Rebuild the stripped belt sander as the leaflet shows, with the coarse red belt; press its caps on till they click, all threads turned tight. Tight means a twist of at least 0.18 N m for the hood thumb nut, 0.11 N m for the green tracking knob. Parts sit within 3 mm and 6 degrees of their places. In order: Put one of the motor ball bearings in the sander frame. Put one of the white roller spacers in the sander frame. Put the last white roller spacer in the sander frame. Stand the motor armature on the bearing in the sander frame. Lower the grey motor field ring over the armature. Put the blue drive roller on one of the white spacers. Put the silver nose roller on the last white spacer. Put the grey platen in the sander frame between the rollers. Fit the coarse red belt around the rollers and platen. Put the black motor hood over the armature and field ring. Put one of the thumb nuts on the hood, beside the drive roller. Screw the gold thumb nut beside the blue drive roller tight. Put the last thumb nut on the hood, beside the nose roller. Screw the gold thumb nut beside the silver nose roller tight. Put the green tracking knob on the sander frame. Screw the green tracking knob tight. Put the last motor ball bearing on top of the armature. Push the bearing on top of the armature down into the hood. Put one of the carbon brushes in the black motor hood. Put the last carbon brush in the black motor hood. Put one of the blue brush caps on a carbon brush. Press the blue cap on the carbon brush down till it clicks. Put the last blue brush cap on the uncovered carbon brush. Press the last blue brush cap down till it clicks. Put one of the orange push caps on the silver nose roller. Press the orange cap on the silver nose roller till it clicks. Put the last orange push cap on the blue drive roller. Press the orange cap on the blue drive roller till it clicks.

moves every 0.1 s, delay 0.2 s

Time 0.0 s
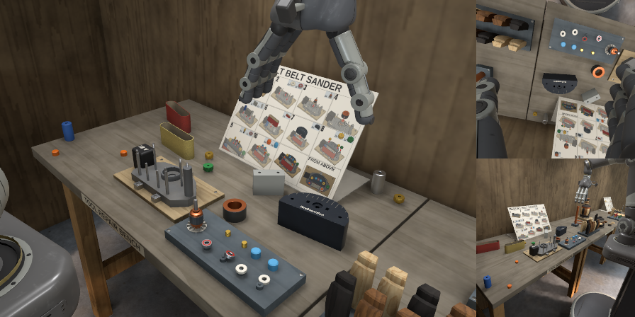C529 R525554398500600500418500557152t500408676i530590678m500590678r470590678e435478357

hold
Ri500503499r500503499
Ri500513494r500513494
Ri500521490r500521490
Ri500528482r500528482
Ri500521485r500521485
Ri500512490r500512490
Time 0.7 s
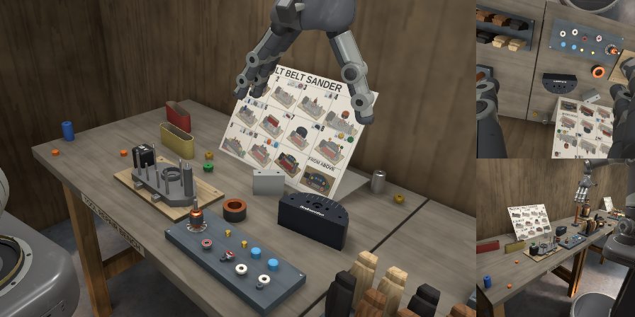C529 R525554398500600500418500557152t500408676i530611668m500590678r470611668e435478357

hold
Ri500508494r500508494
Rt500501500i500507494m500499500r500507494
Rt500509500m500491500
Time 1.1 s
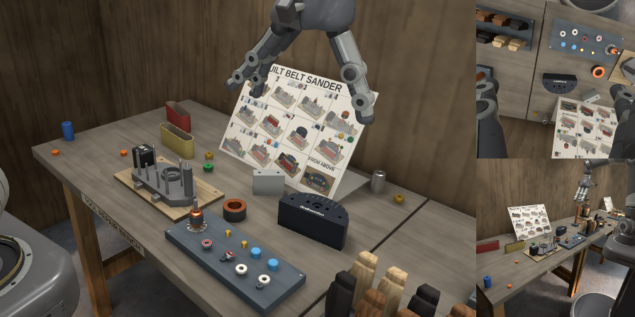C529 R525554398500600500418500557152t500407676i530619662m500590678r470619662e435478357

R500499500t500512500m500488500
Rt500511500m500489500
Rt500509499m500490499
Rt500508499m500489499
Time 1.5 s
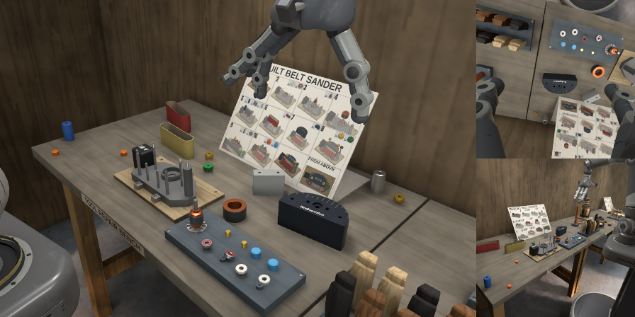C529 R525554398500600500418500557137t500418676i530625657m500579679r470625657e435478357

Rt500507500m500489500
Rt500507500m500488500
Rt500507500m500488500
Rt500507500m500488500
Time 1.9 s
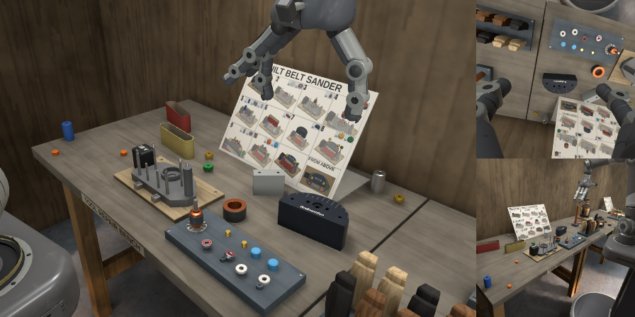C529 R525554398500600500418500557117t500426676i530625657m500566678r470625657e435478357

R500499500t500508500m500488500
R500494500t500508500m500488500e500494500
R500486500t500509500m500488495e500486500
R500479500t500509500m500488490e500480500
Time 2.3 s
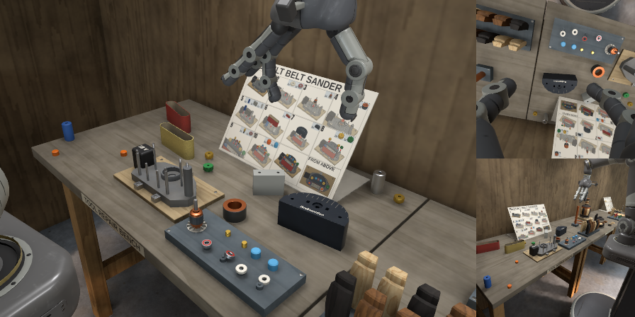C529 R525553398500600500418500557094t500434676i530625657m500552678r470625657e435477357

R500475500t500510499m500487483e500479500
R500475500t500510499m500489486e500479500
R500478500t500510500m500490492e500479500
R500481500t500511494m500490497e500479500
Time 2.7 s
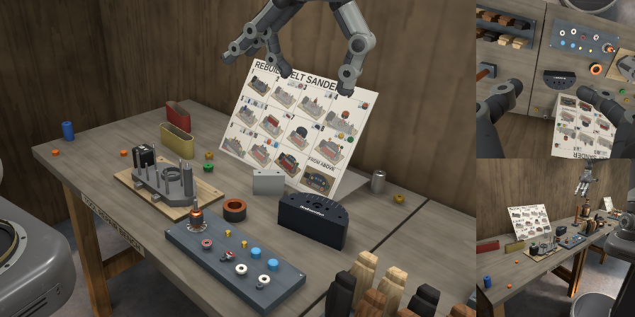C529 R525543398500600500418500557067t500444676i530625657m500535663r470625657e435468357

R500485500t500512489m500494500e500479500
Rt500512485m500494499e500487500
Rt500513486m500497500
Rt500510491
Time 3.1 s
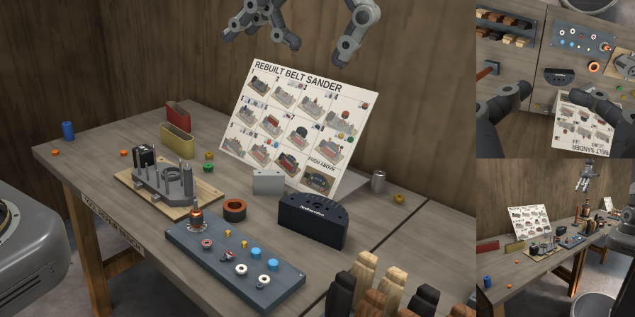C529 R525536398500600500418500557044t500459667i530625657m500526660r470625657e435460357

Rt500508496
Rt500506499m500499500
Rt500505501
R499501500500501500500
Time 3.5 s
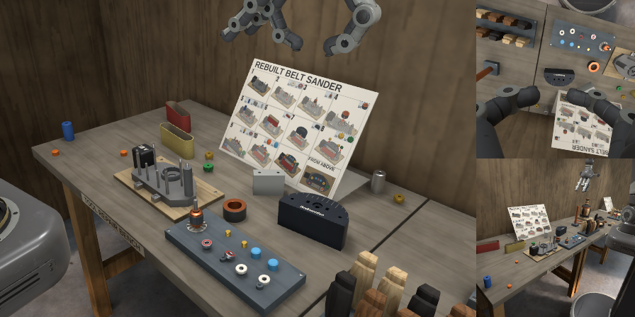C529 R525536398500600500418500557031t500469657i530625657m500524660r470625657e435460357

R495510502500506500500t500505499i500498501m500495498r500498501
R490523504500514500500t500500499i500499500m500498499r500499500
R484538506500522500500t500504498i500498502m500493497r500498502
R479549508500529500500t500500501i500502498m500503501r500502498
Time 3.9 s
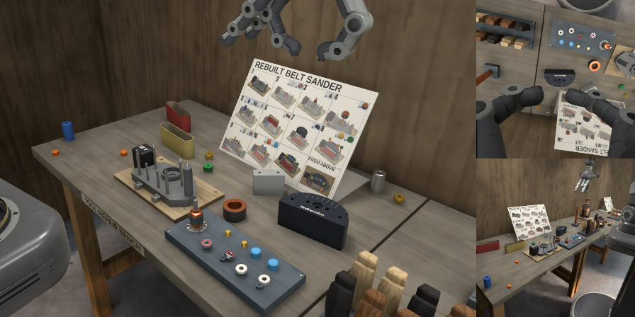C529 R523542398500600500424500565024t500474657i530623658m500521659r470623658e434460357

R477554509500532500500
R476556509500533500500
R476556509500533500500m500502501
R476556509501533499500i500503497r500503497
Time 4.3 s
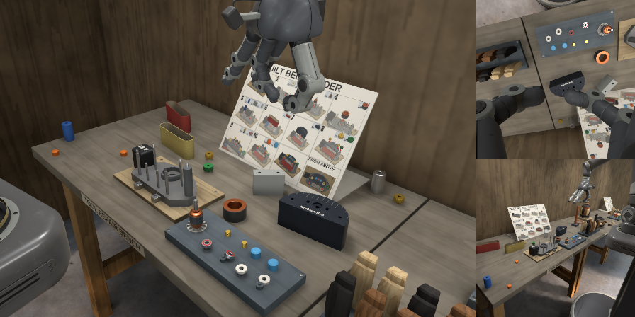C529 R513565402500600499462500593026t500474658i530620661m500523660r470620661e432460358

R476557510501533499500i500503497r500503497
R476556510500533500500i500503497r500503497
R476556510500533500500i500503497r500503497
R476556509501533499500i500503497r500503497
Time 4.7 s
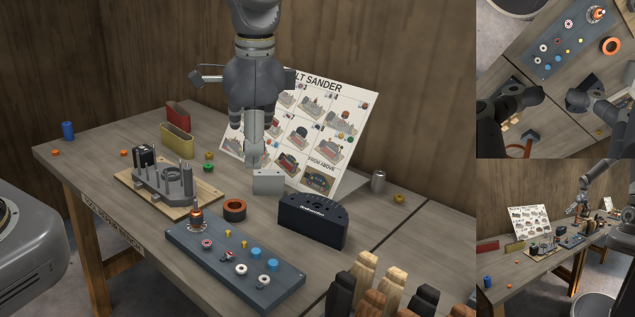C529 R502590406500600499512501599027t500474658i530618663m500524660r470618663e437462363

R476556509501533499500i500503497r500503497
R476556509501533500500
R477555510501533500500i500505496r500505496
R479551509500531499500
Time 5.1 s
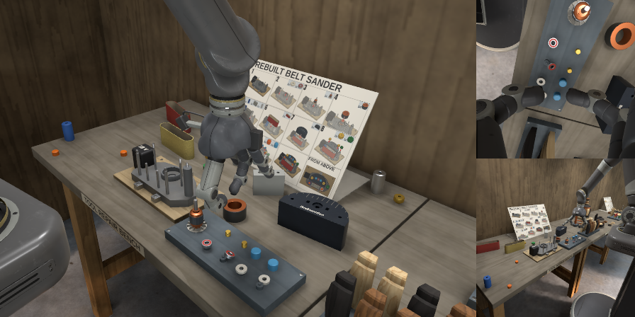C529 R492615410500600500559501580027t500474658i530616665m500524660r470616665e446467374

R483540507500524499500
R488528505501517500500i500505496r500505496
R493514502501509500500i500505496r500505496
R498505500
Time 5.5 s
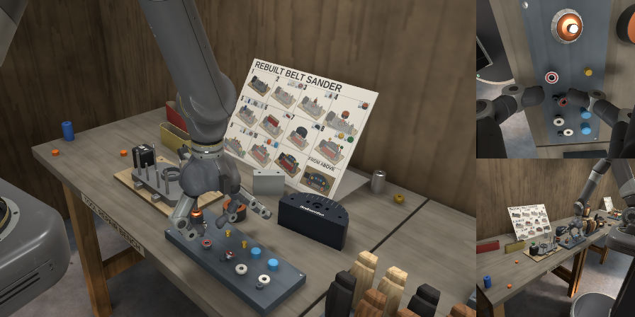C529 R484634413500600500585500552027t500474658i530621660m500524660r470621660e452475387

hold
Ri500502498r500502498
R500500499
R500505499
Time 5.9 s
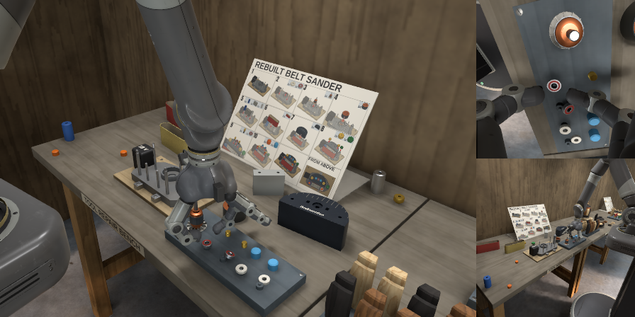C529 R484635413500600500586500550027t500474658i530623659m500524660r470623659e453475388

R500511499t500504500i500502498m500497500r500502498
R500512500t500505500m500495500
R500509500m500495500
Rt500504500m500495500
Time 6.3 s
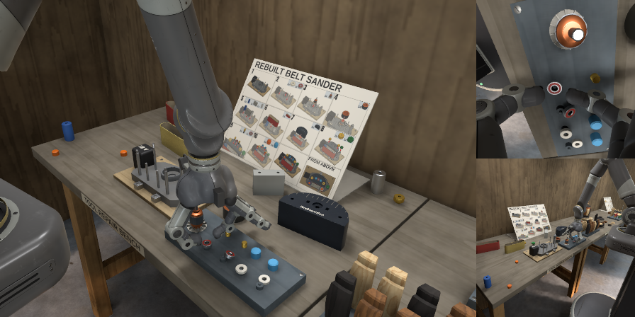C529 R484639413500600500586500550022t500476658i530622659m500522660r470622659e455478390

R500501500t500503500m500495500
Rt500503500m500495500
Rt500504499m500495500
Rt500500499i500502498m500498499r500502498
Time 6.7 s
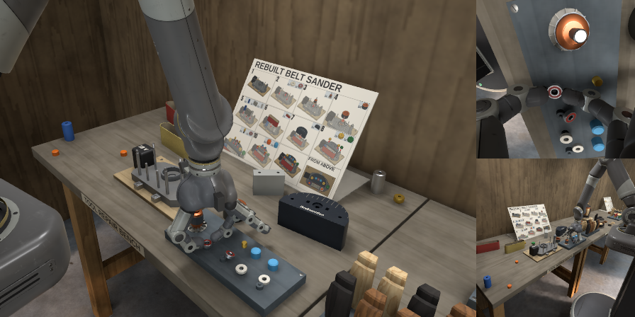C529 R484640413500600500586500551014t500479659i530622659m500517661r470622659e456478390

Rt500501498i500499501m500497498r500499501
Ri500497502r500497502
Rt500503498i500497503m500496498r500497503
R500499500t500503499i500497502r500497502
R500494500i500495504r500495504
R500486500
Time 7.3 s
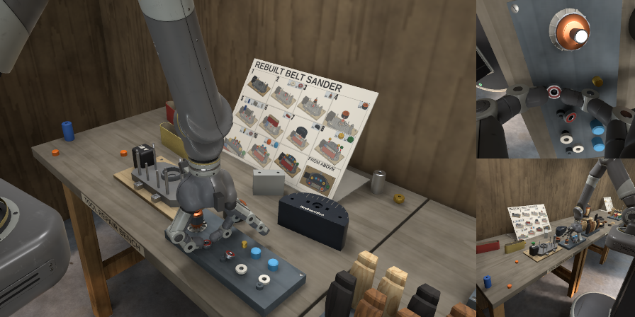C529 R483640413500600500586500551014t500479658i530618662m500516660r470619662e456478390

R498473505500501500500i500495503r500495503
R495462511500503500500
R490461525500508500500
R484466541500512500500i500498501r500498501
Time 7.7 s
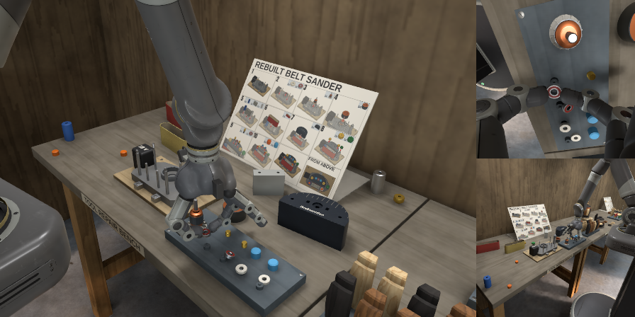C529 R482629415500600500587500549013t500479658i530612667m500516660r470612667e448472385

R480475552499515500500
R478483556499516500500
R478487557500516500500
R478487557501516500500
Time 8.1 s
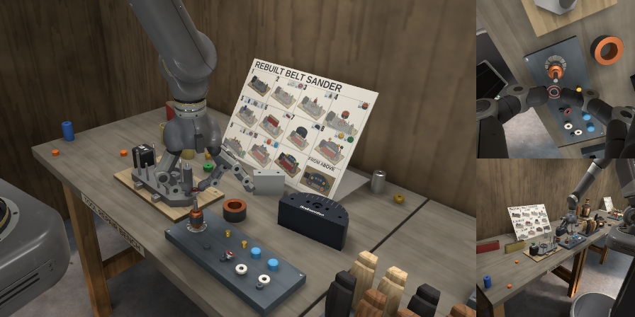C529 R474617436500600500596500529013t500479658i530611667m500516660r470611667e435469390

R477487557501517500500
R477490557500517501500
R479501555500516501500
R480515551501515500500
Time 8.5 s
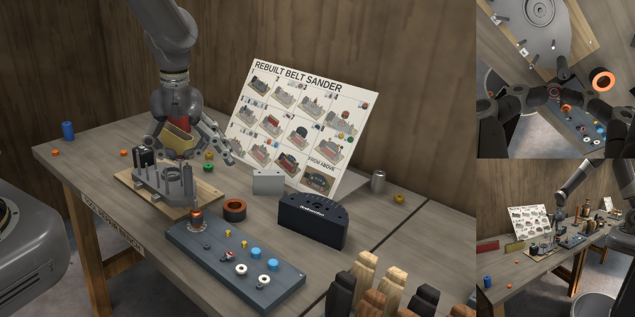C529 R463611461500600499600500503013t500479658i530611667m500516660r470611667e428473400

R484532539501511500500
R490544526501507500500
R496542513501504500500e507524524
R499531504
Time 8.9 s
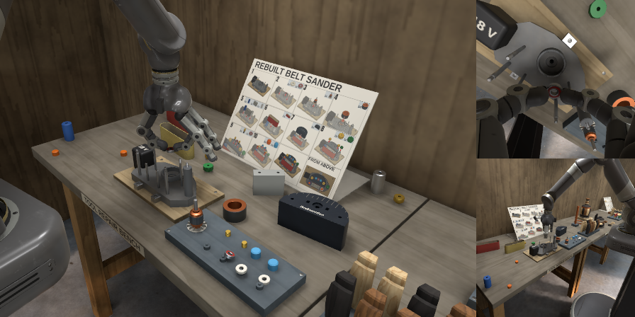C529 R456624479500600499599500485013t500479658i530611667m500516660r470611667e426485416

R500516500
hold
R501501499
R501500499
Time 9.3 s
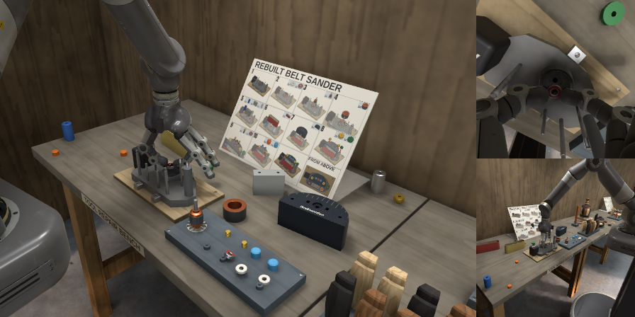C529 R455632480500600499599500484013t500479658i530610667m500516660r470611667e427490420

hold
hold
R500502499500501500500
R501504499
R501507500
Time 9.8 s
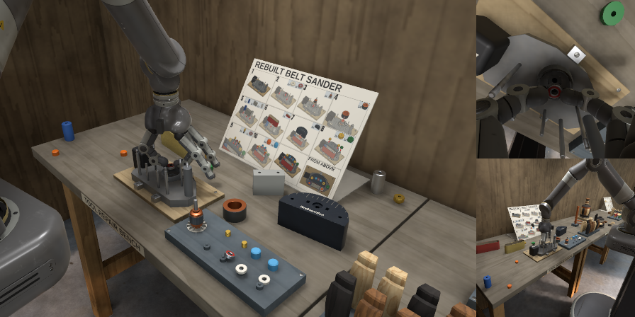C529 R456632480500600500599500484013t500479658i530610667m500516660r470611667e428490420

R500509500t500502499m500497499
R500507500t500501500m500499500
Rt500499500m500501500
Rt500497500m500502500
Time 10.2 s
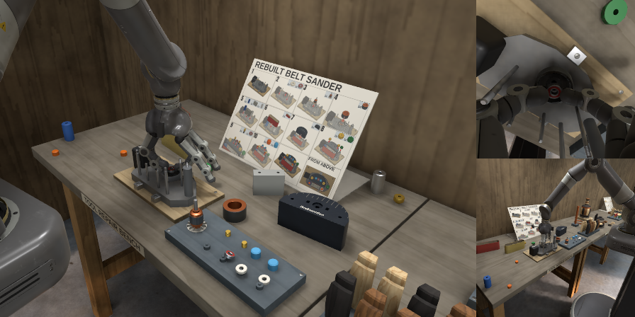C529 R456636480500600500599500483013t500479658i530610667m500516660r470611667e428492422

Rm500503500
Rt500499500i500506496m500504500r500506496
Ri500510493r500510493
Ri500510492r500510492
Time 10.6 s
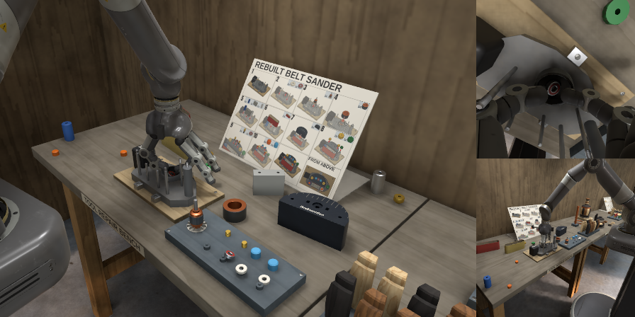C529 R456636480500600500599500483018t500477658i530611667m500518660r470611667e428492422

R500498499t500498500i500508493m500504500r500508493
R500487499t500497500i500506496r500506496
R501473497
R505459490
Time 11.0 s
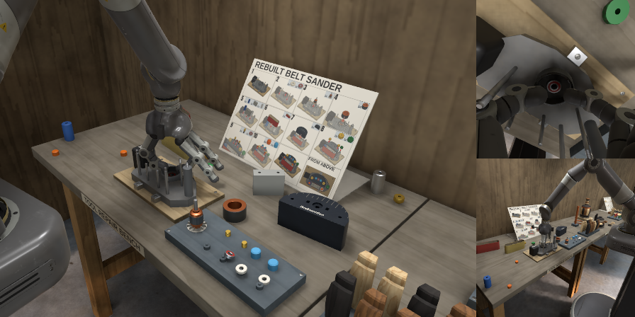C529 R456635479500600500599500483021t500477658i530621659m500521660r470621659e428490420

R510452480500501500500i500501500r500501500
R518460467500502500500
R524475455499503500500
R528492448499503500500
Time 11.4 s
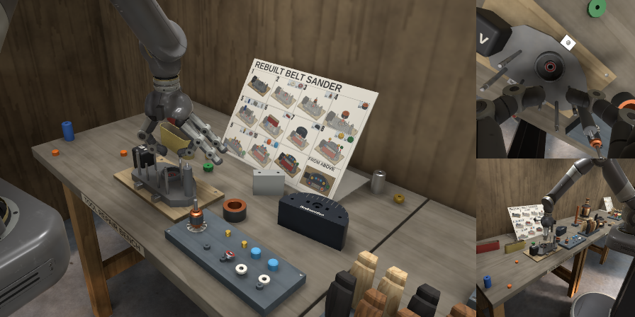C529 R459617474500600501598500482025t500475658i530625657m500523660r470625657e427478407

R528503445499503500500i500502498r500501498
R528508445499503500500i500502498
R528510446500503501500r500503497
R529510445500503500500
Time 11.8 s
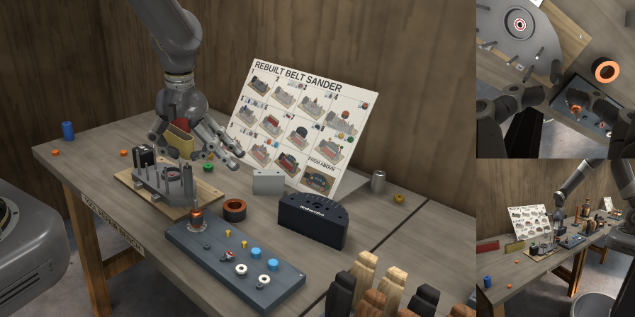C529 R471614451500600500597500478026t500474658i530623659m500523660r470622659e432472396

R529510445499504500500i500503497
R528510446499504500500
R527511446500503500500r500504496
R528510445500503500500
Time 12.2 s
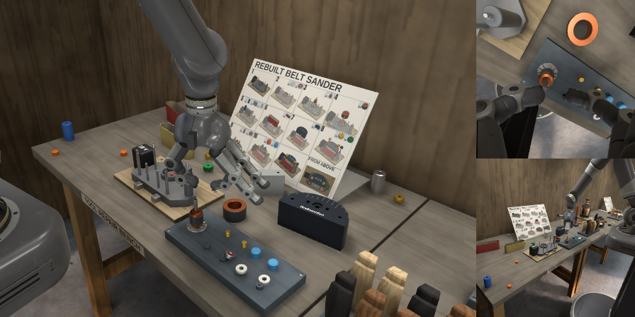C529 R484619427500600500596500472026t500474658i530623659m500523660r470622659e440470389

R528511446499503500500
R524518454499503499500r500503497
R519524463
R511526477499501500500r500503497
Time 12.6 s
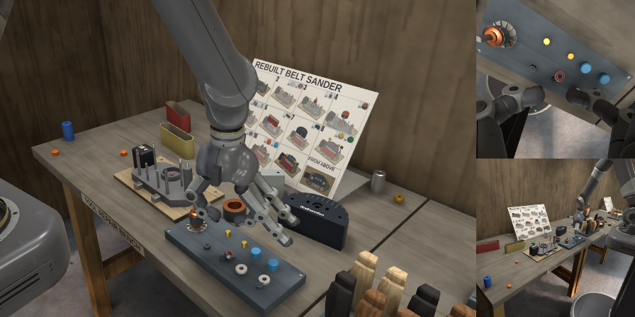C529 R497624403500600500595501468026t500474658i530623659m500523660r470622659e450472383

R505524490500501500500
R501514498
R500504500
Rr500503497
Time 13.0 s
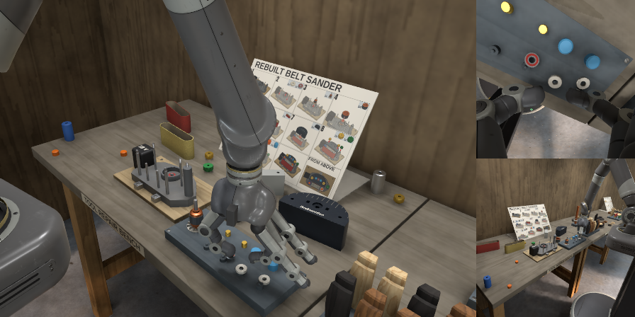C529 R501635395499600500594501467026t500474658i530623659m500523660r470621660e460477383

hold
hold
R500506500r500503497
R500512500t500505500i500502498m500495500r500505496
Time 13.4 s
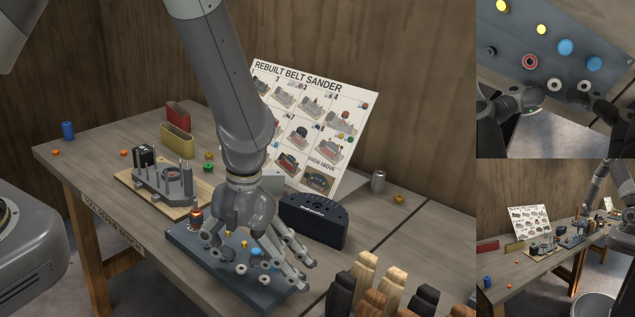C529 R501635395500600500594500467026t500474658i530623659m500523660r470620661e460477383

R500512500
R500508500m500495500
R499504500t500504500m500495500
Rm500495500
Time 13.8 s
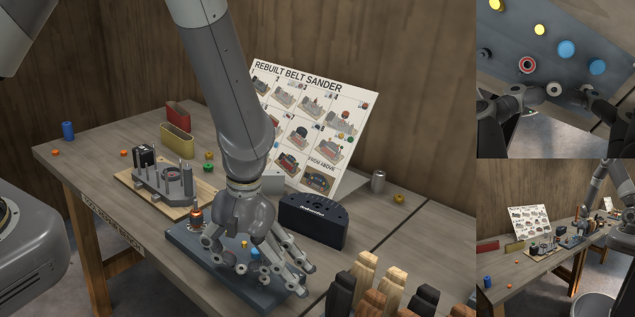C529 R501640395500600500594500467019t500478658i530622660m500520660r470622660e463480384

Rt500503500m500495500
Rt500500498i500502498m500497498r500501499
Ri500499500r500498501
Ri500498502r500496503
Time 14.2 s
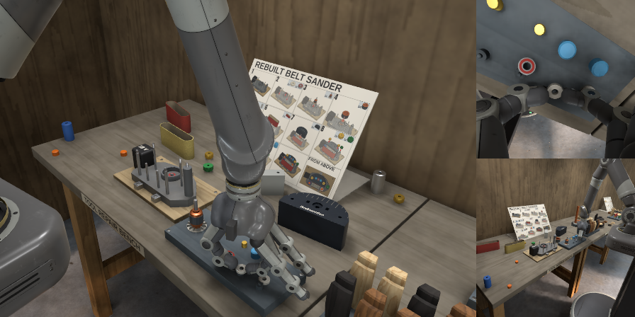C529 R501640395500600500594500467014t500479659i530622660m500517661r470623659e463480384

Rt500503499i500498502m500497499r500497503
Rr500499500
R500498500
R500492500t500502499i500499500r500500499
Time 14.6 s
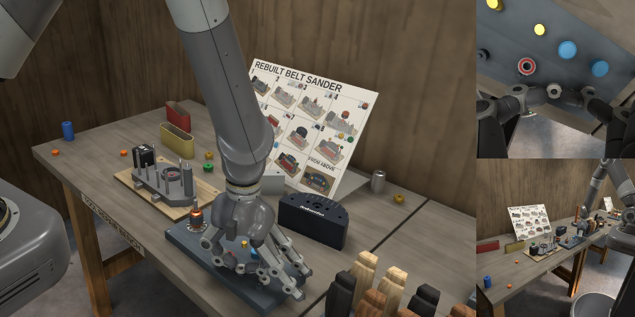C529 R501640395500600500594500467014t500479658i530618663m500516660r470616664e464480384

R499485502500501500500i500499501r500495504
R492476511500505500500
R485470522499510500500i500496503
R477472534499516500500i500499501
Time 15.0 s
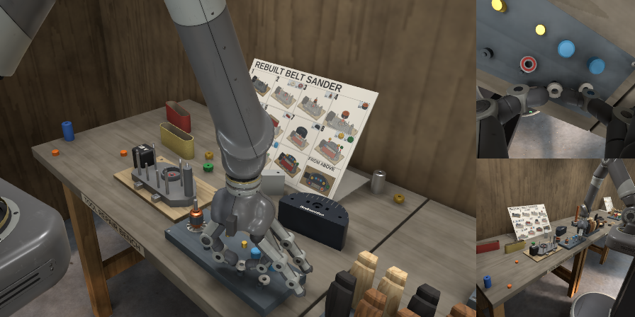C529 R501635396500600501594500465014t500479658i530617663m500516660r470615665e457476384

R471478542500520500500r500500499
R468483546500521500500
R466486548500522500500r500500499
R465487551500523501500r500499501e469498515
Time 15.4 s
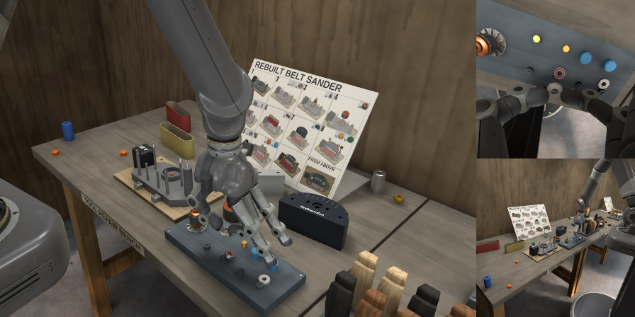C529 R490624411501600500582500442014t500479658i530615665m500516660r470611668e440471390

R465487552500524501500e470500514
R465488551500524500500
R464488551500524500500
R465490550500523500500
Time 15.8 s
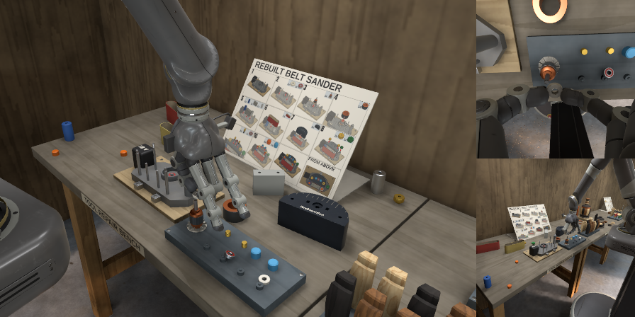C529 R474618433500600500556500417014t500479658i530616664m500516660r470611668e425471397

R467494548501522501500
R475503537501517501500
R485512522500510500500
R494511509501505500500
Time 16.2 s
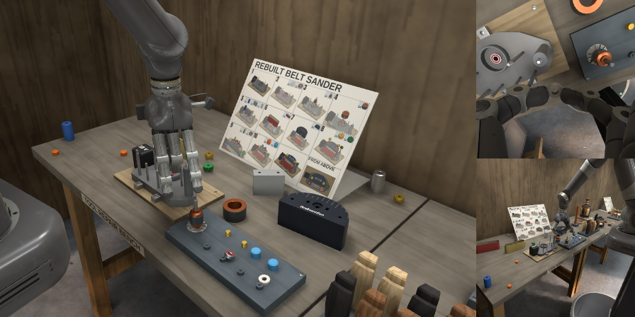C529 R459615454500600500525500403014t500479658i530616664m500516660r470610668e413474404

R499505502
hold
R500500499500500500500
hold
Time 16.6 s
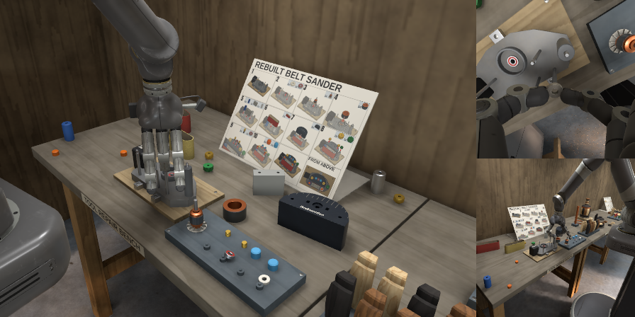C529 R456618458500600500518500402014t500479658i530616664m500516660r470610668e413476407

hold
R500501500
R499502501
R498506501
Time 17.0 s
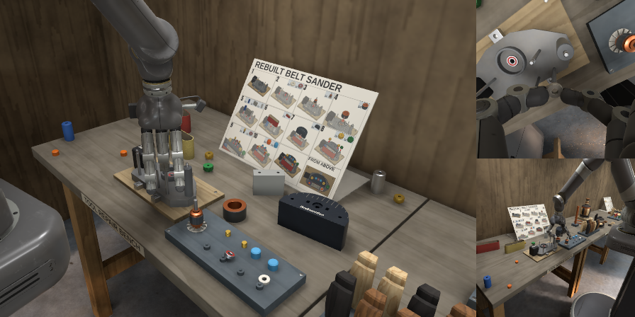C529 R456618458500600500518500402014t500479658i530616664m500516660r470610668e412476407

R499509500
R500511499
R500511500
R500517500
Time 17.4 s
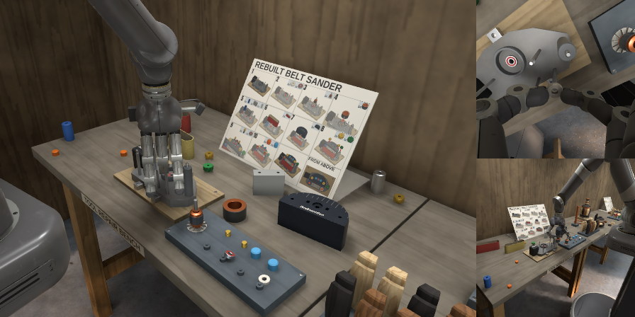C529 R455621458500600500518500402014t500479658i530616664m500516660r470610668e413478409

R500524500
R500528500
R500527500
R500521499
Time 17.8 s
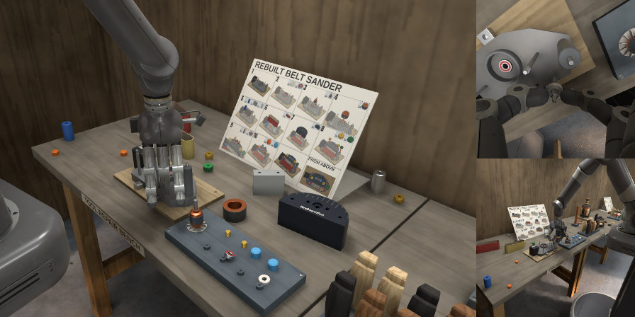C529 R455630458500600500518500402014t500479658i530616664m500516660r470610668e415483415

R500513499t500501500m500496498
R500506500m500498499
R500503500t500499500m500501500
Rt500498500m500502500
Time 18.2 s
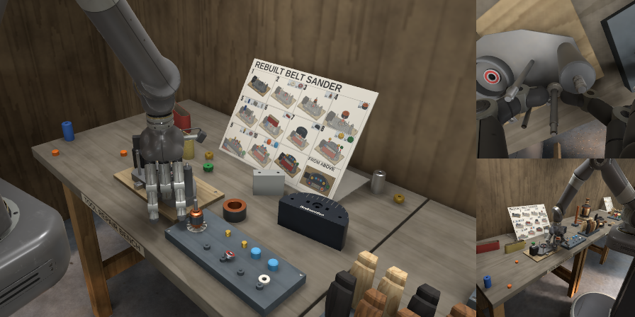C529 R455638458500600500518500402014t500479658i530616664m500516660r470610668e417487419

Rt500497500m500504500
Rt500498500i500503497m500504500r500505496
Ri500506495r500510493
Rr500511491
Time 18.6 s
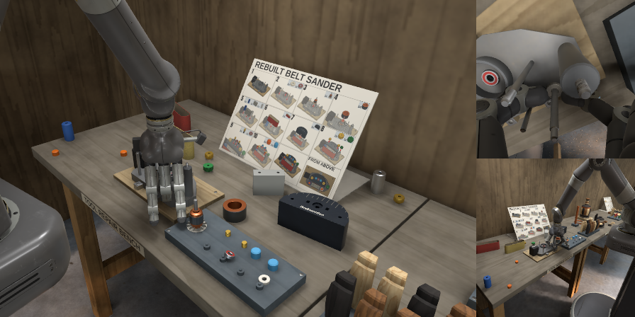C529 R455639458500600500518500402018t500477658i530616664m500518660r470610668e417487419

R500490500i500508493r500509493
R500476500r500504496
R500464499t500501500r500503497
R500458499t500499500i500504497m500502500r500505496
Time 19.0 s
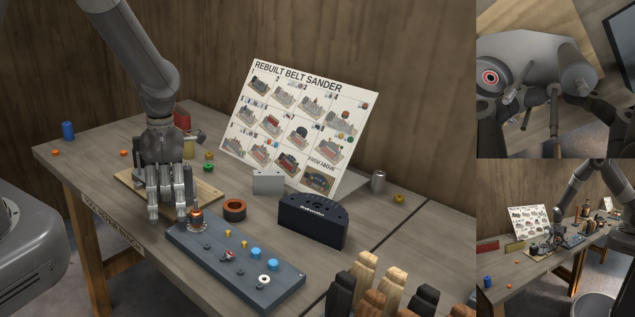C529 R456636458500600500518500402020t500477658i530622660m500520660r470619662e416484416

R503461496500498500500t500498500m500503500r500503497
R508468491499494500500i500503497
R519481478499487500500t500498500i500501499r500505496
R531494463500479500500r500503497
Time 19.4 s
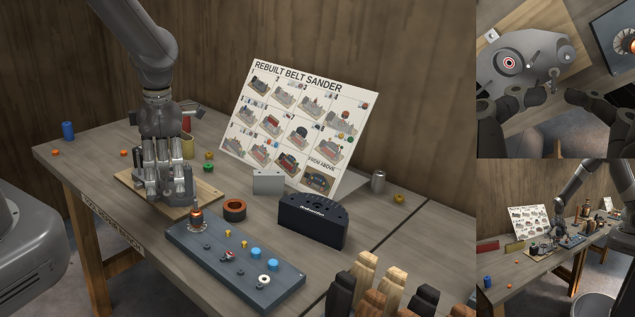C529 R456619457501600501521501402023t500476658i530624657m500522660r470620662e413475406

R538504453500473501500r500506494
R540508450499471501500
R540510450499471500500r500505496
R540510450500471500500
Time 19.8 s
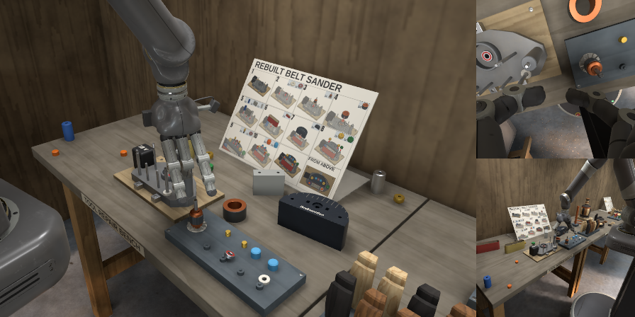C529 R470617440500600500552500415025t500475658i530625657m500523660r470619662e425471397

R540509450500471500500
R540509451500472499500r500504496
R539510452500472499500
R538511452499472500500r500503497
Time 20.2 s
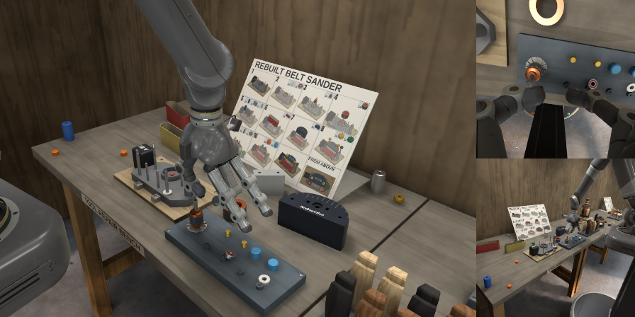C529 R488621419500600500584500446025t500475658i530625657m500523660r470622659e441471390

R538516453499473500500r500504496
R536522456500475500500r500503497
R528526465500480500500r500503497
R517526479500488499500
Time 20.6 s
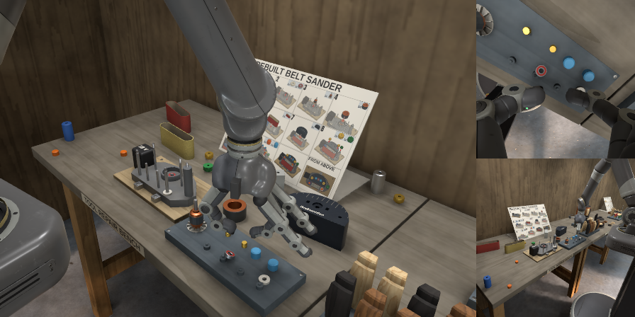C529 R506628398500600500599500485025t500475658i530625657m500523660r470621660e458476381

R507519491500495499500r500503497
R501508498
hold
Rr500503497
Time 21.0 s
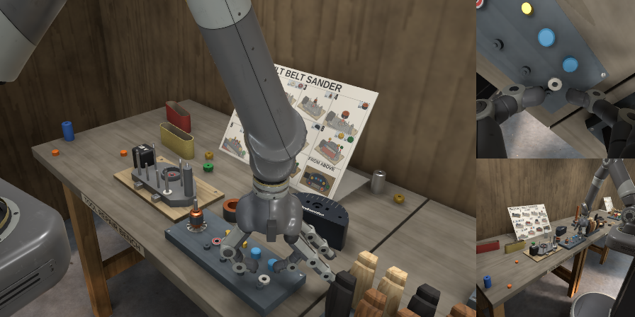C529 R512637390499600500600501501025t500475658i530625657m500523660r470620661e467481379

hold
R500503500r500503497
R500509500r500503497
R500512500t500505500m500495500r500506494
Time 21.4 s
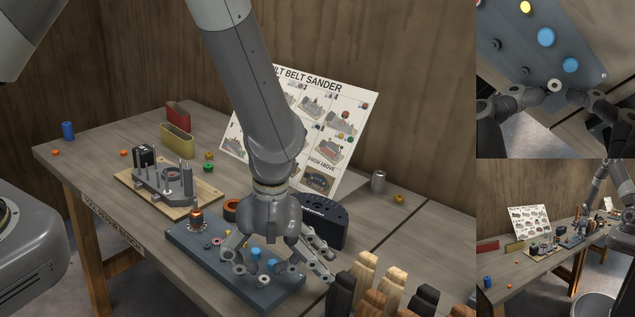C529 R512637390500600500600500501025t500475658i530625657m500523660r470618662e467481379

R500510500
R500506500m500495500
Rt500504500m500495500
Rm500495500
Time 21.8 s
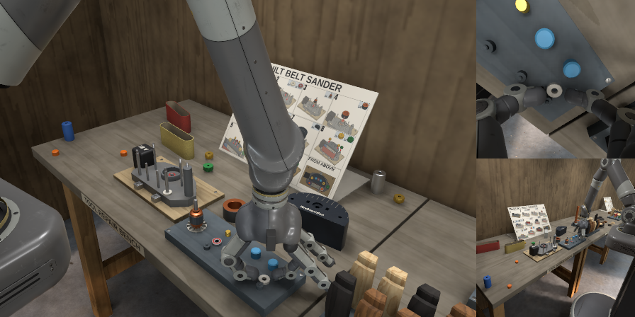C529 R512642390500600500600500501018t500478658i530625657m500520660r470618663e470484380

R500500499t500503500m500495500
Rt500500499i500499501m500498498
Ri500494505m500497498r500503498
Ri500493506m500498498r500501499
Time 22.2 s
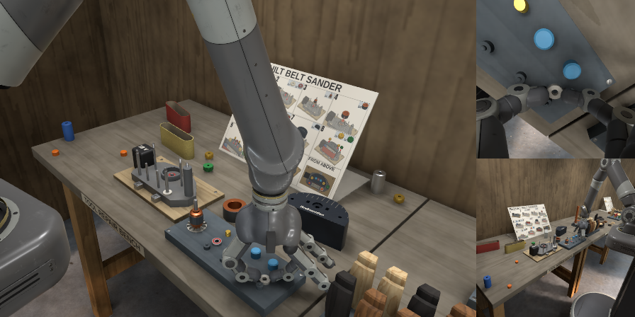C529 R512642390500600500600500501014t500479659i530625657m500516661r470619662e470484380

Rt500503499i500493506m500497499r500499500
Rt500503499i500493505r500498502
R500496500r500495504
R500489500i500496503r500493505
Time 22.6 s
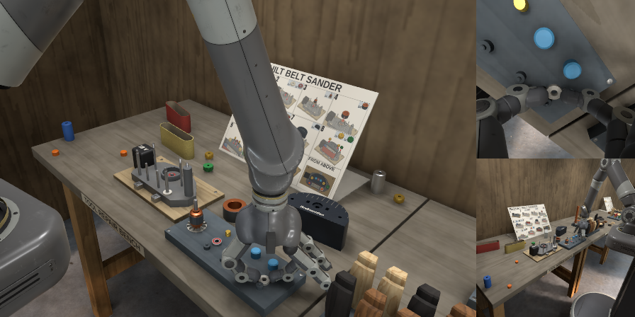C529 R512642390500600500600500501014t500479658i530618663m500516660r470618662e471484380

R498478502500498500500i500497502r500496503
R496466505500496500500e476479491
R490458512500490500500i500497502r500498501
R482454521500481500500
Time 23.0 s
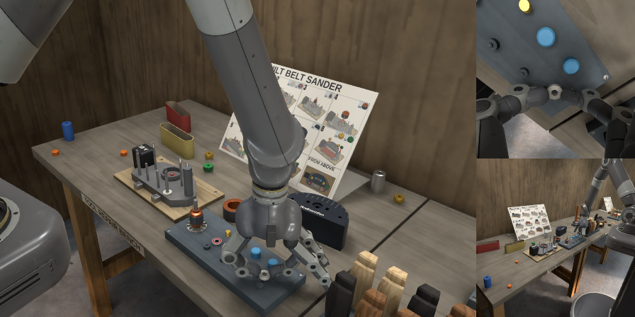C529 R512635391500600500600500503014t500479658i530613667m500516660r470613666e464478378

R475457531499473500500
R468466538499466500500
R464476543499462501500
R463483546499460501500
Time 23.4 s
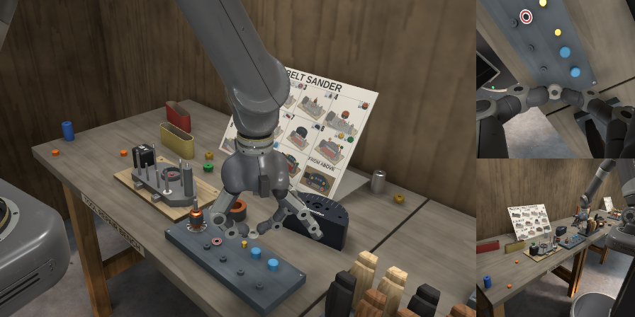C529 R503616401501600500594499535014t500479658i530610668m500516660r470611668e447467374

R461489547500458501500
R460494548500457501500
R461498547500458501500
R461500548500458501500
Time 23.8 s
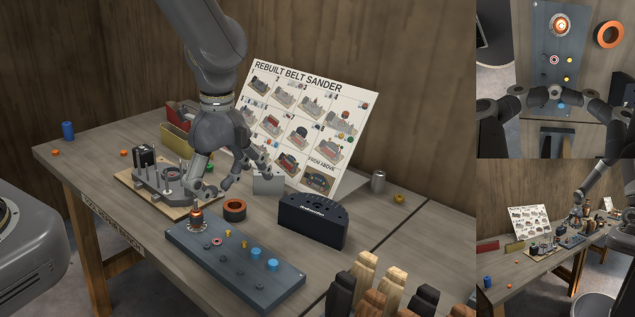C529 R485609421501600500555500583014t500479658i530610668m500516660r470611668e440465375

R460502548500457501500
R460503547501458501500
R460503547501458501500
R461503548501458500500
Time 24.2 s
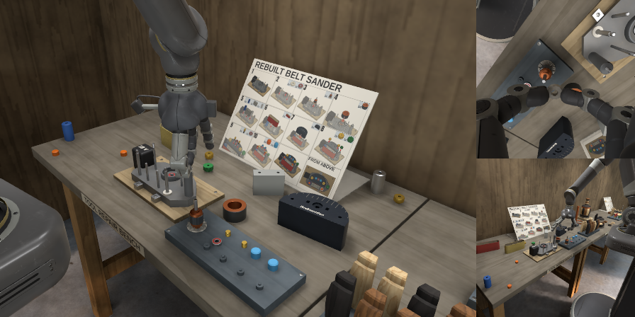C529 R467609442500600499492501600014t500479658i530610668m500516660r470611668e439468383

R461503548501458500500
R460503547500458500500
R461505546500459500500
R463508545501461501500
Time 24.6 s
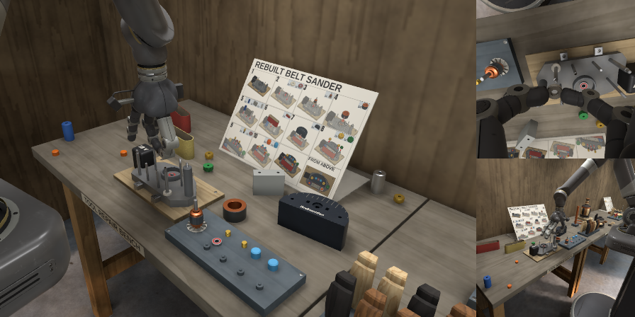C529 R450611463500600499433501574014t500479658i530610668m500516660r470611668e440473394

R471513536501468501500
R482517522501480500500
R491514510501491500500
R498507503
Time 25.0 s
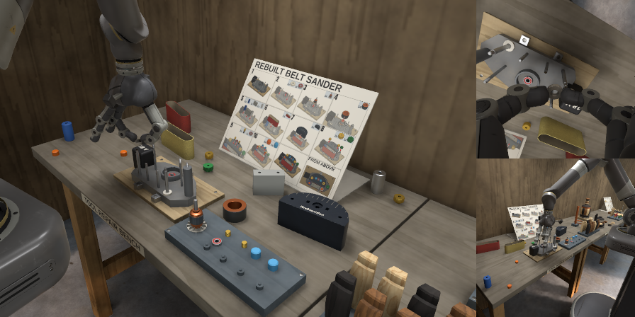C529 R435615480500600499405500530014t500479658i530610668m500516660r470611668e442482407

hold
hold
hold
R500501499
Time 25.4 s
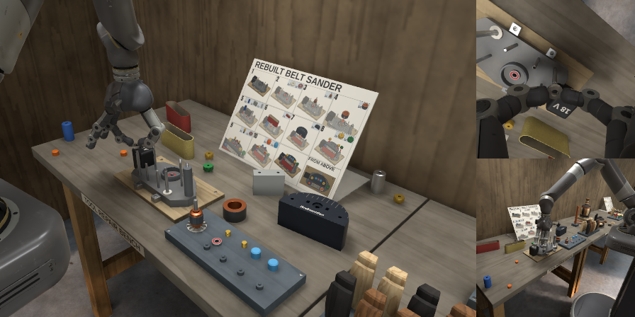C529 R434618481500600500403500525014t500479658i530610668m500516660r470611668e442483408

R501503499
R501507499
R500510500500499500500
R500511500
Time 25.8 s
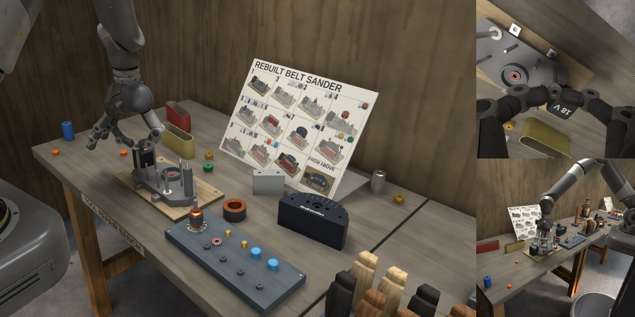C529 R434620481500600500403500526014t500479658i530610668m500516660r470611668e442484409

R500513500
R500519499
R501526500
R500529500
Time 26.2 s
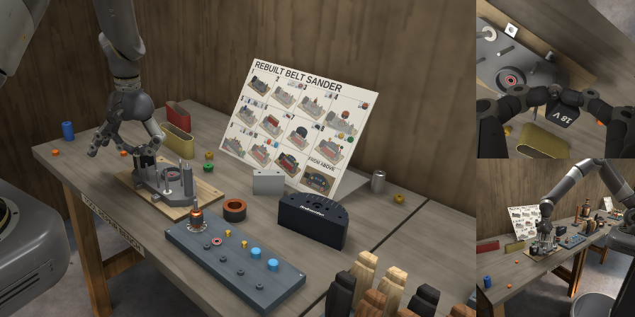C529 R434626481500600500403500525014t500479658i530610668m500516660r470611668e443487412

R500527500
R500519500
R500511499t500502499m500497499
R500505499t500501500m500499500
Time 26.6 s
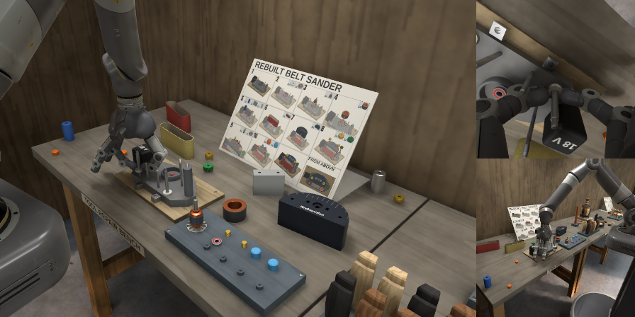C529 R434637481500600500403500525014t500480658i530610668m500516660r470611668e444493417

Rt500499500m500501500
Rt500497500m500502500
Rt500496500m500504500
Rt500498500i500504497m500504500r500504497
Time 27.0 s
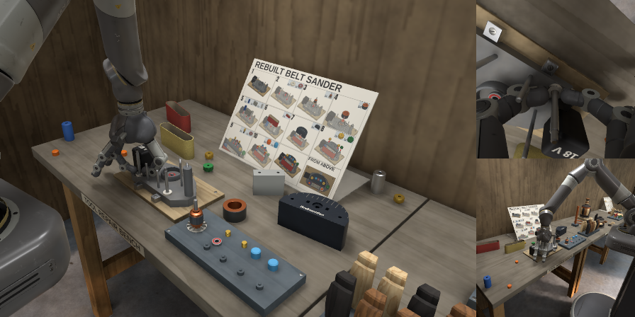C529 R434639481500600500403500525015t500479658i530610668m500517661r470611668e444494418

Ri500509494r500509494
R500498500i500511492r500511492
R500489500i500509493r500509493
R500478500i500505495r500505496
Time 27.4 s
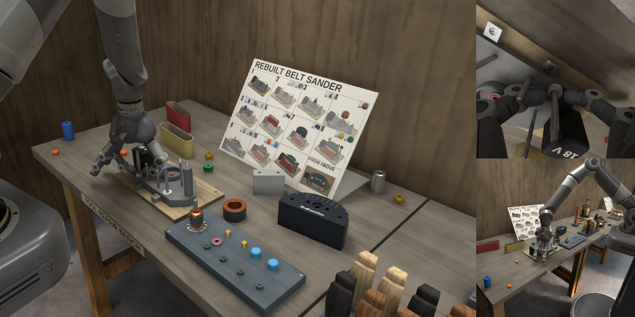C529 R434639481500600500403500525021t500477658i530619662m500521661r470619662e444494418

R500467500i500504496r500504496
R500463500i500505496
R500468500i500503497r500502498
R500477500i500505496
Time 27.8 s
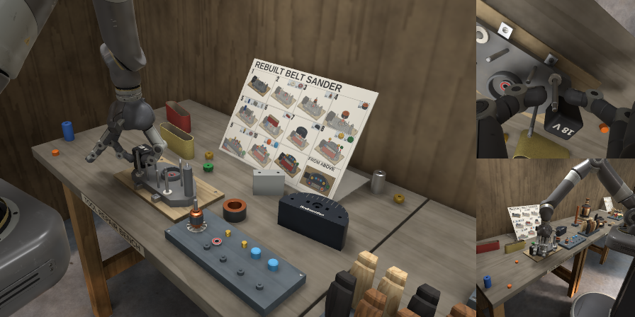C529 R434626481500600500403500525021t500477658i530620661m500521661r470623658e443487411

R501488501
hold
hold
hold
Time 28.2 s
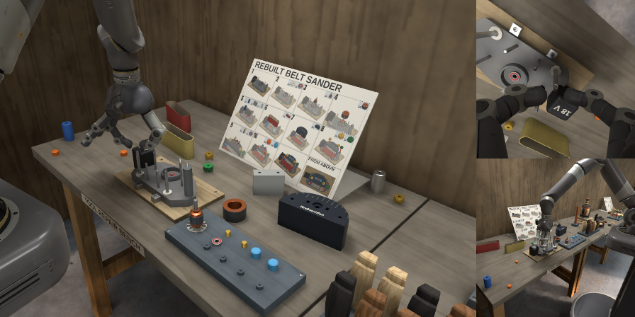C529 R434619481500600500403500525021t500477658i530625657m500521661r470625657e442484408

hold
Rt500492508m500508507
Rt500471519m500529517
Rt500449520m500548519
Rt500443512m500555511
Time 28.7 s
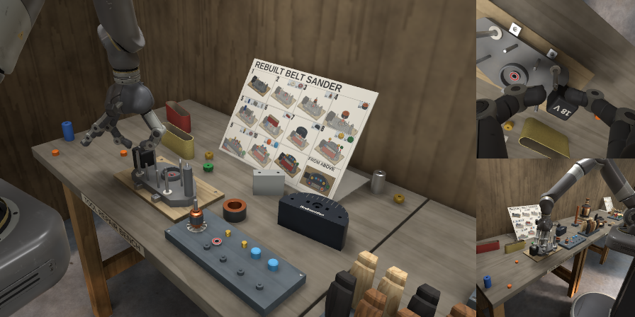C529 R434619481500600500403500525036t500470666i530625657m500529668r470625657e442484408

Rt500454501
Rt500472496m500526497
hold
hold
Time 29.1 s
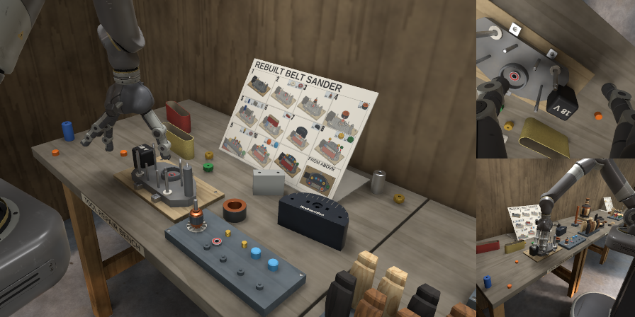C529 R434619481500600500403500525148t500413678i530625657m500584680r470625657e442484408

Rt500502499m500496499
Rt500511500m500488500
Rt500511500m500488500
Rt500503500i500498502m500497501r500498502
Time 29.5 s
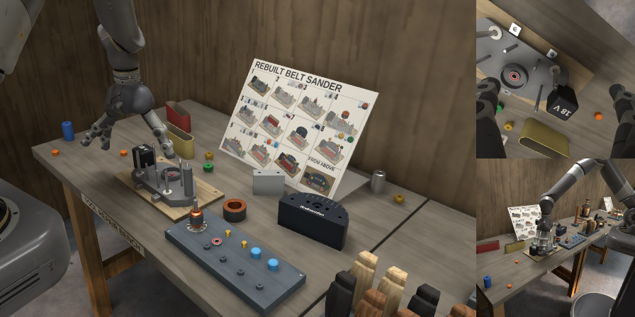C529 R434619481500600500403500525148t500412676i530625657m500584678r470625657e442484408

Rt500499500i500499500m500499500r500501500
Rt500501500m500499500
Rt500503499i500500499
Rt500502500m500501500
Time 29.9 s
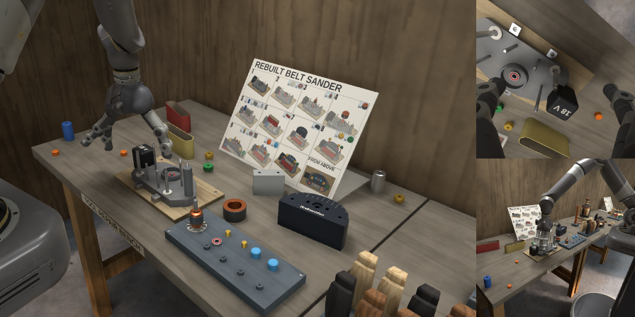C529 R434619481500600500403500525139t500417677i530622660m500579679r470625657e442484408

Rt500502500i500503497m500496501r500498502
Rt500501500i500505495m500500499r500500499
Rt500502501i500504496m500496501r500499501
Rt500502500i500502498m500497500r500498502
R500498500t500500499i500506495m500501499r500504496
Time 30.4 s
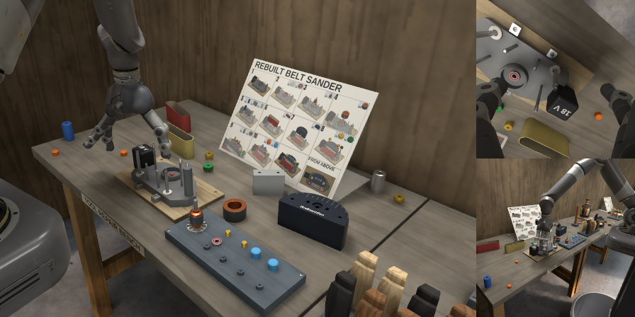C529 R434619481500600500403500525132t500420676i530619662m500576679r470622660e442484408

R500490500t500500499i500507494m500502499r500503497
R500482499t500503499m500499499
R502478496500501500500t500511500m500489500
R505480494t500512500m500488500
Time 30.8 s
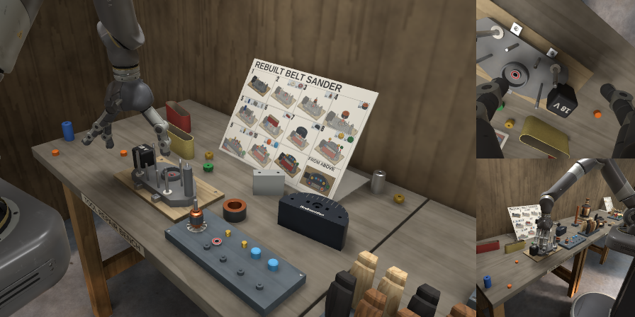C529 R434615481500600500403500525131t500421676i530623658m500576678r470624657e441482406

R509485490500501500500t500510500m500488500
R512490486500501500500t500507500m500488500
R514494483500502500500t500505500m500488500
R514496482t500505500m500488500
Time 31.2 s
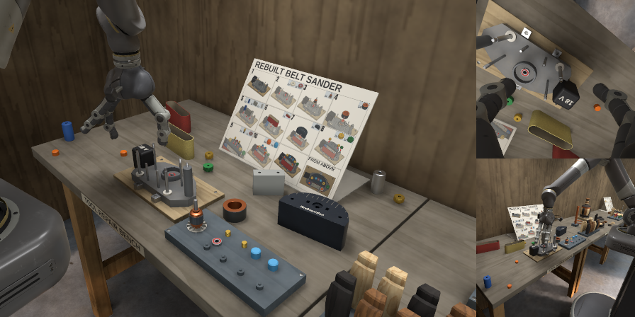C529 R437608477500600500404500526106t500433676i530625657m500562678r470624657e441477400

R514499482499502500500t500507500m500488500
R514501482499502500500t500509500m500488500
R515503483500502500500t500510500m500488500
R515503483500502500500t500510500m500488500
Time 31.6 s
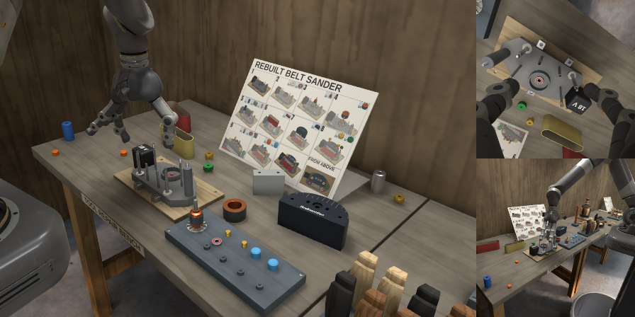C529 R444608469500600500404500529085t500439676i530625657m500547678r470624657e442474394

R514503482t500509500m500488500
R514504482500502500500t500510500m500495500
R514504482t500511500m500495500
R514504483500502500500t500512500
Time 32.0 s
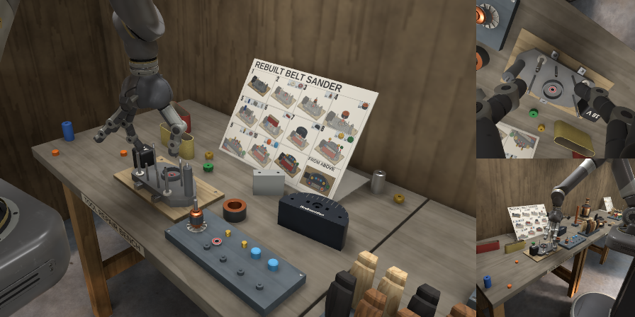C529 R450609461500600500405500532062t500449676i530625657m500534678r470624657e444472389

R514504483t500512500
R514504483499502500500t500501500m500497500
R515505482t500502499i500497502m500495499r500495504
R515505483500502500500t500501500i500500499m500499500r500501500
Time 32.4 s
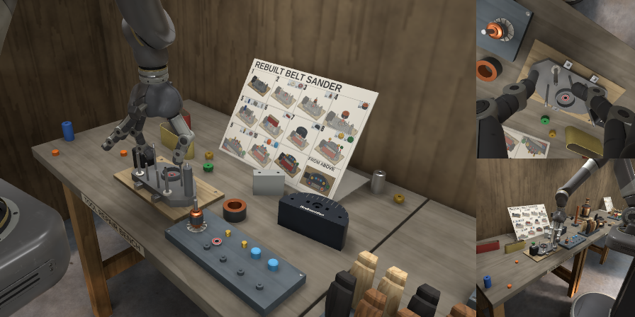C529 R457611454500600500406500534048t500461676i530625657m500532678r470624657e445471386

R514504482t500505499i500499501m500496499r500498502
R514504482500502500500t500503500i500502498m500503500r500503498
R514504483t500501500i500501499m500502500
R514504483500501500500t500502500i500498502m500498500r500498502
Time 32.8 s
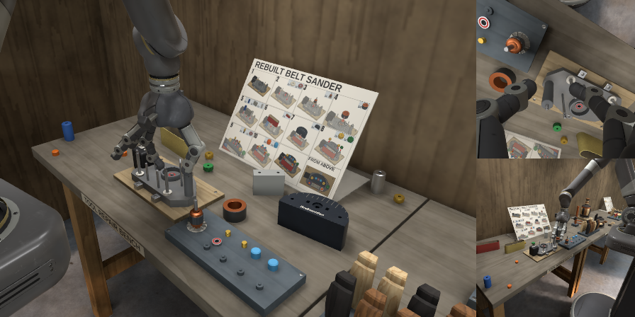C529 R463613446500600500407500537043t500462676i530625657m500529677r470623658e447470382

R514504483500502500500t500503500i500502498m500502500r500500499
R514504482t500502500i500503497m500498500r500499500
R514505483500502500500t500502500i500504496m500503500r500502498
R514505483i500505496r500505496
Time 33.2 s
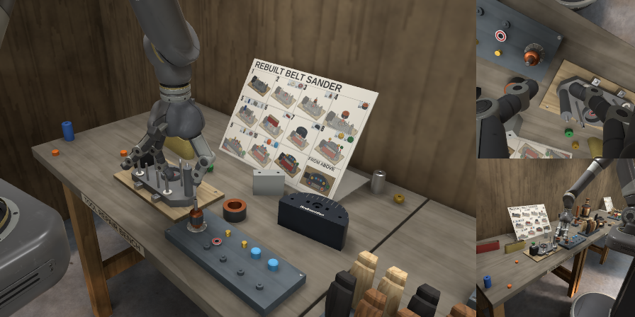C529 R469615438500600500408500539043t500464676i530621660m500530678r470621660e449470379

R513504483499502500500i500505496r500505496
R512503485
R507502492500501499500i500501499
hold
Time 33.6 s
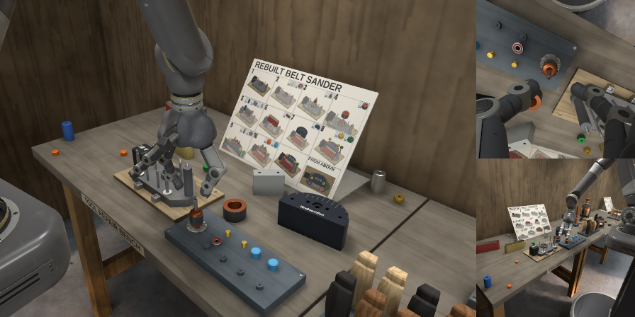C529 R475617431500600500409500541044t500465676i530624657m500532678r470624657e451470376

hold
R501511499
R502524499i500502498
R501531500
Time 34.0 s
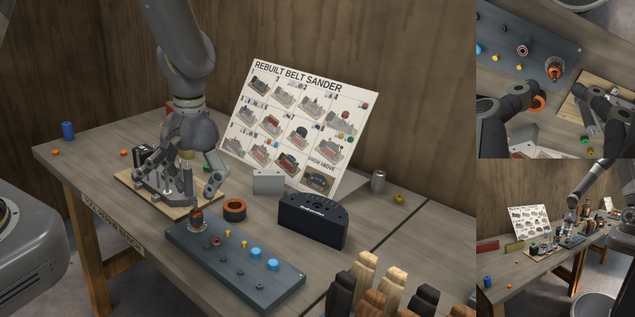C529 R476619431500600500409500542044t500465676i530623658m500532678r470623658e452470377

R500530501t500504500m500497500
R499525500i500502498m500496500
R500518499t500504500i500502498
R500509500t500504500m500496500
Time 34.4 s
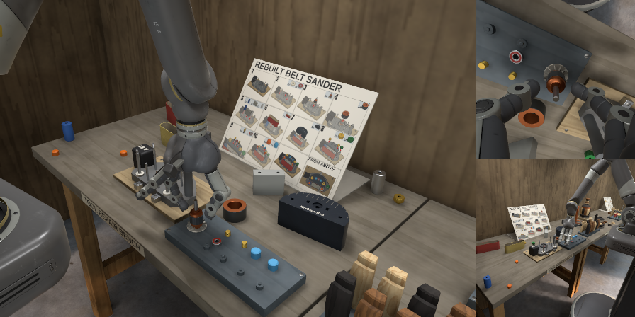C529 R476632431500600500409500542040t500467676i530623659m500530678r470623658e458477384

Rt500504500m500496500
Rt500504500
Rt500504500m500496500
Rt500504500m500496500
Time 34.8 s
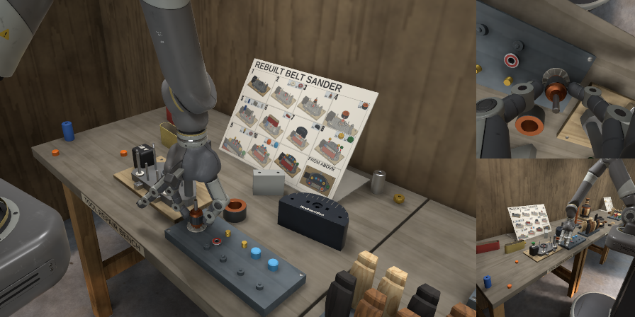C529 R476634431500600500409500542031t500472676i530622659m500526678r470623658e459478386

Rt500504500m500501500
Rt500501499i500502498m500497499
Rt500505498i500499500m500490497r500498501
Rt500509497i500495504m500483495r500494505
Rt500510496i500493506m500483494r500491507
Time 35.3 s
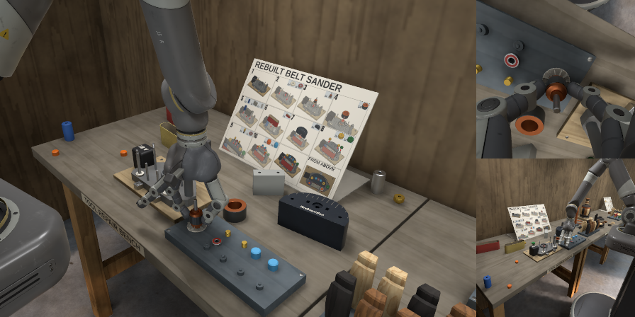C529 R476634431500600500409500542028t500474676i530622660m500526678r470623658e459478386

R500500500t500511497i500494505r500493506
Ri500495503m500484495r500495504
Rt500511497i500495503r500497502
R500499500i500497502
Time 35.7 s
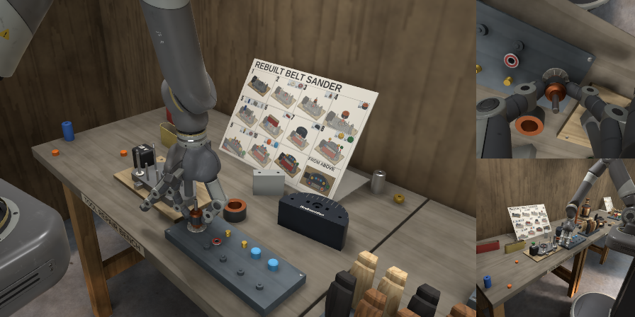C529 R476634431500600500409500542025t500475675i530613667m500523677r470611668e459478386

R500494500
R500487500
R500483500
R500480500
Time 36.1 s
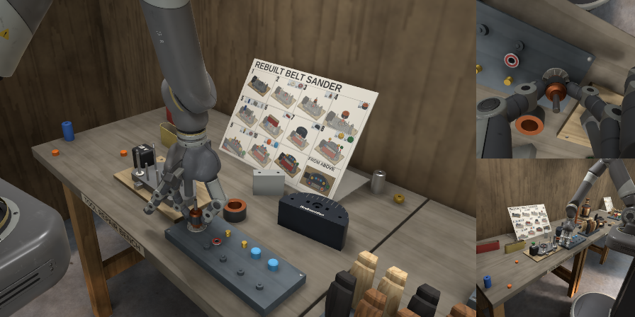C529 R476633431500600500409500542025t500475675i530605672m500524678r470606671e458477384

R499469503500502500500
R497459507500505501500
R492453519500511501500
R488454531500518500500
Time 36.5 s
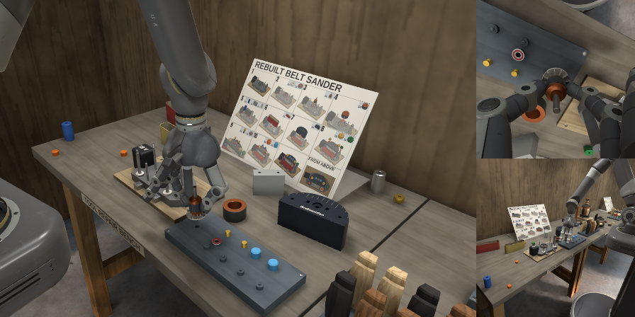C529 R476621432500600500410500544025t500475675i530606672m500524678r470606672e452470377

R483465541499524500500
R481477545499527500500
R484489539500523501500
R487496532500519500500
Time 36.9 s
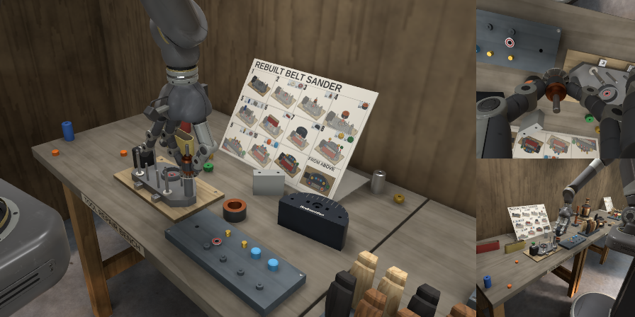C529 R470604446500600500427500568025t500475675i530606672m500524678r470606672e443468380

R487500531500519500500
R485503536501521500500
R483512543501525500500
R482522546501528500500
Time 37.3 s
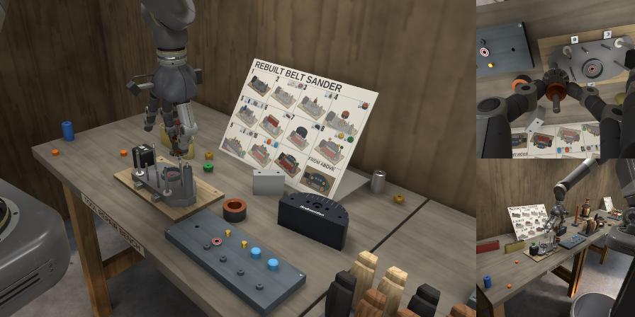C529 R463602461500600499453501588025t500475675i530606672m500524678r470606672e442471389

R485535537500522500500
R490543524501514500500
R496538511501507500500
R499527502501502500500
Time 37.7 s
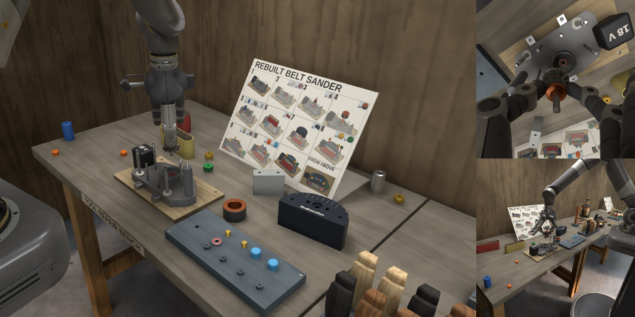C529 R456614478500600499486501599025t500475675i530606672m500524678r470606672e442483407

R500514499
hold
hold
hold
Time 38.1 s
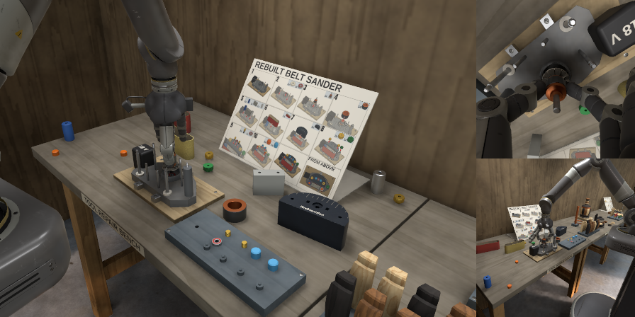C529 R455625480500600499491501600025t500475675i530606672m500524678r470606672e443486411

hold
R500500500501500500500t500515495m500475490
R500502499502500500500t500517494m500472488r500502498
R500504498t500518493m500471487
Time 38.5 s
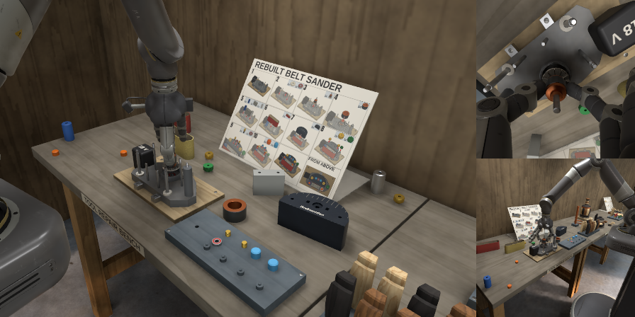C529 R455625480500600500490500600025t500475675i530606672m500524678r470606672e444486410

R501504499m500471488
R500504500
R500504500r500505497
R500505499
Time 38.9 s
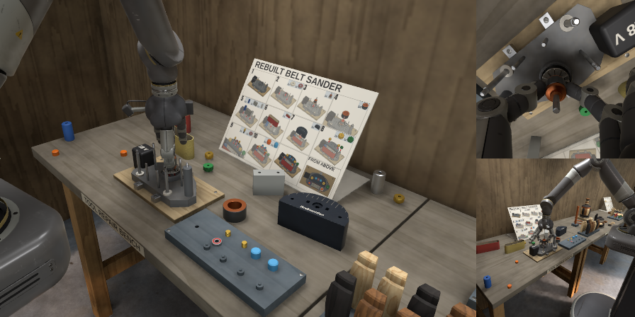C529 R455627480500600501490499600024t500475675i530606672m500523678r470602674e444487411

R500504499
R500504500
R500504500
R500504500
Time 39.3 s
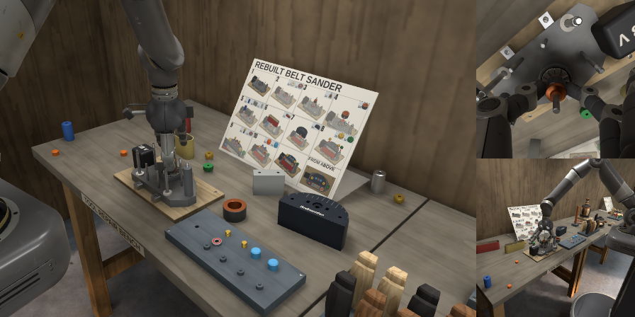C529 R455629480500600501490499600024t500475675i530606672m500523678r470607671e444488412

R500504500
R500504500
R500506499
R500507499
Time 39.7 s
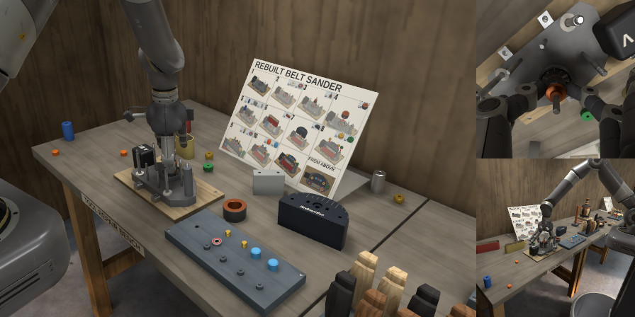C529 R455630480500600502490498600024t500476675i530606672m500523678r470607671e445489413

R500506499
R500505500t500509497i500501499m500485495
R500503500500500500500t500499500i500501500m500499500
R500500499t500499500m500501500
R500499499t500498500i500502499m500503500
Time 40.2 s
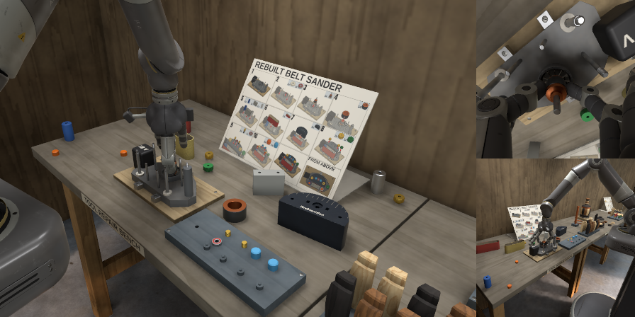C529 R455631480500600502490498600025t500475675i530605672m500524678r470607671e445489413

Rt500497500m500503500
Rt500496500i500499501m500503500
Ri500499500
Rt500497500i500507495m500502500r500506495
Ri500512491r500511491
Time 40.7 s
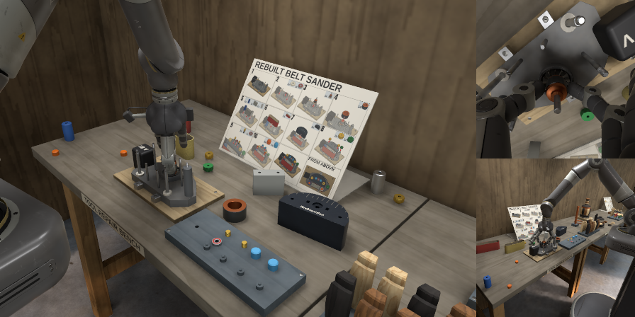C529 R455630480500600502490498600033t500471675i530606672m500528678r470607671e445488412

R500495500t500498501i500512491m500501500r500509493
R500483500i500516488r500509493
R500471500r500515488
R500463499t500499500
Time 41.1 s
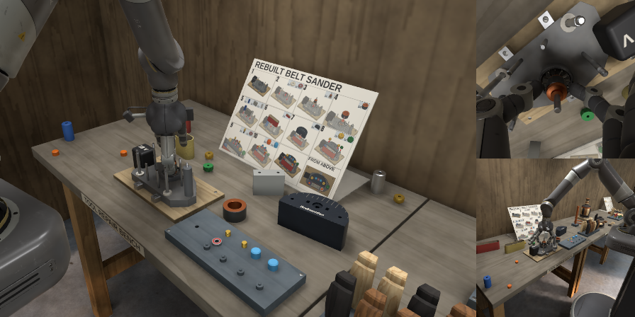C529 R455629480500600502490498600037t500469675i530611668m500529678r470611668e444487411

R504461497t500493500i500508493m500507500r500511491
R513467490t500485500m500515500
R525476481
R538488471m500510500
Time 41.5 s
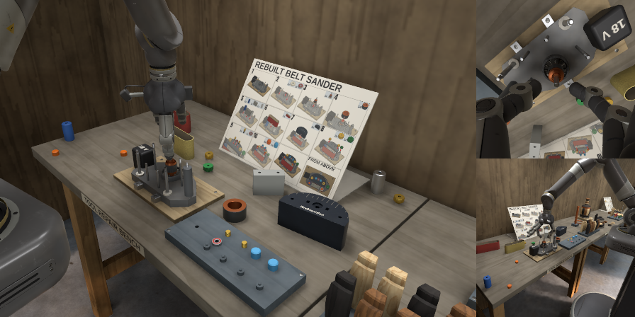C529 R457613479500600502490498599043t500466676i530622660m500532678r470624658e442479402

R546498464499500500500
R548506462i500502498
R547512464499500500500
R545520465t500499500
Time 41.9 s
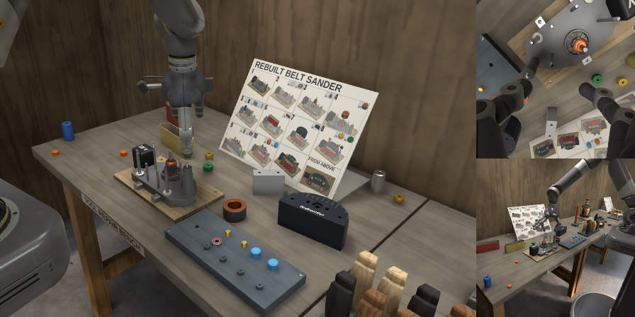C529 R474609466500600502490498599067t500454676i530623658m500544678r470625657e448476393

R541529469499501500500
R532540475
R521543483i500503497
R510535492
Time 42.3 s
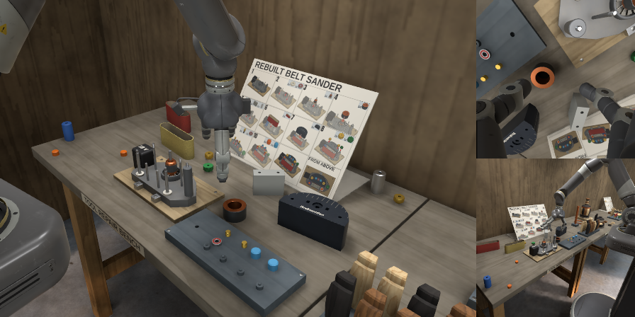C529 R493619451500600501491499600068t500453676i530623659m500545678r470625657e459481392

R503523497
R500510499
R500502500
hold
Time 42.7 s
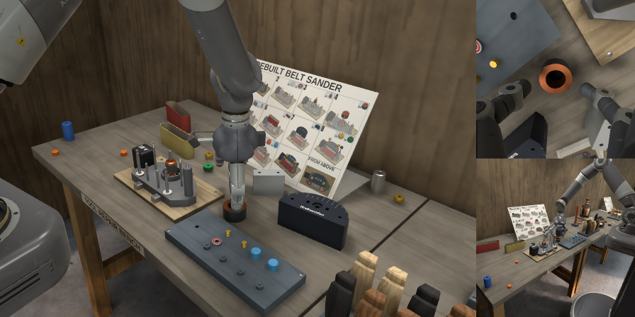C529 R497633448500600500491500600068t500453676i530622659m500545678r470625657e464487395

hold
R500510500
R500519500t500504500i500502498m500496500e509512506
R500519501t500505500m500495500e509512506
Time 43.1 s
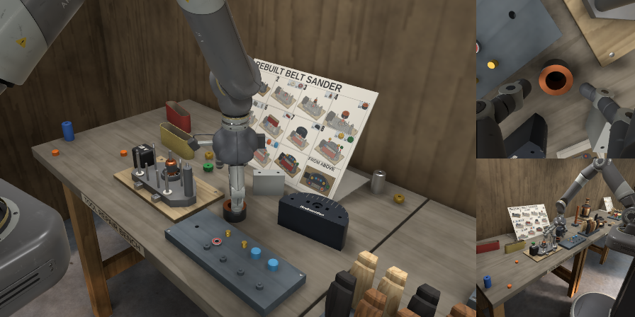C529 R497634448500600501491499600068t500453676i530622659m500545678r470625657e465488396

R500513501t500505500m500495500
R500507500t500505500i500503497m500495500
Rt500505500m500495500
Rt500505500m500495500
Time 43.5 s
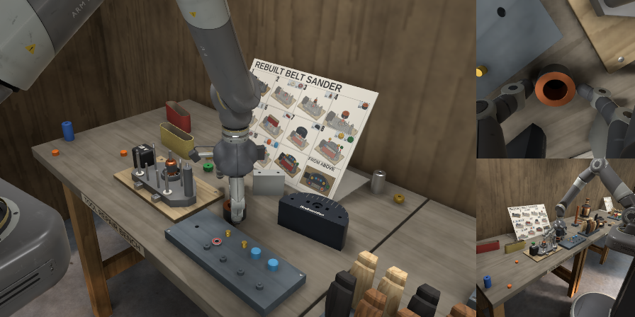C529 R497641448500600500491500600059t500458676i530621660m500540678r470625657e467492398

Rt500505500m500495500
Rt500502499m500496499
Rt500507498i500501499m500488497r500497502
Rt500513497i500497502m500480495r500493506
Rt500515496i500493505m500477493r500493506
R499497500t500516497i500493506m500477494r500492506
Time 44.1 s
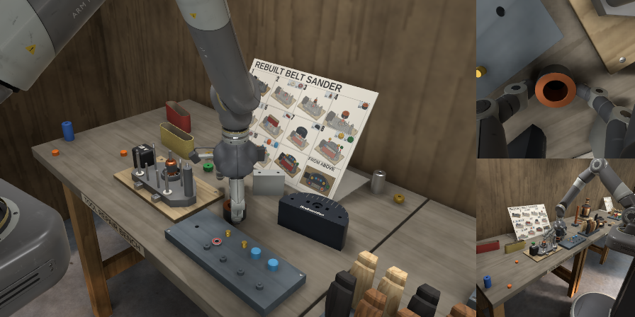C529 R497641448500600500491500600051t500461676i530620661m500536678r470623659e467492398

R499488500i500495503r500492506
R499475501i500498501r500492506
R497459502i500497502r500492505
R493447506t500515496i500493504r500492505
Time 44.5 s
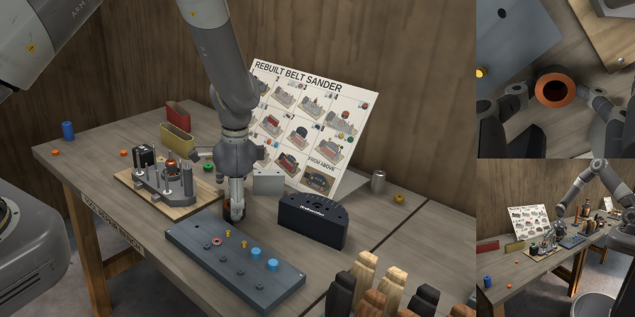C529 R497638448500600500491500600050t500462676i530610669m500535678r470614666e466489396

R484444513r500492505
R474449519i500496502m500476493r500492504
R465462527i500496502
R458476534i500496502
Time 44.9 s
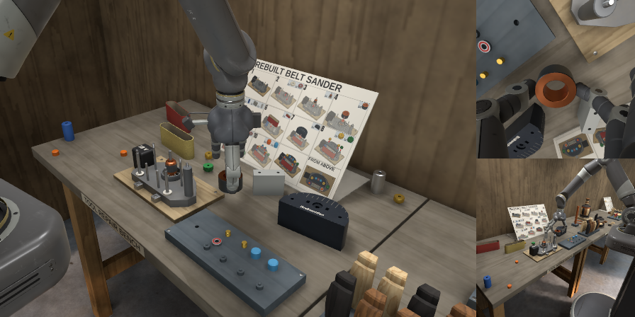C529 R492616452500600501491499600050t500463676i530603673m500536678r470605672e454477389

R454490537r500495502
R453499538i500496502r500495502
R453503536
R457504534
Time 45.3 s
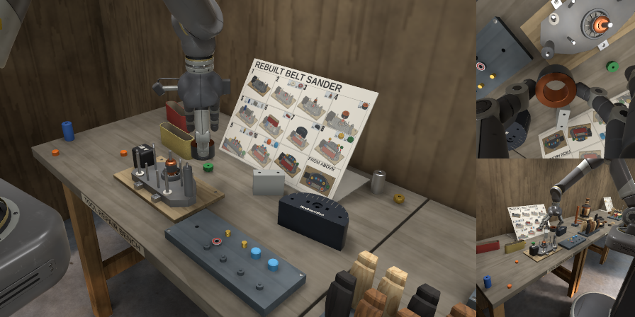C529 R473607467500600500491500600049t500463676i530599674m500535678r470598675e446476396

R468510524
R482516514
R493520505
R499520501
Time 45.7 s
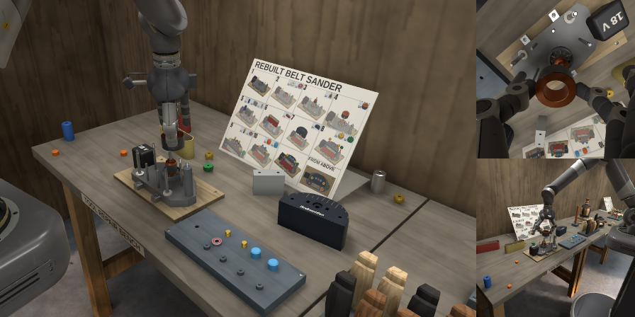C529 R456611479500600500491500600049t500463676i530598675m500536678r470595676e442480404

R500512499
R500503500
hold
hold
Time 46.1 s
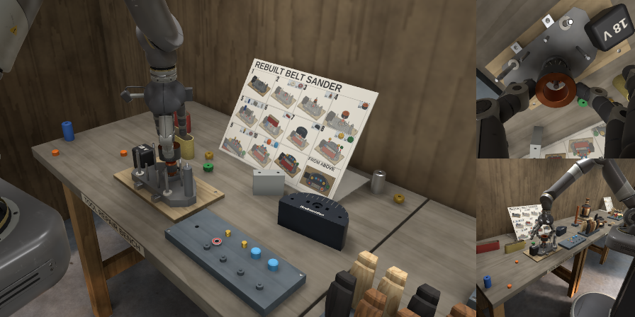C529 R455618480500600500491500600049t500463676i530597675m500536678r470595676e443483407

R501501500
R501503500501500501500
R501508500
R500513499
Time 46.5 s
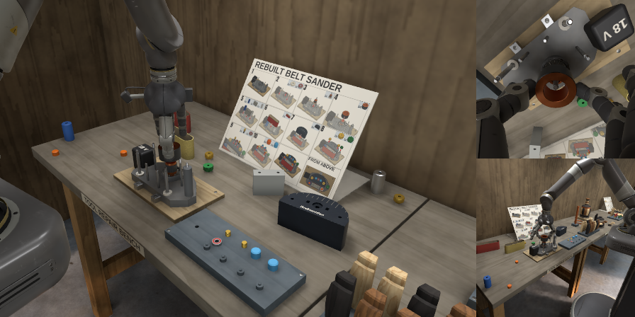C529 R455619480500600501491499600049t500463676i530597675m500536678r470595676e443483407

R499514500
R499513500
R500512499
R501512499t500511498i500499500m500482496
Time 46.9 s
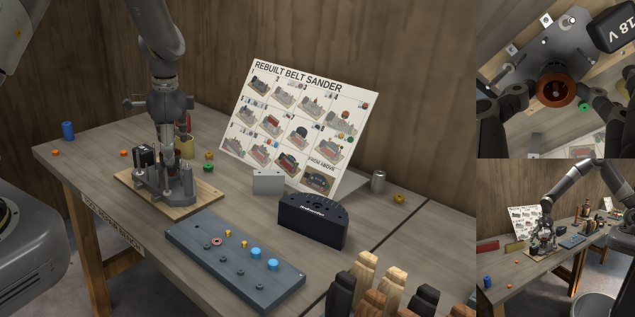C529 R455625480499600501491499600049t500463676i530597675m500536678r470595676e445486410

R500508500t500504499m500494499
Rt500499500i500501500m500501500
R500499500t500498500i500501500m500502500
Rt500497500m500503500
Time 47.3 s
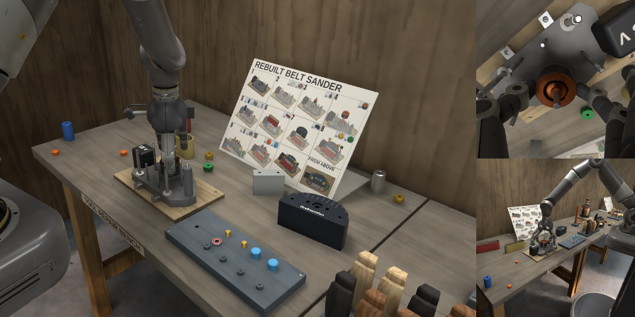C529 R455629480499600501491499600051t500462676i530596676m500536678r470595676e445488412

Rt500496500m500504500
Rt500494500i500513492m500505500r500514493
Ri500520488m500503500r500517491
Rt500497500i500520487r500521488
R500492500i500515489r500517488
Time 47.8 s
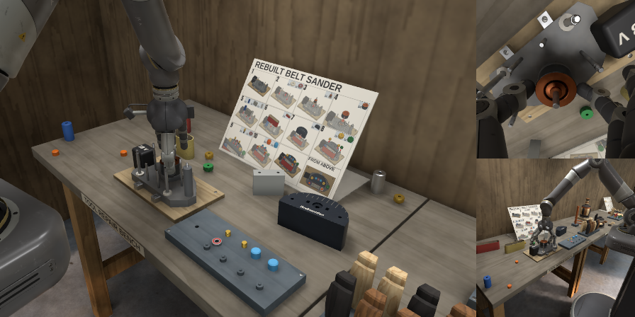C529 R455629480499600501491499600061t500457676i530603673m500541678r470601673e445488412

R500479500i500509492r500513490
R500469500500499500500i500506495r500508493
R499465500t500501500i500504496m500499500r500505495
R492471507499493500500t500509500m500495500
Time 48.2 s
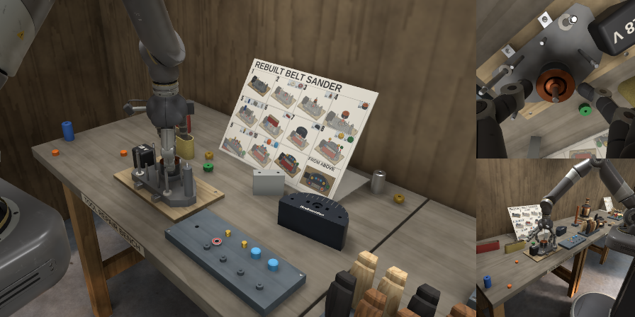C529 R456623480499600501491498600063t500455676i530621660m500542678r470621660e444484408

R480481519499483500500t500510500
R468489531499472500500t500505500m500495500
R460494539499464500500t500505500m500494500r500501500
R457498542500461500500m500494500
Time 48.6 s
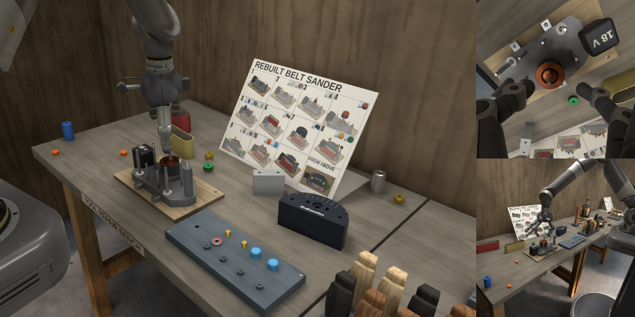C529 R449612485499600501472499596053t500462676i530620661m500538678r470624657e441483408

R458501542501462500500t500504499i500505496m500495499r500499502
R467507532501470500500t500509498i500502498m500489497r500495504
R480514519500481500500t500501500i500505496m500499500r500499500
R491513509501491500500i500505496r500501499
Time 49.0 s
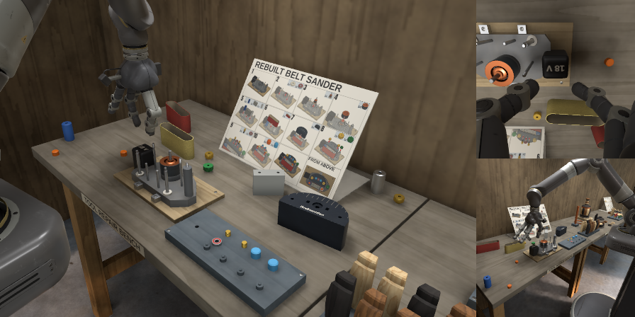C529 R431611503499600500425499566043t500465676i530620661m500532678r470625657e438493419

Ri500505496
hold
Ri500501499
Ri500501499
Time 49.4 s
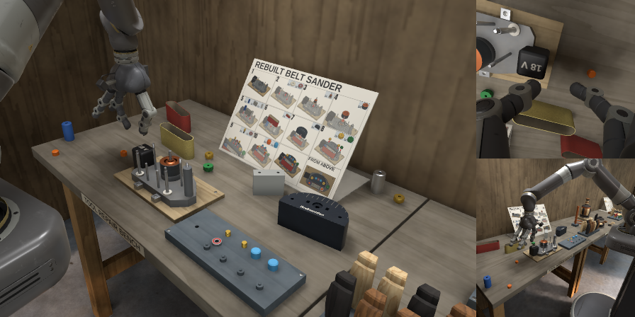C529 R427615507499600500417499556041t500467676i530624657m500531678r470625657e437496422

B500500506
R500500500 B500500520
B500500539
R497500500 B500500553
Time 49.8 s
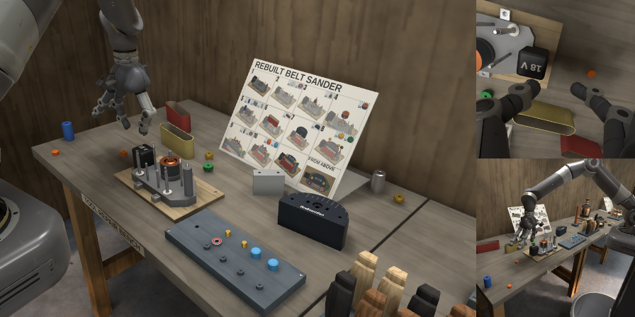C529 R425615507499600500417499555042t500466676i530623659m500531678r470625657e435495423

B500500558
B500500555
R501500500 B500500545
B500500529
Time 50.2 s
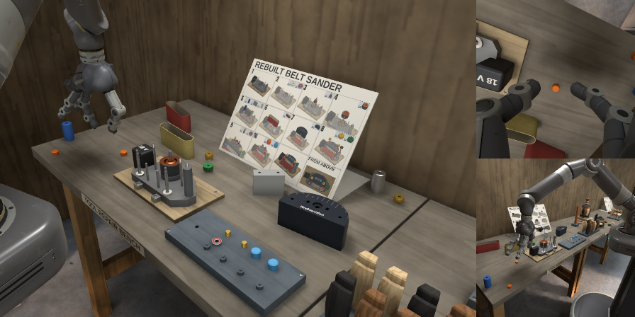C529 R397615508499600500409499541042t500466676i530623659m500531678r470625657e420495427

R502500500 B502500511
R503500500 B512500500
B527500498
R501501503499500500500 B541500499
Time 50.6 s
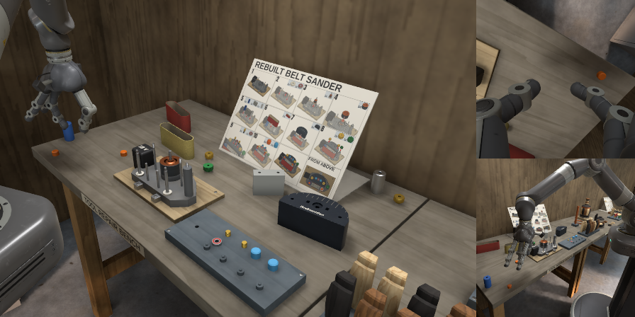C529 R385615508500600500406499534042t500466676i530623659m500531678r470625657e416495429

B547500500
B544500500
B533500500
B516500500
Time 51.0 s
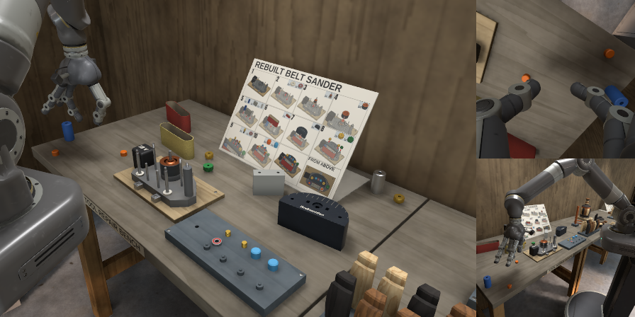C529 R392615525500600500406500535042t500466676i530623659m500531678r470625657e423496447

hold
hold
hold
hold
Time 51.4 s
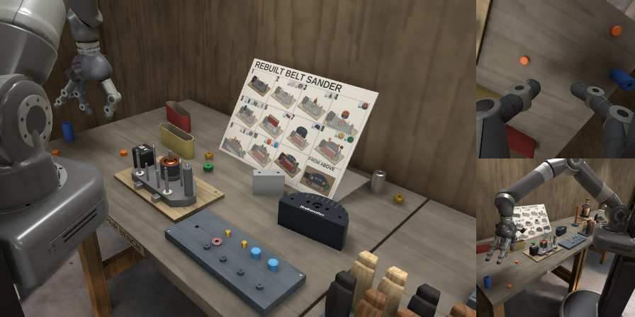C529 R394615531500600500406500535042t500466676i530623659m500531678r470625657e424496451

hold
hold
R488504506500491500500
R475508515500481500500
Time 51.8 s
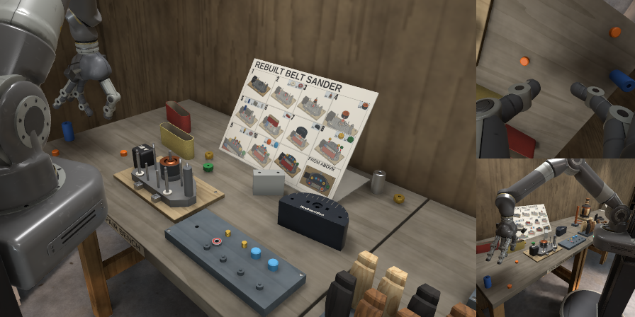C529 R394615531500600500406500535042t500466676i530623659m500531678r470625657e424496451

R461513523500472500500
R453515528501465500500
R449516529501462500500
R451515528501463500500
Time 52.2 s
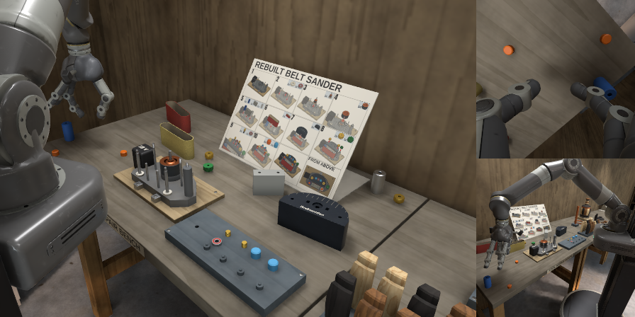C529 R382619538499600499400499502042t500466676i530623659m500531678r470625657e417508459

R462512522501471500500
R474508515501480500500
R487503508501490500500
hold
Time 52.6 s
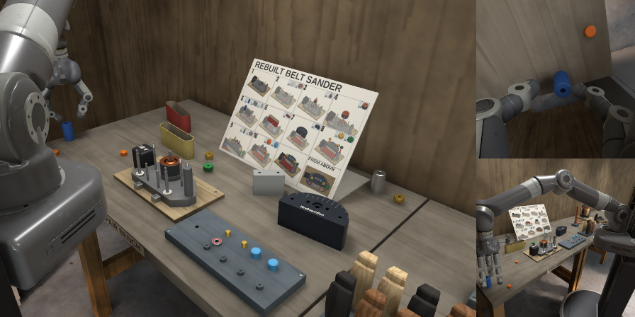C529 R362625548500600499411500454042t500466676i530623659m500531678r470625657e404525466

hold
hold
hold
hold
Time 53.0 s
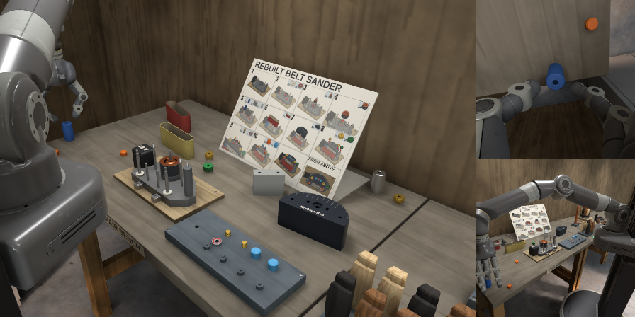C529 R361626550500600500414500449042t500466676i530623659m500531678r470625657e403526466

R500511500
R499521501t500504500m500496500
R499522501t500505500m500495500
R499516500m500495500
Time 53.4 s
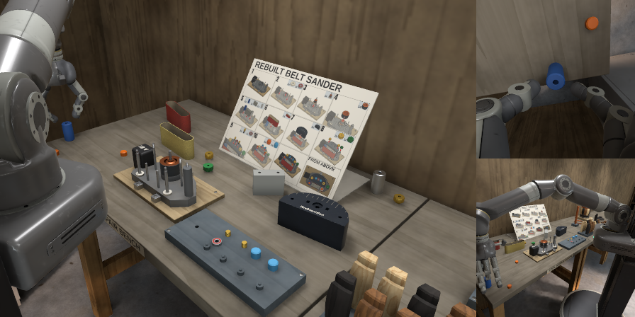C529 R360629550500600500414500450042t500466676i530623659m500531678r470625657e402529467

R500508500501500500500t500505500m500495500
Rt500505500m500495500
Rt500505500m500495500
Rt500505500m500495500
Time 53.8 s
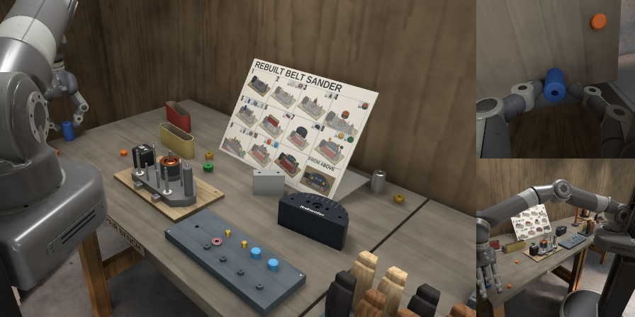C529 R360635550500600500414500450031t500472676i530623659m500526678r470625657e402532467

Rt500503499i500501499m500494498r500499501
Rt500507497i500497502m500487495r500493506
R501499499t500511496i500493506m500481493
R504491495500501500500i500491507m500483493r500493506
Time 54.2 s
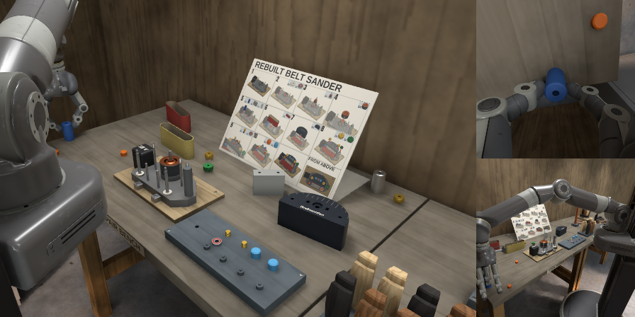C529 R360635550500600500414500450026t500474676i530622660m500523678r470623658e402532467

R510482491500502500500t500512496i500493505m500482493r500492506
R520479481500505500500i500494504m500482494r500492506
R530482471500507500500i500493504r500492506
R537483464500509500500i500492505r500492505
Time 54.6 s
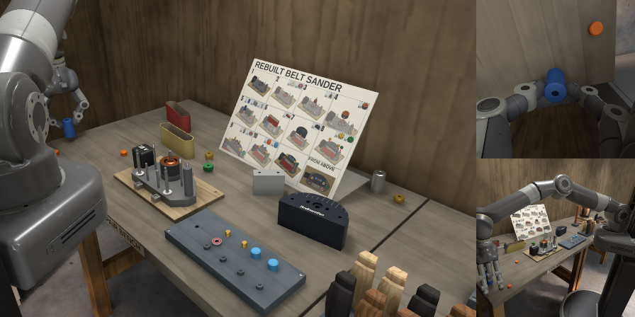C529 R365629546500600500412501453025t500474676i530611668m500522678r470614666e408521465

R542483459499510500500i500492505r500492505
R544482457499510500500i500492504r500495503e536456472
R545482456499511500500i500495502r500494503e533459469
R546482456499511500500
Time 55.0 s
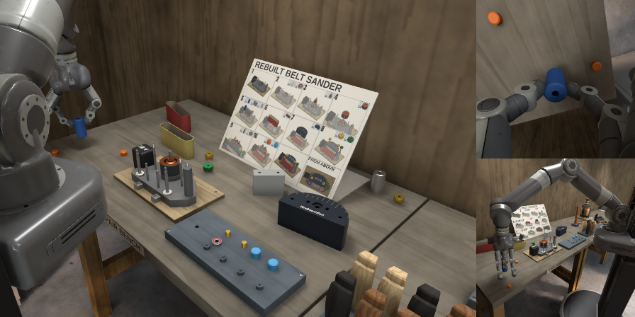C529 R383622529500600501406501466025t500474675i530602673m500523678r470605672e423500454

R545483456499511500500i500496502r500496502
R545483457498511500500i500495502r500496502
R545483457498511500500r500496502
R545482457499511500500
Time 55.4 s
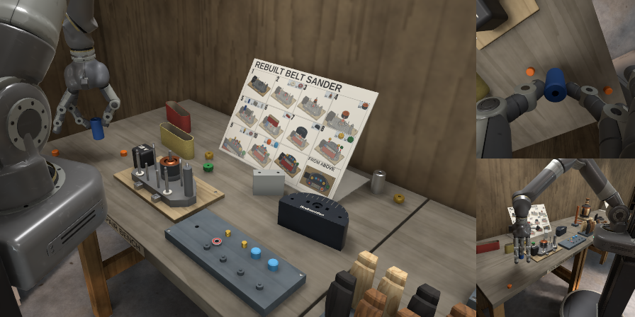C529 R403614510500600501402500483025t500474675i530597675m500522678r470600674e434483438

R545482457499510500500
R543483458499510500500r500497501
R542484460499510500500
R534491468499508500500
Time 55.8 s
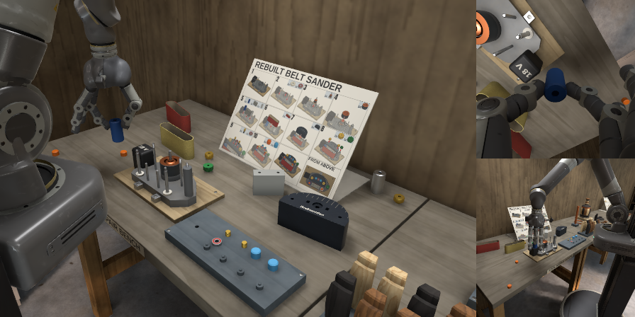C529 R423607491500600501400500499025t500474675i530594676m500522678r470597676e439471419

R522500478499506500500
R511504490
R504502497
R501500500499500499500
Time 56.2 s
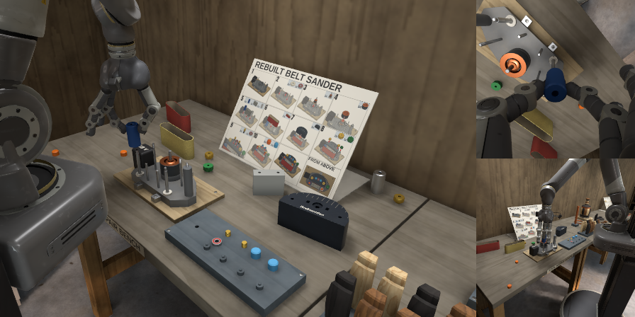C529 R433605481500600501400500508025t500474675i530594676m500522678r470594676e439467410

hold
hold
R501501500
R501502501500500502500
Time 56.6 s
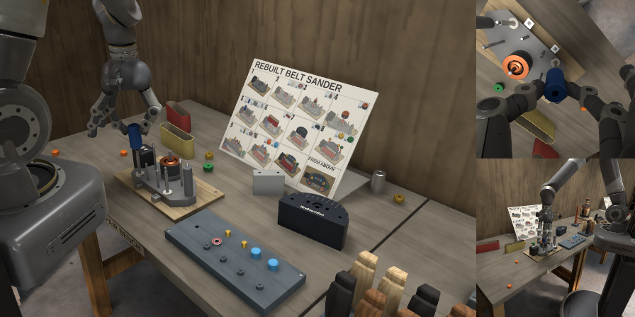C529 R434605481501600500400501508025t500474675i530594676m500522678r470594676e439467410

R501505501
R501509501
R500511500
R500511500
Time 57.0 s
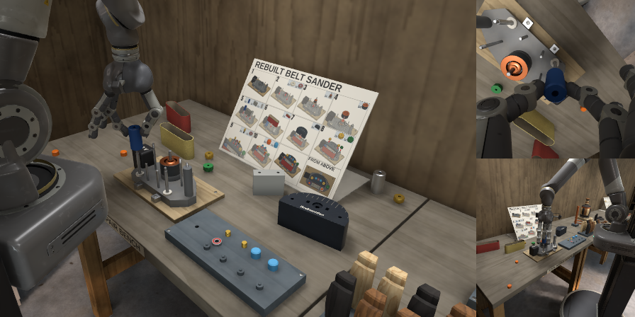C529 R434608481499600500400499508025t500474675i530594676m500522678r470594676e441468412

R500515500
R500521500
R500525500
R500526500
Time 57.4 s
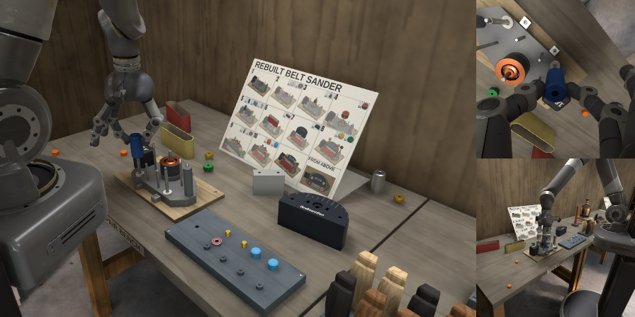C529 R434615481499600500400499508025t500474675i530594676m500523678r470595676e443471417

R500521499
R500513499t500511497m500483494
R501506499t500505498m500492497
R501503500t500499500m500500501
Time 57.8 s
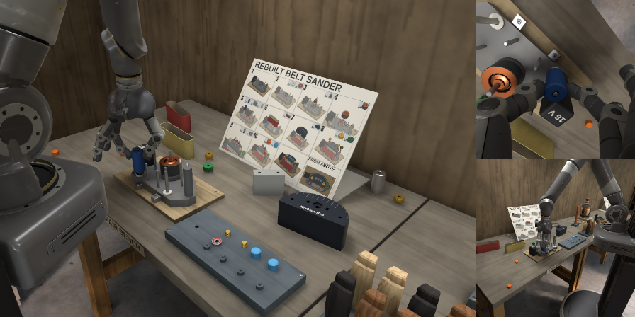C529 R434624481499600500400499508025t500475675i530594676m500523678r470595676e445475423

Rt500498500m500501500
R500500500t500497500m500502500
Rt500496500m500503499
Rt500495500i500510495m500505499r500510495
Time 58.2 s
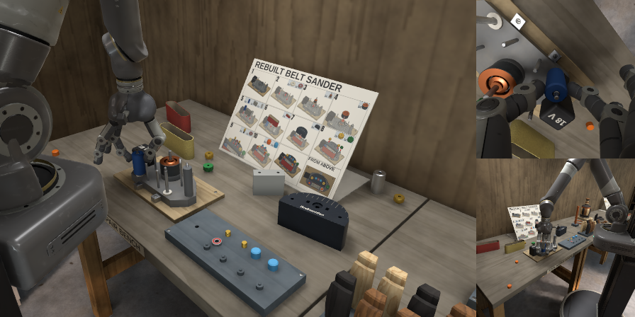C529 R434625481499600500400499508029t500473676i530594676m500525679r470595676e445476424

Rt500497500i500517491r500517491
Ri500517491m500503500r500517491
R500491500t500499500i500516490m500501500r500516489
R500477500t500499500i500514490r500514490
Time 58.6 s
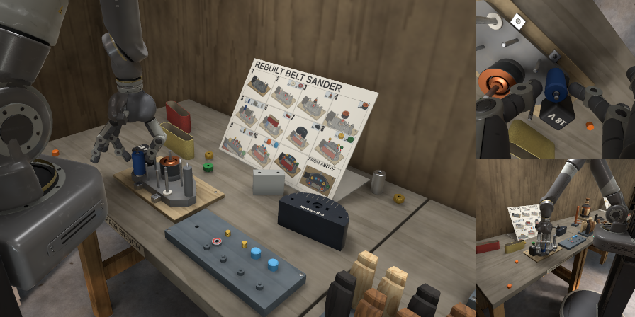C529 R434625481499600500400499508037t500469676i530608669m500530678r470609669e445476424

R504467497500504500500i500512491r500512491
R509464493500510500500
R521471485500521499500i500504496r500503497
R534482477500534498500
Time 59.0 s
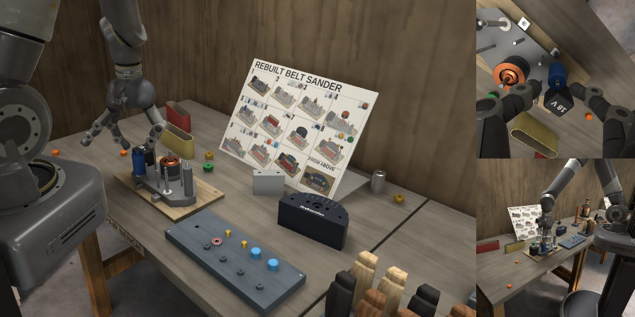C529 R436612480499600501401499515038t500468676i530623659m500530678r470623658e442469414

R543493472500543497500r500503497
R546501470499546497500r500503497
R545504470499546497500
R545505470498546497500
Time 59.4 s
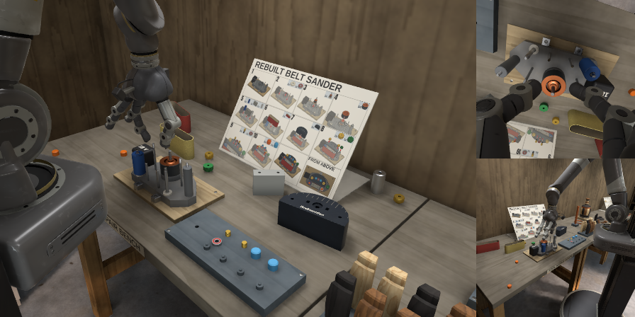C529 R454608468503600500427502569038t500468676i530624657m500530678r470621660e438465404

R546505470498545497500
R546505471497546497500r500503497
R546505471497546498500
R546506470497545498500
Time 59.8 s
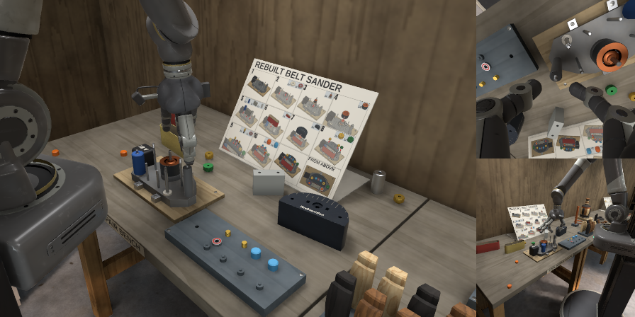C529 R474610455505600494490506599038t500468676i530624657m500530678r470620661e441465403

R546506470496545499500r500503497
R546505472496546499500
R547505474496546499500r500503497
R547505475497546500500r500506494
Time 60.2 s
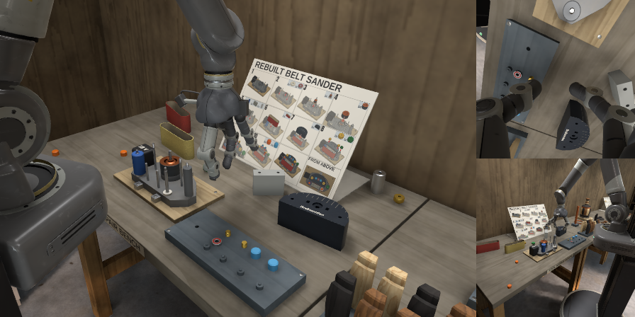C529 R495612443499599487558511581038t500468676i530624657m500530678r470618663e449469406

R547506477497546501500
R547506480497545501500
R548505484498545501500
R548505486499545502500e534523502
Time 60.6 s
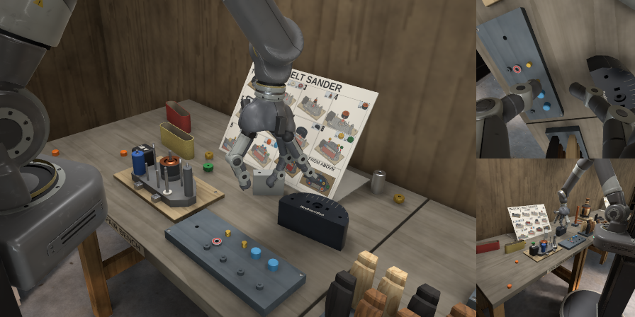C529 R515615433488598487596515523038t500468676i530624657m500530678r470619662e462476410

R547505490499546502500e534526500
R548506494499546502500
R547506500500545502500
R547505505501545502500
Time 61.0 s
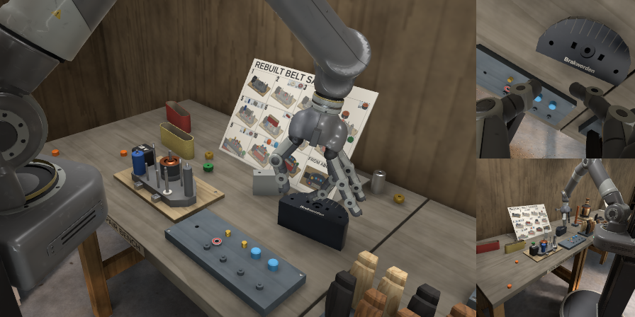C529 R537617429478597497587518454038t500468676i530624657m500530678r470619662e477488412

R548505513501546502500
R548506523502546502500
R546506534502544501500
R544505543502542501500
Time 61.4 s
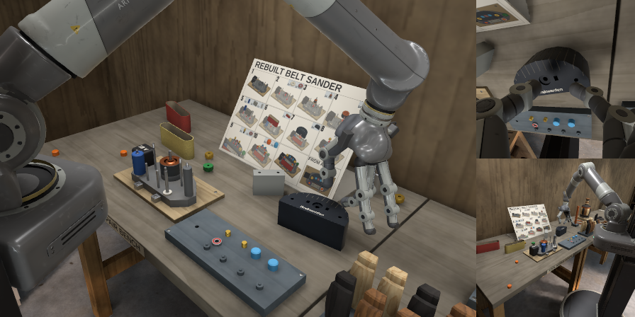C529 R558619435477596514535521409038t500468676i530624657m500530678r470619662e489503414

R540504548503538500500
R537504546503535499500
R532503542502531499500
R528503538502527499500
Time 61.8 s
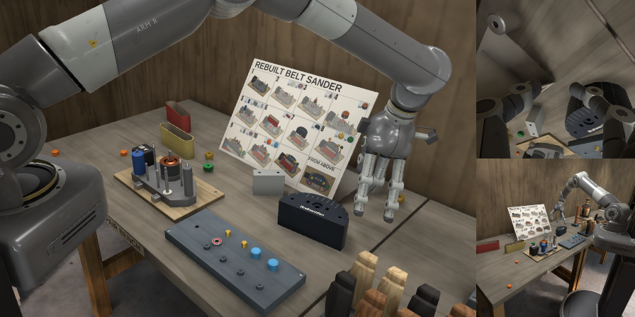C529 R576621455487595527477524406038t500468676i530624657m500530678r470619662e495518420

R524503533502523498500
R520502526502519498500
R515503521502514499500
R512507516501511499500
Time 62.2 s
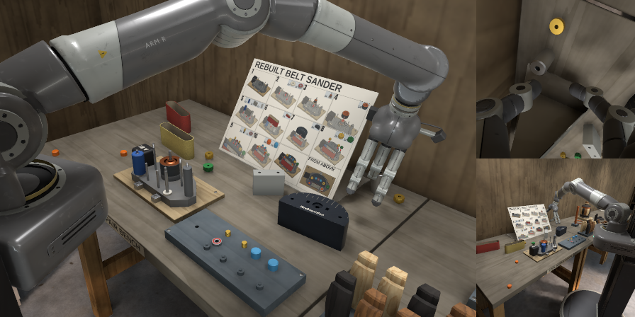C529 R586623469498595532445525420038t500468676i530624657m500530678r470619662e496529424

R509508511501508498500
R506506508501505498500
R503503504501503499500
hold
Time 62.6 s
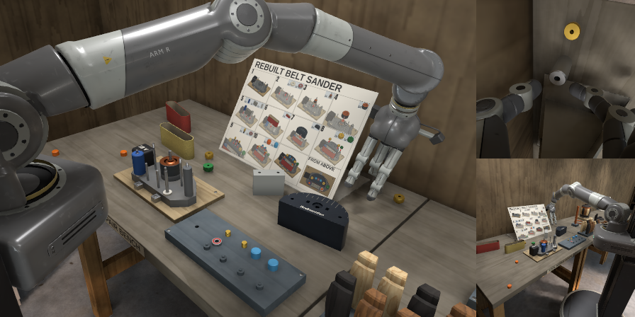C529 R591626475503594533436527428038t500468676i530624657m500530678r470619662e497535425

R501500501
hold
R500500500
R499507500
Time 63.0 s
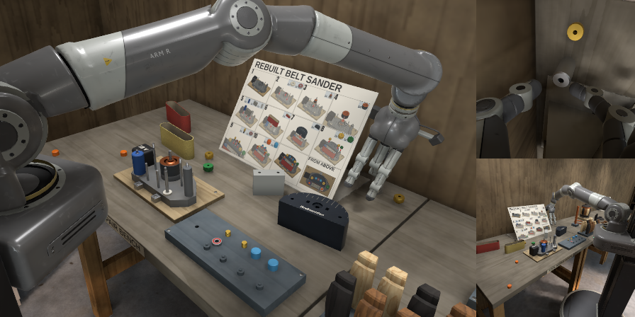C529 R591626475503594533435527429038t500468676i530624657m500530678r470619662e497535425

R498518500
R498523500500501500500t500505500m500496500
R499520500
R500513500m500496500
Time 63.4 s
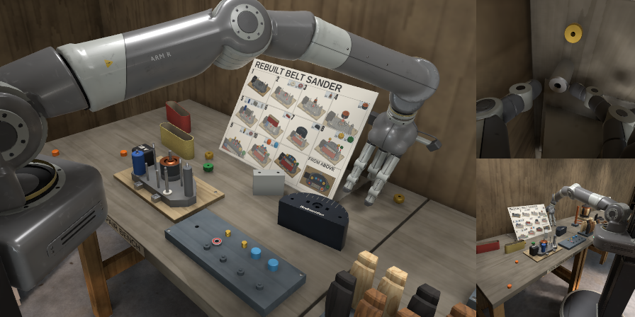C529 R591632475503594533435527429037t500469676i530624657m500529678r470619662e498538426

Rt500504500m500496500
Rt500501500m500499500
Rt500505499i500497503m500492498r500504497
Rt500509497i500494505m500486495r500499500
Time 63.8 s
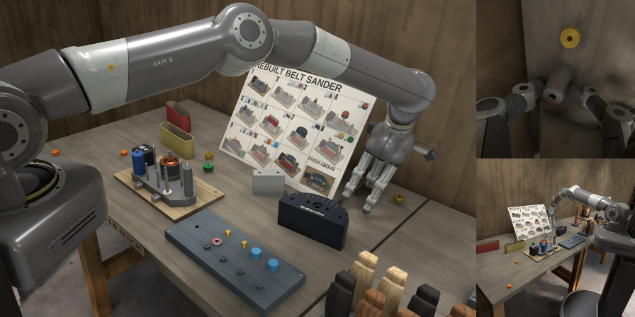C529 R591636475504594533434527430030t500472676i530624657m500526678r470619662e498540426

R499492499t500511496i500493506m500483494r500495504
R499479498i500492506r500492506
R493465492500498500500t500511497i500492506m500484495r500492506
R485455481499496500500i500492506r500492506
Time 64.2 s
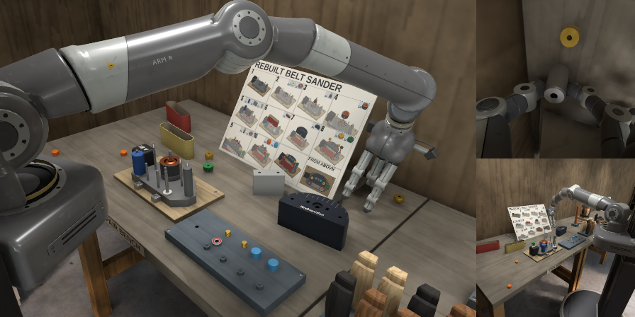C529 R590632475504594533434527430026t500475675i530618662m500524677r470616664e497537426

R476457469499495500500i500492505r500492505
R469467460500494501500i500492505m500483494r500493504
R464479453500493501500t500509497i500492505r500497502
R461488450499492501500i500492505r500496502
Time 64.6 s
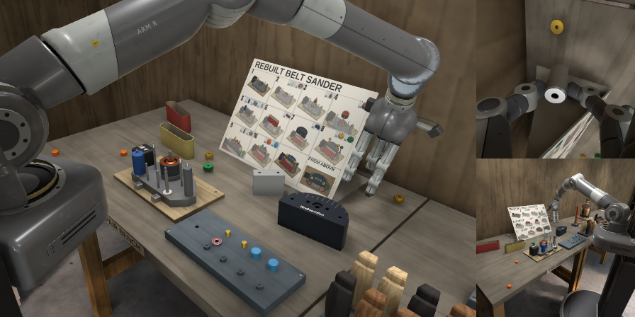C529 R581615462502594534440528425026t500475675i530608669m500524678r470606671e489513424

R455492454499491501500i500492505r500495502
R448493462499489501500i500492504r500497501
R442493472499488501500r500497502
R438493482499488502500r500495502
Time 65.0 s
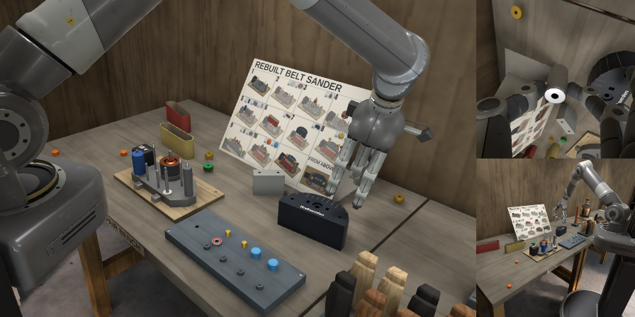C529 R562611443498594533450528418026t500475675i530599674m500524678r470601674e479493416

R436493492499488502500i500497501r500495502
R434494500500488501500r500498501
R434494506500488501500r500498501
R436493510499488501500
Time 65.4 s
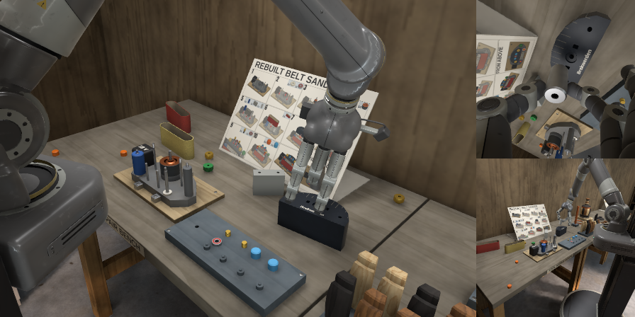C529 R534608438492594533465528411026t500475675i530595676m500524678r470597675e465478410

R436493515499489501500
R437494518499489501500
R437494519499489501500
R438493520500489502500
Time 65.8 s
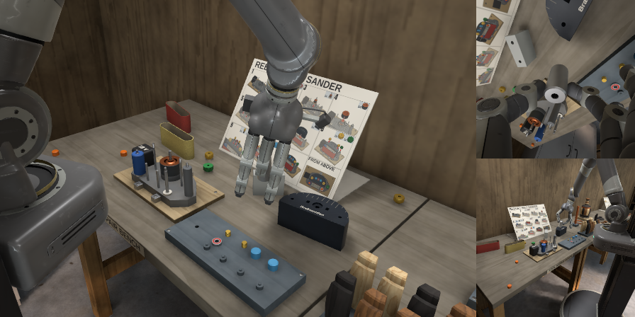C529 R506605443487594530481527406026t500475675i530594676m500524678r470595676e449468405

R438493520500489502500
R439494520500489501500
R440496520500489500500
R441498520500489501500
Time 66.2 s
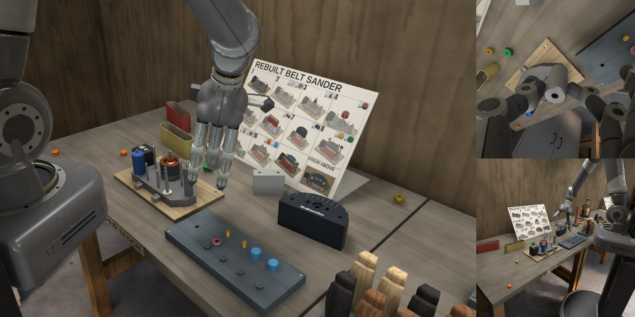C529 R478602451482594527496527404026t500475675i530594676m500524678r470595676e436463399

R452504516500492501500
R470512510500495501500
R485513504500497501500
R495507501
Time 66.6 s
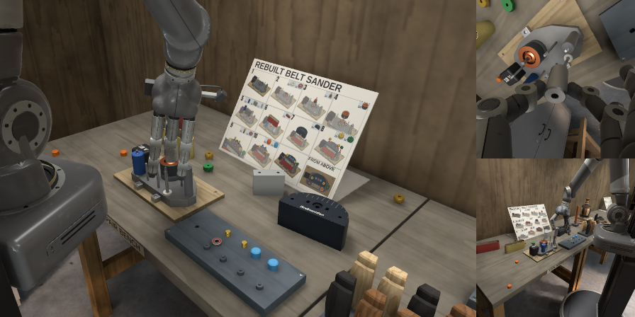C529 R458604458478595524508527404026t500475675i530594676m500524678r470595676e430461398

hold
hold
R501500500
hold
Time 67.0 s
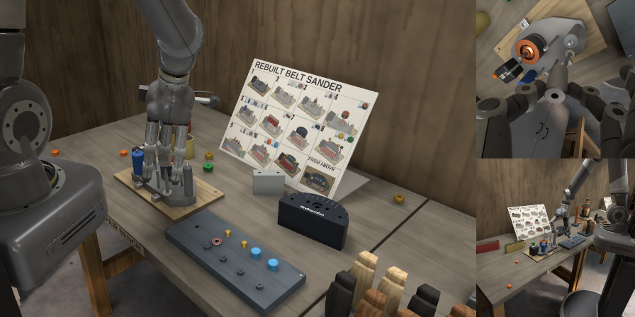C529 R456606458478594524509527404026t500475675i530594676m500524678r470595676e430462399

hold
R500499501496500499500
R499499503491499499500
R499499504490499498500
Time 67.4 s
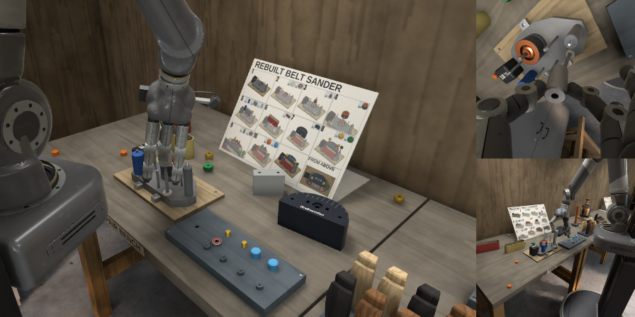C529 R456606458478595522509525403026t500475675i530594676m500524678r470595676e430462400

R500499503491499498500
R500499501494499499500
hold
hold
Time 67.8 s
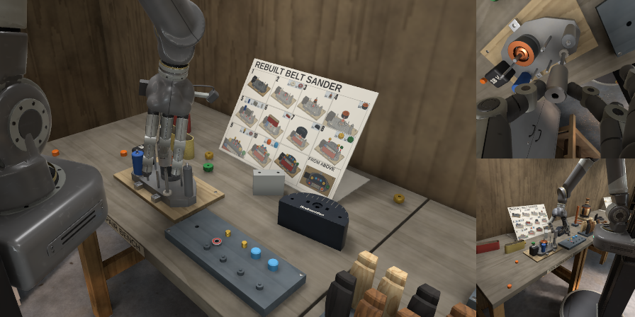C529 R456606459480598509511512401026t500475675i530594676m500524678r470595676e429463404

hold
R500501500
R499503500
R499506499
R500509499
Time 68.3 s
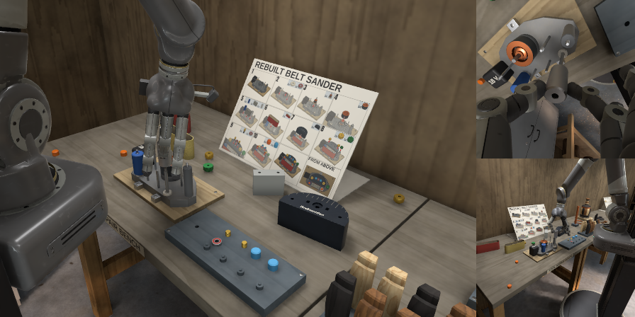C529 R456607459480598509511511401026t500475675i530594676m500524678r470595676e429463405

R500511500
R500512500
R500517500e510505512
R500523499
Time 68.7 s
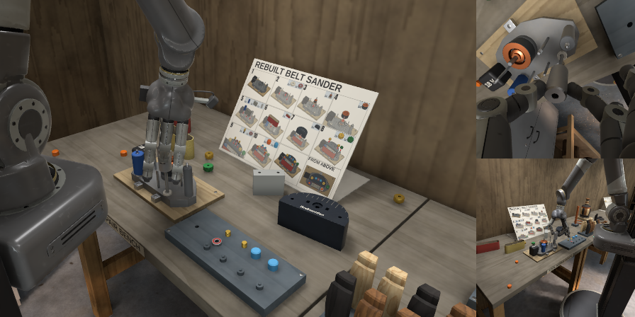C529 R456611459480598509511511401026t500475675i530594676m500524678r470595676e430465409

R501526499
R500524500
R499517500
R500510500t500507498m500487496
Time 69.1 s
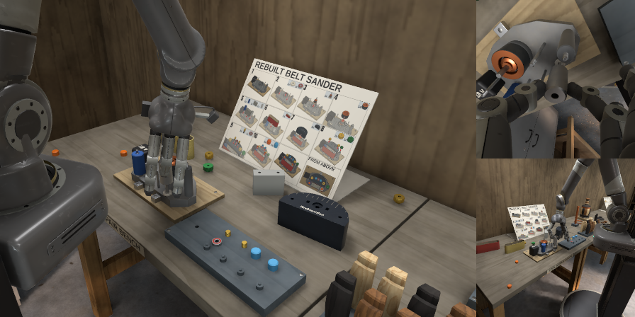C529 R456621459480598509511511401026t500475675i530594676m500524678r470595676e436469417

R500505500t500502500m500495499
R500502500t500499500m500501500
Rt500498500m500502500
Rt500497500m500503500
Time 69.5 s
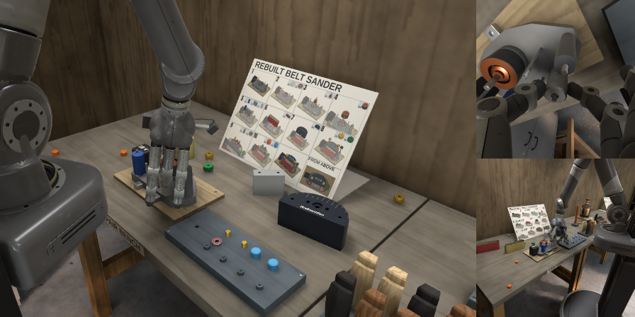C529 R456626459480598509511511401027t500475675i530594676m500525678r470595676e437471419

Rt500497500m500503500
hold
R500498500t500497500i500513494r500512494
R500488500i500517491r500517491
R501476500t500496500i500517490m500502500r500517490
R502468500i500516489r500514490
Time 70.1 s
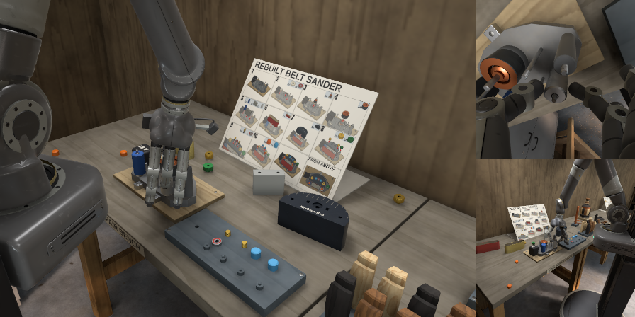C529 R456625459480598509511511401035t500470676i530600674m500529678r470600674e436470417

R508467502499500499500i500515489r500511492
R523476506496501498500r500511491
R538488510494501496500i500506495r500508493
R550501513493501495500i500503498
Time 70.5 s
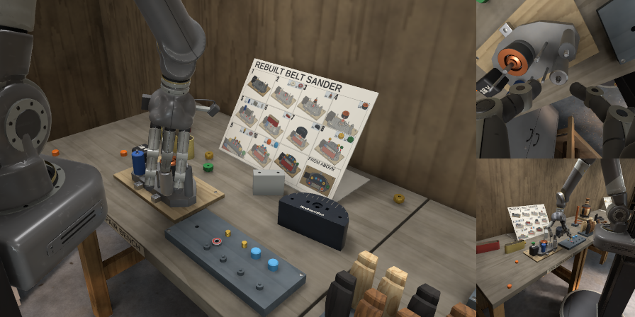C529 R459611459481598509511511401040t500467676i530620661m500531678r470618662e431465410

R555509513492502495500
R556513513492502495500
R555515514492502494500
R556515514492503494500
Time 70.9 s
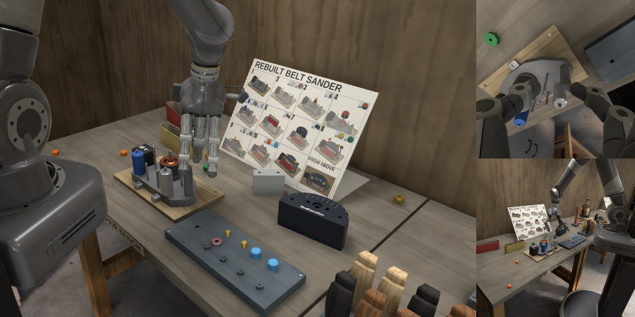C529 R481612465488599498509499400040t500467676i530624657m500531678r470624657e437474424

R555515514492503494500i500501499
R553516513493502494500
R548516512494502495500
R535515508495502496500i500502498
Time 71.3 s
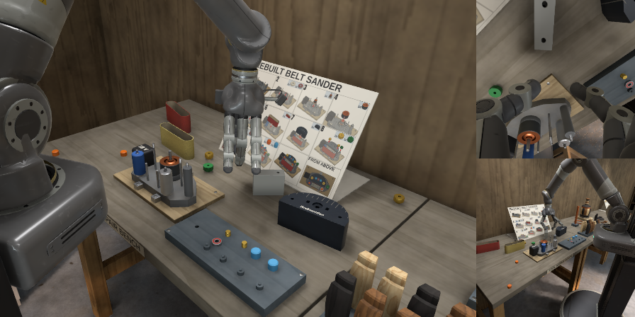C529 R505619471496599485504485401040t500467676i530623658m500531678r470624657e446490440

R521515505
R508510502500500498500
R502503500
hold
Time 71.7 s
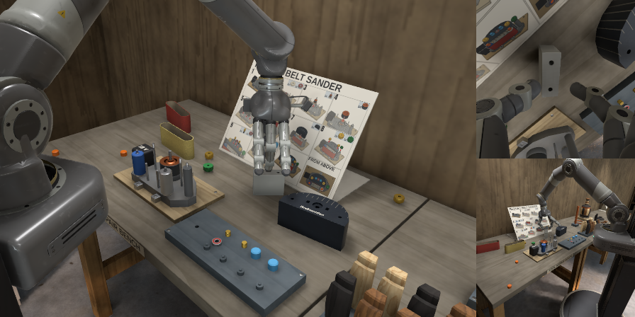C529 R519625474499598479501479402040t500467676i530623659m500531678r470624657e451500446

hold
R500509500e504504501
R500518500t500504500i500502498m500496500e506509504
R500520501m500495500e505510505
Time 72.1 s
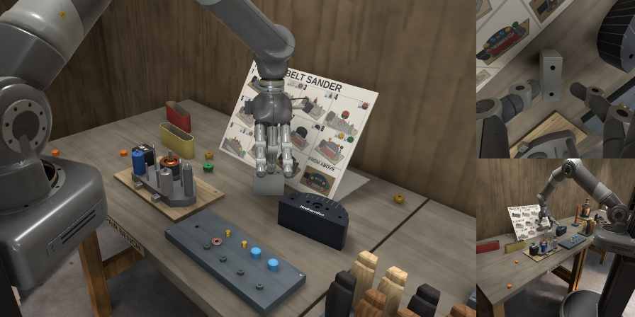C529 R519626474500598480501480402040t500467676i530623659m500531678r470624657e452500447

R499515501t500505500m500495500e504508504
R499507500t500504500m500495500
Rt500504500m500495500
Rt500504500m500495500
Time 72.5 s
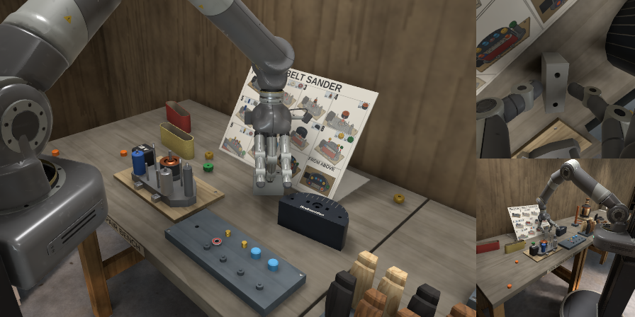C529 R519633474500598479501479402032t500471676i530622659m500526678r470624657e453503448

Rt500501500m500499500
Rt500506498i500501499m500489496r500498502
Rt500513495i500498502m500479491r500494505
Rt500519493i500494505m500471487r500493506
Ri500492507r500492506
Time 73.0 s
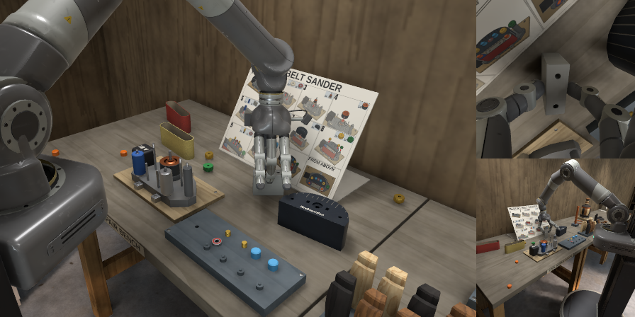C529 R519633474500598480501480402026t500473676i530622660m500523678r470624658e453503448

Ri500491507m500473489r500492506
Ri500493505r500492506
Ri500495504m500474489r500492505
R500497500r500492505
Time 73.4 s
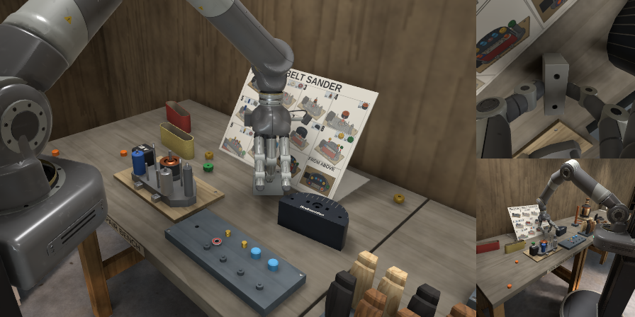C529 R519633474500598480501480402024t500474675i530613667m500521677r470614665e453503448

R498487500500498500500r500492505
R494474500500494500500r500492505
R480461499500483500500r500492505
R465455498499470500500t500519493i500501499r500492504
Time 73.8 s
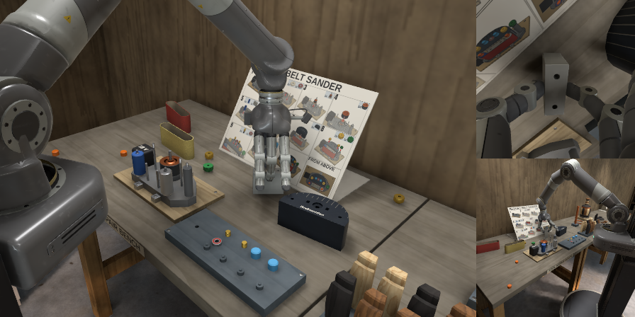C529 R518630474501598480504480402024t500474675i530607671m500521677r470605671e451499446

R454460498499460500500
R448468497500455500500
R447475497500454500500r500497501
R448479497499453500500
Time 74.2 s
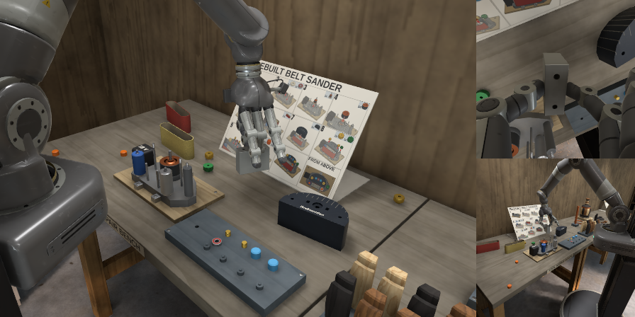C529 R502612473511598483550480416024t500474675i530604673m500521677r470597675e436479433

R447482497499453500500
R448483497499454501500
R448483496499455501500
R449485496499455501500
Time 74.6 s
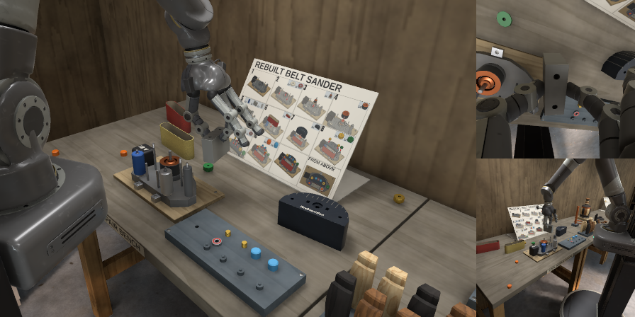C529 R479603472520598494593479470024t500474675i530603673m500521677r470594676e425466414

R449490496500454501500
R451496497500456501500
R458509497499462501500
R467522498499470501500
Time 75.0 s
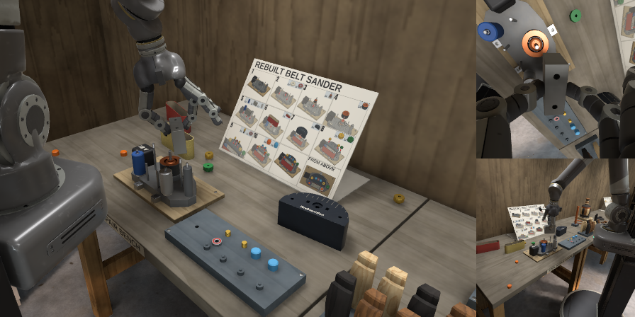C529 R456598470519598508590479538024t500474675i530603674m500521677r470594676e421460397

R482528500500483501500
R494527500
R499517499500500501500
hold
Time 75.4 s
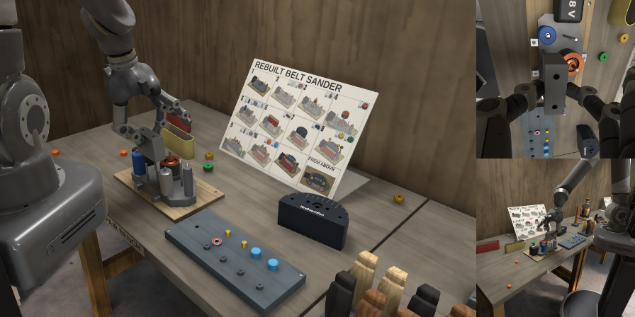C529 R444607469515598514569479569024t500474675i530603674m500521677r470594676e420461402

hold
hold
R502501502498500502500
R502503503497500504500
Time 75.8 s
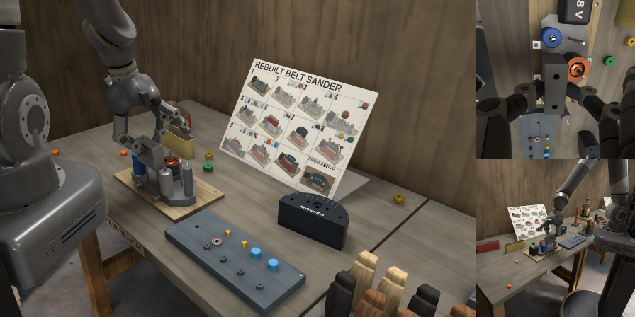C529 R444610469515598514570480569024t500474675i530603674m500521677r470594676e421462404

R501506502498501503500
R500509500
R499512500
R500516500
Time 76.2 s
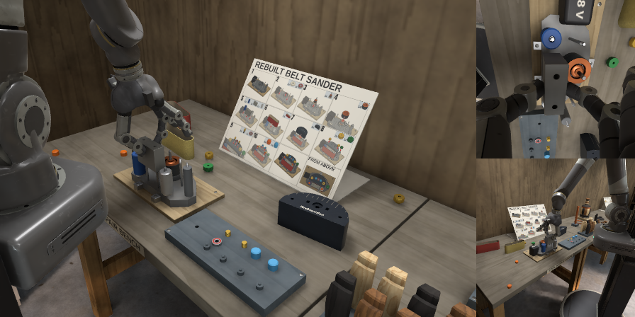C529 R445612470511599511571484569024t500474675i530603674m500521677r470594676e423463408

R501521500m500475490
R500523500
R500518500
R500511499t500514495i500504498m500481493
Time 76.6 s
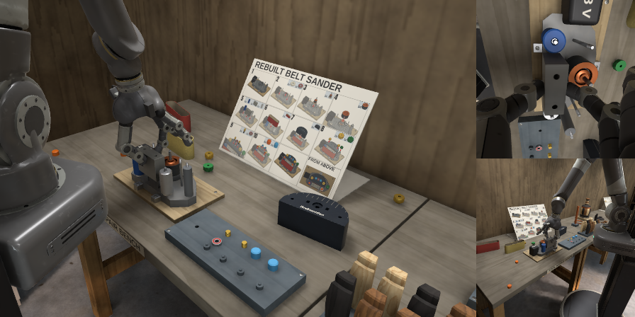C529 R445620470511599511571484569024t500474675i530603674m500521677r470594676e424467416

R500505499500500500500t500505498i500501499m500493498
Rt500499500i500499500m500501500
R500500500t500498500i500499501m500502500
Rt500497500m500503500
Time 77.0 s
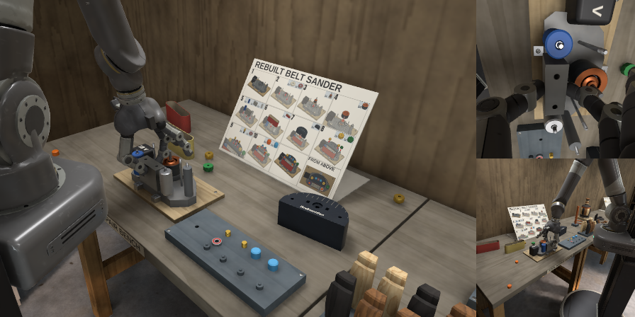C529 R445625470511599511571485569025t500474675i530604673m500522677r470594676e424469419

Rt500497500
Rt500497500i500502499m500503500r500504498
R500498500t500499500i500508495m500503500r500511494
R500488500t500499500i500511493m500503500r500520489
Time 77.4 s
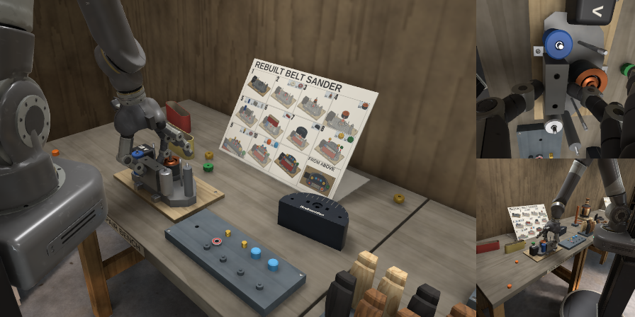C529 R445625470511599511571484569032t500470676i530604673m500525678r470595676e424469419

R500476502t500496500i500515489m500505500r500520488
R500470511500501500500t500494500i500511492m500507500r500517489
R500472524i500510491r500512491
R500482542500502500500i500506494
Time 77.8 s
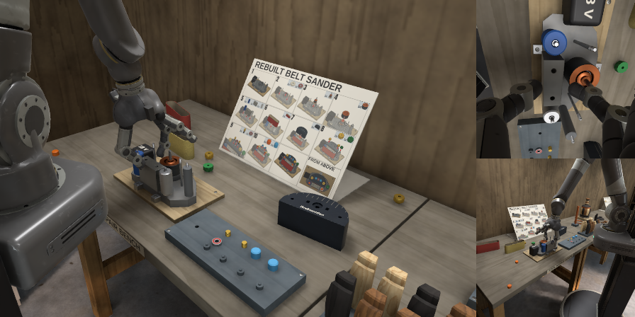C529 R445616472511599511571484568040t500467676i530618663m500530678r470616664e423465412

R500491555500504500500i500505495r500505496
R499498560500504499500
R499503561501504499500e502522538
R500505560501504499500
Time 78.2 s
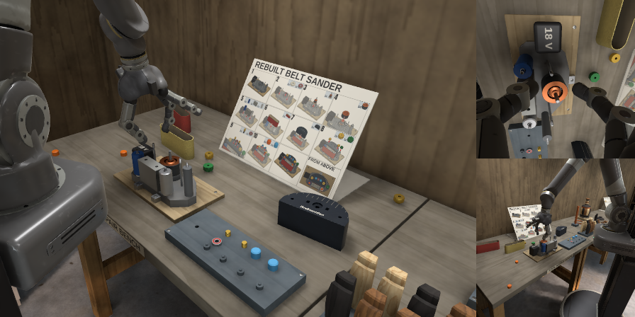C529 R444611494512599510574484565047t500464676i530624657m500534678r470624657e422470421

R501505560501504500500
R499505561501504500500
R499505561502504499500
R500504560502504499500
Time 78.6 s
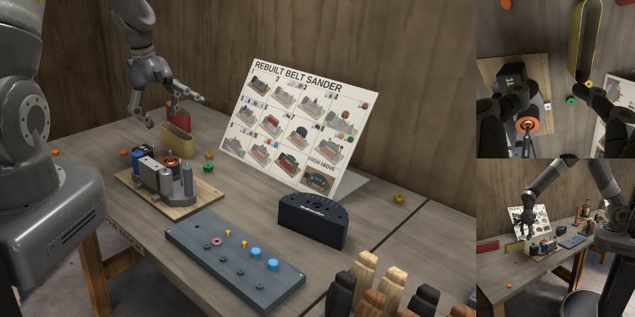C529 R444613520513599509578484560047t500464676i530624657m500534678r470625657e423482438

R500504559501504499500
R500505556501503499500
R500505553502503499500
R500503547502503499500
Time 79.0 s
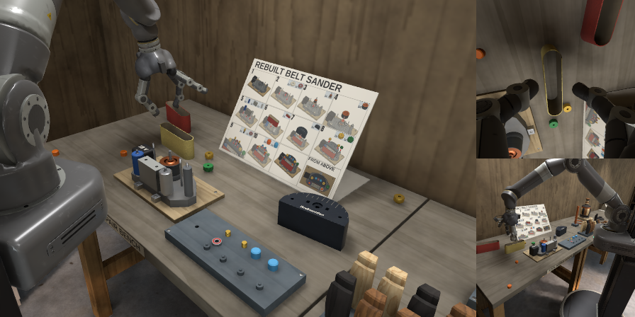C529 R443615546515599509582483555047t500464676i530624657m500534678r470625657e421500454

R500502539
R501503535502502500500
R501505531502502500500
R501509525
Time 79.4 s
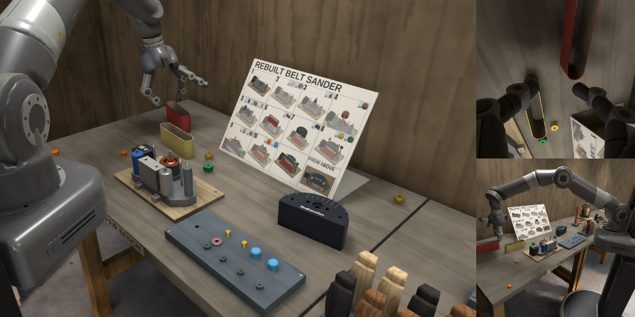C529 R442616565516598509584482552047t500464676i530624657m500534678r470625657e421519464

R500510518501501499500
R500506509
hold
hold
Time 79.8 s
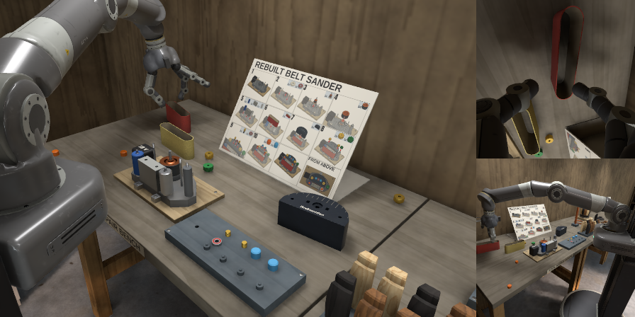C529 R442620572517598509584481550047t500464676i530624657m500534678r470625657e422535469

hold
B503500500
B512500500
B522500500
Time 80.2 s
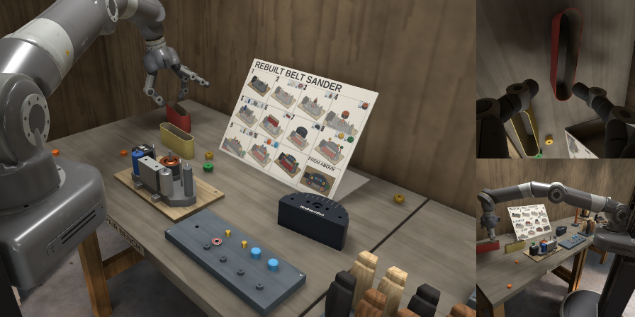C529 R442620573517598510584481550047t500464676i530624657m500534678r470625657e422534469

B525500500
B516500500
hold
hold
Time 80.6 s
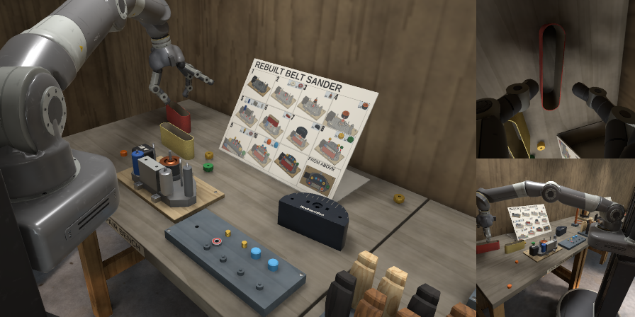C529 R446621582517598509584481550047t500464676i530624657m500534678r470625657e425534478

hold
hold
hold
hold
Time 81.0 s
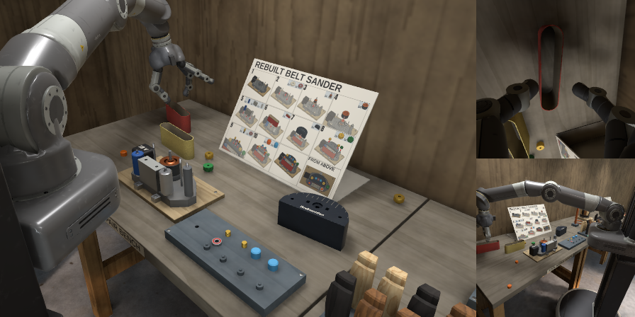C529 R445620581517598510584481550047t500464676i530624657m500534678r470625657e425534477

R500509499
R500518499
R500514499
hold
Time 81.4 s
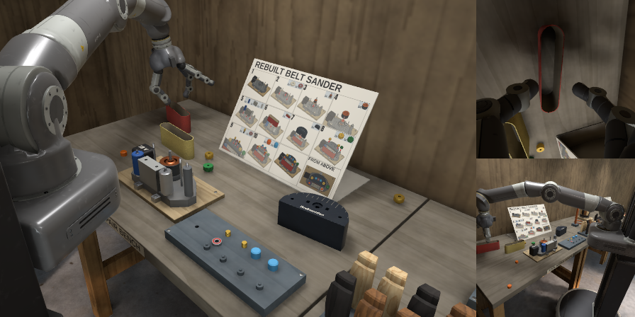C529 R445624581517598510584481550047t500464676i530624657m500534678r470625657e425536478

hold
hold
R500510500
R499519501t500504500m500497500
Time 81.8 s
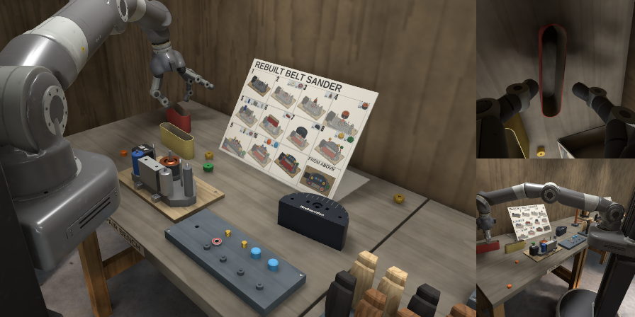C529 R445625581517598510584481550047t500464676i530624657m500534678r470625657e425536478

R499520501m500496500
R500514501t500504500
R501506500t500504500m500496500
Rt500504500m500496500
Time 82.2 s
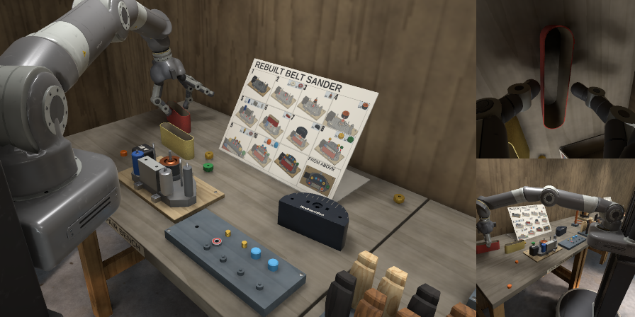C529 R445632581517598510584481550041t500467676i530624657m500531678r470625657e425541478

R500500500t500504500m500496500
Rt500501500m500496500
Rt500503499i500499501m500495499r500499501
Rt500507498i500496503m500488497r500496504
R500498499t500511497i500493506m500483495r500492507
R500489498i500492506r500491507
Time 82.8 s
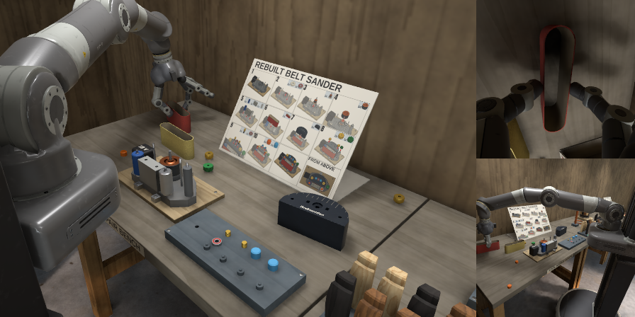C529 R445633581517598510584481550035t500470676i530624657m500528678r470624657e425541479

R500478495t500513497i500492506m500484495r500492506
R500473487500499501500i500492506m500484495r500492506
R499473478i500492505r500492505
R499474472500498500500i500492505r500492505
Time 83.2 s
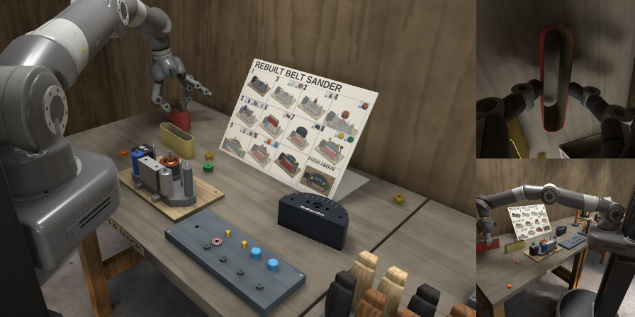C529 R445626579517598510584481550032t500471676i530615664m500526678r470614665e424530476

R499477466i500492505r500493505
R499481460499498500500i500493504r500492504
R499484455499497500500i500493504r500494503
R499485449499497500500t500512496i500493504r500499500
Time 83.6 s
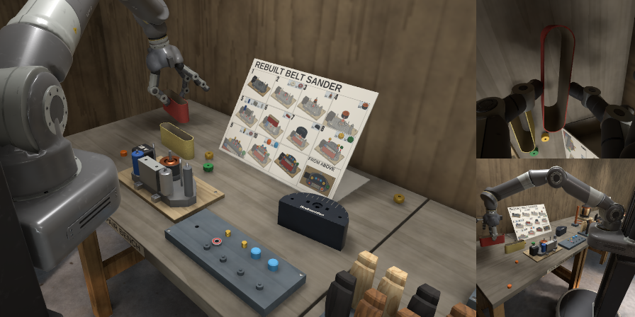C529 R445616566516598511583481552032t500471676i530606670m500526678r470607671e423506467

R499487444499497500500r500497501
R499489441499497500500i500495503r500495502
R499490440498496500500i500495502r500495502
R498490439498496500500r500495502
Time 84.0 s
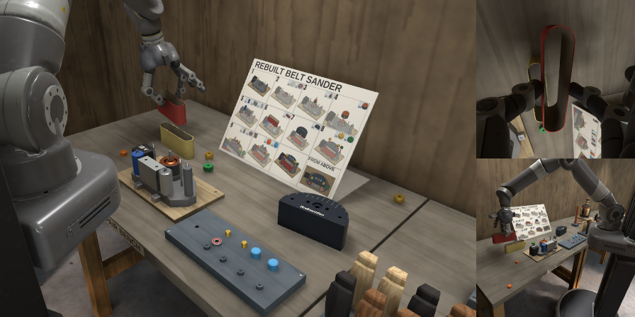C529 R445610543515598513580480557032t500471676i530599674m500526678r470601674e423485451

R499490439499497500500
R499490440499497500500
R499490440498496500500
R499490440498496500500
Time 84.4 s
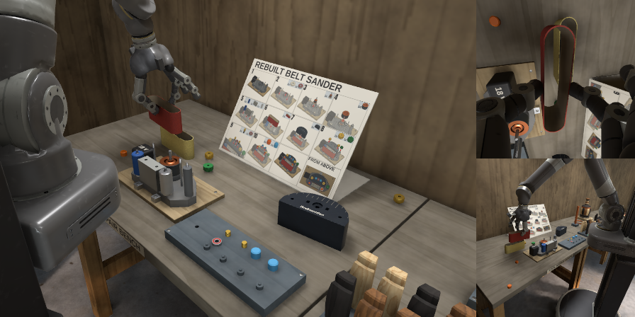C529 R445605517515598514577480561032t500471676i530594676m500526678r470595676e422471431

R499490439498497500500
R499491439499497500500
R499494442499497500500
R499501450498497500500
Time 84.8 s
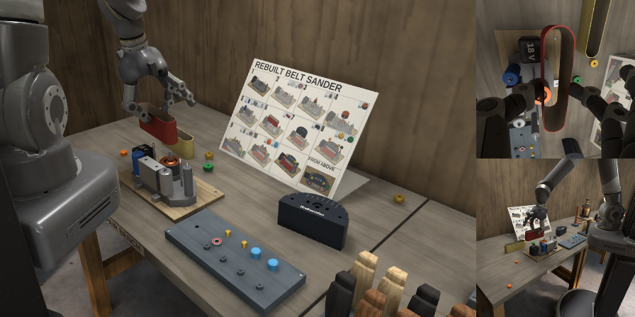C529 R444601490514598514573480565032t500471676i530594676m500526678r470595676e422461409

R500508462498498500500
R500516479
R500518493
R500511499
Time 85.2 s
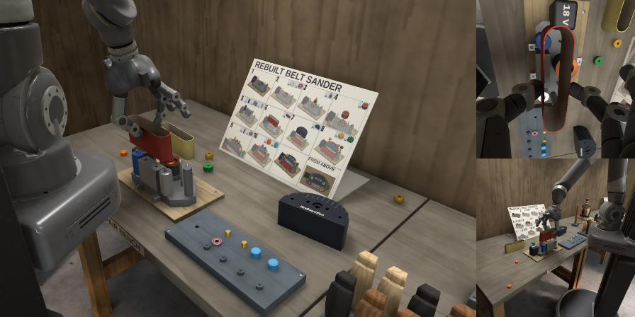C529 R444602470514598514570480568032t500471676i530594676m500526678r470595676e422459399

hold
R500499499500499500500
hold
hold
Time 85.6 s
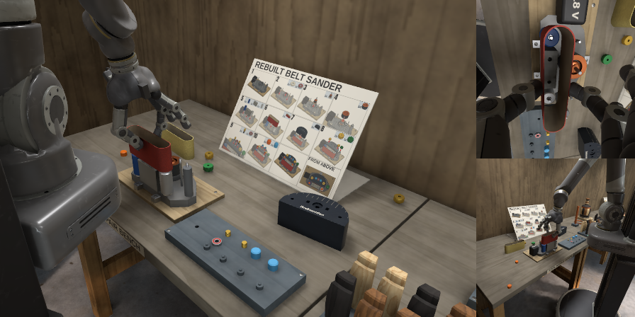C529 R444606469514598513570481568032t500471676i530594676m500526678r470595676e422459402

R501501501499500501500
R501502501
R501507501499499501500
R500511500
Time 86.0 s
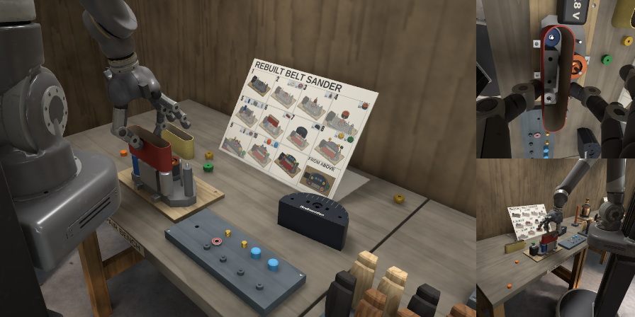C529 R445606469513598513570482569032t500471676i530594676m500526678r470595676e423459403

R500515500
R500520499
R500526500
R500529500
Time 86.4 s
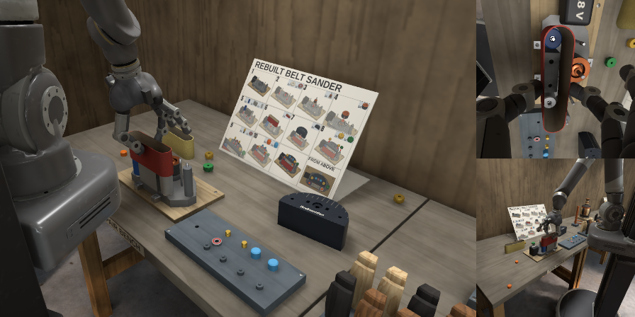C529 R445612470512598512569483570032t500471676i530594676m500526678r470595676e423461410

R500523500
R500514500t500509497m500487496
R500506499t500503499m500496499
R500502500t500499500m500501500
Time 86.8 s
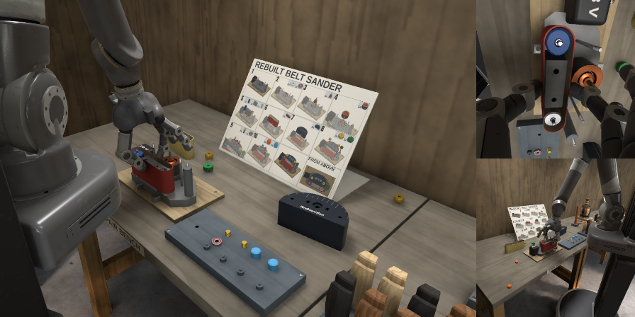C529 R445623470512599512569483570032t500471676i530594676m500526678r470595676e424466421

Rt500498500m500502500
Rt500497500m500503500
Rt500497500
Ri500504498m500502500r500504498
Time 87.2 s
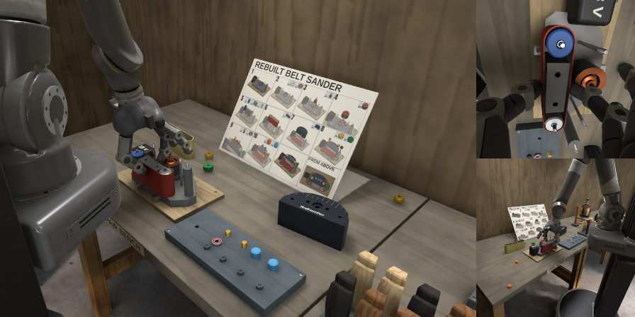C529 R445624470512598512569483570036t500469676i530594676m500529678r470595676e423466422

Ri500512494r500512494
R500497500i500516491r500520489
R500486500i500521488r500520488
R503474499500503500500t500496500m500504500r500517488
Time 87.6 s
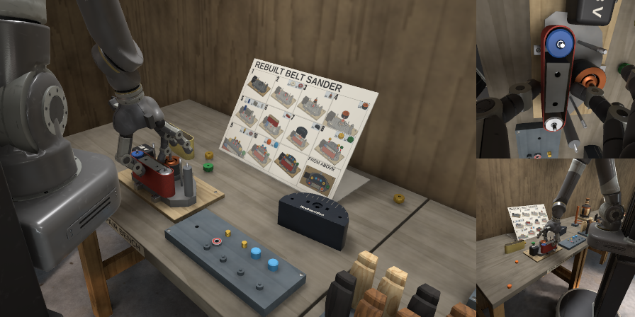C529 R445624469512598512569483570041t500467676i530601673m500531678r470601673e423466421

R513466495500512500500t500488500i500511493m500513500r500511491
R526465491500522500500t500480500i500508494m500520500r500507494
R538474488500533499500t500479500i500506495m500520500r500504496
R548486485500541499500
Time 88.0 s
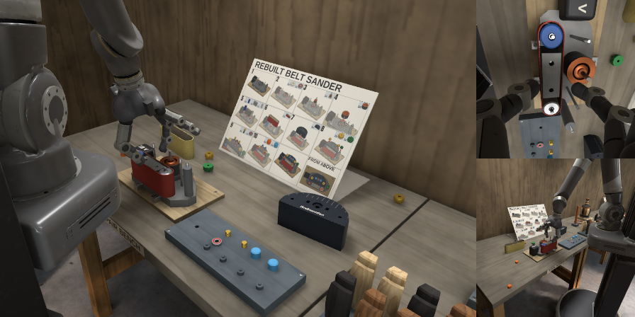C529 R449612468514598511578482560053t500461676i530620662m500538678r470621660e424460407

R552496484500544498500r500502499
R553502483499545498500
R553504483499545498500
R553505484499545498500
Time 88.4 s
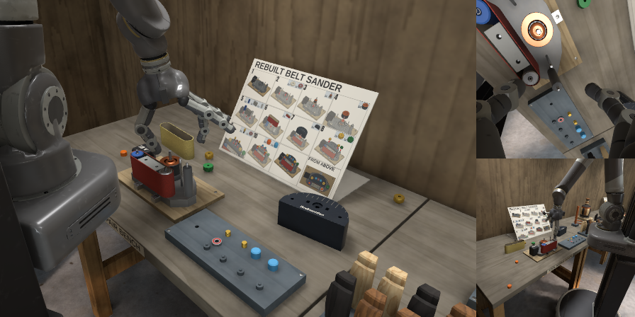C529 R469606462519598501598481504086t500444676i530624657m500554678r470625657e426461409

R553506484499545498500
R553506483499544498500e522516532
R553506483498544498500e526519531
R553506483498544498500
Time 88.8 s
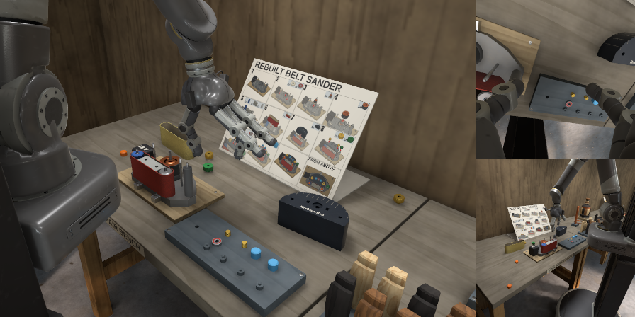C529 R493608455516598487578480441088t500443676i530624657m500554678r470625657e434467423

R553506484499543499500
R553506483499543499500
R553507482498544499500
R552509483498543499500
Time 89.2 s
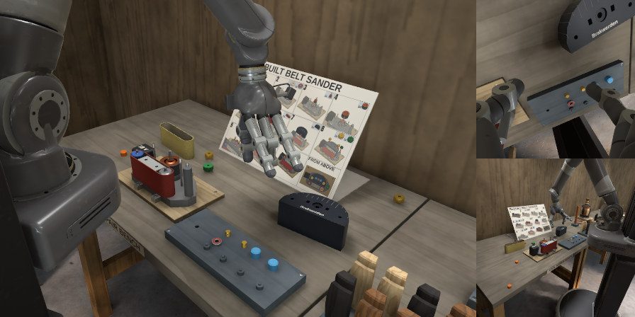C529 R516611447505597477523477405088t500443676i530624657m500554678r470625657e448478436

R551515483499541500500
R546521484500538500500
R532524488500526500500
R515523495500512499500
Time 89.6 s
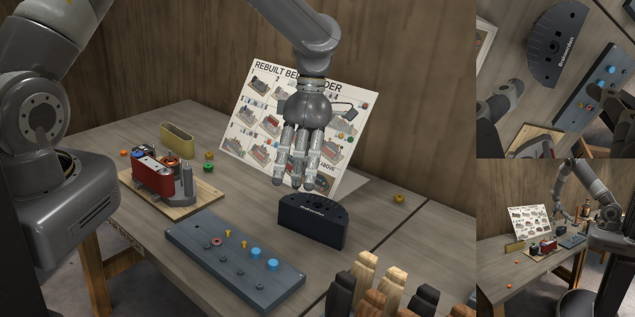C529 R538616440489597477460474412088t500443676i530624657m500554678r470625657e468496444

R504514499500504499500
hold
hold
hold
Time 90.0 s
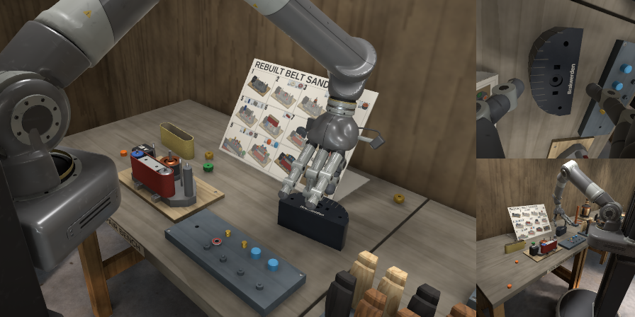C529 R545624438484596478444473422088t500443676i530624657m500554678r470625657e474503445

hold
hold
R498509498
R497518497500501499500t500504500m500496500
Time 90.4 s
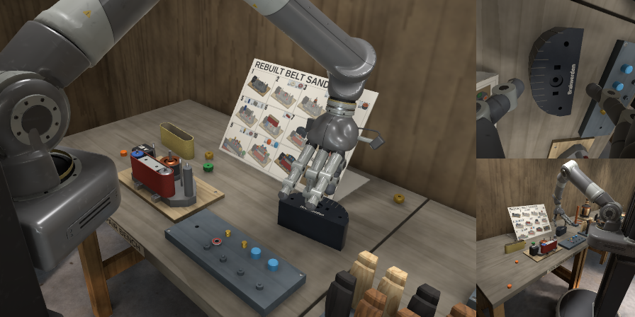C529 R545624438485596479444474421088t500443676i530624657m500554678r470625657e473503445

R498519498t500505500m500495500
R500514499
R500507499t500505500m500495500
Rt500505500m500495500
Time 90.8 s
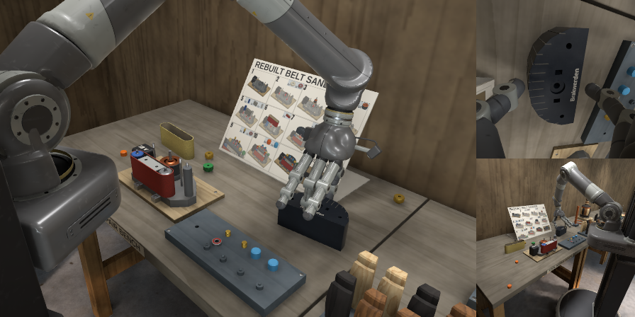C529 R544631437485597479443474422081t500446676i530624657m500551678r470625657e475506446

Rm500495500
Rt500501500m500499500
R500500500t500507499i500498501m500489498r500498502
Rt500514498i500495504m500478496r500494505
R499498500t500519497i500492507m500471494r500492506
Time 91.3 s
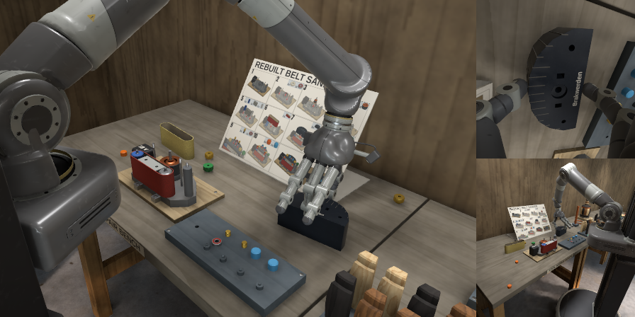C529 R544632437485597479443474422075t500449676i530624658m500548678r470625657e475506447

R497487502i500492506m500473495r500492506
R492475504t500520497i500492506m500472494r500492506e489482495
R477466512500501500500i500491507r500492505
R462464520500502501500i500496503r500492505
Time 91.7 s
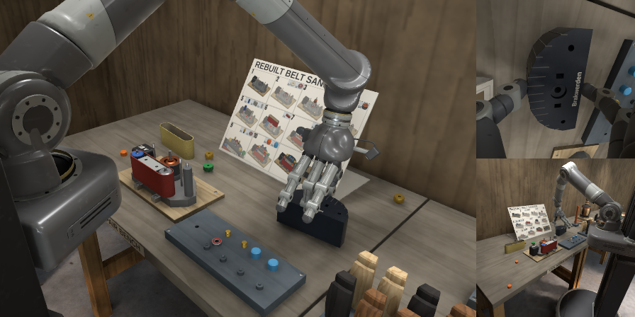C529 R543627438485597479443474422072t500450676i530613667m500546678r470615664e472502445

R451468526500503501500r500492505
R446475529499503500500r500492505
R444479530499503500500r500492505
R443480530500503501500i500499500r500492504
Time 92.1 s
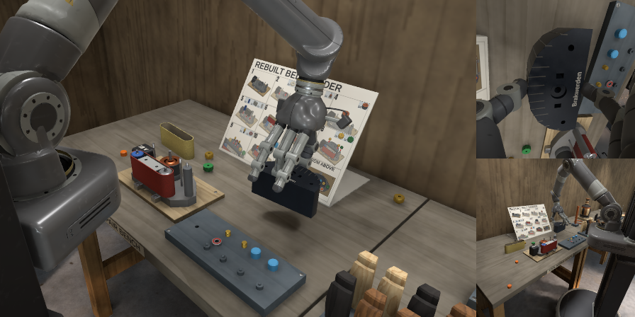C529 R523613448485597480440475424072t500450676i530609670m500546678r470606670e454489445

R443481530500503501500r500492504e462479491
R444481529499503501500
R444481529499503501500i500496502r500496502
R443481530500503501500i500493504
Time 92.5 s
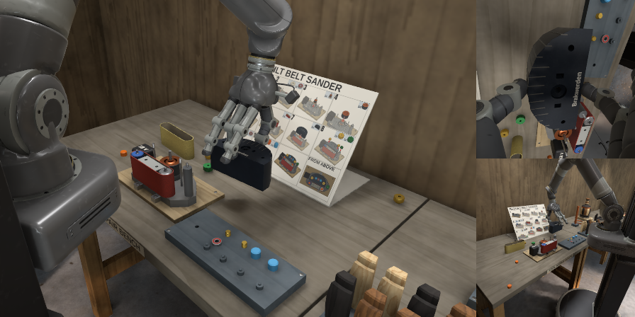C529 R498605460484597481436475427072t500450676i530607670m500546678r470597675e436479441

R443481530500503501500
R444483529500503501500i500494503
R446490528500503501500
R451499526
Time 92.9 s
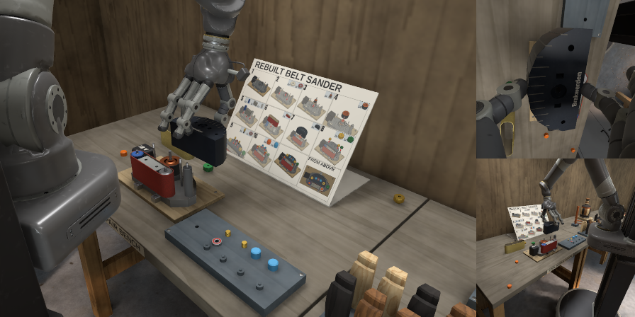C529 R472597473484597482433475430072t500450676i530601674m500546678r470595676e421473435

R466510518499502501500i500497501
R483516509
R495512503
Ri500498501
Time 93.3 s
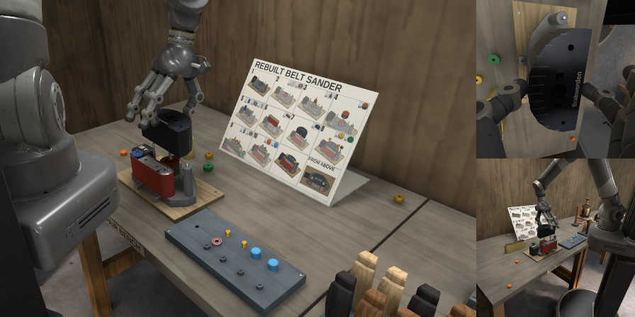C529 R457600481483597481431474432072t500450676i530596676m500546678r470595676e414474437

hold
R500499500
hold
R499500499501500500500
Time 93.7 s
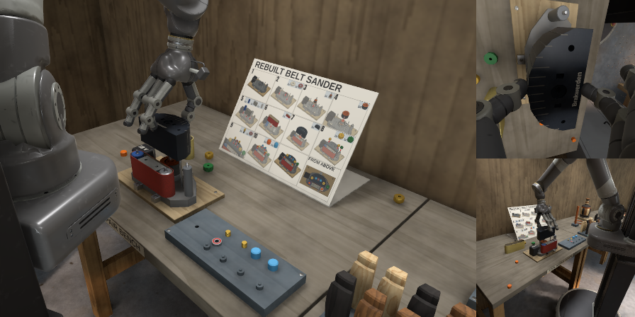C529 R456602481482597481431474432072t500450676i530595676m500546678r470595676e415475437

R498502498501500499500
R498506499
R499511500
R500515500
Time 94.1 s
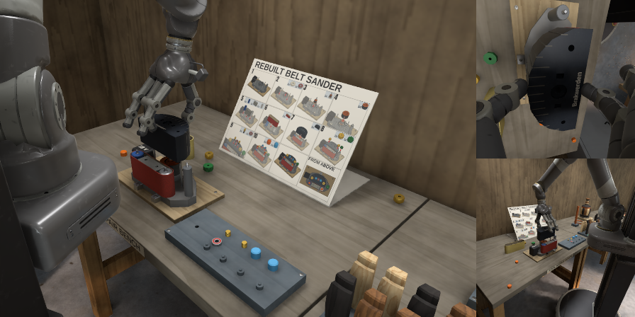C529 R456603481483597482431475432072t500450676i530595677m500546678r470595676e414475437

R500517500
R500521500
R500525500e506510514
R500525499
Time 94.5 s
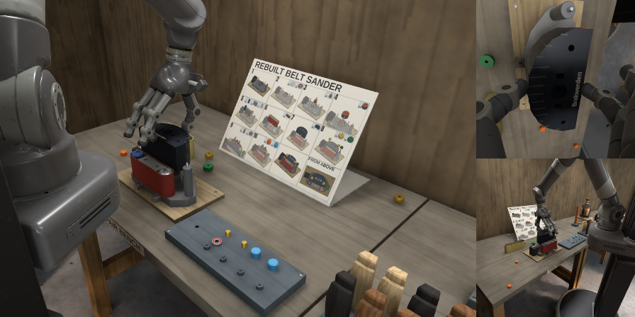C529 R456611481483597482431475432072t500450676i530595677m500546678r470595676e414478442

R500521499
R500515500
R500509500
R500504500
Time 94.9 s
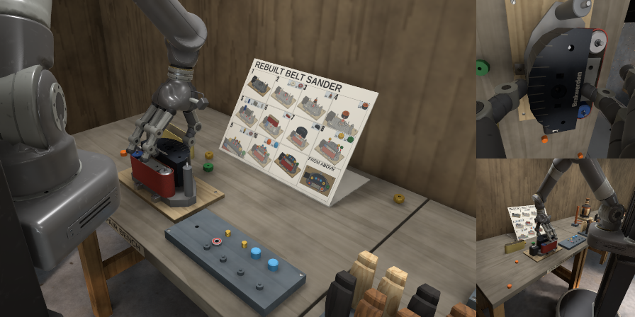C529 R456621481483597482431475432072t500450676i530594677m500546678r470595676e416483448

hold
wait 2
R500500500t500510499m500486498
Rt500499500m500499500
Rt500499500m500501500
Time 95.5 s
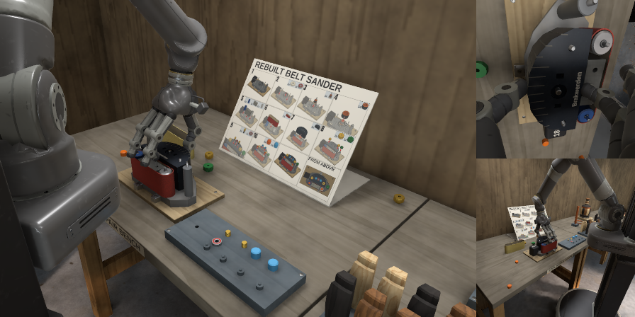C529 R456622481483597482431475432073t500450676i530594677m500546678r470595676e416483449

Rt500498500m500503500
Rt500498500m500503500
Rm500503500
hold
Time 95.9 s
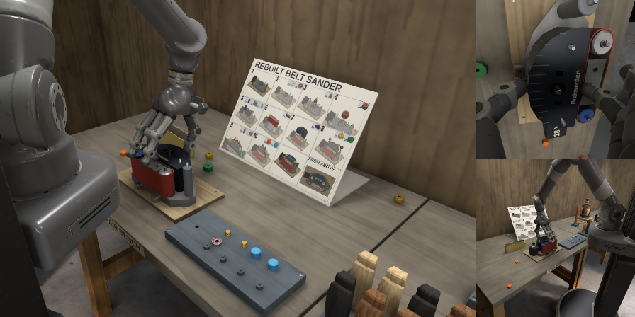C529 R456622481483597482431475432079t500447676i530594677m500549678r470595676e416484449

Rt500495500i500511494m500507500r500511494
Rt500492500i500519490m500510500r500519489
Ri500524485r500522486
Rt500496500i500516489r500519487
Rr500513491
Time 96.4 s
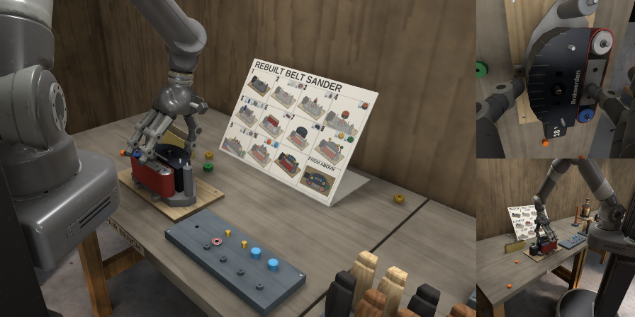C529 R456622481483597482431475432093t500441676i530612667m500557678r470611667e416483449

hold
Rt500500499i500506495r500504497
R500493500
R500480500
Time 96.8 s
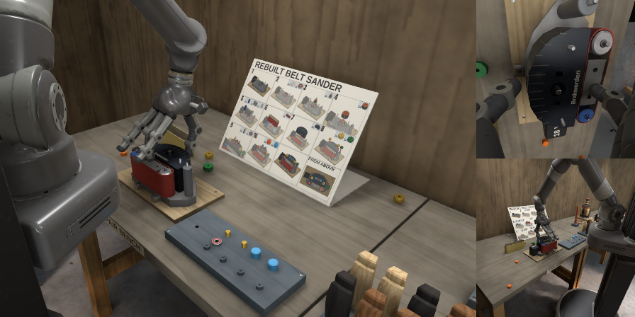C529 R456622481483597482431475432096t500439676i530614666m500559678r470624658e416483449

R500472501500496500500t500508500i500509492m500491500
R500474504500488500500t500512500m500487500
R501484509501478499500t500511500m500487500
R501495514502467499500t500508500m500488500
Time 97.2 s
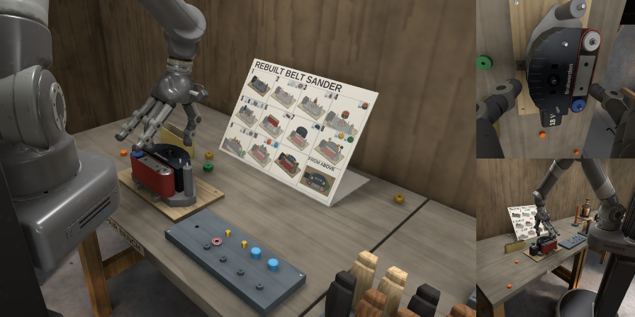C529 R456612482485597481437476426085t500444676i530619662m500553678r470625657e415479443

R500502516502460499500t500511500m500488500
R501506517502457499500t500511500m500488500
R501508517502456499500t500511500m500488500
R501508517503455500500t500512500m500495500
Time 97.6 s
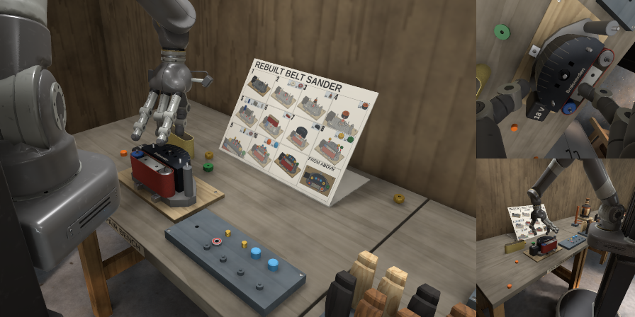C529 R456612488498598479487479403060t500455676i530620661m500539678r470625657e414479443

R501507517503456501500t500506500m500495500
R502507516503456501500t500505500m500497500
R502507516503456501500t500501500m500499500
R502507516502456502500t500506499i500503497m500493499r500499501
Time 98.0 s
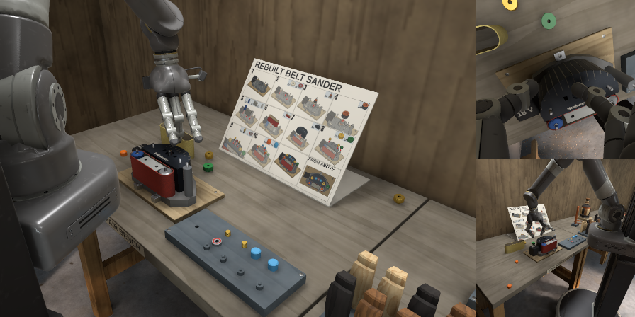C529 R457616496509599486553483417044t500464676i530620661m500531678r470625657e416479444

R503507516502456502500t500503500i500505496m500499500r500500499
R504508516502456502500t500506498i500504497m500492498r500499501
R504507515501456503500t500501500i500503497m500502501r500501499
R505507514501456503500i500503497r500504497e528502499
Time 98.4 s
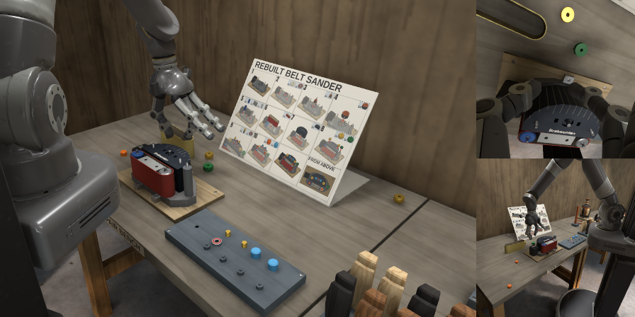C529 R458619503513599496594487469036t500468676i530621660m500528677r470622659e422479444

R506508514501456503500r500503497e530503499
R507507514500456503500r500501499e530506500
R508507514499456503500i500501499e531508501
R510507513499456502500e532510501
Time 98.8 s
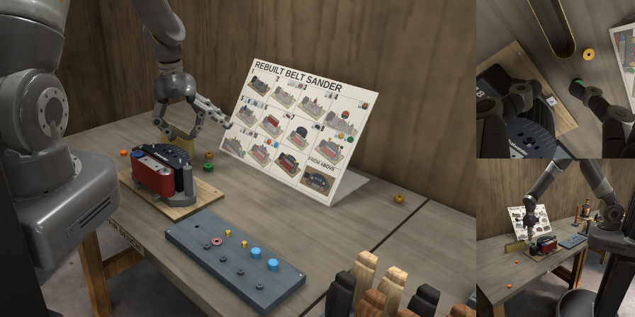C529 R461622510509600503593491536038t500468676i530624658m500529678r470625657e435481444

R513508512499456502500
R514508510498456502500
R516507509498456502500
R519507508498455501500
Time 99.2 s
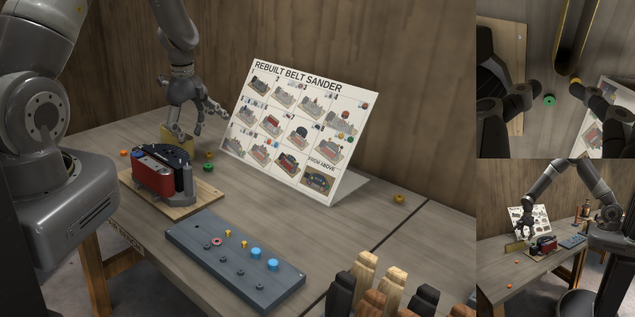C529 R465626516503600504550495587038t500468676i530624657m500529678r470625657e449486445

R520509507498457501500
R519512507498459500500
R516516505498467500500
R510520503499479500500
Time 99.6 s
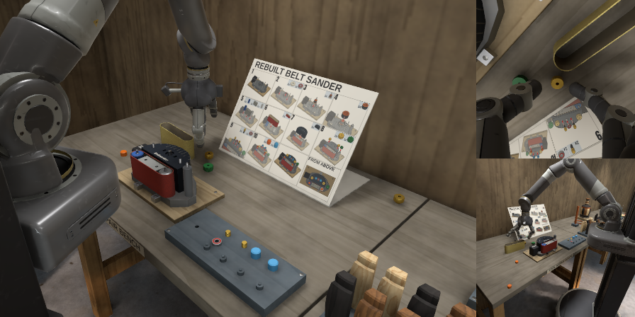C529 R474630519500600501485499599038t500468676i530624657m500529678r470625657e461494446

R505517502500489499500
hold
R500501499
hold
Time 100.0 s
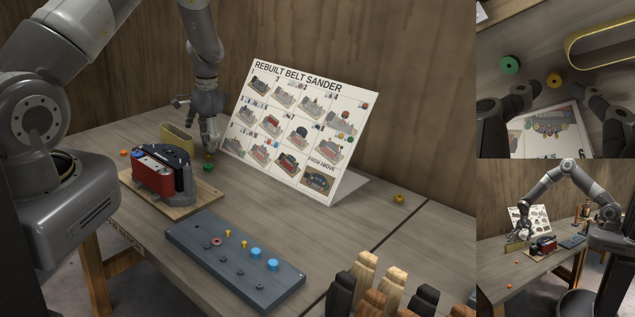C529 R477636520500600500465500594038t500468676i530624657m500529678r470625657e465500449

hold
R500508500
R501516500t500503500m500495500
R501516500t500504500
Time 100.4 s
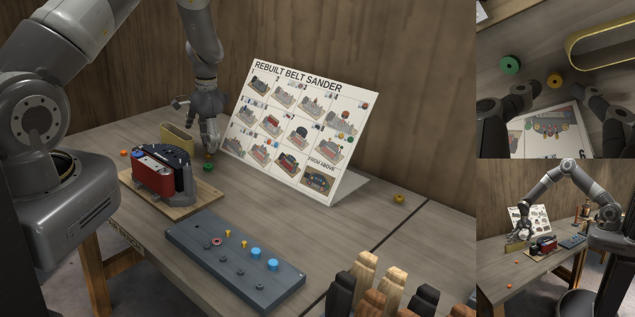C529 R477637520500600500465500594038t500468676i530624657m500529678r470625657e465500449

R500511500m500494500
R499505500t500504501m500494500
Rt500504501m500494500
R500500500t500504500m500494500
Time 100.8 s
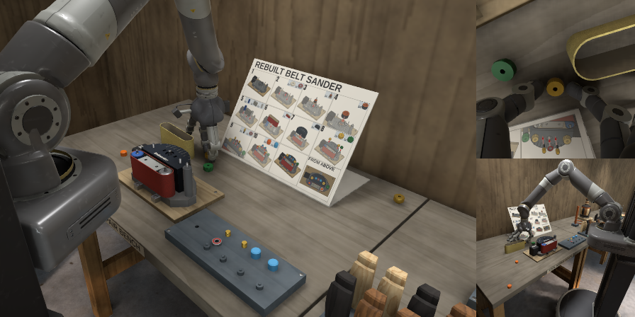C529 R477643520500600500465500594028t500472676i530624657m500524678r470625657e466503451

Rt500506500m500494500
Rt500503499m500496499
Rt500506498i500496503m500491496r500497502
R500498500t500509497i500493506m500486494r500493506
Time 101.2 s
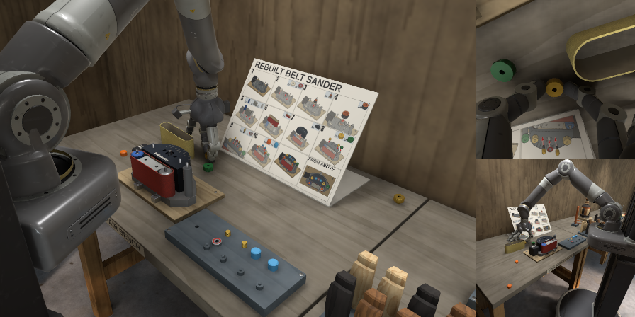C529 R477643520500600500465500594022t500475677i530624657m500520679r470625657e466503451

R500487500500499500500t500510496i500492506m500485493r500493506
R499473499500497500500t500511496i500492506m500484494r500492506
R494458495500490500500i500492506r500492506
R490450490500481500500i500492505r500492506
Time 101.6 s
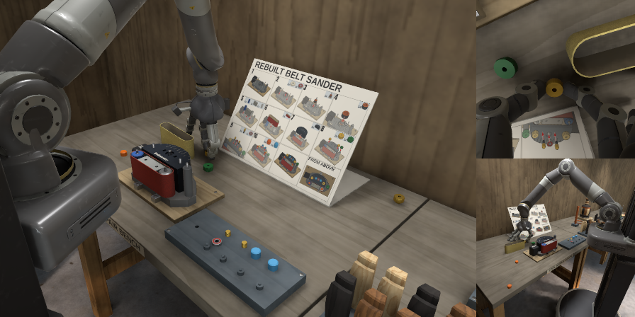C529 R477637520500600500463500593020t500476676i530616663m500519678r470617663e465500449

R484458485499469500500t500510497i500492505r500492505
R479472481499460501500i500492505r500492505
R477484480499456501500i500492505r500492505
R476490478499454500500i500492504r500492505
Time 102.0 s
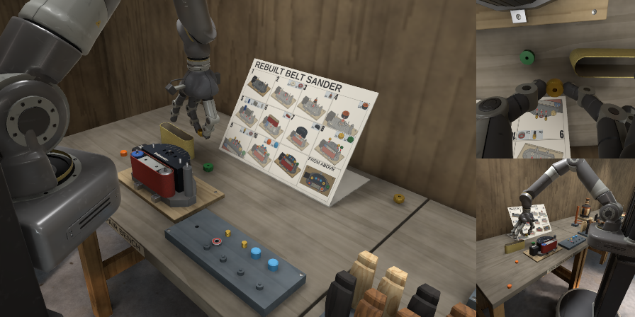C529 R470620514500600501427500568020t500476676i530607669m500519678r470607670e463487438

R475492477499453500500i500492504r500493504
R476492478499453500500i500493504r500496502e504490482
R477492479500454500500
R476492479500454501500i500496502r500498501
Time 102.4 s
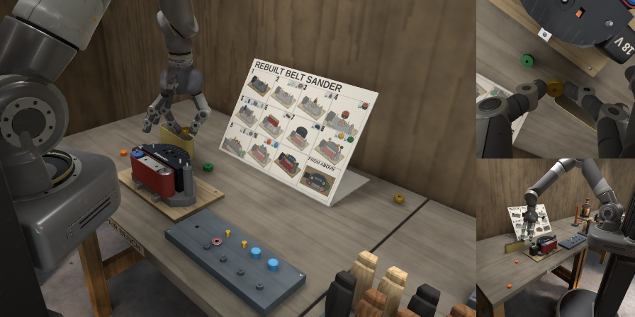C529 R460615504501600500400501504020t500476676i530598674m500519678r470599675e463481429

R475491478499453501500
R476492478499454500500
R479493480500458500500
R481495483500463500500
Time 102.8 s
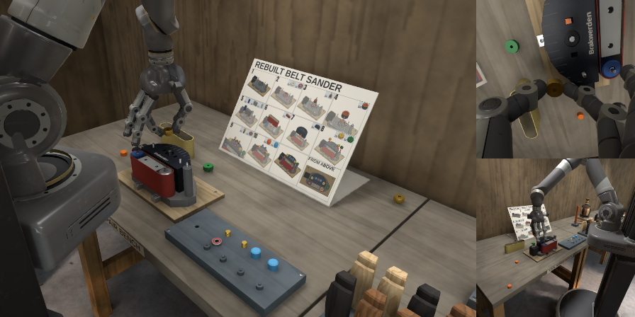C529 R449612494500600500422500437020t500476676i530594676m500519678r470598675e463477422

R486501488499474500500
R492507493499485501500
R497507498
hold
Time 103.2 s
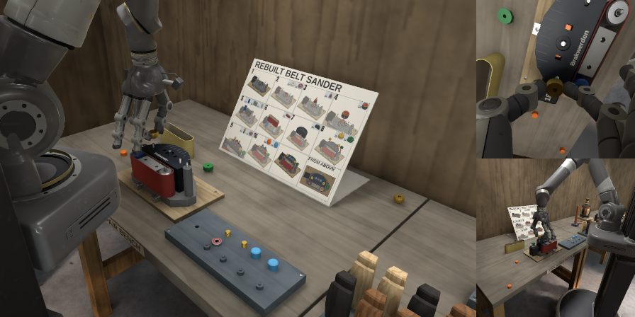C529 R443612488500600500455500411020t500476676i530594676m500519678r470598676e464476419

R500499500500500500500
R500499500
hold
R500502499
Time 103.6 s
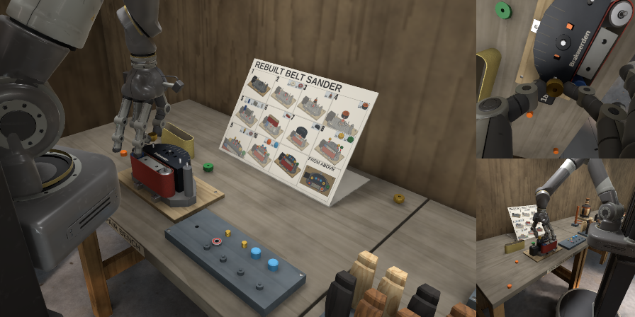C529 R443613488500600500456500410020t500476676i530594676m500519678r470598676e464476419

R500504499
R500505499
R500506500
R500506500
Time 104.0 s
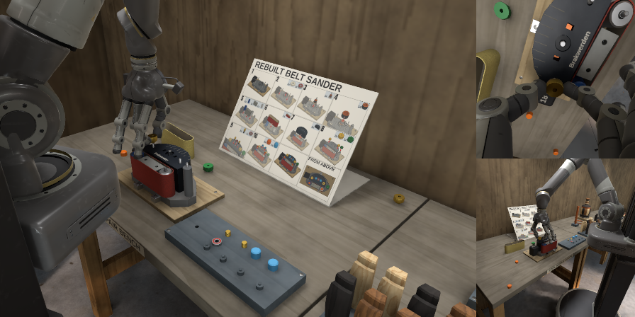C529 R443614488500600500456500410020t500476676i530594676m500519678r470598676e464477420

R500505500500502500500
R500503499500512500500
R500501500500524500500
R499500500500537500500
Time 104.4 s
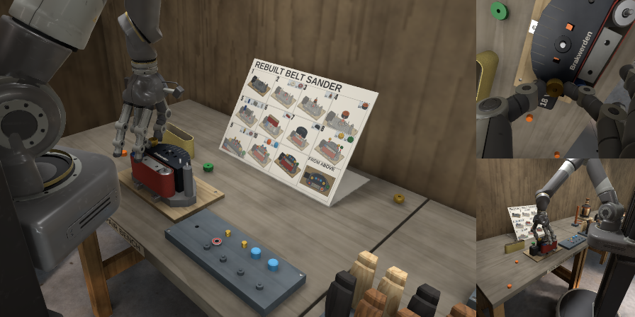C529 R443616488500600500449500414020t500476676i530594676m500519678r470598676e464477421

R499500500500548500500
R500500500500553500500
R500500500500554500500
R500500500500554500500
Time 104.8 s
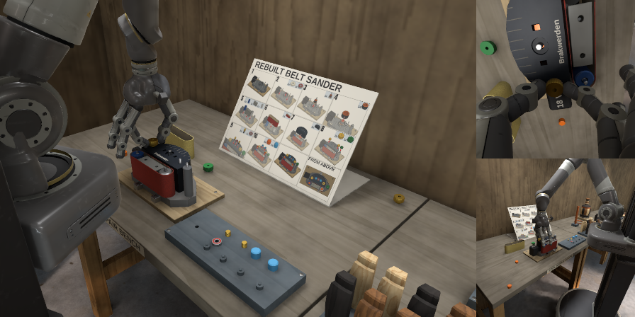C529 R443617488500600500406500465020t500476676i530594676m500519678r470598676e458475423

R500500500500553500500
R500500500500553500500e487496503
R500500500500553500500
R500500500500554500500
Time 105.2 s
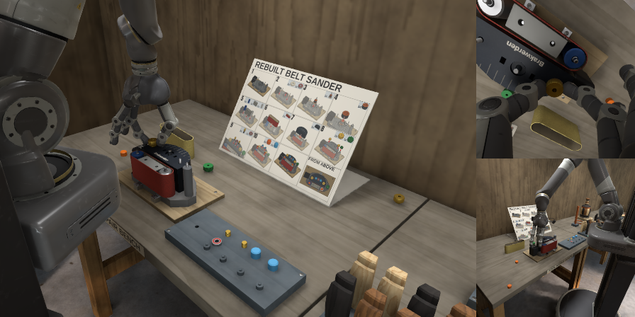C529 R443617489500600500411500545020t500476676i530594676m500519678r470598676e451472424

R500500500500554500500
R500500499500553500500
R500500499500553500500
R500500499500554500500
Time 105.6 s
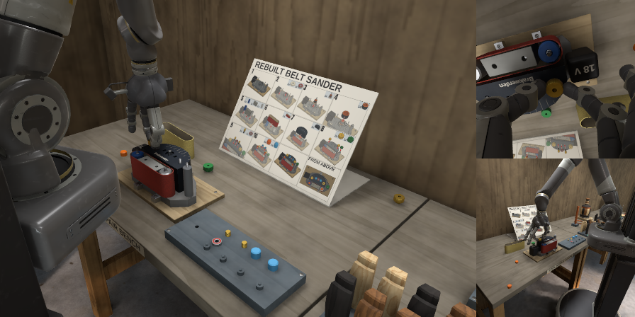C529 R443617489500600500473500596020t500476676i530594676m500519678r470598676e444471426

R500500499500554500500
R500500499500553500500
R500500499500553500500
R500500499500553501500
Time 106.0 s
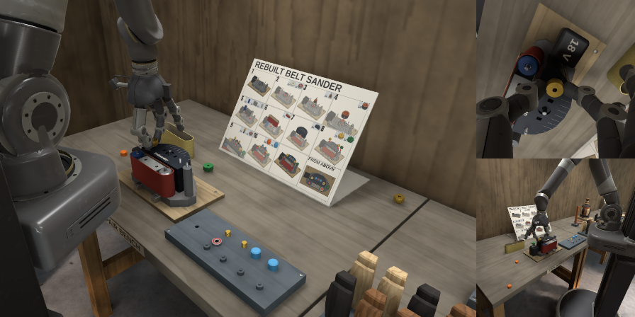C529 R443617489500600500553499585020t500476676i530594676m500519678r470598676e437470427

R500500499500553501500
R500500499500554500500
R500500499500554500500
R500500499500553500500e489500503
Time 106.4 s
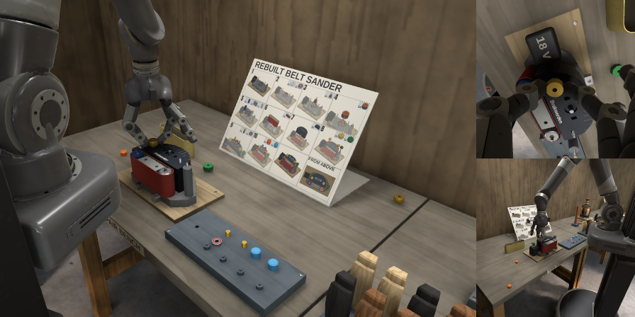C529 R443617488500600500598500519020t500476676i530594676m500519678r470598676e431470428

R500500499499553500500
R500500499500553500500
R499500499500552500500t500508497m500489496
R500500499500543500500t500503499m500496499
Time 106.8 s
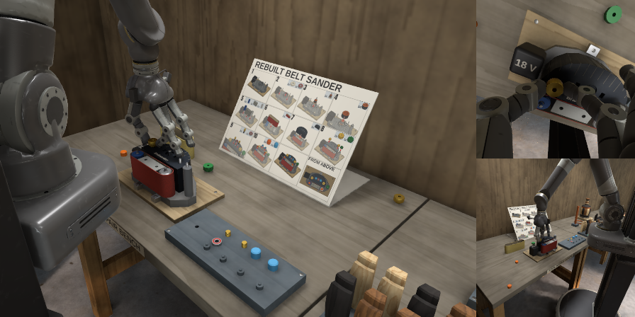C529 R443617488500600500581500441020t500476676i530594676m500519678r470598675e425470430

R500499499500530500500t500499500m500501500
R500499499500516500500t500498500m500502500
R500500500t500497500m500503500
Rt500497500m500504500
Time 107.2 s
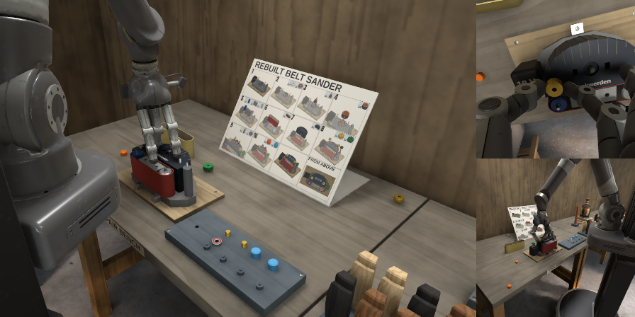C529 R443616488500600500544500410023t500474676i530594676m500520678r470598675e421470430

Rm500503500
R500499500500497500500t500500499i500513494m500503500r500511494
R500499500500488500500t500501500i500517491r500516490
R500499500500476500500i500517491r500516490
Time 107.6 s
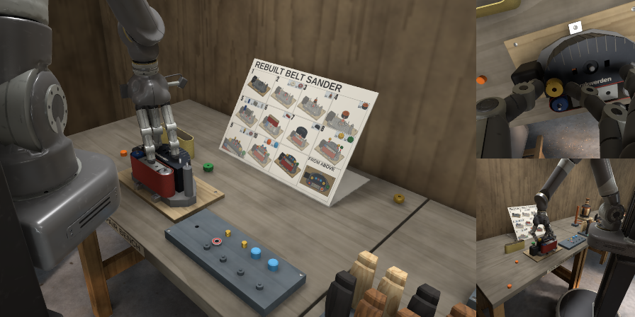C529 R443616488500600500545500411029t500471676i530596676m500524678r470599675e421470430

R500499500500462500500i500516489r500514490
R500499500500452500500i500514489r500513490
R500499501500447500500i500511491
R500500501500446500500i500507494r500506495
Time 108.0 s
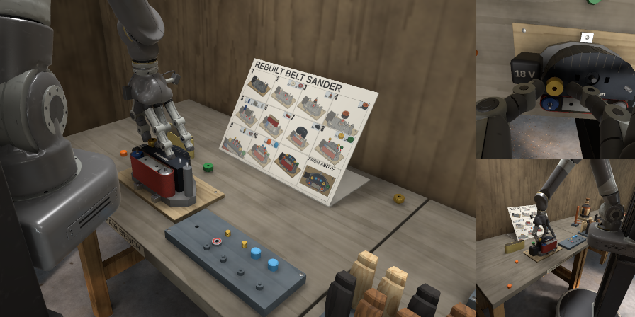C529 R443616488500600500585500447029t500472676i530617663m500525678r470618662e425469429

R500500500500447500500
R500500500500447500500e517500495
R500500500500447500500i500501499
R501500500500447500500
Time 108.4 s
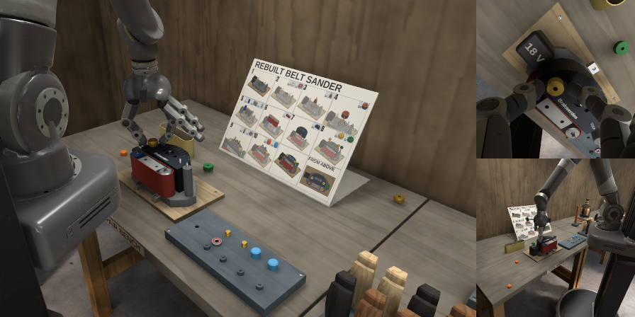C529 R443616488500600500596500526029t500472676i530624658m500525678r470624657e432469428

R500500500500447501500
R499500500500447501500
R500500500500446500500
R500500500500446500500
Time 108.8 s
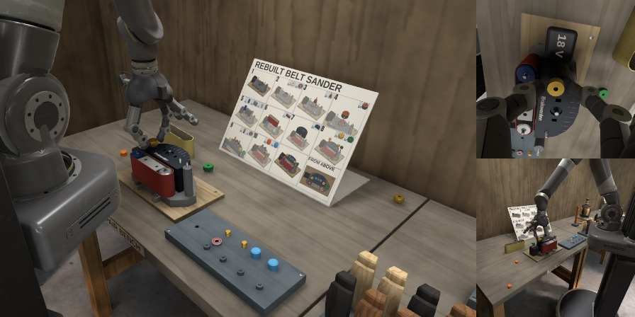C529 R443616488500600500546500589029t500472676i530624657m500525678r470624657e438470427

R499500500500447500500
R500500500500447500500
R500500500500447500500
R500500500500447500500
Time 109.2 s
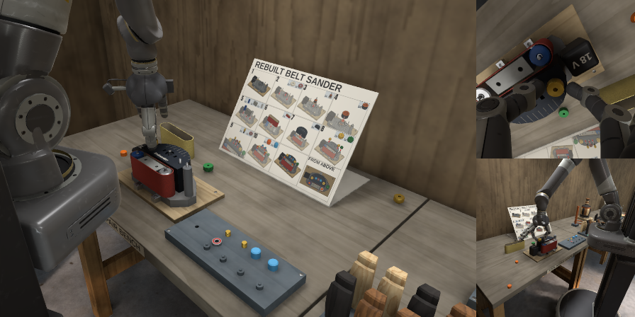C529 R443616488500600500466500594029t500472676i530624657m500525678r470624657e444471425

R500500499500447500500
R500500499500447500500
R500500500500447500500
R500500500500447500500e519506497
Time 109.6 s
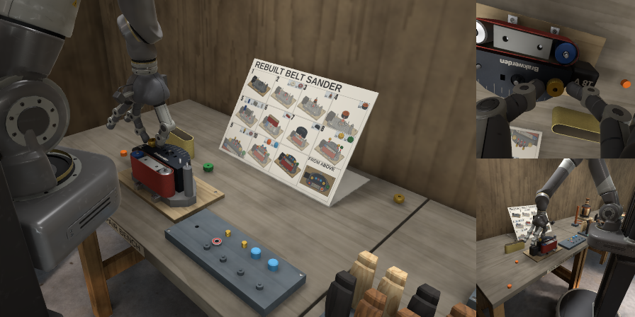C529 R443616488500600500408500539029t500472676i530624657m500525678r470624657e451472424

R500500499500446500500
R500500499500447500500
R500500500500447500500
R500500500500448500500t500505500m500495500
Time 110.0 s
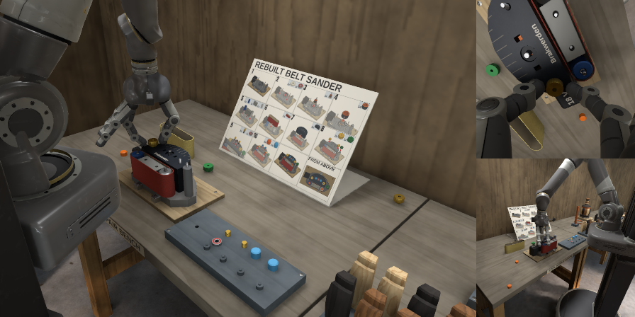C529 R443616488500600500409500459029t500472676i530624657m500525678r470624657e459475422

R500501500500458500500t500506500
R500502500500472500500m500494500
R499502500500496500500t500500499m500494500
R499501499500519500500t500503499m500497499
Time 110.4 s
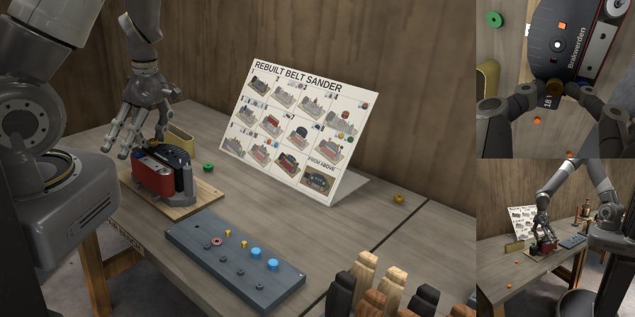C529 R443616488500600500451500413023t500475677i530624657m500521678r470624657e465477422

R499501499500538500500t500507498i500497503m500492497r500498501
R500501500500549500500t500511497i500493506m500488495r500494505
R500500500500553500500t500513496i500493506m500486495r500492507
R500500500500554500500i500492506r500492506
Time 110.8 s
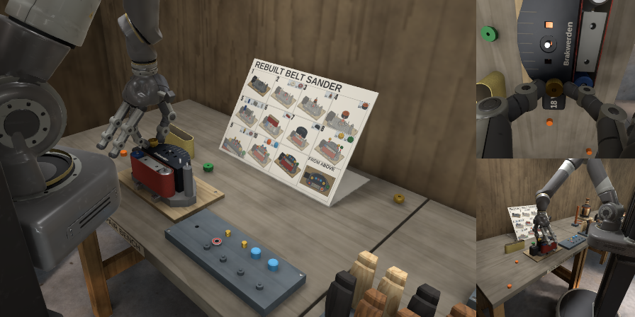C529 R443617488500600500415500447020t500476676i530622659m500519678r470622659e460475423

R500500500499554500500i500492506m500486494r500492506
R500500500499554500500i500492506r500492506
R500500500500553500500i500492505r500492505
R500500500500553500500i500492505r500492505
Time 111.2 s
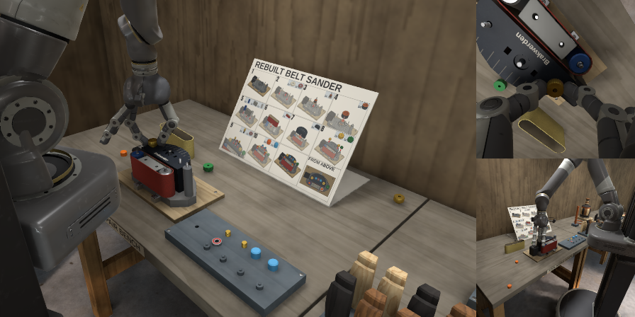C529 R443617488500600500404500526020t500477676i530613666m500520678r470613667e452473425

R500500500500554500500i500492505r500493504e487497502
R500500500500554500500i500492505r500493504
R500500500500553500500i500492505m500485495r500493504
R500500500500553500500
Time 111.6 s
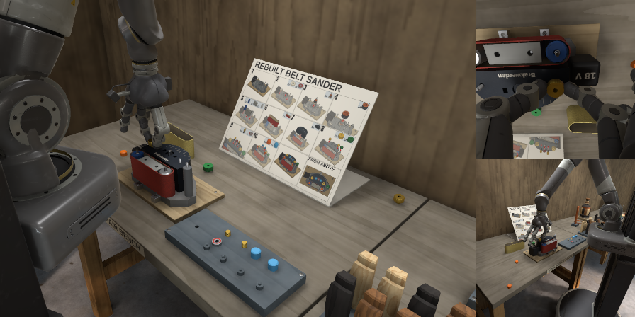C529 R443617488500600500454500589020t500477676i530604672m500520678r470604672e446471426

R500499500500554500500
R500499500500554500500
R500500500500553500500
R500500499500553499500
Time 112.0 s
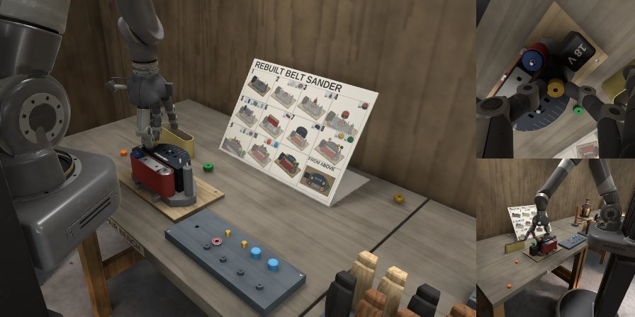C529 R443617488500600500534500594020t500477676i530598675m500520678r470599675e439470427

R500500499500554499500
R501500499500554500500
R501500499500553500500
R500500499500553500500
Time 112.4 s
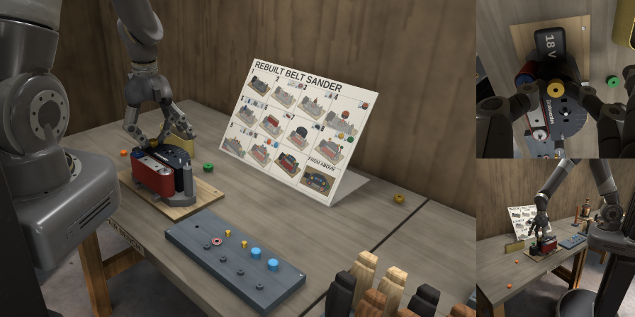C529 R443617488500600500592500539020t500477676i530598676m500520678r470599675e432470428

R500499499500553500500e490499502
R500499499500554500500
R500500498500554500500
R500500498500551500500t500507498m500488496r500499500
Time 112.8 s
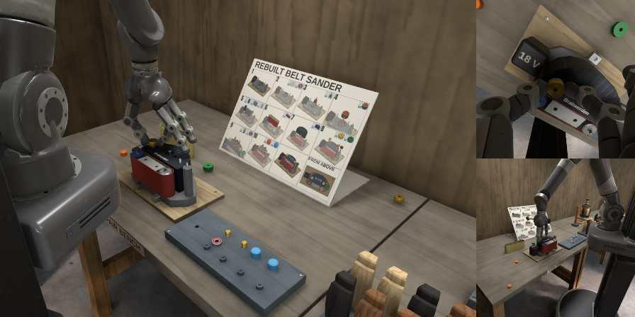C529 R443617488500600500591500459020t500477676i530598676m500520678r470599675e427470430

R500499499500542500500t500503499m500496499
R500499499500530500500t500499500m500501500r500501500
R500499499500516500500t500498500m500502500r500501500
Rt500497500m500504500
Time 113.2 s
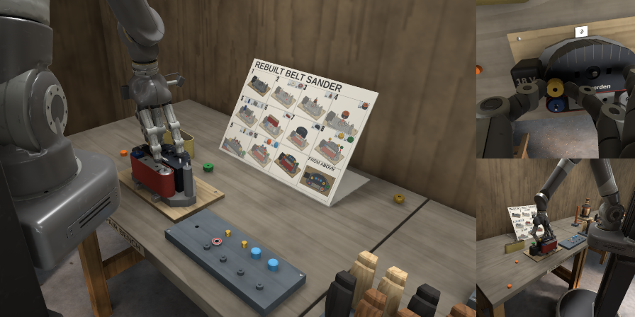C529 R443617488500600500548500412022t500476676i530598676m500521678r470598675e422470431

Rt500497500m500504500
hold
hold
R500499500500488500500i500512493r500510494
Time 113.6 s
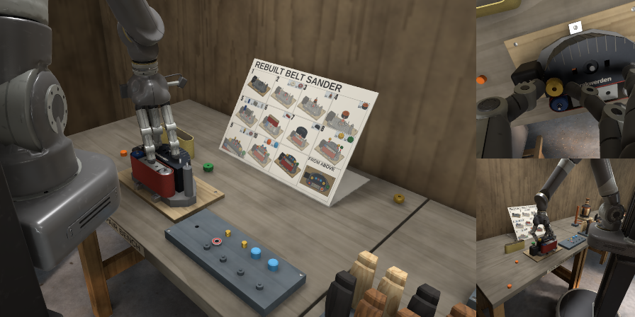C529 R443616488500600500544500410029t500473676i530598676m500525679r470599675e421470430

R500499500500475500500t500500499i500515491r500518489
R500499500500462500500i500515490r500519487
R500499500500452500500i500514490r500516488
R501499500500447500500i500513490r500510492
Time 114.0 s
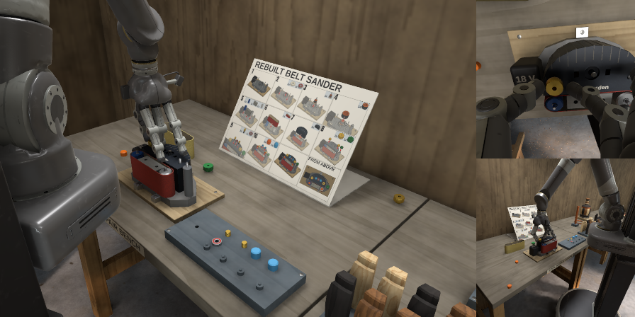C529 R443616488500600500573500431030t500472676i530610668m500526679r470614666e424470430

R501500500500446500500i500511492r500506494
R500500501500447500500r500503497
R499500501500447500500r500501499
R500500500500447500500i500501499r500505496
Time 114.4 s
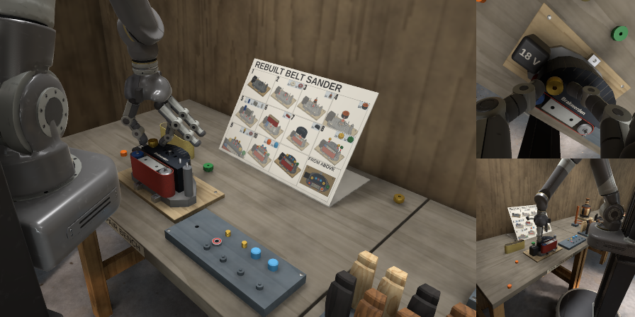C529 R443616488500600500600500506030t500472676i530624658m500526679r470621660e430469428

R500500500500446500500r500505496
R500500500500446500500r500503497
R500500500499447500500i500502498e518502496
R500500500499447500500
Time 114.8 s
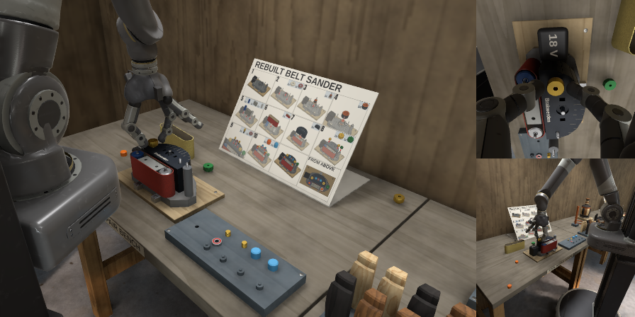C529 R443616488500600501563499578030t500472676i530623658m500526679r470625657e435469427

R500500500500447501500r500503497
R499500500500447501500
R500500500500447500500
R500500500500447500500
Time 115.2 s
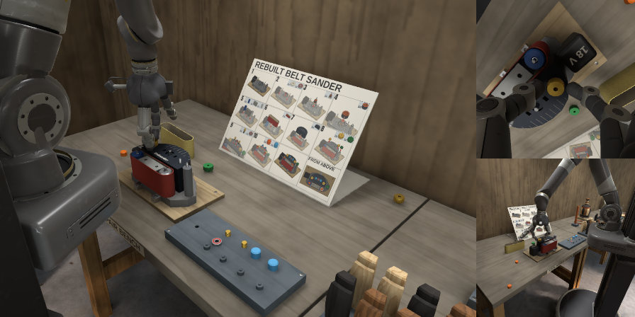C529 R443616488500600500486500599030t500472676i530623659m500526679r470622659e443471426

R499500499500447500500
R500500499500447500500
R500500500500446500500
R500500500500447500500
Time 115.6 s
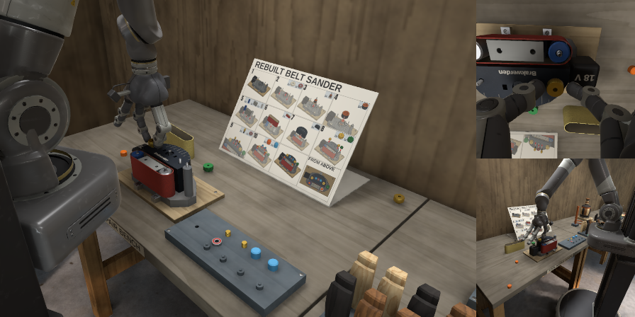C529 R443616488500600500418500557030t500472676i530623659m500526679r470622659e449472424

R500500500500447500500
R500500499500447500500
R500500499500447500500
R500500499500447500500
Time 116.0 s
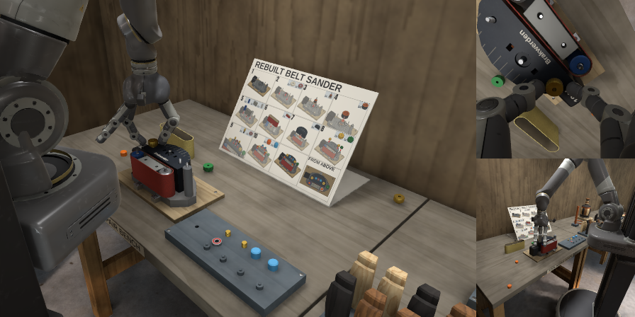C529 R443616488500600500402500478030t500472676i530623659m500526679r470622659e456474423

R500501500500448500500t500503500i500502498m500495499r500502498
R501501500500457500500t500504500m500494499
R500502500500472500500t500499500
R499501500500496500500m500495500r500503497
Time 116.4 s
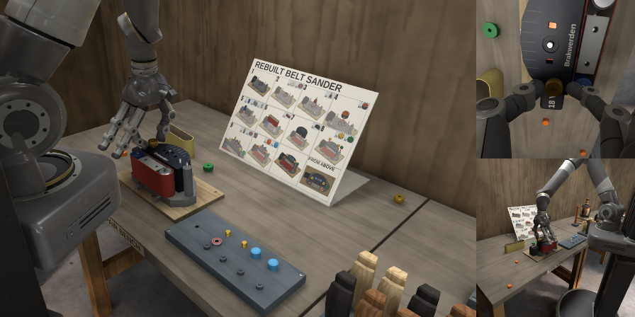C529 R443616488500600500444500417026t500474676i530622659m500523678r470622660e463477421

R499501500500519500500t500498500m500496500
R500500500500538500500m500499500
R500500501500549500500t500504499i500502498m500496498r500503497
R500500501500553500500t500508498i500499501m500490496r500499500
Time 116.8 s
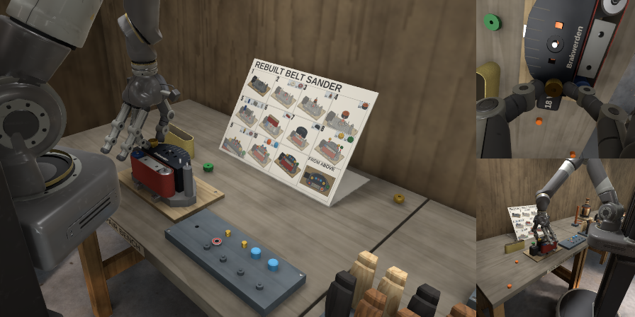C529 R443617488500600500428500431024t500472676i530622660m500520678r470621660e461476422

R500500501500554500500t500510497i500494505m500486494r500495504e486495504
R500499501500554500500i500492507r500493506
R501499500500554500500t500508498i500491507m500486495r500494504
R501499500500553500500i500492506r500496503
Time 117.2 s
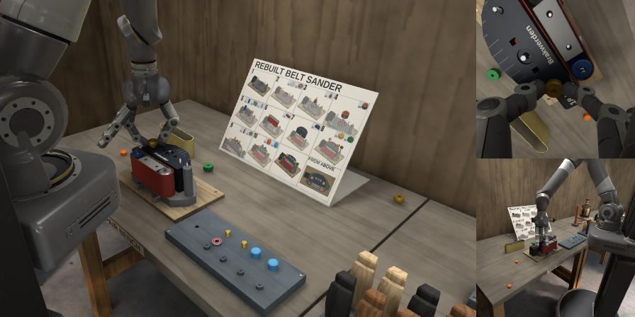C529 R443617488500600500400500506020t500475675i530617663m500519677r470614666e454473424

R501499500500553500500r500496502
R501499500500554500500i500497502r500494504
R501499500500554500500r500496503
R501500499500553500500r500494503
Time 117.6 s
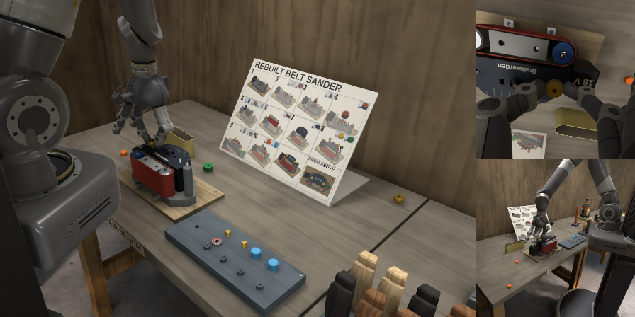C529 R443617489500600500437500577020t500475675i530610669m500519678r470608670e447471425

R501500499500553500500i500499501r500497501
R501499499499553500500i500498501r500499500
R501499498499554500500i500499501r500496502
R501500498500554500500r500494503
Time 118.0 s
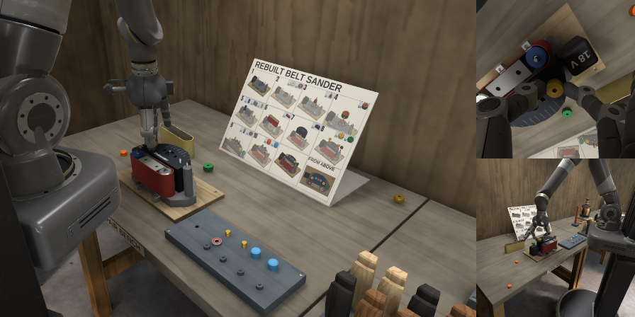C529 R443617489500600500514500599020t500476675i530608670m500519678r470603672e440470427

R501499498500553500500
R500499498500553500500
R500500498500554500500r500497501
R500499497500554500500e489499501
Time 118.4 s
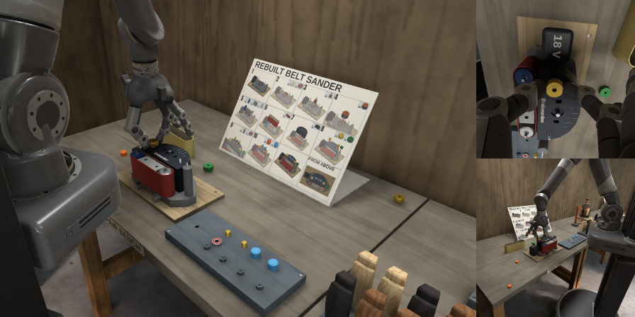C529 R443617489500600500582500557020t500475675i530606672m500519678r470598675e434470428

R499499497499553500500r500497501
R499500498499553500500
R499500498500553500500
R499499498500554500500
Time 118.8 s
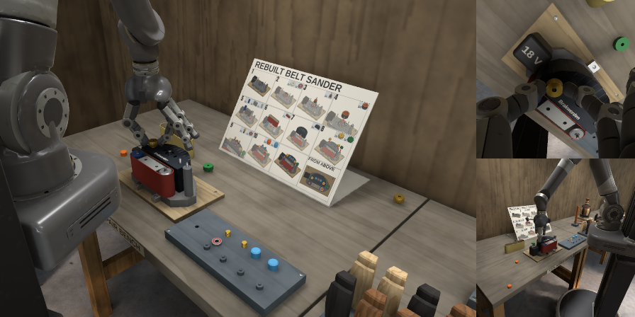C529 R443617489500600500598500478020t500475676i530606672m500519678r470595676e428470430

R499499498500552500500t500506498m500489496
R498499498500542500500t500502499i500501500m500496499
R498498499500530500500t500499500m500501500
R499499499500516500500t500498500m500502500
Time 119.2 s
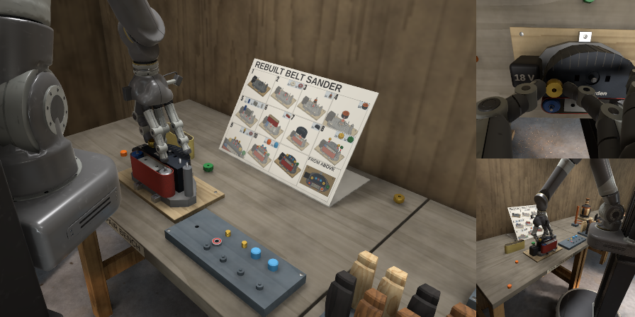C529 R443617488500600500556500417021t500475676i530606672m500519678r470595676e422470430

Rt500497500i500500501m500503500
hold
hold
R500499500500488500500t500501500i500507495m500503500r500512494
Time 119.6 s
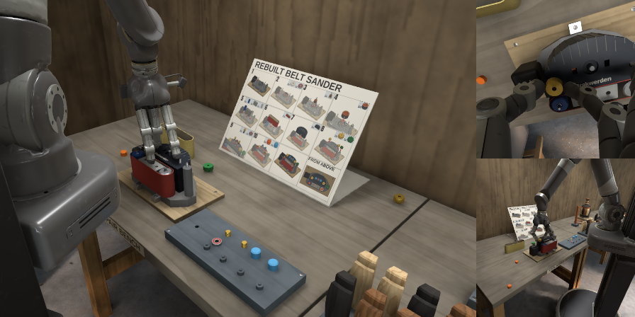C529 R443617488500600500544500410026t500472676i530607671m500522678r470595676e421470430

R500498500500475500500t500501500i500512491r500520489
R501499500500462500500i500510492r500522487
R501500500500452500500i500514489r500517488
R500500501500447500500i500513489m500501500r500512491
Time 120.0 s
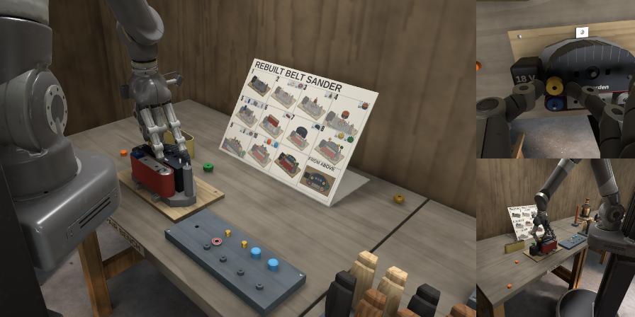C529 R443616488500600500572500431029t500472676i530611668m500525678r470612667e423470430

R500499501500446500500i500512490r500508494
R500499500500446500500i500508493
R500500500500447500500i500505496
R500500500499447500500i500505496r500502498e517501497
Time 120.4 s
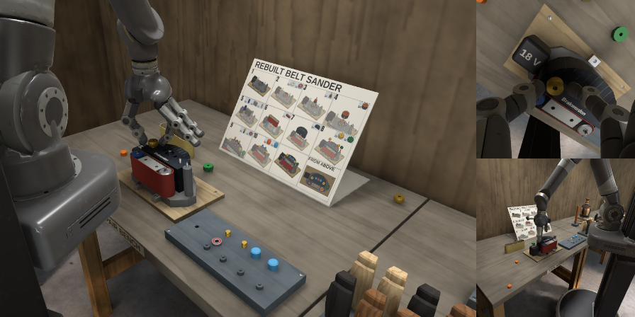C529 R443616488500600500600500506029t500473676i530620661m500525678r470623658e429469428

R500500500499447500500
R500500500500447500500
R499500500500447501500
R499500500500446501500i500502498
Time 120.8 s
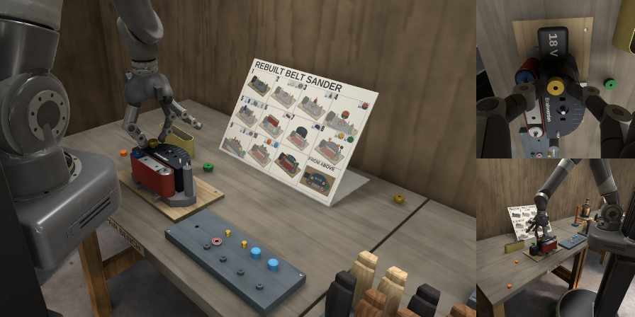C529 R443616488501600500563500577030t500473676i530623658m500525678r470623659e436470427

R500500500500446500500
R500500500500447500500
R500500500500447500500
R500500500500447500500
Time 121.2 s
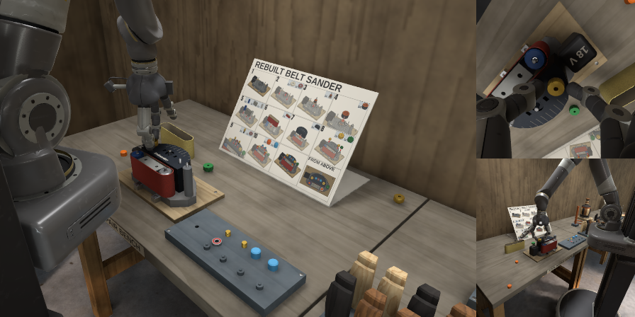C529 R443616488500600500486500599030t500473676i530623659m500525678r470623659e442470426

R500500499500447500500
R500500499500447500500i500503497
R500500500500447500500
R500500500500447500500
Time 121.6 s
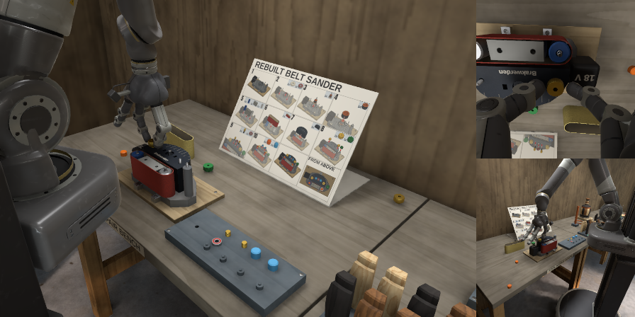C529 R443616488500600500418500557030t500473676i530623659m500525678r470623659e448471424

R500500500500447500500
R500500499500447500500e520507497
R500500499500447500500
R501500499500446500500
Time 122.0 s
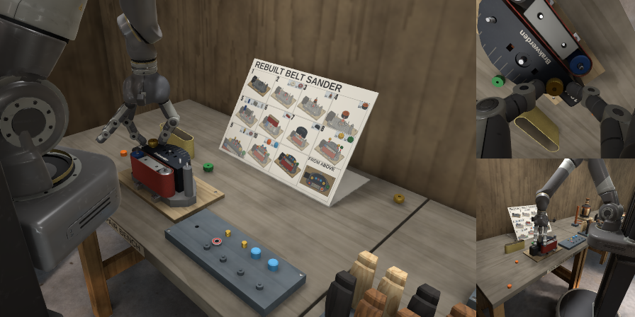C529 R443616488500600500402500478030t500473676i530622659m500525678r470623659e456474423

R500501500500448500500t500504500i500502498m500495500r500502498
R500501500500458500500t500505500
R500502500500472500500t500499500m500495500
R499502500500496500500t500499500m500494500
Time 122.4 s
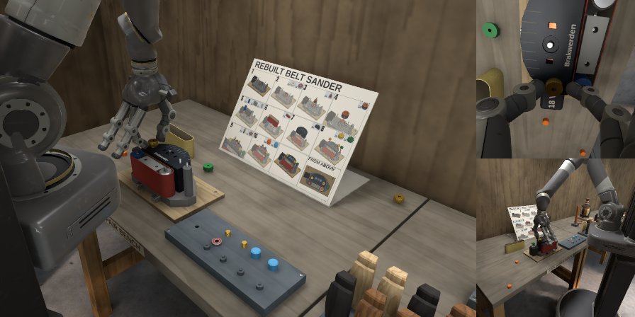C529 R443616488500600500444500417025t500474676i530622660m500523678r470622659e463477421

R499501500500519500500m500495500
R499500500500538500500t500501500m500499500
R500500500500549500500t500505499i500502498m500494498r500502498
R500500501500553500500t500509497i500499501m500489495r500498502
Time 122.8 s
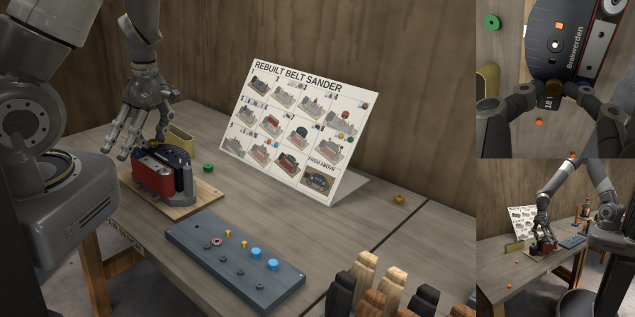C529 R443617488500600500428500431023t500473676i530621660m500519679r470622660e461476422

R500499501500554500500t500511497i500494504m500485494r500494505
R500499501500554500500i500492506r500492507
R500499501500553500500i500492506m500485494r500491506
R501499500500553500500i500492505r500493505
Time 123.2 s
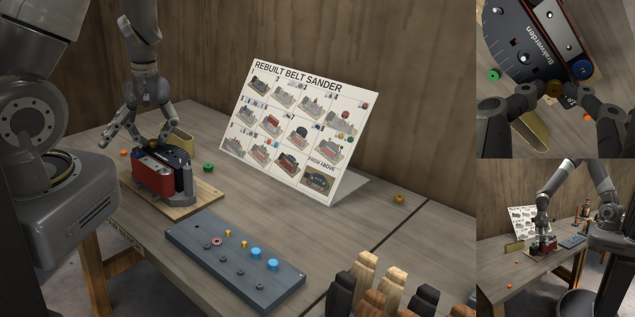C529 R443617488500600500400500506020t500475676i530616664m500519678r470616664e453473424

R501499500500554500500i500492505r500493504
R501499500500554500500i500492505r500492505
R501499500500553500500i500492505
R501499499500553500500i500492505r500493504
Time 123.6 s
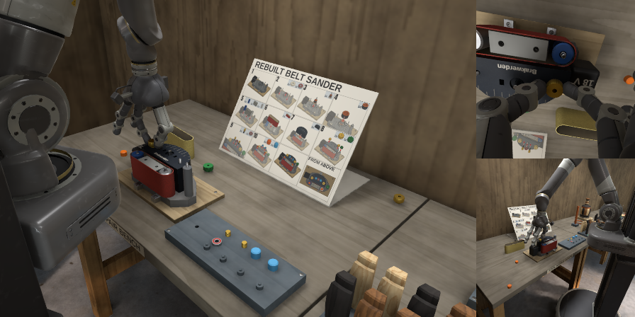C529 R443617488500600500437500578020t500476676i530607670m500519678r470607670e446471426

R501499499500553500500
R501499499500553500500
R501499498499554500500i500499500r500497501e489499502
R501499498499554500500
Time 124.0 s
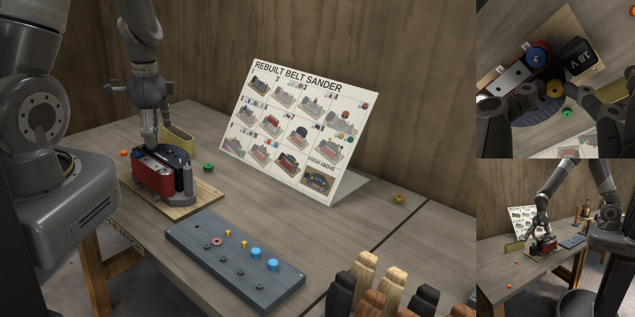C529 R443617489500600501513499599020t500476676i530599675m500519678r470601674e439470427

R501499498500553500500r500497501
R501499497500553500500i500498501r500496502
R501499497500554500500
R500499497500554500500
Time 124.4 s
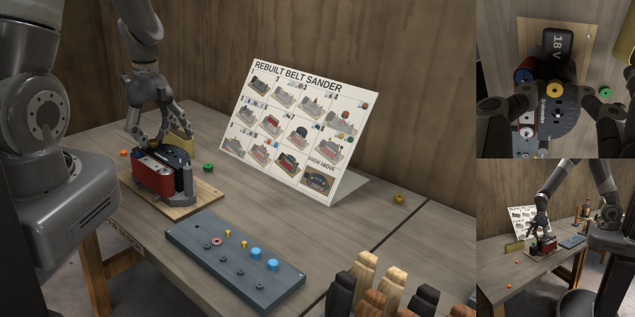C529 R443617489500600500582500557020t500476676i530599675m500519678r470597675e434470428

R500499497500554500500
R500499497499553500500
R499499497499553500500
R499499497500554500500
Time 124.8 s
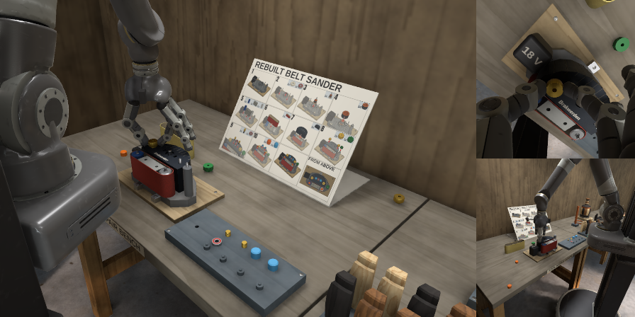C529 R443617489500600500598500478020t500476676i530597676m500519678r470595677e428470429

R499499497500552500500t500507498i500499500m500488496
R498499498500542500500t500502499m500496499
R498498498500530500500t500499500i500501500m500501500
R499498498499516500500t500498500i500501500m500502500
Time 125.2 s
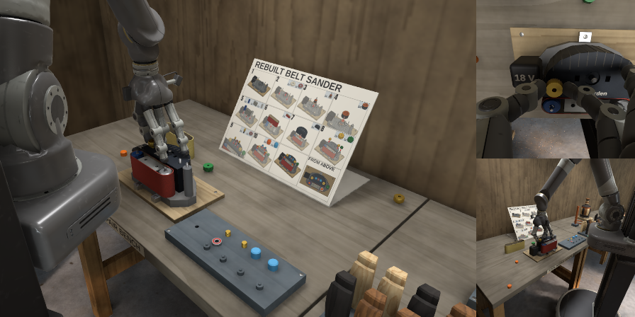C529 R443617488500600501556500417021t500475676i530596676m500519678r470595677e421470431

Rt500497500m500503500
R500501500500500500500t500497500m500503500
hold
R500500499t500499500i500510494m500503500r500511494
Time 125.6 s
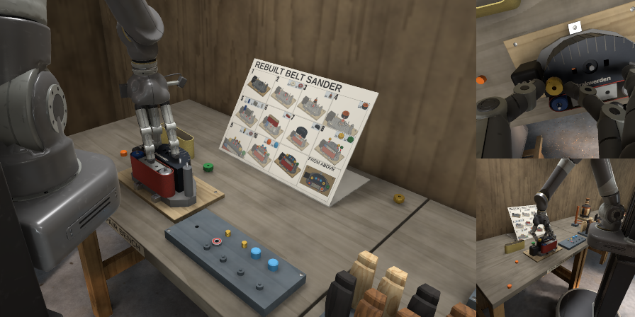C529 R443616488500600500544500410027t500472676i530597676m500522679r470595677e420470431

Rt500501500i500516491r500517491
Ri500516490r500521487
R500500500500494500500i500515490r500516489
R500499500500483500500r500513490
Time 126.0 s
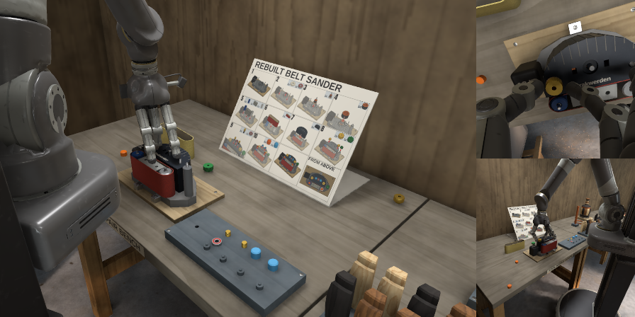C529 R443616488500600500544500410030t500472676i530612668m500525679r470610669e420470430

R500499500500469500500i500508493r500510492
R501499500500456500500i500505496
R501499500500449500500i500505496e518499496
R500499501500447500500i500509492
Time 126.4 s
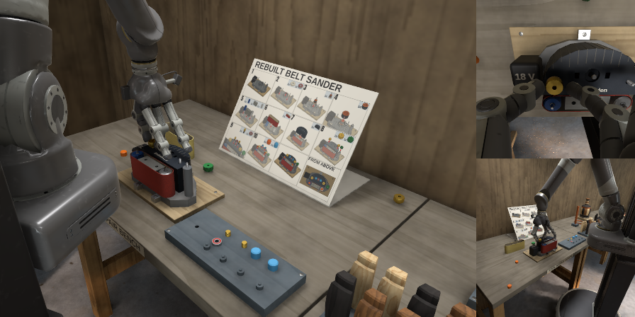C529 R443616488500600500579500438030t500472676i530617663m500525679r470623658e423470430

R500500501500446500500i500505496r500501499
R500500500499446500500i500504496
R500500500499447500500
R500500500500447501500
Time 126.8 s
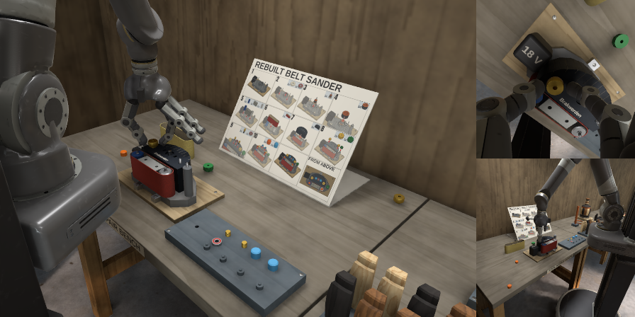C529 R443616488501600500599499517030t500472676i530623658m500525679r470624657e430469428

R500500500500447501500
R500500500500447500500
R499500500500446500500
R499500500500446500500
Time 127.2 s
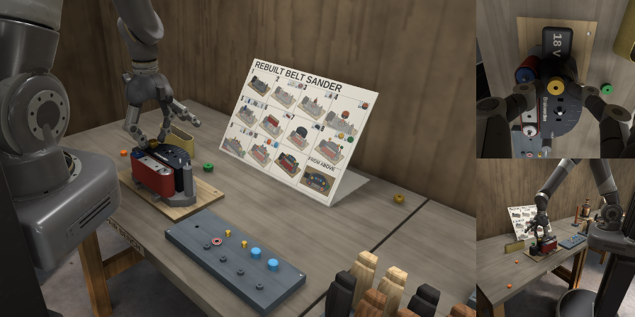C529 R443616488500600500555500583030t500472676i530625657m500525679r470625657e436470427

R500500500500447500500
R500500500500447500500
R500500500500447500500
R500500499499447500500
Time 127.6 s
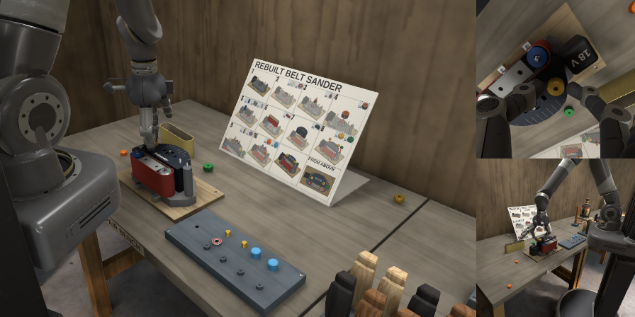C529 R443616488500600500475500597030t500472676i530625657m500525679r470625657e442470426

R500500499499447500500e519504496
R500500500500447500500
R500500500500447500500
R500500499500447500500
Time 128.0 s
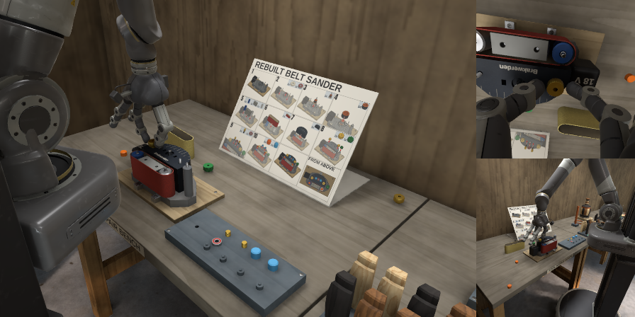C529 R443616488500600500412500548030t500472676i530625657m500525679r470625657e450472424

R500500500500447500500
R500500500500447500500
R500500500500447500500
R500500499499447500500
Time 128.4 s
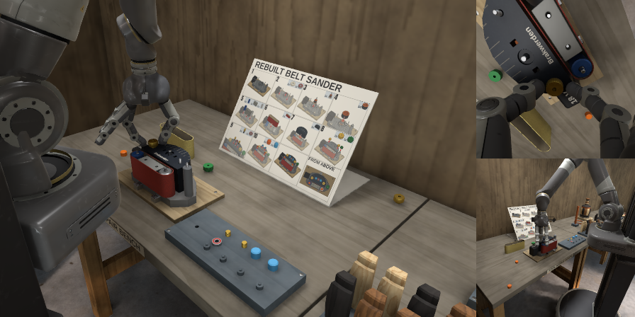C529 R443616488500600500405500468030t500472676i530625657m500525679r470625657e457474423

R500501499500453500500t500506500m500493500
R500502500500464500500
R500502500t500501499m500493499
R499501500500508500500t500500499m500493499
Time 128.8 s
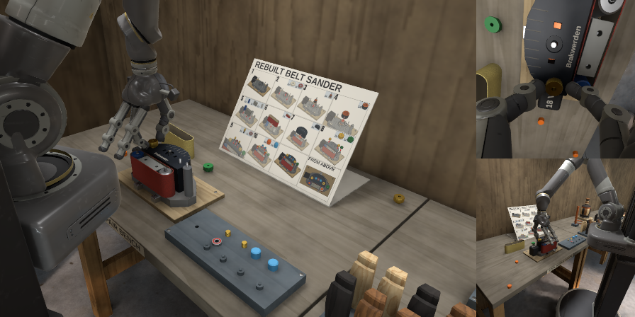C529 R443616488500600500449500414024t500474677i530625657m500521679r470625657e463477422

R499501499500529500500t500504499i500499501m500494498r500499501
R499500500500544500500t500509498i500495505m500490496r500494505
R500500501500552500500t500513496i500493506m500486494r500493506
R500500500500554500500t500513496i500493506m500485494r500493506
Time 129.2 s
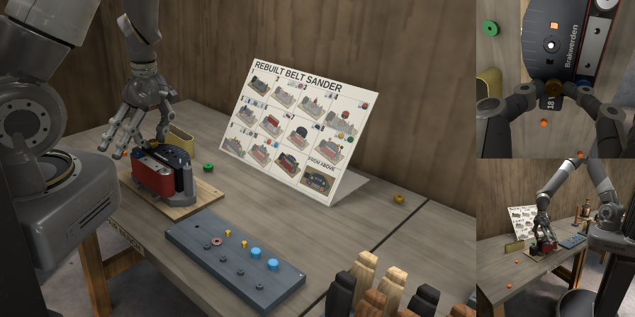C529 R443617488500600500422500438021t500474676i530624657m500519678r470623658e460475423

R500500500500554500500i500492506r500492506
R500500500500554500500i500492506r500492506
R500500500500554500500i500492506r500492506
R500500500500553500500t500510497i500492505r500492505
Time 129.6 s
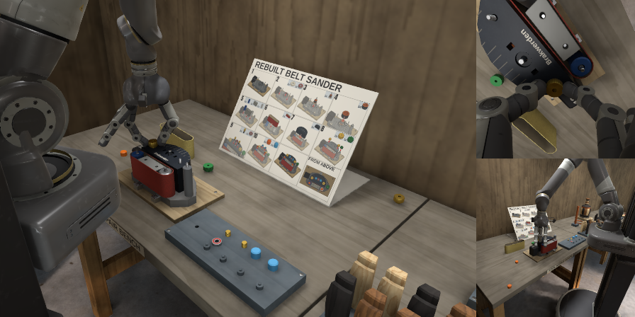C529 R443617488500600500401500516020t500476676i530615665m500519678r470614666e452473424

R501499500500553500500i500492505r500492505
R501499500500553500500i500492505r500492505
R501500499500553500500i500492505r500492504
R501500499500553500500
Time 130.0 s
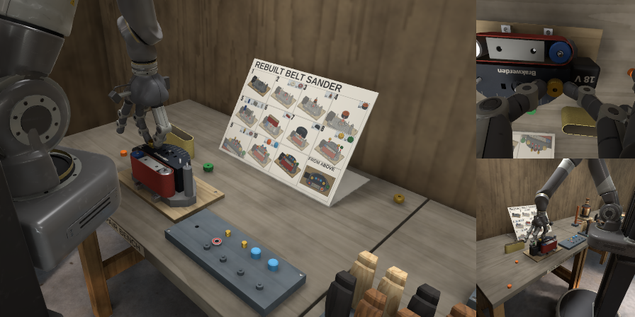C529 R443617488500600500445500583020t500476676i530605671m500520678r470605672e445471426

R501499499500554500500
R501500499500554500500i500499500r500496502
R501500499500553500500e489499502
R501499498500553500500
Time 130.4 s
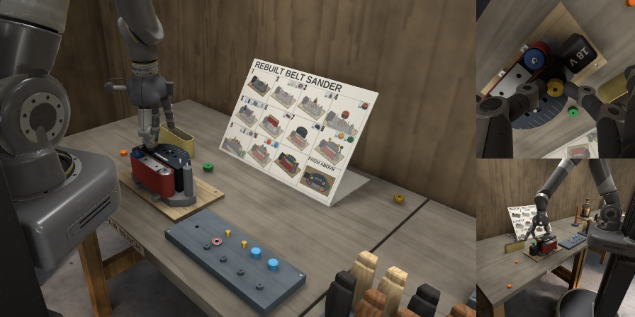C529 R443617489500600500524500597020t500477676i530600675m500520678r470598675e439470427

R501500498500554500500i500497501r500497501
R500500498499554500500
R500499498499553500500
R500500498500553500500i500497501
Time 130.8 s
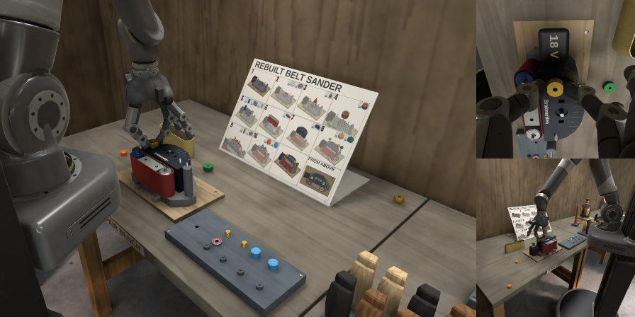C529 R443617489500600500588500548020t500477676i530598675m500520678r470594676e433470428

R500500498500553500500
R500499497500553500500
R500500498499554500500
R499500498499554500500
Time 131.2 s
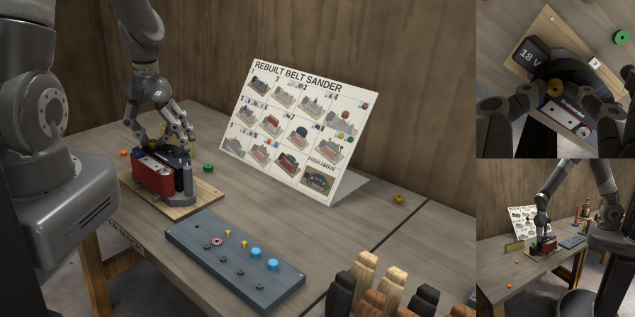C529 R443617488500600501595500469020t500476676i530595676m500520678r470594676e426470429

R499499498500547500500t500505498m500492497
R499499498500536500500t500501500m500500501
R499499498500523500500t500499500m500502500
R499499499500510500500t500498500m500503500
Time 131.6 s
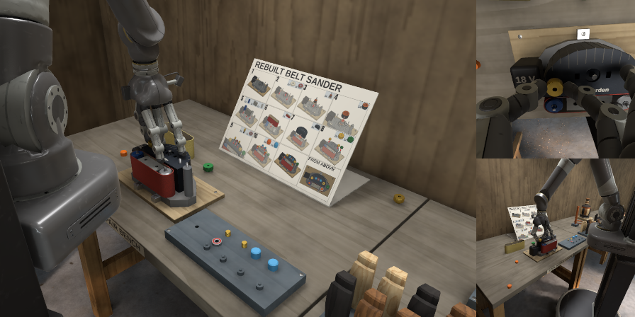C529 R443617488500600500552500414021t500475676i530595676m500520679r470594676e421470431

Rt500496499m500504499
hold
hold
Rt500499500i500513494m500502500r500513494
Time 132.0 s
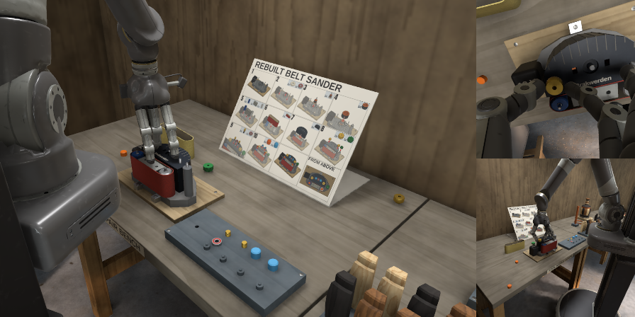C529 R443616488500600500544500410028t500472676i530595676m500524678r470594676e420470430

R500500499500493500500t500501500i500517491r500520489e505499499
R500499500500482500500r500523486
R501498500500469500500i500516489r500516489
R501499500500455500500i500514489r500512491
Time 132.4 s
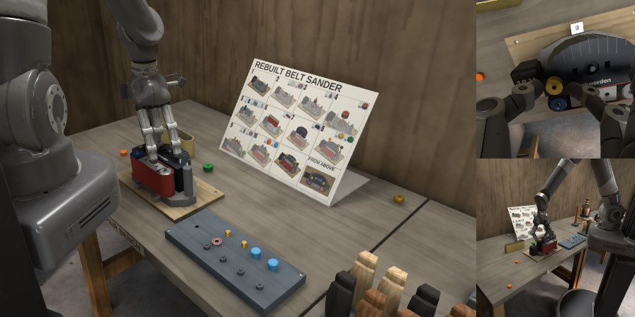C529 R443616488500600500555500416030t500472676i530609669m500525678r470611668e421470430

R500500500500447500500i500512491r500508494
R500500501500445500500i500507494
R500500501500445500500r500502498
R500500500500445500500r500502498
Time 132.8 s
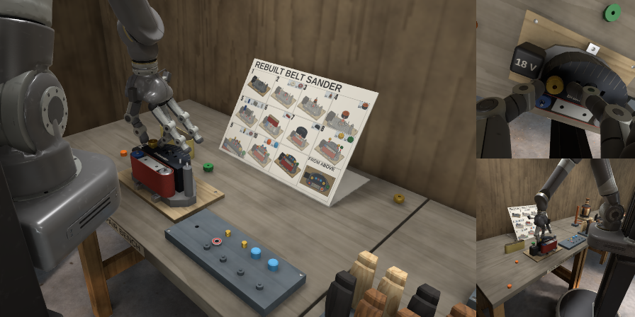C529 R443616488500600500597500477030t500472676i530624658m500526678r470623658e427469429

R500499500500444500500i500503497
R500499500500445500500
R500500500500445500500
R500501500500445500500
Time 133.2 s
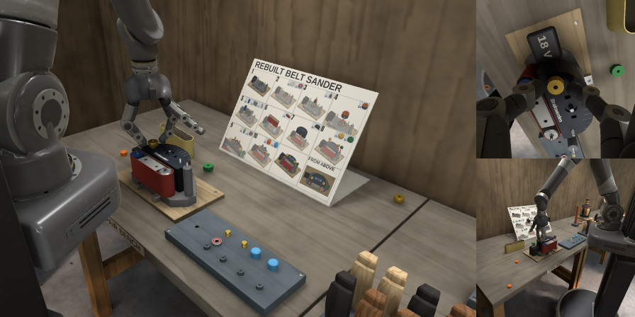C529 R443616488500600500581500558030t500472676i530622660m500526678r470622659e433469427

R500500500499445500500r500503497
R499500500499445500500e518502497
R499500500500445500500
R500500500500445501500
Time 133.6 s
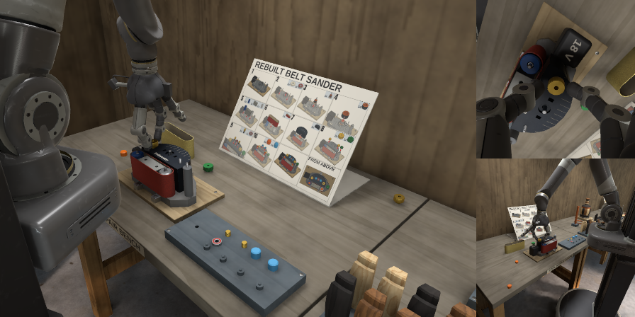C529 R443616488500600500509500600030t500472676i530622659m500526678r470622659e440470426

R500501500500445501500
R500503500500445500500
R500504499500451500500r500504496
R500503499500463500500
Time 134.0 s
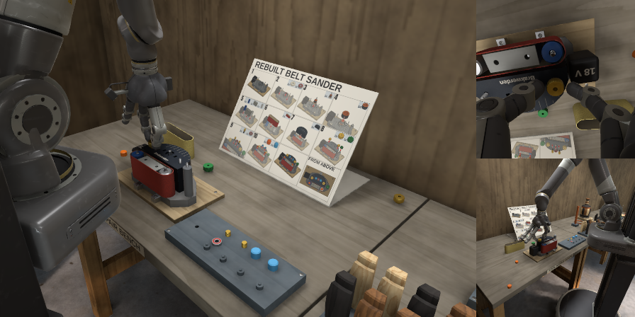C529 R443617488500600500431500572030t500472676i530622659m500526678r470622659e447471425

R500501500500477500500
hold
hold
R500500500500500500500
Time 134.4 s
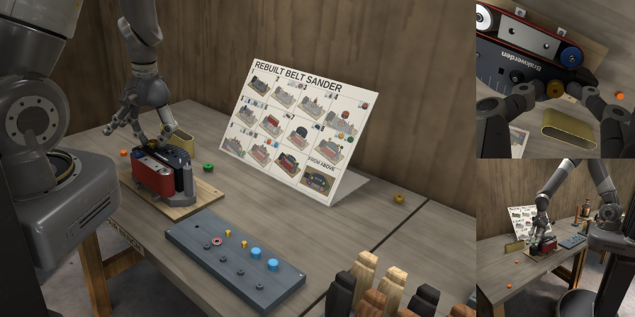C529 R443617488500600500409500541030t500472676i530622659m500526678r470622659e450472425

hold
hold
R500500500500502500500t500504500i500503498m500494500r500502498
hold
R500500500500501500500t500504500
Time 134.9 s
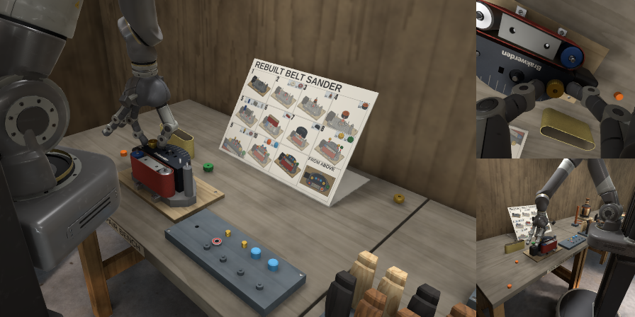C529 R443617488500600500409500542029t500473676i530623659m500525678r470622659e450472425

R500500500500502500500t500504500m500494499r500503497
R500500500500509500500t500506498i500500501m500489496r500503497
R500500500500518500500t500519493i500494505m500470486r500500499
R500500500500531500500t500530485i500493506m500455473r500497503
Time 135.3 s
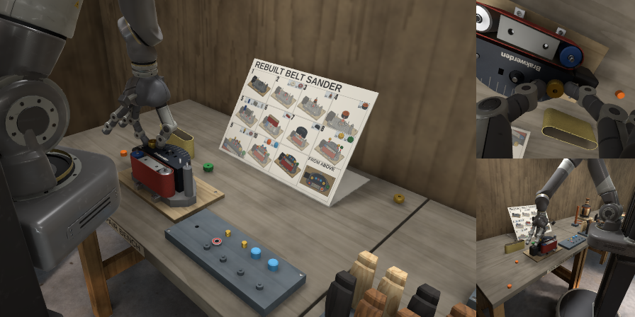C529 R443617488500600500412500548021t500476676i530625657m500520678r470621661e450472425

R501500500500541500500t500533483i500490508m500451469r500494505
R501499500500544500500t500533483i500493505m500451469r500494505
R501499500500543500500i500496503r500493505
R501499500500536500500i500498501r500494504
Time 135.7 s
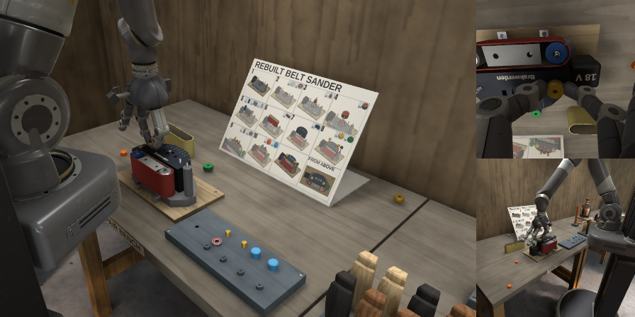C529 R443618488500600500451500587018t500478675i530611668m500519677r470615665e445471426

R501499499500528499500r500496503
R501499499500523499500i500501499r500495503
R501499499500522500500
R501499499499523500500r500498501
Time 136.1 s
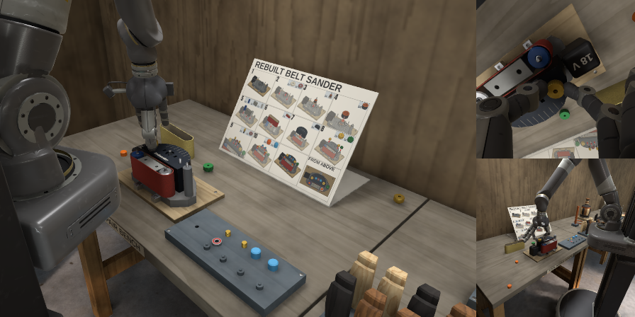C529 R443618488500600501496499600018t500478675i530604673m500519677r470609670e441471427

R501499499499523500500i500504497r500497501
R501499499500523500500r500496502
R501499499500522500500
R501499499499522500500r500495503
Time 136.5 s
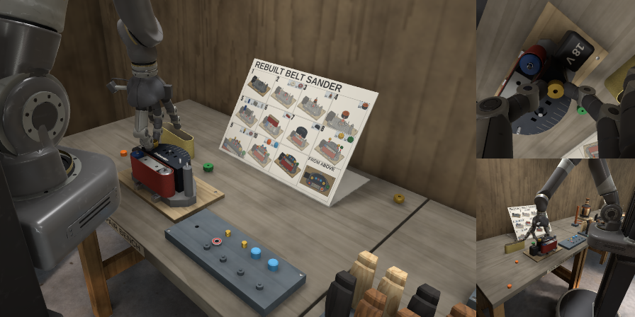C529 R443618489500600501530499595018t500478675i530603674m500519677r470604672e438470428

R501499498499523500500
R501499498500523500500
R501499498500523500500
R502499498500523500500
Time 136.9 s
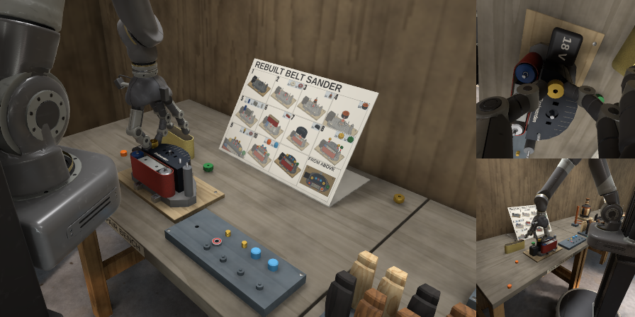C529 R443618489500600500561499580018t500478675i530602674m500519678r470599675e435470428

R502499498499523500500
R502499498499523500500
R502499497499522500500
R502499496499517500500
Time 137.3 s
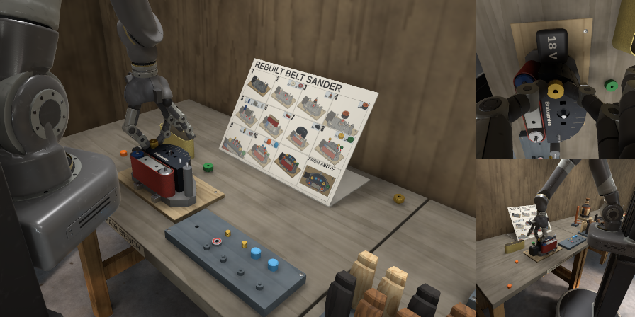C529 R443618489500600501584499555017t500478675i530602674m500519677r470599675e432470429

R502499495500512500500
R502499494500509500500
R502499494499508501500
R502499494499509501500
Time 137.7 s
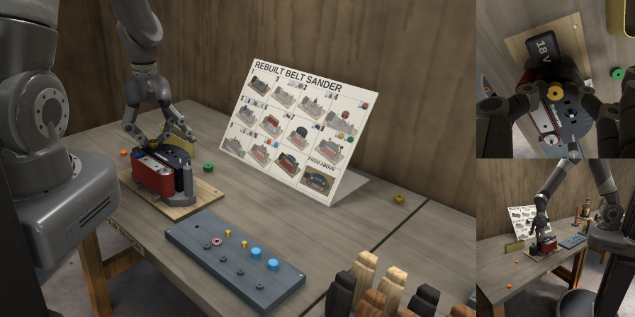C529 R443618490501600501593499537017t500478675i530602674m500518677r470599675e431470429

R502499494499509500500
hold
hold
Rt500524489i500505497m500461479
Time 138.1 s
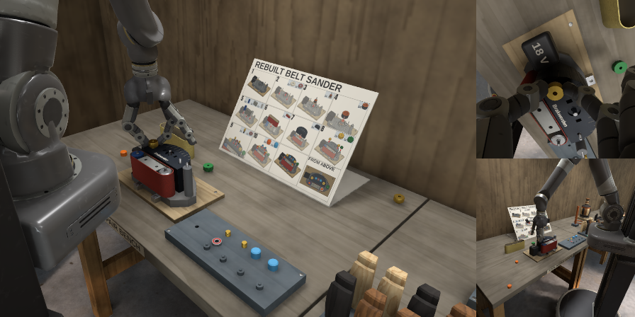C529 R443618490500600501596499529017t500478675i530602674m500518677r470599675e430470430

R502498494499500500500t500509497i500502499m500486495
R502498494499490500500t500499500i500501500m500501500
R502499494499478500500t500498500m500502500
R501499495499469500500t500497500m500503500e513500496
R501499497499464500500t500498499i500499501m500502499e514501497
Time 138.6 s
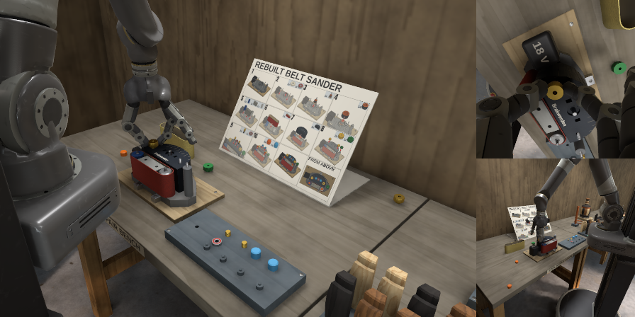C529 R443617489500600501592499539021t500476675i530603674m500520678r470599675e431470429

R500500499499466500500t500497500i500503498m500503499r500505497
R499500500500472500500t500499500i500504498
R500501500500484500500i500509494r500510494
Ri500508495r500513492
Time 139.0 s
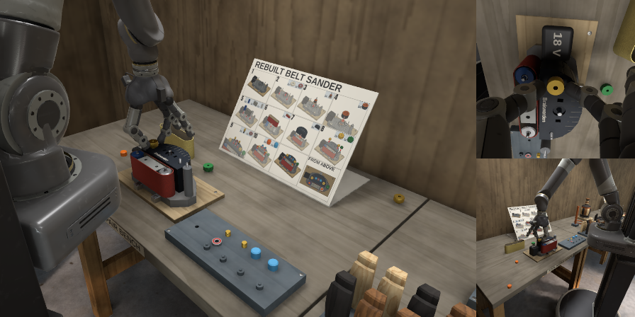C529 R443617488500600500562500578027t500474675i530602674m500524678r470601674e436470428

Rt500499501i500513491r500515490
Ri500512490r500513490
R500500500i500510492r500510492
Ri500509492r500507494
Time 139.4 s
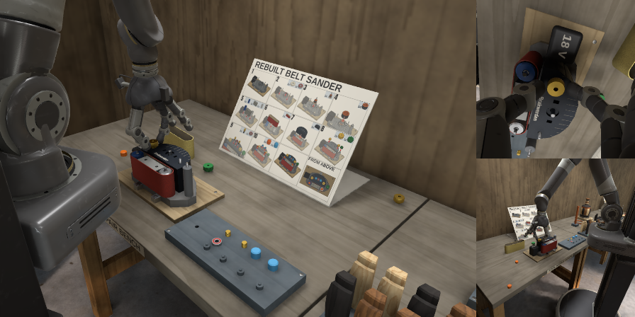C529 R443617488500600500555500584029t500473675i530613667m500525678r470615665e436470428

Rt500504500i500509492m500497500r500505495
R500500500500501500500t500505500m500496500
R500500500500502500500
Rt500505500m500496500
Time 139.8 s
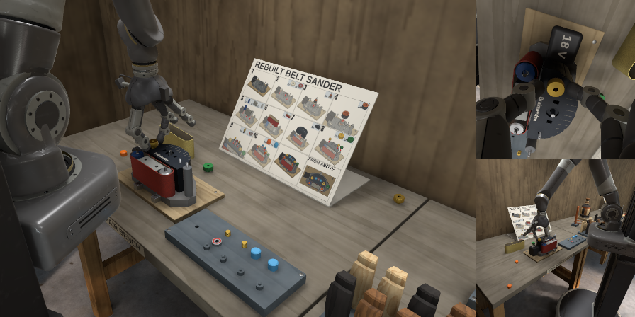C529 R443618488500600500555500584027t500474676i530619662m500524677r470623658e436470428

R500500500500502500500t500505498i500504496m500492497r500500501
R500500500500509500500t500518492i500501499m500473488r500497503
R500500500500516500500t500530485i500497502m500457475r500494505
R500499500500520500500t500533483i500494504m500453472r500493506
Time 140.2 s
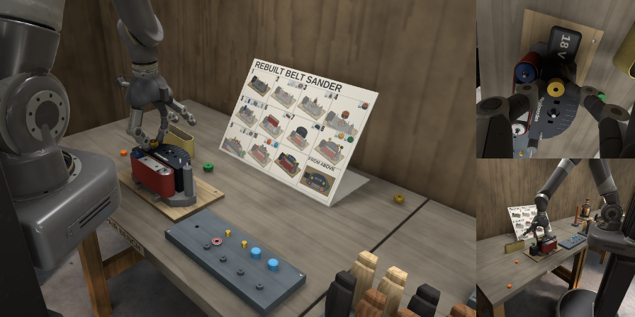C529 R443618488500600500559500581022t500477676i530620661m500522677r470625656e436470428

R500499500500522500500i500494505m500453472r500492506
R500499500500523500500i500496503r500492506
R501499500500522500500i500499501r500492506
R500500500500497500500i500498501r500492505
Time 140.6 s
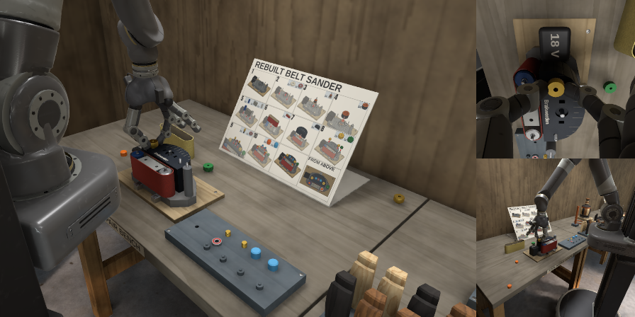C529 R443618488500600500581500559018t500479675i530610669m500520676r470617663e433470429

Rm500455473r500492505
Rr500492505
Rr500492505
Rr500492505
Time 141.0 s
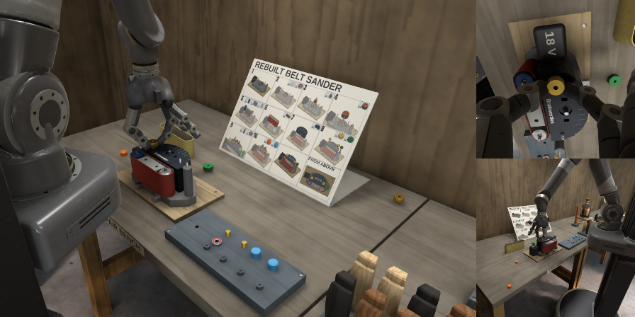C529 R444618488500600500582500557017t500479675i530605672m500519676r470607670e433470429

Ri500504497r500493504
R498500502500499500500
R497499504500506500500
R497498505501514501500
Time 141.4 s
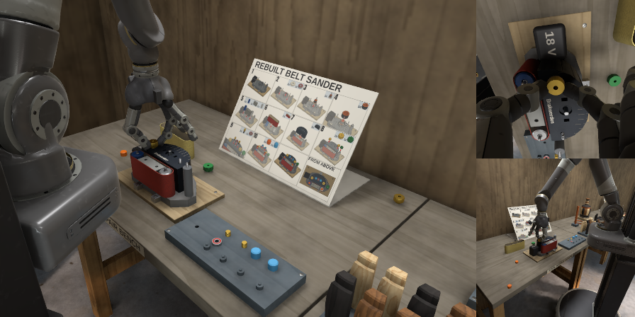C529 R444618488500600500582500557017t500479675i530603673m500519676r470598675e433470429

R497498505501518501500
R497498505501519500500
R497498506501519500500
R497498506501518500500
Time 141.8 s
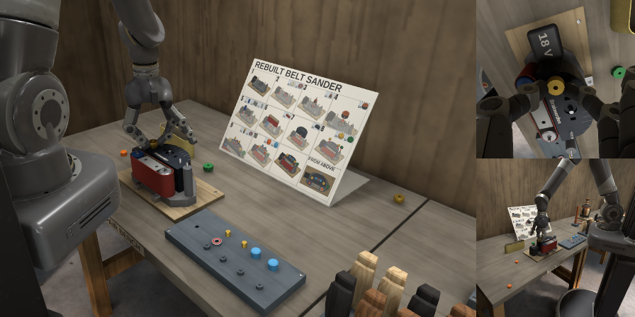C529 R444618487500600500593500537017t500479675i530602674m500519676r470597676e431470429

R498498506500512500500
hold
hold
R498498509
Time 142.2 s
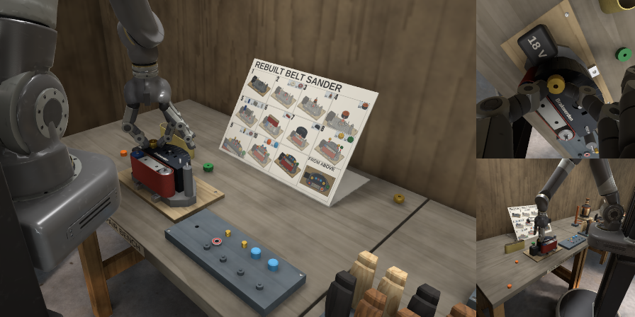C529 R443618487500600499599500517015t500480674i530602674m500518676r470597676e430470430

Rt500525488i500506497m500463480
Rt500510496i500502499m500484494
R498497509t500499500i500499500m500500501
Rt500498500i500497502m500501500
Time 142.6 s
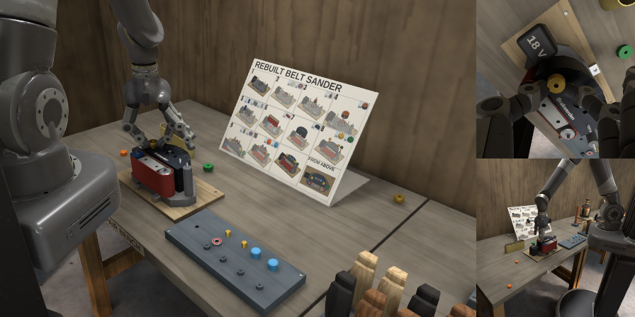C529 R443618487500600499599500516016t500480674i530605672m500519676r470597676e430470430

R498496508t500497500m500502500
R500489503i500497502m500500499
R502480499501501500500t500497500i500504498m500501499r500505497
R513482492501505500500t500497500i500506497r500506497
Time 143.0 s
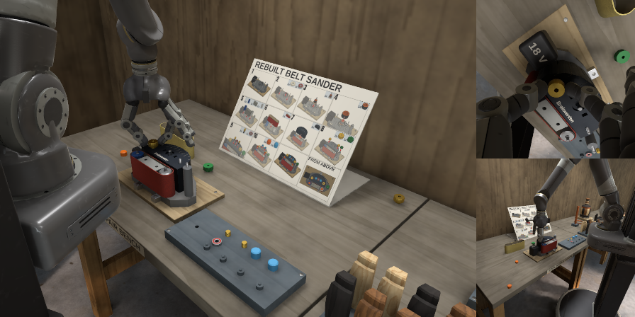C529 R443615489500600500599500516023t500476675i530602674m500523677r470597676e429469428

R526491484501510501500t500496500i500513491m500503500r500516491
R540500478501515501500t500496501i500517488m500504501r500516490
R550504472501518501500r500517487
R553506469502520500500i500511491r500511491
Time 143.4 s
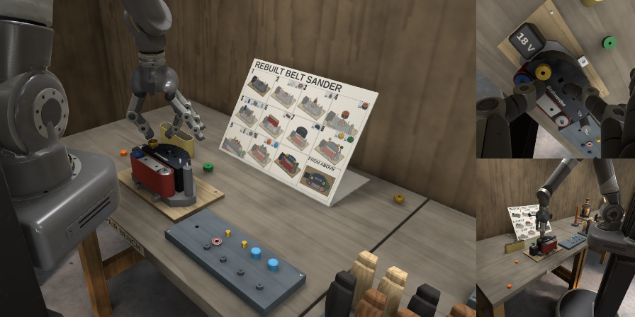C529 R454611483500600502600500502029t500473675i530612668m500525677r470612668e432466422

R555506469502521500500i500507494
R555506468501521500500r500509492
R555507469501521499500t500499500i500503497r500508493
R554507469502521499500r500505496
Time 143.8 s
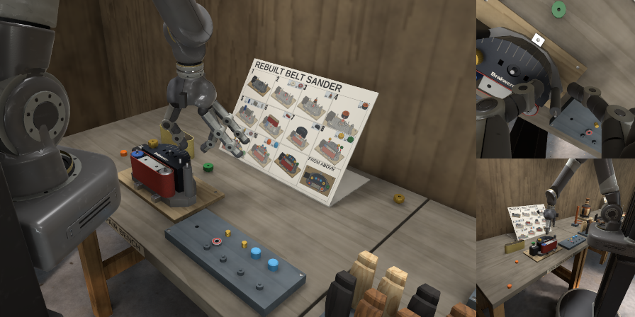C529 R478613470500600504596502471032t500471676i530623658m500527678r470619662e440467419

R554506469502521499500r500505496
R556506470501521499500r500502498
R556506472501521498500
R556507474501521498500e528511499
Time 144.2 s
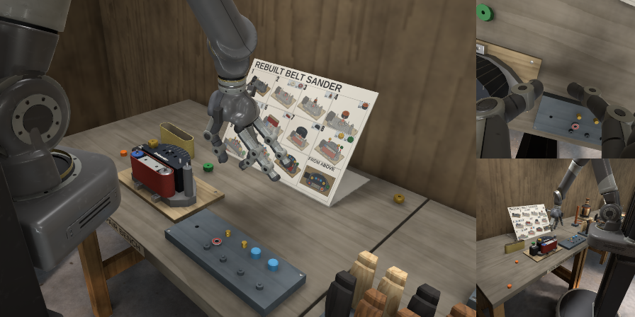C529 R502616457502600507581502442033t500470676i530624657m500527678r470624658e450469419

R557506476502521498500r500502498e529513500
R559506479502522498500e528516504
R560507483501522498500r500503497e528519507
R561507487501522498500
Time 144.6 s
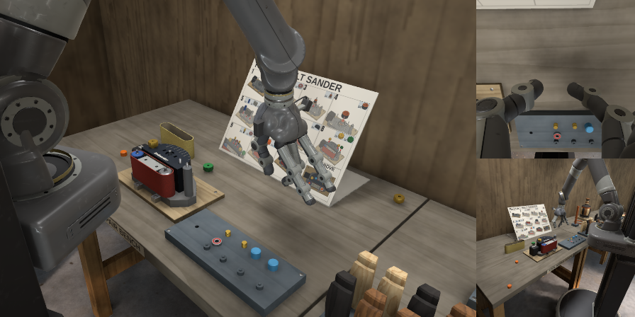C529 R528619447506600508558503418033t500470676i530624657m500527678r470622659e463476419

R563507491501522497500
R564506498501522497500
R564506506501521497500
R561506516500519497500
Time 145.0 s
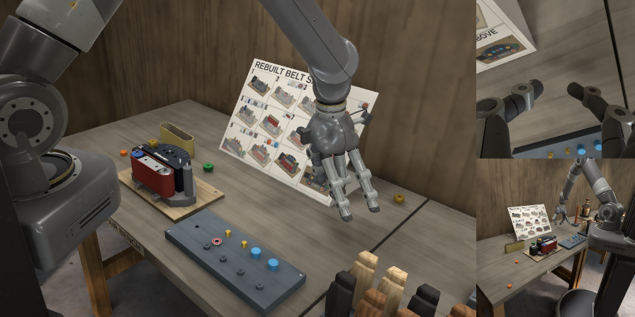C529 R556622443511599506527503404033t500470676i530624657m500527678r470622659e476488425

R557506525500518497500
R551506531500516497500
R546506533500515497500
R540509532501513498500
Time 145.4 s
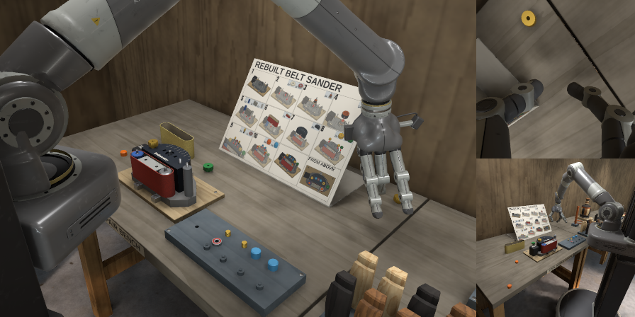C529 R582625452514599502499503400033t500470676i530624657m500527678r470622659e487508435

R533514529501511498500
R526517522500509498500
R518516517501506498500
R512515512501504498500
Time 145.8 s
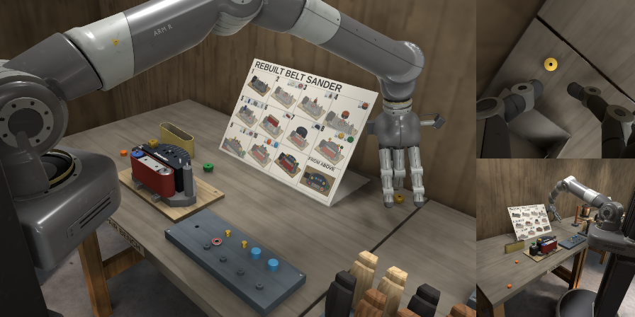C529 R597630464516599499481502402033t500470676i530624657m500527678r470622659e496530439

R508514507
R504511504500501499500
hold
hold
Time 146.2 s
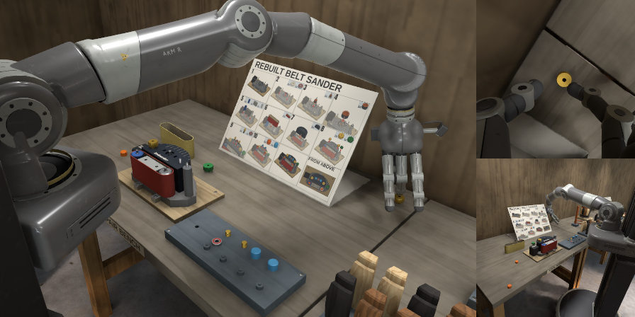C529 R600637468517599499477503403033t500470676i530624657m500527678r470622659e499541438

hold
hold
R500500495501501500500
R499499491501502500500
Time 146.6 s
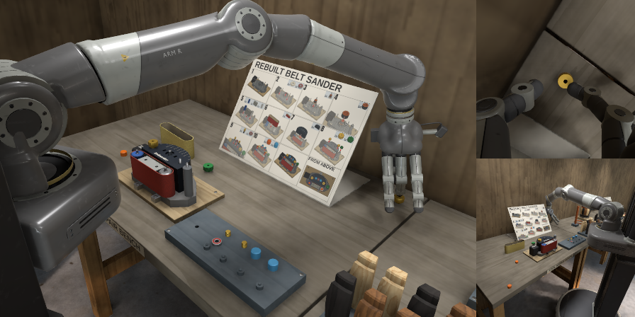C529 R600637468518598499477503403033t500470676i530624657m500527678r470622659e499540438

R499499493
hold
R500500500
hold
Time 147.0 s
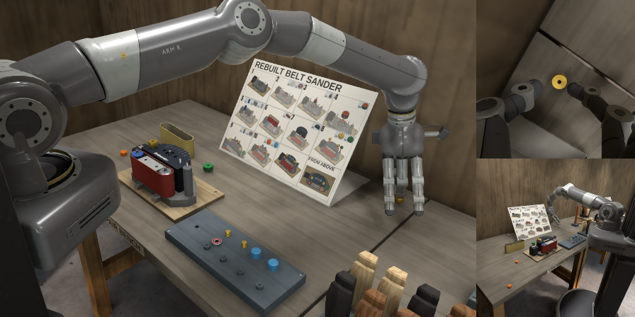C529 R600636466517598500475504403033t500470676i530624657m500527678r470622659e498538438

hold
hold
R501500497
R501499494499500500500
R501499495
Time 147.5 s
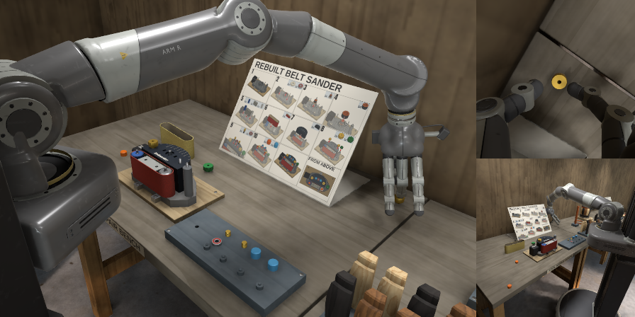C529 R600636465517598500475504403033t500470676i530624657m500527678r470622659e498538437

R500500498
hold
hold
R500508500
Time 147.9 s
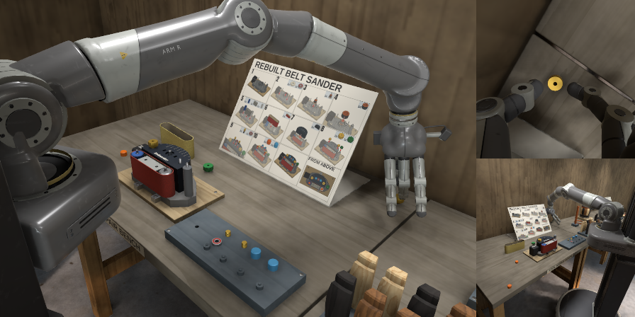C529 R601636463517598499475503403033t500470676i530624657m500527678r470622659e499538437

R499516500t500504500m500497500r500502498
R500516500t500505500m500496500
R500511500
R500506500t500505500m500496500r500503497
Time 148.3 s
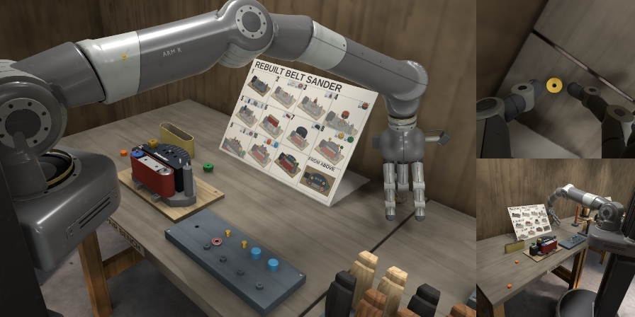C529 R601641464517598499475503403031t500472676i530624657m500526678r470622660e499541437

Rt500499500m500496500
Rt500499500
Rt500503499i500499501m500496499r500503497
Rt500508497i500495505m500492497r500500499
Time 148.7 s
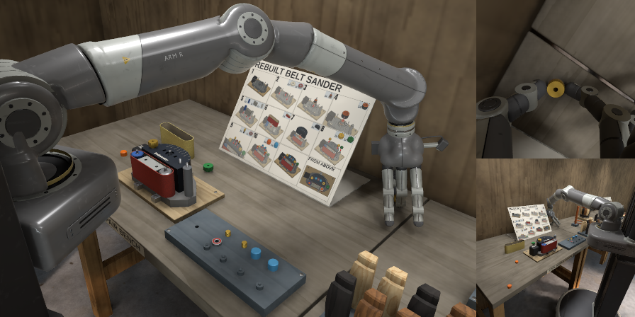C529 R601643464517598499475503403024t500475676i530624657m500522678r470621660e499542437

Rt500512496i500493506m500488495r500496503
R499499499t500510497i500493506r500493505
R496491496500497500500i500492506m500488496r500494504
R492483492500494500500i500492506r500496502
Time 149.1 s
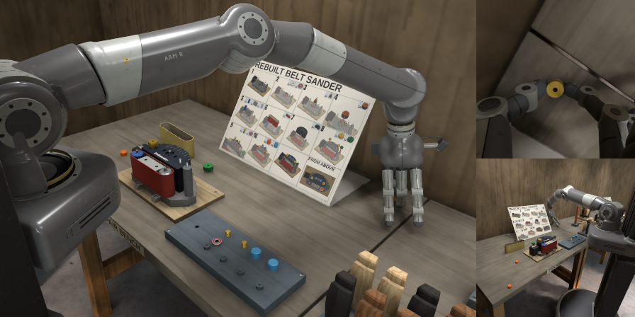C529 R601643464517598499475503403021t500477675i530620661m500521677r470615665e499542437

R483483484500489499500i500492506
R475489477500485500500i500492505r500502498
R471492474500482501500i500492505
R468492468500479501500i500493504
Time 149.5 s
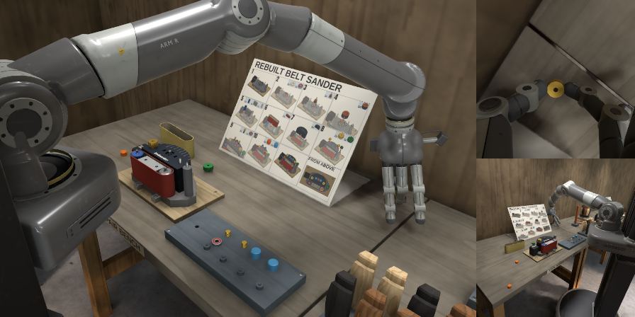C529 R595638458518598501488504401021t500477675i530611668m500521677r470604673e495525437

R462491464500476500500i500493504r500505497e491448469
R455489464500472500500e490448461
R450488465499468501500i500495503e489453458
R445488473499464502500
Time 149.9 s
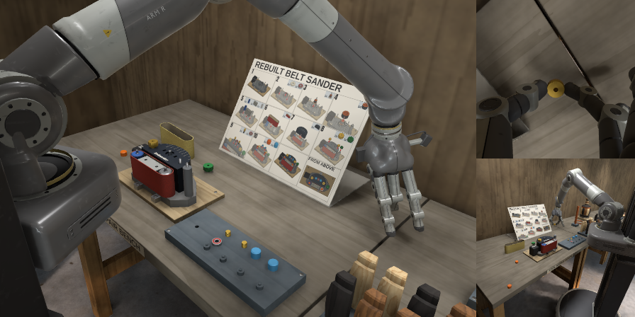C529 R580634444518598508522504403021t500477675i530602673m500521677r470604673e491502424

R441487483500461502500
R439487493500460501500
R439486501499459501500
R439486509499458502500
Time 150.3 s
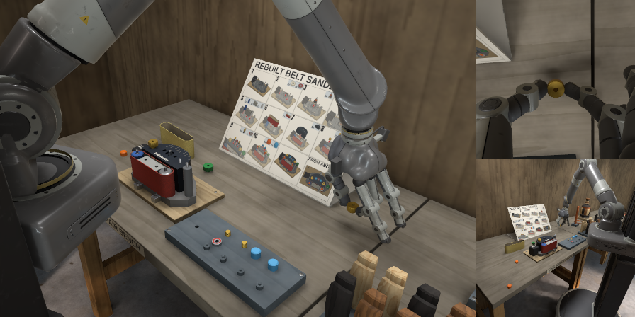C529 R556628434511598515571503430021t500477675i530599675m500521677r470608671e483484406

R440487515499459502500
R442487519499460502500
R443487523500460502500
R444487526500461502500
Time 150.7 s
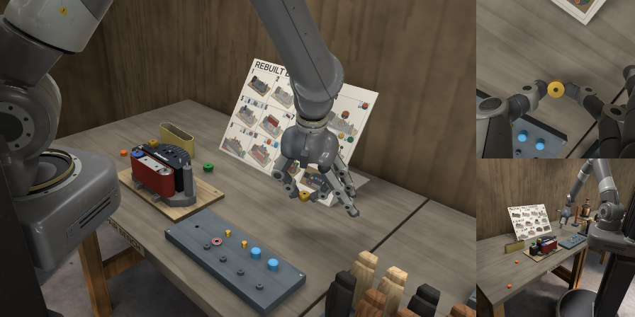C529 R529622438501598518599501485021t500477675i530598675m500521677r470608671e472474400

R445487527499461502500
R444487529499461502500
R444488529499462502500
R445487529500462501500e486494505
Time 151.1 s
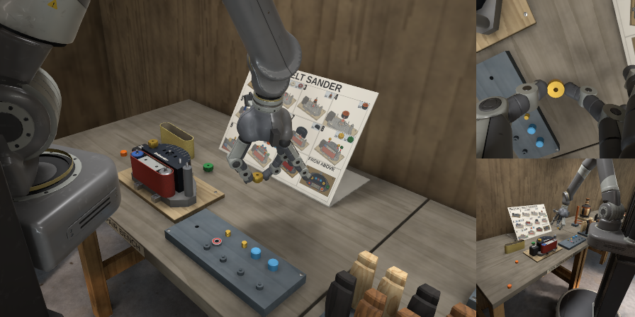C529 R504616449491599514589502545021t500477675i530598675m500521677r470608671e463469400

R445487530500462501500e487495506
R447490528500463501500
R448494527500464501500
R461502521500473501500
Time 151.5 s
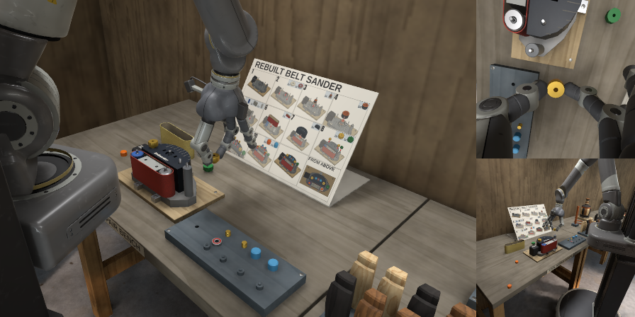C529 R479610461485599506549502587021t500477675i530598675m500521677r470608671e456466403

R477511513500484501500
R490511506500493501500
Ri500500499m500487495
R499500500
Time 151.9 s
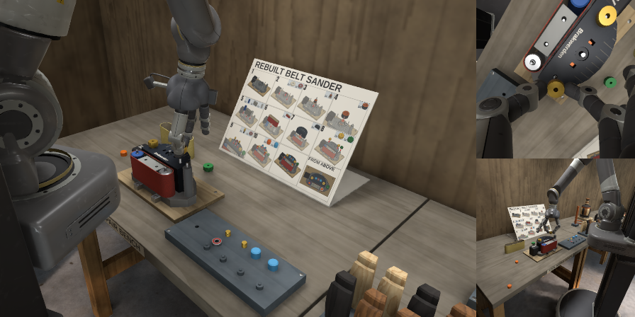C529 R464612468483599500515503599021t500477675i530598675m500521677r470608671e456468409

hold
Ri500497501
R500501498502500500500
R500503496504500500500
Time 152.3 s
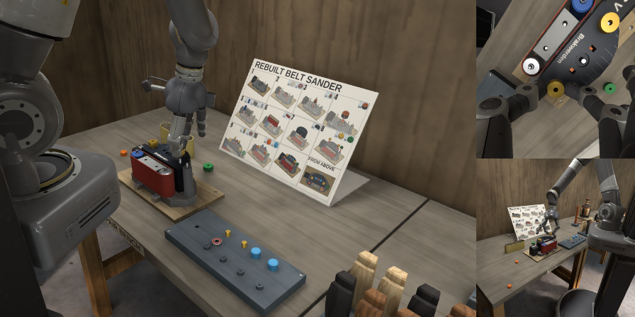C529 R464613468483599500515503599021t500477675i530598675m500521677r470608671e457468409

R500505496504500500500
R500506499
R500506500
R500505500t500507498m500488496
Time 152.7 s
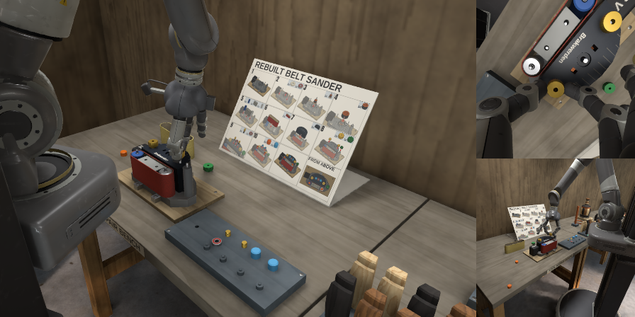C529 R464615467483598504515498599021t500477675i530595676m500521677r470608671e458468407

R500504500t500503499m500495498
Rt500499500m500501500
Rt500498500m500502500
Rt500497500m500503500
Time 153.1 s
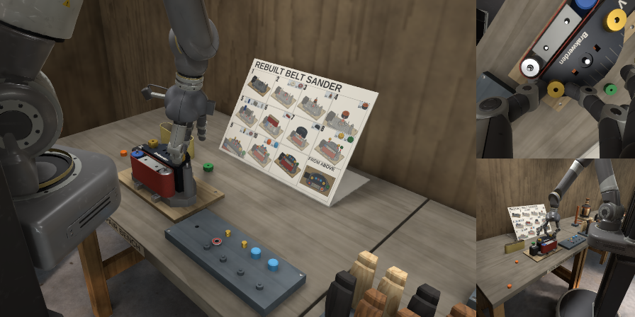C529 R464617468483598504515498599021t500477675i530595676m500522677r470608671e459469408

R499500500499495497500t500497500
R499500501499489494500
R498499502499486492500i500505497r500503498
R499499501499484492500t500498500i500516492m500501500r500508494
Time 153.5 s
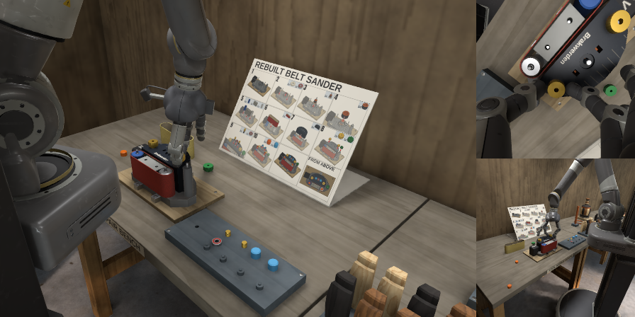C529 R464617468487599502507498600028t500474675i530595676m500525677r470608671e457468410

R499499500499484492500i500517491r500511492
R499499500500486493500t500500501i500525483m500500501r500515488
R498499501500491495500t500504501i500517487m500496501
R499500500
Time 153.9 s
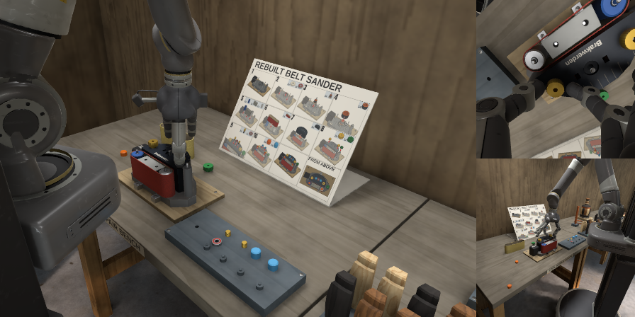C529 R463616468498600500484500599030t500472675i530613667m500525678r470616664e452467412

Rt500505500m500495500
Rt500501500m500494500
R500500500500508500500t500502499m500498499
R500500501500520500500t500505498i500498502m500493497r500499501
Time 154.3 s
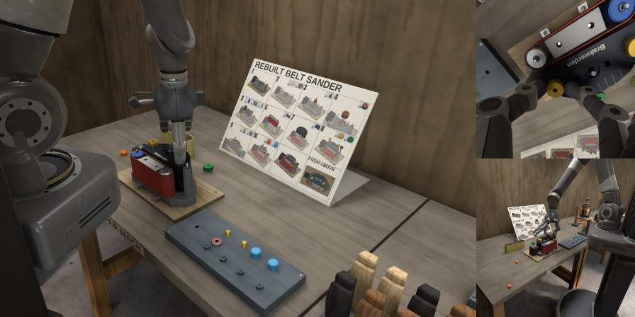C529 R463616468500600500481500598023t500475676i530624657m500522679r470624657e451467412

R501500500500534500500t500509497i500493506m500488495r500495504
R501500500500547500500t500511496m500485494r500491508
R500500500500553500500i500493506m500486495
R500500500500555500500i500492506r500492506
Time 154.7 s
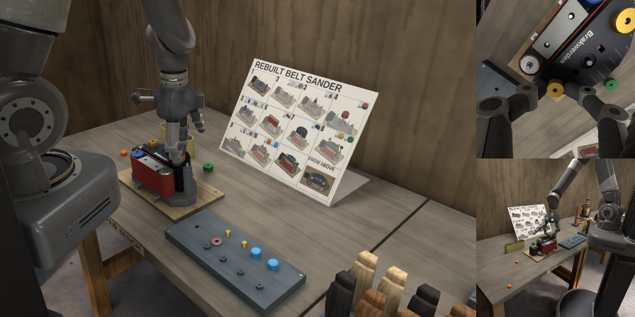C529 R463617468500600500530500595020t500477676i530620662m500520678r470620661e447466414

R500499500500555499500i500492506r500492506
R501499499500554499500t500509497i500492506r500492506e491499503
R500500499500554500500i500492505r500492505
R500500499500555500500r500496503
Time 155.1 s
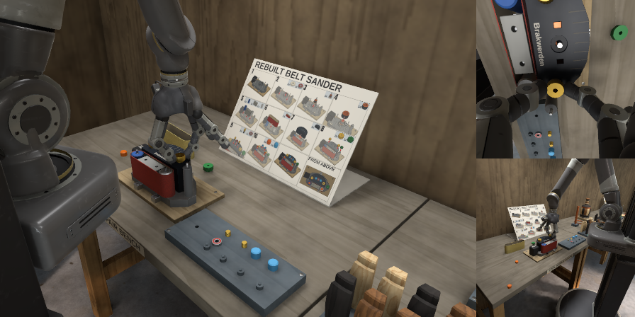C529 R463617468500600500591500542020t500477675i530611668m500520678r470611668e443466416

R500500499500555500500i500498501
R500500499500555500500i500496502r500498501
R500500499500555500500i500495503r500500499
R500500499500555500500
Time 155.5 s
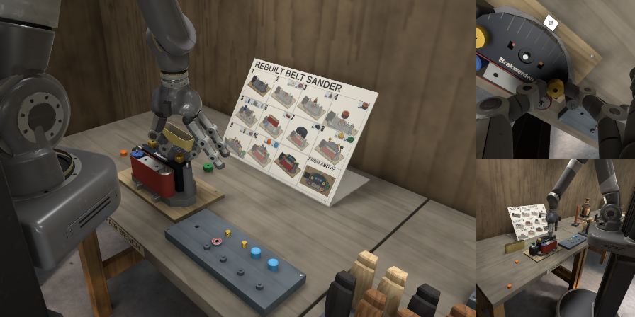C529 R463617468500600500591500459020t500477675i530606671m500520678r470607671e438466418

R499500499500554500500
R499500499500554500500
R499500499500553500500t500507498m500490497r500505497
R499499499500543500500t500502499m500496499r500502499
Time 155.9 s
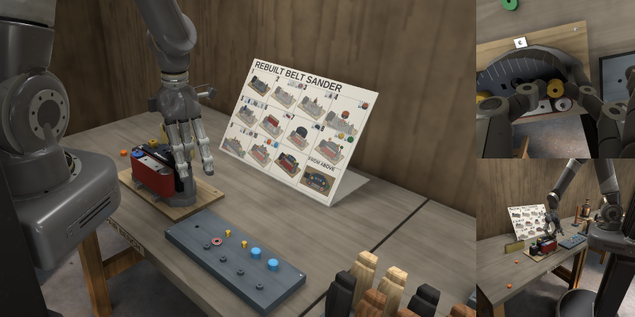C529 R463617468500600500530500405020t500477676i530601674m500520678r470602674e433466421

R499498500500528500500t500499500i500501500m500501500r500501500e495500500
R499497500500504500500t500498500m500502500
R500495500500481499500t500498500m500503500
R501496499500462499500r500499501
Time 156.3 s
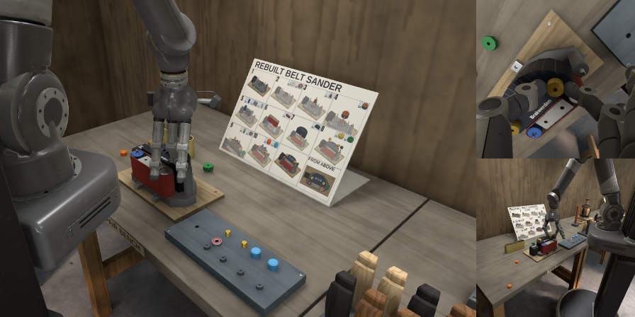C529 R463616468500600500490500401023t500475676i530602674m500522678r470602674e431466421

R500499500500450500500i500505497m500502500r500503498
R501500500500446500500t500499500r500504498
R501500501500445500500i500505496r500509494
R500500500499445500500i500512491m500501500r500511493
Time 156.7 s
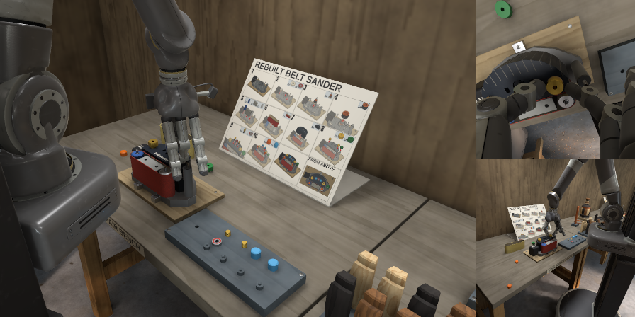C529 R463615467500600501555500417027t500474676i530605672m500524678r470602674e434465418

R500500500499445500500i500512491r500515489
R500500501500445500500r500512491
R500500500500445500500r500509492e513500493
R500500500500446500500i500506495
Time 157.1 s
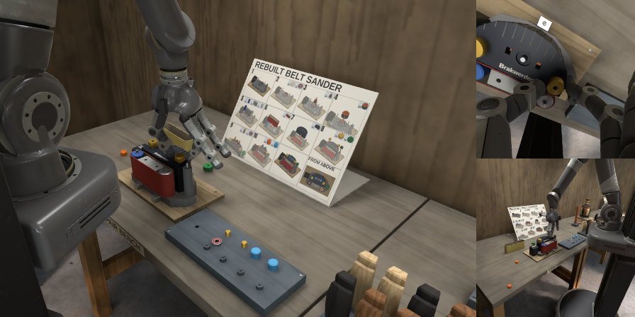C529 R463615468501600500599500487028t500473676i530613667m500525678r470617664e438465417

R500500500500446501500i500512490r500505496
R500500501500445501500r500508493
R500499500500445500500r500509492
R500499500500446500500i500504497r500505496
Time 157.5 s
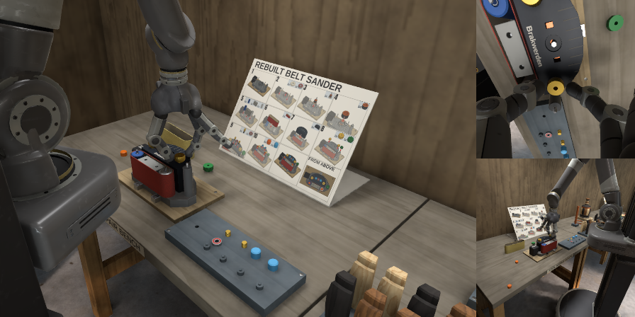C529 R463615468500600500576500565028t500473676i530621660m500525678r470620661e443466414

R500500500500446500500r500502498
R500501500500450500500t500505500m500495500
R499503500500460500500
R499504500500474500500t500505500m500495500
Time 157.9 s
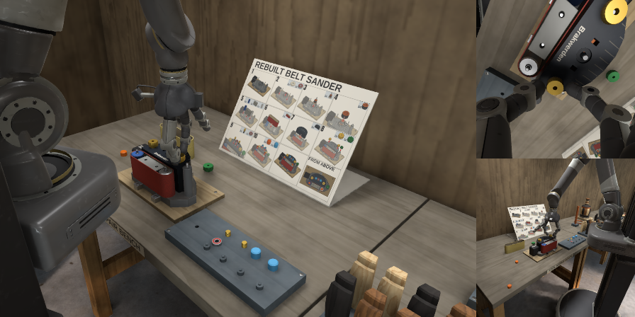C529 R463615468500600500504500600027t500474676i530624657m500524678r470624657e447466412

R500503500500488500500t500501500m500499500
Rt500504498i500498502m500493497r500498502
Rt500508497i500493506m500488495r500493506
Rt500510496m500485494
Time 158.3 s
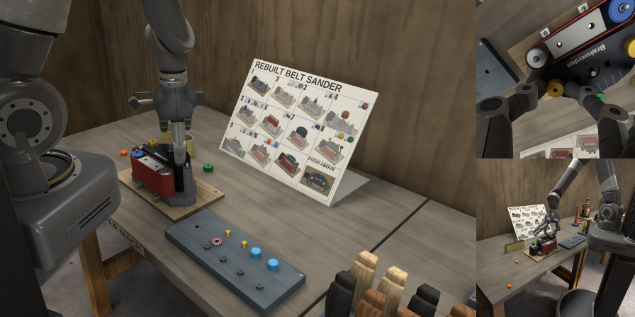C529 R463616468500600500480500598023t500476676i530624657m500522678r470625657e449467412

R501500501500505500500i500492506m500486495r500493506
R501500501500515500500t500510497i500492506r500492506
R501500500500528500500i500492506r500492506
R501500500500543500500i500492505r500492506
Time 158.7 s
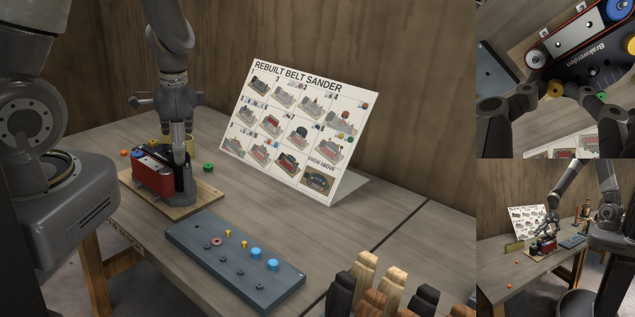C529 R463616468500600500490500600021t500476676i530615664m500520677r470617664e449467413

R501500500500552500500i500492505r500492505
R501500500500554500500i500492505r500493504
R501500500500555500500i500492505r500497502
R501500499500555500500i500492505r500495502e492499504
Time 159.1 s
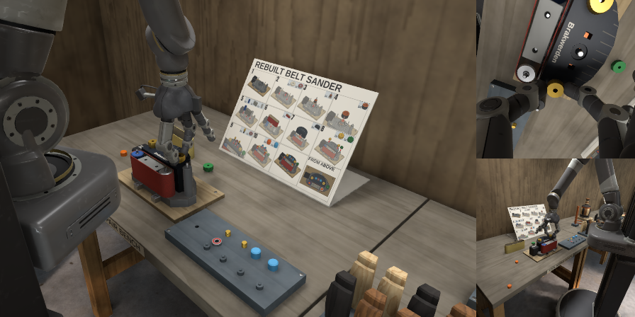C529 R463616468500600500559500580021t500477676i530606671m500520677r470606671e444466415

R501500499500555500500i500494503r500495503
R500500499500555500500r500496502
R500500499500555500500r500495502
R500500498500554500500i500498501r500497501
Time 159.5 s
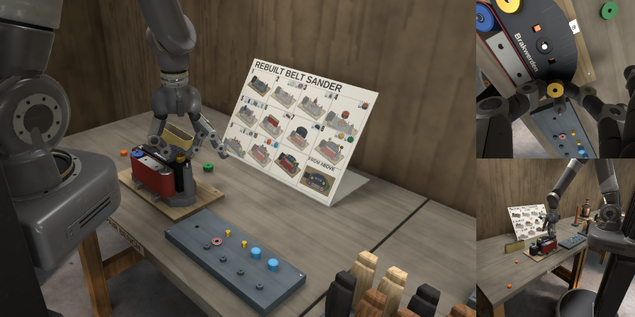C529 R463616468500600500600500508021t500477676i530598675m500520677r470602674e440466417

R500500498500554500500i500497501r500497501
R499500499500555500500r500496502
R499500499500555500500
R499500499500554500500
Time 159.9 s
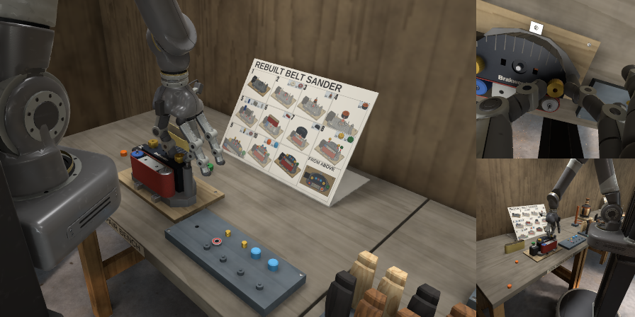C529 R464616468500600501573500431021t500477676i530595676m500520677r470598675e435466419

R499500499499554500500t500509497m500487496e491501504
R498499499499548500500t500504498m500494498r500500499
R499499499500536500500t500499500m500501500r500501499
R499498499500514500500t500498500m500502500
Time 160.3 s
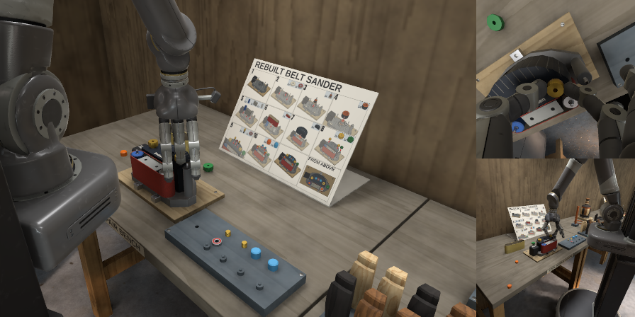C529 R464616468500600500501500400021t500476676i530595676m500521678r470595677e431466421

R499496500500490500500t500498500m500503500
R500496500500469500500r500501500
R500498500500453500500t500499500
R501500500500446500500i500504498r500504499
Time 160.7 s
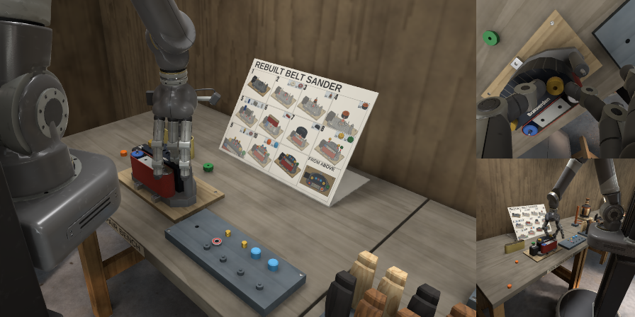C529 R463615467500600500509500400026t500474676i530595676m500523678r470596676e431466420

R501500500500446500500i500516492r500515492
R500500500500446500500i500517491m500501500r500518489
R500500500500445500500i500516490r500520486
R500500501500445500500i500513490r500514490
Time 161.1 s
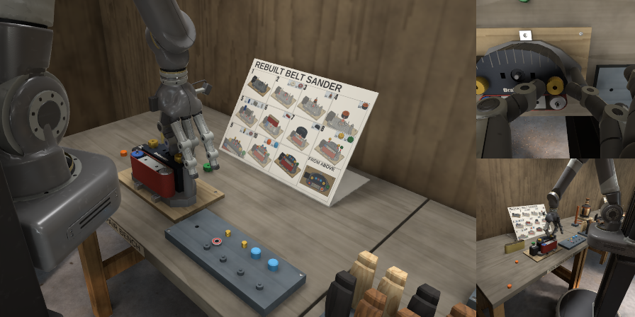C529 R463615467500600500580500440027t500473676i530607670m500524678r470608670e435465418

R500500501500445500500i500513490r500511492
R500500500500445500500i500510492r500506495
R500500500500445500500i500506495
R500500500500446500500r500502498e514500494
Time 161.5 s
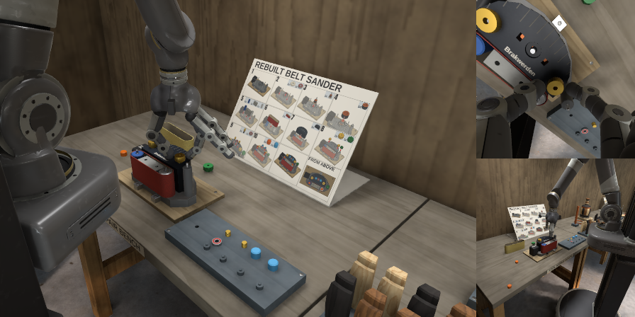C529 R463615468501600500598499520028t500473676i530622659m500525678r470623659e439465416

R500500500499446500500r500504496
R500500500499446500500r500504496
R499500500500446501500
R500500500500447501500t500504500m500497500r500503497
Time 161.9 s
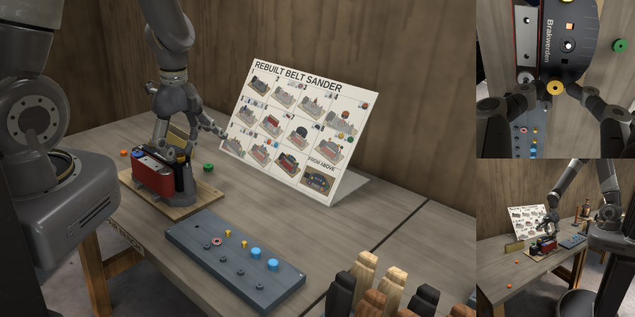C529 R463615468501600500550500587028t500473676i530624657m500525678r470622660e444466414

R500502500500456500500t500505500m500495500
R500504501500469500500t500505500r500503497
R500503501500493500500t500500499m500495500
R500501500500517500500t500502499m500498499
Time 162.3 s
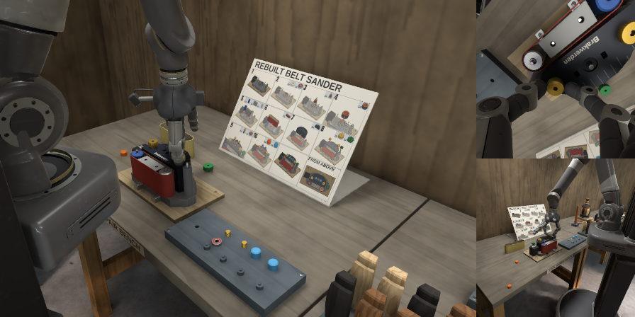C529 R463616468500600500486500599023t500476676i530624657m500522678r470621660e449466413

R500501500500537500500t500506498i500497503m500493498r500502498
R500501500500549500500t500511497i500493506m500488495r500498502
R501500500500554500500m500486495r500494505
R501500500500555500500t500510497i500492506r500492506
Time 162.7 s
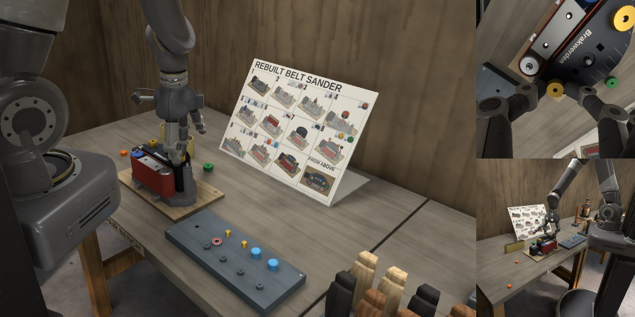C529 R463616468500600500534500594021t500476676i530622659m500521678r470620662e446466414

R500500500500555500500i500492506m500486495r500492506
R500500500500555500500i500492506r500493505
R500500499500555500500i500492505r500494504
R500500499500555500500i500492505
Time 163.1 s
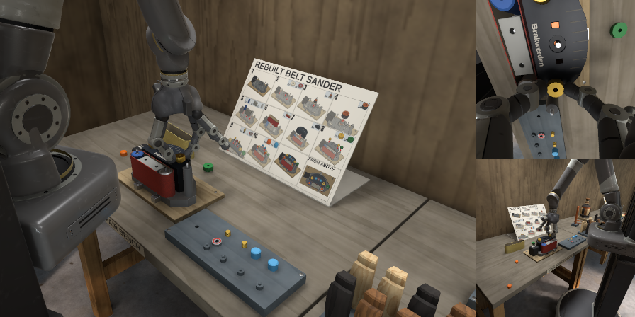C529 R463617468500600500593500537020t500477676i530613667m500521678r470611668e441466417

R500500499500554500500i500492505r500497502
R500500499500554500500i500492505r500497502e492500503
R500500499500555500500i500492504
R500500499500555500500
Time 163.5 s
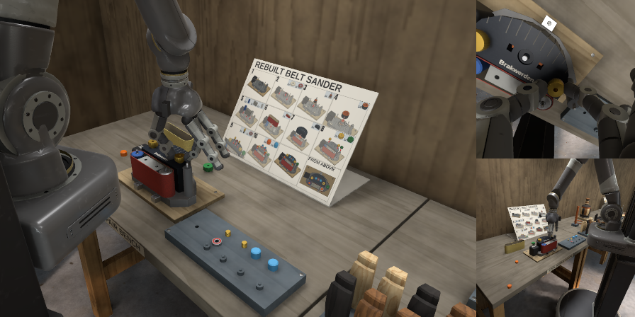C529 R463617468500600500590500456020t500477676i530603672m500521678r470607671e436466419

R499500499499554500500
R499500499499555500500i500496501
R499500499500551500500t500506498i500498501m500491497
R499499499500540500500t500501499i500501500m500498499
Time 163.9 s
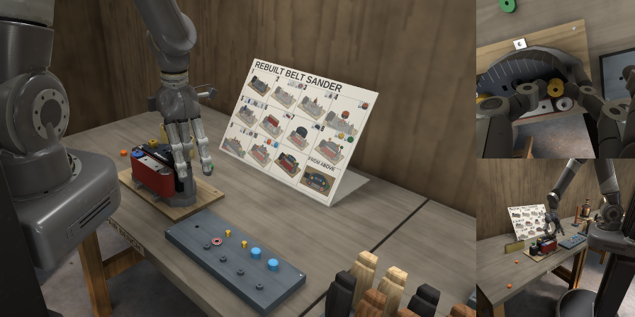C529 R463617468500600500526500403020t500477676i530597675m500520678r470605672e431466421

R499499499500528500500t500499500m500501500
R499499500500514500500t500498500m500503500
Rt500498500m500503500
hold
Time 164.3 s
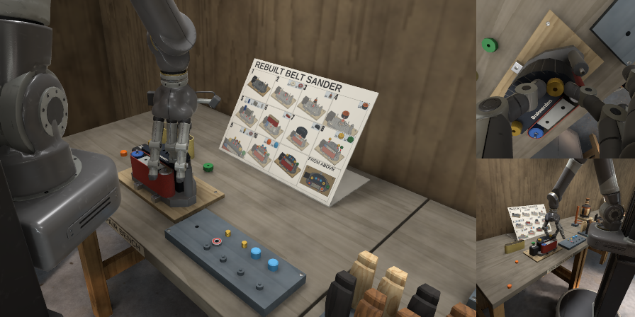C529 R463616468500600500481500402024t500475676i530598675m500522678r470605672e428466422

hold
R500498500500488500500
R500496500500474500500t500499500i500511494r500508494
R501497499500461500500i500516490r500514490
R501499500500451499500i500520486m500501500r500515489
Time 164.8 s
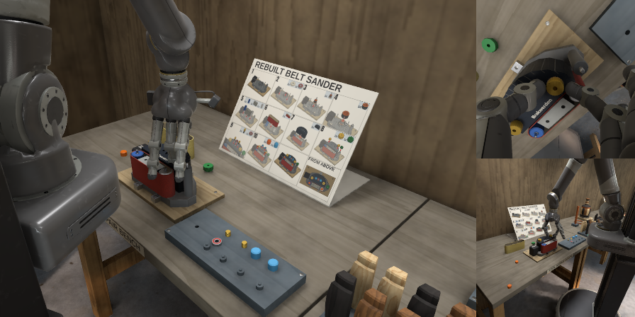C529 R463616468500600500494500400027t500474676i530598675m500524678r470605672e429466421

R501500501500446500500i500514490r500512491
R500500500500445500500i500512491r500507494e514499493
R500500500500445500500r500505496
R500500500500446500500i500504496
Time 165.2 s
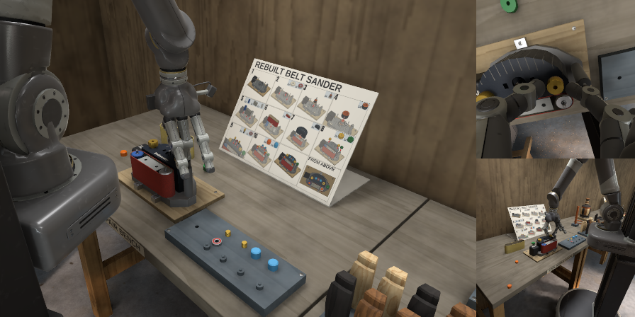C529 R463615468500600500564500423029t500473676i530618662m500525678r470621661e434465419

R500500501500446500500
R500500500500446500500i500501499
R500500500500445500500r500501499
R500500500500445500500
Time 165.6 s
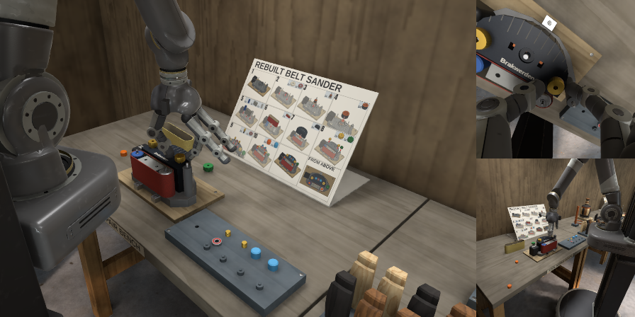C529 R463615468501600500600499497029t500473676i530623658m500525678r470624658e438465416

R500500500500446500500
R500500500500446500500
R500500500499445500500
R500500500499445500500
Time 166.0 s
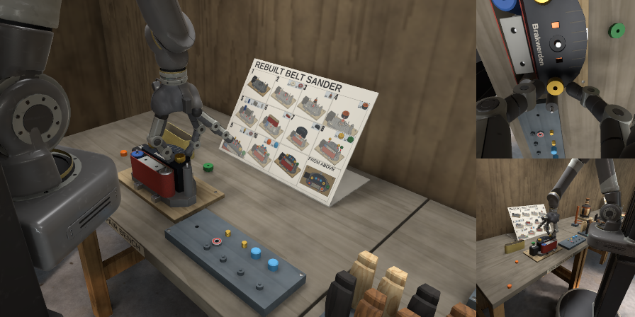C529 R463615468500600501569499572029t500473676i530625657m500525678r470625657e442465414

R500500500500450500500t500506500m500495500
R500503500500461500500
R499504500500479500500
R500503501500503501500t500501500m500499500
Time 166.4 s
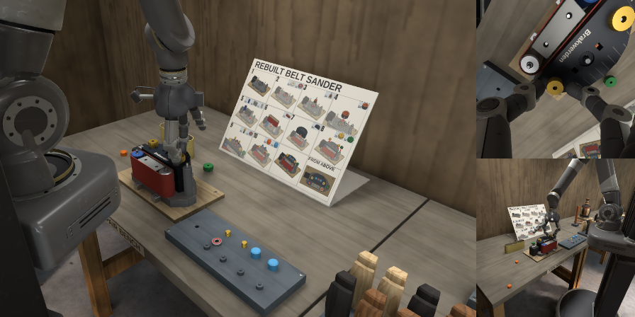C529 R463615468501600500497500600025t500475676i530625657m500523678r470625657e446466413

R500501500500525500500t500504498i500498501m500495498r500498502
R500501500500543500500t500508497i500493506m500489496r500494505
R500500500500552500500t500511496i500493506m500485495r500493506
R500500500500555500500i500492506m500486495r500493506
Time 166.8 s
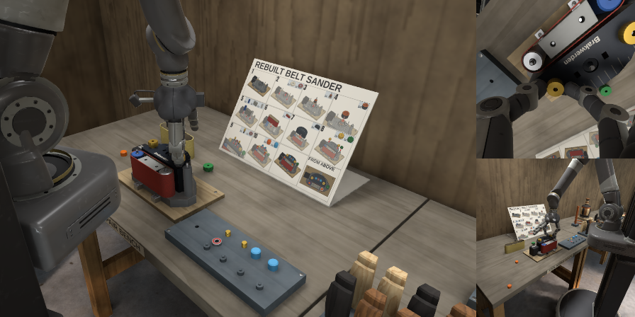C529 R463616468500600500512500599022t500476676i530623658m500521678r470624657e445466414

R500500500500555500500i500492506r500492506e493499503
R500499500500555500500i500492506r500492506
R500499500500555500500i500492505r500492506
R500500500500554500500i500492505r500492505
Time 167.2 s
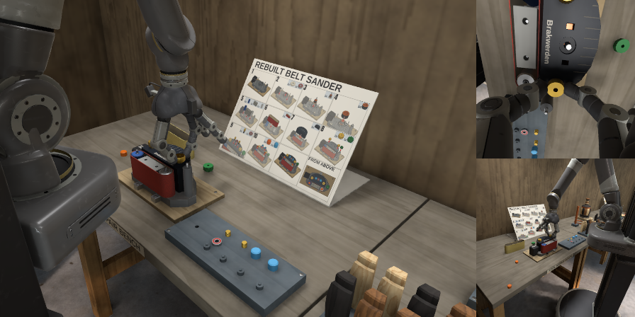C529 R463617468500600500582500558020t500477676i530614665m500521678r470615665e441466416

R500499499500554500500i500492505r500493505
R500499499500555500500i500492505r500496502
R500500499500555500500i500492505r500496502
R500499499500554500500r500501499
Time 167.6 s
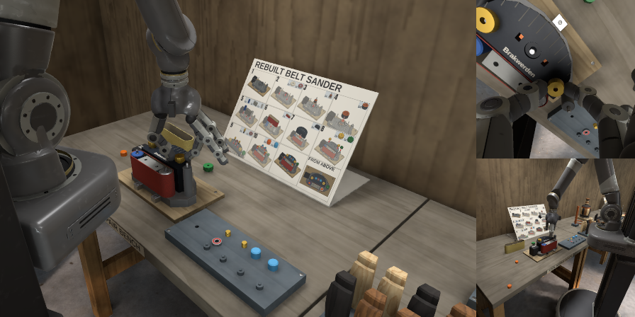C529 R463617468500600500597500477020t500477676i530605671m500521678r470607671e437466419

R500499499500554500500
R499500499500555500500
R499499499500555500500r500506497
R499499499500547500500t500504499m500494498r500502499
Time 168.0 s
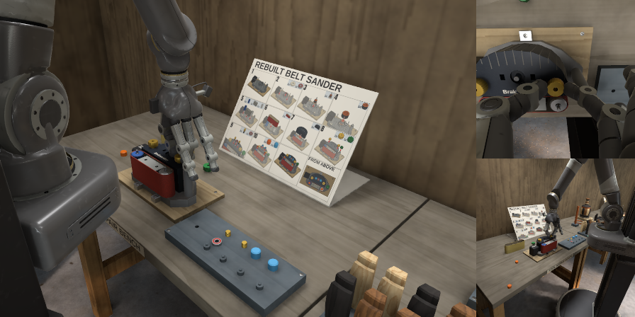C529 R463617468500600500548501412020t500477676i530598675m500520678r470602674e432466421

R499499499500536500500t500499500m500501500r500498501
R499497499499514500500t500498500m500502500
R499496499499490500500t500497500m500503500r500497502
R501496500500469499500r500498501
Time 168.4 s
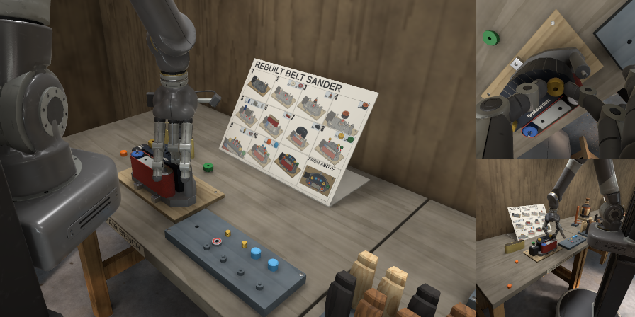C529 R463616468500600501487500401022t500476676i530598676m500521678r470604673e428466423

R501498500500454500500i500504498r500502499
R501500500500446500500i500508496r500506496
R501500501500445500500i500514491m500501500r500513492
R500500500500445500500i500513491r500513491
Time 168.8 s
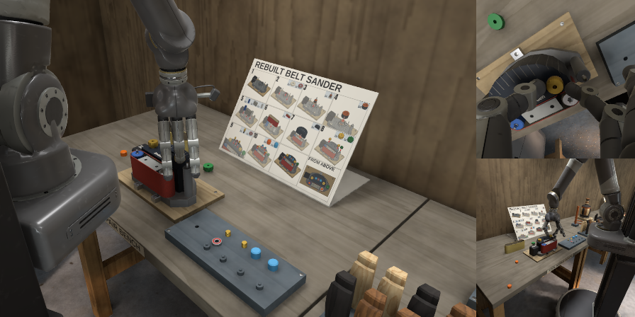C529 R463615467500600500539500408027t500473676i530600675m500524678r470603674e431466420

R500500500500445500500i500511492r500510493e514499493
R500500500500446500500i500514489r500513490
R500499501500446501500i500511491
R500500501500445501500i500508493r500509493
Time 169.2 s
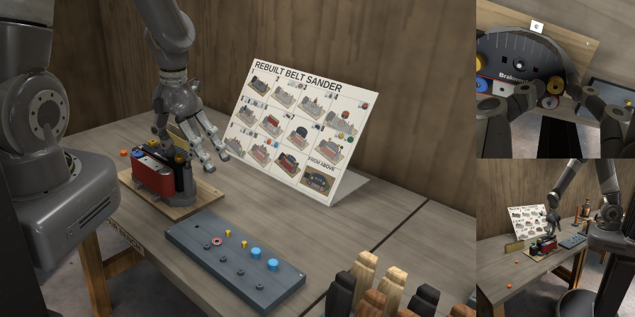C529 R463615468501600500595499468028t500473676i530614665m500524678r470615666e436465417

R500500500500446500500i500504497r500505496
R500500500500446500500r500504497
R500500500500446500500
R500500500500445500500
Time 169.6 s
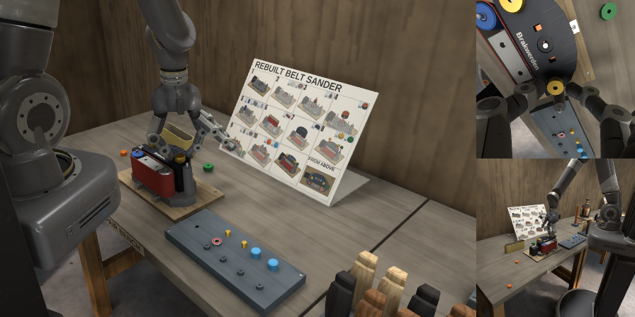C529 R463615468500600500587500549028t500473676i530625657m500524678r470623658e441465415

R500500500500445500500
R499500500500447500500t500504499m500497500
R499502500500457500500t500506499m500496500
R500504500500468500500t500506500
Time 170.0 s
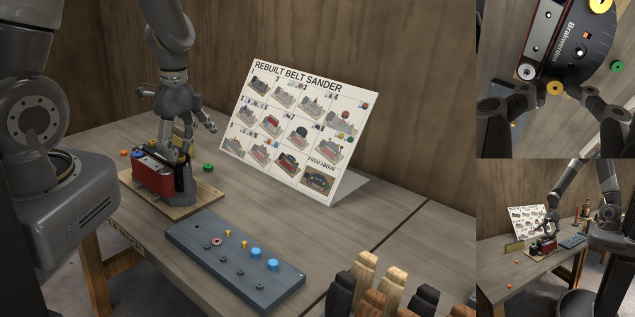C529 R463615468500600500521500598028t500473676i530624657m500524678r470624658e445466413

R500503500500483500500t500499500m500496500
R501502501500495500500t500502499m500498499
Rt500505498i500498502m500492498r500499501
Rt500510496i500493506m500488495r500494505
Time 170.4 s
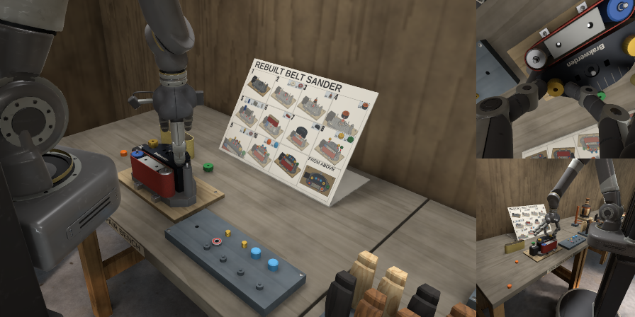C529 R463616468500600500481500598023t500475676i530624657m500522678r470624658e447466413

R500500500500502500500t500511496i500491508m500487495r500490508
R500500500500511500500i500491507
R500500500500522500500t500510497i500491506r500492506
R501500500500537500500i500493505r500492505
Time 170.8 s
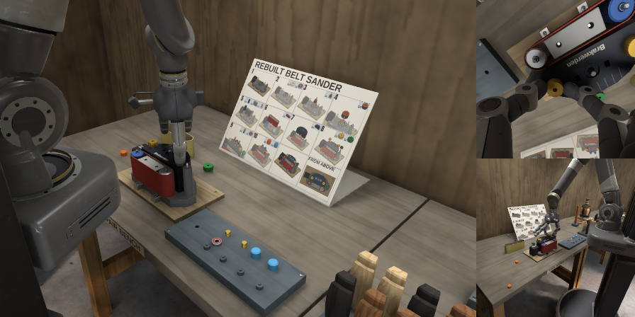C529 R463617468500600500484500599021t500476675i530618663m500520677r470617664e447466414

R501500500500549500500i500497502r500492505
R500500500500554500500r500492505
R500500500500555500500r500492505
R501500500500555500500r500492504
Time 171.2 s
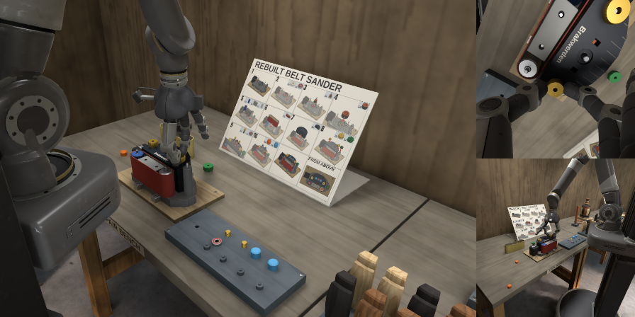C529 R463617468500600500544500590020t500477675i530606672m500520677r470608670e443466416

R501499499500554500500
R500499499500554500500
R500500499500555500500r500495502e493500503
R500500499500555500500
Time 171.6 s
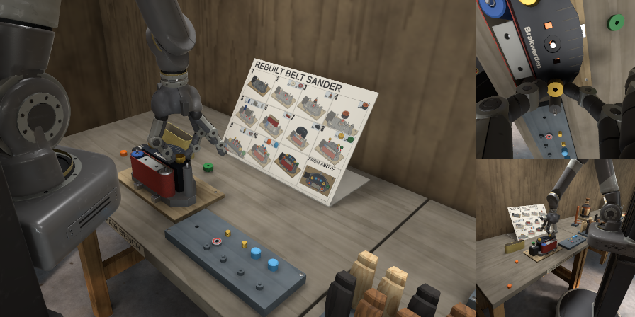C529 R463616468500600500596500528020t500477675i530605672m500521677r470599674e438466418

R500500499500555500500
R499500499500555500500
R499499499500555500500
R499499499500554500500
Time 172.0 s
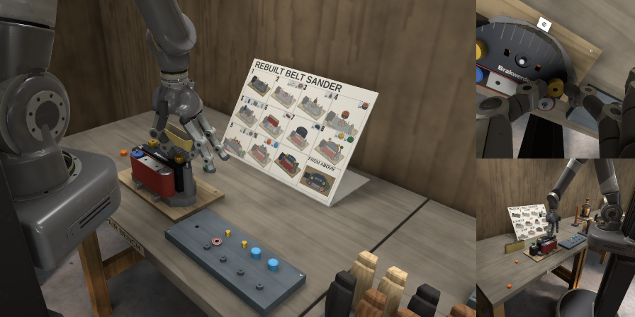C529 R463617468500600500584500446020t500477675i530605672m500521677r470595676e434466420

R499500499500554500500
R499500499500551500500t500506498i500502499m500491497
R499499499500541500500t500501500i500501500m500498500
R499498499500524500500t500499500m500501500
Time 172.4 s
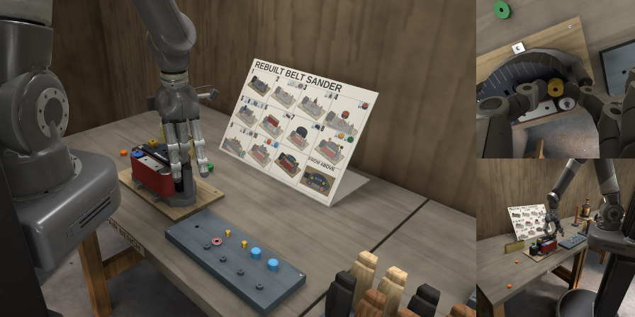C529 R463617468500600500517500401020t500477675i530605672m500521677r470595676e429466423

R499496499500499500500t500498500m500503500
R500496500500477500500
R501498500500459500500
R501500500500449500500i500502499r500502499
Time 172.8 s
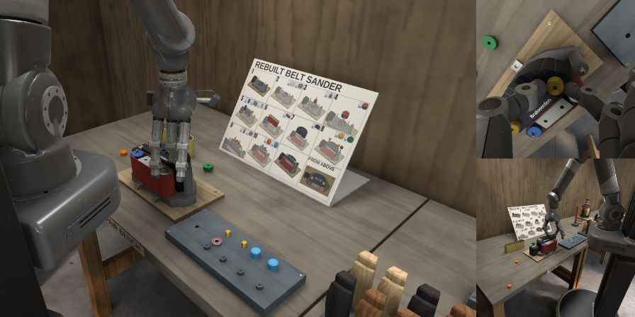C529 R463615467500600500497500400024t500474676i530605672m500522677r470595676e428466422

R500500500500445500500t500499500i500506496r500509496
R500499500500445500500i500512491m500501500r500517491
R500499501500445500500i500512491r500517490
R500500501500445500500t500499500i500512491r500516489
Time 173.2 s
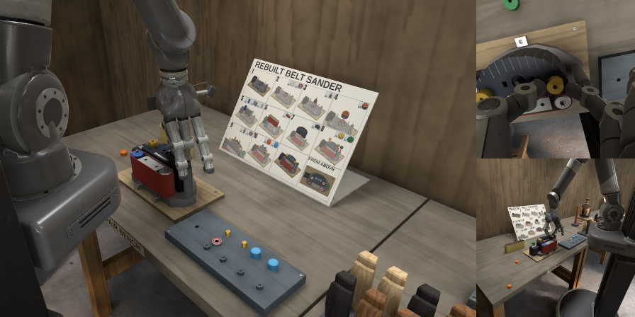C529 R463615467500600500567500426026t500474676i530608670m500524677r470600674e432465419

R500500500500445500500i500510492r500514490
R500500500500446500500m500501501r500511492
R500500500500446500500i500504496r500507494e513500494
R500500501500445500500
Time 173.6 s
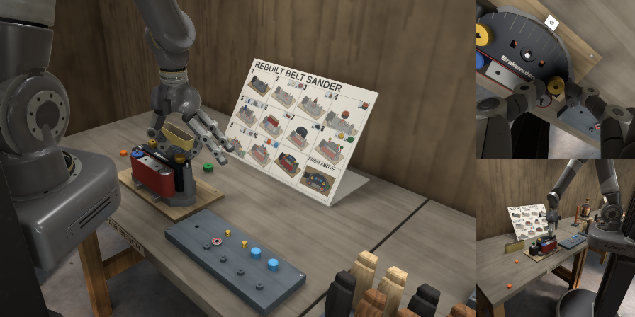C529 R463615468500600500600500501028t500473676i530622660m500524677r470620661e436465417

R500500500500446500500
R500500500500446500500
R500500500500445500500i500503497
R500500500500445500500i500503497
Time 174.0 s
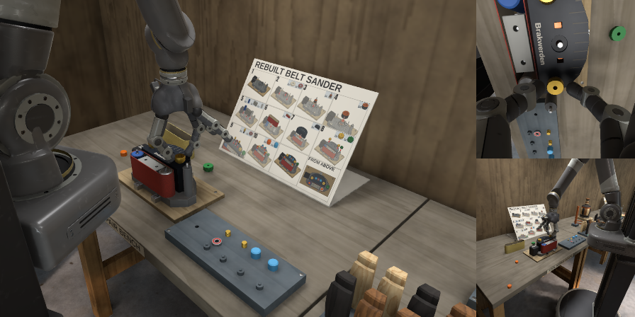C529 R463615468500600500566499575029t500473676i530620661m500525678r470624657e441465415

R500501500499452500500t500505500i500505495m500494500
R500503500499464500500
R500504500t500505500i500506495m500494500
R500502500500508500500t500499500m500498500
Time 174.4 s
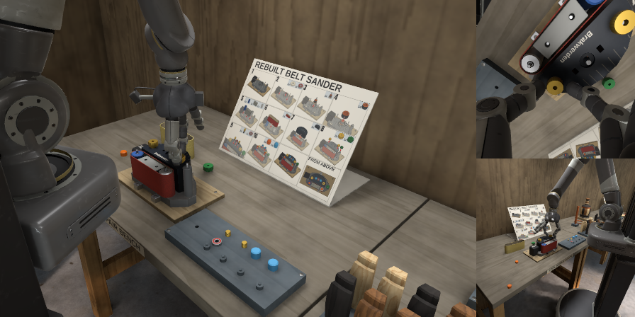C529 R463616468500600500495500600025t500475676i530619662m500523679r470624657e446466414

R500501500501529500500t500504499i500504496m500494498r500499501
R500501500501545500500t500507497i500498501m500488495r500494505
R500500500500553500500t500511496i500493506m500484494r500493506
R500500500500555500500i500492506r500492506
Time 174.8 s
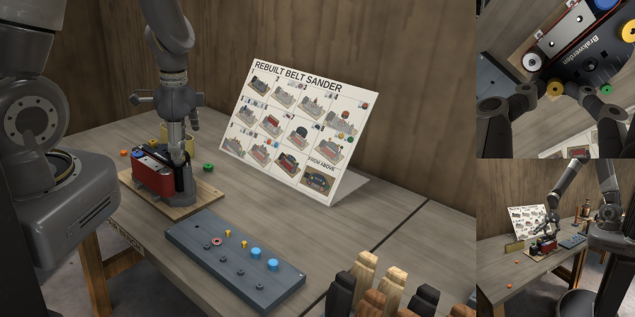C529 R463616468500600500515499599022t500476676i530622659m500521679r470624657e444466415

R500500500500555500500i500494505r500492506
R500499499500555500500i500494504r500492506
R500499499500555500500i500493505r500492505
R500500499500555500500r500492505
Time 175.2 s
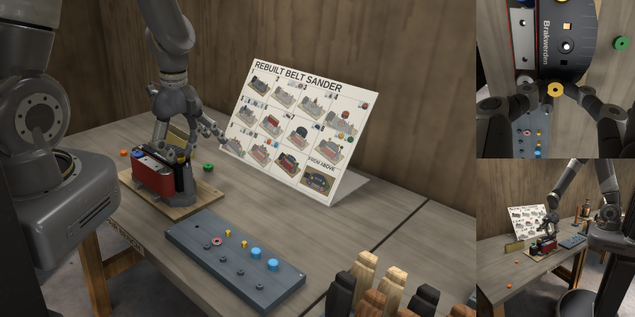C529 R463617468500600500584500554020t500477675i530612667m500520678r470615665e439466418

R500500499500554500500i500495503r500492505
R500499499500554500500i500499500r500492505
R499499499500555500500i500501499r500492505e492500502
R499500499500555500500i500498501r500492504
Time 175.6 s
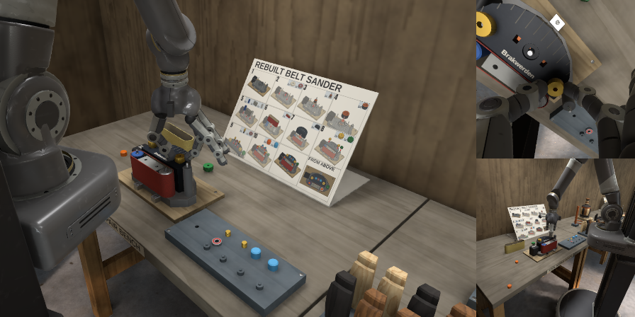C529 R463617468500600500596500473020t500477675i530605672m500520678r470605671e434466420

R499499499500555500500i500495503r500494503
R499499499500556500500
R499500499500555500500t500508498i500498501m500488496r500498501
R499499499500545500500t500503499i500501499m500495498r500501500
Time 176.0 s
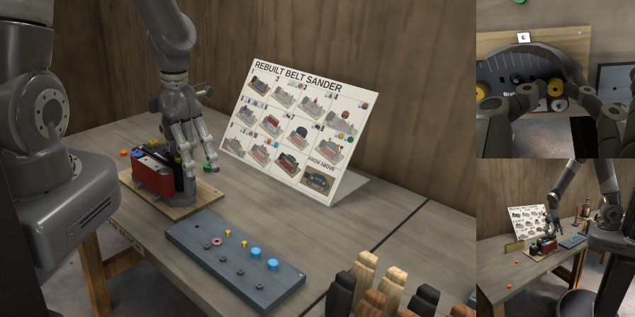C529 R463617468500600500543500410020t500477675i530603673m500520678r470597675e430466422

R499498500500532500500t500499500i500503498m500501500r500502499
R499499500500518500500t500498500m500502500
Rt500497500m500503500
hold
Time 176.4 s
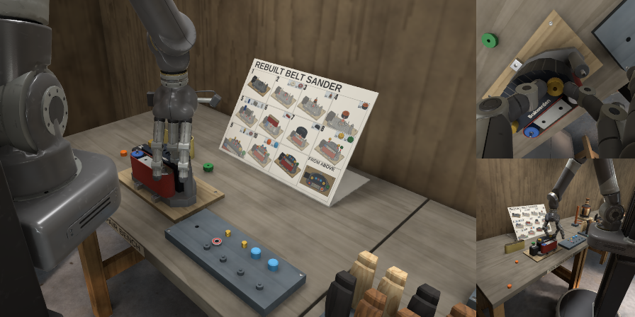C529 R463616468500600500484500401023t500475676i530604672m500521678r470597675e426467424

Rm500502500
R500499500500498500500t500500499i500507496m500502500r500509495
R500498500500489500500i500513491r500516490
R500497500500478500500t500500499i500514490r500516490
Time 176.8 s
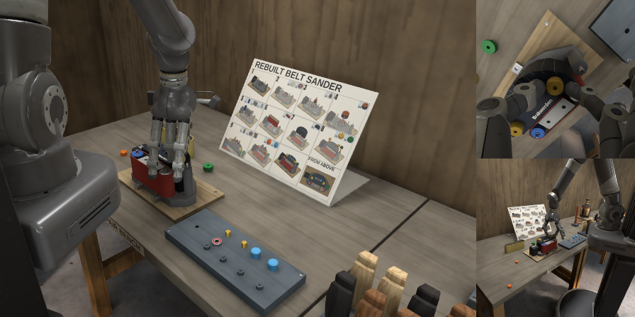C529 R463616467500600500482500402027t500473676i530605672m500524678r470598675e426467423

R500497500500463500500t500500501i500511491r500516489
R501498500500451500500t500499501i500509493r500511492
R501500500500446500500i500506495r500509493
R500500500500446500500r500506495
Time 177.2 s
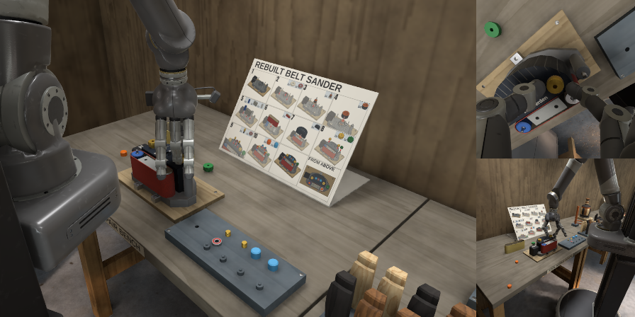C529 R463615467500600500525500403028t500473676i530619662m500525678r470617663e429466421

R500500500500446500500
R500500500500445500500i500501499
R501500500500445500500
R500500500500446500500
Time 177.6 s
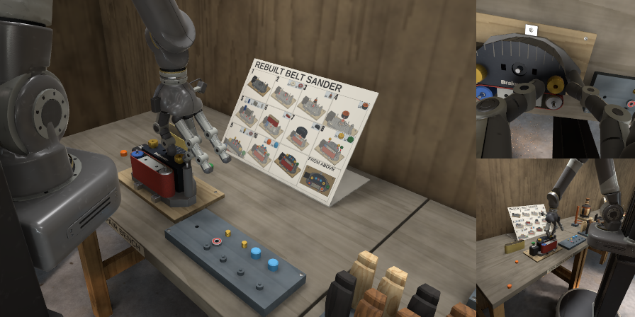C529 R463615467500600500589500454029t500473676i530624658m500525678r470624657e434465419

R500500501500446500500
R500500501500445500500
R500500500500445501500
R500500500500446501500
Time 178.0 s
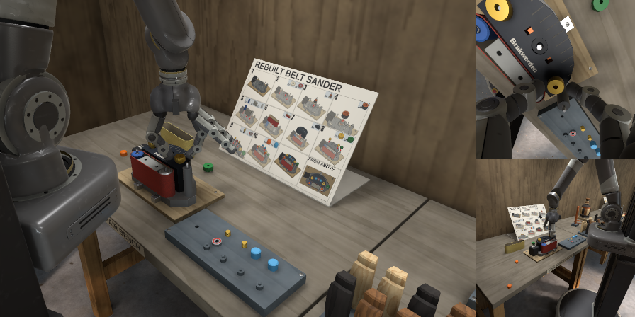C529 R463615468501600500593499536029t500473676i530625657m500525678r470624657e438465417

R500500500500446500500
R499500500500446500500
R499500500500449500500t500506500m500495500e512501494
R500502500500460500500
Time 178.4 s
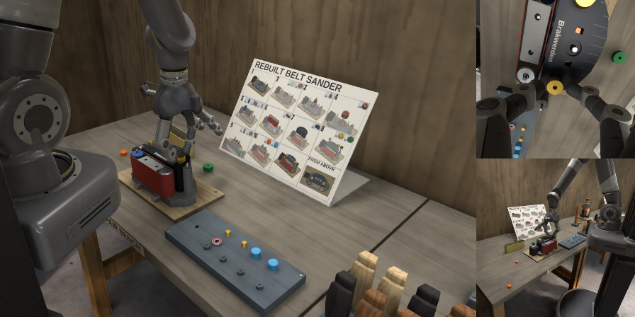C529 R463615468500600500535500594029t500473676i530625657m500525678r470624657e442465415

R501504500500476500500m500495500
R500503500500500500500t500501500m500498500
R500502500500523500500t500504498i500499501m500494498r500499501
R500501500500542500500t500508497i500494505m500489496r500493506
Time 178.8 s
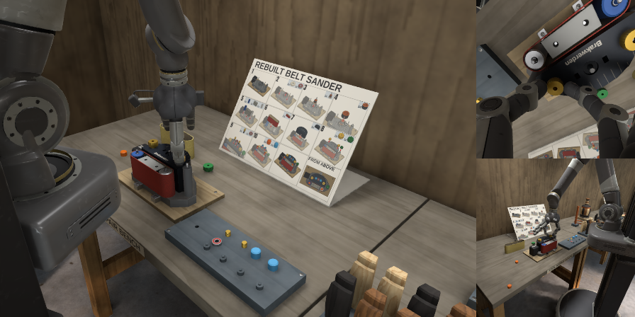C529 R463616468500600500486500599022t500476676i530625657m500522679r470624657e445466414

R501501500500552500500t500511496i500493506m500484494
R500500500500555500500i500493506r500492506
R500499500500555500500i500492506r500492506
R500500500500555500500i500492506r500492506
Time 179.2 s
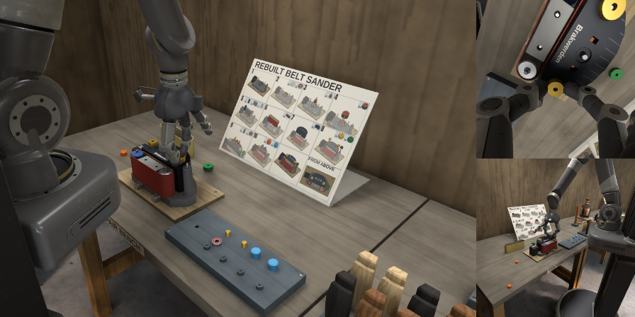C529 R463617468500600500549500587020t500477676i530619661m500520678r470619662e441466416

R500500499500555500500i500492506r500492505
R500499499500554500500i500492505r500492505
R500500499500554500500i500492505r500492505
R500500499500555500500r500492505
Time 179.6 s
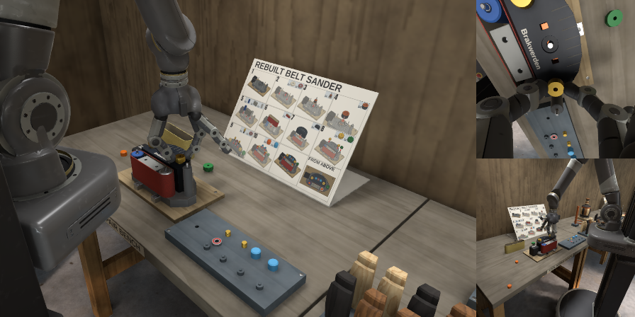C529 R463617468500600500598500521020t500477676i530611668m500521678r470609669e436466419

R500499499500555500500i500493504r500492505
R499500499500555500500
R499500499500554500500
R499499499500555500500
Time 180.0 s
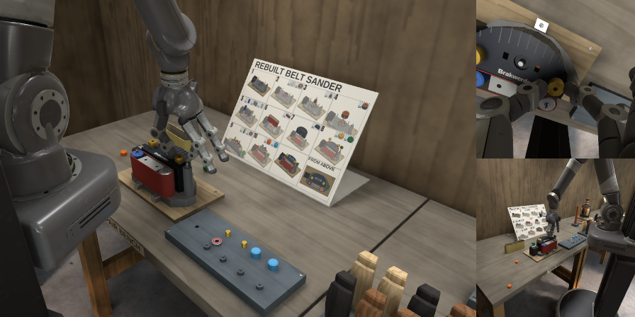C529 R463617468500600500581500441020t500477676i530603673m500520678r470600674e431466421

R499500499500556500500t500509497i500498501m500486495e490501505
R499499499500549500500t500504499i500499500m500493498
R499498499500537500500t500499500i500501500m500501500
R499498499500515500500t500498500m500502500
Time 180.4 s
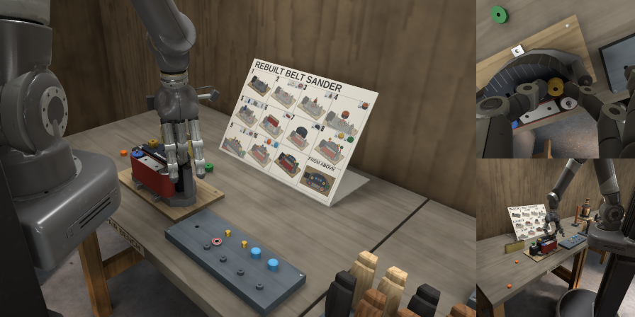C529 R463617468500600501510501400020t500477676i530600675m500520678r470598675e427467423

R499496500500490500500t500498500m500503500
R500496500500468500500t500498500m500503500
R501498500500453500500i500499500
R501500500500447500500i500509494r500512493
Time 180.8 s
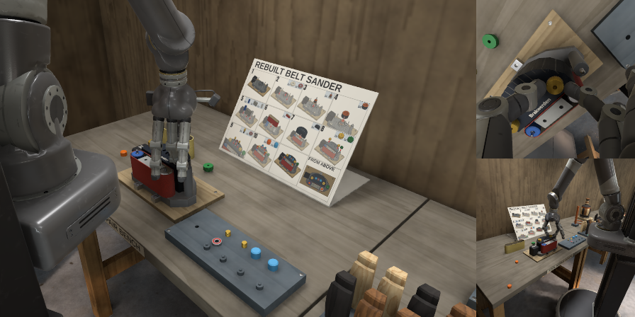C529 R463615468500600501501501400025t500475676i530601674m500523678r470598675e427466422

R501500500500445500500i500516489m500501500r500515491
R500500500500445500500i500518487r500515490
R500500500500445500500i500514490r500513491
R500500501500445500500i500510492r500512491
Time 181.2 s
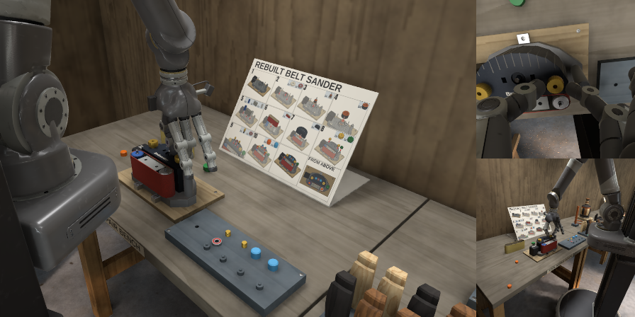C529 R463615467500600500573500432028t500473676i530611668m500525678r470609669e432465420

R500500501500446500500i500506495r500510492
R500499500500446500500i500503497
R500499500500445500500i500504496r500503497
R500500500500446500500
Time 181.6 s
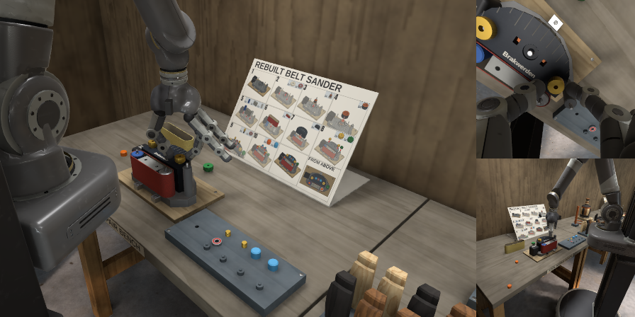C529 R463615468500600500600500510028t500473676i530621660m500525678r470622659e436465418

R500500500500446500500r500501499
R500500500500445500500i500503497r500503497
R500500500500445500500r500504496
R500501500500447500500t500504500i500504497m500496500r500503497
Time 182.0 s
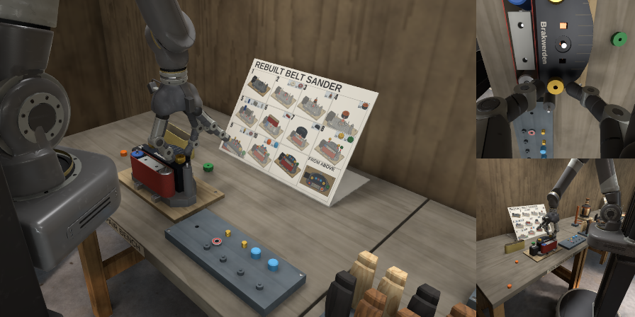C529 R463615468500600500559500581028t500473676i530621660m500525678r470622660e440465415

R500502500500456500500t500506500m500495500
R500504500500469500500m500495500
R499503500500483500500t500501500m500494500r500503497
Rt500504498i500499500m500495498
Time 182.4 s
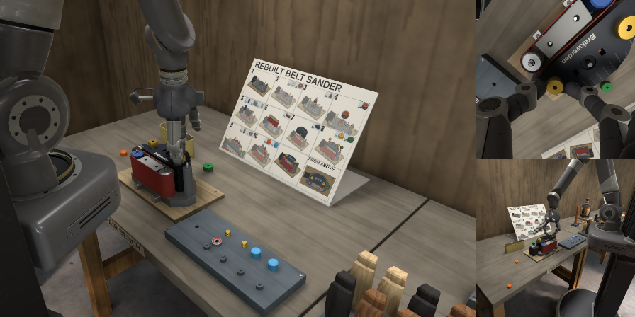C529 R463616468500600500490500600022t500476676i530623658m500522678r470622660e444466414

R500501501t500507497i500495504m500489496r500499500
Rt500512496i500493506m500485494r500496504
R500501500500502500500t500511496i500492506r500493506
R501501501500511500500i500492506r500493505
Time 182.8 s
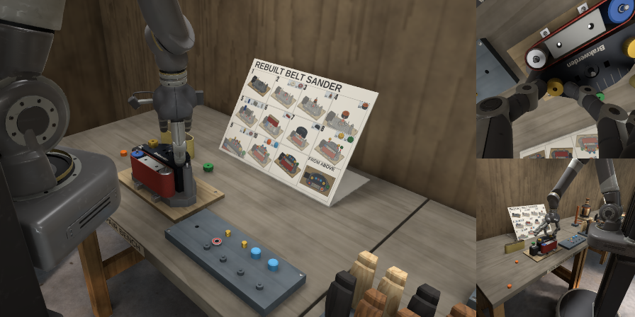C529 R463616468500600500480500598021t500476676i530622659m500520678r470619662e444466414

R501501501500523500500i500492506r500493505
R501501500500537500500i500492505r500494504
R501500500500549500500i500492505r500493504e494500503
R501500500500554500500i500492505
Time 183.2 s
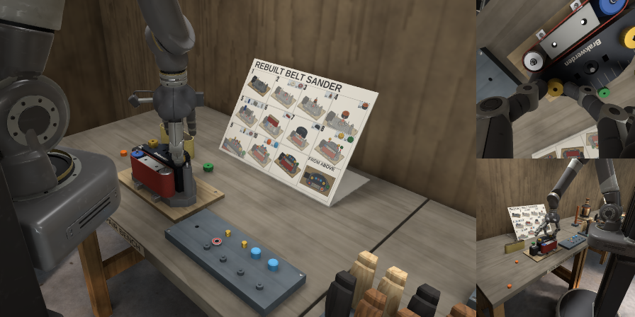C529 R463616468500600500505500600020t500477676i530612666m500520678r470611668e442466416

R501501500500555500500i500492505r500494503
R501501499500555500500i500492505r500494503
R501500499500555500500i500492504r500493503
R500500499500555500500r500494503
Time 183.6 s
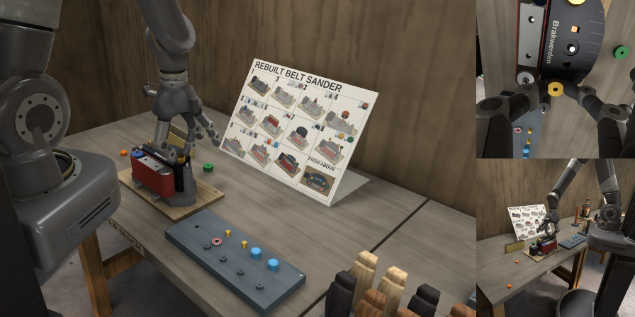C529 R463616468500600500576500564020t500477676i530603672m500521678r470604672e439466418

R500501498500555500500r500494503
R500501498500554500500i500497501
R499500498500555500500
R499500498500555500500
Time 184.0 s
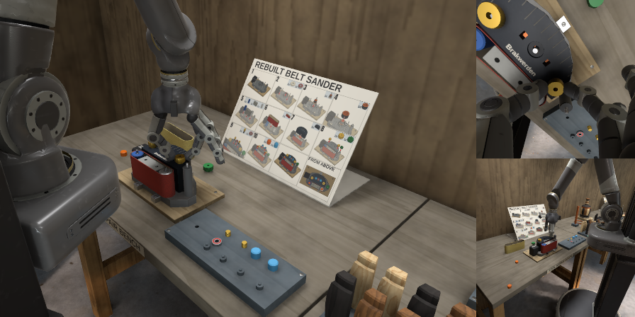C529 R463616468500600500599500486020t500477676i530596676m500521678r470597676e434466420

R499501498500555500500
R498501498499555500500
R498500498499556500500
R498500499500552500500t500506498m500491497
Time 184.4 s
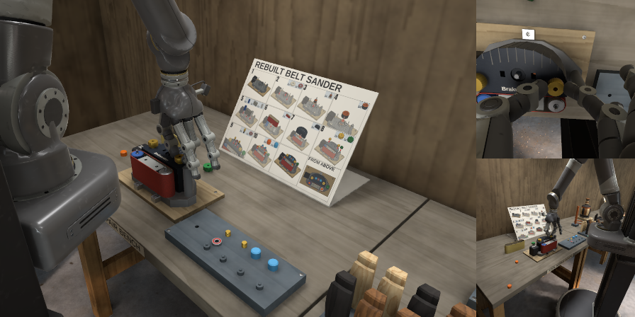C529 R464616468500600501555501416020t500477676i530594676m500521678r470595676e429466422

R498500499500540500500t500501500m500498500
R498499499500522500500t500499500m500501500
R499497499500498500500t500498500m500503500
R500496499500475500500t500497500m500503500
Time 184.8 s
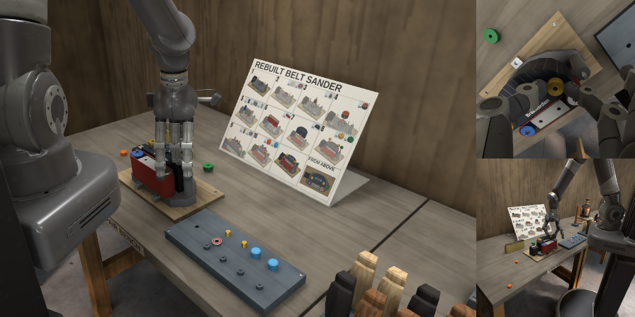C529 R463616468500600500489500401021t500476676i530594676m500521678r470595676e424467424

R501498500500457500500
R500500500500448500500
R500500500500445500500i500514493m500501500r500514492
R500500500500445500500i500520489r500519489
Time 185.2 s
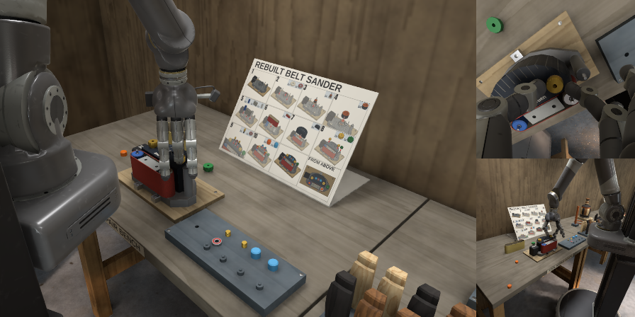C529 R463615467500600500533500406027t500474676i530594676m500524678r470595676e428466422

R501500501500445500500i500522487r500520488
R501500501500445500500i500516489r500518488
R500499500500446500500i500512491r500512491
R500499500500446500500i500508494r500508493
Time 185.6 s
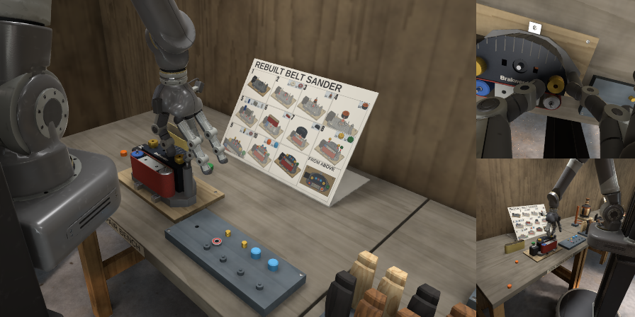C529 R463615468500600500593500463028t500473676i530614665m500525678r470614666e433465419

R500500500500445500500
R500500501500445500500r500502498e513500494
R500500500500446500500i500502498
R500501500500446500500i500502498r500501499
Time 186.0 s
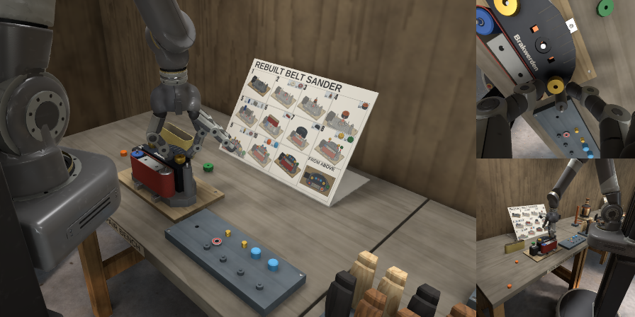C529 R463615468500600500589500545028t500473676i530623659m500525678r470623658e437465417

R499505500500446500500
R499506500500450500500
R500505500500461500500i500503497
R500503500500474500500
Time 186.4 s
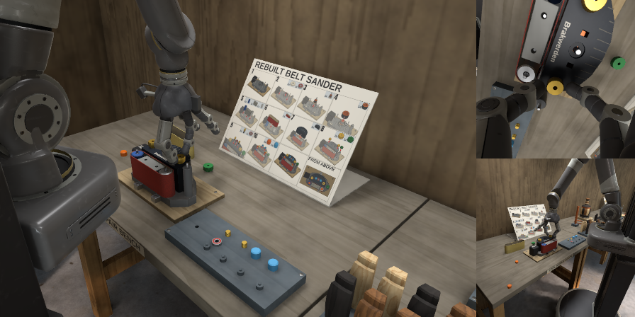C529 R463617468500600500527500596028t500473676i530622659m500525678r470624657e442466416

R500501500500488500500
hold
R500500500500500500500
Rt500499500
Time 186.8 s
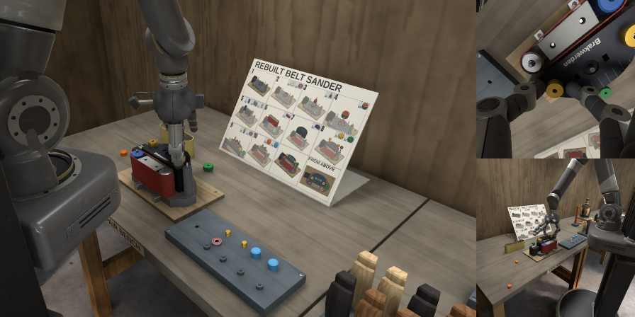C529 R463617468500600500494500600028t500473676i530622659m500525678r470624657e444466416

Rt500505500i500502498m500494500
R500500500500502500500
Rm500494500
R500500500500501500500t500504499m500494498
R500501500500504500500t500517493i500500499m500474488r500497503
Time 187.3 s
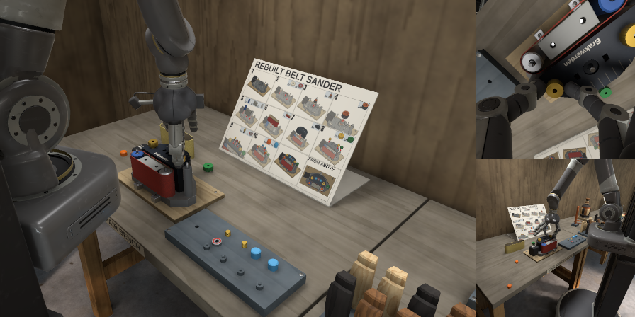C529 R463617468500600500496500600023t500475676i530622660m500521679r470624657e444466416

R500501500500512500500t500529486i500497502m500457475r500494505
R500500500500522500500t500535482i500494505m500450468r500493506
R500500500500534500500t500533483i500494505r500492506
R501499500500538500500t500533483i500495503r500492506
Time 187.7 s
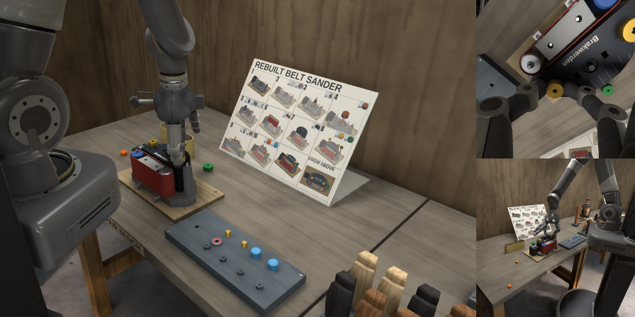C529 R463618468500600500509500600018t500477675i530616664m500519678r470621660e443466417

R500499500500533500500i500496503r500492506
R500499500500526500500i500496502r500492505
R500499500500523500500i500494504r500492505
R500499500500523500500i500496502r500492505
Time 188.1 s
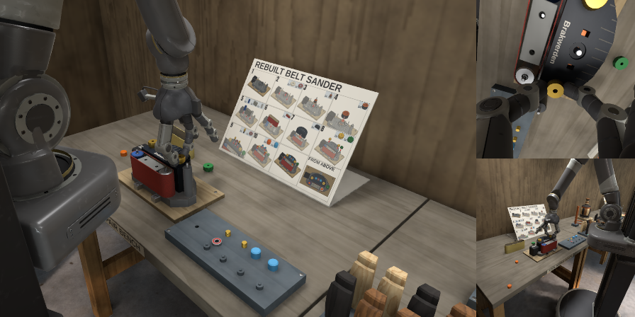C529 R463618468500600500556500583018t500478675i530610669m500519677r470612667e440466418

R500499499500524500500i500495503r500492505
R500499499500524500500r500492505
R500499499500523500500i500495502r500492504
R500499499500523500500
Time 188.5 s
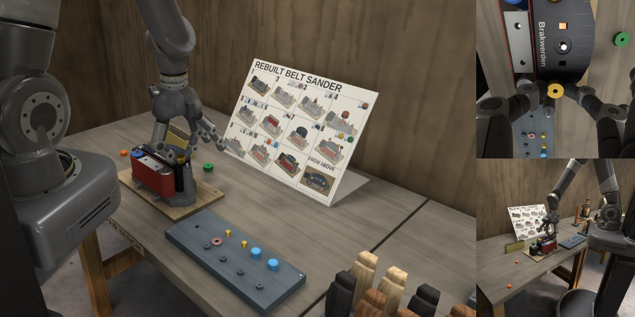C529 R463618468500600501581500558018t500478675i530605672m500519677r470603672e438466419

R500499499499523500500
R500499499499521500500i500495502r500497501
R500500500500493500500
hold
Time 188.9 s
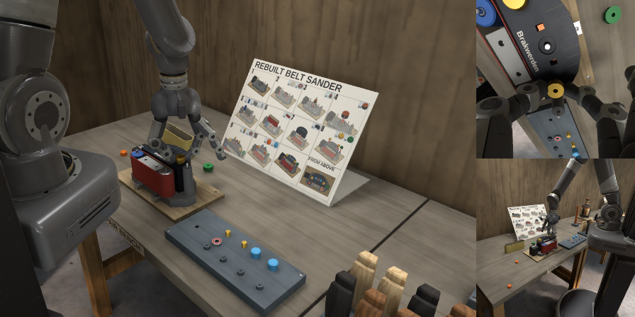C529 R463618468501600500596499528018t500478675i530600674m500519677r470596676e436466420

hold
hold
hold
R500499499500508501500
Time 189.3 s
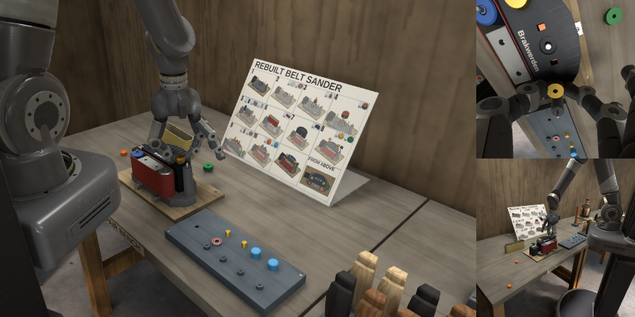C529 R463618468501600500593499538018t500478675i530596676m500519677r470594676e437466420

R500498498500517501500
R500498498500520500500
R500499498500520500500
R500499499500521501500
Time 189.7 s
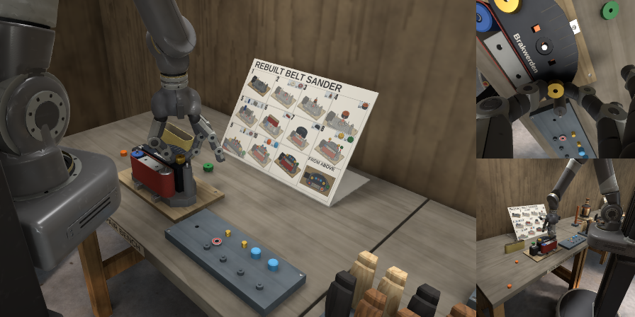C529 R463618468500600501597500522018t500478675i530596676m500519677r470594676e435466420

R500499498500520501500
R500499497499513500500
hold
hold
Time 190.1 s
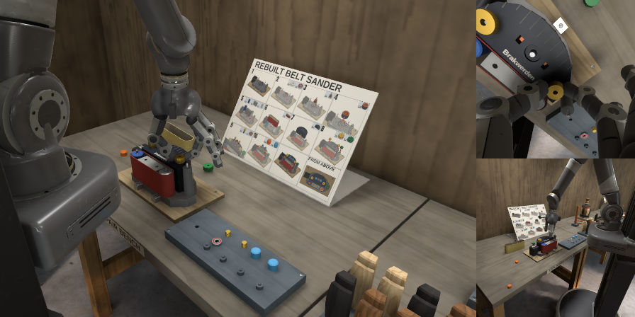C529 R463618469500600501600500496017t500478675i530596676m500519677r470594676e434466421

R499499495500508501500
R499499495500516501500
R499499495499519501500
R499499494499518501500
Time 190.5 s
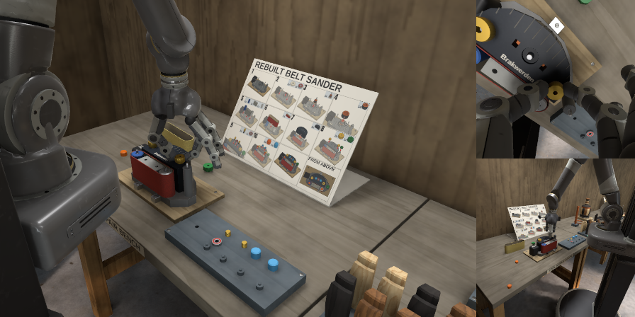C529 R464618469500600501599500487017t500479675i530596676m500519677r470594676e434466421

R498499493499511500500
hold
R497499491499502501500
hold
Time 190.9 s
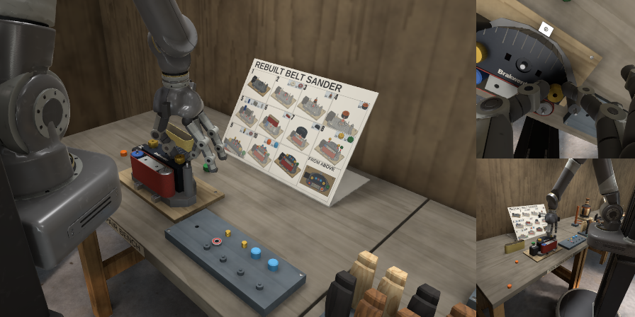C529 R464618470501600501595500469014t500480674i530596676m500517677r470594676e432467422

hold
Rt500524489i500499501m500463479
R497498491t500508497i500499500m500486495
Rt500499500i500501500m500501500
R497496492t500498500i500501500m500501500
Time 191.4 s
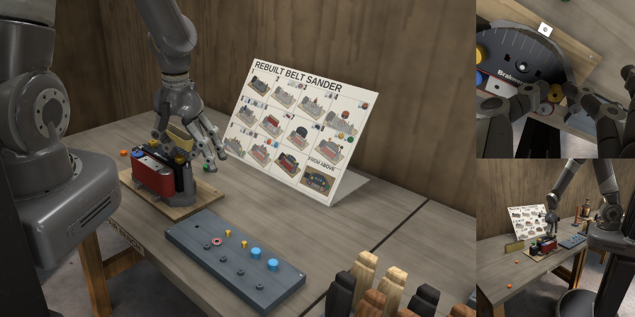C529 R464617470500600501595500468015t500479675i530595676m500518678r470594676e433466422

R497488493t500498499m500502499
R499482497t500498499m500502499
R500487499i500499500
Rt500498501i500513492m500504500r500514493
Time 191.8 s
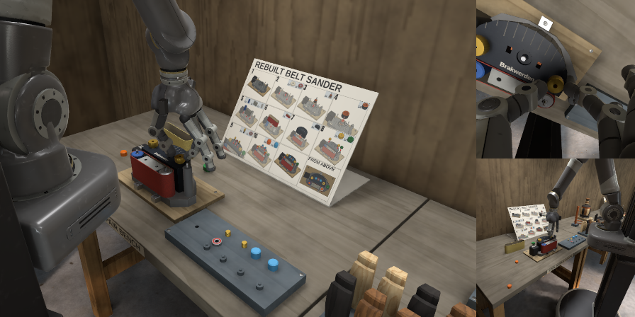C529 R463613467500600501594500467022t500476674i530597676m500521677r470594676e431464417

Rt500498501i500520487m500503500r500517491
Rt500498501i500520487m500503500r500517491
R500499500t500498501m500502501r500514491
Rt500489504i500507495m500510503r500511492
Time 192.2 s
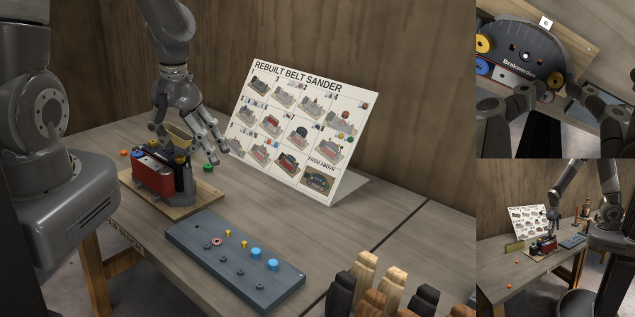C529 R463612467500600500595500467028t500474675i530612666m500525677r470609669e431464417

Rt500469507i500505497m500531506r500509493
Rt500449504i500505496m500549503r500508494
Rt500444498i500506496m500552498r500506495
Rm500539495
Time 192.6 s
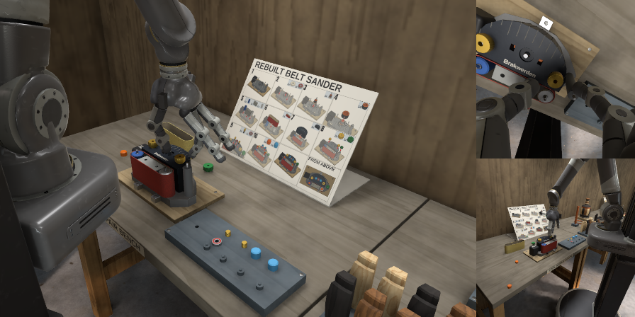C529 R463612467500600500595500467078t500450682i530621660m500551684r470622660e431464417

Rm500521495
Rt500488496
Rt500494498
Rt500501499m500497500
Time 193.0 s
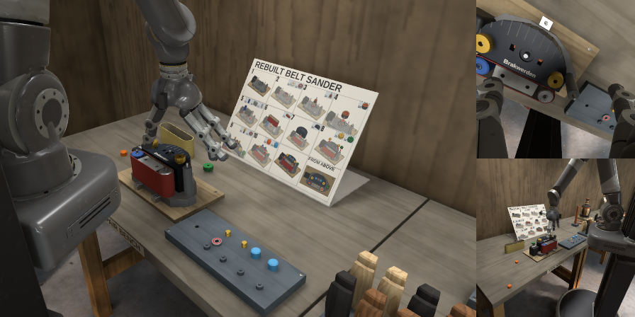C529 R463612467500600500595500467152t500410677i530625657m500589679r470625657e431464417

Rt500512500m500488500
hold
Rt500509498m500490499
Rt500507498m500490499
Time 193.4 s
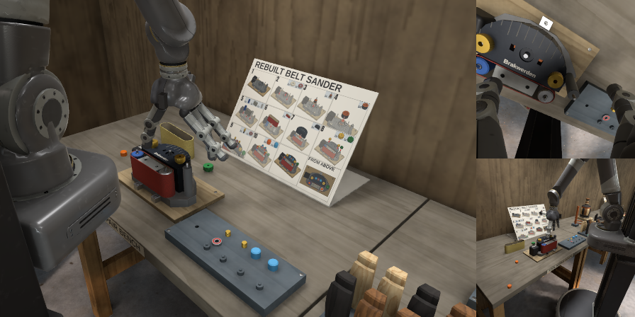C529 R463612467500600500595500467139t500417677i530625657m500580679r470625657e431464417

Rt500507499m500496500
Rt500507500m500495500
Rt500501501i500499501m500494501
Rt500510503i500495504m500474501r500497502
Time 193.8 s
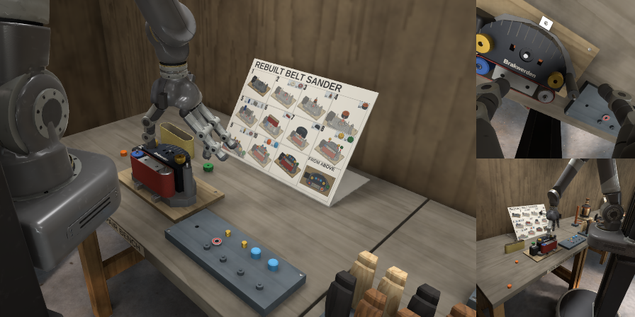C529 R463612467500600500595500467124t500425676i530625657m500572678r470625657e431464417

Rt500502500i500499500m500499500r500500499
Rt500503499i500501499m500504499r500501499
hold
R500499501t500500499m500496499
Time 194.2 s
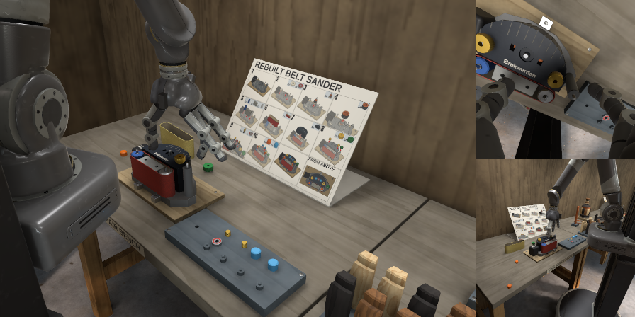C529 R463612467500600500595500467111t500429677i530623658m500564679r470623658e431464417

R502493505t500509500m500489500
R504488510t500512500m500488500
R507490515t500512500m500488500
R508496519m500488500
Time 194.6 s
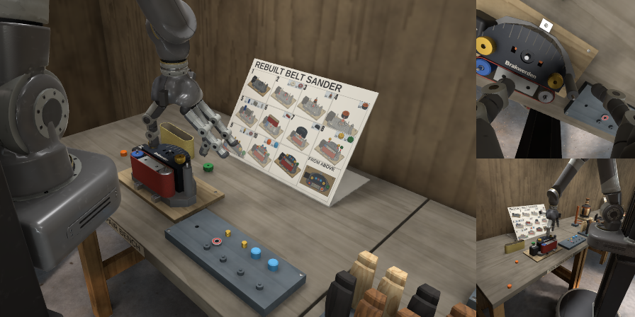C529 R464609470500600501595500467100t500434676i530625657m500558678r470625657e430464416

R509501521t500505499m500488495
R509503520t500506500m500488490
R510504520t500508499m500487483
R510504520t500509500m500489486
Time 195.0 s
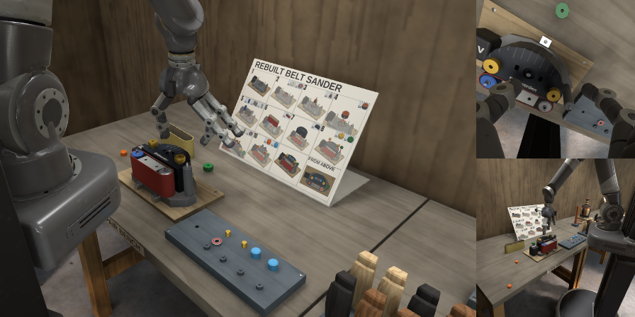C529 R468608478500600500595500467078t500442676i530625657m500543674r470625657e432466422

R509505520t500511494m500496493
R508507520t500512489m500497497
R508509519500501500500t500512485m500497499
R508511518t500512486m500497499
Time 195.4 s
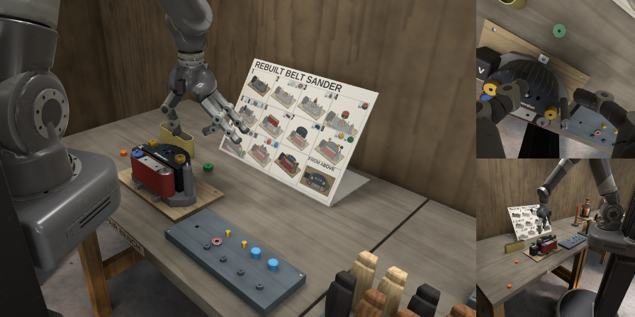C529 R472611487500600500595500467056t500454672i530625657m500533661r470625657e434471430

R508513517t500509495i500499501m500495498r500499501
R507515515t500507502i500494505m500484494r500495504
R506517513t500496503i500500501m500500501r500499500
R505518511t500498498i500501499m500504502r500501499
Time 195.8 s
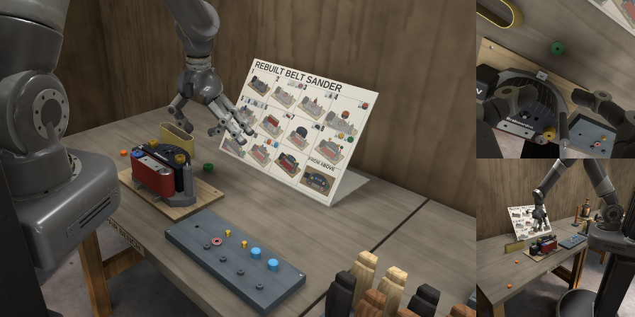C529 R475617495499600499594500467037t500467660i530624658m500527658r470624658e437477438

R504519509t500499496
R504520507t500502497
R503521506i500499501m500494497r500498502
R502522505t500509497i500494505m500482492r500493506
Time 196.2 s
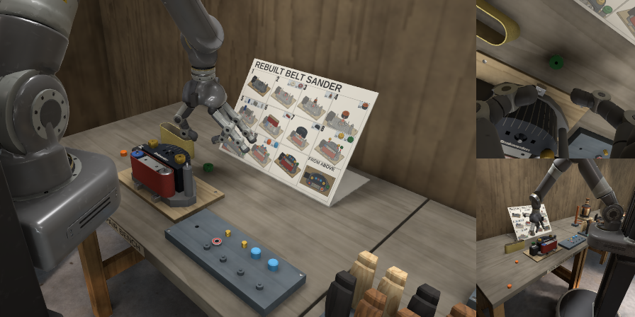C529 R477625499499600500594500467041t500466659i530624657m500530660r470625656e440483445

R502522504t500502499i500501500m500499499r500499500
R501522502t500499500m500506503r500502498
R500521501t500497501
R500518500
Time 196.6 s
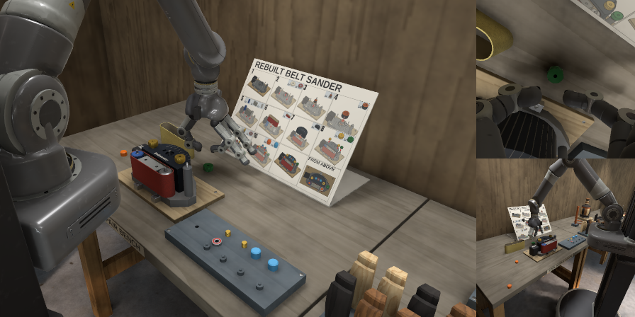C529 R478635501499600500594500467031t500470657i530623658m500524658r470622659e443489450

R501511500
Rm500501500
hold
R499499500
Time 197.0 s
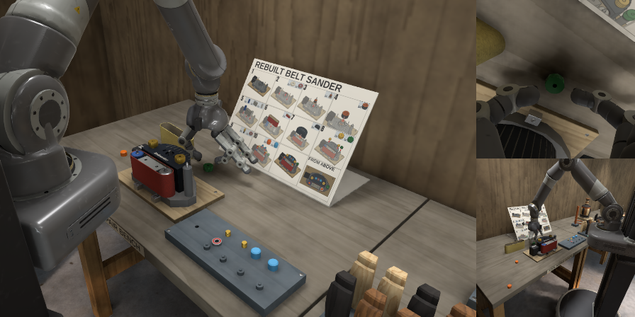C529 R478640501500600500594500467039t500468658i530624657m500530660r470625656e444492453

hold
hold
R500508500
R500515501t500505500m500495500
R500515501t500506500
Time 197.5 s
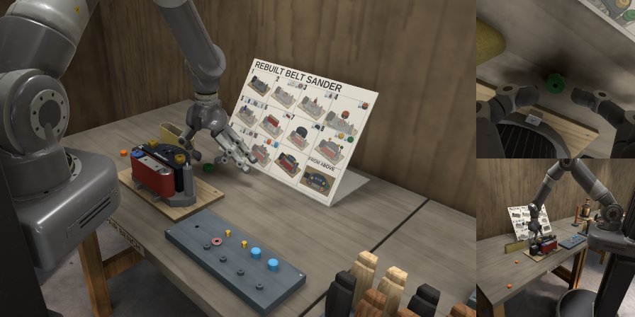C529 R478641501500600500594500467040t500467658i530625657m500530660r470625656e444493453

R500510500500500499500m500495500
R500505499t500504500m500495500
Rm500495500
Rt500502500m500495500
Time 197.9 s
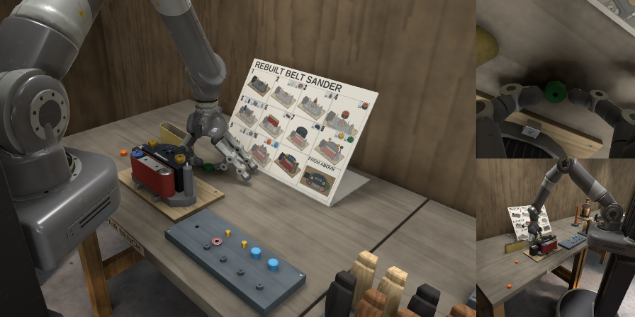C529 R478646501500600500594500467030t500472658i530625657m500525660r470625656e445496456

Rt500499499m500498499r500499501
Rt500501498i500495504m500495497r500495505
Rt500504497i500493506m500492495r500493506
R500498500i500493506m500492496r500493506
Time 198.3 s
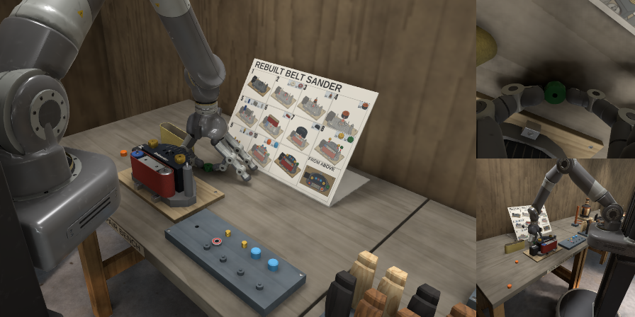C529 R478646501500600500594500467027t500473658i530624657m500523661r470625657e445496456

R500488500t500506498i500492506m500491497r500492506
R500474499500498500500i500492506r500492506
R499458493500491500500t500506498i500492506r500492506e496471475
R497449486500483500500t500506498i500492505r500492505
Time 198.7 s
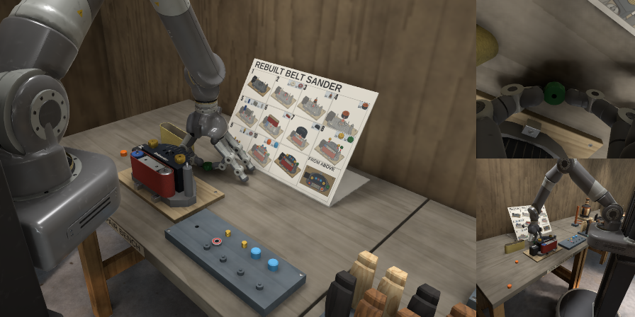C529 R478643501500600500594500467025t500473657i530616664m500521659r470616664e444492453

R495451477500471501500i500492505r500492505
R493459469499461501500i500492505m500491496r500492505
R492471466499456500500i500492505r500492505
R492481465499455500500
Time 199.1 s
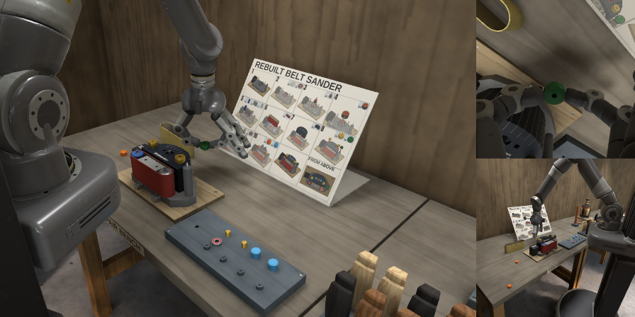C529 R476622494500600501600500501024t500474657i530606671m500521660r470607670e443476436

R492489466499456500500
R493492466499456501500
R493494466499456501500
R492494466499456500500
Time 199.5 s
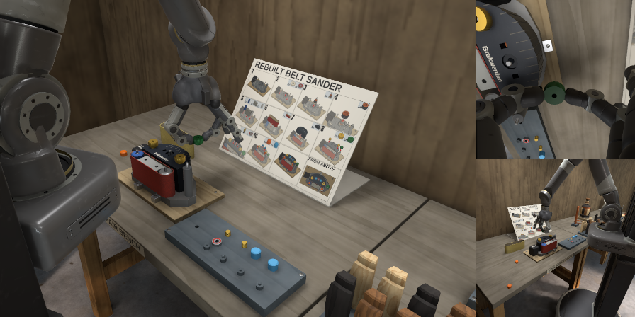C529 R473615478501600501577499564024t500474657i530600675m500521660r470600674e443468421

R492494467499457500500
R493496470499461500500
R495502478499472500500
R497507486499483501500
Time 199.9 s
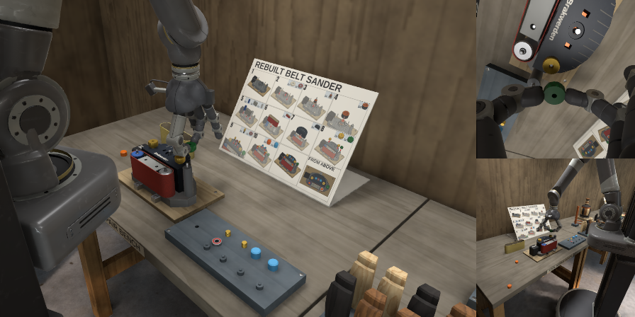C529 R470612464501600501521499598024t500474657i530599675m500521660r470600675e442463409

R499506494499492501500
hold
hold
hold
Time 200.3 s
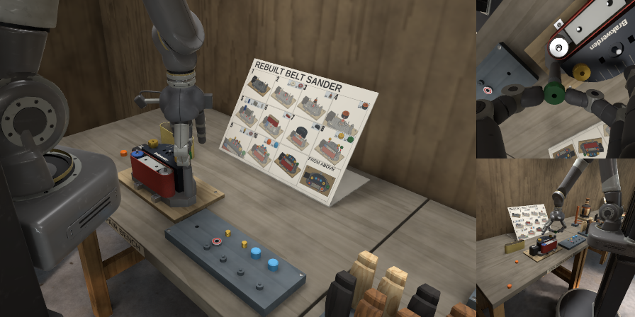C529 R469614458500600500498500600024t500474657i530599675m500521660r470600675e442463408

R500502500500500500500
R501504500
R501506500
R500507501
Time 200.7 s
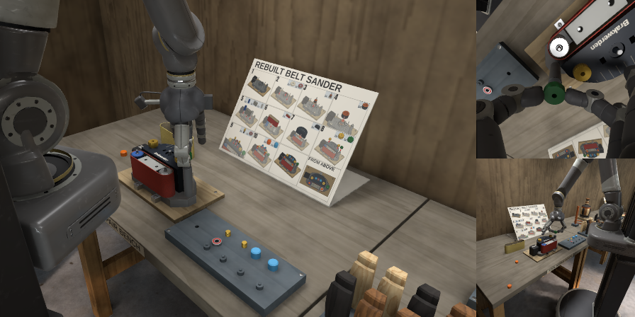C529 R469615458500600500498500600024t500474657i530599675m500521660r470600675e443464409

R500507500
R500505500500502500500
R500503500500511500500
R500501500500523499500
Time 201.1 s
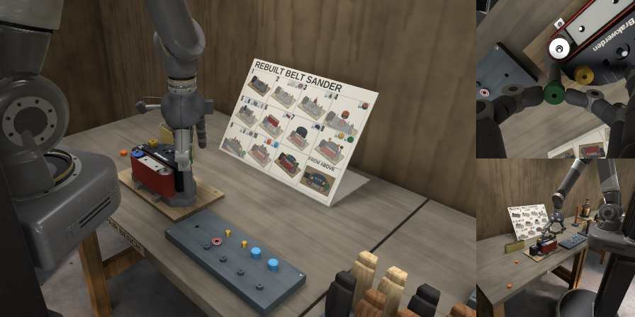C529 R469617458500600500499500600024t500474657i530599675m500521660r470600675e445465411

R500500500500538499500
R500500499500548500500
R500500499501552500500
R500500500500553500500
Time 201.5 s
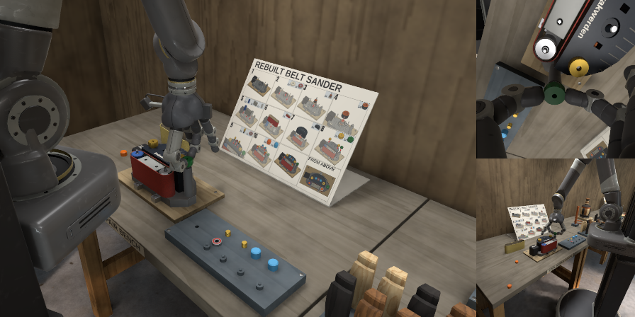C529 R469618458500600500550500586024t500474657i530599675m500521660r470600675e442465413

R500500500500553500500
R500500499500552500500
R499500499500552500500
R500500500500553500500
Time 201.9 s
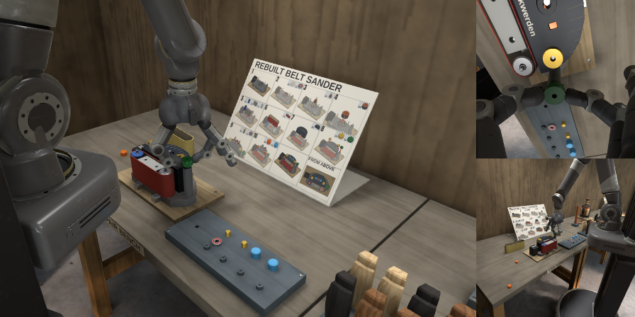C529 R469618458500600500597500523024t500474657i530599675m500521660r470600675e438465416

R500500500500553499500
R499500500500552499500
R499500500500552500500
R500500500500552500500
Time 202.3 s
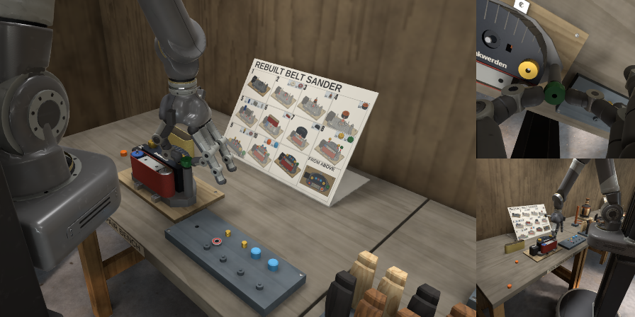C529 R469618458500600500583500445024t500474657i530599675m500521660r470600675e434465418

R500500500500553499500
R499500500500553499500e491501505
R500500500500552500500
R500500500500550500500t500504498m500493497
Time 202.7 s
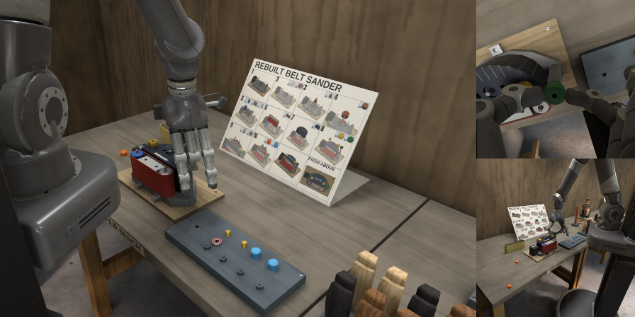C529 R469618458500600500517500402024t500474657i530599675m500521660r470600675e429466421

R500499500500542500500t500501499m500497499
R500499500500528500500t500499500m500501500
R500498500500504500500t500498500m500502500
R500498500500481500500t500497500m500503500
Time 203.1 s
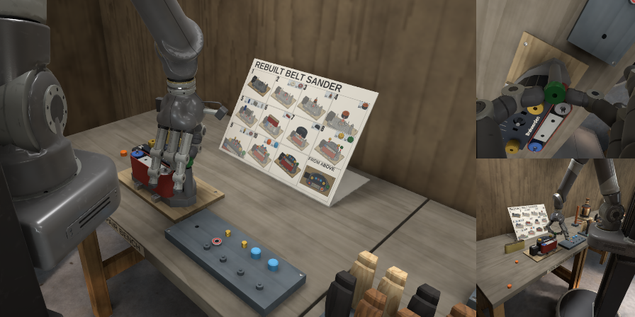C529 R469618458500600500456500410026t500473657i530599675m500522660r470600675e425466424

R501498499500463500500t500497500
R501499499500452500500t500498500i500503498m500503500r500503498
R501500500500448500500i500514491r500514491
R500500500500447500500i500515490r500519488
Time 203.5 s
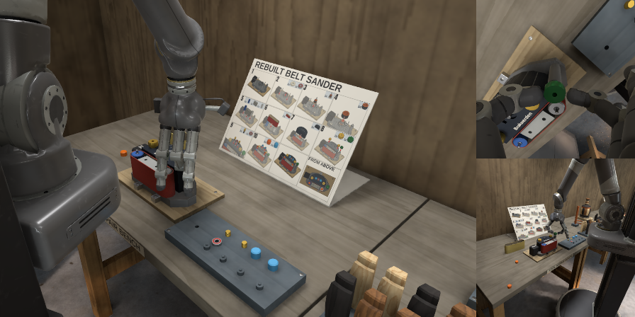C529 R469617458500600500504500400031t500471657i530600675m500525660r470600674e428465421

R500500500500447500500t500500501i500516489r500518487
R500500500500447500500i500514490r500512490
R500500501500448500500i500511492r500508494
R501500501500448500500r500505496
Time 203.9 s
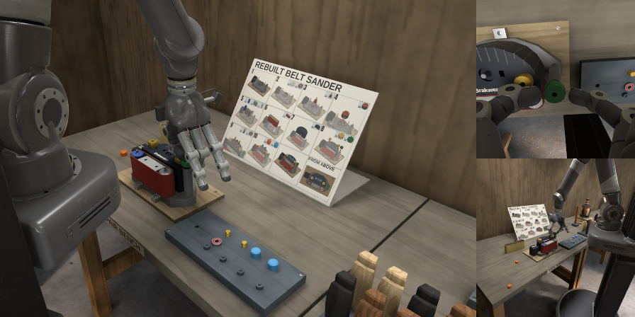C529 R469617458500600500576500435033t500470658i530617663m500527660r470619661e433465418

R501500500499448500500
R500500500499447500500i500501499r500501499
R500500501500447501500i500502498
R500500500500448501500
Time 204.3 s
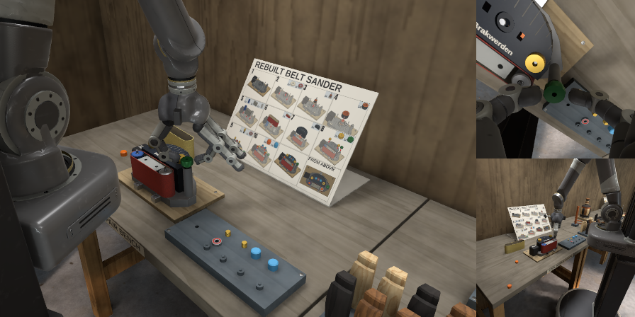C529 R469617458501600500599499510033t500470658i530623659m500527660r470624657e437465416

R500500500500448500500
R499499500500448500500i500503497
R499499500500448500500
R500500500500449500500t500505500i500502498m500495500
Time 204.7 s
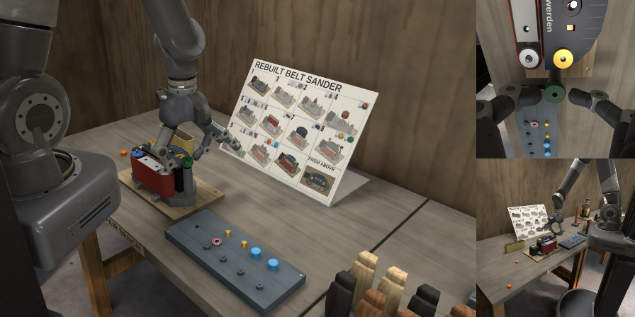C529 R469617458500600500561500579033t500470658i530622659m500527660r470624657e441464413

R500502500500458500500
R500502500500471500500t500505500m500495500
R500501500500485500500t500499500m500499500
R500501500500495501500t500501499i500502498m500496498r500498502
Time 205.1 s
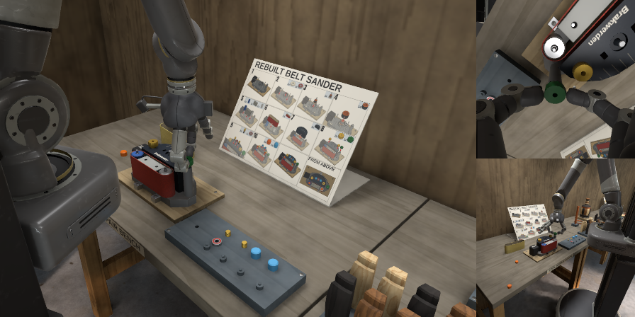C529 R469617458501600500502500600026t500474658i530622660m500523661r470624657e444465411

Rt500503498i500498501m500492496r500494505
Rt500505497i500494505m500490495r500493506
R500500500500503500500i500493506r500492506
R500500500500512500500t500506498i500494504m500490496r500492506
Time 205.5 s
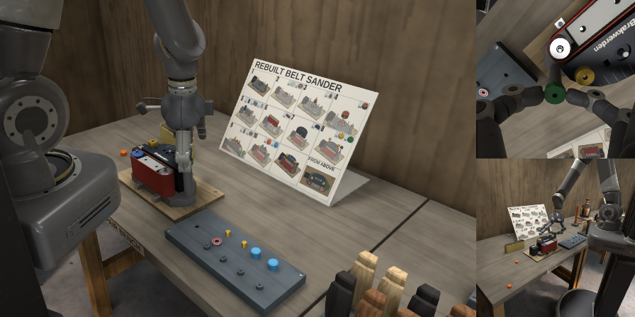C529 R469617458500600500497500600025t500474657i530617664m500522660r470620661e444465411

R500500500500524500500i500495504r500492506
R500500500500537500500i500495503r500492505
R500500500500548500500i500494504r500492505
R501500500500552499500r500492505
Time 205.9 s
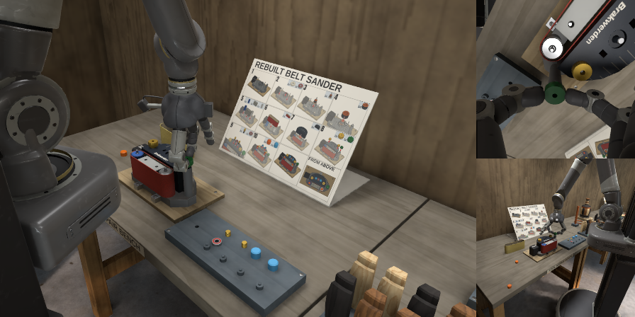C529 R469617458500600500532500595024t500474657i530610669m500522659r470611667e443465413

R501500499500553499500i500495503r500492505
R500500499500553500500r500492505
R500500499500553500500r500492504
R500500499500552500500i500498501
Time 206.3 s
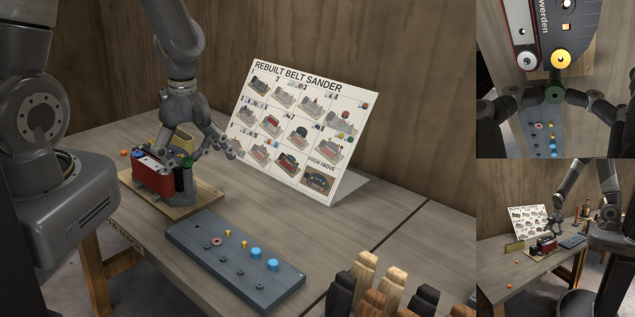C529 R469617458500600500591500542024t500474657i530604672m500522660r470602673e438465415

R500500499500552500500
R500500499500553500500i500498501r500497501
R500500499500553499500
R500500499500552499500i500498501
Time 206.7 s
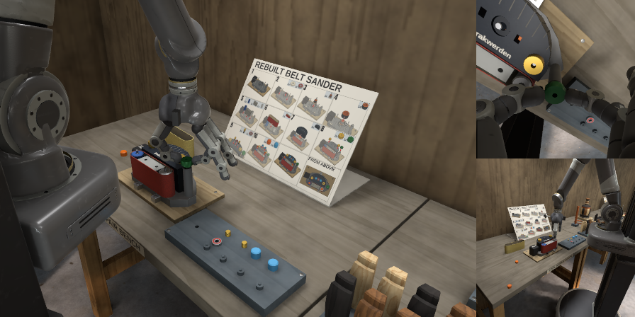C529 R469617458499600500593500463024t500474658i530602673m500522660r470596676e434465418

R500500499500552499500e492501504
R500500499500552500500
R499500499500553500500i500498501
R499500500500553500500
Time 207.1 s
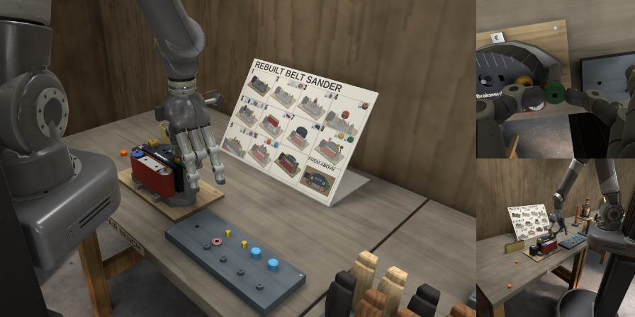C529 R469617458500600500537500407024t500474658i530601674m500521660r470594676e430466420

R499500500500551499500t500504498m500493497
R500500500500541499500t500501499i500501500m500497499
R500499500500528500500t500499500m500501500
R500499500500504500500t500498500m500502500
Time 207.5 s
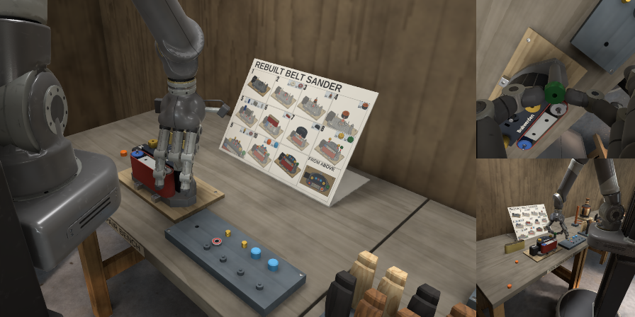C529 R469617458500600500465500406025t500474658i530600675m500522660r470594676e425466423

R500498500500481500500t500497500m500503500
R500499499500463500500t500497500
R501500500500452500500
R501500500500448500500t500499500i500509494m500502500r500513494
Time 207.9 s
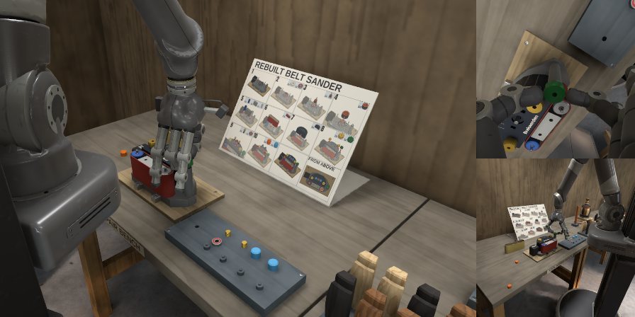C529 R469617458500600500485500401030t500471658i530601674m500525660r470594676e426466422

R501499500500447500500i500515490r500517491
R500499500500447500500r500517490
R500500501500447500500i500512491m500501500r500516489
R500500501500448500500i500510492r500514489
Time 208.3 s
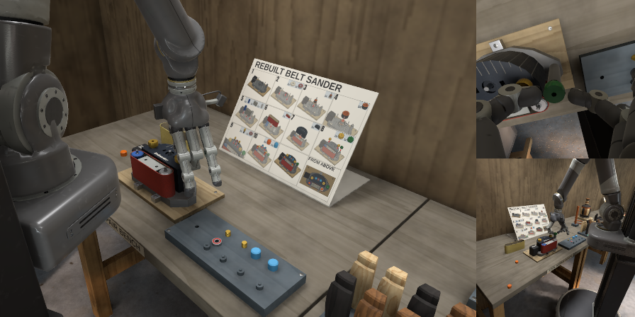C529 R469617458500600500561500421033t500470657i530613667m500526660r470609669e431465419

R500500500500448500500i500509492r500511491
R500500500500448500500
R500500500499448501500r500504497
R500500501499448501500
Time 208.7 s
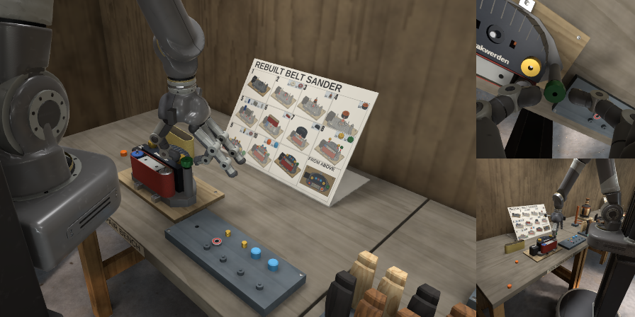C529 R469617458501600500599499490033t500470658i530623658m500527660r470623658e435465416

R500500501500447500500
R500500500500447500500
R500500500500448500500
R500500501500448500500
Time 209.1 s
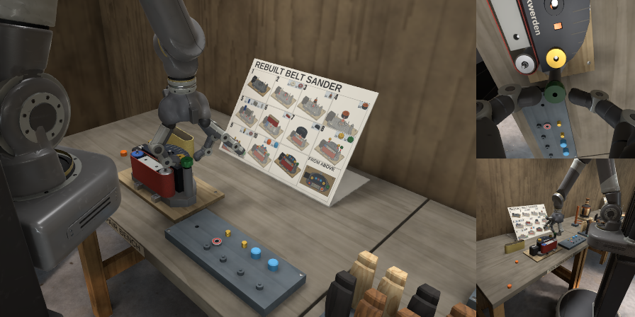C529 R469617458500600500576500566033t500470658i530624657m500527660r470625657e439465414

R500500500500449500500t500504501m500495500
R500501500500459501500t500505501
R500502500500472501500t500505500m500495500
R500502500500496500500t500504500m500495500
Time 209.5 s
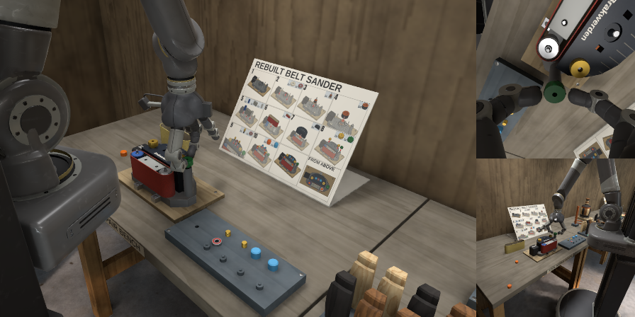C529 R469617458500600500512500599028t500472658i530624657m500524660r470625657e443465412

R500501500500519500500t500500499m500498499
R500500500500537500500t500502498i500497503m500494497r500497503
R501501500500549500500t500504497i500493506m500491495r500493506
R500500500500553500500i500493506r500492506
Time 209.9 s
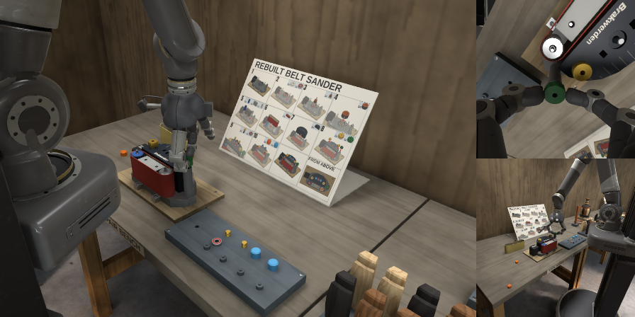C529 R469617458500600500532500595025t500473658i530624657m500522660r470625657e442465413

R500500499500553500500t500506498i500492506m500490496r500492506
R500500499500553500500i500492506r500492506
R500500499500553500500i500492506r500492505
R500500499500552500500i500492505r500492505
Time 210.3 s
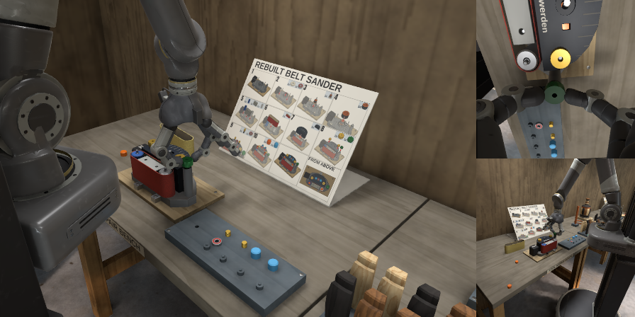C529 R469618458500600500591500542024t500474657i530615665m500521660r470615665e438465416

R500500500500552499500i500492505r500492505
R500500500500553499500i500492505r500492505
R500500499500553500500i500492505r500492505e493500504
R500500499500552500500i500492505r500492504
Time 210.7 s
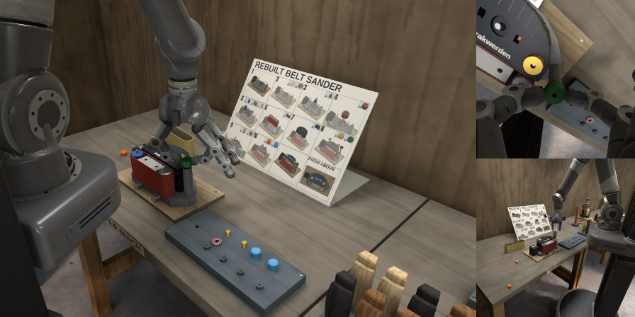C529 R469618458500600500593500463023t500474657i530606671m500521660r470606671e434465418

R500500500500552500500i500494503r500493503
R499500500500553499500
R499500500500553499500r500496502
R499500500500552500500i500498501
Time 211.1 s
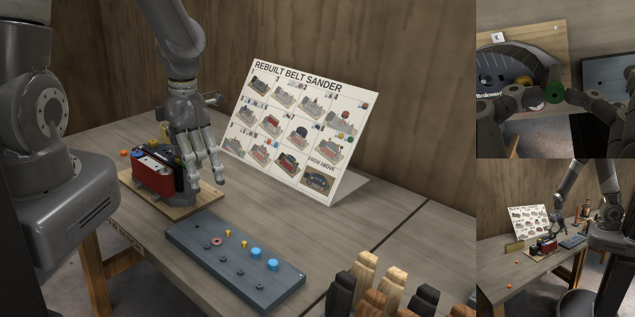C529 R469618458500600500537500407023t500474658i530598675m500521660r470597675e430466421

R500500500500550500500t500504498m500493497r500499501
R500499500500541500500t500501499i500499500m500497499r500501500
R500499500500530500500t500499500i500501500m500501500r500502499
R500499500500516500500t500498500m500502500r500501499
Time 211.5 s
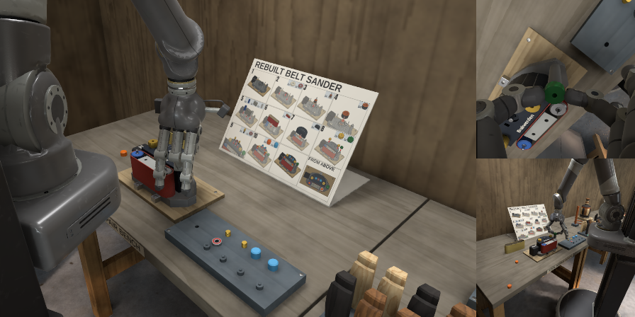C529 R469617458500600500465500406024t500474658i530596676m500521660r470595676e424467424

Rt500497500m500503500
Rt500496500m500503500
R500500500500500500500t500497500m500502499
Rt500499500i500512493m500503499r500513493
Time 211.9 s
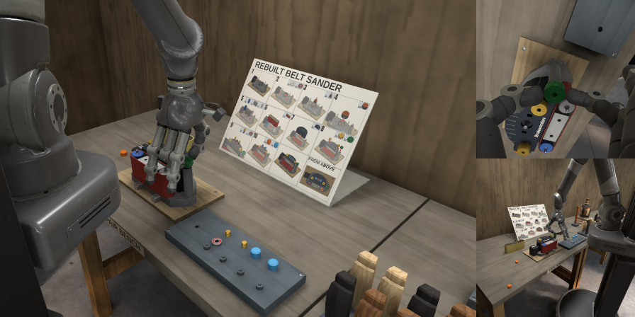C529 R469617458500600500452500412030t500471658i530598676m500524660r470596675e423467424

R500500500500498500500i500519488r500517491
R500500499500488500500i500519487r500516490
R500499499500476500500i500516488r500515489
R501499500500462500500i500511492r500513490
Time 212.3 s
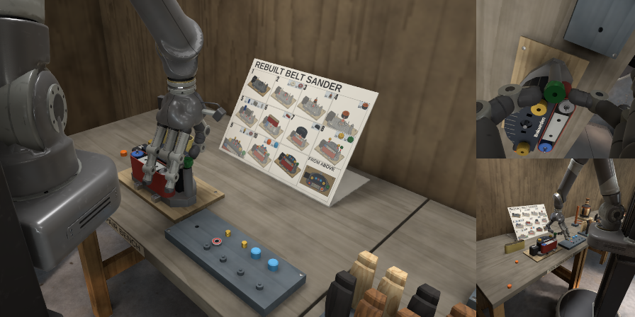C529 R469617458500600500458500409033t500470657i530613666m500527660r470611668e424467424

R501499500500452500500i500507494r500509493
R501500500500448500500r500506496
R500500500500448500500i500501499
R500500500500448500500i500505496
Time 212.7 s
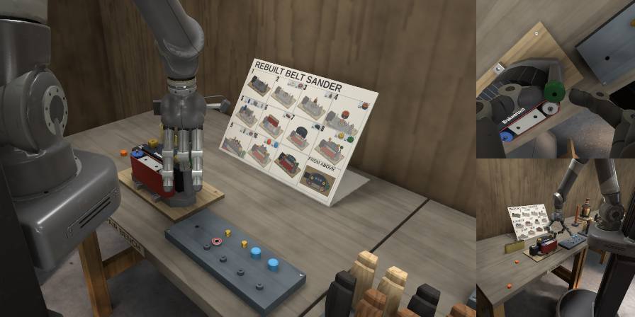C529 R469617458500600500525500403034t500470657i530621660m500527660r470623658e428466421

R500500501500447500500i500505496
R501500500500447500500
R501499500500448500500
R500499500500448500500
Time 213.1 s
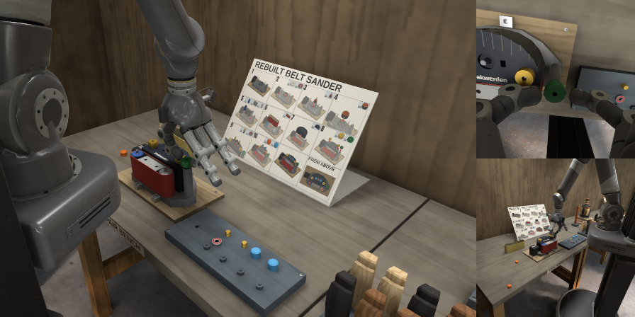C529 R469617458500600500588500452034t500470657i530624657m500527660r470624657e433465418

R500500501500448500500
R500500501500448500500
R500500501499447500500
R500500500499447500500
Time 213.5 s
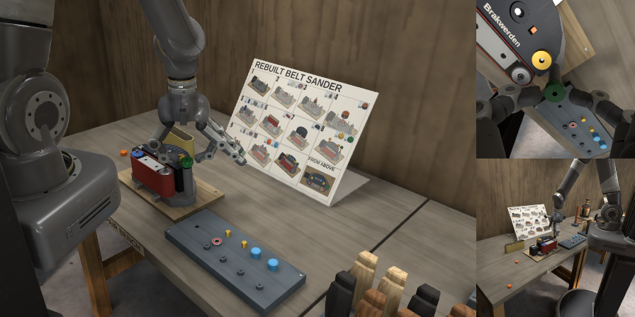C529 R469617458500600500595500530034t500470657i530623658m500527660r470624657e437465415

R500500500500448500500i500502498
R500500500500448501500
R499500500500449501500t500504500m500496500
R499501500500458500500t500505500i500502498
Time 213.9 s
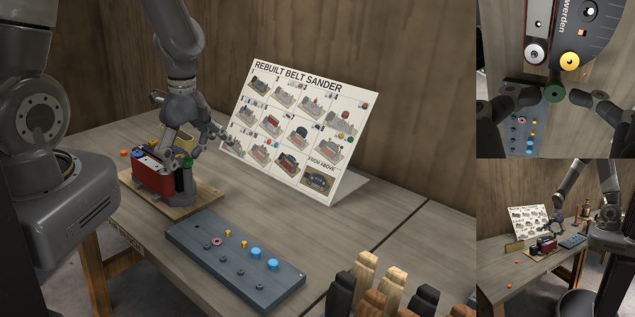C529 R469617458500600500544500590034t500470657i530623658m500527660r470624657e441465413

R500502500500472500500i500502498m500496500
R500502500500496500500t500504500m500496500
R501501500500519500500t500498500m500496500
R501500500500538500500t500499500i500502498m500499500
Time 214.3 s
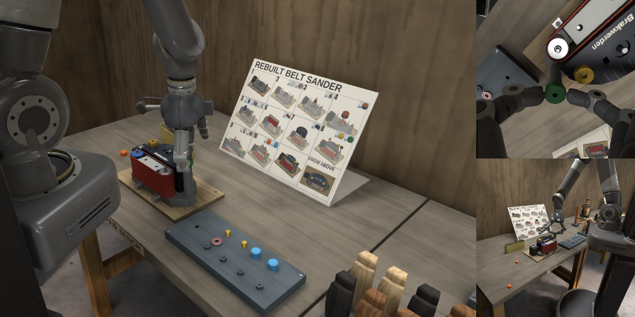C529 R469617458500600500505500600026t500474658i530622659m500523660r470624657e443465412

R501501500500549500500t500501499i500499500m500495498r500497503
R500501500500553500500t500505498i500495504m500492496r500493506
R500500499500553500500i500493506r500493506
R500500499500553500500t500506498i500493505m500491497r500492506
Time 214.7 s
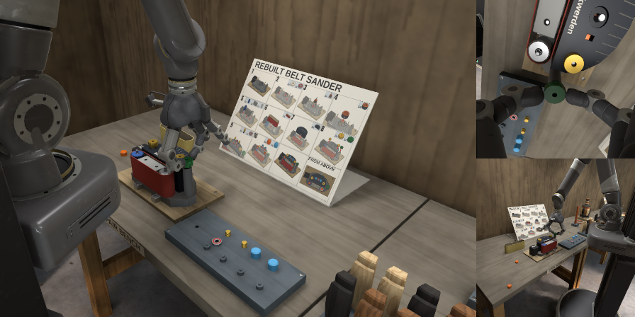C529 R469617458500600500567500574025t500474657i530618663m500522659r470622659e440465415

R500500499500553500500i500495504r500492506
R500500499500552500500i500496503r500492506e494500503
R500500499500552499500i500494504r500492505
R500500499500553499500i500497502m500491496r500492505
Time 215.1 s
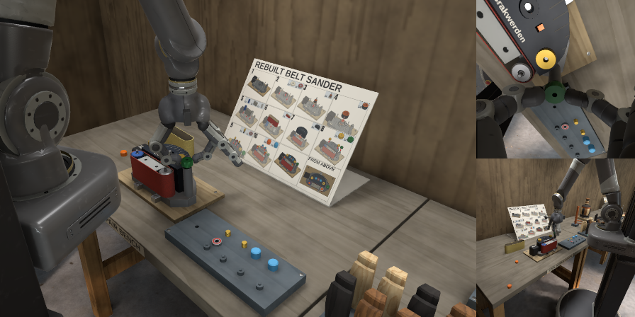C529 R469617458500600500600500503024t500475657i530611668m500521660r470613667e436465417

R500501499500553500500
R500501499500552500500i500499501r500493504
R500500500500552499500
R499500500500552499500t500506498i500499500r500494503
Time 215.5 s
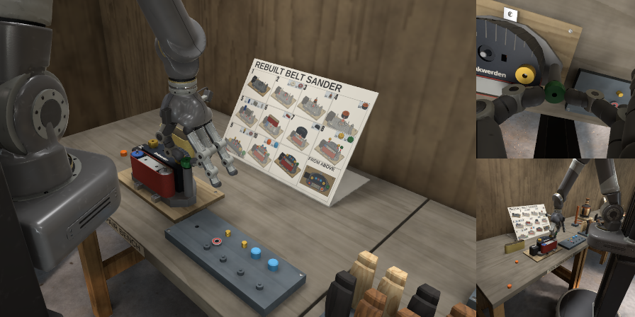C529 R469617458500600500571500429023t500474657i530608670m500521659r470605672e432465419

R499500500500552500500
R500501500500553500500i500502499r500496502
R500501500500551500500t500504498m500494497r500498501
R499500500500542499500t500501499i500503498m500498499r500501500
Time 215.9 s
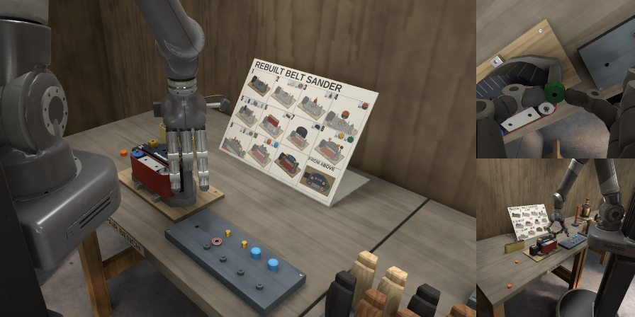C529 R469617458500600500497500400023t500475657i530602674m500521659r470599675e427466423

R500499500500528499500t500499500m500501500r500502499
R500499500500504500500t500498500m500502500
R500499499500481500500t500496500i500502499m500503500
R501499499500463500500
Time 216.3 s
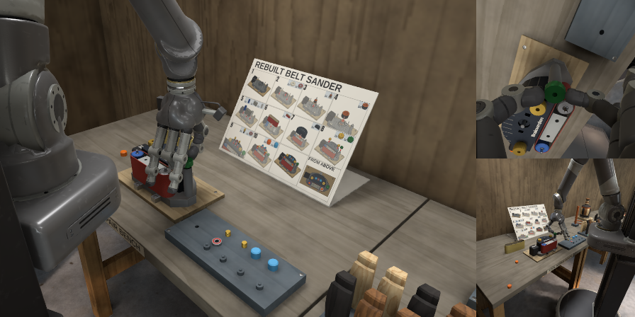C529 R469617458500600500459500409026t500473657i530602674m500523660r470600674e423467424

R500499500500451500500i500507496m500503500r500505497
R500499501500448500500t500499500i500509494r500514491
R501500500500448500500i500514490r500516490
R501500500499447500500t500500501i500511492m500501500r500516489
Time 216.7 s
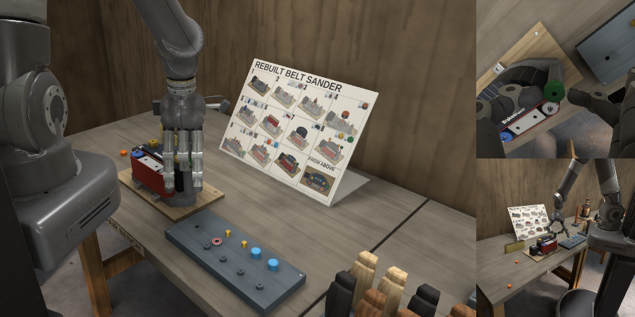C529 R469617458500600500524500403032t500470657i530606672m500526660r470604672e428466421

R501500500499447500500r500513490
R500500501500448501500i500510492
R500500501500448501500i500510492r500506495
R500499500500447500500
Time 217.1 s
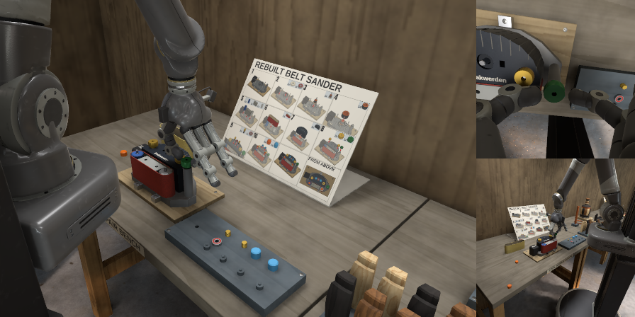C529 R469617458500600500587500451033t500470658i530615665m500527660r470622660e433465418

R500500500500447500500
R500500500500448500500i500502498
R500500501500448500500
R500500501500448501500i500501499
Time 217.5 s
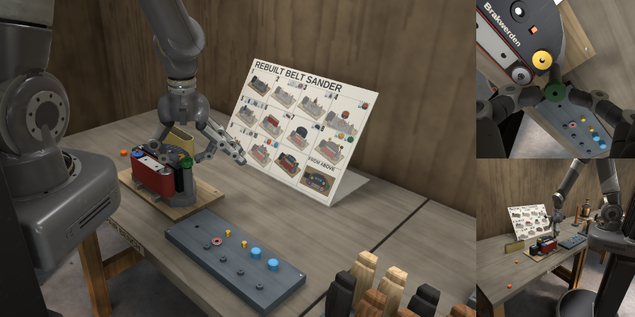C529 R469617458501600500595499530033t500470658i530624658m500527660r470625657e437465415

R500500500500448501500
R500500500500448500500
R500500500500449500500t500505500m500496500
R499501500500458500500m500495500
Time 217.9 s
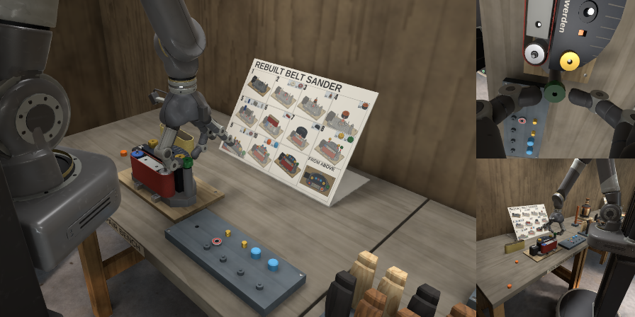C529 R469617458500600500544500590033t500470658i530624657m500527660r470625657e440465413

R500502500500470500500t500505500
R500501500500485500500t500499500m500495500
R500501500500496500500t500499499m500498499
Rt500502498i500496504m500495497r500496503
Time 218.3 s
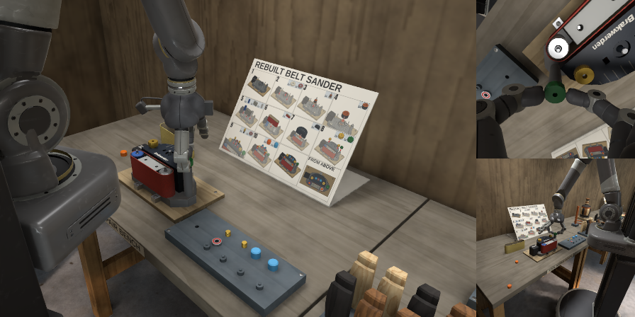C529 R469617458500600500498500600026t500474658i530624657m500523660r470625657e443465412

Rt500505498i500493506m500492496r500493506
R500500500500502500500t500505498i500493506r500493506
R500500500500511500500t500506498i500492506m500491497r500492506
R500500500500524500500i500492506r500492506
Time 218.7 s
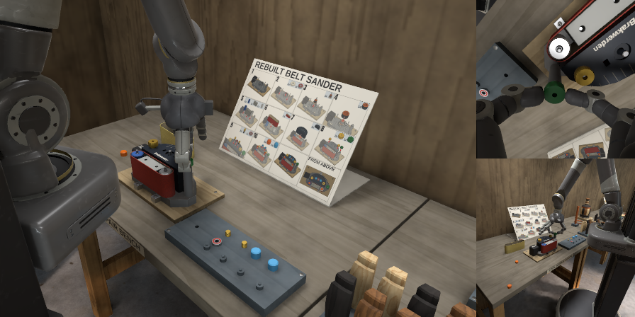C529 R469617458500600500499500600024t500474657i530619662m500522659r470619662e443465412

R501500500500538500500i500492506r500492506
R501500499500548500500i500492505r500492505
R500501499500552500500i500492505r500492505
R500501499500552500500i500493504r500492505
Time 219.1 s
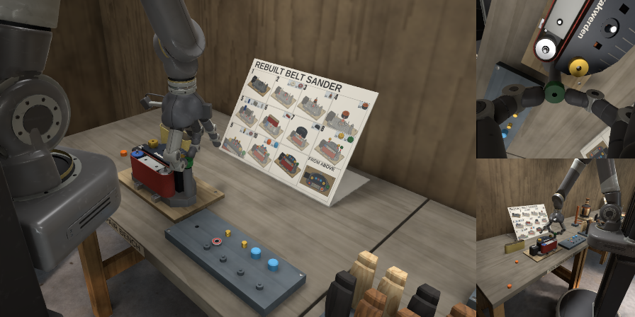C529 R469617458500600500550500586024t500474657i530610669m500521659r470610668e440465414

R500500499500553500500i500493504r500492505
R500500499500553500500
R500501499500552500500i500495503
R500501499500552499500
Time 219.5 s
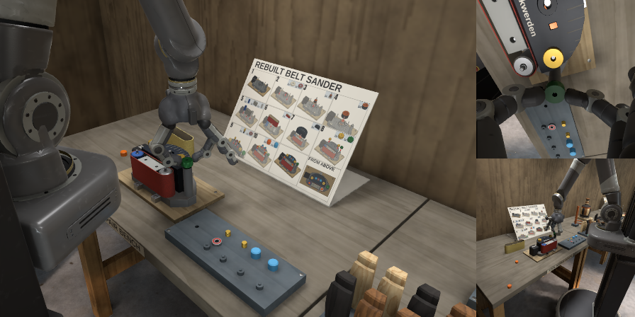C529 R469617458500600500597500522024t500474657i530602673m500521659r470601674e436465416

R500500499500553499500
R500500499500553500500e494500504
R500501499500552500500
R500500500500552500500
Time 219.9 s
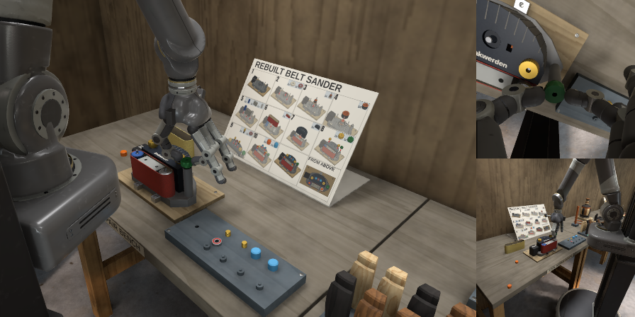C529 R469617458500600500583500445024t500474657i530599675m500521659r470600675e433465419

R499500500500553499500
R499501500500553499500
R499500500500552500500t500506498m500491496
R500500500500550500500t500505498m500493497
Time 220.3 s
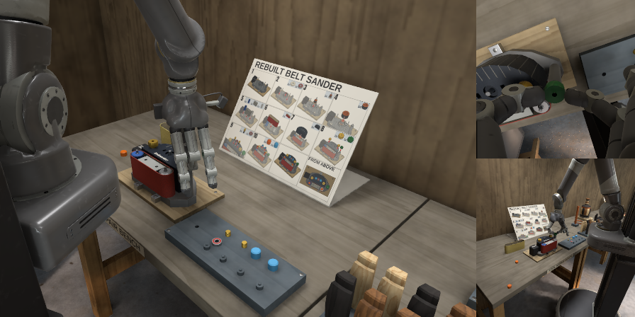C529 R469617458500600500517500401024t500474657i530599675m500521659r470600675e428466422

R500500500500541499500t500502499m500497499
R500499500500528499500t500499500m500501500
R500499500500505500500t500497500m500502500
R500499500500481500500t500496500m500503500
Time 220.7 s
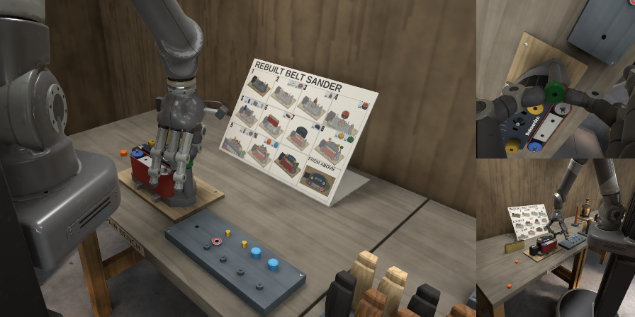C529 R469617458501600500457500410025t500474657i530599675m500522660r470600675e423467425

R500499500500463500500
R500500499500452500500t500498500m500502500
R501500500500447500500i500512493m500502500r500511493
R501499500500447500500i500515491m500502500r500518488
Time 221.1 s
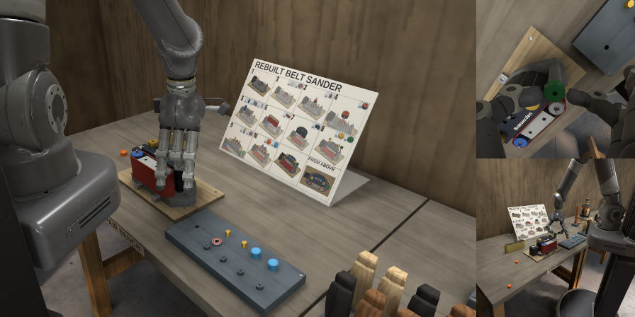C529 R469617458501600500504500400031t500471657i530599675m500525660r470600675e426466422

R501500500500448501500i500515491r500519487
R500500500500447501500t500500501i500511492r500515489
R500500501500447500500i500507494r500509492
R500500501500448500500i500506495r500506495
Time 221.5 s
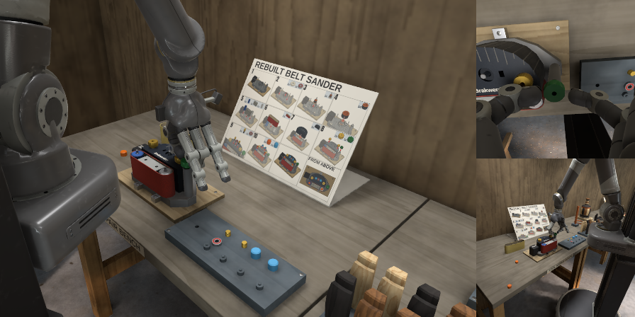C529 R469617458500600500576500435033t500470657i530615666m500527660r470618662e432465419

R500500500500448500500i500506495
R501500500500448500500
R500500500500448500500
R500499501500447500500i500505496
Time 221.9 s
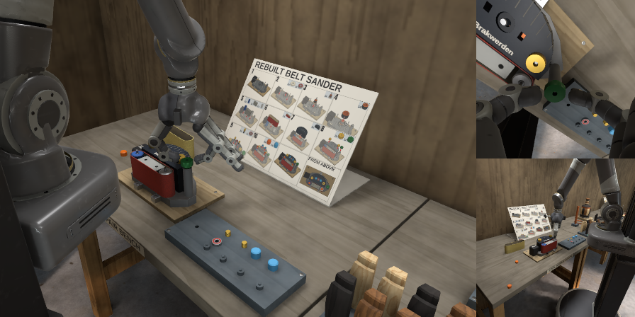C529 R469617458500600500600500510033t500470658i530618663m500527660r470625657e436465416

R500500501500447500500i500505496
R500500500500448500500i500505496
R499500500499448500500i500504497
R499500500499450500500t500505500m500496500
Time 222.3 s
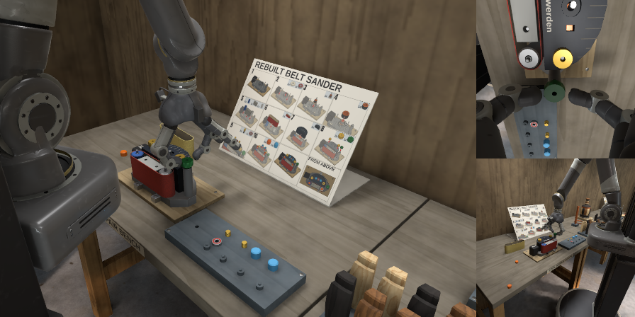C529 R469617458501600500561499579033t500470658i530622659m500527660r470624657e439464414

R500501500500459501500m500495500
R500502500500472501500t500505500m500495500
R500502500500495500500t500504500m500495500
R500501500500519500500t500499499m500499499
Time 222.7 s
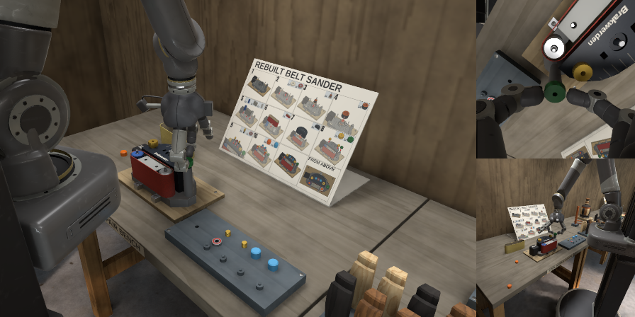C529 R469617458500600500503500600025t500474658i530624658m500523660r470624657e443465412

R500500500500538500500t500501499i500499501m500495498r500497503
R501501500500549500500t500503497i500495505m500492496r500493506
R501501500500552500500t500504498i500491508m500491496r500493506
R500500499500553500500t500506498i500491507m500491497r500492506
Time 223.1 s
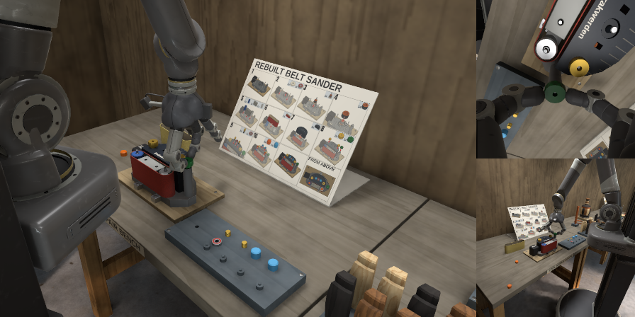C529 R469617458500600500550500587024t500474657i530622659m500522659r470622659e440465414

R500500499500553500500i500492506m500491497r500492506
R500500499500553499500i500492506r500492506
R500500499500553499500i500492505r500492505
R500500499500552500500i500493505m500491496r500492505
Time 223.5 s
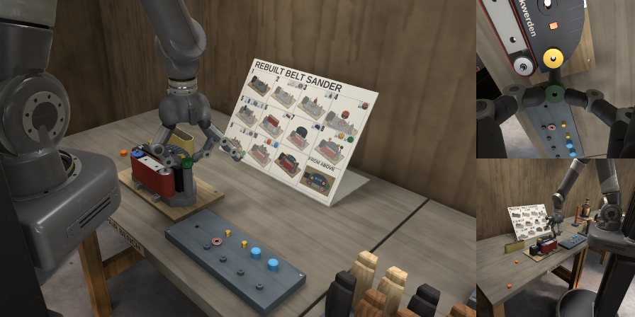C529 R469617458500600500597500523023t500475657i530612667m500521660r470613667e436465417

R500501499500552500500i500497502r500493504
R500501500500553500500i500496502r500492504
R500500500500552500500i500501499r500493504
R500500499500552499500
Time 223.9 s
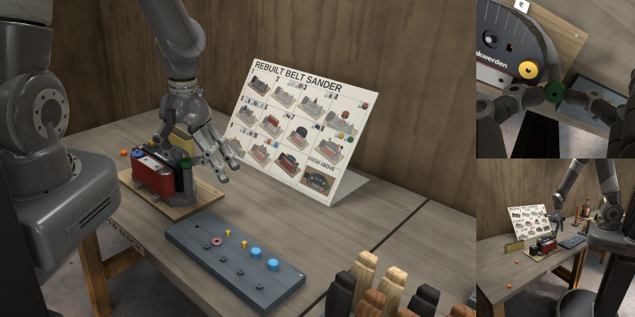C529 R469617458500600500583500445022t500475657i530605672m500521660r470604672e432465419

R499501499500553499500r500495502e490501505
R499501500500553500500
R500500500500553500500
R500500500500550500500t500504498i500504498m500493497r500499501
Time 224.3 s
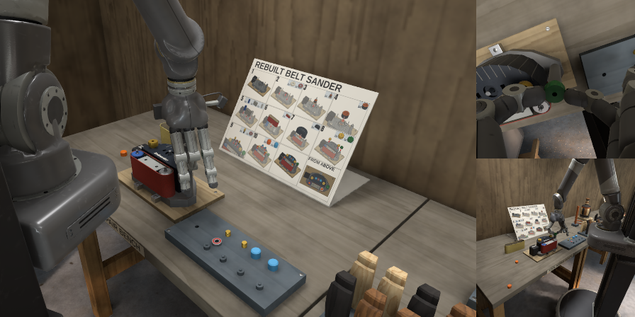C529 R469617458500600500517500402022t500475658i530603673m500521660r470597675e427466422

R500500500500541500500t500501499i500501499m500497499r500501500
R500500500500530500500t500499500i500499500m500501500
R500500500500516500500t500498500i500499501m500502500
Rt500497500m500503500
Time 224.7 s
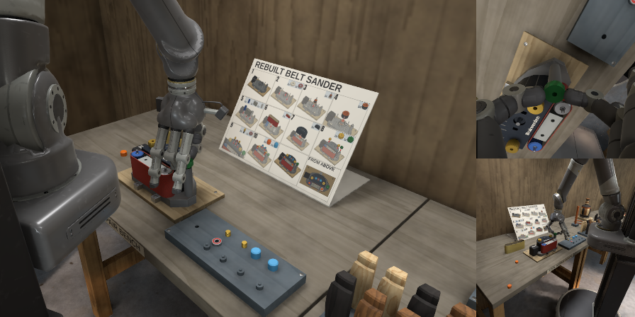C529 R469617458500600500455500410024t500474658i530603673m500522660r470597676e422467425

Rt500496500m500503500
Ri500501499m500504500r500504498
Rt500498500i500508495r500512493
R500499500500498500500i500512492r500517490
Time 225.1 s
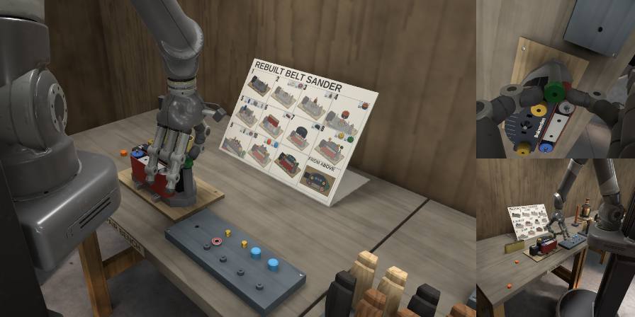C529 R469617458500600500452500412031t500471657i530604673m500525660r470597675e422467425

R500499500500489500500i500512491r500516490
R500499500500476500500r500515489
R501499500500462500500t500501500i500505496r500512491
R501499500500452500500i500507495r500509493
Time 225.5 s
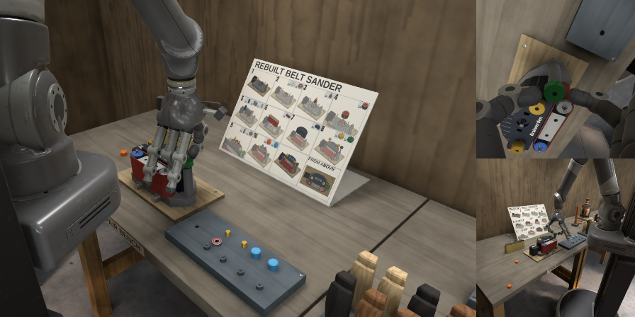C529 R469617458500600500469500405033t500470657i530613667m500527660r470615665e423467424

R500500499500449500500r500505496
R500500500500448500500i500505496
R501500500500447500500i500507494
R501500500500447500500
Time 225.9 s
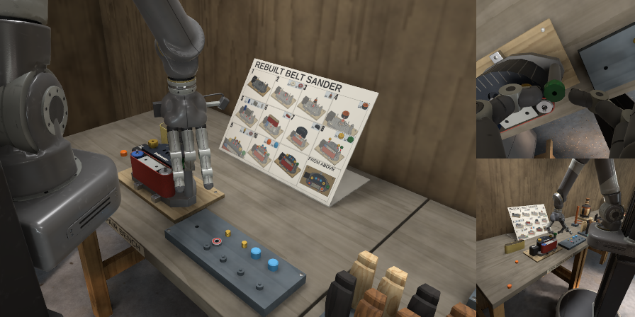C529 R469617458500600500544500410032t500471657i530619662m500527660r470624657e429466421

R500500500500448500500
R500499501500448500500i500502498
R500500501500448500500r500501499
R500500500500448500500
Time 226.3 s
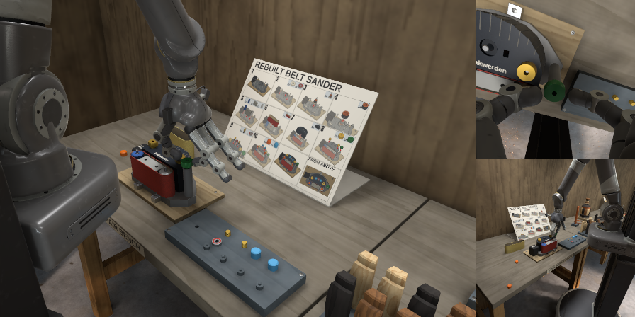C529 R469617458501600500595500470032t500471657i530624658m500527660r470624658e433465418

R500500500500448500500i500502498
R500500500500448501500i500503497
R500500501499447501500
R500500501500447500500
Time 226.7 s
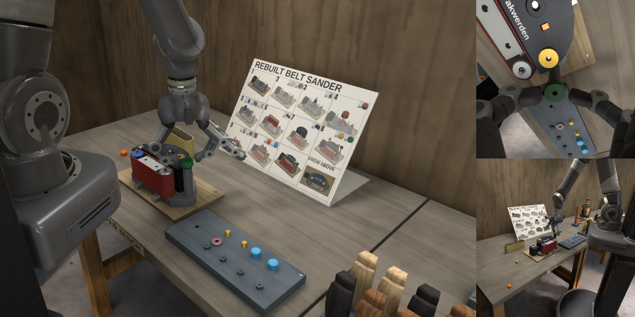C529 R469617458500600500588500548032t500471657i530622659m500527660r470624658e437465415

R500500500500448500500i500504496
R500500500500450500500t500504500i500503497m500496500
R500501500500459500500m500495500
R500502500500472500500t500504500m500495500
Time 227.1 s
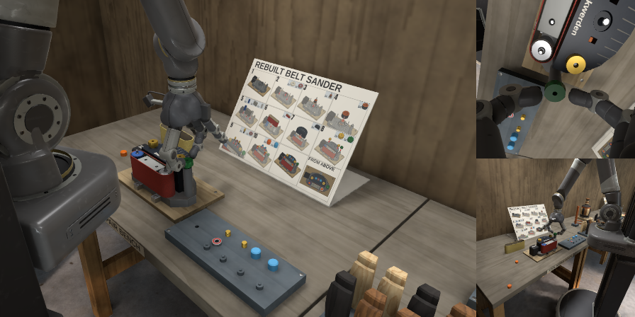C529 R469617458500600500526500597032t500471657i530622659m500526660r470624658e441465413

R499501500500496500500t500503500i500503497m500495500
R500501500500519500500t500498501m500499500r500501499
R500501500500537500500t500500499i500502498m500496498r500499500
R500501500500548500500t500503498i500498501m500493496r500496503
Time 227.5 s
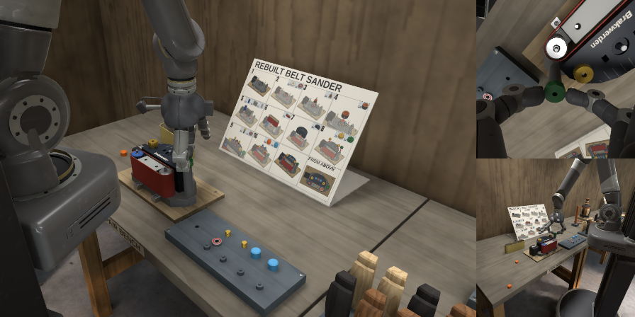C529 R469617458500600500516500599025t500474658i530621660m500522660r470623658e442465413

R500500499500553500500t500505498i500494505m500491496r500492506
R500500499500554500500i500493506r500493506
R500500499500553500500t500506499i500494504m500491497r500495504
R500500499500553500500i500495503r500497502
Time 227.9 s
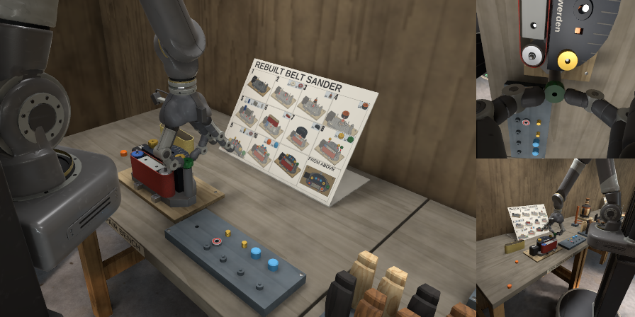C529 R469617458500600500580500559023t500475657i530614666m500521659r470612668e438465416

R500500499500552500500t500506498i500495503
R500501499500552500500t500504499i500494504m500493498
R500501499500553499500t500502499i500496502m500495498r500501499
R500500499500552499500i500499500r500503498
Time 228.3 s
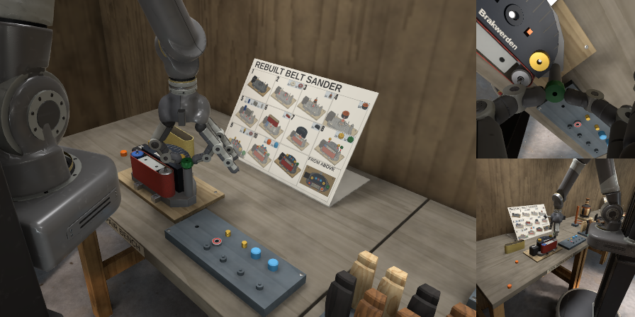C529 R469617458500600500598500482023t500475657i530608670m500521660r470609670e434465418

R500501499500552500500i500503498
R500501500500552500500
R499501500500553499500t500503499i500503498r500503498
R499501500500553499500r500504497
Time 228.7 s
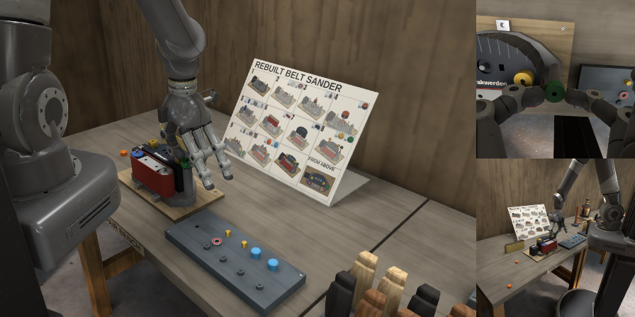C529 R469617458500600500555500417023t500474657i530608669m500521660r470612668e429466421

R500500500500552500500e490502507
R500500500500550500500t500502499m500496499
R500500500500542500500t500501500m500499500r500499500
R500500500500528500500t500499500m500501500r500499501
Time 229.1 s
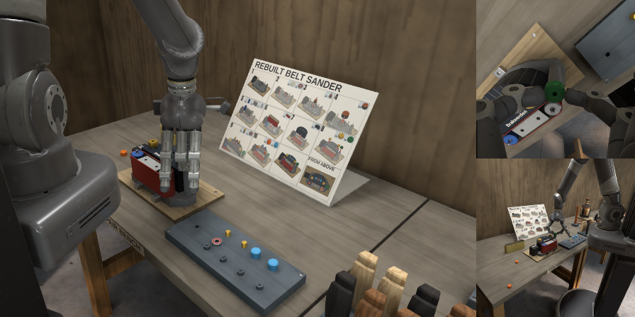C529 R469617458500600500478500402023t500474657i530609669m500521660r470615666e424467424

R500499500500504500500t500498500m500502500
R500499500500481500500t500496500m500503500
R500499500500462500500t500496500m500503500
R501499500500450500500t500498500i500505497m500504500r500505496
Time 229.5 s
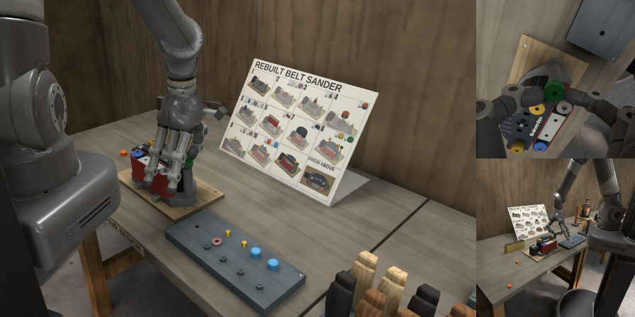C529 R469617458500600500468500405027t500473658i530609669m500523660r470612668e423467425

R501500500500446500500i500510493r500506495
R501500500500446500500i500512491
R500500500500445500500i500510492
R500500500500445500500r500505496
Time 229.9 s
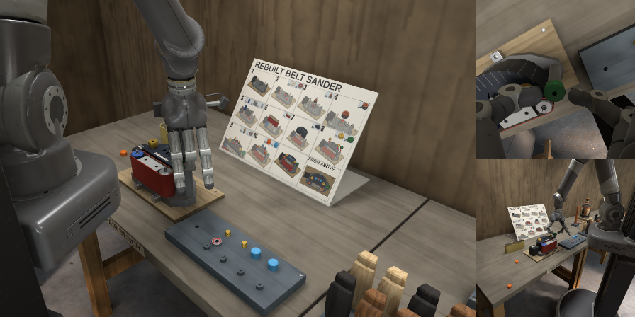C529 R469617458500600500545500411033t500471657i530617663m500527660r470614666e428466421

R500500500500446500500i500504497r500512490
R500499500500446500500i500502498
R500499500500446500500r500509492
R500500501500446500500
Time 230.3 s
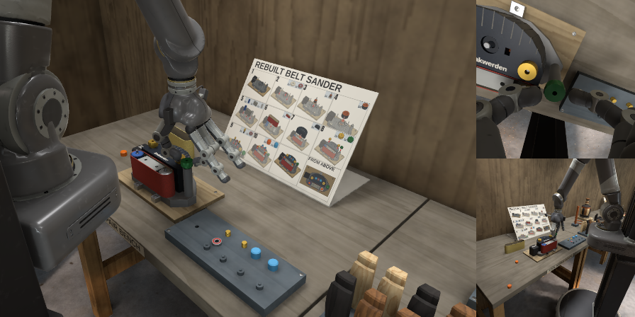C529 R469617458501600500597499475033t500471657i530624658m500527660r470621660e433465418

R500501501499446501500i500501499
R500501500499446501500
R500502500500446500500
R500504500500448500500
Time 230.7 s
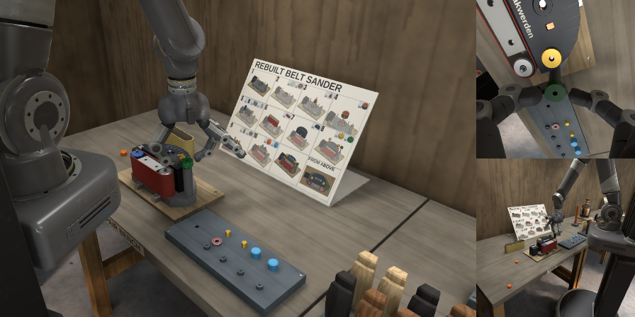C529 R469617458500600499583500555033t500471657i530624657m500527660r470625657e438465415

R500505500500458500500
R500504501500470500500
R500502500500484500500
R500500500
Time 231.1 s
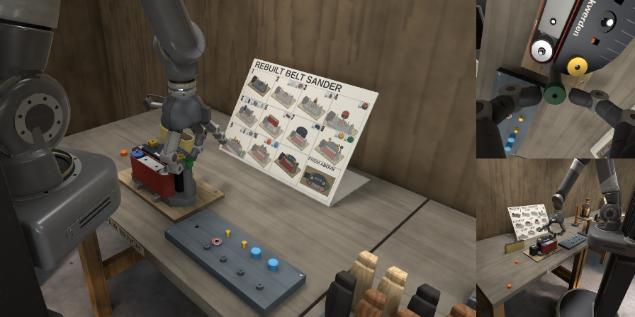C529 R469619458501600500533500595033t500471657i530624657m500527660r470625657e441465415

hold
hold
Rt500504501m500495500
R500500500500502500500t500505501
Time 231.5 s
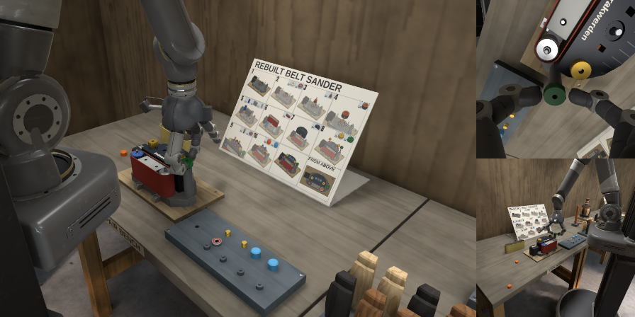C529 R469619458501600500529500596033t500471657i530624657m500527660r470625657e442465415

Rt500505500m500495500
R500500500500502500500t500499500m500495500
R500500500500509500500t500502498i500499501m500494497r500499501
R500500500500517500500t500509495i500494505m500483491r500494505
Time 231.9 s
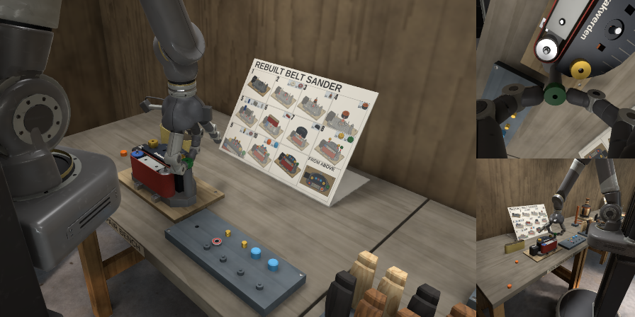C529 R469619458501600500531500595026t500474658i530624657m500523661r470625657e442465415

R500500500500521500500t500517491i500493506m500475484r500493506
R500500500500522500500t500518491i500492506m500473483r500493506
R500499500500522500500t500518491i500492506m500472483r500492506
R500499500500522500500i500492506r500492506
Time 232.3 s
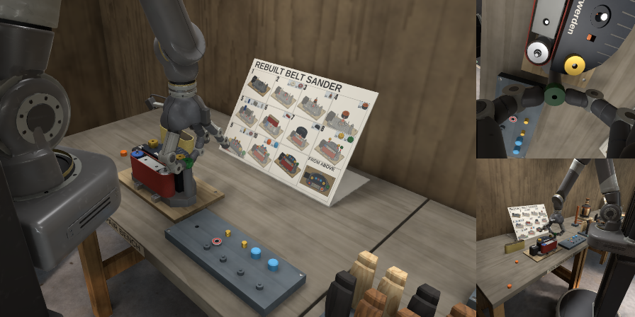C529 R469619458500600500558500582022t500475657i530618662m500521659r470619662e440466416

R500499500500523500500i500492505r500492506
R500499500500523500500i500492505r500492505
R500499500500523500500i500492505r500492505
R500499500500521500500i500492505r500492505
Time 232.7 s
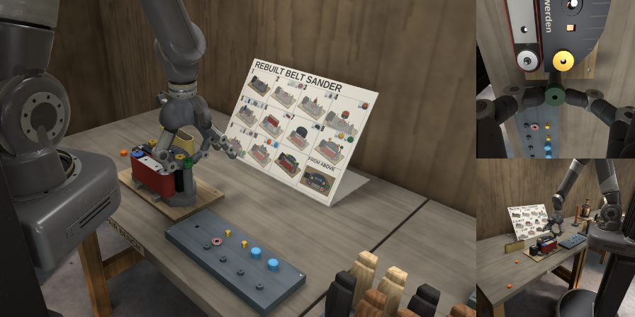C529 R469619458500600500582500557022t500475657i530609669m500521659r470610669e438466417

R500499500500517500500i500492505r500492505
R500500500500493500500i500491504r500493504
Rr500496502
hold
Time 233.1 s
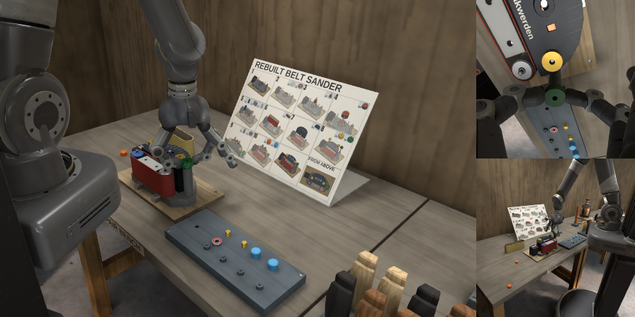C529 R469619459500600500589500546022t500475657i530600674m500521659r470600674e438466418

hold
Ri500499501r500498500
R501500498500505500500
R502499497500514500500
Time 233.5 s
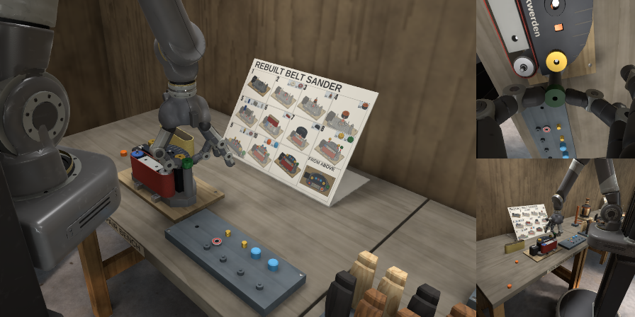C529 R469619459500600500587500549022t500475657i530595676m500521659r470598675e438466418

R502499497500521500500r500498501
R502499497500523500500
R502499496500518500500
R502499495500509500500
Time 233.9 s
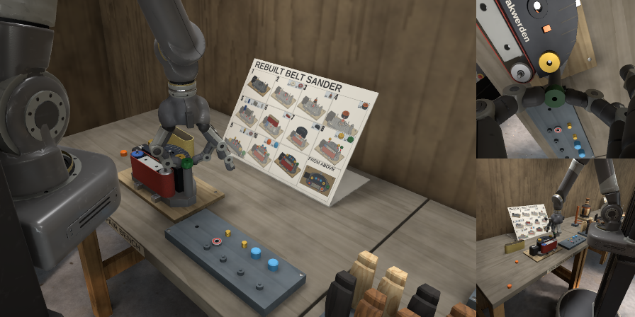C529 R469619459500600500597500525022t500475657i530595676m500520659r470596676e436466419

hold
R501499497
hold
R501499497500504501500
R501499497500509501500
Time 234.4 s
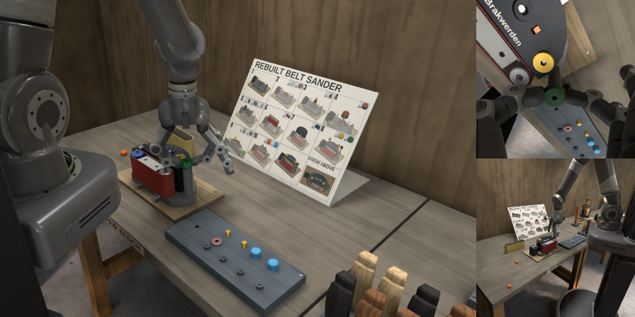C529 R469619458501600500598500518022t500475657i530595676m500520659r470595676e436466419

R501499497500512500500
R501499497500513500500
R501499498500511500500
hold
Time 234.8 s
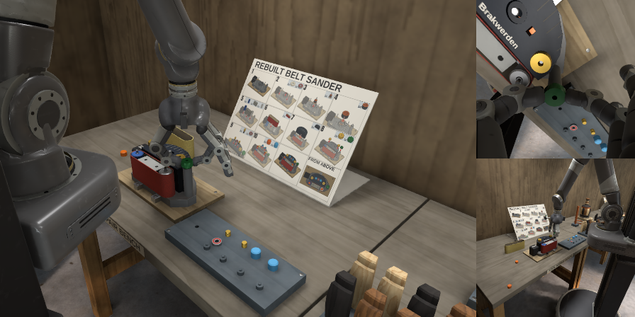C529 R469619458500600500600500505022t500475657i530595676m500520659r470595676e435466419

hold
Rt500514493m500478488
R501498498t500505498m500492497
Rt500499500m500500501
R501496499t500498500m500502500
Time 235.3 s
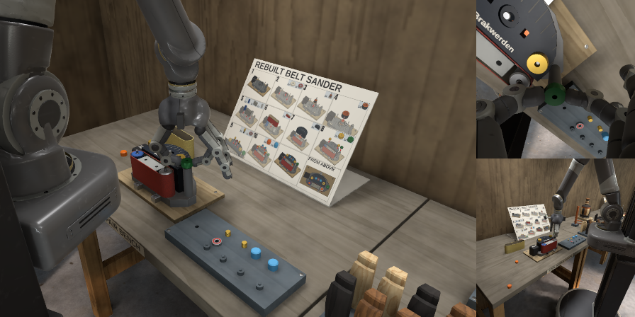C529 R469619458500600500600500500022t500475657i530595676m500521660r470595676e435466419

R501486499t500497499m500503499
R501477498501498500500t500501499m500499499
R504480490502489500500i500506497m500501499r500505497
R507489483504481500500t500502500i500516491r500516491
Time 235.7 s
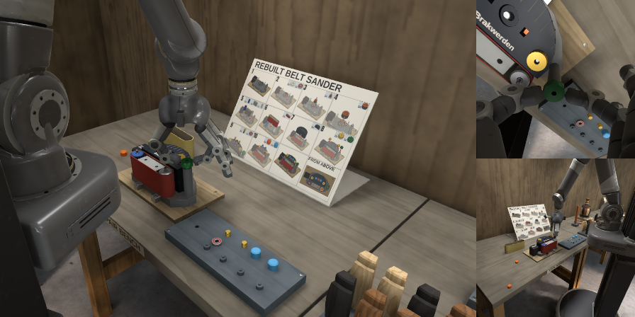C529 R470615458500600500600500499028t500472658i530595676m500523660r470595676e433463414

R509499480505478501500i500520488m500501500r500517491
R510505479505477501500i500516490r500516490
R509507480505476501500i500514490r500514490
R509508481505476502500i500510493r500512490
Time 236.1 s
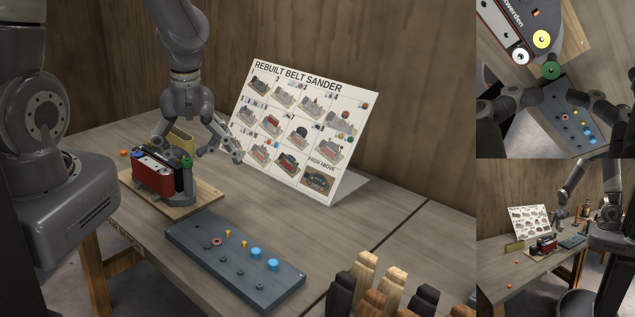C529 R473611450499600507596499527026t500473657i530610668m500523659r470610668e435461405

R510508480504477502500i500508493r500510493
R510509480504478502500i500505496
R509509481504477503500r500503498
R510510479504475504500
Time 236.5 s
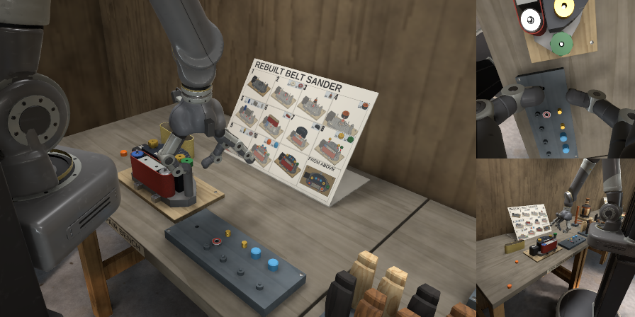C529 R477615442493599512581499559026t500474658i530622659m500523660r470623658e442462403

R512511477504472504500
R513512476505470505500
R515513472504466507500
R517515468503461508500
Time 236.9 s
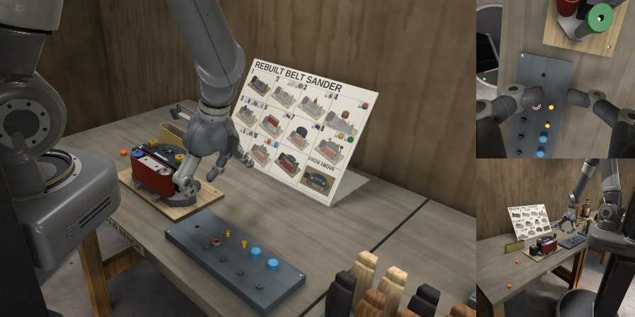C529 R482619433481597513551498586026t500474658i530624657m500523660r470625657e455466402

R518516467502458509500
R517517467501458509500
R517517468499459509500
R515516470498462508500
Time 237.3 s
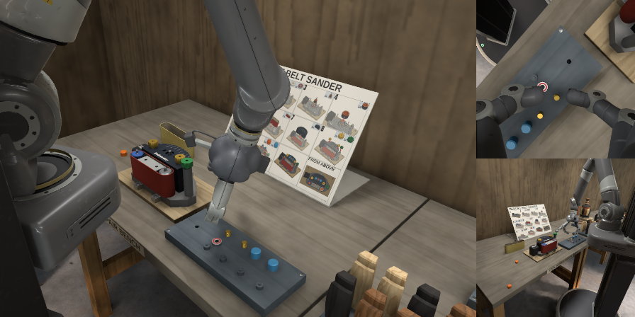C529 R489626418464593501494496600026t500474658i530624657m500523660r470625657e473475403

R512517478497471506500
R507517486497481503500
R503511494498490501500
hold
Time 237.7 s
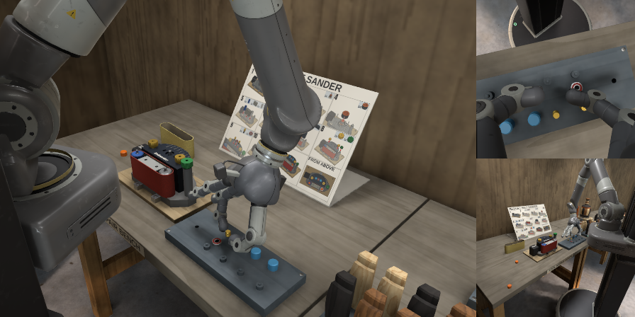C529 R495633407458588480448495585026t500474658i530624657m500523660r470625657e483484407

hold
hold
hold
R499500506502499496500
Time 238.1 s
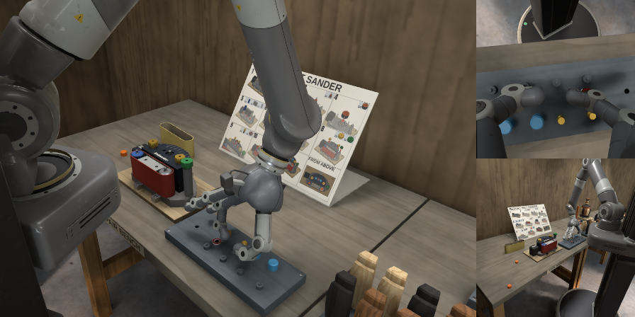C529 R495635405459588476443495582026t500474658i530624657m500523660r470625657e483485408

R498500512504497493500
R497499514504497493500
R498499512504498494500
R499499506
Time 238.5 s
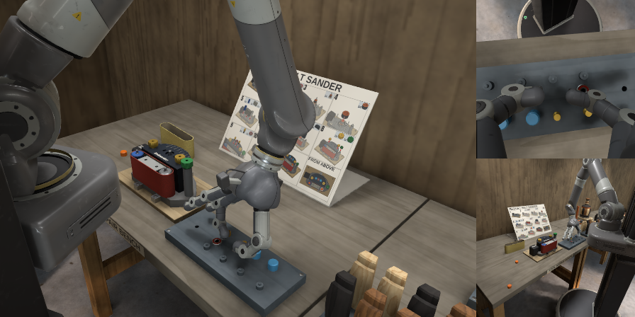C529 R495635409465591479440496580026t500474658i530624657m500523660r470625657e480482408

R500499501501499499500
hold
R500500500
B499500500
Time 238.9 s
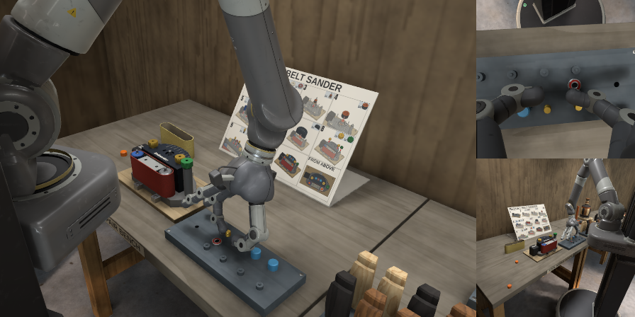C529 R494635411470593481439496579026t500474657i530624657m500523660r470625657e478481408

B491500500
B478500500
B468500500
B470500500
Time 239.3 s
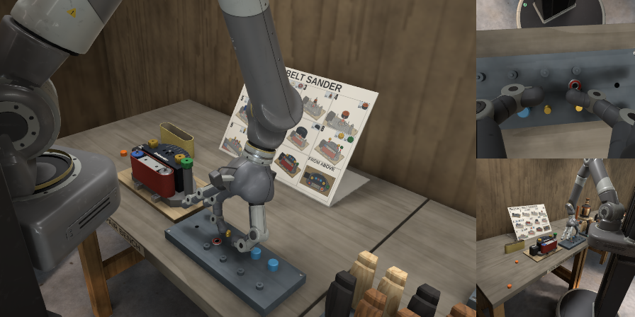C529 R494635409469593480439497579026t500474658i530624657m500523660r470625657e476481404

B483500500
hold
hold
hold
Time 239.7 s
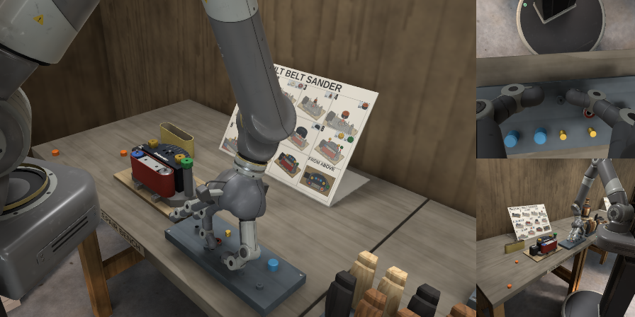C529 R490635399470593481439496579026t500474658i530624657m500523660r470625657e473481396

hold
hold
hold
R498499510503498495500
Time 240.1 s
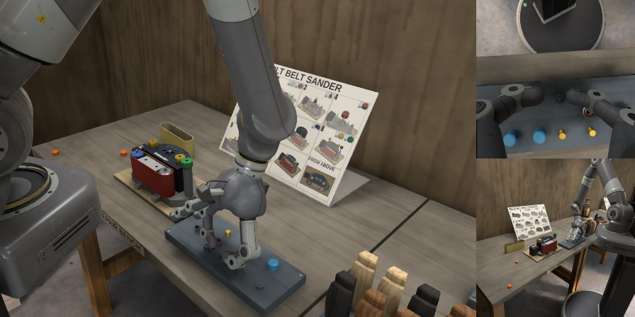C529 R490635400470593481439496579026t500474658i530624657m500523660r470625657e474481396

R496498521507495489500
R494498531511493484500
R494499535513493482500
R496503528511494485500
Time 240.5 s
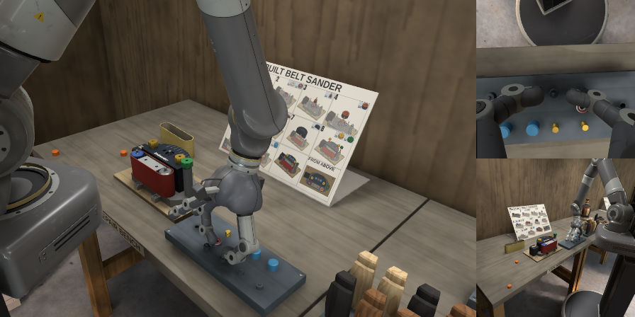C529 R489635406481597486435498576026t500474658i530624657m500523660r470625657e467476396

R497507518507496490500
R499506508504498496500
hold
R500500500
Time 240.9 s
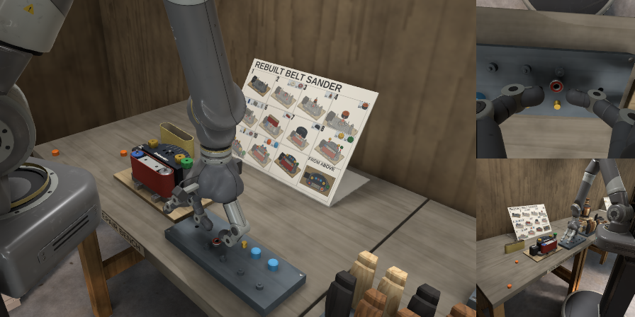C529 R488637417500600499429501570026t500474657i530624657m500523660r470625657e462474399

hold
hold
hold
R500506499
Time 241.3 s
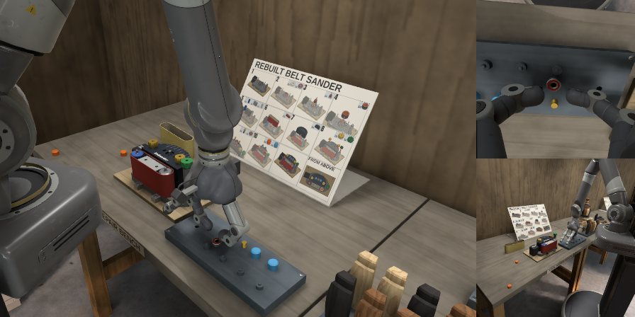C529 R488637417500600500429500570026t500474657i530624657m500523660r470625657e463474398

R500512500t500504500m500496500
R500512500t500505500
R500509500500501499500m500496500
R500504500t500504500m500496500
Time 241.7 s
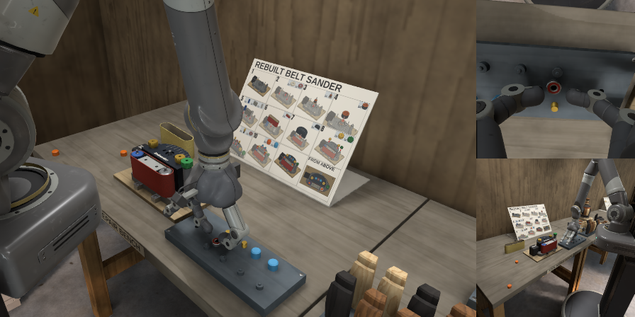C529 R488640417499600500429500570024t500475658i530624657m500522660r470625657e466477400

Rm500496500
R500500500t500503500m500496500
Rt500503500m500496500
Rt500500499m500499500
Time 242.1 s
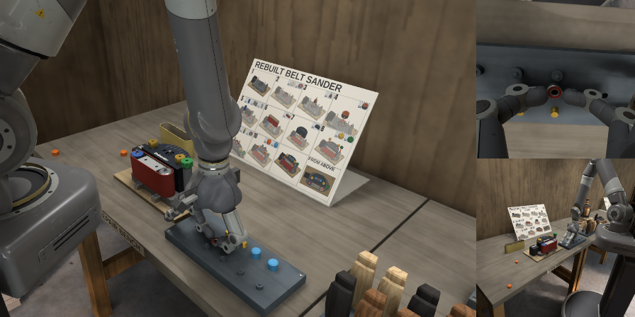C529 R488642417500600500429500571015t500479658i530624657m500517660r470625657e466477402

Rt500501499i500496503m500498499r500497502
Ri500494505r500495504
Rt500502499i500493506m500497499r500494505
R500499500i500492506r500492506
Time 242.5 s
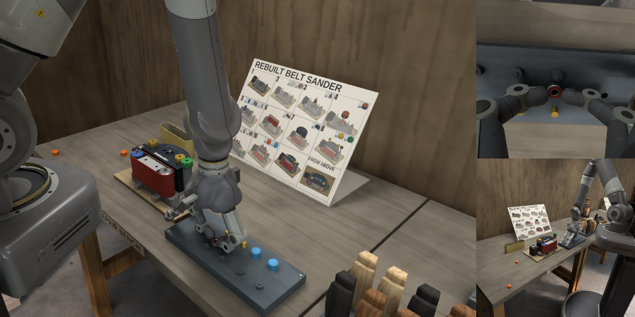C529 R488642417500600500429500571014t500479658i530622659m500517660r470623659e466477401

R500493500i500493505r500492506
R500483500
R499468502500501500500i500496502r500495503
R497456506500505500500
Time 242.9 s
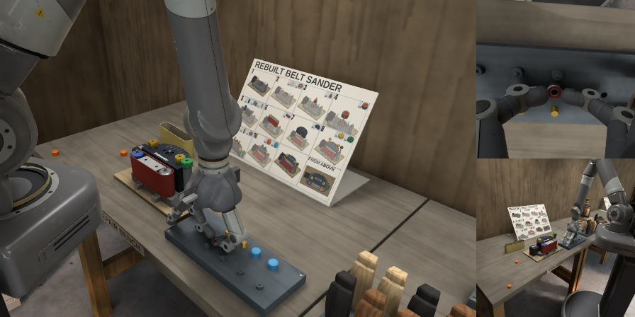C529 R488640417500600500429500571014t500479658i530614666m500517660r470614665e463475399

R493448514500513500500
R488447524500520501500
R484456535500528501500
R481468541500535501500
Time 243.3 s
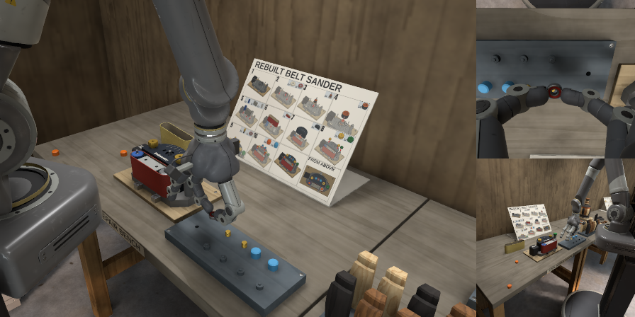C529 R485620421501600500440500580014t500479658i530610667m500517660r470610667e444463390

R480481543500537501500
R480491543500536501500
R480497542500536501500
R480500541500536500500
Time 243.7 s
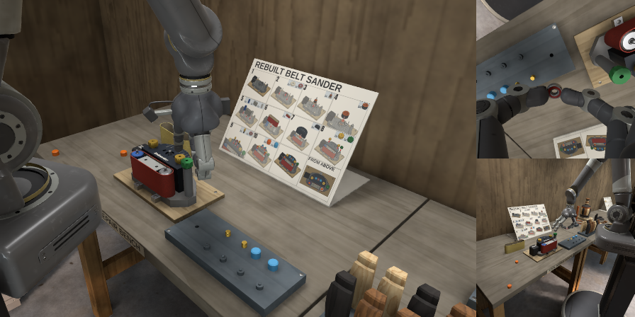C529 R477607439501600500487500599014t500479658i530610667m500517660r470610667e435462393

R479502542501536500500
R479502543501537500500
R478502545501539500500
R478502545501539500500
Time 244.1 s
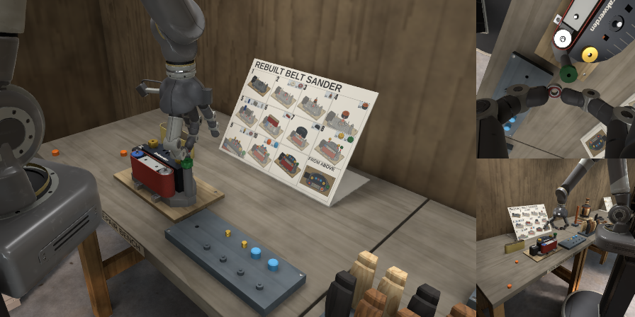C529 R467608457501600499541500591014t500479658i530610667m500517660r470610667e433465403

R479504543501537500500
R483509536501531500500
R489516522501519500500
R495518509501509500500
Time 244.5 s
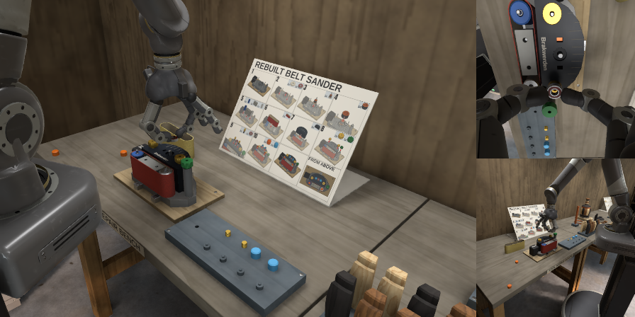C529 R458609476500600499584500554014t500479658i530610667m500517660r470610667e429469416

R499510502
hold
hold
hold
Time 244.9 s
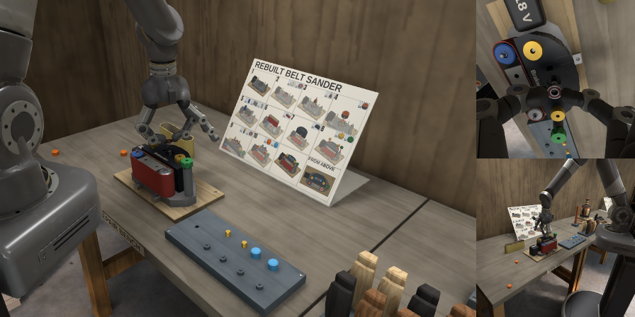C529 R456615480500600500591500542014t500479658i530610667m500517660r470610667e429472420

R500502500
R500505499
R500509499
R500512499
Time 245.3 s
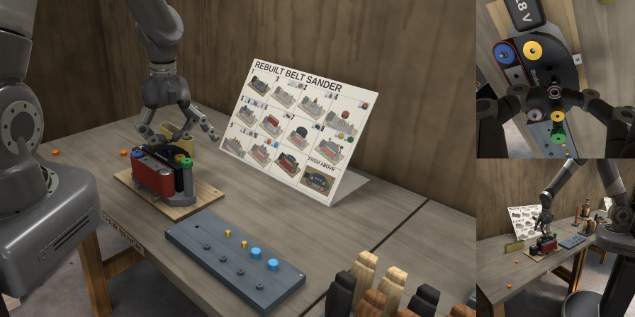C529 R456615480500600500590500543014t500479658i530610667m500517660r470610667e429472421

R500510500
R500506500
R500503500t500501500m500499500
R500502500t500499500m500501500
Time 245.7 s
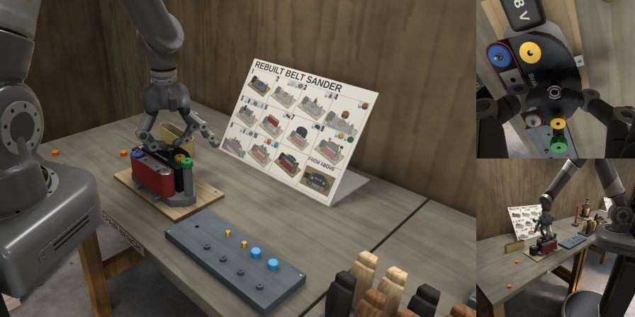C529 R456620480500600500590500543014t500479658i530610667m500517660r470610667e430474423

Rt500497500m500502500
R500500500m500503500
R500495499
R499490499t500506500i500514490m500496500r500514489
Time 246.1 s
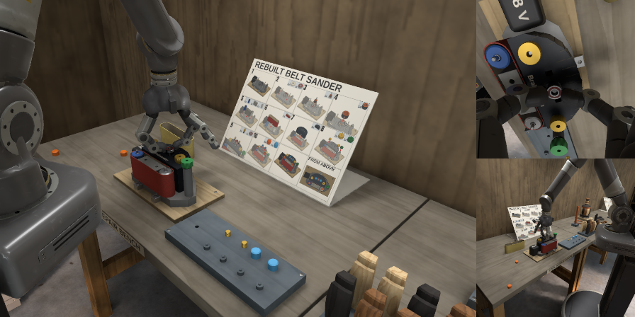C529 R456620480500600500590500543017t500478658i530610667m500518660r470610667e430474423

Rt500503499i500513491m500497499r500513491
Rt500503499i500506496m500497499r500506496
Ri500505496r500505496
Rt500501499i500499500m500498499r500499501
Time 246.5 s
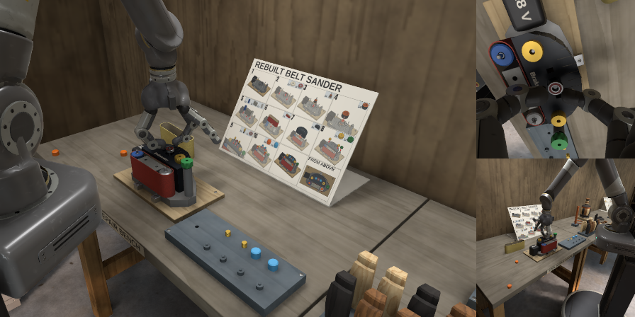C529 R455618480501600500590499543013t500480658i530622660m500516660r470622659e429473422

Rt500502501i500504497m500499501r500504496
Rt500501500i500501499m500499500r500501499
Rt500501500i500497503m500498500r500496503
Ri500501500m500499500r500501499
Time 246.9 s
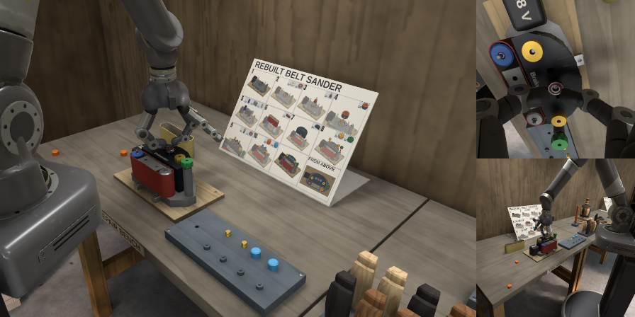C529 R455618480500600500590500543011t500481657i530623658m500515659r470623658e429473422

R500501500t500502500
R500505500t500503499i500501499m500497498r500501499
R501509500t500506498i500496503m500492496r500495504
R500511500t500501501i500502498m500501501r500501499
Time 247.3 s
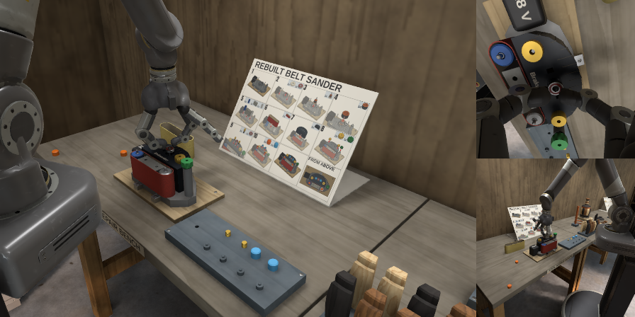C529 R455618480500600500590500543009t500482657i530624658m500514659r470623658e430473422

R500510500t500497501m500505502
R500509500t500495503i500505496m500509504r500504497
R499510500t500494503i500505496m500510505
R499510499t500494504m500510505
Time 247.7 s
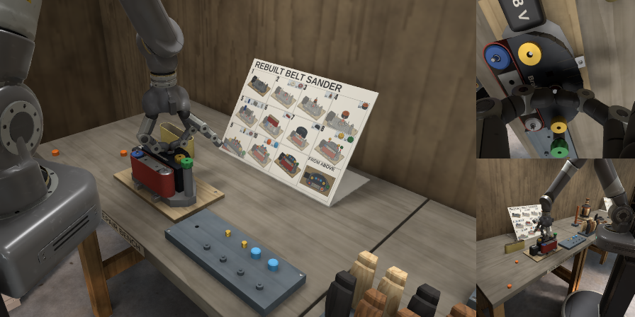C529 R455621480501600500590499543001t500485655i530621660m500510656r470623658e430475424

R499509499t500494505i500502498m500509506
R499509499t500493505m500509506
R499509499
R499510499t500492506m500509507
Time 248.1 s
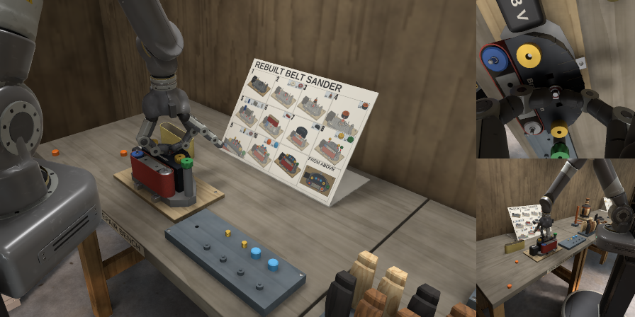C529 R455623480501600500590499543008t500484655i530623658m500515657r470625657e431475425

R499511499499500501500
Rt500494505i500502498m500507505
R500510499t500499502i500500499m500500501r500497503
R500504499t500502500i500496503m500495499r500493506
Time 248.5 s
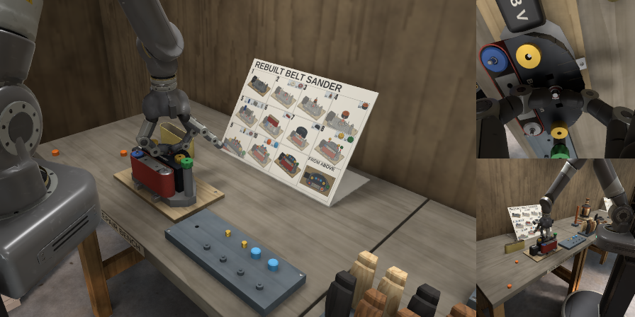C529 R455623480500600500591500542008t500483655i530623659m500515657r470625657e431476425

R500496499t500504500m500493498r500493506
R500489499t500501501i500502498m500497500r500497503
R500485500t500495502i500508493m500505502r500503497
R500490500t500491503i500509493m500511504r500506495
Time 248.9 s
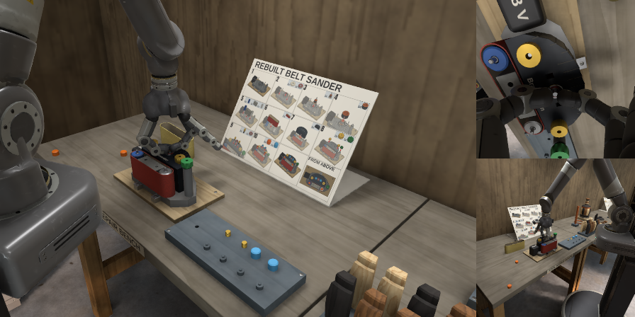C529 R455621480500600500591500543001t500486655i530615665m500510656r470619662e430475424

R500497500
R500500500
Ri500503497r500503497
R500498499i500502498
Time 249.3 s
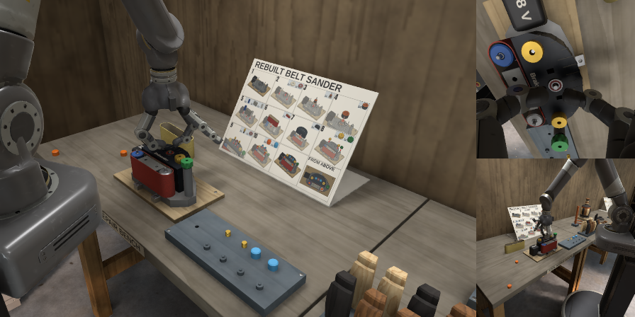C529 R455619480500600500591500543019t500478658i530623659m500520660r470623658e430473422

R504489494t500499500m500501500
R510480486r500503497
R520481470
R530489456
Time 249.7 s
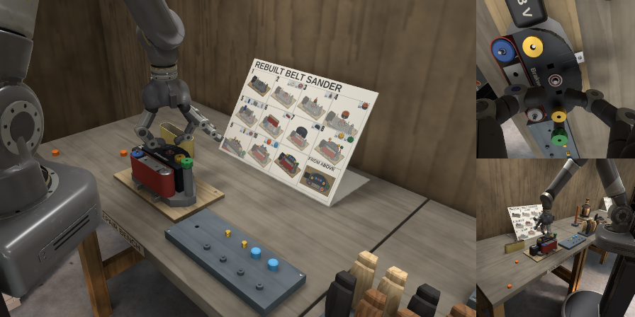C529 R457614477500600500590500543021t500477658i530624657m500521660r470621660e430471418

R535498449
R536504446
R536509447
R536512447500501500500
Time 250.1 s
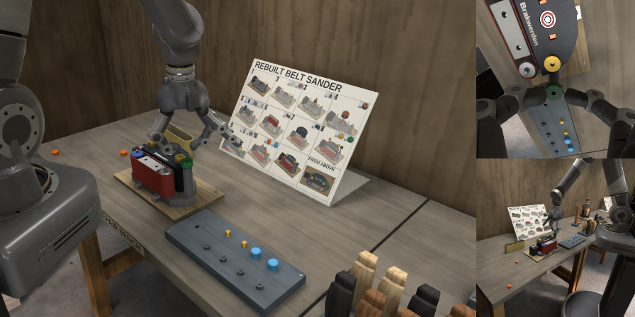C529 R472612456500600500590500543022t500477658i530624657m500522660r470622660e434466406

R535517448
R533523451
R528534459
R522541468
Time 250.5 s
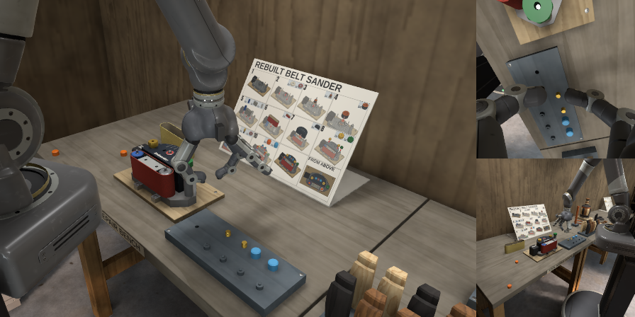C529 R488620433499600501591500542022t500477658i530624657m500522660r470622660e445467402

R513539480499501499500
R505529492
R500515498
hold
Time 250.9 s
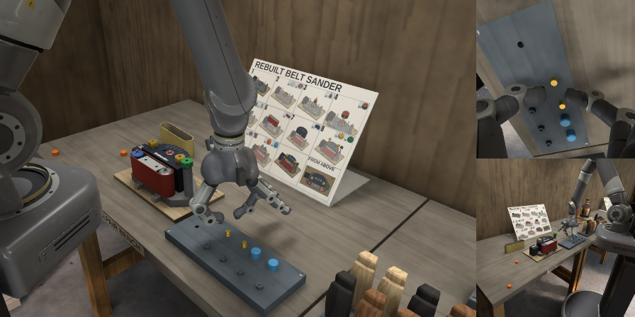C529 R494636424499600500591501541022t500477658i530624657m500522660r470622659e460476407

hold
hold
R500508500
R501515499t500504500m500496500r500503497
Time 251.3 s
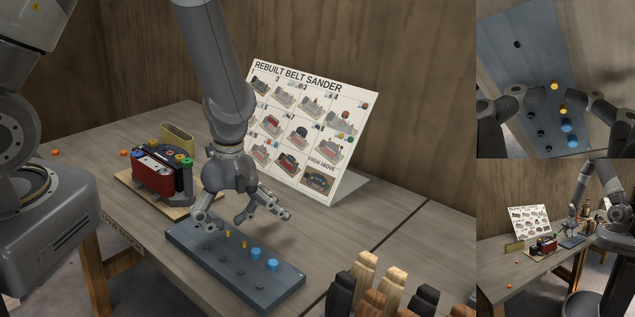C529 R494637424500600500591500541022t500477658i530624657m500522660r470622659e460476407

R501515500t500505500m500495500
R500511501m500495500
Rt500504500m500495500r500503497
R500501499t500503500m500495500
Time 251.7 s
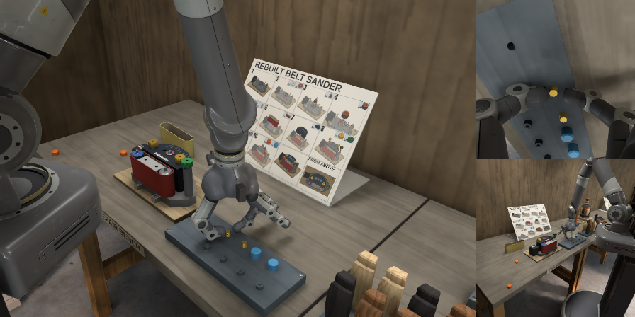C529 R494643424500600500591500541014t500480658i530624657m500518660r470621660e465480410

Rt500503500m500495500
Rt500498500m500499500
R500501500t500500499i500498502m500498498r500502498
Ri500493506m500497498r500499501
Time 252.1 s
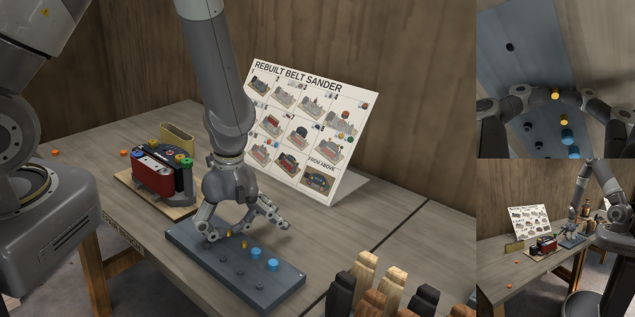C529 R494643424500600500591500541009t500482658i530624657m500514660r470621661e465480409

Rt500502499r500497503
Ri500492506m500497499r500496503
Ri500492506r500496503
Ri500492506r500497502
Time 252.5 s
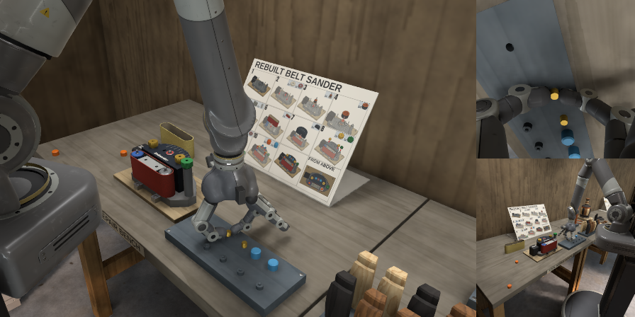C529 R494643424500600500591500541009t500482657i530618663m500514659r470617663e465480410

R500499500i500492505r500496503
R500493500r500495503
R500487500
R500482501i500497502r500497502
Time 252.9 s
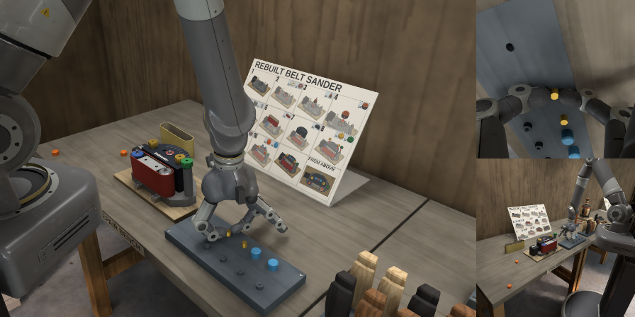C529 R494642424500600500591500541009t500482657i530608669m500514659r470613667e464479409

R498477503r500495503
R492467512
R485459523
R477459535
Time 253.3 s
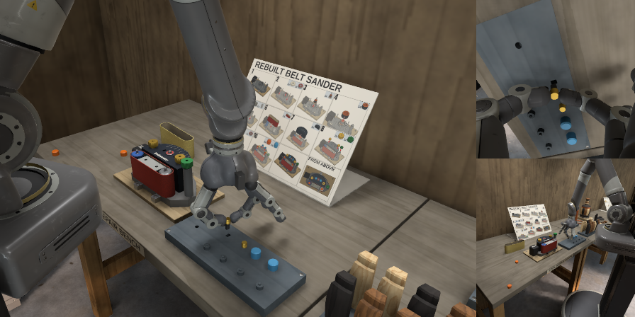C529 R493631426500600500591500541009t500482657i530605671m500514659r470607670e455473406

R472463543
R472471544
R475478540
R479484533
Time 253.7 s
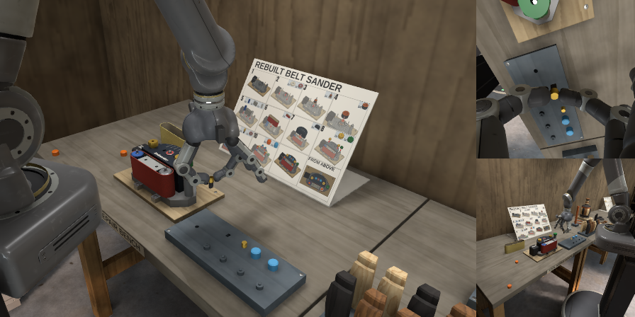C529 R482614443500600500591500541009t500482657i530605671m500514659r470606671e438466404

R482488530
R477488537
R471488546
R469497548
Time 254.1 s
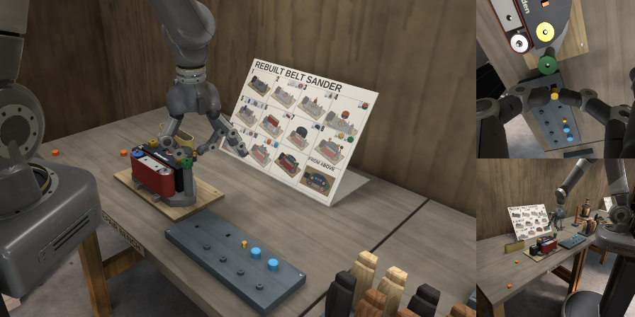C529 R472608458500600500591500541009t500482657i530605671m500514659r470606671e432465406

R473508542
R483518527
R491522513
R497514504
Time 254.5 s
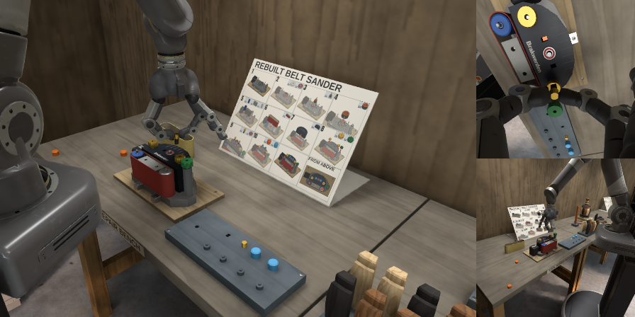C529 R460611475500600499591500541009t500482657i530605671m500514659r470606671e429469416

R500504500
R501500499
hold
hold
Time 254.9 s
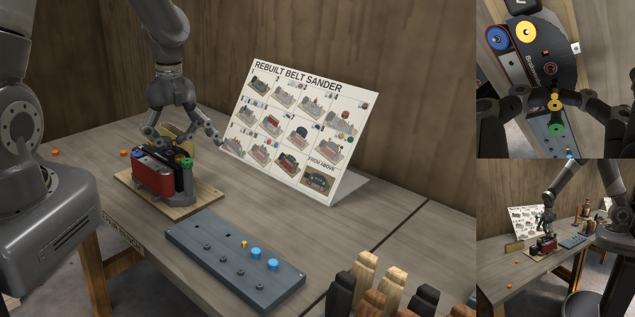C529 R459614476500600500591500541009t500482657i530605671m500514659r470606671e430471418

R500502499501498497500
R500504498501497494500
R500507499501498496500
R500511500
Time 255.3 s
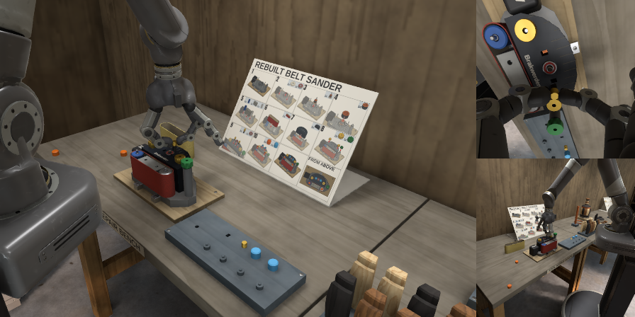C529 R460615476504600501590496543009t500482657i530605671m500514659r470606671e428471418

R501511500
R500508500
hold
hold
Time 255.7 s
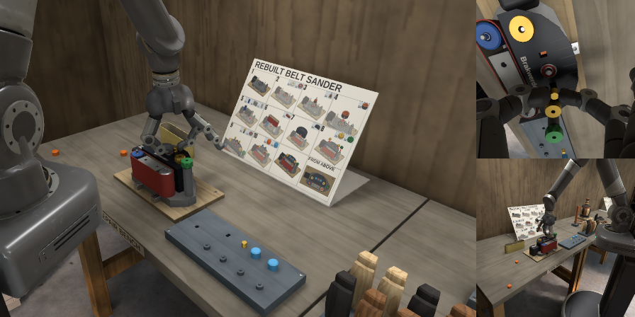C529 R460619476505600501590495544009t500482657i530605671m500514659r470606671e429472421

hold
R500505500
R500510500
R500508500t500501500m500499500
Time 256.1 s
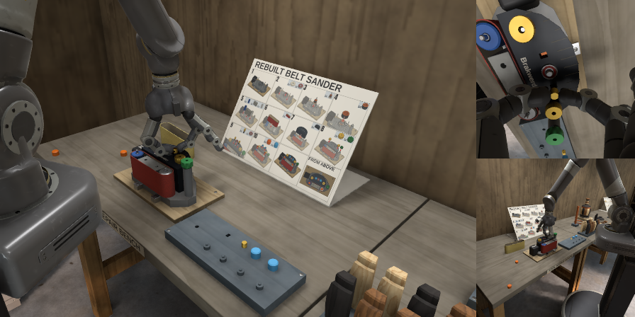C529 R460620476505600502590495544009t500482657i530605671m500514659r470606671e429473422

R500503500t500499500m500501500
Rt500497500m500502500
Rm500503500
hold
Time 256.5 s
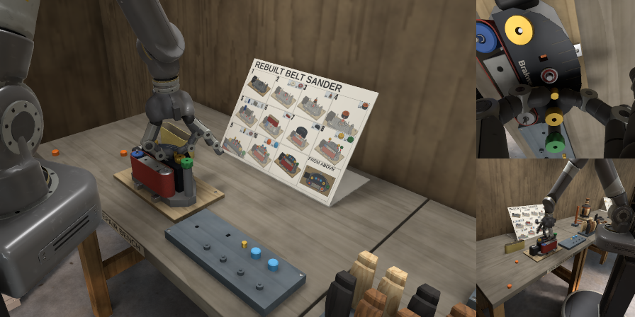C529 R460623476505600501590495544010t500481657i530605671m500515660r470606671e429474423

Rt500498500
R500498500
R500487499
R502475496500499500500t500497501i500507495m500504500r500507496
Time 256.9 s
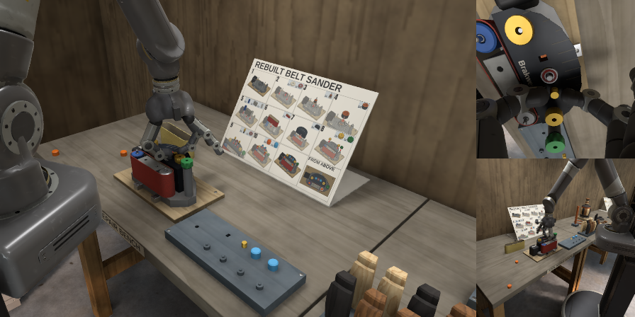C529 R460622476505600501590495544015t500479657i530605671m500517660r470606671e429474423

R509471486500495500500i500513491r500513491
R518476474500491500500i500515489m500504500r500514490
R528488461499488501500i500512491r500511491
R533500452499486502500i500508494r500507494
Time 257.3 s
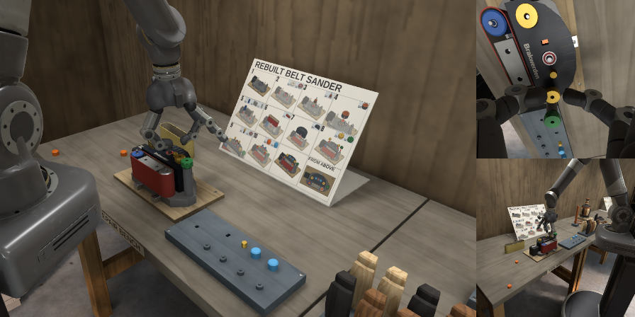C529 R464611470505600502586494550020t500477658i530616664m500520660r470616664e429467412

R535509449499485502500i500505496r500505496
R535514449499484501500
R534517450499484501500i500501499
R535519451498484501500
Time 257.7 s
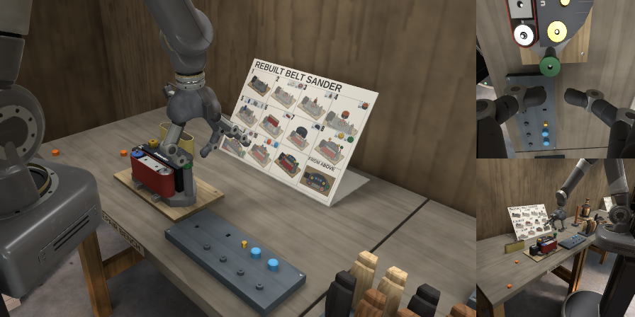C529 R479614448502600502573497569022t500476658i530624658m500521660r470625657e438466403

R534520451498485500500
R533522453499485500500
R530527455499486500500
R527531462499488500500
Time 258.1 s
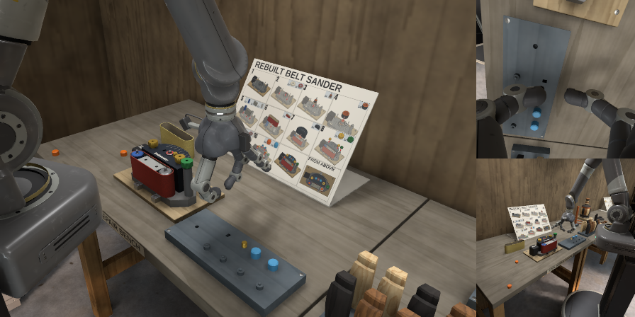C529 R494623427500600501554499584022t500476658i530625657m500521660r470625657e452469399

R517529475499492500500
R508524488
R502513496
hold
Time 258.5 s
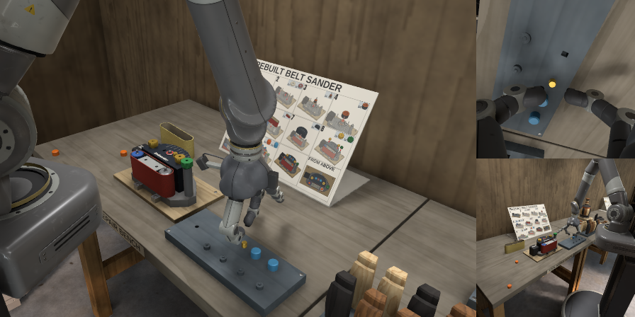C529 R503636415499600500543500590022t500476658i530625657m500521660r470625657e467476398

hold
hold
R500500500500499500500
R500504500
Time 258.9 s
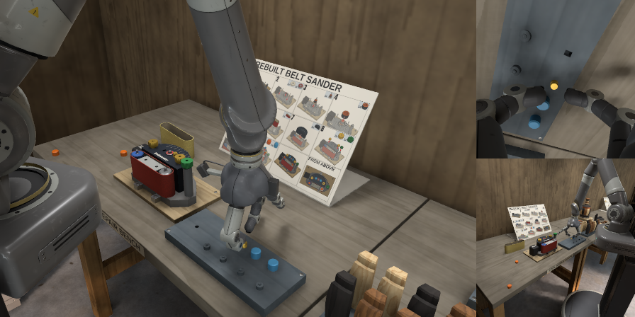C529 R503637415500600500544500590022t500476658i530625657m500521660r470625657e467477399

R500512500
R500515500t500505500m500495500
R501513500
R500508500t500505500
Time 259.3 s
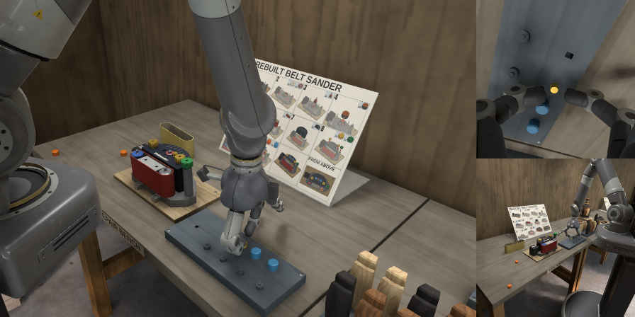C529 R503641415500600500543500590021t500476658i530625657m500521660r470625657e470480400

Rt500504500m500495500
Rm500495500
Rt500503500
Rt500499500m500499500
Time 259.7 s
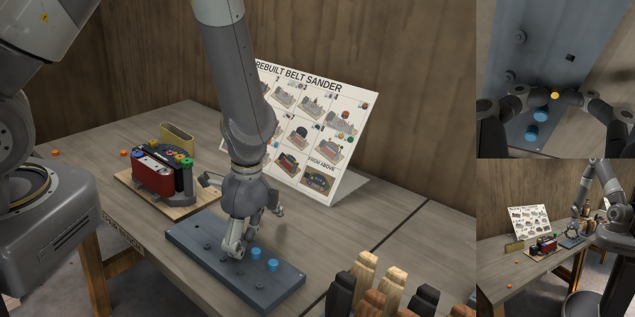C529 R503643415500600500543500590010t500481658i530625657m500515660r470625657e472481400

Rt500500499i500497502m500498499r500498501
Rt500501499i500493506m500497498r500495504
Rt500502499i500493506m500496498r500493506
Ri500492506r500492506
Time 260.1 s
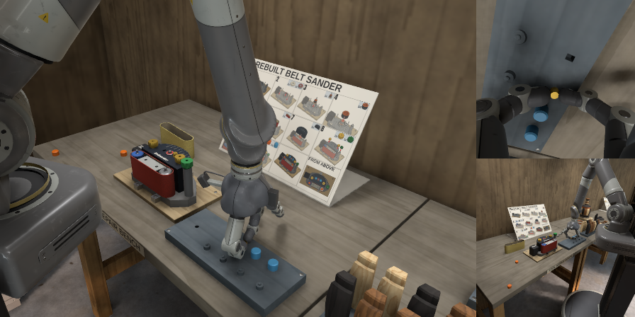C529 R503643415500600500543500590009t500481657i530622659m500514660r470622659e472481400

Ri500492506m500497499r500492506
Ri500492506r500493505
R500497500i500492505r500492505
R500491500
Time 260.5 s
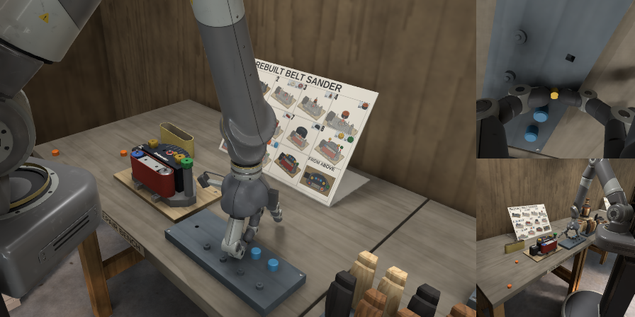C529 R503643415500600500543500590008t500482657i530613666m500513659r470613666e472481401

R500484500r500494503
R500480500t500502499i500498501r500497502
R497472504
R493460510
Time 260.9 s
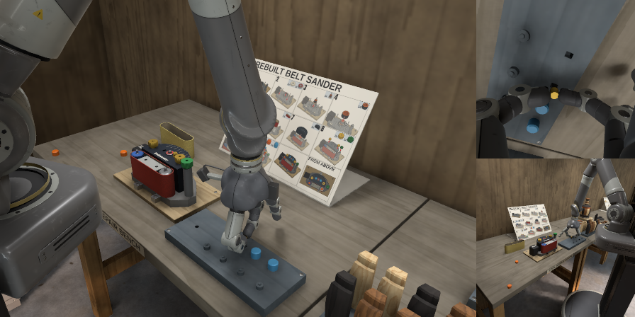C529 R503637415500600500543500590008t500481657i530606670m500513659r470606670e467477398

R485454520
R477456531
R471464541
R467473548
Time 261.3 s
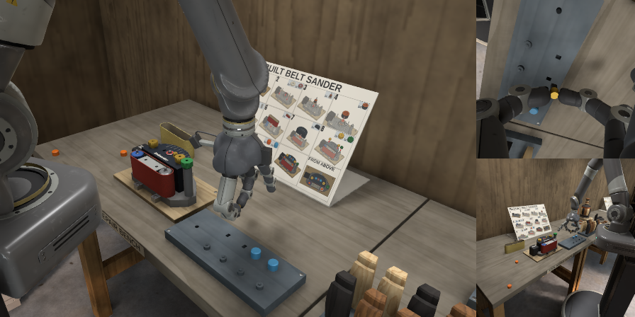C529 R497618423501600500543499590008t500482657i530606670m500513659r470606671e450467395

R464481551
R463487552
R463491552
R463494552
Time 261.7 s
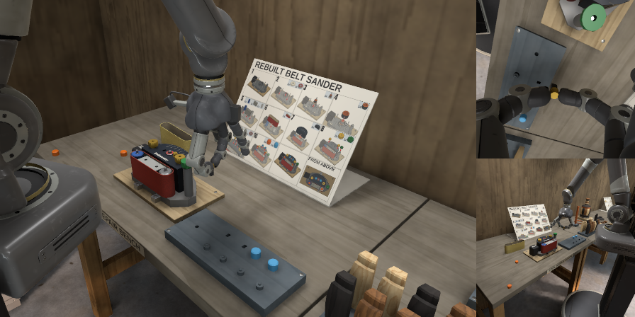C529 R481609445501600500543500590008t500482657i530606670m500513659r470606671e439464397

R463495552
R462496552
R463501551
R465508549
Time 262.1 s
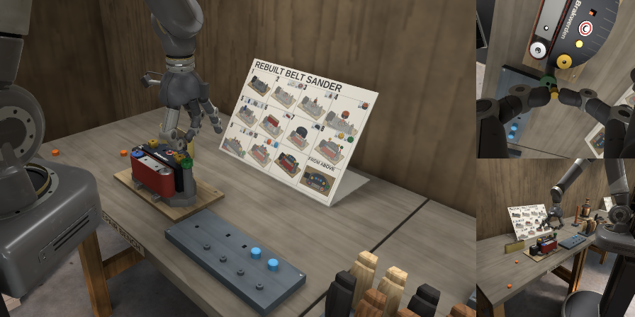C529 R464606467500600499543500590008t500482657i530606670m500513659r470606671e434466406

R473515538
R484520522
R494517509
R499508502
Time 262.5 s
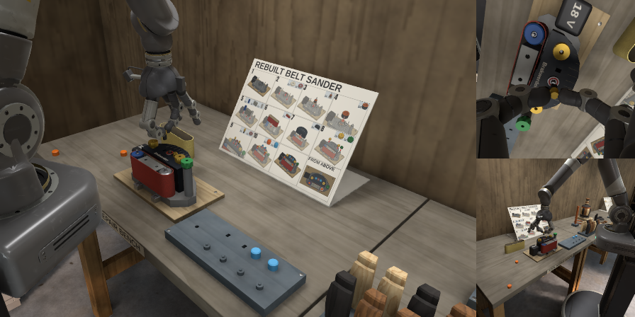C529 R451612484500600499543501590008t500482657i530606670m500513659r470606671e433472419

hold
hold
hold
hold
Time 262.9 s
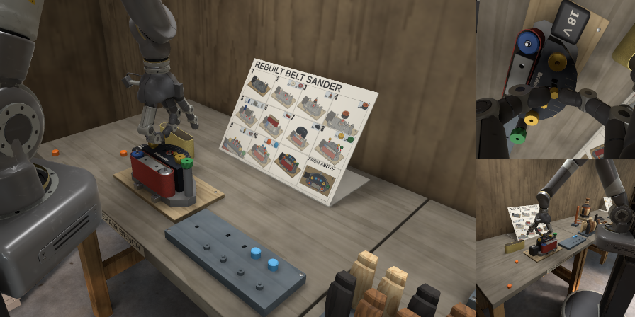C529 R451614484500600500543500590008t500482657i530606670m500513659r470606671e433473420

R501502500503501499500
R501504499506501498500
R501507499
R500510500502500500500
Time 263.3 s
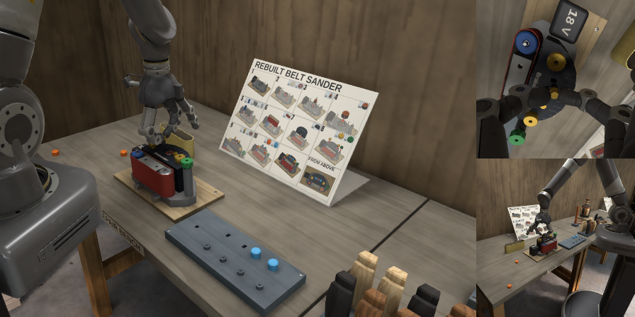C529 R451615484501600504543496590008t500482657i530606670m500513659r470606671e433472419

R500511500
R500508499
hold
hold
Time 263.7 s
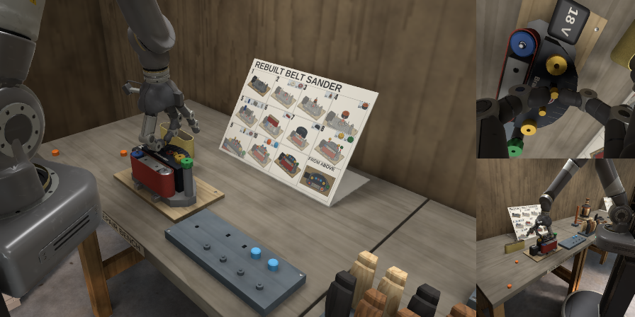C529 R451619484501600506543494590008t500482657i530606670m500513659r470606671e434473421

hold
R500505500
R500510500t500502500
R500508500t500501500m500499500
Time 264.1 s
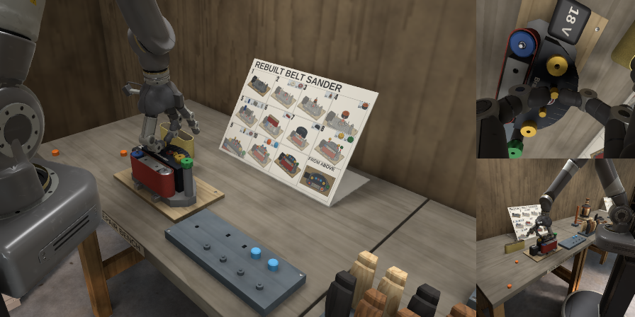C529 R451620484501600506543494590008t500482657i530606670m500513659r470606671e434474421

R500503501t500499500m500501500
Rt500497500m500502500
Rm500503500
Rt500497500
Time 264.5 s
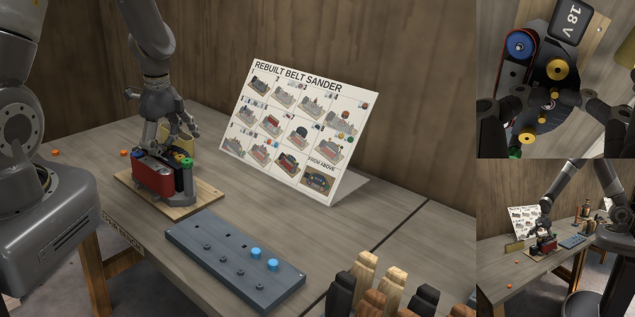C529 R451622485501600506543494590010t500481657i530606670m500515660r470606671e435475423

R500500499
Rt500498500
hold
R500493500
R501480499
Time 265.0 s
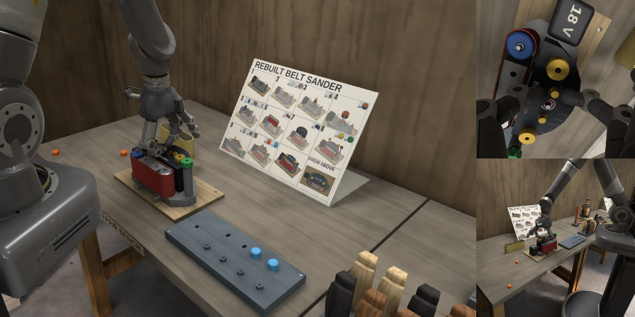C529 R451622484501600506543494590015t500478657i530606670m500517660r470606671e435475423

R507471491500498500500t500493501i500508495m500508500r500508495
R516471478500496500500t500494501i500513492m500509500r500513491
R525479466500494500500i500514491r500515489
R533491456499492500500i500511491r500512491
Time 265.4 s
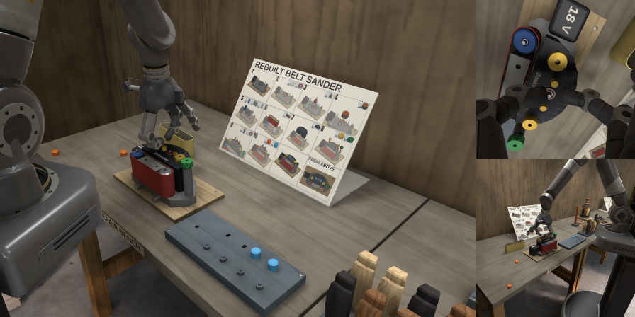C529 R454613482501600506542494591021t500476657i530609669m500520660r470609669e434469413

R537502451499491500500i500506495
R537509450499491500500i500505496r500504497
R537513449499491500500r500501499
R537514450499491500500r500501499
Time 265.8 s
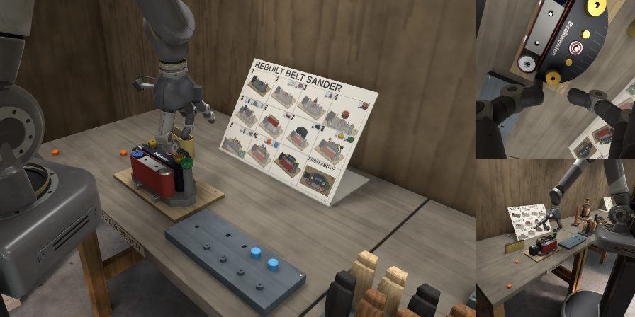C529 R468611462501600506530494595030t500472658i530620661m500526660r470624658e439465402

R537514450499491500500i500503497
R537514451499492499500r500502498
R537515451500491499500
R536515450500491499500i500503497
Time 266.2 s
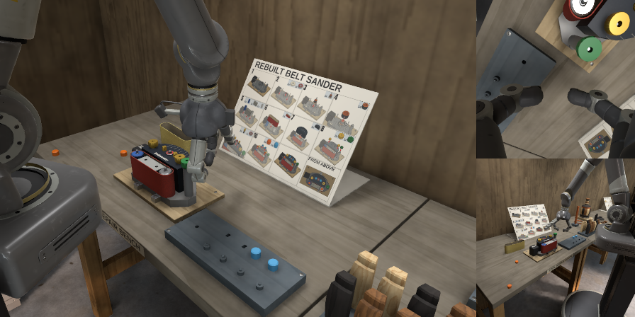C529 R485617440500600506517494598030t500472658i530623659m500526660r470623659e448466395

R537515450499491499500
R537515450499491499500
R536516452499492500500i500504496
R534519454499492500500
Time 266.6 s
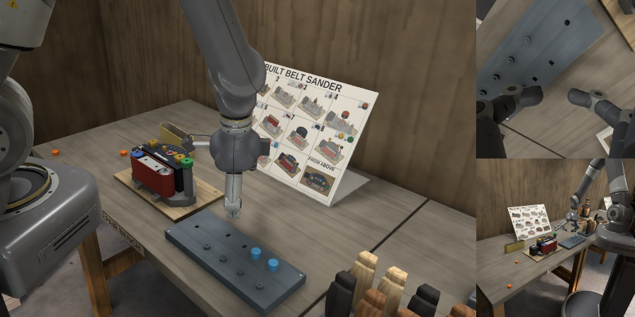C529 R502624419500600506502494600030t500472658i530622659m500526660r470623659e461470387

R527521464500493499500
R516522478500496499500
R507517490
hold
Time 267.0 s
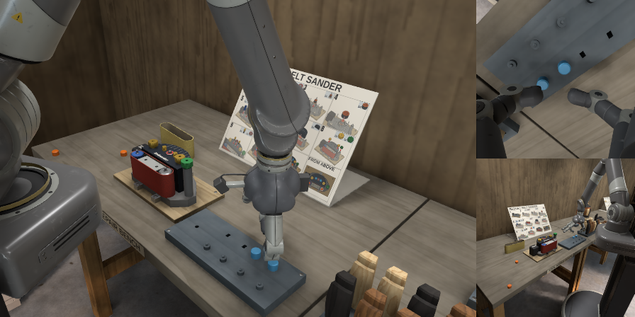C529 R515632401499600506491494599030t500472658i530622659m500526660r470623659e474477379

hold
R499499500
hold
R500505500
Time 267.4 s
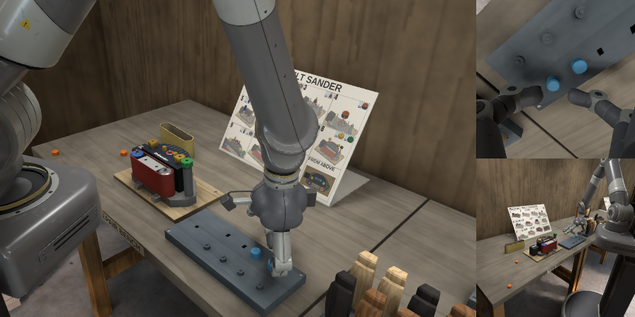C529 R516635400499600505491494599030t500472658i530622659m500526660r470623659e476478379

R499513500
R499516501t500505500i500503498m500495500r500502498
R500514501
R500509500t500505500m500495500
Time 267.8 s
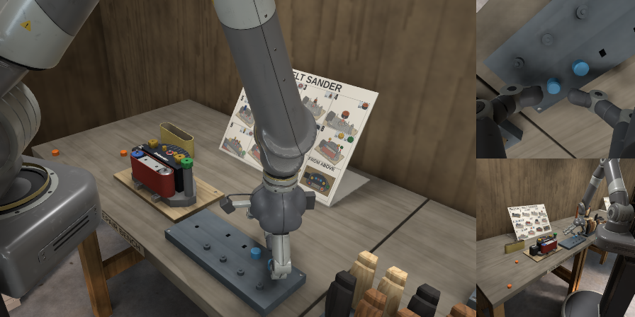C529 R516639399499600505491495599030t500472658i530622659m500526660r470623659e479481380

Rt500504500m500495500
Rm500495500
R499501500t500503500m500495500
Rt500499499m500499499
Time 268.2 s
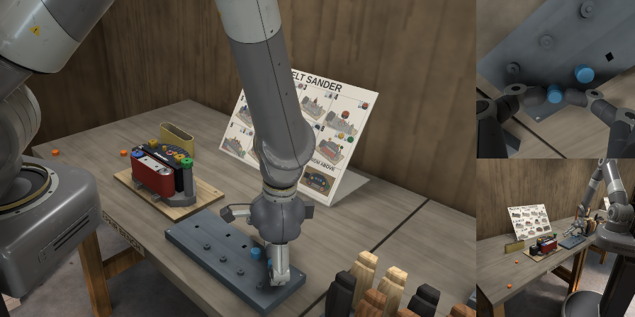C529 R516642400499600505491495599019t500477658i530624657m500520660r470622660e481483381

Rt500500499i500497502m500497498r500501499
Rt500502498i500493506m500494496r500497502
R500494500t500503498i500493506r500493505
R499483500500499500500t500505498i500492506m500493497r500492506
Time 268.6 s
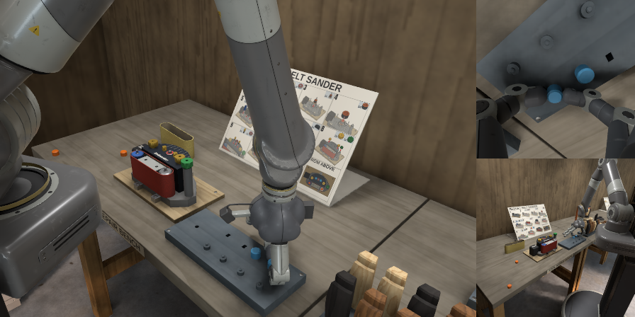C529 R516642400499600505491495599017t500477657i530623658m500518660r470621660e481483381

R497468504500497499500i500492506r500495504
R493455509500493500500i500492506r500498501
R488450518500486500500i500492505
R481454527499479500500i500492505r500499500
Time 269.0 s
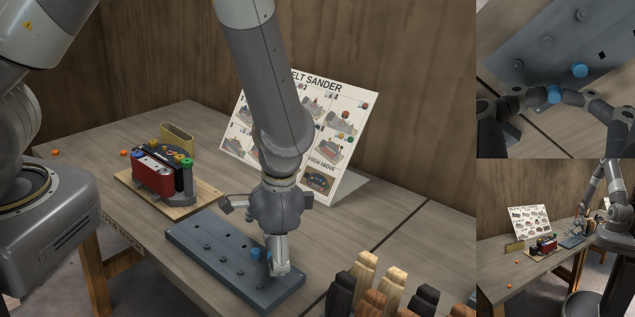C529 R515632401500600505487495599015t500478657i530614665m500517659r470609670e470474379

R474462536499472501500i500492505r500496503
R469472543499467501500i500492505r500493504
R466481547500464501500i500492504r500494503
R465489549500462501500i500493503r500499500
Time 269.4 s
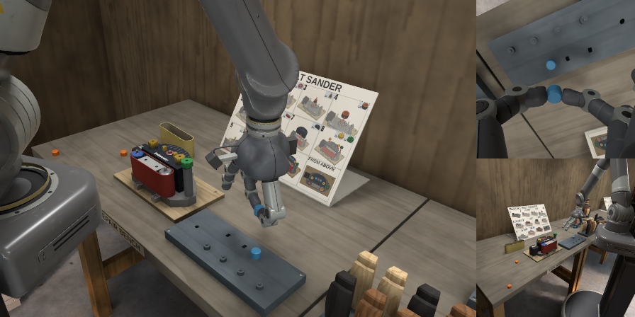C529 R506614414498600504454496588015t500478657i530605671m500517659r470608670e454466380

R465495550500462500500i500495502r500498501
R464499550500462500500i500496502r500496502
R464501550500461500500
R464503549500461500500
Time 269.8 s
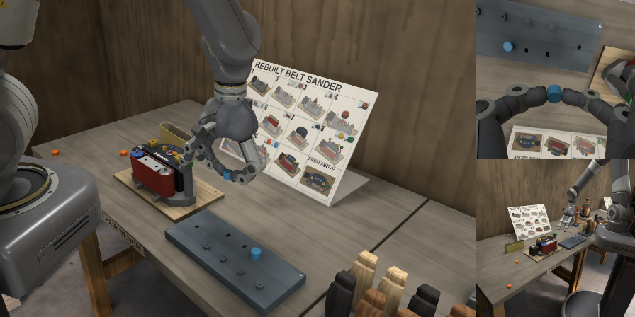C529 R490609435497600502413497549015t500478657i530597675m500517659r470603673e451465386

R464503549501462501500r500497501
R464503550501462501500e513511521
R465505548501463500500r500497501e514514524
R466508546501465500500
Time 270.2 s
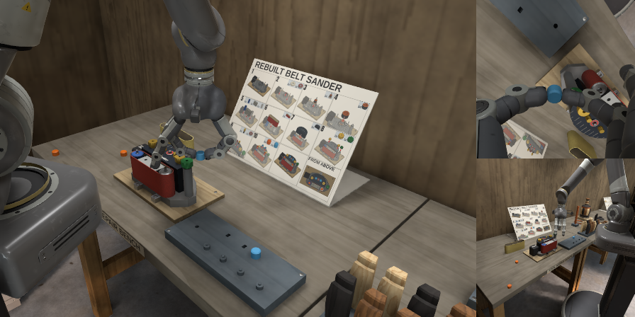C529 R473610456496600499401496491015t500478657i530594677m500517659r470597675e455469395

R473512537501472500500
R483517522501483500500
R493515510501492500500
hold
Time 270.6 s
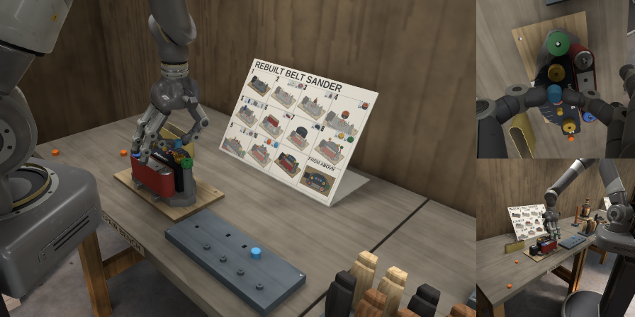C529 R460615474497600498416497446015t500478657i530594677m500517659r470595676e460476407

R500501500
R500500499500500500500
hold
hold
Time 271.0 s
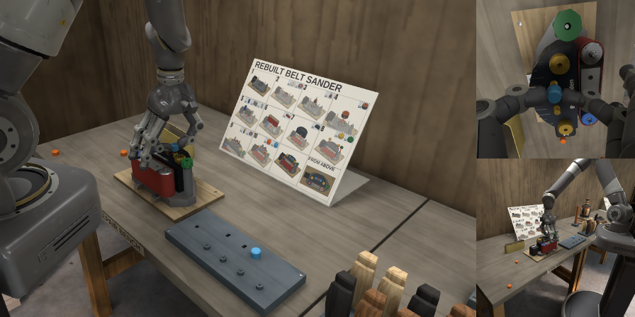C529 R459618476497600498418497442015t500478657i530594677m500517659r470595676e460477409

R500504499
R500508499
R500510500
R500509500t500503499m500495498r500499500
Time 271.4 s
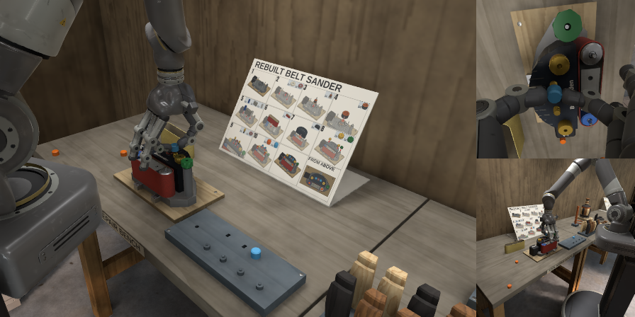C529 R459619475497600498419497442015t500478657i530594677m500517659r470595676e461478410

R500505500t500501500m500498500r500499500
R500502500t500499500m500501500r500501500
Rt500498500m500502500r500501500
R500498499t500497500
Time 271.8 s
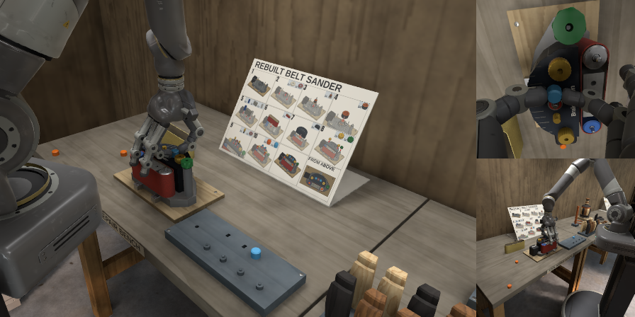C529 R459622475497600498419497442016t500478657i530594677m500517660r470594676e462479411

R500490499501500498500m500502500
R500483499502500497500t500501500i500530480m500496500r500529481
R499487500
hold
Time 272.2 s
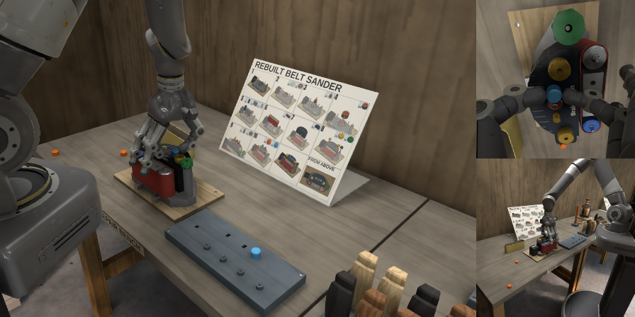C529 R459619475499600499419499442021t500475657i530595676m500519660r470596676e459476409

Rm500496500
Rm500496500
Rm500496500
Ri500501500m500496500
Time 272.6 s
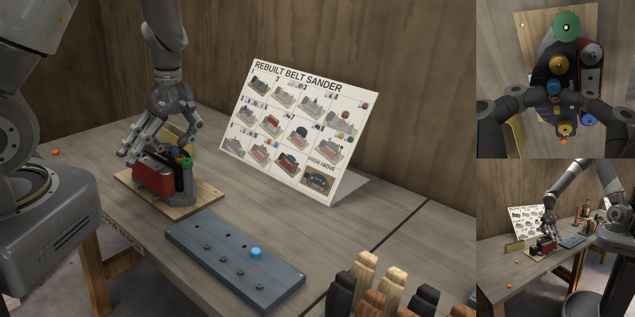C529 R459617475500600500419500442014t500477657i530623657m500514660r470624658e458476408

Rm500496500
Rm500496500
Rt500503500m500499500
Rt500505499i500497503m500496498r500497503
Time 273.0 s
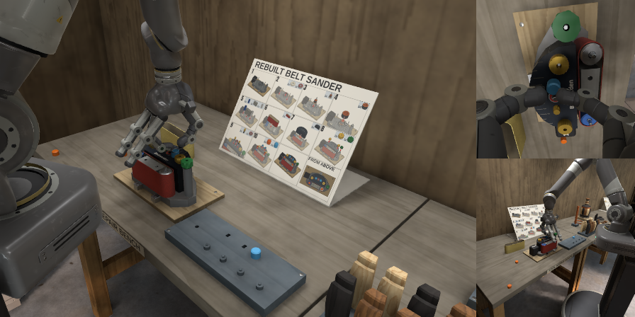C529 R459617475500600500419500442009t500477658i530625656m500510660r470624657e458476408

Rt500507500i500499500m500498500r500500499
Rt500506500
R500502500t500505500i500502498
R500506500t500505501m500500501
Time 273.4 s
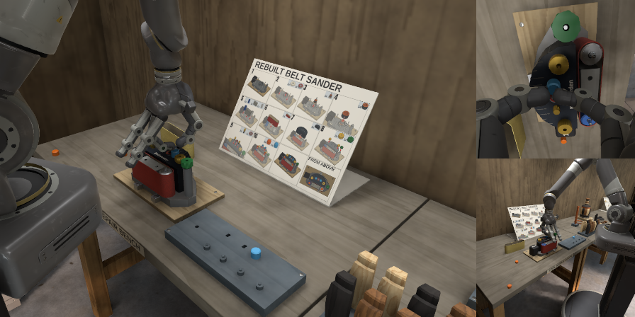C529 R459617475500600500419500442001t500483658i530623658m500506659r470621660e458476408

R500509500t500505500
R500509500t500505500
R500511499
R499513498t500503501
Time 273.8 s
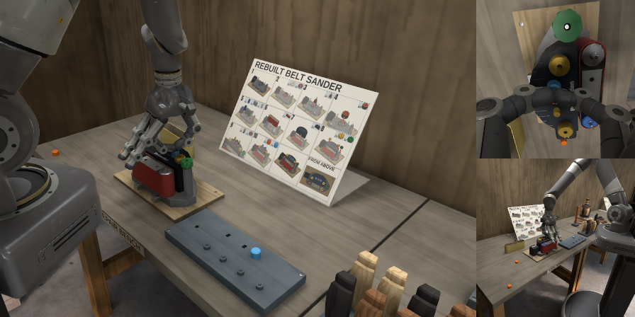C529 R459619476500600500419500442000t500487657i530625656m500507659r470619662e459476409

R499513498
R499513498
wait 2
R499500498t500500501i500498501m500498500r500505496
R500488496499501501500t500503499i500496503m500494498
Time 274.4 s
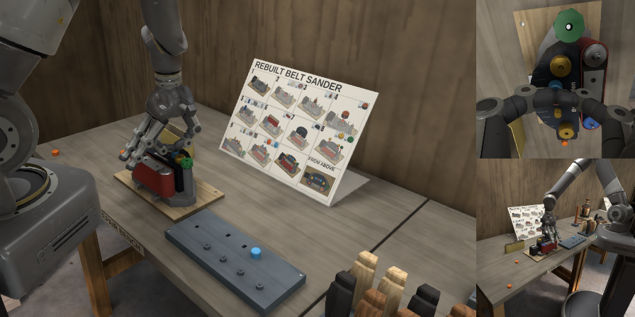C529 R459619476501600501419501442000t500488656i530625656m500508658r470619662e459477410

R505477490500504500500t500499499i500498502m500499498
R513472480500507500500t500490501i500501500m500510500
R523483467500512501500t500485501i500502498m500517501r500503497
R531497458500516501500t500486502m500517502r500502498
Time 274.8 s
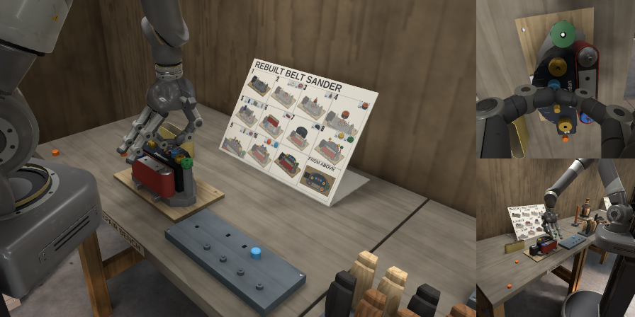C529 R461611471500600500415500447000t500486657i530623658m500509658r470623659e455472402

R534508453499517501500r500502498
R533514452499517501500t500495500r500503497
R533518453499517501500
R533519453499517501500
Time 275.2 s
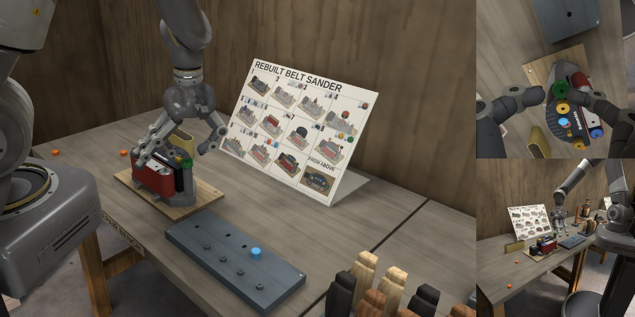C529 R476613451498600500405499469028t500473658i530624657m500525660r470622659e456468391

R532520454500517501500
R532520454500517501500
R533520453499517501500
R533520454499517501500
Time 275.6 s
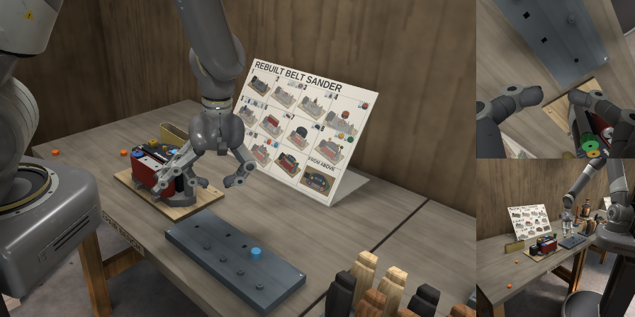C529 R491622431496600501400496495030t500472658i530624657m500526660r470622659e463471384

R531520456500516500500
R528519459500514500500
R520518470500510500500
R512517483499506500500
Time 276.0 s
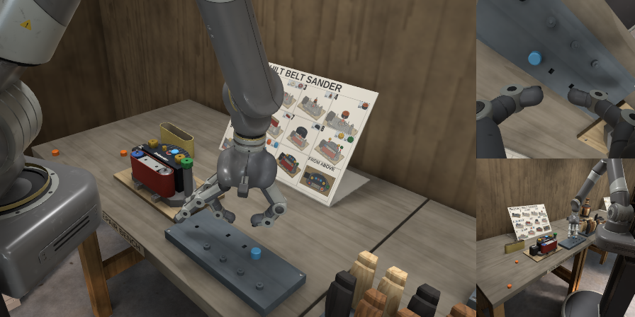C529 R505631412495600502402494520030t500472658i530624657m500526660r470622659e473476377

R505510493499503499500
R501503499
hold
hold
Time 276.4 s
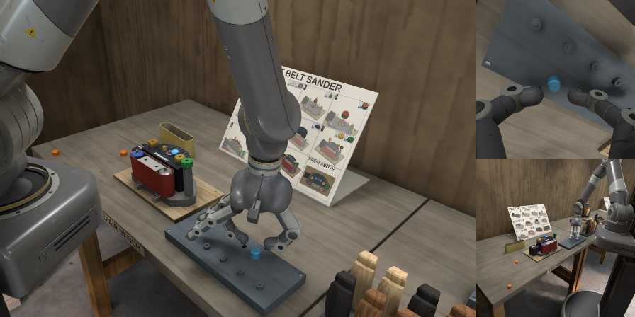C529 R508635407495600501403495526030t500472658i530624657m500526660r470622659e477479376

R499509501
R499517500t500505500m500496500r500502498
R500516500t500506500m500495500
R500511500m500495500
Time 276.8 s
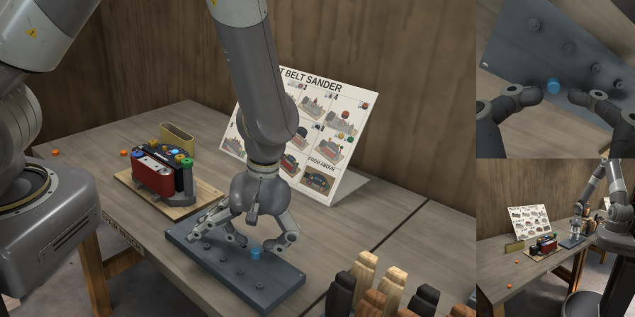C529 R508639407495600501403495525029t500473658i530624657m500525660r470622659e479481378

R499506500t500504500m500495500r500503497
Rm500495500
Rt500502500m500495500
Rt500498499i500500501m500499499
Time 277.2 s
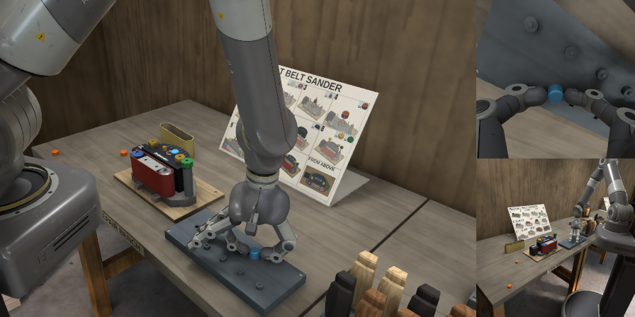C529 R508642407495600501403495525018t500478658i530624657m500520660r470621660e481483379

Rt500500498i500499502m500496497r500502499
Rt500502498i500494505m500494496r500497502
R500498500t500504498i500493506r500493506
R499487502t500505499i500493506m500494498r500492506
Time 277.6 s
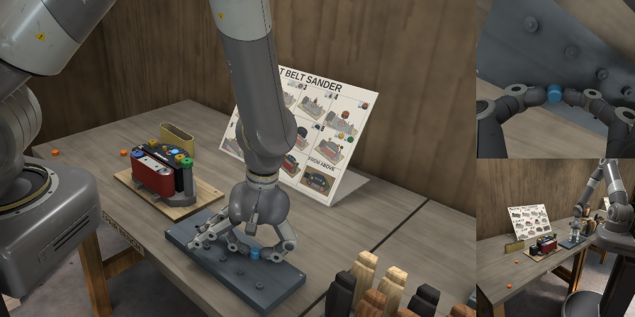C529 R508642407495600501403495525017t500477657i530623658m500517659r470621660e481483379

R496475506500499500500i500492506r500492506
R487465518500496500500i500492506r500492506
R478460531500493500500t500505498i500492506m500493497r500492505
R470464541500491500500i500492505r500492505
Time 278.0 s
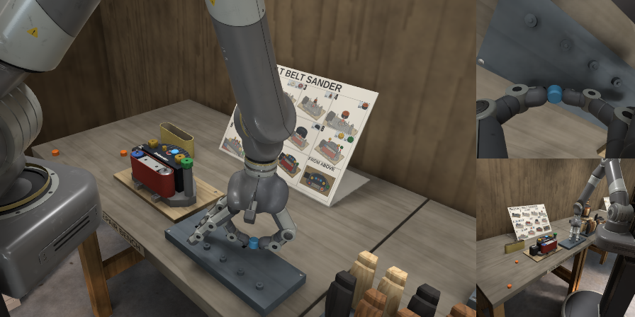C529 R505632411495600501403495523016t500478657i530614666m500517659r470612667e474477378

R466471547500489500500i500492505m500493497r500497502
R464478551500488501500r500495502
R462482552500488501500i500494503r500496502
R462483552500488500500
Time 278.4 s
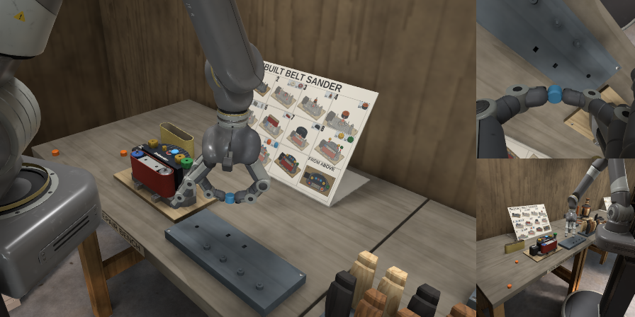C529 R490619431496600500400496507015t500479657i530605672m500517659r470605672e460469384

R462484552500488500500i500495503r500495502
R463485552500489500500i500495502
R463486552501489500500
R462489553501488500500r500496501
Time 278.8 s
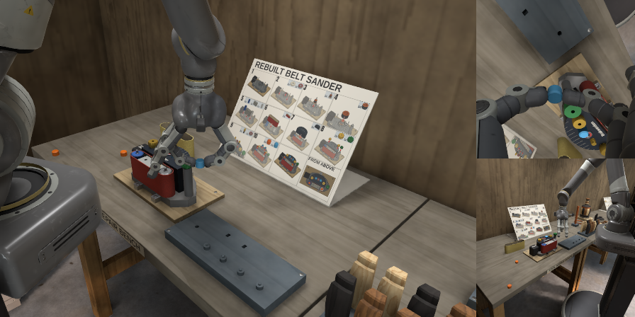C529 R473612453497600499401497489015t500479657i530600674m500517659r470598675e454468393

R462493552501488500500i500497501r500497501
R465503549500489501500
R469513543500490501500
R480521529501493500500
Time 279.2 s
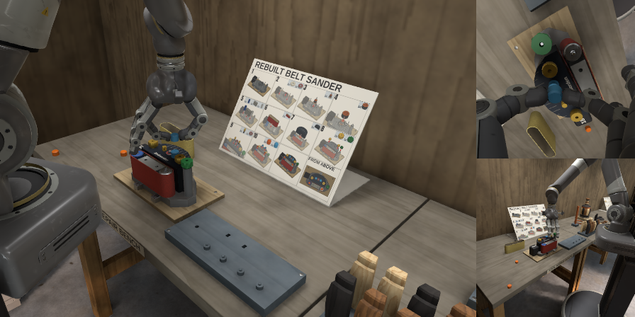C529 R456609476497600498404497472015t500479657i530595676m500517659r470595676e454472405

R491523514
R497514504501499500500
R500504500
hold
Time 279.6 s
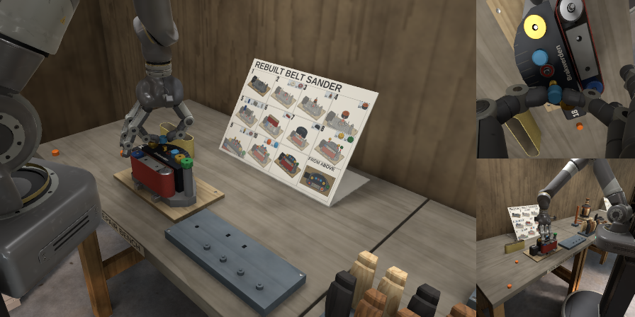C529 R450617484497600498406497465015t500479657i530595676m500517659r470594676e456478415

hold
R501502499
R502504500
R501506500
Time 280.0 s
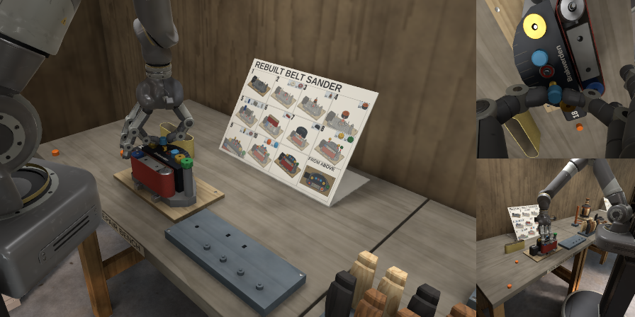C529 R451618484497600499406497465015t500479657i530595676m500517659r470594676e456478415

R500508500
R500508499
R500506500t500503498m500495498
R500504500t500501500m500498500
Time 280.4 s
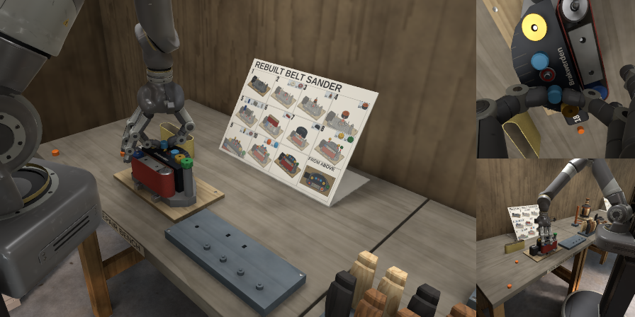C529 R451621484497600499406497465015t500479657i530595676m500517659r470594676e457480417

Rt500499500m500501500
Rt500498500m500502500
R500498500t500497500m500502499
R500490500501500498500
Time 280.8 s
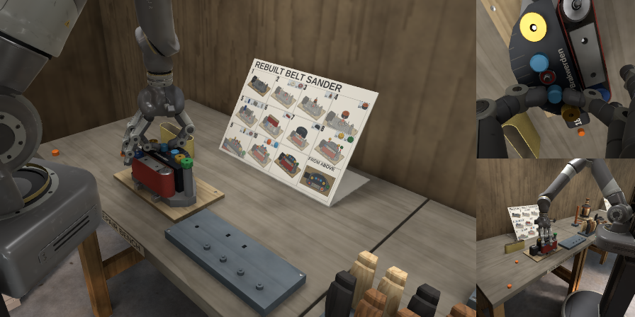C529 R451622484497600499406497465018t500477658i530595676m500519660r470594676e458480418

R499483500502500497500t500501500i500530481m500496500r500530481
R498487499501500498500
Rr500526483
R501501501m500495500
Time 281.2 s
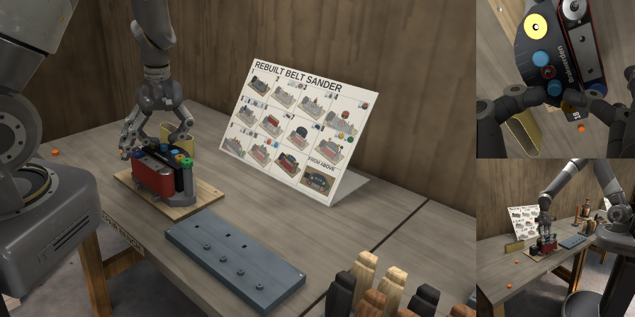C529 R450617484500600500406500465017t500477657i530616664m500517660r470615665e454477415

Rm500495500
hold
Rm500495500
Rm500495500
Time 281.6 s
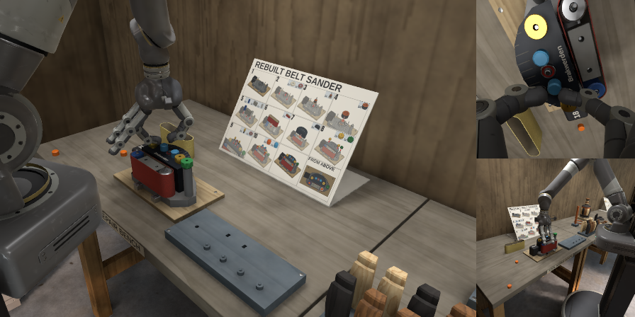C529 R451617484500600500406500465011t500477658i530624657m500512660r470625657e454477415

Rm500495500
Rt500503500i500499501m500498499r500499501
Rt500505500i500500499m500498500r500499500
R500501500t500506500
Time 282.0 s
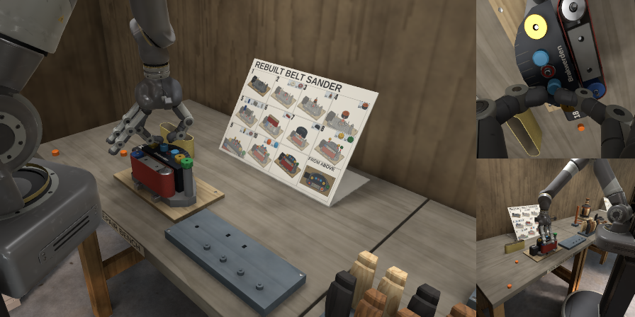C529 R451617484500600500406500465006t500478658i530624657m500507660r470625657e454477415

R500505500t500506500i500501499
R500509500t500506500r500503497
R500509500t500505500
R500510499t500504501
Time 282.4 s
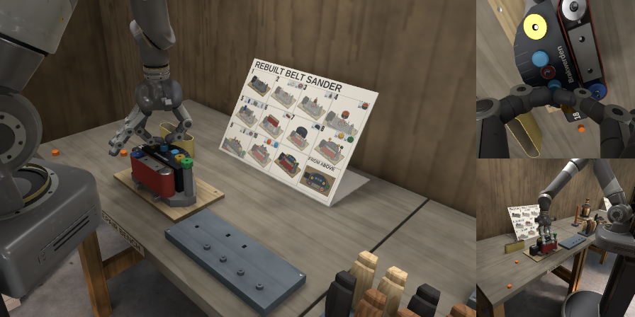C529 R451619484500600500406500465000t500485657i530625656m500506659r470619662e455478416

R499512499t500504501
R499513498m500500502
hold
hold
R498499498
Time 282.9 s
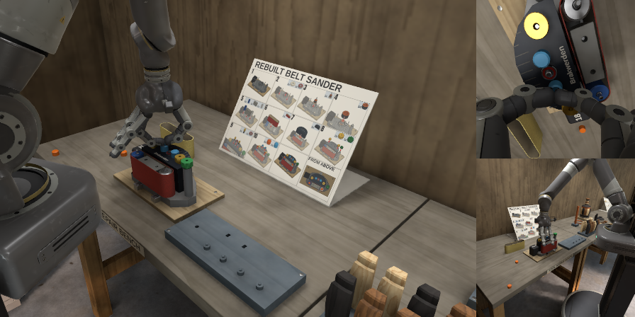C529 R451619484500600501406501465000t500488656i530625657m500507658r470620661e455478416

R497487500499503500500t500494502m500509503r500505496
R491482507500513500500t500486501m500517501
R485483515500524501500t500485500m500517499
R480493522500534501500
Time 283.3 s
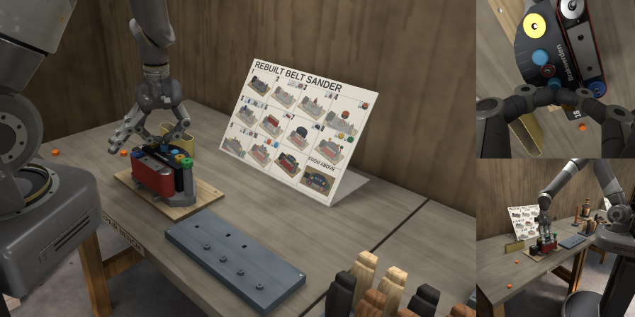C529 R449615485500600501404500473007t500484658i530625657m500514660r470623659e452476415

R477502527500541501500m500505500
R473506528500545501500
R473507528500546501500
R474507528501545501500t500499500
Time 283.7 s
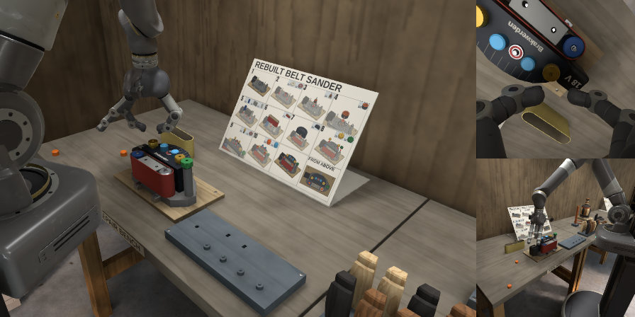C529 R439614496499600500406499533029t500473658i530625657m500525660r470625657e445478423

R474508528502545501500
R473509528502545501500
R473512528502545501500
R473516529502545500500
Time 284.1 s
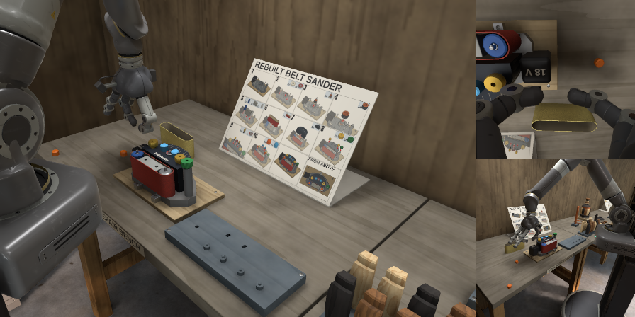C529 R427618508498600503449497586030t500472658i530625657m500525660r470625657e434483433

R474522528502544500500
R475534525502541500500
R480542521502535500500
R488539514501521500500
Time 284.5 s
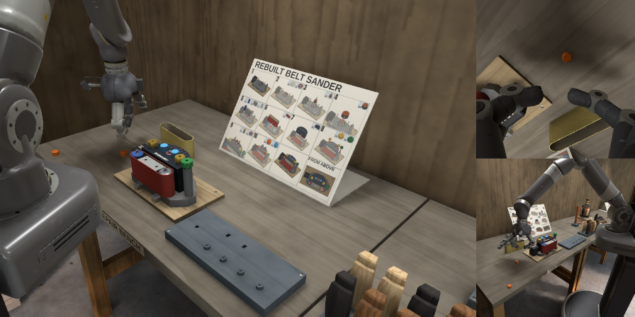C529 R415628520501600505514495599030t500472658i530625657m500526660r470625657e420492445

R495530506501509500500
R499516501
hold
R501500499
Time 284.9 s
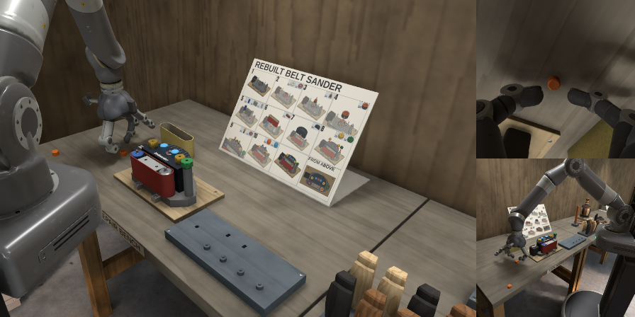C529 R411641524502600505534495594030t500472658i530625657m500525660r470625657e415501452

hold
hold
hold
R500508500
R501516501t500505500m500496500
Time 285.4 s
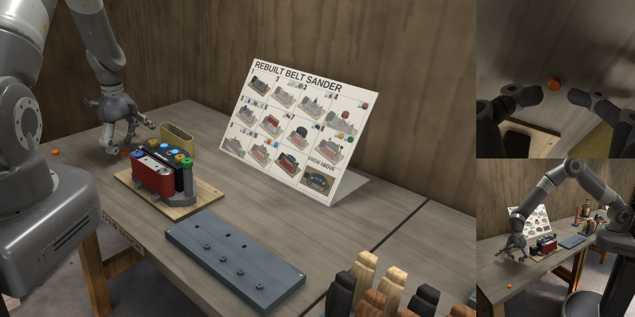C529 R411641524502600505533494594030t500472658i530625657m500525660r470625657e415501452

R501517501m500495500
R500511501t500505500m500495500
R500505499t500504500m500495500
Rm500495500
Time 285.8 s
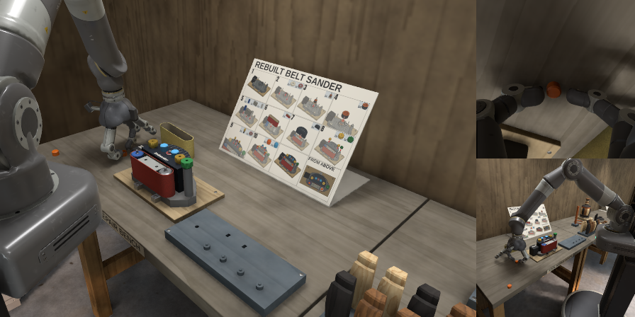C529 R412647524502600505533494594023t500476658i530625657m500522660r470625657e415505454

R500501500t500502500m500495500
Rt500498500m500499500
Rt500500499i500498501m500497498r500498501
Rt500502499i500494505m500495497r500495504
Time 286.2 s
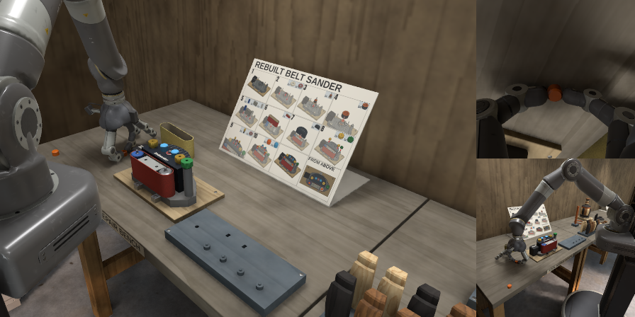C529 R412648524502600505533494594017t500478658i530625657m500518661r470625657e415505454

R500499500t500503498i500493506m500493496r500493506
R501488500i500492506r500492506
R502474498500502500500t500505498i500492506m500493497r500492506
R506459490500508500500i500492506r500492506
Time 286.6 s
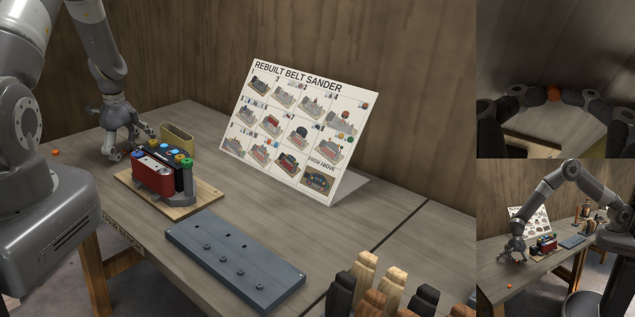C529 R412646524502600505533494594015t500478657i530618662m500516659r470619662e415504454

R511450482500515500500i500492505r500492505
R518453470499524500500t500504499i500492505r500492505
R526462460499533500500i500492505r500492505
R530472453499539501500i500492505r500492505
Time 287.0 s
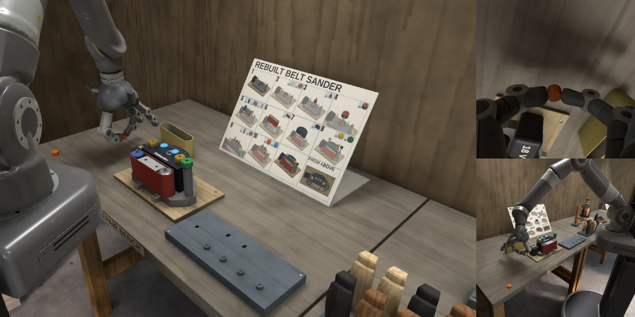C529 R417627517503600505554494584015t500478657i530608669m500516659r470609669e415489442

R533479449499542501500i500492505r500492505
R534482448499543500500i500492504r500491504
R534483448498543500500
R534482448498543501500
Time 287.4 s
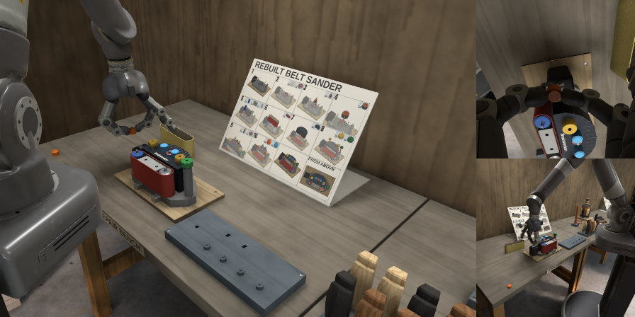C529 R431616495504600503593495537015t500478657i530599674m500516659r470599674e415475427

R534483448499543501500i500497501r500498501
R534484448499543500500
R533489449499541500500
R527504458499534500500
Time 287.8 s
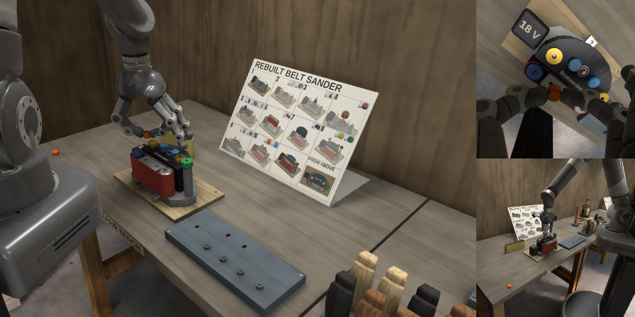C529 R446608473504600500596497472015t500478657i530595676m500516659r470595676e416466412

R521519469499526500500
R512527483499515500500
R505525493499506499500
R502515497
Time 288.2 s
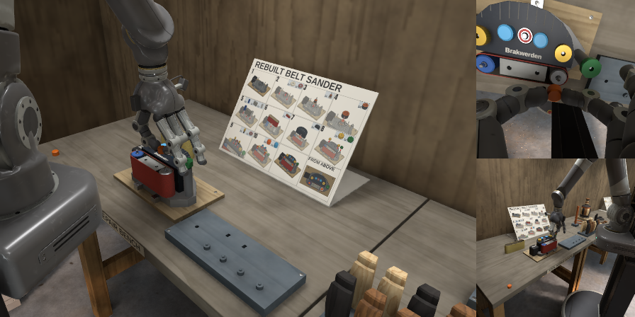C529 R456614459502600499578497437015t500478657i530594676m500516659r470595676e419466412

hold
R500500500500500500500
hold
hold
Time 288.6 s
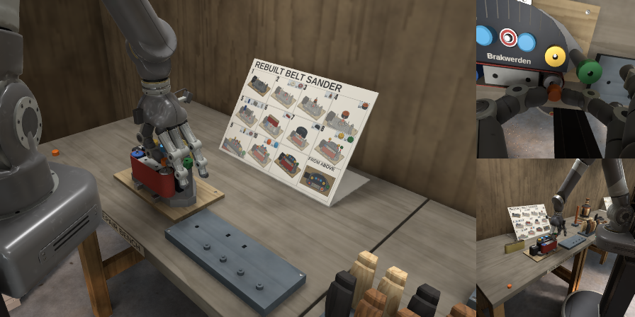C529 R456618458503600498577496436015t500478657i530594676m500516659r470595676e419468415

R499502500
R499504500
R499508500
R500510500m500495498
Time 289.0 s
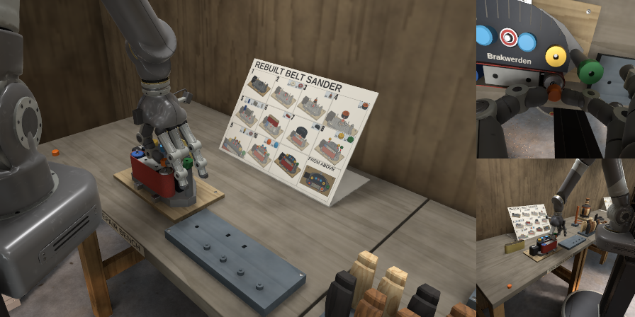C529 R456619458503600498577496436015t500478657i530594676m500516659r470595676e419469416

R500508500t500501500m500498500
Rt500499500m500501500
Rt500498500m500502500
R500498499t500497500m500502499
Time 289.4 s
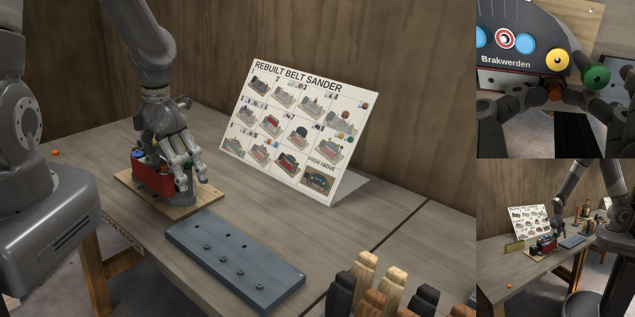C529 R456622458503600498577496436016t500478657i530594676m500517660r470595676e420470418

R501491500502500502500
R501485500503500503500t500505500i500530481m500496500r500530481
R501488499
R500497500
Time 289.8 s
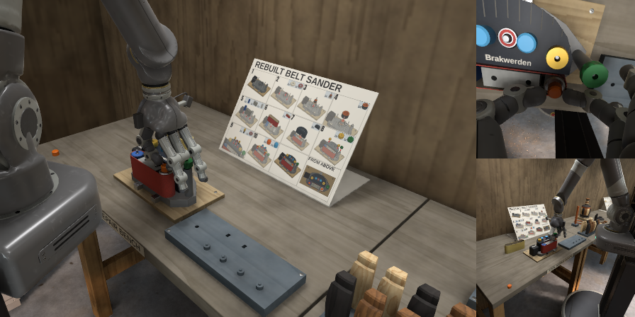C529 R456619458501600500577500436019t500476657i530599674m500519659r470600674e421468414

Rt500505500m500495500
Ri500503497m500495500
Rt500503500m500495500r500501499
Rt500504500m500495500
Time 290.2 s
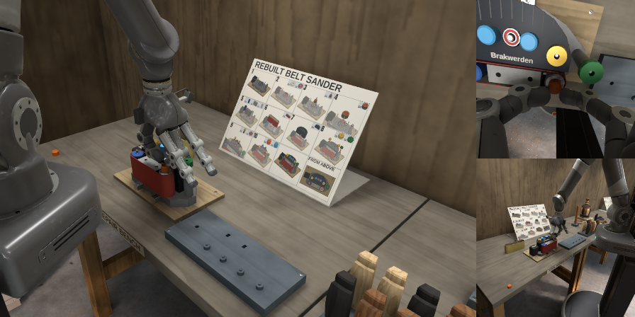C529 R456618458500600500577500436007t500482658i530624658m500513660r470624658e421468414

Rt500504500m500495500
Rt500504500
Rt500504500
R500504500t500505500
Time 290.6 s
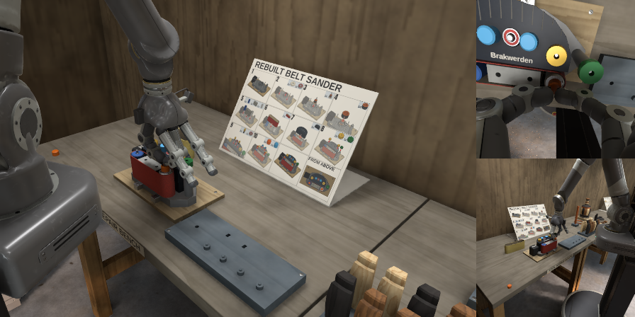C529 R456618458500600500577500436000t500486658i530624657m500508660r470624657e421468414

R501508500t500500499
R501509500t500501499i500496504m500496498r500497503
R501510500t500504497i500495505m500491495r500495504
R500512500t500512493i500493506m500480488r500494505
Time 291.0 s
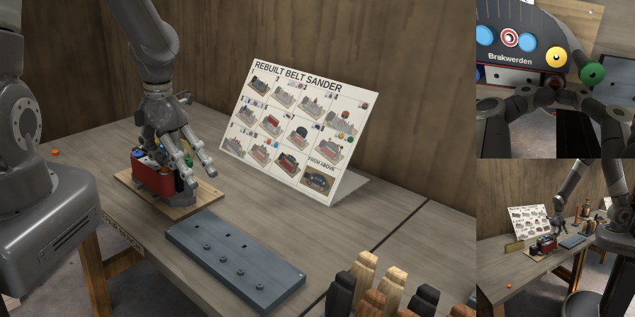C529 R456620458500600500577500436000t500487657i530624657m500508659r470624657e422468415

R500513500t500519489i500492506m500470479r500493506
Rt500519489i500492506m500470479r500492506
R502511499i500492506r500492506
Ri500492505m500472481r500492506
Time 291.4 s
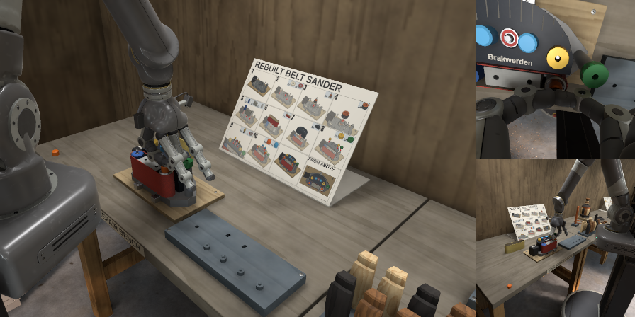C529 R456621458500600501577500436000t500489654i530615665m500505656r470617664e422469416

Ri500492505r500492505
R502508499i500492505r500493505
R501496499i500492505r500497502
R500481500t500518491i500493504r500498501
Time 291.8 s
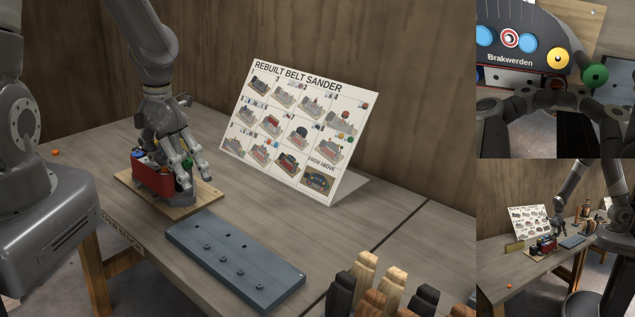C529 R456621458500600501577500436000t500489654i530606671m500505656r470607671e422469416

R492466506t500510494i500502499m500482488r500504497
R480462513500499500500t500495500i500514491m500503498r500515489
R466479524499498500500t500484503i500520486m500518502r500517488
R455498532498497499500t500484503i500518486m500520502e486503510
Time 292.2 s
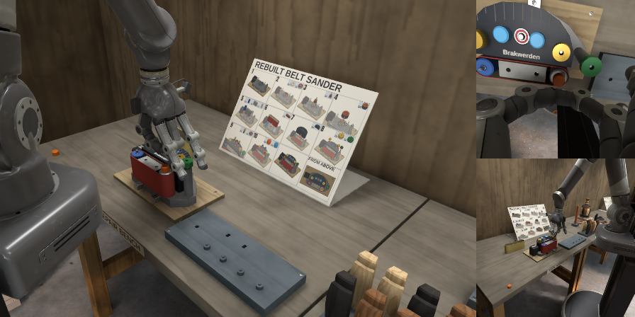C529 R452608461500600501577500437000t500488656i530605672m500505658r470606672e418464406

R449510537499497499500i500513490r500505496e483509522
R446514537500497500500t500493500r500505495
R446515537500497500500r500505495
R447516537500497500500r500506495
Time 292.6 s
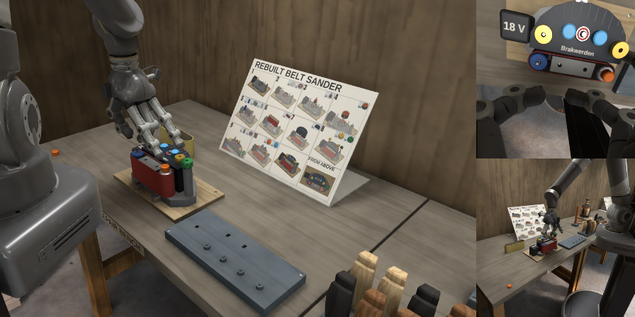C529 R430611476502600499580498440028t500473658i530624657m500524660r470619662e410468414

R447516537500497500500
R447515536500497500500
R448515536500497500500
R447516537500497500500
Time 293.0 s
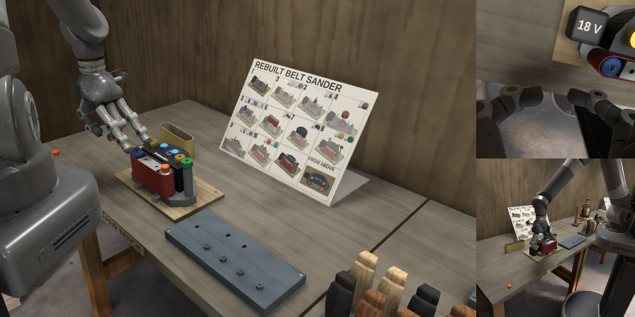C529 R407618492503600498582496443030t500472657i530625657m500525660r470625657e398476426

R447516537501497499500
R447515537501497499500
R448515537
R449517536500498500500
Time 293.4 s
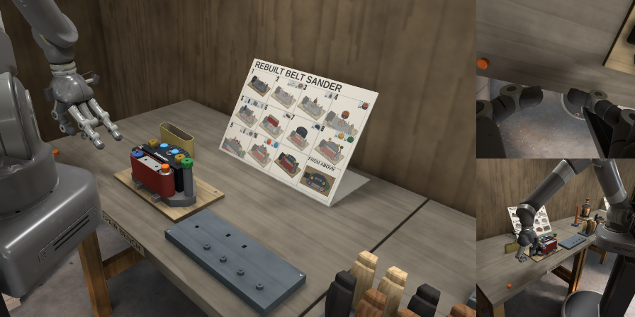C529 R383624507505600497585495447030t500472657i530625657m500525660r470625657e384490436

R454522533500497500500
R462527527501497500500
R477529517
R491526508
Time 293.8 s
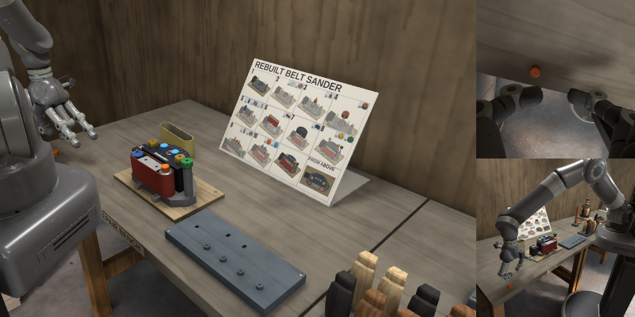C529 R362634521506600496586493450030t500472657i530625657m500525660r470625657e374508445

R499515502
hold
R501499500
hold
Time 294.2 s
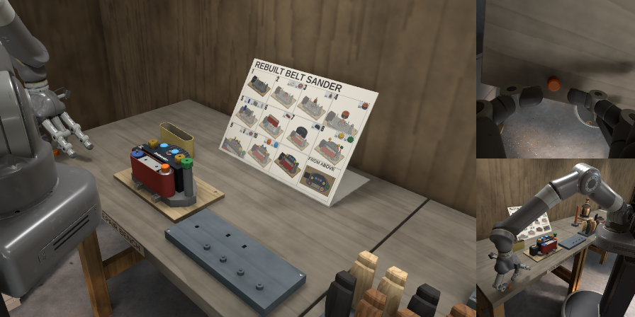C529 R359641523505600497587494450030t500472657i530625657m500525660r470625657e372514447

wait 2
R501508501
R501516501t500505500m500496500
R500517501t500506500m500495500
R500512500
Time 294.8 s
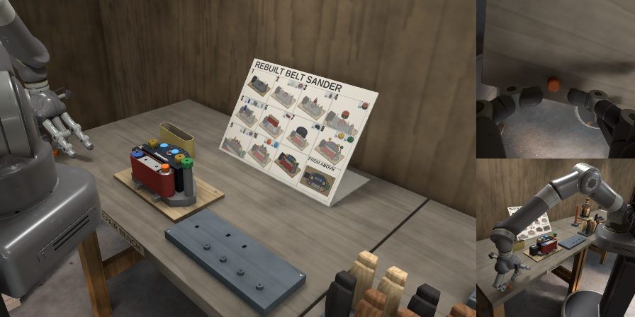C529 R360644524505600497587494450030t500472657i530625657m500525660r470625657e372516449

Rt500504500m500495500
R501502500m500495500
Rt500502500m500495500
Rt500498500m500499500
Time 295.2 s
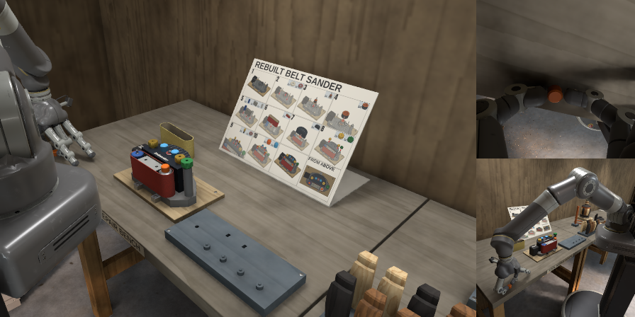C529 R360648524505600497587494450019t500477658i530625657m500520660r470625657e372518449

Rt500500499i500498501m500498498r500499501
Rt500502499i500495505m500495497r500495504
R501499499500499500500t500503498i500493506m500493496r500492507
R505490496500495500500i500492506
R512481493500489500500t500505499i500492506m500494498r500492506
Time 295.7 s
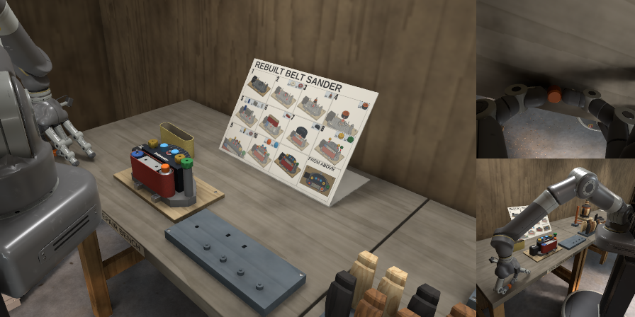C529 R360648524505600497587494451016t500478657i530622659m500517659r470622659e372518449

R527477484500476500500i500492506r500492506e524465493
R542479475499463500500i500492505r500492506e536456490
R550479470499457501500t500505498i500492505m500493497r500492505
R552479468499455501500i500492505r500493505
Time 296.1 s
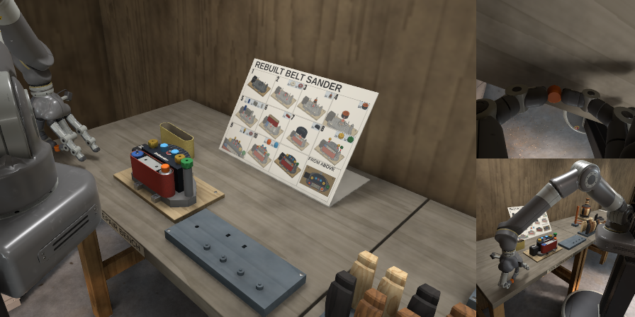C529 R368640519506600499597494476015t500478657i530613666m500517659r470613667e382503446

R552480468499454500500i500492505r500496502
R551480469499454500500i500492505r500496502
R551480470499455500500i500493504r500501499
R550481471499457500500
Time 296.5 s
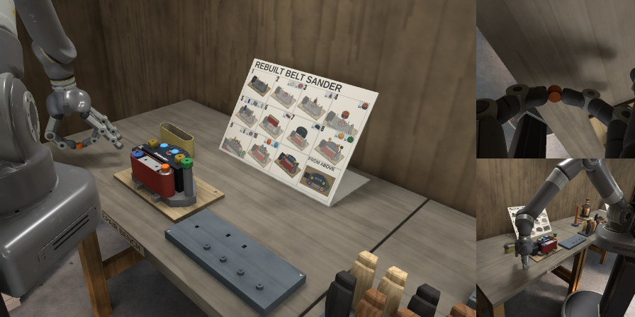C529 R392631505504600503589495545015t500479657i530603672m500517659r470606672e402486438

R548482472498458500500
R546483473498459500500
R544483474499461500500
R543484475499463500500
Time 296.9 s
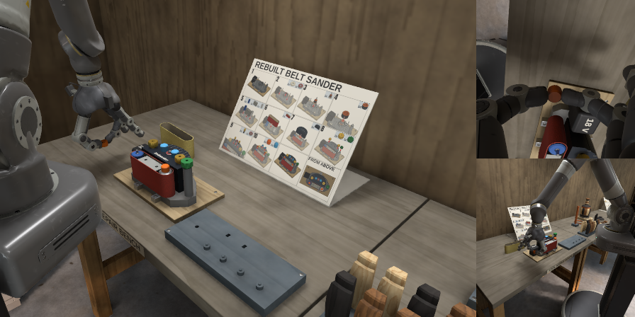C529 R413623493502600504542495590015t500479657i530598675m500517659r470603673e422476427

R537489478499468500500
R527498484498476500500
R516503491499485500500
R507503496499494500500
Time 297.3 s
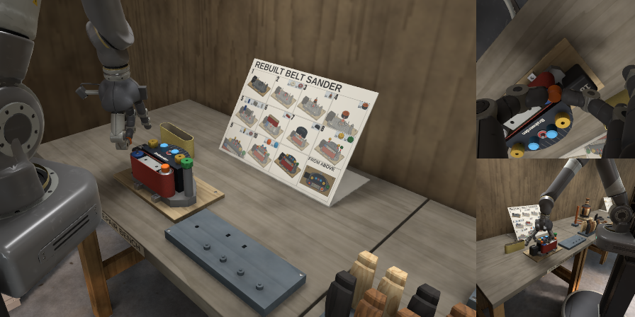C529 R431617483499600505491495600015t500479657i530598675m500517659r470603673e434471418

hold
hold
R500502500
R501505499
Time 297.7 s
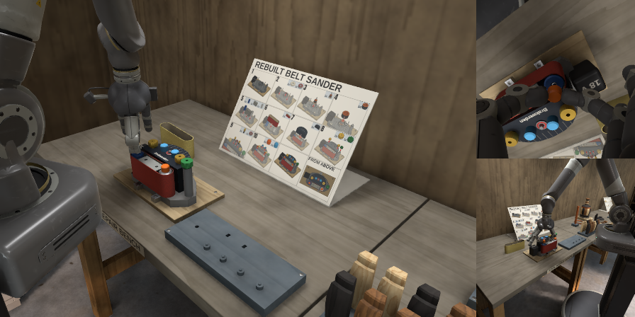C529 R434618481499600503482496598015t500479657i530598675m500517659r470603673e436472418

R501509499
R500511500t500504498i500499500m500494498r500504498
R500507500t500501499m500498499r500501499
R501503499t500499500i500501500m500501500r500500499
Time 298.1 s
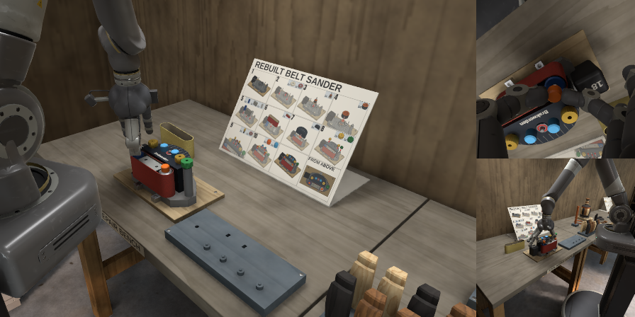C529 R434621481499600503482497598015t500479657i530598675m500517659r470603673e436473420

R501501499t500498500i500501500m500502500r500499501
R501499500t500497500m500502500
R500491501498500499500r500501500
R500484501497500499500t500505500i500527481r500516488
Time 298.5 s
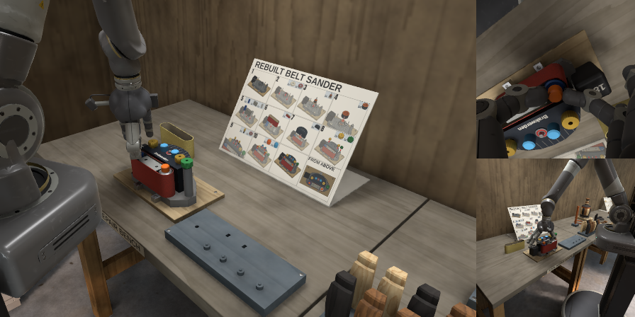C529 R434622481499600503482497598018t500478657i530598675m500519660r470604672e436473421

R500488501r500520484
hold
Rt500504500
Rt500503500
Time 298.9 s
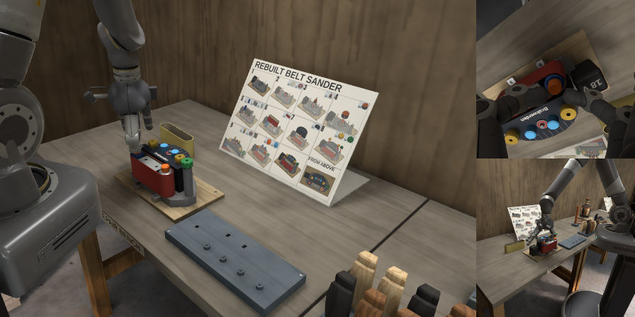C529 R434618481500600501482499598016t500480657i530620661m500520660r470615665e435472419

hold
Rt500503500
Rt500503500
Rt500503500
Rt500503500
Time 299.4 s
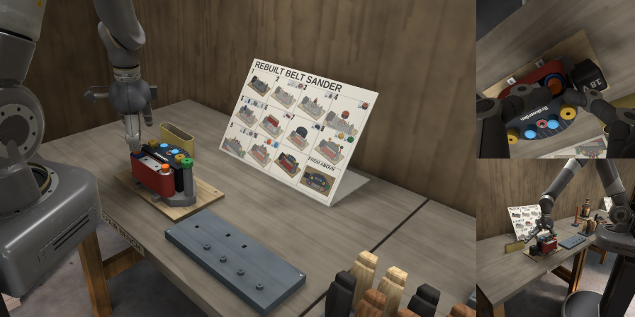C529 R434618481500600500482500598011t500485658i530625657m500520660r470619662e435472419

Rt500503500
Rt500503500
Rt500503500
R500501500t500503500
R500505499t500498500m500499500
R500508499t500503497i500497503m500490495r500504497
R500509500t500502500i500499500m500496500r500506495
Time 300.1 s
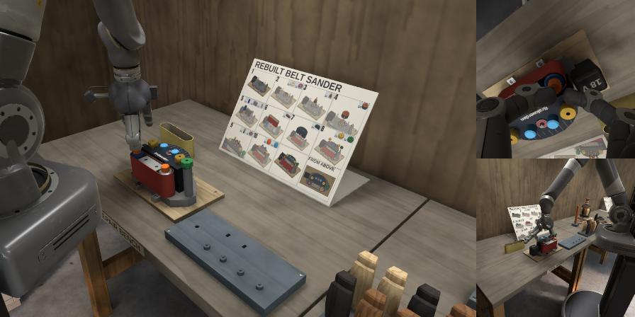C529 R434618481500600501482499598007t500490658i530625657m500520660r470619662e435472419

R500509500t500501502m500496501
R499510500t500500503i500501499m500503503
R499511499t500497502i500502498m500497499r500500499
R499511500i500502498r500498502
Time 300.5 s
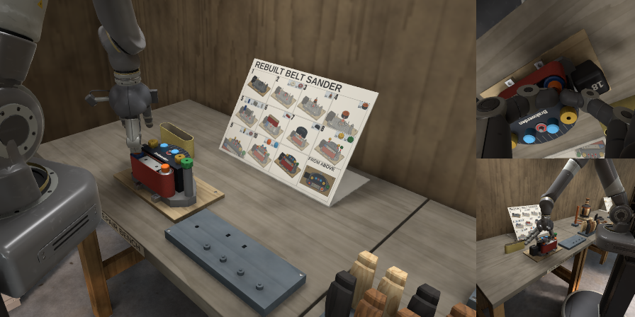C529 R434621481500600501483499598000t500493654i530620661m500516660r470624658e436473421

Rt500497503i500500499m500495498
Ri500501499r500496504
Rt500498505r500498502
Rt500498504i500503497m500496499
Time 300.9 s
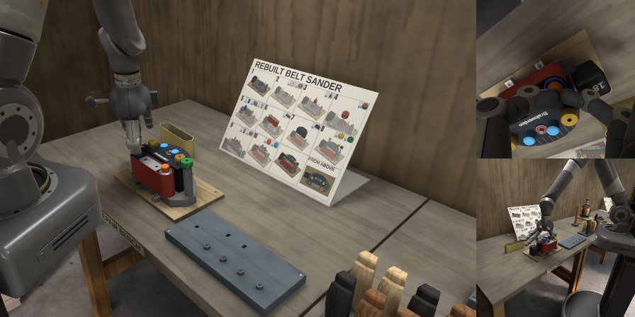C529 R434621481500600501483499598000t500492652i530618663m500516659r470623659e436474421

R500508500t500493506i500505496m500499500r500501499
Rt500487506m500504501r500503497
R500507499t500483506i500507493m500508501r500503497
R500504499t500481508r500505496
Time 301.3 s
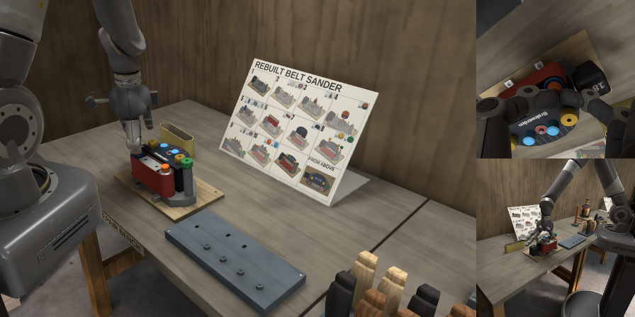C529 R434621482500600501482499598001t500491651i530619662m500516659r470621661e436474421

R500496497t500480509i500504496
R500488497t500481509
R500483499t500477506i500505496m500509501
R500479500t500485505i500505496m500517509
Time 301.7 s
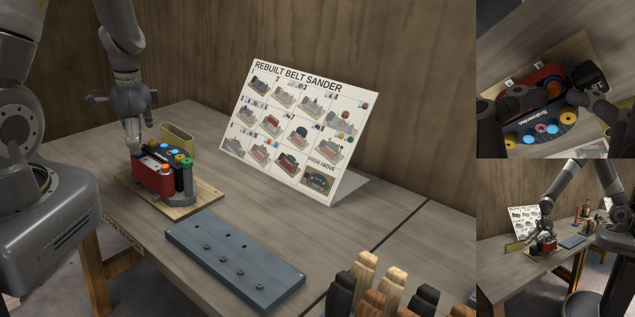C529 R434619481500600500482500598027t500473658i530620661m500523660r470624657e435472419

R501479499t500489506i500505496m500516509
R502479499t500496505i500502498
R503480498
R504480497499500500500
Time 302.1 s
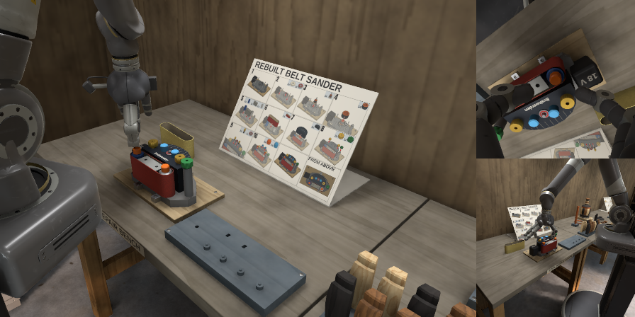C529 R434610481500600501482499598058t500458665i530625657m500539668r470625656e433468413

R505480497
R505480497
R505481496
R506481496t500499500
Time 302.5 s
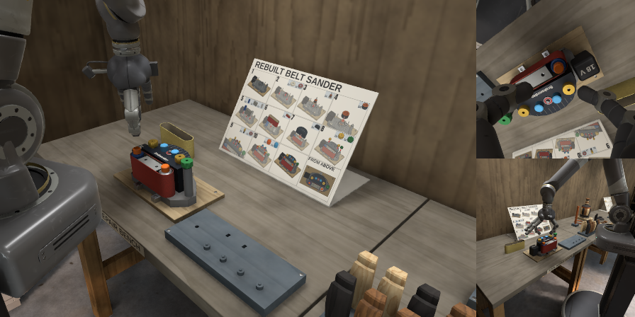C529 R436601480500600500482500598059t500458667i530625657m500540669r470625656e432465406

R507481495
R508482495
R508484495
R507486496
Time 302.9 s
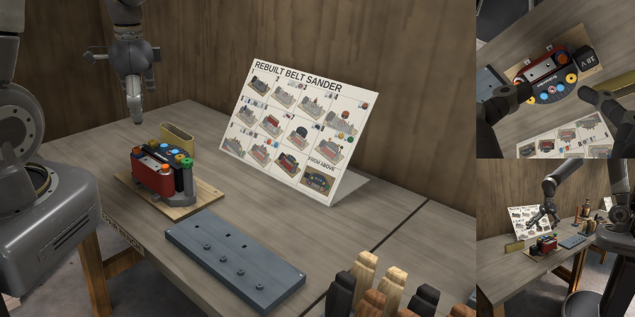C529 R439592478500600500482500598060t500457667i530625657m500540669r470625656e429463400

R504492497
hold
hold
hold
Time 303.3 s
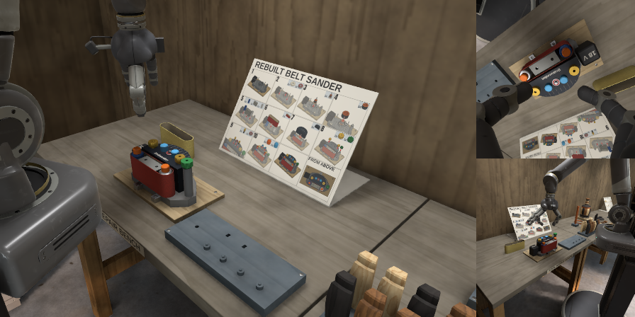C529 R441588476500600500482500598060t500457667i530625657m500540669r470625656e428461397

hold
hold
hold
hold
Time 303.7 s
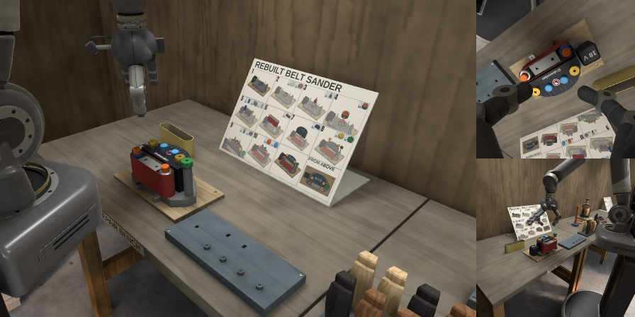C529 R441588476500600500482500598060t500457667i530625657m500540669r470625656e428462397

hold
hold
hold
hold
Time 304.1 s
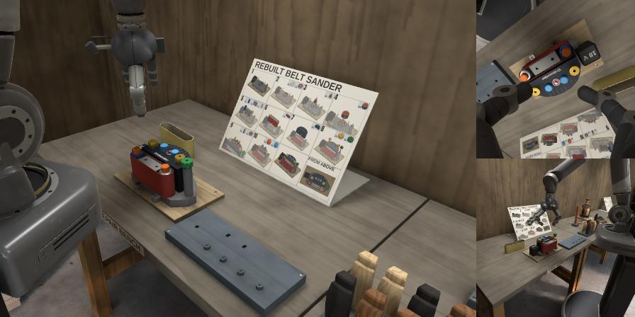C529 R441588476500600500482500598060t500457667i530625657m500540669r470625656e429462397

done
